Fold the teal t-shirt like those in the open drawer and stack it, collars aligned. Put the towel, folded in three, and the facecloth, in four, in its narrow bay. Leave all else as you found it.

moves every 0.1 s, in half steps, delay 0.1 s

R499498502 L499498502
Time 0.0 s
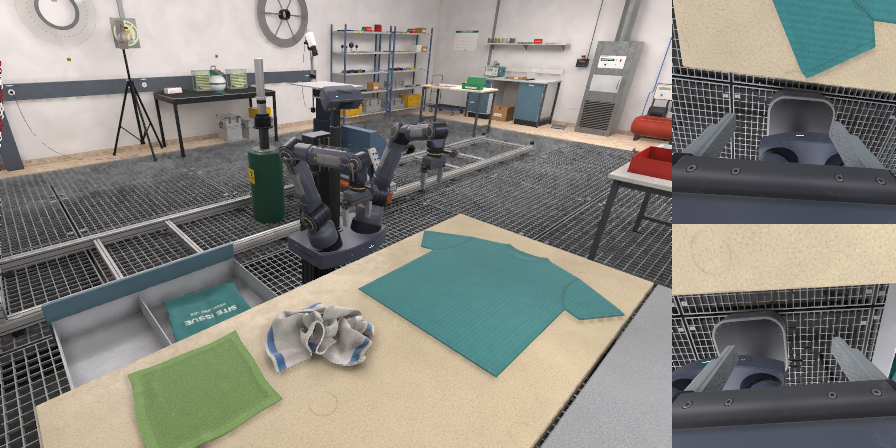C526 R521658584500600500426500433110e457602629 L604642643500600500426500433110e580602715

R499496502 L499496502
R499490502e500492500 L499490502e500492500
R499482502e500482500 L499482502e500482500
R499472502e500470500 L497472501e500470500
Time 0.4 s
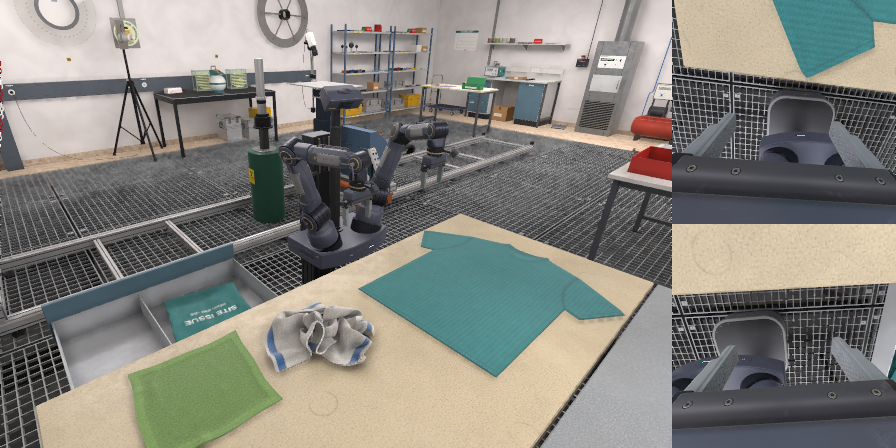C526 R521656584500600500426500433110e457600629 L604640643500600500426500433110e580600715

R499466502e500464500 L497466501e500464500
R499456502e500458500 L499456502e500458500
R499450502e500456500 L499450502e501456498
R499442502e500456500 L499444502e501456496
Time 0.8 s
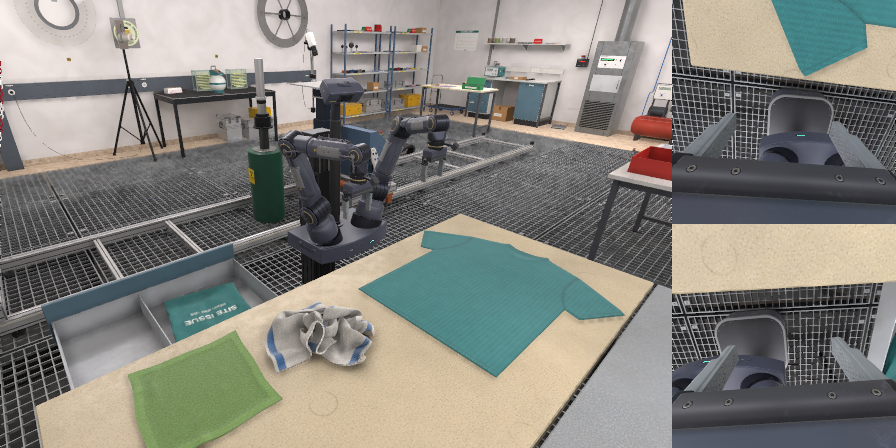C526 R521648584500600500426500433110e457592629 L604631642500600500426500433110e580592715

R497448501e500456500 L499450502e501456498
R499452502e500456500 L499452502e500456500
R499456502e500456500 L499454502e500456500
R499456502e501456498 L499454502e500456500
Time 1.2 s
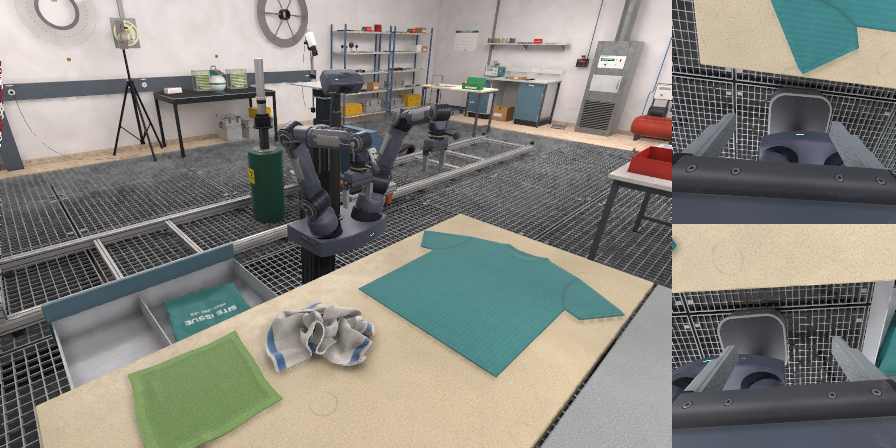C526 R521637584500600500426500433110e457583629 L604621643500600500426500433110e580583714

R497456501e500456500 L499454502e500456500
R497456501e500456500 L499456502e500456500
R499454502e500456500 L497454501e500456500
R499456502e500458500 L499458502e500458500
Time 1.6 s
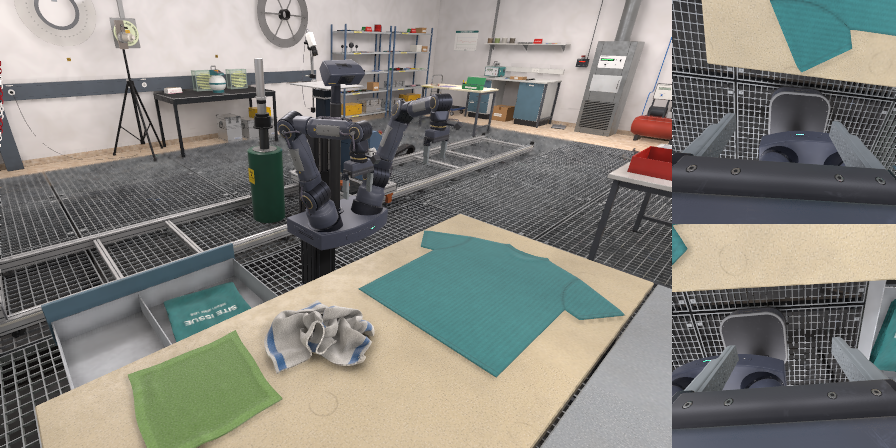C526 R521628584500600500426500433110e457574629 L604612643500600500426500433110e580574714

R499458502e500458500 L499458502e500458500
R499458502e500458500 L499460502e500456500
R499456502e500456500 L497456501e500456500
R499456502e500456500 L499454502e500456500
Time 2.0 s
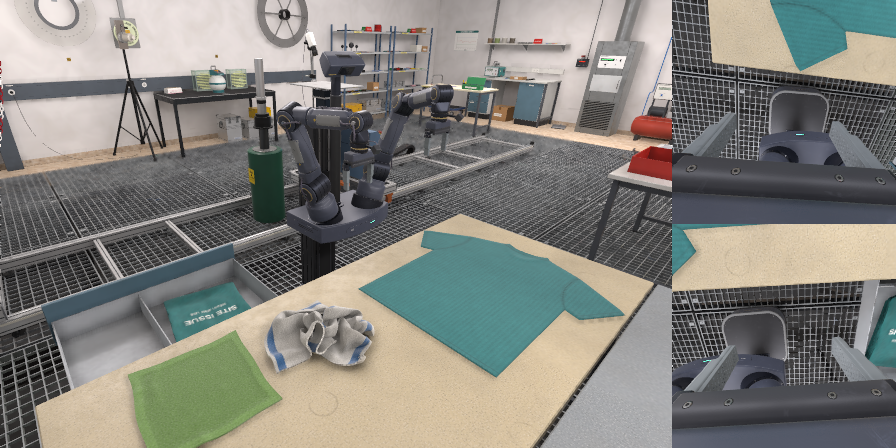C526 R521620584500600500426500433110e457565629 L604603642500600500426500433110e580565714

R499454502e500456500 L499454502e500456500
R499452502e500456500 L499454502e500456500
R499454502e500454500 L497454501e500454500
R499458502e500456500 L499456502e500456500
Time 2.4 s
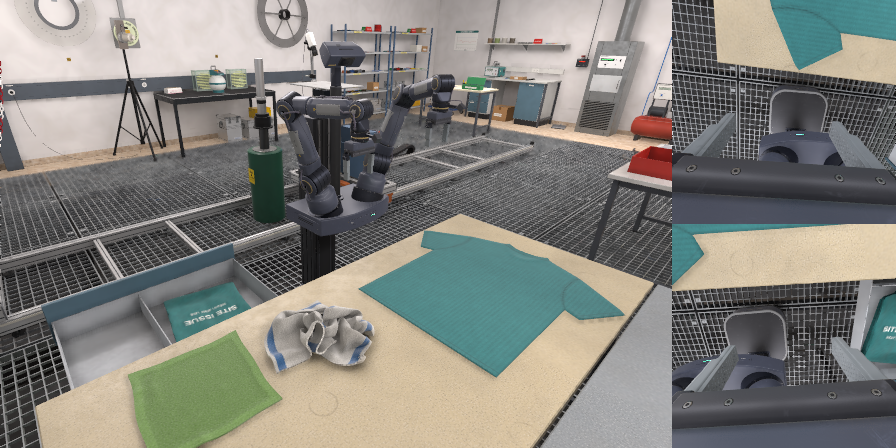C526 R521610584500600500426500433110e457556629 L604594642500600500426500433110e580555714

R499458502e500458500 L499458502e500458500
R499456502e500458500 L499456502e500458500
R497454501e500456500 L499454504e500456500
R497454501e500456500 L499454504e500456500
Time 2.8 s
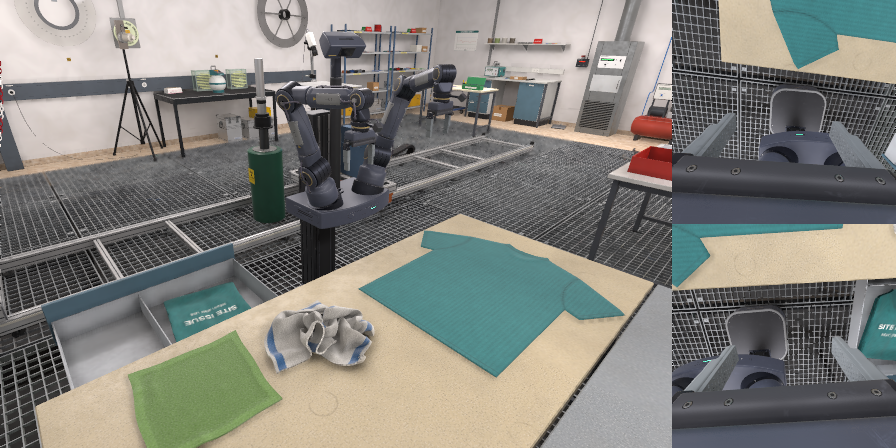C526 R521602584500600500426500433110e457547629 L604585642500600500426500433110e580547714

R499454502e500456500 L499456502e500456500
R499456504e500456500 L497456501e500456500
R499456502e500456500 L497454501e500456500
R499456502e500456500 L499456502e500456500
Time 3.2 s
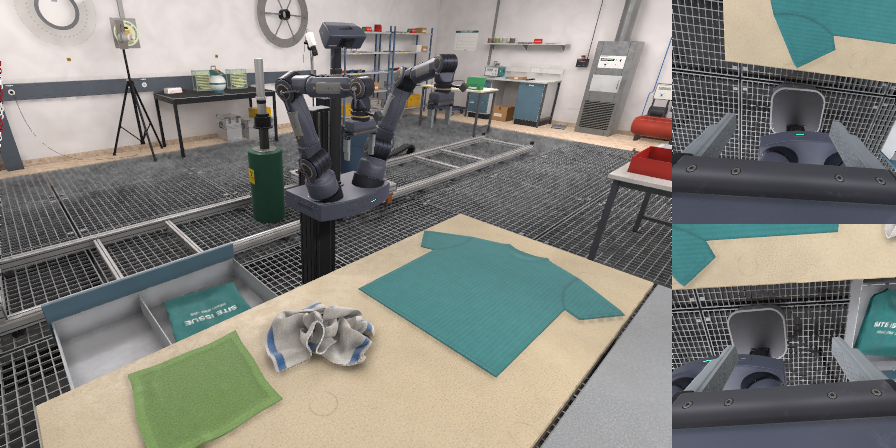C526 R521592584500600500426500433110e457538629 L604576642500600500426500433110e580537714

R499462502e500456500 L499462502e499456502
R499470502e500458500 L499470502e501458504
R499480502e500472500 L499480504e501472503
R499488502 L499488504e500486500
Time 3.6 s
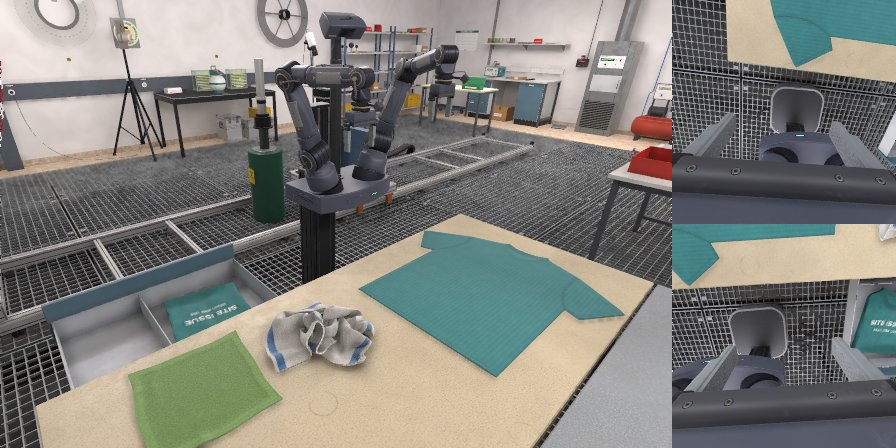C526 R521586584500600500426500433110e457530629 L604570642500600500426500433110e580529715

hold
hold
hold
R495496502
R486498497500506500500
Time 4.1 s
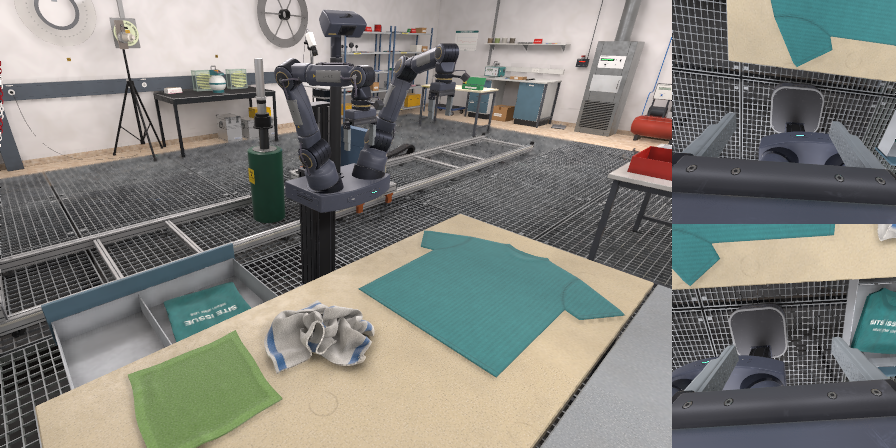C526 R521586584500600500426500433110e457529629 L604569642500600500426500433110e580529715

R474500491498514499500
R458502481498524499500
R443502474498530499500
R438502472498534499500
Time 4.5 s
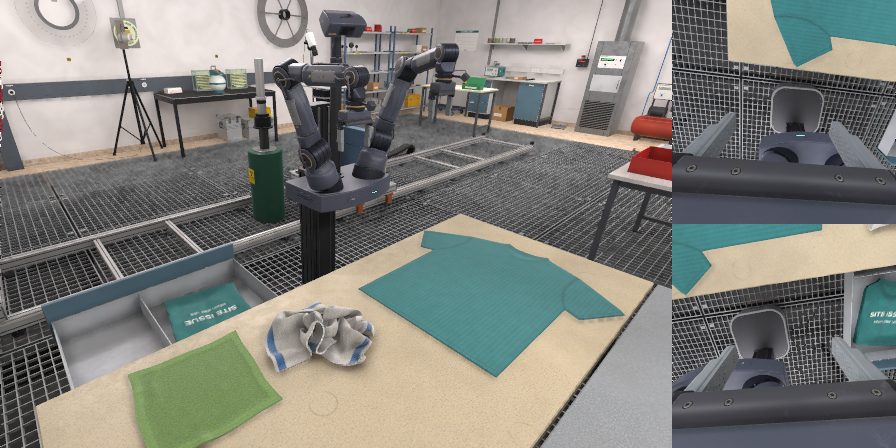C526 R513587580500600499417500444110e454530632 L604569642500600500426500433110e580529715

R438502472497534501500
R440504473497534501500
R440504473496532501500
R438504472496532501500
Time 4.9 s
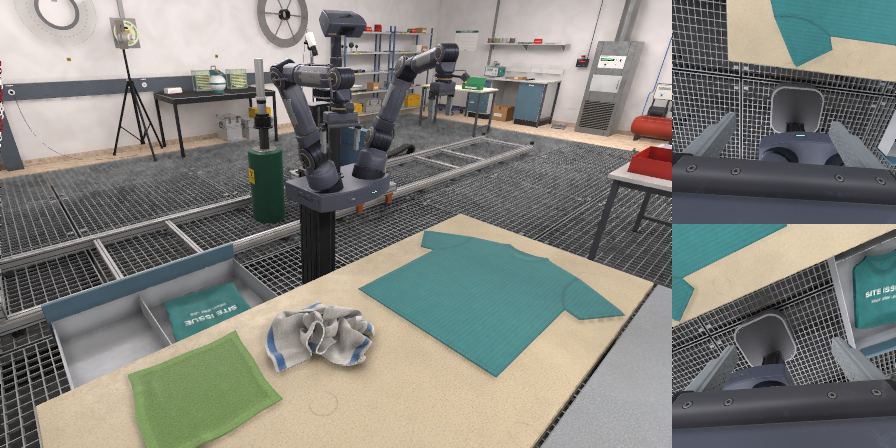C526 R501588574500600498406499466110e451530636 L604569642500600500426500433110e580529715

R440502473497534501500
R440504473498534499500
R438504472498534499500
R438502472496532501500
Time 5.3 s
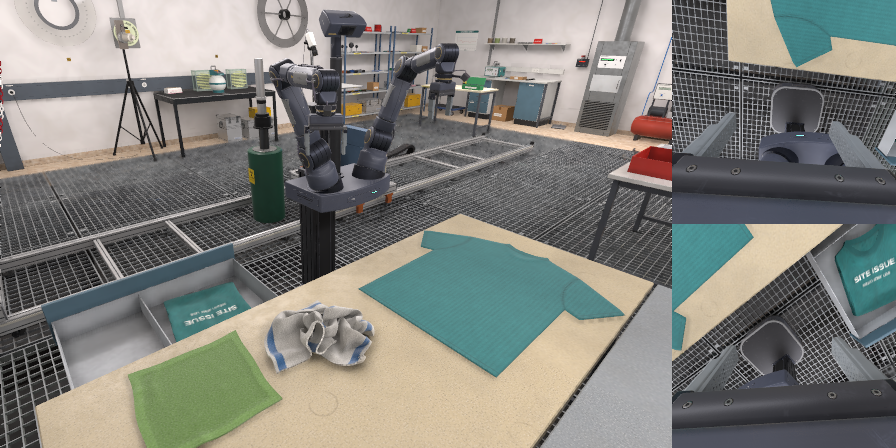C526 R488589567499600496401499490110e451530638 L604569642500600500426500433110e580529715

R440502473497532501500
R437504474497534501500
R440504473498534499500
R438502472496534499500
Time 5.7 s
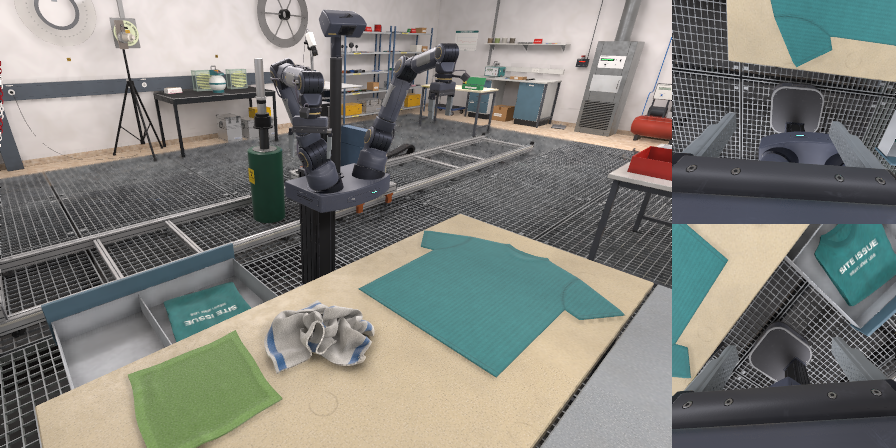C526 R476590561498600495401499513110e452529638 L604569642500600500426500433110e580529715

R438504472496534501500
R437504474497532501500
R440504473497532501500
R438502472497534501500
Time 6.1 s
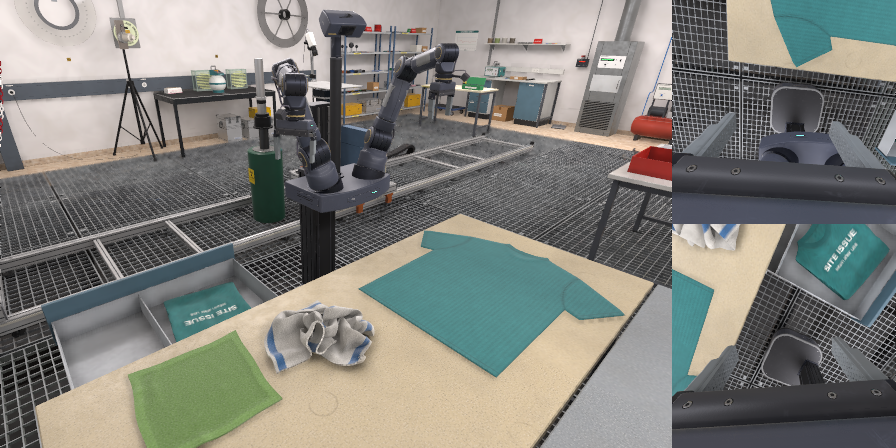C526 R463591555497600494407499536110e454529636 L604569642500600500426500433110e580529715

R439504474497534501500
R445504476498530499500
R452502479496526499500
R463500485497520501500
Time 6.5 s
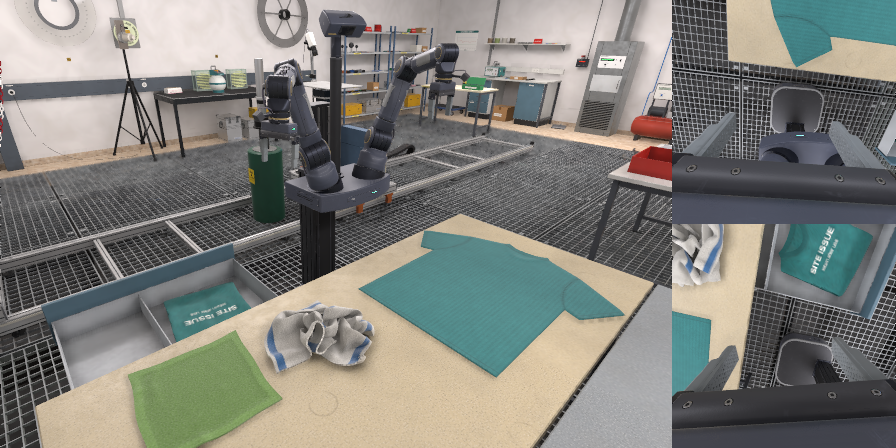C526 R452592549496600494417500556110e456529631 L604569642500600500426500433110e580529715

R474500491497514501500
R486500497
hold
R499496504500500500500
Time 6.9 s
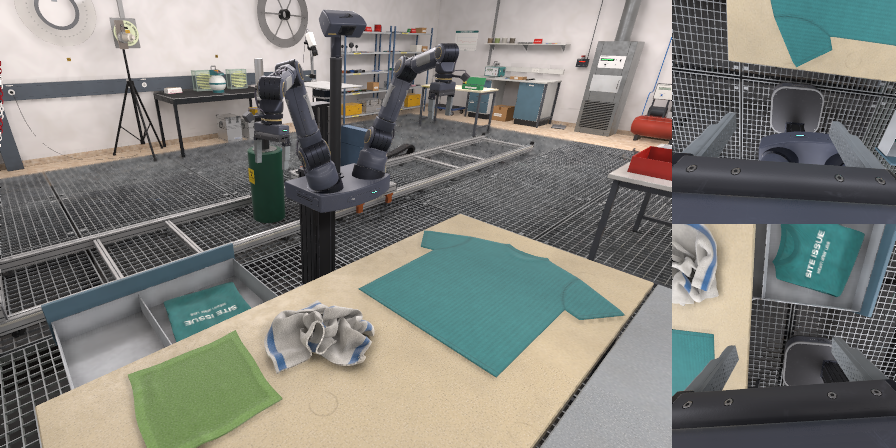C526 R448592548495600493421500561110e457529630 L604569642500600500426500433110e580529715

hold
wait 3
R501498504
hold
R500496506
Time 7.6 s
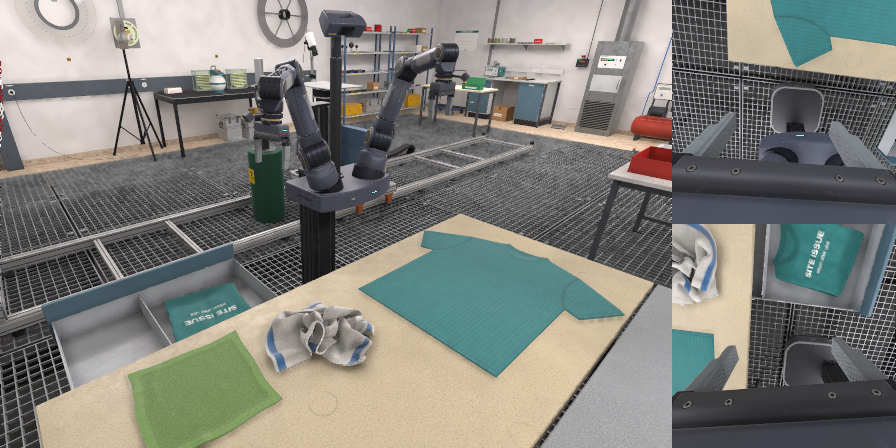C526 R449592548495600493421500561110e457529630 L604569642500600500426500433110e580529715

hold
R499498504
hold
B502499500
B510494499
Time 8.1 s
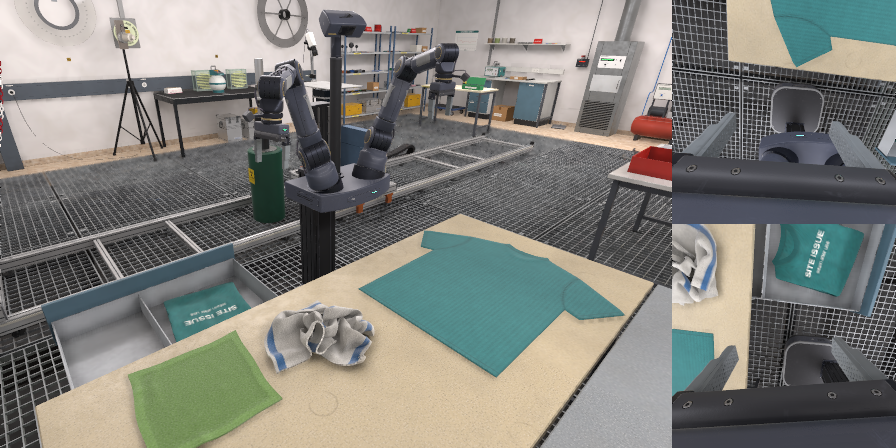C526 R449592548495600493421500561110e457529630 L604569642500600500426500433110e580529714

B520487498
B531480497
B540475496
B549470495
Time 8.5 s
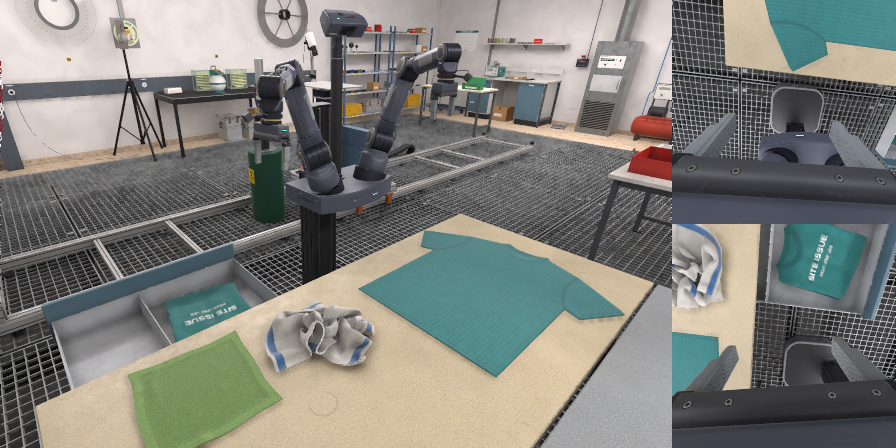C526 R449592538495600493421500561110e458529617 L605569632500600500426500433110e582529701

B554466495
B556465495
B558463494
B557465494
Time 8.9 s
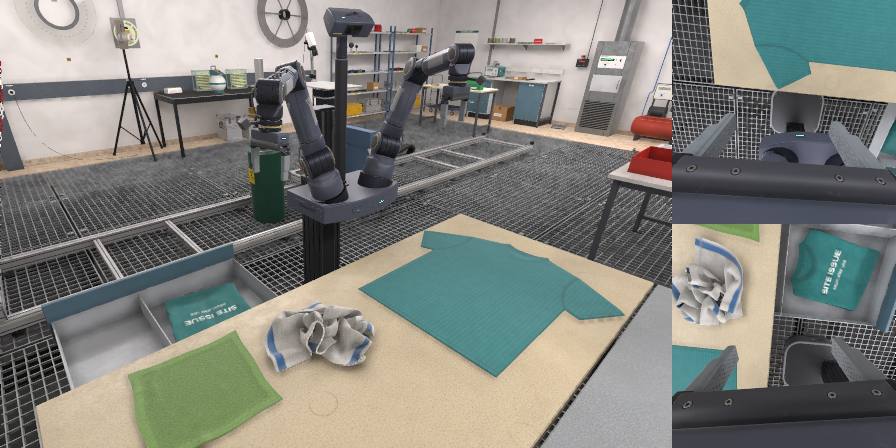C526 R452592513495600493422500562110e462529591 L609569604500600500425500434110e587529673

B552467495
B548471495
B540475496
B530481497
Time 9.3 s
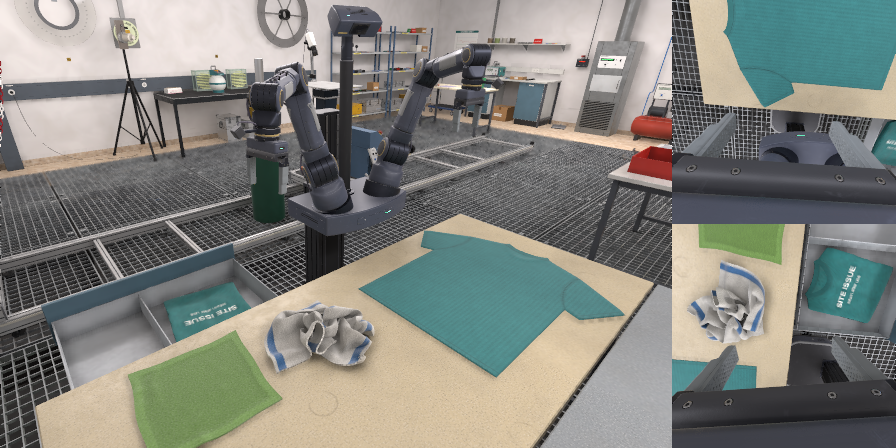C526 R453592489495600493423500564110e465529569 L612569577500600500424500435110e591529649

B519487498
B510494499
hold
hold
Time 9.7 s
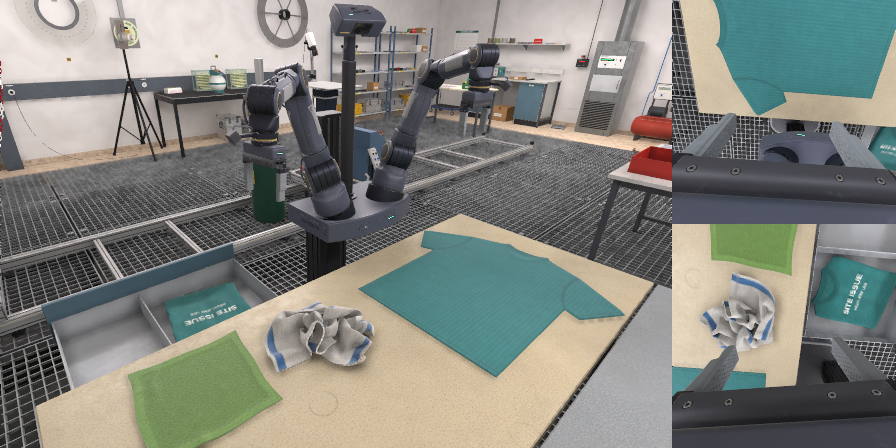C526 R454592481495600493423500564110e465529564 L613569569500600500423500436110e592529643

hold
hold
hold
hold
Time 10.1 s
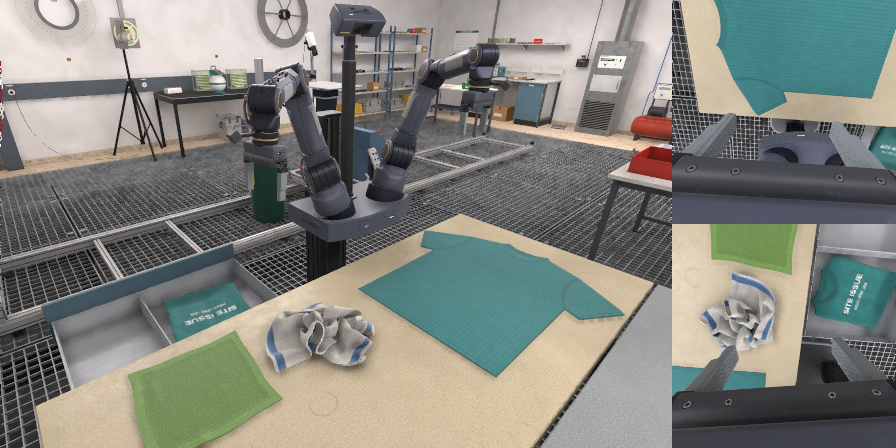C526 R454592481494600493423500564110e466529563 L613569569500600500423500436110e592529642

hold
R511510510500494500500 L498514512500498500500
R524526515500486500492 L495534520500494500492
R543542523502478501500 L492556529500490500500
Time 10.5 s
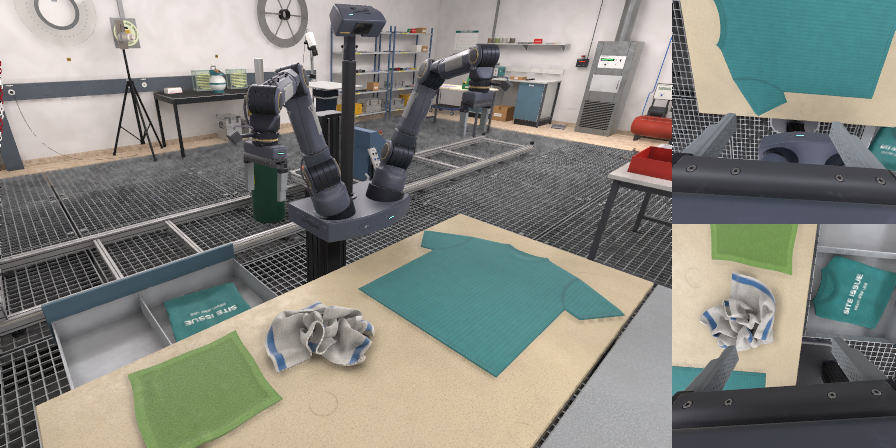C526 R456594482495600493421500562110e465529564 L613571570500600500424500435110e592529645

R553554529502472501487 L489570537500488500487
R558558533502470501500 L490576541500488500500
R558560533503468499494 L489578543500488500495
R558560533503470499500 L490578541498488499500
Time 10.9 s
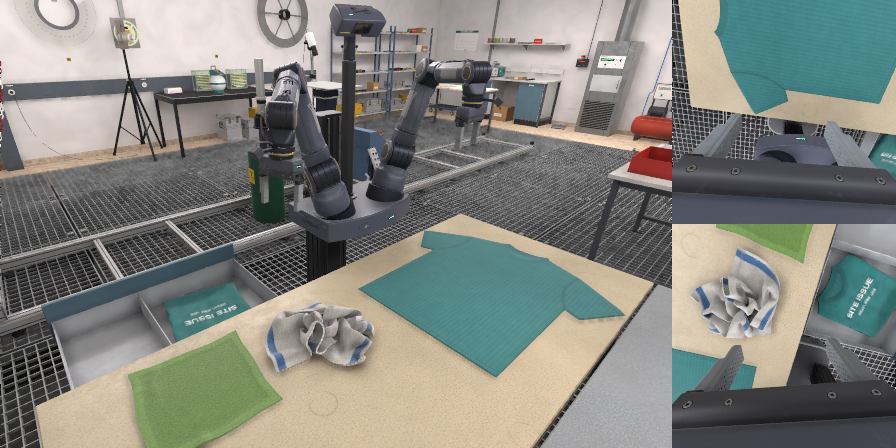C526 R466605487495600494411499546092e464529568 L611586577500600501430501429093e590529653

R558560533503470499495 L488578540498488499495
R558560533500470500500 L488578540500488500500
R556560532501468498495 L488578540500488500495
R556560532503468499500 L488576540500488500500
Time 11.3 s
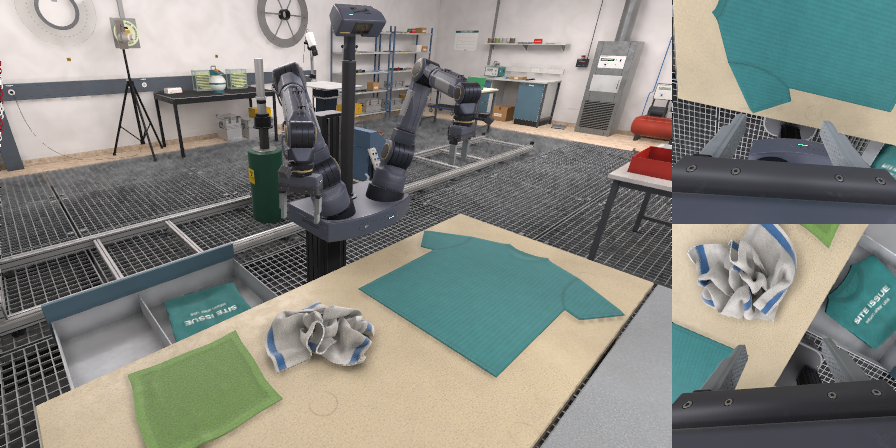C526 R478618494497600494403498525082e463529567 L609602585500600500436500423083e589529660

R556558532503470499495 L488576540499488502495
R558560533502470501500 L488578540499486502500
R558560533502470501495 L488578540500486500495
R556560532503470499500 L489576538500488500500
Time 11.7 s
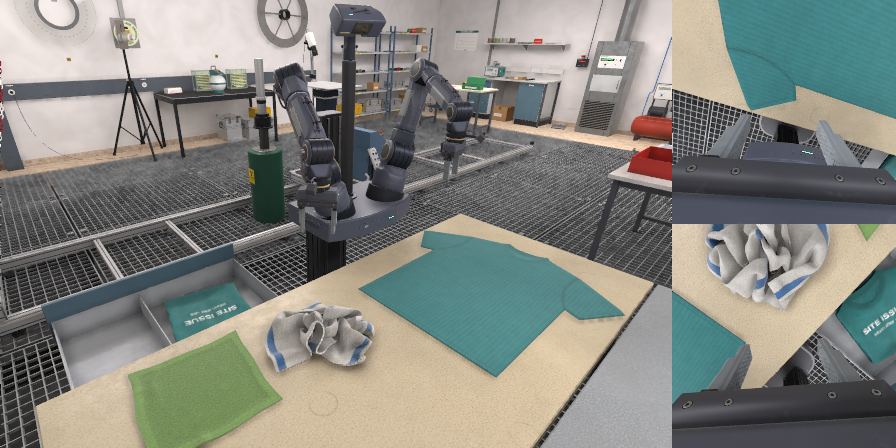C526 R490630500498600495400498503072e466529563 L606619593500600500443500418073e588529662

R559560531503468499495 L489578538500488500495
R559560531503468499500 L488578540500488500500
R558562533502468501495 L490580541500488500495
R555560532500470500500 L491576539500488500500
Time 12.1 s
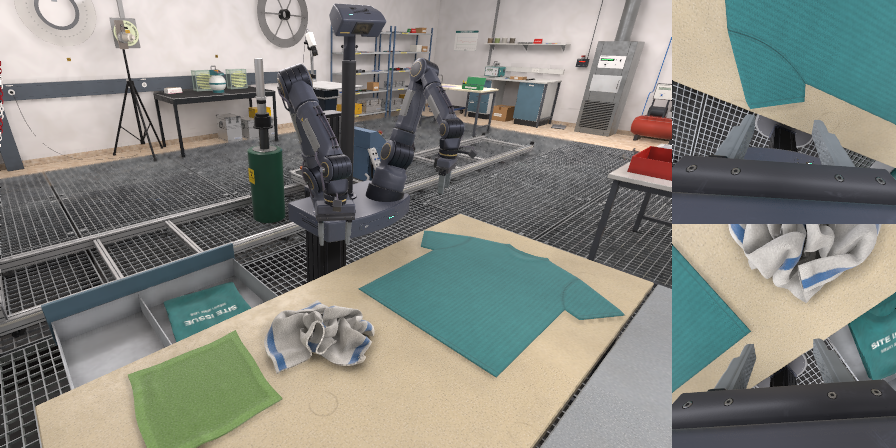C526 R502643506499600497402498481062e471531554 L604635600500600500451500413063e589529660

R556560532501470498495 L489578538500486500495
R556558532503470499500 L489576538499488497500
R556560532503470499495 L488578540499488497495
R557560531503470499500 L488576540500488500500
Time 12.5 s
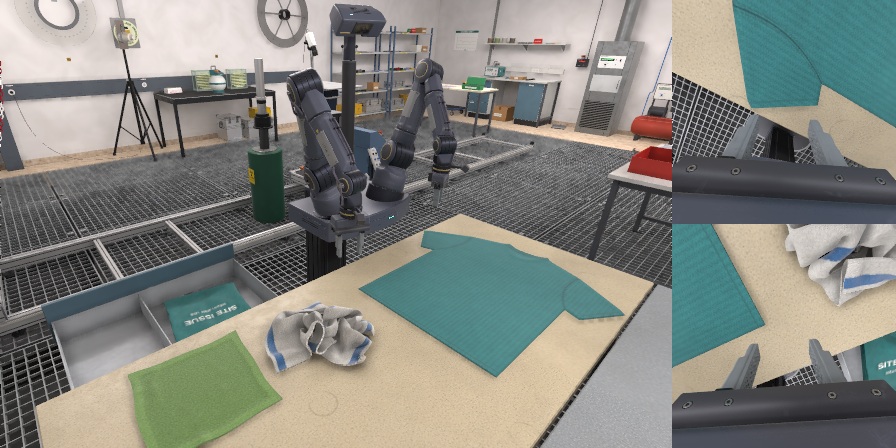C526 R514656513499600498408499460052e481534542 L602651608500600500459500409053e593530652

R557560531503470499496 L488576540500488500496
R551554529502472501500 L490568535500488500500
R544546526500476500500 L489560530500490500500
R531534519501482498500 L492544523500492500500
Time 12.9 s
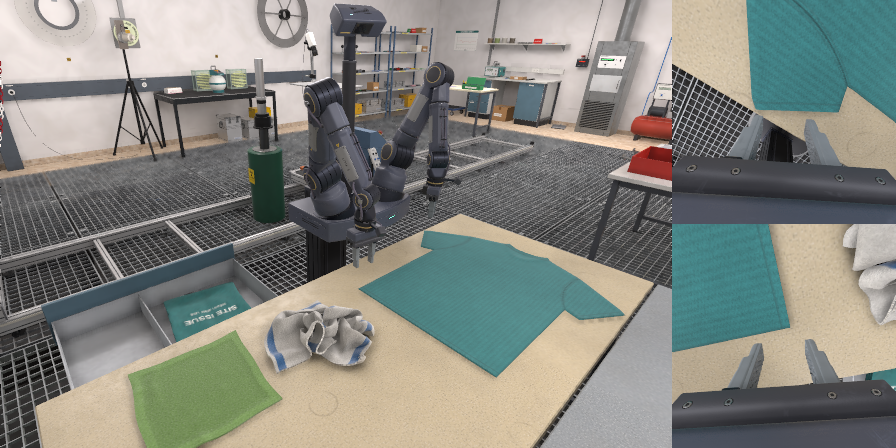C526 R525668519499600500419499442048e496540533 L600667616500600500467500406048e600533633

R521522514501488498500 L492530516
R510510508500494500500 L495516509498498499500
R503504503500498500497 L499506504498498499497
R499500502500500500497
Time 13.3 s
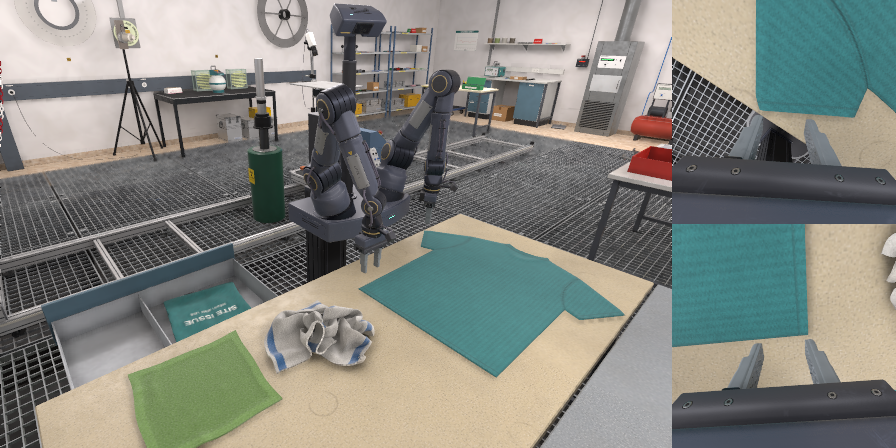C526 R529672521500600500424500436048e500542531 L599673618500600500470500405048e599536621

R499498502500500500497
hold
hold
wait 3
R498500499 L497498503
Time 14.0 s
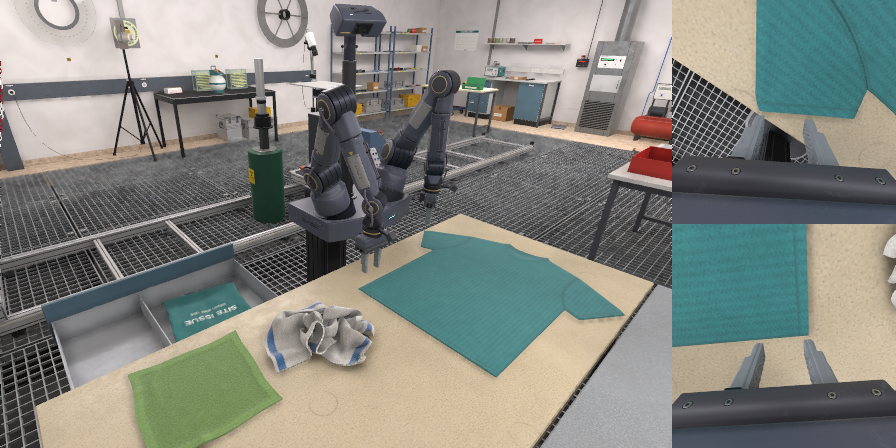C526 R529672521500600500424500436045e500542531 L599673618500600499470499405045e599536621

hold
hold
hold
R497508501 L499508502
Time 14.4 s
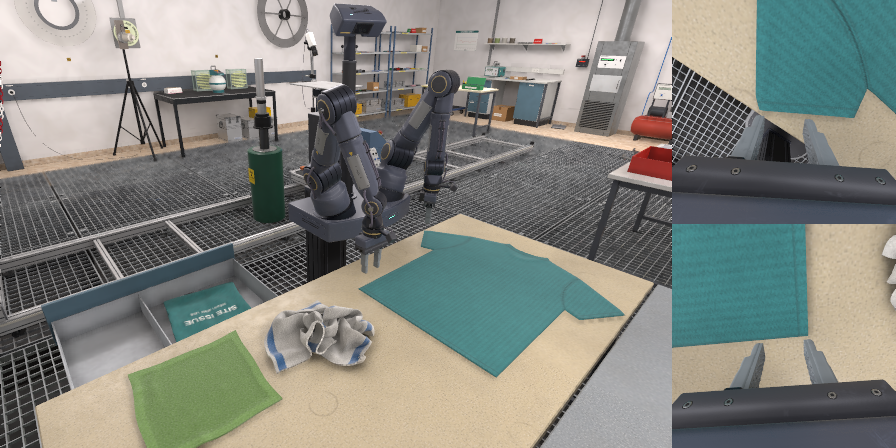C526 R529672521500600500424500436045e500542531 L599672618500600499470499405045e599536621

R497518501 L499518502
R497530501 L497532501
R497538501 L498538499
R497544503 L499544502
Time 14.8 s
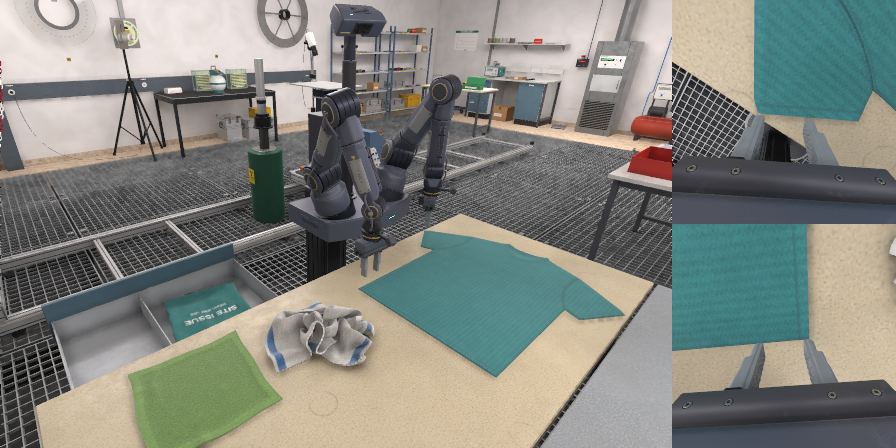C526 R529678521500600500424500436045e505545528 L598678618500600500470500405045e597543604

R497542503 L499540502500500500500
R497538503 L499526504
R497532503499500497500
R499518504
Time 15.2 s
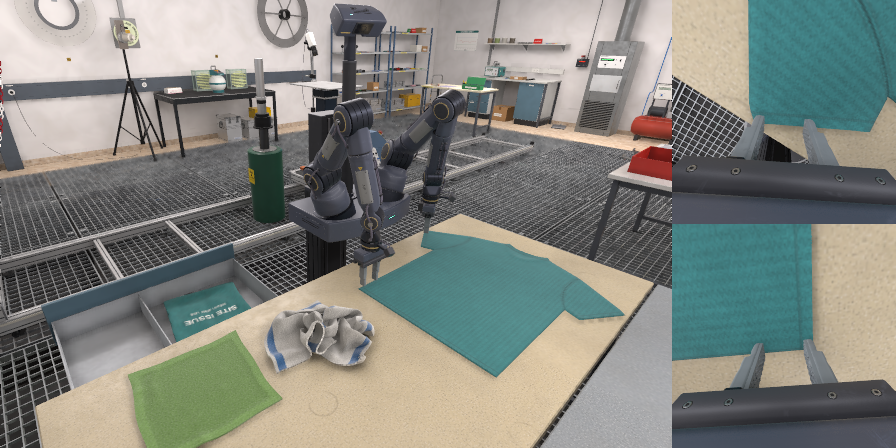C526 R529686521500600500424500436045e513551525 L599684618500600500470500405045e597552593

hold
R499500502
hold
L499500502
R499500502 L499502502
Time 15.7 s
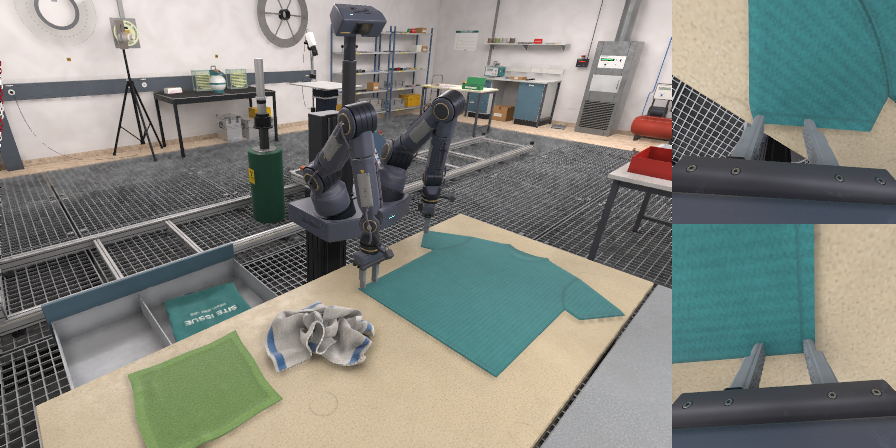C526 R529687521501600500424500436045e515552525 L599684618500600500470500405045e597552593

R499502502 L499504502
R499504502
R498504499 L499502502
R497504501 L499504502
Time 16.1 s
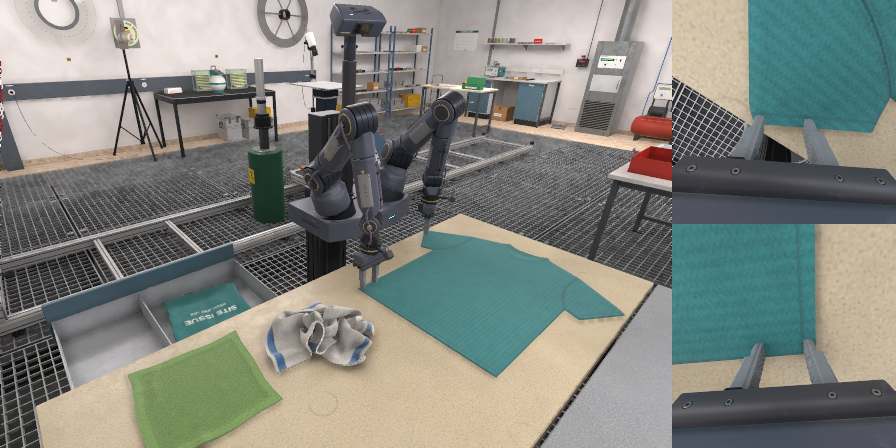C526 R529688521501600500424500436045e515552525 L599685619500600500470500405045e597553592

R499504502 L499504502
R499504502 L500504500
R499502502500500500493 L500504500501502498495
R499502502
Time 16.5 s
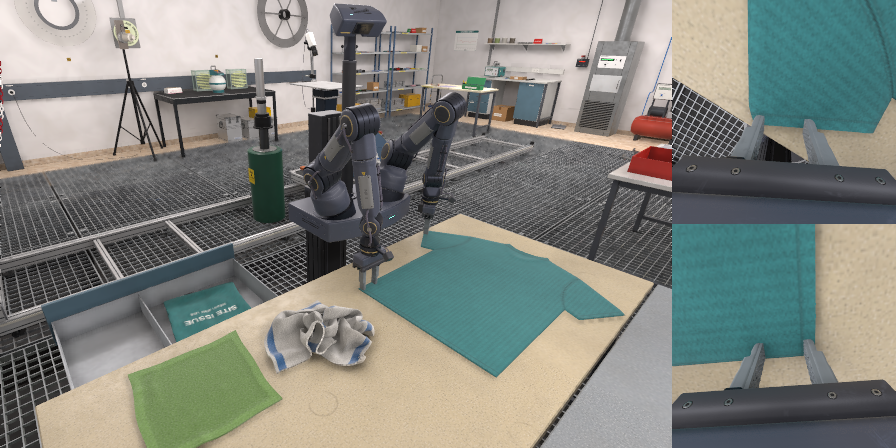C526 R528689521500600500424500436045e516553524 L598685619499600500469500405045e597554591

R501504503500500500490 L500502500501500498490
R503504503
R502504505500500500490 L503502499499498497484
R502504505500500500490
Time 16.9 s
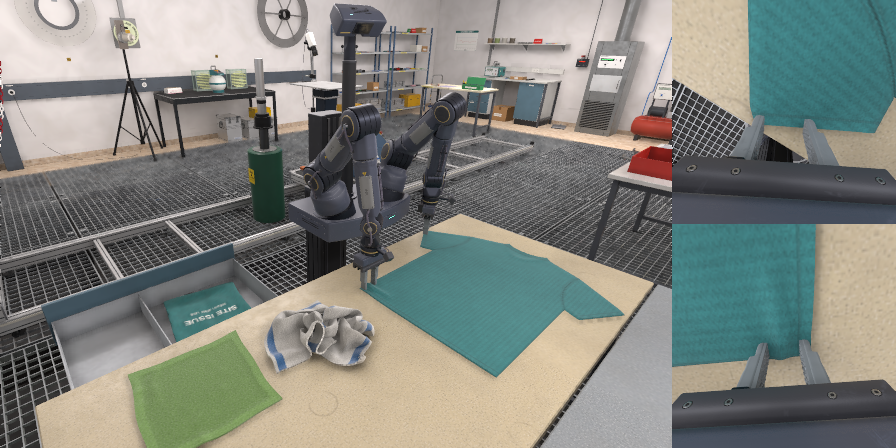C526 R529689521500600499423500436026e517553525 L598685619499600501469500405045e598553591

R501502504502500501496 L503502499499498497478
R501502504
R501504504500500500493 L502502501501500498494
R502504505
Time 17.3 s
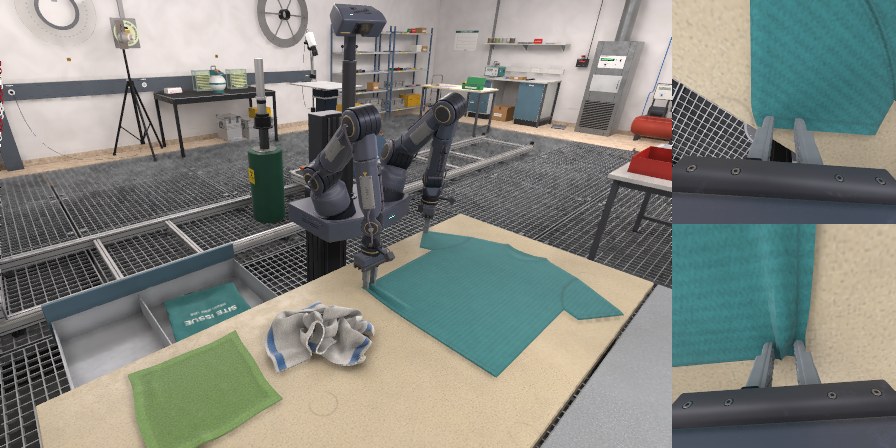C526 R529689522500600500423500436016e518553525 L598685619499600500469500405018e598554591

R502504505500500500494 L503502499499500497494
R502502505
R501504504501500498496 L503502499499500497496
R502504505 L502502501
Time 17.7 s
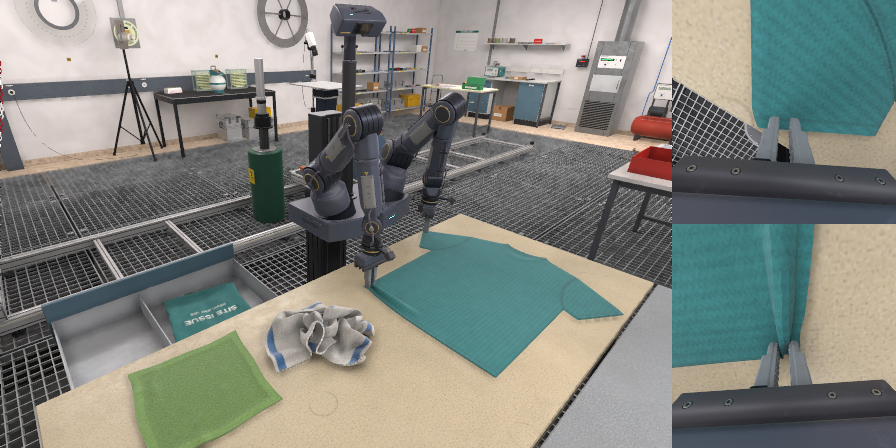C526 R530689522500600499423500436006e519553525 L598685619499600500469500405005e598554591

L502502501499500497495
R502502505
hold
R502504505 L503502499499500497500
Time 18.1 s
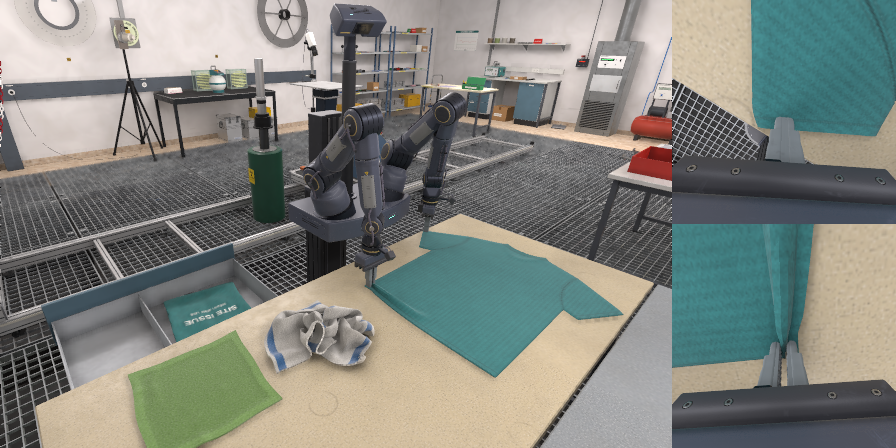C526 R530689522501600499423500436006e519553526 L598685619499600501469500405000e598554591

hold
hold
R499502504502500501500
hold
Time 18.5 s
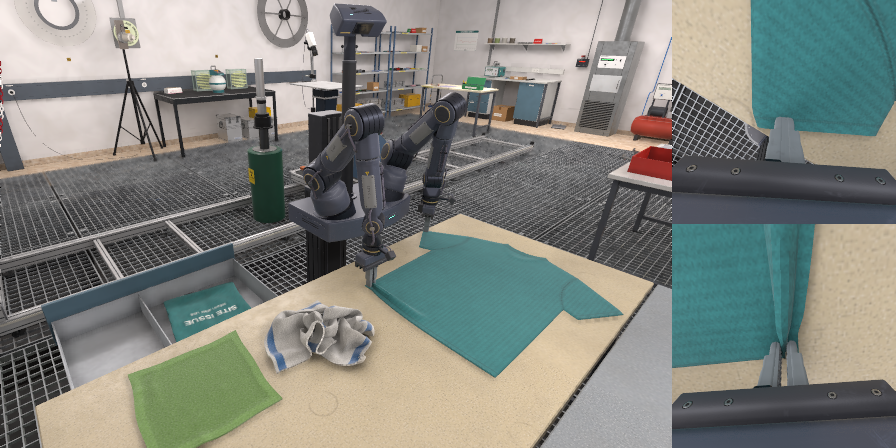C526 R531689523500600500423500436006e519553526 L598685619499600500469500405000e598554591

R499504502
L502504501
hold
hold
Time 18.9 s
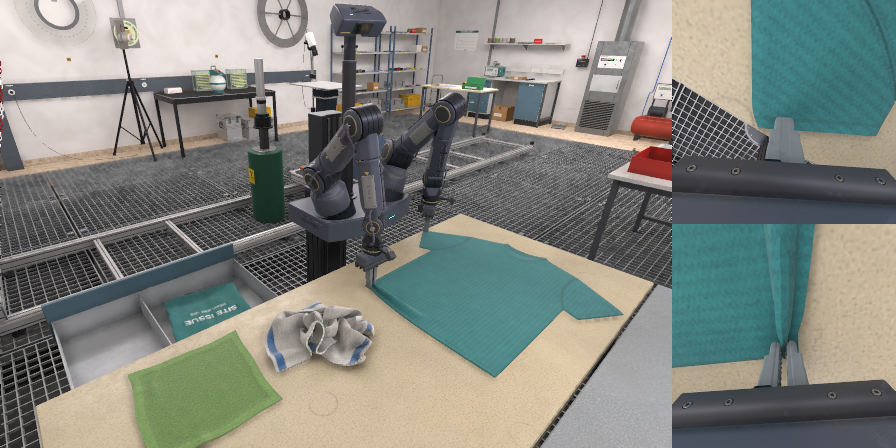C526 R531689523500600500423500436006e519553525 L598685619499600501469500405000e598554591

L503502499
L499498502500500500511
L501496498500498500500
L503492497499494497532
L503486492499492497500
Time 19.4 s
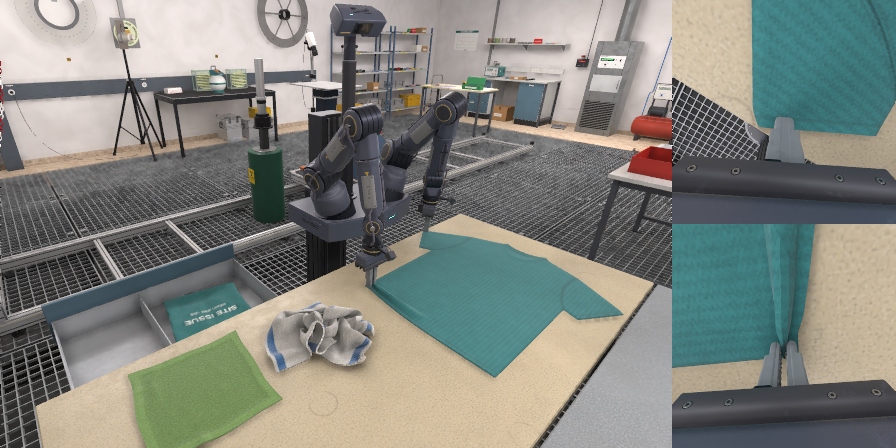C526 R531689523500600500423500436006e519553525 L598685619498600501470500405000e599552593

L500482494499490502535
L496484492500486506500
L494488494500482511511
L493494495502482511500
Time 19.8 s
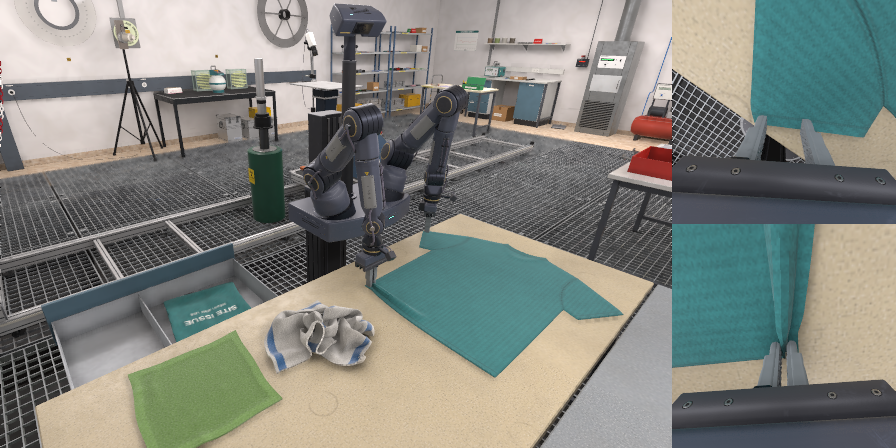C526 R531689523500600500423500436006e519553525 L598682617496600500479499402044e604546605

L495496496502484511500
L494498498501488509500
L496498499500490506500
hold
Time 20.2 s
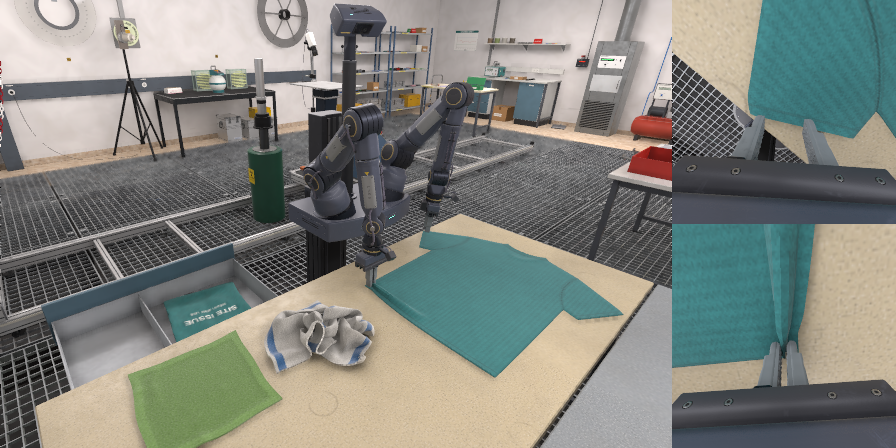C526 R531689523500600500423500436006e519553525 L597681616489599501489500401044e613545618

L498500499499498502503
L498500499500500500500
hold
hold
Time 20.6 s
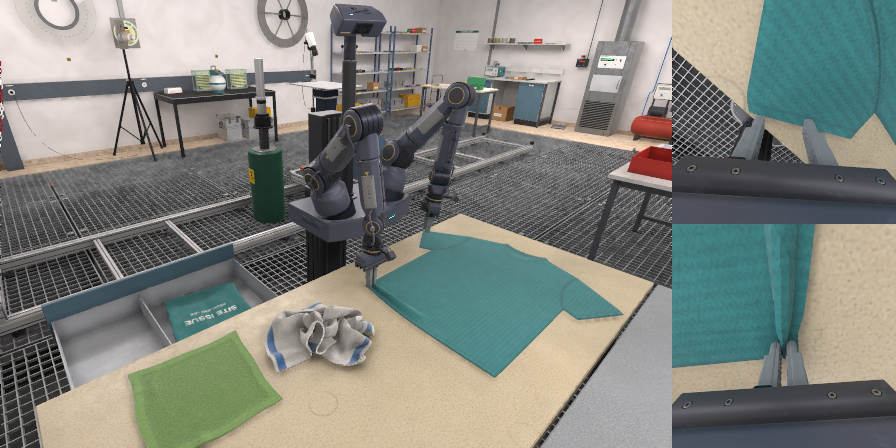C526 R531689523500600500423500436006e519553525 L597681616488599501491500400045e614546619

hold
hold
L499506504
L499514504
L501524503501500503500
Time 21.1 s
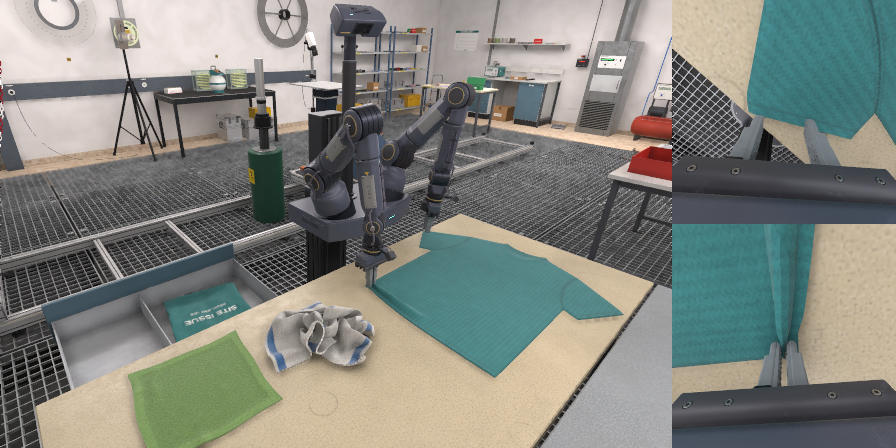C526 R531689523500600500423500436006e519553525 L597682616488599501491500400047e614547616

L501528503
L501520503
hold
hold
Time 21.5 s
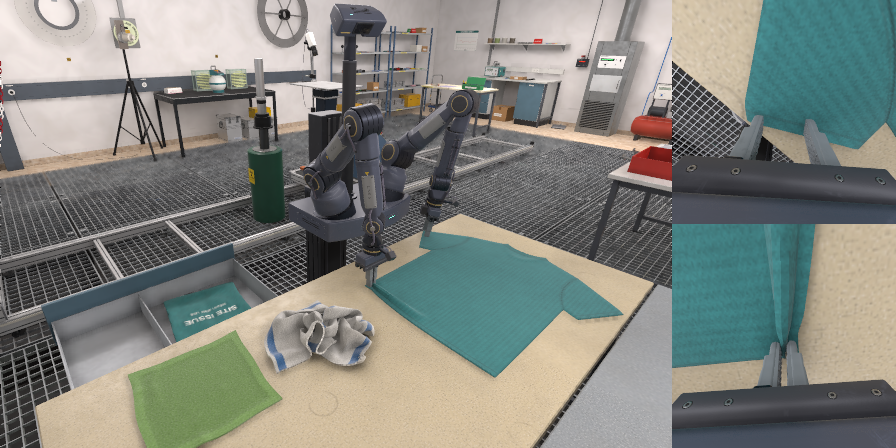C526 R531689523500600500423500436006e519553525 L598687616486599501491500400047e616551611

hold
hold
Le496500494
hold
L497500501
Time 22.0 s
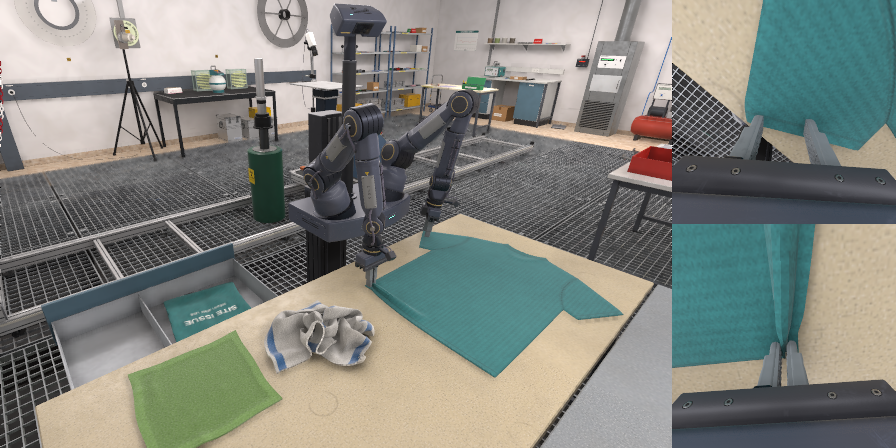C526 R531689523500600500423500436006e519553525 L598687616486599501491500400047e615551610

hold
hold
L497502501501502504500
L497504501501502509500
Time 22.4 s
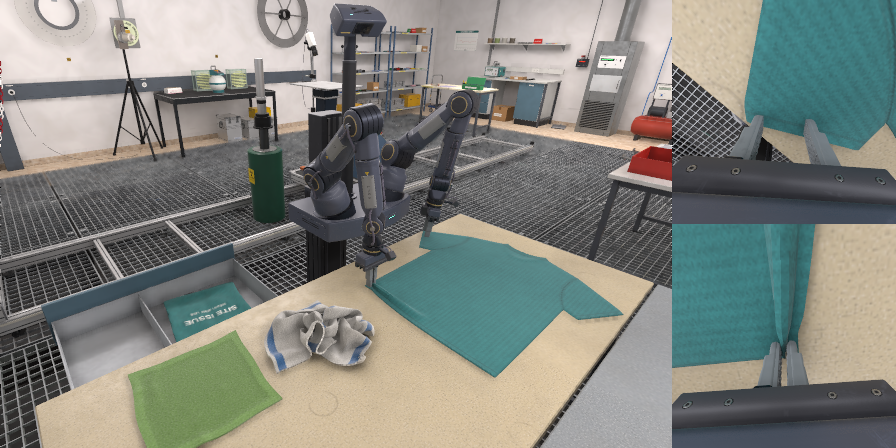C526 R531689523500600500423500436006e519553525 L598687616486599501491500400047e617552611

L499506502502500513500e577524606
L501504503501500515500e580536628
L504500499500500513500
L503500499499500508500
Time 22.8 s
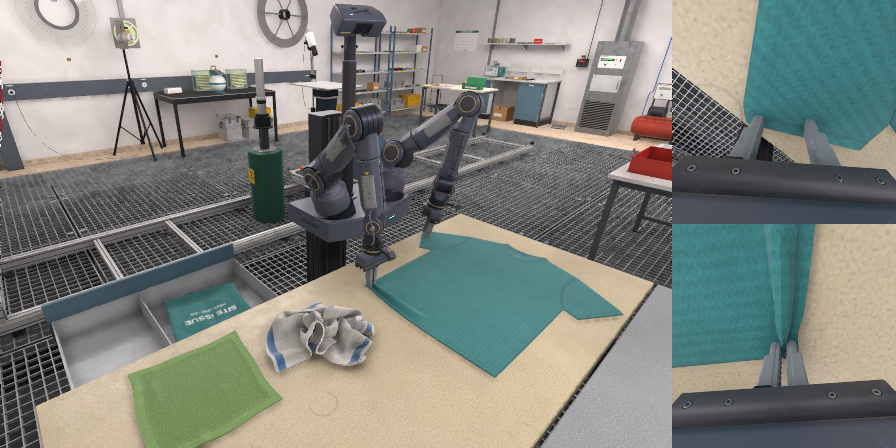C526 R531689523500600500423500436006e518553525 L598688616477597502490500401047e630557633

L496500499501500504500
hold
hold
L497498501500500500497
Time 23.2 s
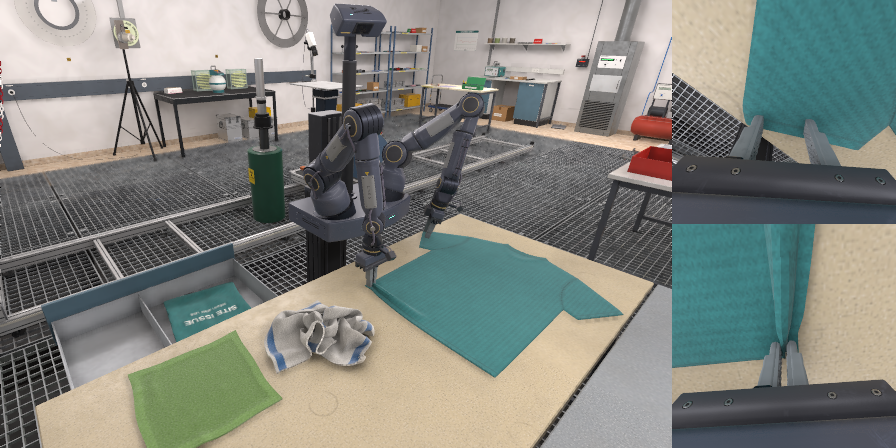C526 R531689523500600500423500436006e519553525 L598688616474597503490500401047e632558635

hold
hold
L498502499
L498504499
L497504501
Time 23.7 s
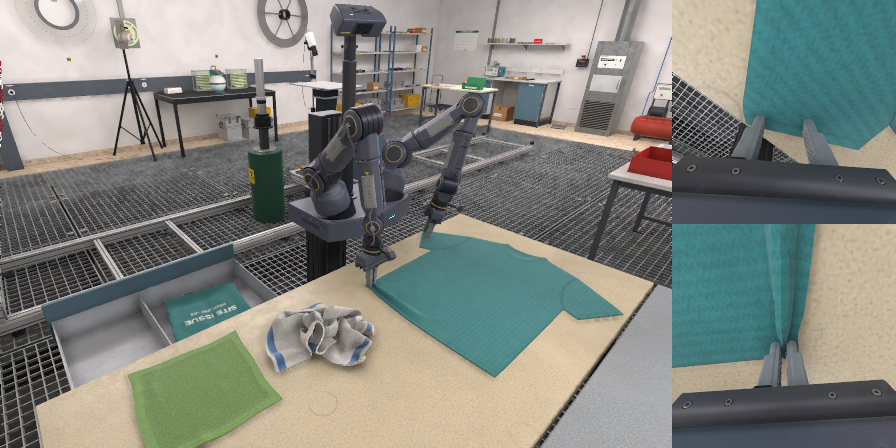C526 R531689523500600500423500436006e519553525 L598688616474597503490500401044e632559634

L497504501
L497504501
L497504501500500500503
L497504501500500500503
L497502501500500500495
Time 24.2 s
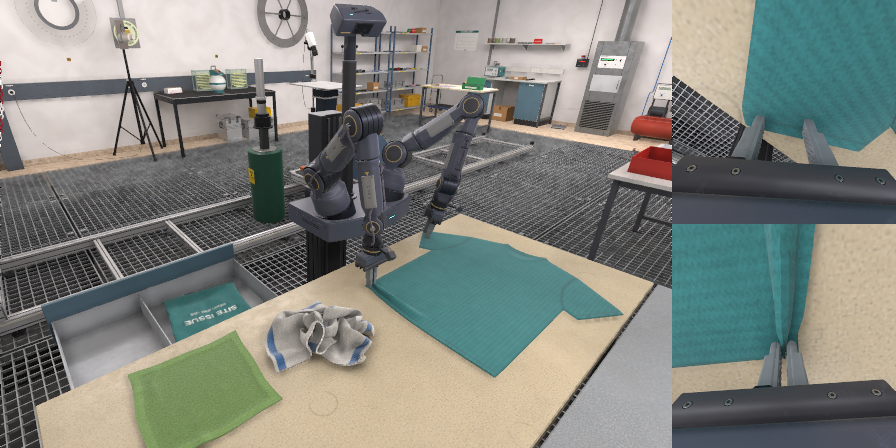C526 R531689523500600500423500436006e519553525 L598689616474597503490500401044e632559634

hold
L497502501500500500494
hold
L500504500500500500494
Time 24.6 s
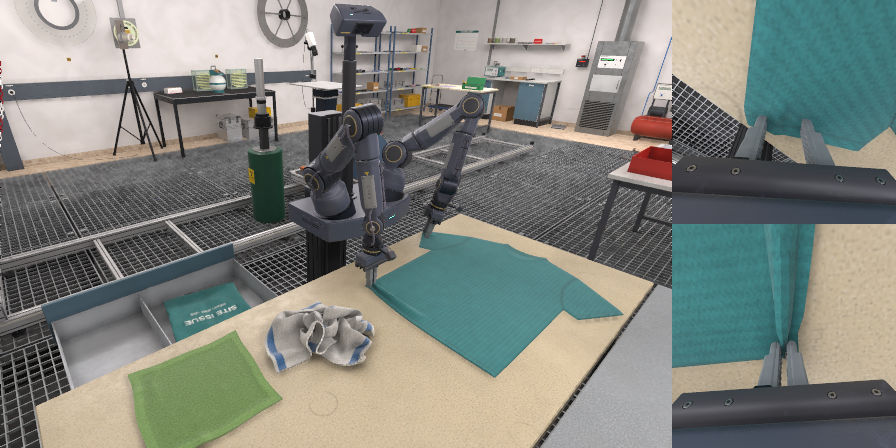C526 R531689523500600500423500436006e519553525 L598689616474597503490500400039e632559634

hold
L500502500500500500493
hold
L497504501500500500494
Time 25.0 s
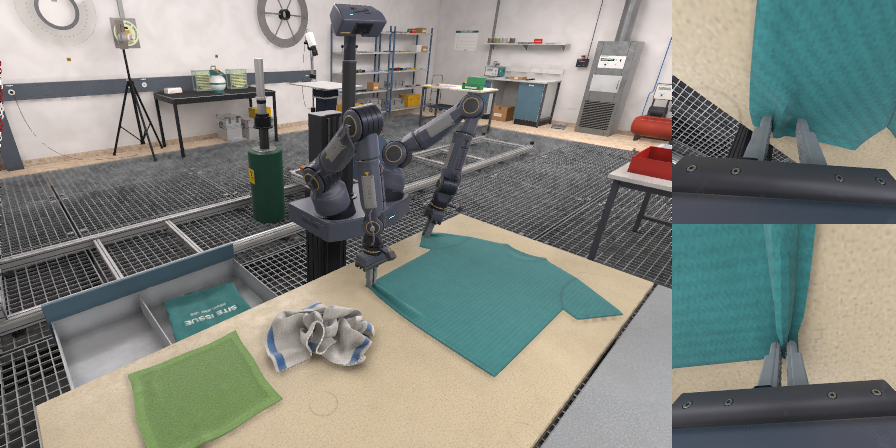C526 R531689523500600500423500436006e519553525 L598689616474597503490500400027e632559634

hold
L499502502500500500494
hold
L499504502500500500494
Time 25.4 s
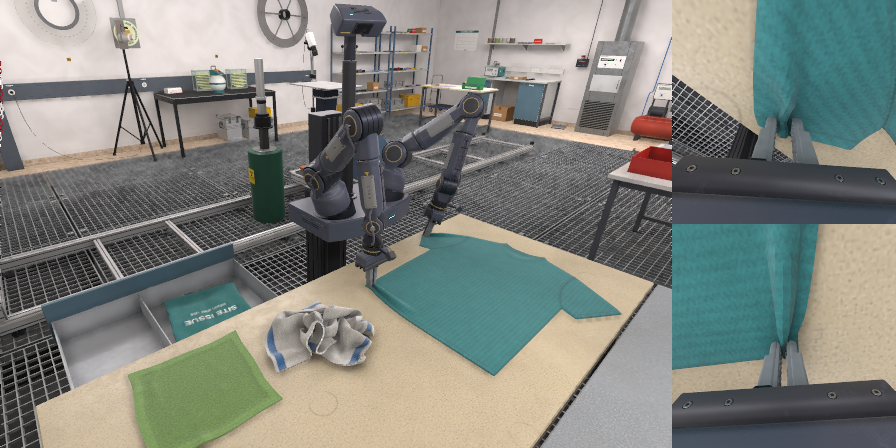C526 R531689523500600500423500436006e519553525 L598689616474597502490500400016e632559634

hold
L497502501500500500496
hold
hold
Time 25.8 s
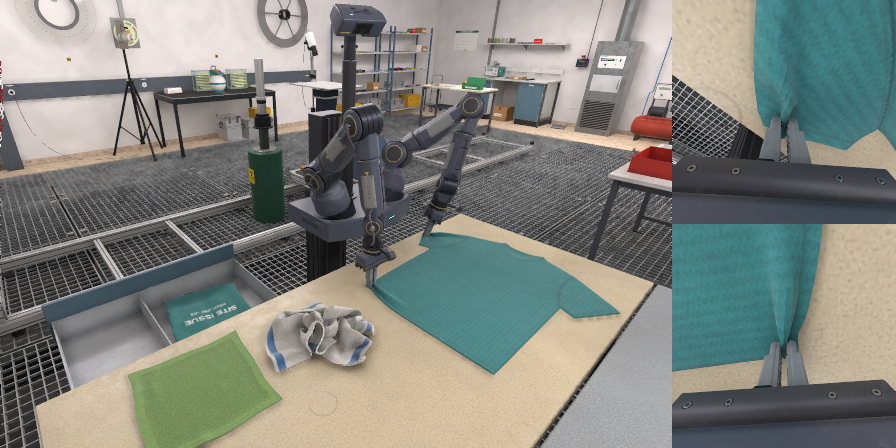C526 R531689523500600500423500436006e519553525 L598689616474597502490500400006e632559634

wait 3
L497504501
hold
hold
L499502502
hold
L497504501
hold
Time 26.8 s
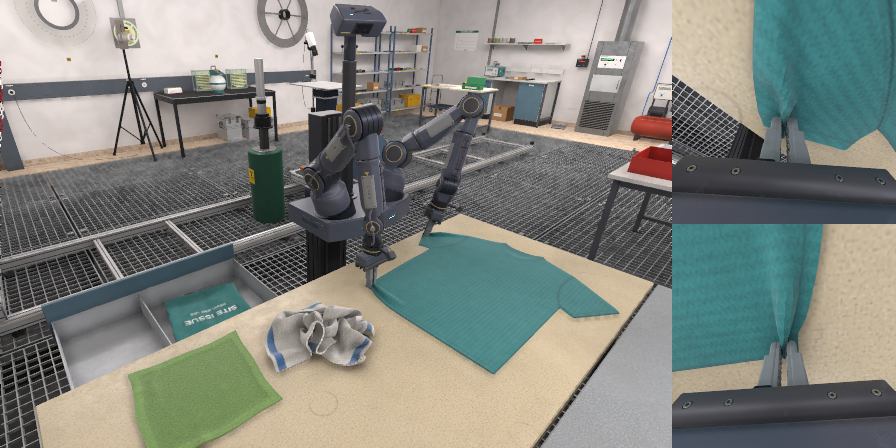C526 R531689523500600500423500436006e519553525 L598689616474597502490500400006e632559634

hold
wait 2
L499502502
hold
hold
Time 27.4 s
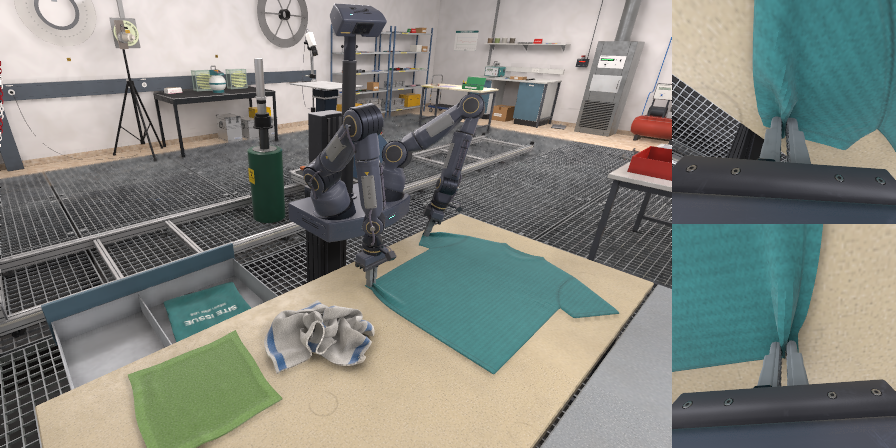C526 R531689523500600500423500436006e519553525 L598689616474597502490500400006e632559634

L497504501
hold
hold
hold
L498502499
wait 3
L497504501
hold
hold
L499502502
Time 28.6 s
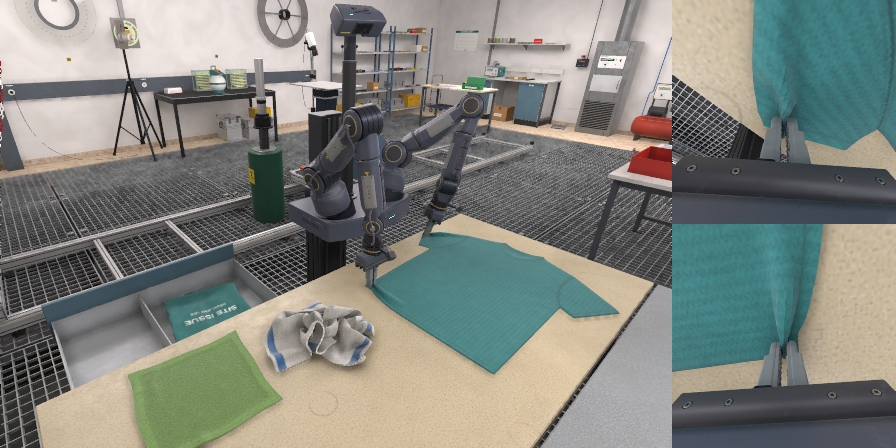C526 R531689523500600500423500436006e519553525 L598689616474597502490500400006e632559634

hold
hold
L498504499
hold
hold
hold
L497502501
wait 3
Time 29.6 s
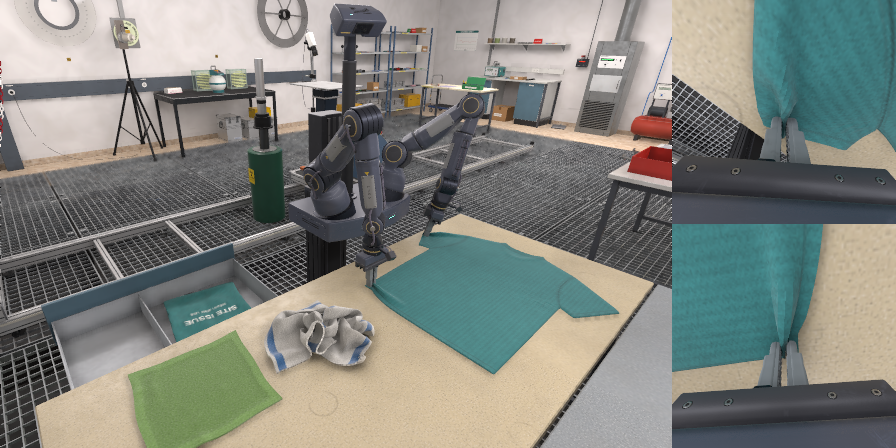C526 R531689523500600500423500436006e519553525 L598689616474597502490500400006e632559634

hold
hold
L498504499
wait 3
L499502502
hold
hold
L498504499
hold
hold
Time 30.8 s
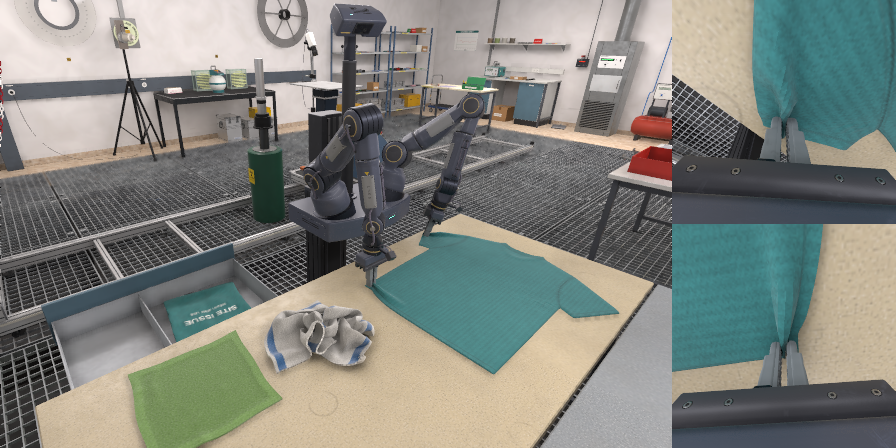C526 R531689523500600500423500436006e519553525 L598689616474597502490500400006e632559634

L497502501
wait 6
R500500500 L501494496500502500500
R501494496502498501500 L508484490501506498500
R505488493503498503500 L514472486499508496495
R507482492503500503500 L515464480499508496500
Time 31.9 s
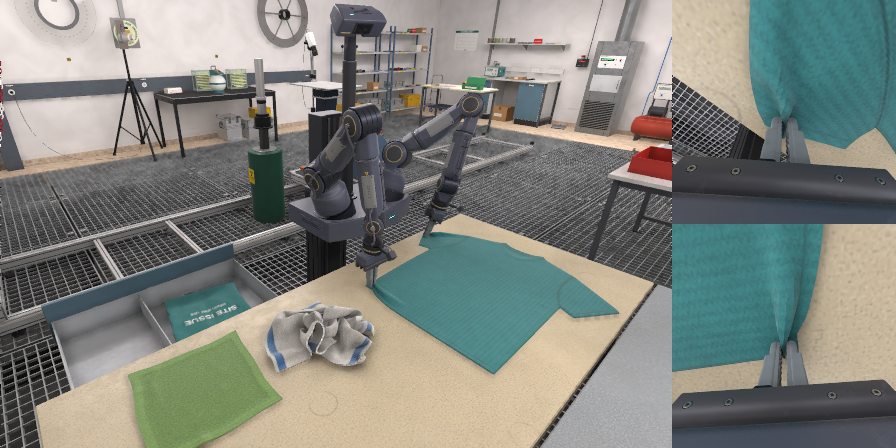C526 R531689522500600501424500435006e516553524 L599687615475597503488500401005e630556636

R510480491503500503500 L517458476499510496500
R508480490505500504500 L519460475499512497500
R508482490505500504500 L521462476499514497500
R508482488505498504500 L524462474499516497500
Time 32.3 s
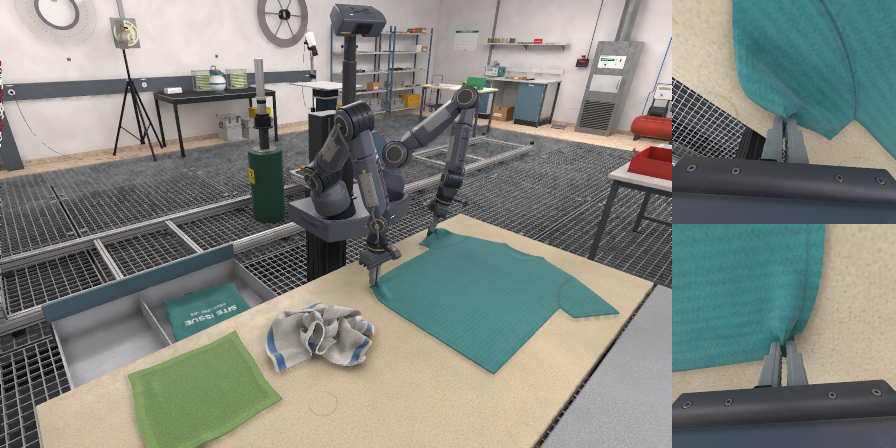C526 R533685520497600504424500435006e510552523 L603679610478597504480500402004e627551642

R510484489505498504500 L523462472499516497500
R510484489505500504500 L523464472499516497500
R510486489505500504500 L523466472499516497500
R508484488505500504500 L524464473499516497500
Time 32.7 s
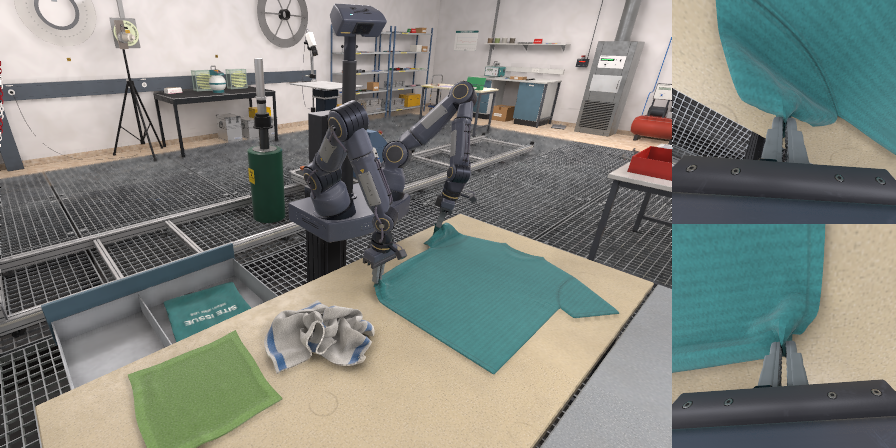C526 R535681517494600507424500435006e507552522 L608671604480598506469500405004e624548644

R508484488504500506500 L524464473499516497500
R508484488504500506500 L524464473499516497500
R510484489505498504500 L523464472499516497500
R510484489505498504500 L523466472499516497500e501500504
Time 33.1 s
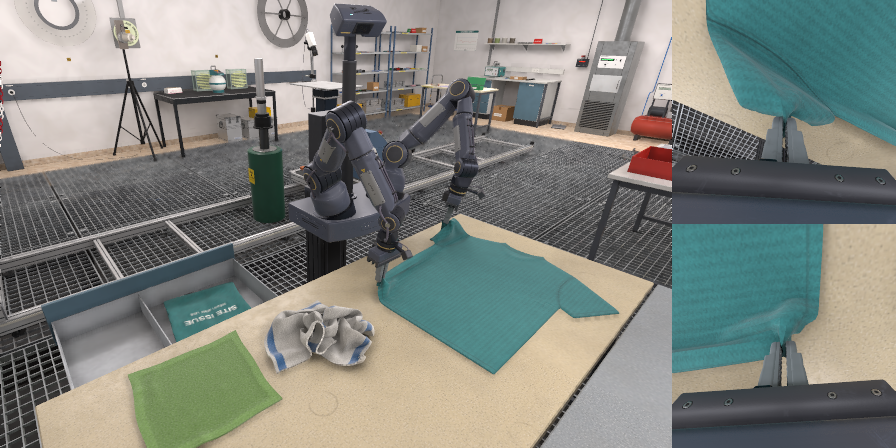C526 R537678515490599511424500435006e506552521 L613664598483598508459500409004e622547645

R510484489505500504500 L523466472499516497500
R510484489505500504500 L524466473499516497500
R508484488505500504500 L524464473499516497500
R508484490505500504500 L524464473499516497500
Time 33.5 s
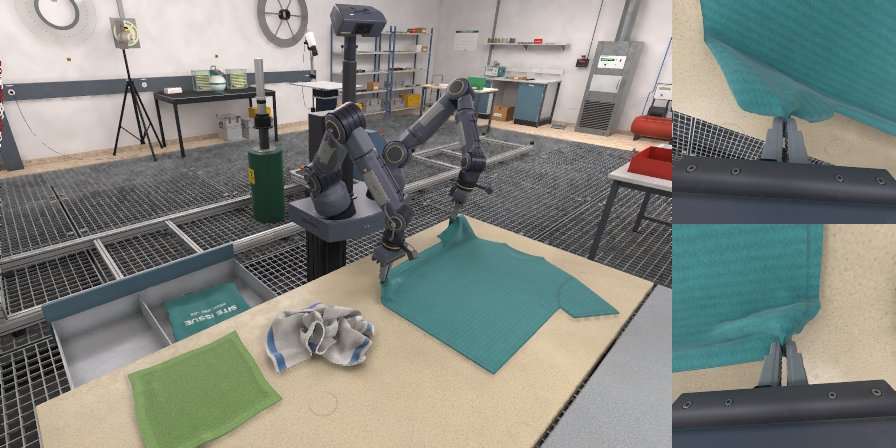C526 R540675512487598514425500434006e506553520 L618657592485599508449500414004e622546645

R510484491505500504500 L524464473497516497500
R510486489504498506500 L523468472497516497500
R511488487506498506500 L525472471499516497500
R511492487507500505500 L525480471501518498500
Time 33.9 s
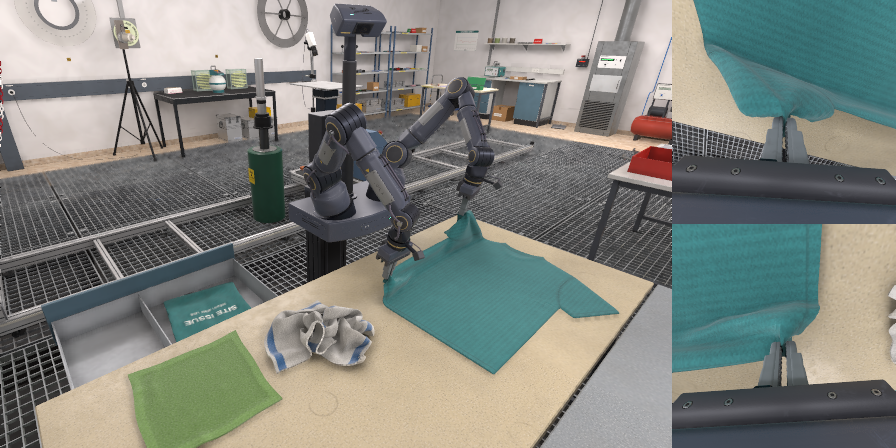C526 R542672510484597518425500433006e507554519 L623650586488599509439500421004e622546644

R511494487507500505500 L526488469501520498500
R511498487506500506500 L526494467498522499500
R511500487506500506500 L528500468498524499500
R511502487506500506500 L528504468500524500500
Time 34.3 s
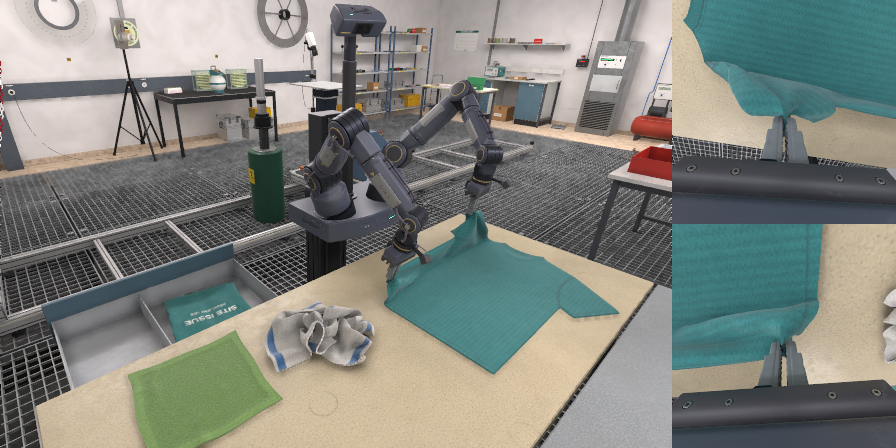C526 R545671507480595523425500434006e510558517 L629648580490599510428500430004e625550640

R511502487506500506500 L528506468501524498500
R511504487506500506500 L528510468501524498500
R511506487507500505500 L528514469500522500500
R510508489507500505500 L525518471500520500500e525538471
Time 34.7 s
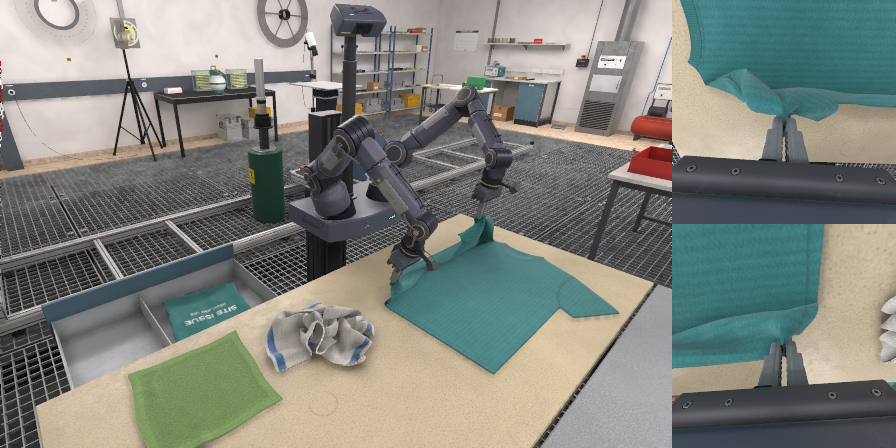C526 R547672504476593527425500434006e513563515 L635650573492599512418500443004e629555633

R508508488505500504500 L524524473500518500500
R508510488504500506500 L524530474500518500500
R508512490504500506500 L522534474502518501500
R510514491505500504500 L522534474503518499500
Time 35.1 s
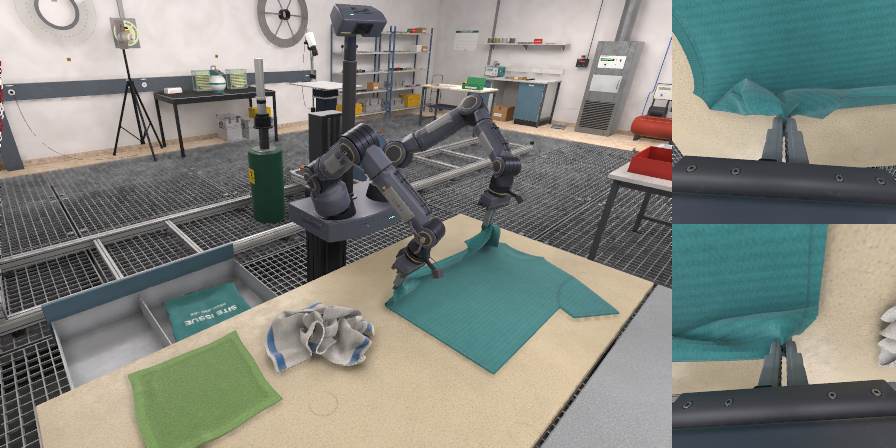C526 R550674501472591531425500434006e517568513 L641655567493599514411500455004e633563627

R508512490505500504500 L522534474503516499500
R507512492505500504500 L522534474500516500500
R507512492504500506500 L522534474500516500500
R507514492505500504500 L522534474502518501500
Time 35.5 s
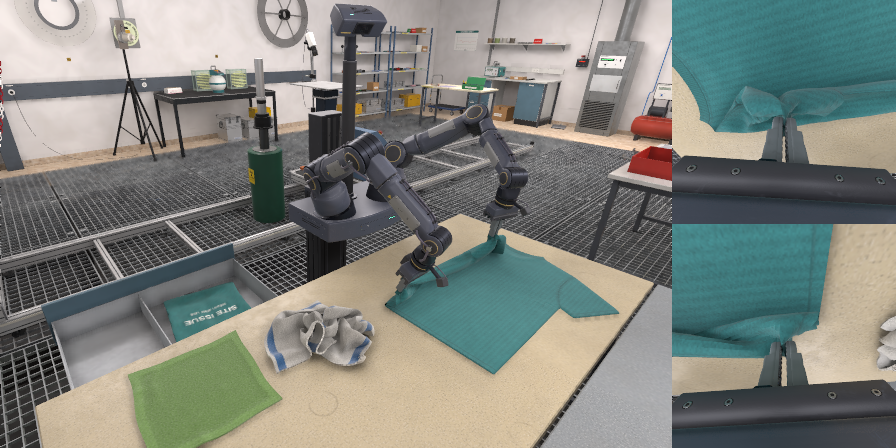C526 R552677499470589534425500434006e520574511 L646663561494599516406500466004e636571620

R508512490505500504500 L522534474502518501500
R508512490505500504500 L522536474503516499500
R509512493504500506500 L524536474501516498500
R507512492504500506500 L522534474500516500500
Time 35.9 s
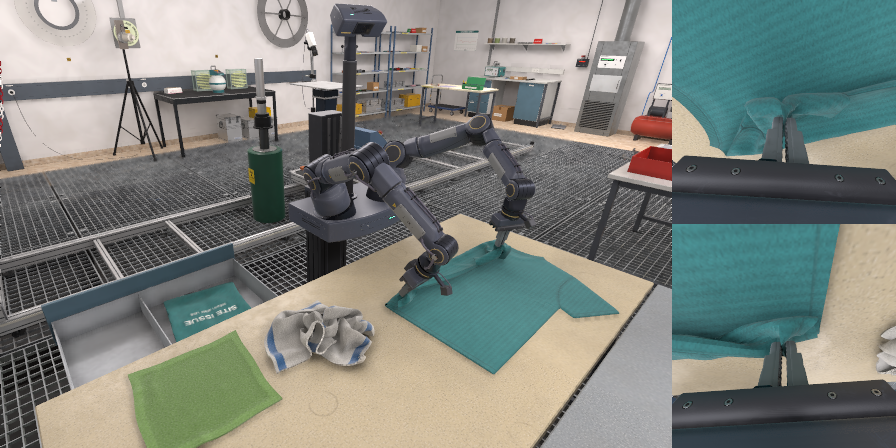C526 R554680497467586538425500434006e524580510 L650670555496598519403500477004e637579613

R508512490507500505500 L522534474502518501500
R508512490505500504500 L522534474502518501500
R507512492505500504500 L521530478502516501500
R506510494503500503500 L518526479501514498500
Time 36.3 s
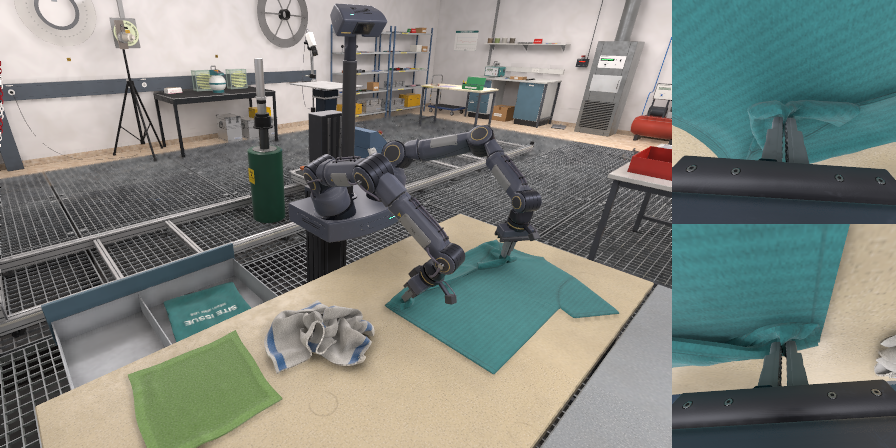C526 R555683495464584541425500434006e527588509 L655678550497598520401500490004e636588606

R503506497503500503500 L512520485501510498500
R501504498 L508514490500506500500
R501502498 L504506495500504500500
hold
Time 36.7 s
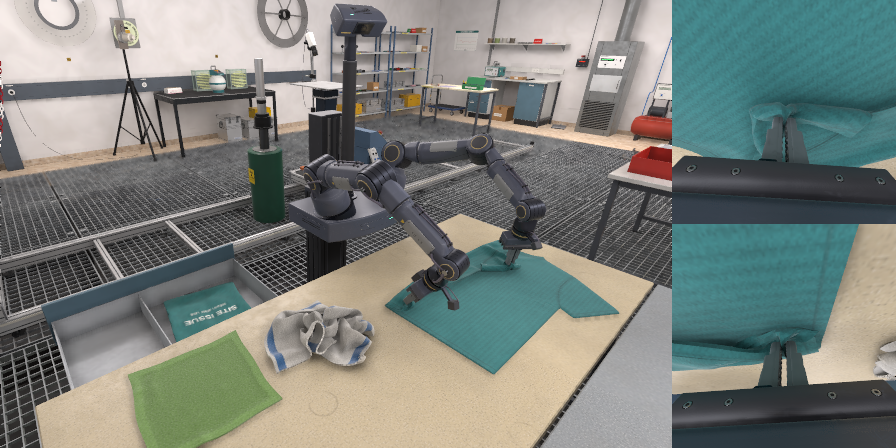C526 R556684493462582543425500434006e528591509 L658682547499598521400500496004e635592602

hold
hold
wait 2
R499498502502500501500
R499498502503500503500 L499498504504500501500
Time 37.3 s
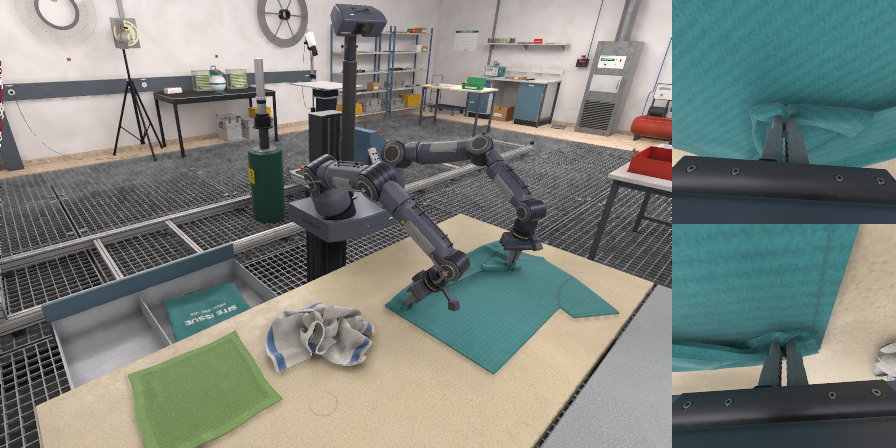C526 R557684493462582543425500434006e529591509 L658682546499598521400500496004e635592602

R499498502506500506500 L499500504508500501500
R501498498510500508500 L499500502515500501500
R501500498513500511500 L499500504519500500500
R499500496513500511500 L499502504521500501500
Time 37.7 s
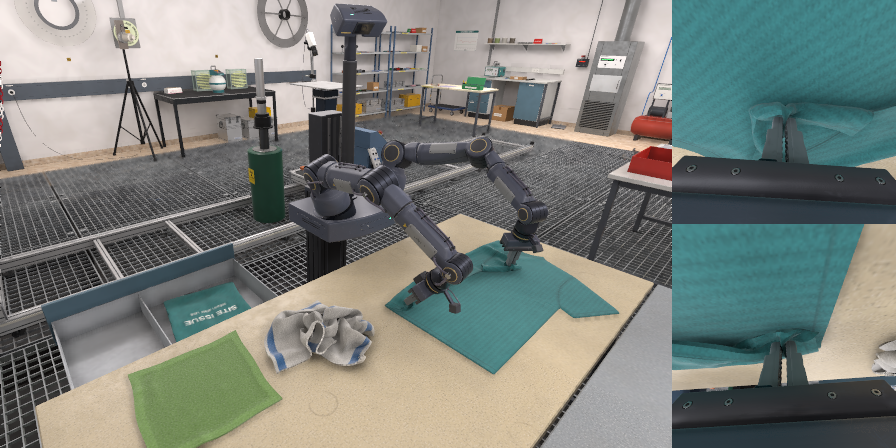C526 R557684493458578547425500434006e532598509 L658682547498596528400499496004e633596597

R501498498513500511500 L499500504519500500500
R500496500511500510500 L499498504515500499500
R499498504508500507535 L499498504511500500537
R497498501 L499500502506500500500
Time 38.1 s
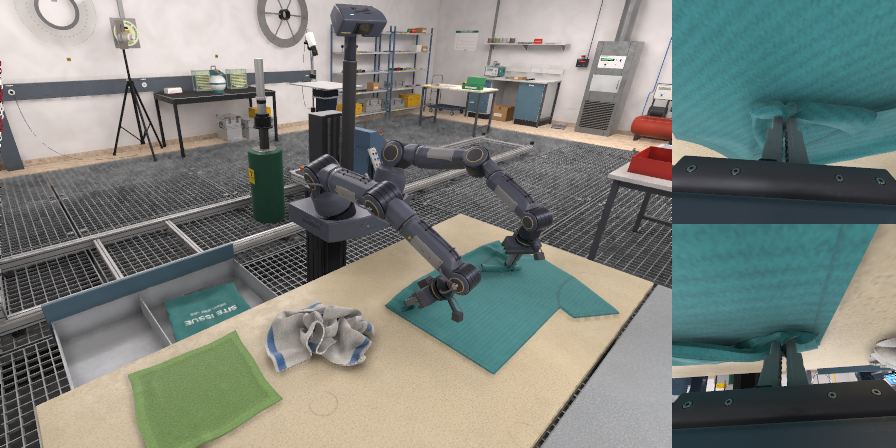C526 R557684492453570554425500434006e535609511 L658682547498592540400500496004e629602591

L499500502504500499500
hold
R499498502
hold
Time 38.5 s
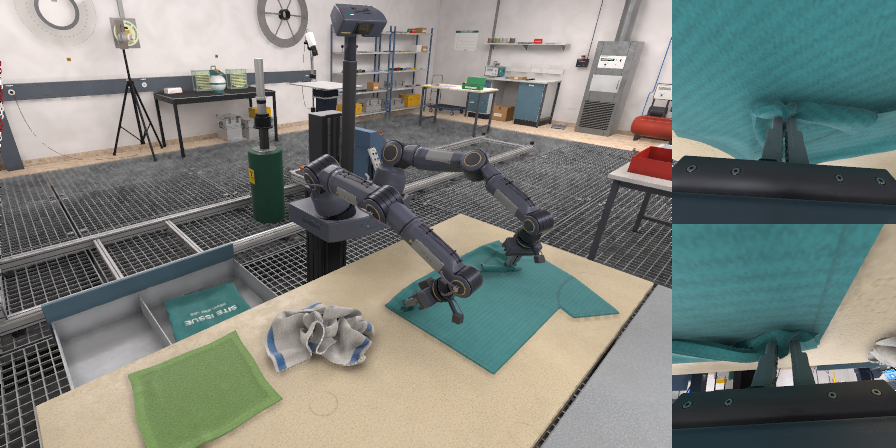C526 R557684492452569554425500434029e535610511 L658682547498591542400500496004e628603590

hold
hold
hold
hold
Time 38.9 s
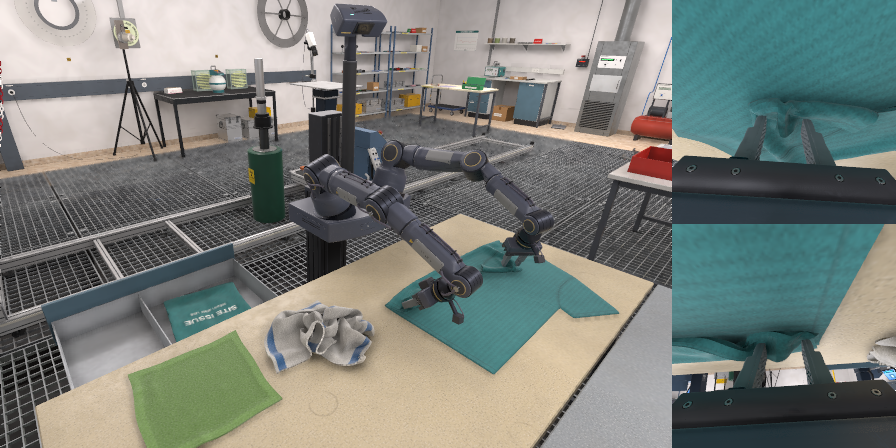C526 R558684492452569554425500434041e535610511 L658682547498591542400500496041e628603590

hold
hold
R496498505
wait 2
R499498502
hold
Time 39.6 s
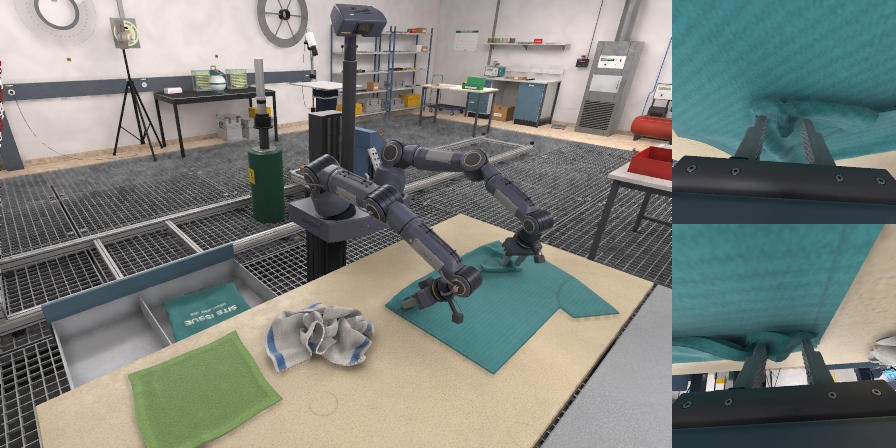C526 R557684492452569554425500434041e535609511 L658682547498591542400500496041e628603590

L499496502
R501492498495500496500 L500490500496498501500
R506484494490500492503 L503480499492494499504
R511472487484500486500 L506468496485492499500
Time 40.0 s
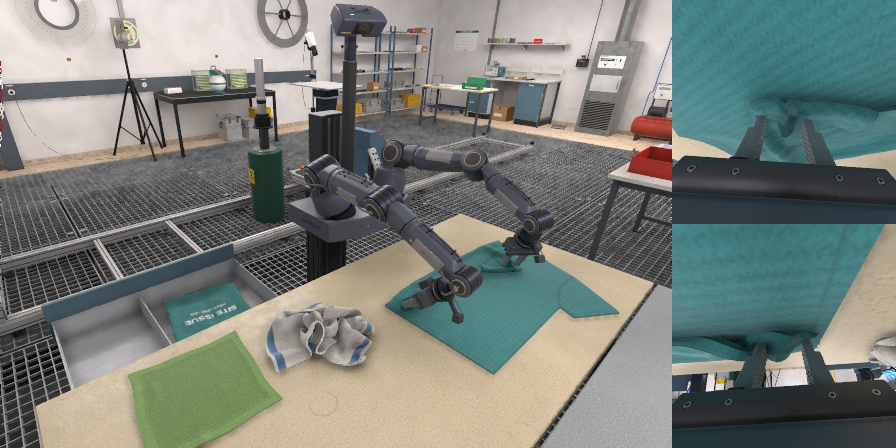C526 R558683492454571553425500434041e535606511 L659681546498591540400500495041e629601591

R514466484479500482506 L506460494482490498506
R515458482477500481500 L506454494480488497500e523462538
R514456486477500481500 L504452495480488497500
R513452488478500479500 L503450499482486498500
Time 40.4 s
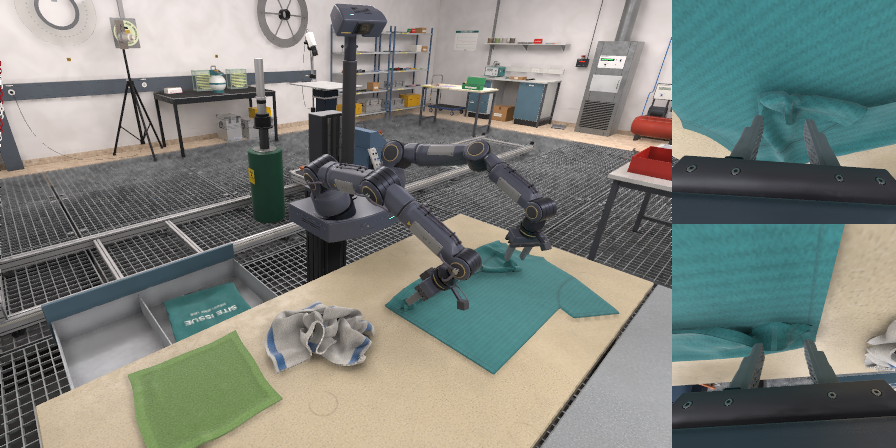C526 R561676488463583542425499434047e530589511 L660673545497596529401500487047e633592599

R510446489478500479500 L497446501484482497500
R507440492478500479500e461422510 L494446504487482495500
R506438494478500479500 L494444506487482495500
R505436493478500479500 L495442509487482495500
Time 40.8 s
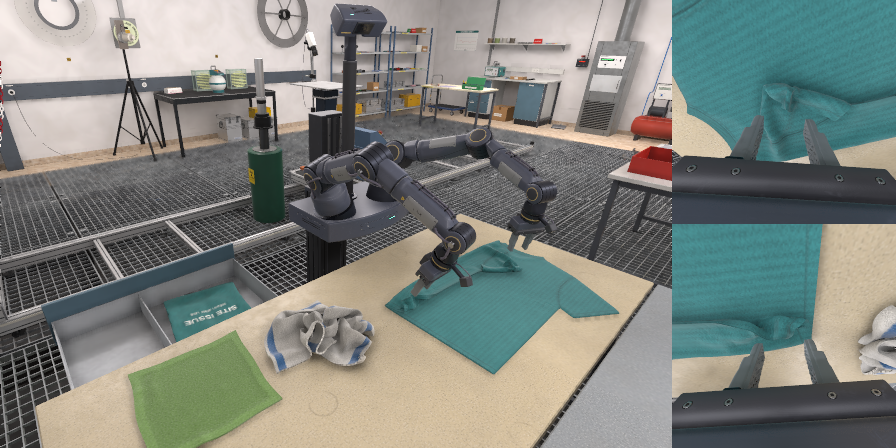C526 R563665486476593527425500434047e521571513 L660663545497598518403501476047e635582607

R506438494479500482500 L494444506486482497500
R507436492479500482500 L494444506486482497500
R507436492479500482500 L494444506487482495500
R506442494481500483500 L495448507489484496500
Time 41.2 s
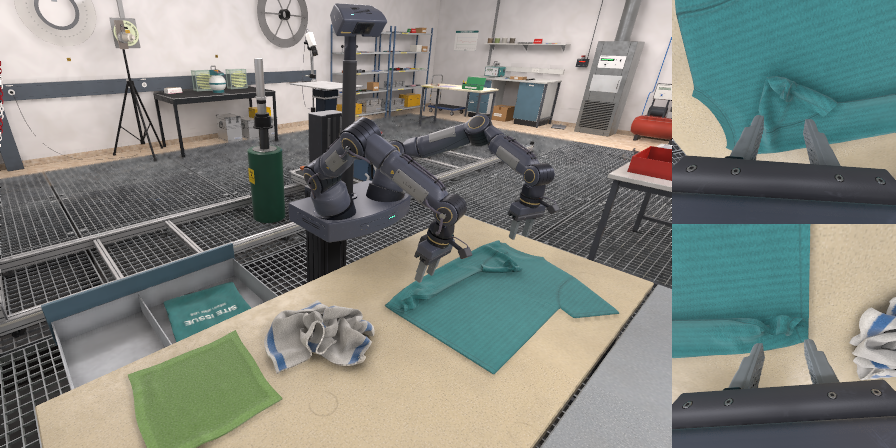C526 R565653484489599512425500434047e513558519 L659651546498600507407501463047e634572615

R504450495483500483500 L496456505491486497500
R501462496488500487500 L496468505492488497500
R501472496490500492500 L497476503494492498500e501492515
R501486498 L497486503
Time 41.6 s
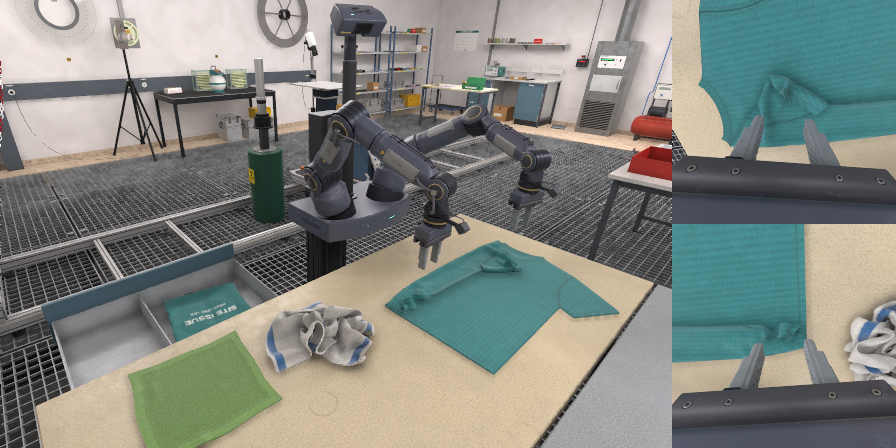C526 R566643483499600501425500434047e508551523 L658643547500600501411501454047e633567619

hold
hold
hold
hold
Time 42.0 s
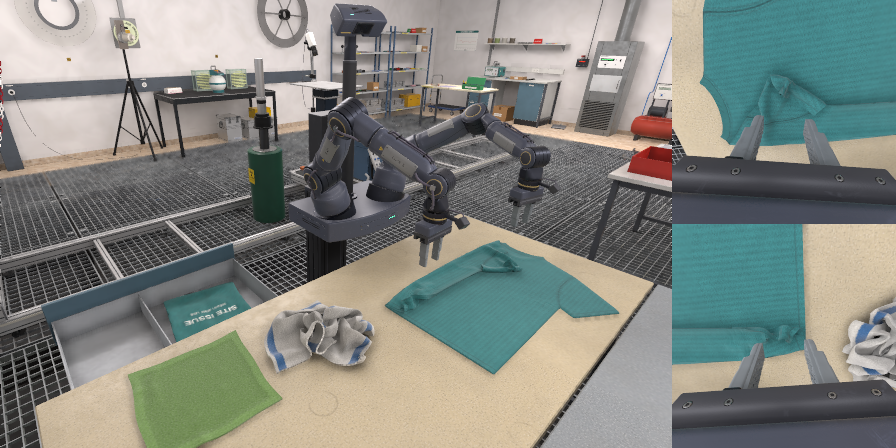C526 R566642482500600500425500434047e508550524 L658642547500600500411500454047e633567620

hold
R495506507 L500506513500498500497
R489516513500500500497 L504514525500496500493
R483528519500502500500 L507522541500494500500
R481538523 L507528551500492500489
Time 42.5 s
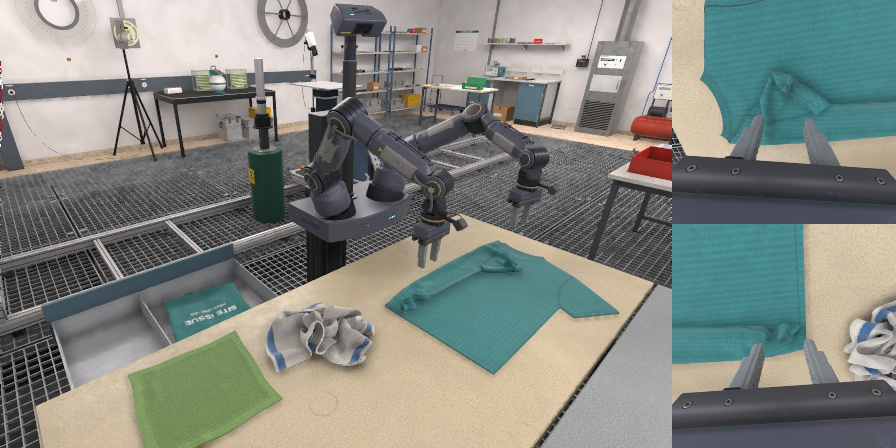C526 R564646484499600500425499434047e507550524 L659645551500600500413500452047e634566623

R481540525501502498500 L508532556500490500500
R478542526501502498496 L508532556500490500496
R478542526500504500500 L508532556500490500500
R479540524 L508530556500492500495
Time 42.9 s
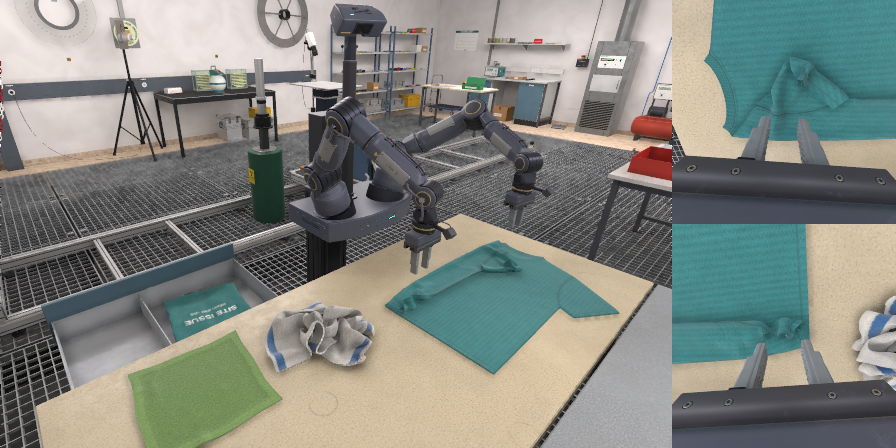C526 R560655489500600500423500436039e506550523 L661652562500600500416500446032e635564631

R479540524500502500500 L508534556500492500500
R479542524500502500495 L508532556500490500496
R479542524 L508532556500490500500
R481542525501502498500 L508532556500490500496
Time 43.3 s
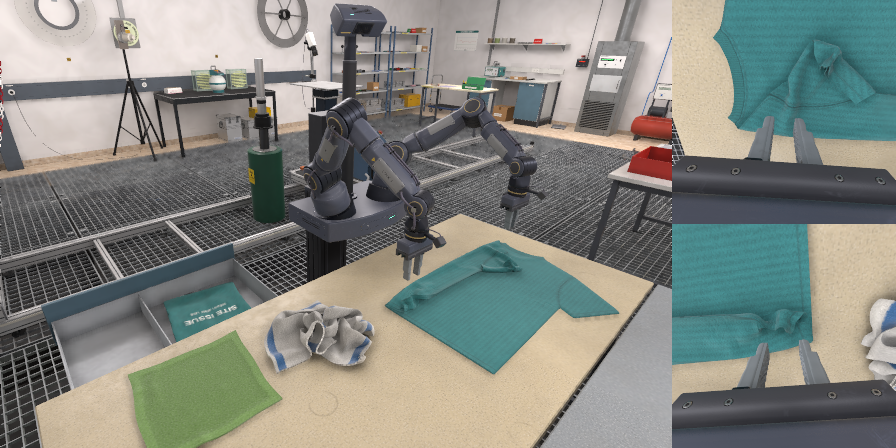C526 R556663494500600500423500437034e507551523 L663659574500600500420500440023e636563638

R478542526501504498500 L508532556500492500500
R478542526500504500496 L508532556500492500495e507508534
R479540524 L507532553500490500500
R481540523 L506534551500490500500
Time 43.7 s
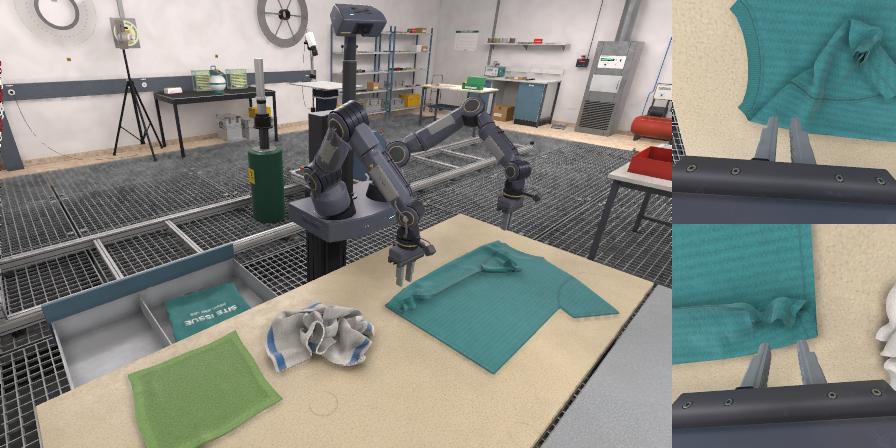C526 R552672499500600500421500439030e508552522 L665666585500600500424500435014e637564644

R485546518500502500500 L506540544500494500500
R489550513 L503546535500496500500
R494548506 L502548520
R497544501 L499544510
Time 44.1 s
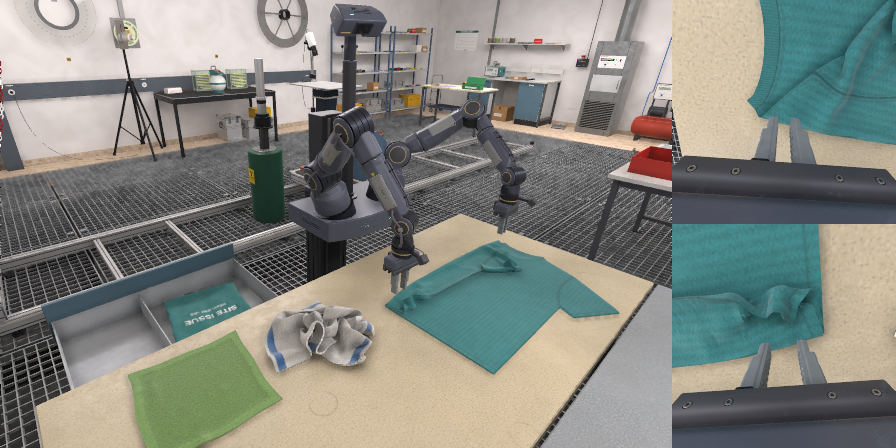C526 R550682502500600500421500439030e513557519 L666675592500600500426500433014e639567647

R498534499 L498536506
R498524499 L499524504
R498510499 L499512502
hold
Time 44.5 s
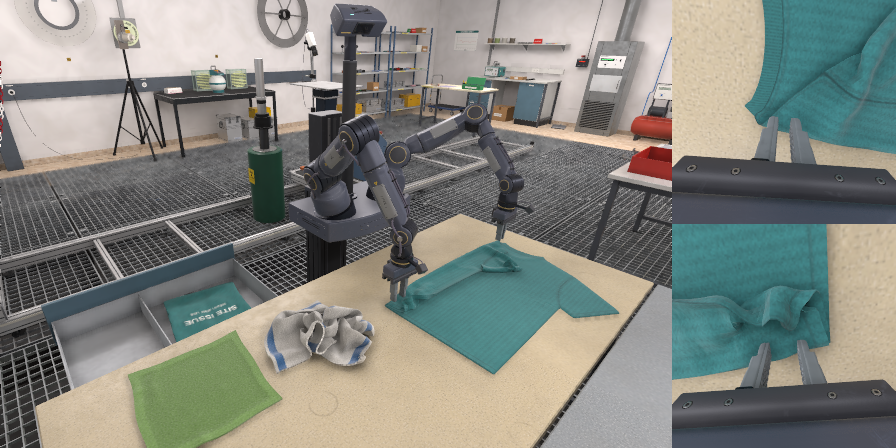C526 R550688502500600500421500439030e515561517 L666681593500600500426500433014e640571646

hold
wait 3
R498500499 L498496499
hold
hold
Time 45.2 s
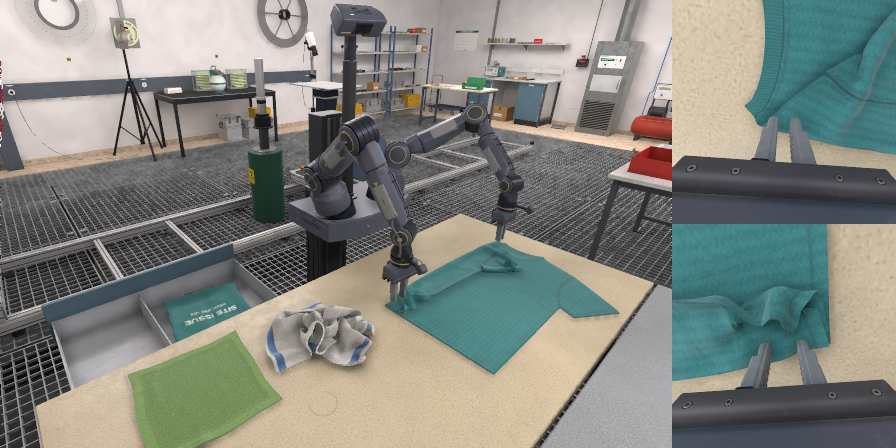C526 R550688501500600500421500439030e515561517 L666681593500600500426500433014e640570646

L497498501
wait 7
R502500494
R506500489e493510489
R510500482e494512487
R510498476
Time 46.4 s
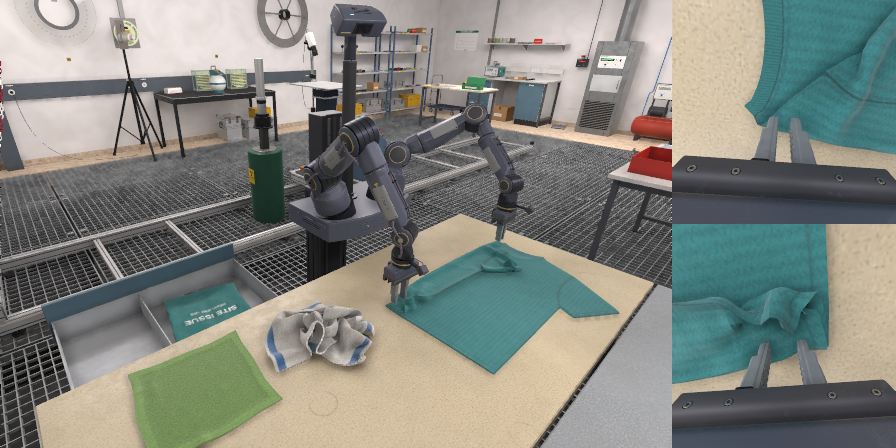C526 R551688500500600500421500439030e515562516 L666681593500600500426500433014e640570646

R513498475
R514500473
R516500474
R513498475
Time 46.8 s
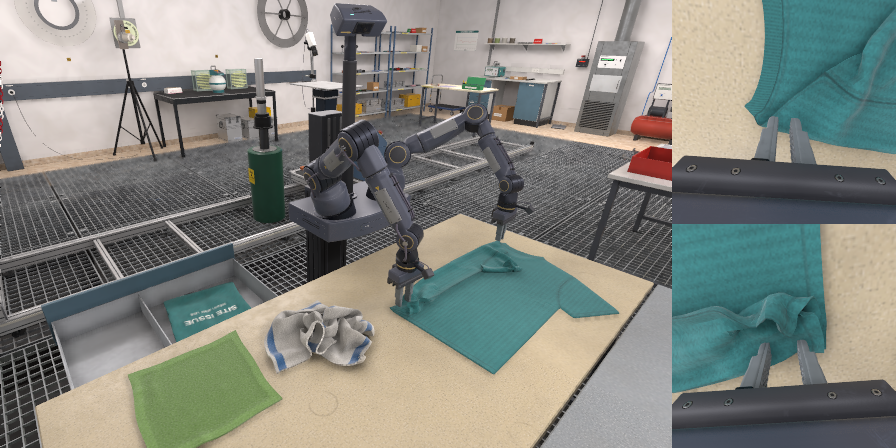C526 R554688495500600500421500439030e515565514 L666681593500600500426500433014e640570646

R513498475499500497500
R513500475
R516500474
R516498474
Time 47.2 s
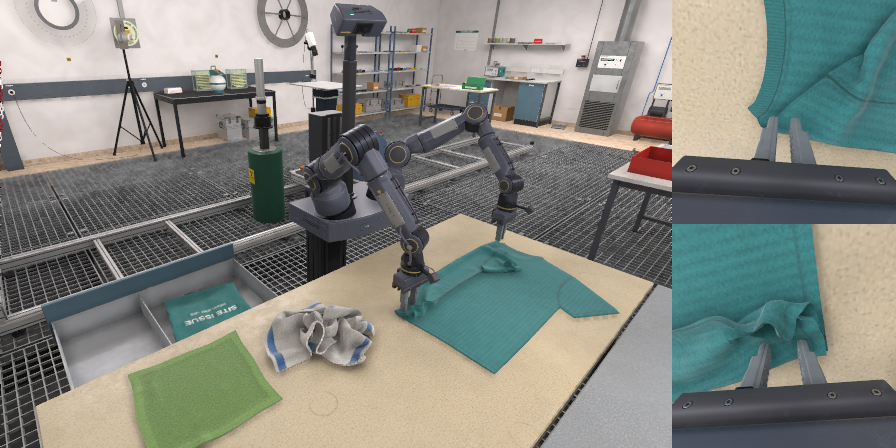C526 R558688489501600500421501439030e515568513 L666681593500600500426500433014e640570646

R513498475
R513500475
R514500473
R514498473
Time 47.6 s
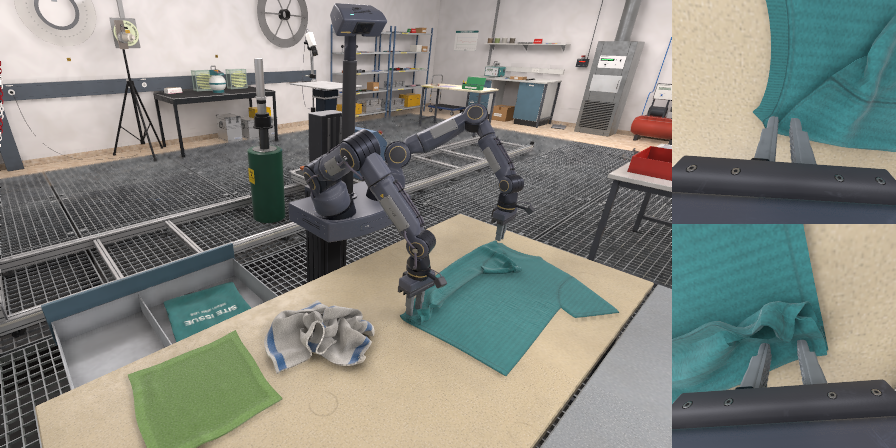C526 R561688484501600500421501439030e516571511 L666681593500600500426500433014e640570646

R512498477
R511498481
R507500486
R505500491
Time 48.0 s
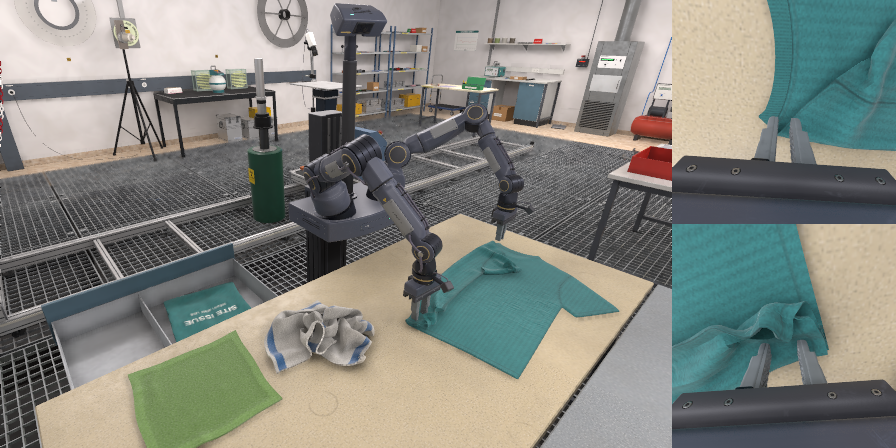C526 R564688479501600500421501439031e517574510 L666681593500600500426500433014e640570646

R501498496
hold
hold
hold
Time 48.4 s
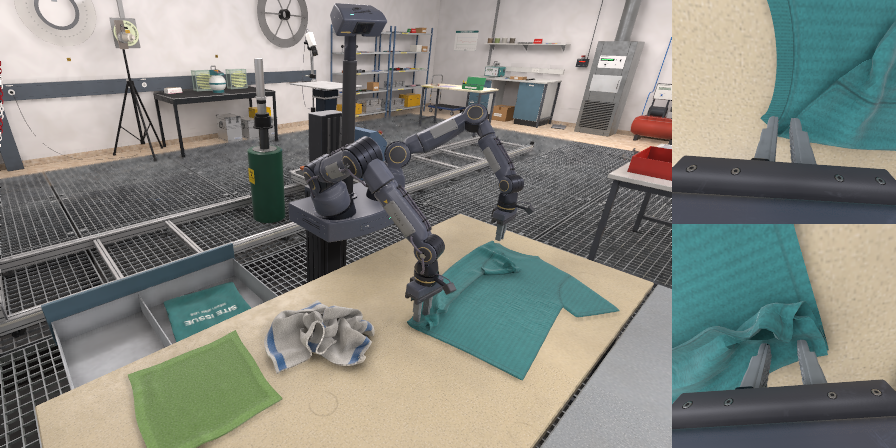C526 R564688478501600500421501439031e517574510 L666681593500600500426500433014e640570646

R494498504
R492500512
R486500521
R482500528
R479498529
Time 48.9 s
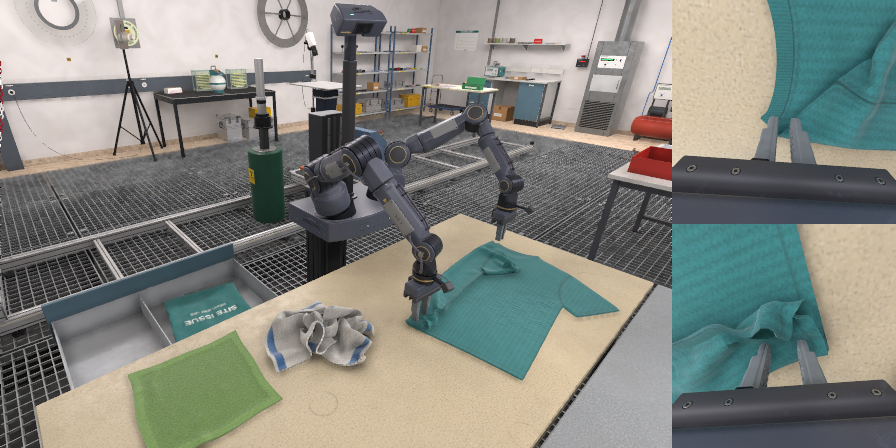C526 R563688481501600500421501439030e517572511 L666681593500600500426500433014e640570646

R479498529
R480500527
R482500528
R480500527
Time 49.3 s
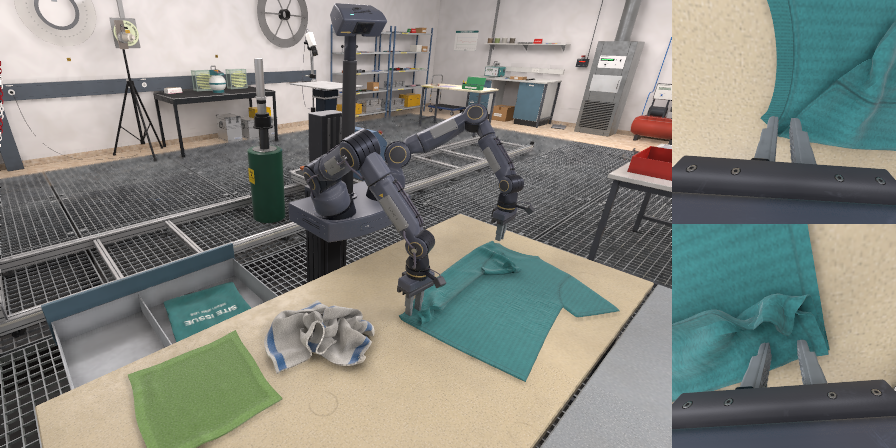C526 R559688486501600500421500439030e515568512 L666681593500600500426500433014e640570646

R479498529
R479500529499500502500
R481498529
R481500529
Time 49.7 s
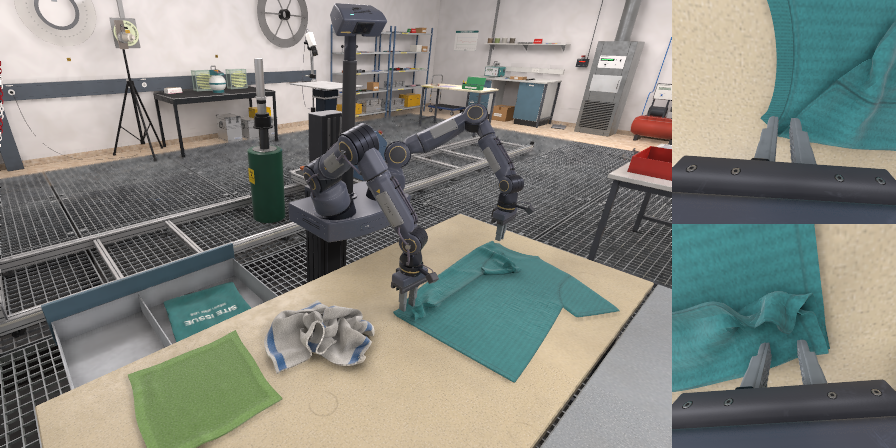C526 R555688492500600499421500439030e515565514 L666681593500600500426500433014e640570646

R479500529
R480500527
R482498528
R483500526
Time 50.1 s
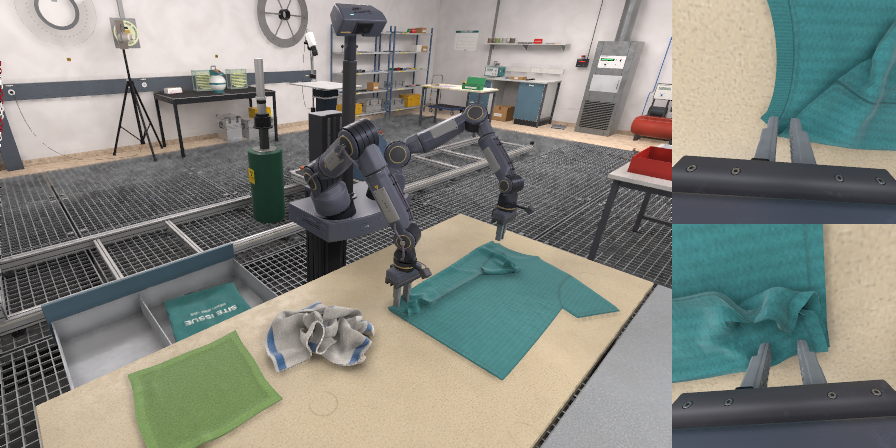C526 R551688498500600499421500439030e515562516 L666681593500600500426500433014e640570646

R483500524
R488500517
R492498512
hold
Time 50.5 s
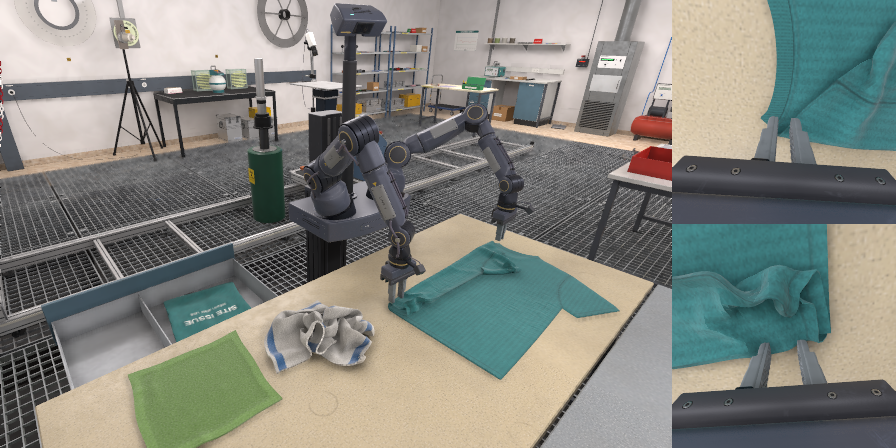C526 R549688502500600499421500439030e515560518 L666681593500600500426500433014e640570646

hold
R497500501
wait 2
R497484501 L498482499
R497468501 L497464497
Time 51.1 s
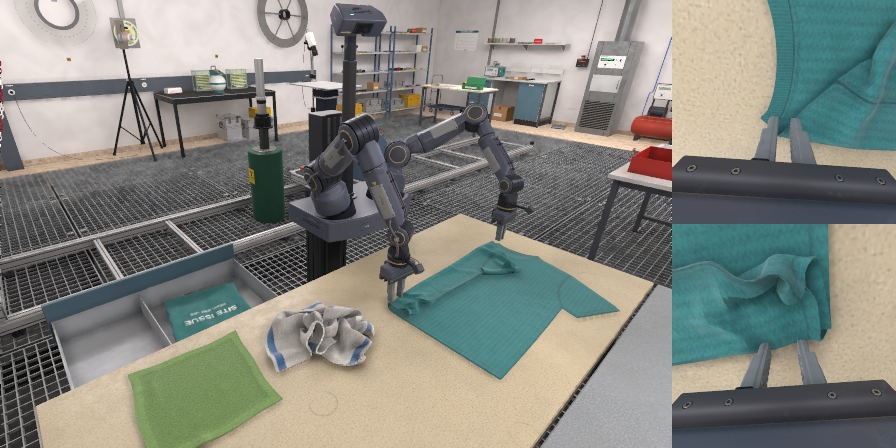C526 R548688502500600499421500439030e515559518 L666681593500600500426500433014e640570646

R500448500 L494444494
R502436501e463468515 L489434490498500499504e481470510
R504428499499498497500e459464520 L484428484497500497500
R505430498497496497503 L479428480495498496508
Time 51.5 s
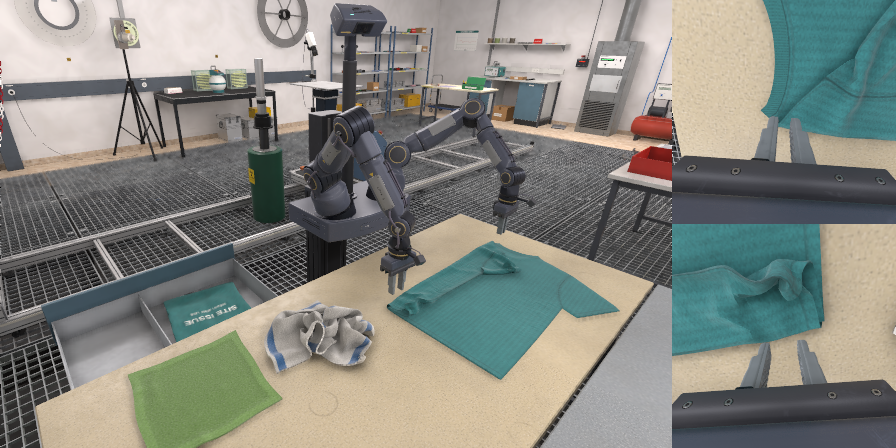C526 R549677502500600499421500439030e508552522 L665670591500600499426500433014e636563648

R510432497496496494500 L475430474493500495500
R513432498494496494505 L473430474494500494511
R511432498493496495500 L471430473496500494500
R511434498495496496506 L471432473495500496504
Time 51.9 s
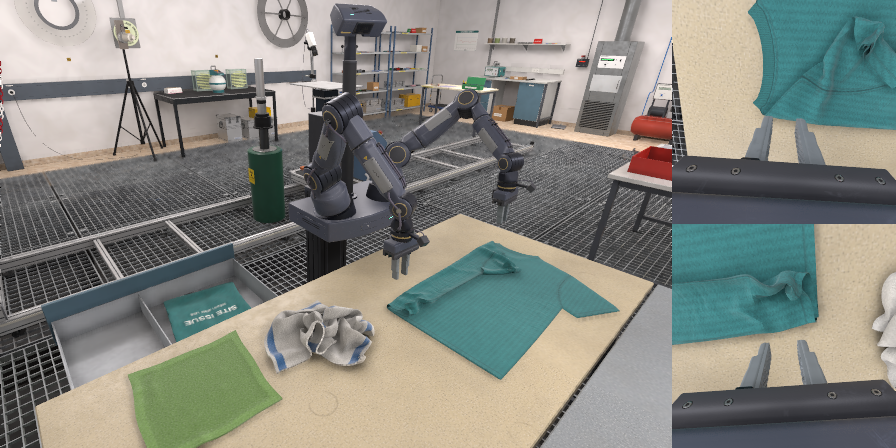C526 R551663502504600496423500437035e502545528 L660655586504600495426500432026e629554649

R512432496496496494500 L469432472493500495500
R512430496494496494500 L469432472494500494505
R511432498493496495500 L469432472494500494500
R511434498493496495503 L471434473495500496503e476478507
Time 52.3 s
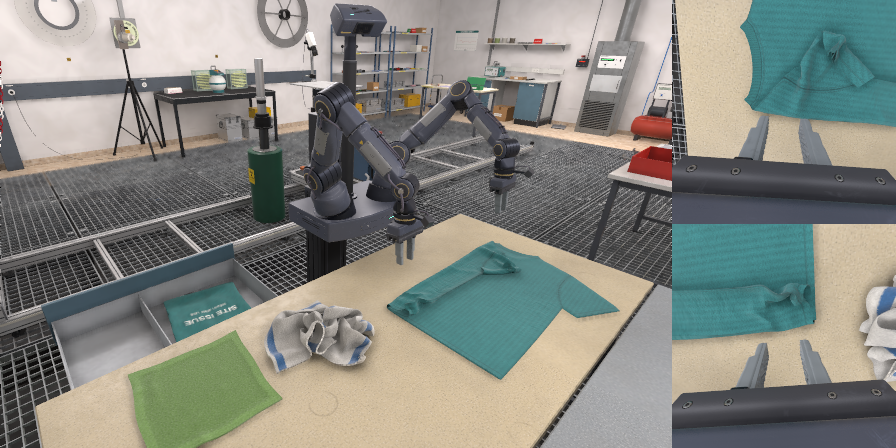C526 R554649501508599492424500435036e496539534 L655642580508599491426500432035e622547650

R511438498495496496500 L474438476495500496500
R509448499495498496500 L477448481495500496500
R507460498497498497500 L480458485
R504472499 L487470489
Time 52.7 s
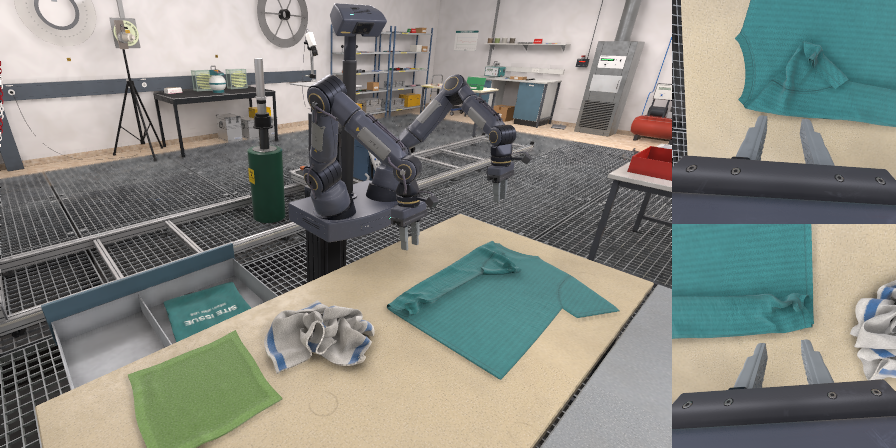C526 R556638500511599488426500433039e492536538 L650630575511599488426500432038e617543651

R503486499 L494484494498500499500
R500494500498500499500 L496494499498500499503
hold
hold
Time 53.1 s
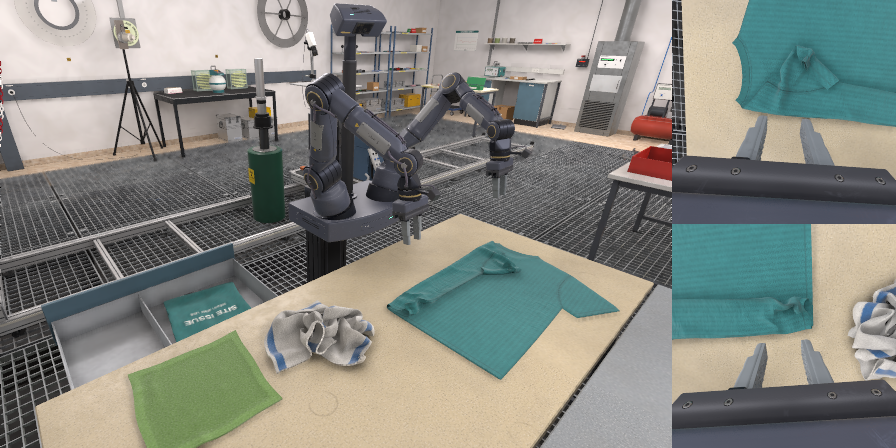C526 R557635500511599487426500433039e491536539 L649627574512598487426500432038e617542651

hold
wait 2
R497514501502500501500
R494532498504502501495
R491554495505504504500
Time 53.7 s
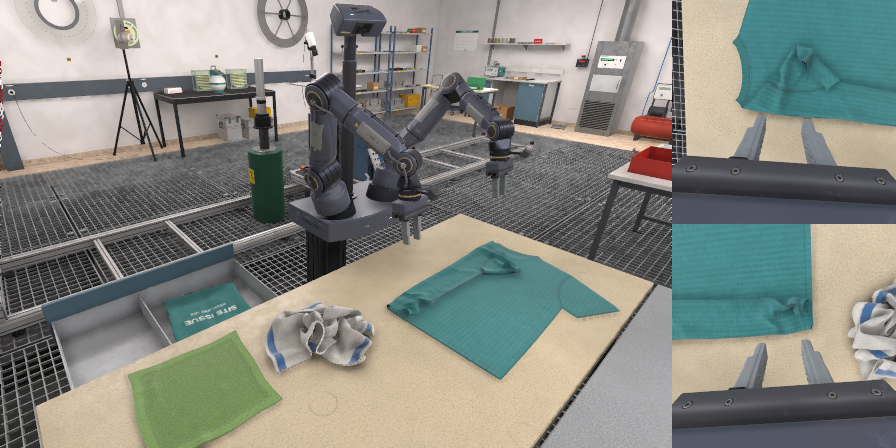C526 R557637500511599488426500433039e493537537 L649627574512598487426500432041e617542651

R488564492505504504491
R486574493506504506500
R487572493507504505492
R489572494507504505500
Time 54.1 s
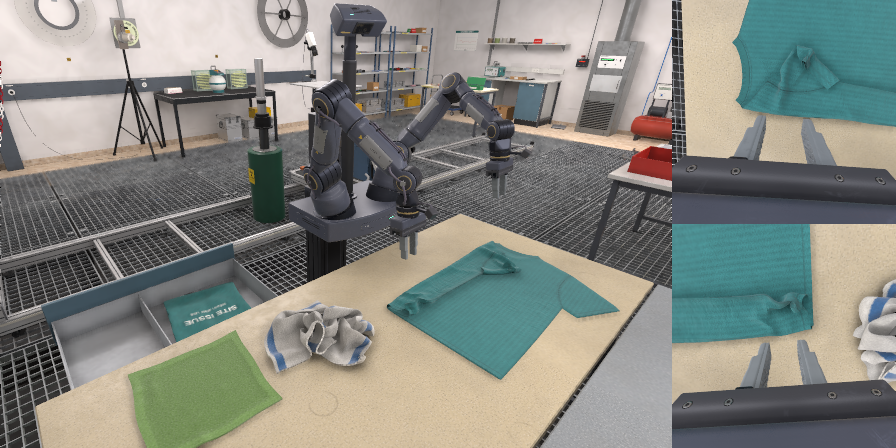C526 R555651498507599492424500435027e499542531 L649627574512598487426500432041e617542651

R487572493507504505496
R487572493506504506500
R487572493506504506496
R490574492507504505500
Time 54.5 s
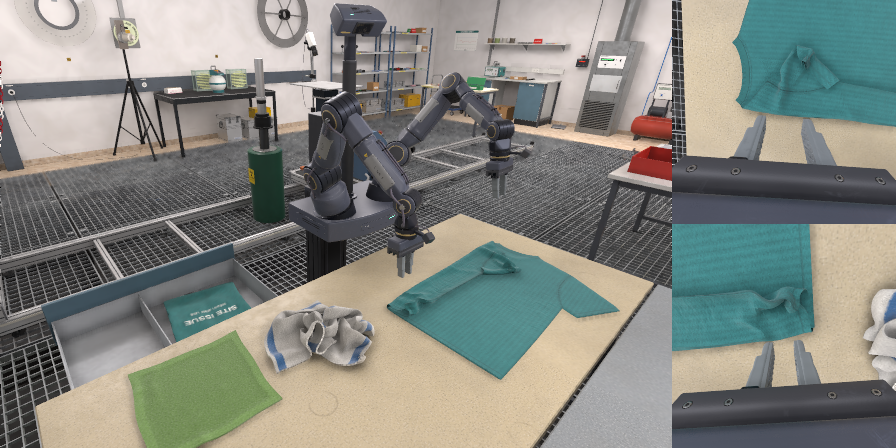C526 R552666497503600497422500437019e506550523 L649627574512598487426500432041e617542651

R492570493505504504500
R494564494
R497556497
R499544497500500500500 L499498502
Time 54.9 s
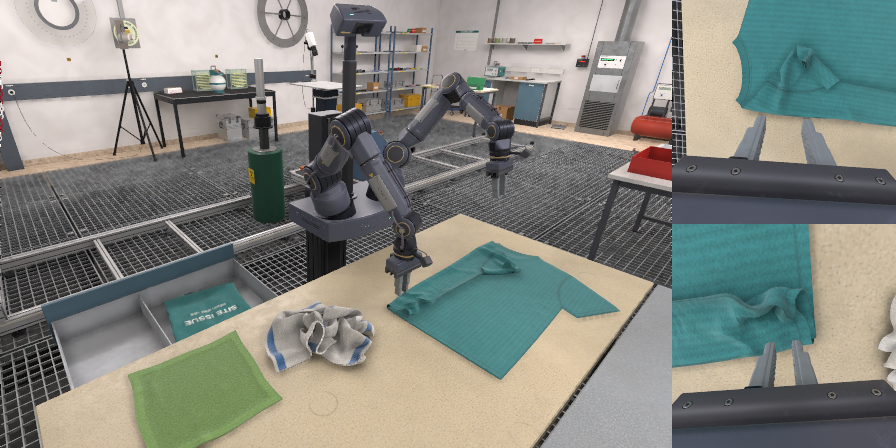C526 R551680495500600500421500439018e511559517 L649627574512598487426500432041e617542651

R499530497e508526484
R501514498e501516490
hold
hold
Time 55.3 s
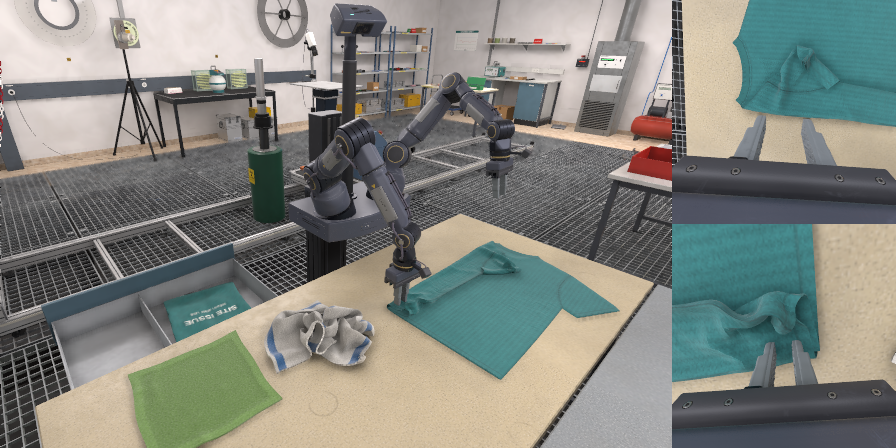C526 R551686494500600500421500439018e512562515 L649627574511598487426500432041e617542651

hold
R497498501
R498498499
R502498494
R507498487500502500500
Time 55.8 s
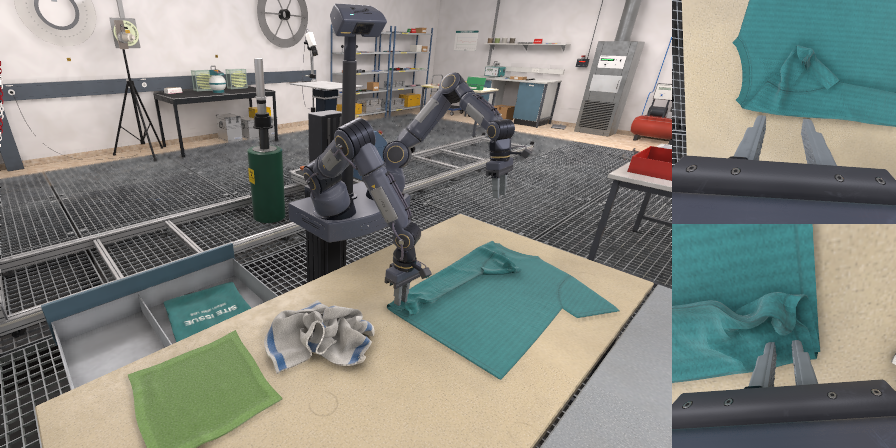C526 R552686494500600500421500439018e512563515 L649627574512598487426500432041e617542651

R513500481
R517500474
R519500471
R519500471
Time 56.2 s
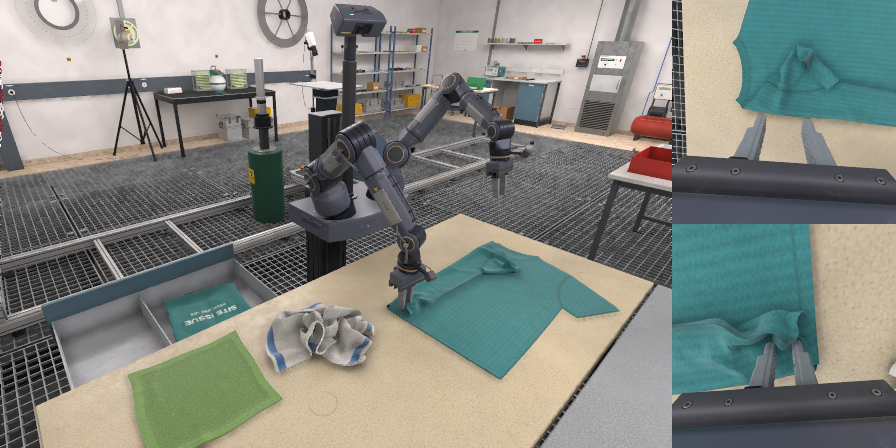C526 R555686489500600500420500439018e514566513 L649627574512598487426500432041e617542651

R519500471
R519500471
R517498470498500499500
R517500470
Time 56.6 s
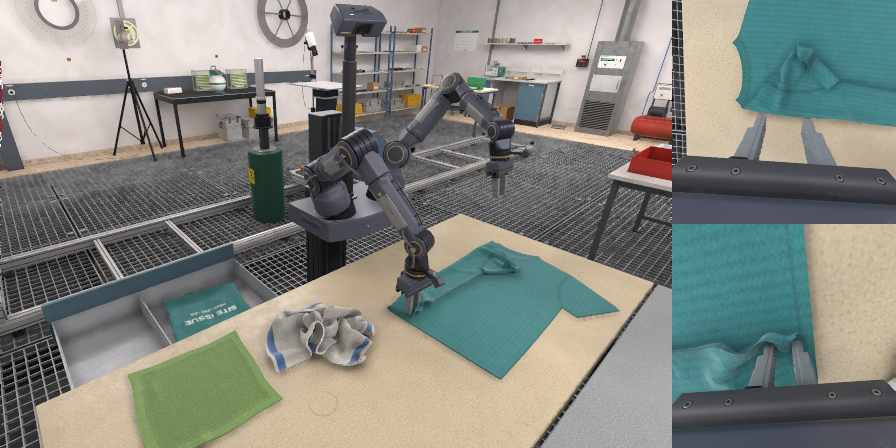C526 R559686482500600500420500439018e515569512 L649627574512598487426500432041e617542651

R519498471
R519498471
R518496472
R516494474
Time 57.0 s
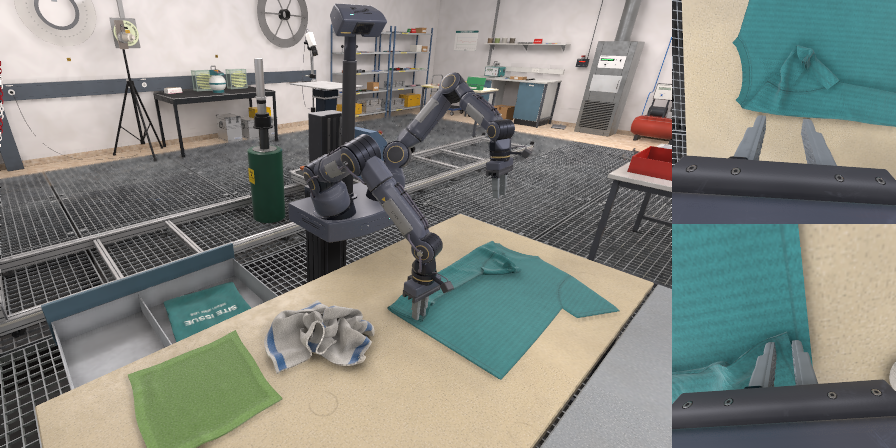C526 R563686476500600500420500440018e517574510 L649627574512598487426500432041e617542651

R514486479500498500500
R512478483
R510470489500496500500
R509466493
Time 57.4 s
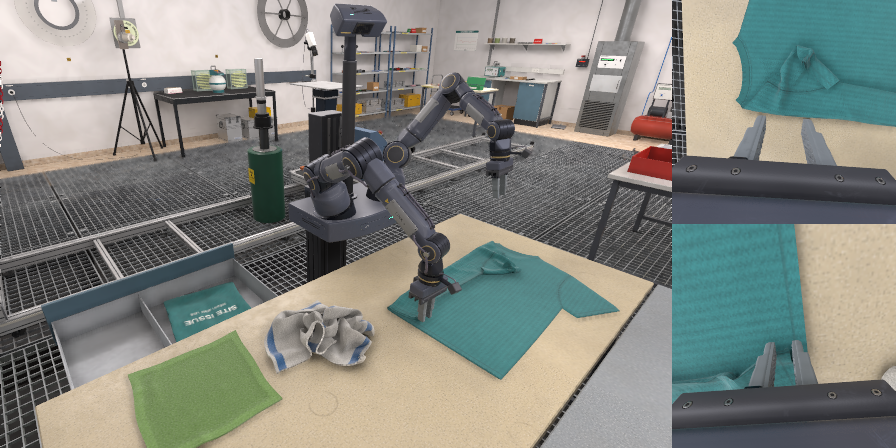C526 R566682472500600500421500438018e518574510 L649627574512598487426500432041e617542651

R506462494500496500500
R506462494500496500500
R506462494498496499500
R508464494498496499500
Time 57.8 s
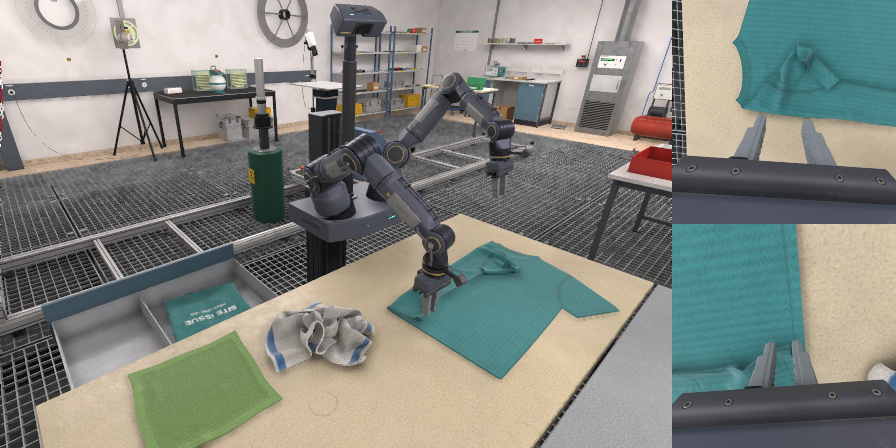C526 R568675471500600500423500436018e517571511 L649627574512598487426500432041e617542651

R506464494500496500500
R507464492500496500500
R506468494500496500500
R506472496500496500500
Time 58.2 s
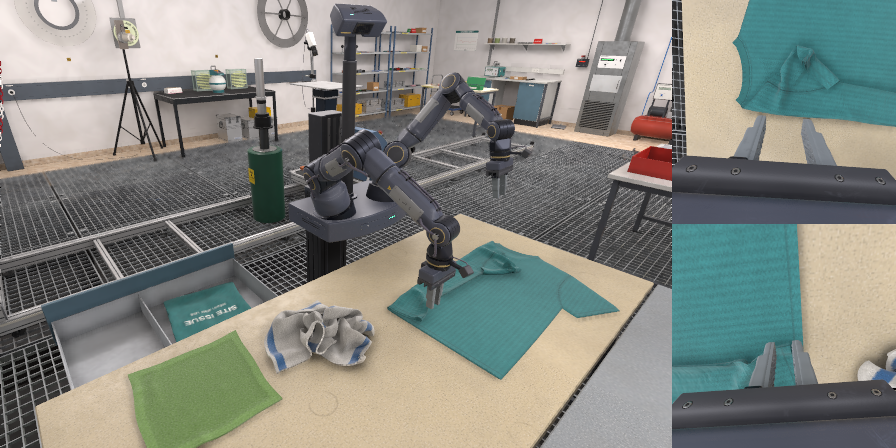C526 R569668469500600500425500434018e517569512 L649627574512598487426500432041e617542651

R503478497
R503484499500498500500
R500490500
hold
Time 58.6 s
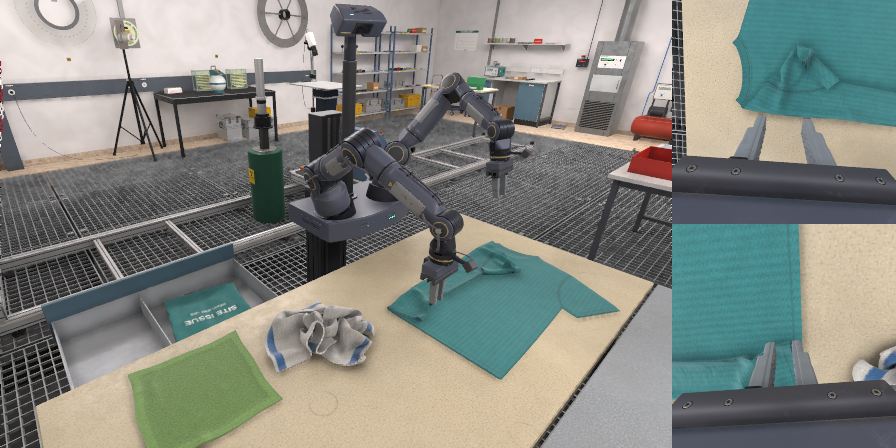C526 R570665469500600500426500433018e517569513 L649627574512598487426500432041e617542651

hold
hold
B503500500
B512500500
B524500500
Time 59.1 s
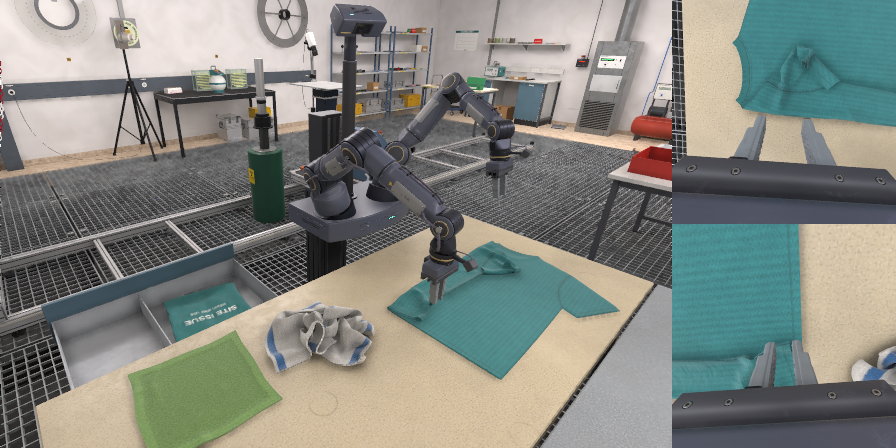C526 R571664468500600500426500433018e518569511 L649627573512598487426500432041e618542650

B537501501
B548501501
B557501501
B561501501
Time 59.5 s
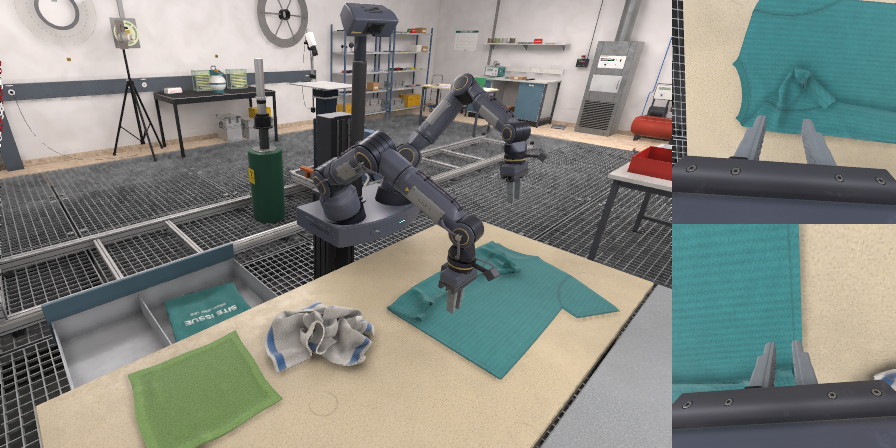C526 R584665453500600500426500433018e531569497 L662627559512598487426500432041e630542636

B562501501
B563501501
B557501501
B552501501
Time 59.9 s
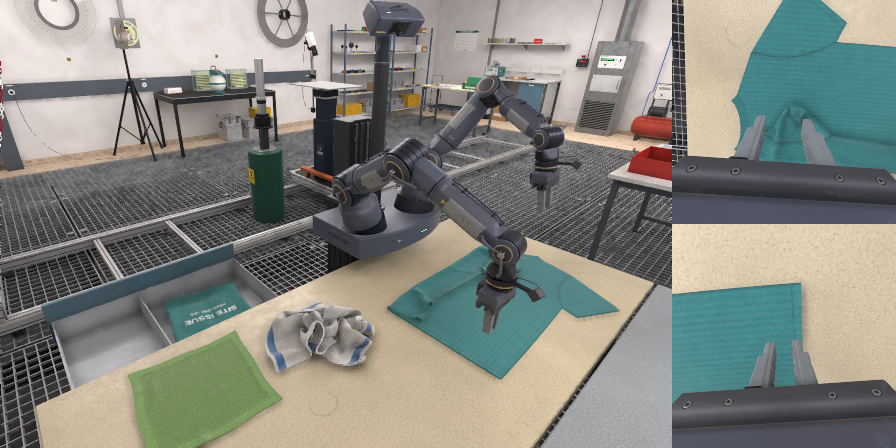C526 R601665434500600500426500432018e547569478 L679627540512598487427500432041e646542617

B541501501
B530501501
B515501500
hold
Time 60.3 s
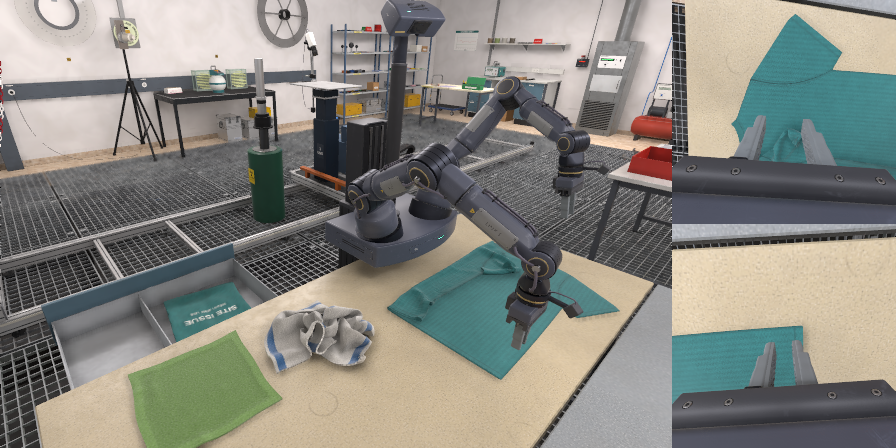C526 R610665425500600500427500432018e556568469 L688627531511599487427500432041e655542608

hold
hold
hold
hold
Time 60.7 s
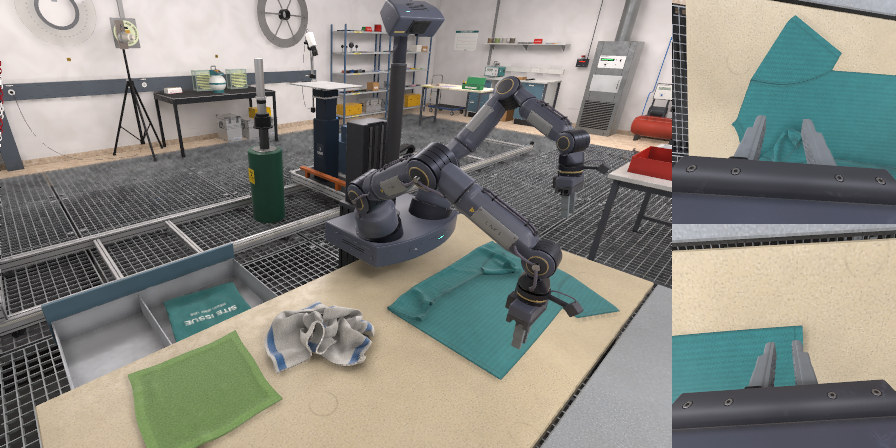C526 R610665425500600500426500432018e556569469 L688627531512598487427500432041e655542608

hold
hold
R497500503500492500500 L502506494500506500500
R495502502500484500500 L507516487502514501497
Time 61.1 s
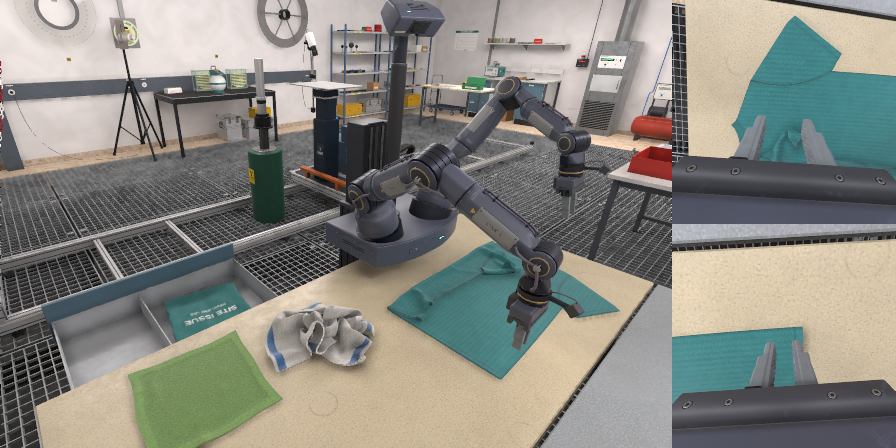C526 R610665425500600500428500431018e556569469 L688628530511598487426500433041e656543607

R493504502500474500500 L514526479504522499500
R490502503500466500500 L517530474504528499500
R490502505500462500500 L519534471504532499500
R490504505500462500503 L519536469504532499500
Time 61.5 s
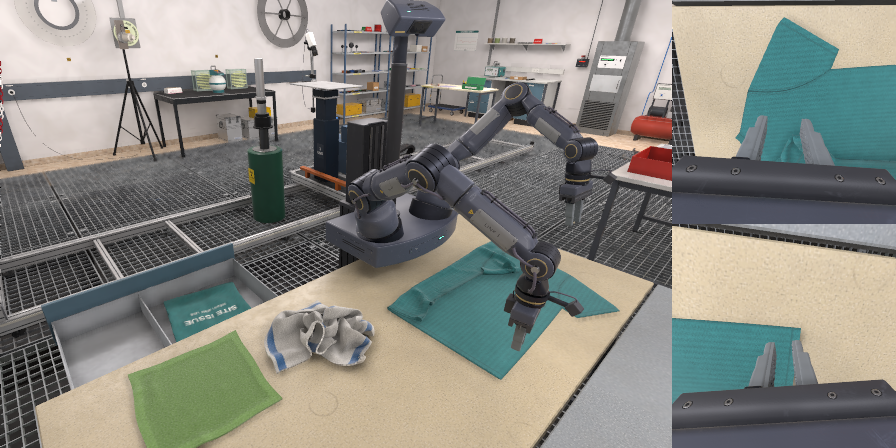C526 R609666425500600500444500417018e554569468 L691634525509599488415501448038e663549602

R490504503500462500500 L519536469504532499500
R490504505500462500500 L519536469504532499497
R490504505500462500500 L519534471502532501500
R490504505500464500504 L517534470502532501500
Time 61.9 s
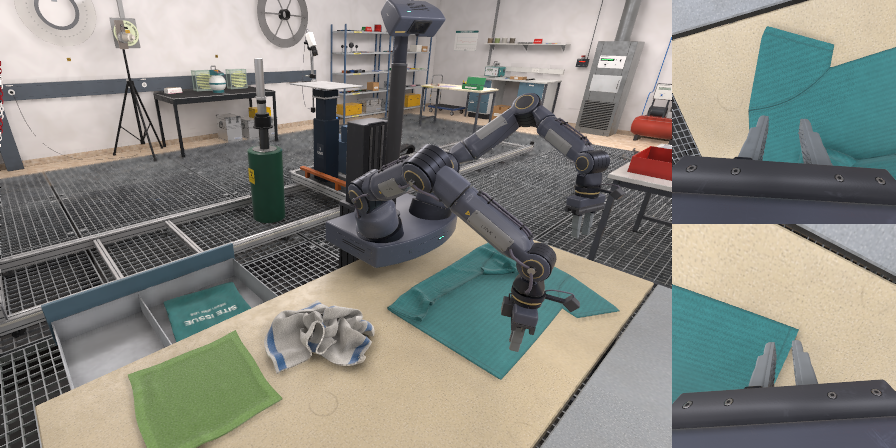C526 R607667426500600500469500405021e552569467 L696642519506599490405502469035e670557596

R492502504500464500500 L519534471504532499500
R490504503500462500500 L519534471504532499500
R488504504500462500500 L519536471504532499500
R490504505501464498500 L519534471503530499497
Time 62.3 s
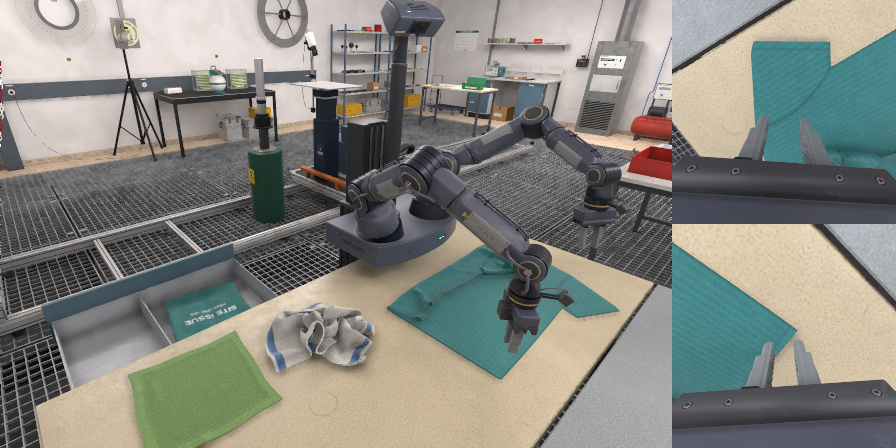C526 R605668427500600500495500400022e550570466 L700649512503600492400502491035e675566588

R492502506501462498503 L519534471504530499500e520552462
R490504505500462500500 L519536471504532499496
R490504503500462500500 L519536471504532499500
R490504503500464500500 L519534471503532499500
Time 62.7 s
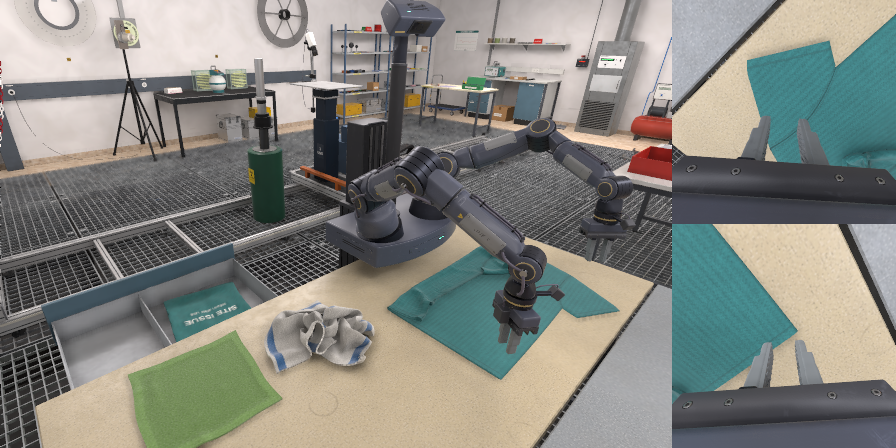C526 R604669427500600500522500402025e547570465 L704657506501600494401502514031e678576581

R490504505500464500500 L519534469504532499500
R490502505500464500500 L519534469504530499500
R490502503500462500500 L519534471504530499497
R490502503500464500503 L520534473503530499500
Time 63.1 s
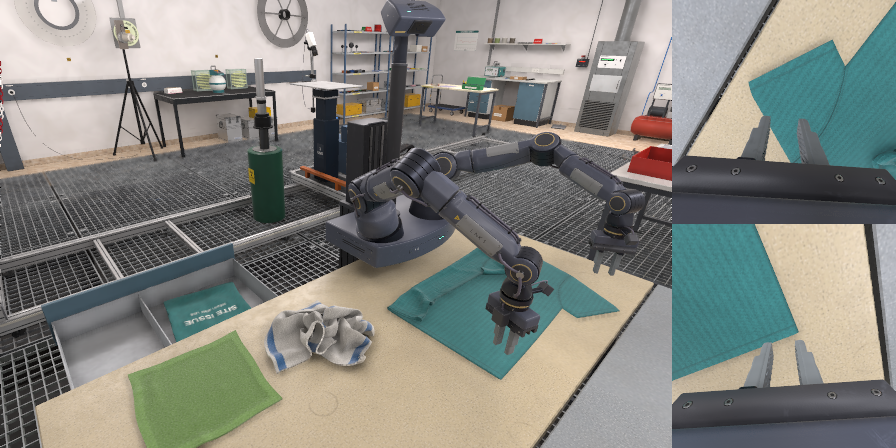C526 R602670428500600500547500412025e545571464 L709664499500600497407501536028e678586571

R492504504498466499500 L517530474503528499500
R492504504498470499500 L516528478503526499500
R494502504500478500500 L510520484503520499500
R497500503500486500500 L508514490502512501500
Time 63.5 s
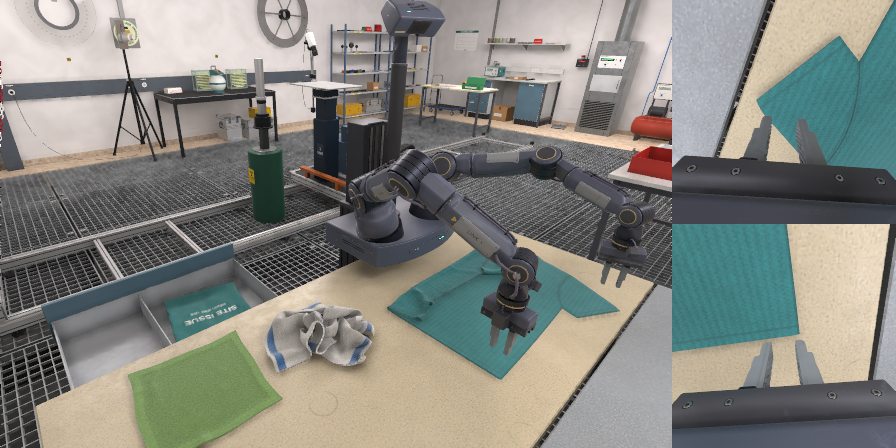C526 R600671428500600500565500424028e543571463 L712670494500600500415500552028e677594563

R497498503500492500500 L502506494500506500500
hold
hold
hold
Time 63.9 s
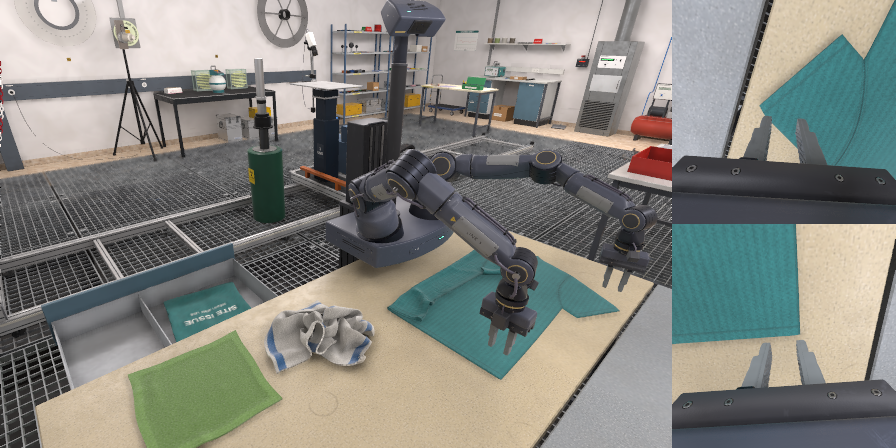C526 R600671428500600500567500426028e542571463 L713671493500600500416500555028e676595562

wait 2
R500508500 L501506503
R500520500 L502518501
R501534498 L504532501
R501542498 L504542499
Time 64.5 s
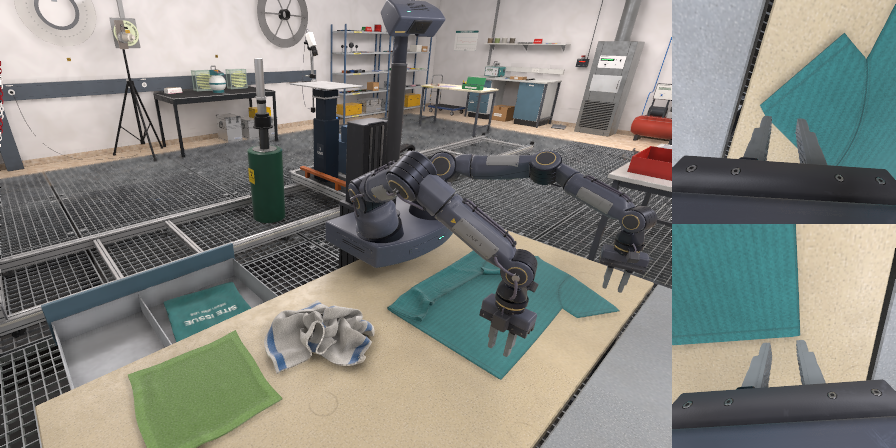C526 R600674428500600500567500426028e544573462 L713674493500600500416500554028e676598561

R501546498 L506546500
R503544499e509538486 L504544501
R501542498 L506540502
R501536498 L506534502
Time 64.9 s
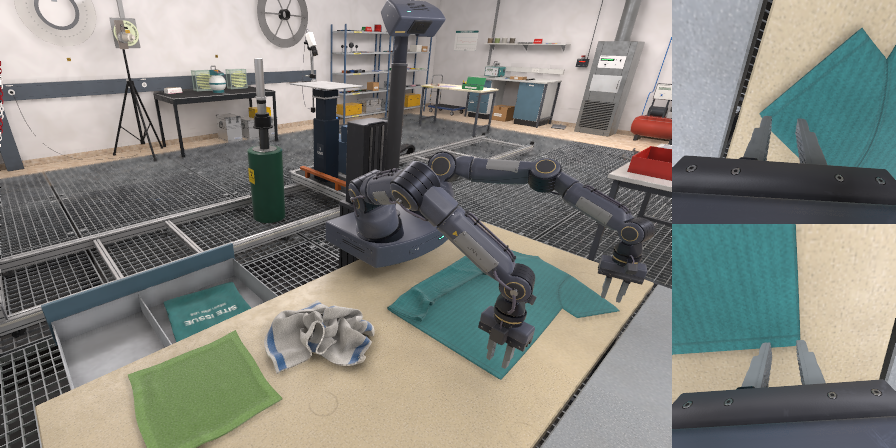C526 R601683427500600500567500426028e545580460 L714683493500600500416500554028e676604559

R501526498 L504528501
R500518500 L501516503
L499508502
hold
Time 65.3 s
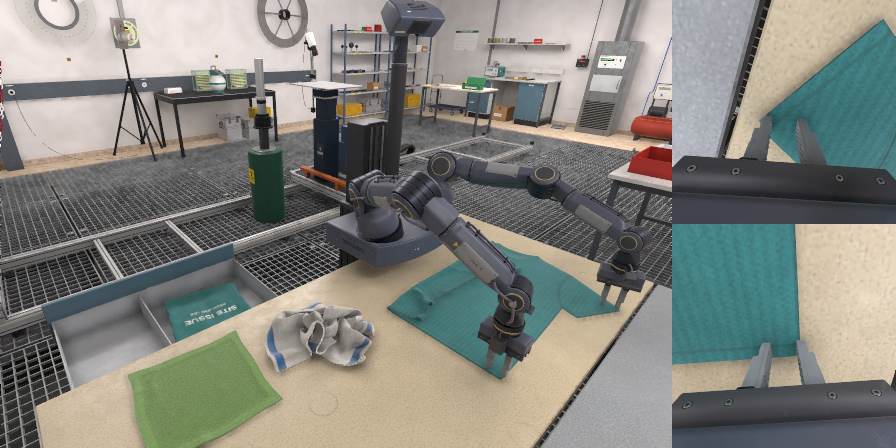C526 R601689427500600500567500426028e546583459 L715688493500600500416500555028e675608557

R499498502500500500497
hold
hold
hold
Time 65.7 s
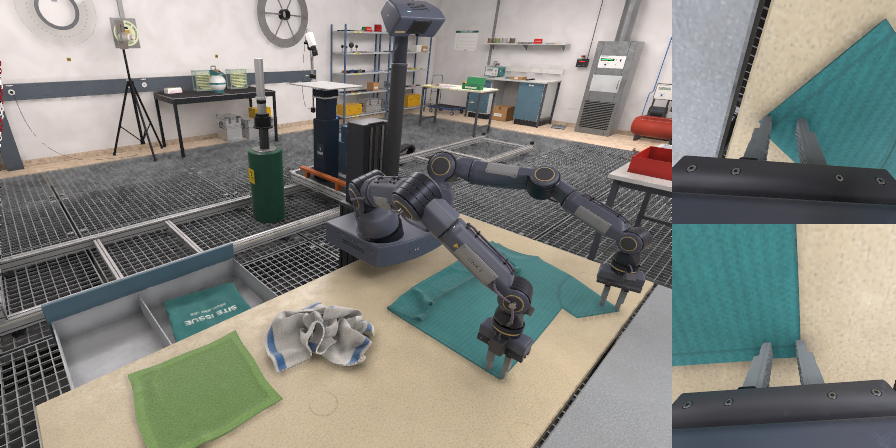C526 R601689427500600500567500426025e547583459 L715689493500600500416500554028e675608557

hold
L497500503
R500502500 L497502503
R499504502500500500503 L499504504
R497506501 L499506502502500501500
R497506501 L499506502
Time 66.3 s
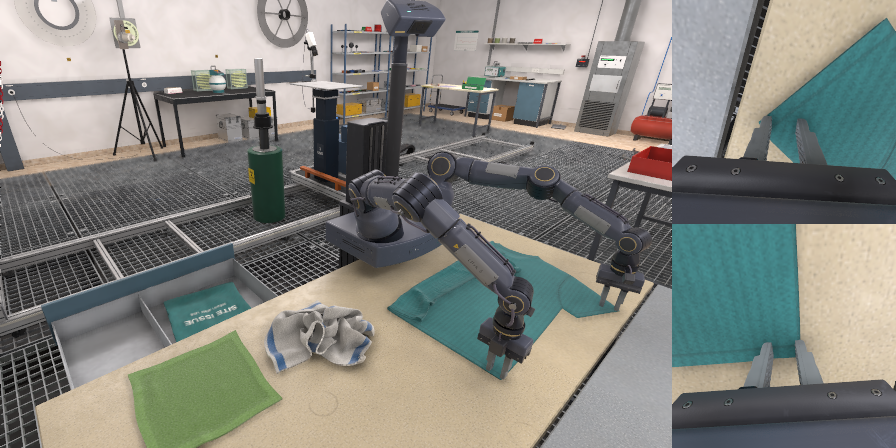C526 R601689427500600500567500426026e547584459 L715689493500600500416500554028e675608557

L497508501
hold
L497506503
R497506503500500500493 L497506503500502500493
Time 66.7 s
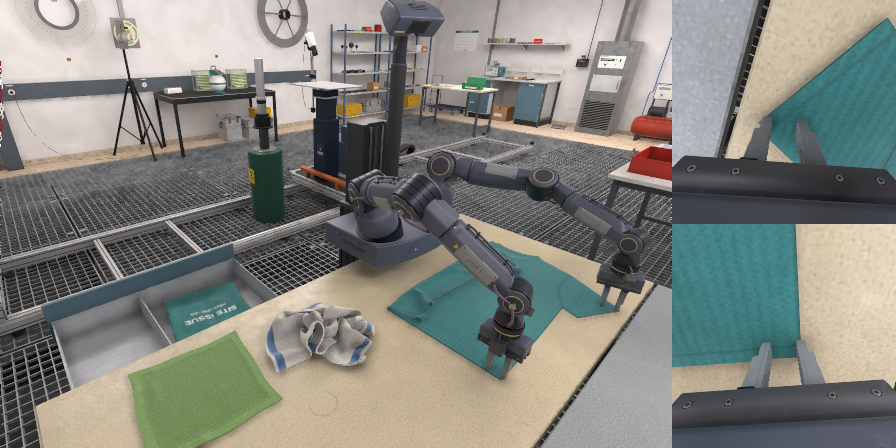C526 R601689427500600500567500426028e547584459 L716689493500600500416500554028e674609556

L494504504
R494506504500500500490 L494504504500500500490
R494504506 L494506506
R493504508500500500490 L494504506500500500494
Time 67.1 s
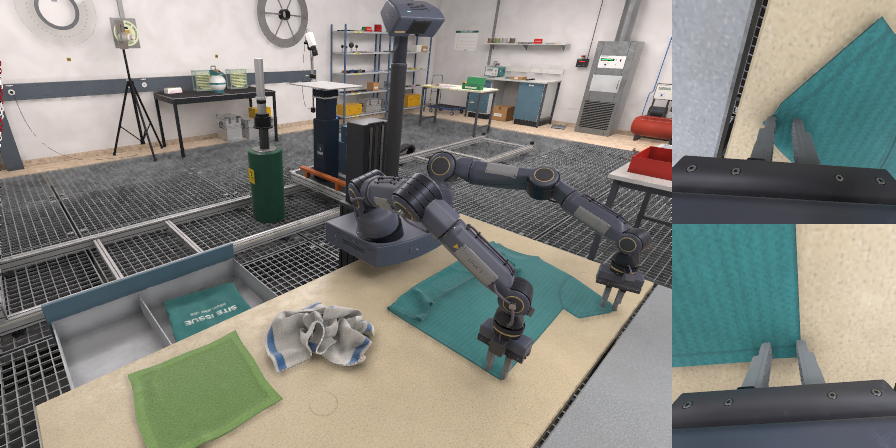C526 R601689427500600500567500426025e547584459 L715689493500600500416500555019e675608557

R494504506500500500493 L492504506
R494504506500500500491 L492506504500500500496
L492504506
R496506505500500500497 L492504506502500501497
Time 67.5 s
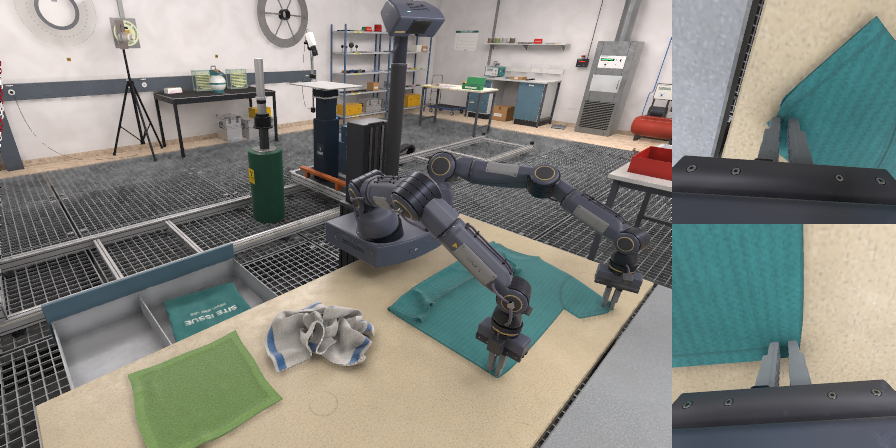C526 R600689428500600500567500426009e546583459 L714689494500600500416501554009e676607559

R494506506
R494506506 L492506504
R493506508500500500495 L492506506
hold
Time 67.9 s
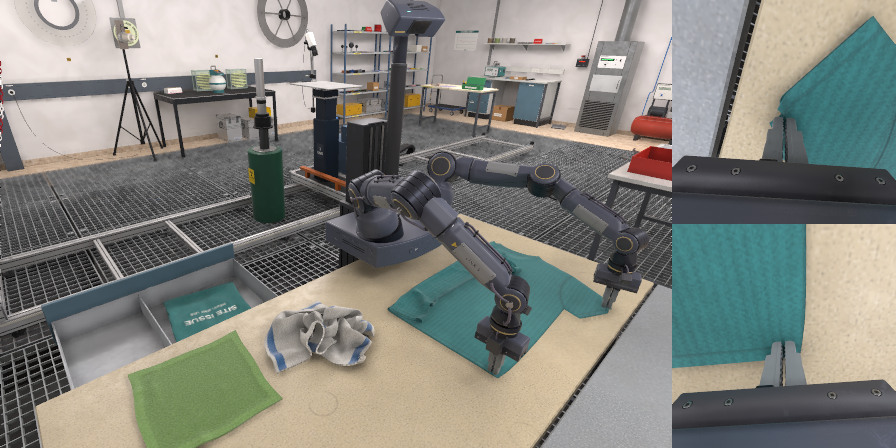C526 R600689428500600500567500426000e546582459 L714689494500600500416500554003e676606559

L494504504
hold
R496504505 L495506502
hold
R497506503
hold
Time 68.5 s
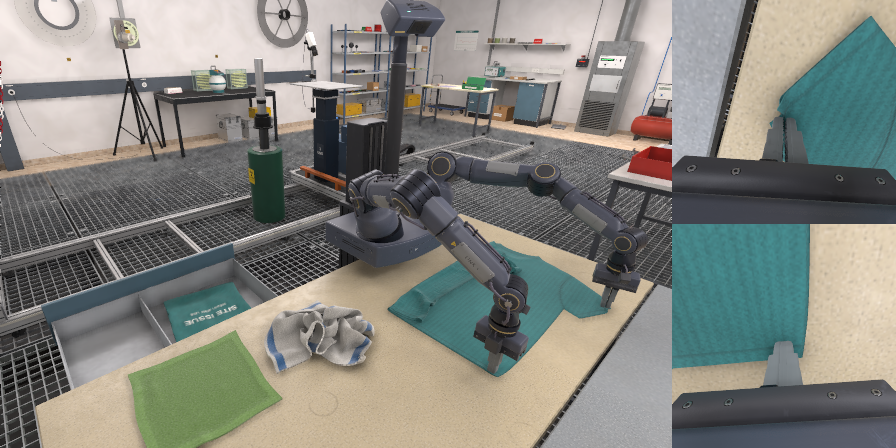C526 R600689429500600500567500426000e546582459 L713689494500600500416500554003e676606559

hold
R497502503 L494502504
R497500503 L494498504499502502500
R497494503 L494492506
R497490503502500501522 L492488506
R494490504 L492484506
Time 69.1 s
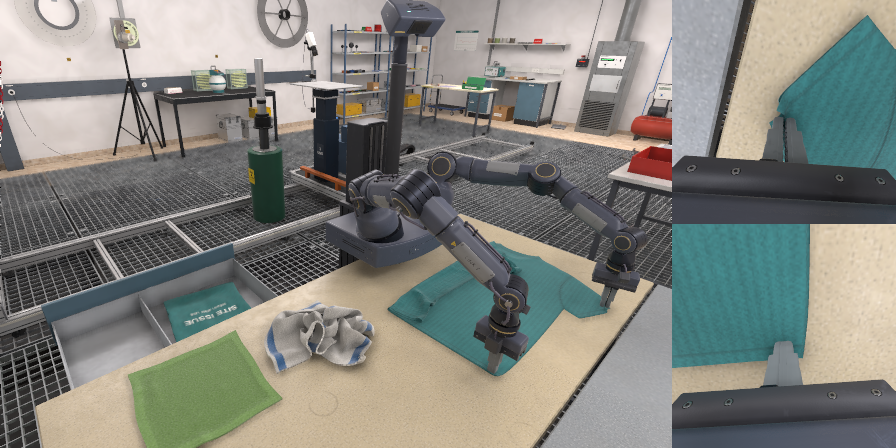C526 R599689429500600500567500426000e545581459 L713688495500600500416500555002e677604561

R494492504501500498537 L492486506
R494494504 L494488506
R496494505500500500540 L494490506
R497496503500500500537 L494492504
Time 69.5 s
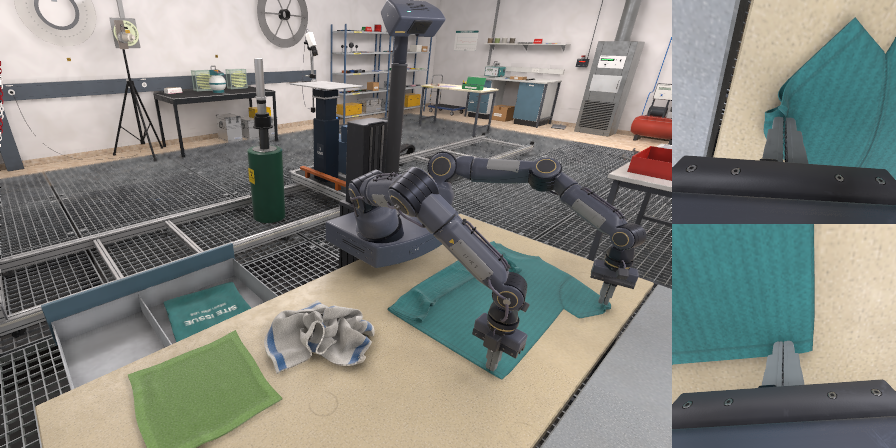C526 R598687429500600501567500426015e544580460 L711686496500600500416500555002e678601562

R497498503 L495494502
hold
hold
R499498502
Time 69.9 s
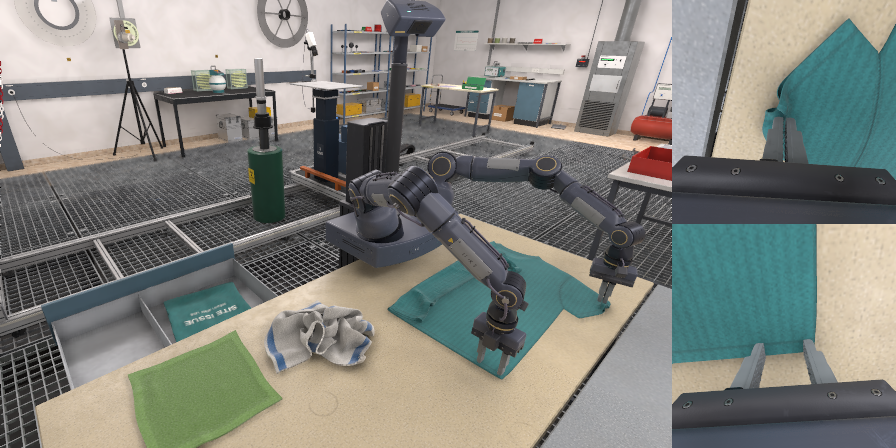C526 R598687430500600501567500426044e544580460 L711685496499600500416500555002e678601563

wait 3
R499498502
hold
hold
R504506499499500502500
R510512497
R508510496
hold
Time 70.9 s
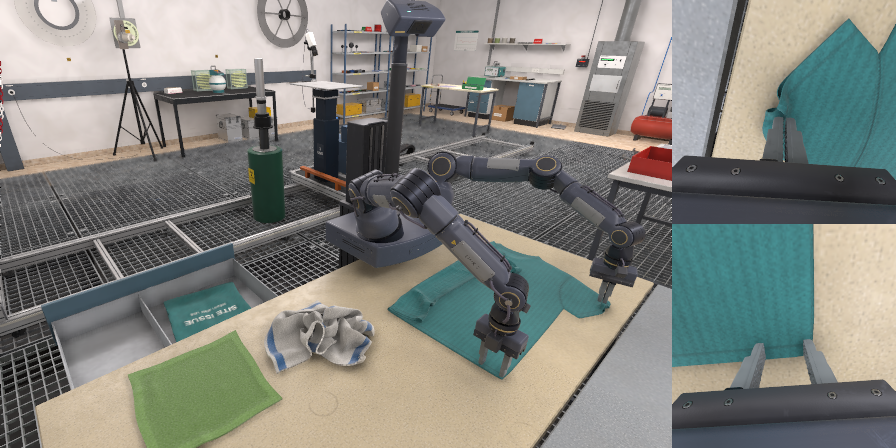C526 R600689429499600501567501426044e546582459 L711685496499600500416500555002e678601563

R499498502498500499500
R499498502
hold
hold
hold
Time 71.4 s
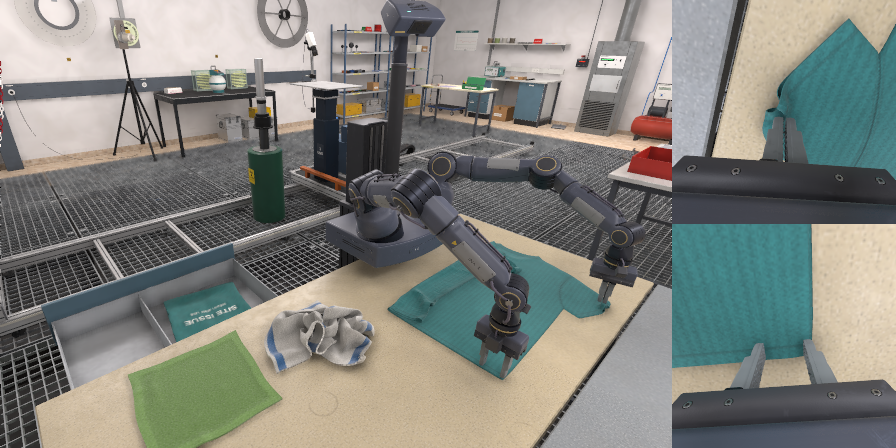C526 R600689429500600500567500426044e546581459 L711685496499600500416500555002e678601563

R499500502
R499502502
R499506502
R497506501
R497506501
hold
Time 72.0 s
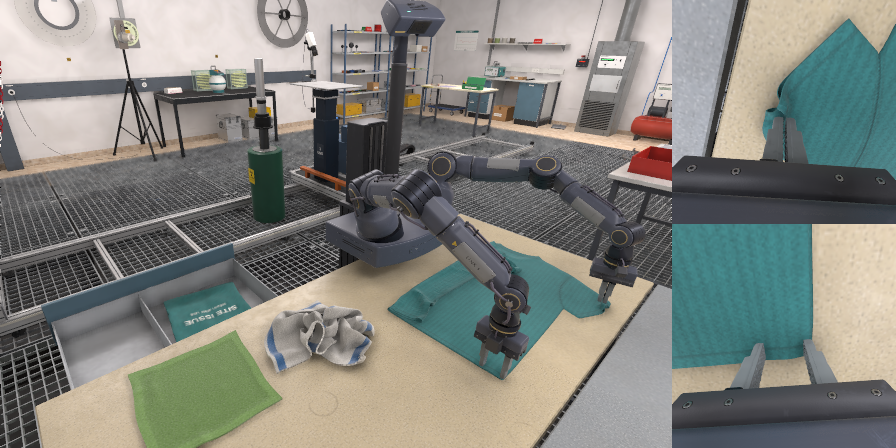C526 R600689429499600500567500426044e546582459 L711685496499600500416500555002e678601563

R497506503500500500492
R496506505
R494504506500500500490
hold
R494506506500500500490
R494504506
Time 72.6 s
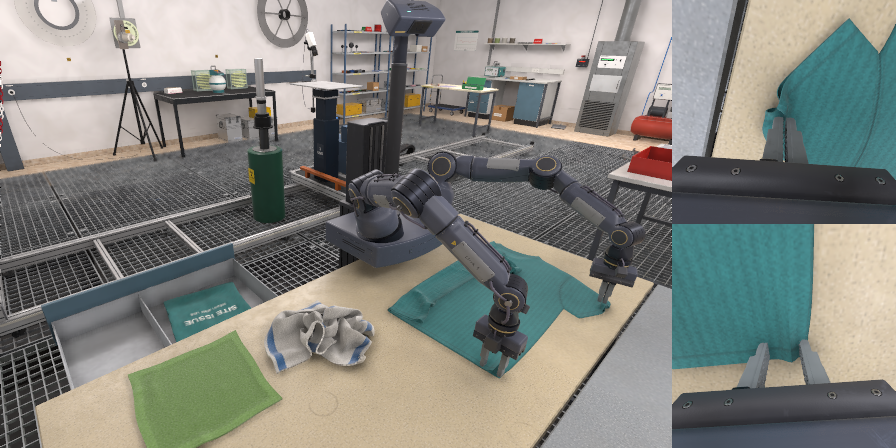C526 R599689429499600500567500426029e546581459 L711685496499600500416500555002e678601563

R493504508500500500490
R493504508
R494504506501500498497
R494506506
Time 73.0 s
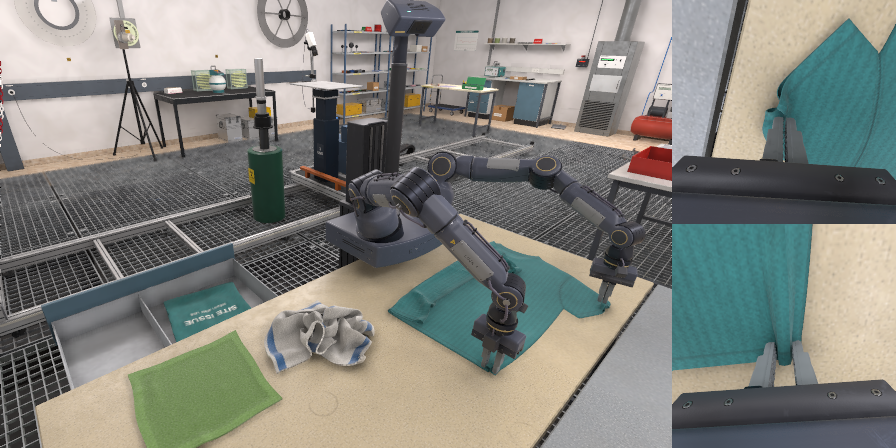C526 R598689430499600500567500426016e545580460 L711685496499600500416500555002e678601563

R494506506500500500494
R493504508
R493504508502500501496
R493506508
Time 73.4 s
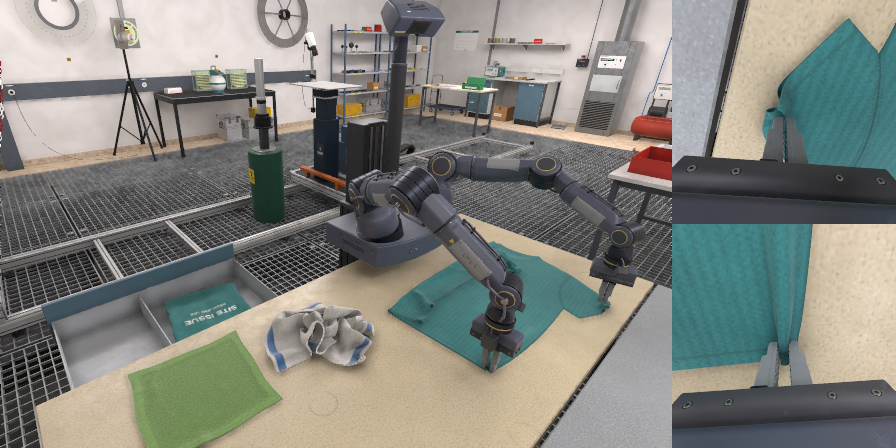C526 R598689431500600499567500426007e545580460 L711685496499600500416500555002e678601563

R491506507
R491506507
R493504508
hold
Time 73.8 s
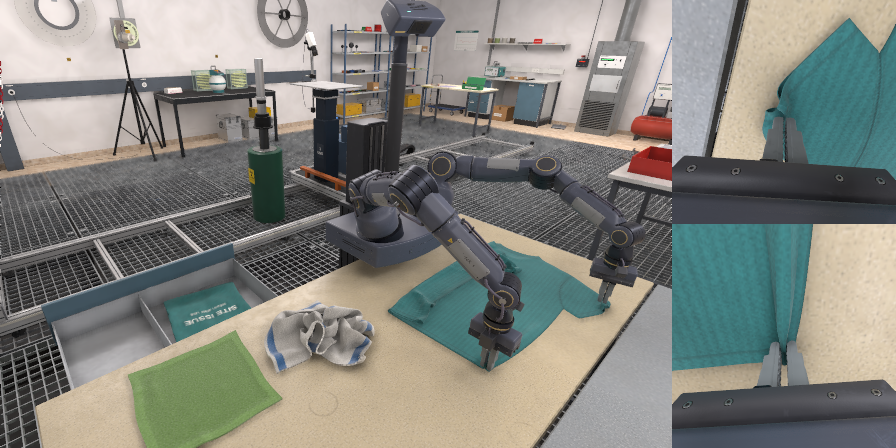C526 R597689432500600500567500426007e544579460 L711685496499600500416500555002e678601563

R497506503
R497506503500500500500
R497504503
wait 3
R495502502 L493490508500502500500
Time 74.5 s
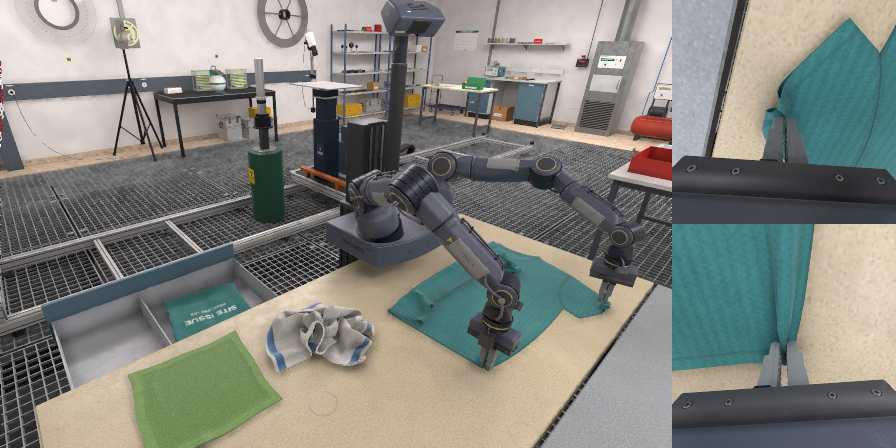C526 R597689432500600500567500426007e544579460 L711685496499600500416500555002e678601563

R494498504 L489482513
R494494506 L484472522500504500500
R493488508 L480466527500506500500
R493484508 L477462530501506498500
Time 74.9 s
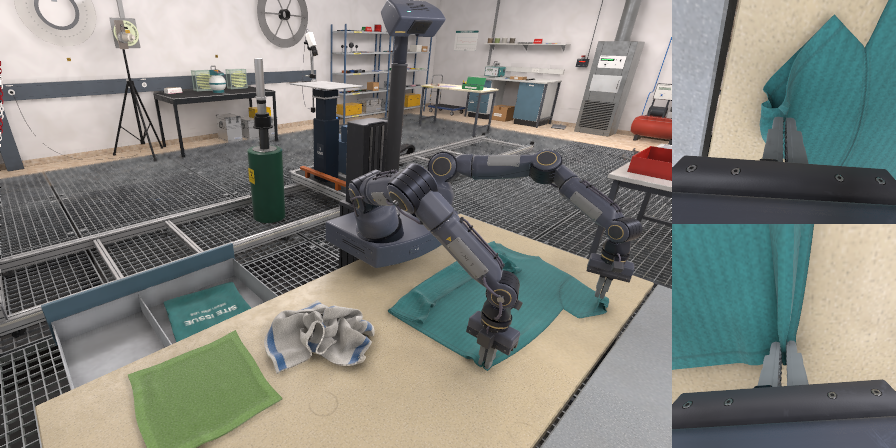C526 R596688433500600500567500426006e543578460 L708681500500600500418500557002e679594568

R493484508 L475462529500506500500
R494488506 L475464529500506500500
R494488506 L476464532500506500500
R493490508 L475464529500506500500
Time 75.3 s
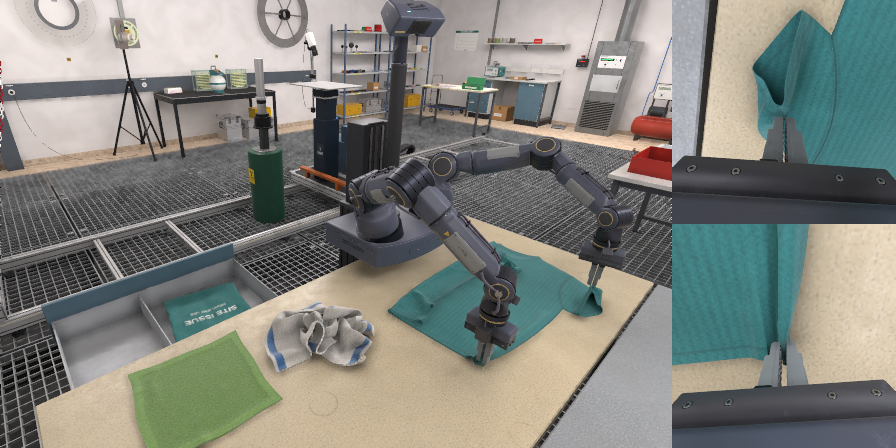C526 R595686434500600500567500426006e542575461 L703673506501600500421500561002e680585575

R491490507 L475464529500506500500
R491490507 L475466529500506500500e500472532
R493490508 L474466531500506500500
R493490508 L474466531499506502500
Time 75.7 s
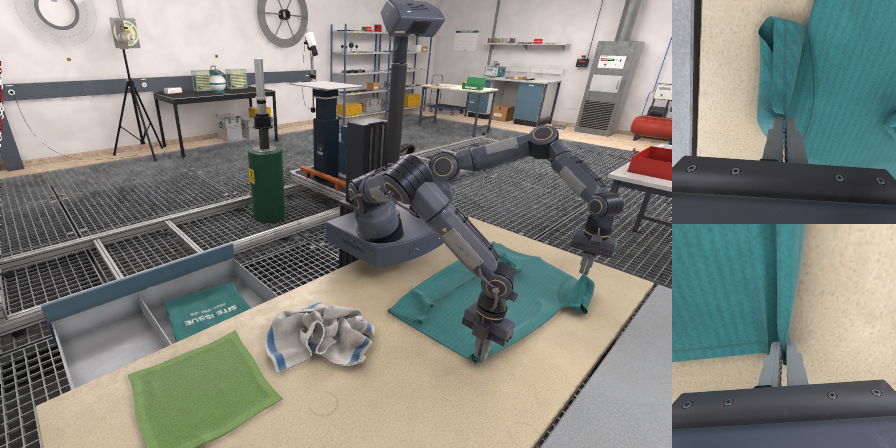C526 R593684436500600500567500426006e540573462 L698666511501600500423501564002e679578582

R493490508 L474464531499506502500
R493490508 L474466531502506501500
R493492508 L474466531502506501500
R493492508 L473466529500506500500
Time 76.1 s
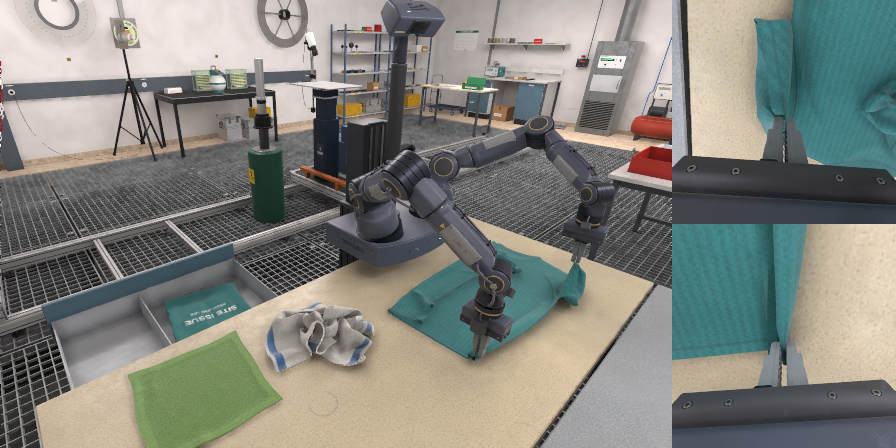C526 R592682437500600500567500426006e539571463 L693660517500600500426500567002e677570588

R491492507 L472464531500506500500
R491490507 L472468532500506500500
R490490509 L474472533500506500500
R492492510 L474478533500506500500
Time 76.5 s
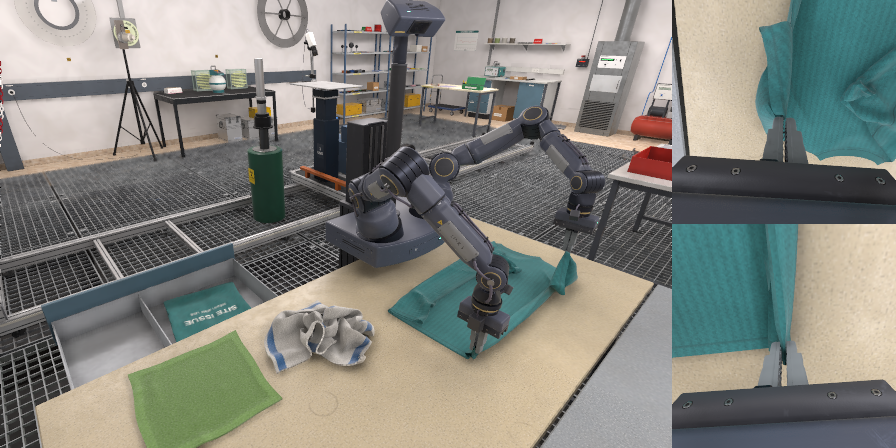C526 R590681438500600500567500426006e538569463 L688653524501600500429501571002e674563595

R492496510 L471484534502508501500
R490498509 L468492536502508501500e492486529
R490498509 L468496537500508500500
R490498509 L467502539500508500500
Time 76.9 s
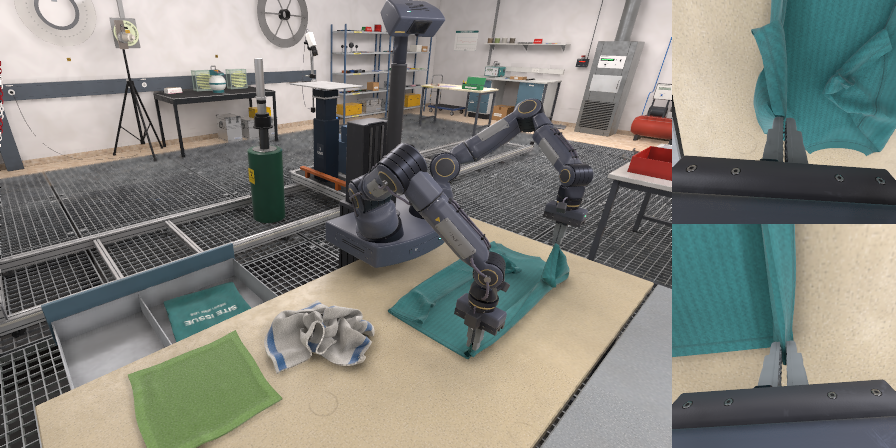C526 R589680440500600500567500426006e537568464 L682651531501600500433500574002e671559601

R490498511 L468508537499508502500
R490500509 L468514536499508502500
R491502507 L470520536500508500500
R493504508 L474524533500506500500
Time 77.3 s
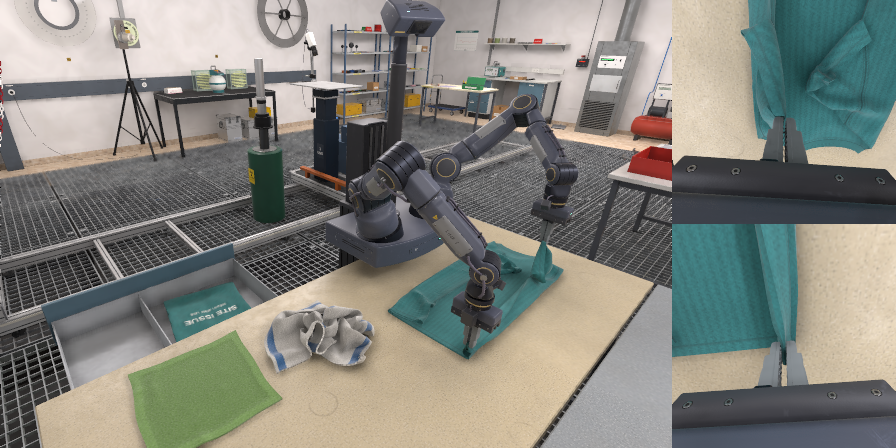C526 R587680442500600500567500426006e536567465 L676654538500600500438500578002e669556606

R493504508 L474528531500506500500
R494504506 L475530529500506500500
R494504506 L475532529500506500500
R494504506 L474532531500506500500
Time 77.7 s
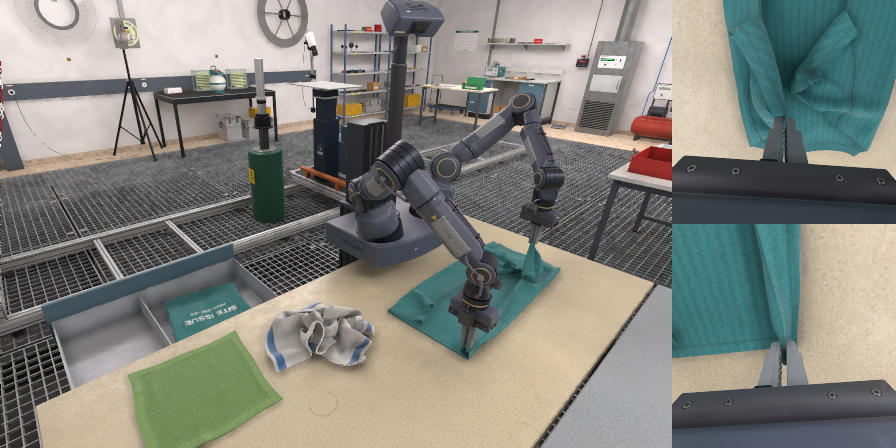C526 R586682443500600500567500426006e536567465 L671661544500600500441500581002e669556608

R494504506 L474532531500506500500
R494504506 L475532529500506500500
R493504508 L475532529500506500500e509512503
R494504506 L475532529500506500500
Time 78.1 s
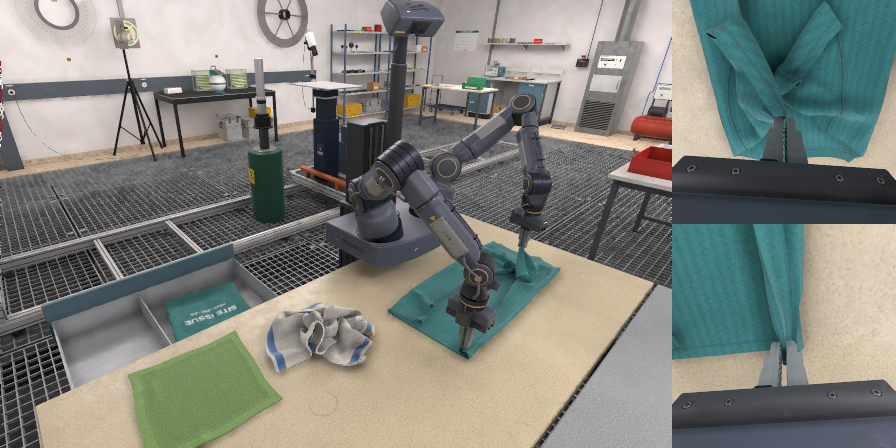C526 R585683444500600500567500426006e536566465 L665667550500600500445500583002e670557609

R494504506 L475532529500506500500
R494504506 L475534529500506500500
R494504506 L475532529500508500500
R494504506 L477530528
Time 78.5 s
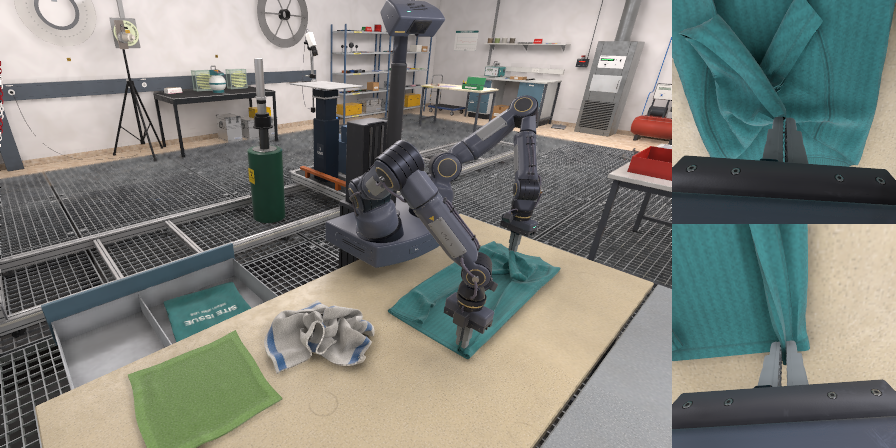C526 R584684445500600500567500426006e536566465 L661675556500600500449500586002e671559609

R494502506 L479524522500504500500
R494502504 L483520517500504500500
L488512515
L493506508
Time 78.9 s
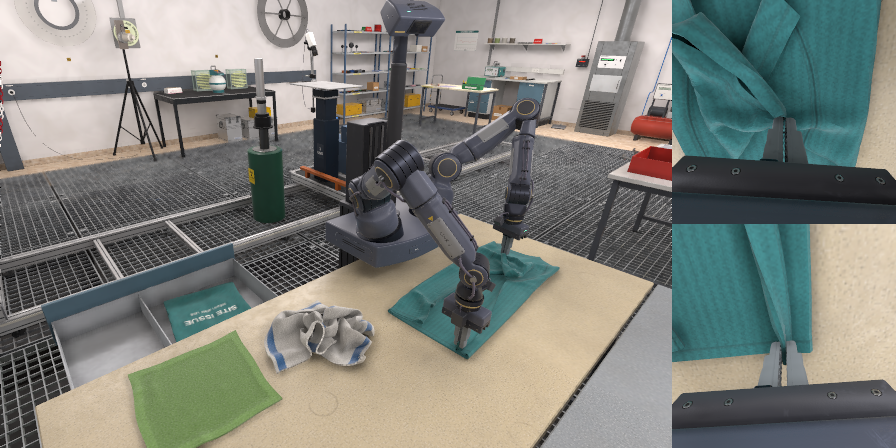C526 R583684446500600500567500426006e536566465 L657679560500600500451500587002e673560608

hold
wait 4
L501500503
hold
hold
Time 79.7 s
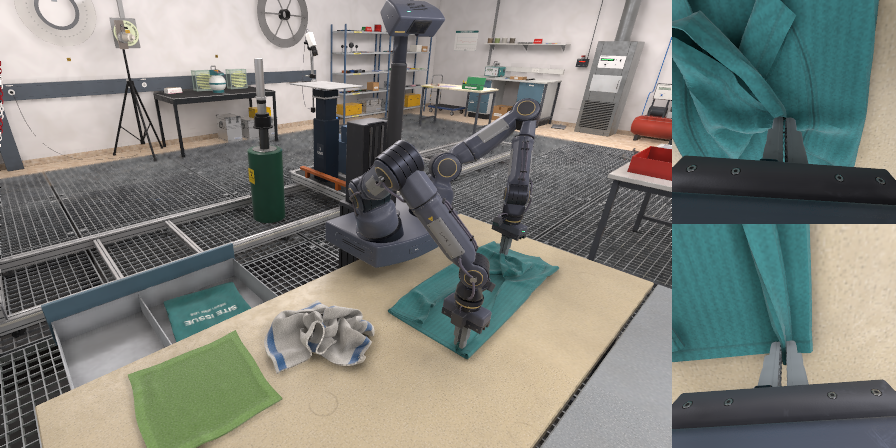C526 R583684446500600500567500426006e536566465 L657679560500600500451500587002e673561608

hold
L494498504
L492498510
L488496515
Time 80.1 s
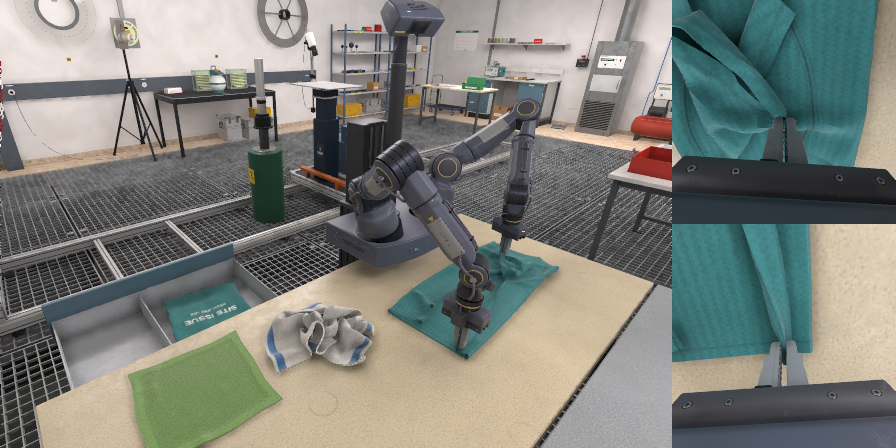C526 R583684446500600500567500426006e536566465 L657679561500600500451500587002e672560608

L486496521
L484498522
L482500521
L485504518
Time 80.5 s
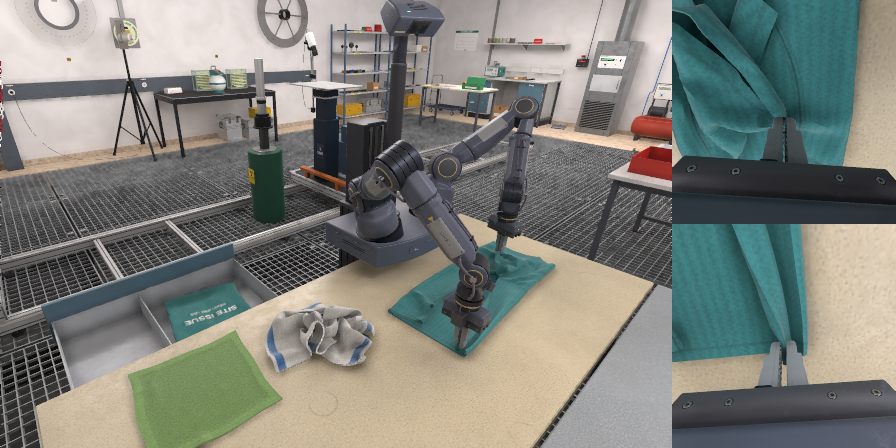C526 R583684446500600500567500426006e536566465 L654679565500600500451500587002e671559609

L485508518
L488510517e508512507
L488510515
L492508512
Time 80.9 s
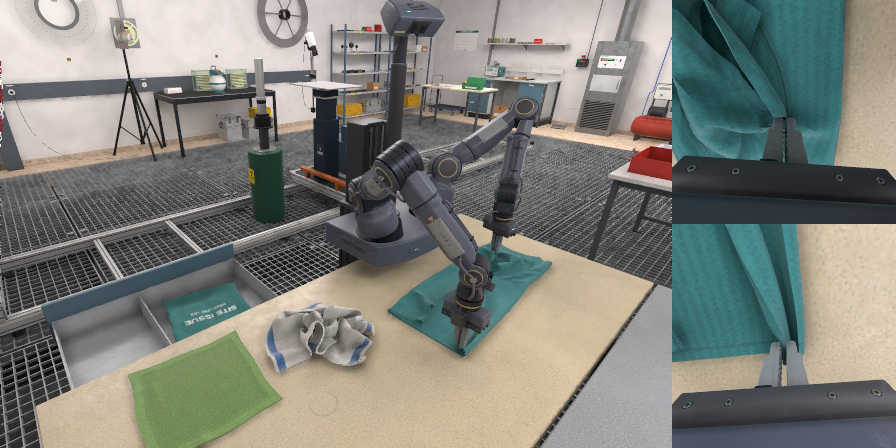C526 R583684446500600500567500426006e536566465 L651681568500600500451500587002e672560611

L492506510
hold
hold
L499498502500502500500
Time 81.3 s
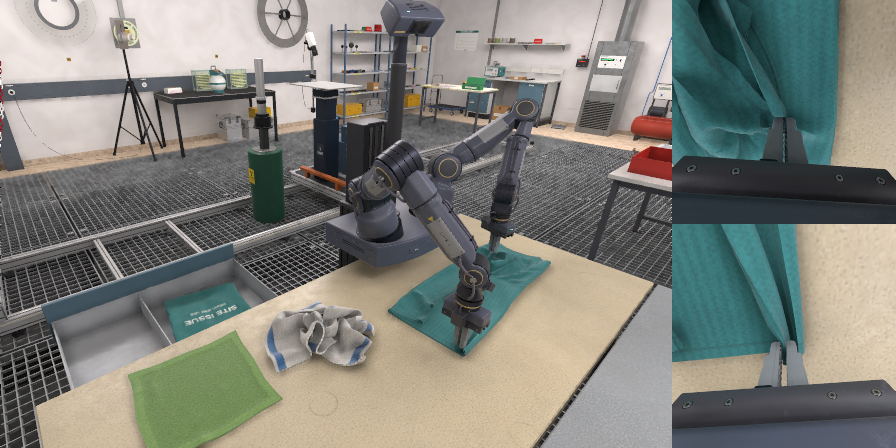C526 R583684446500600500567500426006e536566465 L651682569500600500451500587002e672561611

hold
hold
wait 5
L504490495500498500500
L508480488500496500500
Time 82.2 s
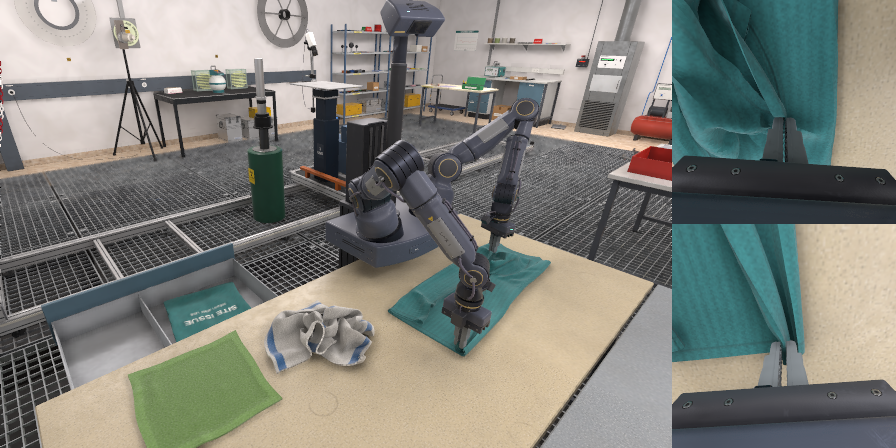C526 R583684446500600500567500426006e536566465 L651681568500600500451500587002e672560611

L515466480500492500500
L519456477500490500500
L521452471500490500500
L521454469498492499500
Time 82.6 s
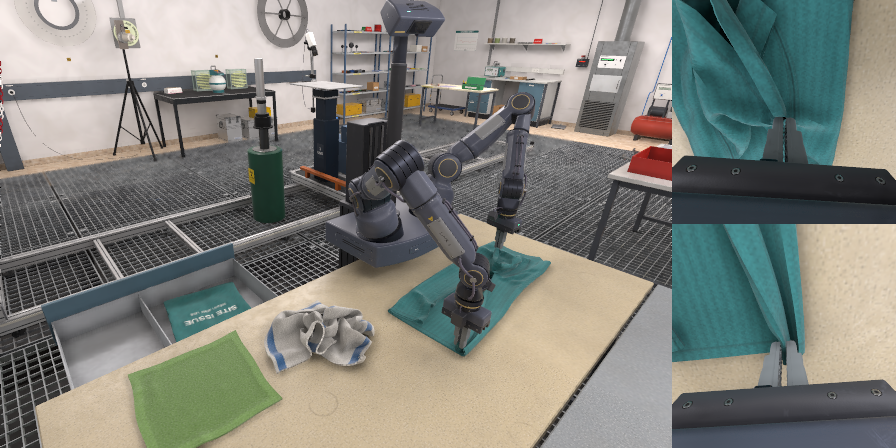C526 R583684446500600500567500426006e536566465 L655673564500600500446500584002e667554612

L523456470498492499500
L526458469500492500500
L526458467500492500500
L527460465500492500500
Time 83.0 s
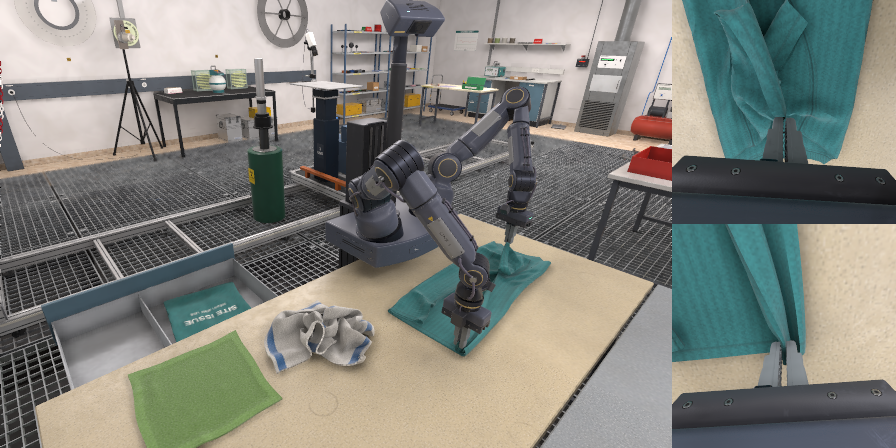C526 R583684446500600500567500426006e536566465 L660665557500600500441500581002e664551613

L527462465500492500500
L527462465500494500500
L527462465500494500500
L529462466500492500500
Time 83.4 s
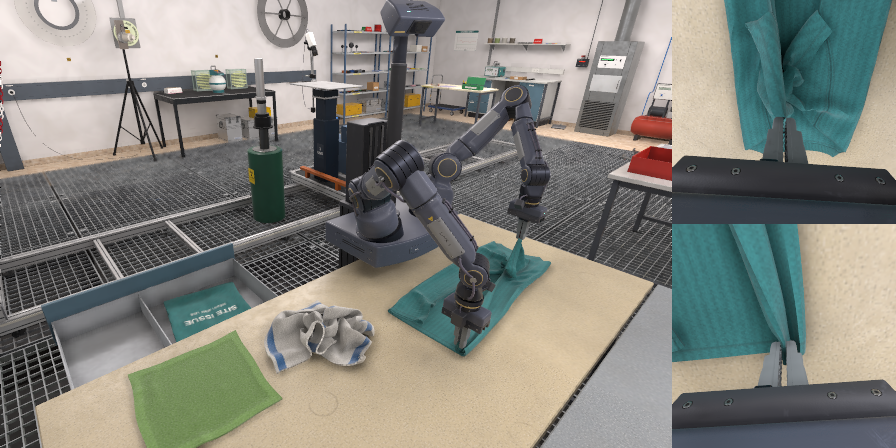C526 R583684446500600500567500426006e536566465 L666657549500600500437500578002e663550611

L529466466500492500500
L530466464498492499500e511510487
L530474462500494500500e516516484
L533480461501494498500e521520478
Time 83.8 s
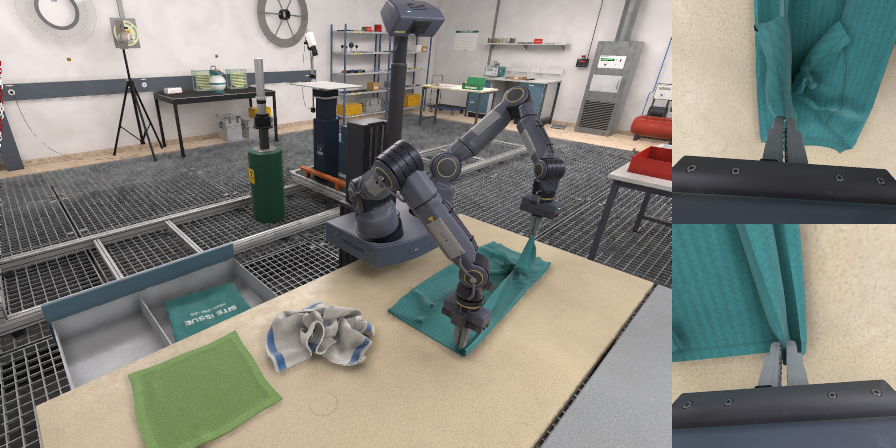C526 R583684446500600500567500426006e536566465 L672650542500600500433500574002e665551609

L536490458e523524470
L537494456498498499500
L537500456498498499500
L534502459500496500500
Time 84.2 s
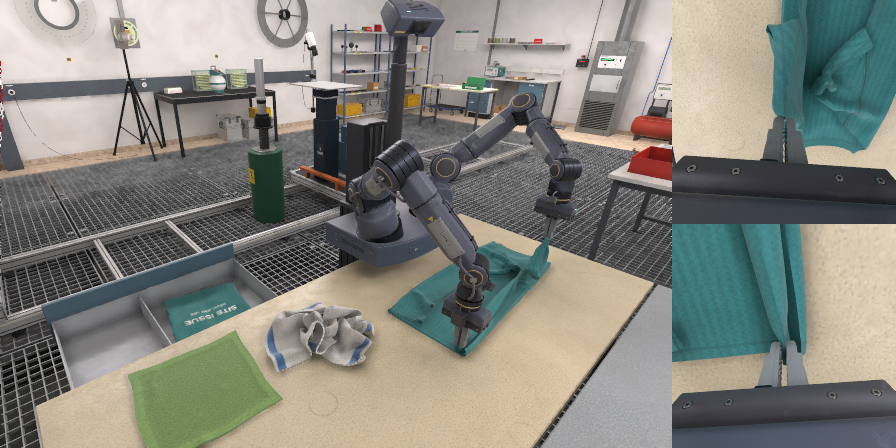C526 R583684446500600500567500426006e536566465 L680649533500600500431500573002e669556603

L524504468
L514504486
L496506505499504497500
L482508521498508499500
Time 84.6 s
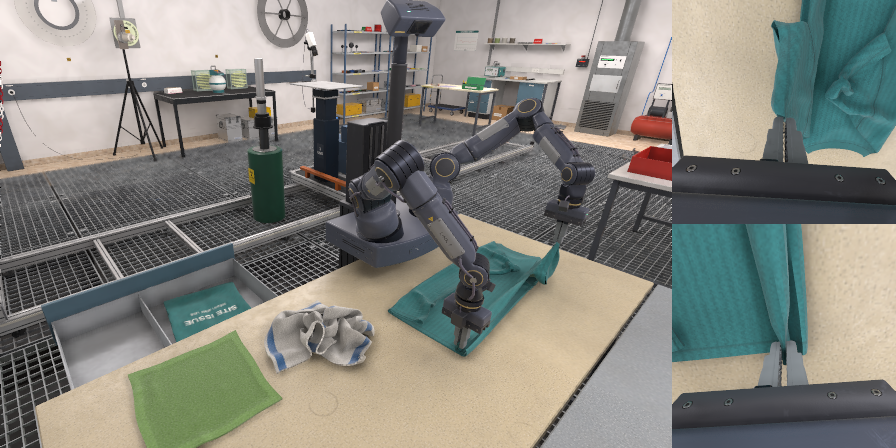C526 R583684446500600500567500426006e536566465 L683650529500600500431500572002e671559599

L471512534498510499500
L467514539500510500500
L464522542500508500500
L465528541500506500500
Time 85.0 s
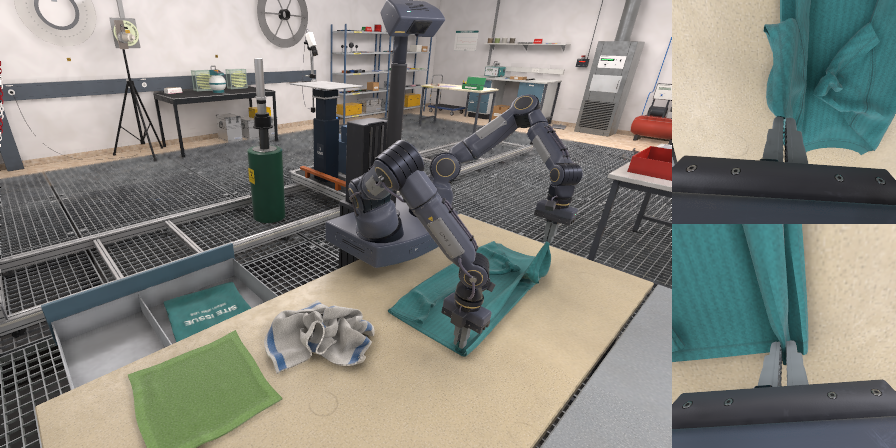C526 R583684446500600500567500426006e536566465 L677654536500600499436500577002e669556604

L467534539500506500500
L468536536500506500500
L471538534500506500500e507508509
L471538534500504500500e508510507
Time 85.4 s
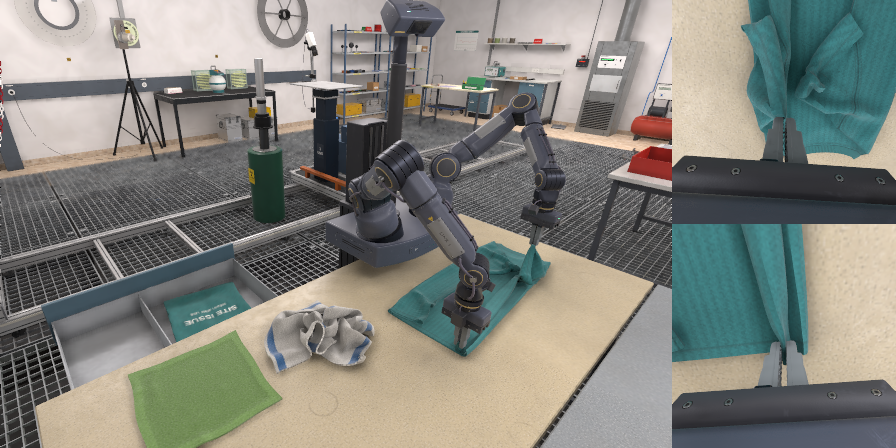C526 R583684446500600500567500426006e536566465 L671661543500600500439500580002e669556607

L471538534500504500500e507510505
L471540534500504500500
L469540534500506500500
L471540534500506500500
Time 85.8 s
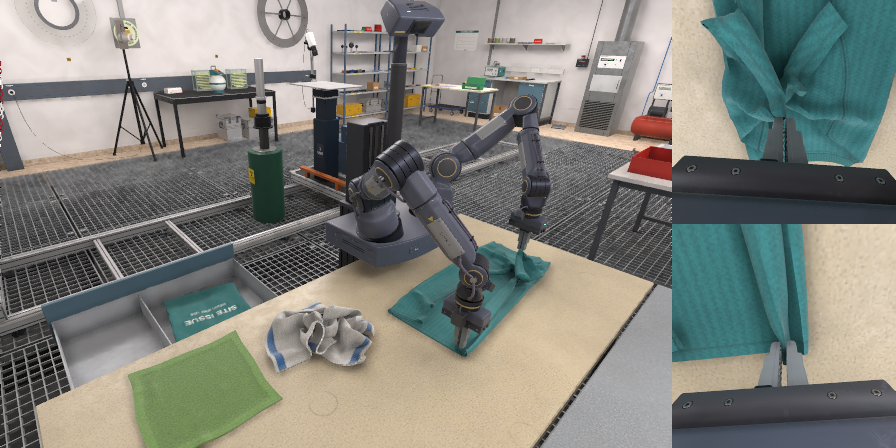C526 R583684446500600500567500426006e536566465 L665670550500600499442501581002e670557607

L471540534500506500500
L471540534500504500500
L472534531500504500500
L476530527500504500500
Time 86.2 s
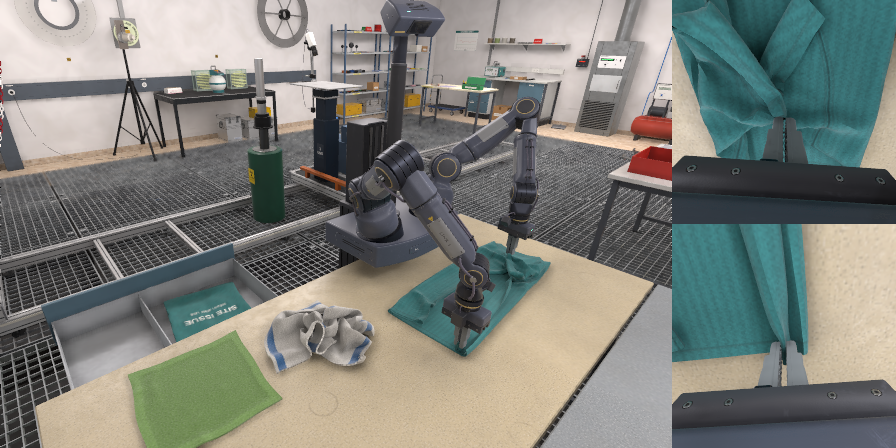C526 R583684446500600500567500426006e536566465 L659678557500600499445500583002e672560606

L483522519
L486516514500502500500
L493508508
hold
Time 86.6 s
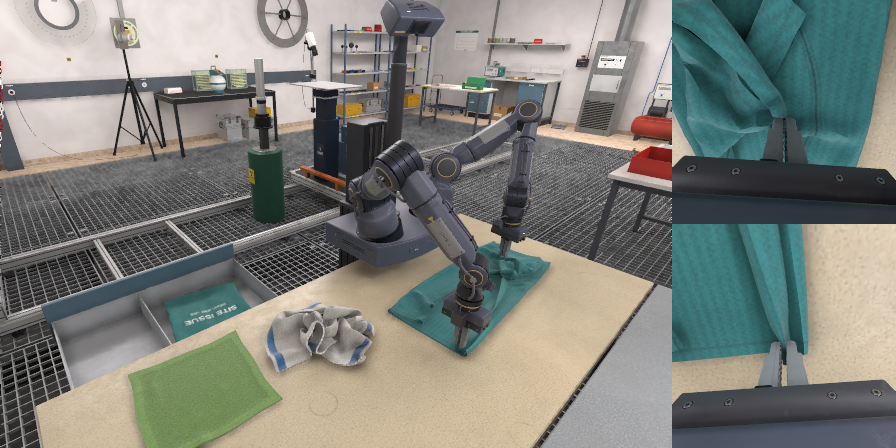C526 R583684446500600500567500426006e536566465 L656682559500600499446501584002e673562605

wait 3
L496498505
L494498511500502500500
L490496516502504501500
L489496519502504501500
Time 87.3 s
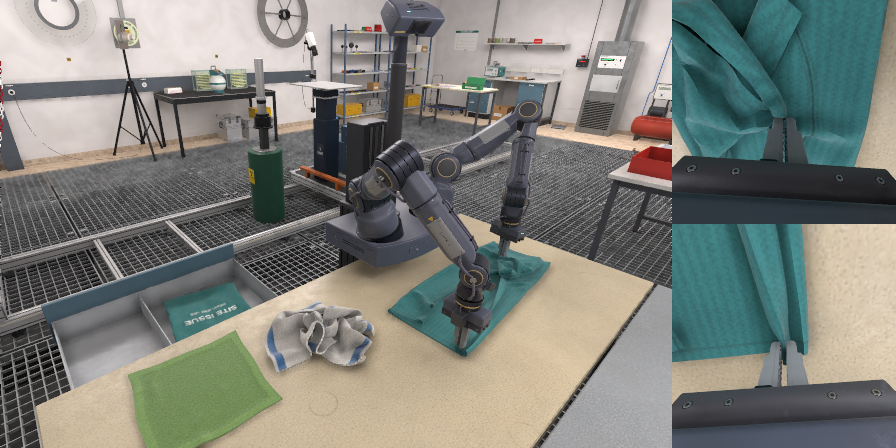C526 R583684446500600500567500426006e536566465 L656682561500600500447500585002e673561606

L486498521500504500500
L486502521500504500500
L488504517501504498500
L490504516
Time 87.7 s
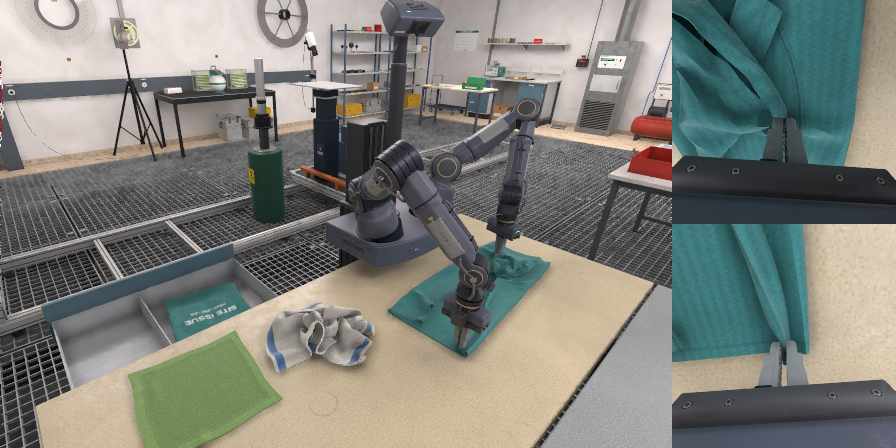C526 R583684446500600500567500426006e536566465 L653682565500600500450500586002e672560607

L492504512500502500500e504506508
L495502509e504508508
L495502507
hold
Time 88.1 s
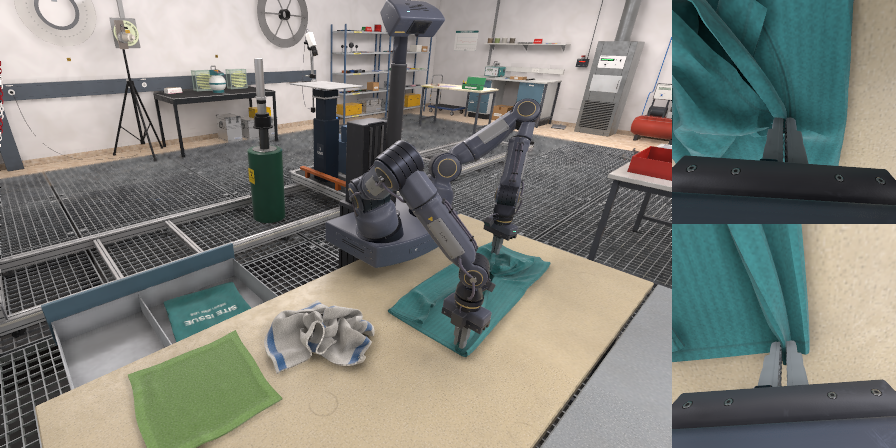C526 R583684446500600500567500426006e536566465 L652683567500600500451500587002e673561608

hold
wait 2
R500498500500500500511
R503498499500500500528
R504498499
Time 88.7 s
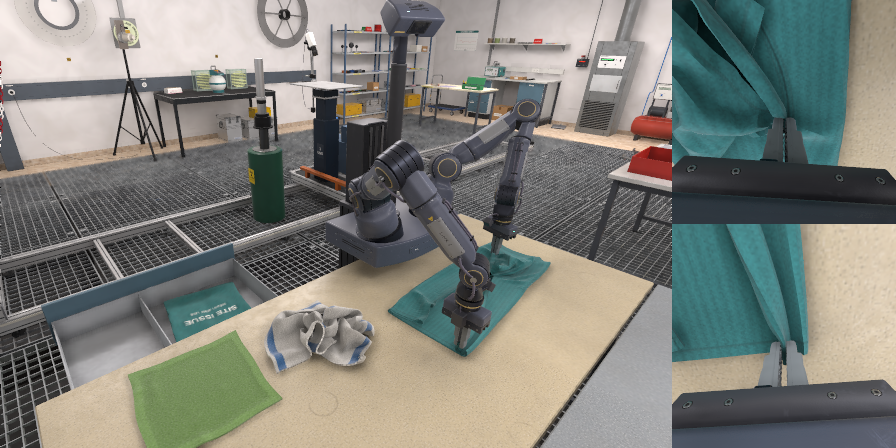C526 R584684446500600500567501426006e536567465 L652683567500600500451500587002e673561608

R505498498498500499540
R503498497498500499535
R503498497500500500537
R504498499
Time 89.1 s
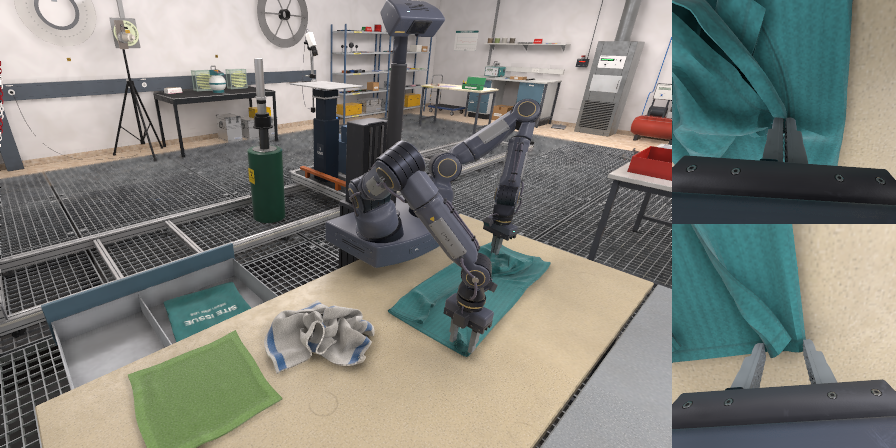C526 R585684445500600500567500426058e536567464 L652683567500600500451500587002e673561608

R504498499
hold
R500498500
hold
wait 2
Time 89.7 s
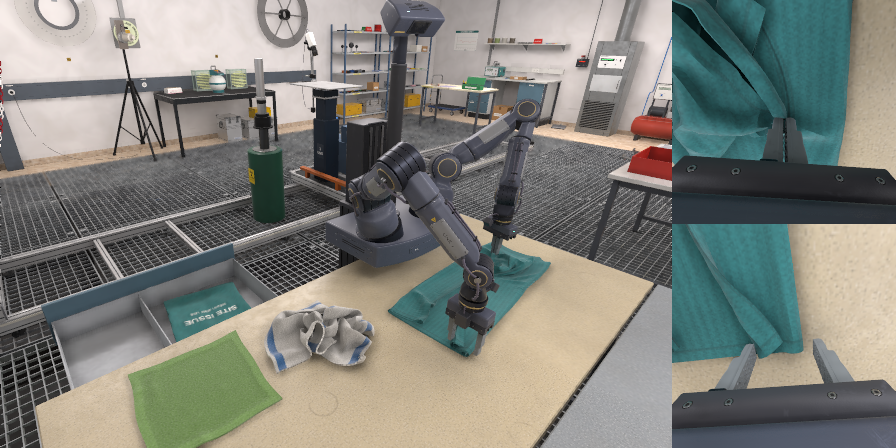C526 R585684445500600500567500426066e537567464 L652683567500600500451500587002e673561608

hold
R495500507 L499498502500500500505
R492502512 L499498502500500500513
R485502518499498497500
R482504521 L498500499498502499520
R481504523
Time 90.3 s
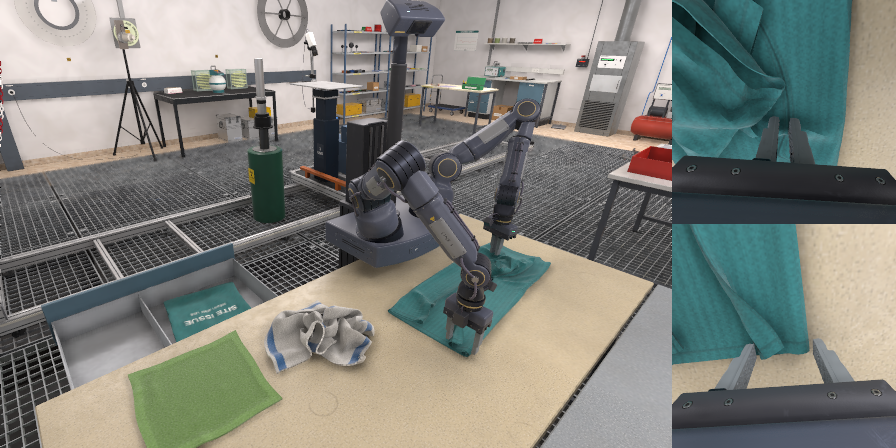C526 R584685447501600500568499427066e536566465 L652683567500600500451500587022e673561608

R481504525500500500497 L497498503500500500507
R481502525
R480502527 L496498505500500500507
R481502525
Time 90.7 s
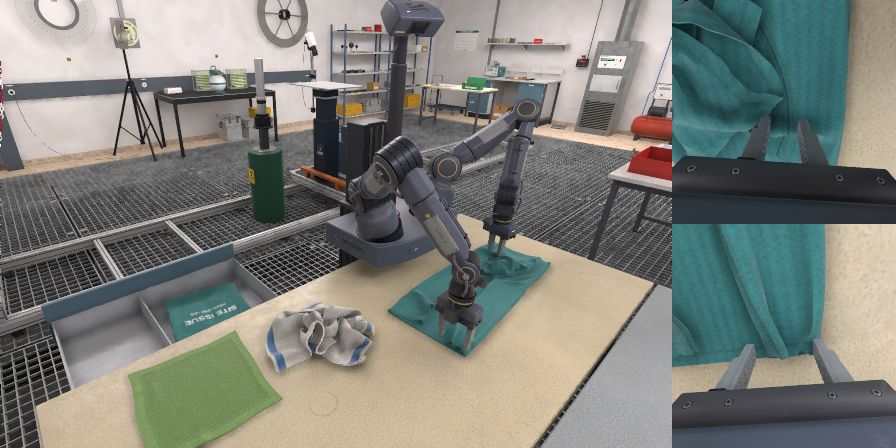C526 R580686452501600499568499427066e535563466 L652682567500600500451500587037e673561608

R481502525 L498498506
R479502524 L499496504500498500500
R479500524500500500481 L498492506
R479500522 L499488504500496500500
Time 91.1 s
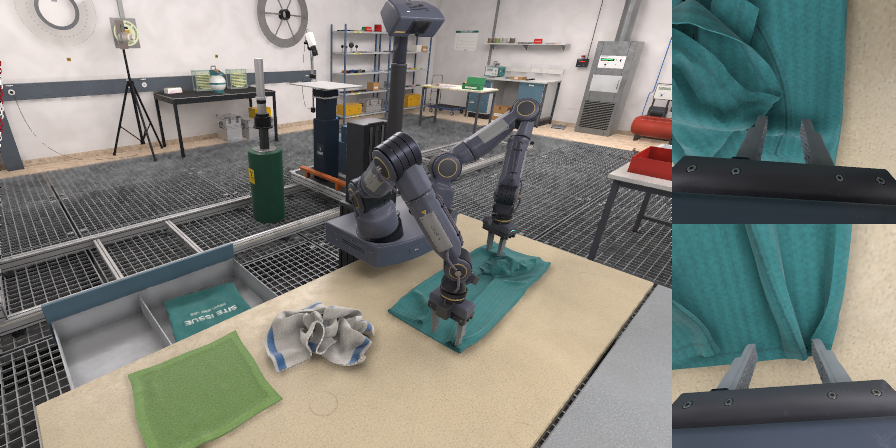C526 R576686457501600499568499427057e534561468 L652682568500600500451500587038e672560609

R479500524500500500486 L498486506500496500503
R479500524 L498486506500496500500
R479498524500500500494 L498486506
R480500521 L499488504500496500500
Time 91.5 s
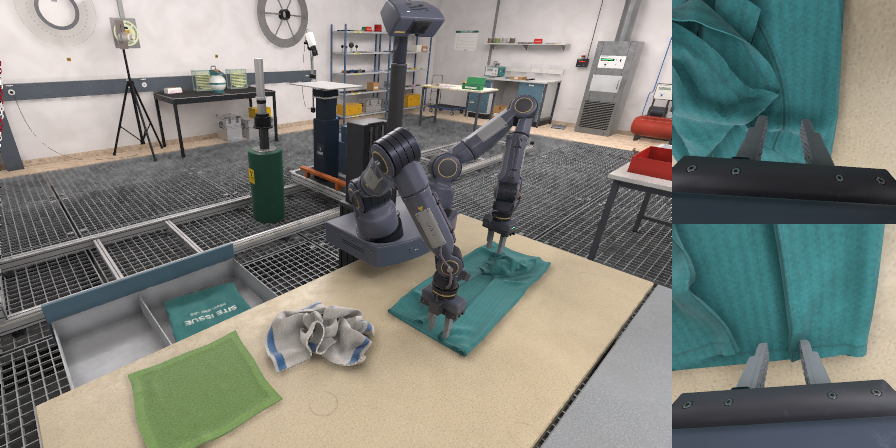C526 R572686461501600499568499427030e534559469 L652679568500600500448500586038e669557611

R483500519500500500496 L499490504500496500503
R488500515 L499492502
R490498511 L499494502
L499496502
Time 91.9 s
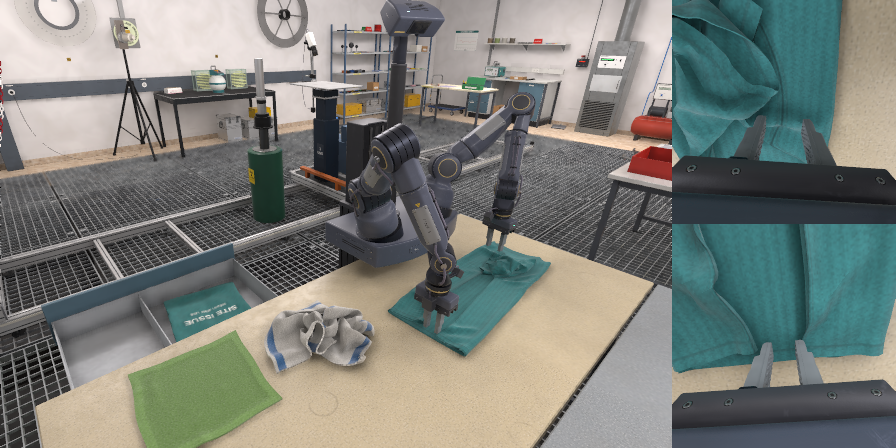C526 R569687465501600499568499427026e534557470 L652678569500600500447500585041e668555611

hold
hold
hold
R499484502 L503486497500496500500
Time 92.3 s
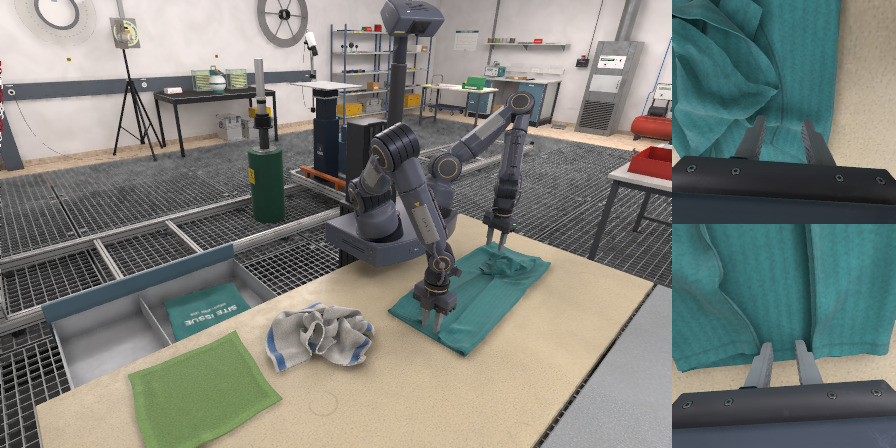C526 R568686465501600499568499427026e534557471 L652677569500600500447500585041e668555612

R499466504 L511470493498492499500
R501444504499502502500 L519452490498488499500
R502432507501502503500 L524442487500486500500
R506424508 L531436485500488500500
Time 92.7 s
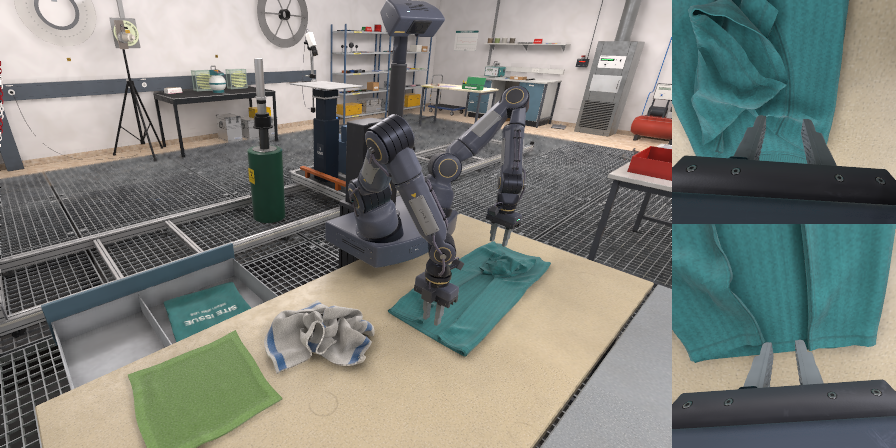C526 R569676466500600499567500426026e529551476 L655669567500600500440500580041e661548615

R507424509 L532438488500492500500
R512424508 L534440488500494500500
R514424509 L534442487500494500500
R516422508 L535440485500494500500
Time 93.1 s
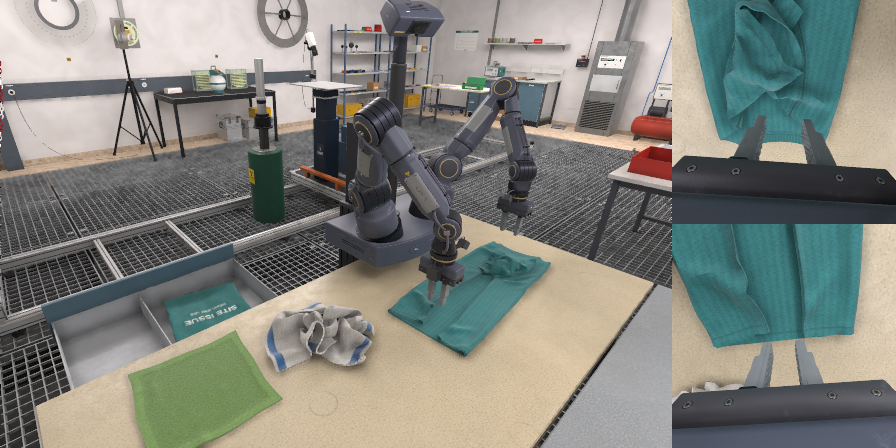C526 R571661467500600500567500426026e522543484 L662656564500600500436500577041e653542619

R514424509 L534440487500494500500
R514430509 L532446488500494500500
R512442508 L527454490500494500500
R509456505 L521466495e494496506
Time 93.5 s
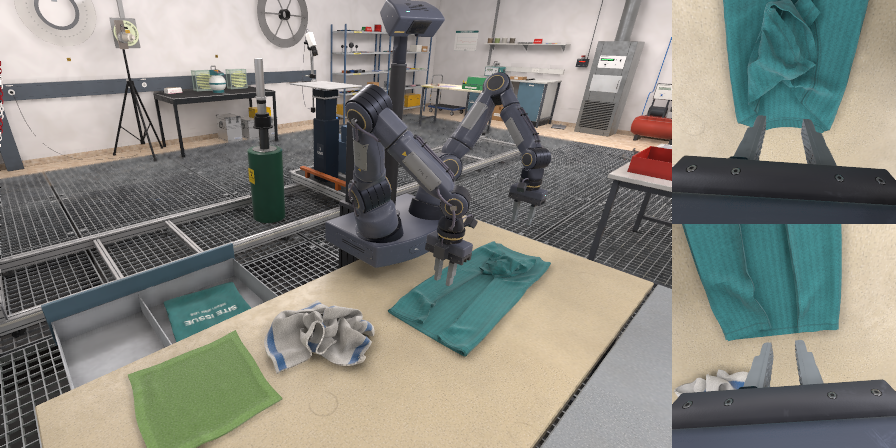C526 R574647469500600500567500426026e519538492 L669645561500600500433500574041e648539620

R505468504 L514476496e497498508
R501482503 L507486498
hold
hold
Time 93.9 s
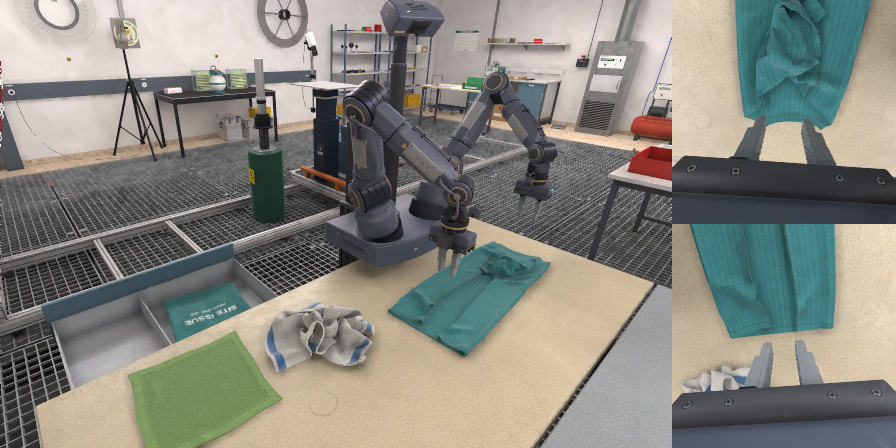C526 R575642469500600500567500426026e518537494 L671642560500600500433500574041e647539621

hold
hold
hold
R497500501
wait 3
B497497498
B487489493
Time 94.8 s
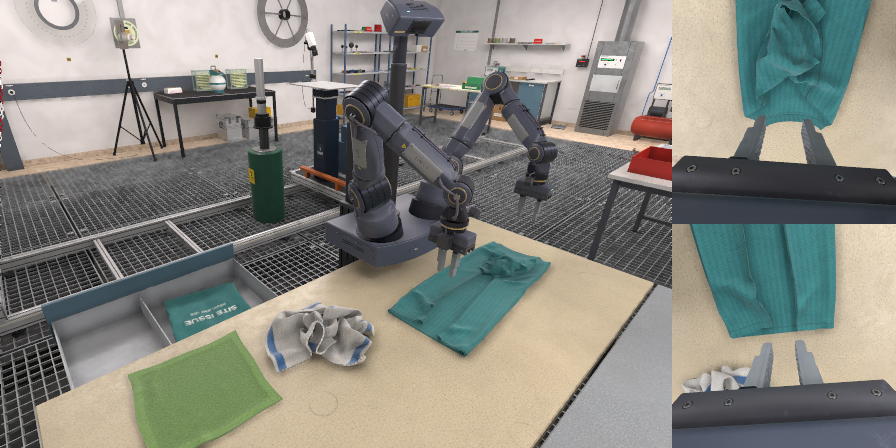C526 R575643469499600500567500426026e517537494 L671642560500600500433500574041e647539621

B475478485
R491498501 B465470479
B462467478
B466471481
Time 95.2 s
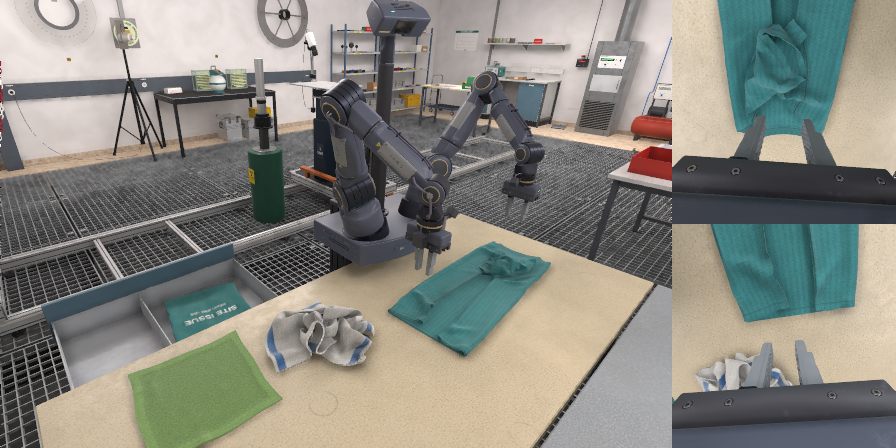C526 R552642471500600500563500423026e496537499 L653642557500600500437500577041e632539619

B476479486
B490492493
hold
hold
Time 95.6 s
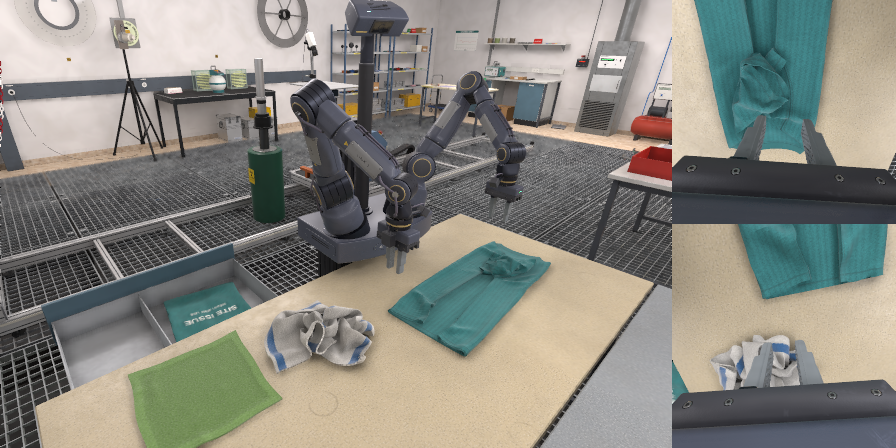C526 R542643472500600500561500421026e487537502 L644642556500600500439500579041e626539618

hold
hold
hold
hold
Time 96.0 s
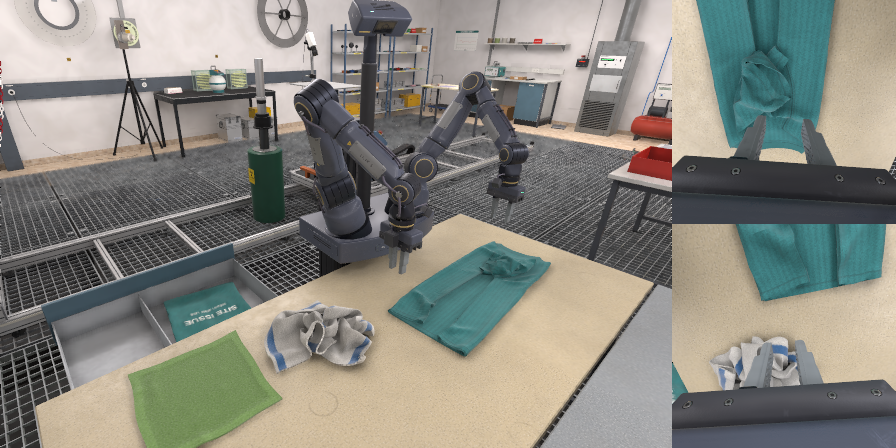C526 R542643472500600500561500421026e487537502 L645642556500600500439500579041e626539618

L499500502
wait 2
R499500502500500500503 L498498499
R501500504500506500500 L492500487500492500500
R504502506501512498507 L485500469497484501503
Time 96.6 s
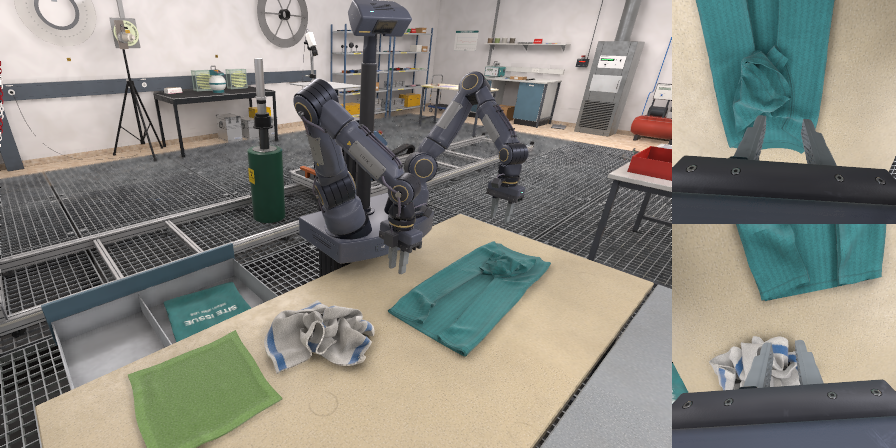C526 R542643473500600500561500421026e487537501 L645642556500600500438500579041e627539617

R507504509501520498500 L478502448496474501500
R511508512501524498511 L473502433496468501505
R512508515499526497500 L466502427495464502500
R512508515499528496504 L466500427495464502503
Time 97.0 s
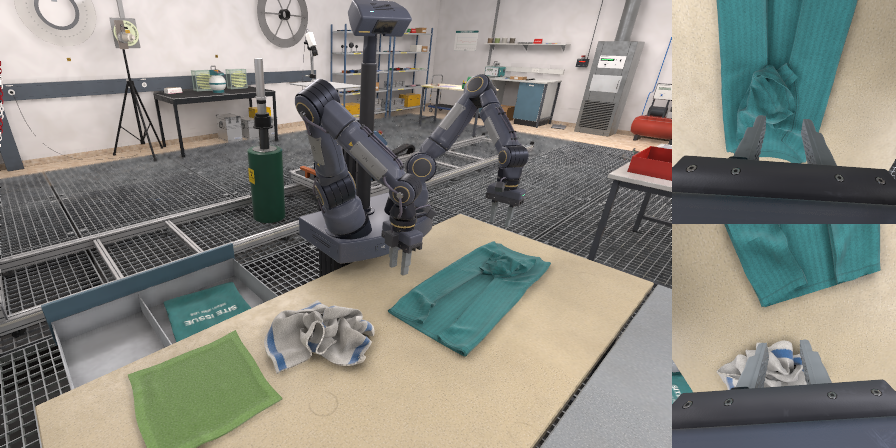C526 R544644474501600500549500413037e488537501 L640643544499600497424501565046e633543610

R512506515501528496500 L466500427495464502500
R510508514501528498505 L469502426495464502500
R510508514501528498500 L469502426495464502500
R512508515501528496504 L469502426495464502505
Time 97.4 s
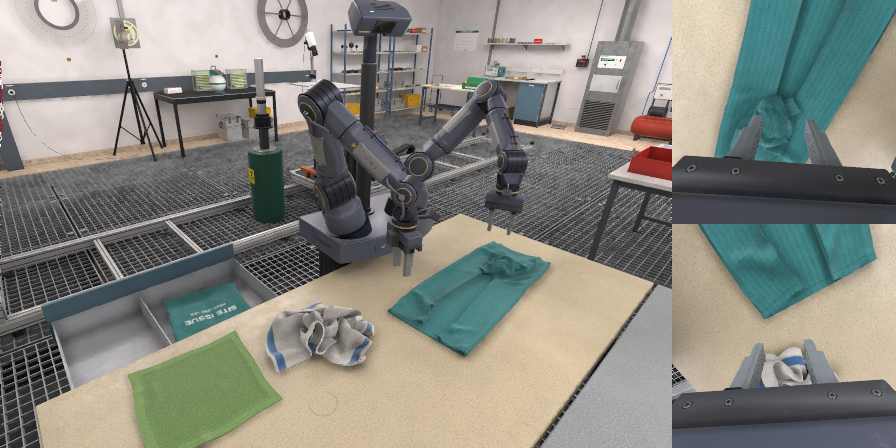C526 R547646477503600500530499405046e490537501 L634643528499600494410502544049e637546598

R512508515501528496500 L469502426496462501500
R512508515501528498504 L469502426496462501500e507518439
R510508514501528498500 L469502426493464502500
R512506515501526496505 L468502427493464502505
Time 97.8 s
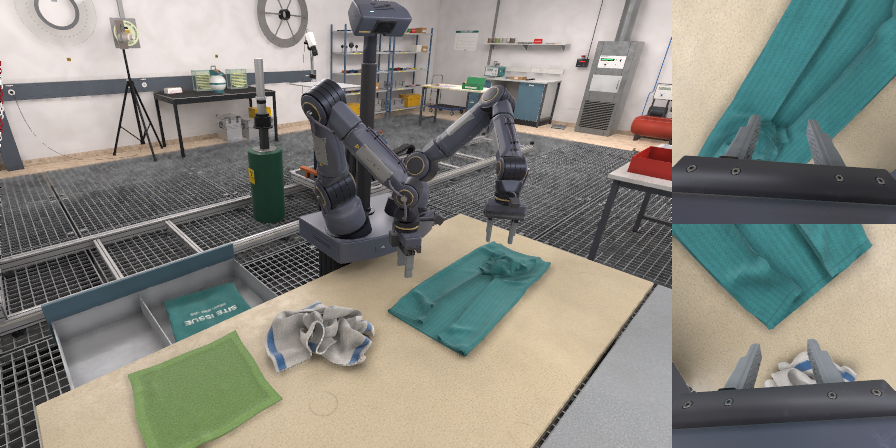C526 R549648480504600500510500401054e492537501 L628644513500600491402502519054e638549585

R510508514499526496500 L468502427493464502500
R510510514499528497500 L466506427495464502500
R508514513501528498500 L466512429496466501500
R509518512501528498500 L462518432496468501500
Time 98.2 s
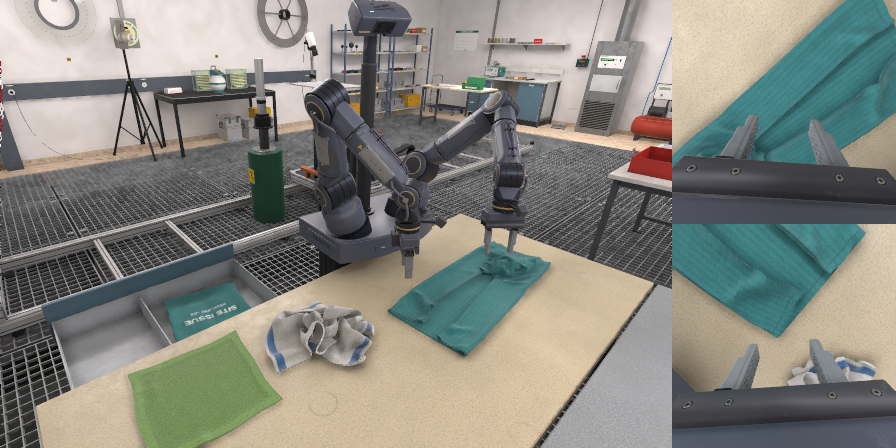C526 R552650482507600499491499400059e495536501 L621645497501599487400500493059e635552571

R506524513499528497500 L461526436496472499500
R504528514499530497500 L459534437496474499500
R502530513499530497500 L456538438496474499500e473534427
R502530511499528497500 L456536438496474499500
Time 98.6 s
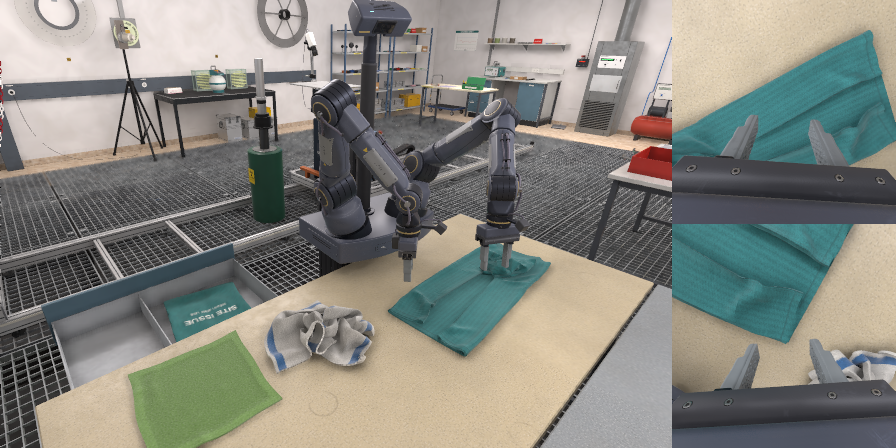C526 R553655484508600497470500405059e500537499 L613652483505599486404501473059e629557557

R502530511497528497500 L456538438496474499500
R502530511497528497500 L453538439496476499500
R502532511499530496500 L453538439496474499500
R502532511499530497500 L457536441496474499500
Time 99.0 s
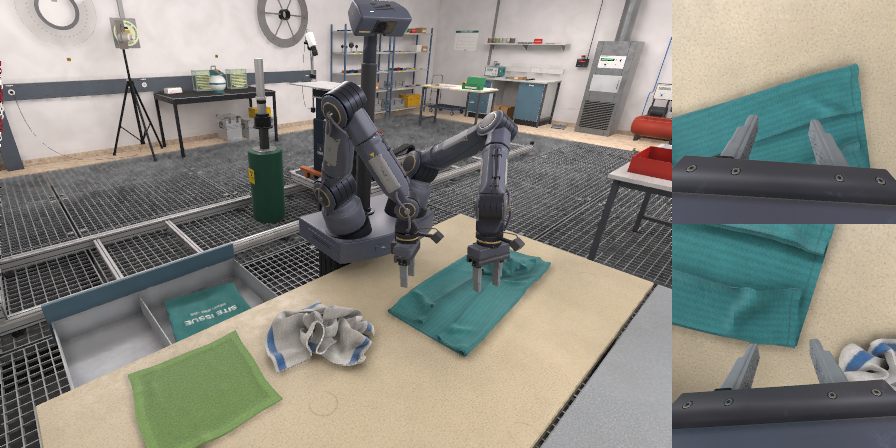C526 R553662486509599494452499413059e507538499 L604660470508599485410501456059e620565542

R502530511499528497500 L458538439496476499500
R504530514497528497500 L457538441496476499500
R502528511499526497500 L460534446496478499500
R503524510499524497500 L465530454496480499500
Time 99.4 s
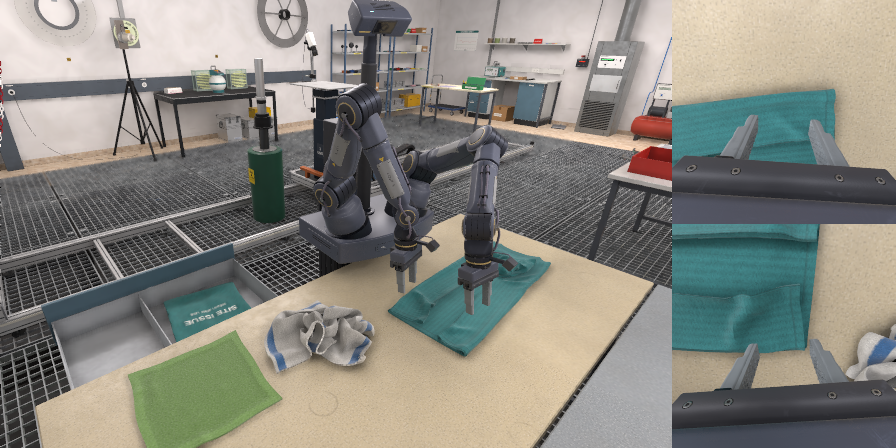C526 R554669488510599491435500424059e518539500 L595668457512598485420501440059e609575531

R502518507499518497500 L475522464496484499500
R500512506498512499500 L481514476498490499500
L491506488498494499500
R499500504500502500500 Le503510497
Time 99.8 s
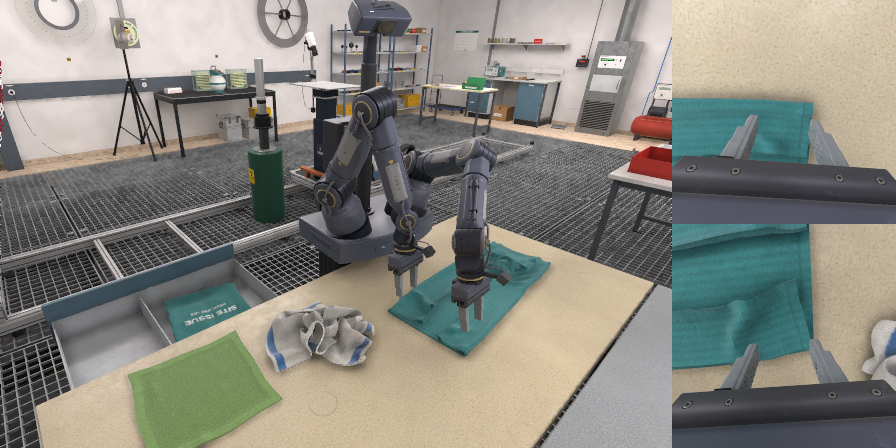C526 R554672489509599490426500432059e525540503 L590672450514598485426500433059e603580526

hold
hold
R501500503
hold
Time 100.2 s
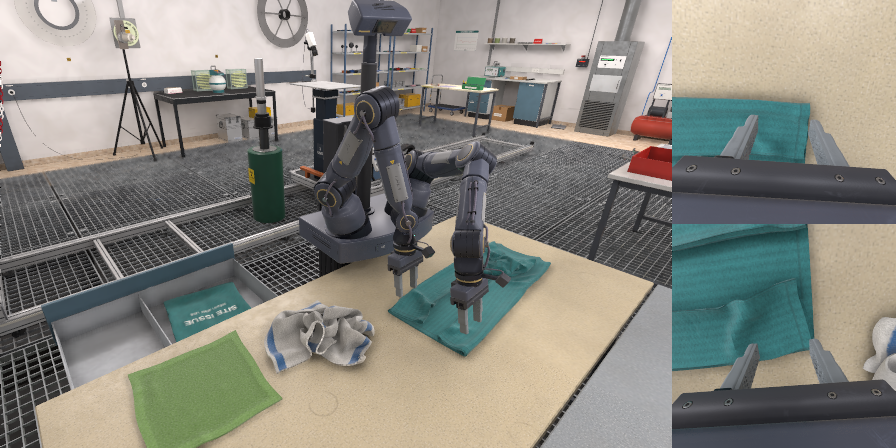C526 R554672489510599490426500433059e525540503 L590673450514598485427500432059e604581527

R501504503 L499502502
R499510502 L499510502
R499520502 L499520504
R499530502 L501530504
R501538504 L501536504
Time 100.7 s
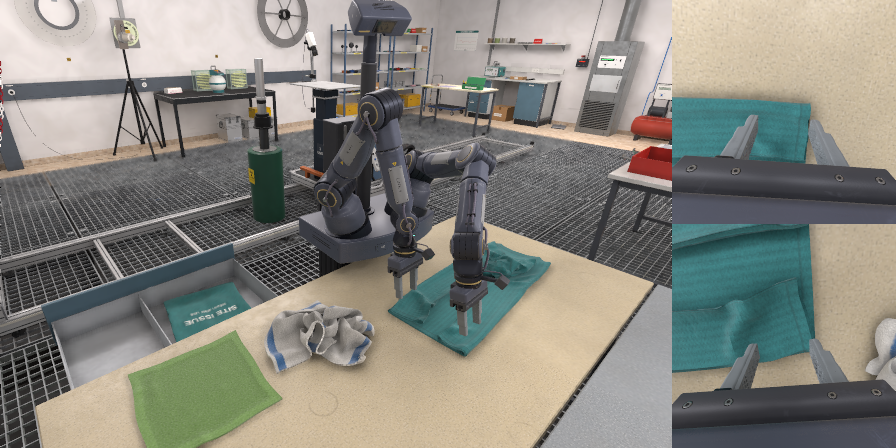C526 R554675489510599490426500432059e531542503 L590676450514598485426500432059e603583526

R501540504 L501538503500502500500
R501536504 L499534502
R501532503 L501530504
R499526502 L499526504
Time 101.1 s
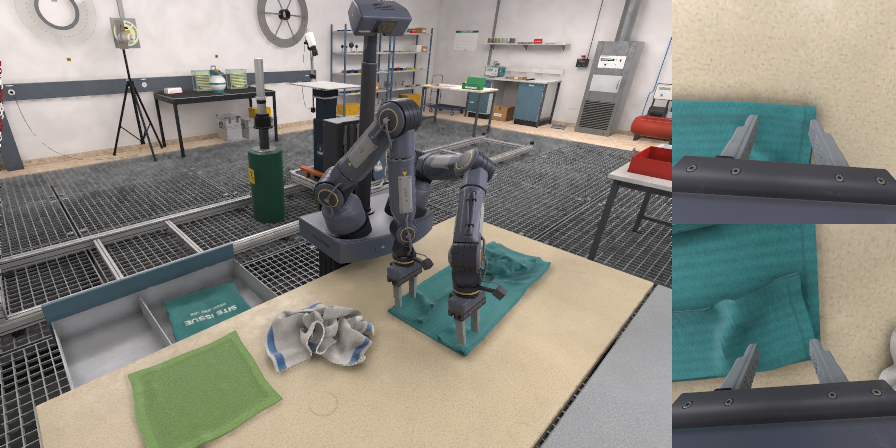C526 R554683490510599490426500432059e544548505 L590683450514598485426500433059e603587524

R499518502 L499518502
R499510502 L499510502
hold
hold
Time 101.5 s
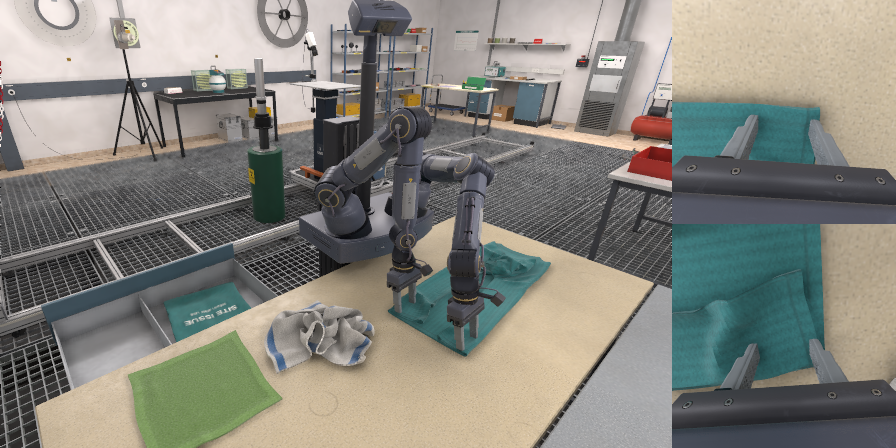C526 R554687490510599490426500433059e548551506 L590687450514598485426500433059e602589524

hold
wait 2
R501500504
hold
hold
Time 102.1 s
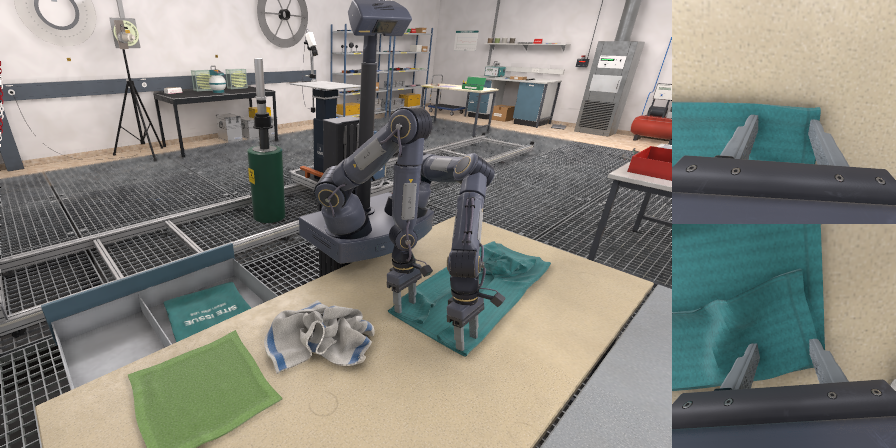C526 R555687490510599490426500432059e549551506 L590687451514598485426500433059e602589524

R499498502
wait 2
R499500502 L501502503
R499502502 L501504503
R499504502 L502506501
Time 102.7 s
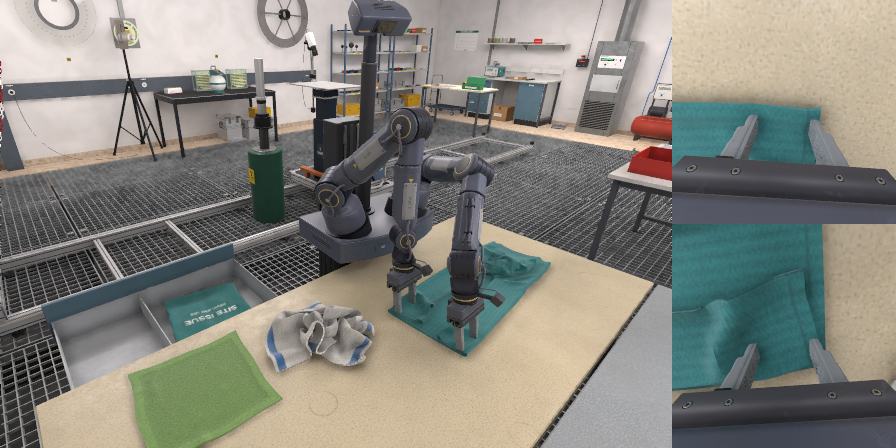C526 R554687490510599490426500433059e549552506 L590688451514598485426500433059e602589524

R501506503 L500506500
L500508500
R500504500
R500506500 L501506503
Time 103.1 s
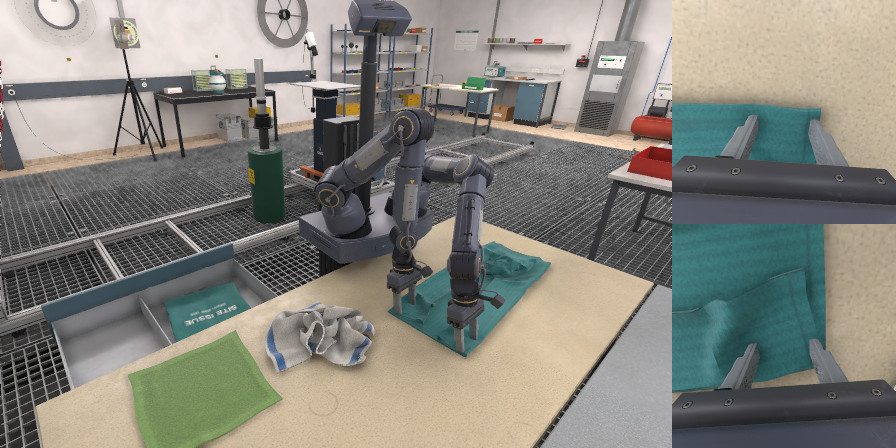C526 R555688490510599490426500432059e550553506 L590688450514598485426500433059e602590523

R500504500500500500493 L501506503500500500493
hold
R501504503
hold
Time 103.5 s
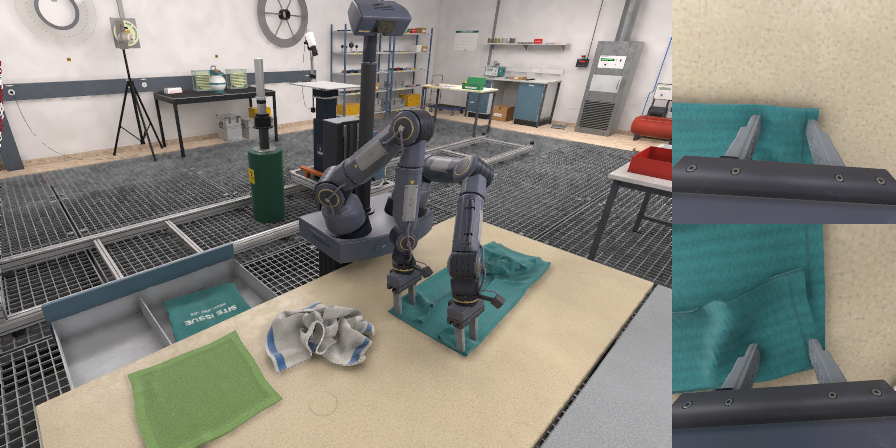C526 R555689490509599490426500432052e550553506 L590688450514598484426500433053e602590523

R501504503500500500494 L502506505500500500494
R503502503
R502502505500500500493 L504504506501500498493
R504504506 L506506508
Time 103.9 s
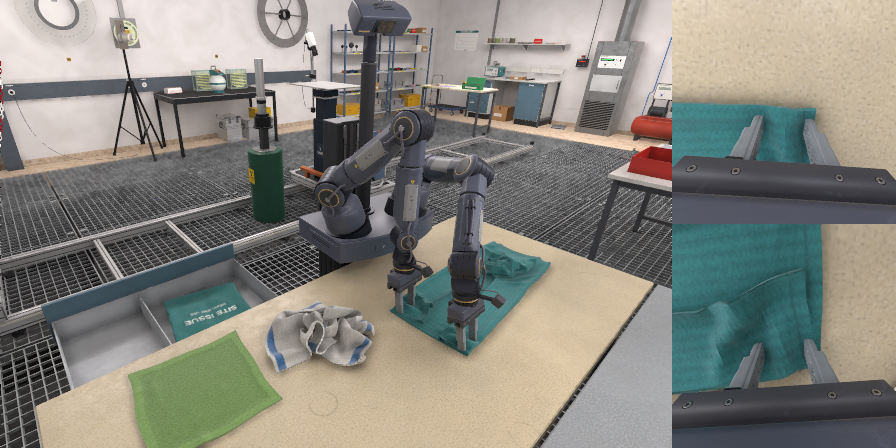C526 R555688490509599490426500432040e550553506 L591688450514598484426500433041e603590524

R504504506500500500494 L506506508500500500494
R506504506 L506506508
R504504506500500500493 L506506508500500500493
R506502506 L506506508
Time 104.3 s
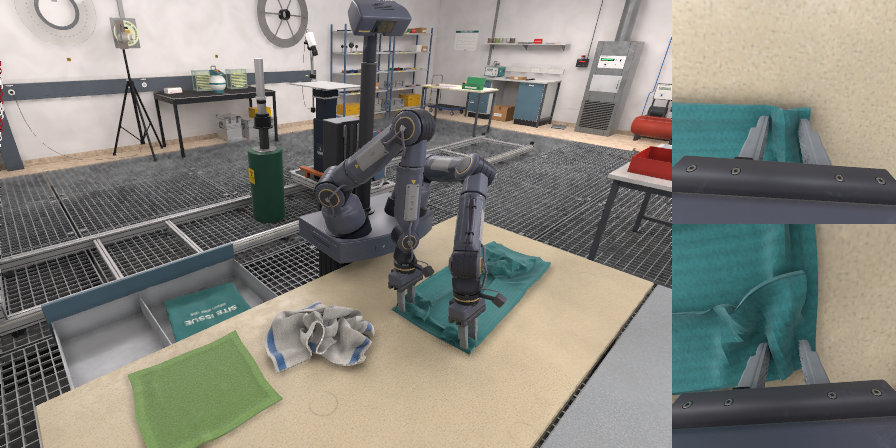C526 R556689491509599489426500433028e551553507 L592688451514598484426499433029e604589524

R504504506500500500494 L506506508503500499494
R506504506 L506506508
R506502506501500498492 L504506508500500500492
R506504508 L506506508
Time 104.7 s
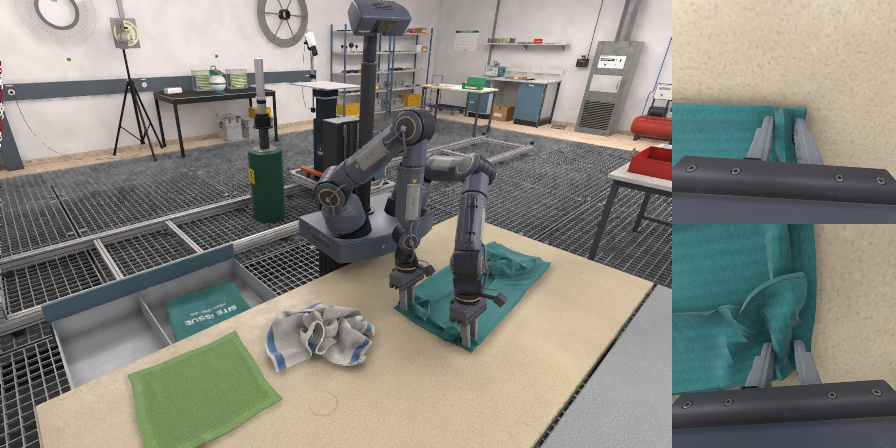C526 R557688492509599489426499433017e551553508 L593688452514598484426499433017e604588524

R506504508501500498493 L506506508501500498493
R506504506500500500500 L506506508
R506504506500500500494 L504506508503500499496
R506504506 L506506508
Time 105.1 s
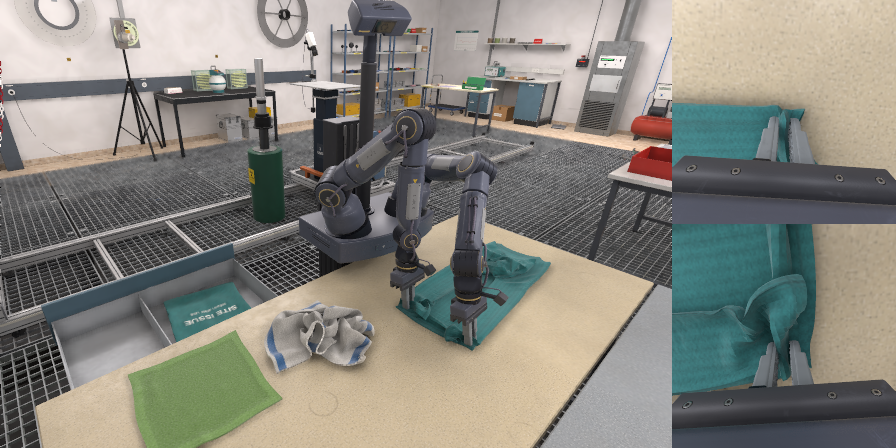C526 R558688493509599489426500433009e552553509 L593688453514598484426500433009e605588525

R504504506 L506506508500500500500
R506502508 L506506508
R506504508 L506506508
R504504506 L506506508
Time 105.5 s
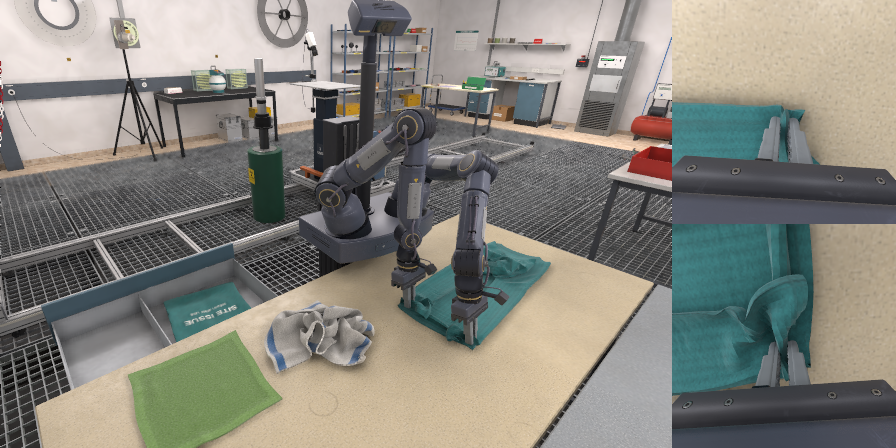C526 R559688493509599489426500433009e553553510 L594688453514598484426499433009e606587525

R502504505 L506506508
R502504505
L502508505
R501504503
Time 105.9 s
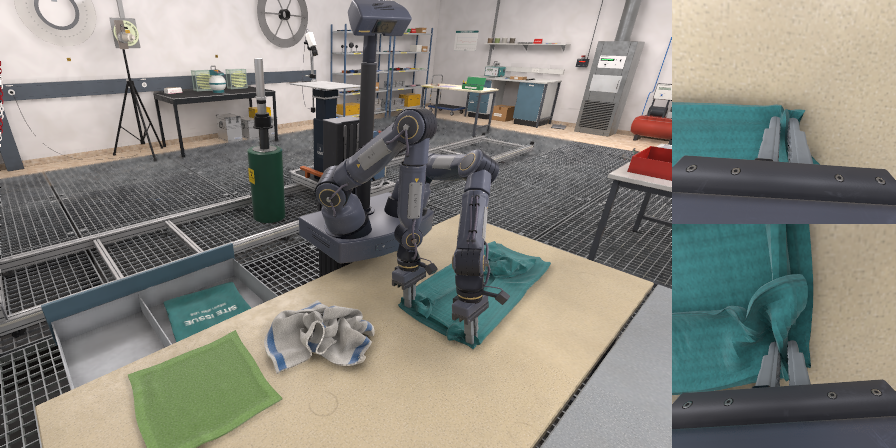C526 R559688494509599489426500433009e553553510 L595688454514598484426499433009e606587525

hold
L502506505
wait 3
R506494506 L506496508
R512480513 L512484515503500499500
R520466522 L522468522
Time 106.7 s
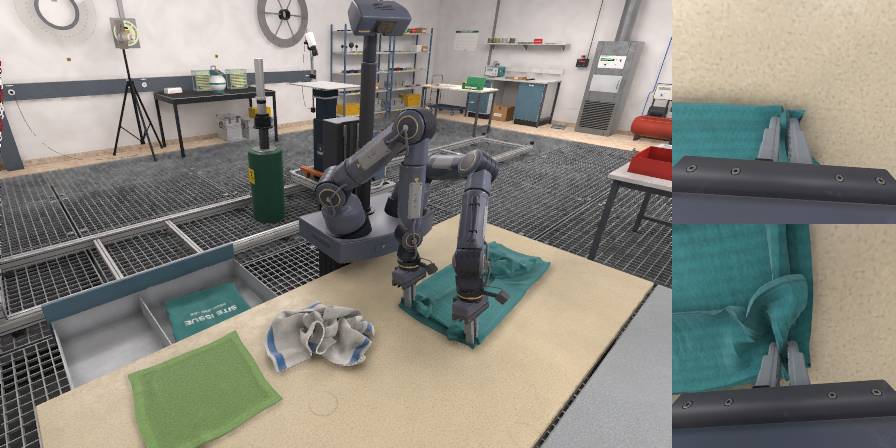C526 R560688494509599490426500433008e551551510 L595688455514598484426500433009e607585526

R524454528 L526452528
R529448531500498500500 L529448531
R529452531 L529450531502500501500
R531454532 L531454532
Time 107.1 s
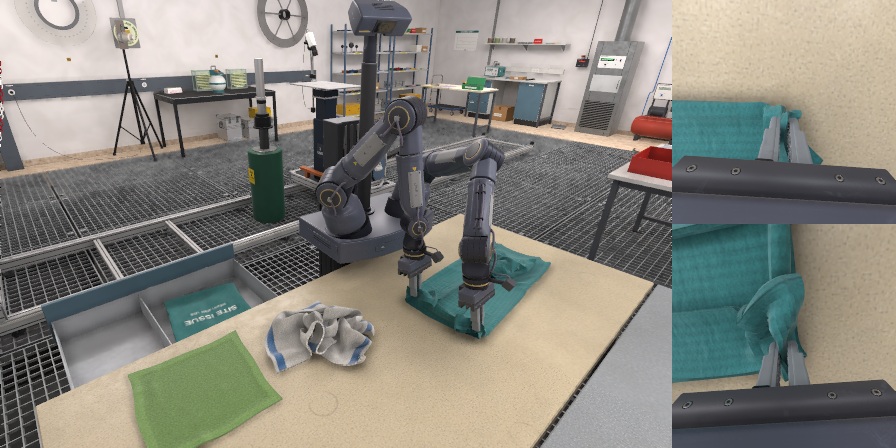C526 R565678500509599490426500432008e542543513 L601679460514598485426500433009e612576532

R530456534 L531454532
R532456535 L531456532
R532456535 L533454533
R534454535 L532454535502500501500
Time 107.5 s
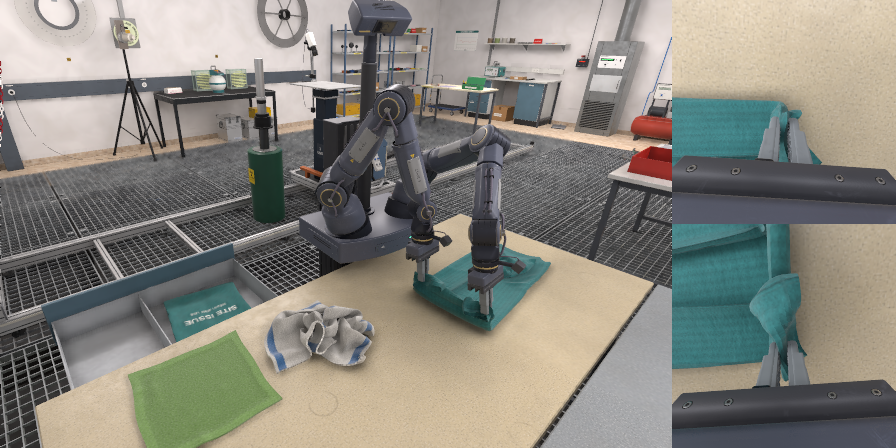C526 R572669506509599490426500432008e536538516 L607670466514598485426501433009e617567539

R532456535 L534454535e530472540
R532456535 L532456535
R533456533 L533456533
R533456533 L531454532
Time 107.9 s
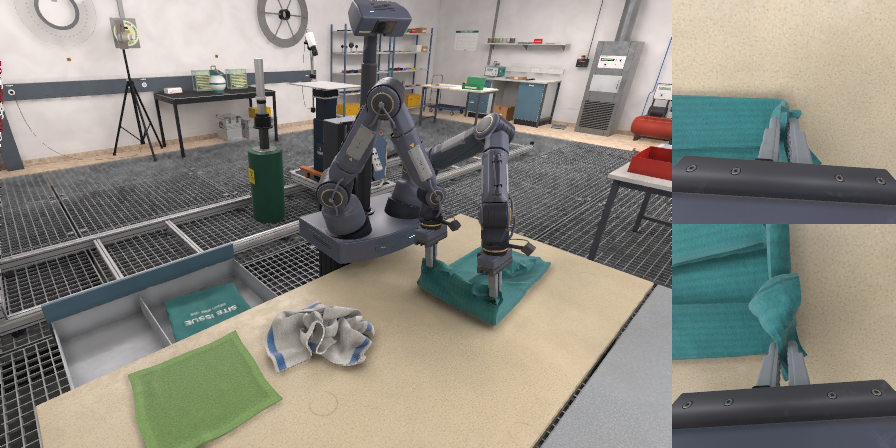C526 R578660513509599490426500432008e531535519 L614661473513598486426501433009e622561547

R532456535 L535454533502500501500
R532456535 L532456535
R532454535 L534456535
R532456535 L532454535
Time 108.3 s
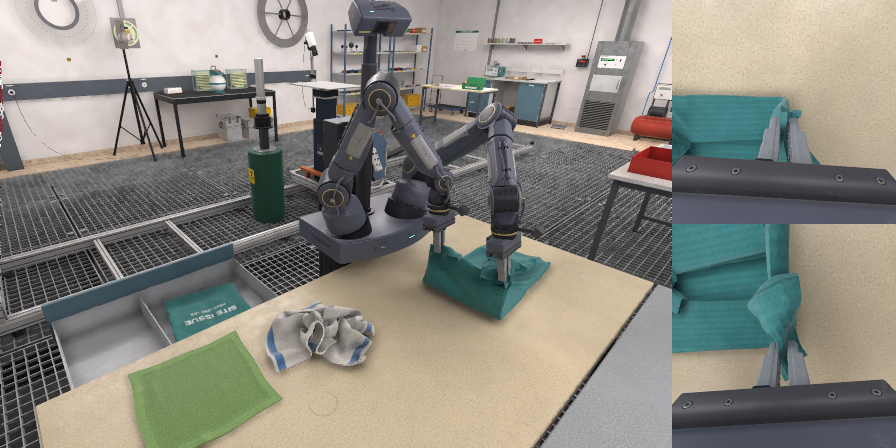C526 R585651520509599490427500432008e529533522 L621651480513598487426501433009e626555556

R533456533 L533454533501498503500
R531458532 L531456532
R531458532 L533458533
R532462537 L532462535
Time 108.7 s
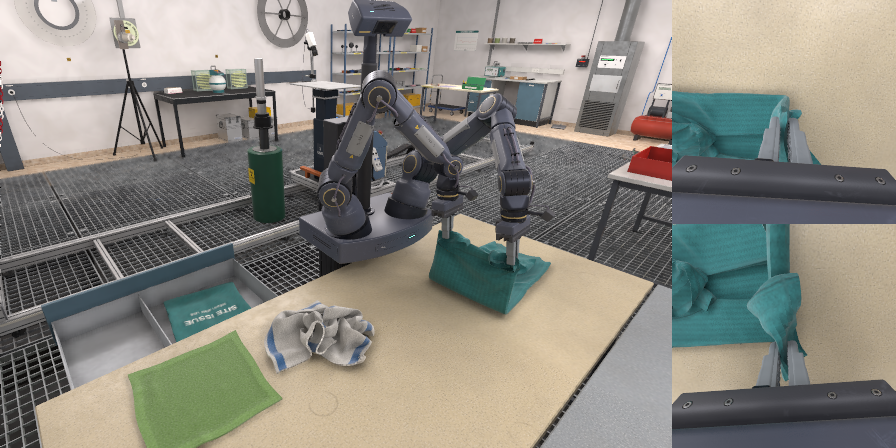C526 R592642526509599490426500432008e529532525 L629642487512598487426500432009e628550566

R535468538 L534466537
R537476540 L537474539
R539482541 L539482541e516492539
R540490542501500498500 L540492544
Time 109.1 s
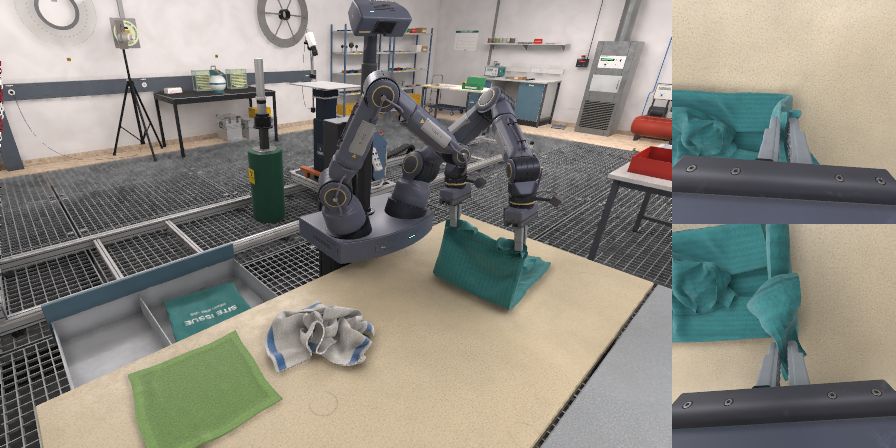C526 R600636534509599490426500432008e532533529 L636636494512598487426500432009e630546575

R542498544e540516514 L542498544
R540506544 L542504544
R540512544 L542510542
R539518541 L539518541502500501500
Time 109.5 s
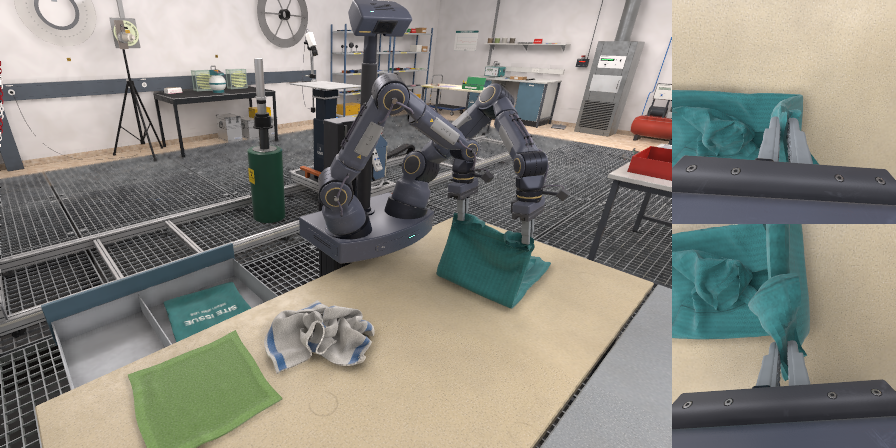C526 R609636543510599490426500432008e541536533 L645636503512598487426500432009e632545582

R537524539 L535524538
R534530537 L534530537
R532536535 L534536537
R532540535 L532538537
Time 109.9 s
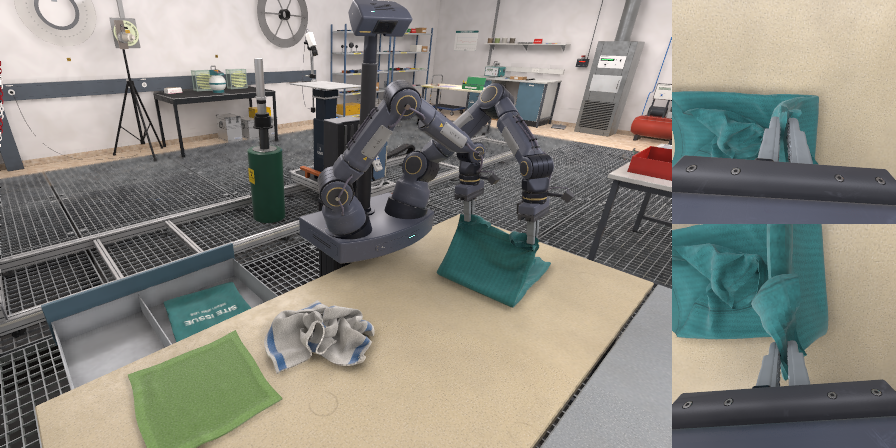C526 R617642551509599490426500432008e550541538 L653642511511599488426500433009e635546586

R532542535 L532540535502500501500
R530542534 L530540534
R530542534 L532542535
R530540534 L532540535
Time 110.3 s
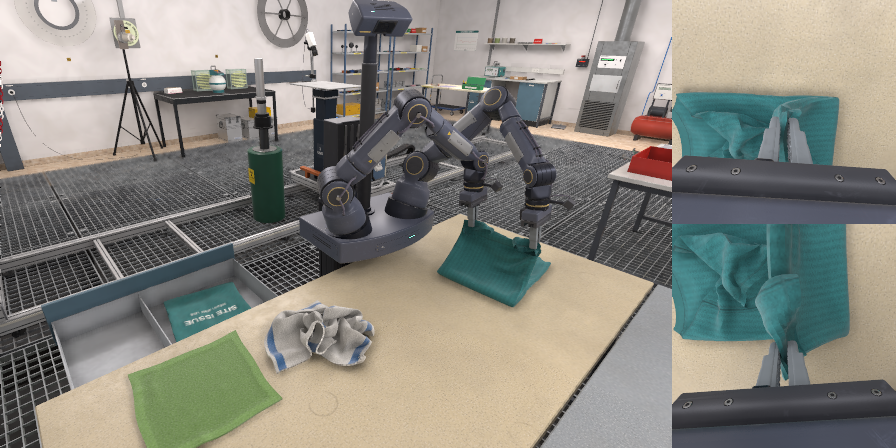C526 R624651558509599490426500432008e558549543 L660651518511599489426501433009e638549588

R530540534 L531540532
R532542535 L530540534
R532542535 L532540535502500501500e525524513
R532540535 L532540535
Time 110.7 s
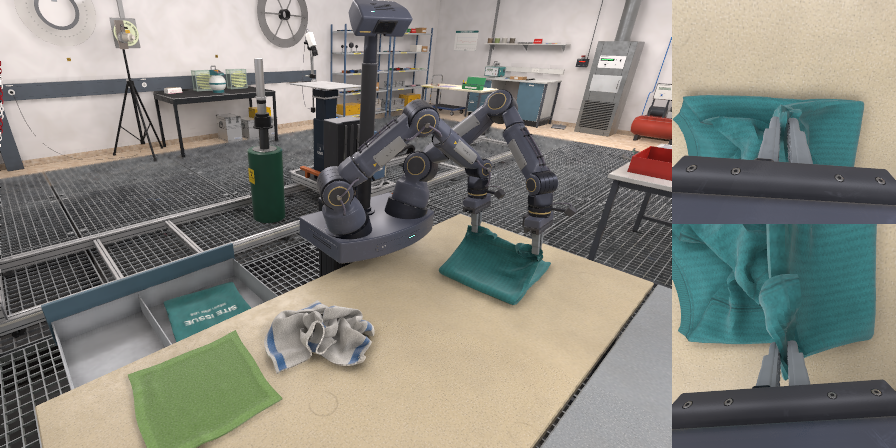C526 R631660565509599490426500432008e566557549 L667660525511599489426501433009e642553590

R530540534 L532540535
R532540535 L532540535
R532542535 L532540535500500500500
R532542535 L532540535
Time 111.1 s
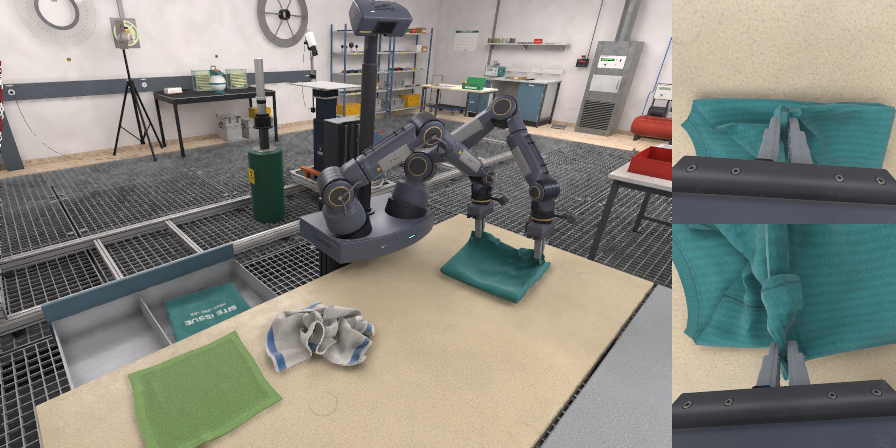C526 R638668572509599490426500432008e572568555 L674668532510599490426501433009e647558592

R530540534 L532540535
R527536531 L527536531
R524532528 L524530528502500501500
R516524520 L517522519
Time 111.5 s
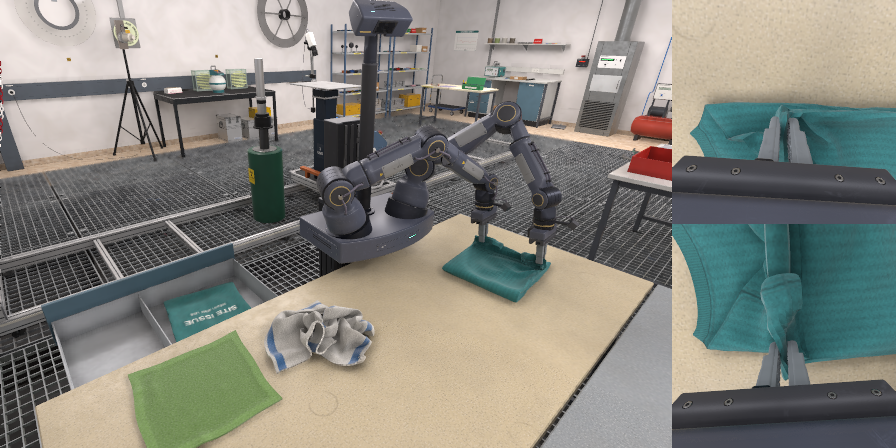C526 R644677579509599490426500432008e577579560 L681677539510599490426500433009e651563594

R512516515 L511516512
L506506508
L501500504
R497498501
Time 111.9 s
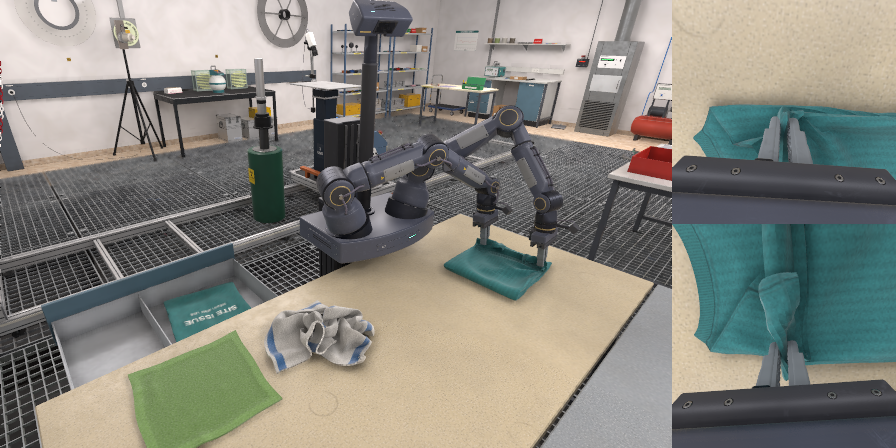C526 R647680581510599490426500432008e578583561 L684680541509599490426501433009e652564594

hold
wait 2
R496498499
L496496499
hold
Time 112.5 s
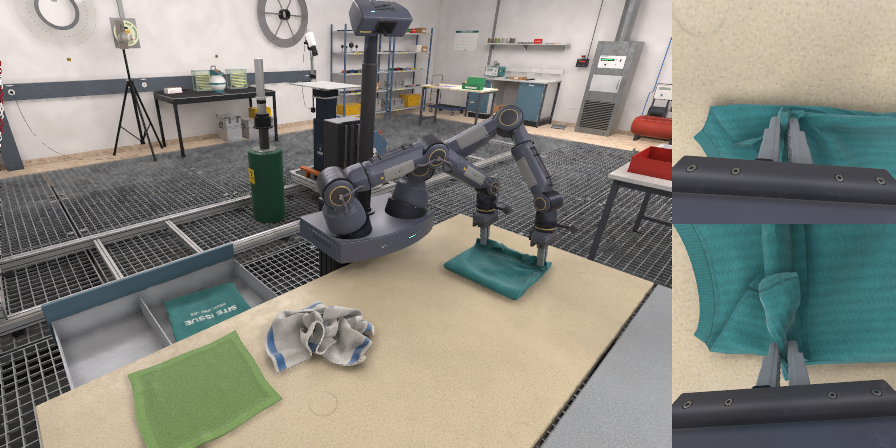C526 R647680581510599490426500432008e578583561 L683680541509599490426501433009e652564594

hold
hold
R496498499500500500506 L496498499500500500506
R495496496500500500520 L492498497500500500520
R493496495 L491498495
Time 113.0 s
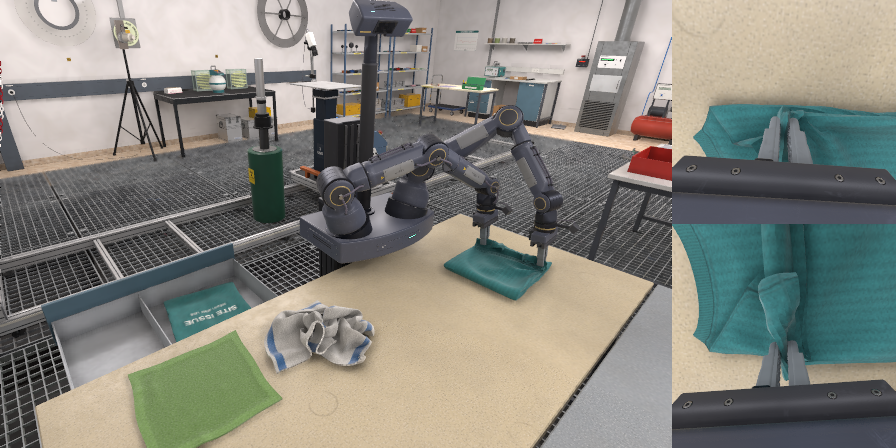C526 R647680581510599490426500432008e578582561 L683679541509599490426500433009e652564594

R493496495500500500534 L492498497498500499534
R493498495 L494498498
R494498494500500500527 L494498498498500499537
R493498495 L493498495
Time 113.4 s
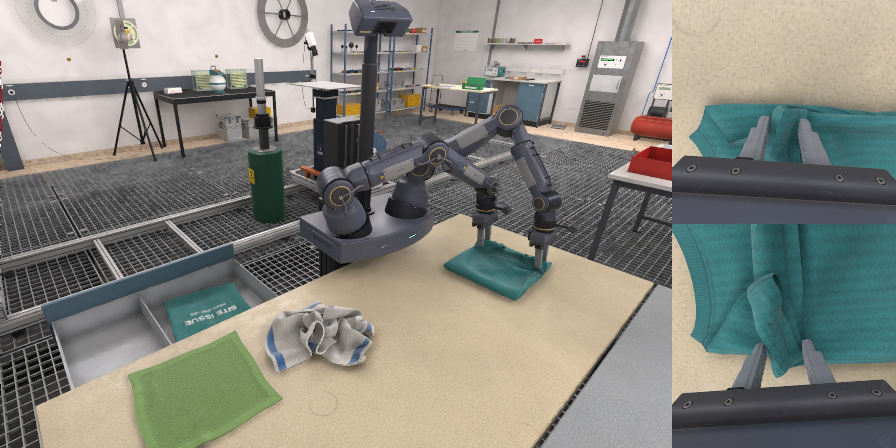C526 R646679580509599490426500432055e577581560 L682679540509599490426500433048e652564594

R495498496 L492498497
R496498499 L494498498
R500498500500502500497 L497500501500500500497
R512500513504500495500 L511502512
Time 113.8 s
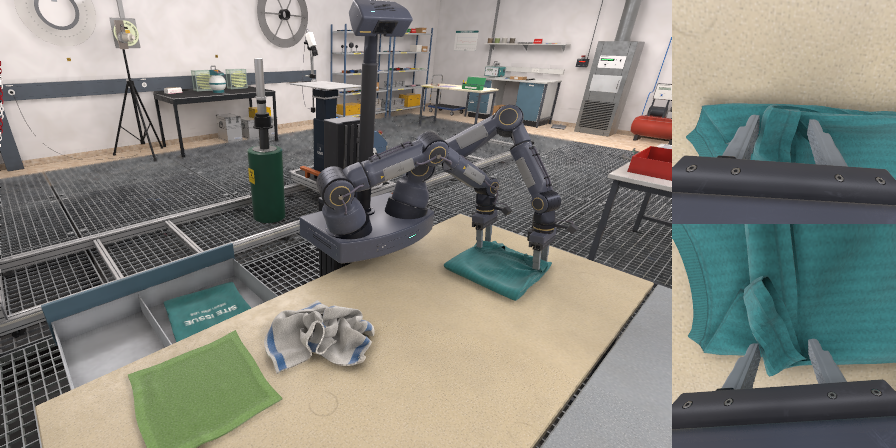C526 R645679579509599490426500433056e577581560 L681679539509599489426500433056e651564593

R526504524510498489495 L525504526
R530504530512496485500 L530504530500498500495
R527504524511498487500 L527504526500500500495
R526502524511498487497 L524504523
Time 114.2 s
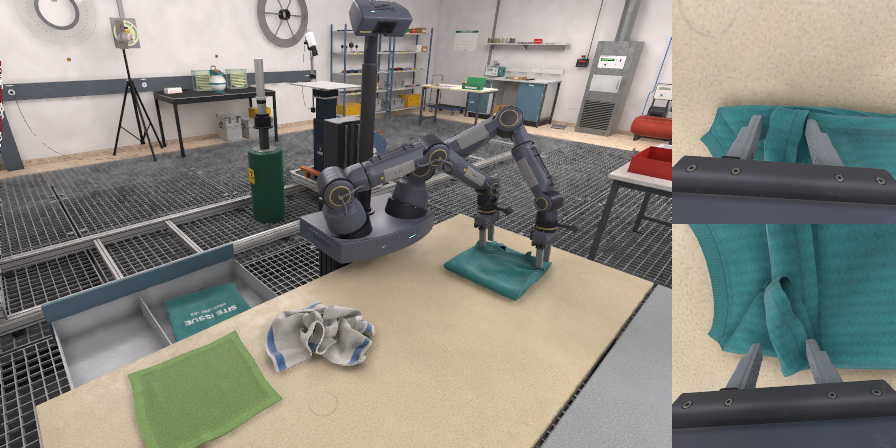C526 R651680584517598497428511432051e578583560 L687681545509599489426500433048e653566597

R526504522511498487489 L525504526501500498492
R524504523511498487500 L523504525
R524504523513498488492 L522504527500500500491e510516525
R526502522514498486500 L523502525
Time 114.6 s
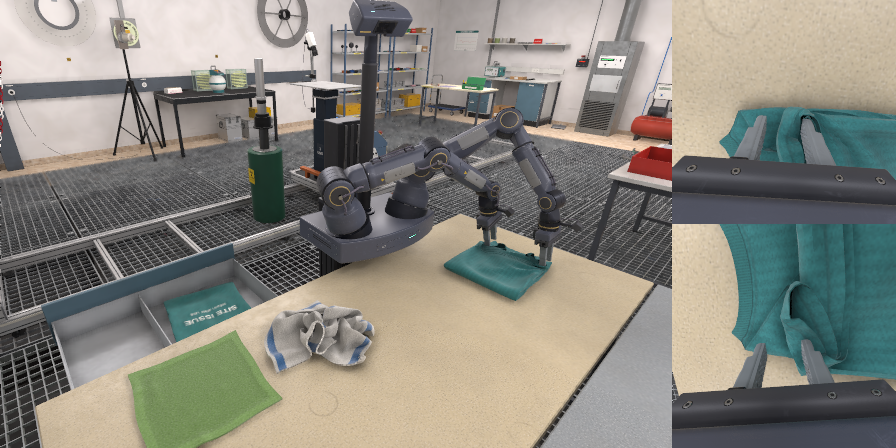C526 R657682589526596506430523432032e579585559 L692682550509599490426500433031e655568601

R526504522512496485491 L525504526500500500492
R524504521512496485500 L523502525
R524502521513498488497 L521500524500500500497
R518494515510498491500 L516492520
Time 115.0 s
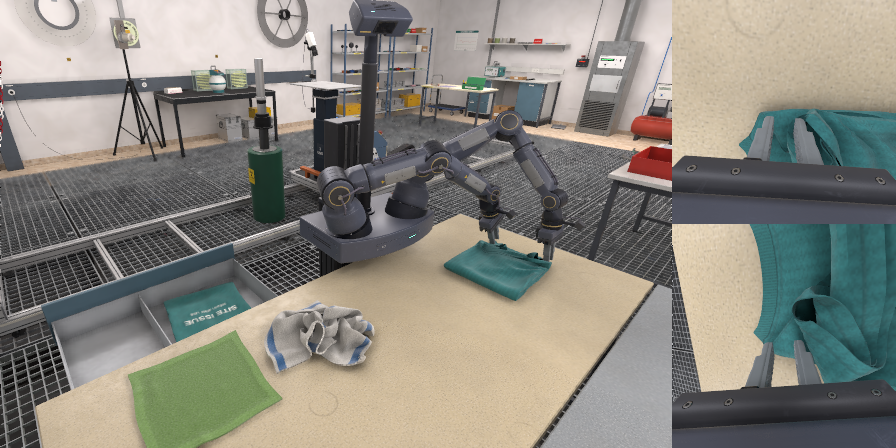C526 R663683593535593515434535434020e580588557 L698683555509599490426500433020e656570605

R507486509505498493500 L510484514
R499474502501500498500 L506474508
R492466497 L499466504
R491462495497502503500 L497462501
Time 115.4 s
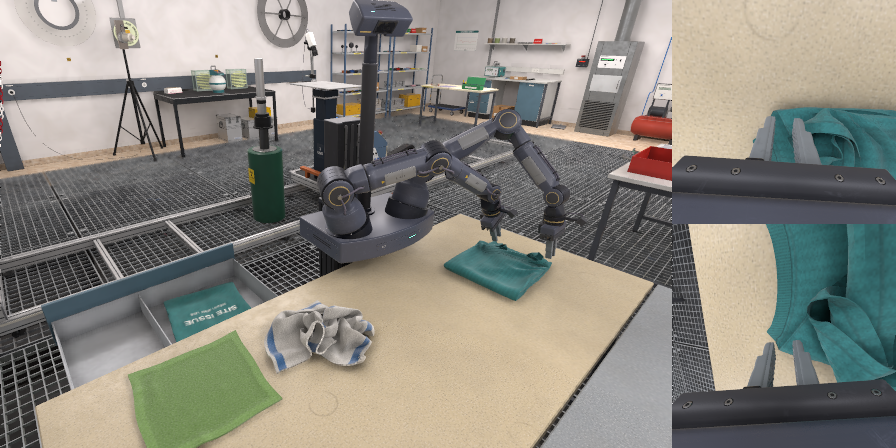C526 R664678594537592516435538434020e580586557 L700679557509599490426500433020e655568607

R489464494497500503500 L496462501
R491466495497500503500 L496466501
R491472495497500503500 L495470502
R493478495497500503500 L497476501
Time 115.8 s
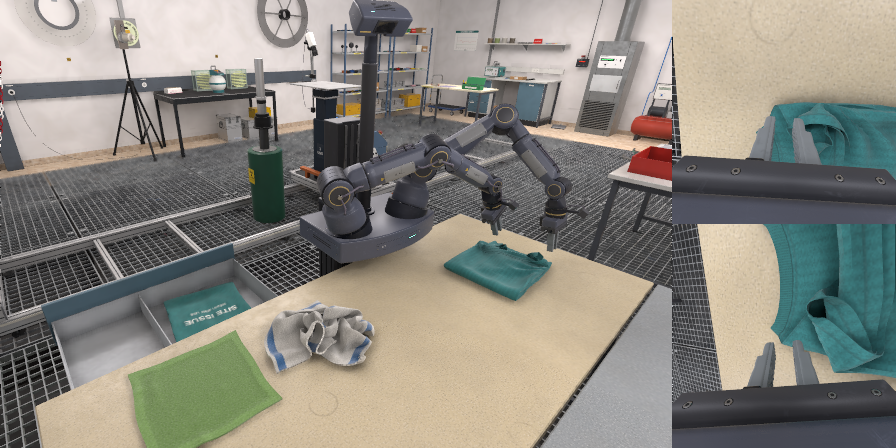C526 R663672593535593514434535433020e578581556 L699672557509599490426500433020e652564608

R494484498 L497484501
R496490499 L497490501
hold
hold
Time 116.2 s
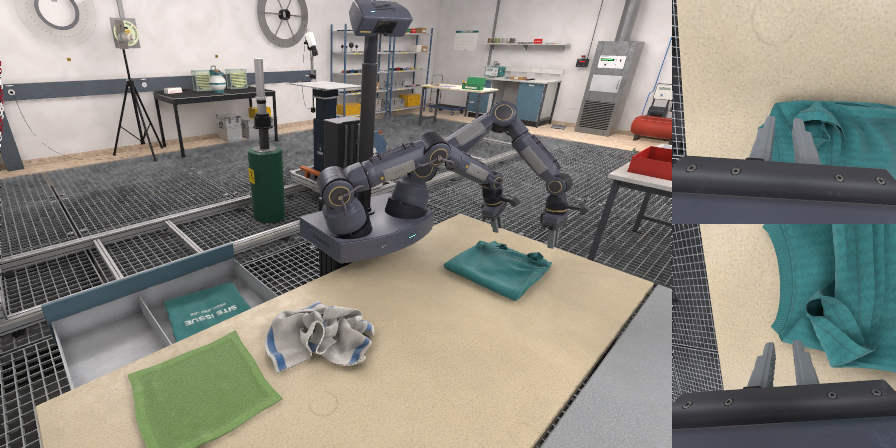C526 R662670592534593514434534433020e578580556 L699670557509599490426500433020e651563608

hold
R486496491499502502503 L487496489501500498503
R472492482499502504507e497480480 L472492477503500499507
R458486468497500508500e490466469 L456488461504500499500
R448486461499500510504 L444486453506498500511
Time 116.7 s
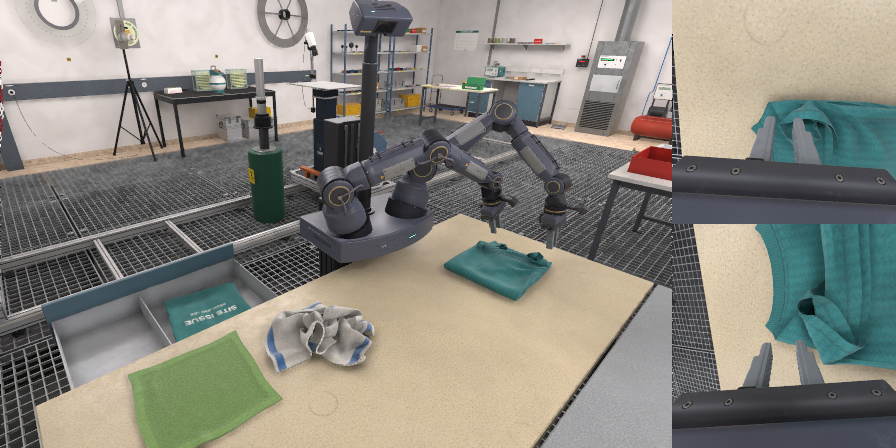C526 R658669589531594512433531433027e577576553 L695669553509599491426501433027e650561605

R444486455499502510500 L440484447508498501500e490486463
R439484455499502510505 L438484447508500501504
R443484457499500510500 L442486448506500500500
R441486456499500510504 L440486447506500500505
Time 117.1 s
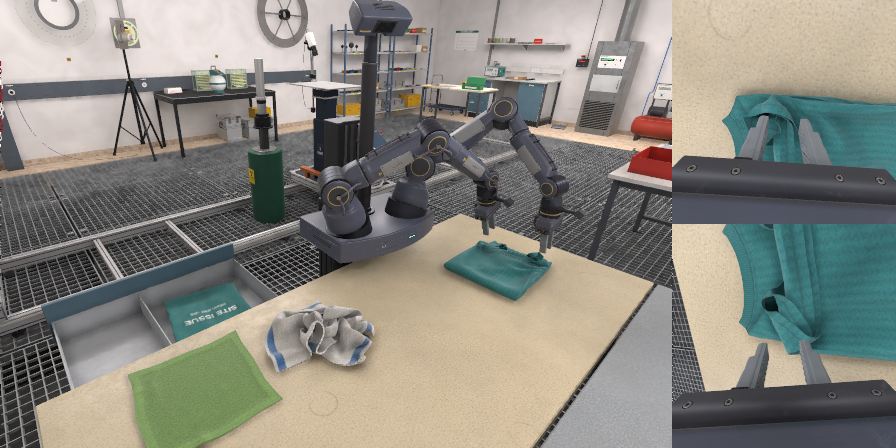C526 R647666580525596511430526433036e572566546 L683666542509600496426504432035e648557597

R442490454499502510500 L440488447506500500500
R442492454497502509500 L439492449506500500500
R441498452497500508500 L439500449507500498500
R441504452500500506500 L440506447507500498500
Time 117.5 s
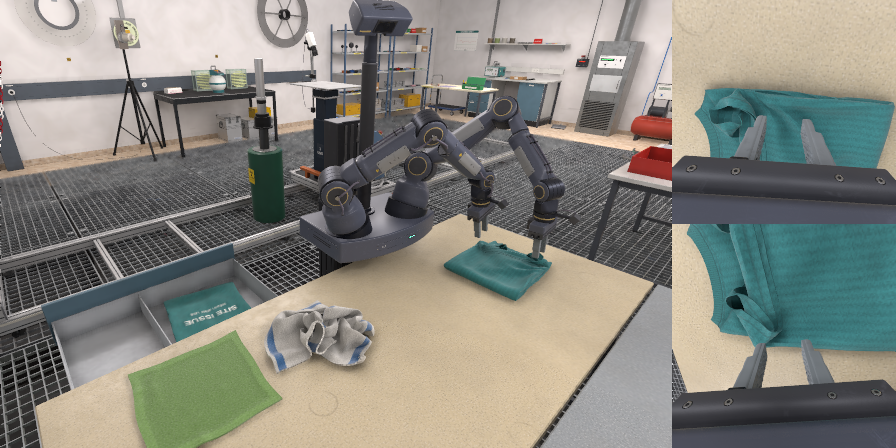C526 R635665570519598510428521433040e567559539 L671665531510600501427508433040e645556587

R441512452500500506500 L440512447506500500500e494514449
R441514452501500504504 L442512448504500499503e494516449
R439516451501500504500 L441514452505500498500e491516446
R439514449501500504500 L439516449505498498504
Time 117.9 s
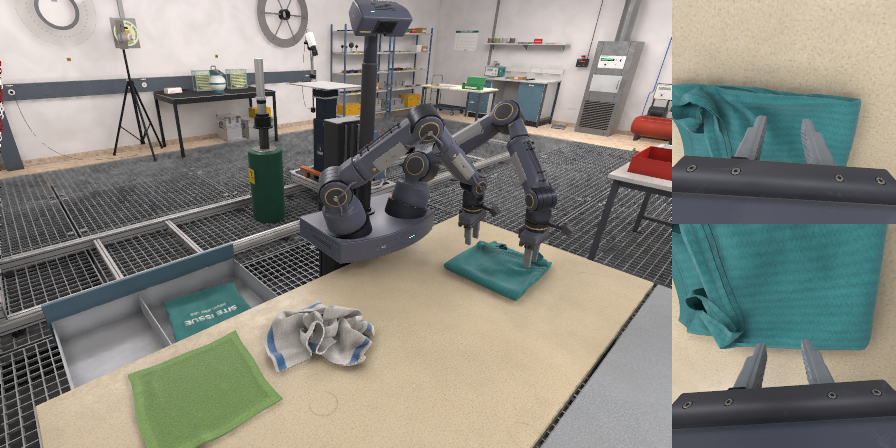C526 R623668560516598511428519434040e563554532 L659668520510599505427511433040e643558576

R439516449499500504500 L440518447505500498500
R441516450499500504505 L443516450504500499500
R446514456501500504500 L448514456504500499500
R452512462501500504500 L454512461
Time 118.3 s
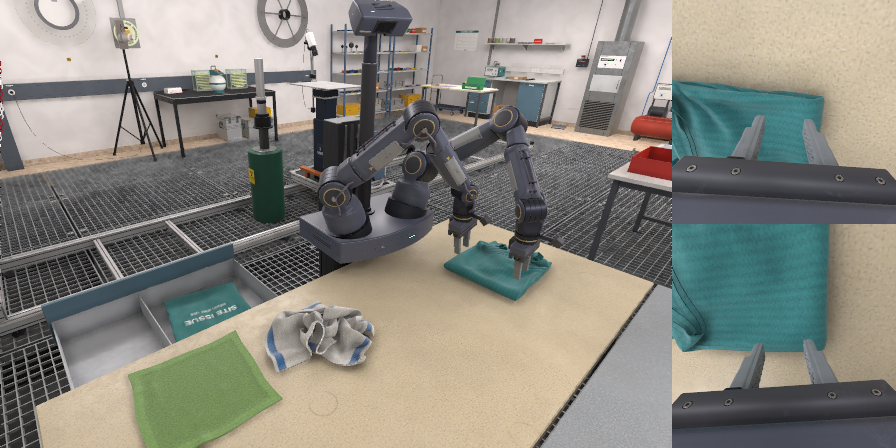C526 R612671549513599510427517434045e559552525 L648672510511599509427515433044e640562564

R464508470 L463508468503500499500
R473506480499500502500 L474504478
R484504490 L484502490
hold
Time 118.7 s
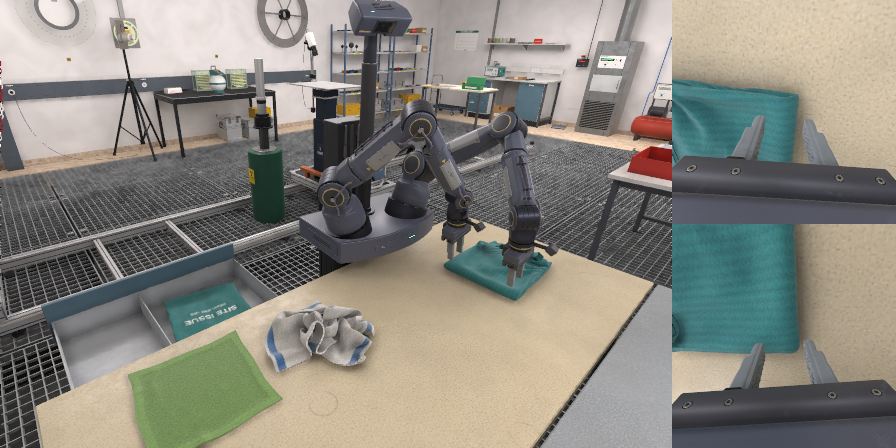C526 R606673545512599511427516434045e557551522 L642673505512599511427516433044e637564559

hold
hold
R500506500 L499506502
R500514500 L499514502
R500526500 L499524504
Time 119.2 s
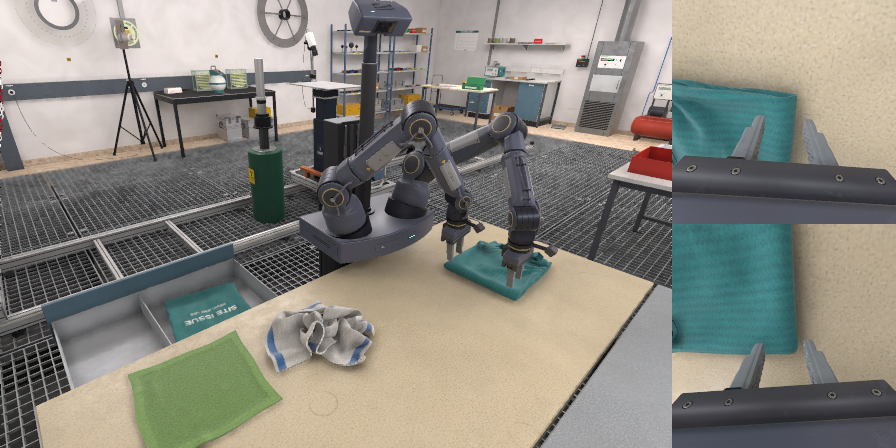C526 R606674545511599510427515434045e558552522 L642675505512599510427516433044e637565558

R499532502 L499530502
R499536502 L499534504
R500538500 L499534504e510528489
R500532500 L499530504
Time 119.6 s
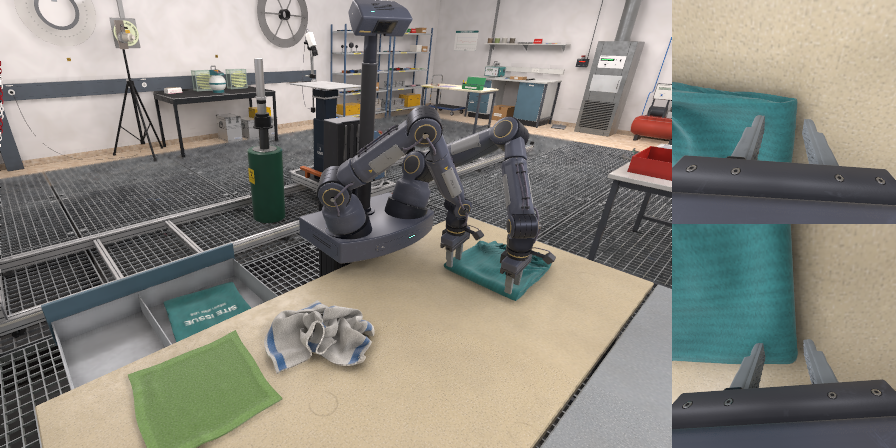C526 R607682545511599510427515434045e562557523 L643682506512599510427516433044e638569556

R500528500 L499526504
R499520502 L497520501
R497514501 L497514501
R497508501
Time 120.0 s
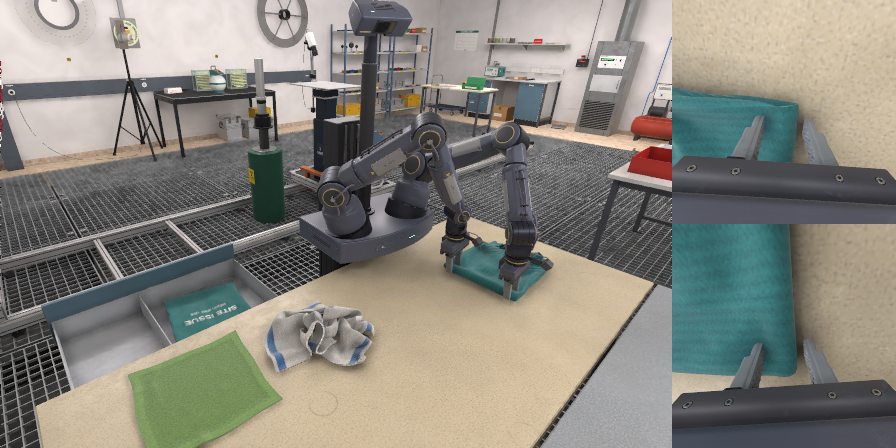C526 R607686545511599510427515434045e565560524 L643687506512599510427516433044e639572554

R498502499 L497500501
hold
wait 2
R497500501 L497500501
R499502502 L497502501
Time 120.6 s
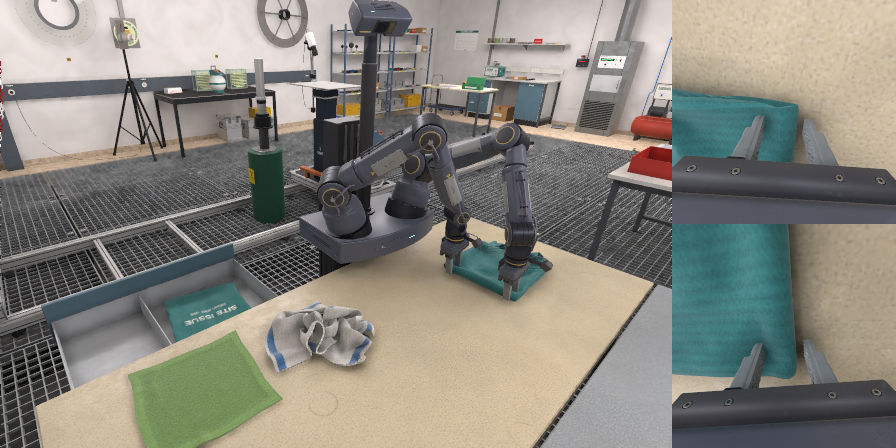C526 R607687545511599510427515434045e565560524 L643687506512599510427516433044e639572554

R499504502 L497504501
L499504502
R498502499 L499504502
R498504499 L499504502
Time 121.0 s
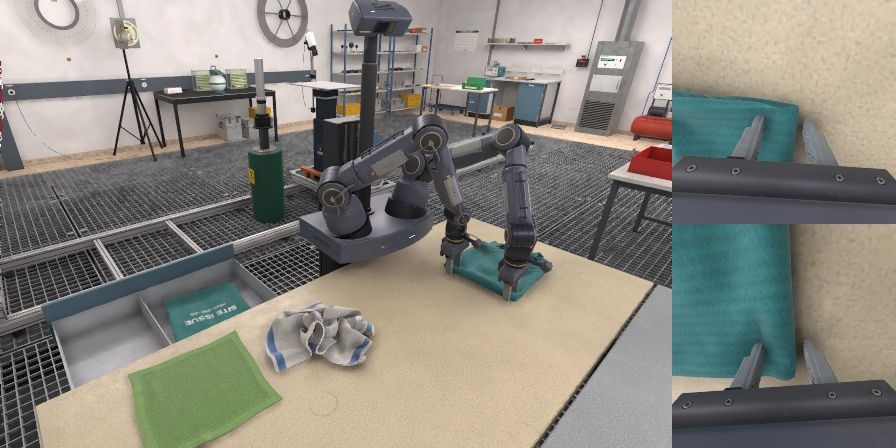C526 R607687545511599510427515434045e566561524 L643688506512599510427516433044e639573554

R497504501 L498504499
R497502501
L497502501
R498502499500500500495 L499502502502500501496
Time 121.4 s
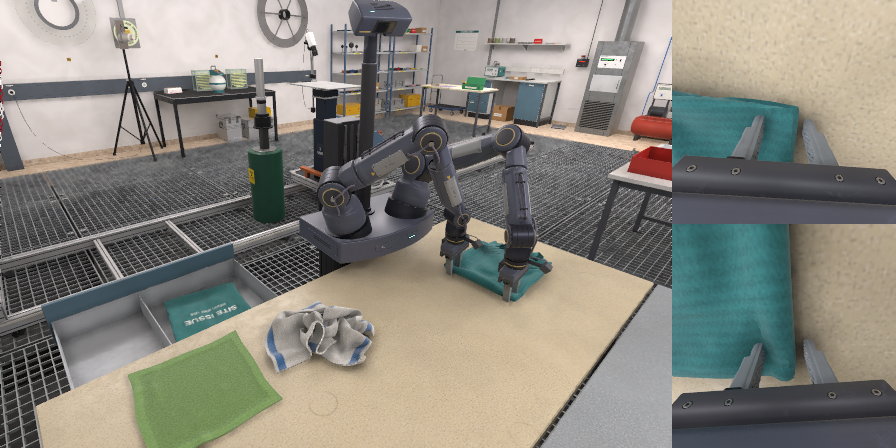C526 R607688545512599510427516434045e566561524 L643688506512599510427516433044e639573554

hold
R499502502 L499502502
hold
R499502502500500500493 L499504502
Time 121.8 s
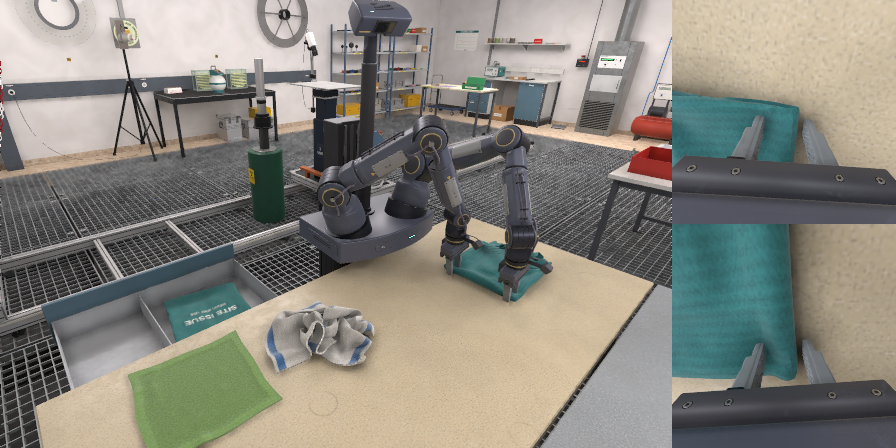C526 R608688545512599511427516434040e566561524 L643689507512599511427516433041e639574554

R497502501 L497502501498502499494
R497502501499500502490 L499502502498500499488
R499502504497500501490 L499502504
R501504504498500499497 L501504504499500502490
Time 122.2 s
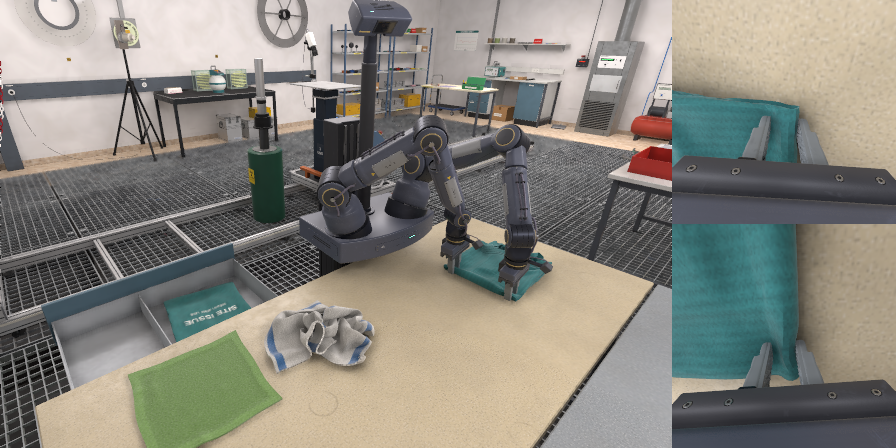C526 R608688545511599510427515434026e567562524 L643688507512599511427516433030e639573554

R501502504 L501502504499502502490
R501502503500500500490 L501504504499500502492
R501502504499500502490 L501504504500500500500
R501504504499500502493 L501502504500500500491
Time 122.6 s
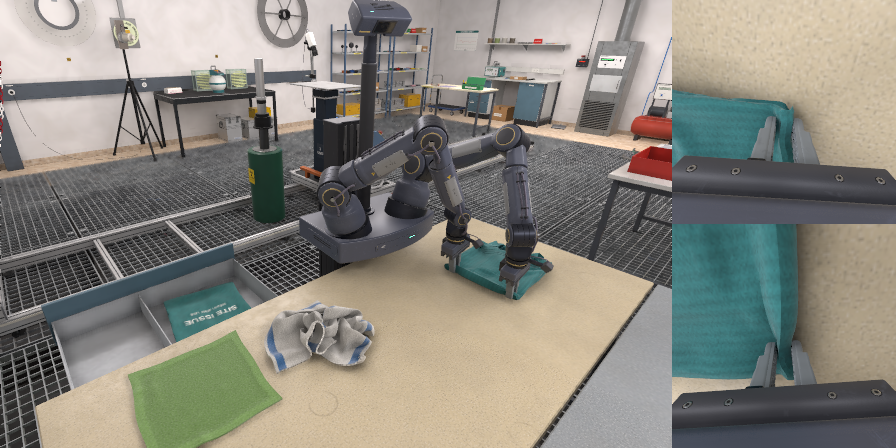C526 R608688546512599510427516434017e567562525 L644688507512599511427516434018e640573554

R501502504 L501502504500500500491
R501502503500498500494 L501504504
R501502503 L502504505
R501504504500500500495 L502502505500500500493
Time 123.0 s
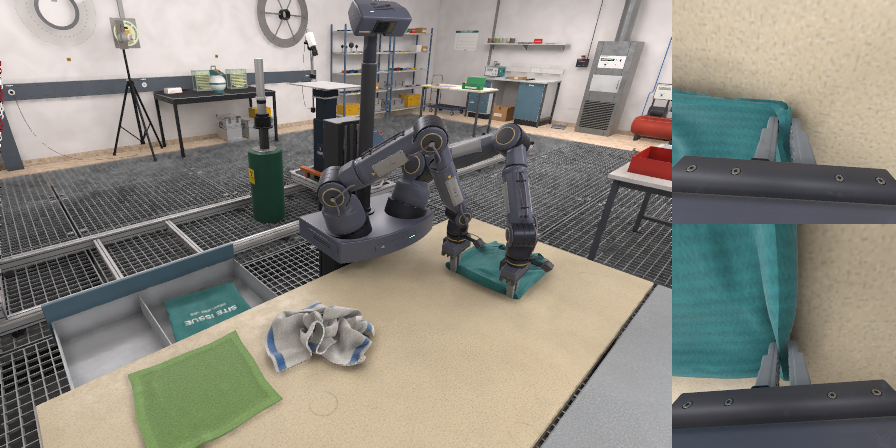C526 R609688546512599511427516433009e567562525 L645688508512599511427516434013e640573555

R502502505500500500495 L502502505
R502502505 L502502505500500500494
R501502504 L502502505500500500494
R501502504 L502502505500500500495
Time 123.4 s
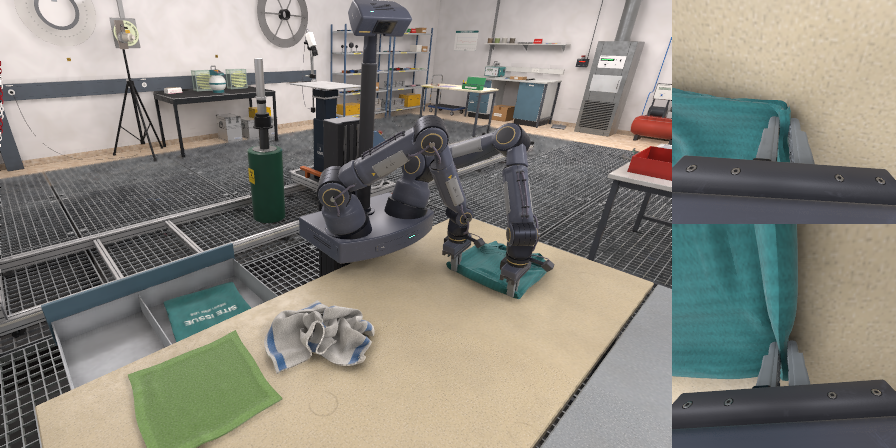C526 R610688547512599511427516434008e567562525 L645687508512599511427516434011e640572555

hold
R499502504
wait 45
R501490504 L502492505
R504476508 L506478506
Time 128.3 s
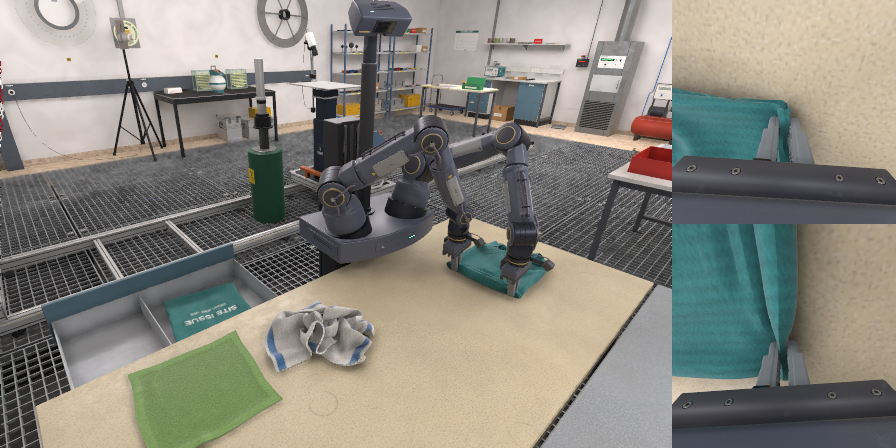C526 R610688547512599511427516434008e567562525 L645687509512599511427516434011e640572556

R509458512 L509460510497498501500
R510444514 L511446512
R514436515 L512438515
R514438515497500501500 L512438515499500502500
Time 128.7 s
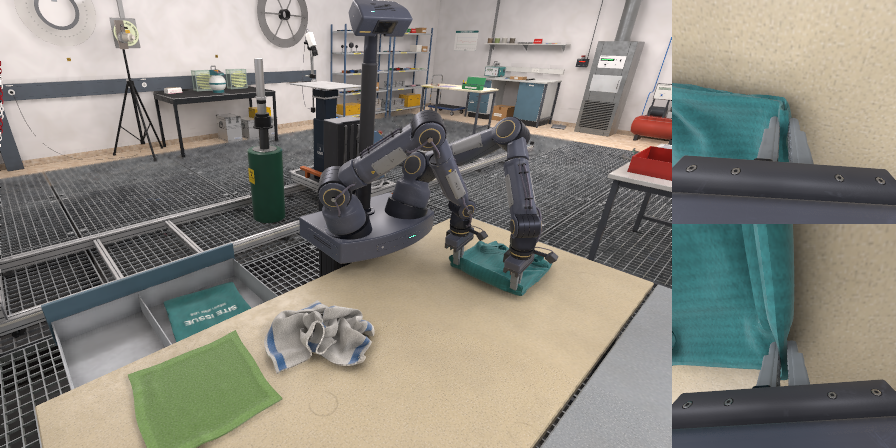C526 R612679549511599510427516433008e563556526 L648679511511599510427515433010e640565562

R516438516 L514438515
R513440517497500503500 L514440515497500501500
R514440515 L516440516497500501500
R516442516499500504500 L516440516497500503500
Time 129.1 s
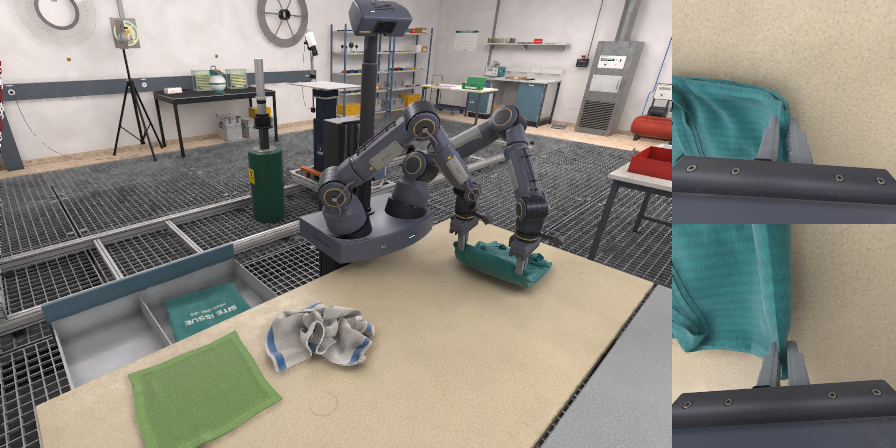C526 R615666552510599509427513433008e559551529 L651667514510599509427513433010e640558570

R517440517 L517440519
R515440518497500501500 L516440516499500502500e499478540
R516438516497500501500 L516438516499500502500
R515440518497500503500 L516440516497500501500
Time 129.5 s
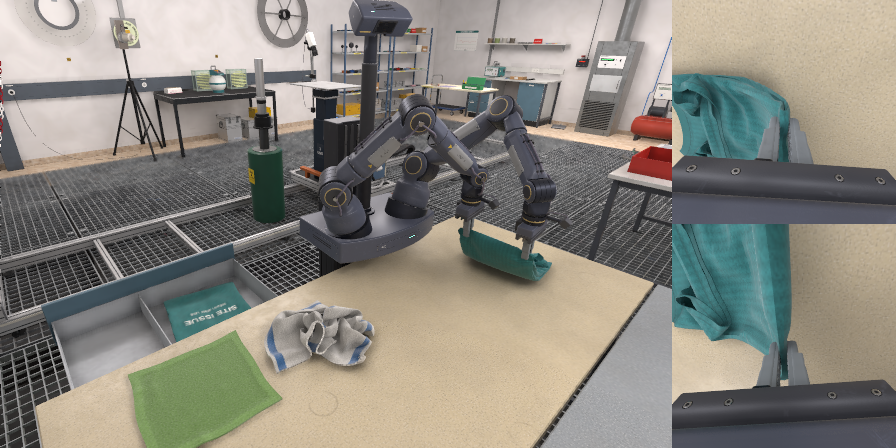C526 R619654556509599507427511433008e555547531 L655654517508599507427511433010e639553579

R516440516 L515440518497500503500
R515440518497500501500 L515440518
R516442516497498501500 L516440516499500502500
R516442516497498503500 L516440516497500501500
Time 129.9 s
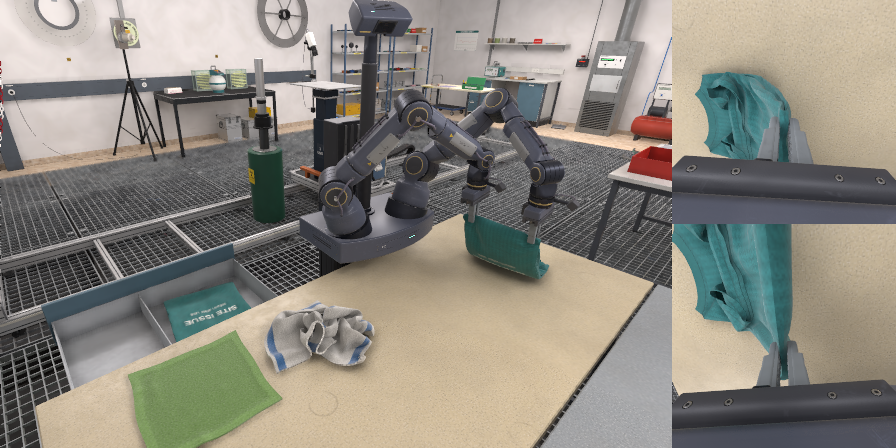C526 R623642559507600506426509433008e554545534 L658642521506600506426509433010e636548586

R516440516 L516440516
R513440517497500503500 L515440518497500501500
R511442512 L512440515499500504500
R509440510 L511438512499498504500
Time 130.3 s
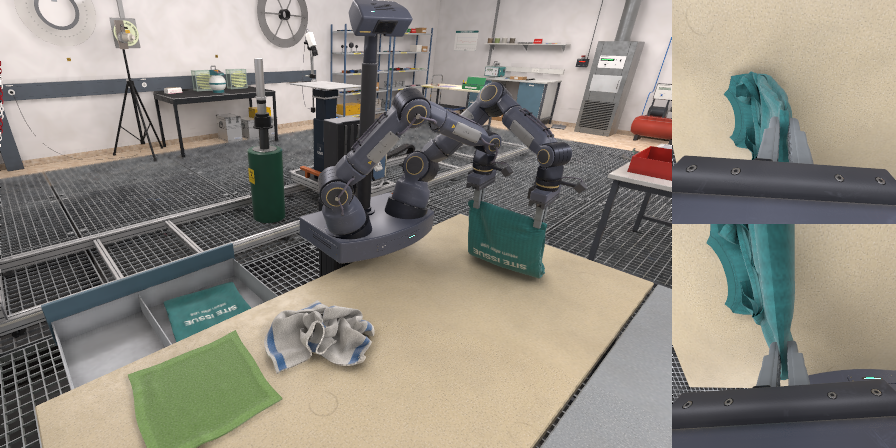C526 R626630563505600504427506432008e553544537 L662630524505600504426506433010e634544592

R503440503497498501500 L507440509497496501500
R498436499497494503500 L506438506497494501500
R493438495497492503500 L502438505497492503500
R490438492497490503500 L499436502497490503500
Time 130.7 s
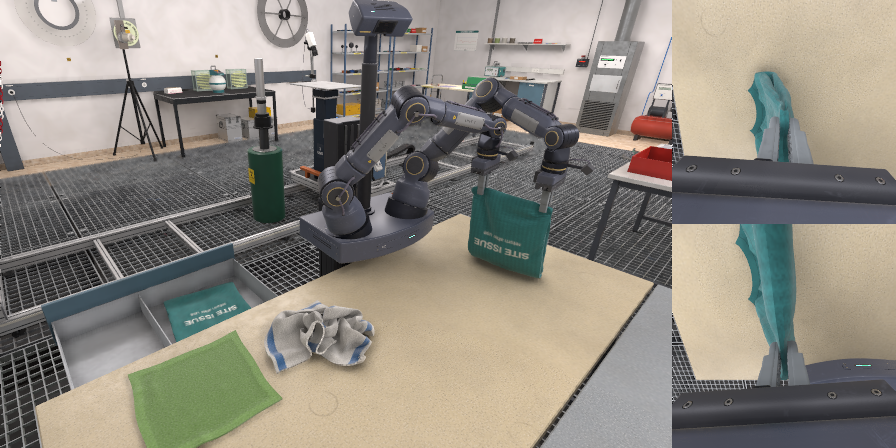C526 R628617563503600503428504430008e552543538 L664618526503600502428504430010e631541595

R485438488497490503500 L497438501497490501500
R485438488497490503500 L498438499497490501500
R486442486497490501500 L498442499499490502500e499500502
R487450489497492501500 L498450499499492502500
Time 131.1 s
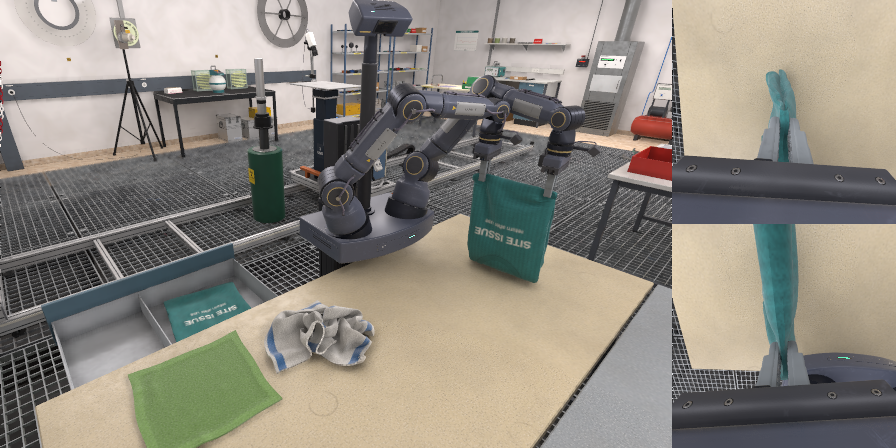C526 R625605561501600501433501426008e549541538 L664605526501600500434501425010e629540596

R490462492499494502500 L497462501499494502500
R493474495499496502500 L496472501497496501500
R494486498
hold
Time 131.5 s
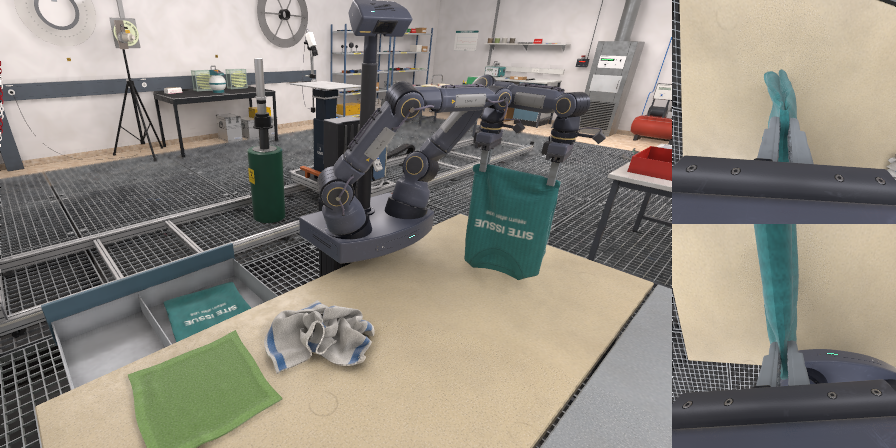C526 R624598559500600500436500423008e548540538 L664598526500600499437499423009e629540596

L497498501
hold
hold
R489496490500494500500 L495496496500494500500
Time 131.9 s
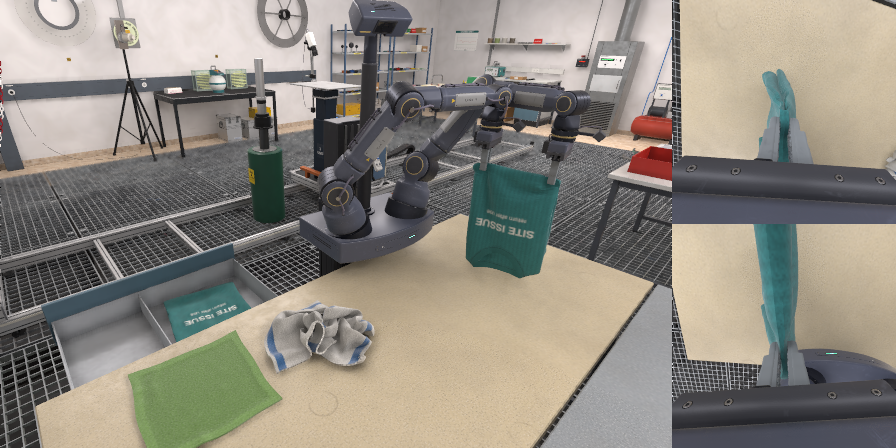C526 R624598559500600500436500423008e548540538 L664598526500600499437499423009e629540596

R481494476500490500500e485492476 L490492492500490500500
R470490460500484500500e474486465 L486490486500484500500
R462488451500478500500e465484462 L483486483501480498500
R459486448498476499500 L483486481500476500500
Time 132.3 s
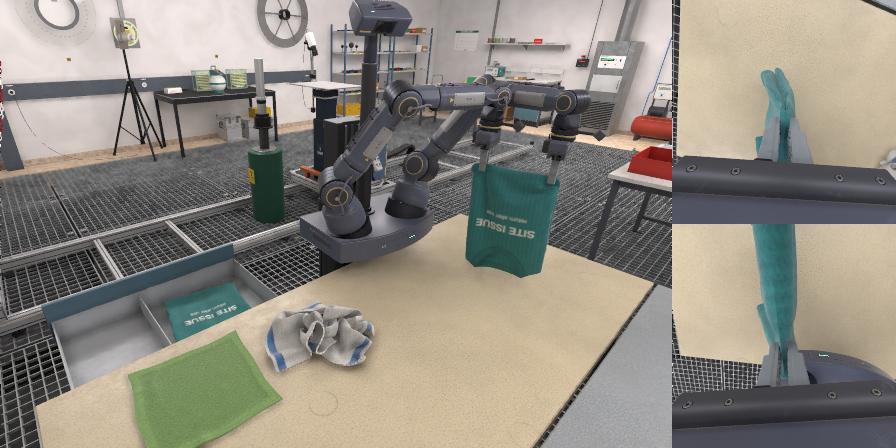C526 R620597553500600500443500418008e543538532 L663597524500600500443500418009e628540594

R460486446498476499500 L481484481500476500500
R460488444500476500500 L481486483500476500500
R460490444499476502500 L481488483500476500500
R463492443497476501500 L479492482498476499500
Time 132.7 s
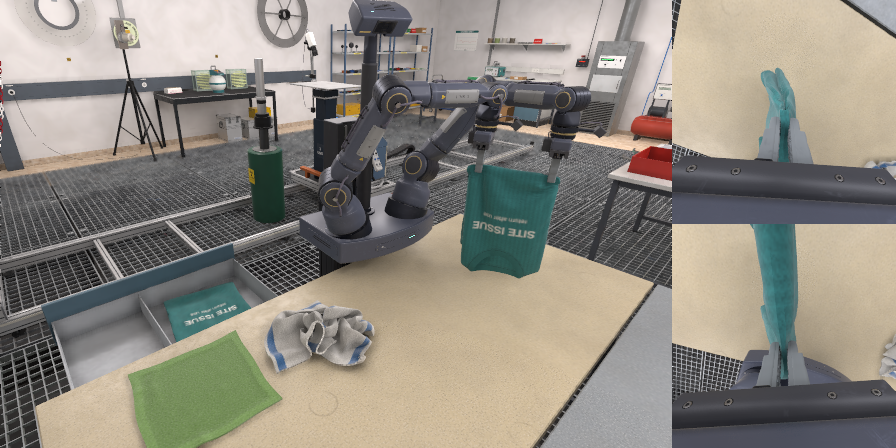C526 R613595542500600500458500409007e535535525 L660594520500600500458500409009e628540591

R463494443496476501500 L477494481497476501500
R465496441496476501500 L474496483496476501500
R466496439496476501500 L473498480496476501500
R466498439496476501500 L473498480496478501500
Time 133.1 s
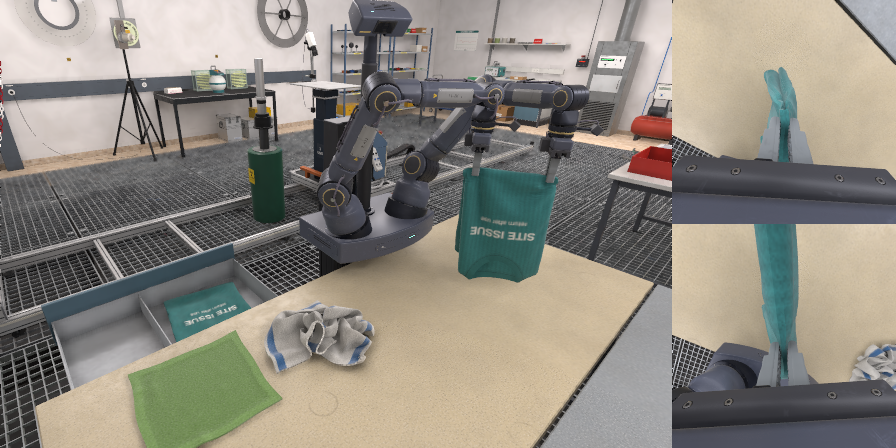C526 R606594530500600497474497403007e527533520 L656594516500600498474498403009e626539590

R466498439495476502500 L474498483496478501500
R466498439493476502500 L474498483494476500500
R466498439494476500500 L474498483494476500500
R466498439496476501500 L471498481496476501500
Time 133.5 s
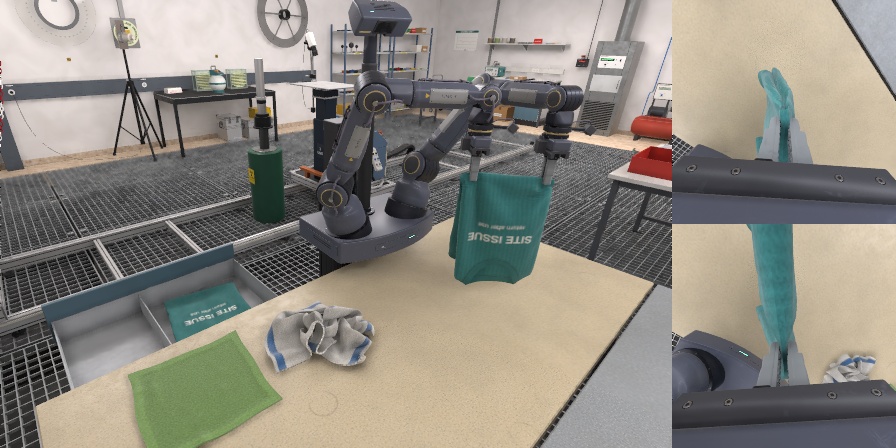C526 R600594517500600494491494401007e520532516 L651594512500600494491494401009e624538590

R466498439496478501500 L469496481496476501500
R467498438494478500500 L467498480496476501500
R469498438494476500500 L465498479494478500500
R469498438494476500500 L463498479494478498500
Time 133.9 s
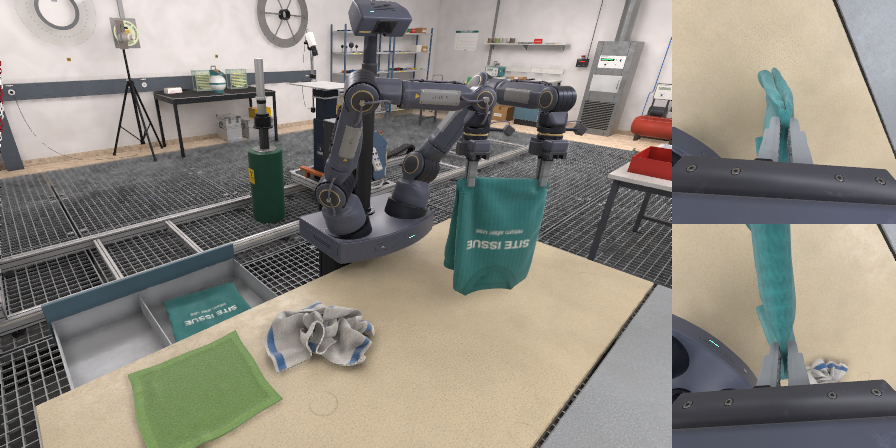C526 R593594504501600490507490401007e514532513 L645594508501600491507491401009e622537589

R467498436494476498500 L459498477494476498500
R467498436494476498500 L459498477496476499500
R469498436496476499500 L457498477496478501500
R467498436496476501500 L457498477494476500500
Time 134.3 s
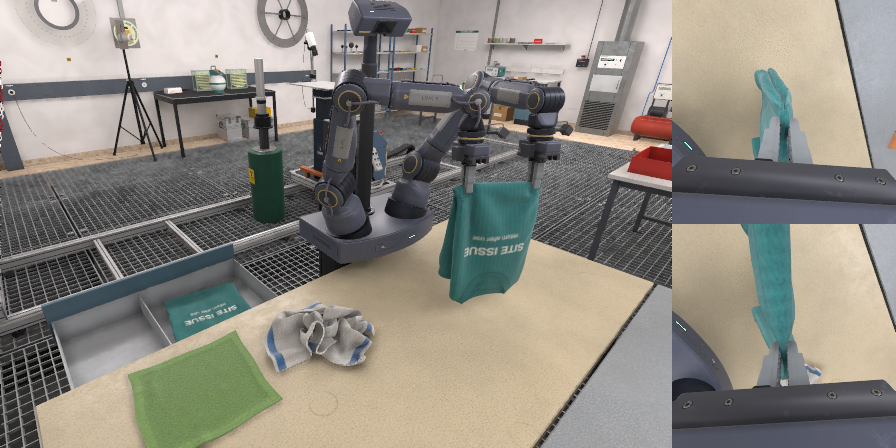C526 R587594490504599487524487404007e507532511 L637594503504599488524488404009e620536587

R468498440494478498500 L459498479494478498500
R471498443494478498500 L462498480494478498500
R475498451496482499500 L466498482496482499500
R482498462496486499500 L475498487498486499500
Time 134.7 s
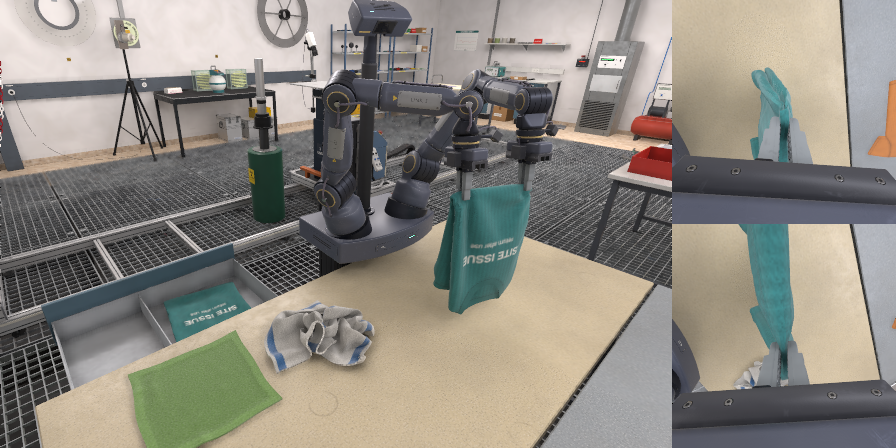C526 R581594478507599485539484409007e502532509 L629594498506599485538484409009e617535585

R486498474496490499500 L482498491498490499500
R491498488
hold
L499498502
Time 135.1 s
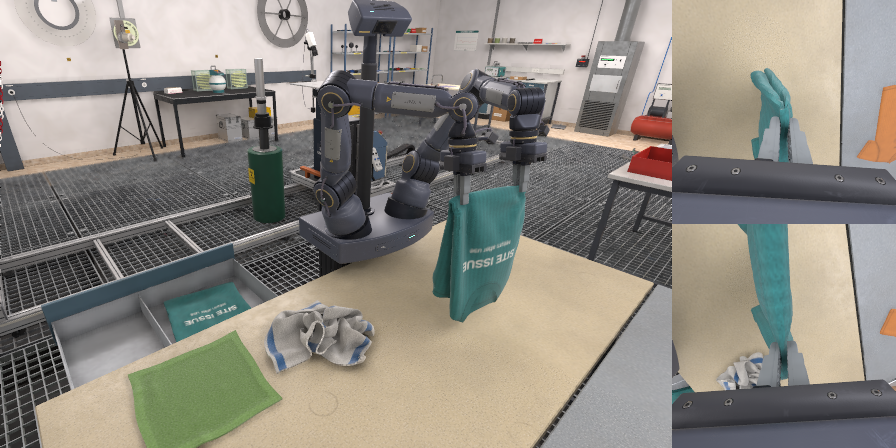C526 R579594473508598484544482412007e501532509 L626594496508599485544483412009e616535584

hold
hold
hold
L499498504
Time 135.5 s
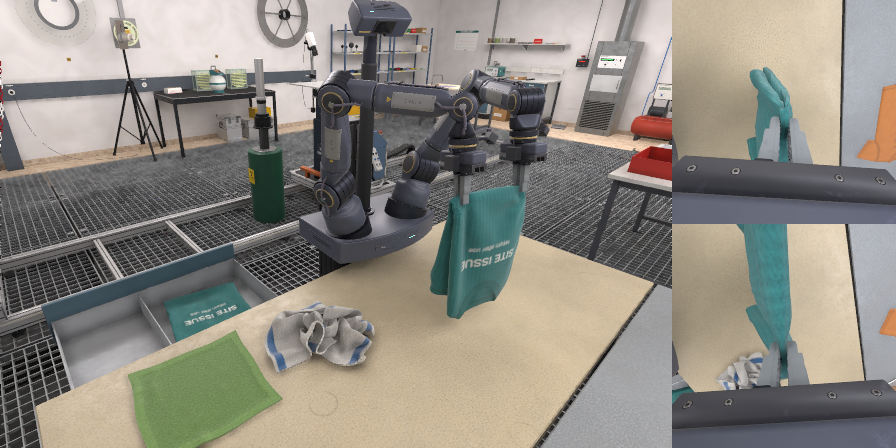C526 R579594473508598484543482412007e501532509 L626594496508599485544483412009e616535584

R501498504
hold
hold
hold
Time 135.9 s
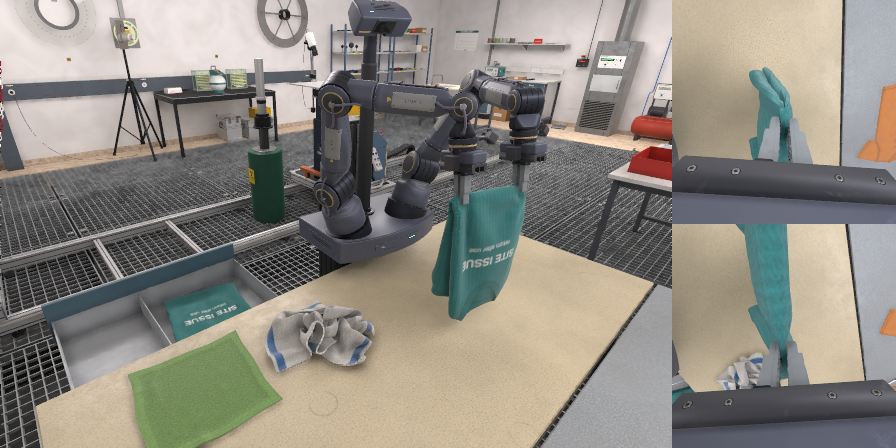C526 R580594473508598484543482412007e501532509 L626594496508599485544483412009e616535584

hold
hold
B497499500
B491498500
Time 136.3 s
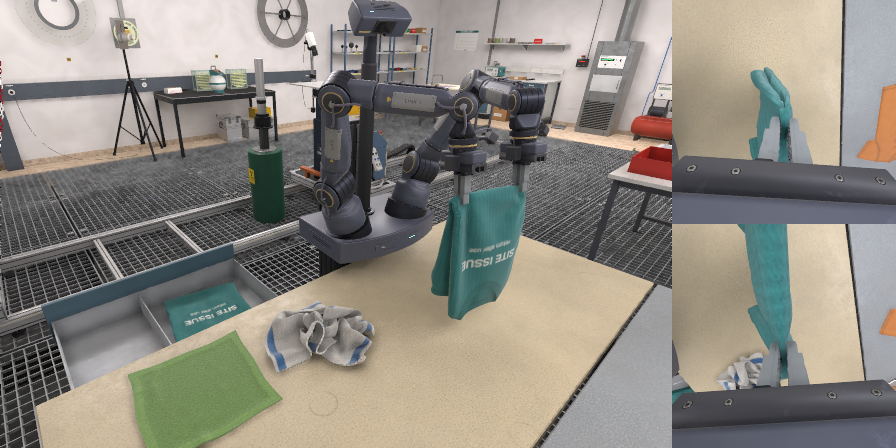C526 R580594473508598484543482412007e501532509 L626594496508599485544483412009e616535584

B484496501
B476494502
B469492502
B461491502
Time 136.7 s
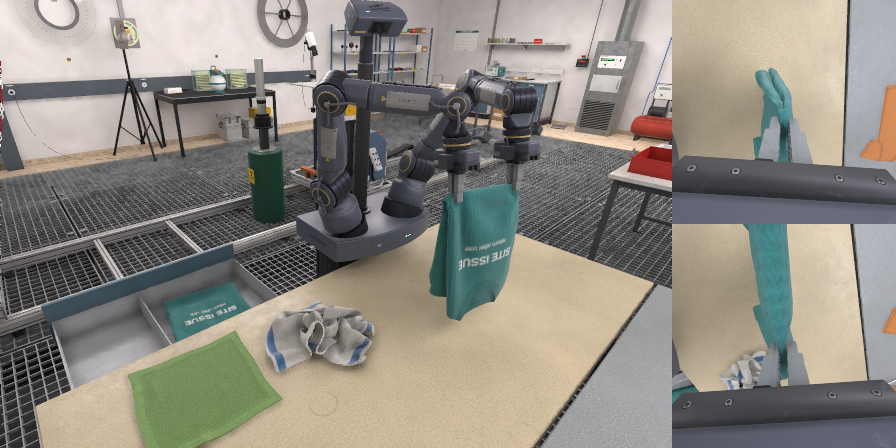C526 R574594478508598484544482412007e494532515 L621594502507599485544483412009e609535591

B455489502
B449488503
B445487504
B439485504
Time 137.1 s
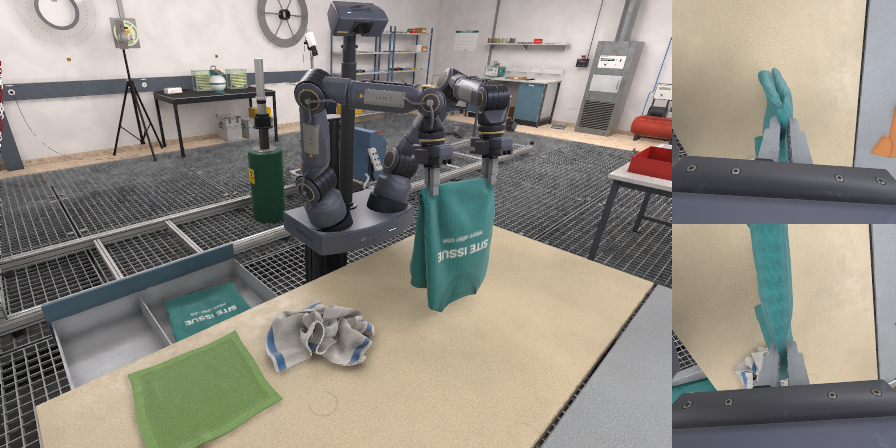C526 R560594491508598484544482412007e478532528 L606593515508599485544483412009e593535605

B435484504
B431483504
L497498503 B429483504
B429483504
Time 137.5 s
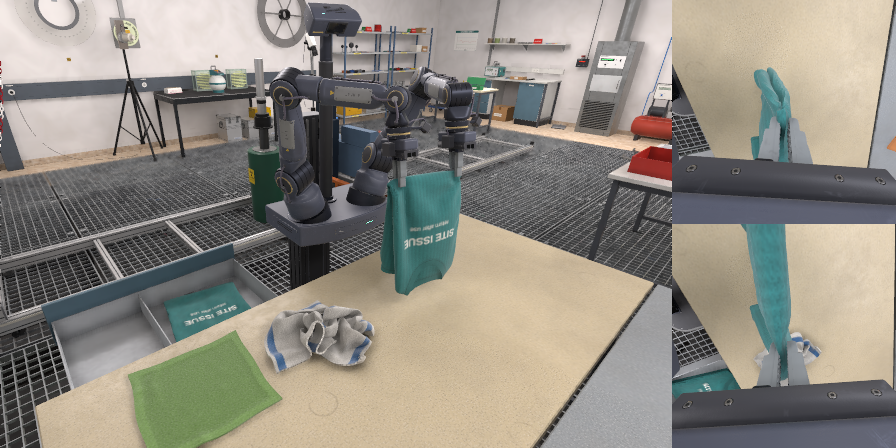C526 R539594510508598484545482413007e457532546 L586593534508599485545483413009e571535624

B427482504
B425482504
B427482504
B428482504
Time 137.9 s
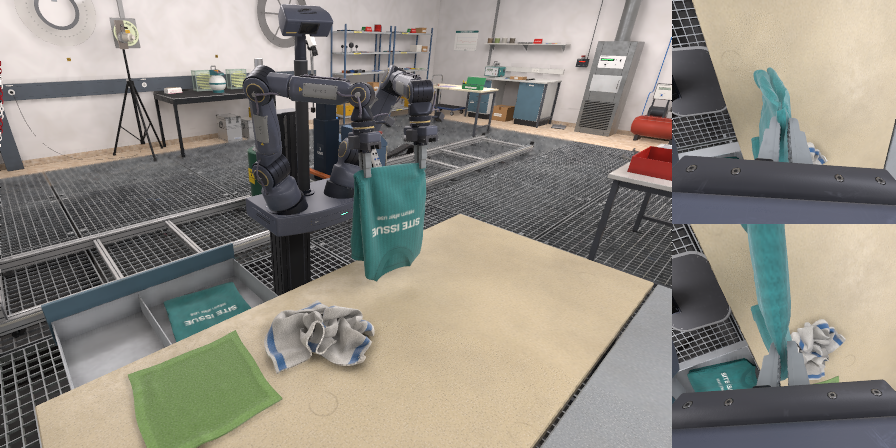C526 R517594530509598484546482413007e434532565 L562594555508599485546483413009e546535645

B432483504
B434484504
B437485504
B441485504
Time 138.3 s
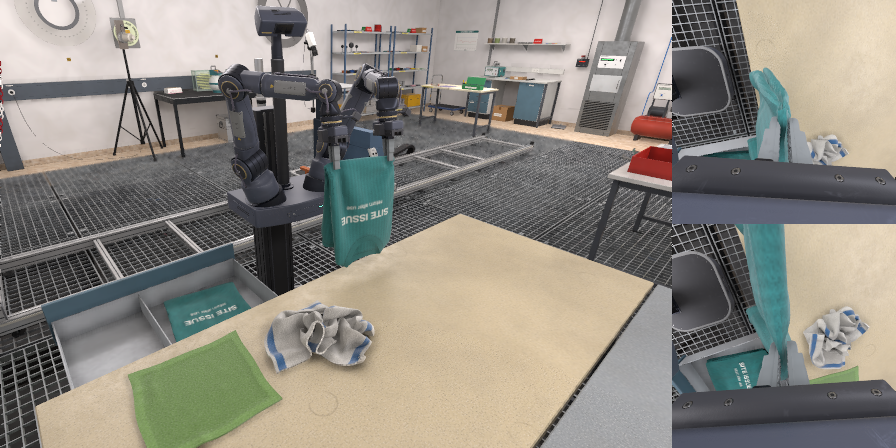C526 R495594548509598485547482414007e412532582 L541594574508599485548483414009e524535663

B448487503
B452488503
B457490502
B465492502
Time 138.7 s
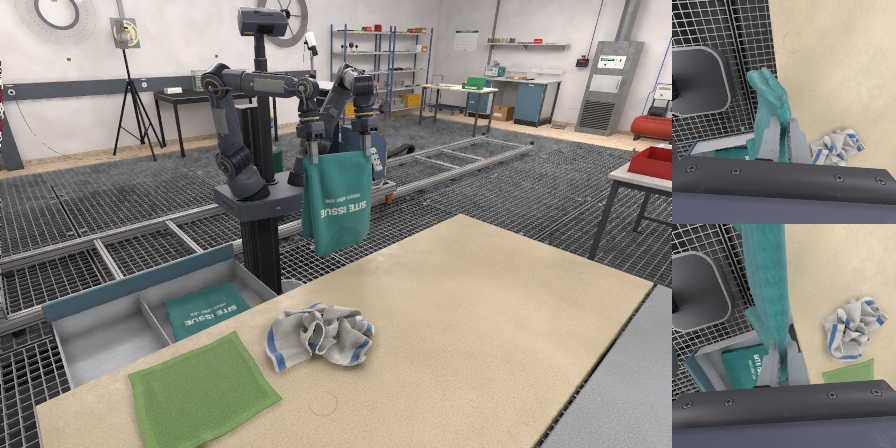C526 R479594562509598485548482414007e397532595 L524594588508599485548483414009e508535676

B472494501
B479495501
B487497501
B495498501
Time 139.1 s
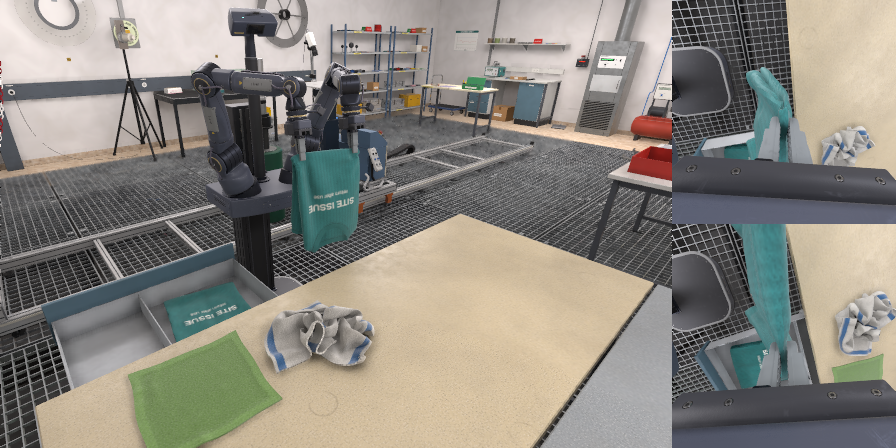C526 R470594570509598485549482414007e389532600 L515594595509599485549483414009e500535682

B498495501
B499488501
B497479501
B496469501
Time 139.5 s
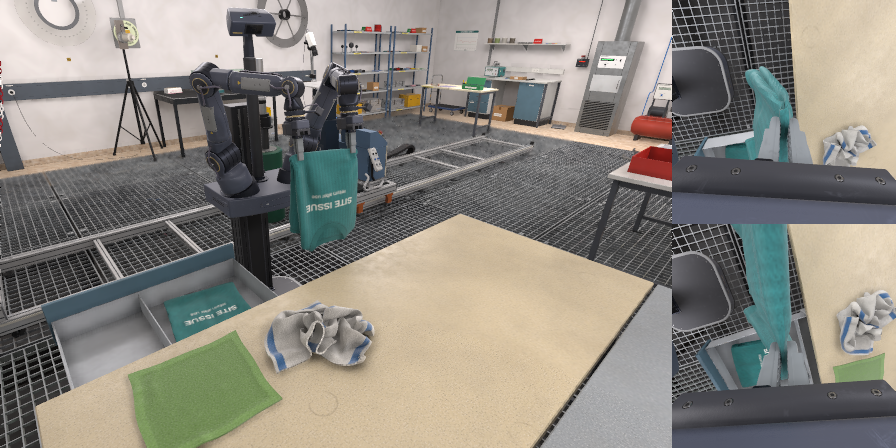C526 R468594569509598485549482415007e385532598 L513594595508599485549483414009e496535680

B495461502
B494453503
B493447503
B492441503
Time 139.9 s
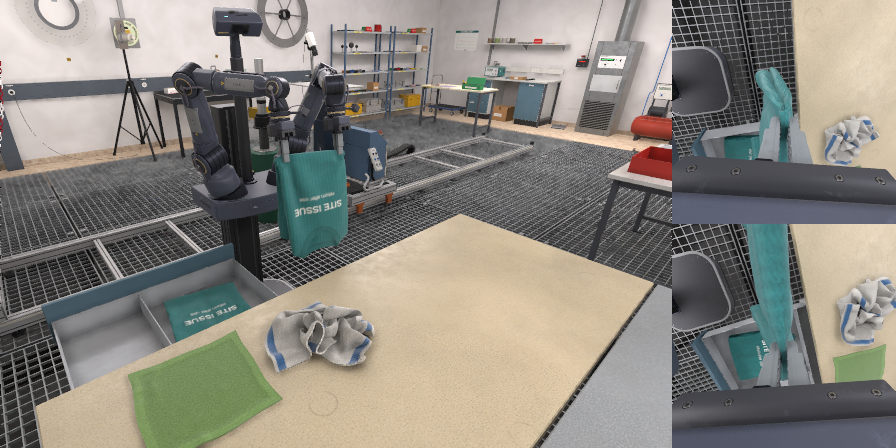C526 R454594560509598485549482415007e370532588 L499594586508599485549483415009e480535671

B492436504
B492433504
B491428504
B491428504
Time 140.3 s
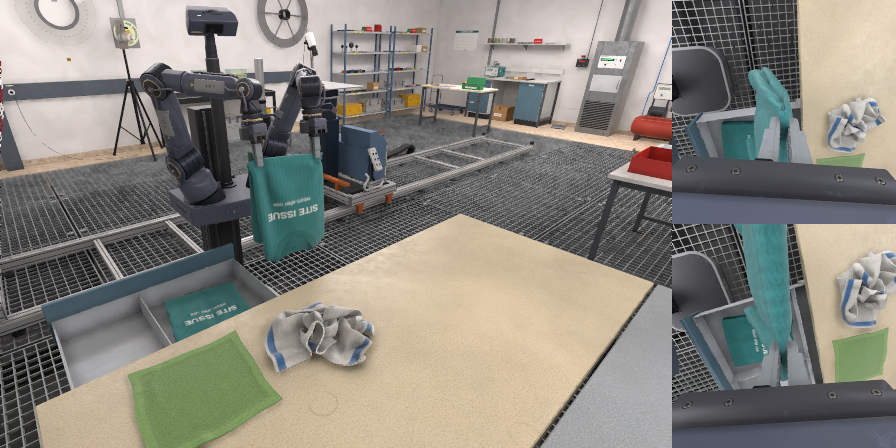C526 R432594546509598485550482415007e348532573 L477594573509599485550483415009e457535657

B491426504
B491426504
B491430504
B491430504
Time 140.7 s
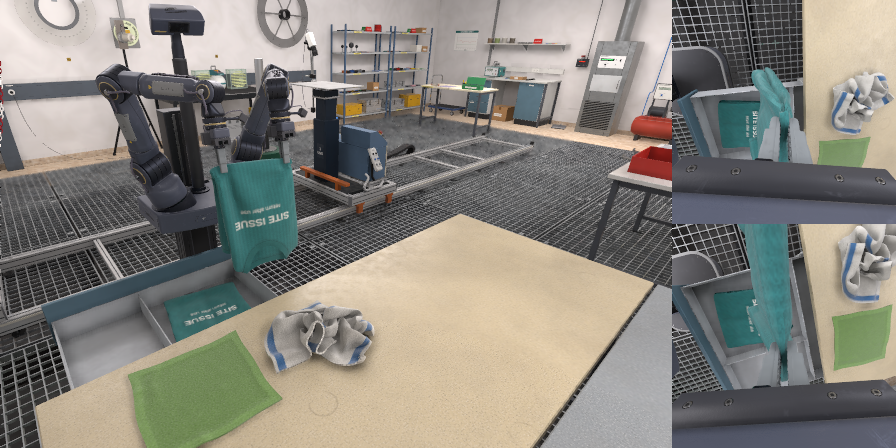C526 R408594529509598485551482416007e323532556 L452594557509599485551483416009e432535641

B491436504
B492440503
B493447503
B494454503
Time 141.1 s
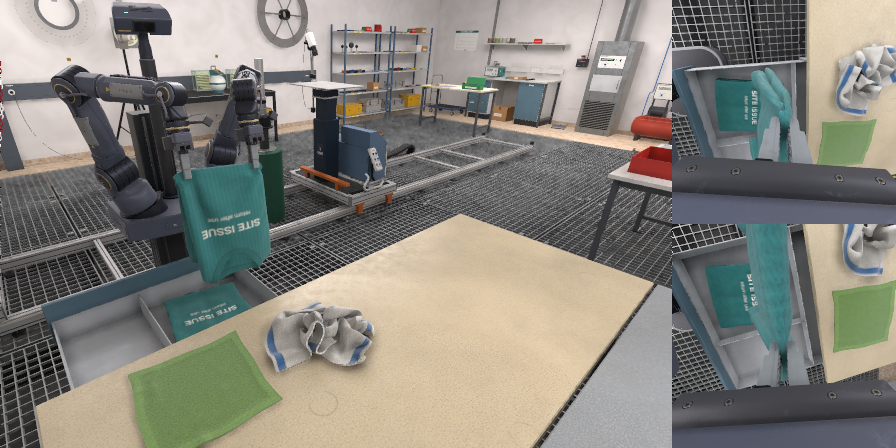C526 R387594515510598485552482416007e303532541 L431594543509599486552483416009e410535628

B495462502
B496469502
B497478501
B498488501
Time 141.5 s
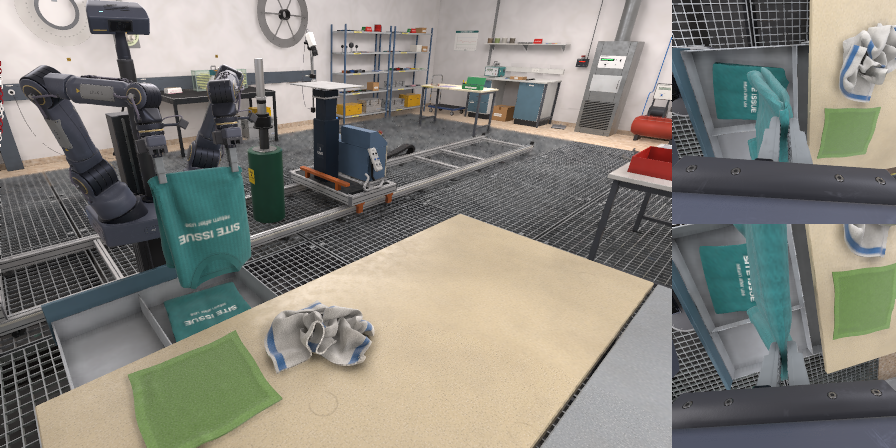C526 R375594507510598485553482417007e293532534 L419594535509599486553483417009e399535621

R502498505
hold
hold
hold
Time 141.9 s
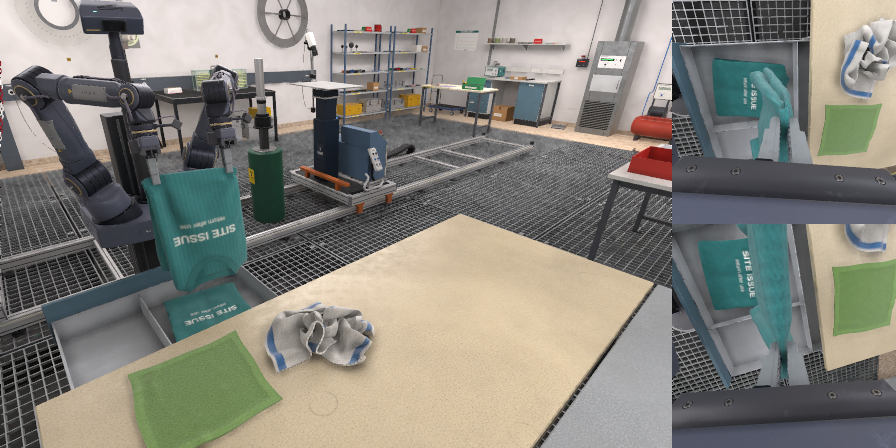C526 R374594506510598485553482417007e292532533 L418594535509599486553483417009e398535620

hold
hold
hold
hold
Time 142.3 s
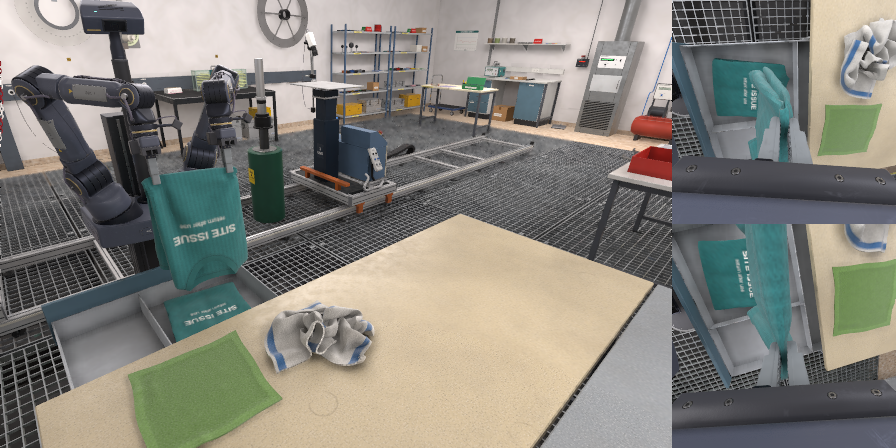C526 R374594506510598485553482417007e292532533 L418594534509599486553483417009e398535620

hold
hold
hold
hold
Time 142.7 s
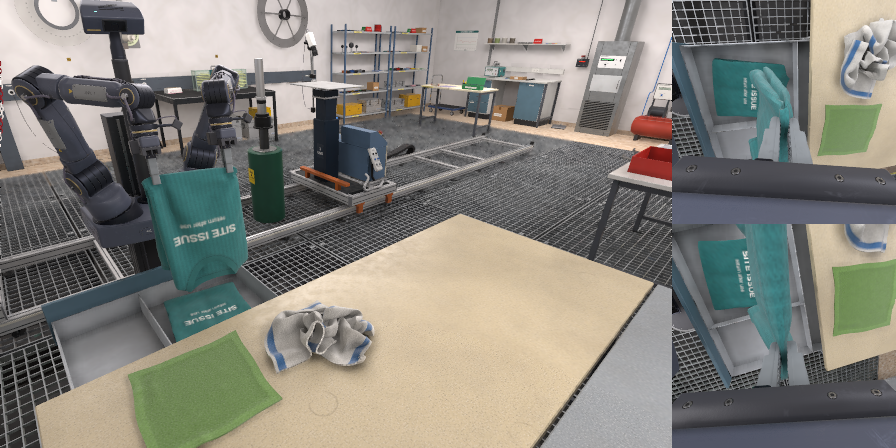C526 R374594506510598485553482417007e292532533 L418594534509599486553483417009e398535620

hold
hold
hold
hold
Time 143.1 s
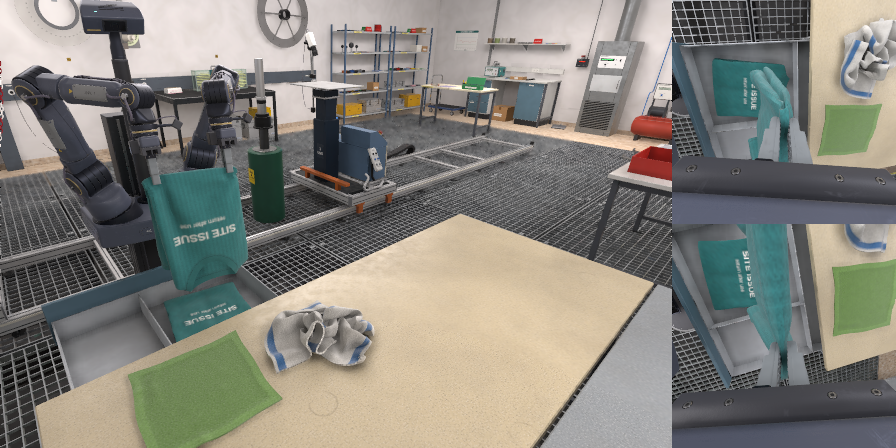C526 R374594506510598485553482417007e292532533 L418594534509599486553483417009e398535620

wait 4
R502504494 L502504494
R505512487 L507512486
R510520476498500499500 L511520474498500499500
R513526469 L515526469
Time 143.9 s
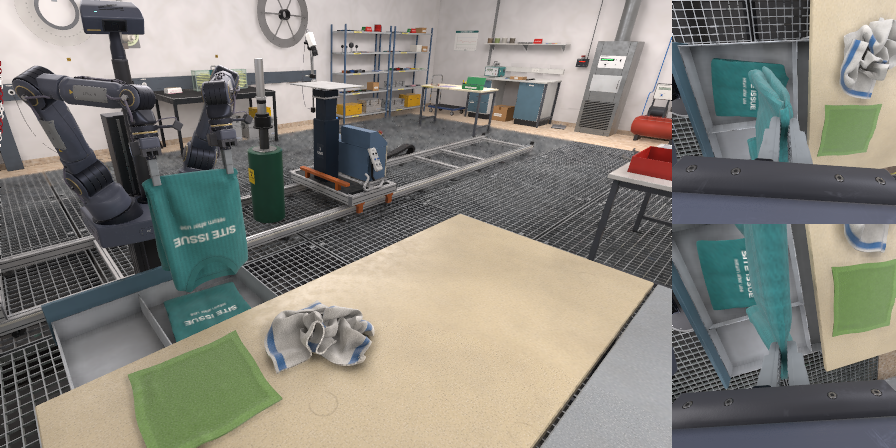C526 R375595504510598485553482417007e293533532 L419595532509599486553483417009e399536617

R514530465 L516530465499500497500
R514528465499500497500 L517528464497500497500
R514528465 L515528463
R514528467496500499500 L514526467
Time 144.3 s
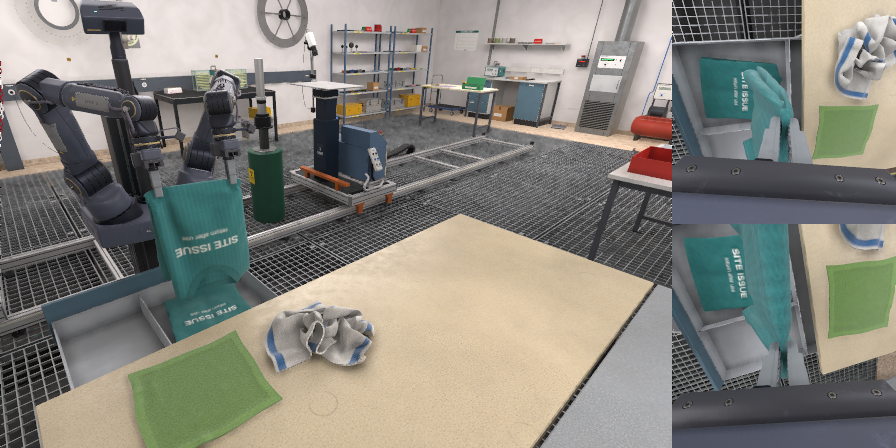C526 R378602497511598484552481417007e297535528 L422602525510598484552481417009e402539610

R515530469 L513528469498502499500
R515530469498502499500 L515530469
R512532470 L514534471496500499500
R511534474499500497500 L514536473
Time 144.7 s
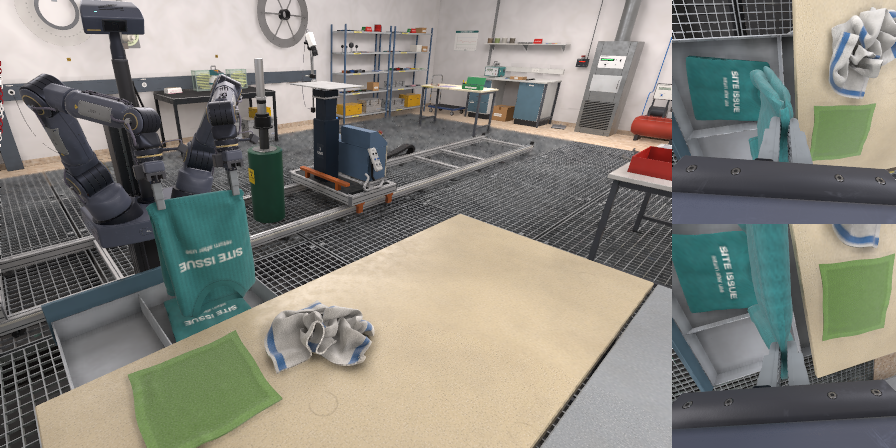C526 R381608490511598483551480417007e302538525 L426608518510598483552480417009e404543604

R510536476497500497500 L510538476
R511538481496500499500 L512538479499500497500
R510542482 L510540482497500497500
R510544484498500499500 L510542484
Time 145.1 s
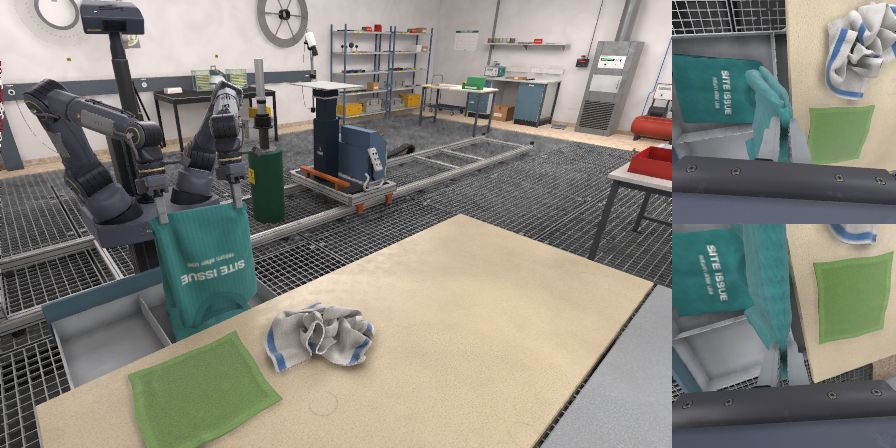C526 R384616485511598482551478417007e306541522 L428616512512598482551479417009e405547599

R508544484497500497500 L509544486496500499500
R509542486 L509544486
R507540487 L508542488
R506536489498498499500 L506534489498500499500
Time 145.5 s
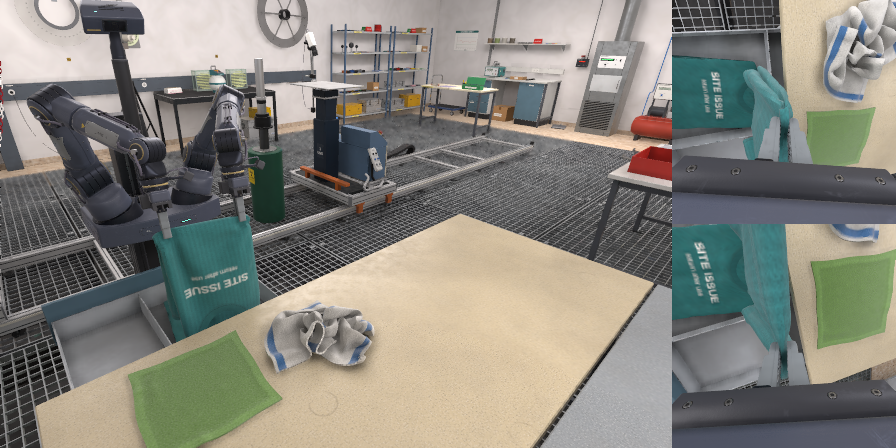C526 R386626481513597480551477417007e309544519 L430626509512597480551477417009e407551595

R503526492 L505524491e512518489
R503516497498500499500 L501516496
R501506498 L501508498
R500500500
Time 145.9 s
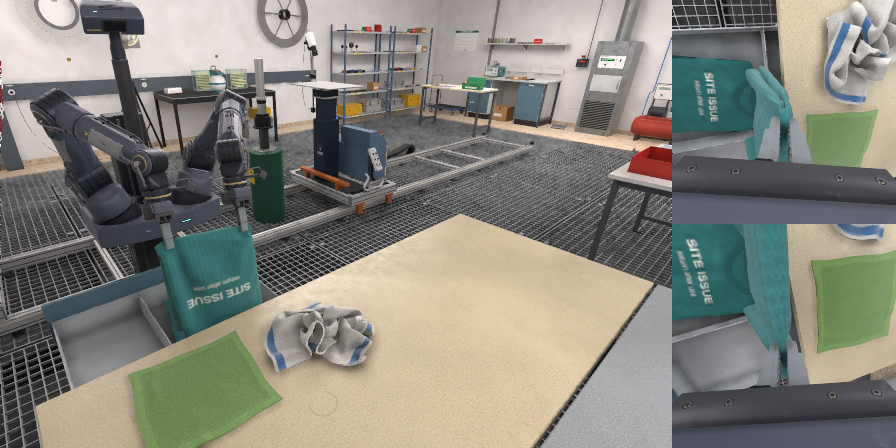C526 R387631480513597480551476417007e311546518 L431631507512597480551476417009e409553593

hold
hold
hold
hold
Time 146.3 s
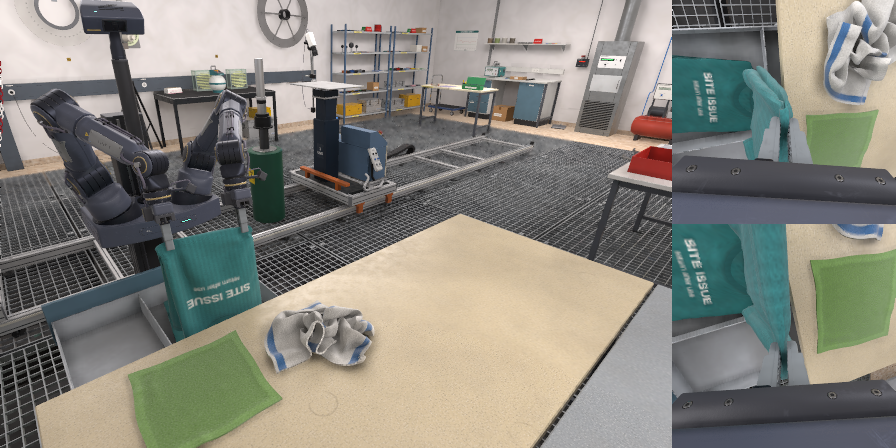C526 R387631479513597480551476417007e311546518 L431631507512597480551476417009e409553593

hold
hold
hold
hold
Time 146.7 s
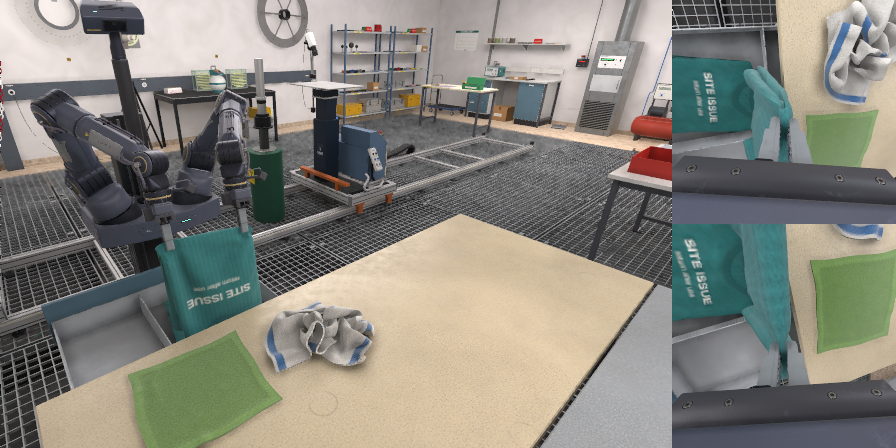C526 R387631479513597480551476417007e311546518 L431631507512597480551476417009e409553593

hold
R499500504 L499500504
R495512509 L495512509
R492526516 L492526516
R484540526 L486542527499500497500
R481552536 L481552536
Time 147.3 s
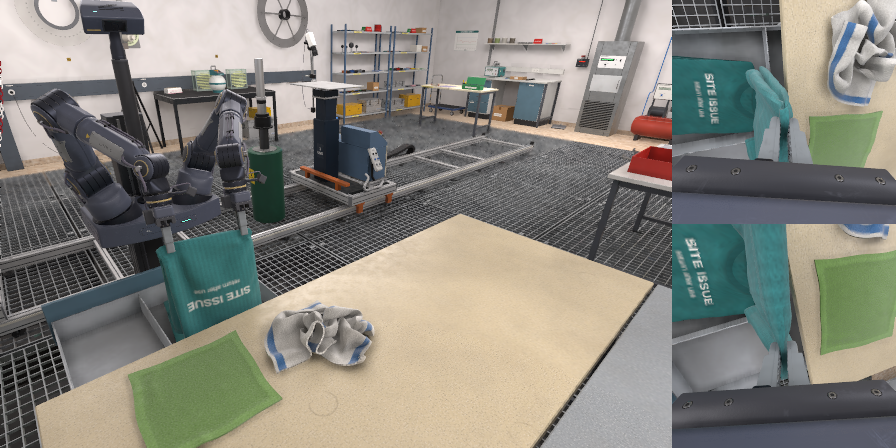C526 R386636482513597480551476417007e311545518 L430637510513597479551476417009e409552595

R475556542 L474554544
R471554545 L473554546
R470552549 L471554547
R471552547 L471552547
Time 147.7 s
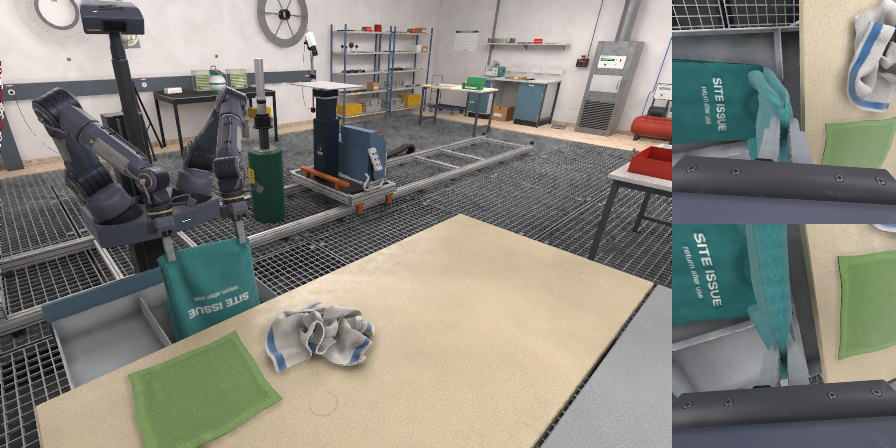C526 R380648491513597479551476417007e311545519 L425648519513597479551475418009e408550597

R471552547 L471552547
R471552547 L471552547e502500501
R470552549 L471554547
R471554547 L473554548
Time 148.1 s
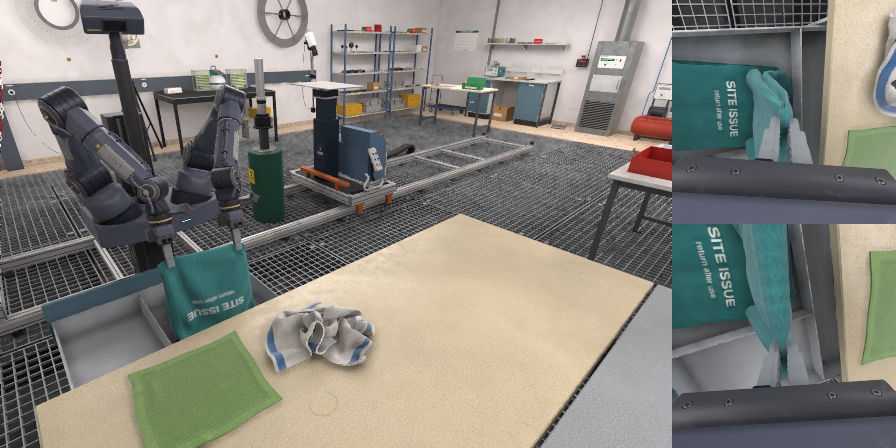C526 R375659500513597479551476417007e315544522 L419659528513597479551475417009e408549598

R471554547 L471554547
R471552545 L471550547
R472548543 L472548543
R476542538 L476542538
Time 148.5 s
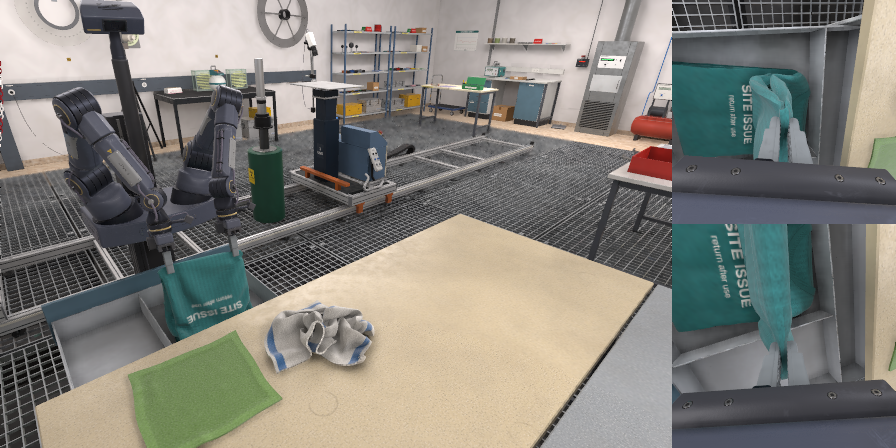C526 R369670509513597479551476417007e323545526 L413670537513597479551475417009e404549594

R482530528 L484530528
R486520521 L488520521
R492510512 L492510512
hold
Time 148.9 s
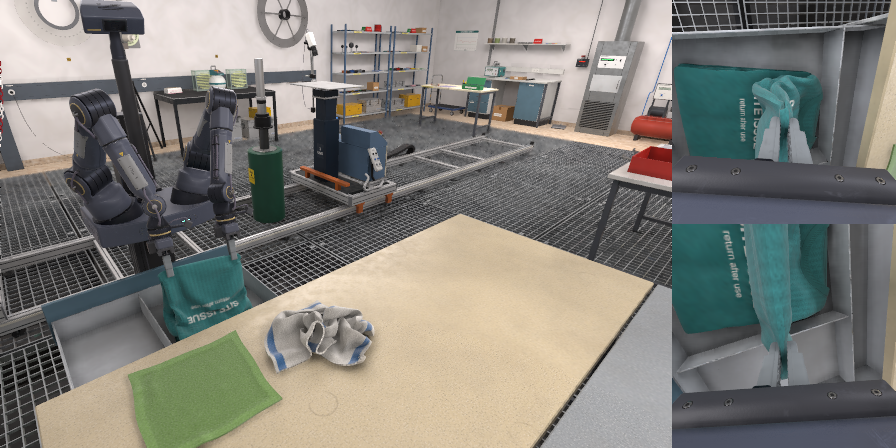C526 R366675514513597479551476417007e329546531 L411675541513597479551475417009e401549591

L497498501500498500500
L500498500
hold
hold
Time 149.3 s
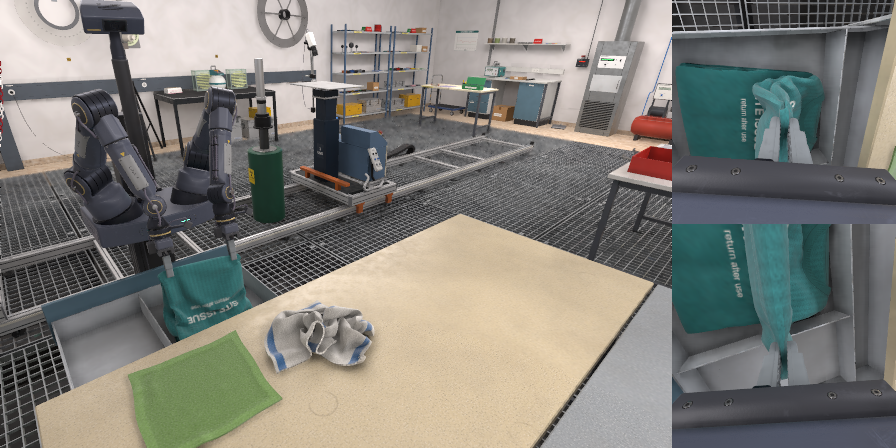C526 R366675514513597479551476417007e329546531 L411675541513597479551475418009e401549591

L500500500
hold
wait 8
Le487498493
Le474496484
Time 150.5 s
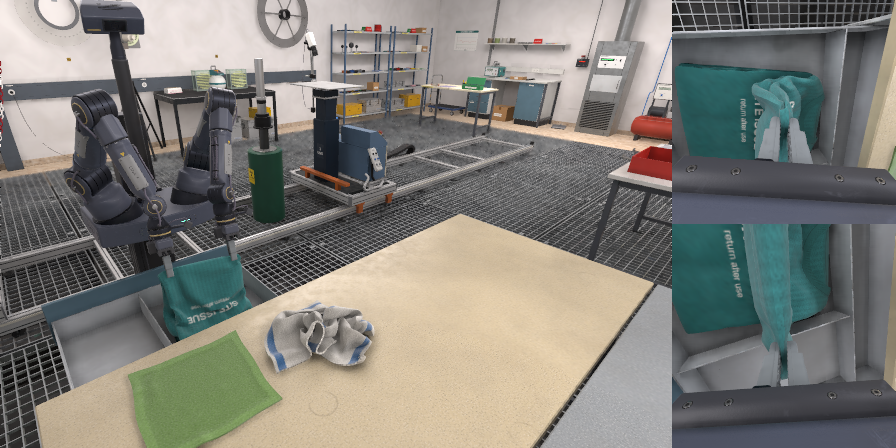C526 R366675514513597479551476417007e329546531 L411676541513597479551475418009e400549590

Le465494479
Le467496480
Le470498483
Le472500484
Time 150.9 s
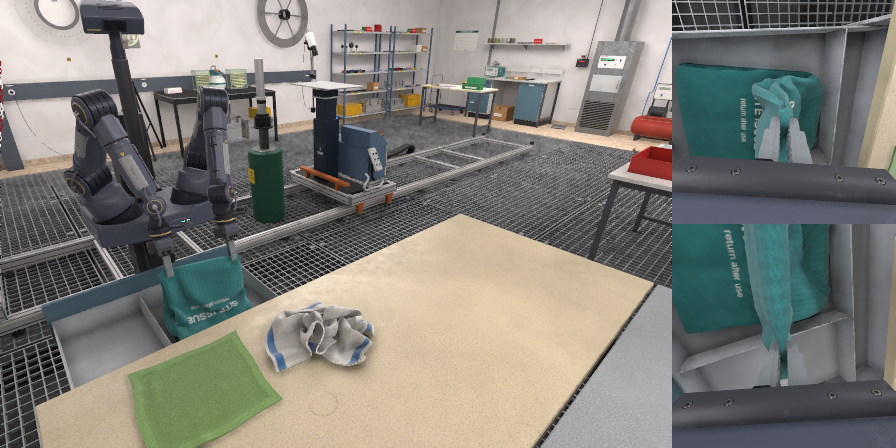C526 R366675514513597480551476417007e329546531 L411676541513597479551475418009e393548586

Le474500484
Le474500484
Le476502485
Le477502488
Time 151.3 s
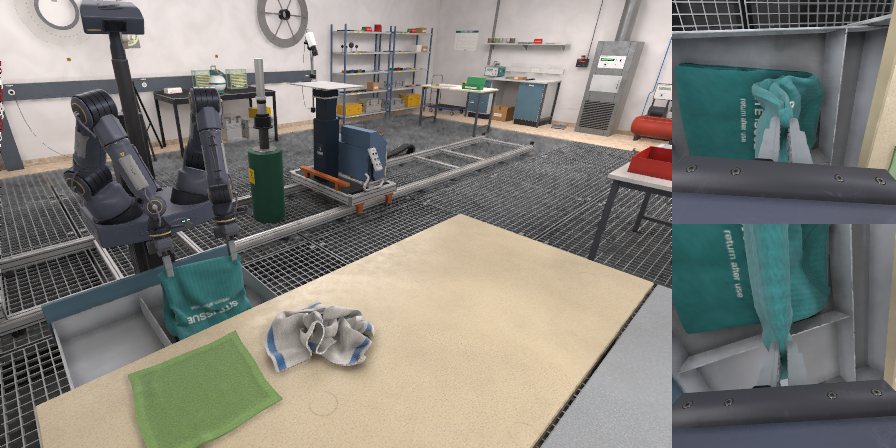C526 R366675514513597479551476417007e329546531 L411676541513597479551475418009e388548583

Le477502488
Le477502488
L499498502e477502486
Re496502492 Le476504485
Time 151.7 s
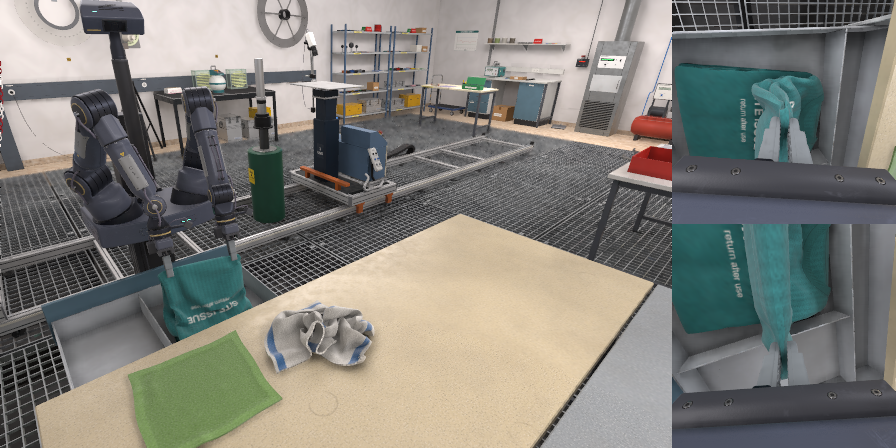C526 R366675514513597480551476417007e329546531 L411676541513597479551475418009e383548581

Le474506484
R497500503 L499500504e475506487
R495506509 L495506509
R490514518 L490514518
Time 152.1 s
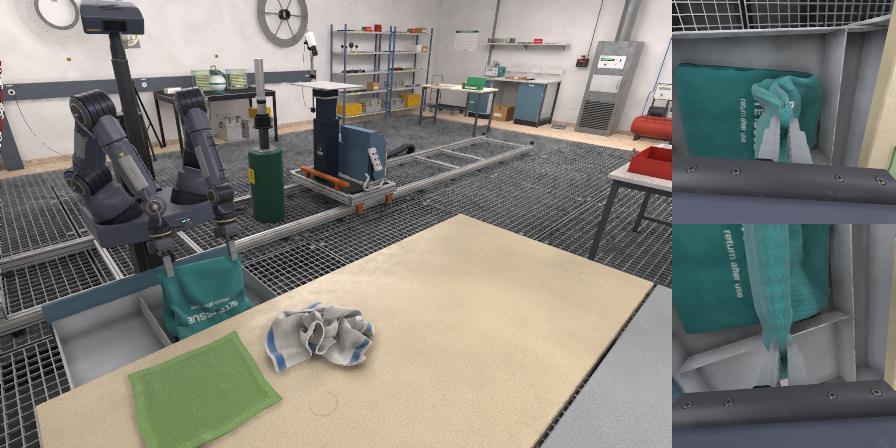C526 R366676514513597480551476417007e329546530 L411676541513597479551475418009e379549579

R484524526502498501500 L484524526502500501500
R480530533 L480530533
R477534534501500503500 L479532535502500501500
R476534538501500503500 L477532536501500503500
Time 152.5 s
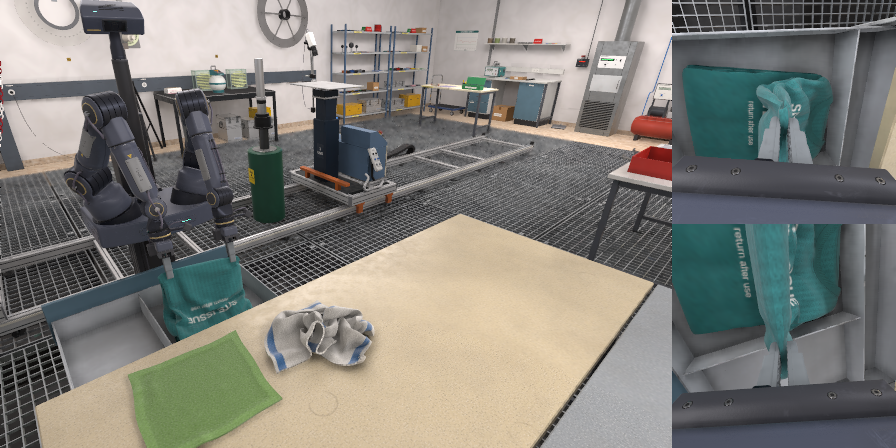C526 R363681519513597481552477418007e339549540 L407681546513597480551476417009e383551578

R477532536501500503500 L477532536501500503500
R477530536 L479530537502500501500
R477532534502500501500 L477530534502500501500
R478532533 L477532534504500501500
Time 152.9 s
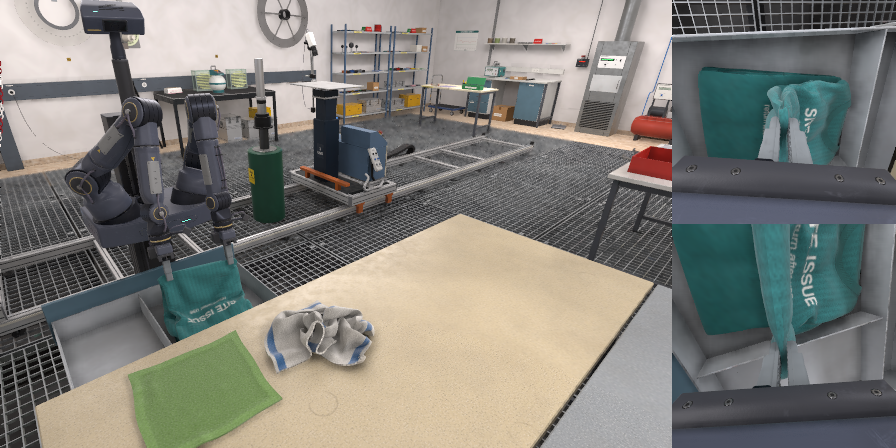C526 R358688526511598481552478417007e354558565 L403688554512598481551478417009e390554578

R478532533502500501500 L477532534
R477532534 L477532534501500503500
R477532534502500501500 L477532534501500503500
R477532534504498501500 L479532535
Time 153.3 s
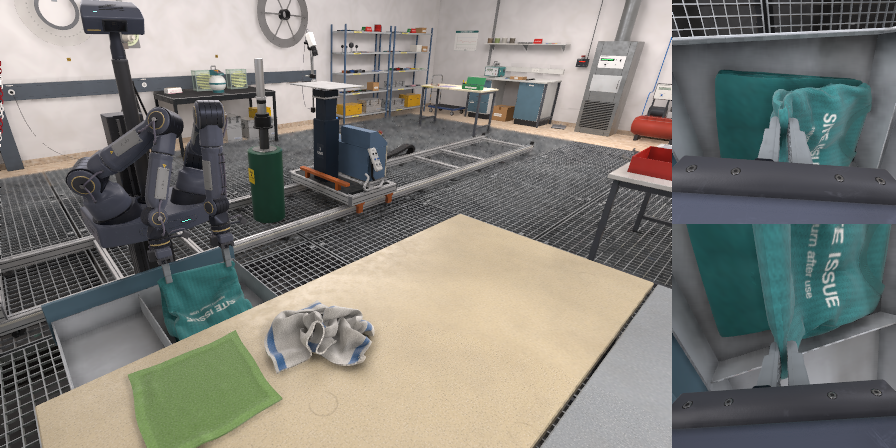C526 R354695533511598483552480417007e360568577 L399695561510598483552480417009e398560577

R475532534 L477530534502500501500
R478532533501500503500e514550545 L477530534
R481528529 L481528529502500501500e535538497
R483524526502500501500 L484524526e537536502
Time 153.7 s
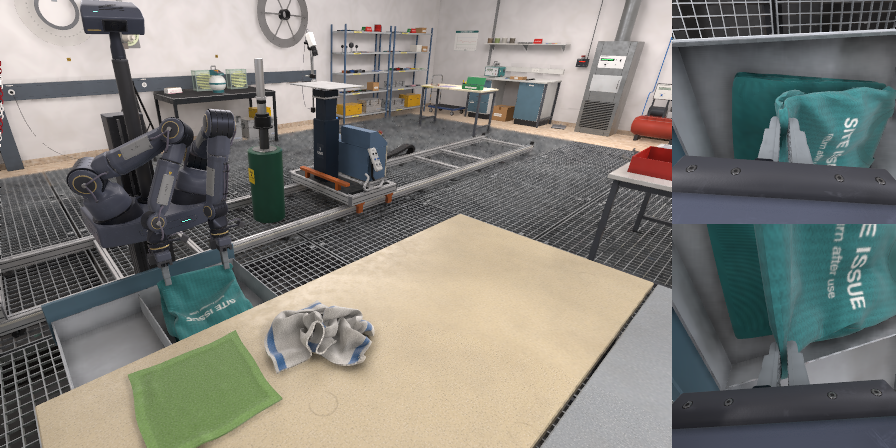C526 R350701540509598484552482417007e363578587 L395701567510598484552481416009e405568576

R485516520 L487516519502500501500e530528504
R489510513 L489510513
hold
R497502503
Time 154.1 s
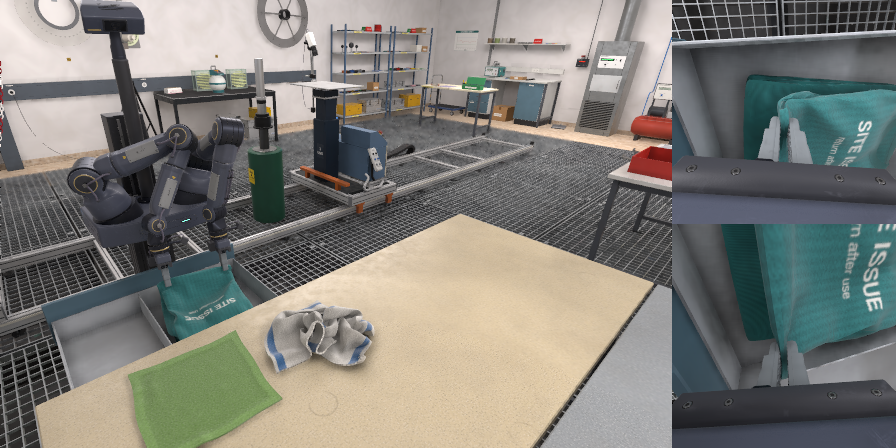C526 R348705543509598485552482416007e363582590 L392705571509598485552482416009e409572576

hold
hold
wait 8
R497502503504500501500 L496504505504500501500
R495506509509500505500 L495508509507500505500
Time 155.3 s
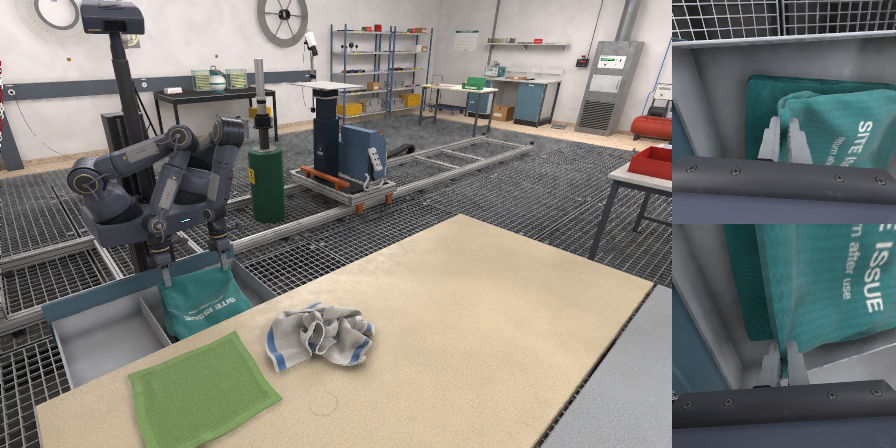C526 R348705544509599486552483416007e364582589 L392705571509599486552483416009e409572576

R493512513512500508500 L492512512512500508500
R490516516516500510500 L490514516516498510500
R490516518518500510500 L489516519518498510500
R487516519518500510500 L490516518518500510500
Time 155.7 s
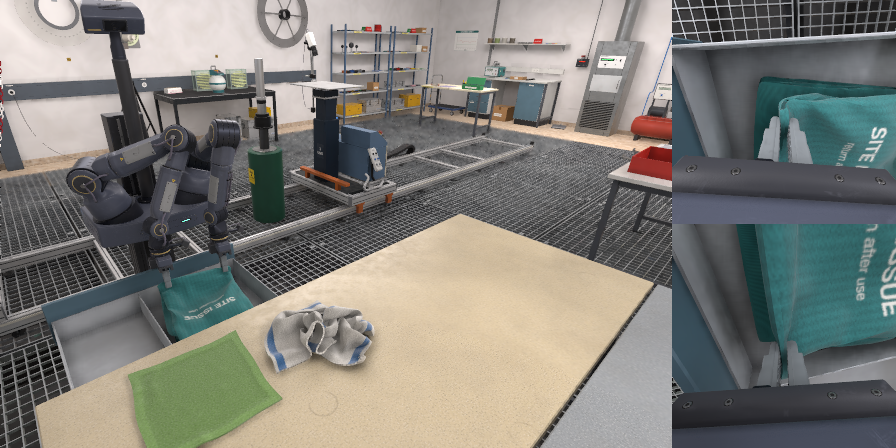C526 R346708546502600496553495415007e365579576 L391708574503600496553495415009e405573573

R489516519518498510500 L490516518518500510500
R489520519519498511500 L490518518518500510500
R490522516518500510500 L490522518518500510500
R490524516518500510500e490512401 L490524518518500510500
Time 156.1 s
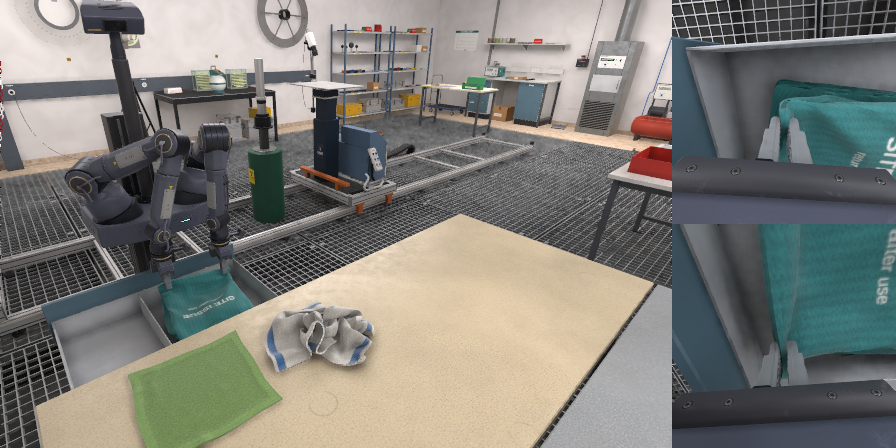C526 R344712550495600508553510416007e365579557 L389712577495600508553509415009e397576566

R490522516516500510500e490518420 L490524518516500510500
R493520514514500507500e492520438 L491520514514500507500
R494516511511500506500 L494516511511500506500
R493512508507500505500 L495510507507500505500
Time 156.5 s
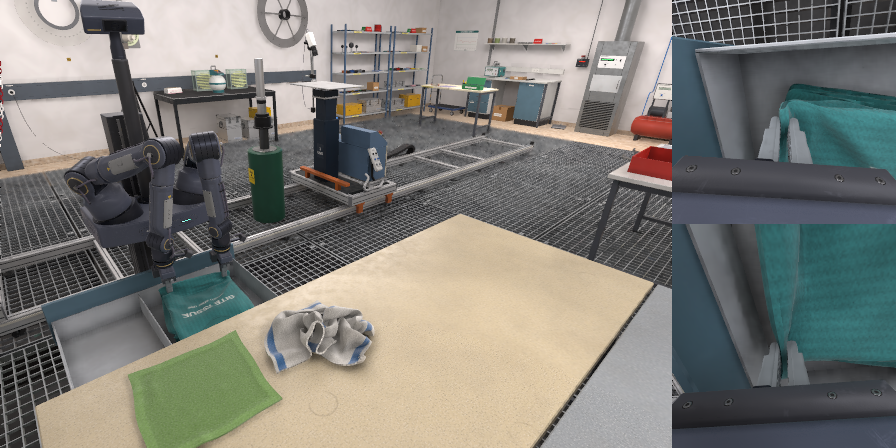C526 R343717552489598518552521417007e363582545 L387717580489598518552521417009e391581561

L498506506
R496500505502500501500 L499500504502500501500
hold
R497500501
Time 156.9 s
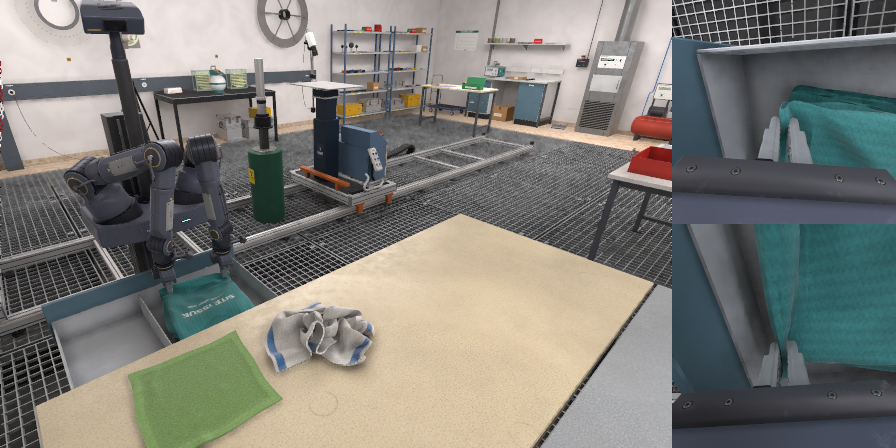C526 R343717553488597519551523417007e364583546 L387717580488597519551523417009e390582561

hold
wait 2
R496500501
hold
R497500501
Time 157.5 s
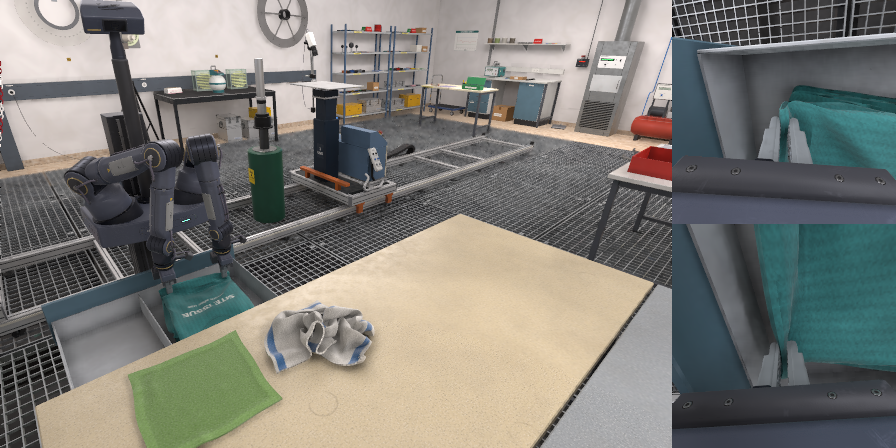C526 R343718553488597519552523417007e364584545 L387717580488597519551523417009e390582561

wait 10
R497500501500500500506 L497500501500500500505
R497500501500500500518 L497500501500500500517
hold
R497498503500500500531 L499500502500500500524
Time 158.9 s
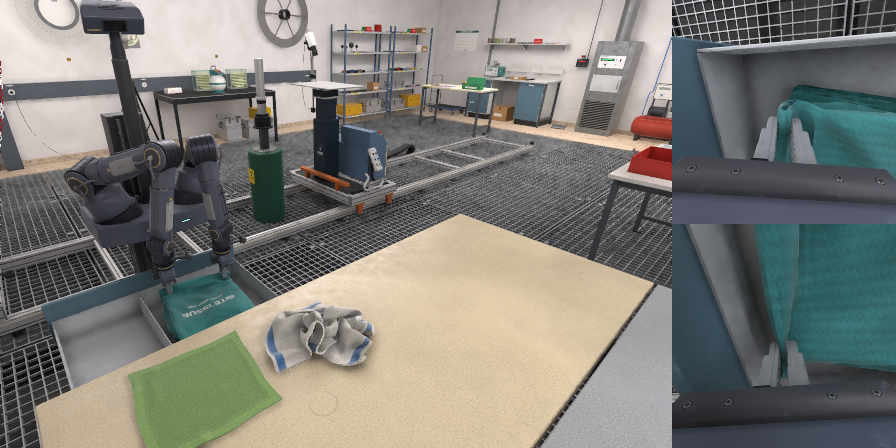C526 R343718553488597519551523417007e364584545 L387717580488597519551523417026e390583561

hold
hold
hold
hold
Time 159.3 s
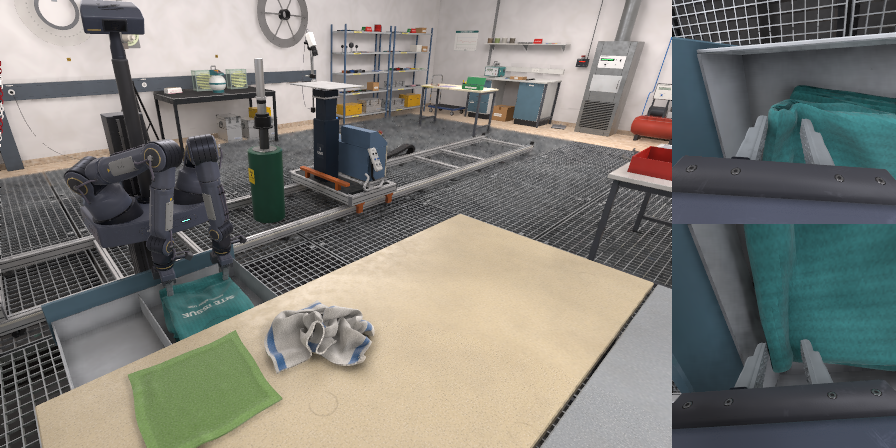C526 R343717553488597519551523417038e364583545 L387718581488597519551523417039e390583561

hold
R501486498498500499500 L501484498
R501470496 L501468496e492470510
R505450493 L503450492498500499500e491450518
R505440491498502499500 L504440489e490440524
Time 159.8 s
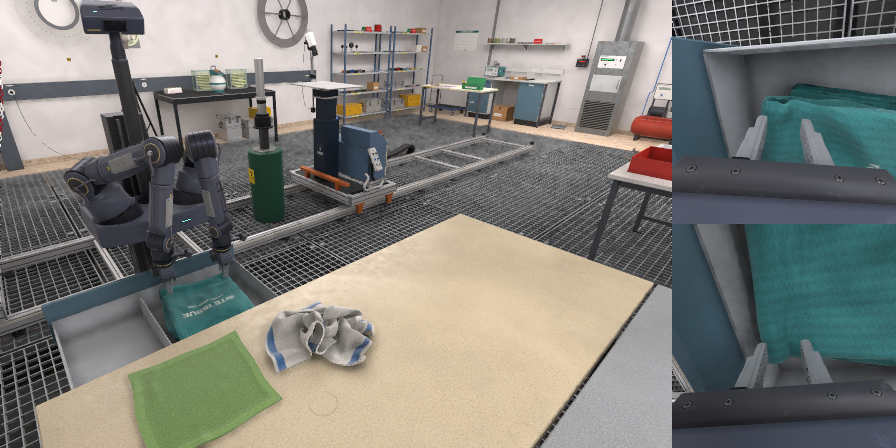C526 R343712552488598519551522417038e363578549 L388712580488597519551522417039e389577563

R509434486496500499500 L508432484497500497500e486432529
R510436482496500499500 L510436482e486440529
R512438477497500497500 L514438477497500497500
R516438472495500496500 L518438472495502496500
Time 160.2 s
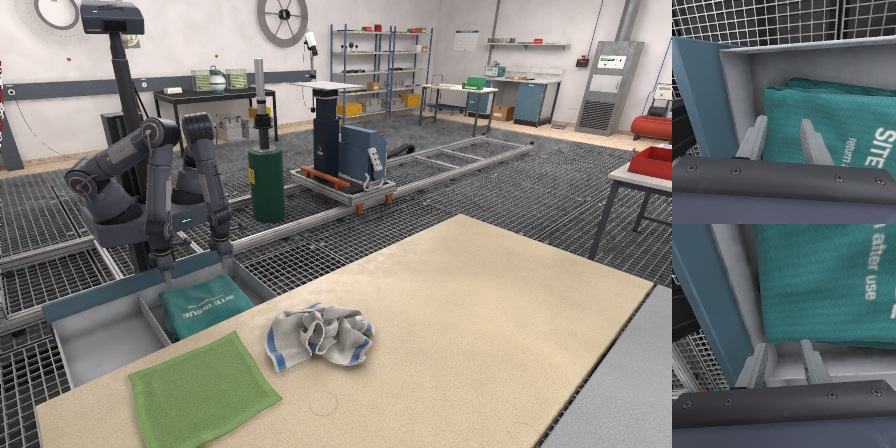C526 R346699548490598516552519417038e358566559 L390699576490598517552520417039e386563569

R518442468493500495500 L518442468495500496500e488450534
R520444467493500495500 L518444466494500498500e490454535
R521444465494500498500 L523442464492500497500e485458531
R521442463494500498500 L521442463493500495500e477460528
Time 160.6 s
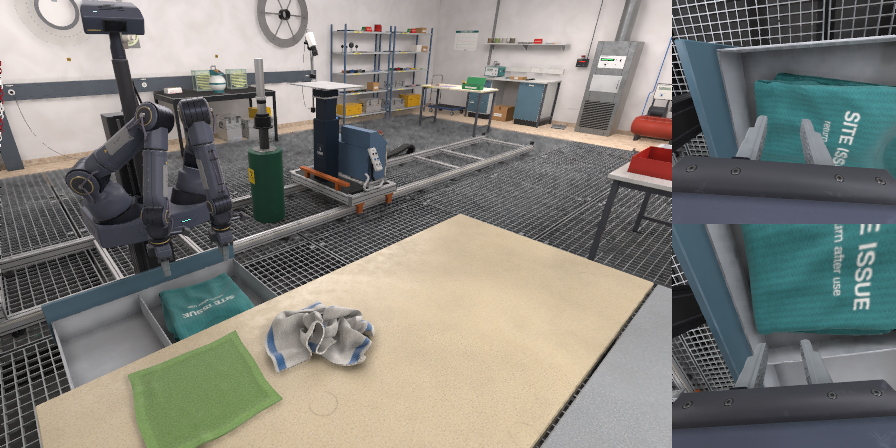C526 R350687541492599512552515416038e353557566 L394687569492599512552515416039e382553576

R521442465493500495500 L521442465495500496500
R520444467493500495500 L520444467495500496500
R523444466493500495500 L521442465493500495500
R521444463493500495500 L521444463493500495500
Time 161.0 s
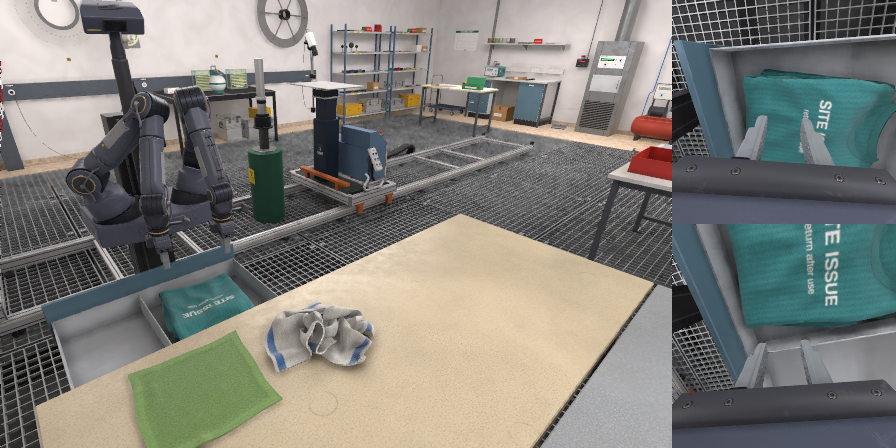C526 R355675534495600508552509415038e348551572 L399675561495600508552510415039e378546582

R521442465492500497500 L521442465495500496500
R521442465494500498500 L521442465495500496500
R520444467495500496500 L520442467493500495500
R521442465493500495500 L521444465493500495500
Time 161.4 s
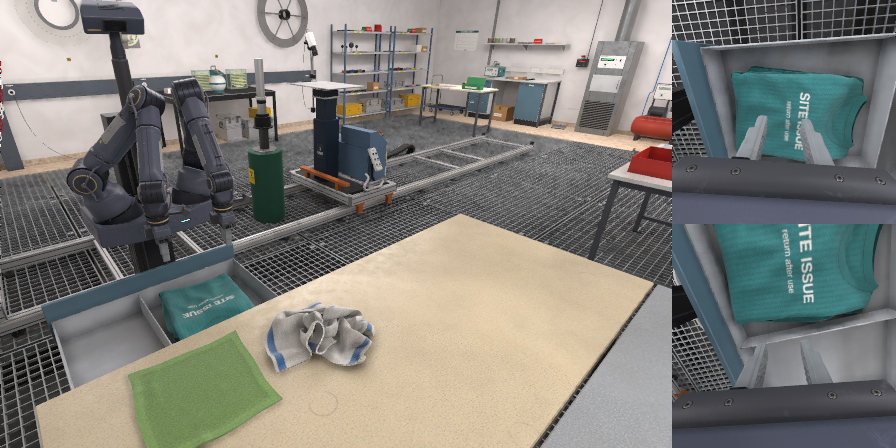C526 R359663526498600504552505415038e344547575 L404663554498600504553505415039e375541587

R518448468493500495500 L518448468495500496500
R516456474 L514456473497500497500
R512464479496500499500 L512464479496500499500
R509476486 L509476486496500499500
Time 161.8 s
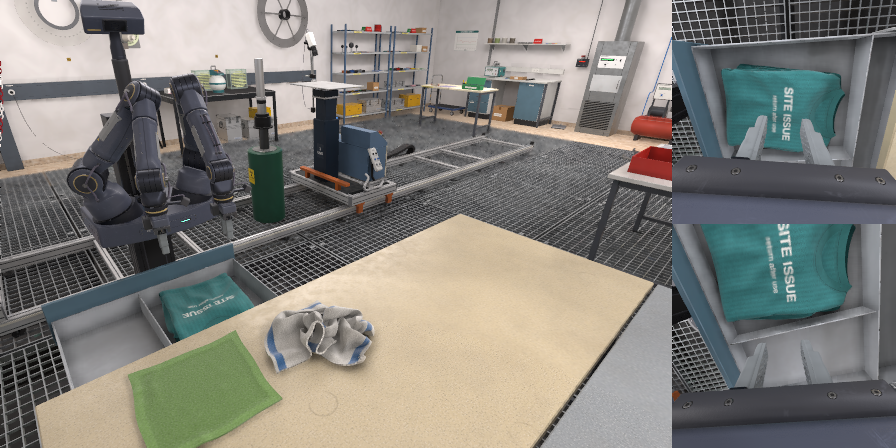C526 R363654521500600500552501415038e341545577 L407654548500600501553501415039e374539590

R505488493498500499500 L505488493
hold
L497498501
hold
hold
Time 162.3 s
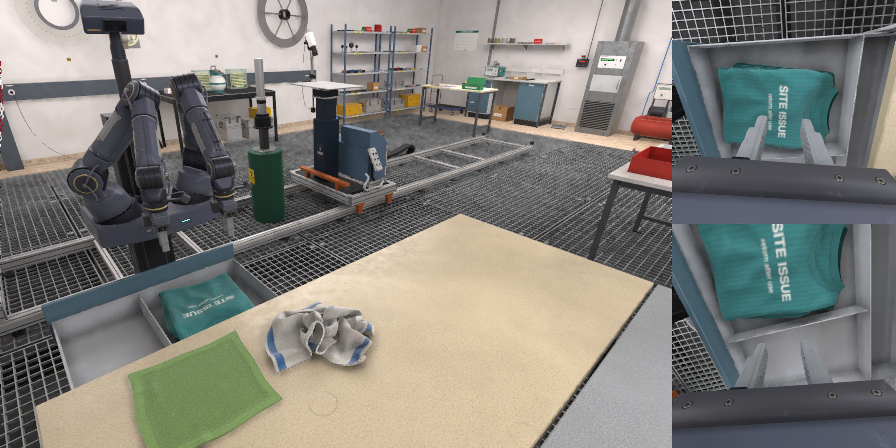C526 R363652520500600500552500415038e341545577 L408652547500600500553500415039e374538591

hold
R497498501 B500502500
B501509500
B502519500
B503531500
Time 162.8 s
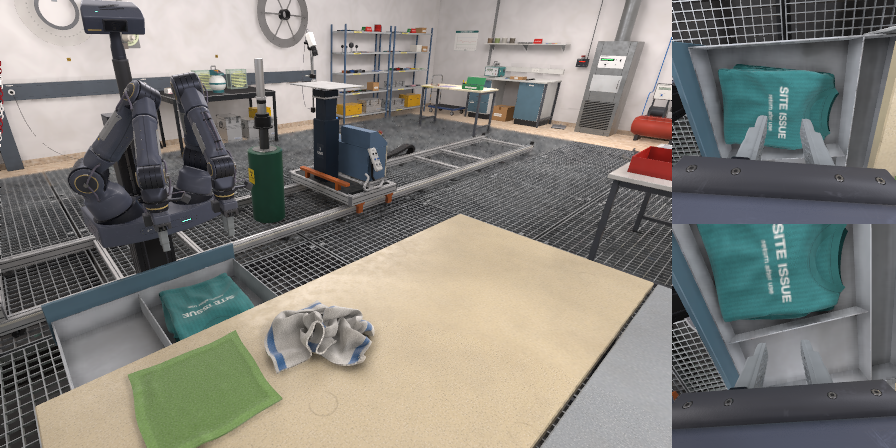C526 R366652521500600500552500415038e344545579 L410652548500600500553500415039e377538593

B504540500
B505549500
B506555500
B506562500
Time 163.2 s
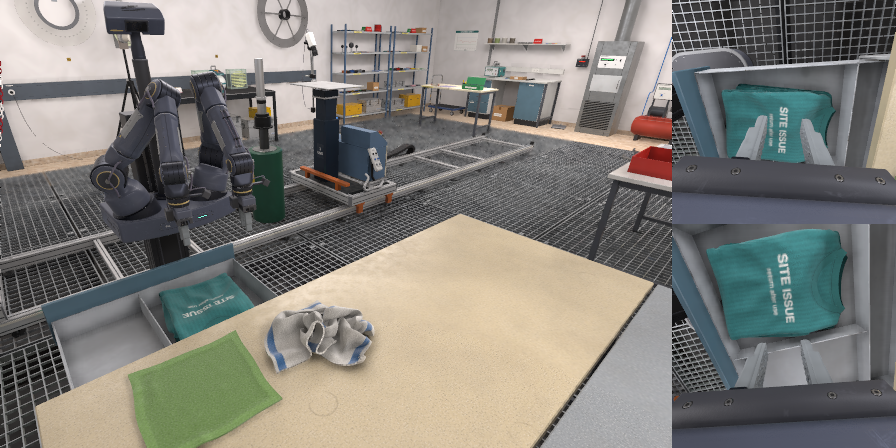C526 R382652533500600500552500415038e359545591 L426652560500600500553500415039e392538604

B506567499
B507571499
B507572500
B507572500
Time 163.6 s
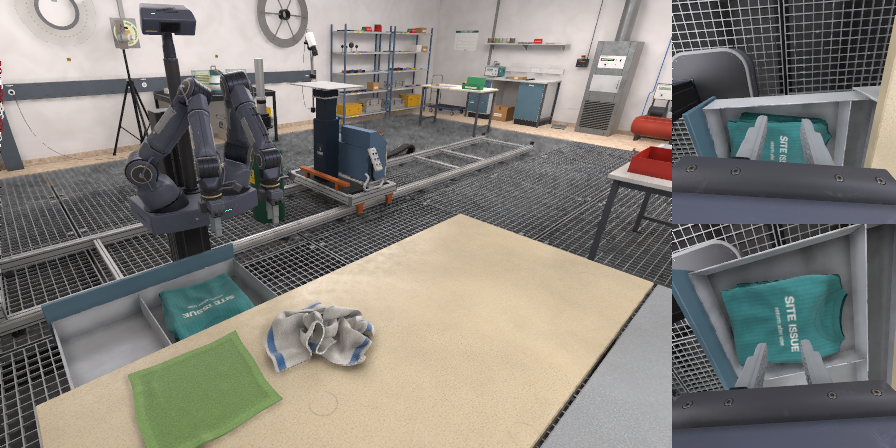C526 R404652550500600500552500415038e382545608 L449652577500600500553500415039e415538621

B507569500
B507567500
B506560500
B505554500
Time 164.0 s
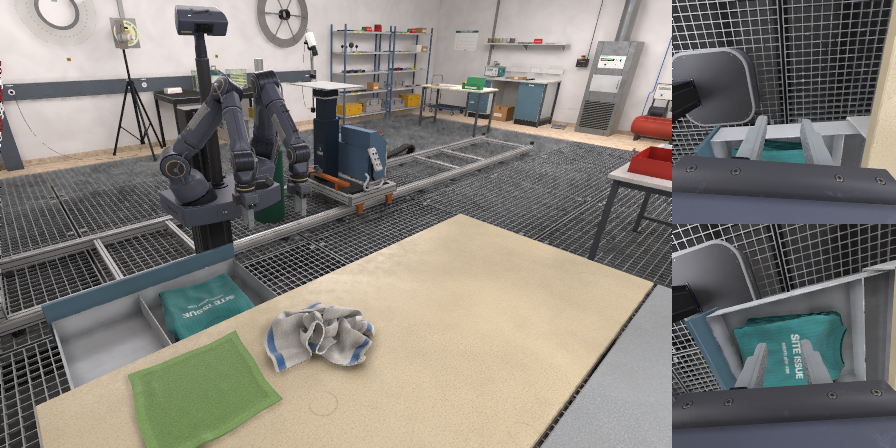C526 R427652567500600499552500415038e404545624 L471652594500600500553500415039e437538638

B505546500
B504538500
B503529500
B501518500
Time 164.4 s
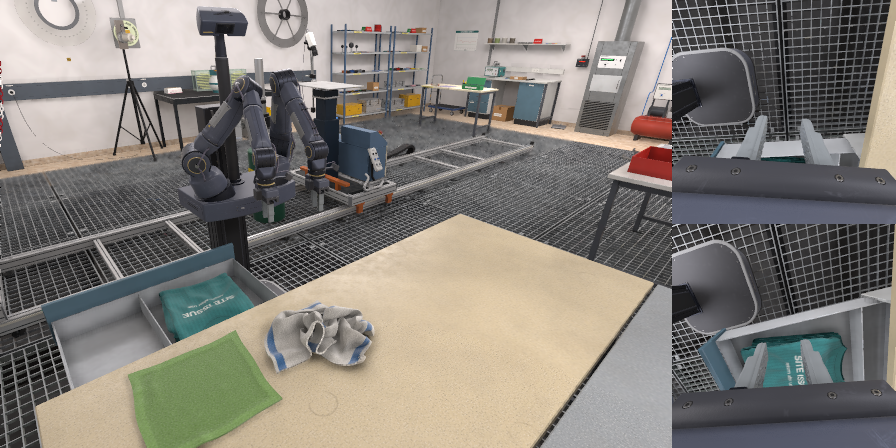C526 R440652576500600499552500415038e417545634 L485652604500600500553500415039e450538648

B501508500
B504502498
B511502495
B518505491
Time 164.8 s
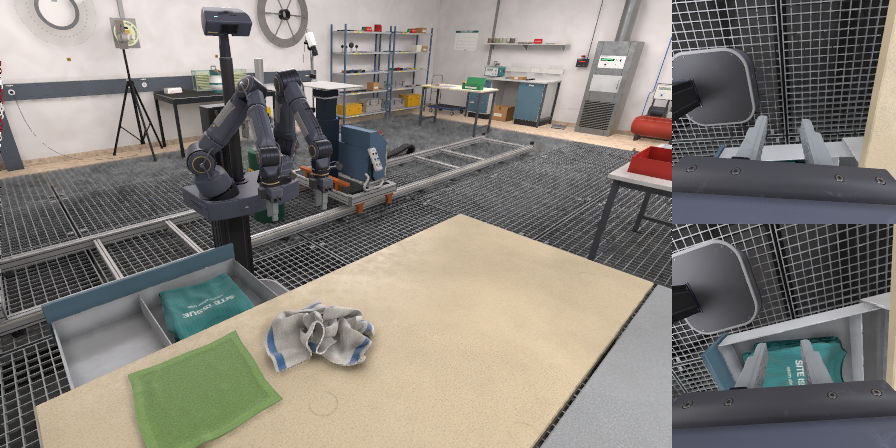C526 R442652576500600499552500414038e420545634 L486652603500600500552500415039e453538647

B527508488
B534510485
B541511482
B547512478
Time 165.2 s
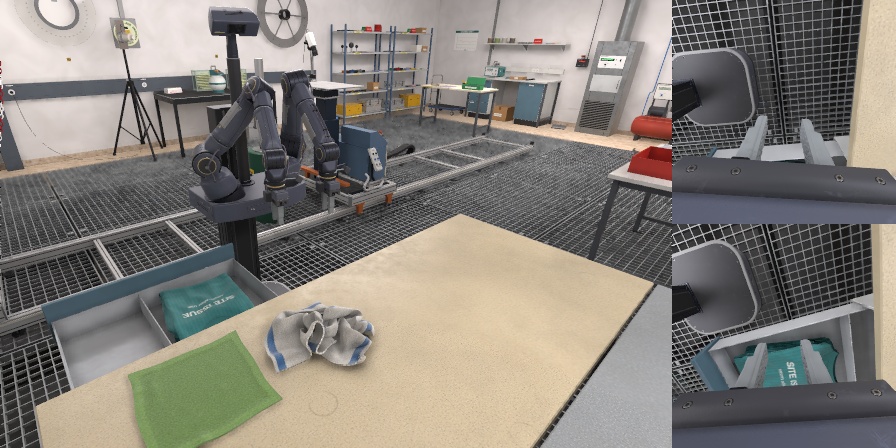C526 R450652567500600500548500412038e430545625 L496652592500600500548500413039e464538638

B553514476
B559515473
B563516472
B566517470
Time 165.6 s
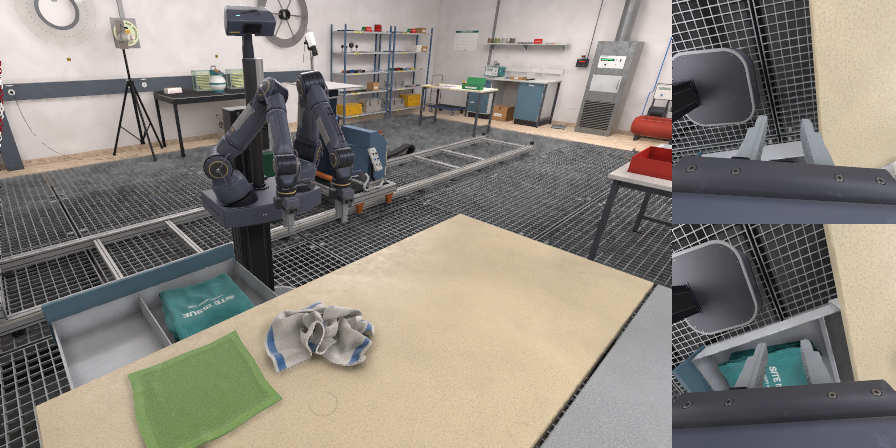C526 R462652549500600500541500409038e447545609 L510652570500600500542500409039e481538618

B569518469
B572519467
B574519467
B575519466
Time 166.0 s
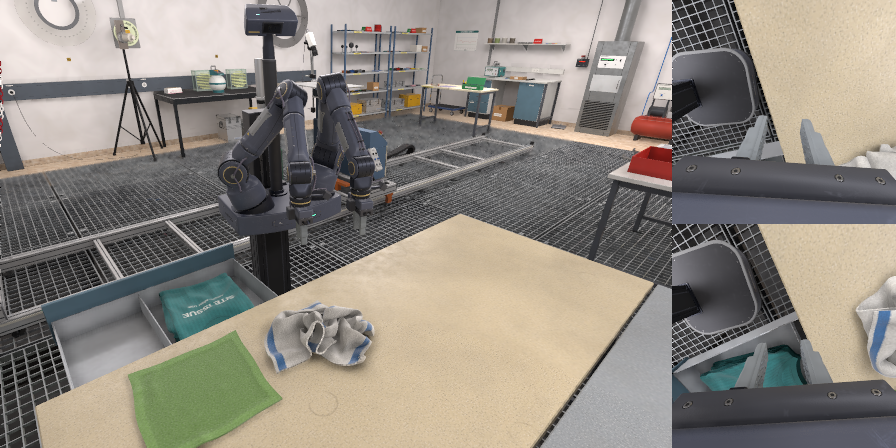C526 R476652526500600500533500406038e466545587 L525652543500600500533500406039e501538594

B574518467
B572518467
B570518468
B566517470
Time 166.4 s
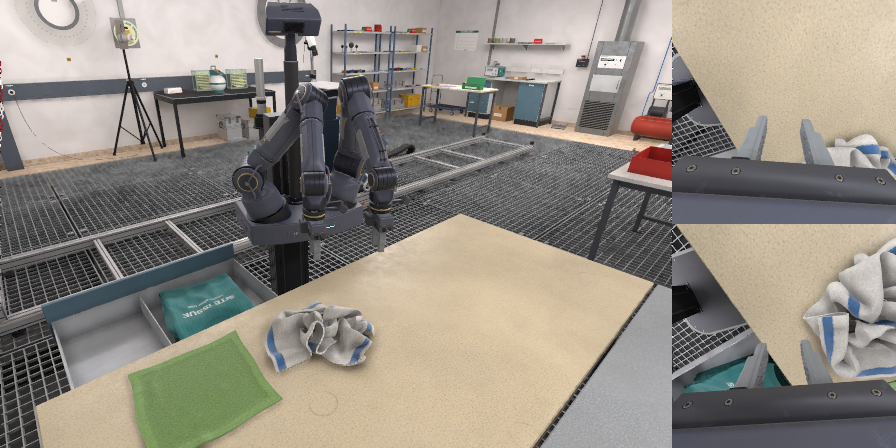C526 R487652501500600500524500403038e483545563 L537652514500600500524500403039e519538566

B561516473
B558515474
B553514476
B546512479
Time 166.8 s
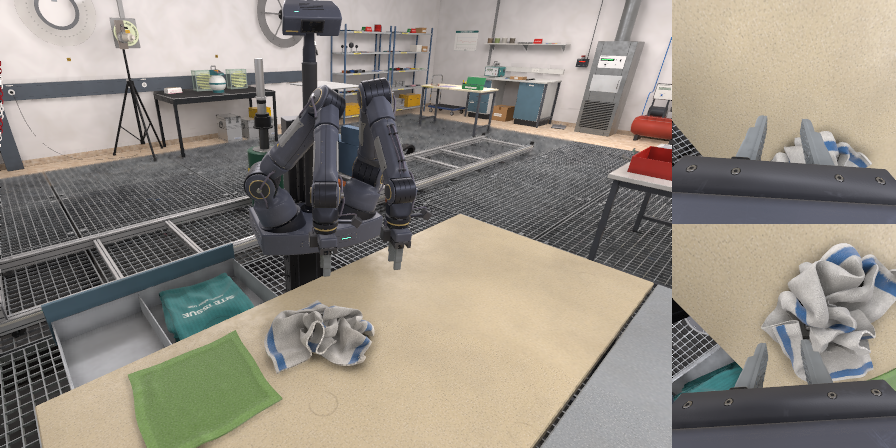C526 R494652481500600500516500401038e495545543 L546652489500600500517500401039e531538543

B538511482
B532509485
B524507489
B517504493
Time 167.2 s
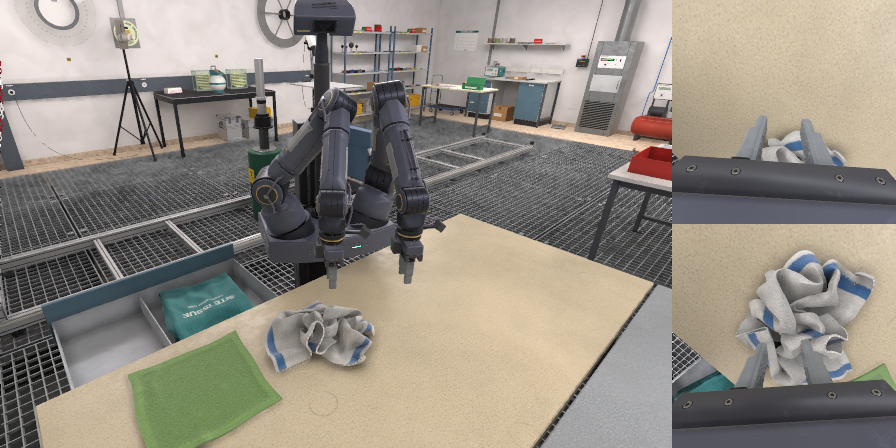C526 R498652469500600500512500401038e501545531 L550652475500600500513500401039e537538530

B509502496
hold
hold
hold
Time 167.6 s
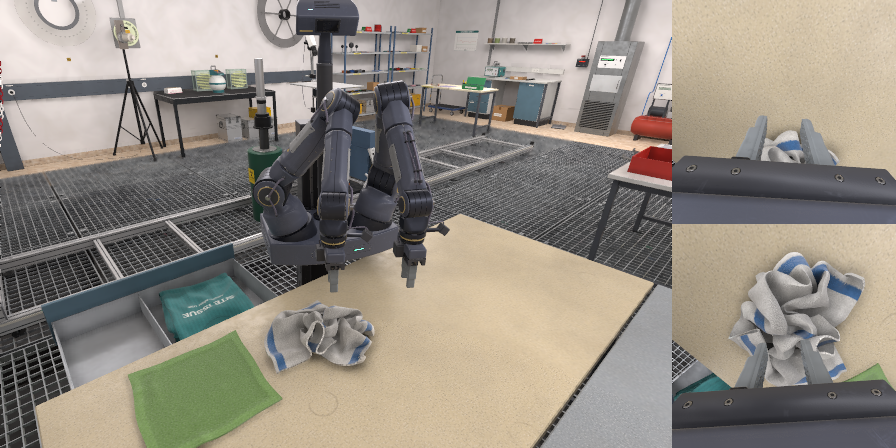C526 R498652467500600500511500401038e502545529 L550652473500600500512500401039e538538527

hold
hold
hold
R506502500499502496500
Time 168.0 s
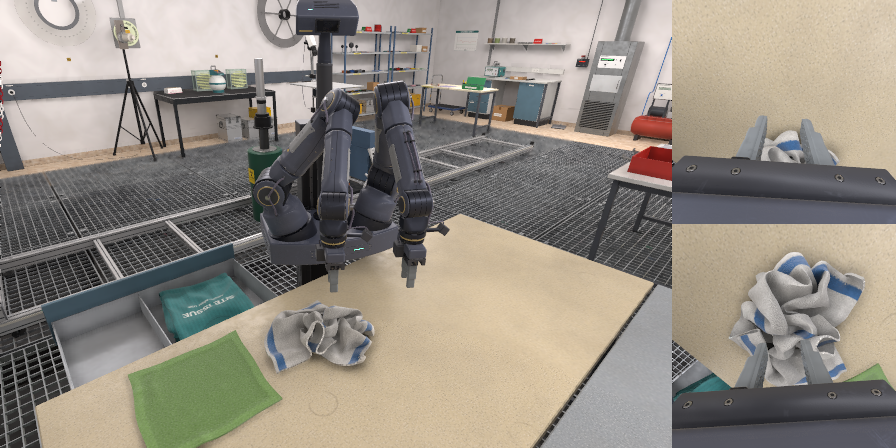C526 R498652467500600500511500401038e502545528 L550652473500600500512500401039e538538527

R518508498498504489500
R531514496496506482500
R543518492495508477500
R553518489493512472500
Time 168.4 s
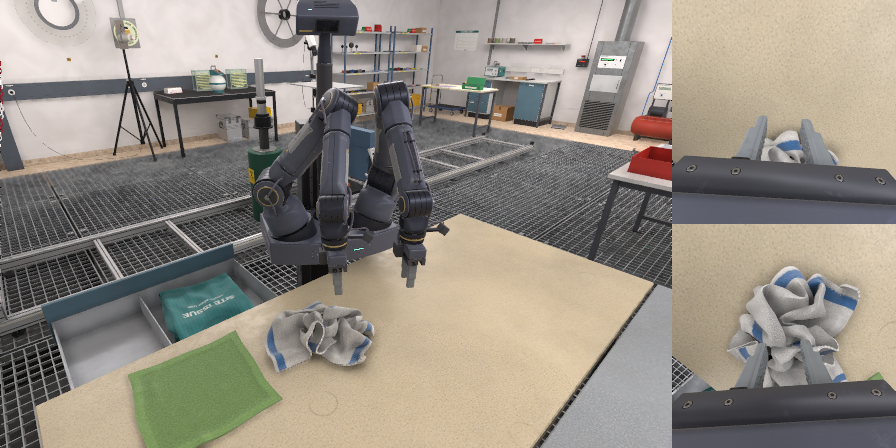C526 R504655466511599498507497400038e500544525 L550652473500600500512500401039e538538527

R557516482490518467500e467488461
R558512480491526465500e458484456
R557506476489532464500e453486452
R550500473490536467500e450486455
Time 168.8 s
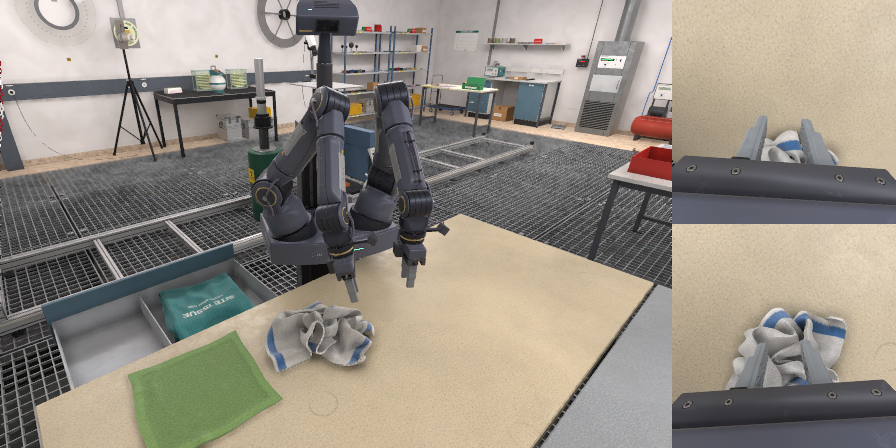C526 R516658461532594488489491401038e493541517 L550652473500600500512500401039e538538527

R538496471492544470500e444488453
R523492470495550473500e439488455
R506490477498554480500e436488459
R488492485505556487500e433490462
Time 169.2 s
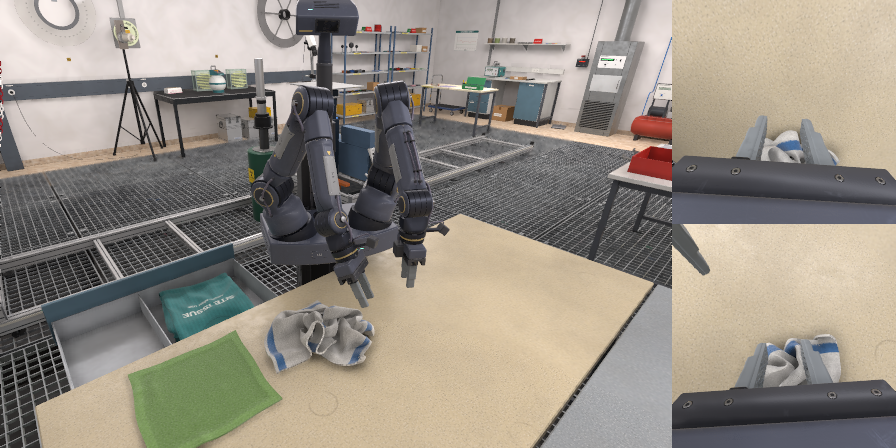C526 R522657455542586471454492411038e481539508 L550652473500600500512500401039e538538527

R463498489511558493500e430492463
R436504495515558501500e424496463
R418504503518554509500e420496470
R402492506519542519500e409492481
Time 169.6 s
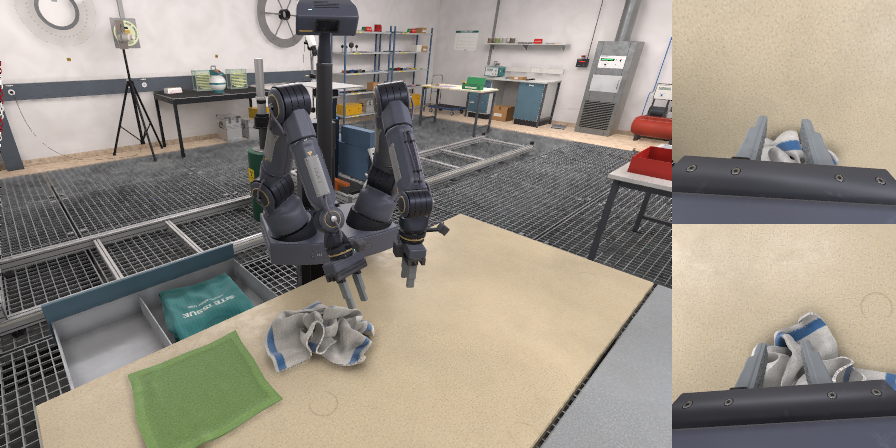C526 R510657453528589464423499436038e465537502 L550652473500600500512500401039e538538527

R395480514521528524500e408490495
R397472523523518525500
R407470535526512522500
R423470545528506518500
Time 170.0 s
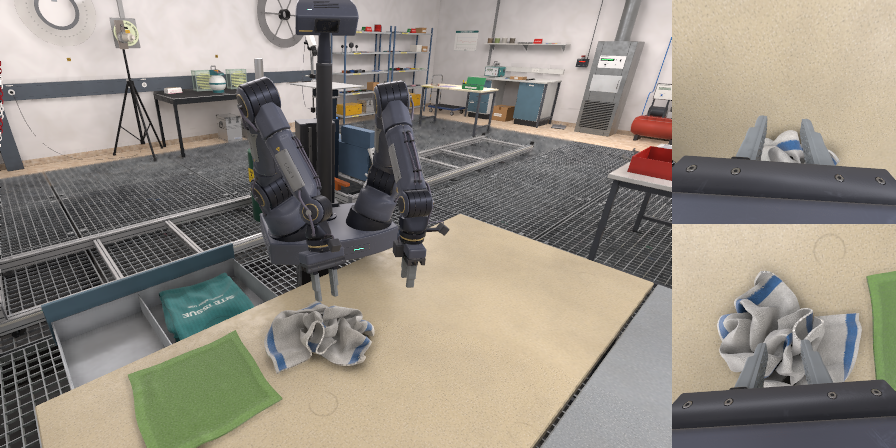C526 R490653458508597477415495448038e447535503 L550652473500600500512500401039e538538527

R438470550527502514500
R451472550525500509500
R464476542521498505500
R475480536518498504500e470500513
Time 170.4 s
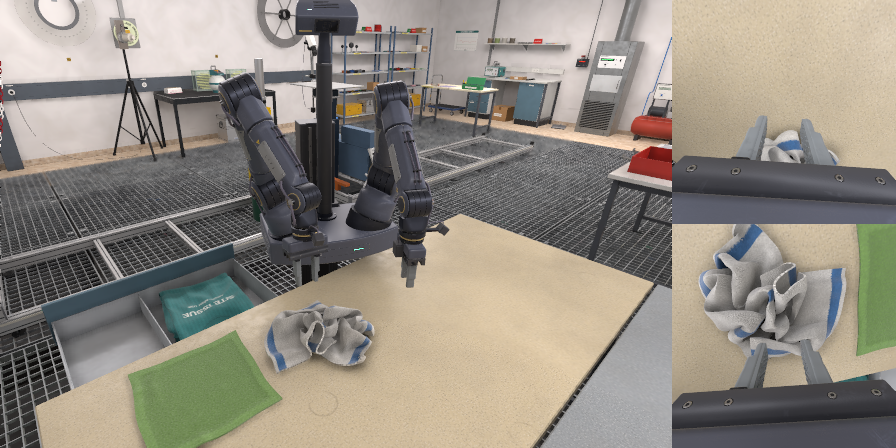C526 R479647467501600494415498448038e437533508 L550652473500600500512500401039e538538527

R484484526512498502500e479502505
R490492516508500503500
hold
R501500503500500500500
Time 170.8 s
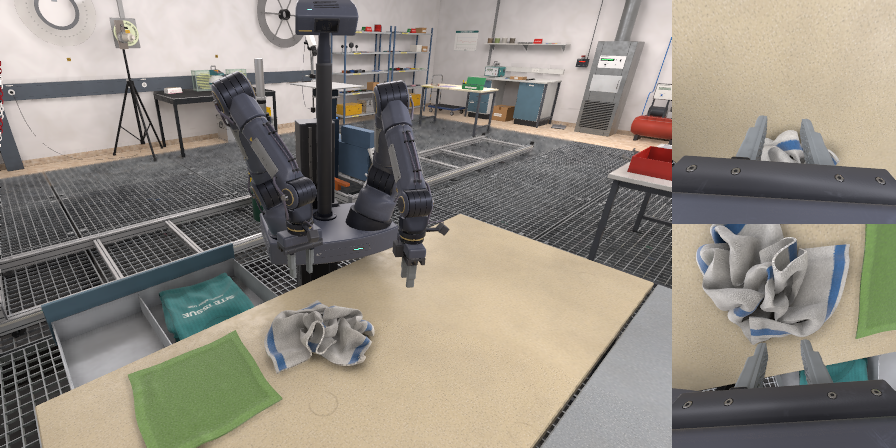C526 R477645471500600500415500447038e434533509 L550652473500600500512500401039e538538527

R502498501
hold
R499498502
L499500502500504500500
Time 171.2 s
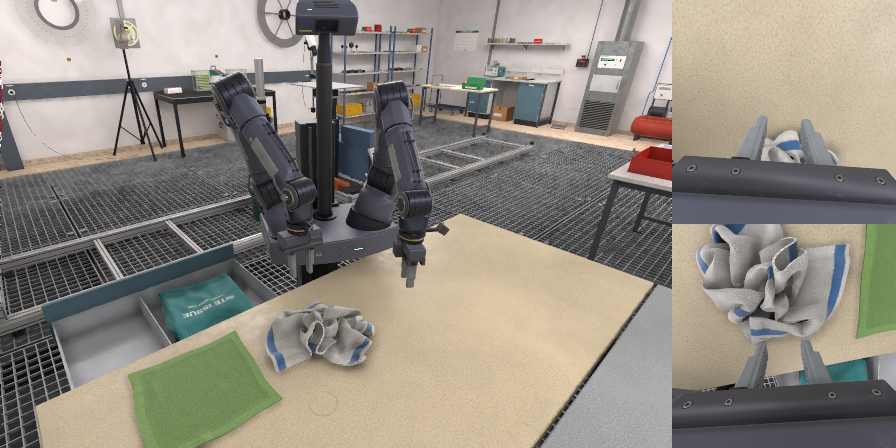C526 R477645471500600500415500447038e434533509 L550652473500600500512500401039e538538527

L495502502502514501500
L489504500504528501500
L485506501506542502500
L483508500508556503500
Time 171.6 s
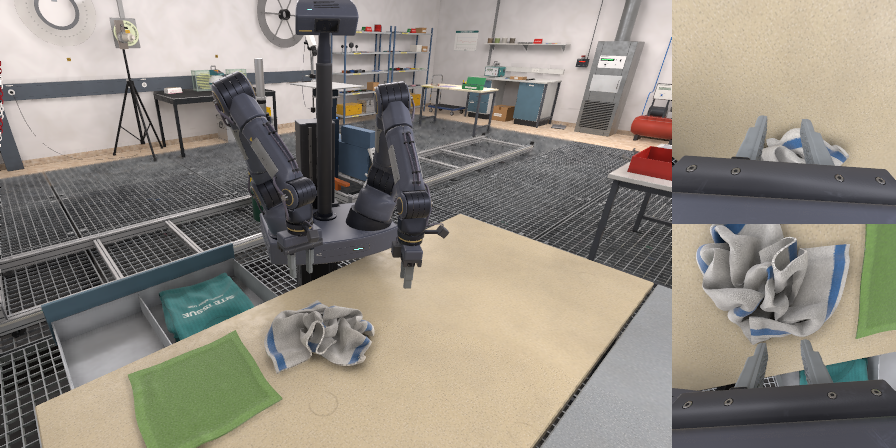C526 R477645471500600500415500447038e434533509 L548653473500600503494503400039e539539526

L479508499508568503500e525512483
L476510496509578505500e531514479
L473508493506586506500e533516478
L472504490506592506500e533516478
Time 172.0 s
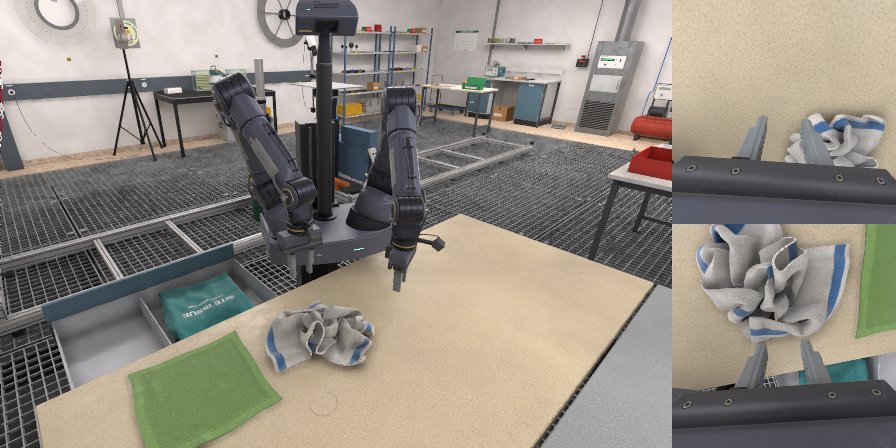C526 R477645471500600500415500447038e434533509 L543655471500600509444507418039e545541522

L471500486506598508500e538518477
L474498483505600510500e540520478
L476494479502602511500e541522478
L480490474498600512500e543522481
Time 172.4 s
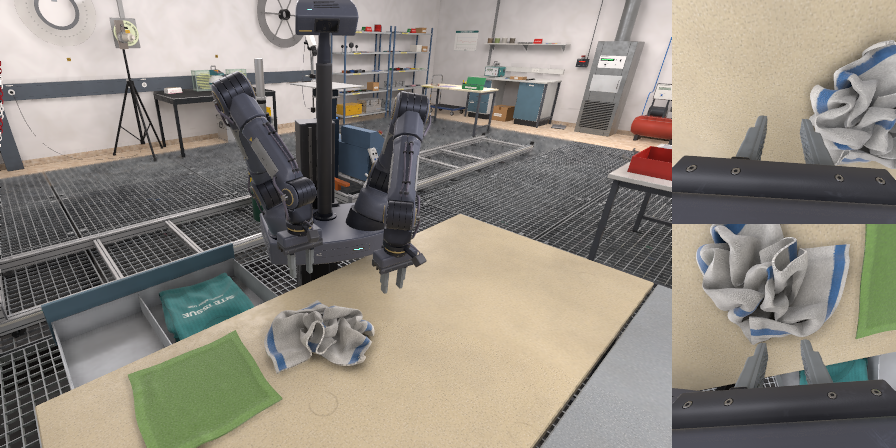C526 R477645471500600500415500447038e434533509 L537655467501599512403504474039e552545518

L483484471496598511500e542522483
L486482468495596509500e541522485
L488478466493588508500e539522486
L493476466493580508500e537520490
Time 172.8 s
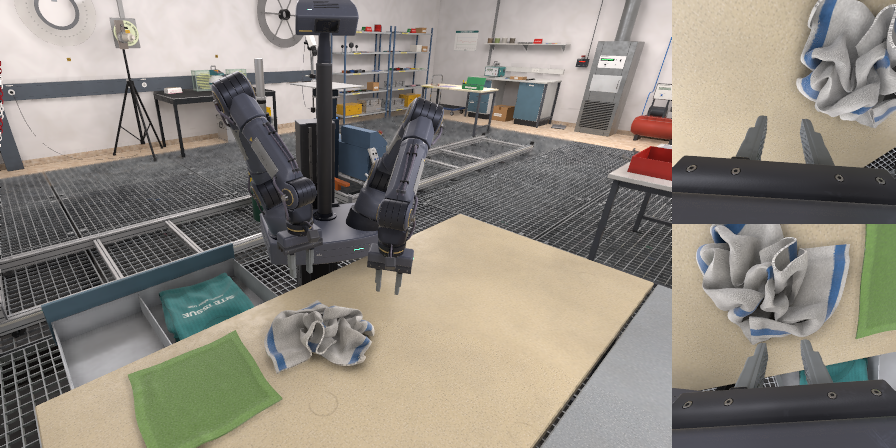C526 R477645471500600500415500447038e434533509 L534652460501600508409497540039e561549515

L497474467492570506500e535520491
L499476472492560504500e530518493
L500478475493550502500e525514494
L501482479493540502500e520512497
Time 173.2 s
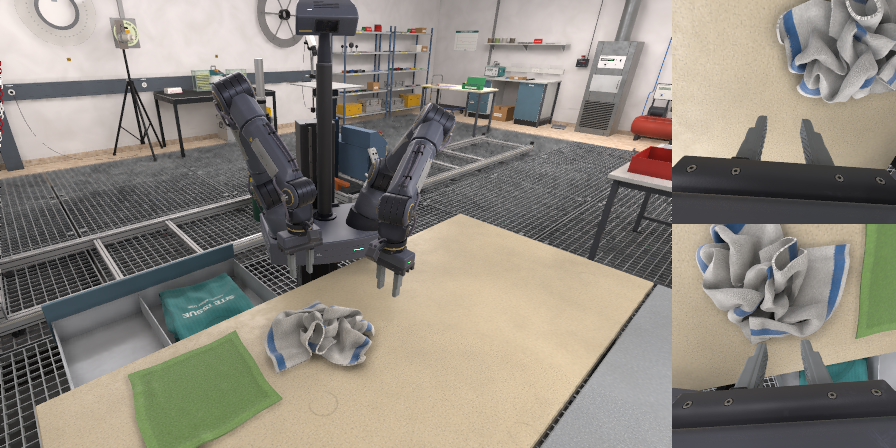C526 R477645471500600500415500447038e434533509 L534647454500600503435498576039e567553514

L503486484494528500500e516508497
L503490492496518501500e511506500
hold
hold
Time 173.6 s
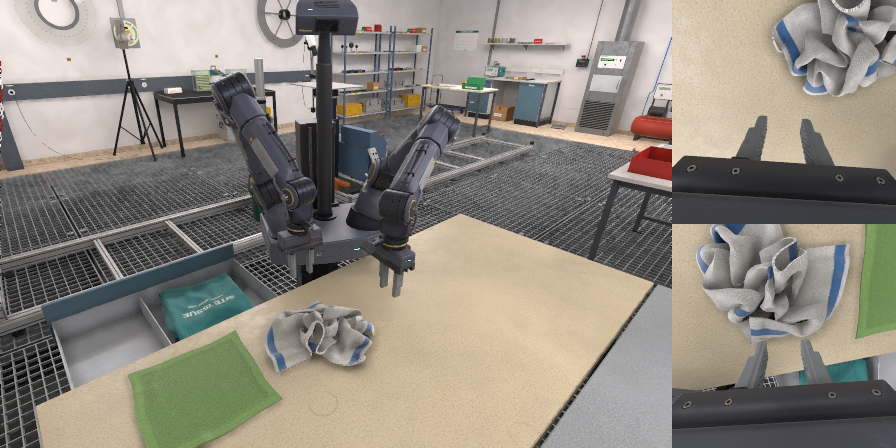C526 R477645471500600500415500447038e434533509 L534645451500600500447500585039e570554514

hold
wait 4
R497506490 L501498504
R492512474500500500503
R487522457
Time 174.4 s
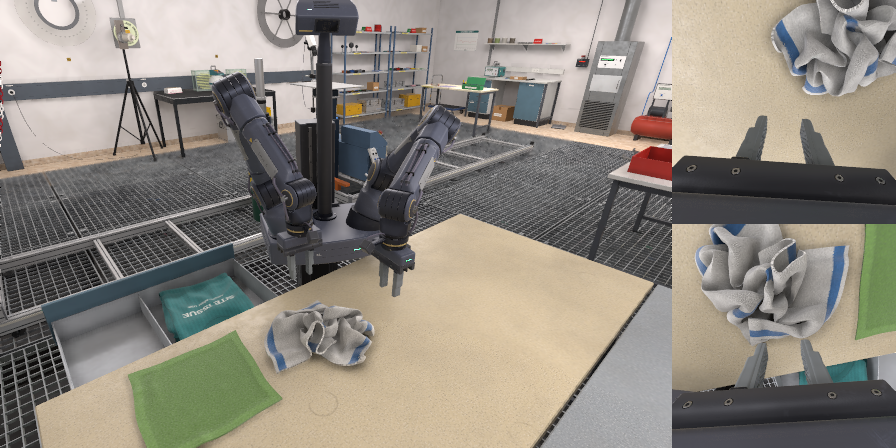C526 R476646468500600500415500447038e434534507 L534645452500600500447500585039e570554514

R485528446500502500504
R483532441
R483530439500502500506
R483530439 L499498502
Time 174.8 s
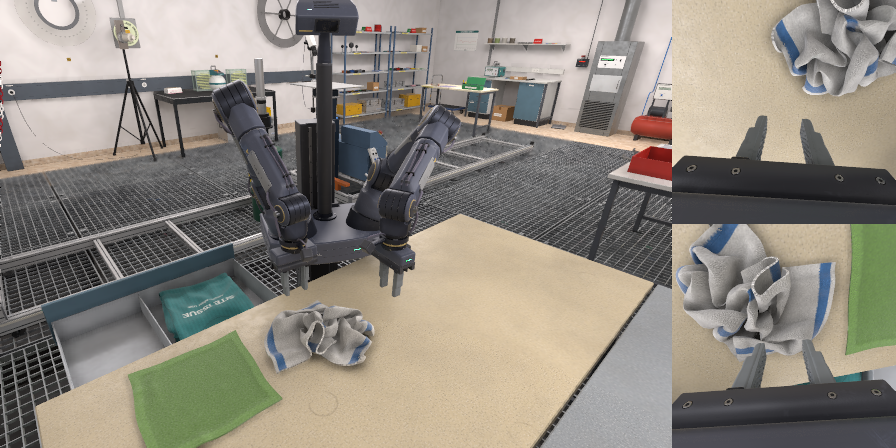C526 R473653456500600501414501448044e436538498 L534645452500600500447500585039e570554514

R481532438
R483534441497502501500
R483536445497504501500
R484540454
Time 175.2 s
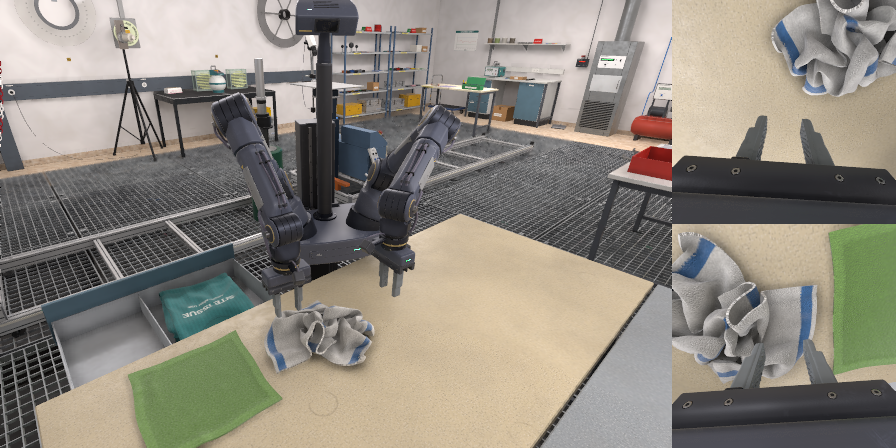C526 R469660443500600500414500450044e438545489 L534645452500600500447500585039e570554514

R486546461500500500503
R487548470
R490546480
R491536488
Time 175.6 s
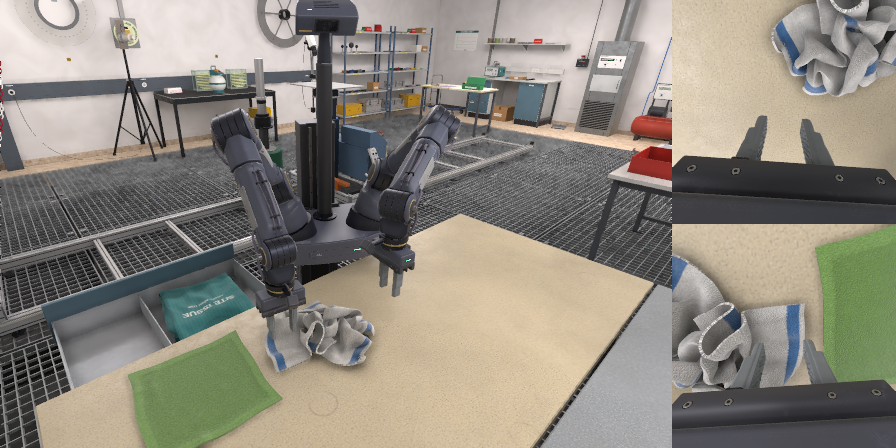C526 R467670437500600501414500450047e439553481 L534645452500600500447500585039e570553514

R494528494
R497512497
hold
hold
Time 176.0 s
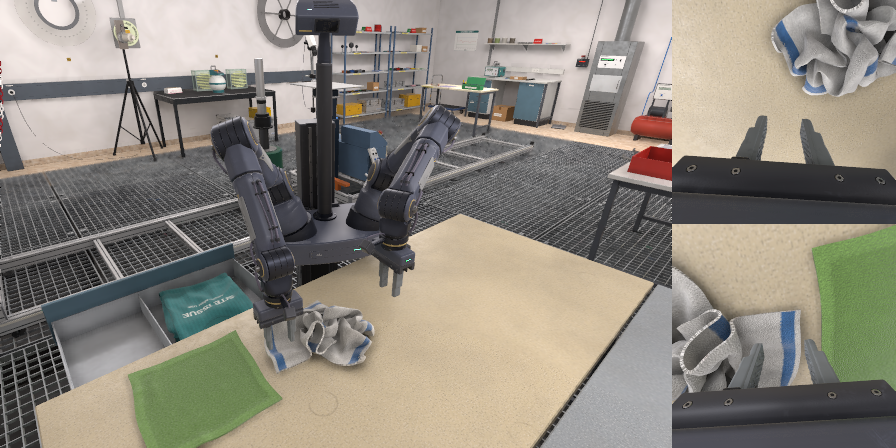C526 R466674435500600500414500450047e439555479 L534645452500600500447500585039e570553514

hold
hold
hold
R503496503
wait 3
R503506499
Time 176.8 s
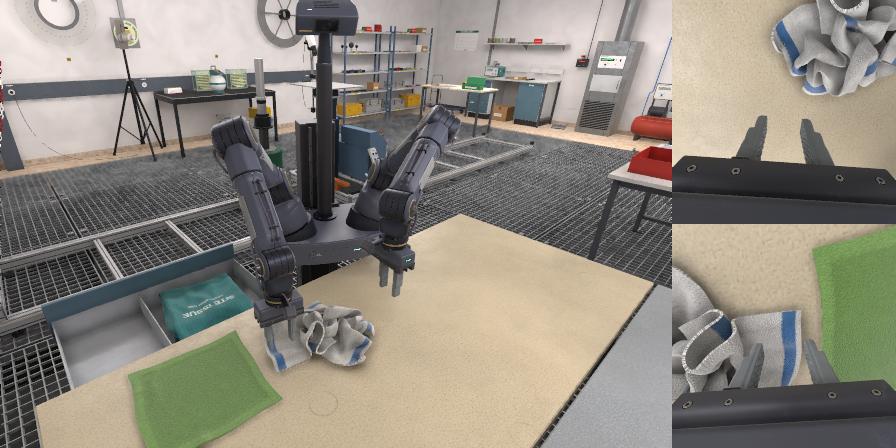C526 R466673435500600500414500450047e439555479 L534645452500600500447500585039e570553514

R505516498
R505526498500502500500
R508534496
R508538496
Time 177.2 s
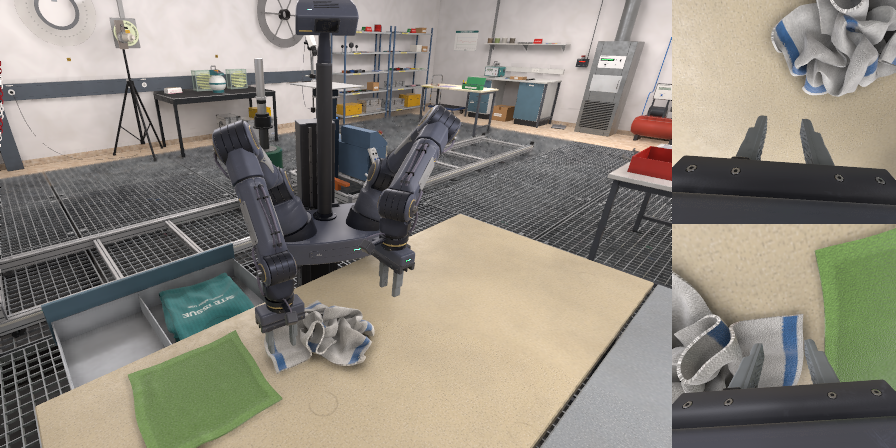C526 R467679435500600501413500450047e441558476 L534645452500600500447500585039e570554514

R508538494498500499500
R506534496
R505530498
R505524498
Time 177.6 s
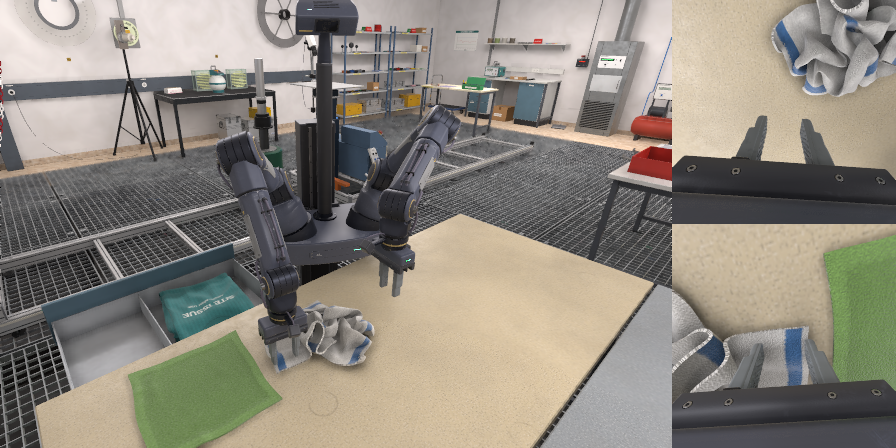C526 R468686433500600500413500450047e443564472 L534645452500600500447500585039e570553514

R504516499500500500497
hold
hold
R499498502498500499496
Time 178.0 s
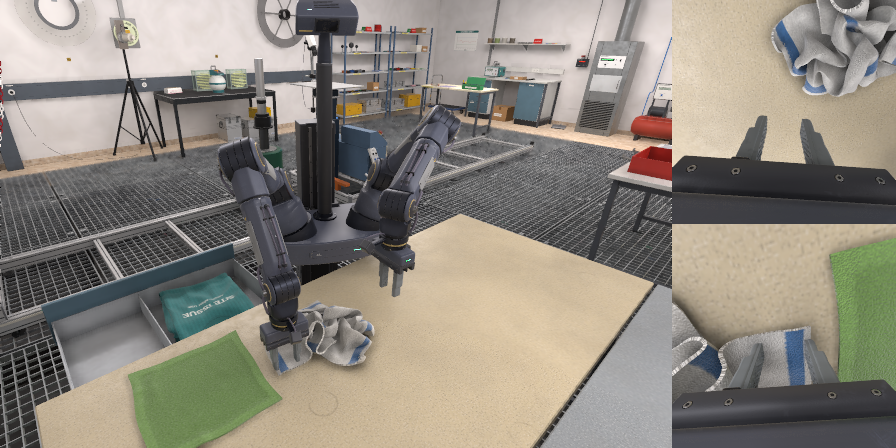C526 R469688433500600500413500450044e444565471 L534645452500600500447500585039e570553514

hold
R499498502500500500503
hold
hold
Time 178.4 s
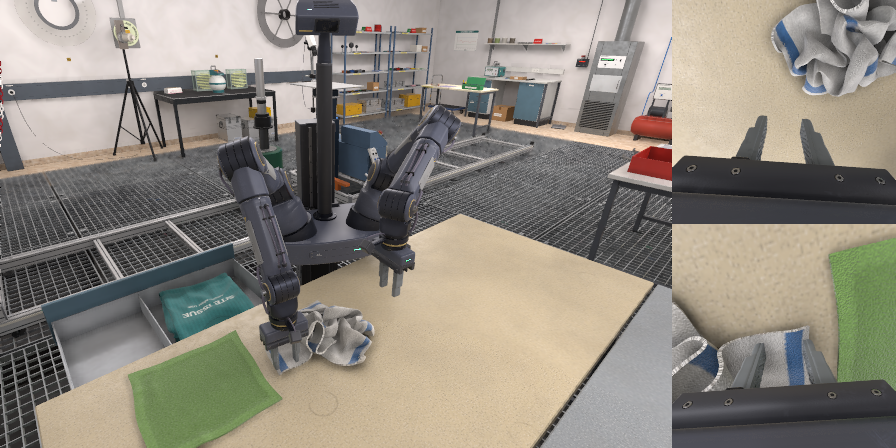C526 R469688433500600500413500450046e444565471 L534645452500600500447500585039e570553514

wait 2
R502500501
R502502501
R501504503
R499504502
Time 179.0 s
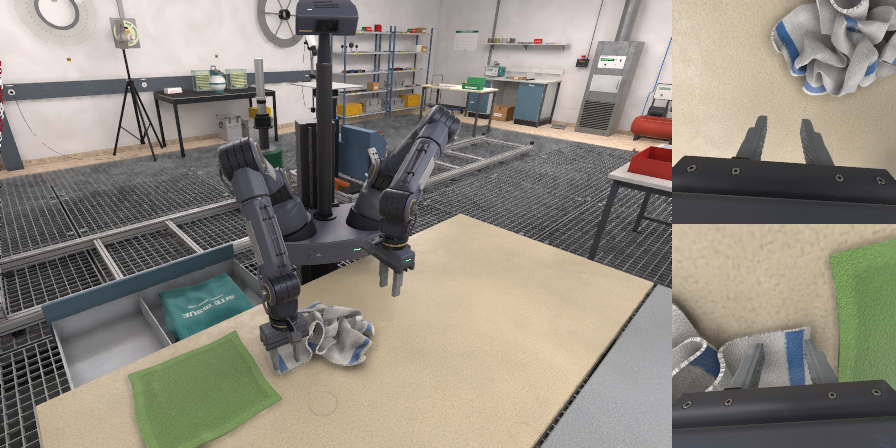C526 R469689433500600500413500450046e444566471 L534645452500600500447500585039e570553514

R499504502
hold
hold
R499504502500500500494
R501504503
R501504503500500500492
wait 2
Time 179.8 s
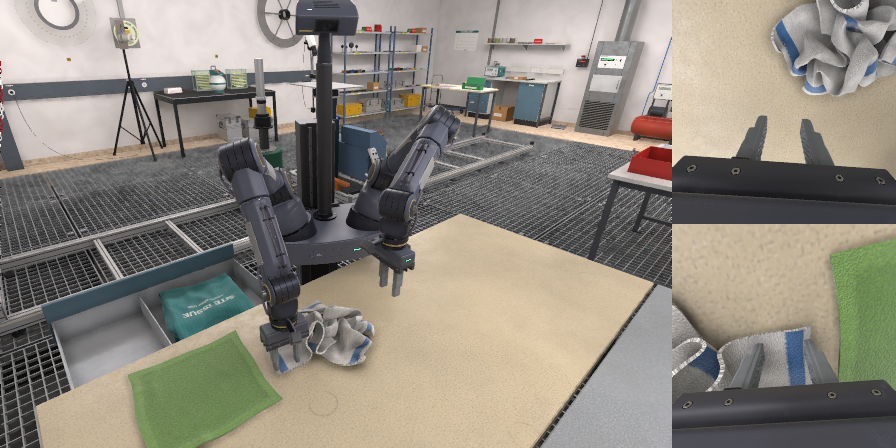C526 R469689433500600500413500450043e444566470 L534645452500600500447500585039e570554514

hold
R499504504500500500496
R501504504
R502504505500500500490
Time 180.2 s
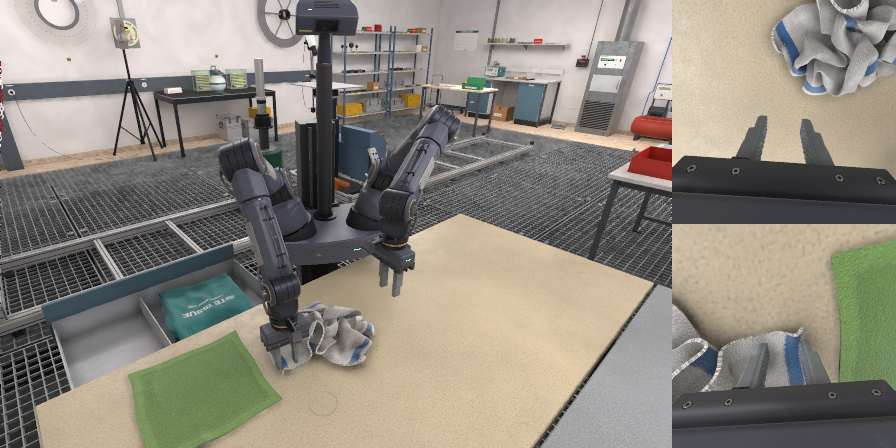C526 R469689433501600500413501450035e444566470 L534645452500600500447500585039e570554514

R504504506500500500490
R504504506500500500497
R506504506
R506504506500500500492
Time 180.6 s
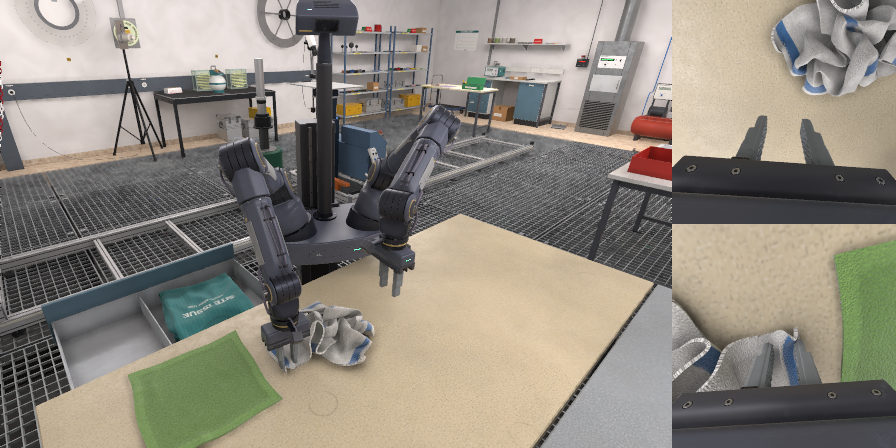C526 R470689433501600500413501450023e444566471 L534645452500600500447500585039e570554514

R506504508
R504504508499500502496
R506504508
R506504506500500500494
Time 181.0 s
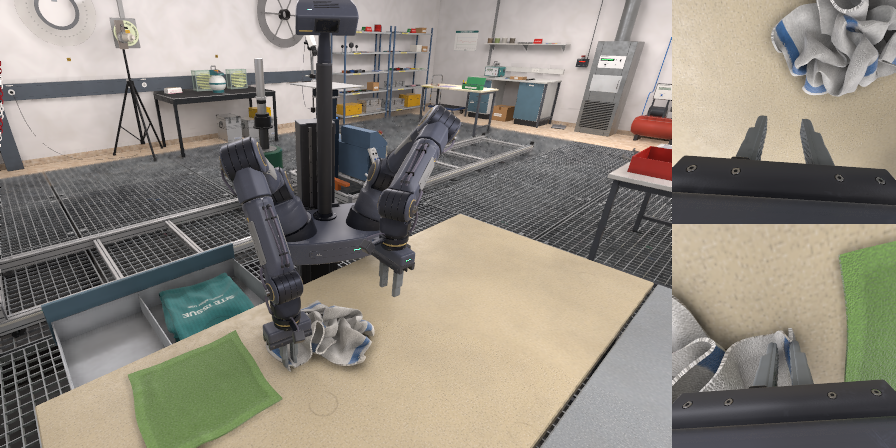C526 R471689434500600499413500450012e446565471 L534645452500600500447500585039e570554514

R506504506500500500494
R506504506
R506504506
R506504508
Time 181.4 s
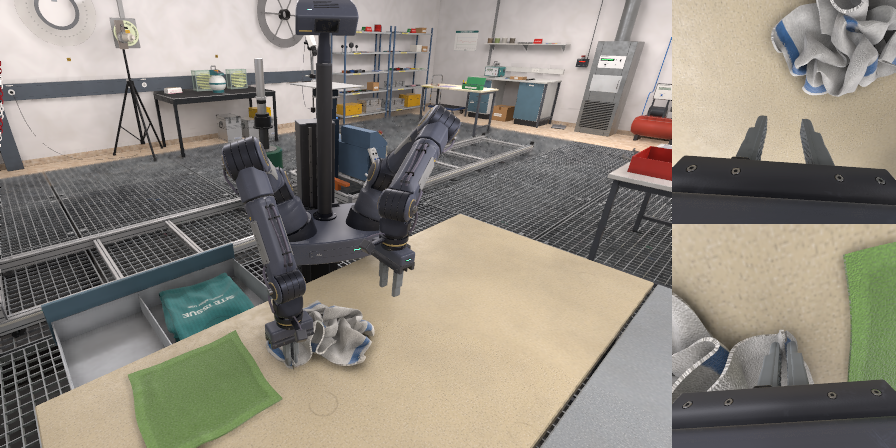C526 R472689434500600499413500450006e447565471 L534645452500600500447500585039e570554514

R506504508
hold
R504504506
hold
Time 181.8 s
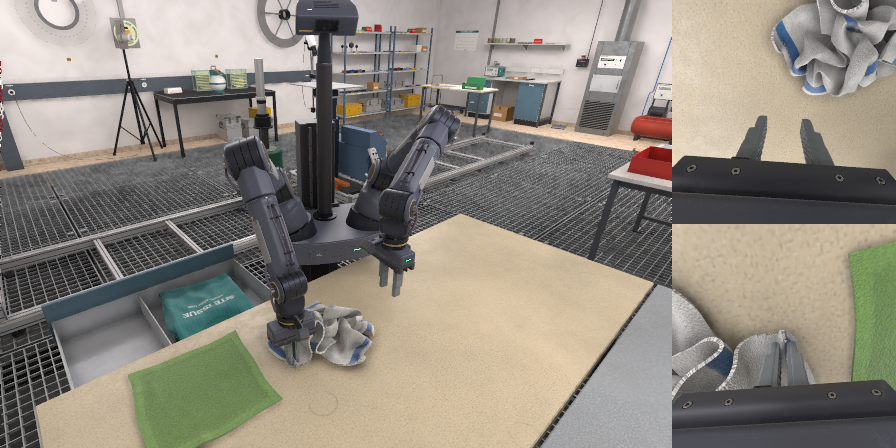C526 R473689435500600499413500450006e447565471 L534645452500600500447500585039e570554514

hold
hold
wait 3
R502492505503502499500 L509498512499500504500
R506478508503504499500 L520496522496500505503
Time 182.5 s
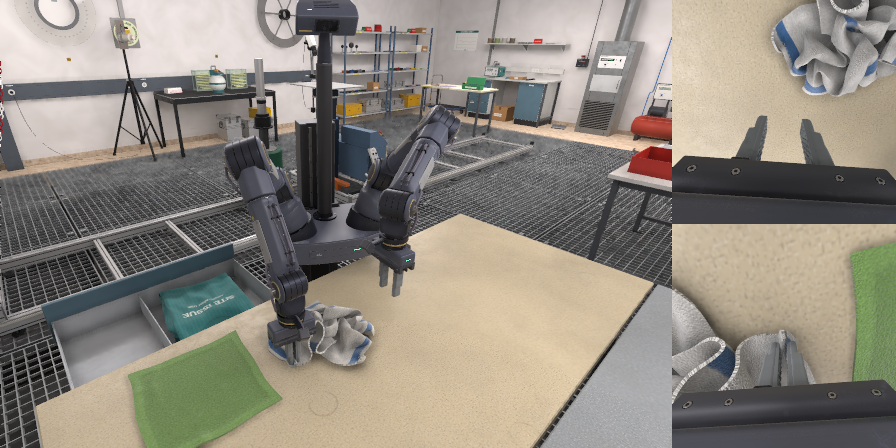C526 R473688435500600500413500451006e447565471 L535645452499600500447500585039e570553515

R509458512500506500500 L534492535493498508500
R512440515500508500500 L542490544492498512505
R512434515500508500500 L549492549491498514500
R512434515500508500490 L549492549491498514507
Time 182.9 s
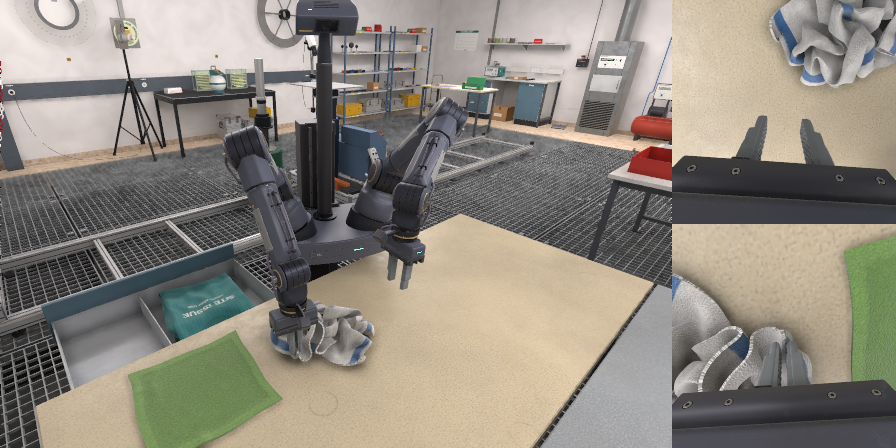C526 R475678438501600500411501455006e446557476 L543644460492599494446500584044e579548525

R512436515500508500500 L545490547491498514500
R510436514502508501500 L545490547491498514500
R510436514502508501500 L545492547491498514500
R512438515500508500500 L545492547493498514504
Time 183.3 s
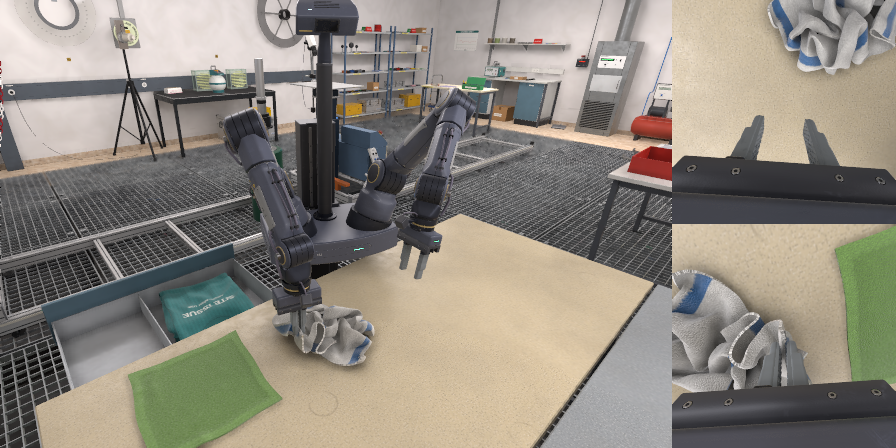C526 R477665440500600500408500460005e445549483 L552642470482598487445501583046e587544539

R514436515500510500500 L545492547493498514500
R515438518500510500500 L542492544491498514500
R517440519502510501500 L538494543492498512500
R522442522502512501500 L536496542492496512500
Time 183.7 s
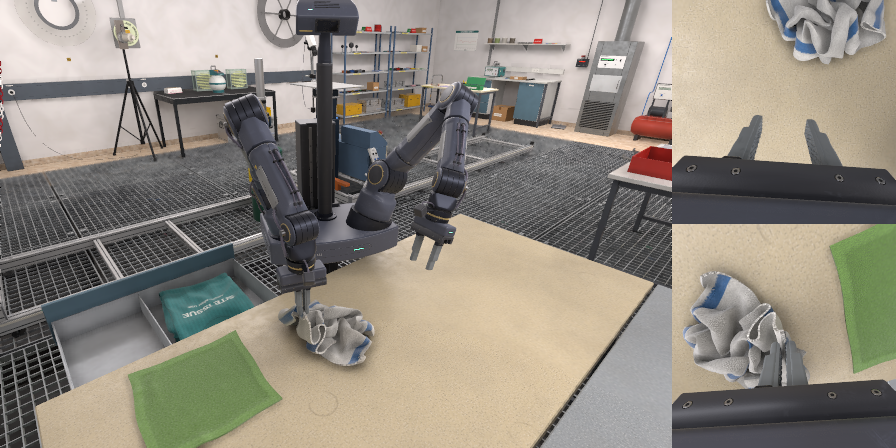C526 R481652443500600501406500466005e444543491 L561641479473594481443500583050e592541553

R526442522500514500500 L532498541492496512500
R527444524500514500500 L530500540492498512503
R531444528500516500500 L528502540492498512500
R532446528500516500500 L527502539492498512504
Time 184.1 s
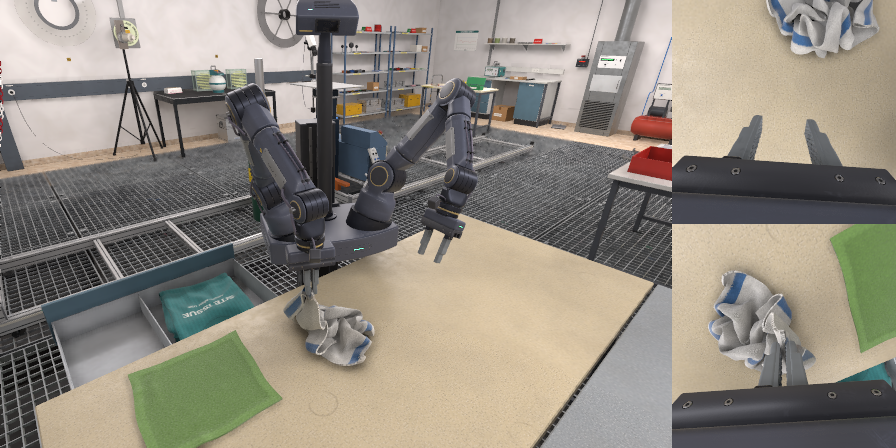C526 R487641448500600501403500476005e445538498 L568641487465590475442500581050e594540564

R534446529500516500500 L525502538492498512500
R534446529500516500500 L523504536492498512505
R534446529500518500500 L525504536490498511500
R532446528500516500500 L525502538490498511500
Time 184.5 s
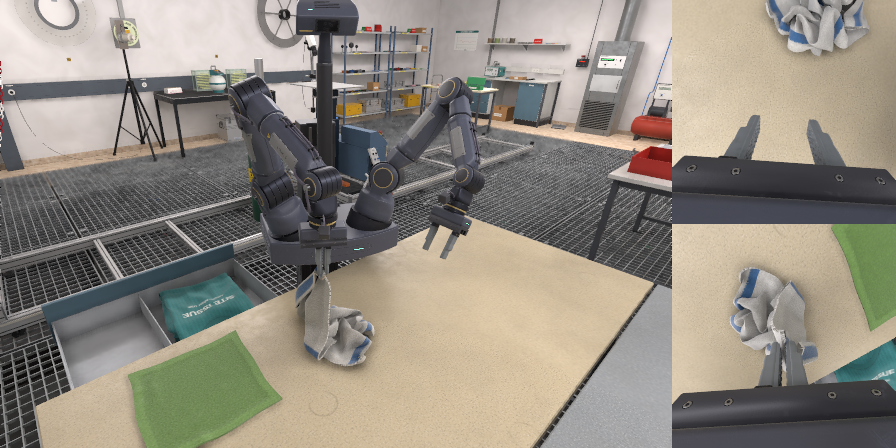C526 R494630454500600500401500488005e446534504 L573642494458585469440501580055e594540572

R532446528500516500500 L525502538492498512500
R534444529501516498500 L525502538492498512500
R534446529501516498500 L523502538492498512503
R533446526500516500500 L523502536492498512500
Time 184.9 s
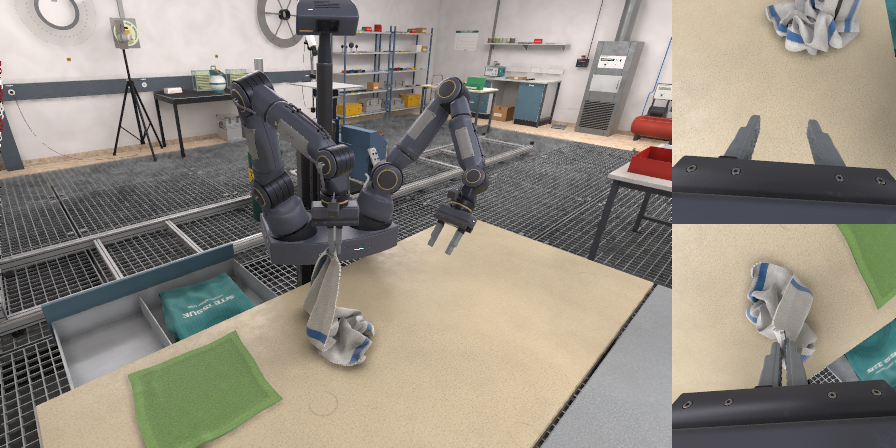C526 R501618460501600500400501499005e446532508 L578642502452579462439501579058e595541579

R532446528500518500500 L525502538492498512500e510512531
R534446529500518500500 L527502537492498512500
R534444531500516500500 L525502538492498512500
R534446529500516500500 L523502538490498511500
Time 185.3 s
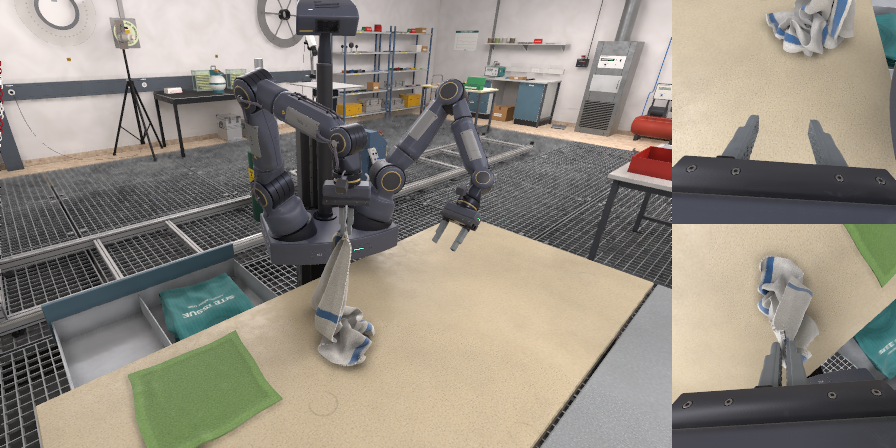C526 R508607465500600500401500510005e448530512 L584643509446572457438500578058e597543585

R534448529500516500500 L523504538492498510503
R536450532500516500500 L523504536492498510500
R537452532500518500500 L520504534492498512500
R539454533500520500500 L518506534490498511500
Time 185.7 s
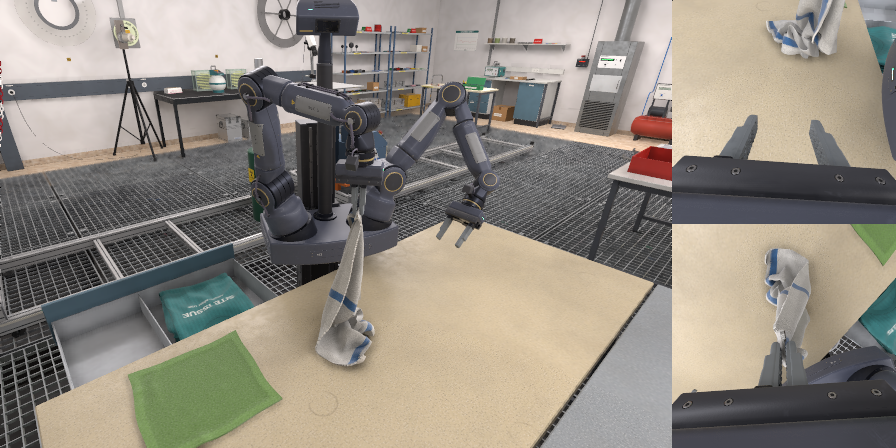C526 R516597471500600500402500522005e451530514 L589644517441565452436500577061e599546590

R539458535502520501500 L514508532492498510500
R541458535501522498500 L515508531492498510503
R542460538501524498500 L512508532492498512500
R544464539500522500500 L510510531490500511500
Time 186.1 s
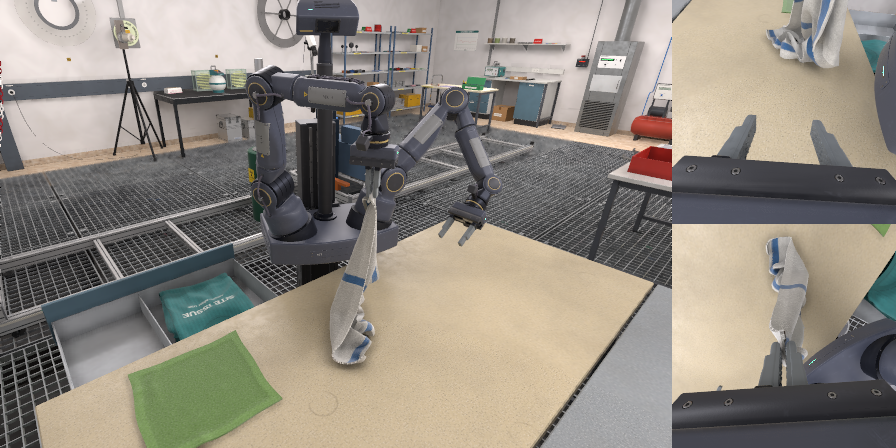C526 R525589478500600500407500537005e456529516 L592646523437557447435500576064e602551595

R546464539500522500500 L511510529490500509500
R546464539500524500500 L511510529490498509500
R544464539500524500500 L509510529492498510500
R544464539500522500500 L508510530492498512504
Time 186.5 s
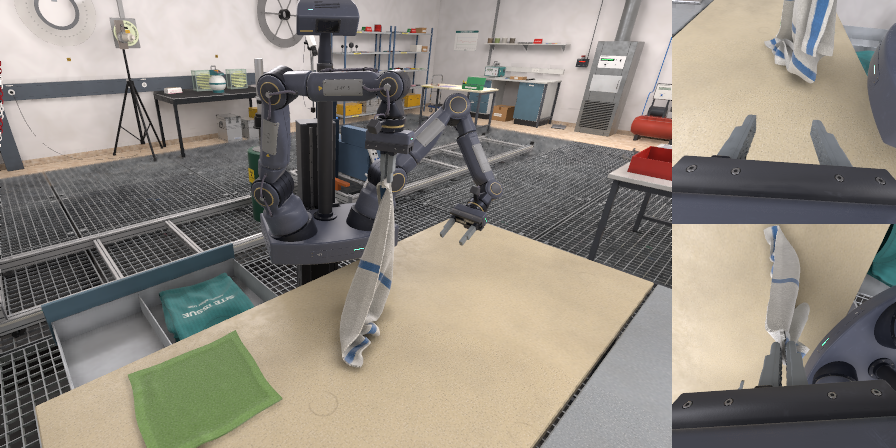C526 R535581486500600500414500551005e463530517 L595648529434549443435500576064e606557600

R544464539501522498500 L511510529490500509500
R544464539501522498500 L511510529490500509505
R544464539500524500500 L511508529492498510500
R542464538500522500500 L509508529492498512500
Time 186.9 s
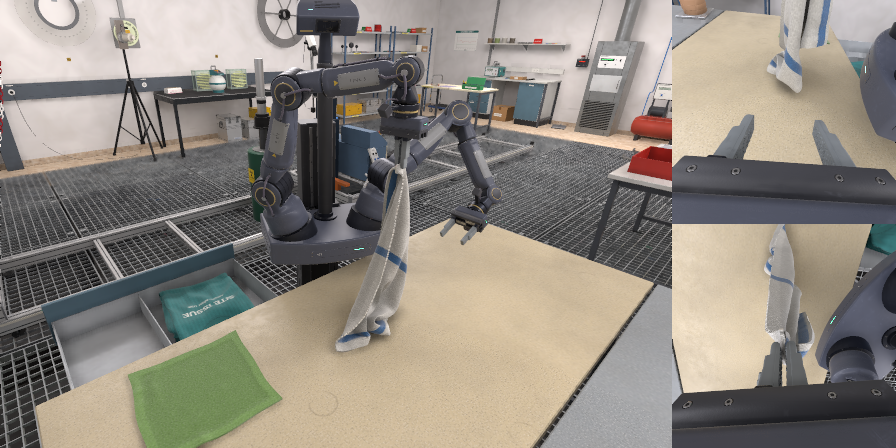C526 R545574494500600501423500564005e472531520 L598650535431540439434500575069e608563605

R539466535500520500500 L510508527490500509500
R534472531500518500500 L507508524493500508500
R526478524500514500500 L506506519495500507500
R516484516501510498500 L502502511496500505500
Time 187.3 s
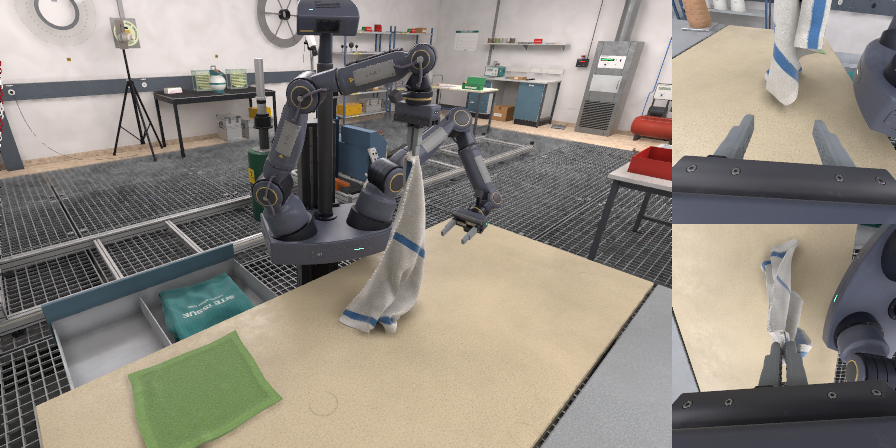C526 R552569500500600500432499573005e481534522 L600652539429532437434500575069e610569608

R506490508 L500500506
hold
hold
hold
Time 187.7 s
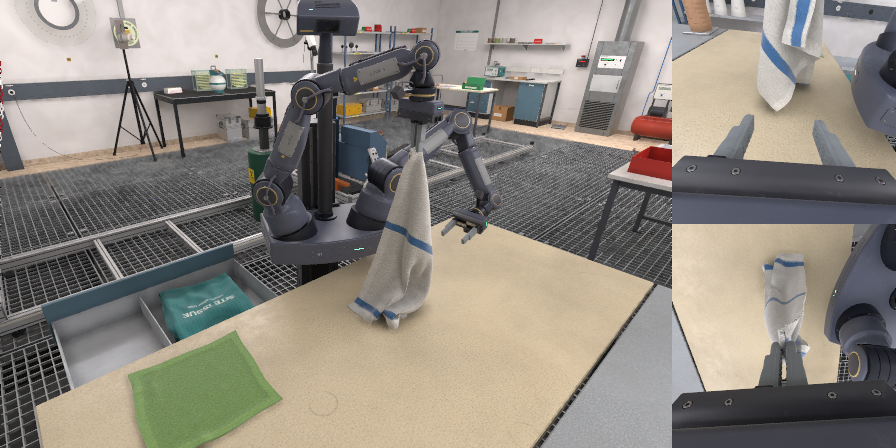C526 R553567501500600501433500574005e482534522 L600653540429531437434500575069e611570609

hold
R496500501500502500500
R494500500 L496498499
hold
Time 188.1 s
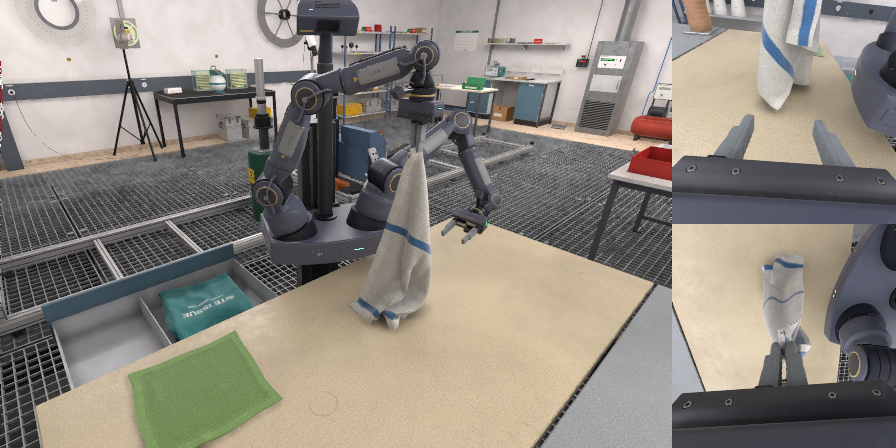C526 R553568501500600501434499575005e482534522 L600653540429531437434500575069e611570609

hold
hold
L497498501
hold
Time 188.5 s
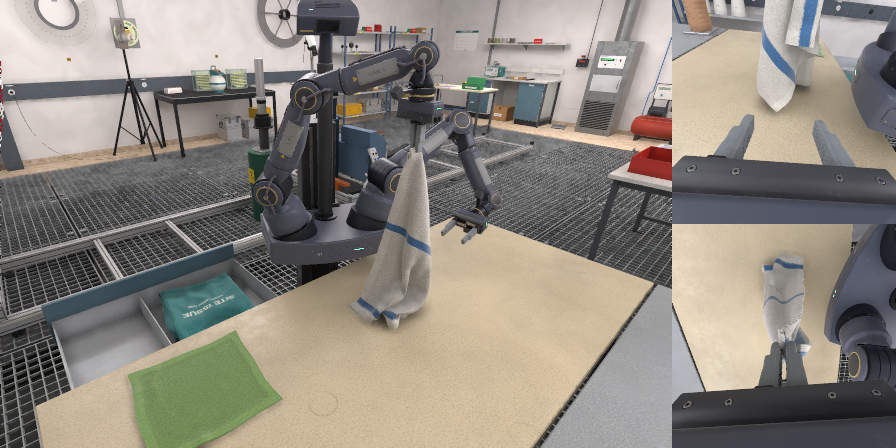C526 R553568501500600501434499575005e482534522 L600652540429531437434500575069e611570609

hold
hold
hold
hold
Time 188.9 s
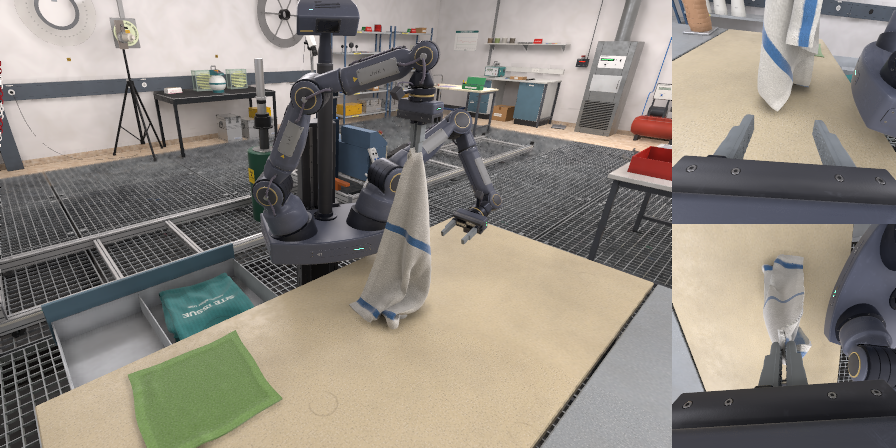C526 R553568501500600501434499575005e482534522 L600652540429531437434500575069e611570609

hold
hold
hold
hold
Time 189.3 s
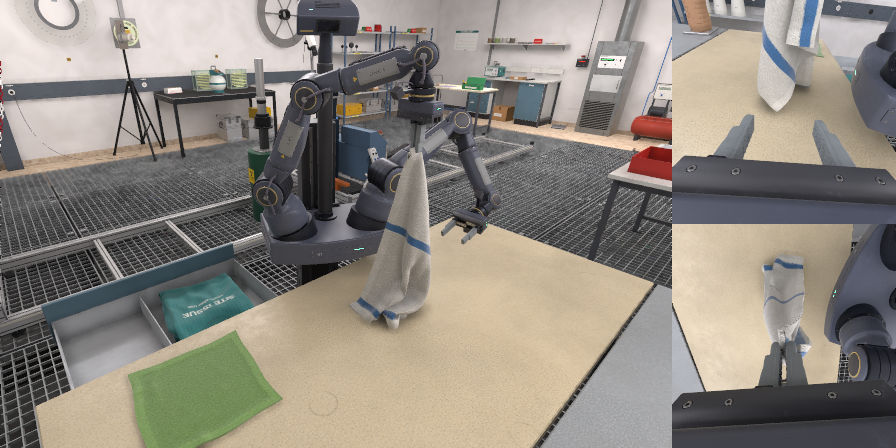C526 R553568501500600501434499575005e482534522 L600652540429531437434500575069e611570609

hold
hold
hold
hold
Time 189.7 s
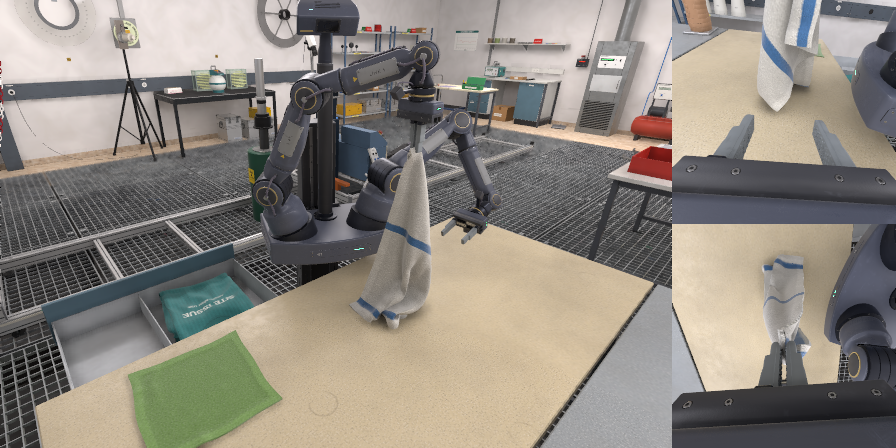C526 R553568501500600501434499575005e482534522 L600652540429531437434500575069e611570609

hold
hold
hold
hold
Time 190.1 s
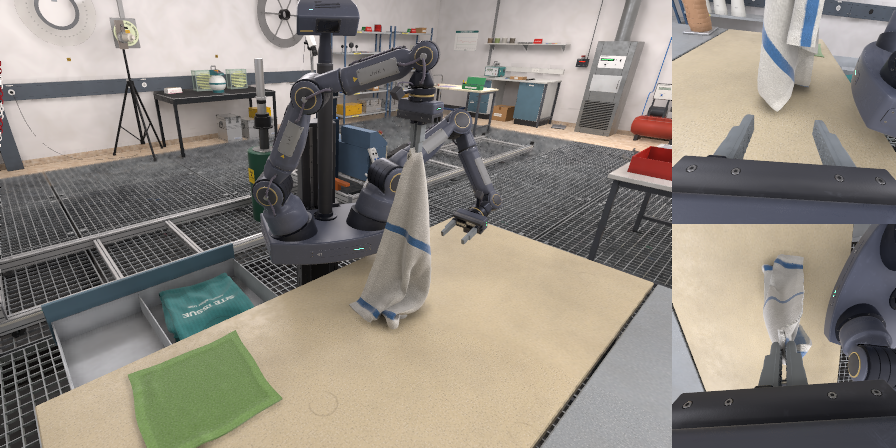C526 R553568501500600501434499575005e482534522 L600652540429531437434500575069e611570609

hold
hold
hold
hold
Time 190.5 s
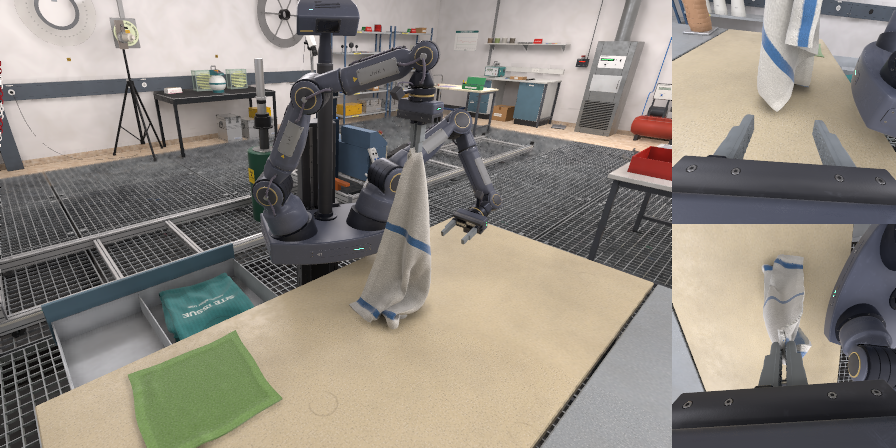C526 R553568501500600501434499575005e482534522 L600652540429531437434500575069e611570609

hold
hold
hold
hold
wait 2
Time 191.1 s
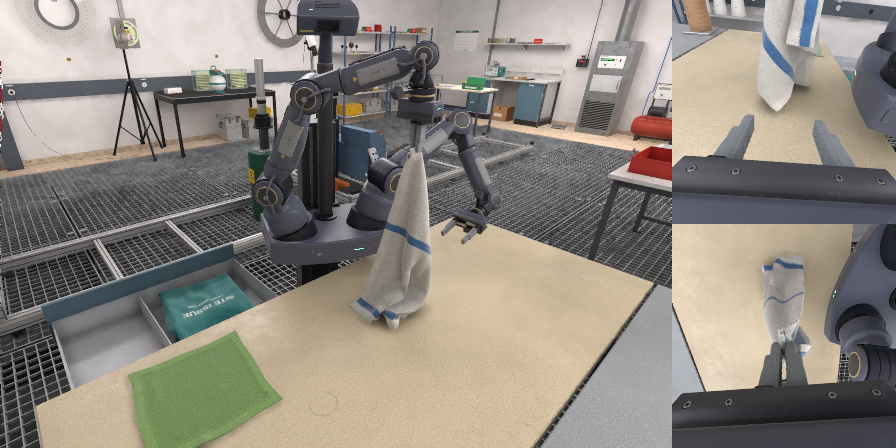C526 R553568501500600501434499575005e482534522 L600652540429531437434500575069e611570609

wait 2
R497498497500504500500 L497496497501498498500
R494500492500510500500 L494492492501496498497
R495502485500516500500 L493488485501496498500
R493500483498522499500 L491486482503496499500
R494500481498524499500 L490486480503494497500
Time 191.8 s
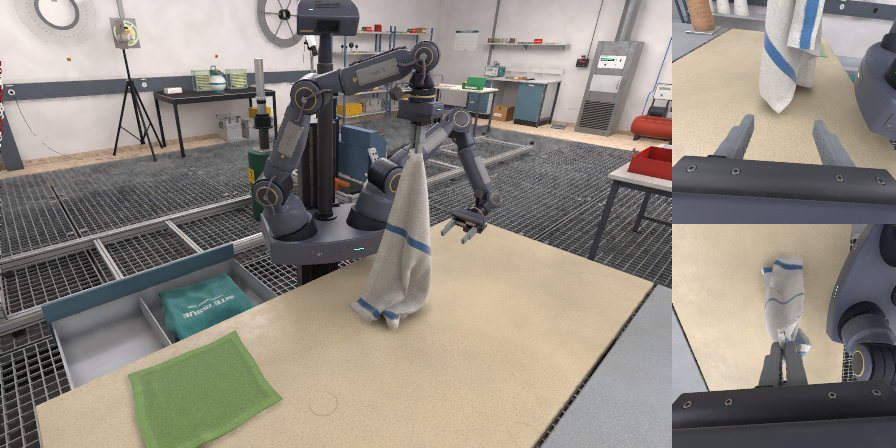C526 R553568499500600501440499580005e482534522 L599651537430532436432500573069e610567608

R494500481500524500500 L490484480503494497495
R495502479500522500500 L492484480501494498500
R495502479500522500500 L493484478501494498500
R493502478498524499500 L493486478503494499500
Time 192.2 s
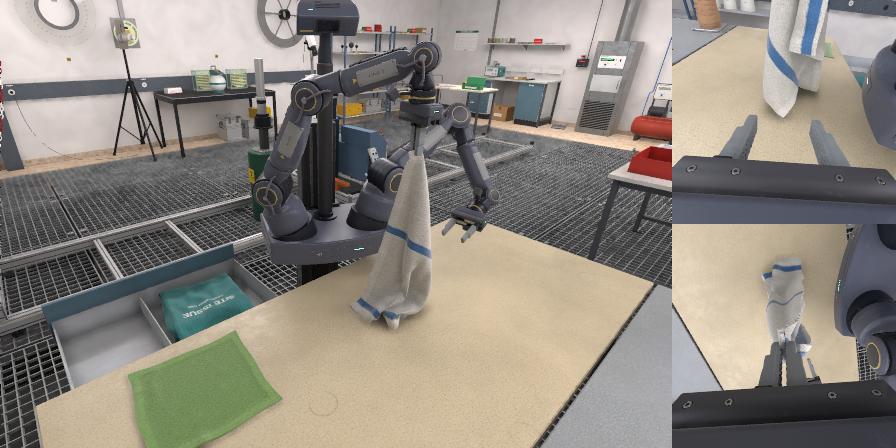C526 R552569494500600500453500589005e483535521 L598648533434534433429500571061e608563607

R492502480498524499500 L490484480503494497496
R494502481500524500500 L490484480501494496500
R494502481500524500500 L490484480501494496497
R495502479500524500500 L493484478503494499500
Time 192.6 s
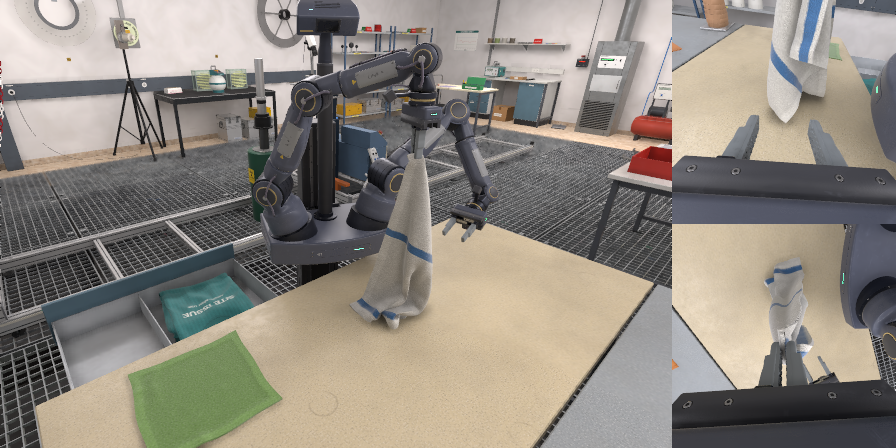C526 R552569490500600500469500595005e483536520 L596645528437537431426500567054e606559605

R494500481500522500500 L490484480503494499500
R494500481500522500500 L490484480501494498500
R492502480498524499500 L490486480501494496495
R493502478498524499500 L492486480503494497500
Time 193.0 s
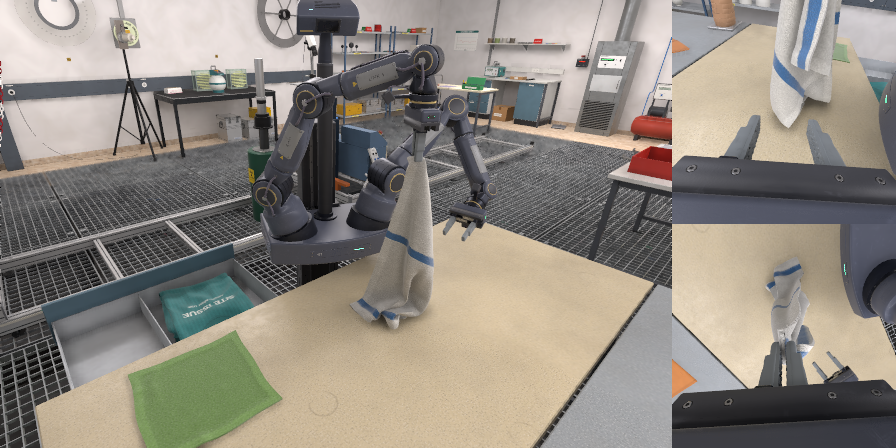C526 R551570485500600500485500599005e484536518 L595642524441538429423500564050e603556603

R494502481500522500500 L492484480503494497500
R495502479500524500500 L490484480
R494502481500524500500 L492484480501494498496
R493500483498520499500 L491486482503494499500
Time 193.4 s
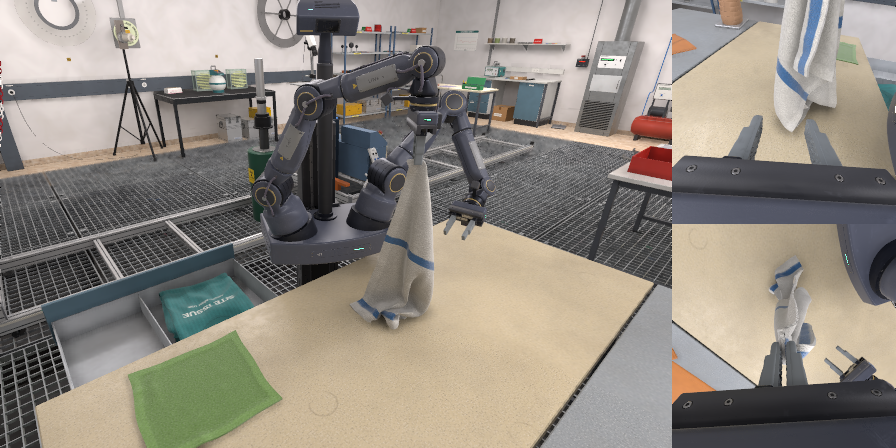C526 R550571481500600500501500600005e486538517 L594640519444541428421500562045e601552601

R495500485498518499500 L493486485
R495500490500514500500 L494490487501498498500
R496500492500510500500 L496492492501496498500
L497496497
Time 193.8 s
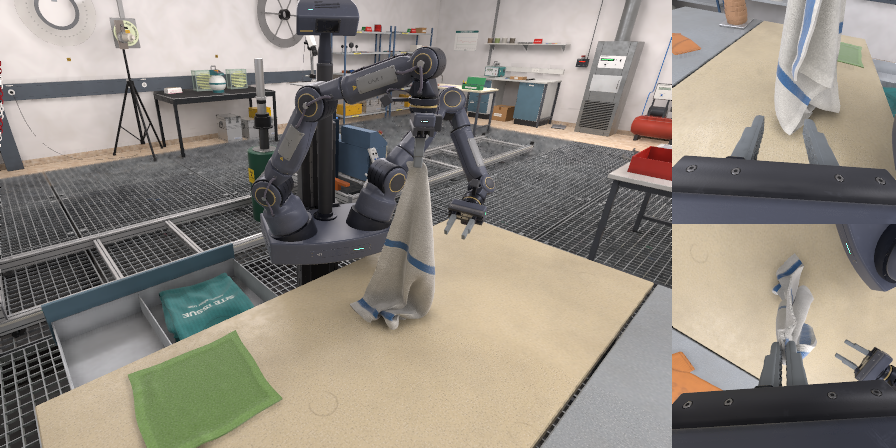C526 R550571478500600500513500599005e486538516 L593638516446542427419500559045e599550599

hold
hold
L497498501
hold
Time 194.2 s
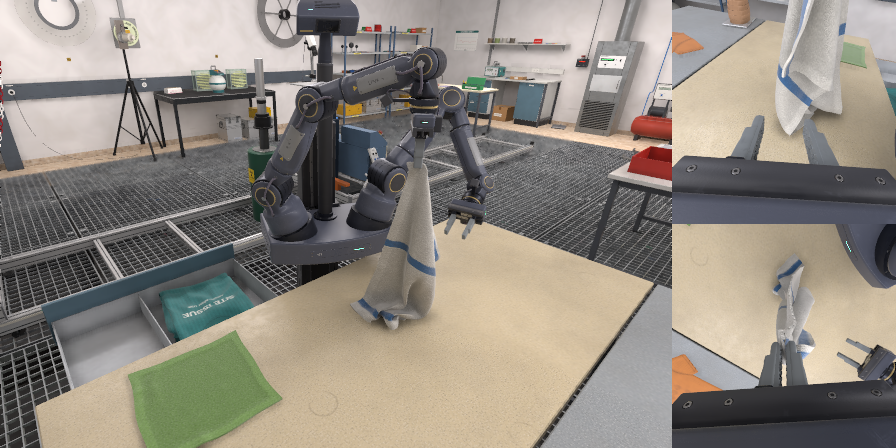C526 R550571477500600499514501599005e486538516 L593637516447543426419500558045e599550599

hold
hold
hold
hold
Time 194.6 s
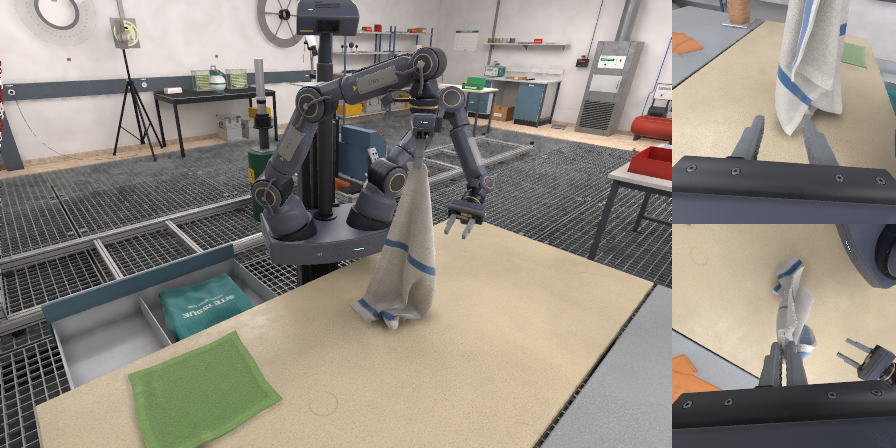C526 R550571477500600499514501599005e486538516 L593637516447543426419500558045e599550599

hold
hold
hold
hold
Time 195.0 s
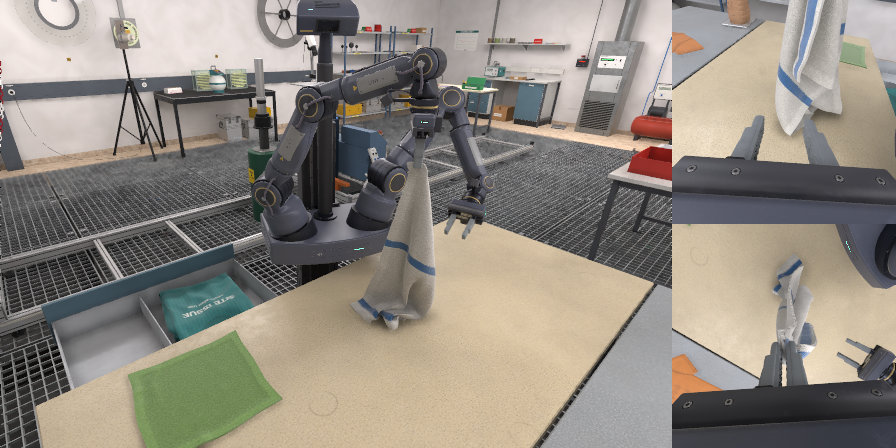C526 R550571477500600499514501599005e486538516 L593637516447543426419500558045e599550599

hold
hold
hold
hold
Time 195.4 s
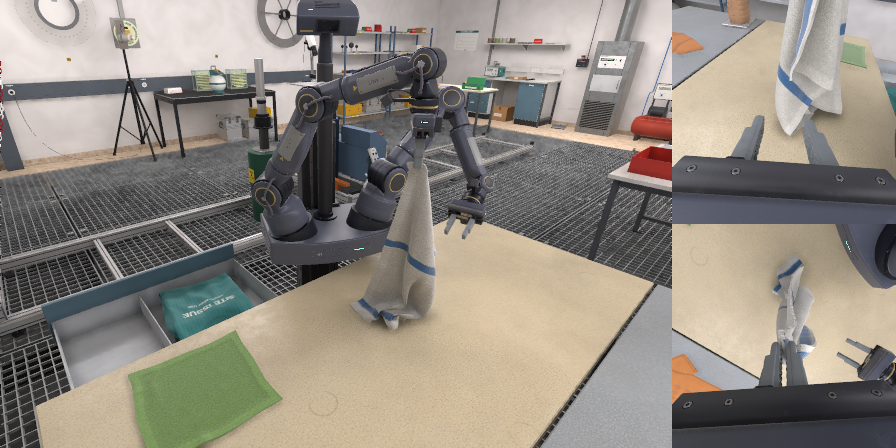C526 R550571477500600499514501599005e486538516 L593637516447543426419500558045e599550599

hold
hold
hold
L492496493497504501500
L483496483497506503497
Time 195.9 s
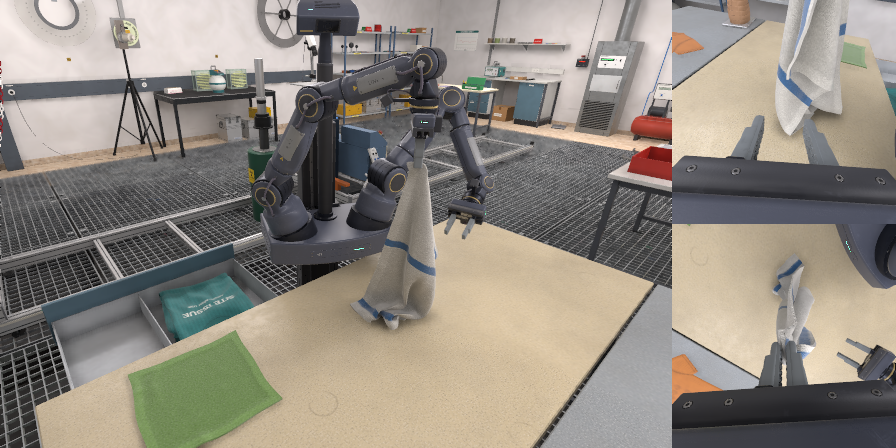C526 R550571477500600499514501599005e486538516 L592637515446542427419500559045e600550599

L476494472495508502500
L470492464494510504500
L466492458494512506500
L468494459494510506497
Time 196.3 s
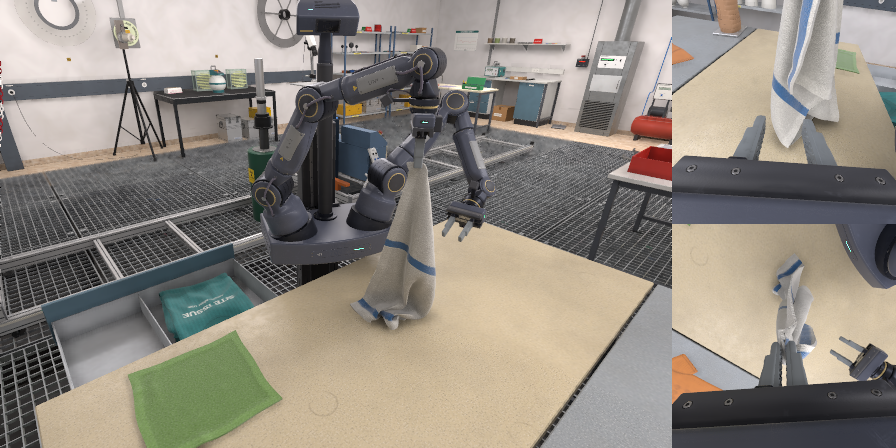C526 R550571477500600499514501599005e486538516 L587636508440537429424500564042e605554597

L467494461494510504500
L466494463494510504500
L465496462494510504500
L465500462495508502500
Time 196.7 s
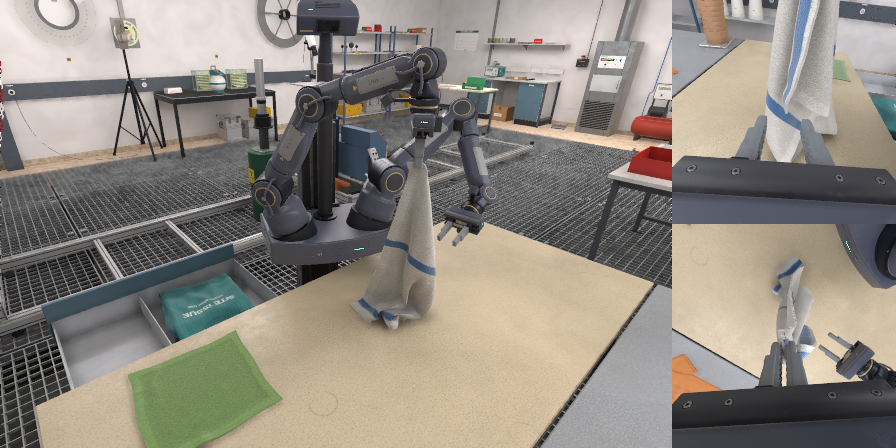C526 R550571477500600499514501599005e486538516 L581636499434532432429500570039e611560593

L466506465497504501500
L465510467
L464512468
L464512470
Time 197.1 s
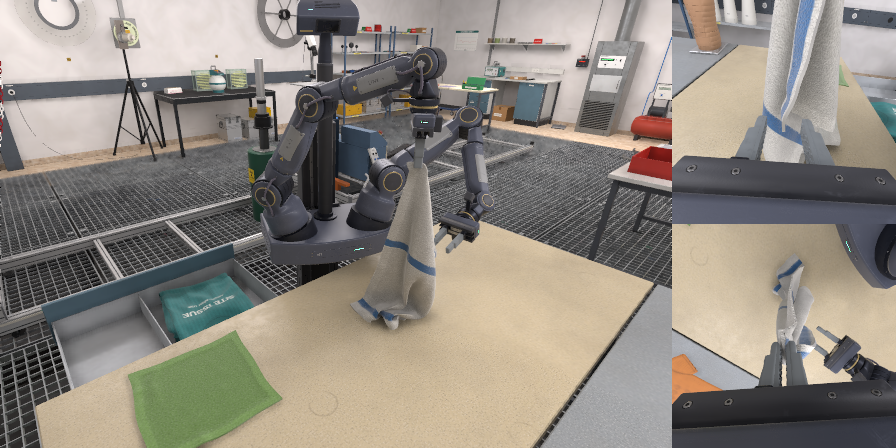C526 R550571477500600499514501599005e486538516 L574638492432531433430500571039e616566588

L466512471
L471510475
L475508481
L482504490
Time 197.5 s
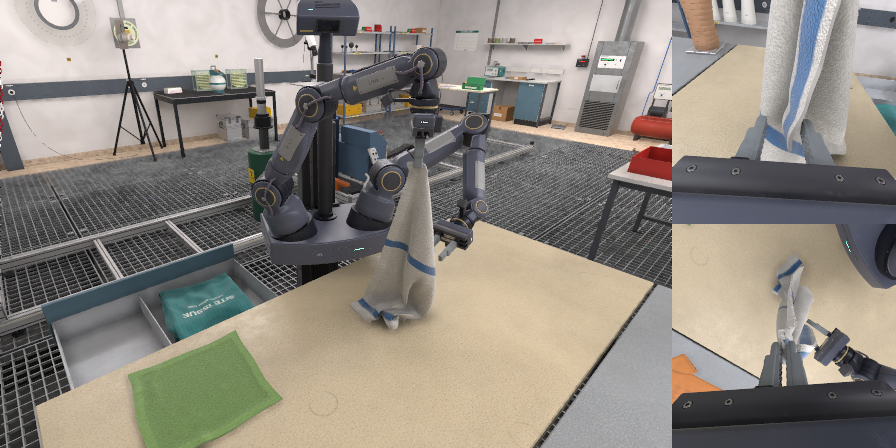C526 R550571477500600499514501599005e486538516 L568640486432531433430500571039e620571584

L491502495
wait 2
L497498501
L497498501500500500461
hold
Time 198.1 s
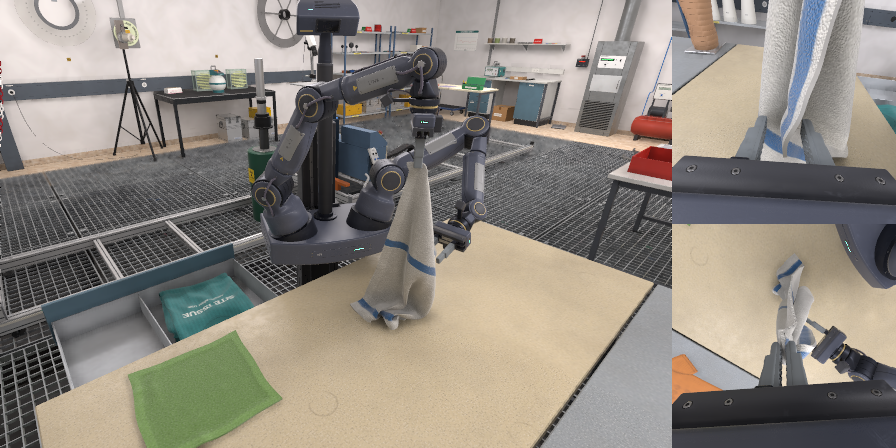C526 R550571477500600499514501599005e486538516 L567641486432531433430500571039e620572583

hold
hold
hold
hold
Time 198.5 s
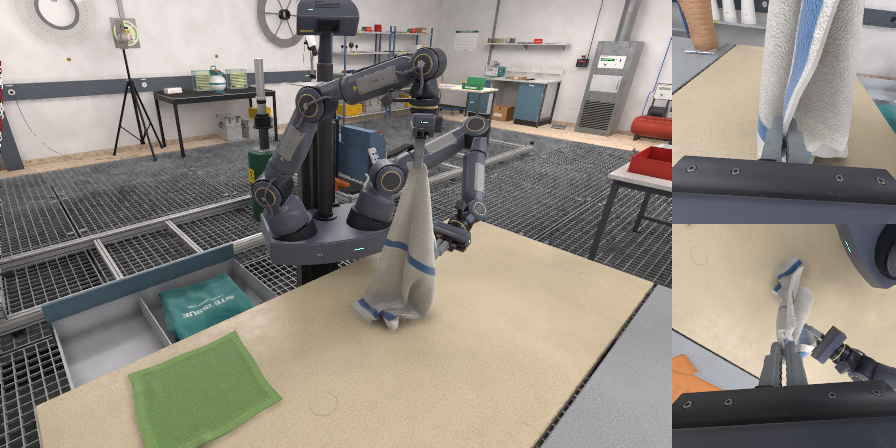C526 R550571477500600499514501599005e486538516 L567641486432531433430500571003e620572583

hold
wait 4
R490498499 L499488502502500494500
R483498494498496499500 L503476503506502489500
R472498488494492498500 L507462505510504482500
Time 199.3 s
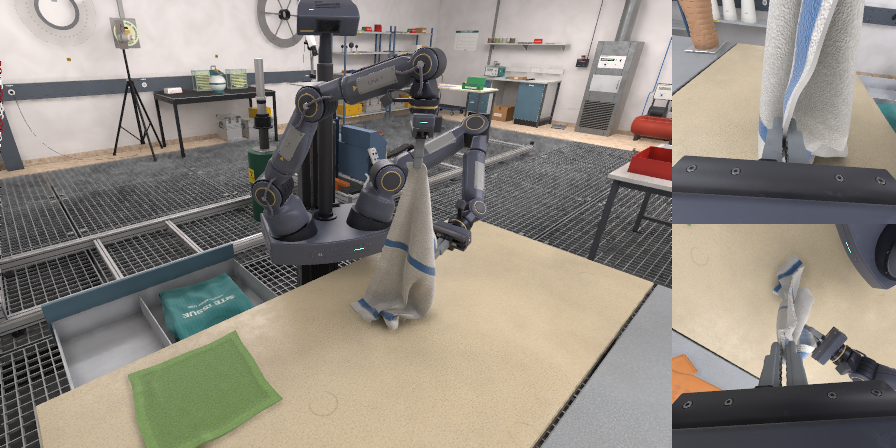C526 R549571477500600499513501599005e485538516 L568639486433534434430501572003e618567583

R467498484492490499500 L509452505514504479500
R465498484492490499500 L511446506515504476500
R467498484494490500500 L511446506517506476500
R467498484494490500500 L513446507516506478500
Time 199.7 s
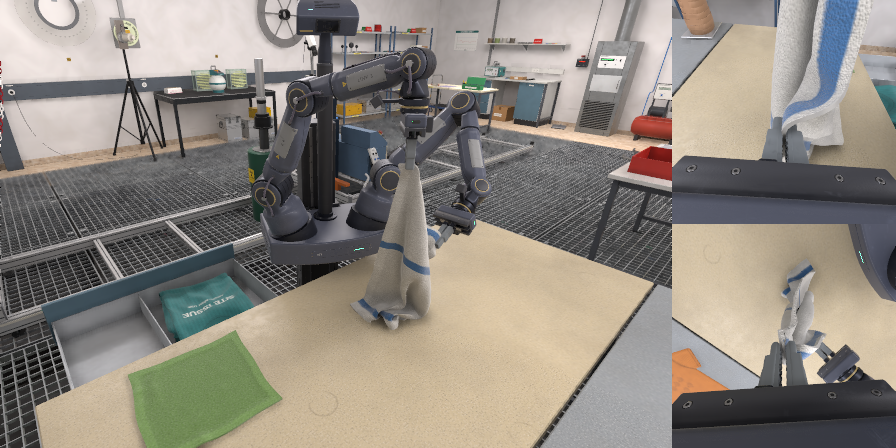C526 R543571473500600494505506600005e479534517 L570629487438551441433504574003e602547581

R465498484491490501500 L513446507514506477500
R465498486491490501500 L511448506515504476500
R463498485492488499500 L509446505515504476500
R459500484492488499500 L501446503515506476500
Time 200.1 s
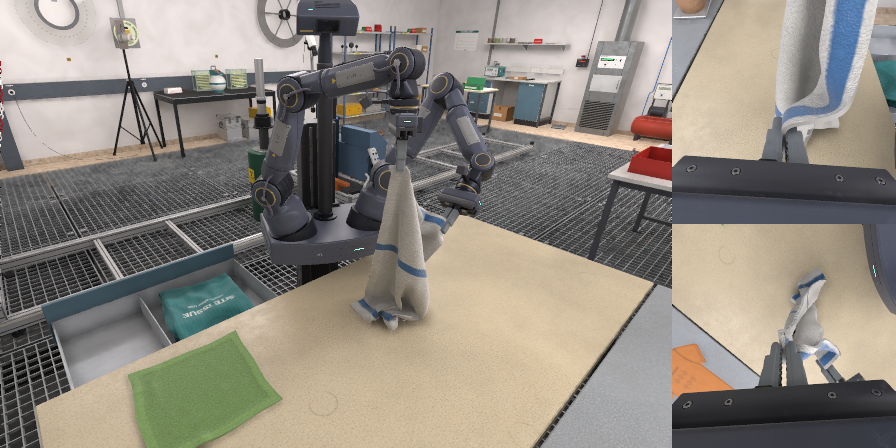C526 R536571470501599489497511599005e472532518 L573618488446567450436506577003e585535580

R457500485492490499500 L498448499512506477500
R454502486492490499500e453488502 L493450495509506475500
R451502487492490499500 L487450493502506475500
R447502488492492499500 L482450490500508475500
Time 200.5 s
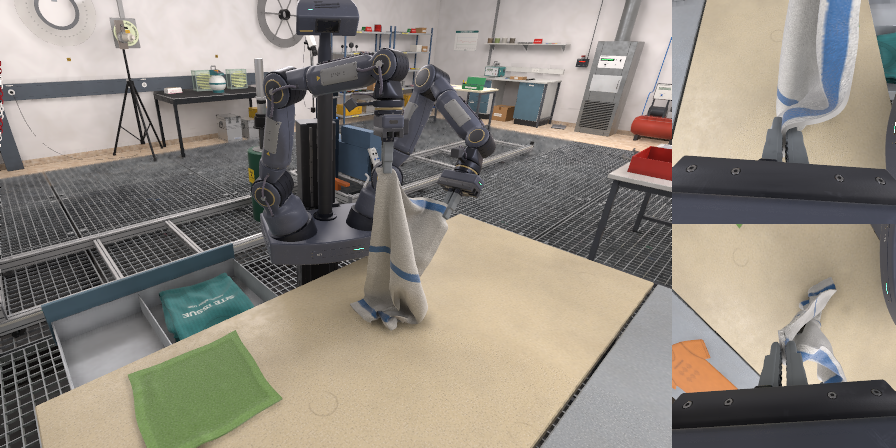C526 R527572466502599484490517598005e462529519 L572607487457579456441512580003e575530581

R445502489492492499500 L479450488501508473500
R443502486492492497500 L477450488503508473500
R443504486492490497500 L475450487502508475500
R443504486492490499500 L477450488502508475500
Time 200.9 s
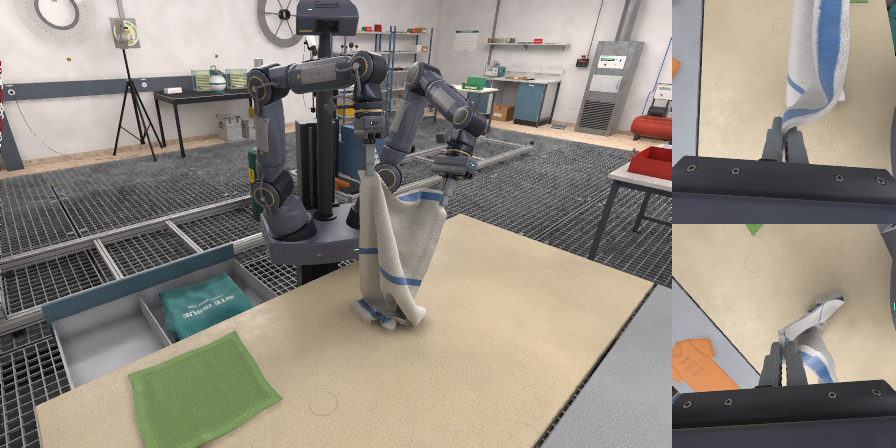C526 R516573463505598479485522596005e451527522 L568597484470587460448521583003e570529582

R445502489492490499500 L477450488501508473500
R445502489492492499500 L477450488501508473500
R443504488492492499500 L475448487503508473500
R445504489492492499500 L477450488502508475500
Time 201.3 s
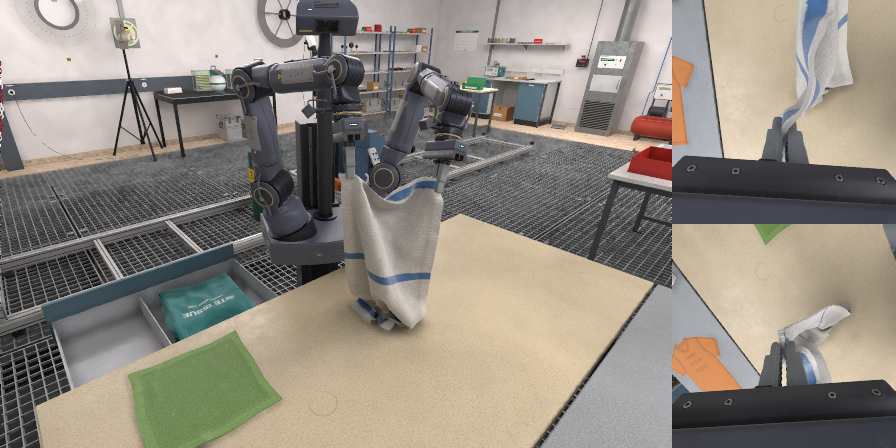C526 R505574460507596473479527594005e441527525 L564587481485591463458528586003e573530581

R445504487492490499500 L479450486502506475500
R449502488492492497500 L481452489500506477500
R455502490492492497500 L482458490501506479500
R466500494 L486470493502504484500
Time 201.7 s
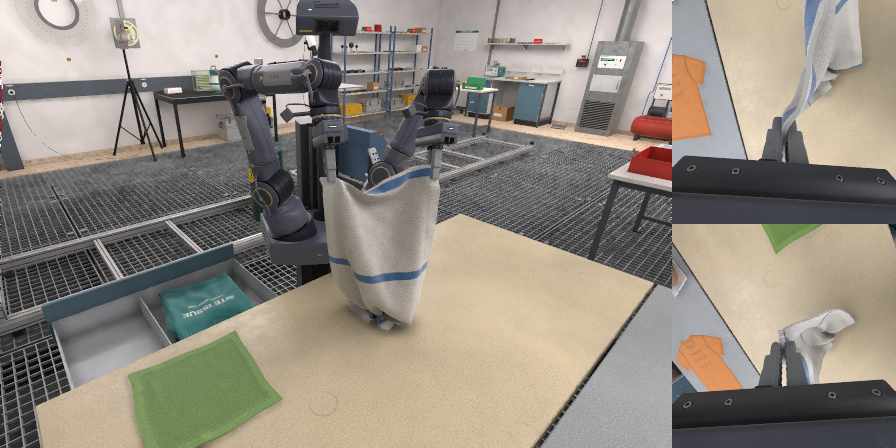C526 R495575457510595469474532591005e432527529 L560578478498593464466533588003e582533574

R478500496496496501500 L491478495500502487500
R489500500 L496488499500502494500
hold
hold
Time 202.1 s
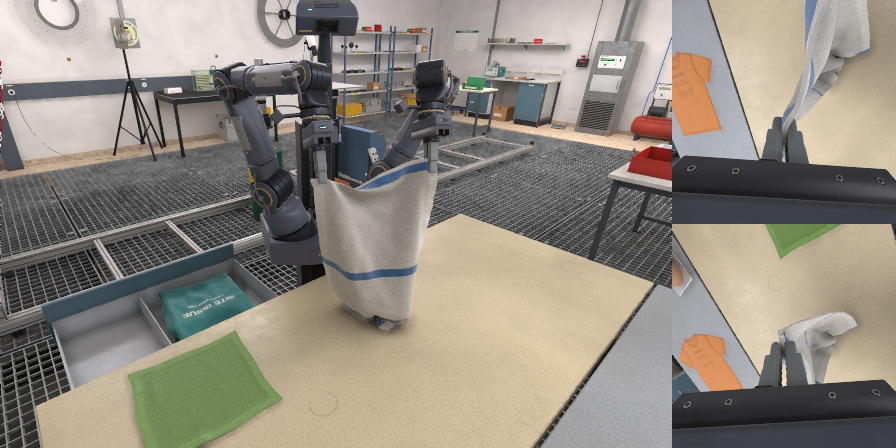C526 R492575457510594468472534590005e430528530 L559575477503594465469534589003e584534570

hold
R499498502
hold
R499498502 L499498504
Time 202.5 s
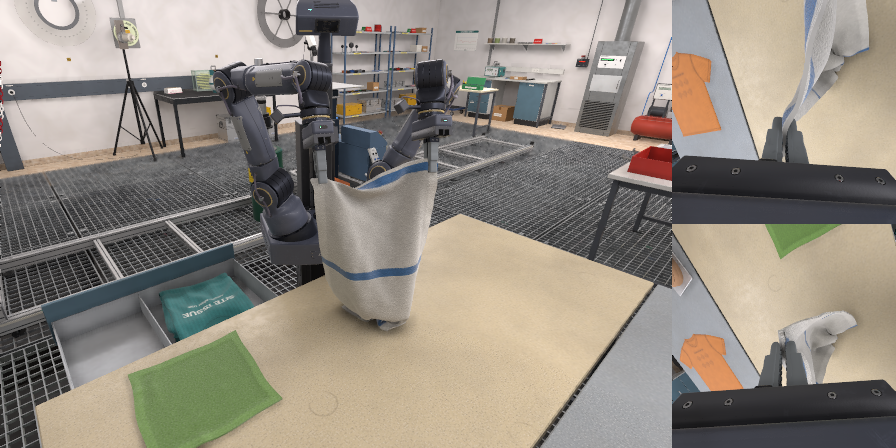C526 R492575457510594468472534590005e430528530 L559575477503594465469534589003e584534570

hold
hold
L499500504
hold
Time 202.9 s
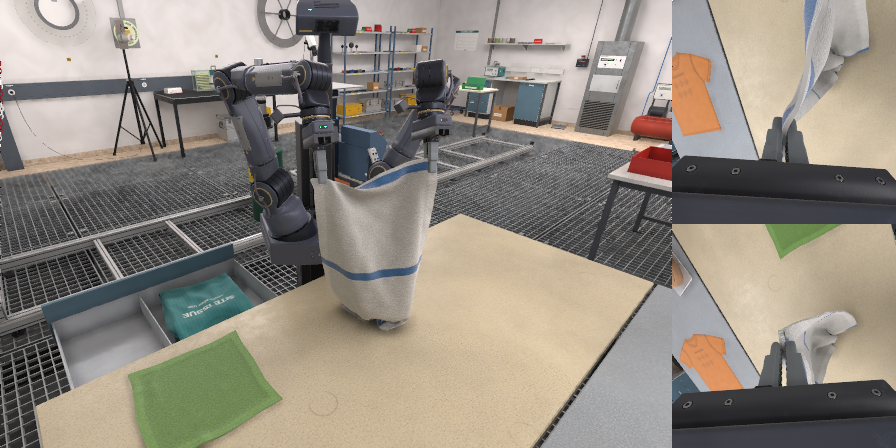C526 R492575457510594468472534590005e430528530 L559575477503594465469534589003e583534571

hold
hold
hold
hold
hold
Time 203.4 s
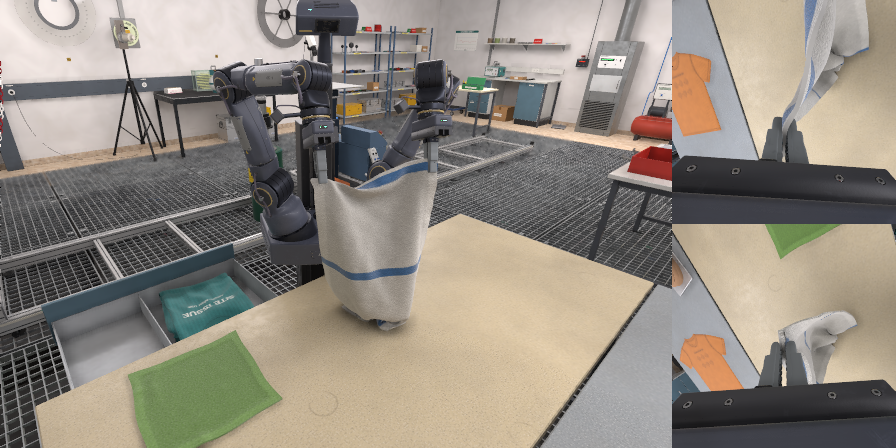C526 R492575457510594468472534590005e430528530 L559575478503594465469534589003e583534571

hold
hold
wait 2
R499486504496500499500 L499486504496500499500
R498472506492500497500 L498472506493500495500
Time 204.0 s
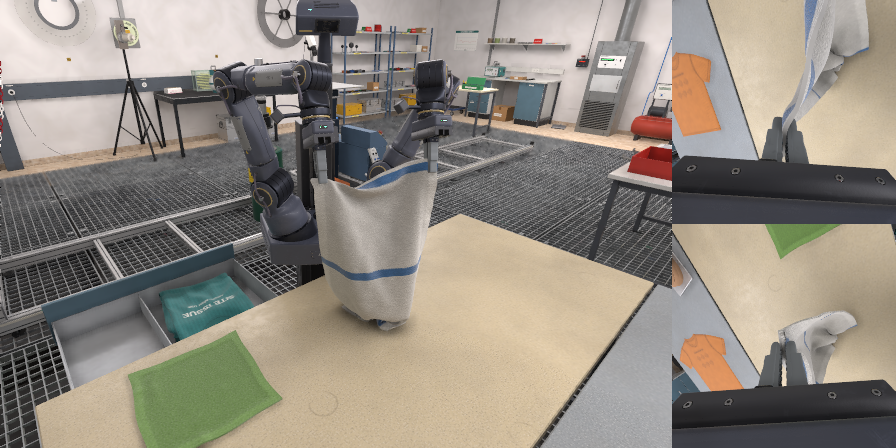C526 R492575457510594467473534590005e429528530 L559574478503593464469535589003e583534571

R495454507487500495500 L497454508487500493500
R495444509483500494500 L499444508484500492500
R495438509481500493500 L499438510484500490500
R495440509480500495500 L499440510484498490500
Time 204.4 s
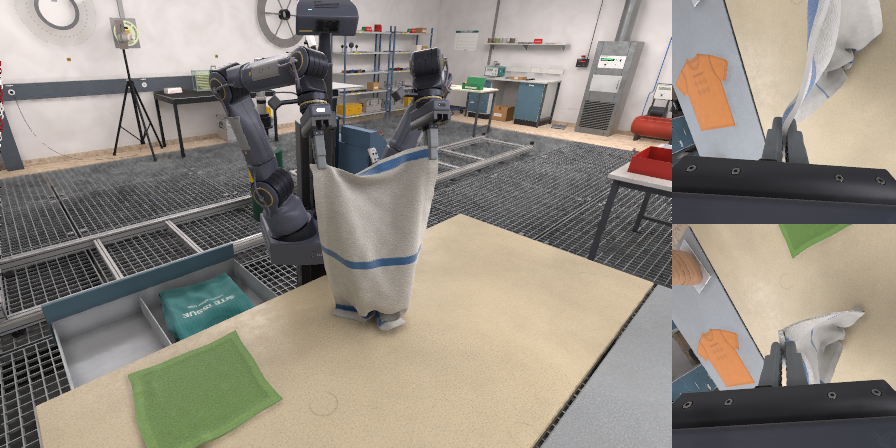C526 R491564458514589457474545586005e425529533 L559564479508589455471545585003e577531577

R495440507480500495500 L499440508482498491500
R495438507480500495500 L499438508482500491500
R495436509483500494500 L499438510482500490500e462490529
R495438509483500494500 L499438510484498490500e463492527
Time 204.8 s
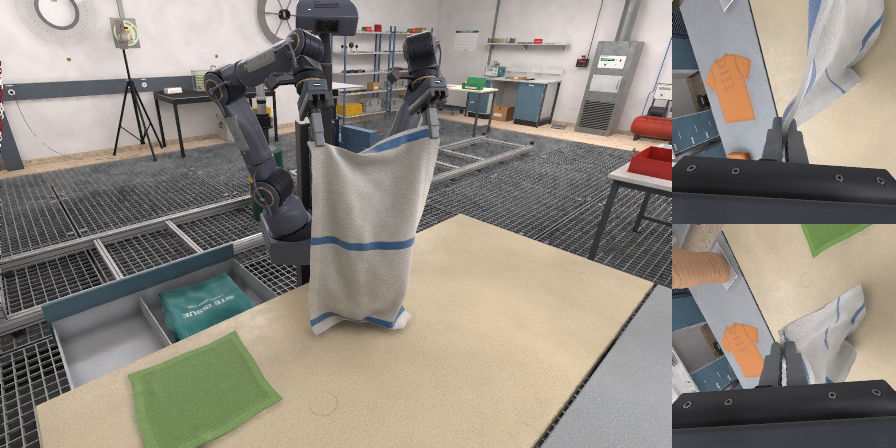C526 R490552459517583447476556579005e421530534 L558552480513583445474556579003e570529584

R495436509480500495500 L499436510482498491500
R495438509480500495500 L497438508484500492500
R495444509483500494500 L499444508484500492500
R497452508485500495500 L500452506486500493500
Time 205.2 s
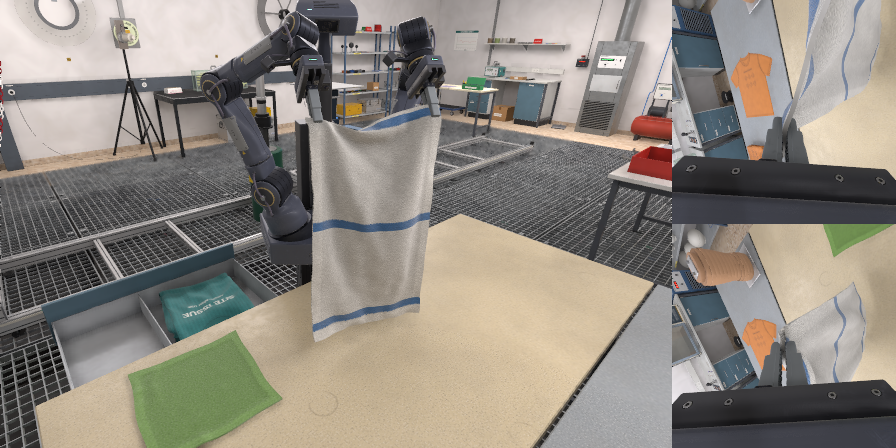C526 R489539461520575437478566572005e419530535 L558540482518575437477566572003e564528588

R496462505489500496500 L500462506489500494500
R499472504492500499500 L500472506493500495500
R501486503
R501494503498500499500 L499494502
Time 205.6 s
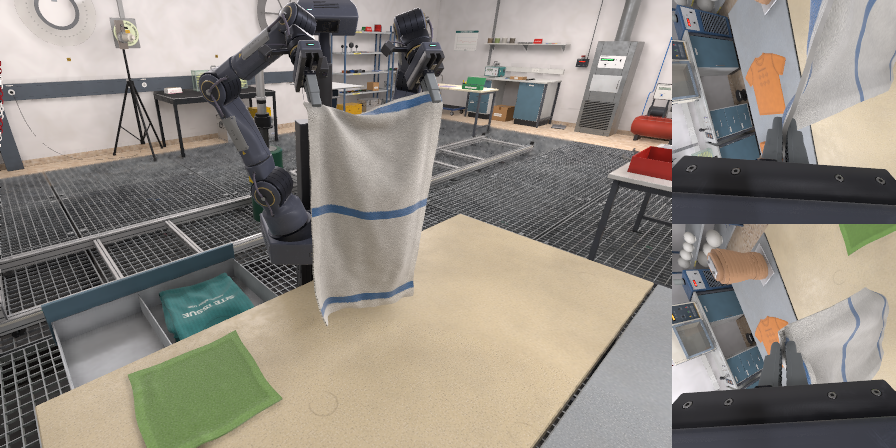C526 R489534461521571433479571568005e418530536 L558534483521571432479571568003e562528590

hold
hold
hold
R497500501 L501500503
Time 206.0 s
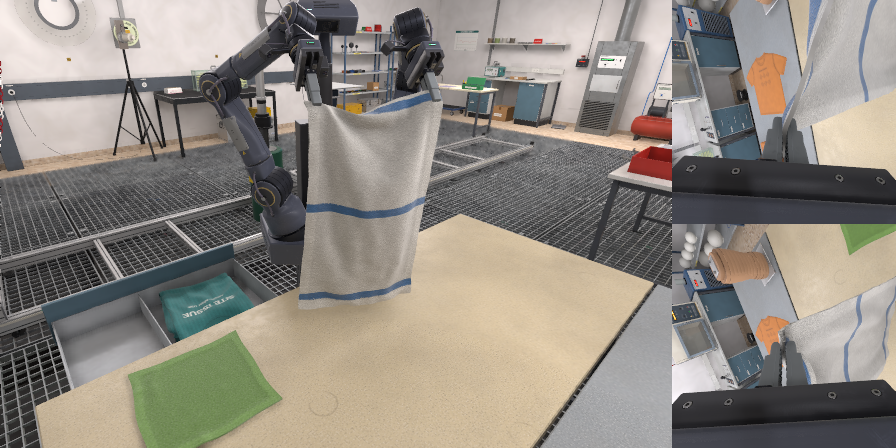C526 R489534461521571433480571568005e418530536 L558534483521571433479571568003e562528590

R496500501 L503498503
R494498500 L505498504
R494498500 L505498504
R494498500 L505498504
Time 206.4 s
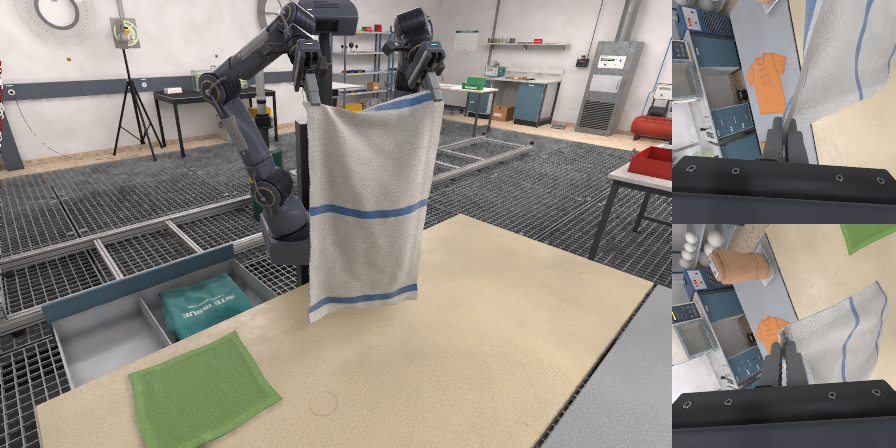C526 R488534461521571433479571568005e418531536 L559534483521571433479571568003e561528590

R496500501 L505498504
R496500501 L505498504
R494498500 L503500503
R494498500 L505500504
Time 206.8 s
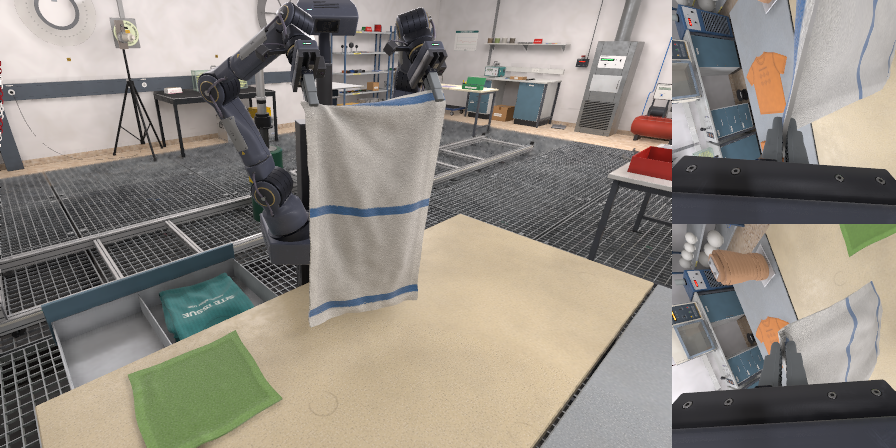C526 R487534460521571433479571568005e417531536 L560534483521571433479571568003e561528591

R494498500 L505498504
R494498500 L505498504
R494498500 L505498504
R499498502 L499498502
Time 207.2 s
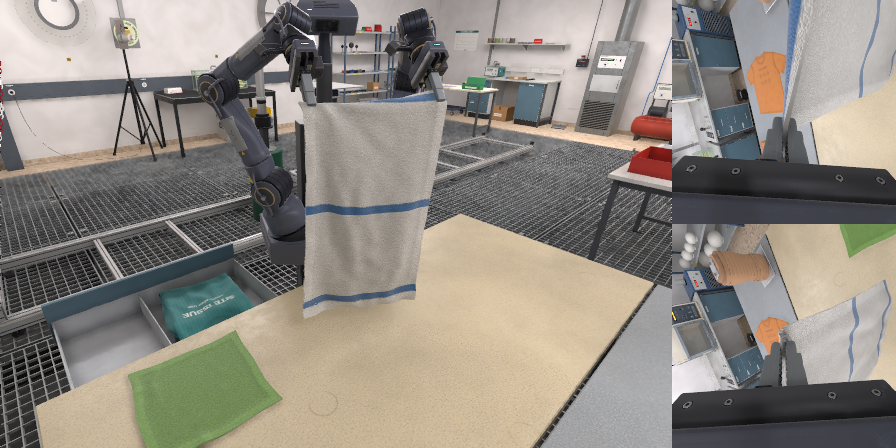C526 R486534460521571433480571568005e417531536 L561534483521571433479571568003e560528592

hold
hold
hold
hold
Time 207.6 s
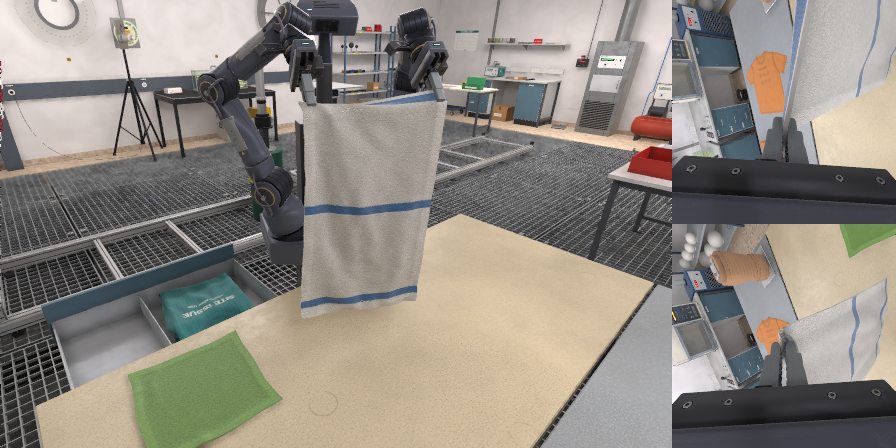C526 R486534460521571433480571568005e417531536 L561534483521571433479571568003e561528591

hold
hold
hold
hold
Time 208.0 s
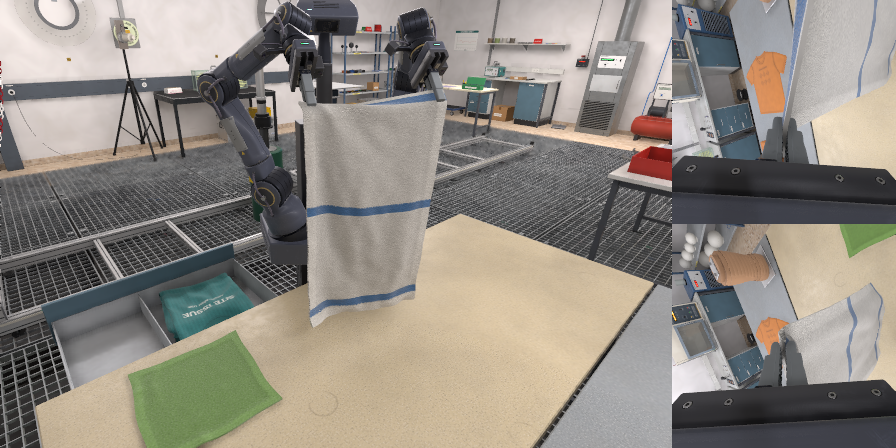C526 R486534460521571433480571568005e417531536 L561534483521571433479571568003e561528591

hold
hold
B497503503
B490510511
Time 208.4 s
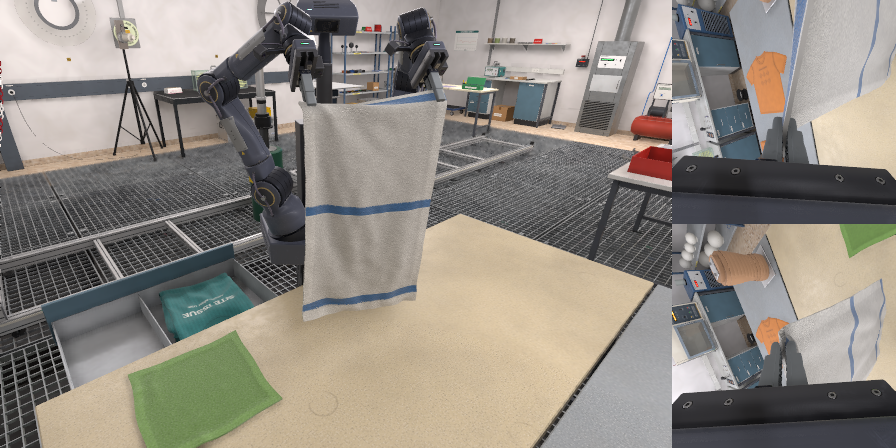C526 R486534460521571433479571568005e417531536 L561534483521571433479571568003e561528592

R502498505497500501500 B481519522
B472528533
R506496513 B465536541
B459541547
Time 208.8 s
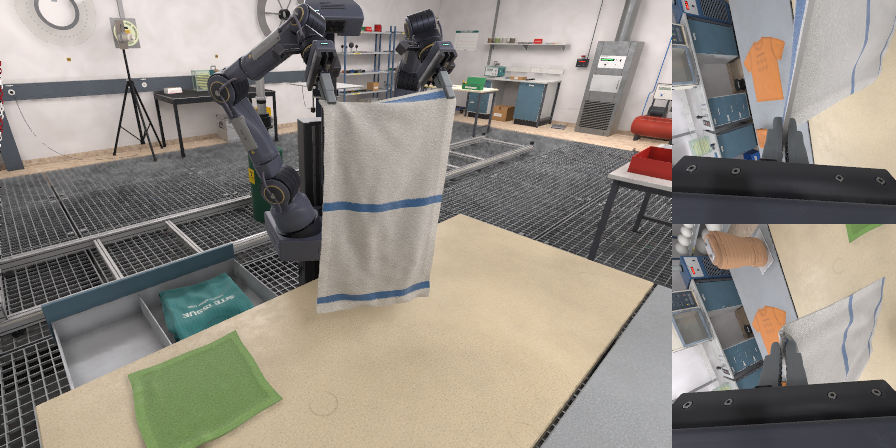C526 R503534474527570434473571565005e427531543 L575534503527571435474571566003e565528611

B455544552
B452546555
B451548556
B453545553
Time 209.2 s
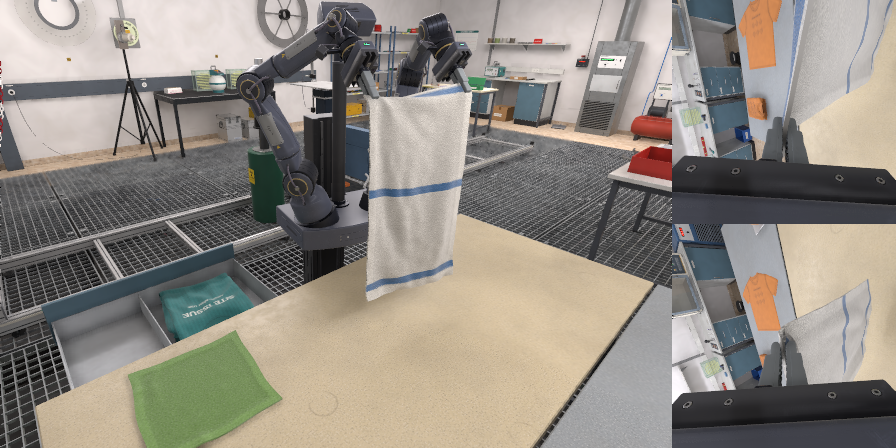C526 R530534501537570439464571560005e444531558 L597534541536571440464571561003e570528646

B459540548
L496500494500498500500 B464536543
B472529533
B479521524
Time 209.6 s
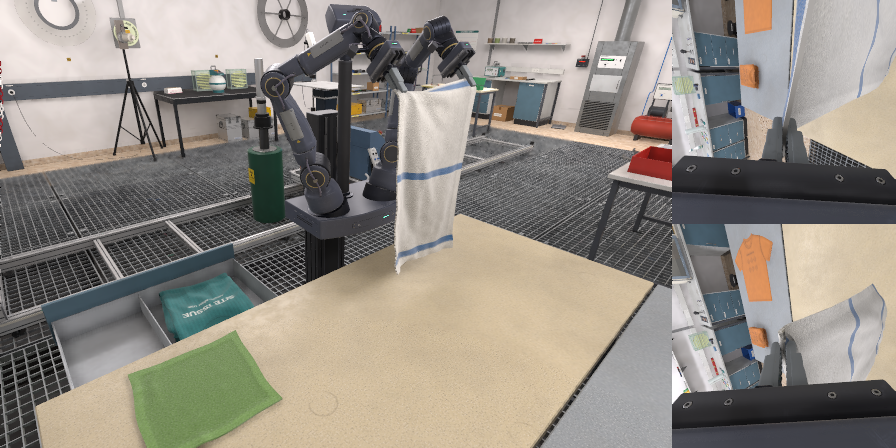C526 R548534526544570444457571555005e456531571 L609534574544571444456571555003e570528674

B488512513
hold
hold
hold
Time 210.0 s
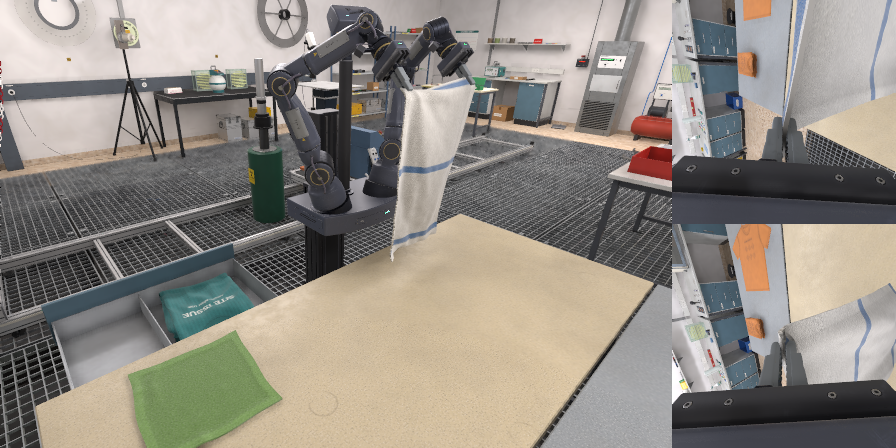C526 R551534530545570445456571554005e457531574 L611534580545571446455571554003e570528680

hold
hold
hold
hold
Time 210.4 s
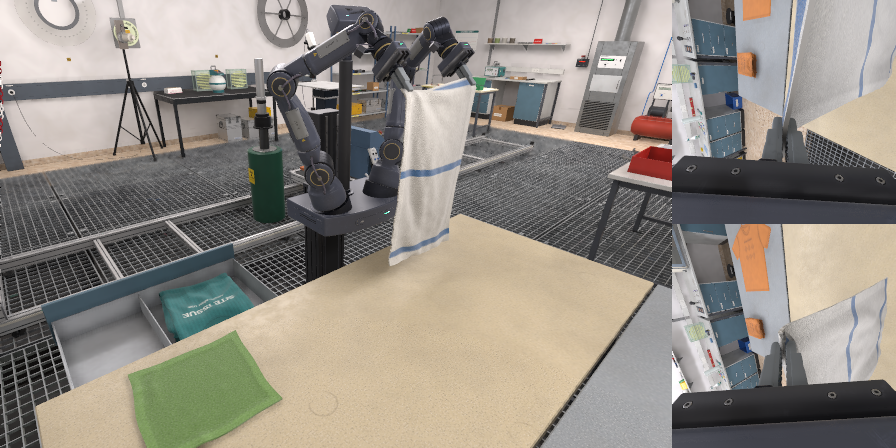C526 R551534530545570445455571554005e457531574 L611534580545571446455571554003e570528680

hold
hold
hold
hold
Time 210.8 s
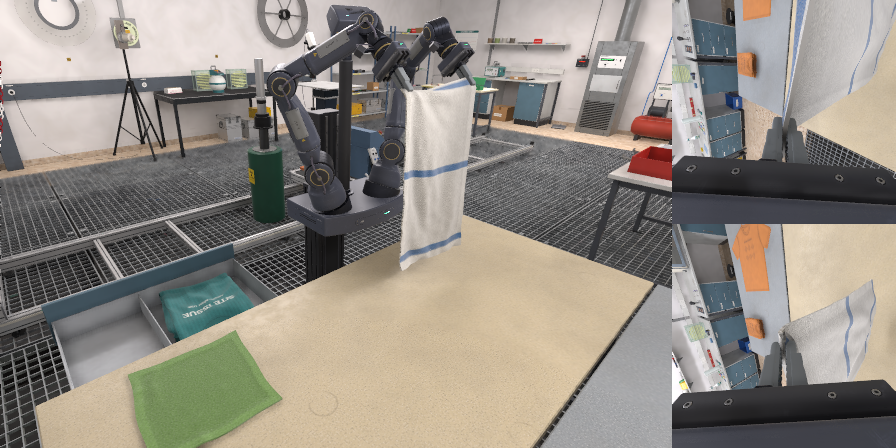C526 R551534530545570445455571554005e457531574 L611534580545571446455571554003e570528680

hold
hold
hold
hold
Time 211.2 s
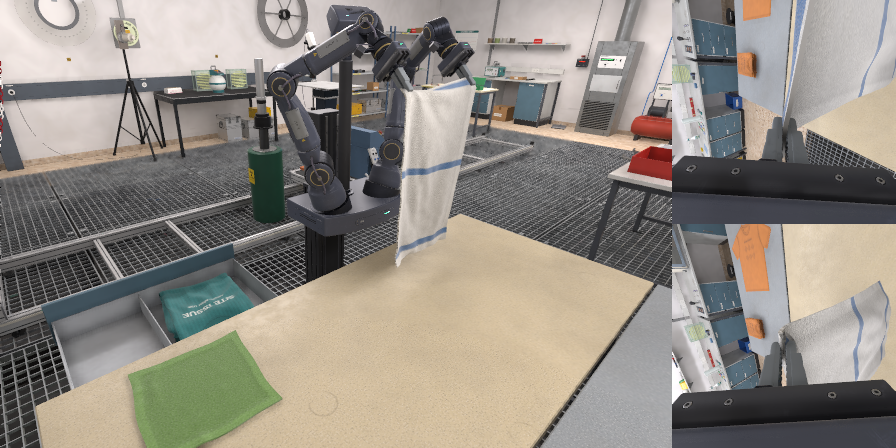C526 R551534530545570445455571554005e457531574 L611534580545571446455571554003e570528680

hold
hold
hold
hold
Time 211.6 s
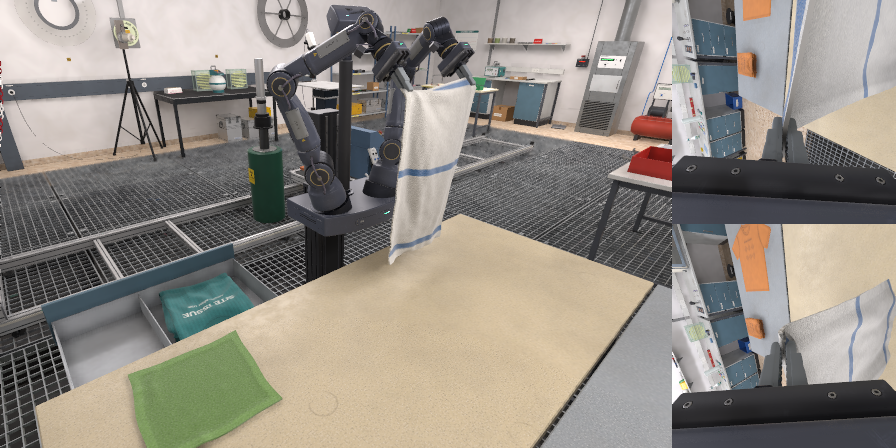C526 R551534530545570445455571554005e457531574 L611534580545571446455571554003e570528680

hold
hold
hold
hold
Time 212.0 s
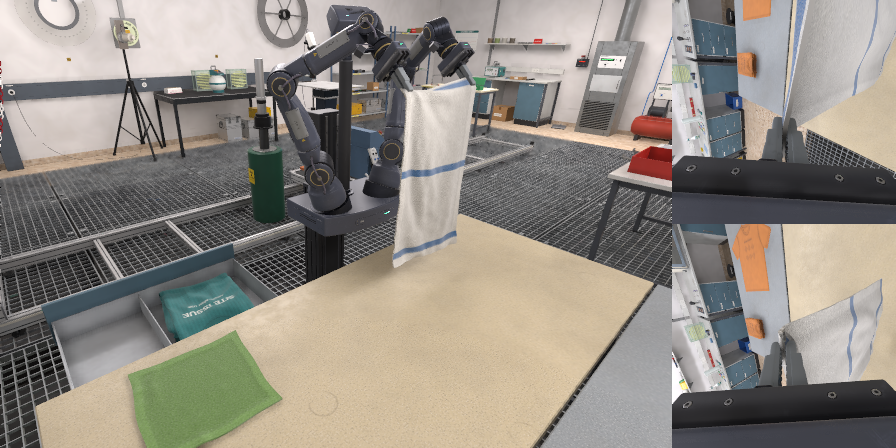C526 R551534530545570445455571554005e457531574 L611534580545571446455571554003e570528680

hold
hold
hold
hold
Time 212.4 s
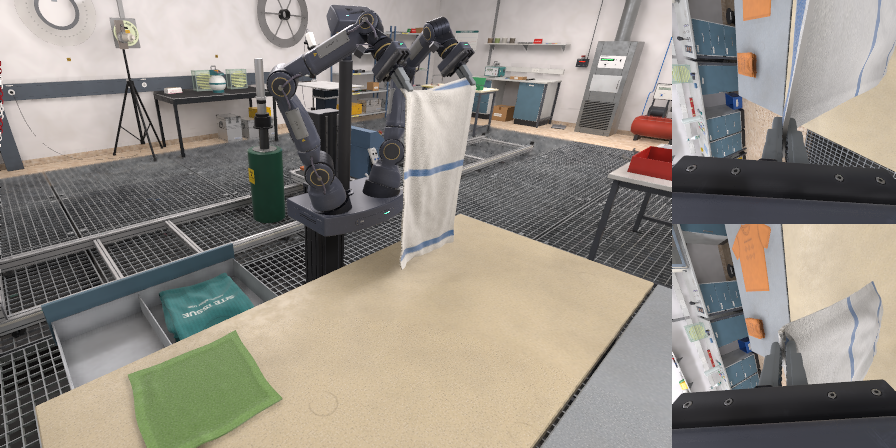C526 R551534530545570445455571554005e457531574 L611534580545571446455571554003e570528680

hold
hold
hold
hold
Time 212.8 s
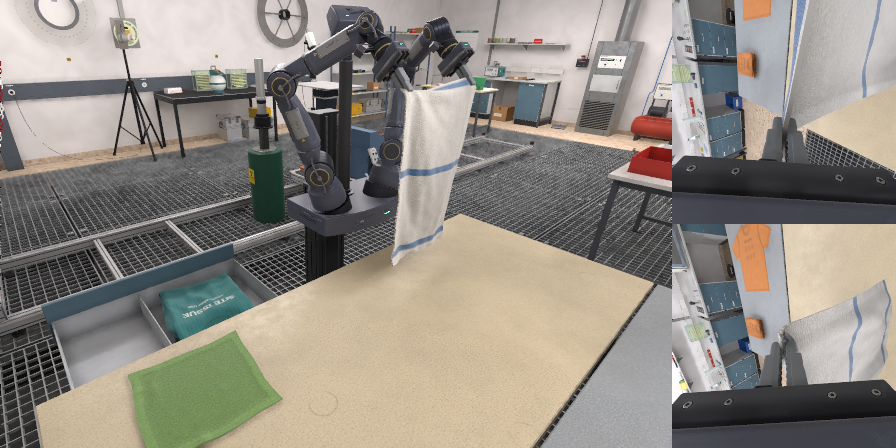C526 R551534530545570445455571554005e457531574 L611534580545571446455571554003e570528680

hold
hold
hold
hold
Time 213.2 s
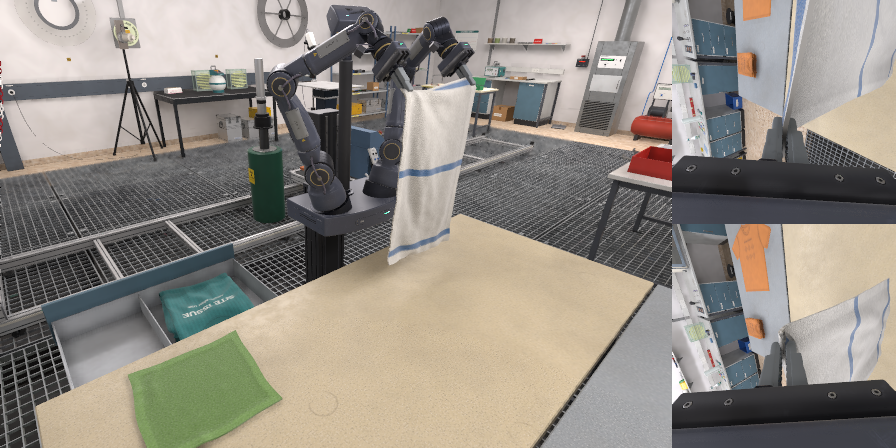C526 R551534530545570445455571554005e457531574 L611534580545571446455571554003e570528680

hold
hold
hold
hold
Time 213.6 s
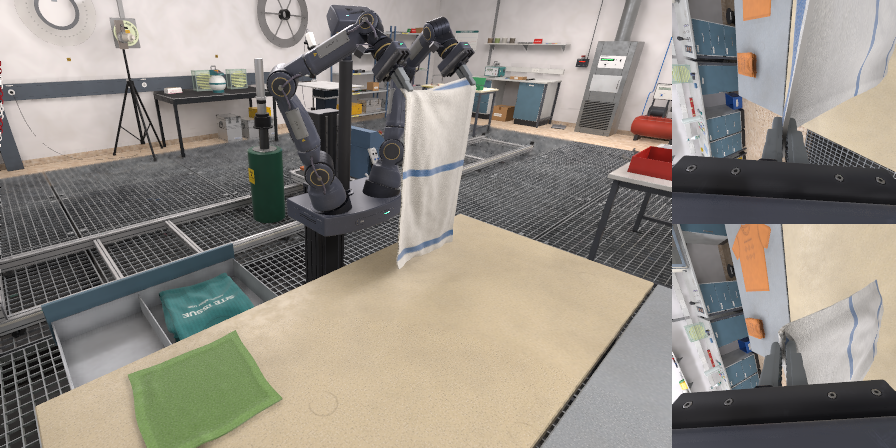C526 R551534530545570445455571554005e457531574 L611534580545571446455571554003e570528680

hold
hold
hold
hold
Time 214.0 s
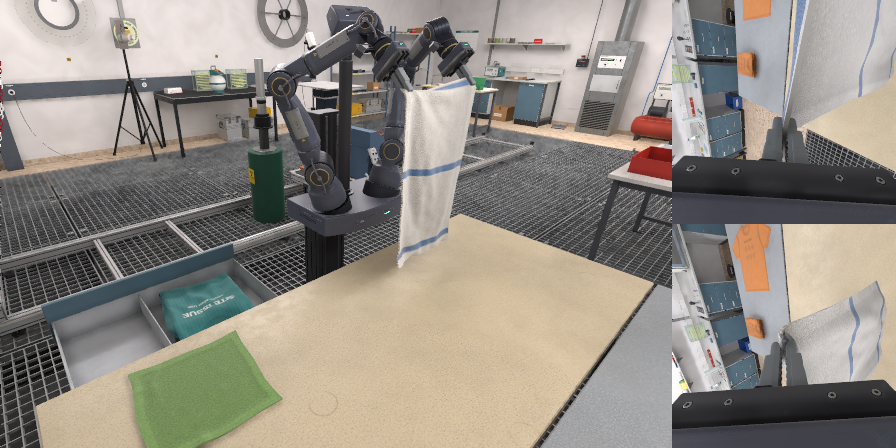C526 R551534530545570445455571554005e457531574 L611534580545571446455571555003e570528680

hold
hold
hold
hold
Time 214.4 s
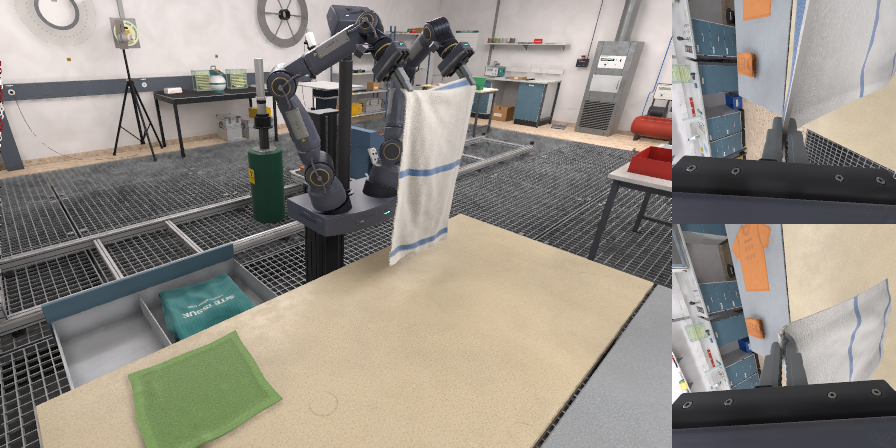C526 R551534530545570445455571554005e457531574 L611534580545571446455571554003e570528680

hold
hold
hold
hold
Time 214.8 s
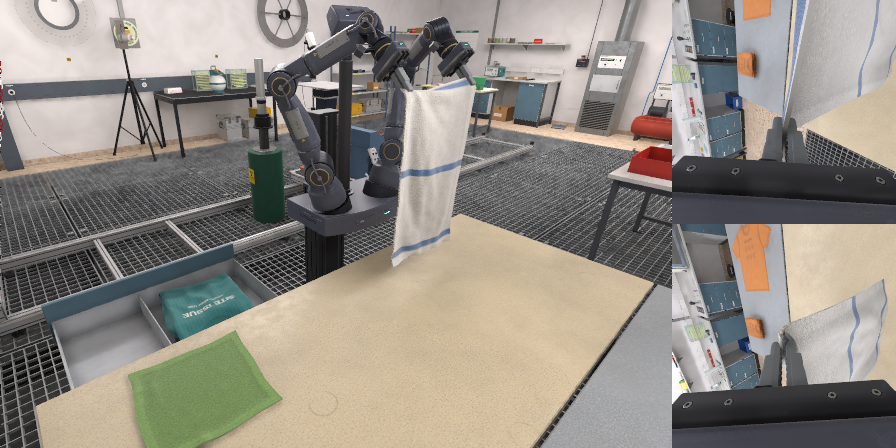C526 R551534530545570445455571554005e457531574 L611534580545571446455571554003e570528680

hold
hold
hold
hold
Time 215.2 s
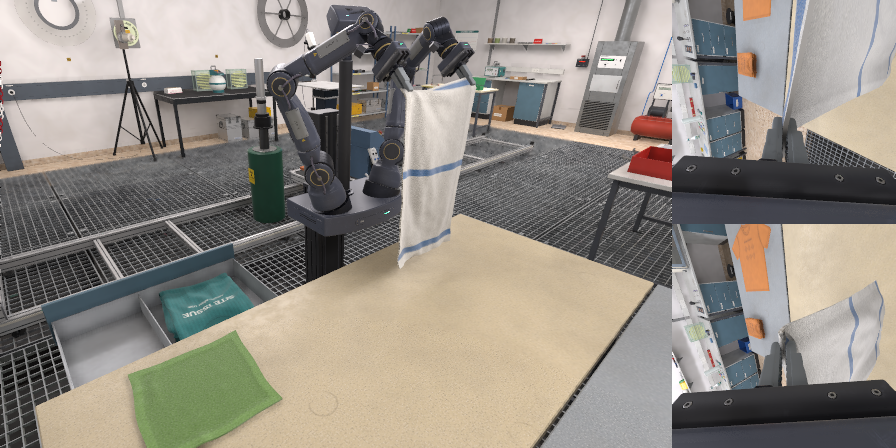C526 R551534530545570445455571554005e457531574 L611534580545571446455571554003e570528680

hold
hold
hold
hold
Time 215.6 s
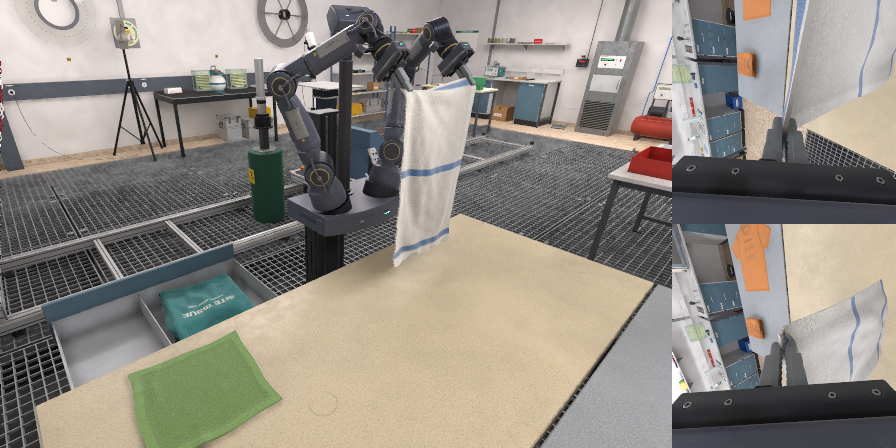C526 R551534530545570445455571554005e457531574 L611534580545571446455571554003e570528680

hold
hold
hold
hold
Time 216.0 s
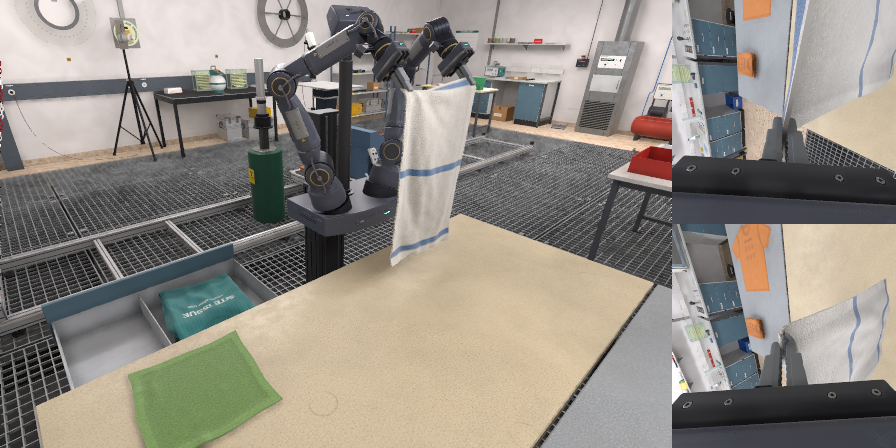C526 R551534530545570445455571554005e457531574 L611534580545571446455571554003e570528680

hold
hold
hold
hold
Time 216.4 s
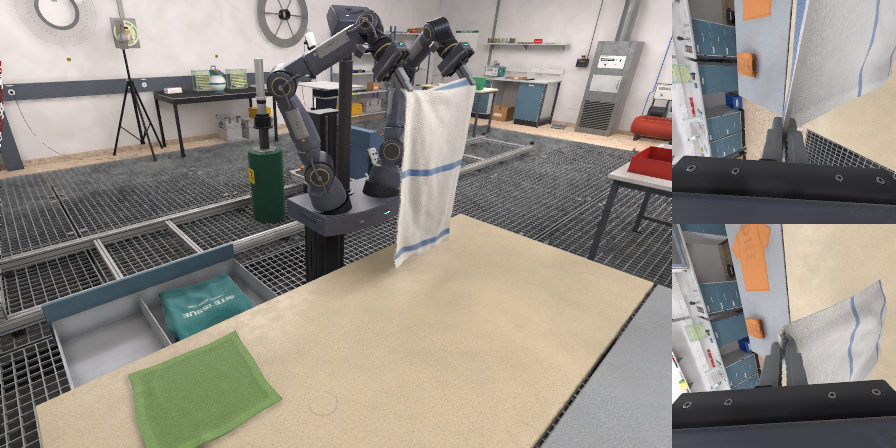C526 R551534530545570445455571554005e457531574 L611534580545571446455571554003e570528680

hold
hold
R503500499 L503500499
R506500494 L506500494
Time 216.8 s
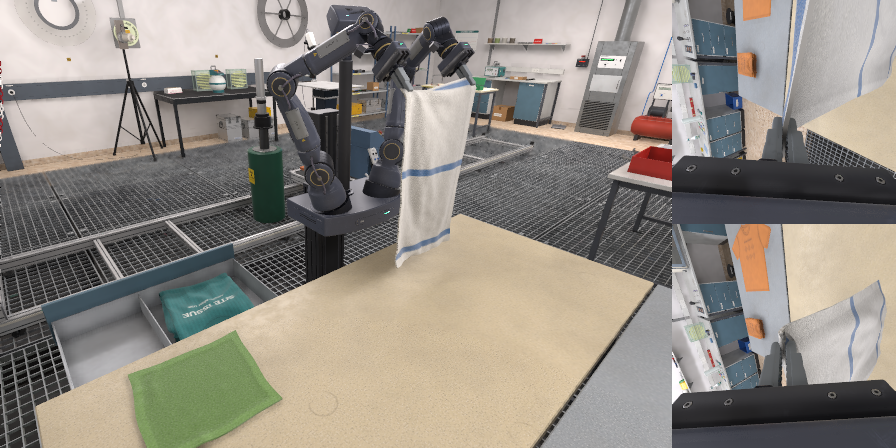C526 R551534530545570445456571554005e458531574 L611534580545571446455571555003e570528680

R511502487 L511500487498500499500
R515504482 L515502482
R519504477498500499500 L519502477
R523504472497500497500 L524504473497500497500
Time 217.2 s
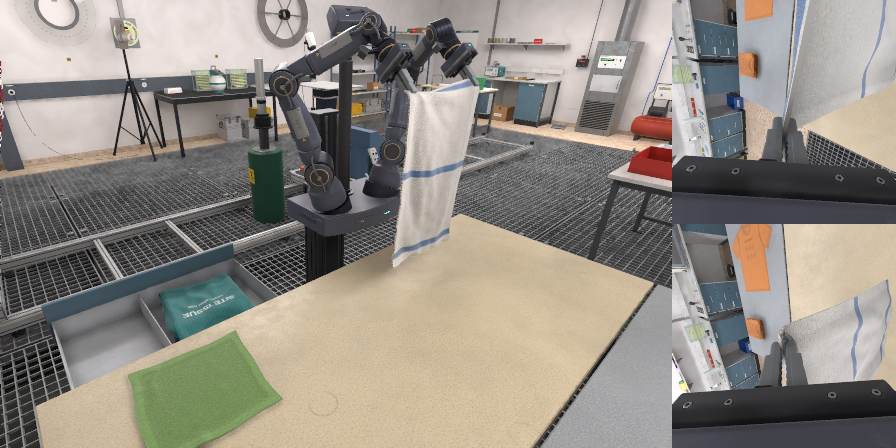C526 R554535526545570445456571554005e460530574 L614534576545570445455571554003e577528677

R529508466 L528504468
R532510463496498499500 L532504463497500497500
R536510458494498498500 L539506456494500498500
R538510452495500496500 L539506450495500496500
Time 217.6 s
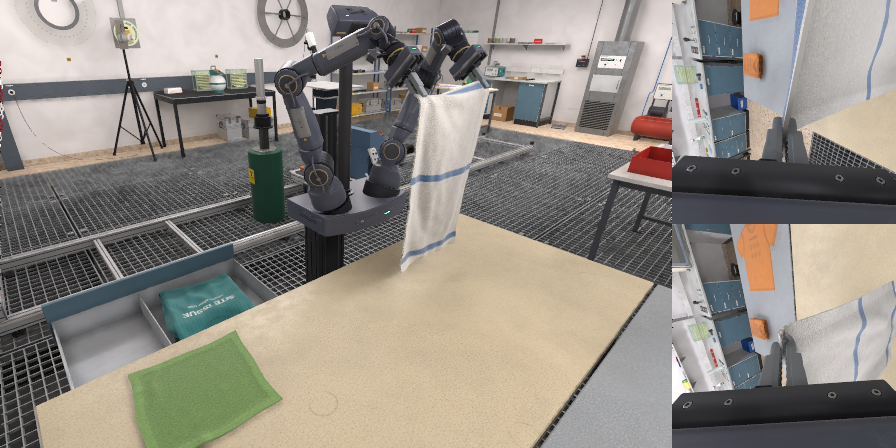C526 R561537518546568444456573552005e466529574 L621536568546568443457573553003e597533670

R542510447496500494500 L542506447495500496500
R546512442495500496500 L546508442495500496500
R552514436493500495500 L552510436493500495500
R555516433493500495500 L554508432493500495500e543526437
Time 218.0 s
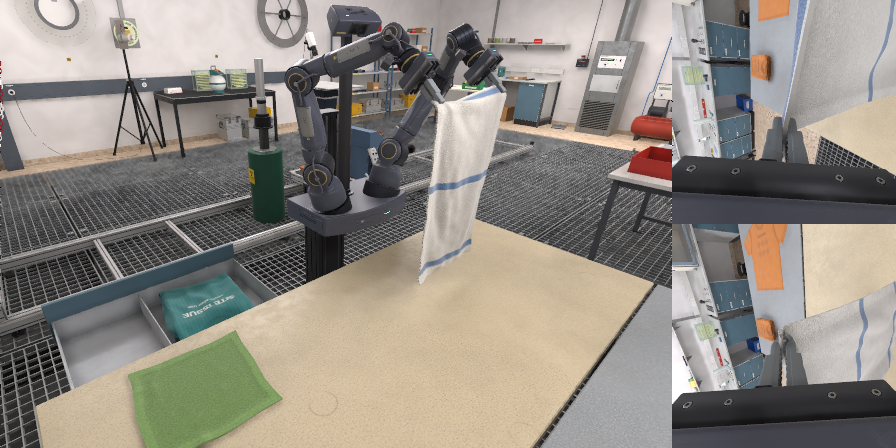C526 R571540506548565442458576550005e476527572 L631538556548565441459576550003e607537659

R552514436493500495500 L553508434493500495500e537528437
R549512439493500495500 L551508439493500495500e529526440
R543510445493500495500 L544506448496500494500e520522448
R539510450495500496500 L541504451496500494500
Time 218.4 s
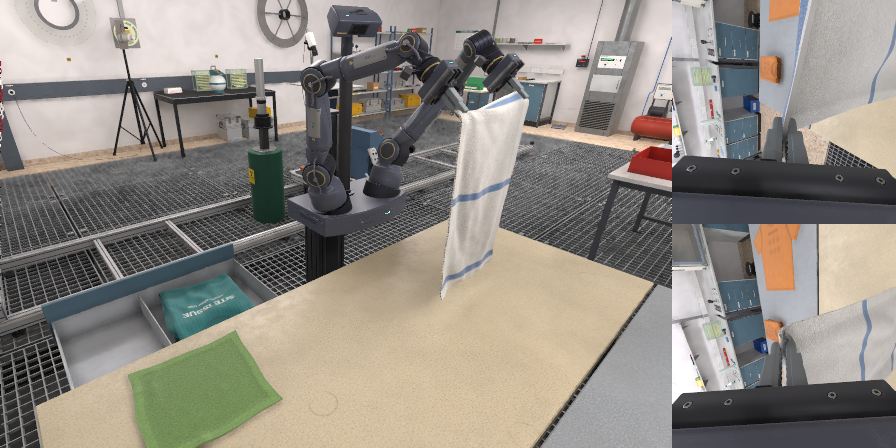C526 R582543493550562439461579548005e488528568 L642540542550562439461579548003e613542646

R535510455495500496500 L535504455495500496500
R532508458 L533504461495500496500
R527506465497500497500 L529504466
R523506470497500497500 L525502471497500497500
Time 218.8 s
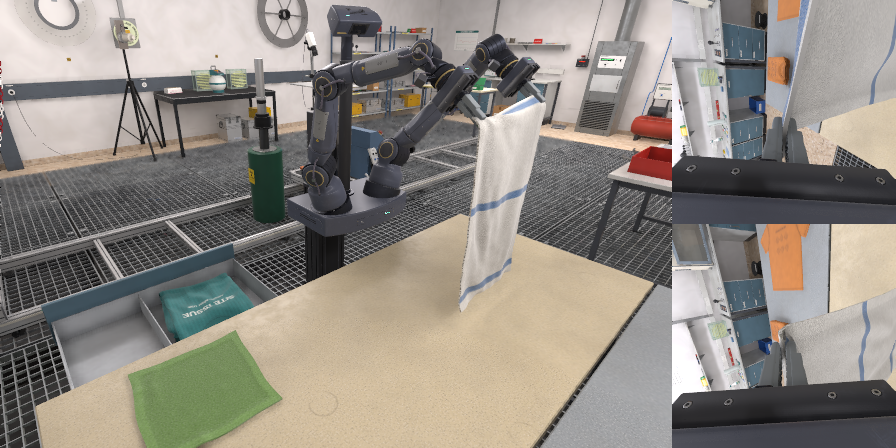C526 R589545484551560438462580546005e497531564 L649541533551559438463580546003e615546638

R519504475 L519502475
R515504480497500497500 L515500480496500499500
R511502487 L511500487
R507502492 L507502492
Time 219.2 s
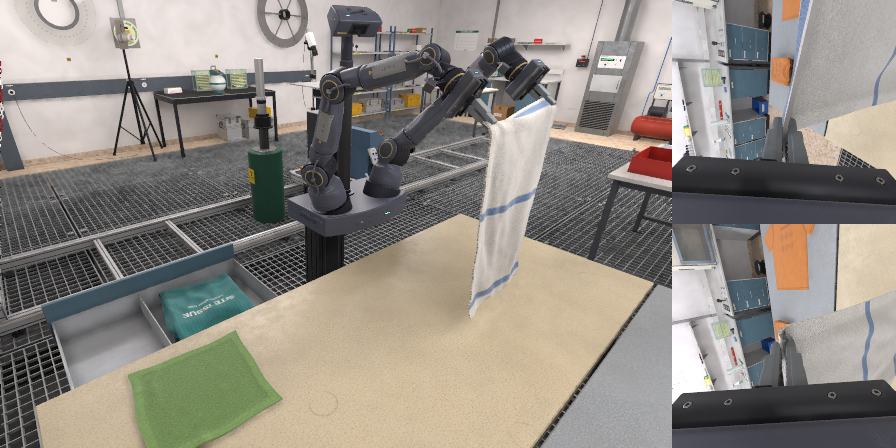C526 R593546479552558437464582545005e501532561 L653542528551558437463581545003e615548633

R500510500499500502500 L500510500500500500500
R494522506503500503500 L493522508504500501500
R486536514505500504500 L488536515507500505500
R483548519508500507500 L484548522508500507500e517506519
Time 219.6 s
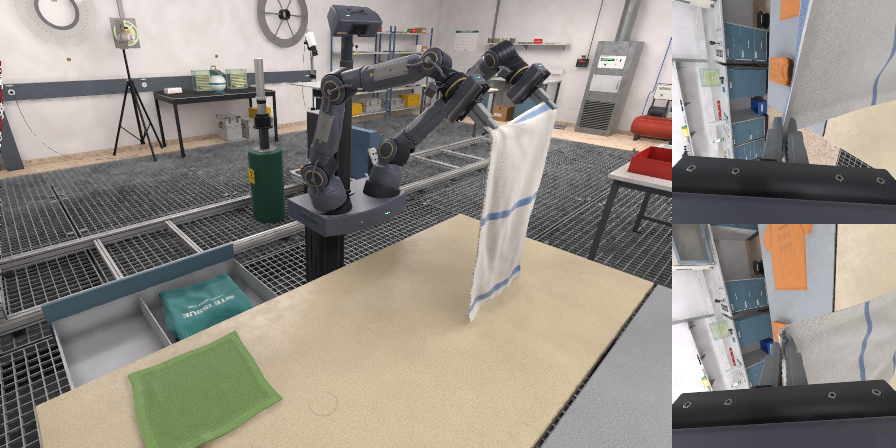C526 R593551480551560438462580547005e501532561 L653547529551560438462580547003e616548634

R474560531509500510500 L474558533509500510500
R463564544513500511500 L463564544513500511500
R456564552513500511500 L456564552515500512500
R454564554515500512500 L456562552515500512500
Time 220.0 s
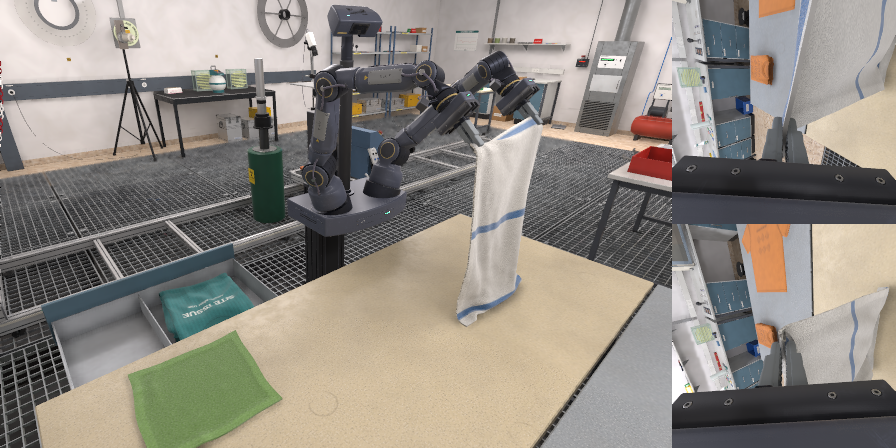C526 R586564487546568443457573553005e494530565 L646559537546568444457573553003e618547643

R456566552514500514500 L458566553514500514500
R456566552514500514500 L458568553514500514500e503496541
R456564552515500512500 L456566554515500512500e502496537
R456564552515500512500 L456564552515500512500e499496534
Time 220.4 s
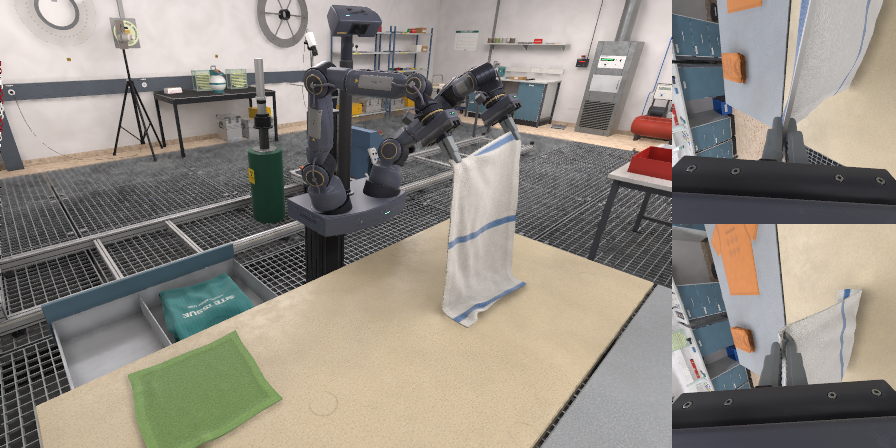C526 R578578498540577451451564559005e487528567 L638573547540577451451564560003e618545653

R456564552515500512500 L456564552515500512500e495494532
R456566552515500512500 L456564552514500514500e493496532
R456566552515500512500 L456564554514500514500e492496529
R456566552515500512500 L456564554513500511500e493496527
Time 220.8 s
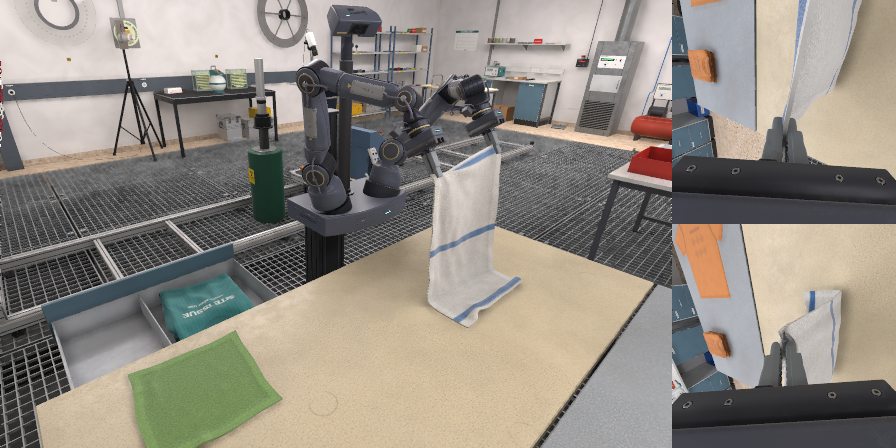C526 R569591508534584459447554565005e481528569 L629587558534585459446553565003e616544660

R456564552514500514500 L456564552513500511500
R456564552514500514500 L458564553515500512500
R456564552515500512500 L459564551515500512500
R456564552513500511500 L456564552515500512500
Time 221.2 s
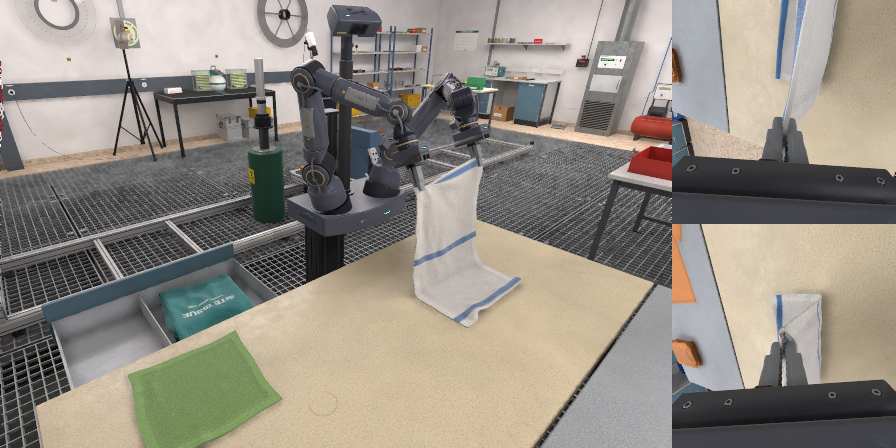C526 R561605519527591468442542570005e477528570 L621601568527591467442542570003e614543665

R456564552513500511500 L456564552515500512500
R456566552515500512500 L456564554514500514500
R457564551515500512500 L458564553512500513500e504506512
R456566552515500512500 L458564553515500512500
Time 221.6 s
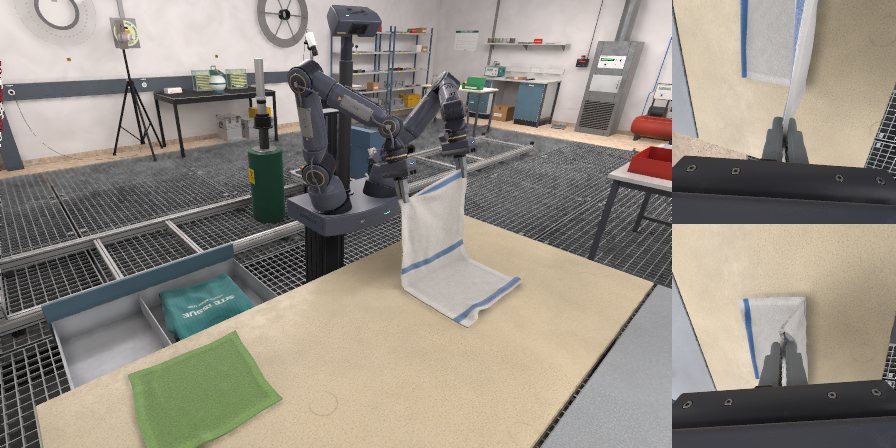C526 R552619529519595477440530574005e476528571 L612614579519595476439530573003e613542668

R456564552513500511500 L459564551515500512500
R457564551513500511500 L457564551515500512500
R456566552514500514500 L456566554513500511500
R456564552515500512500 L456564554513500511500
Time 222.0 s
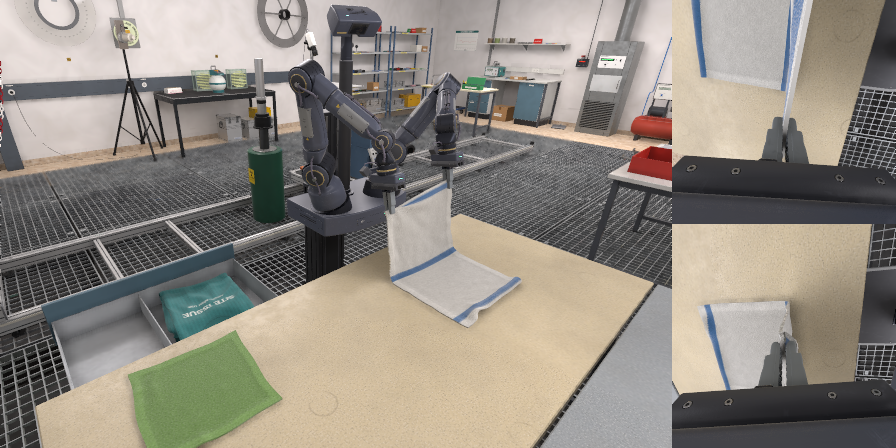C526 R543632540512598486438518576005e478528570 L603628589512598486438518576003e615544669

R456564552515500512500 L458564553514500514500
R457562551513500511500 L457562551514500514500e528522487
R463558546513500511500 L463556546513500511500e529522485
R466550541512500508500 L466548541510500508500e522520485
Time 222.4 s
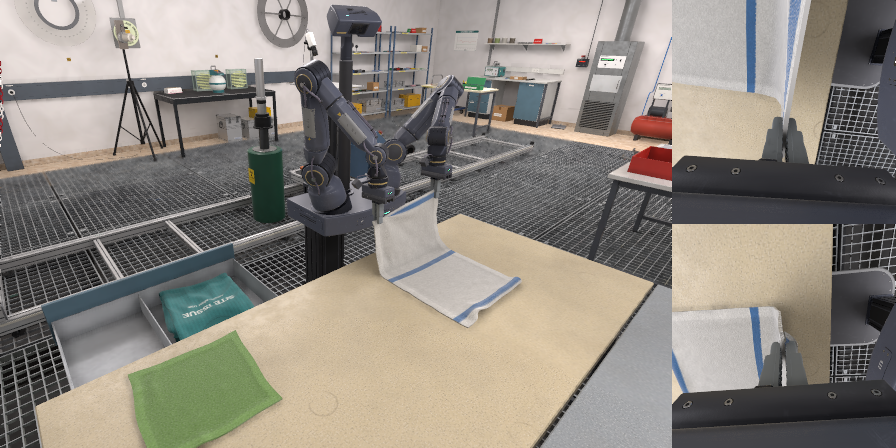C526 R535645550504600495437506577005e483528568 L595641599503600496436506577003e619547667

R474536531508498507500 L474536531509500505500
R481524523505498504500 L482524521505500504500
R490512511503500503500 L490512511503500503500
R494504504
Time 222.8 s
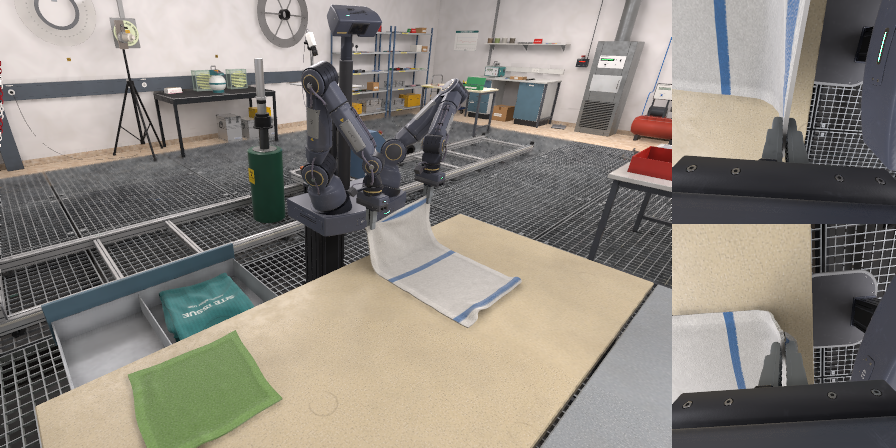C526 R531651555500600500436500577005e487529566 L591647604500600500436500577003e622549665

hold
hold
hold
hold
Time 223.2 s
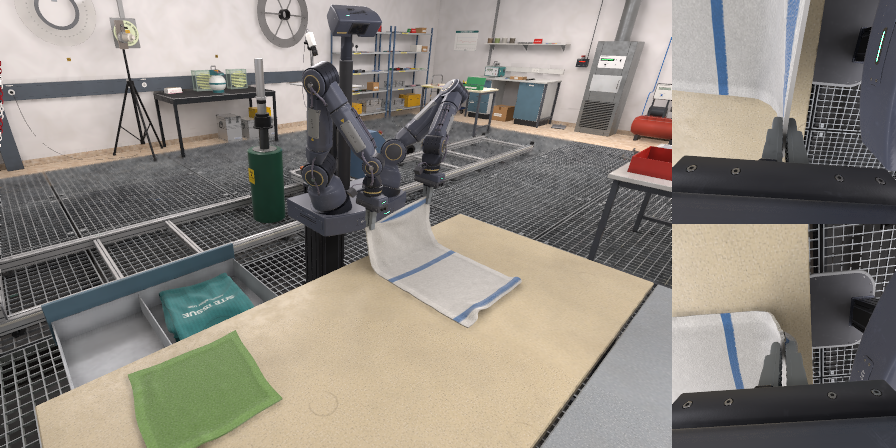C526 R531651555500600500437500577005e488529566 L591647604500600500436500577003e622549665

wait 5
R497492501 L499490502
R497484501 L499480502
R497474503 L497468501
R497468503 L496462501
R497464503 L497456503
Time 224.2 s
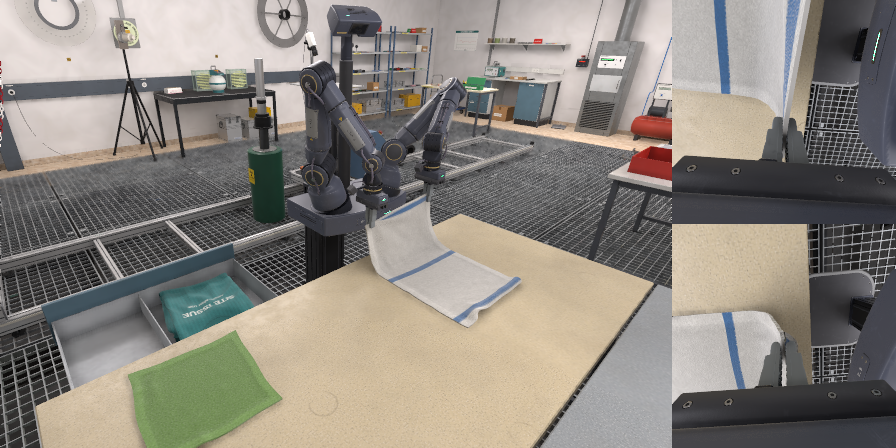C526 R531648555500600500437500577005e482528568 L591642604500600500436500577003e618546668

R497464503 L497454503
R497464503 L497456503
R497464501 L497456501
R497464501 L497456501e478488520
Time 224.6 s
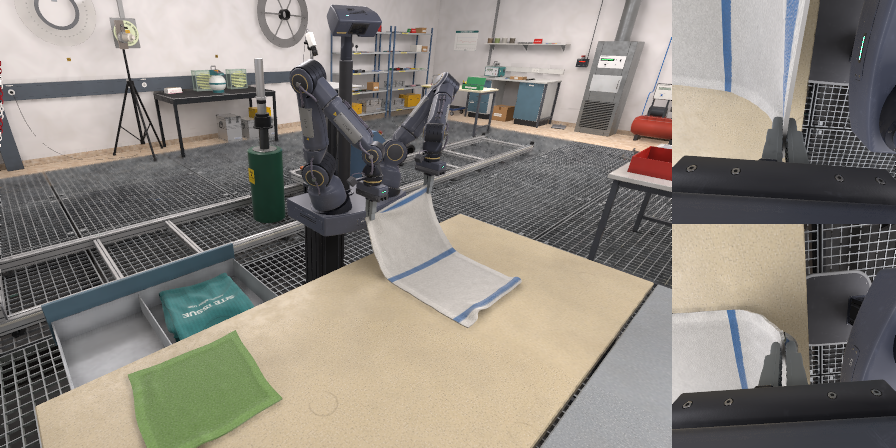C526 R531640555500600500437500577005e475528571 L591634604500600500436500577003e611542673

R497464503 L497456503e480490521
R497464503 L497456503e478492520
R497466503 L497458503
R497468501 L497460503
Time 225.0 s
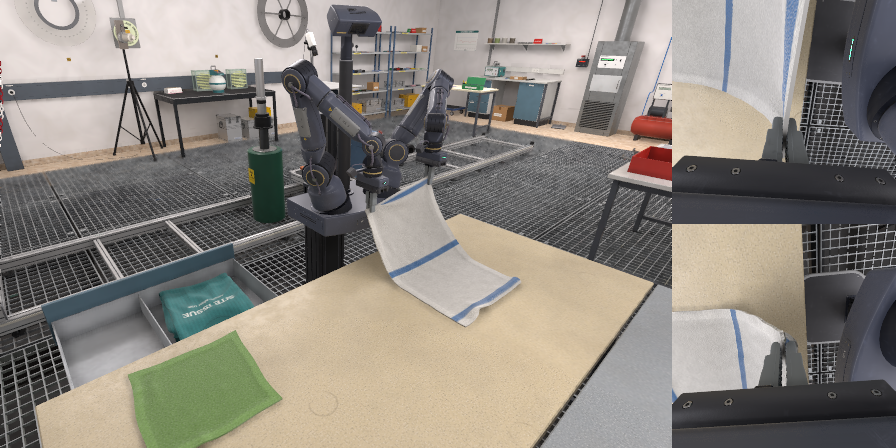C526 R531633555500600500436500577005e469529573 L591625604500600500436500577003e607540677

R497472501 L497464503
R497480503 L497474501
R499484504 L499482502
R499492502 L499490502
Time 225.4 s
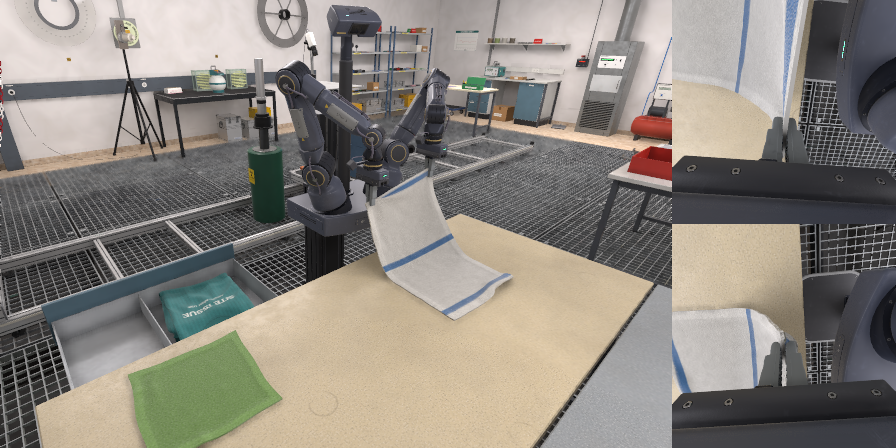C526 R530628556500600500437500577005e465529574 L590618604500600500436500577003e606540679

hold
hold
L497498501500502500500
hold
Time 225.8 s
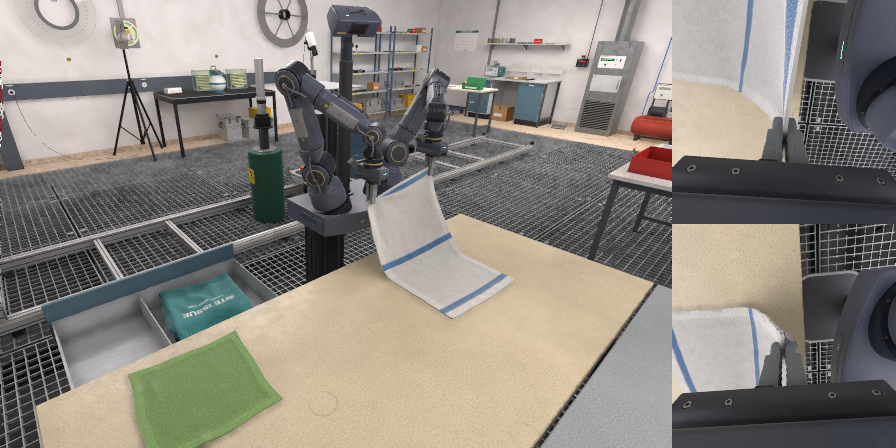C526 R531627556500600500437500577005e465529574 L590617605500600500436500577003e606540679

hold
L499500502
hold
hold
L499500502
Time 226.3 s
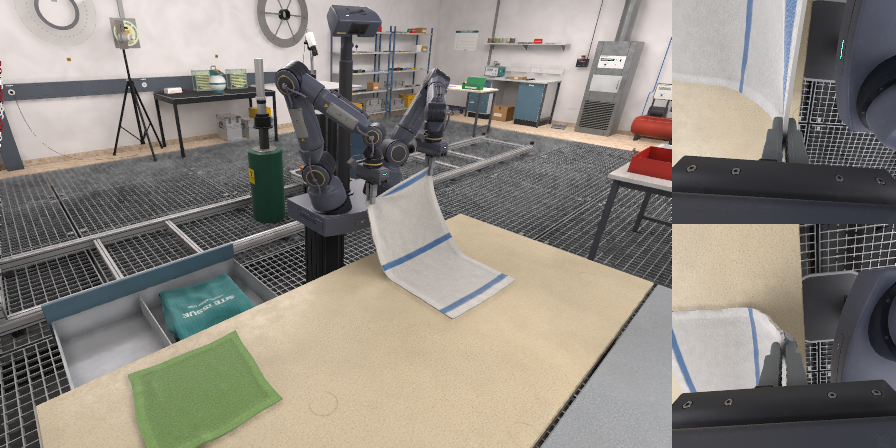C526 R531627556500600500437500577005e465529574 L590618605500600500437500578003e606540679

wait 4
R497508503502500501500 L499508504502500501500
R496520505 L498522506
R497532508503500503500 L499536508503500503500
R499540510503500503500 L499546510
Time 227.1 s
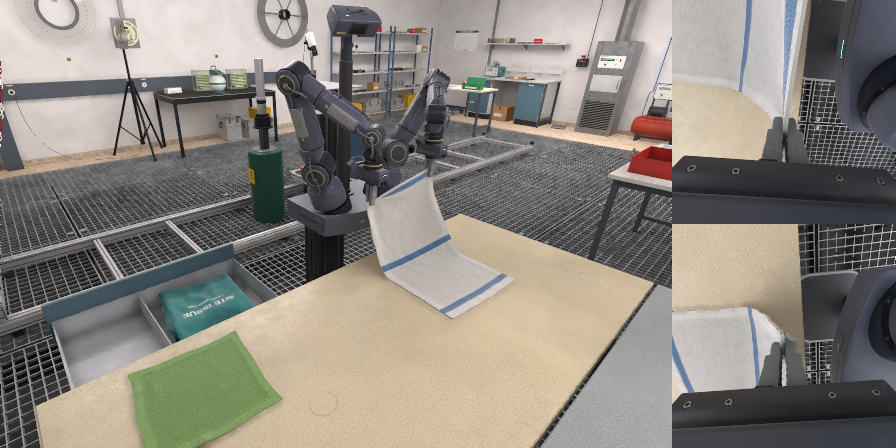C526 R530630556500600501437499577005e468529573 L590621605500600501437499578003e606540678

R498546512503500503500 L500552511503498503500
R495546513503500503500 L499552510503498503500
R495548513503500503500 L499552510505500504500
R498546512506500502500 L499550510
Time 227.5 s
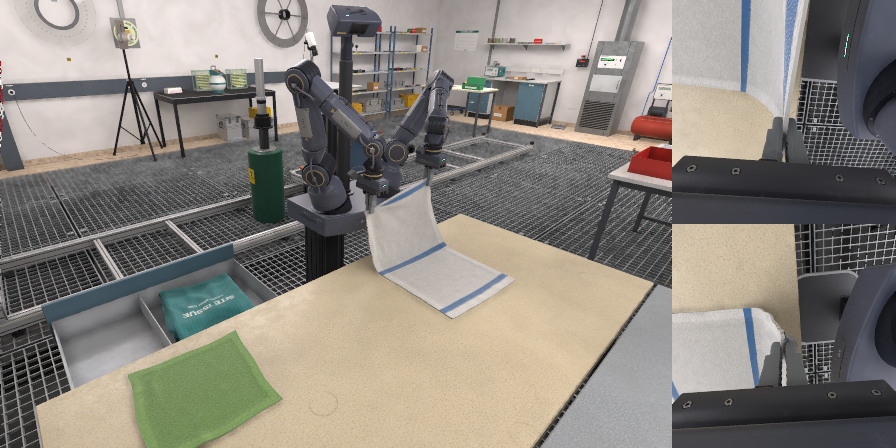C526 R530640558497600503437496577005e477528570 L590632607497600503436496577003e612542674

R498546512506498502500 L499552510503500503500
R495546513503498503500 L499552510503500503500
R495546513503500503500 L499552510503500503500
R496546511503500503500 L499550510504500501500
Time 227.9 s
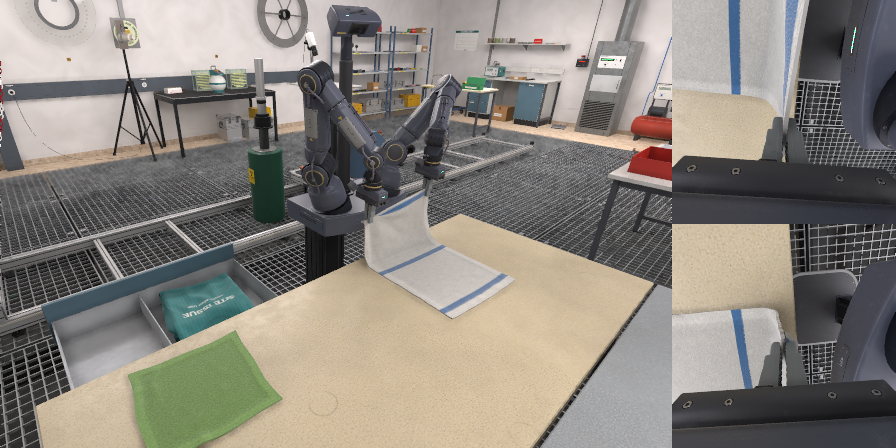C526 R530650561495600506436492577005e488529567 L590643609495600506437492577003e619547669

R500544506503500503500 L500550506504498501500
R504540501504500501500 L505546498503500503500
R509536493504500501500 L513542488503500503500
R512532485 L518538479e539542467
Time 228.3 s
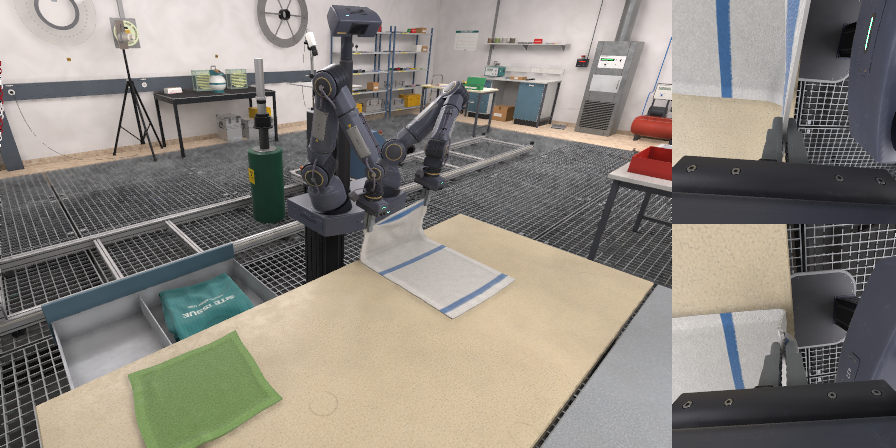C526 R530659562493599509437489577005e499532562 L591653609493599509437489577003e626554662

R516530478502500501500 L522536474502500501500e535542466
R517530476502500501500 L523536472e531542466
R516530478 L523536470502500501500
R516528478501500503500 L521536471
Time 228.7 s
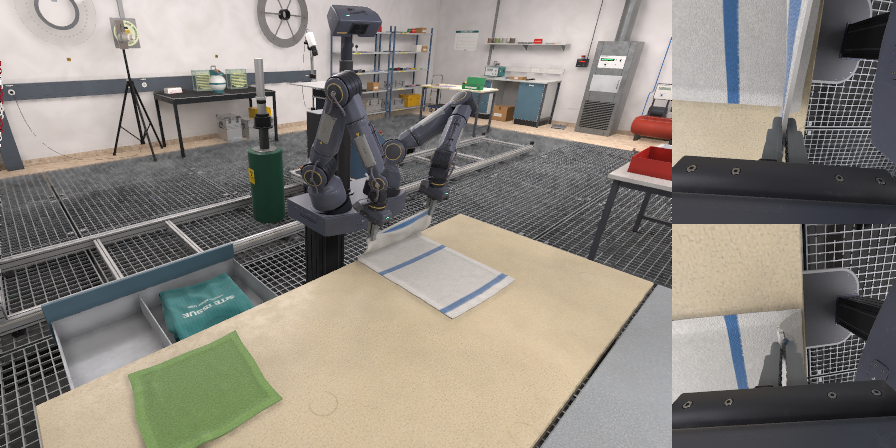C526 R534665557492599510437487576005e508536557 L596661603492599510437487577003e633563655

R516528478 L521534471502500501500
R517530476502500501500 L523536472
R517530476502500501500 L523536472501500503500
R517530476 L523536472
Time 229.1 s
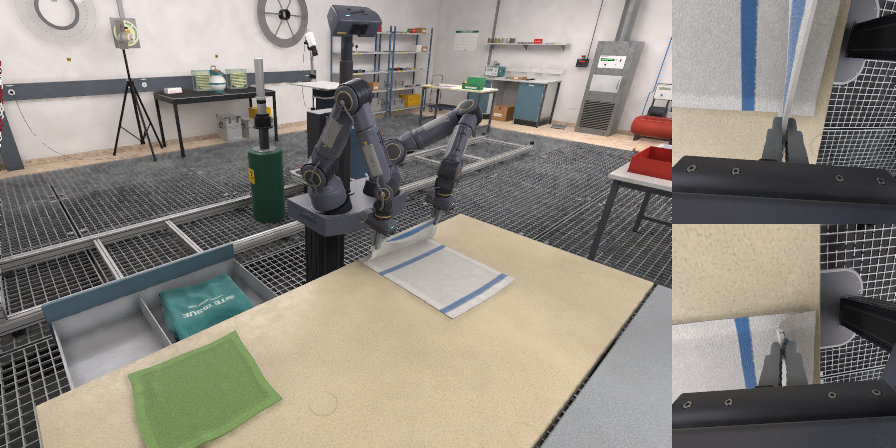C526 R538672552491599511437486576005e515542551 L601669597491599511437486576003e637570649

R518528479501500503500 L523536472502500501500
R518528479 L523536472502500501500
R516528478504500501500 L521536471e515544476
R516528478 L521534471502500501500
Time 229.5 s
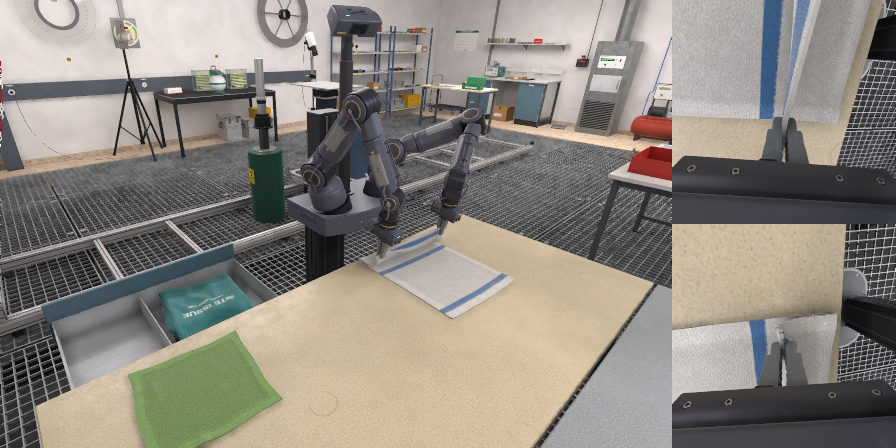C526 R542678547490599512437484576005e520548547 L606677591490599513437484576003e640578643

R514528479502500501500 L520532473
R513524481 L518528479502500501500
R509516486 L512520485
R507510492502500501500 L508514490
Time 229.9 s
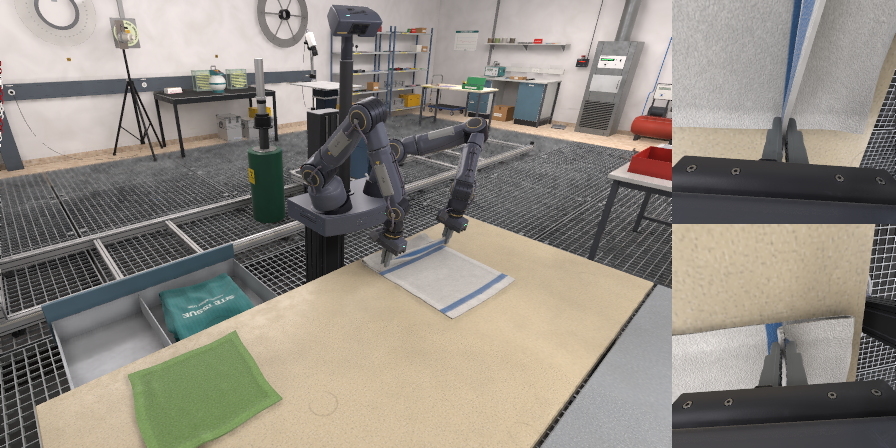C526 R545683543490599513437483576005e524553543 L610683586489598514437482576003e641584639

hold
R498502499 L501500498
hold
hold
hold
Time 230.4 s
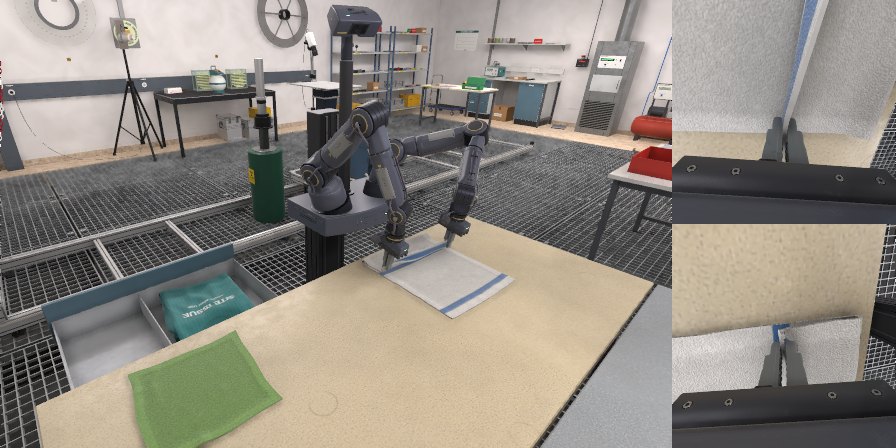C526 R546684542489598514437482576005e524554542 L611684585489598514437482576003e641585638

hold
hold
L498498499
hold
L497498501
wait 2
R500500500498500499510 L500498500500500500510
R501500496496500499505 L501498498498500499506
R504502495494500498513 L504500495494500498515
R505502493495500496500 L505500493495500496500
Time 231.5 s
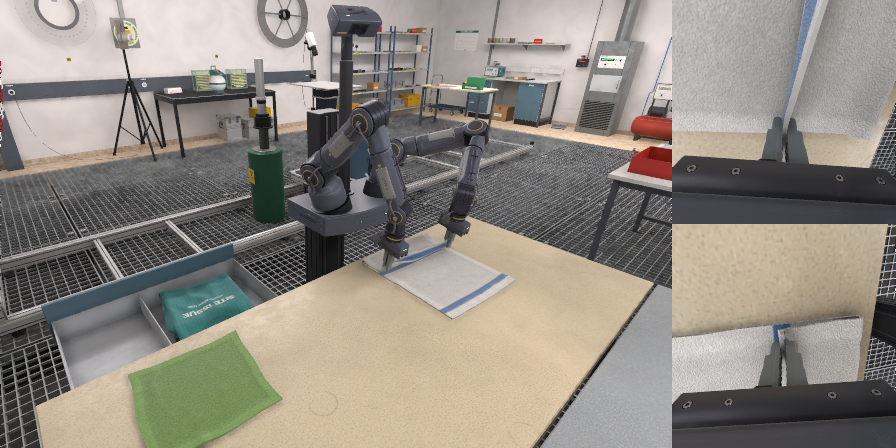C526 R546684542490599513437484576005e525554543 L611684584489599513437483576013e641585639

R507500492495500496523 L505500491495500496514
R505500491495500496500 L503500491495500496500
R507500492493500495518 L505500493493500495528
R505500493493500495500 L505500493494500494500
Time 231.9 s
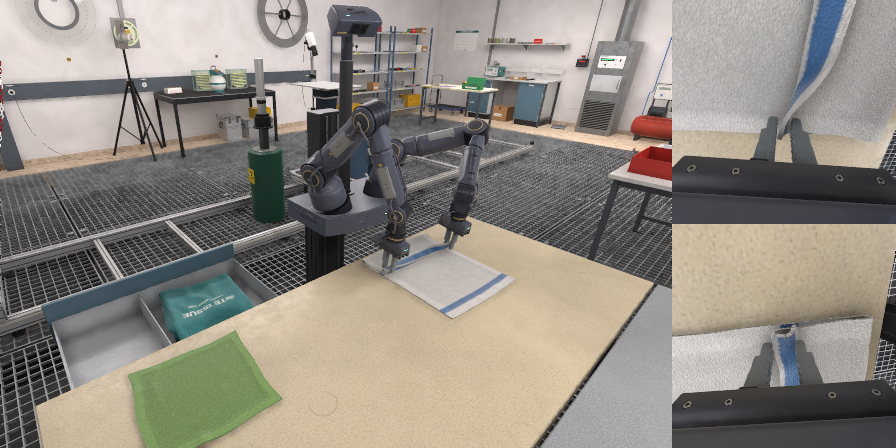C526 R548685540492599509437488577034e526553544 L613685582492599509437488577030e641584639

R505500493493500495509 L505500493494500494510
R505500493495500496500 L505500491495500496500
R505500493495500496500 L506500494495500496500
hold
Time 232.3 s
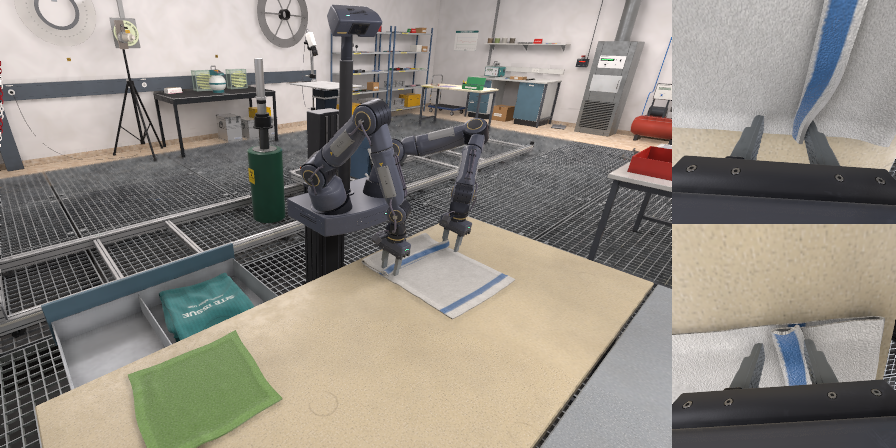C526 R549685538495600505437493577046e527553545 L614685581495600505437493577046e641583639

L500498500
L498498499
hold
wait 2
R505500491499500497500 L505498493
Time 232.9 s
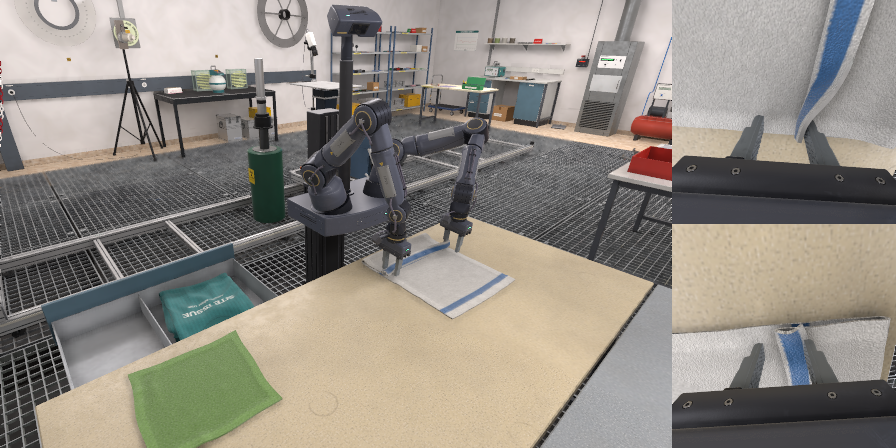C526 R549685538496600504437494577046e527553546 L614685580496600504437494577046e641583638

R514500479 L512500483498500499500
R524500468 L523500472e501514490
R531500460498500499500 L528500463497498497500e502516488
R535500455497500497500 L530498457e500518481
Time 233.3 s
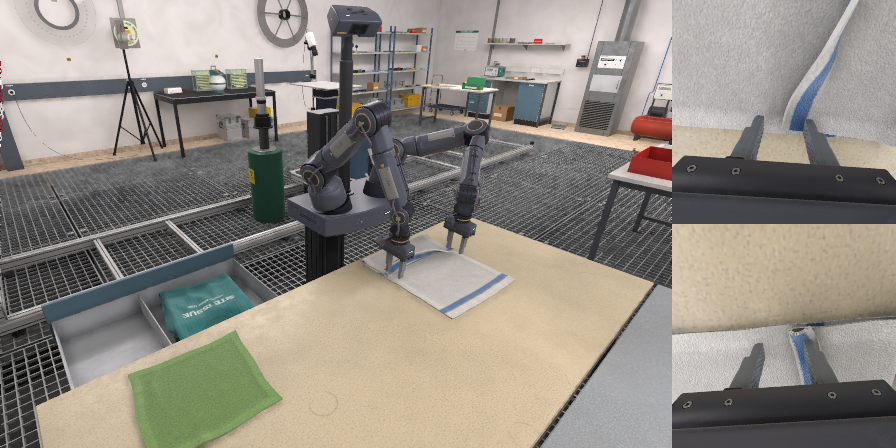C526 R554685532497600503436496577046e527555543 L619685575497600503436496577046e641585637

R536500453497500497500 L532498458497500497500e499518478
R533500454497500497500 L532498458e499518478
R535498455497500497500 L531500460497500497500e499520478
R534498452497500497500 L532500458497500497500e497516478
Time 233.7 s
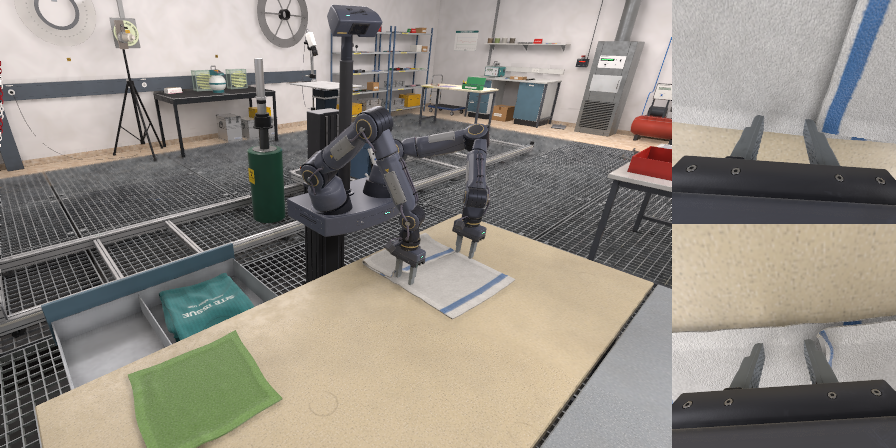C526 R561685522499600501436499577046e528558540 L626685566499600502436498577046e641589633

R533498454497500497500 L532500458497500497500e496518475
R533498454 L532496458
R535498455 L529496459
R533496454 L529496459
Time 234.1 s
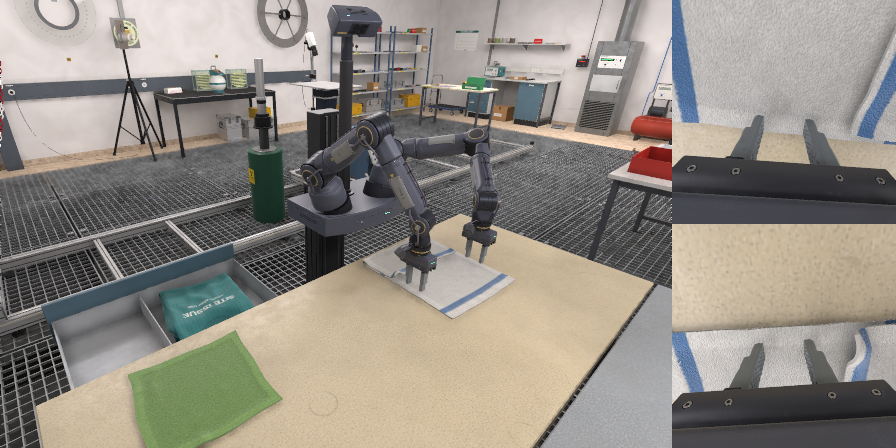C526 R569685513500600500436500577046e529563537 L632685557500600500436499577046e640592627

R530496456 L529498459
R531496454 L531496460
R533496454 L529496459
R533496454 L529496459
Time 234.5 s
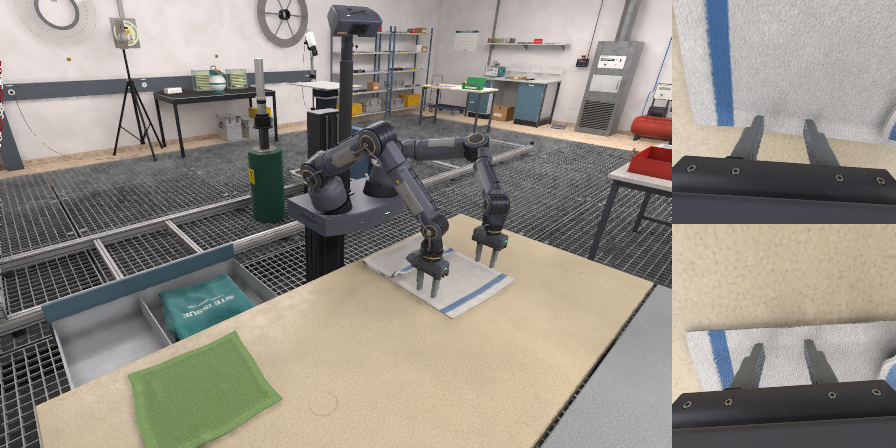C526 R576685503500600500436500577046e531569534 L639685549500600501436499577046e638596621

R533496454 L529496459
R532496456 L528496461e486530468
R530494456 L528496461
R527496459 L527496465
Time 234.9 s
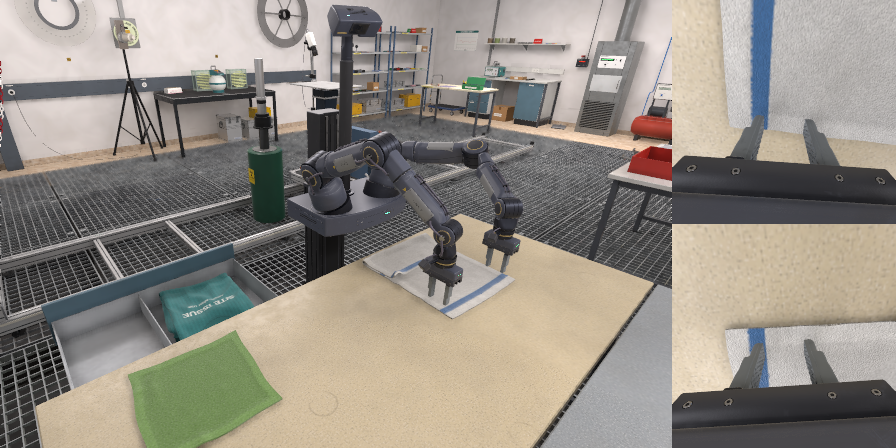C526 R583684494500600500436500577046e533577532 L645684540500600501436499577046e635601614

R525496464 L523496470
R519498475 L516496478
R512496483 L512496485
L505498491
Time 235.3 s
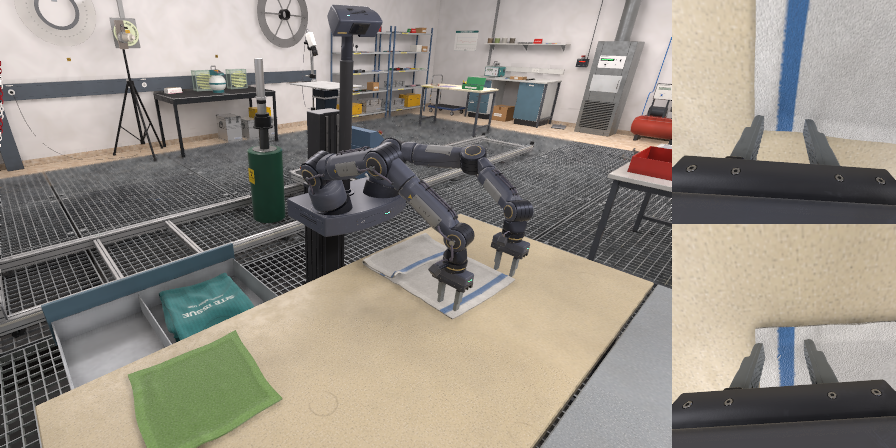C526 R587684487500600500436500577046e536583530 L649684535500600501436499577046e632604609

R501498498
hold
hold
R498508499 L499506502
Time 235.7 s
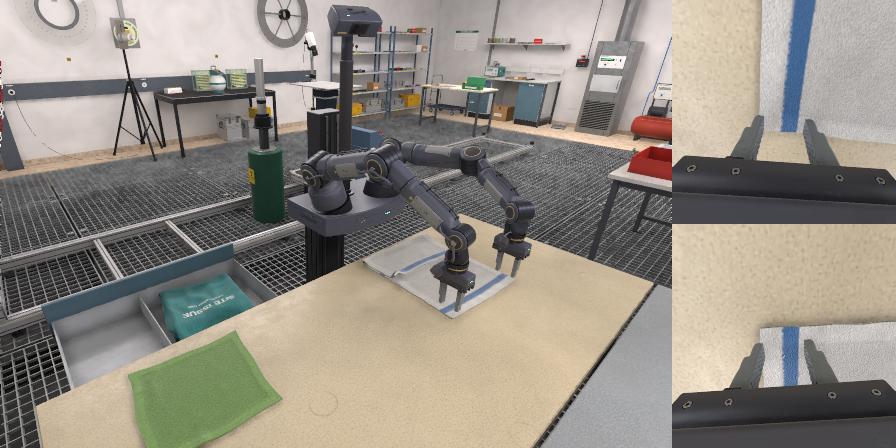C526 R588684487500600500436500577046e536584530 L650684535500600500436500577046e631604608

R498516499 L499514502498500499500
R499522497 L497520501
R499520497 L497520501
R497514501
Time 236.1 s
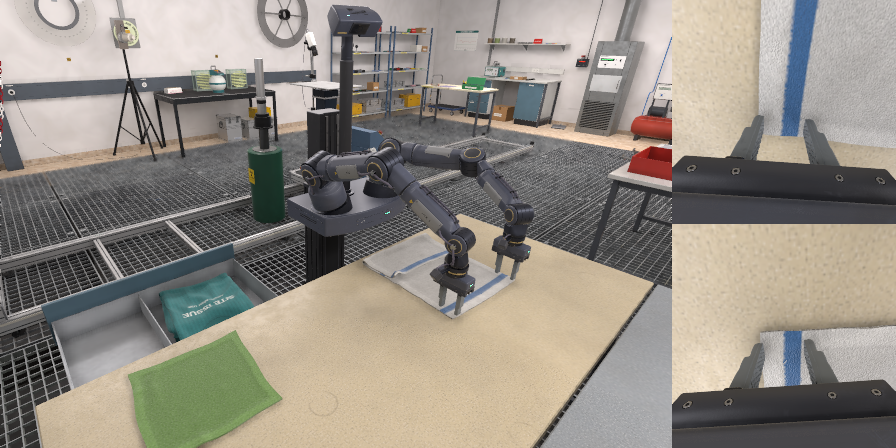C526 R588688486500600500436500577046e536587530 L649688535500600500436500577046e631606608

L500502500
hold
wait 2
R499502502 L497502501
R499504502 L497504501
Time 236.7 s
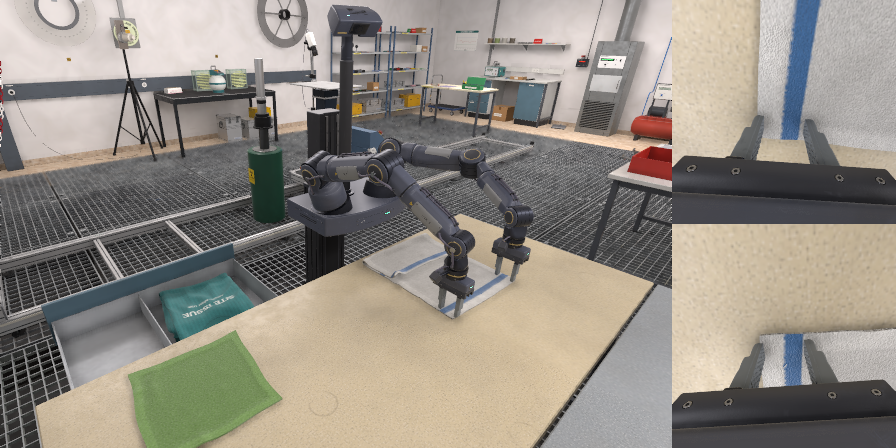C526 R588689486500600500436500577046e537587530 L650688534500600500436500577046e631606608

R497506501 L497506501
R497506501 L497506501
hold
L497506501
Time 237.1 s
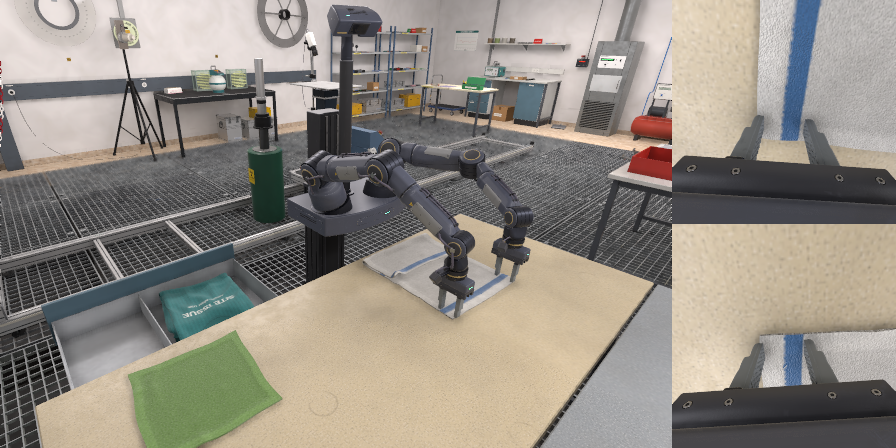C526 R588689486500600500436500577046e537588529 L650689534500600500436500577046e631607607

hold
R497506501500500500493 L497506503500502500492
hold
R497506503500500500493
hold
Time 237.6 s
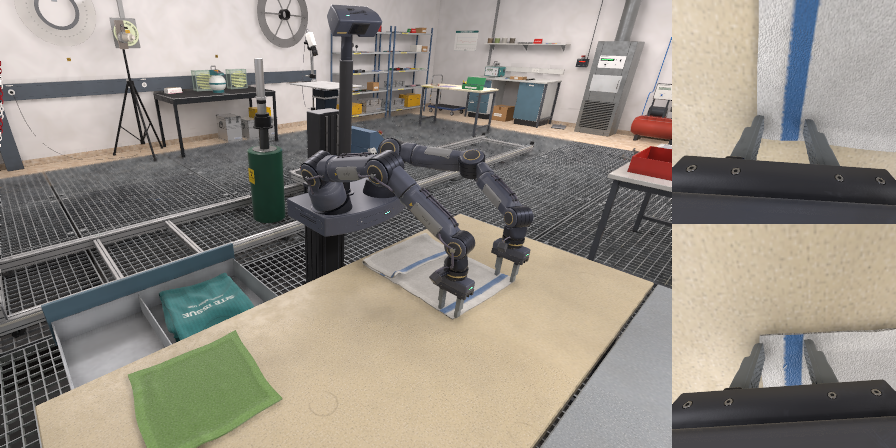C526 R588689486500600500436500577044e537588529 L650689534500600500437500577046e631607607

L497504503
hold
R497504501500500500494 L497506503500500500495
R497504503 L496506505
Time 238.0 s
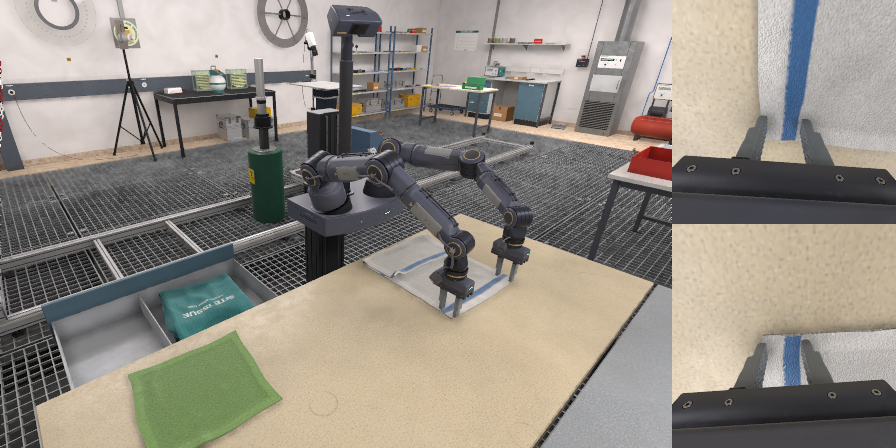C526 R587689487500600500436500577039e537588529 L649689535500600500437500577034e631607607

R494506504500500500490 L495506507500500500493
R493506508 L493506508
R493504508500500500490 L495504509500500500494
R493506508500500500490 L495506509
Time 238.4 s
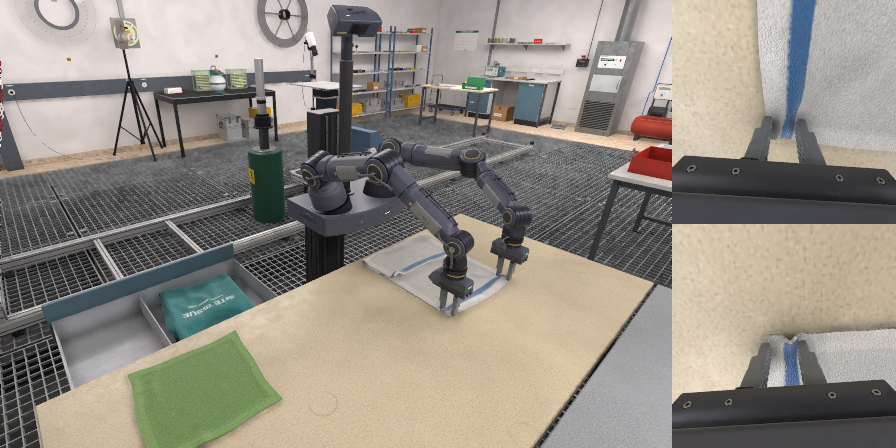C526 R587689487501600500436500577029e536587530 L649689535500600500437500578022e632606608

R493506508500500500490 L495506509500498500493
R493504508500500500494 L495504509
R493506508499500502490 L495506509501500498495
R493506508 L495506509
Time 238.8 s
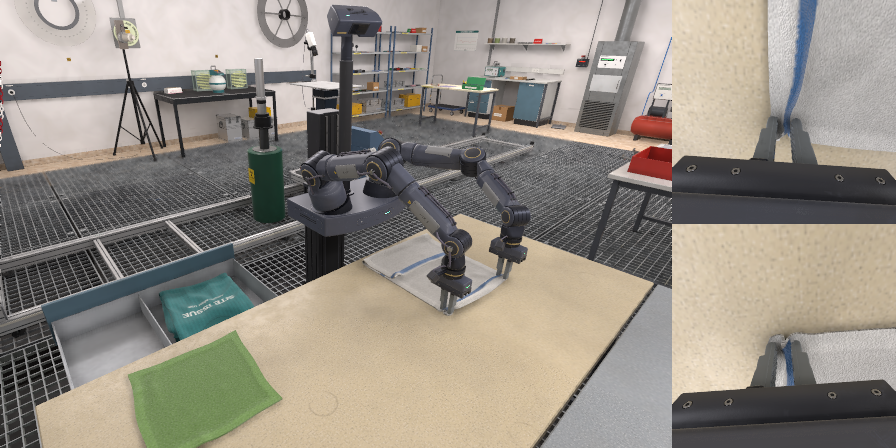C526 R586689488501600500437501577011e536585530 L648689536500600499436501577011e633605610

R491506507500500500496 L494506511500500500496
R490506509 L492506510
R491506507 L494506511
R491506507 L494506511
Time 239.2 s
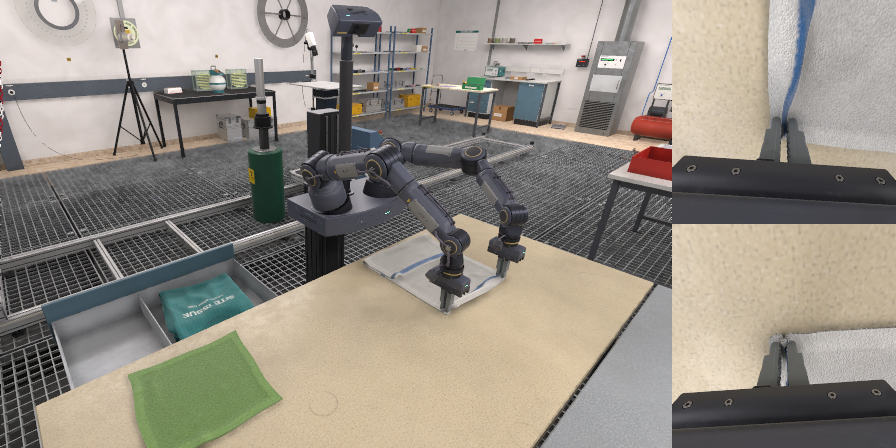C526 R585689489501600499437501577007e536584530 L647689537500600499436501577007e633604611

R491506507 L494506511
R491506507 L495506509
R492506506
L495506507
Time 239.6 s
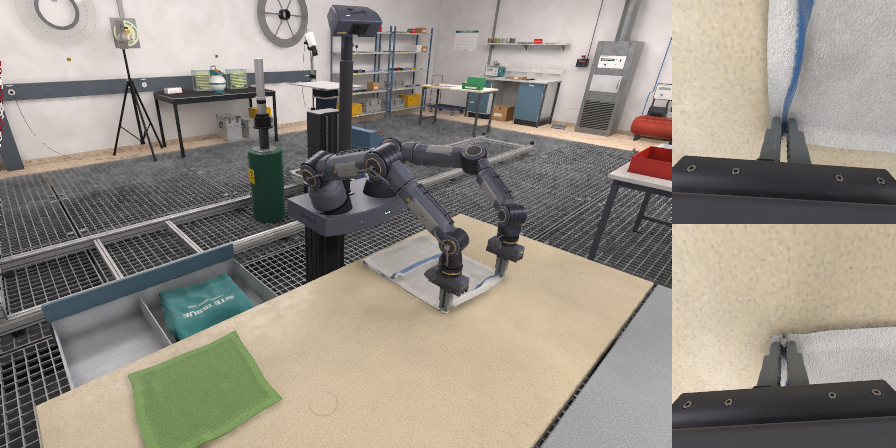C526 R585689490501600499437501577007e535583530 L646689538500600499436501577007e634604612

hold
hold
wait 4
R491498507501500503500 L495498509502500501500
R488490511 L492488512504500501500
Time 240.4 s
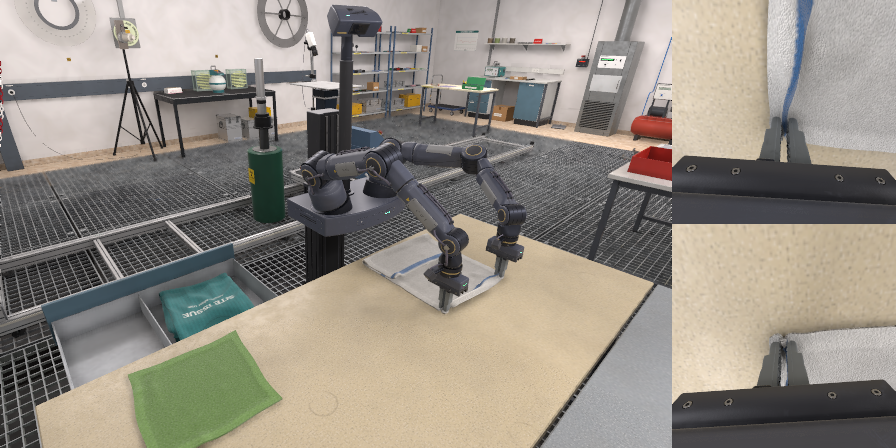C526 R584689491501600500437501577007e535582530 L646689538500600499437501577007e634603612

R485476518501500503500 L487476519
R482464521 L484464522
R479462524 L480460527
R478464526 L477462528
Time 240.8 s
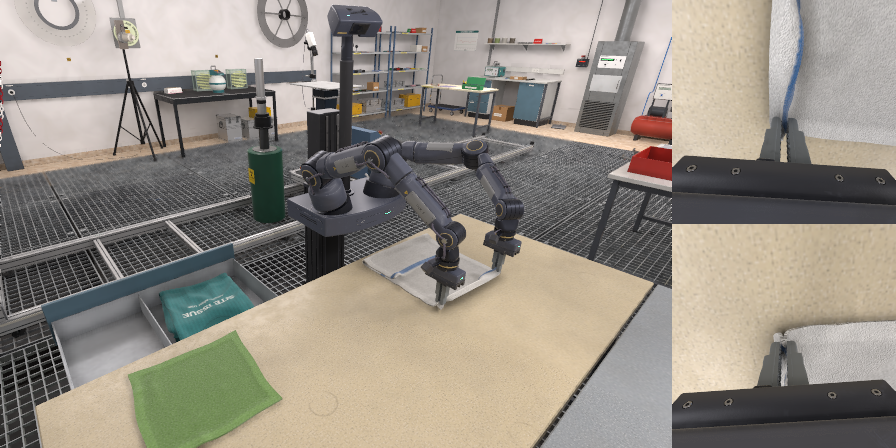C526 R581683494500600500437500577006e533575532 L643683542500600500437500577007e636597616

R478466526 L479466529
R480464527 L480466527
R479464529 L478464526
R477466528 L478466526
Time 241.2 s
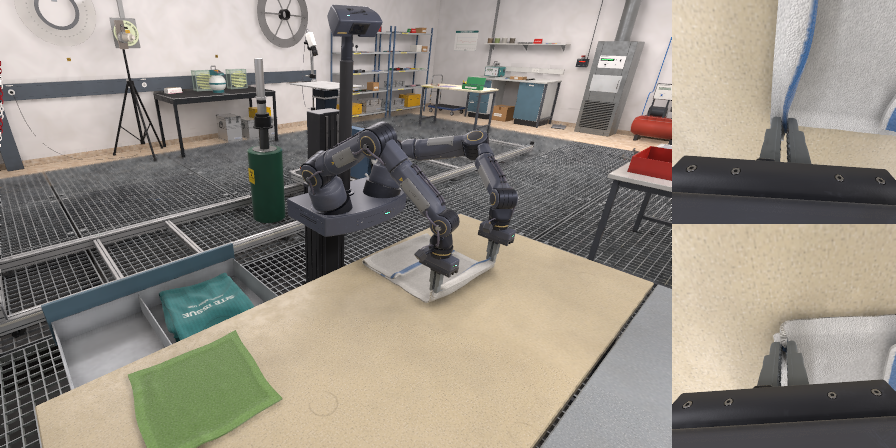C526 R577676500500600500437500577006e529566535 L639676548500600500436500577006e637590621

R477466528 L477466528e505476523
R478466526 L477466528e503476522
R478466526 L478464526e501476522
R478466526 L478466526
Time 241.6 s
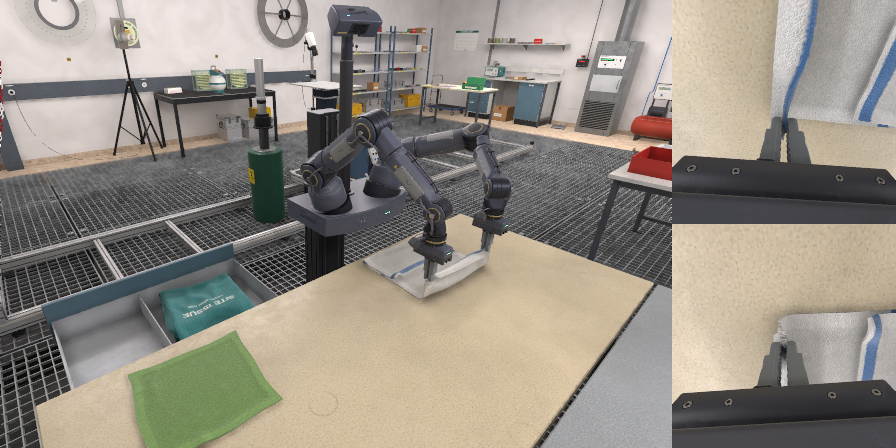C526 R573669505500600500437500577006e525558539 L635669553500600500436500577007e637584627

R477464528 L477466528
R478466526 L478466526
R481468525 L481468525
R484472522 L482472521
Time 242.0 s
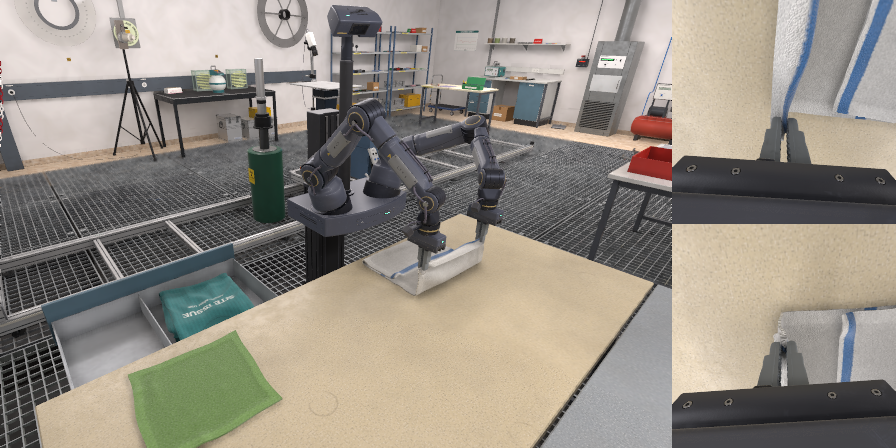C526 R569662510500600500437500577006e521551543 L631662558500600500436500577007e637577632

R486478516 L485478518
R490486511 L490484511
R494492506 L494492506
hold
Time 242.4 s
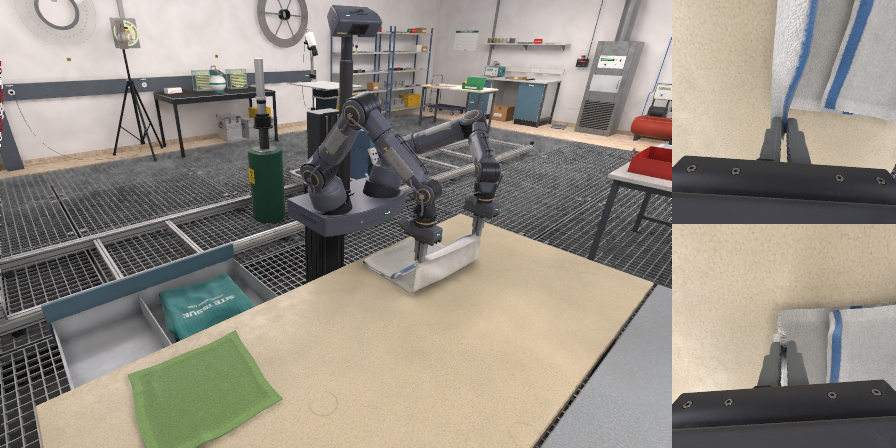C526 R567659513500600500437500577006e518548545 L628659561500600500436500577006e636574634

hold
hold
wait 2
B494500500
B480500500
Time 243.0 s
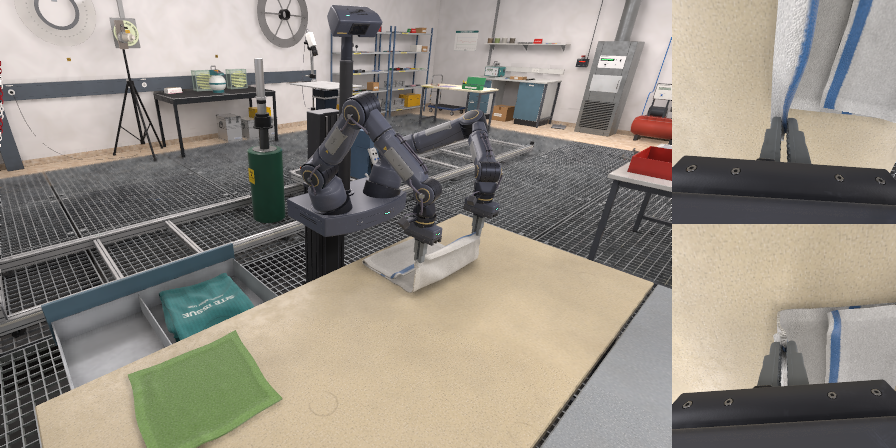C526 R567660513499600500437499577006e518548546 L628659561500600501436499577006e636574635

B464500500
B453500500
B453499500
B462499500
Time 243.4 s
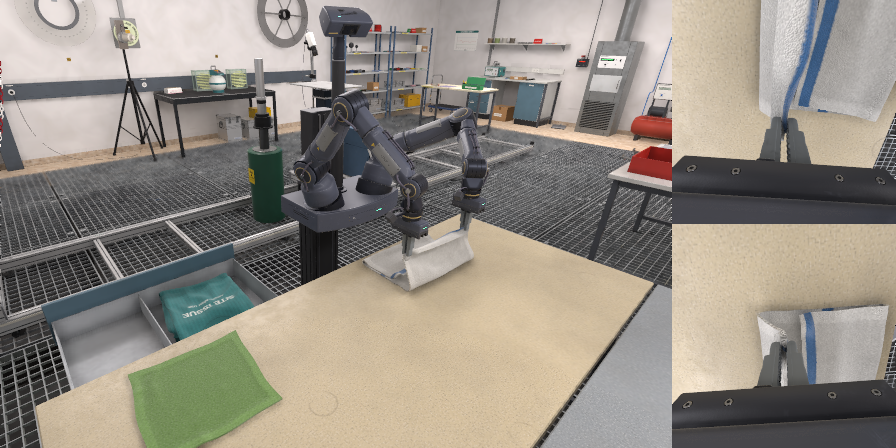C526 R555659527500600500437500577006e507548559 L617659575500600500436500577006e625574648

B480500500
hold
hold
hold
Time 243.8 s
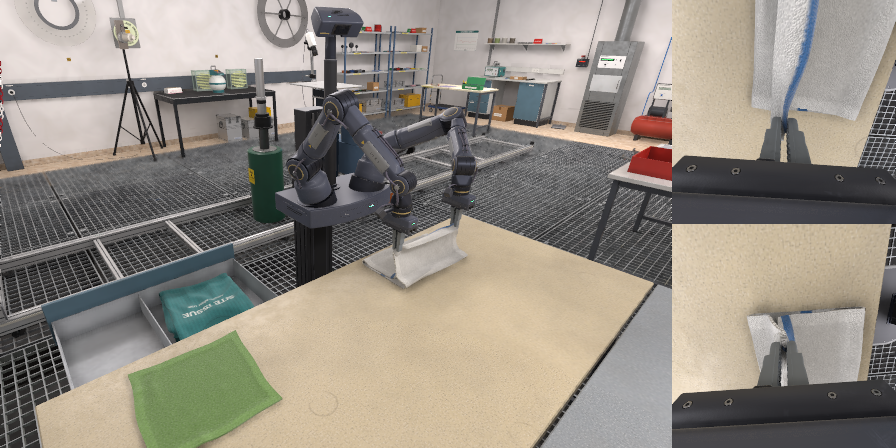C526 R553660530499600500437499577006e504548562 L614659578500600501436499577006e622575651

hold
hold
hold
hold
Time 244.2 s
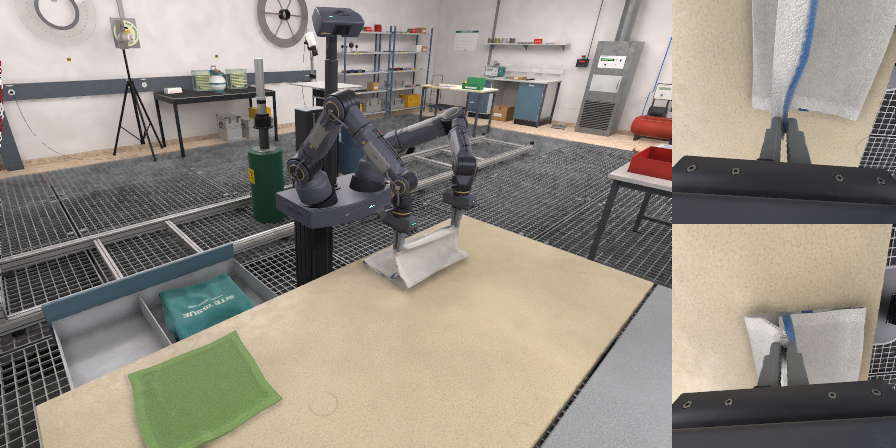C526 R552659530500600500437500577006e504548562 L614659578500600500436500577006e622574652

hold
hold
hold
R493504508 L493504508
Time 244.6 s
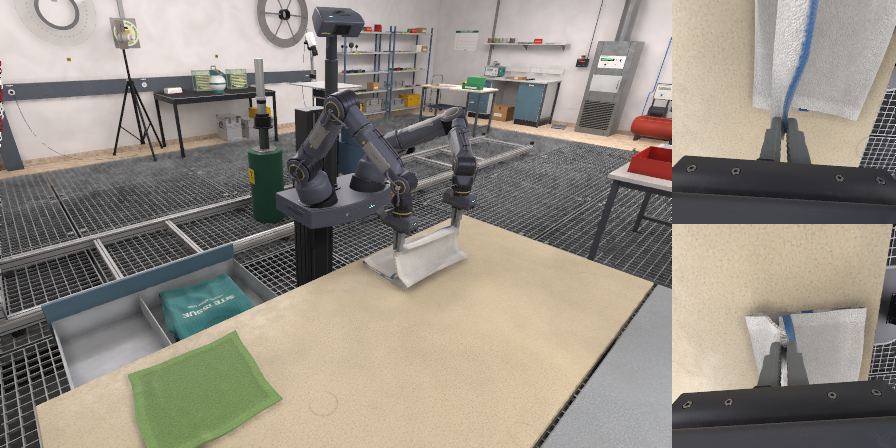C526 R552659530500600500437499577006e504548562 L614659578500600500436499577006e622574652

R488514515498500499500 L488514515498500499500
R481522523 L483524524
R477530528499500497500 L479530529499500497500
R474534531497500497500 L474532531497500497500
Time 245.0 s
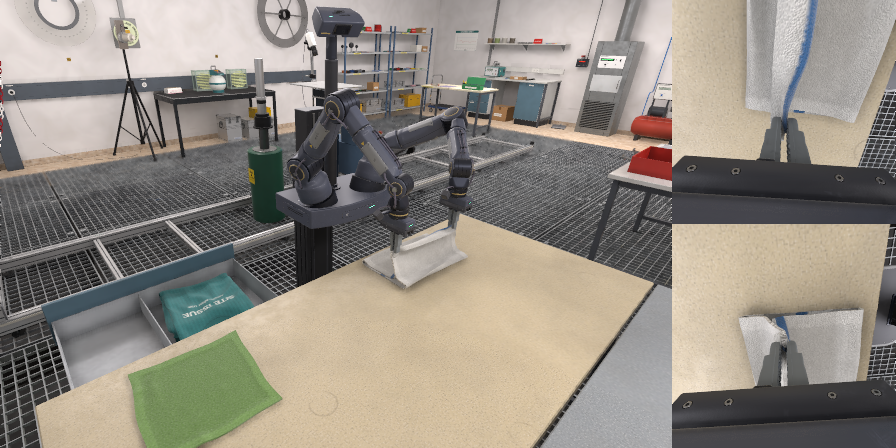C526 R550664534500600499437501577006e504547563 L611664582500600499436501577006e622574654

R474534531 L474534531
R476532532497500497500 L476534532498500499500
R476534532 L477534530499500497500
R474534531 L477532530497500497500e506508508
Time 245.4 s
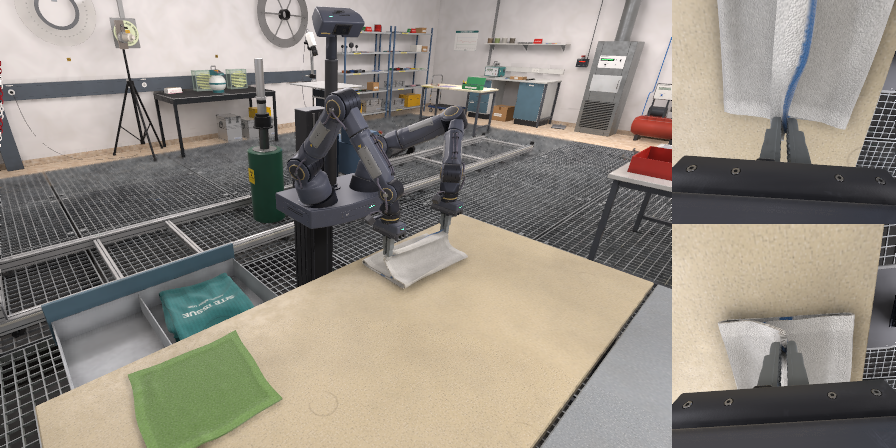C526 R545671540502600497437503577006e505547564 L606671588502600498437503577007e623574656

R474534531498500499500 L474534531
R474532531496500499500 L474534531496500499500
R477530530497500497500 L477532530
R477530528 L477530528499500497500
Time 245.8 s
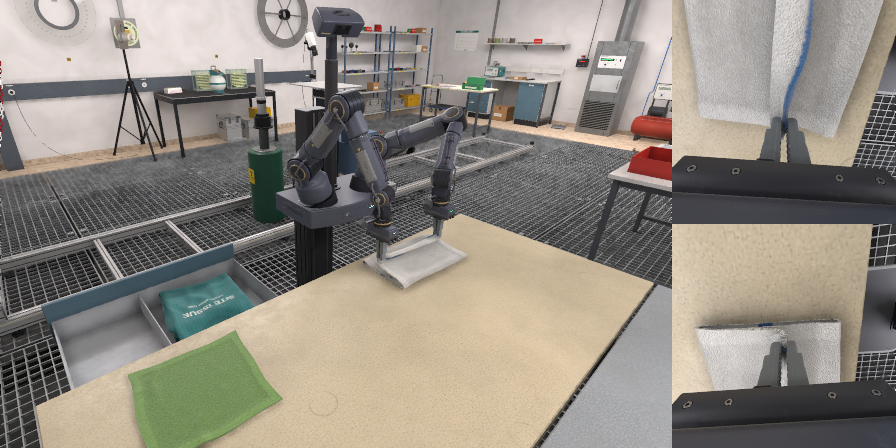C526 R540678547503600496437505577006e509548566 L602678594503600495437506577006e624575657

R479526522499500497500 L481526523499500497500
R485520518 L485518518
R488514515498500499500 L491512514
L493506508
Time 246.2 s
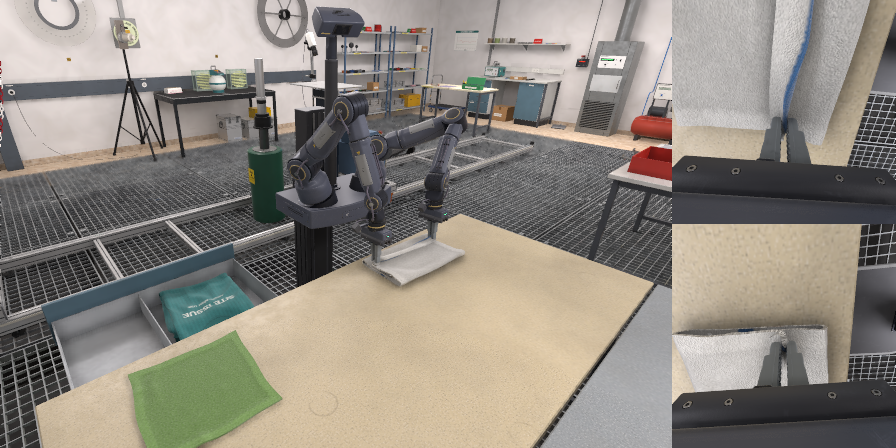C526 R537683551504600495437507577006e512550566 L599683598504600495437507577007e624576656

hold
hold
hold
R497500503500500500503 L497498503498498499503
R494500506500500500512 L494500506498498499512
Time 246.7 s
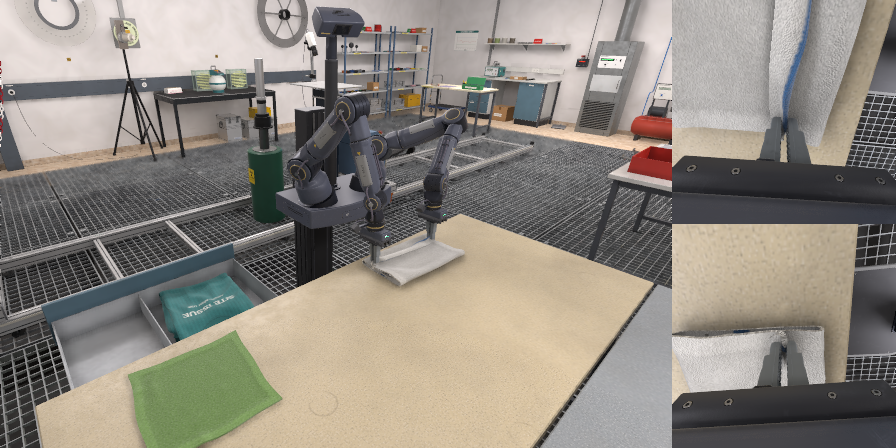C526 R537683551504600495437507577006e512550567 L598683598504600495437507577007e624576657

R492500510 L492500510500500500500
R492498510500500500521 L492498510500500500515
R492498510 L493498508500500500500
R493498508500500500518 L493500508500500500509
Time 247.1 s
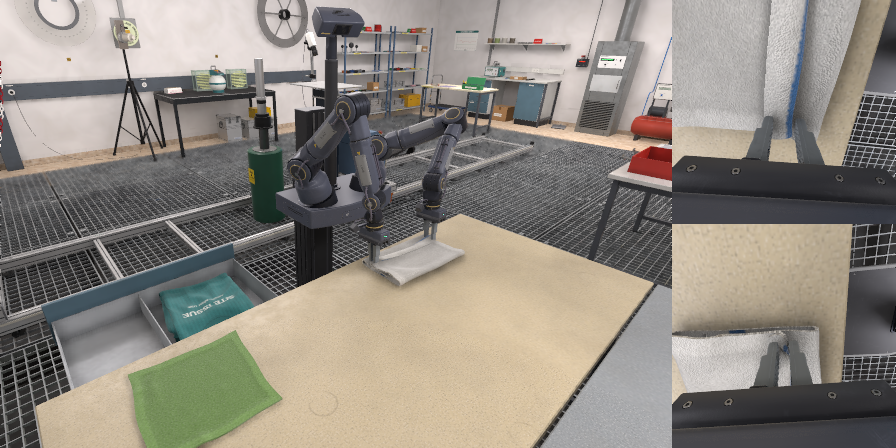C526 R535683552504600495437507577026e513550567 L597683600504600494436507577028e624575657

R493500508 L491500507
R491500507501500498509 L491500507500500500509
R491500507 L491498507
R491500507 L493498508
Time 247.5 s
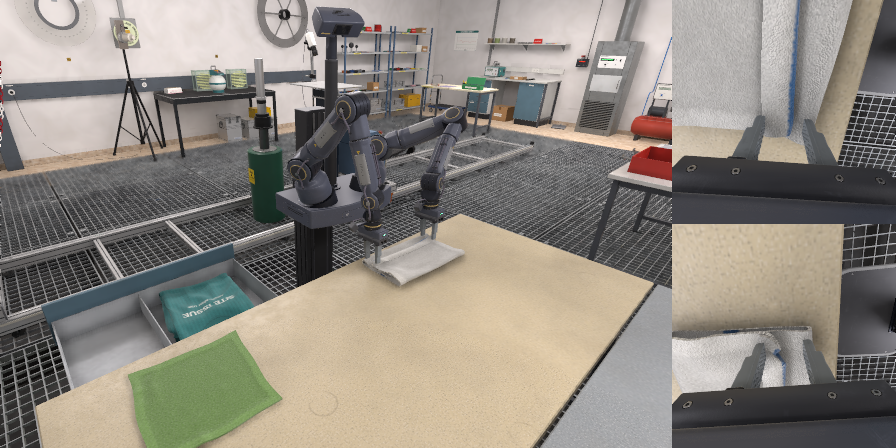C526 R534683554505600495437507577046e512549568 L596683601504600494436507577046e624575657

hold
hold
hold
R497498508 L492500504
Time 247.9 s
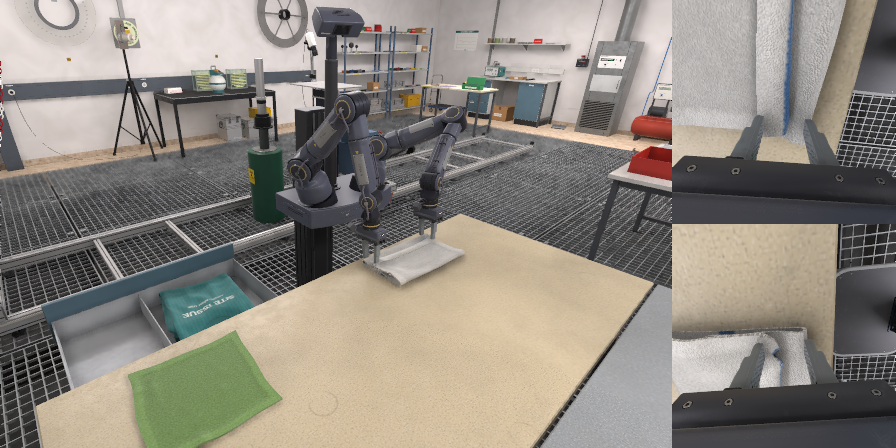C526 R533683555505600495437507577046e512549568 L595683602504600494436507577046e624575657

R495498515497500501500 L485500507e501506496
R491500525 L475500510501502498500e501506492
R489500530 L470500513
R489500530 L468500514
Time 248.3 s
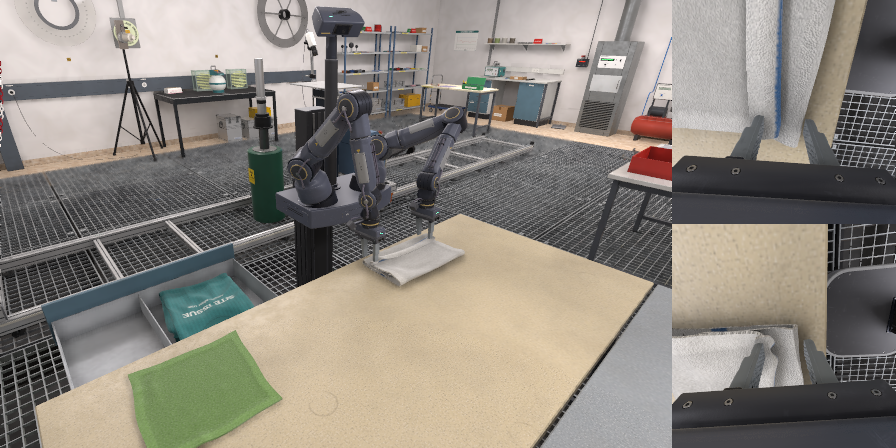C526 R532683559504600494437507577046e515548572 L591683604505600494437507577046e623575656

R489498532 L467500516
R488498534 L467498516
R488498534 L467498516
R489498532 L468496514
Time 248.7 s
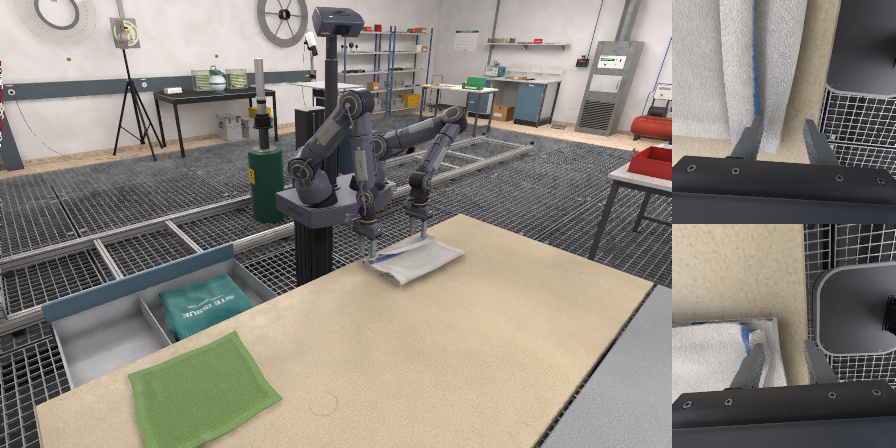C526 R530683565504600494437507577046e517547576 L585683607505600494437507577046e623575654

R490494528 L470494513
R495486520497500497500 L478484507499500497500
R499476510495500496500 L487476502495500496500
R501472504493500495500 L492472497493500495500
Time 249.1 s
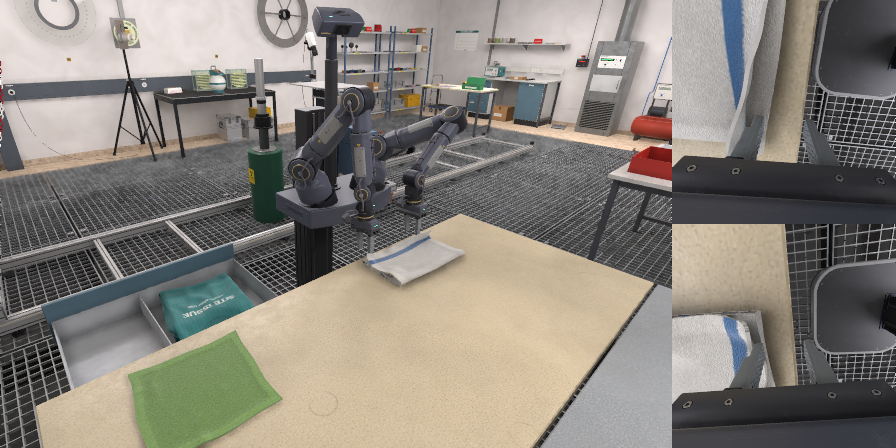C526 R529681569506600492437510577046e517545582 L581681608506600493437509577046e621572653

R501474503495500496500 L495474496493500495500
R499480502495500496500 L497478497495500496500
R500484500497500497500 L496484499
hold
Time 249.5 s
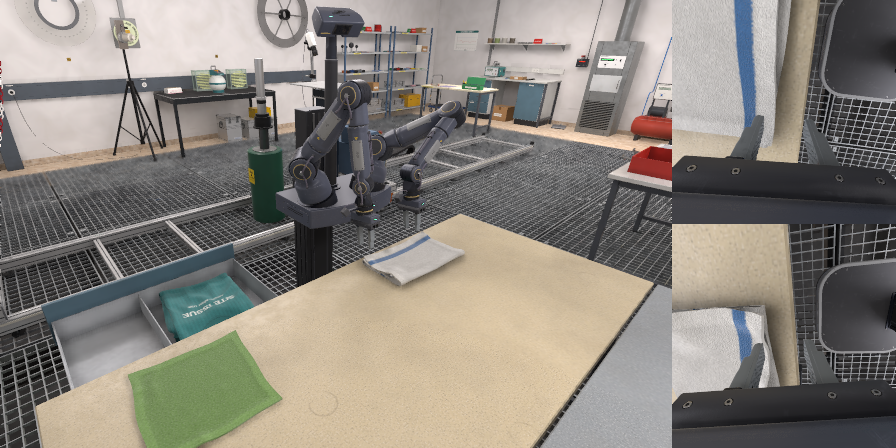C526 R530676570508599489437514577046e515541586 L580676607509599489437514577046e619568654

hold
hold
R504500495498500499503 L504500495499500497503e504508499
R508502488499500497506 L508502488499500497505
R515506480 L513504481498500499500
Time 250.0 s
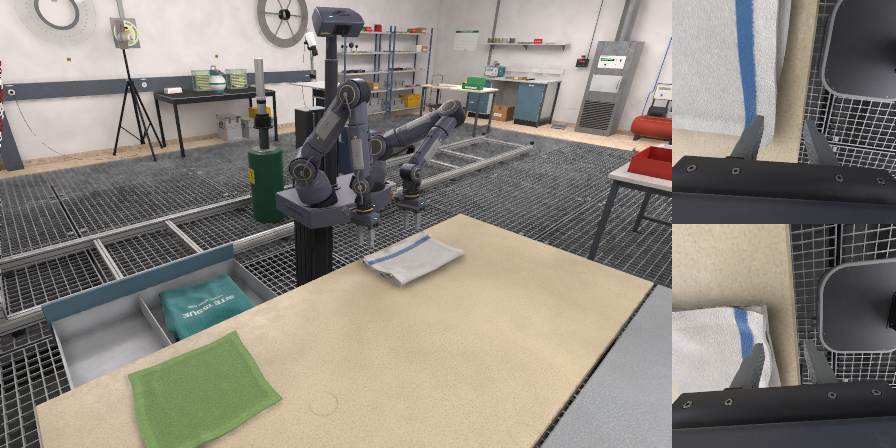C526 R530676569509599488437515576046e515541586 L581676607510599489437515577046e620569654

R517508474499500497509 L515506476496500499509
R521508471 L516506474
R520508473497500497510 L516508474497500497500
R516514478 L514514479
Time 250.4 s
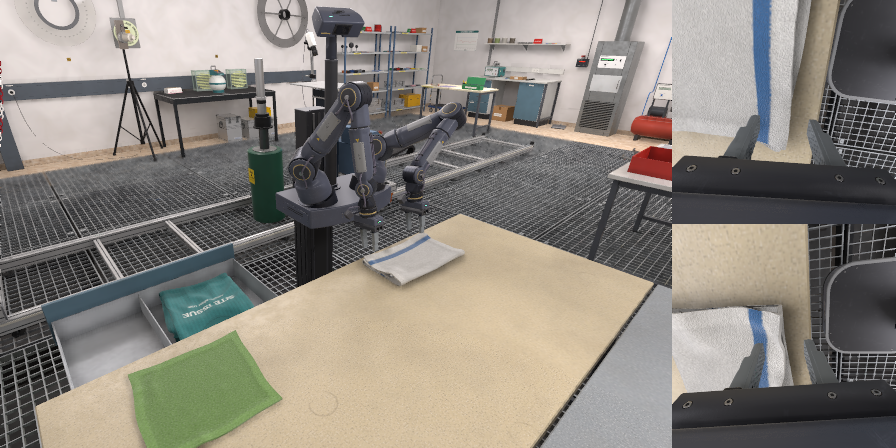C526 R535678564510599488437516576046e516544582 L584678602510599487437516576055e620571652

R512520485 L509520486
R505524491 L505524493498500499500
R501524496 L499526497
R499520502 L498520499
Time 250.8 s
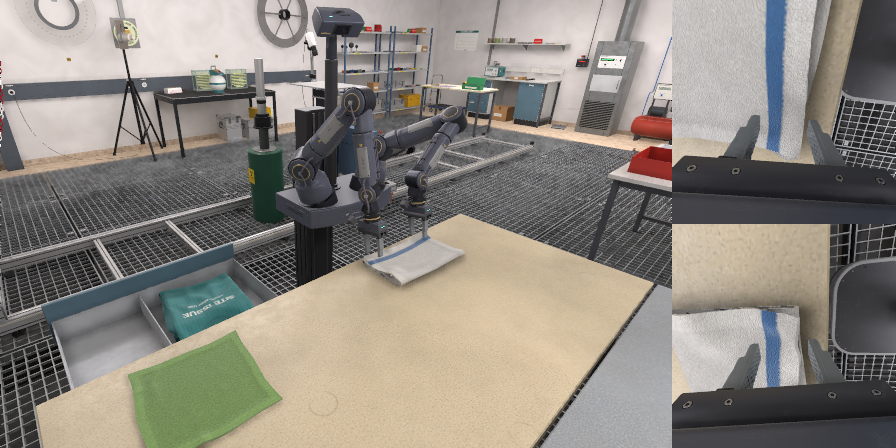C526 R537682560511599487438517576056e520548579 L586682599511598486438518576055e622575650

R499514502 L498512499
L500506500
R498502499
L497500501
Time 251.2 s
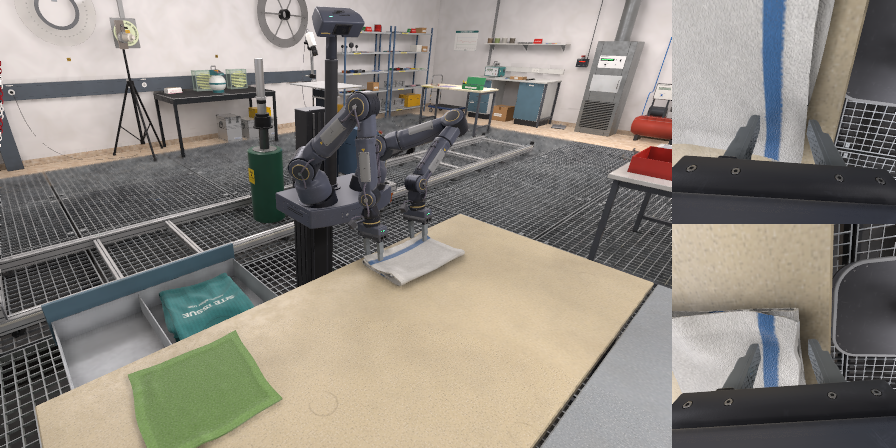C526 R537685561511599487438517576056e522550579 L586685599511598486438518576055e622577649

hold
hold
R498504499 L497502501
R498508499 L497508501
R501512498 L497512501
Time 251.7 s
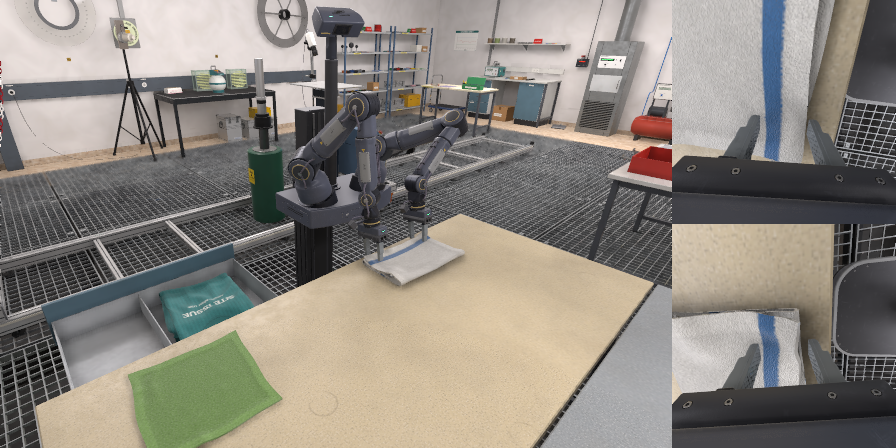C526 R537686560511599487438517576056e523551578 L586685599511598486438518576055e622578648

R503510499498498499500 L497510501
hold
hold
L498500499
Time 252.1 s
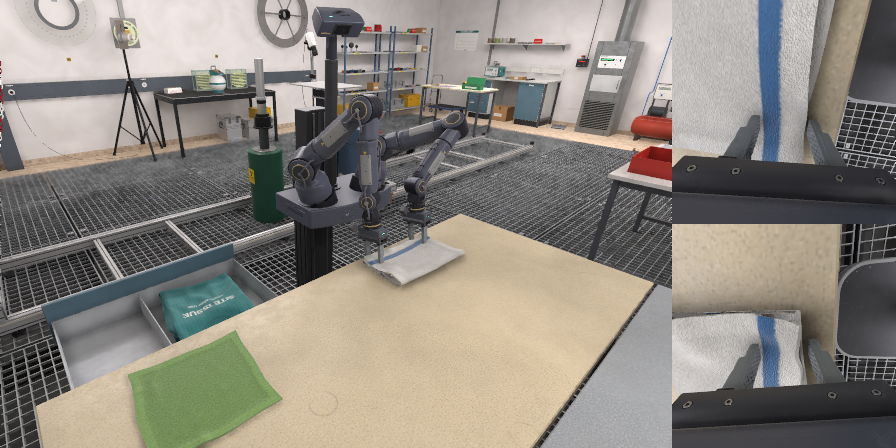C526 R538687560511598486437518576056e524552578 L586687599511598486438518576055e622579648

hold
R498500499
R498502499 L499500502
L499502502
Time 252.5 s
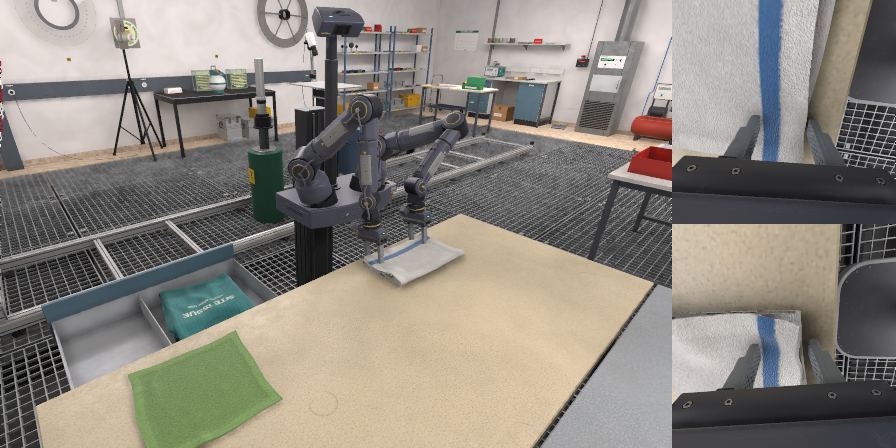C526 R537688560511598486437518576056e524552578 L586687599511598486438518576055e622579647

R497504501 L499504502
R498504499 L498504499
R500504500 L498506499
R500504500 L500506500
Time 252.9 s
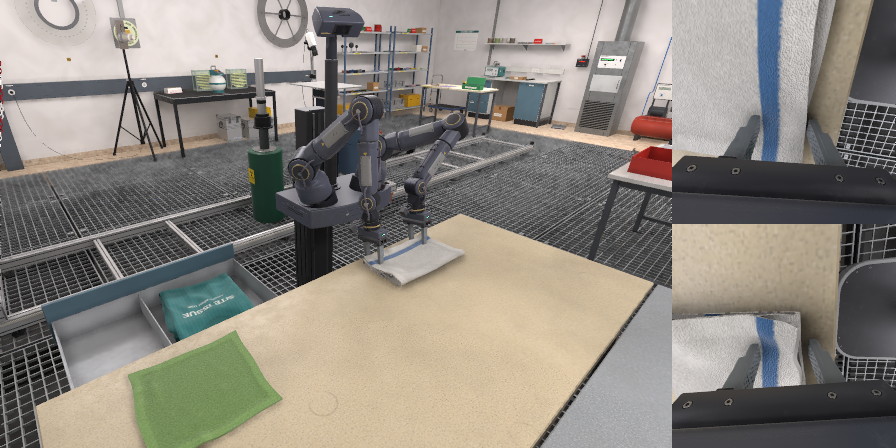C526 R537688560511598486437518576055e525553578 L586688599511598486438518576055e623580647

hold
R500504500500500500495 L500504500500500500493
hold
R501502498500500500489 L501504498500500500490
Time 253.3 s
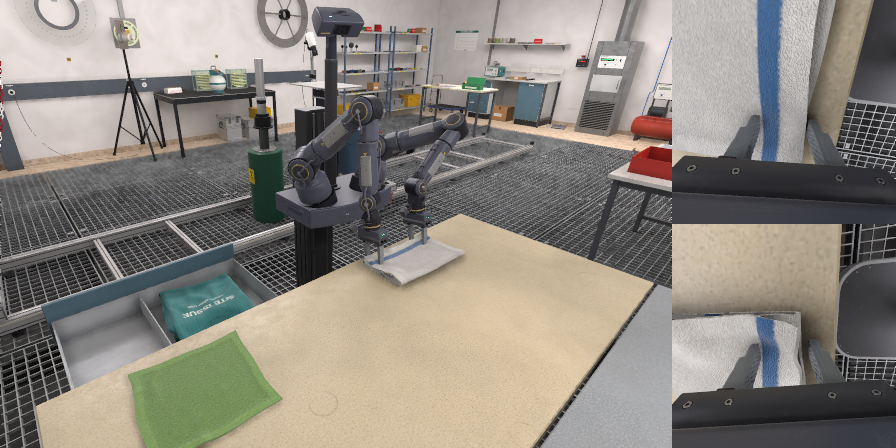C526 R537688560511599487437517576055e525553578 L586688599511599487438517576055e623580647

R501502496 L501502496
R501500496500502500493 L504502495501500498490
R503500497 L504500495500500500490
R502500494500500500490 L503500497500500500490
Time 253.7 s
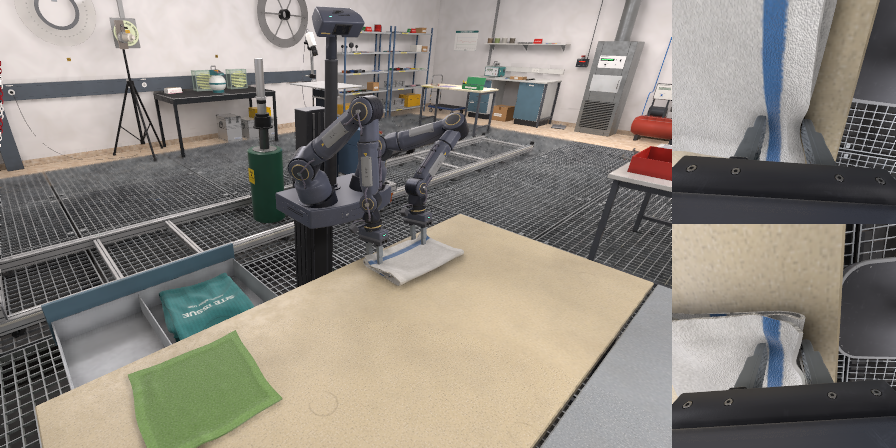C526 R538688559511598486437517576039e525553577 L587688598511598487437517576037e622580647

R504502495500500500490 L503502497
R501502496500500500494 L503504497500500500491
R502502494 L504502495
R502502494500500500493 L503502497502500501494
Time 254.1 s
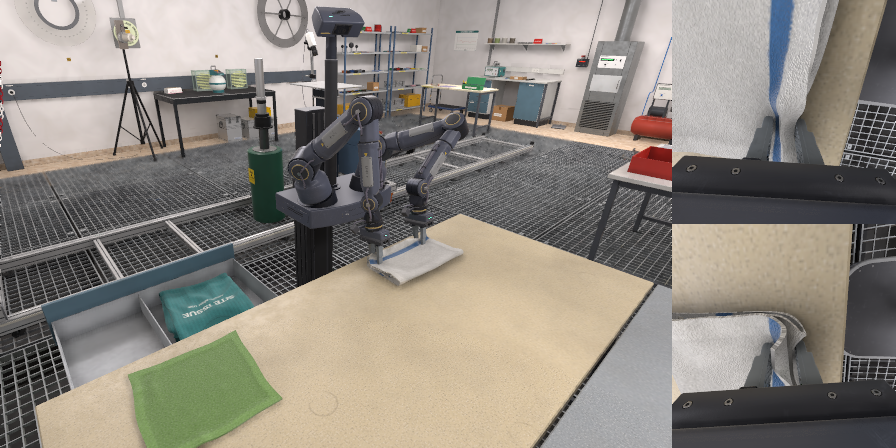C526 R539688558511598486437518576025e524553577 L587688597511598486438518576024e622579647

R502502494 L504502495
R502502494500500500490 L503504497501500498490
R504502495500500500490 L503502497
R504502495500500500492 L505502498500500500492
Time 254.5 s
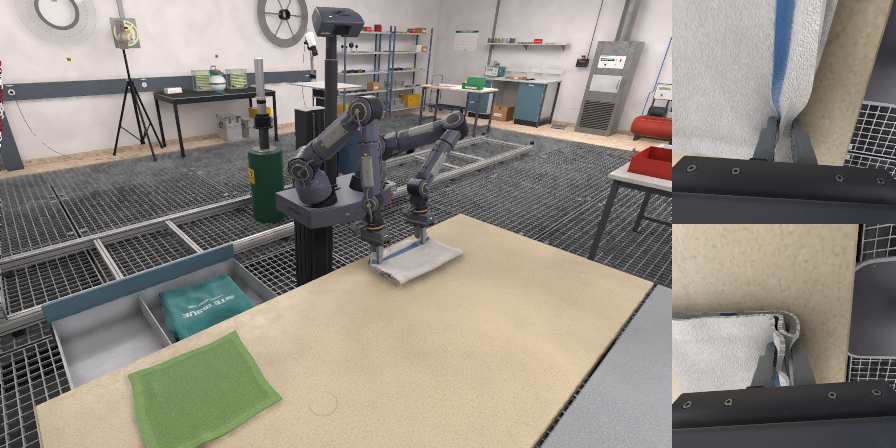C526 R540688557511598486438518576016e524553576 L588688595512598486438518576016e622579647

R502502494500500500492 L506502496502500501492
R502502494500500500493 L505504498502500501494
R499502496500500500494 L503504499500500500494
R498504499499500502494 L502504501500500500495
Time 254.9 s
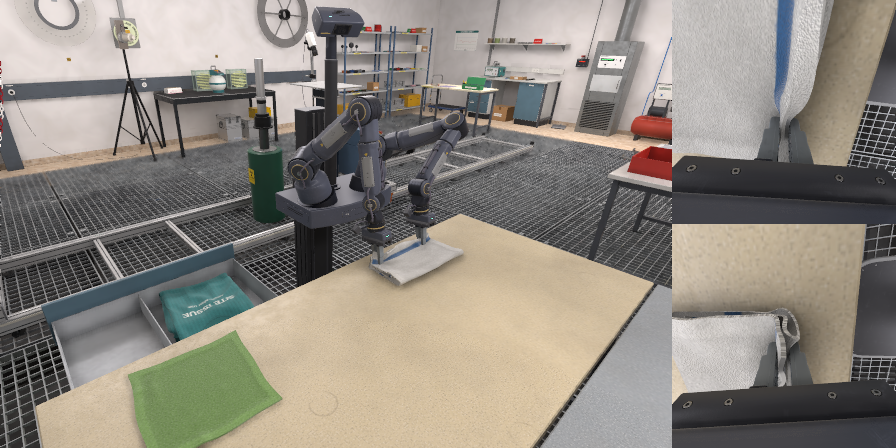C526 R541688556512598486438518576012e523553576 L589688595511598486438517576010e622579647

L502502501501500498495
L502504501501500498495
hold
hold
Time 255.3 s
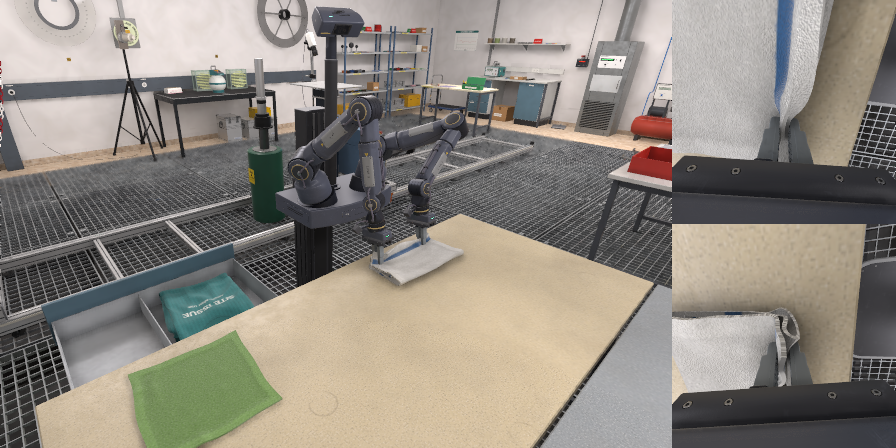C526 R541688556511598486438518576012e524553576 L589688595511598486438518576010e622579647

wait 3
R499494496504498501500 L504492499504500501500
R506482489506498502500 L509480493506498502500
R511468481507500505500 L514468484507498505500
R517460474507500505495 L519458477507500505500
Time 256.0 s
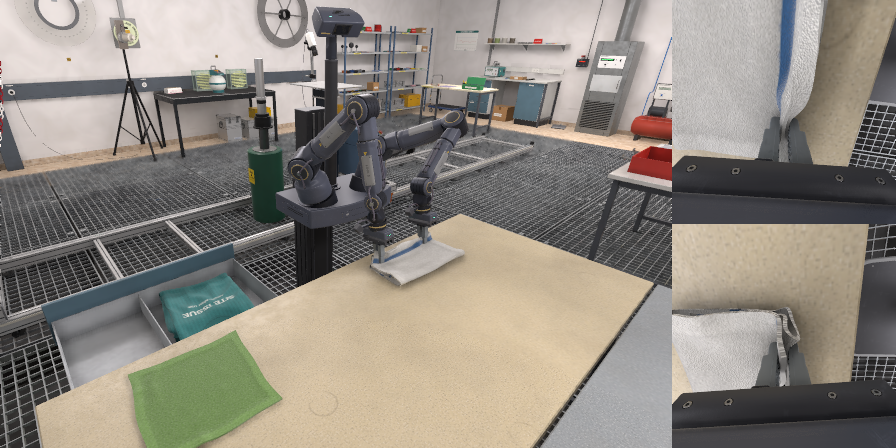C526 R542684554510599489437515576009e519551573 L590684593509599489437515576009e621577648

R521454471505500504500 L523454472505500504500
R521456469503500503500 L523454470503500503500
R523456470503500503500 L523456470503500503500
R526454469503500503500 L525454471504500501500
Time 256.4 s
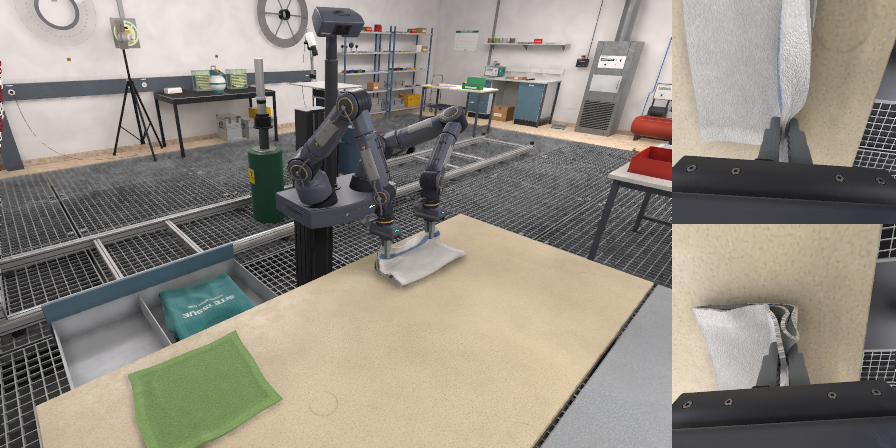C526 R547675548507599492437510577008e512547571 L596675587506599492437510577009e620573650

R526454469503500503500 L523456470504500501500
R524456468503500503500 L524454468505500504500e501502498
R524456468503500503500 L524456468
R523456470503500503500 L525456471503500503500
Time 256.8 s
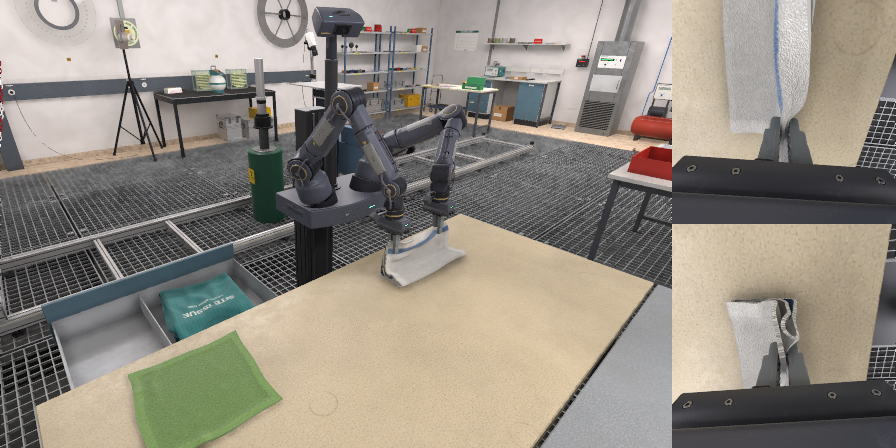C526 R553666541505600495436507577008e509546570 L601666580504600495436507577009e620572650

R525456471503500503500 L523456470504500501500
R523456470505500504500 L524454468506500502500
R524456468 L524456468
R523458470503500503500 L525458471503500503500
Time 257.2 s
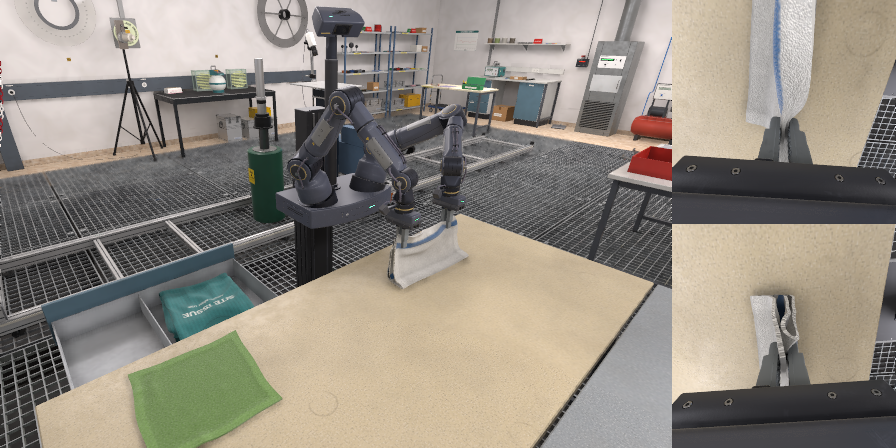C526 R558657535503600498436504577008e508546569 L606657573503600498436504577009e619571647

R525454471503500503500 L525456471503500503500
R523454470503500503500 L523454470505500504500
R520454473503500503500 L519452475e495506479
R516452478 L514450479502500501500
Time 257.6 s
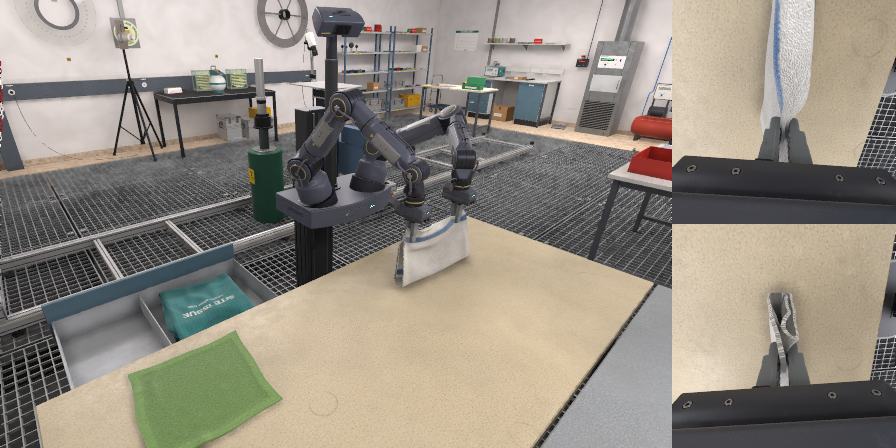C526 R563648529500600500436500577008e509547567 L611648567500600500437500577009e617571644

R512452485502500501500e494504492 L511452487
R506456489 L505456493
R501464492 L501462496
R501472496 L501472498
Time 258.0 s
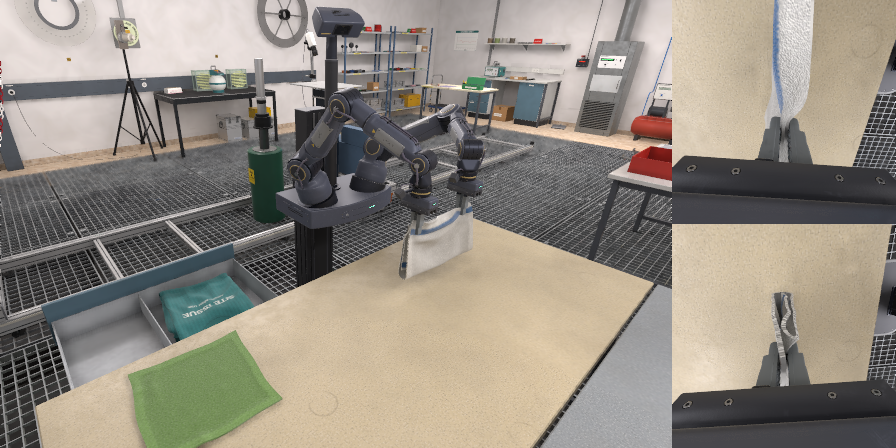C526 R565639526500600500436500577008e507547567 L613639565500600500436500577009e616569643

R500486500
hold
L497498501502500501500
L497498501
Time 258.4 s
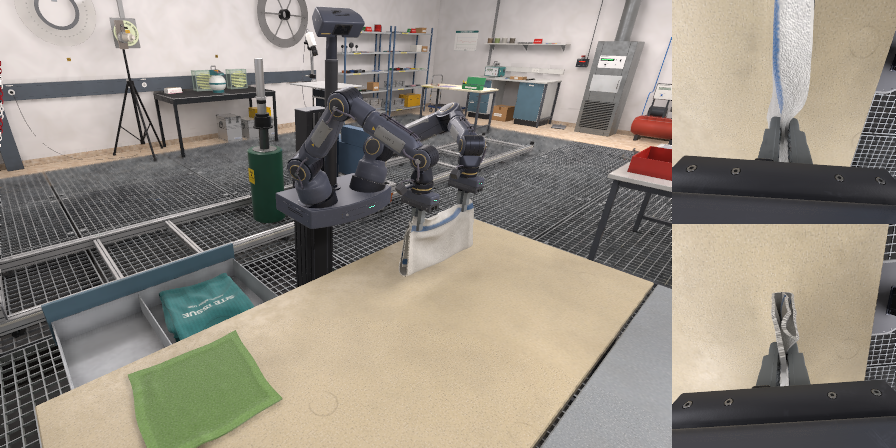C526 R565638526500600500436500577008e507546567 L613638565500600500436500577009e615569643

R497498501
hold
hold
hold
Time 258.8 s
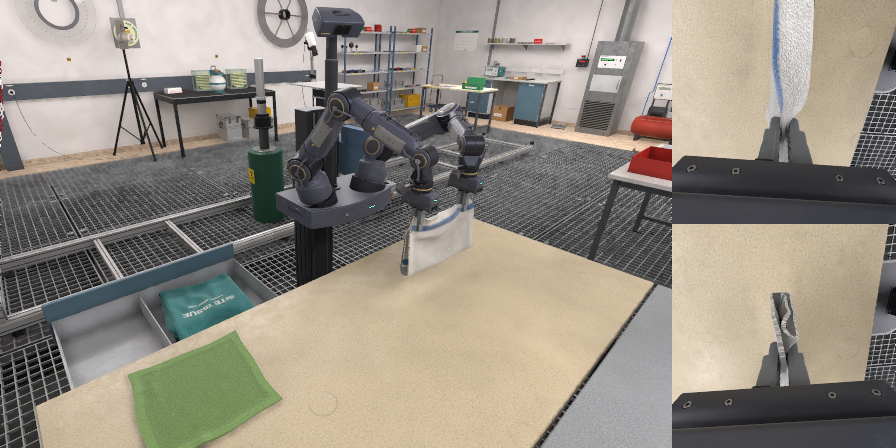C526 R565638526500600500436500577008e507546567 L613638565500600501436499577009e615569642

B501499497
B504497492
B507495485
B511492478
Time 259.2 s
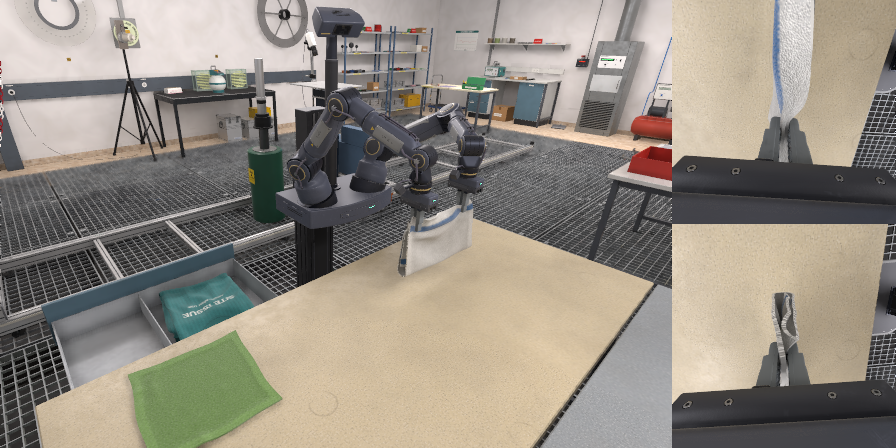C526 R563637523500600500438500578008e505546565 L611637561500600501438500579009e615569638

B514490470
B518487463
B520485457
B523482450
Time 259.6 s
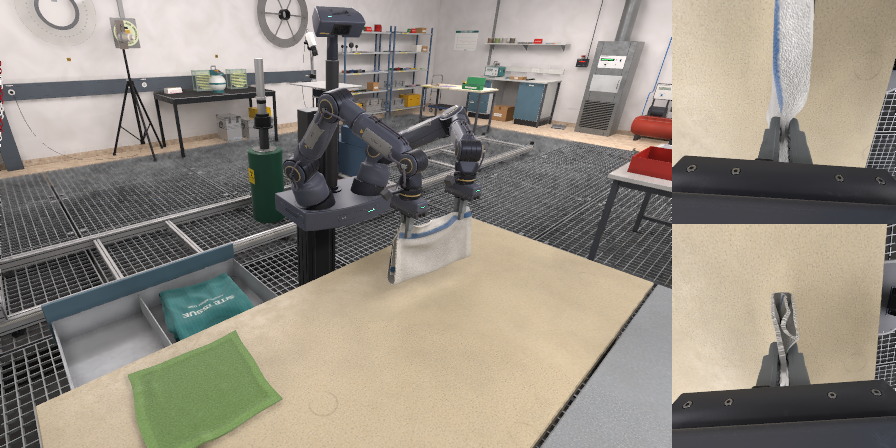C526 R550638509500600500446500584008e497546557 L602638542500600501446499584009e613569618

B525480444
B527478440
B530476434
B532474429
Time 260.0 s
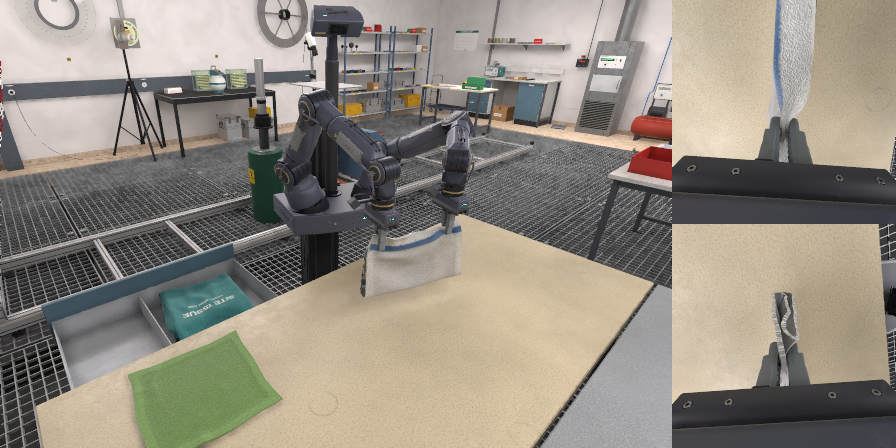C526 R524638488500600500461500592008e480546544 L581638512500600501461499592009e605569585

B534472425
B535471422
B537469418
B538469416
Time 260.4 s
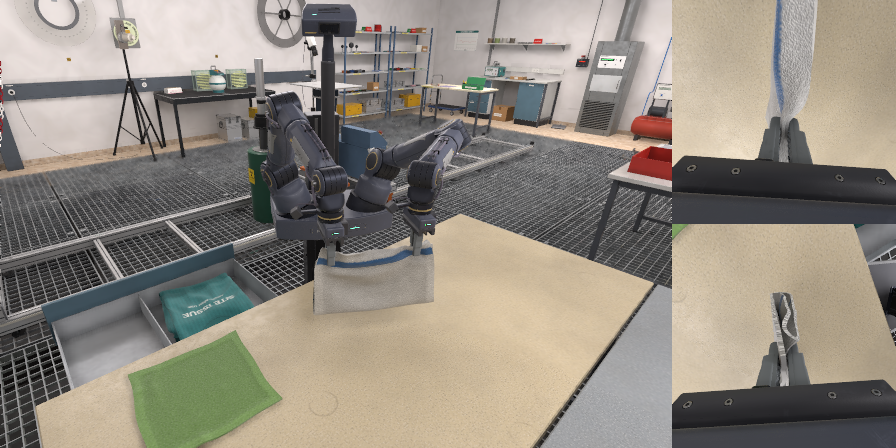C526 R486638468500600501482499598008e455546533 L547638479500600501482499598009e587569545

B539467412
B539468413
B540467411
B540467411
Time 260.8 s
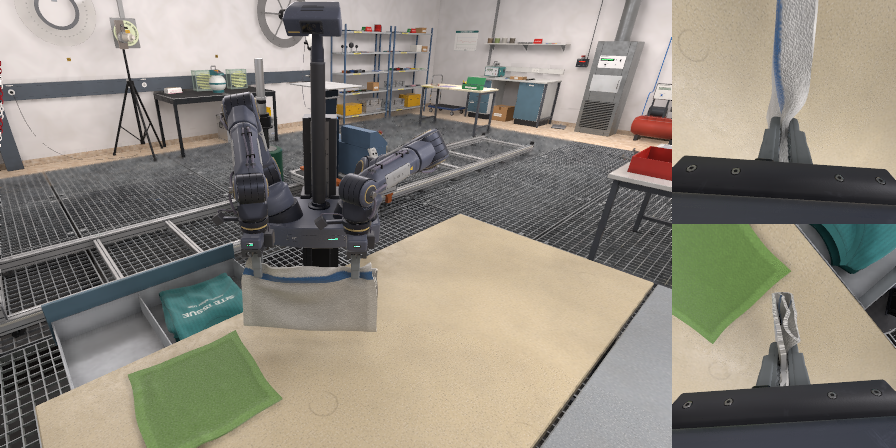C526 R439638456501600500508500600008e425546527 L500638451500600501508499600008e556569505

B539466411
B540466411
B539467413
B538469414
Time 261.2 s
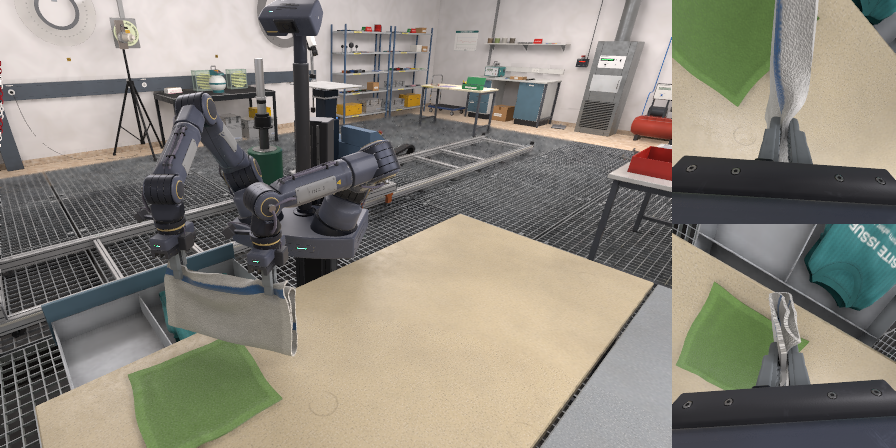C526 R389638457501600500533500595008e394546529 L447638437501600501533499594008e515569475

B536470418
B536470419
B535472424
B532474430
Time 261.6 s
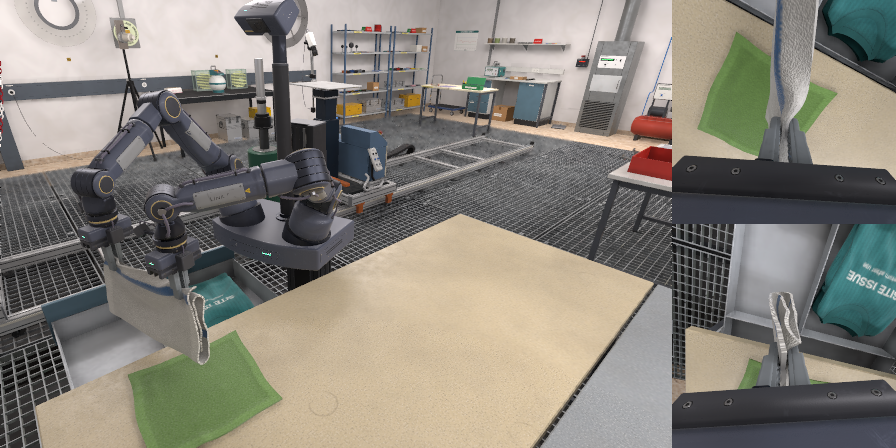C526 R347638468501600500553499585008e368546537 L399638435501600501553499585008e473569457

B531475432
B528477439
B525480445
B523482450
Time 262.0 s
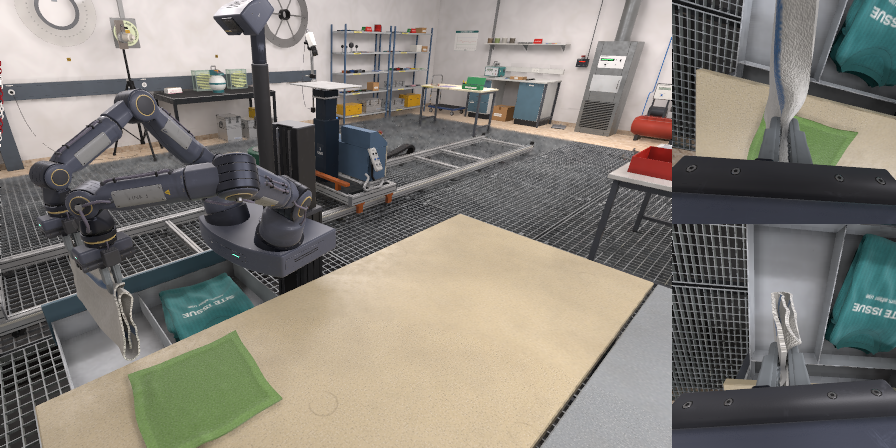C526 R316638483501600500567499574008e349546547 L361638442501600500568499574008e438569450

B520485455
B517487463
B514489470
B511492476
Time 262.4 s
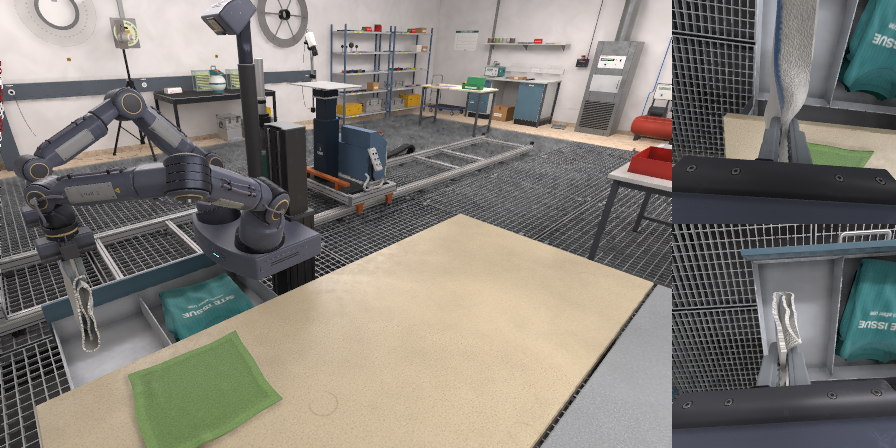C526 R298638496501600500575500566008e338546556 L338638449501600500576499566008e416569449

B508495483
B505497490
hold
hold
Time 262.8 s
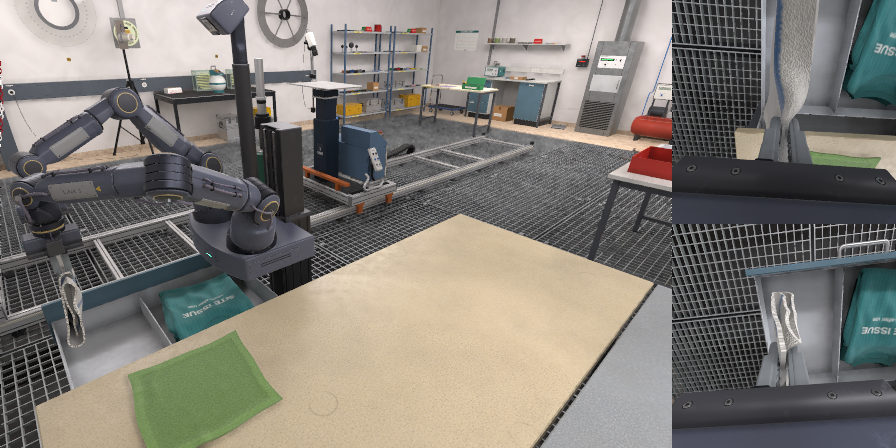C526 R293638500501600500578500563008e335546558 L331638452501600500578499563008e409569449

hold
hold
hold
hold
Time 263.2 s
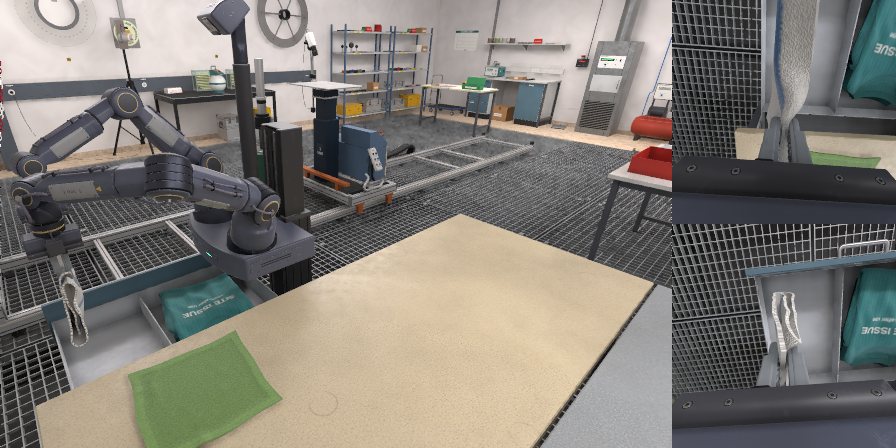C526 R293638500501600500578500563008e335546558 L332638452501600500578499563008e409569449

hold
hold
hold
hold
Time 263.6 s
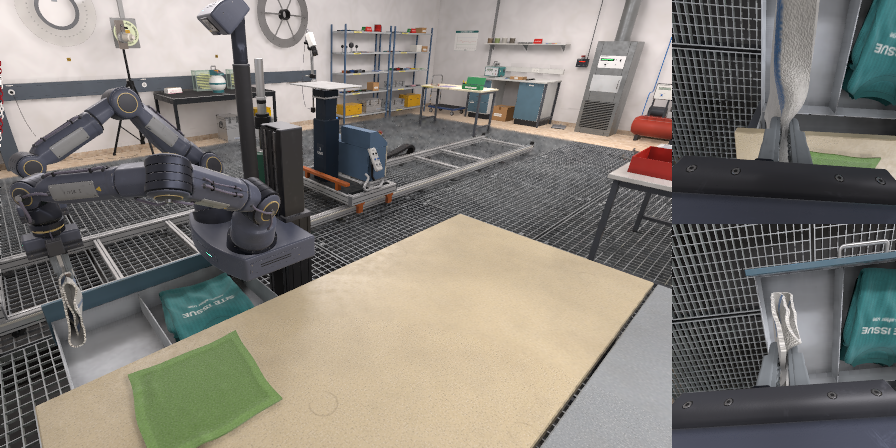C526 R293638500501600500578500563008e335546558 L332638452501600500578499563008e409569449

hold
hold
hold
hold
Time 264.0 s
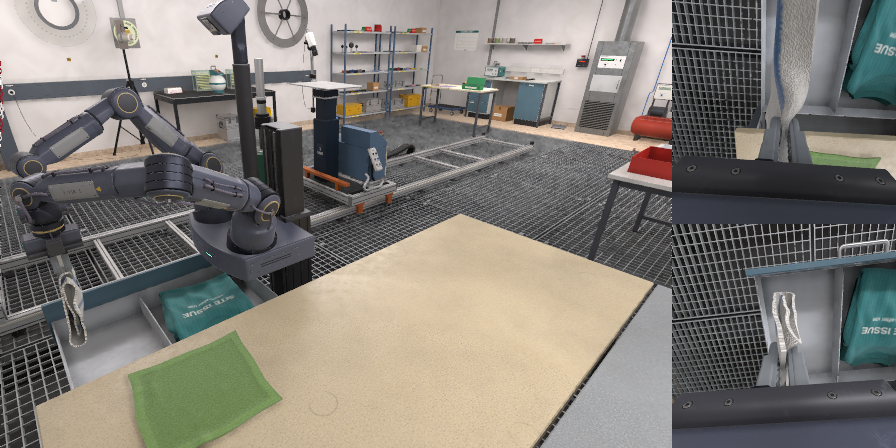C526 R293638500501600500578500563008e335546558 L332638452501600500578499563008e409569449

hold
hold
hold
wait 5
R500508500 L500508500
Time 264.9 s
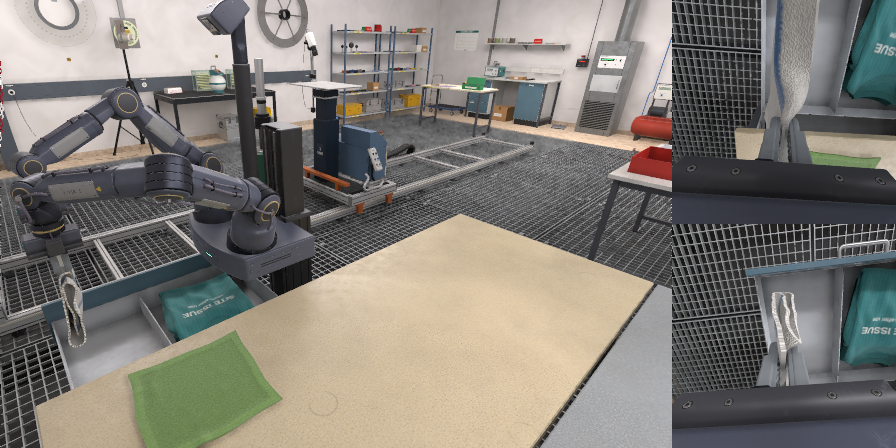C526 R293638500501600500578500563008e335546558 L332638452501600500578499563008e409569449

R497520497 L499520497
R494534494 L495534496500500500500
R492542493 L494542494
R492548493 L494548494
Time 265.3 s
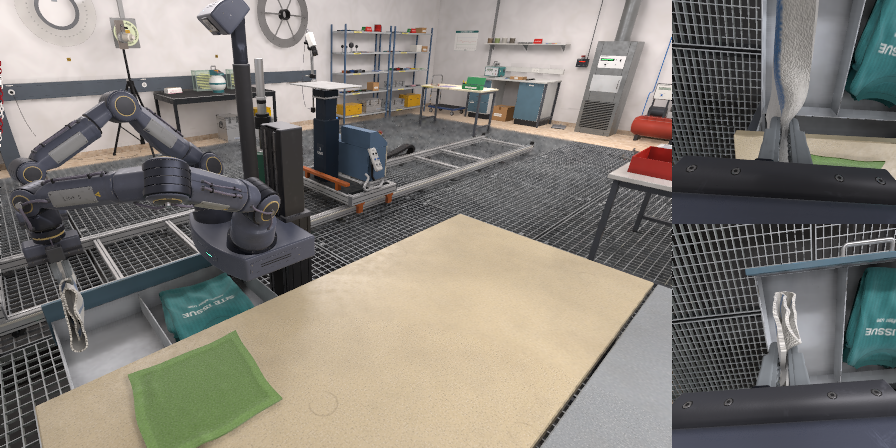C526 R292644498501600500577499563008e333550555 L330644451501600500577499563008e407572448

R490548492499498502500 L494548494499500502500
R491548490 L494548494
R493546491 L494546494
R492548493 L494548492500498500500
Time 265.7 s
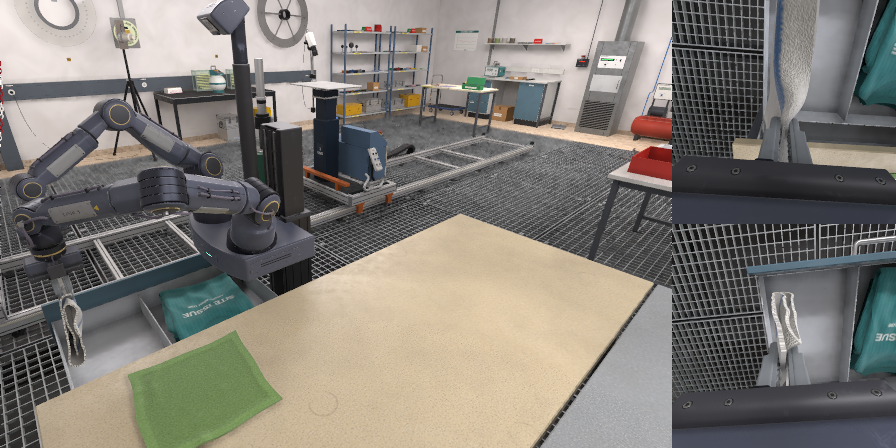C526 R290654496500600500577500564008e330555550 L329654449500600500577500564008e405577447

R490548492 L492548493e486536493
R492548493500500500500 L494548494e486536493
R494548494 L495548496497500501500e485534495
R495548496 L496548499
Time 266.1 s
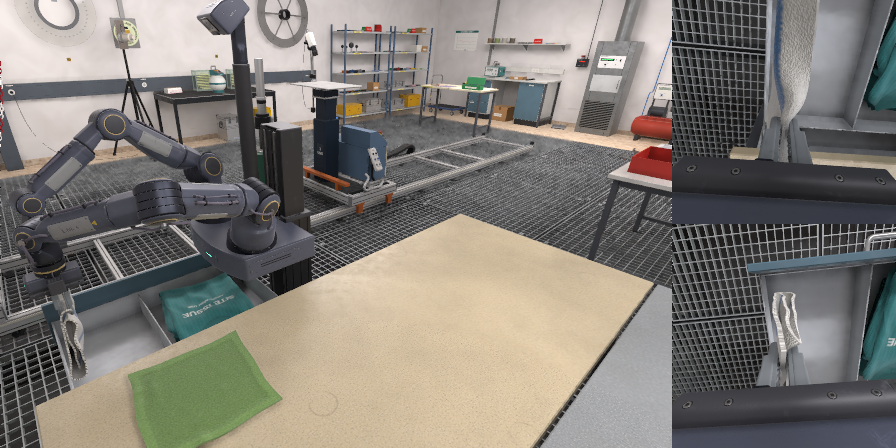C526 R288665494500600500576499564008e327562546 L327665447500600500576500565008e403583445

R498548499 L500548500498500499500
R500550500 L500550500
R500550500 L500550500498502499500
R499550502 L500548500498502499500
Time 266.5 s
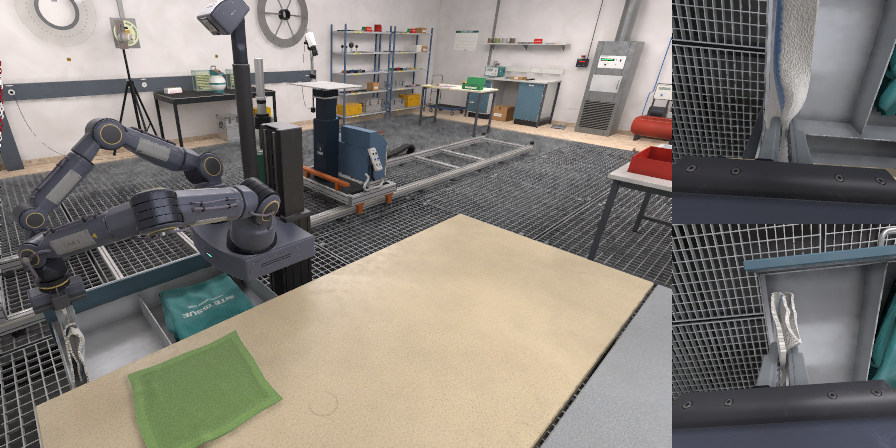C526 R287675494500600500576500564008e325568543 L327675447501600499576500565008e400589445

R499550502 L499548502498500499500
R499548502 L500548500498500499500
R501550503 L500550500
R501548503 L502548501496500499500e487534502
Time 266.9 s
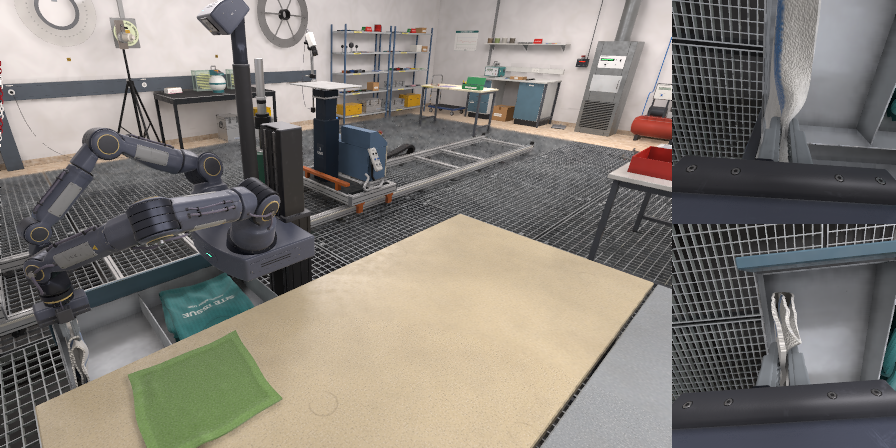C526 R287686494500600500576500564008e323575540 L327686447502600499576500564008e397594445

R505548504499500502500 L505548504e489534500
R511542510 L513542511496502501500e494526498
R519540517497500503500 L521536518495502502500
R524534521496500505500 L528532523495500502500
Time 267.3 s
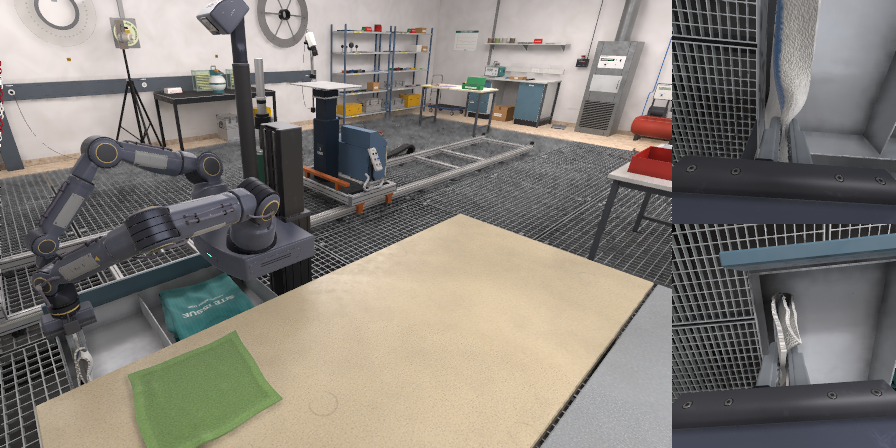C526 R289695495499600499576501565008e322579539 L329695449502600496577502564008e397599445

R530532523496500505500 L530530523495500502500
R530530523497502503500 L532530524
R529530525497502503500 L531530526495502502500
R531530526 L531530526
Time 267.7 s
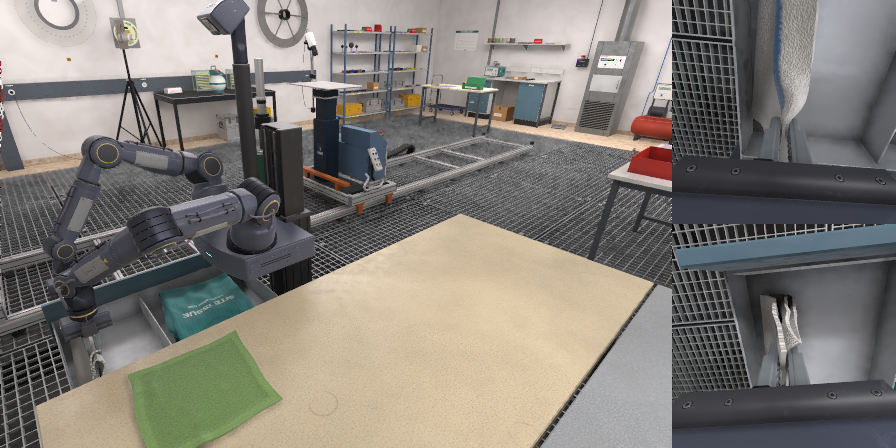C526 R295702500497600497576505564008e323579538 L335702453500600493577505564008e398599444

R531530526497500503500 L531528526497500503500
R531532526497500503500 L533530526497500503500
R529532525497500503500 L531530526495500502500
R529532525499500504500 L531532526e498512499
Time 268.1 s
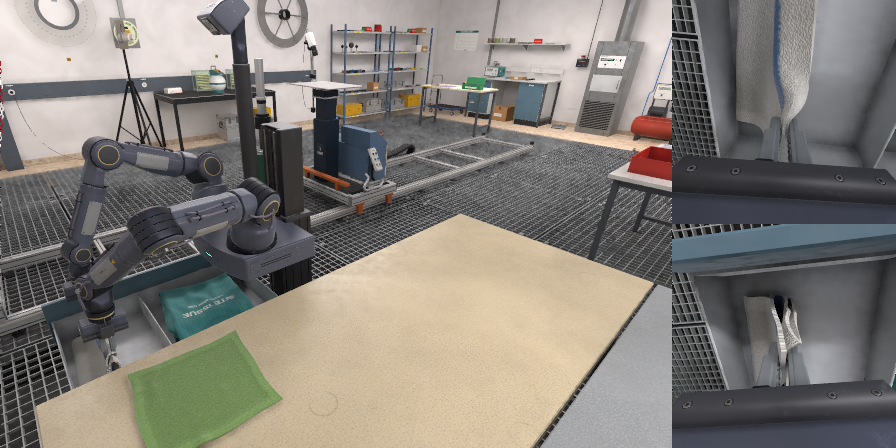C526 R301709505495600495576507564008e324580536 L341709459498599490576508564008e398599444

R528530523498500506500 L530532523497502501500
R528534523 L530534523497502503500
R526538522497500503500 L526536522495500502500
R522536521 L524536521495500502500
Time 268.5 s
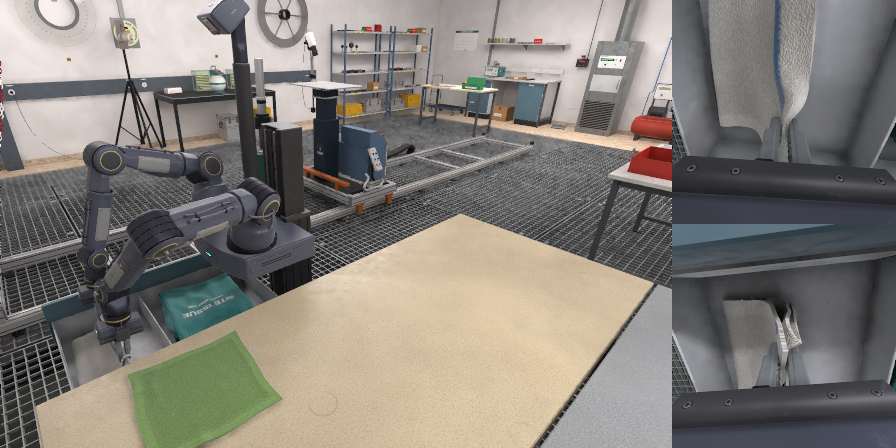C526 R306716509492600494576510565008e326584533 L347716463497599488577510564008e397601444

R524538521497502503500 L526540522
R525538519497502503500 L526538522497500503500
R525536519497500503500 L527538520
R523532519497500503500 L523534519497500501500e495530502
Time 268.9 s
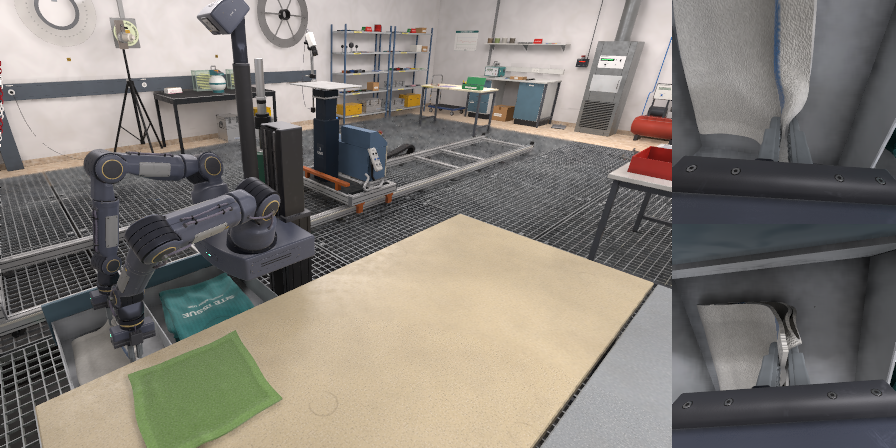C526 R311725513491599492576512564008e327589530 L352724467496599486576512564008e395606445

R519528517 L520530515497502501500e498528499
R514522514499500504500 L515522512
R509514510 L511514510497500501500
R506508506
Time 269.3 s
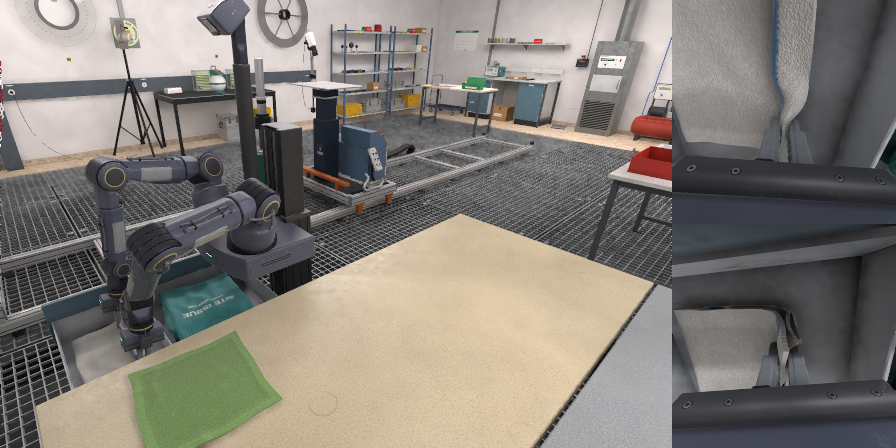C526 R314730516489599491576514564008e329594527 L355729470495599485576514563008e394611446

hold
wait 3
R504498501500500500508 L504500501500500500508
R505500504501500498510 L506500502500500500510
R507500505501500496506 L507500505501500498506
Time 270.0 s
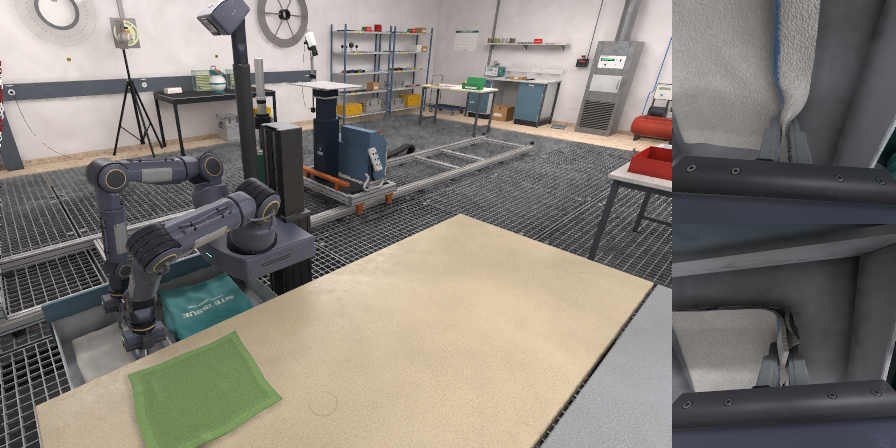C526 R315730516489599491576514564008e329594527 L356730470495599485576513563010e394611446

R505500504501500498513 L504500506501500498504
R505498504501500498500 L504500506
R506500506501500498514 L507500505501500498510
R506500506501500498500 L507500505
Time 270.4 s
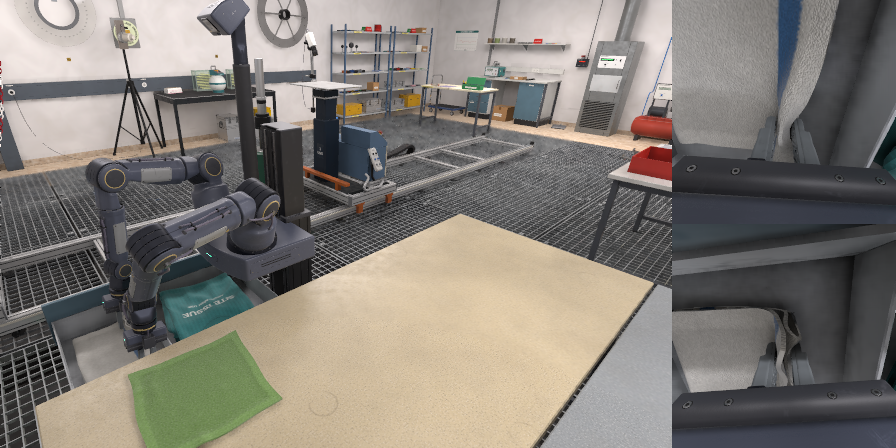C526 R316730517491599492576512564015e328594528 L356730471496599485576512563016e394611446

R507500505501500498500 L505500504503500499500
hold
hold
hold
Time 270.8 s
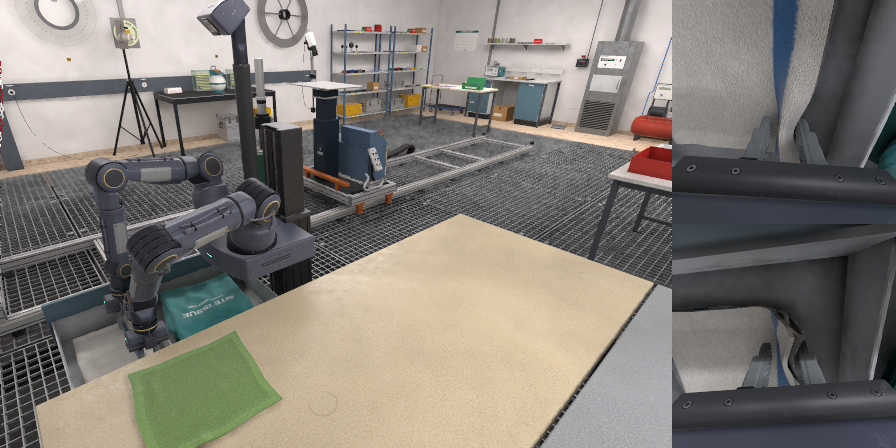C526 R317730518492599493576510564029e328594528 L357730471497599487577511563029e395611445

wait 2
R508498507506500496500 L508498507502500494500
R514496514509500493500 L514498514505500491500
R517496517510500491500 L516498516508498488500
R517496517510500491500 L514498514510498489500
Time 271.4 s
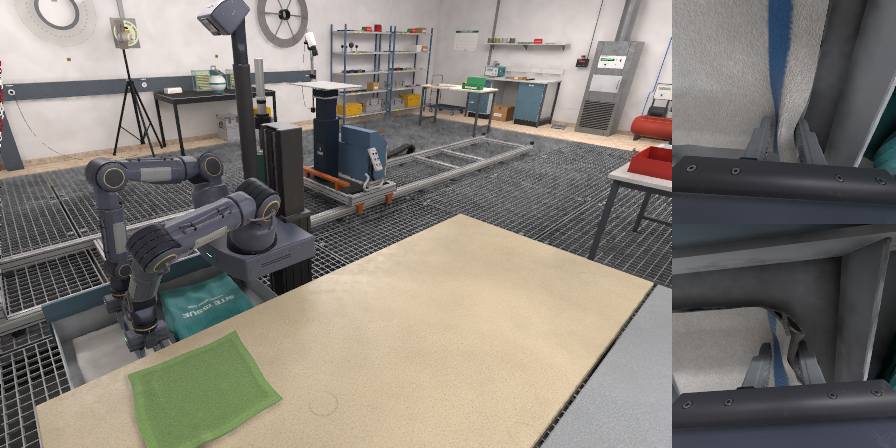C526 R318730519496600497576505565029e327593529 L359730473501599489577506564029e394611446

R511498510505500493500 L510498508
R507498505501500496500 L505498504
hold
hold
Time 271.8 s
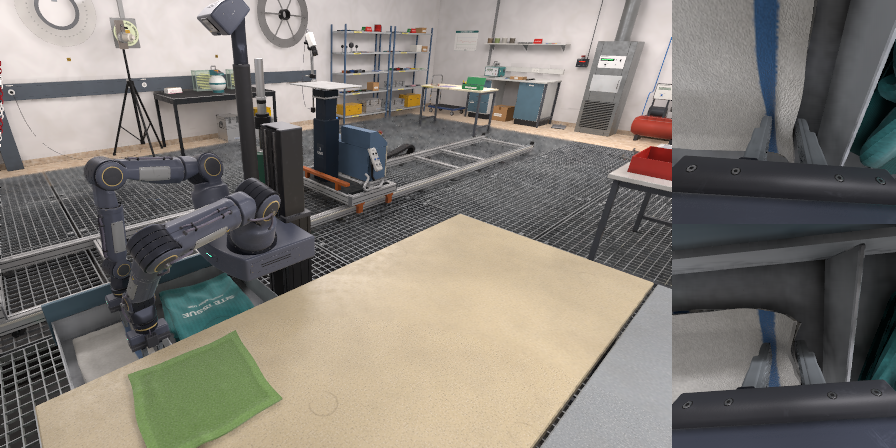C526 R320730521500600500576500565029e326593530 L360730474505600493576501564029e395611445

R500496500 L502496501
R500480500 L500480500
R500460500 L497458501
R498434499 L496432501
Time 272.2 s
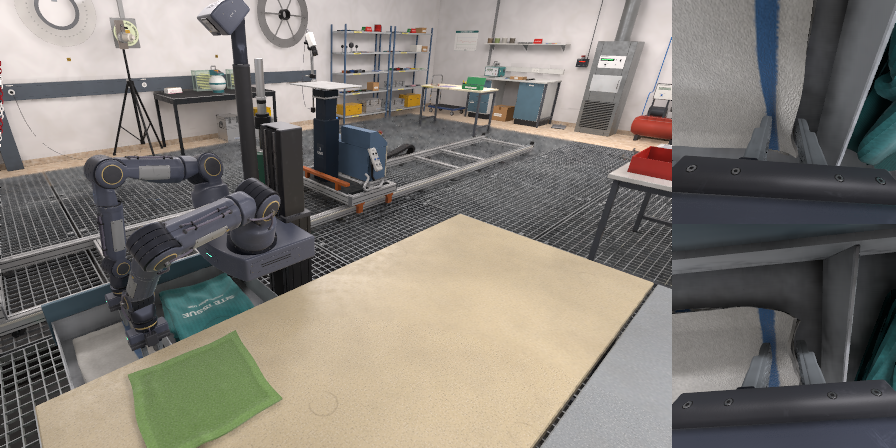C526 R320726521500600500576500565029e327589530 L360726474505600493576501565029e395608445

R498418499 L496416501501500498500e520442492
R495406496e511416529 L492404497
R494406494500502500504e512420534 L489406494502500501505
R487404489e512422538 L484404490
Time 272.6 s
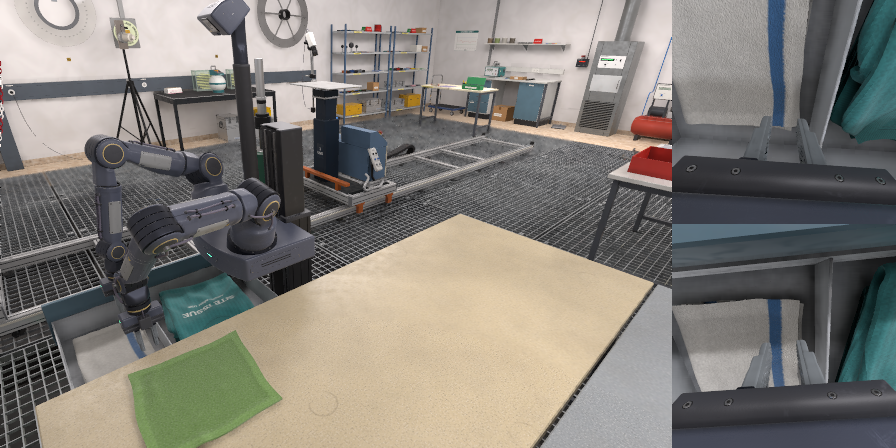C526 R319708520500600500577500564029e329573536 L358708473505600493576500564029e400594444

R483408488500500500508e514430539 L481408487504500501508
R481408487e515434541 L479408486506500502500
R483410488502500501503e515440541 L479410486503500503510
R482408485e517444542 L477408486503500503500
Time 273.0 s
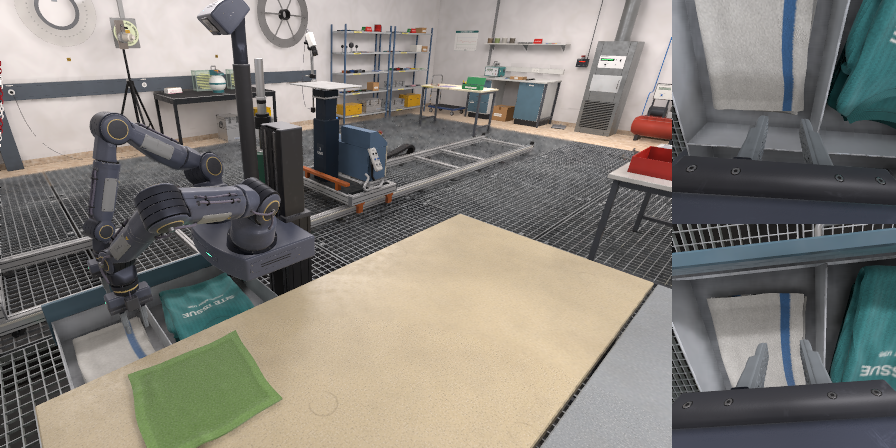C526 R316689517500600500577500564039e332558544 L354689470504600496577500564039e407582444

R482410485500500500504e518450540 L477410486503500503504
R482406485 L478408484503500503500
R483410488 L479412486504500501500
R483418488 L481418489504500501500
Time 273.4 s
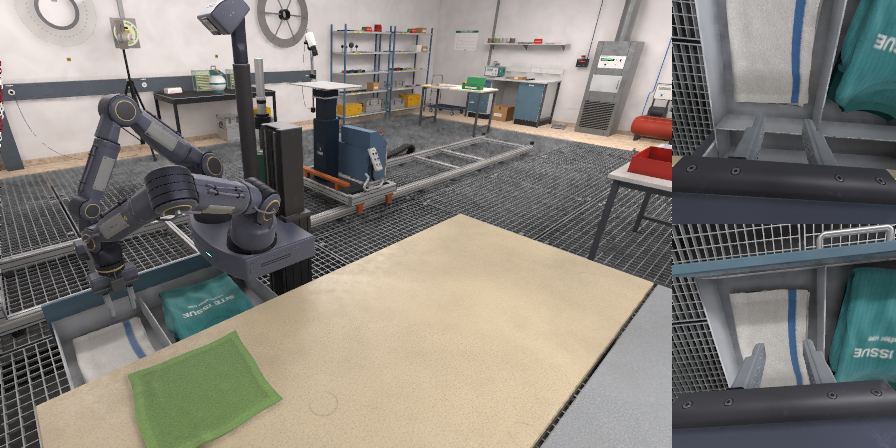C526 R312670513500600500577500564043e337548553 L350670467502600498577500564043e413573445

R484430490500500500503 L482428490503500503503
R490446492 L487446493
R494460494 L492460493e508492501
R497480497 L496478499
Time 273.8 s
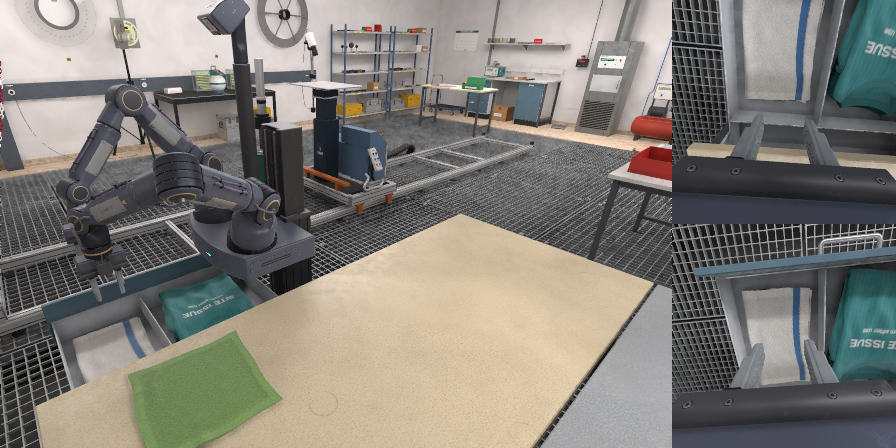C526 R309658512500600500577500564046e339543558 L346658465500600500577500564046e416568446

R500494500
hold
hold
B500502504
B501508517
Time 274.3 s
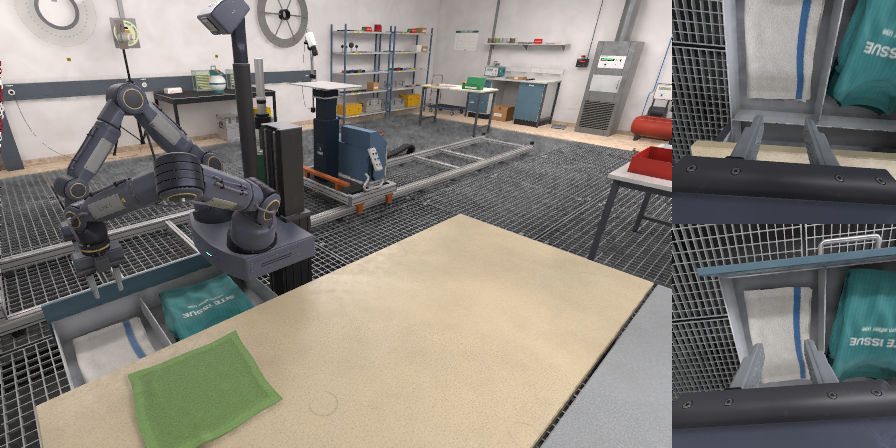C526 R309658511500600500576500564046e340543558 L347657465500600500576500565046e416568446

R502498501 B501518535
B501526551
B501532562
B502534567
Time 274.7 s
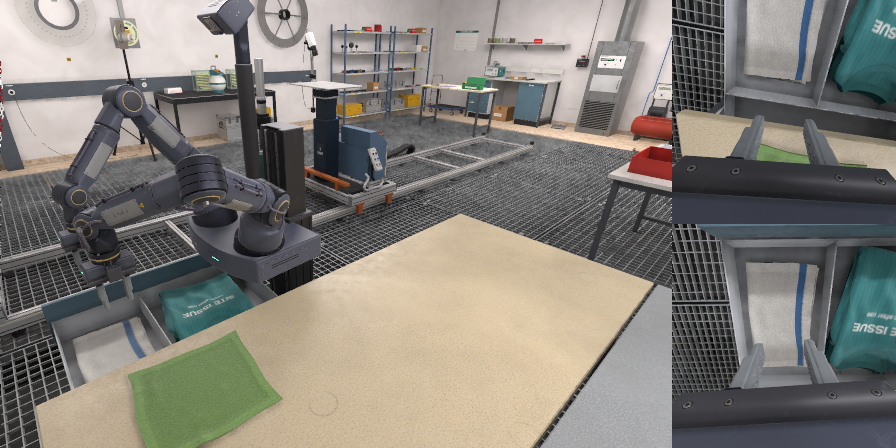C526 R323657489500600500567500574046e347543540 L366657448501600500567500574046e438568439

B502533566
B501529558
B501523546
B501514529
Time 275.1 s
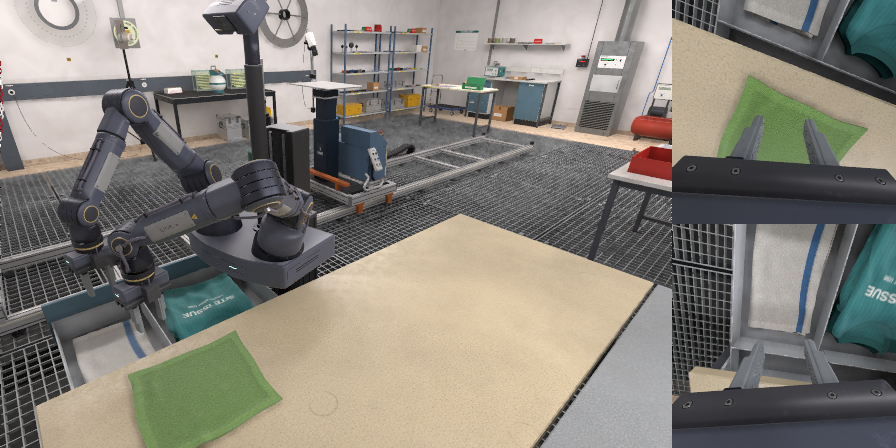C526 R345657464500600500554500584046e360543518 L394657431500600500554500584046e466568434

hold
hold
hold
hold
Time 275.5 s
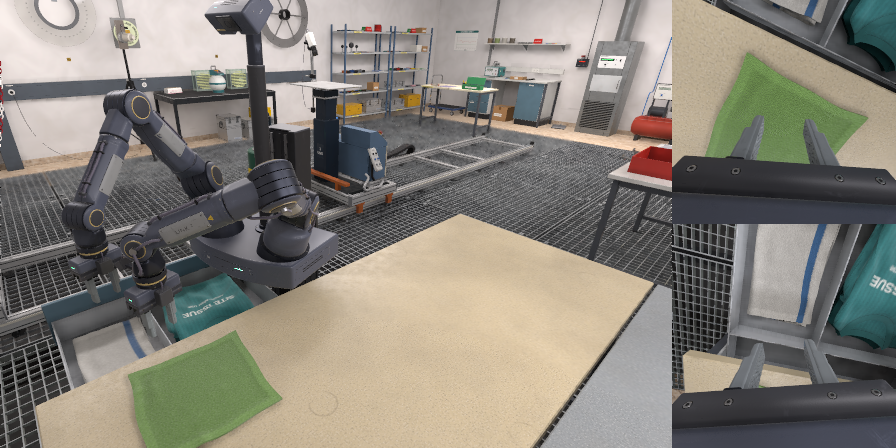C526 R347657462500600500553500585046e361543516 L397657430500600500552500585046e469568434

hold
hold
hold
R512500491500504500500 L508500488500504500500
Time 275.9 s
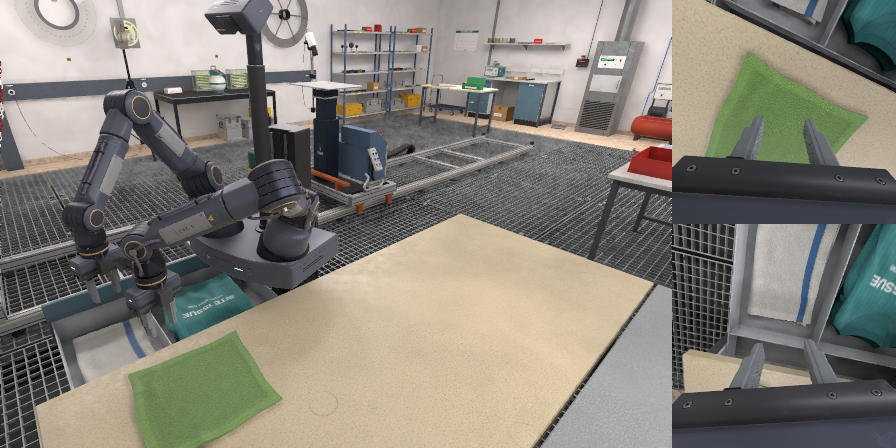C526 R347657461500600500552500585046e361543515 L397657429500600500552500585046e469568434

R526502480500508500500 L517502470500508500500
R544506465500510500500 L529506449500510500500
R554506453500514500500 L535508436500514500500
R560508449500516500500 L538508428500516500500
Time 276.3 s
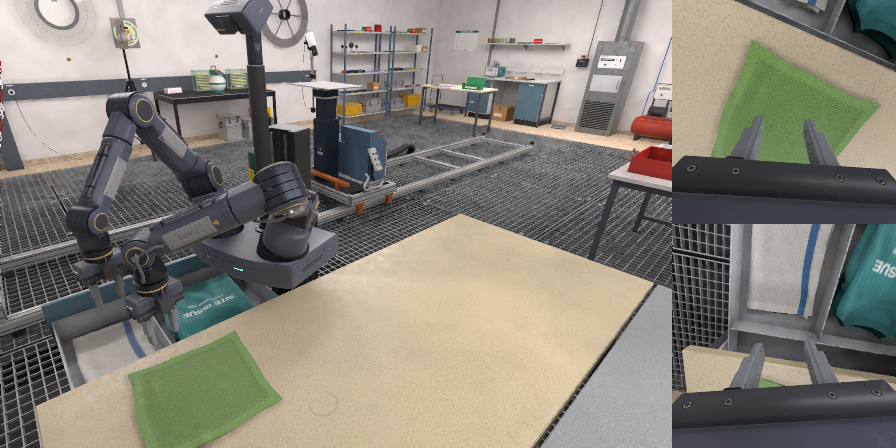C526 R355659455500600500558500581046e366545510 L402659420500600500558500581046e473570433

R560508449498516499500 L538508428500516500500
R560508449498516499500 L538508428500516500500e525528488
R560508449500516500500 L537508430497516501500e521528488
R560508449500516500500 L536506428497516501500e519528490
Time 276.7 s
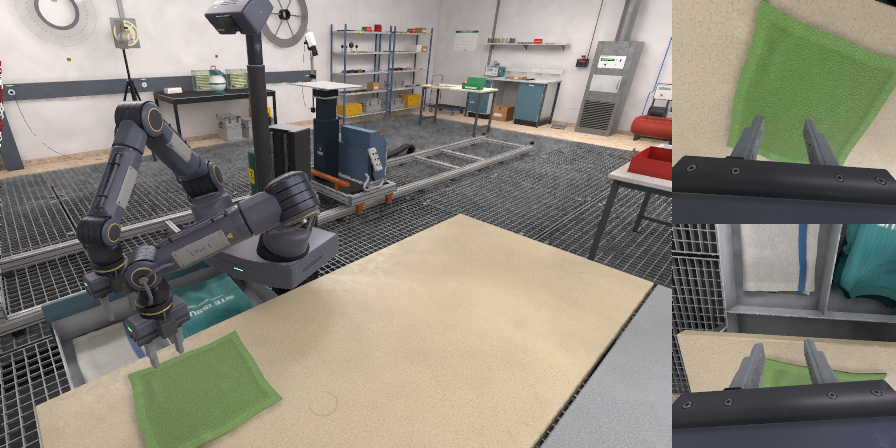C526 R367660443500600500568500574046e375550502 L410661404500600500567500574046e479575430

R560508451500516500500 L535508430500516500500
R558506450498516499500 L536508428500518500500
R558508450498516499500 L538508428498516499500
R551506457498514499500 L534506438498514499500
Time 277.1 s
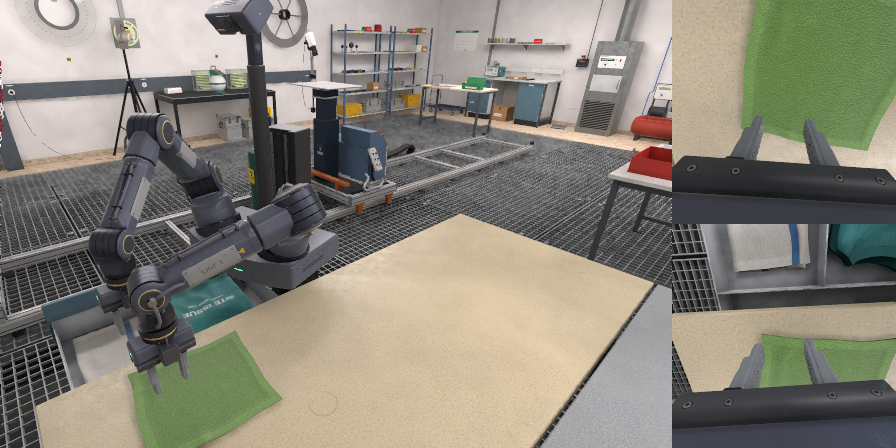C526 R379662433500600500576500565046e383556496 L417663389500600500576500565046e481580429

R547506462500514500500 L530504445500512500500
R536504470500510500500 L521504459500510500500
R524502481500506500500 L514500473498508499500
R512500491498504499500 L507500487
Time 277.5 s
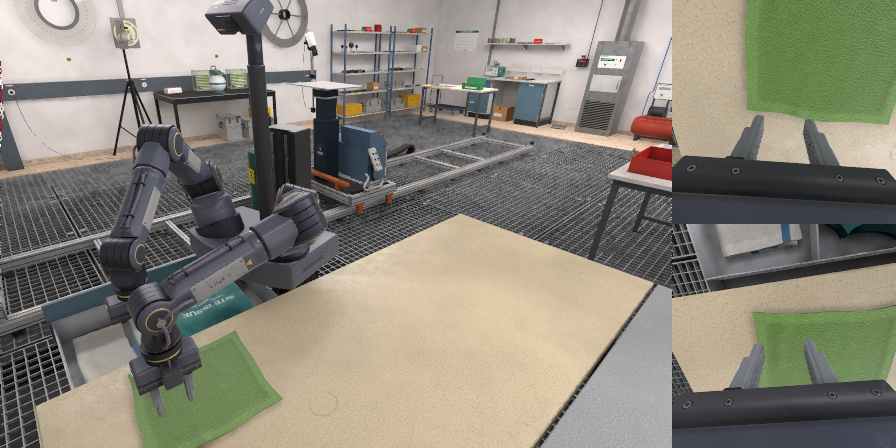C526 R388664426500600501580500560046e389562492 L422664380500600500580500559046e481584427

hold
L499498502
hold
hold
hold
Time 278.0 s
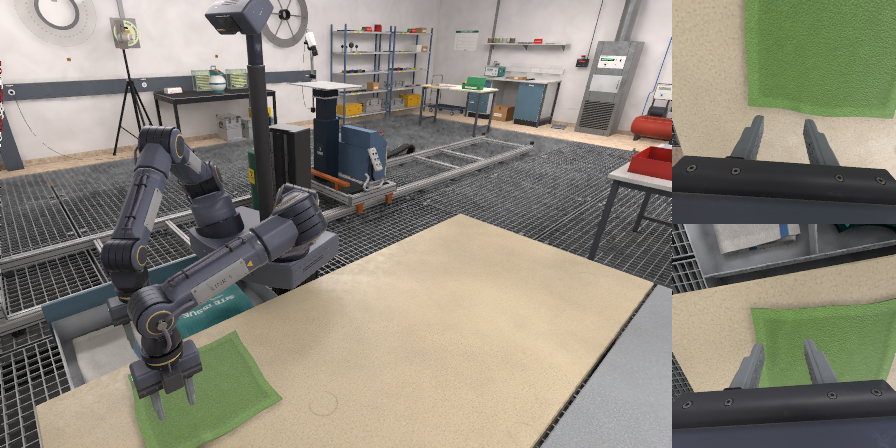C526 R388664426500600500581500559046e389562492 L423664379500600500581500559046e481584427

L499496504
hold
L497496503
hold
L499498504
hold
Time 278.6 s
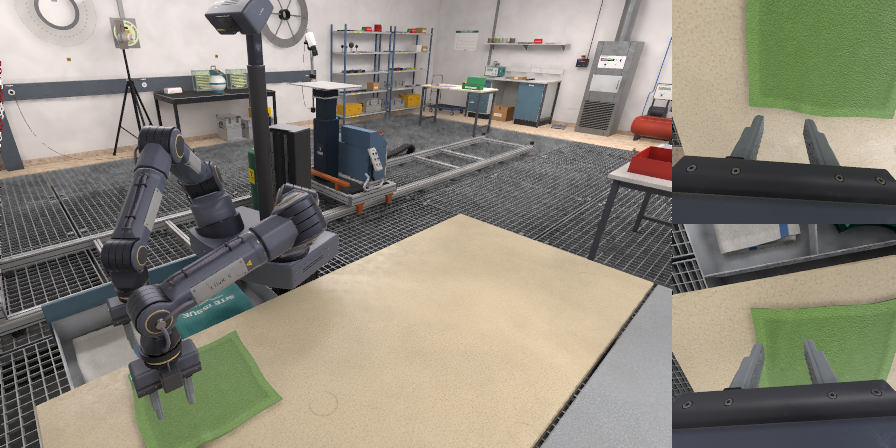C526 R388664426500600500581500559046e389562492 L422663379500600500581500559046e481584427

R497504501 L499504502
R494514500 L494514498
R487528500 L487528493
R484540498 L482540491e482538490
R480546497 L482546490
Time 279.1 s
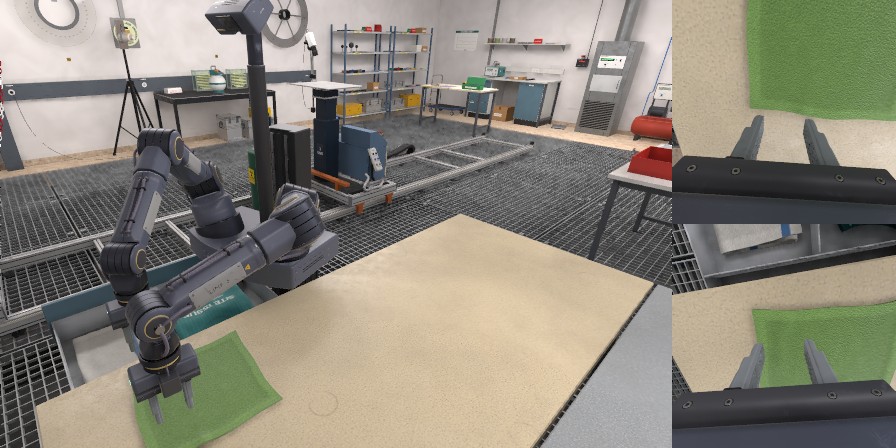C526 R386668425500600500581500559046e388565490 L421668378500600500581500559046e478588426

R480550497 L481550489
R480550497 L481550489499502502500
R481550500 L482550491
R487548500 L489548494
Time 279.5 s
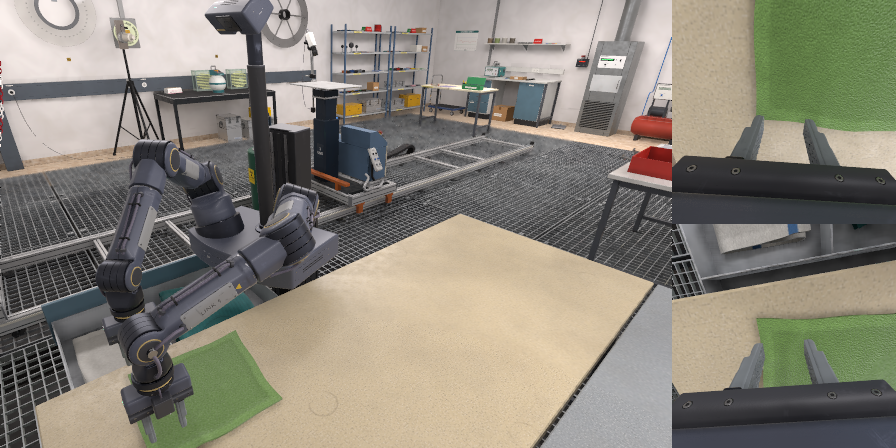C526 R382678424500600500581500559046e386572486 L417678375499600500581500558046e473596424

R493544502 L492542497
R497538501 L496536501
R499526502 L499526502
R499516502 L501516504
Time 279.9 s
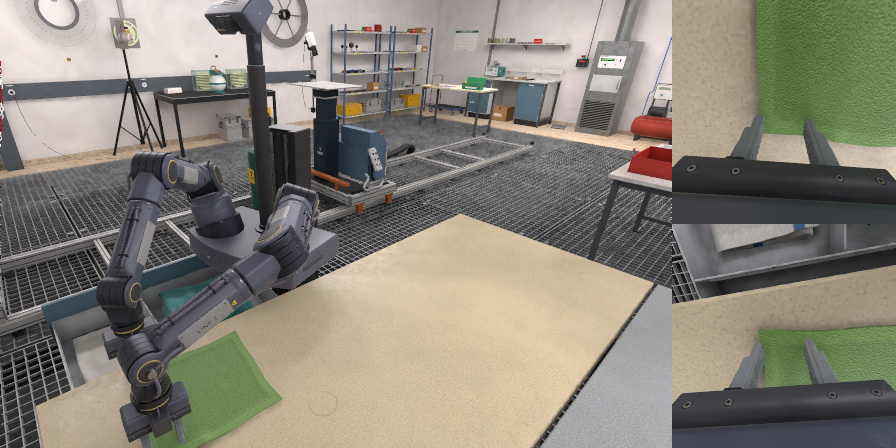C526 R381687424500600500581500559046e385578483 L416687374499600500581500558046e471601423

hold
hold
L499498502
hold
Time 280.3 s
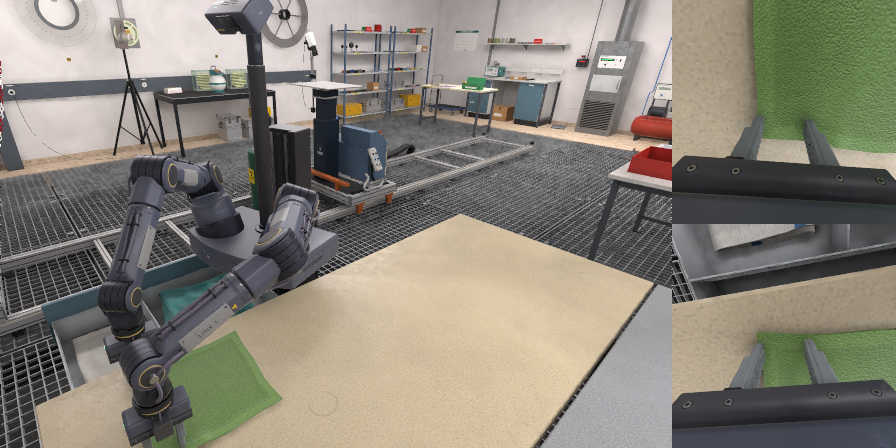C526 R381689424500600500581500559046e385578483 L416689374499600500581500558046e471602423

hold
L499500502
R501502504 L499502502
R501506504
R499506502 L499504504
R499506502
L499504502
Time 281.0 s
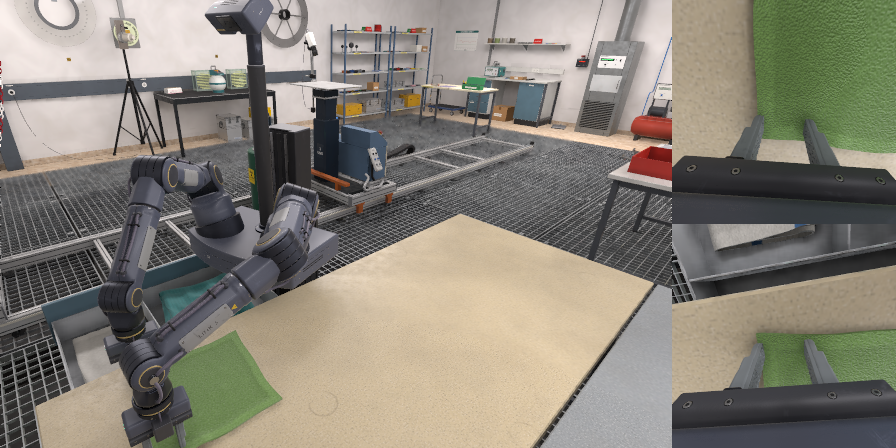C526 R381689424500600500581500559046e385579483 L416689374499600500581501558046e471602423

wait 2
R501504504500500500492 L501504504500500500492
hold
R502506505500500500490 L502506505500500500490
R506504506 L506504506
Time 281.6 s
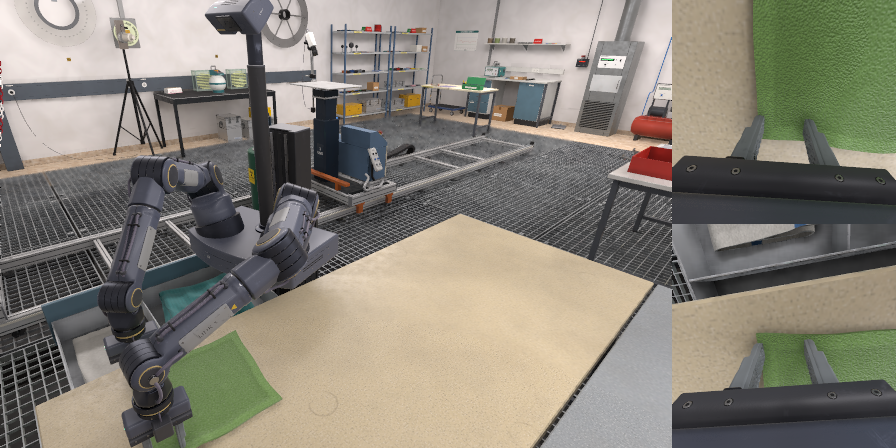C526 R381689424500600500581500559037e385579483 L416689375500600500581500558037e471602423

R506504508500500500490 L508504507500500500490
R507504509500500500490 L507504509500500500490
R506504508500500500493 L507504509500500500493
R507506511 L507506509
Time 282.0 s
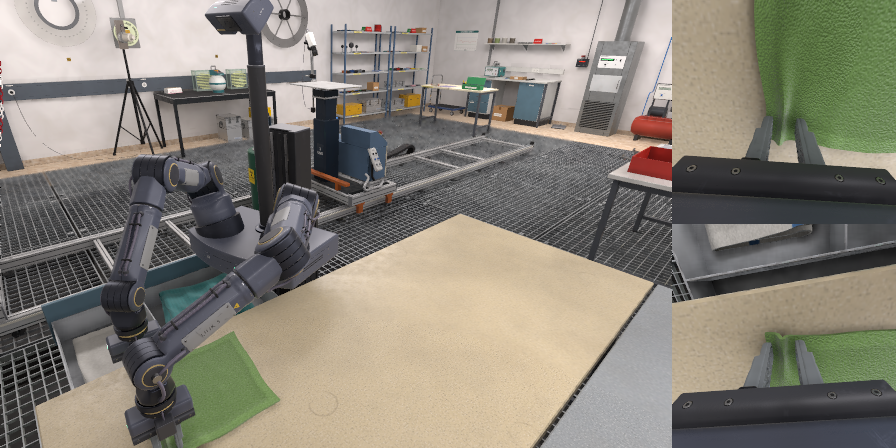C526 R383689424500600500581500559020e386578483 L417689376499600500581501558020e472601423

R507506511502500501494 L508506507500500500495
R509504512 L510504508
R507504509500500500494 L510504508501500498494
R507506509 L509506510
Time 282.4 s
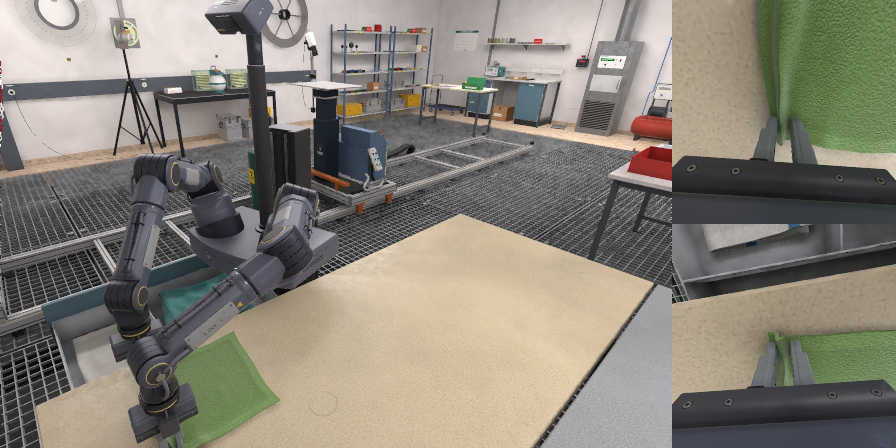C526 R384689425500600500581500559010e387577484 L418689376499600500581501558011e474600423

R507506509500500500495 L507506509500500500495
R507504511502500501495 L508504507500500500495
R506504508 L508504507
hold
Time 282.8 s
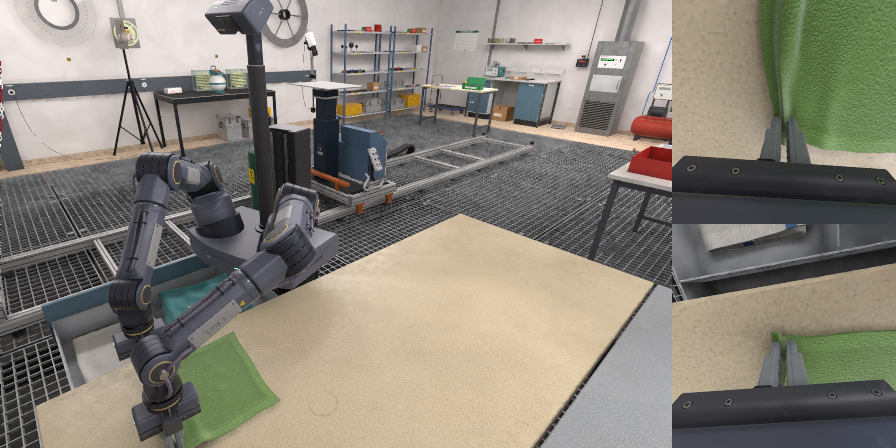C526 R385689426499600500581501559006e388577484 L419689377499600500581501558006e475599424

R501506504501500498500 L505506504
R501506504501500498490 L503506503501500498490
hold
R501504504
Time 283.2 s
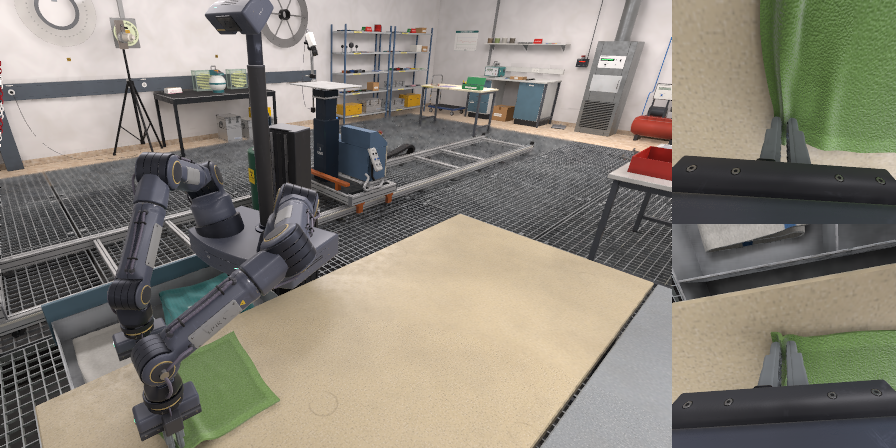C526 R385689426500600500581500559006e388577484 L419689377500600500581500558006e475599424

hold
hold
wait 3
R506496508 L506496506500498500500
R509488512 L512488508
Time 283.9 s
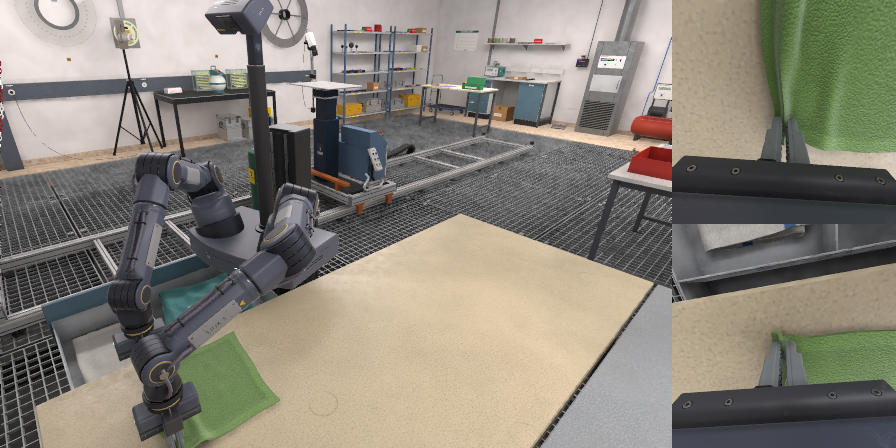C526 R385689426500600500581500559005e388576484 L419689377500600500581500558005e475599424

R516476516 L519476513501498498500
R521468520 L523468519
R526466522 L526466522
R526468522 L528466523
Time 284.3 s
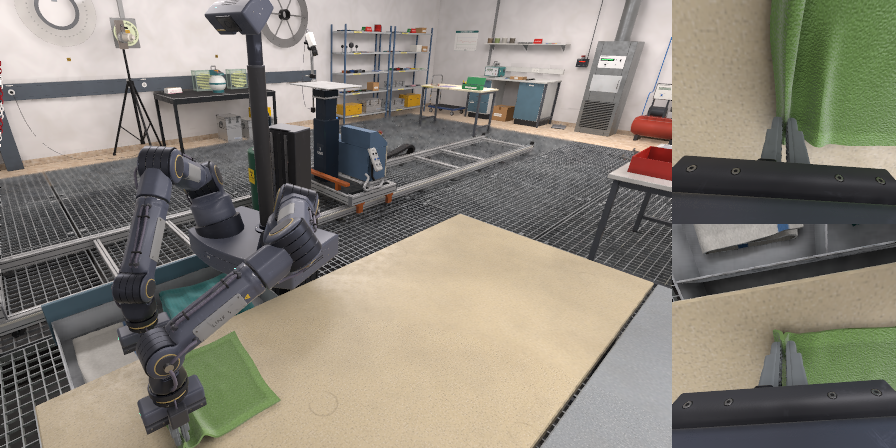C526 R388684429500600500581500559005e391570487 L423684380500600500581500559005e480593425

R528468523 L528468523
R527468524 L526468522
R527468524 L526468522
R527470524 L526466522
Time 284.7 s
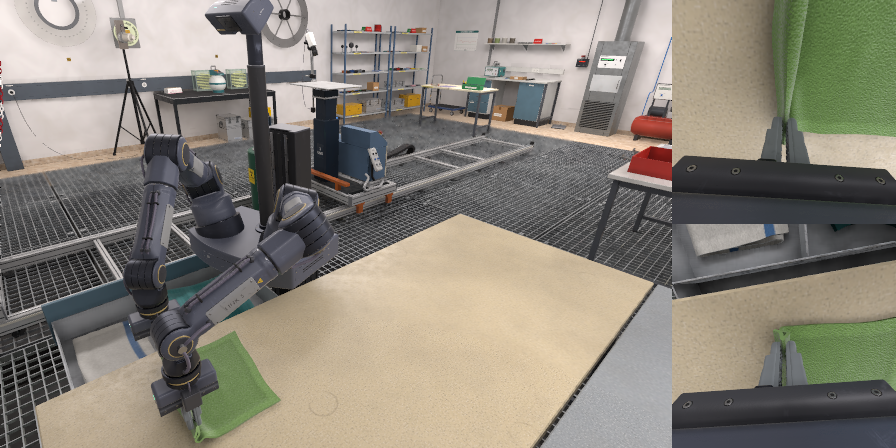C526 R394678433500600500581500559005e394564491 L429678384500600500581500559005e487586427

R526470522 L528468523
R528468523 L529468521
R528472523 L529472521e531482515
R527480524 L526478522
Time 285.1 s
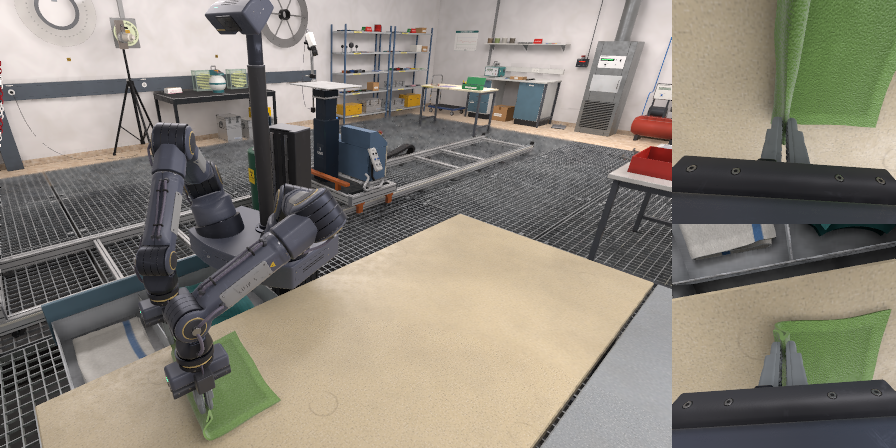C526 R400672438500600500581500559005e398558495 L435672388500600500581500559005e493580431

R527492524499500502500 L528492523499500502500
R527506524 L528506523
R528518523499500502500 L529518521499500502500
R527526524499500502500 L528524523497500501500
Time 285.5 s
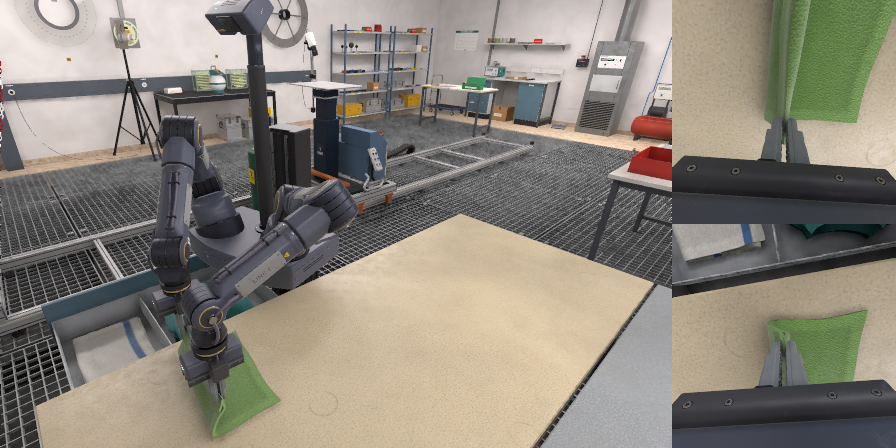C526 R406671442499600500581501559005e402557497 L440671392499600500581501559005e499578434

R527528524497500503500 L528526523497500503500
R527528524 L530526523
R528524523497500503500 L528524523499500504500
R527526524 L528526523497500503500
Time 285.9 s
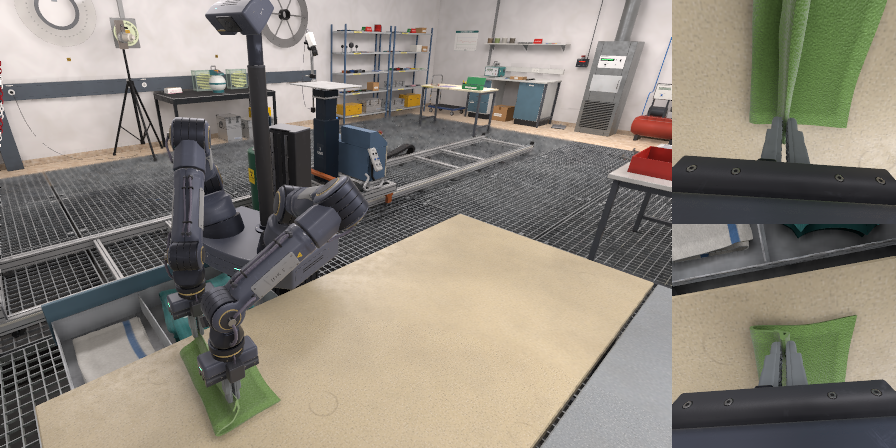C526 R412677446498600498581503559005e408558498 L446677396497600499581503559005e504578436

R527526524499500504500 L528526523
R527526524 L528526523497500501500
R526524522497500501500e540514506 L525522519
R522520521497500501500 L521518518499500504500e523508508
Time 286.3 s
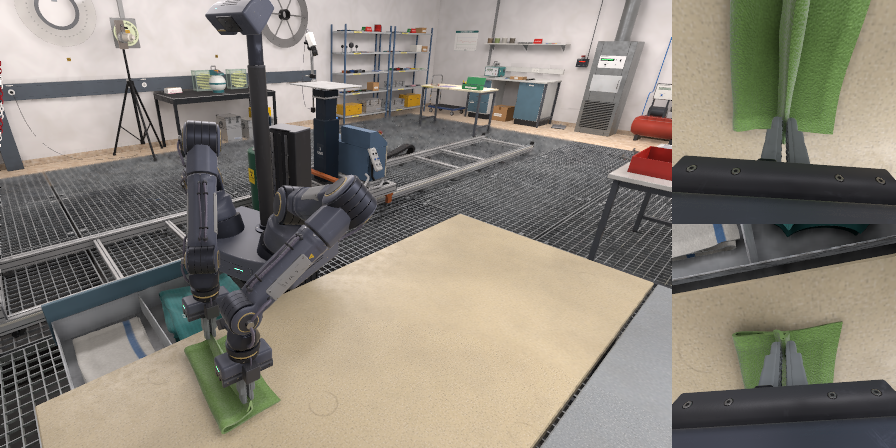C526 R418683451496600497581505559005e415561499 L452683401496600497581505559005e508578438

R516514514 L516514514e520512505
R509510510499500502500 L511510510
R504504506 L505504504498500499500
hold
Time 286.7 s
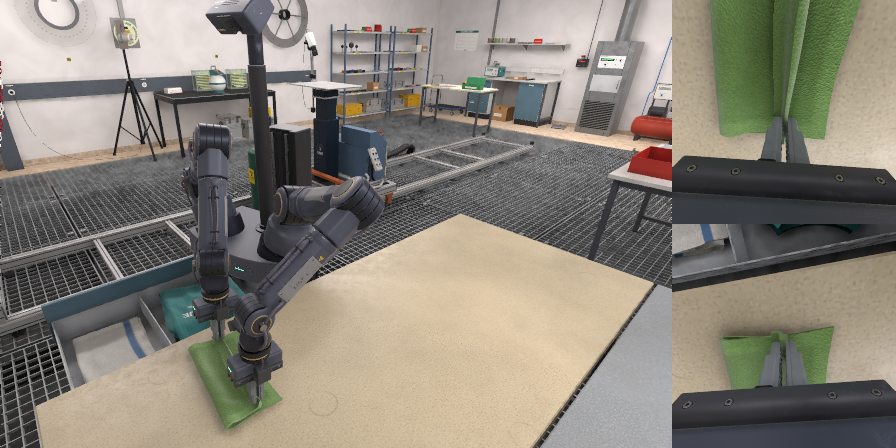C526 R421686453495600496581507559005e419562499 L455686403494600497581507559005e511579439

L501498503
hold
R499500504500500500510 L501498503500500500510
R502500505500500500505 L503498503501500498505
R506500508501500498512 L506498506501500498512
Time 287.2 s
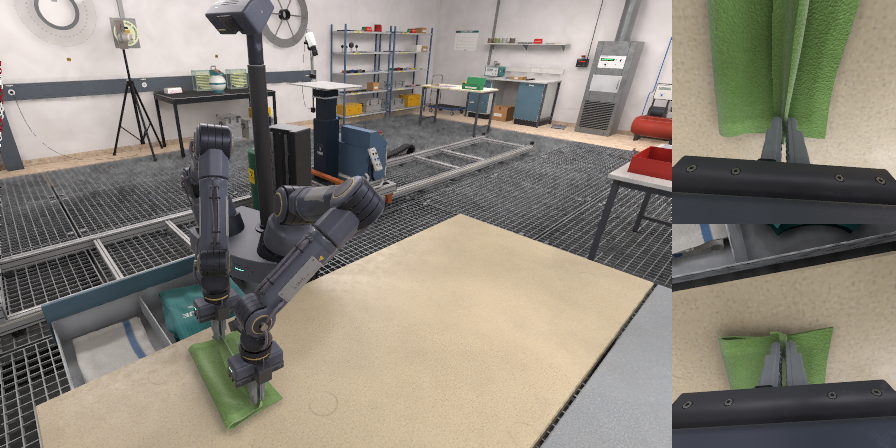C526 R421686453495600496581507559005e419562499 L456686403494600497581506559006e511579439

R507498509501500496500 L506498506501500498500
R506498506501502496521 L506498508501500496511
R506498506503502497500 L506498508
R508500507503500497525 L506498508501502496510
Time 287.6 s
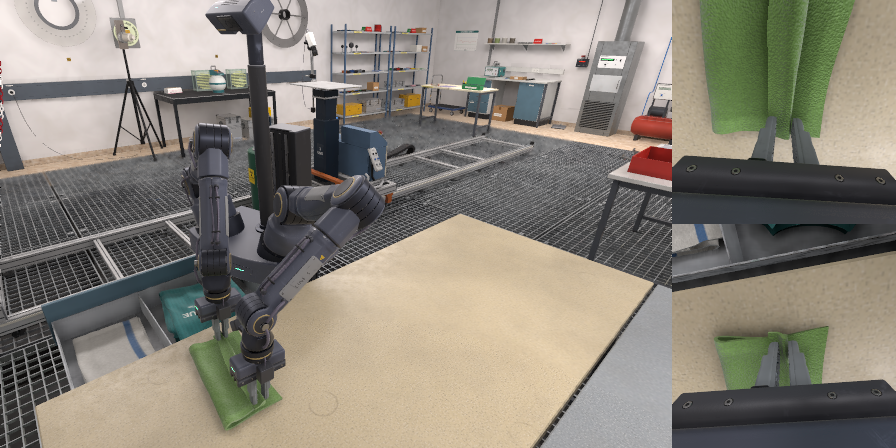C526 R422686454496600497581504558012e419562499 L457686404497600498581504559026e511578439

R508498507 L508498507
R506498506501500498500 L506498508501500498500
R504498506 L504498506501500498500
hold
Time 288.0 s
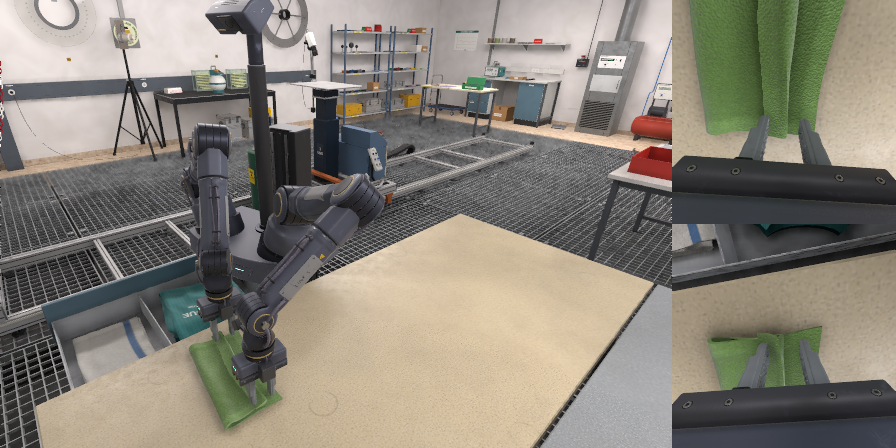C526 R424686455498600499581502558035e418562499 L458686405498600498581502559035e511578439

L499498502
hold
R501498503501500498500 L501498504
R509498510502500494500 L509498510503500497500
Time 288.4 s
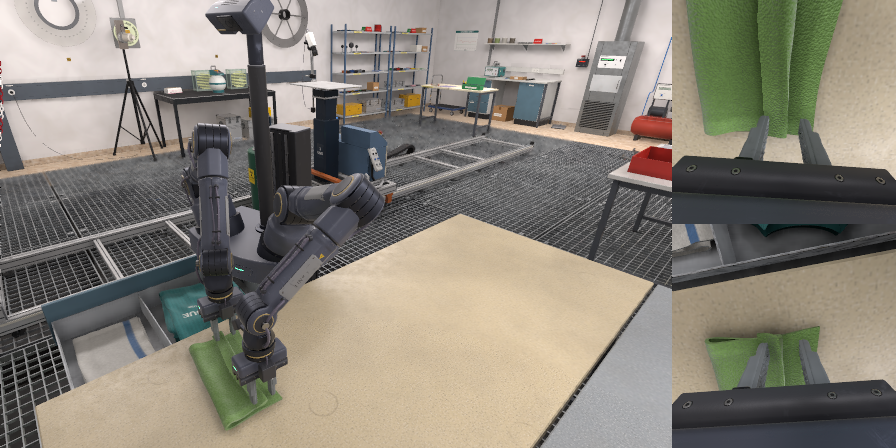C526 R424686455498600499581502558035e418562499 L459686405499600499581502558035e511578439

R518498515503500492500 L519498517506498494500
R523498519505500491500 L524498521507498492500
R524498521505500491500 L524498521505500491500
R524498521505500493500 L524496521505500493500
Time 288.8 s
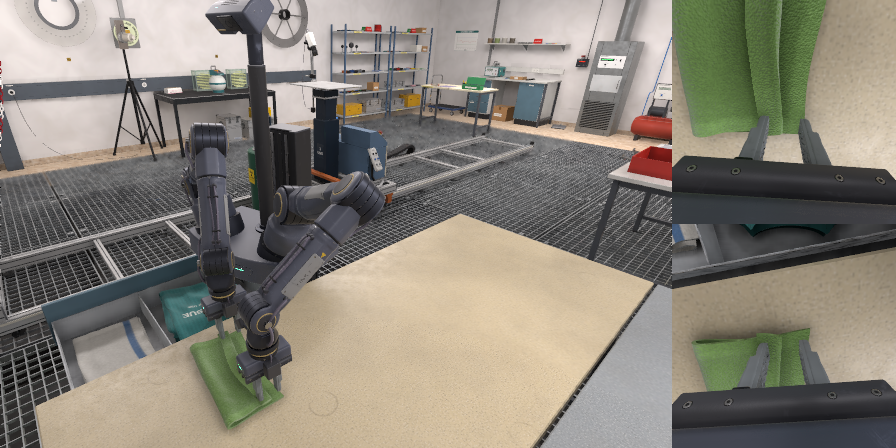C526 R428686458504600502581495558035e416561499 L463686409504600503581495559035e511577440

R524498521504498495500 L524496521504500495500
R525496519 L526496522503500497500
R523496519503500497500 L523496519503500497500
R516496514 L514496514
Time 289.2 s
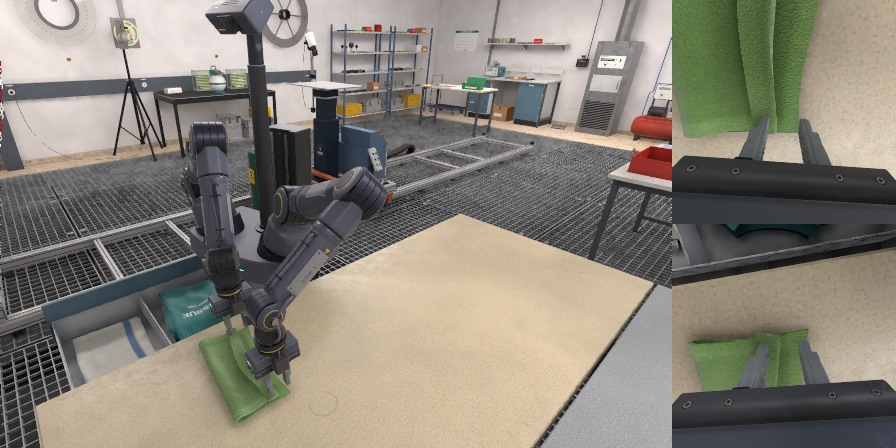C526 R434685462507600505580492559035e417560500 L468685412506600505581492559035e513574442

hold
hold
hold
R494484504497500501500 L500486500497496501500e506496506
R487468508 L498472499497492501500e508486513
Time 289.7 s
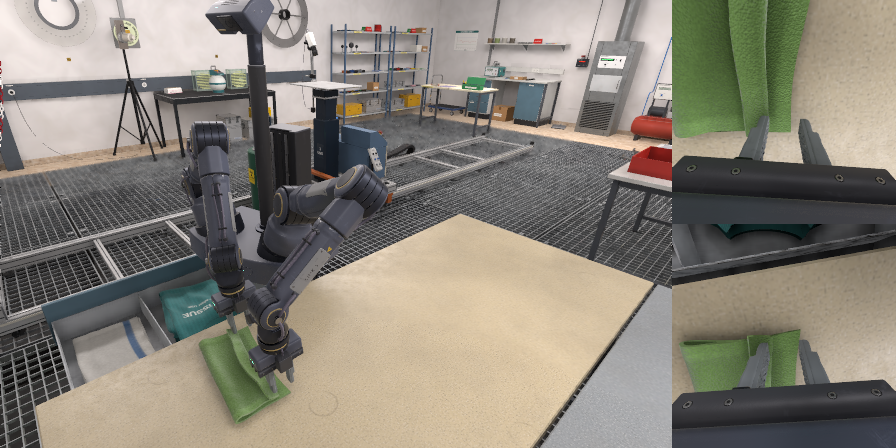C526 R434685463507600505581491559035e417560500 L469685413507600506580491559035e513574443

R476454513497500503500 L497458501495488502500e508474520
R466450513496500505500 L494454500495482502500
R456460512 L490464499497474503500
R448474509499500502504 L486478497497468501503
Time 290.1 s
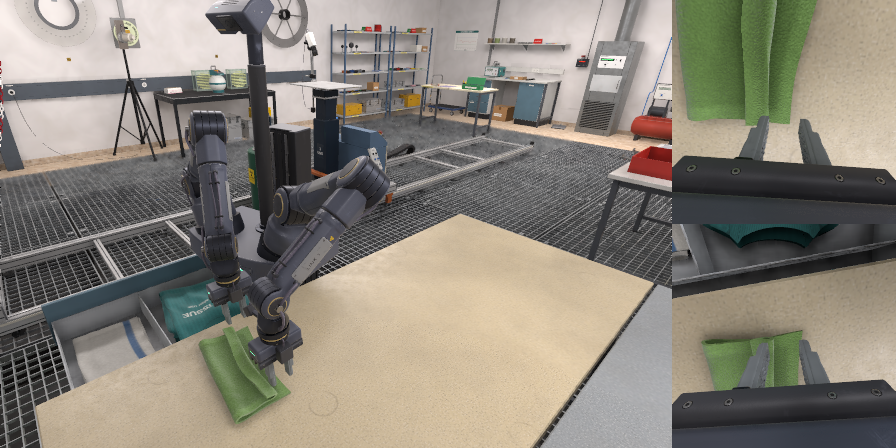C526 R429676465505600502581495559035e414551506 L468677412504600503574494567035e514568447

R440486509 L483488494497464501500
R440488507499500502506 L482490496498464499504
R438490508 L482492496498462499500
R442490509499500502500 L482492496498464499506
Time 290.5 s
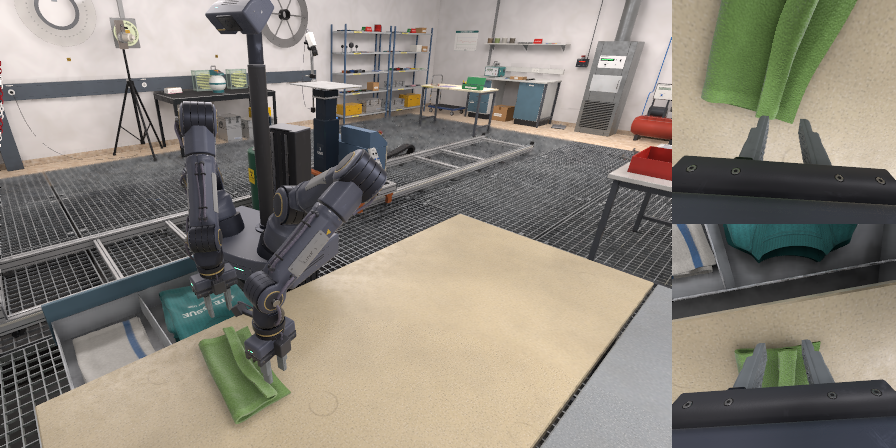C526 R417673466504600502581496559041e407548507 L465675411503600503554496584037e511566446

R440490509 L482492496497464501500
R440488509499500502504 L482490496499464502500
R438488508 L482492496499464502500
R438490508499500502500e456490504 L484492497498464499500e491500495
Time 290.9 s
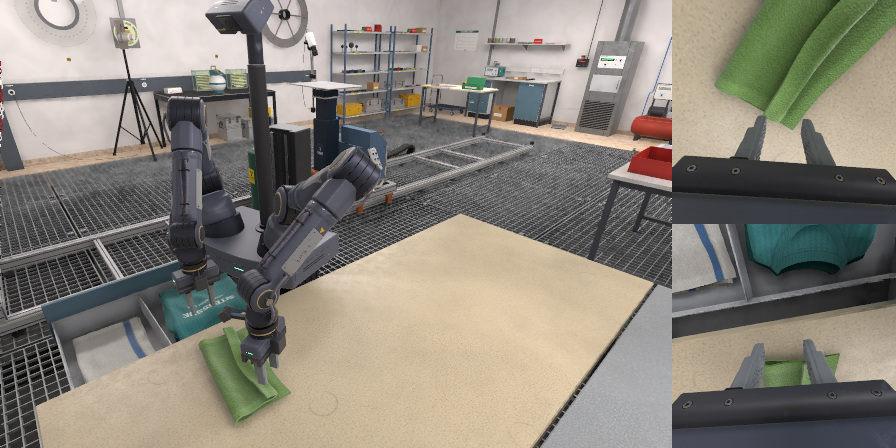C526 R405671467503600502581496559045e399545508 L461673410502600503531497595041e508565445

R440490509 L482492498498464499500
R442490509499500502504 L482492498498464499504
R440488509 L482492496497464501500
R438488508497500501500 L482490496497464501505
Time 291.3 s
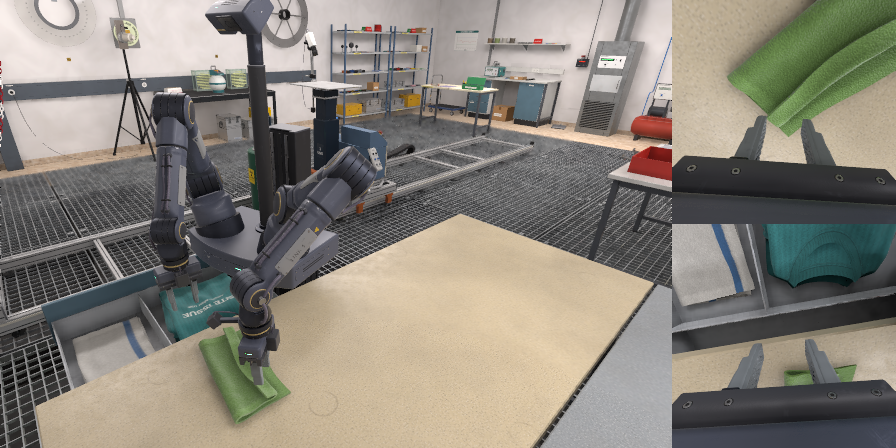C526 R392669468502600502581497559049e391543509 L458672409502600502505498600041e505564444

R440490509 L484490497498464499500
R440490509499500502503 L482492496498464499500
R440490509 L482492496498464499500
R438488508 L482492496499464502503
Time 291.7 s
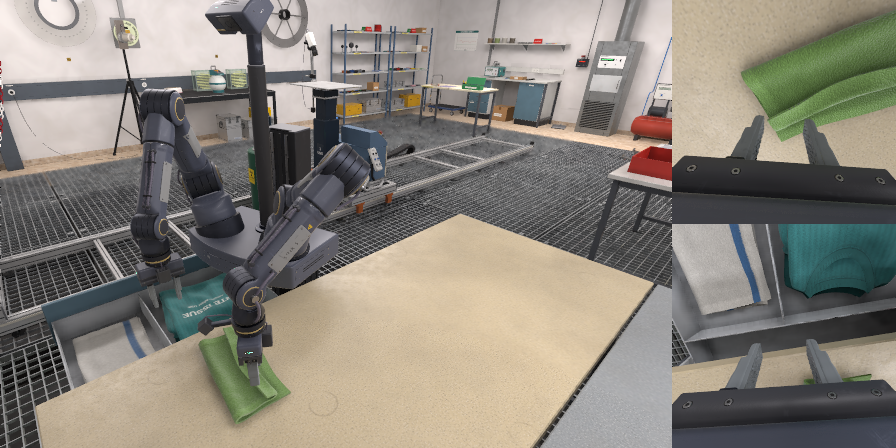C526 R380667469501600501581498559052e384542511 L454671407501600501480499598046e502563444

R438490508 L482492498499464502500
R440490507497500501504 L482492496498466499500
R447490507 L484492497498468499500e489500496
R452492509499500502500 L486492497498472499500
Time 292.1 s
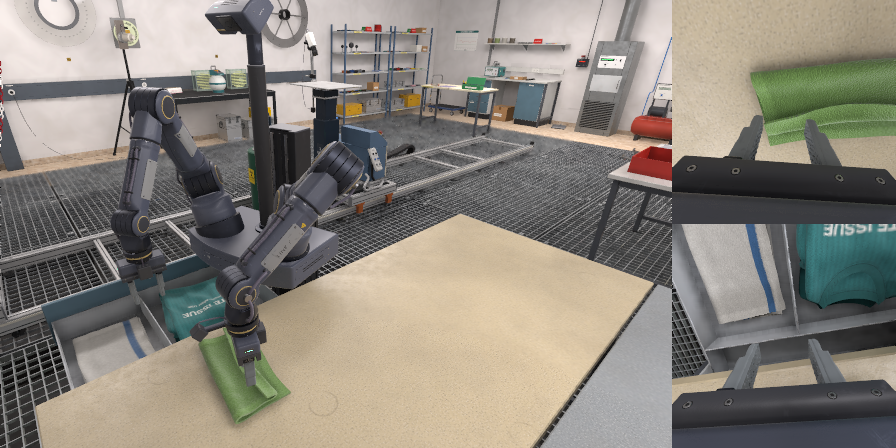C526 R367665470501600500581499559056e376541513 L451669406501600500456500590049e499562443

R466494507 L489494500499478502500
R475494506 L494496500500486500500
R488496504 L497498501500492500500
R495498502
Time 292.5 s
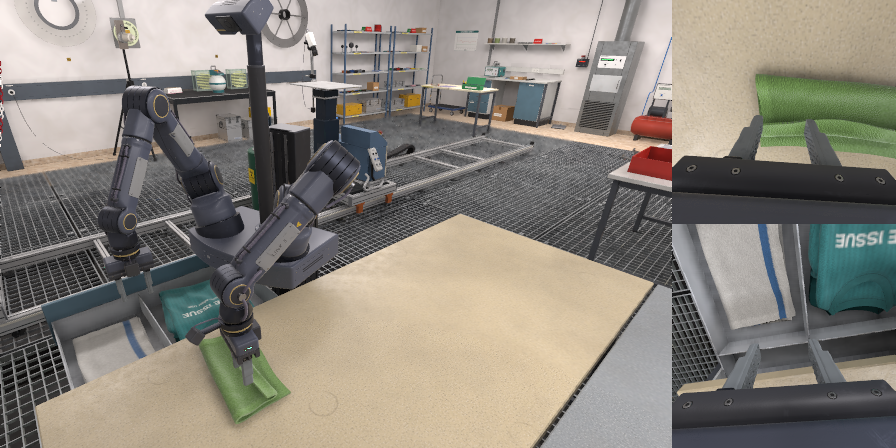C526 R361664471500600500581500559056e374541514 L449669405500600500444500583049e498562443

hold
hold
hold
R513500498 L499498502500508500500
R528502493500502500496 L500500500500516500500
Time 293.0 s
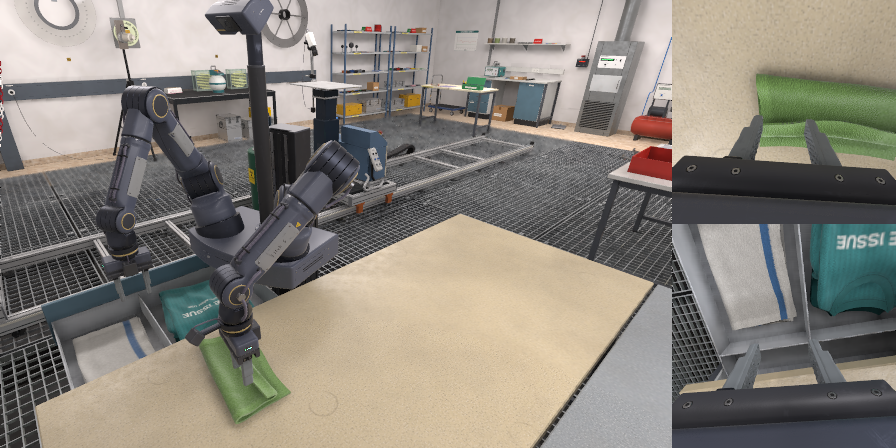C526 R361664471500600500581500559056e374541514 L449669405500600500444500583049e498562443

R549506487 L500502500500526500500
R560506485501502498493 L500504500500532500496
R565506483501502498500 L501504498500536500500
R565506483501502498497 L501502498502536501494
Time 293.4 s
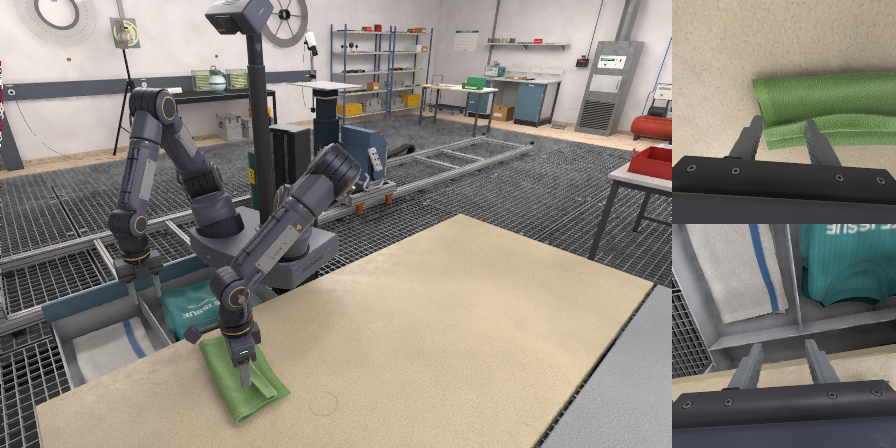C526 R373665468501600501582499557049e381542511 L449670405500600500463500593049e499563442

R567508483500502500500 L501502498502536501500
R565508485501504498497e532510486 L500504500502534501500
R565506485e531510485 L500504500500534500500
R563506484501502498497e532512486 L500504500500536500496
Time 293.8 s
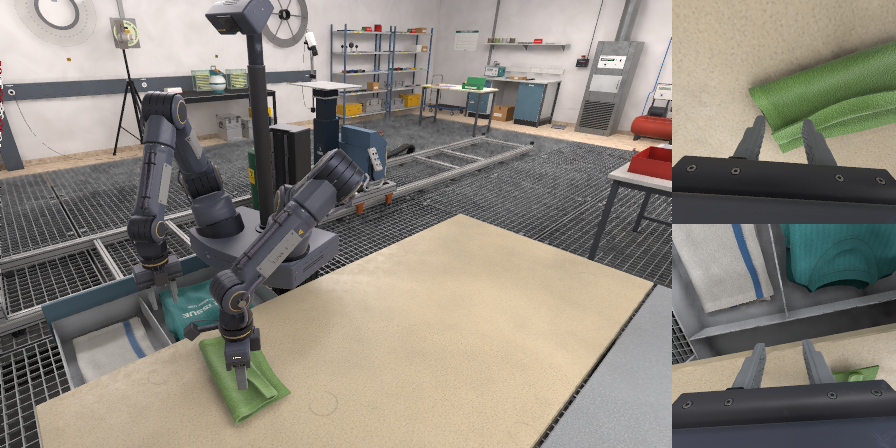C526 R386667464502600501583498556043e389544508 L449671404500600502487498599043e500566441

R565506485501502498500 L499502497500536500500
R565506483 L501502498503534499500
R565506483499502497500 L501502498503534499500e507520492
R565508483501502498495 L500504500502536501496
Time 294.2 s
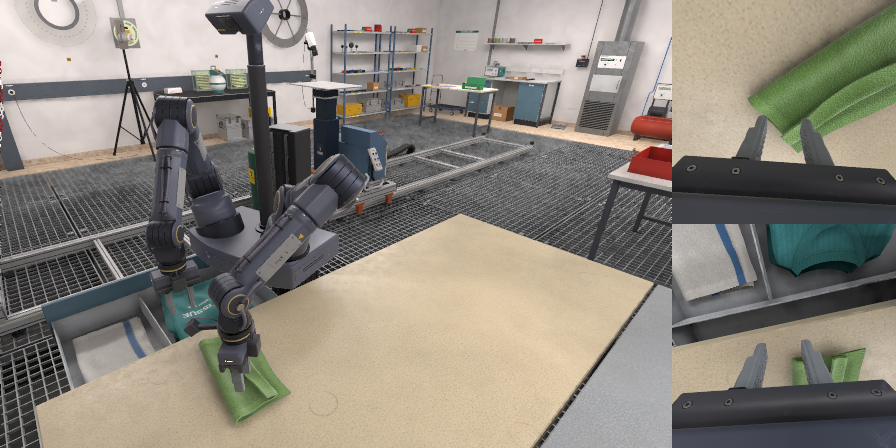C526 R400669460503600502584497555040e397547506 L449672403501600503513497599039e501569439

R561508483501504498500 L500504500500534500500
R557510484 L500506500500536500500
R545514482 L500508500500536500500
R531518479500500500497 L500512500500536500497
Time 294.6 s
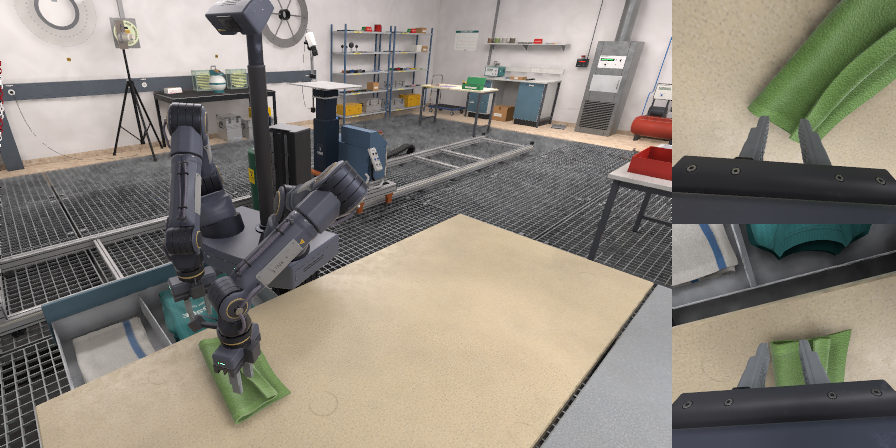C526 R412671456503600502585496553035e405551503 L449673403502600503538496593035e502571438

R522522478 L499514502500536500500
R518522479 L499516504500534500500
R516522478 L499516502500534500500
R514522477498500499497 L499516502500534500497
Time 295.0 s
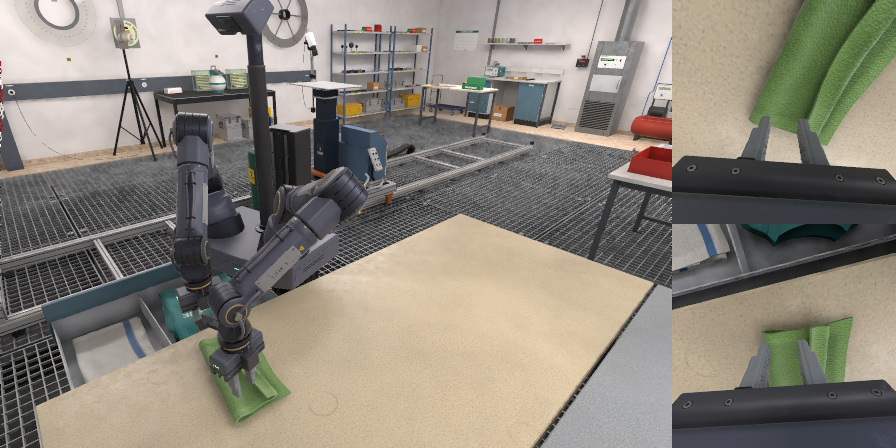C526 R416676451503600502585496553032e408557499 L449677403502600503560496580032e502574437

R513522481 L499514502500532500500e505520491
R512518483 L499512504500528500500e505518493
R511514487 L501508503498522499500e504514495
R506510494 L499506502498514499500
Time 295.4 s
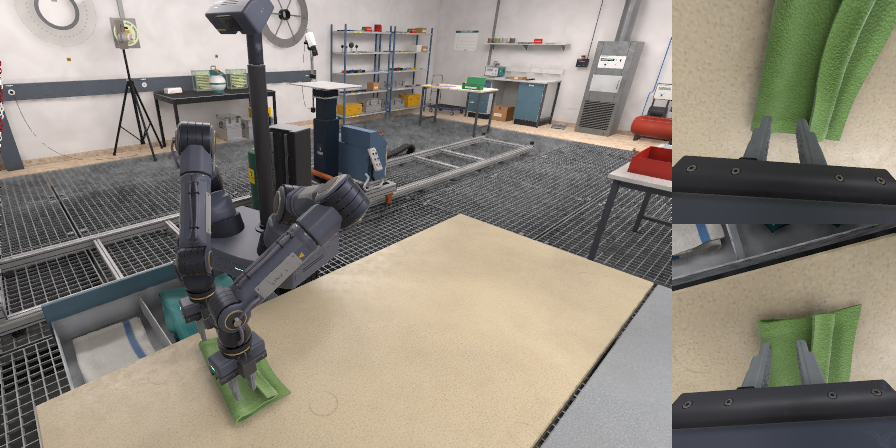C526 R419680447503600502585496553029e410561496 L449680403503600503575496566029e503578436

R503502499 L499500502500508500500
R500500500
hold
hold
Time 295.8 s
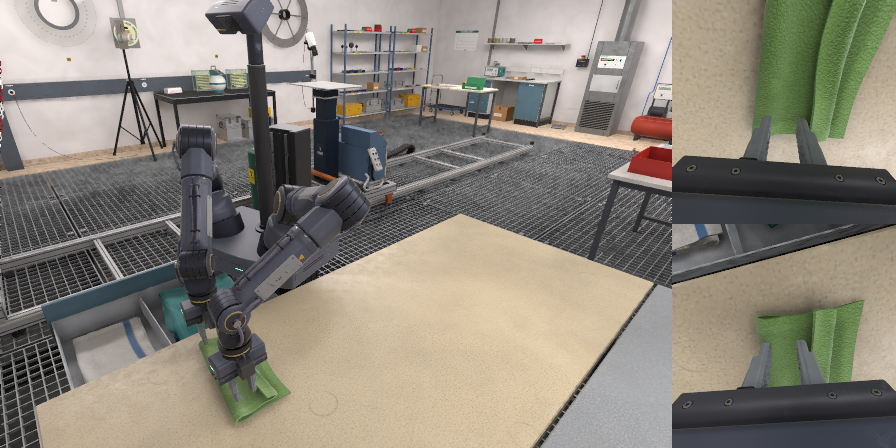C526 R419681446503600502585496553029e410562496 L449680402503600503577496564029e503578435

R501504503 L499506504
R503512503 L501514504
R505524504501500498500 L501524504
R506528502 L502528505501498498500
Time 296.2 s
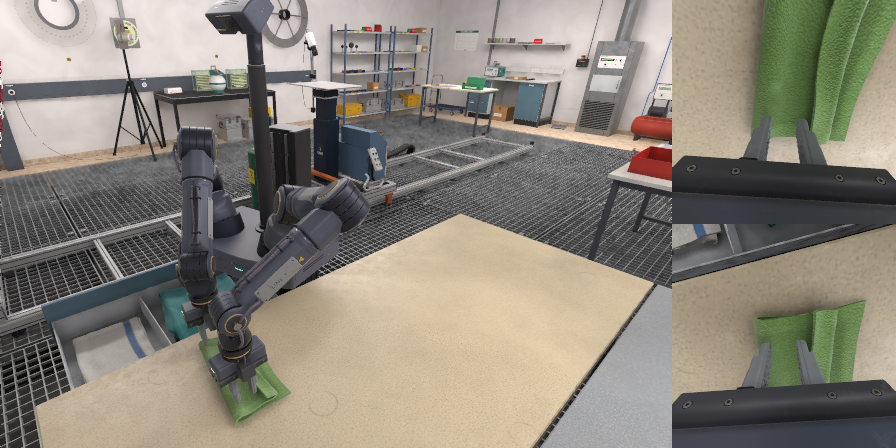C526 R420683446504600502585496553029e410564494 L449683403503600503577496564029e503580435

R504522501 L503524503
R503516503 L501514503
L499506502
hold
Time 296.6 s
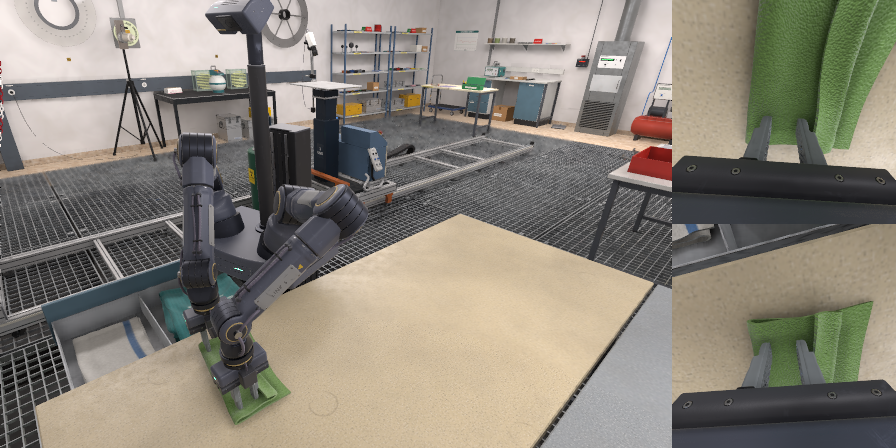C526 R420687446504600502585495553029e411567493 L450687403504600503576495564029e502582433

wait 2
R499500502
L501500503
R501502503
R501502503 L501502504
R501504503 L499502504
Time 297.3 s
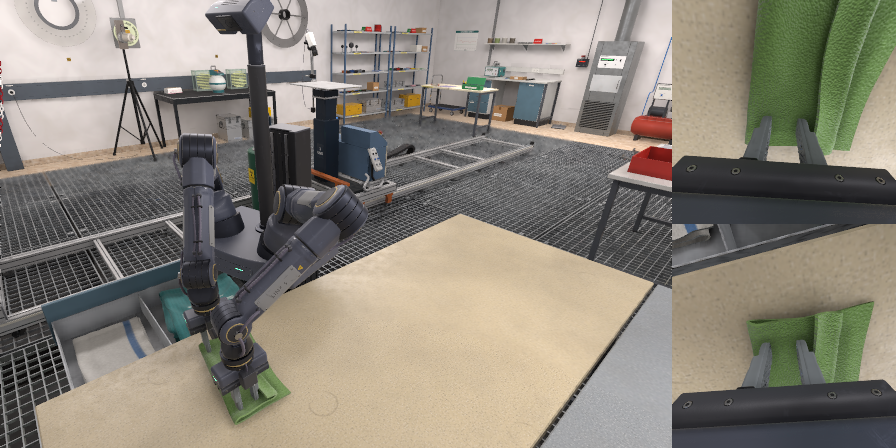C526 R421688446504600502585495553029e411567493 L450688403504600503576495564029e502582433

L499502502
L499502502
hold
R499502502
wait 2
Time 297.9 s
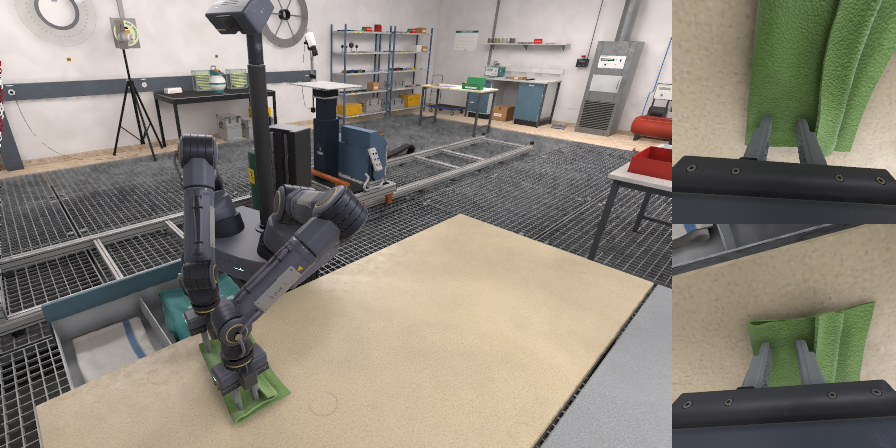C526 R421688446504600502585495553029e411567493 L450688403504600503576495564028e502582433

hold
R501500504501500498507 L501502503500500500507
R504500506 L504500506
R508500507500500500515 L507500509500500500515
R510500508 L509500510
R507500509500500500510 L507500509500500500518
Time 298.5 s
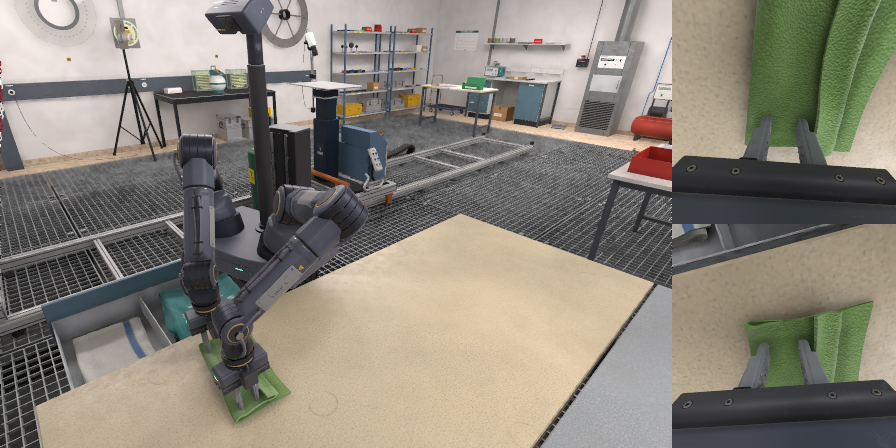C526 R422688447504600502585495553043e412567493 L451688404504600503576495564040e503582434

R506500508 L506500508
R506500508500500500508 L507500509500500500508
R507500509 L509500510
R508500507500502500508 L507500509501500498508
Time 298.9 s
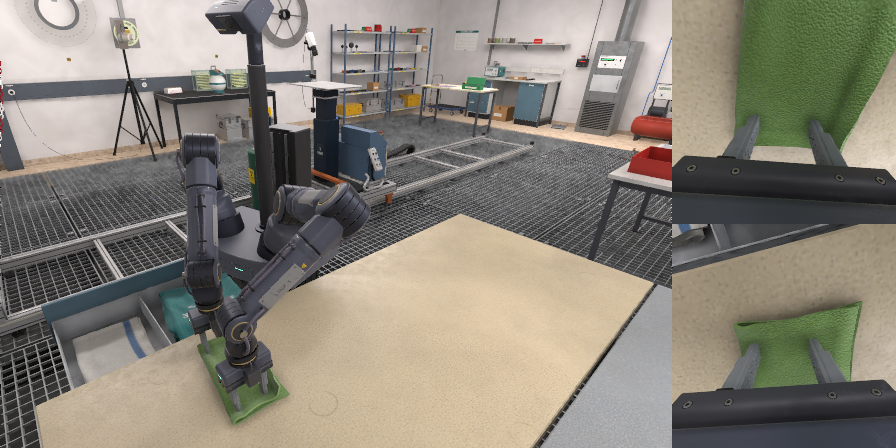C526 R423688448504600502585495553058e413567494 L452688405503600503576496564059e504581435

R508500507 L507500509
R508500507501500498507 L507500509500500500507
R509500510 L509500510
R507500509500500500508 L507500509500500500508
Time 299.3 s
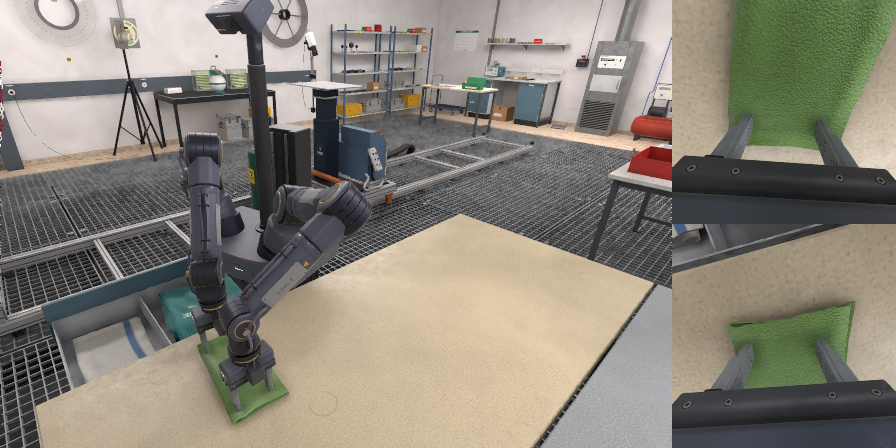C526 R425688449504600502585495553073e414566494 L454688406503600503576496564073e505580435

R508500507 L507500509501500498500
R508500507500500500507 L507500509501500498508
R507500509 L507500509
R507500509501500498508 L507500509500500500508
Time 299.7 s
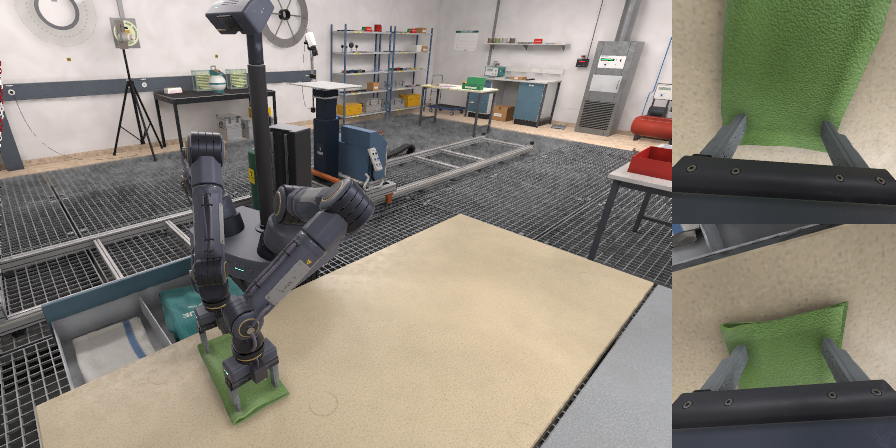C526 R426688450504600502585496553089e416566495 L455688407504600503576495564089e505579436

R507500509 L509500510
R508500507501500498508 L507500509501500498507
R508500507 L507500509
R504498506 L506498508
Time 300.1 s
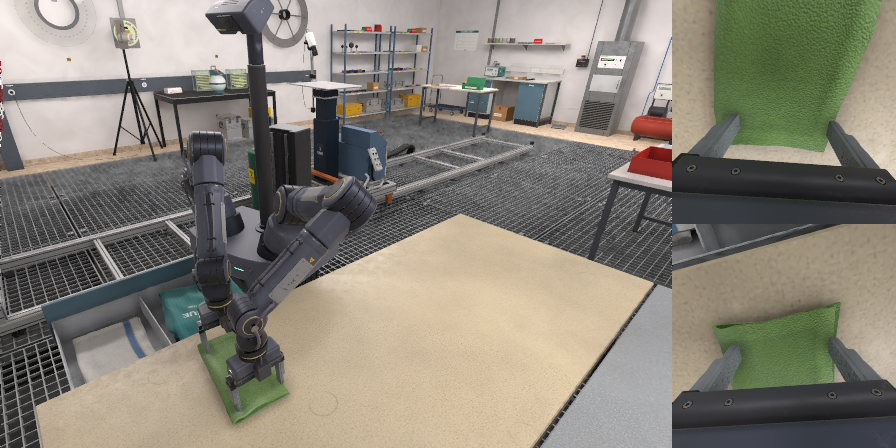C526 R428687451504600502585495553105e416566495 L456688408504600503577496564104e506578437

R502496505500500500497 L504494508
hold
hold
L499498502
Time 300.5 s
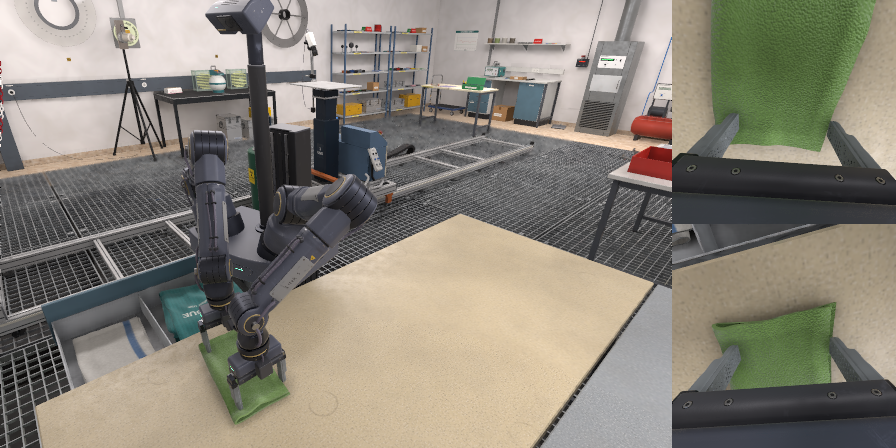C526 R429687451504600502585495553102e417565496 L457687409504600503576495564104e507578437

hold
hold
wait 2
R501484503500498500500 L499482502499500502500
R499466502499494502496 L501464503
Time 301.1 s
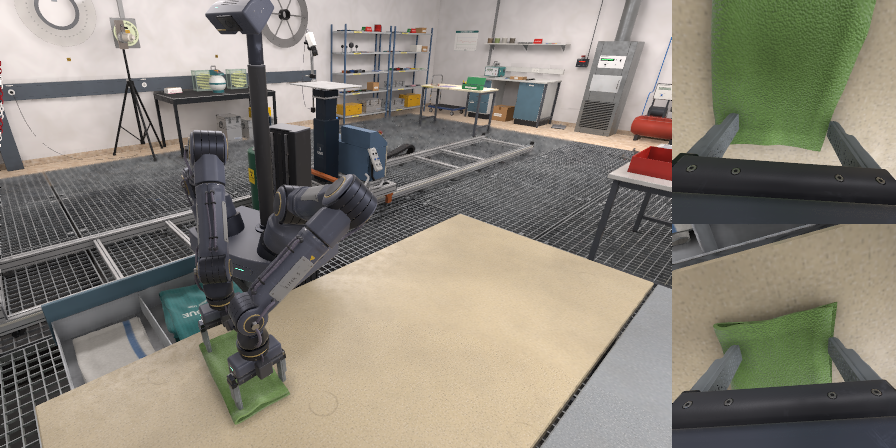C526 R428687451504600502585495553102e417565496 L457687409504600503576495564104e507577438

R500452500499486502500 L510448501497498501500
R501452496499478502492 L521444501497498501500
R503460492499472502500 L532446500499496502500
R504470489497466501492 L540452499499496502500
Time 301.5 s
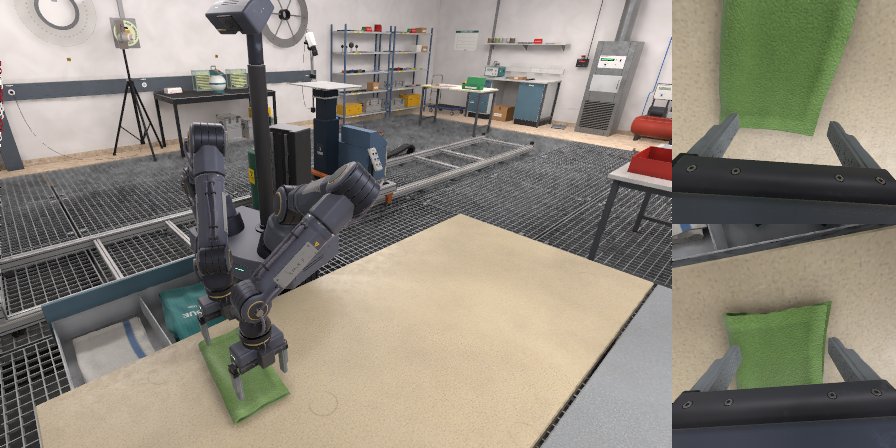C526 R429678450503600502578496562094e416560500 L460677409503600502576497565104e510569444

R505474487497462501500 L546456497499494502500
R504476489497462501496 L546456497497494501500e528474540
R502478488499462502500 L546456497497496501500
R502478488500462500496 L547456498499496502500
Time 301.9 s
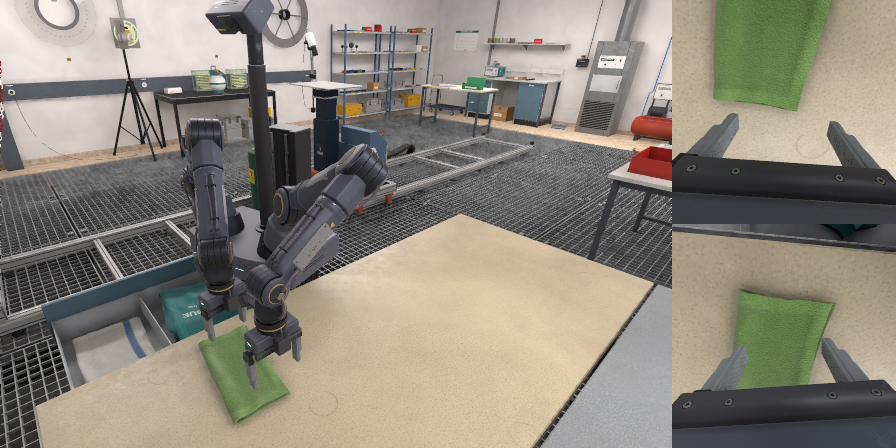C526 R430673447501600501559498581086e413558500 L469668408501600501573499568104e516563452

R505476487498464499500 L546458497499494502500
R505478487497464501495 L543458498
R507482487497462501500 L538464501497496501500
R507486486500462500496 L533470503498496499500
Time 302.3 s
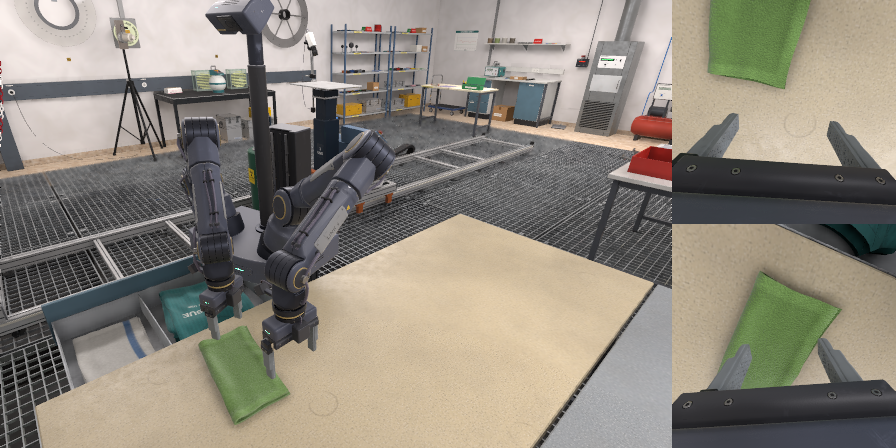C526 R431669444500600501536499593077e411558499 L478659407500600500571500570104e518557460

R510492482500462500500 L525478507500496500500
R513496481500462500496 L520482509500496500500
R515498482498464499500 L518486509500496500500
R515496482498462499496 L518486510500496500500
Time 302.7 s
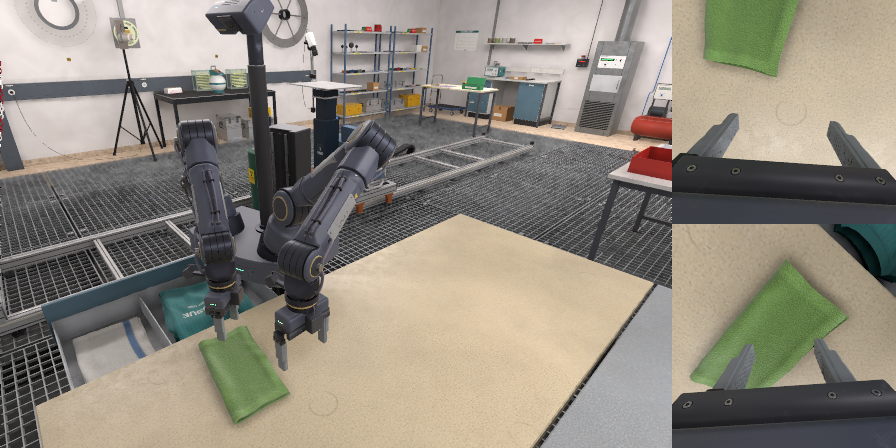C526 R433667440500600501509499600069e410560497 L484655408500600500569500572104e519553465

R514498484500464500500 L518486510500496500500
R515498482500462500496 L518486510500496500500
R513496481500462500500 L518486510500496500500
R514496479500462500496 L518486510
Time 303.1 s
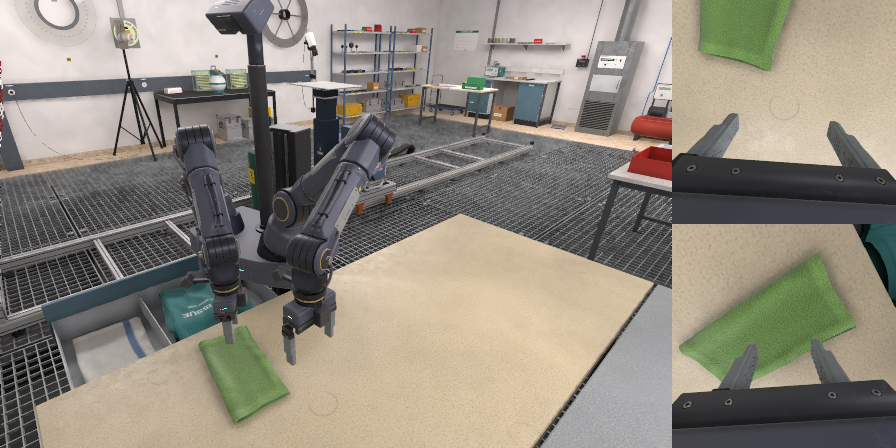C526 R436667436500600501482499598061e409564494 L487653410500600500567500574104e519551468

R513496481500464500500 L518486509500496500500
R515498482499464497496 L516486510
R514498484499466497500 L516486508500496500500
R511496487500470500500 L514488509
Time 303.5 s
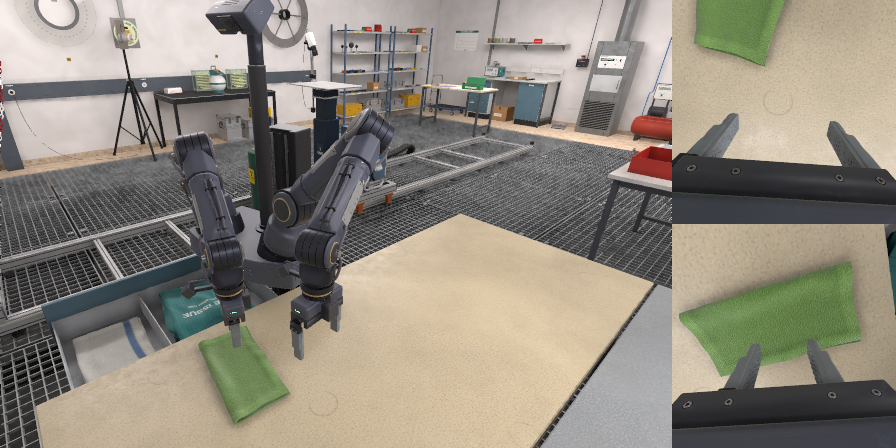C526 R439667432500600500457500590053e409568491 L491650411500600500565500576104e518548472

R507498492500478500500 L510492508500498500500
R505498493500486500500 L506494506
R501498498500492500500
L501496503
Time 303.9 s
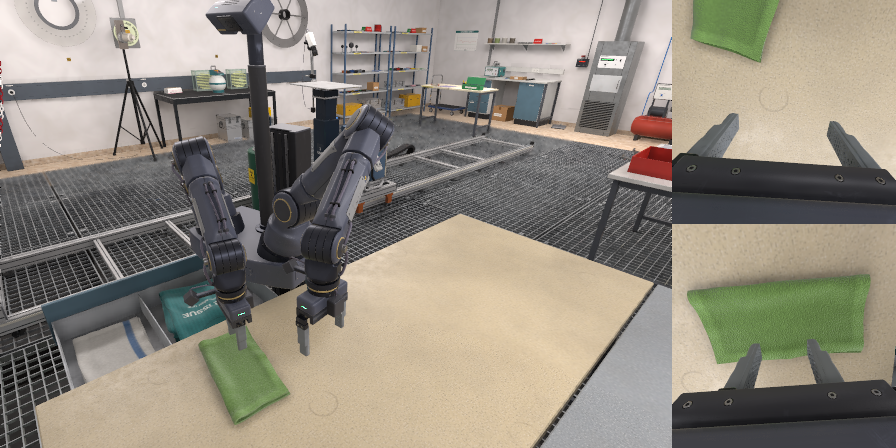C526 R441666429500600501444499583053e409570490 L493649412500600500564500577104e518547473

hold
hold
R499510502
R499524502498502499500
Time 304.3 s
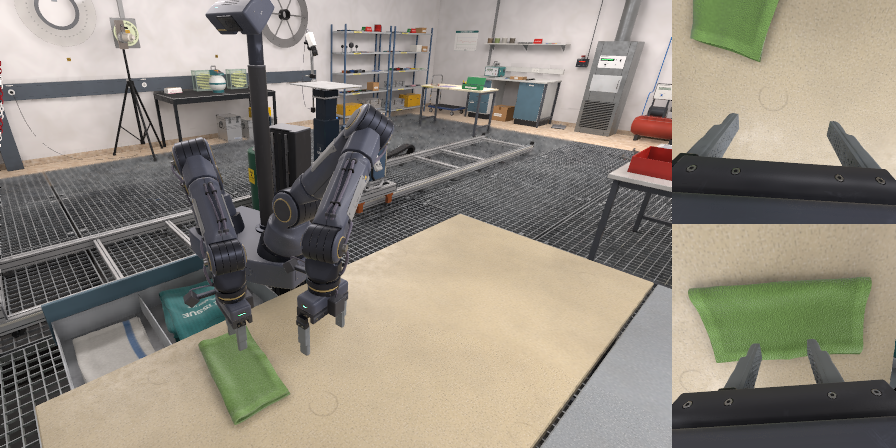C526 R441667429500600501444499583053e409570490 L493649412500600500564500577104e518547473

R499540502
R497548501
R497556501
R497554501498502499503
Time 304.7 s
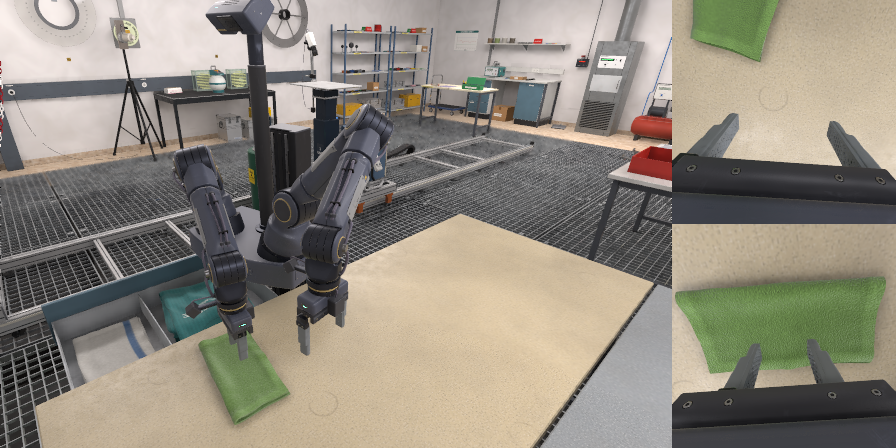C526 R440677429500600500444500583053e410576488 L493649412500600500564500577104e518547473

R497550503
R497542501
R497532501
R499522502
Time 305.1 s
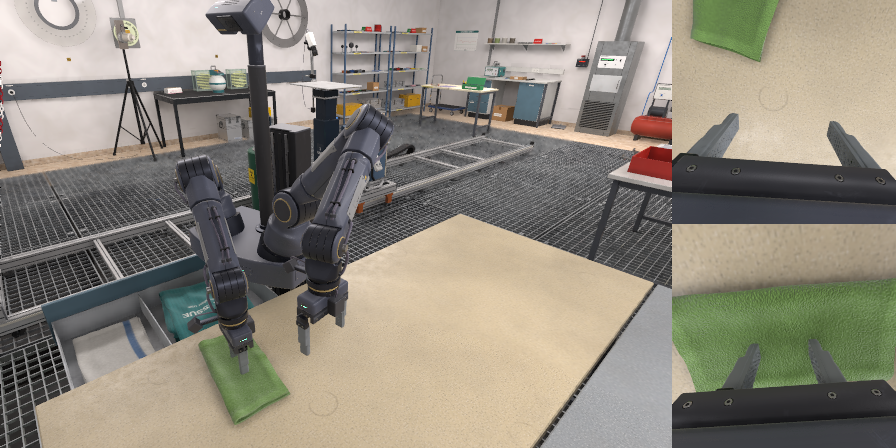C526 R440686429500600500445500584056e411581486 L493649412500600500564500577104e518547473

R499510502
hold
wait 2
R499502504
hold
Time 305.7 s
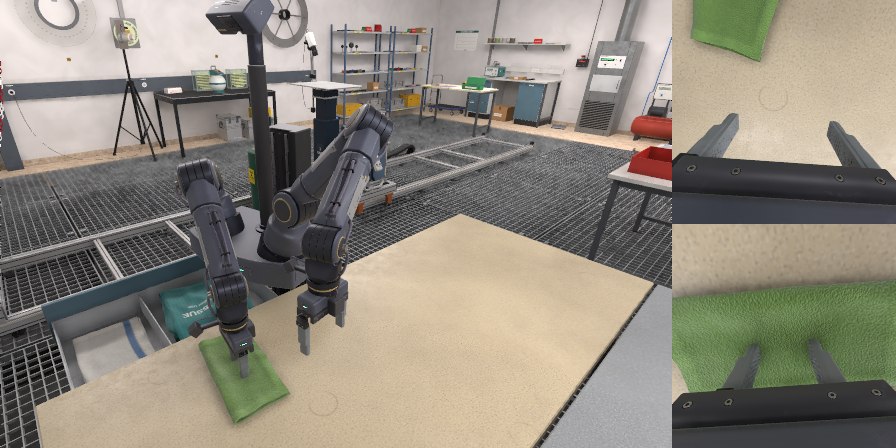C526 R440688429500600500445501584056e411582485 L493649412500600500564500577104e518547473

R499504502
R499504502
hold
R499504504
hold
R499504502500500500490
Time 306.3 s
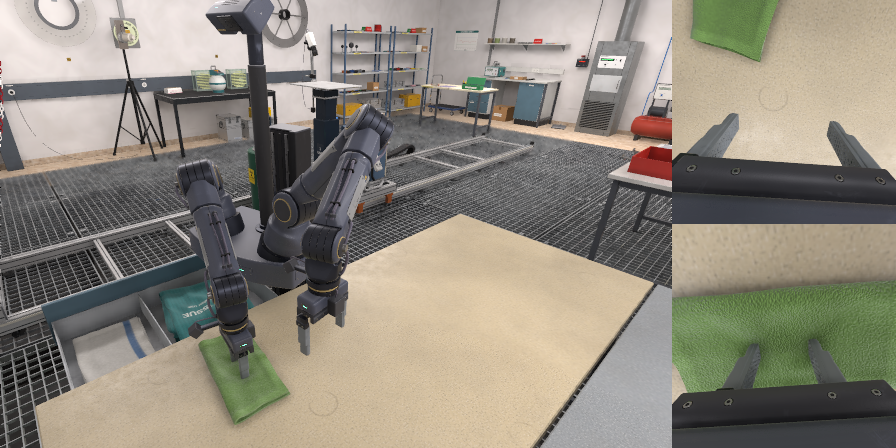C526 R440688429501600500445501584056e411583485 L493649412500600500564500577104e518548473

R499504502500500500490
R499504504500500500490
hold
hold
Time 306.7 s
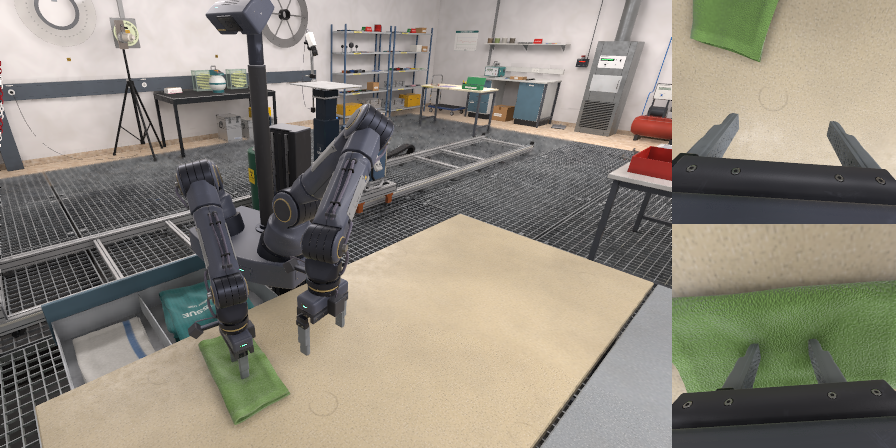C526 R440688429500600500445500584047e411583485 L493649412500600500564500577104e518548473

R499504502500500500503
R499504502500500500496
hold
hold
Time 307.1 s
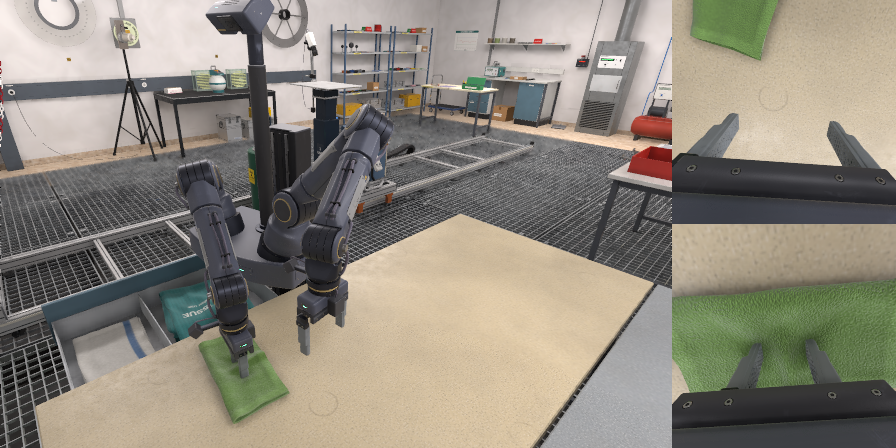C526 R440688429500600500445500584050e411583485 L493649412500600500564500577104e518548473

R499504504500500500492
R499504504500500500490
hold
R499504504499500502509
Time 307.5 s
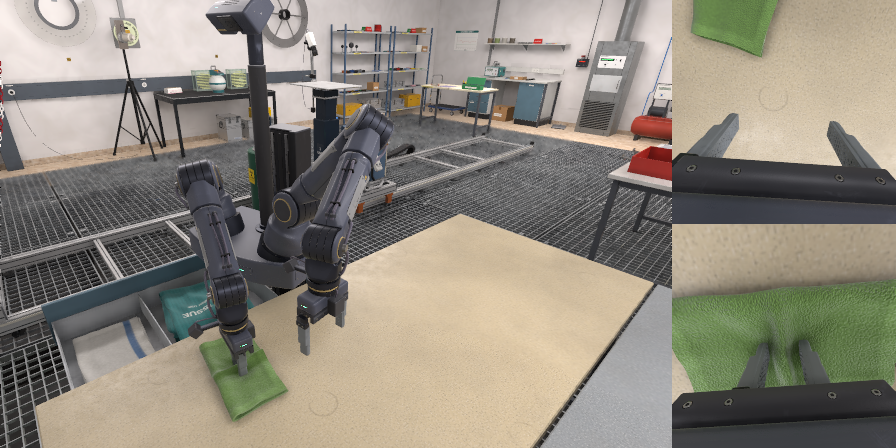C526 R440688429501600500445500584035e411583485 L493649412500600500564500577104e518548473

hold
R499504504500500500500
hold
hold
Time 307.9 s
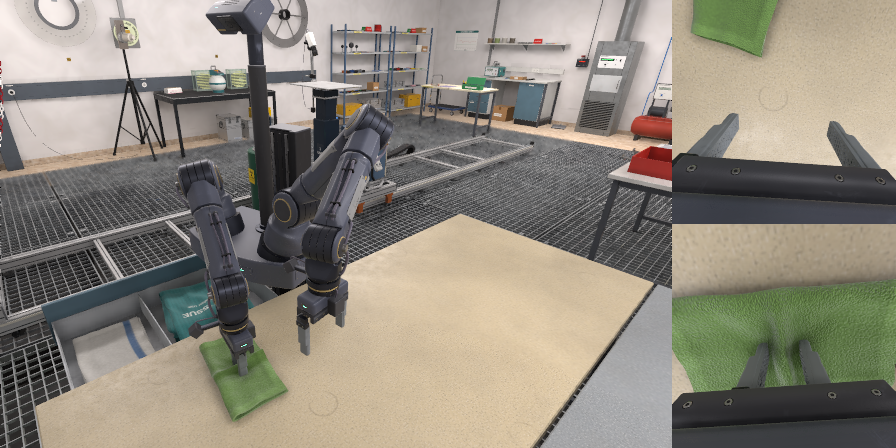C526 R440688429500600500445500584043e411583485 L493649412500600500564500577104e518548473

hold
R499504504500500500493
hold
hold
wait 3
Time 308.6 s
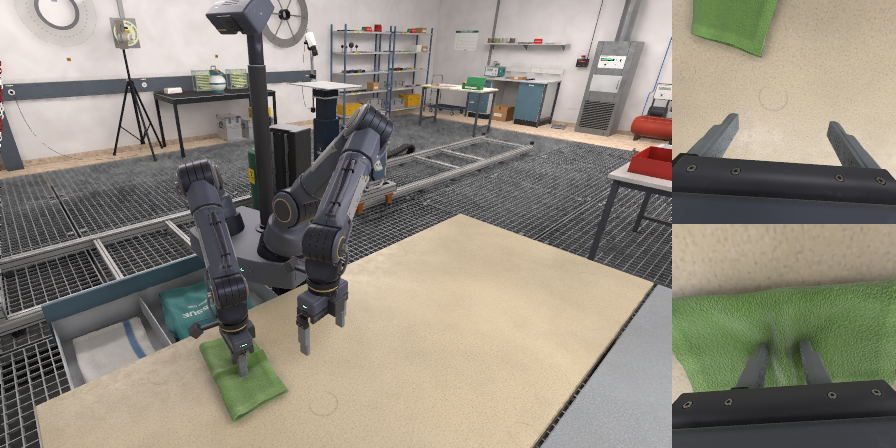C526 R440688429500600500445500584037e411583485 L493649412500600500564500577104e518548473

R499506504500500500493
hold
R499504504500500500494
hold
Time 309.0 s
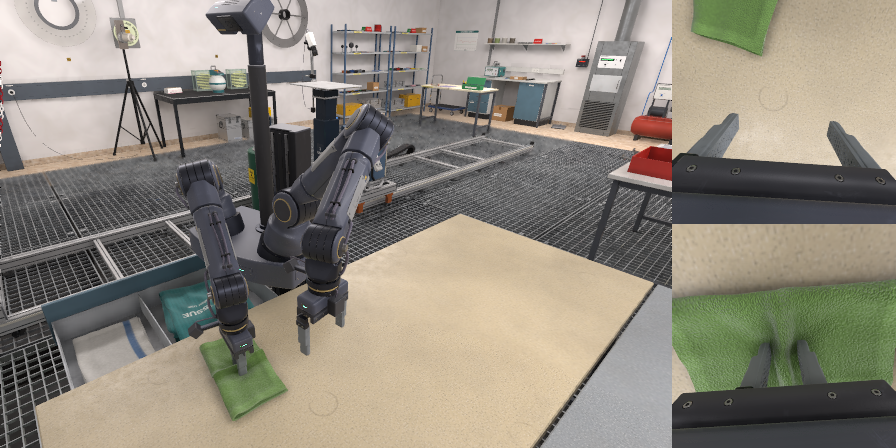C526 R440688429500600500445500584026e411583485 L493649412500600500564500577104e518548473

R499504504500500500492
hold
R499506504500500500492
hold
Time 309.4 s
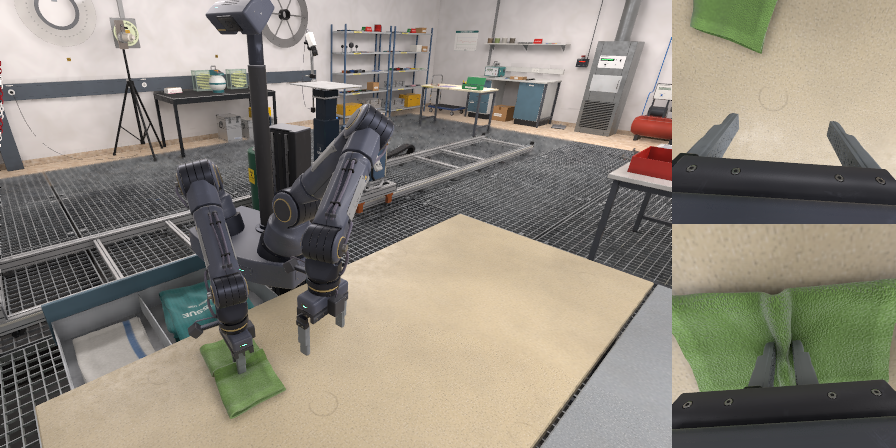C526 R440688429500600500445501584015e411583485 L493649412500600500564500577104e518548473

R499506504500500500493
R499504504500500500493
R499506504500500500495
R499506504500500500495
R499504504500500500495
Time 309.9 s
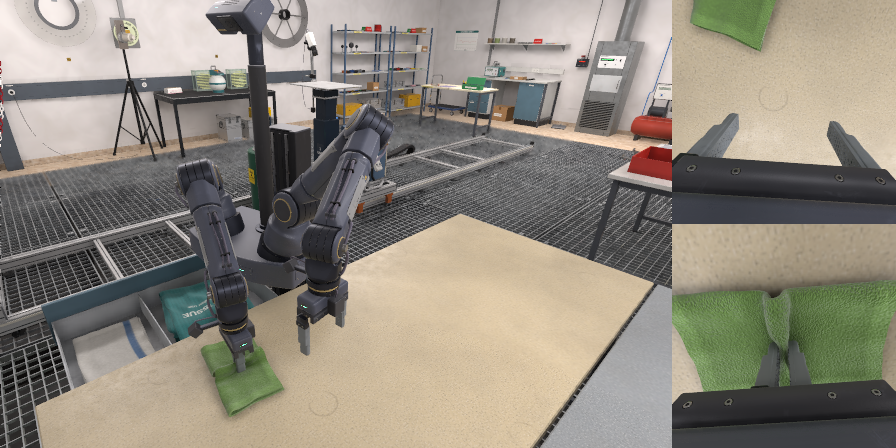C526 R440688429501600499445501584010e411583485 L493649412500600500564500577104e518548473

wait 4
R499506504
hold
hold
R499492504
R501482504
R501468504499500502500
R501456504
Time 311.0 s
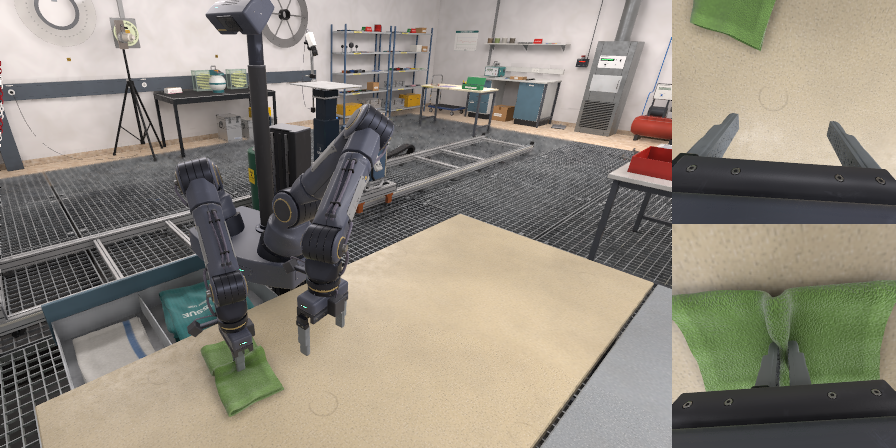C526 R440686429501600500445501584009e411580486 L493649412500600500564500577104e518548473

R499446502
R499446504502500501500
R499448504
R499448502
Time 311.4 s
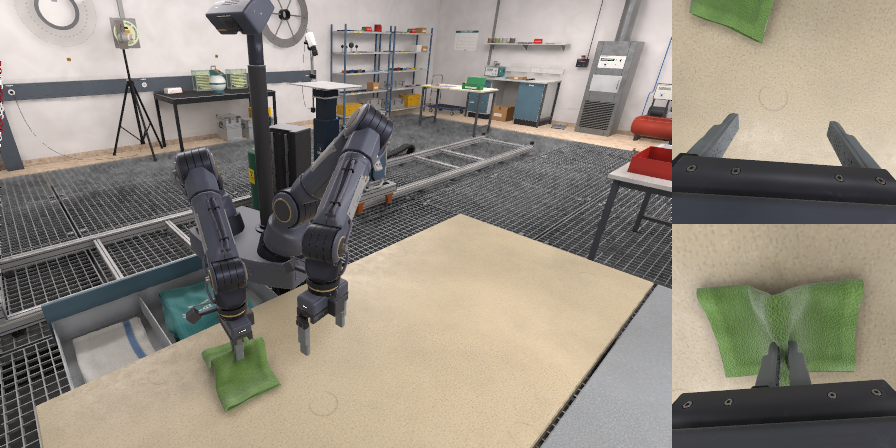C526 R440676429500600500445500584009e410574489 L493649412500600500564500577104e518547473

R499448504
R496448505
R494448506
R492448506502498501500
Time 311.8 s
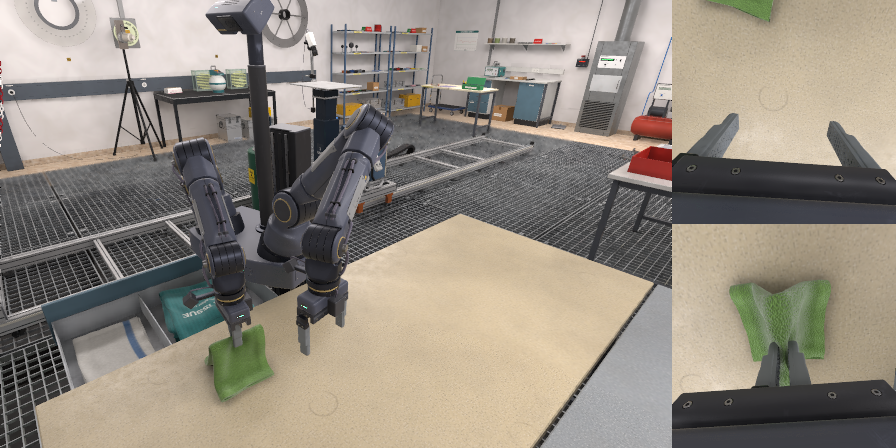C526 R440665429500600500445500583009e408568491 L493649412500600500564500577104e518547473

R490448505
R487450506
R487454506
R489462507499498502500
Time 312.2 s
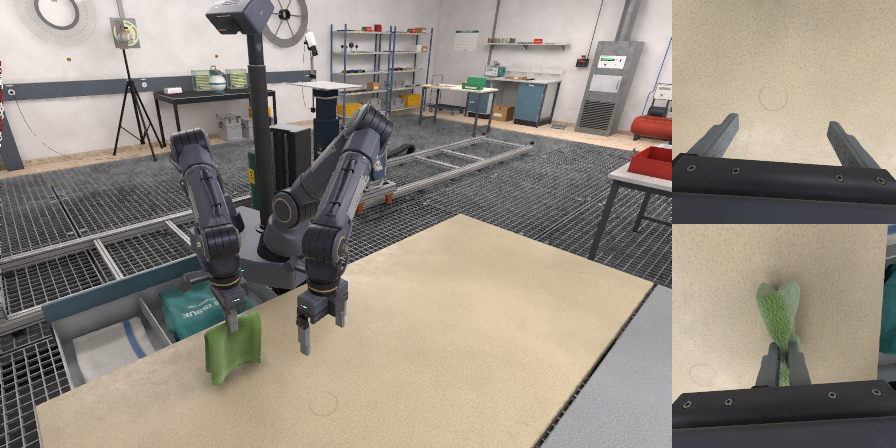C526 R437655430500600501444499583009e406562494 L493649412500600500564500577104e518547473

R492470506
R494478504
R497488503
hold
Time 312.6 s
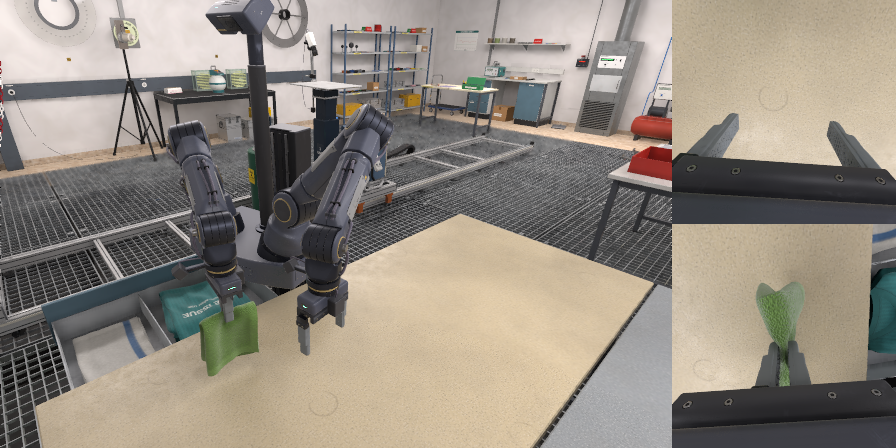C526 R436650430499600500444499583009e405560496 L493649412500600500564500577104e518547473

hold
hold
hold
hold
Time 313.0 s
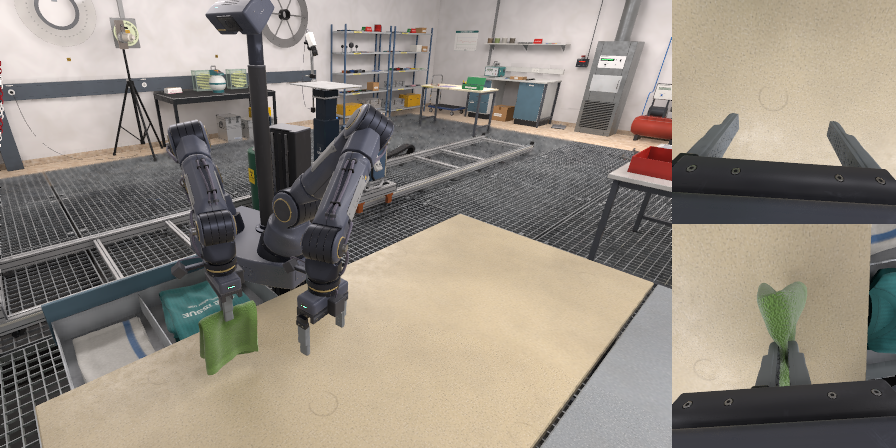C526 R436649430499600500444499583009e405560496 L493649412500600500564500577104e518547473

hold
hold
hold
hold
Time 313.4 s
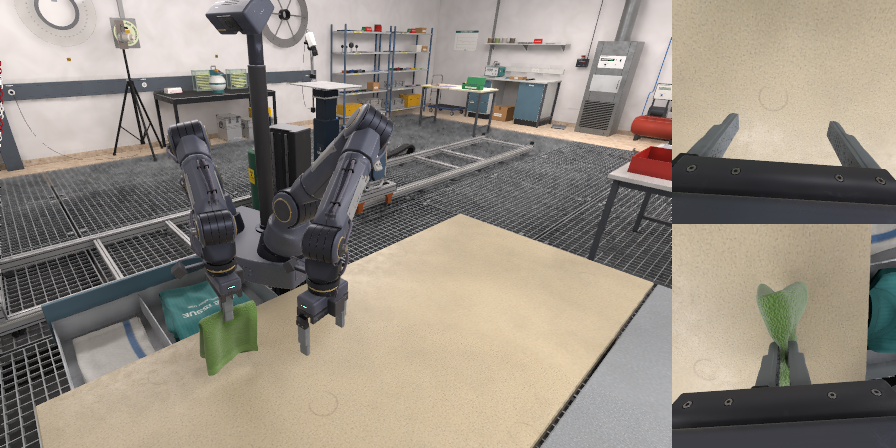C526 R436649430499600500444499583009e405560496 L493649412500600500564500577104e518547473

hold
hold
hold
hold
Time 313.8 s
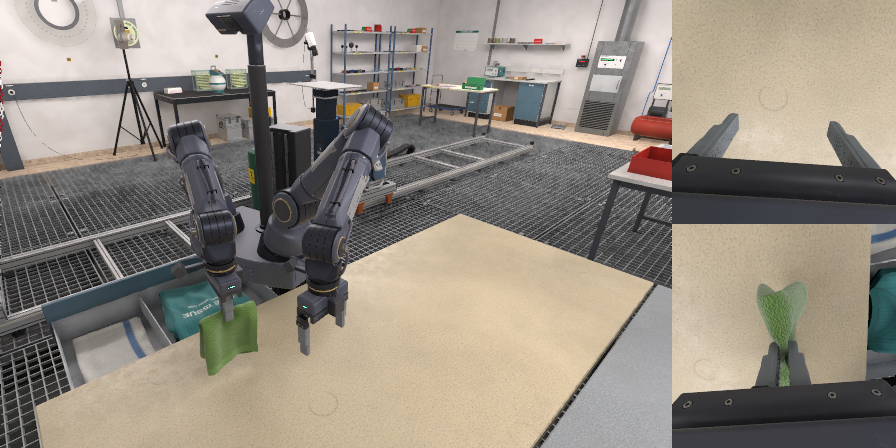C526 R436649430499600500444499583009e405560496 L493649412500600500564500577104e518547473

hold
hold
hold
hold
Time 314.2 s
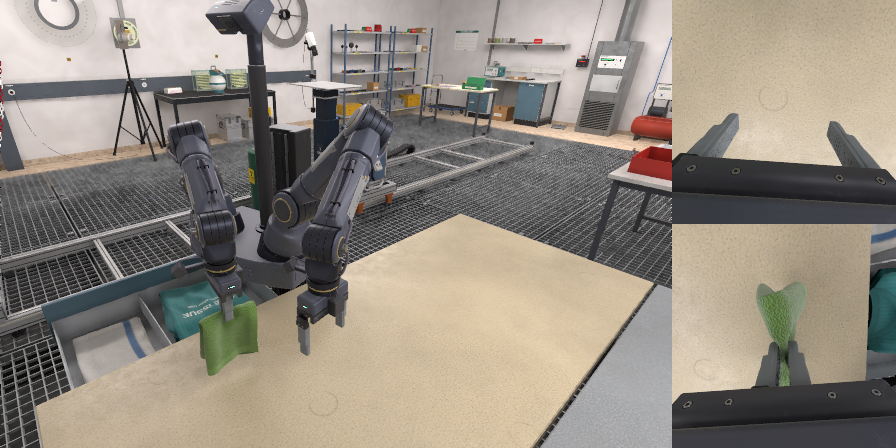C526 R436649430499600500444499583009e405560496 L493649412500600500564500577104e518547473

hold
hold
hold
hold
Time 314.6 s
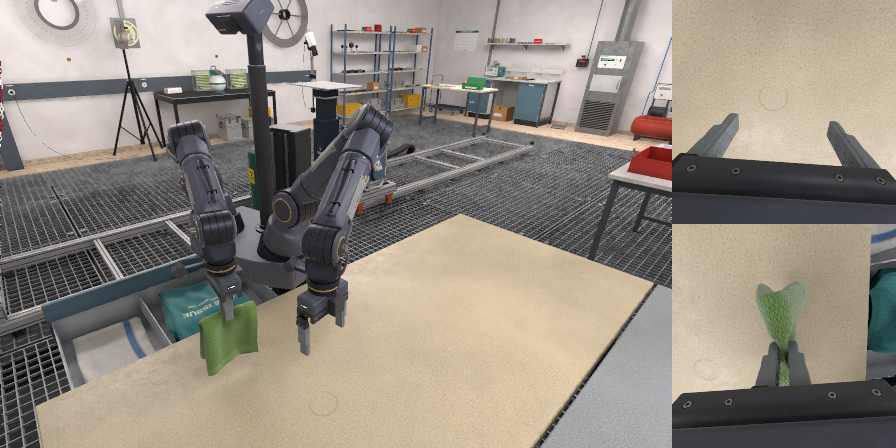C526 R436649430499600500444499583009e405560496 L493649412500600500564500577104e518547473

hold
hold
hold
hold
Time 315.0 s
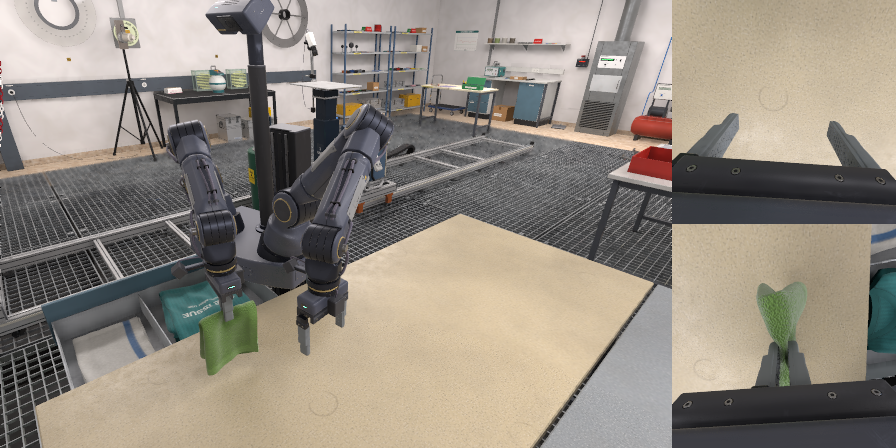C526 R436649430499600500444499583009e405560496 L493649412500600500564500577104e518547473

hold
hold
hold
hold
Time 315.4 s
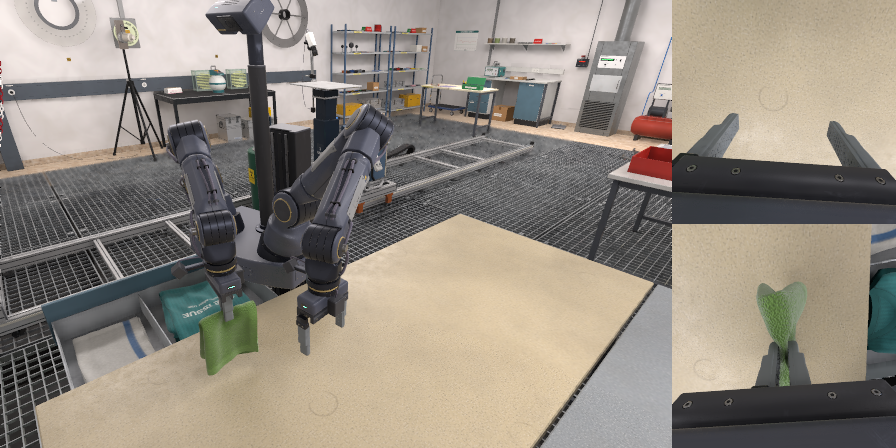C526 R436649430499600500444499583009e405560496 L493649412500600500564500577104e518547473

R485498507499500497500
R468498512497498497500
R449496518495498496500
R436498520495498496500
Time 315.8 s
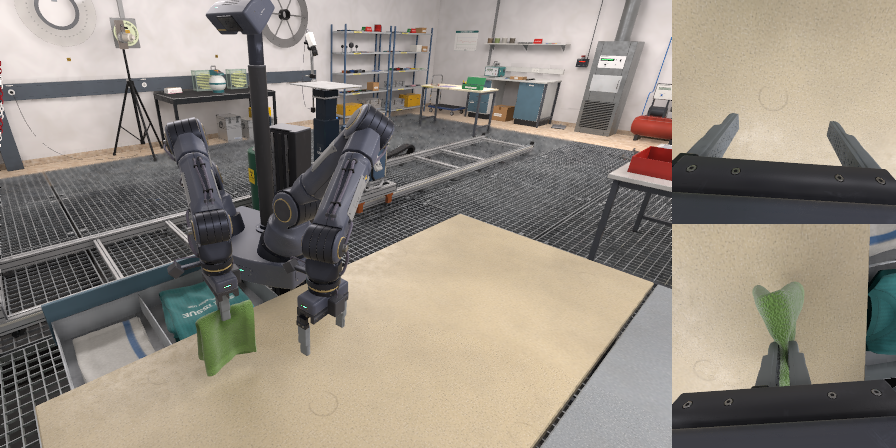C526 R432649431501600499443501582009e401556497 L493649412500600500564500577104e518547473

R429498522493498495500
R426498523493498495500
R426496525493498495500
R428496524495498496500
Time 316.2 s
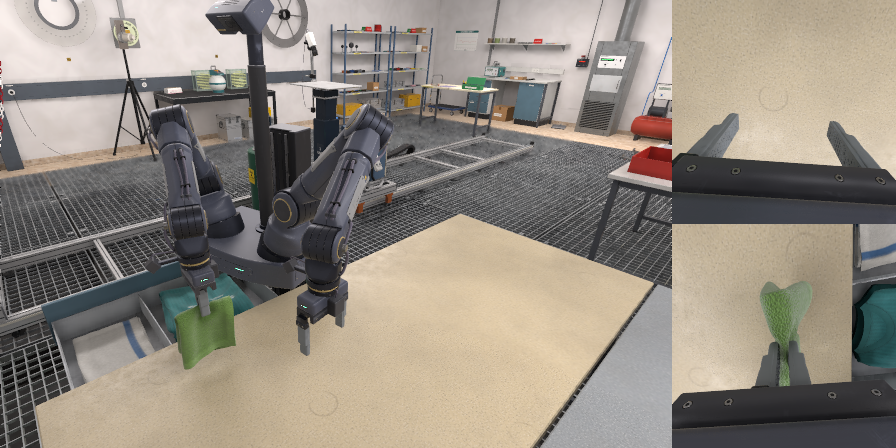C526 R418649435504600494442507581009e390549502 L493649412500600500564500577104e518548473

R429498522493498495500
R429498522493498495500
R426498523493498495500
R429496522493498495500
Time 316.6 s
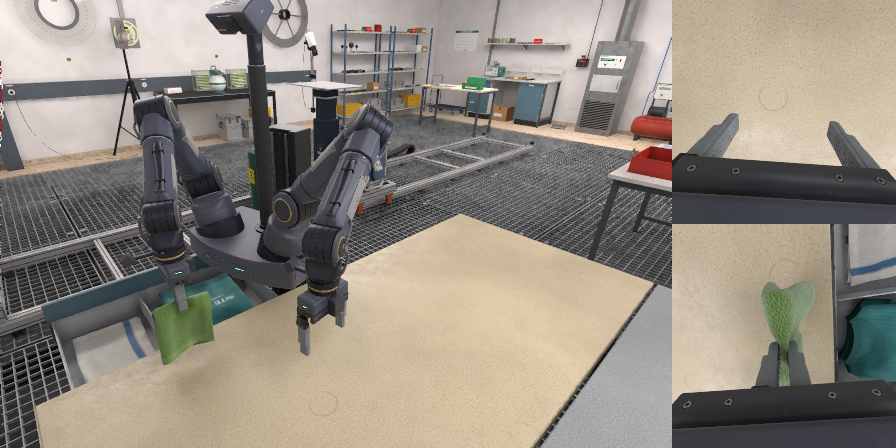C526 R403649440507599490441512580009e379545507 L493649412500600500564500577104e518548473

R427498521493498495500
R427500521494498494500
R429504520492498493500
R428506519490498492500
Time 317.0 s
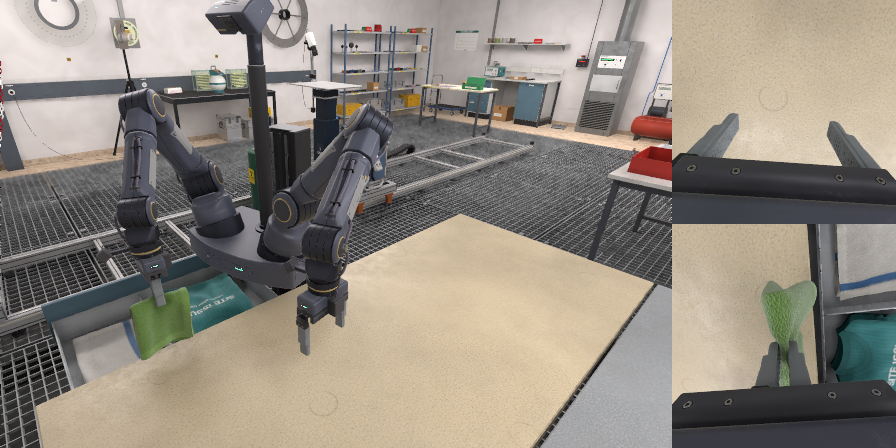C526 R388649443511598486441518579009e368543513 L493649412500600500564500577104e518548473

R428510517490496492500
R429512515490496492500
R429512515490496492500
R431510516490498492500
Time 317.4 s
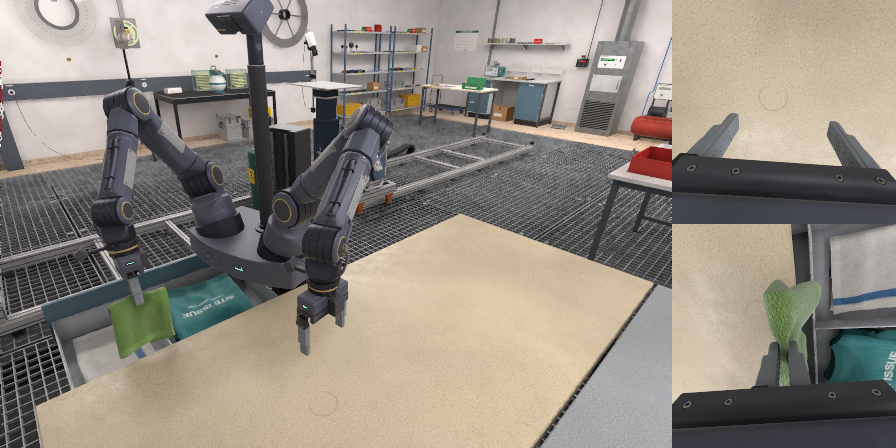C526 R373652446517597480440526576009e355544518 L493649412500600500564500577104e518548473

R429510515488498492500
R433512517490496492500e433522529
R439520517490496492500
R448530516490498492500
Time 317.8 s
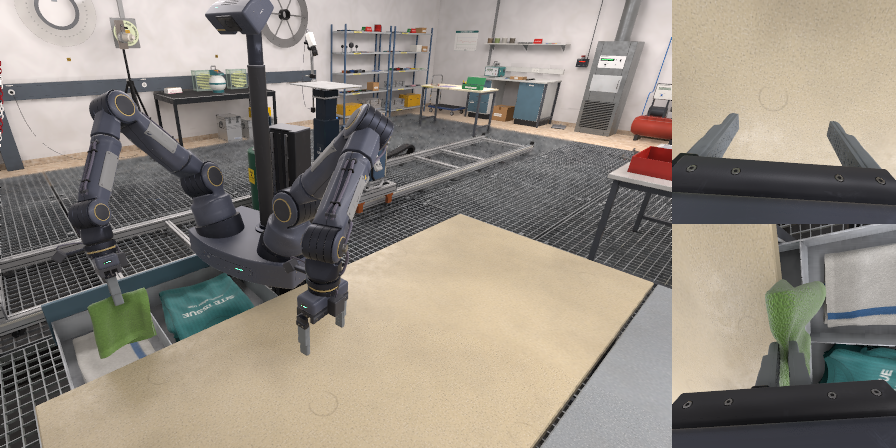C526 R359654449522594474440535572009e342548524 L493649412500600500564500577104e518548473

R463546515490500492500
R476558515492500493500
R484566516491500495500
R488568515491500495500
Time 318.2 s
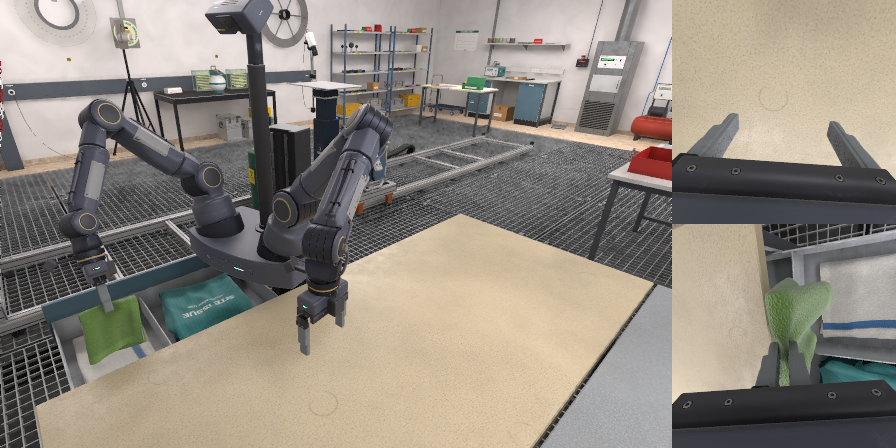C526 R352665452527591468442542570009e332556525 L493649412500600500564500577104e518548473

R488572515492500493500
R490570516492500493500
R488570515492500493500
R490570516491500495500
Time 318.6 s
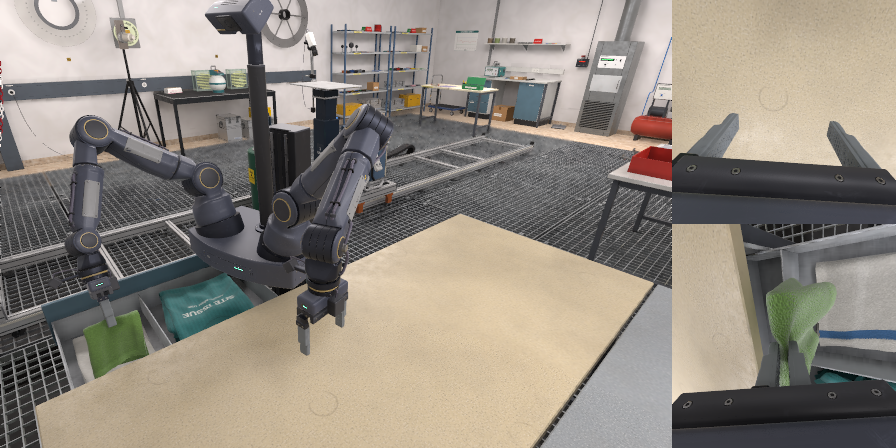C526 R350680455531588463444548567009e322569525 L493649412500600500564500577104e518548473

R488568515491500495500
R488568517492500493500
R481564523494500494500
R477556530495500496500
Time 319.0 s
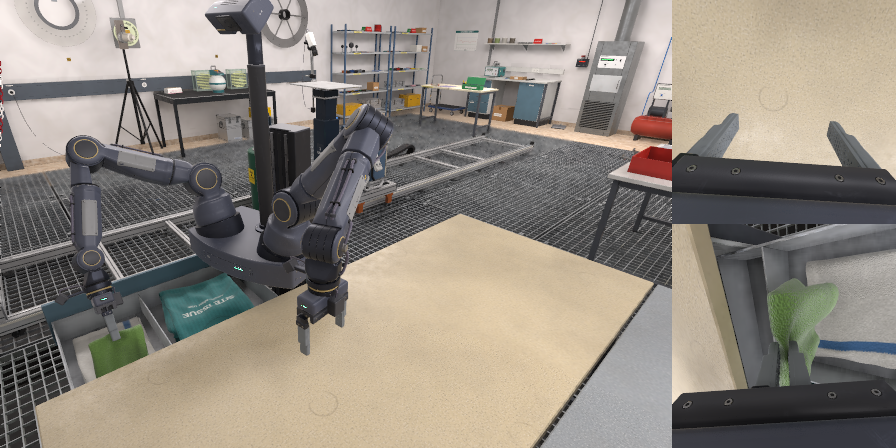C526 R347694457535584459446554565009e313584528 L493649412500600500564500577104e518548473

R469548540494500498500
R465540545
R461538552497500497500
R459536549
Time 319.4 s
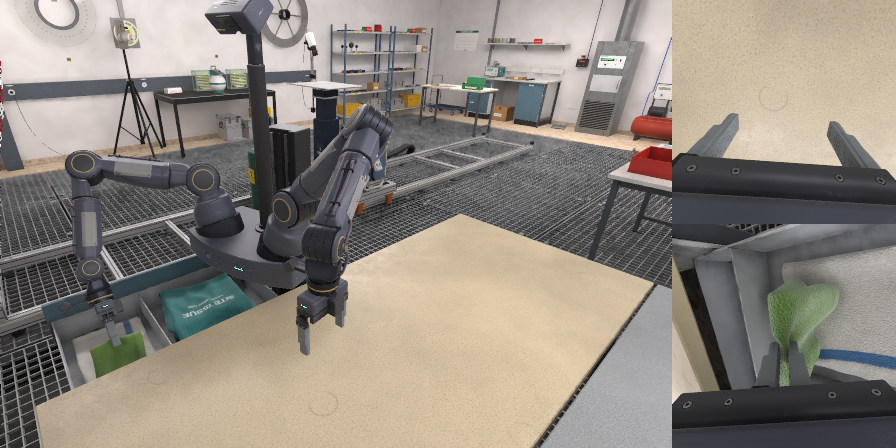C526 R340704465536583457446556563009e307594538 L493649412500600500564500577104e518548473

R459538551
R462538548498500499500
R462542548
R463546546
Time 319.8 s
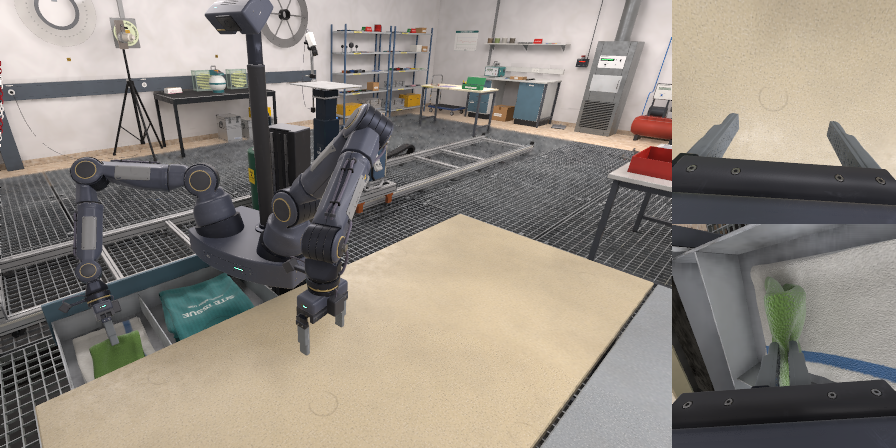C526 R332713475537582456447557563009e303603549 L493649412500600500564500577104e518548473

R466548543
R466550543
R469548540
R474542533
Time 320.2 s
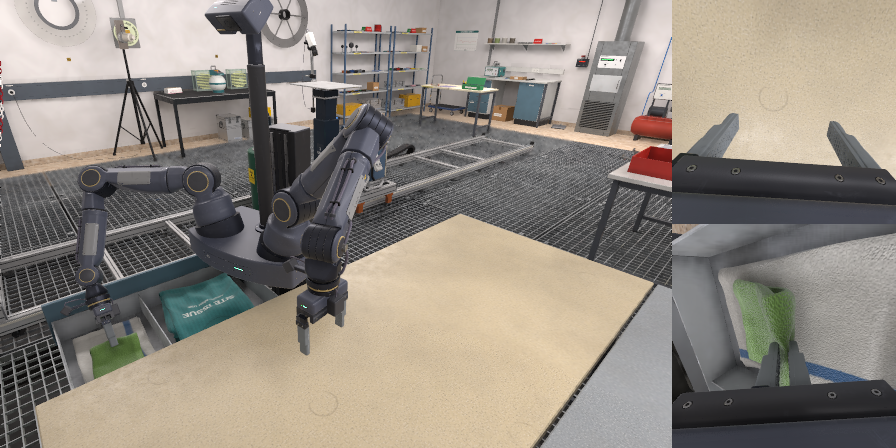C526 R325723484537582456447557563009e302613557 L493649412500600500564500577104e518548473

R481530525
R487520519
R494510511
R499504504
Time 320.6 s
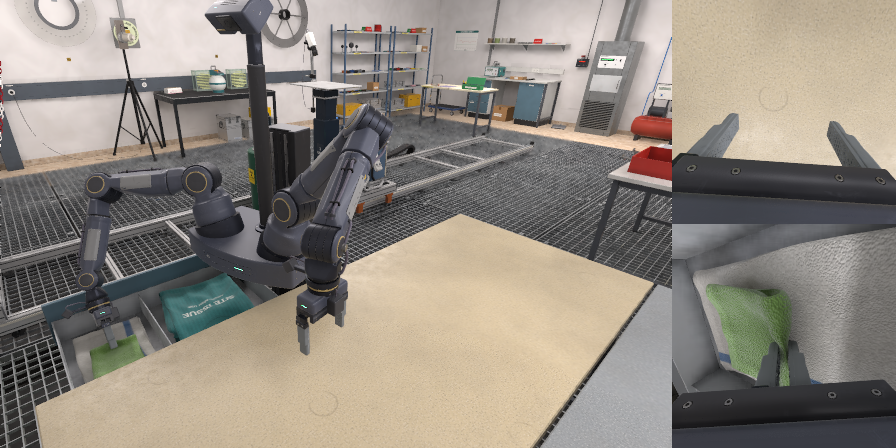C526 R321729489537582456447558562009e303617560 L493648412500600500564500577104e518548473

hold
hold
R502496501
R503496497500500500510
R504494495500500500509
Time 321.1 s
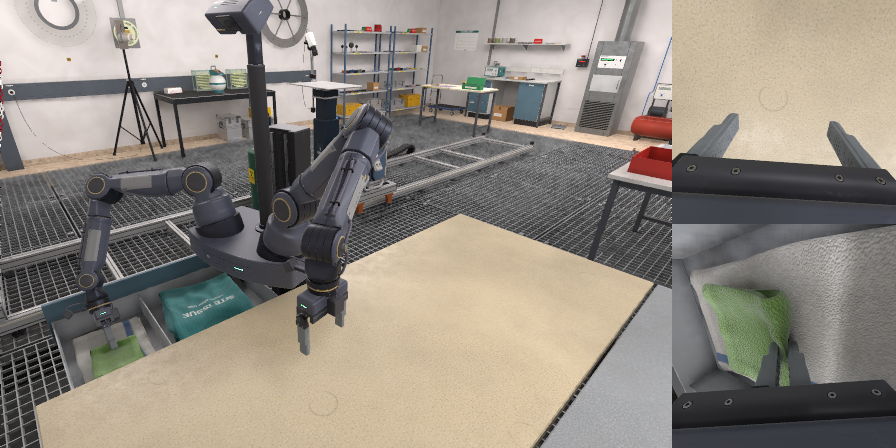C526 R321729489537582456447558563009e303617560 L493649412500600500564500577104e518548473

R506494496500500500518
R505494498
R505496498500500500517
R503494497
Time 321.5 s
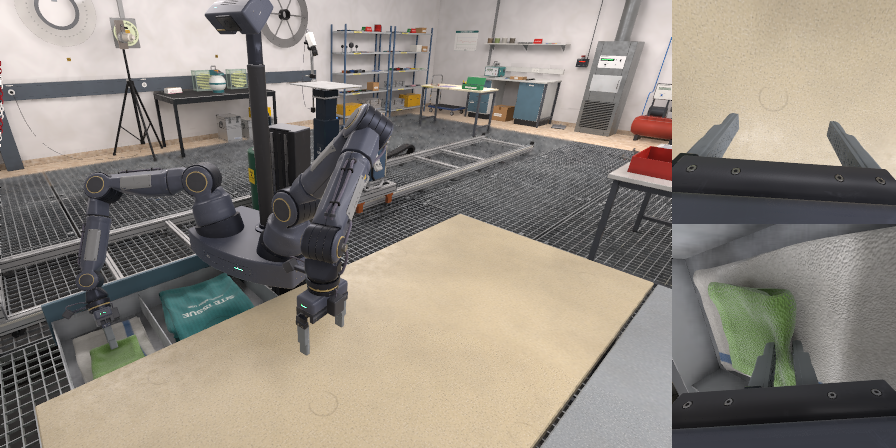C526 R322728488537582456447557563023e302616559 L493649412500600500564500577104e518548473

R503494497
R503496497
hold
hold
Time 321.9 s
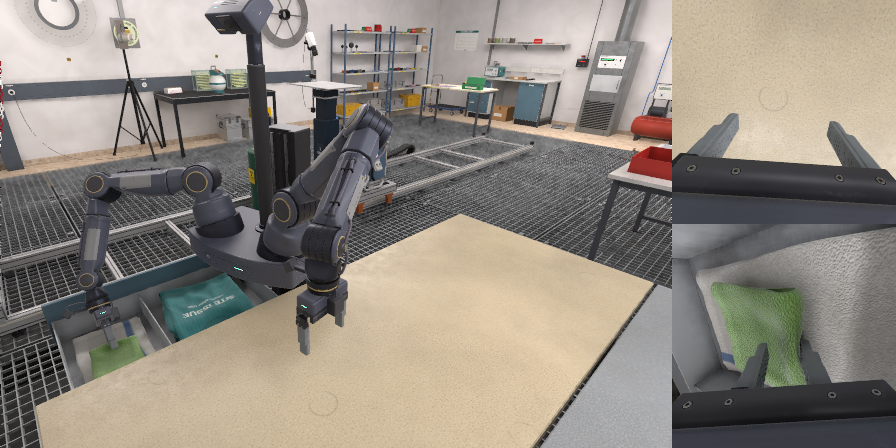C526 R322727487537582456447557563036e302616559 L493649412500600500564500577104e518548473

hold
R492494510
R482490521498500499500
R471484534
R466478541500500500505
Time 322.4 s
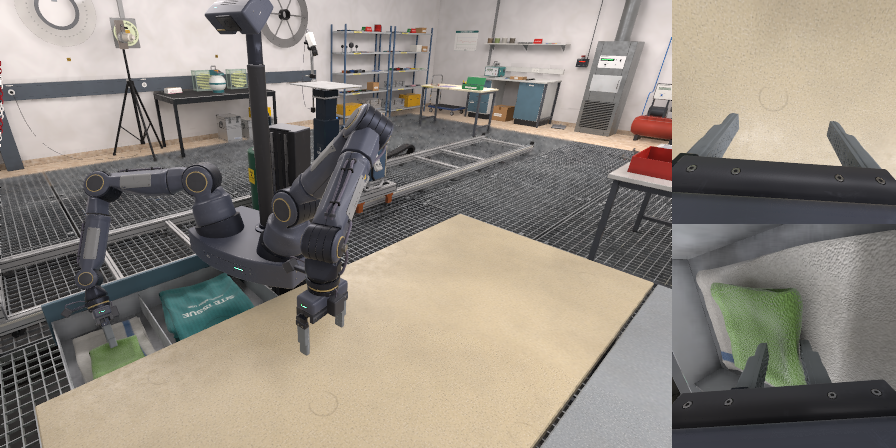C526 R320726490537581456448558562036e302615563 L493649412500600500564500577104e518548473

R470464538505500504500
R479454531510500508511
R485446524513500511500e503420486
R493440521515500512518e507414479
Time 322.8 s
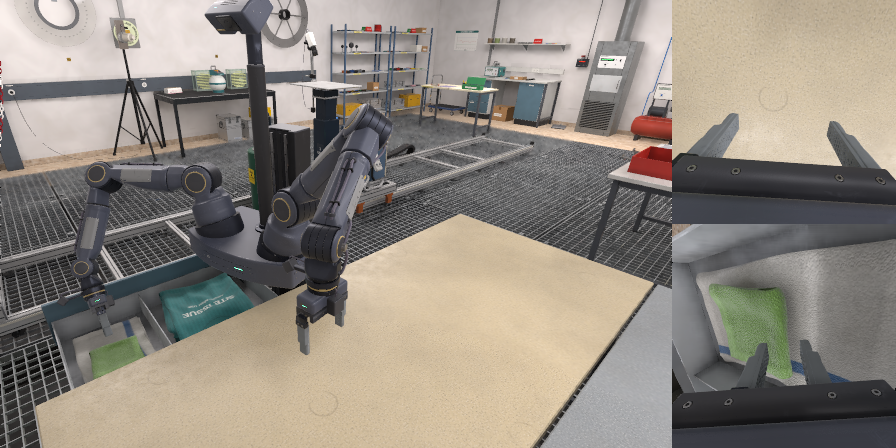C526 R314719497534585459446553565040e302603564 L493648412500600500564500577104e518548473

R503440516515500512500
R514442514513500511507
R528444512511500510500
R535448510512500508507
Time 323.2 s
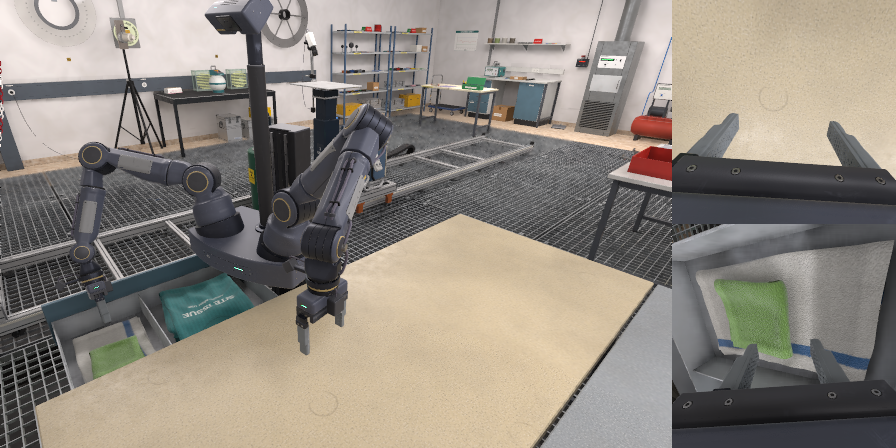C526 R315707500527591468442542570061e306584558 L493648412500600500564500577104e518548473

R539448509512500508500
R540448508510500508507
R539448509510500508500
R539450509510500508507
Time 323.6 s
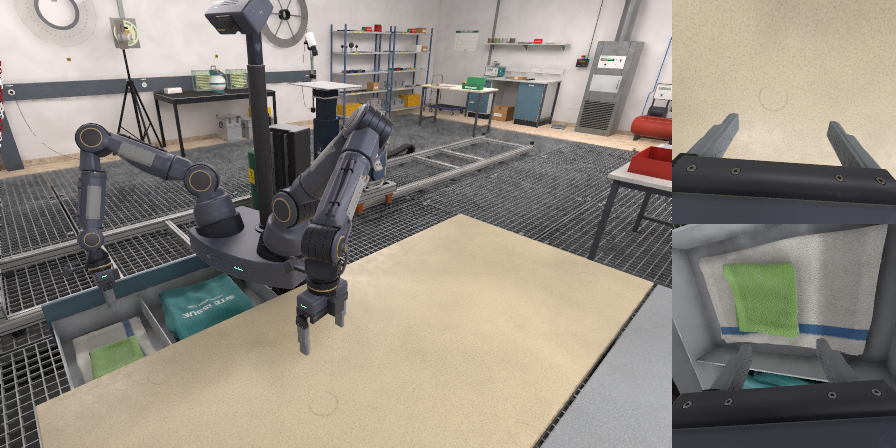C526 R323696501521594475440533573075e313569550 L493649412500600500564500577104e518548473

R539448509511498510500
R539450509512498508505
R535452508510500508500
R530460506508500507503
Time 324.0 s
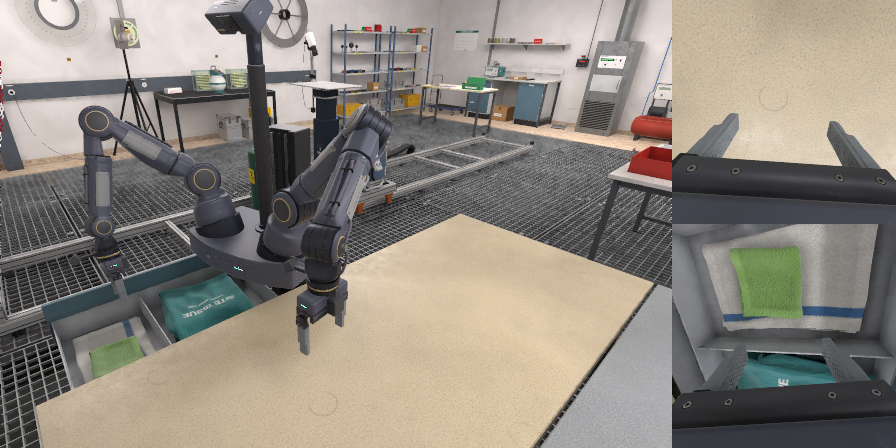C526 R331686503515597482437523575087e325555543 L493649412500600500564500577104e518548473

R523468506
R517478506504500501500
R509490505
R504496501502500501500
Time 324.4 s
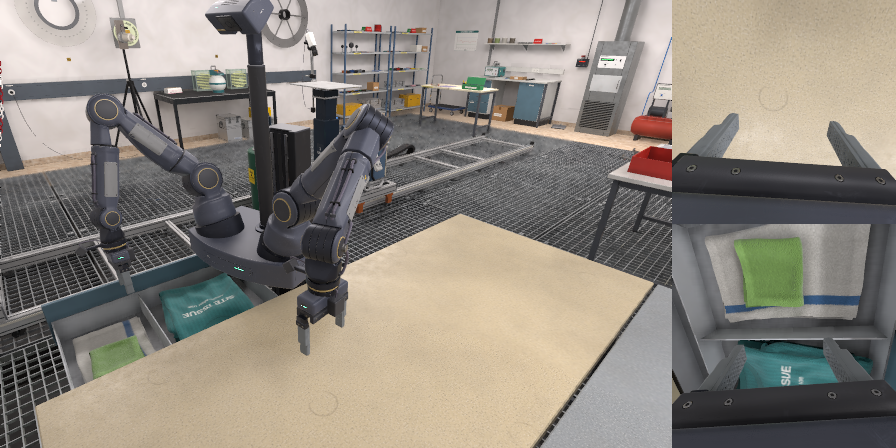C526 R335680504512598486437519575090e331549541 L493649412500600500564500577104e518548473

hold
hold
R506484506502500501500
R515468512503502503505
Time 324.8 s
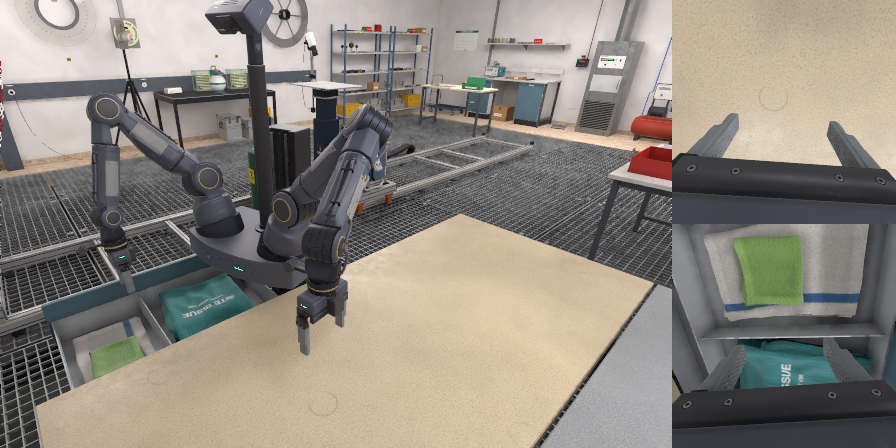C526 R335680504512598487437518576090e332548541 L493649412500600500564500577104e518548473

R526448516504502506500
R533436520505502504509
R536428523507502505500
R536426523507502505503
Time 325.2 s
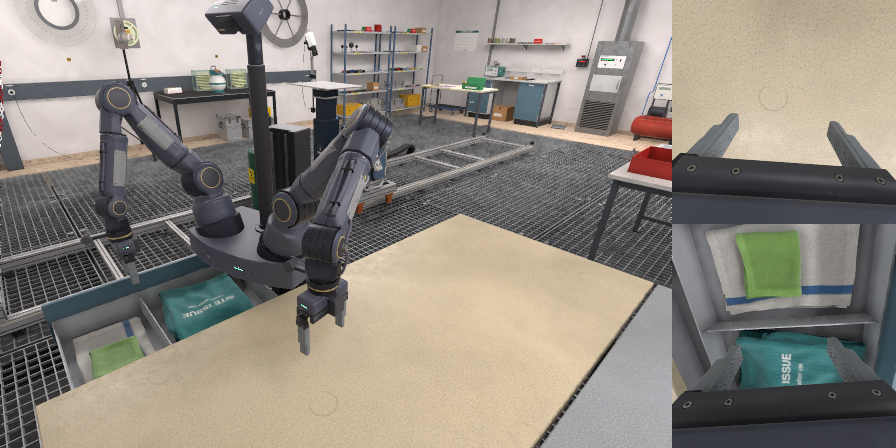C526 R341668507509599490438513577099e344538547 L493649412500600500564500577104e518548473

R536426523506502506500
R536426523509502505504
R536426523509502505500
R534430523507502505500
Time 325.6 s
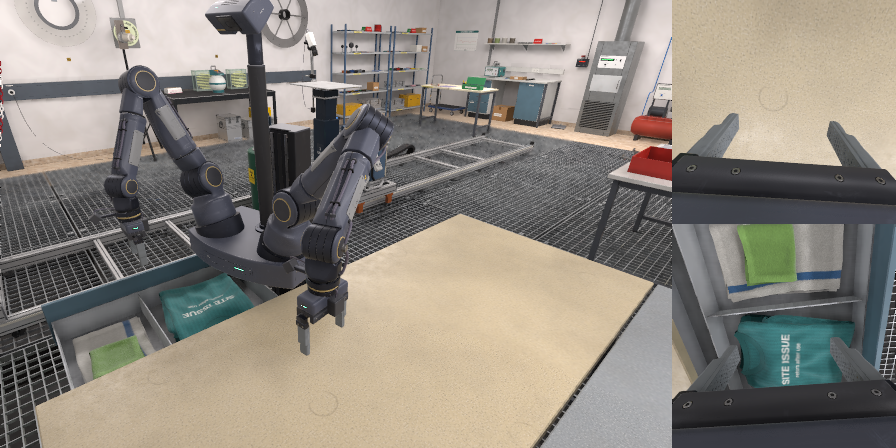C526 R349653512504600495438506578106e356530561 L493649412500600500564500577104e518548473

R533434522505502504500
R529444519505502504504
R523456514505502504500
R513470511
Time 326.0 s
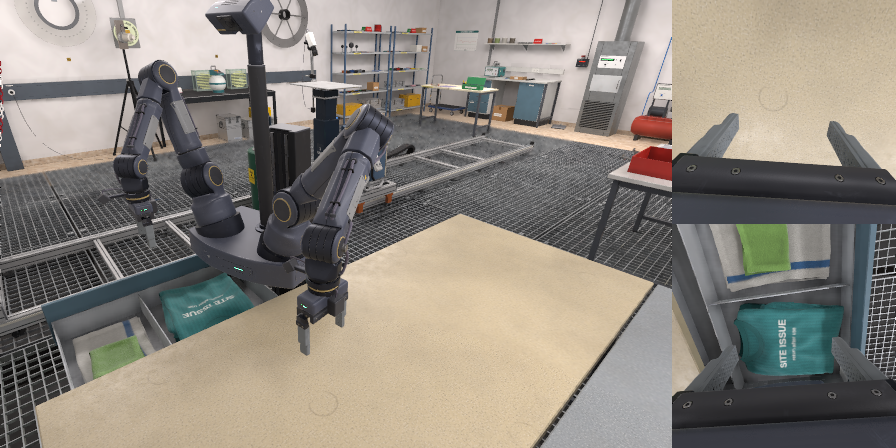C526 R355640515500600499440501580110e362529575 L493649412500600500564500577104e518548473

R506484506502500501500
hold
hold
hold
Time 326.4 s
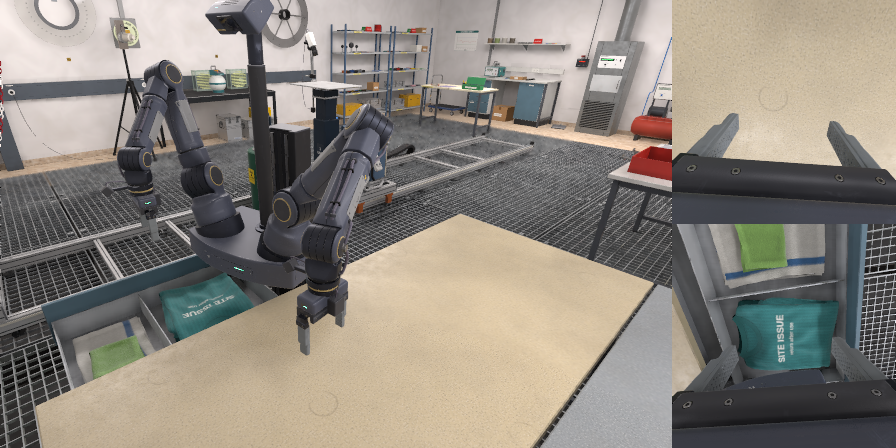C526 R356637516500600500440500580110e362530577 L493649412500600500564500577104e518548473

hold
hold
R499500502
hold
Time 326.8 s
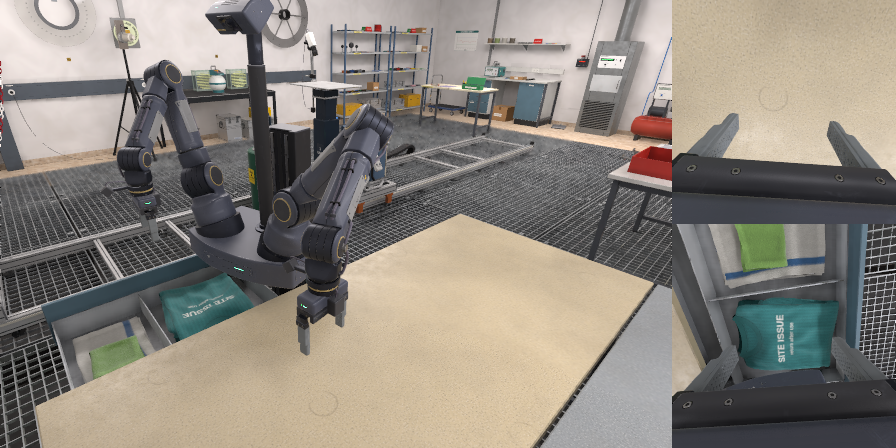C526 R356637516500600500440500580110e362530577 L493649412500600500564500577104e518548473

hold
R499500502
hold
hold
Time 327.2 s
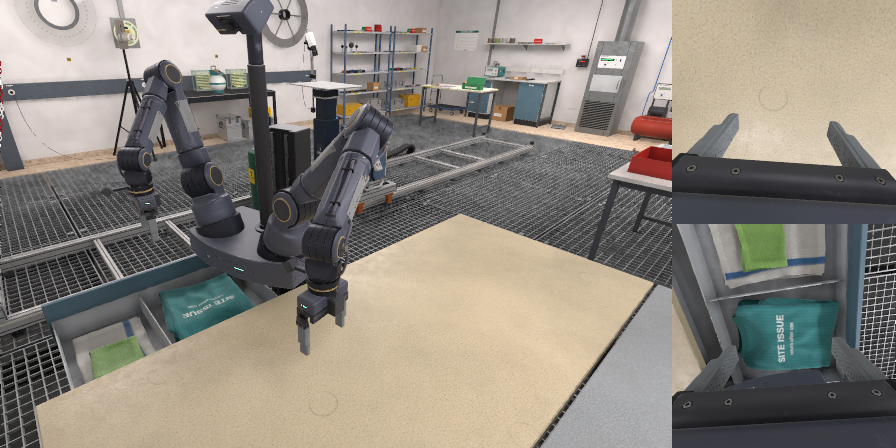C526 R356638516500600500440500580110e362530577 L493649412500600500564500577104e518548473

done
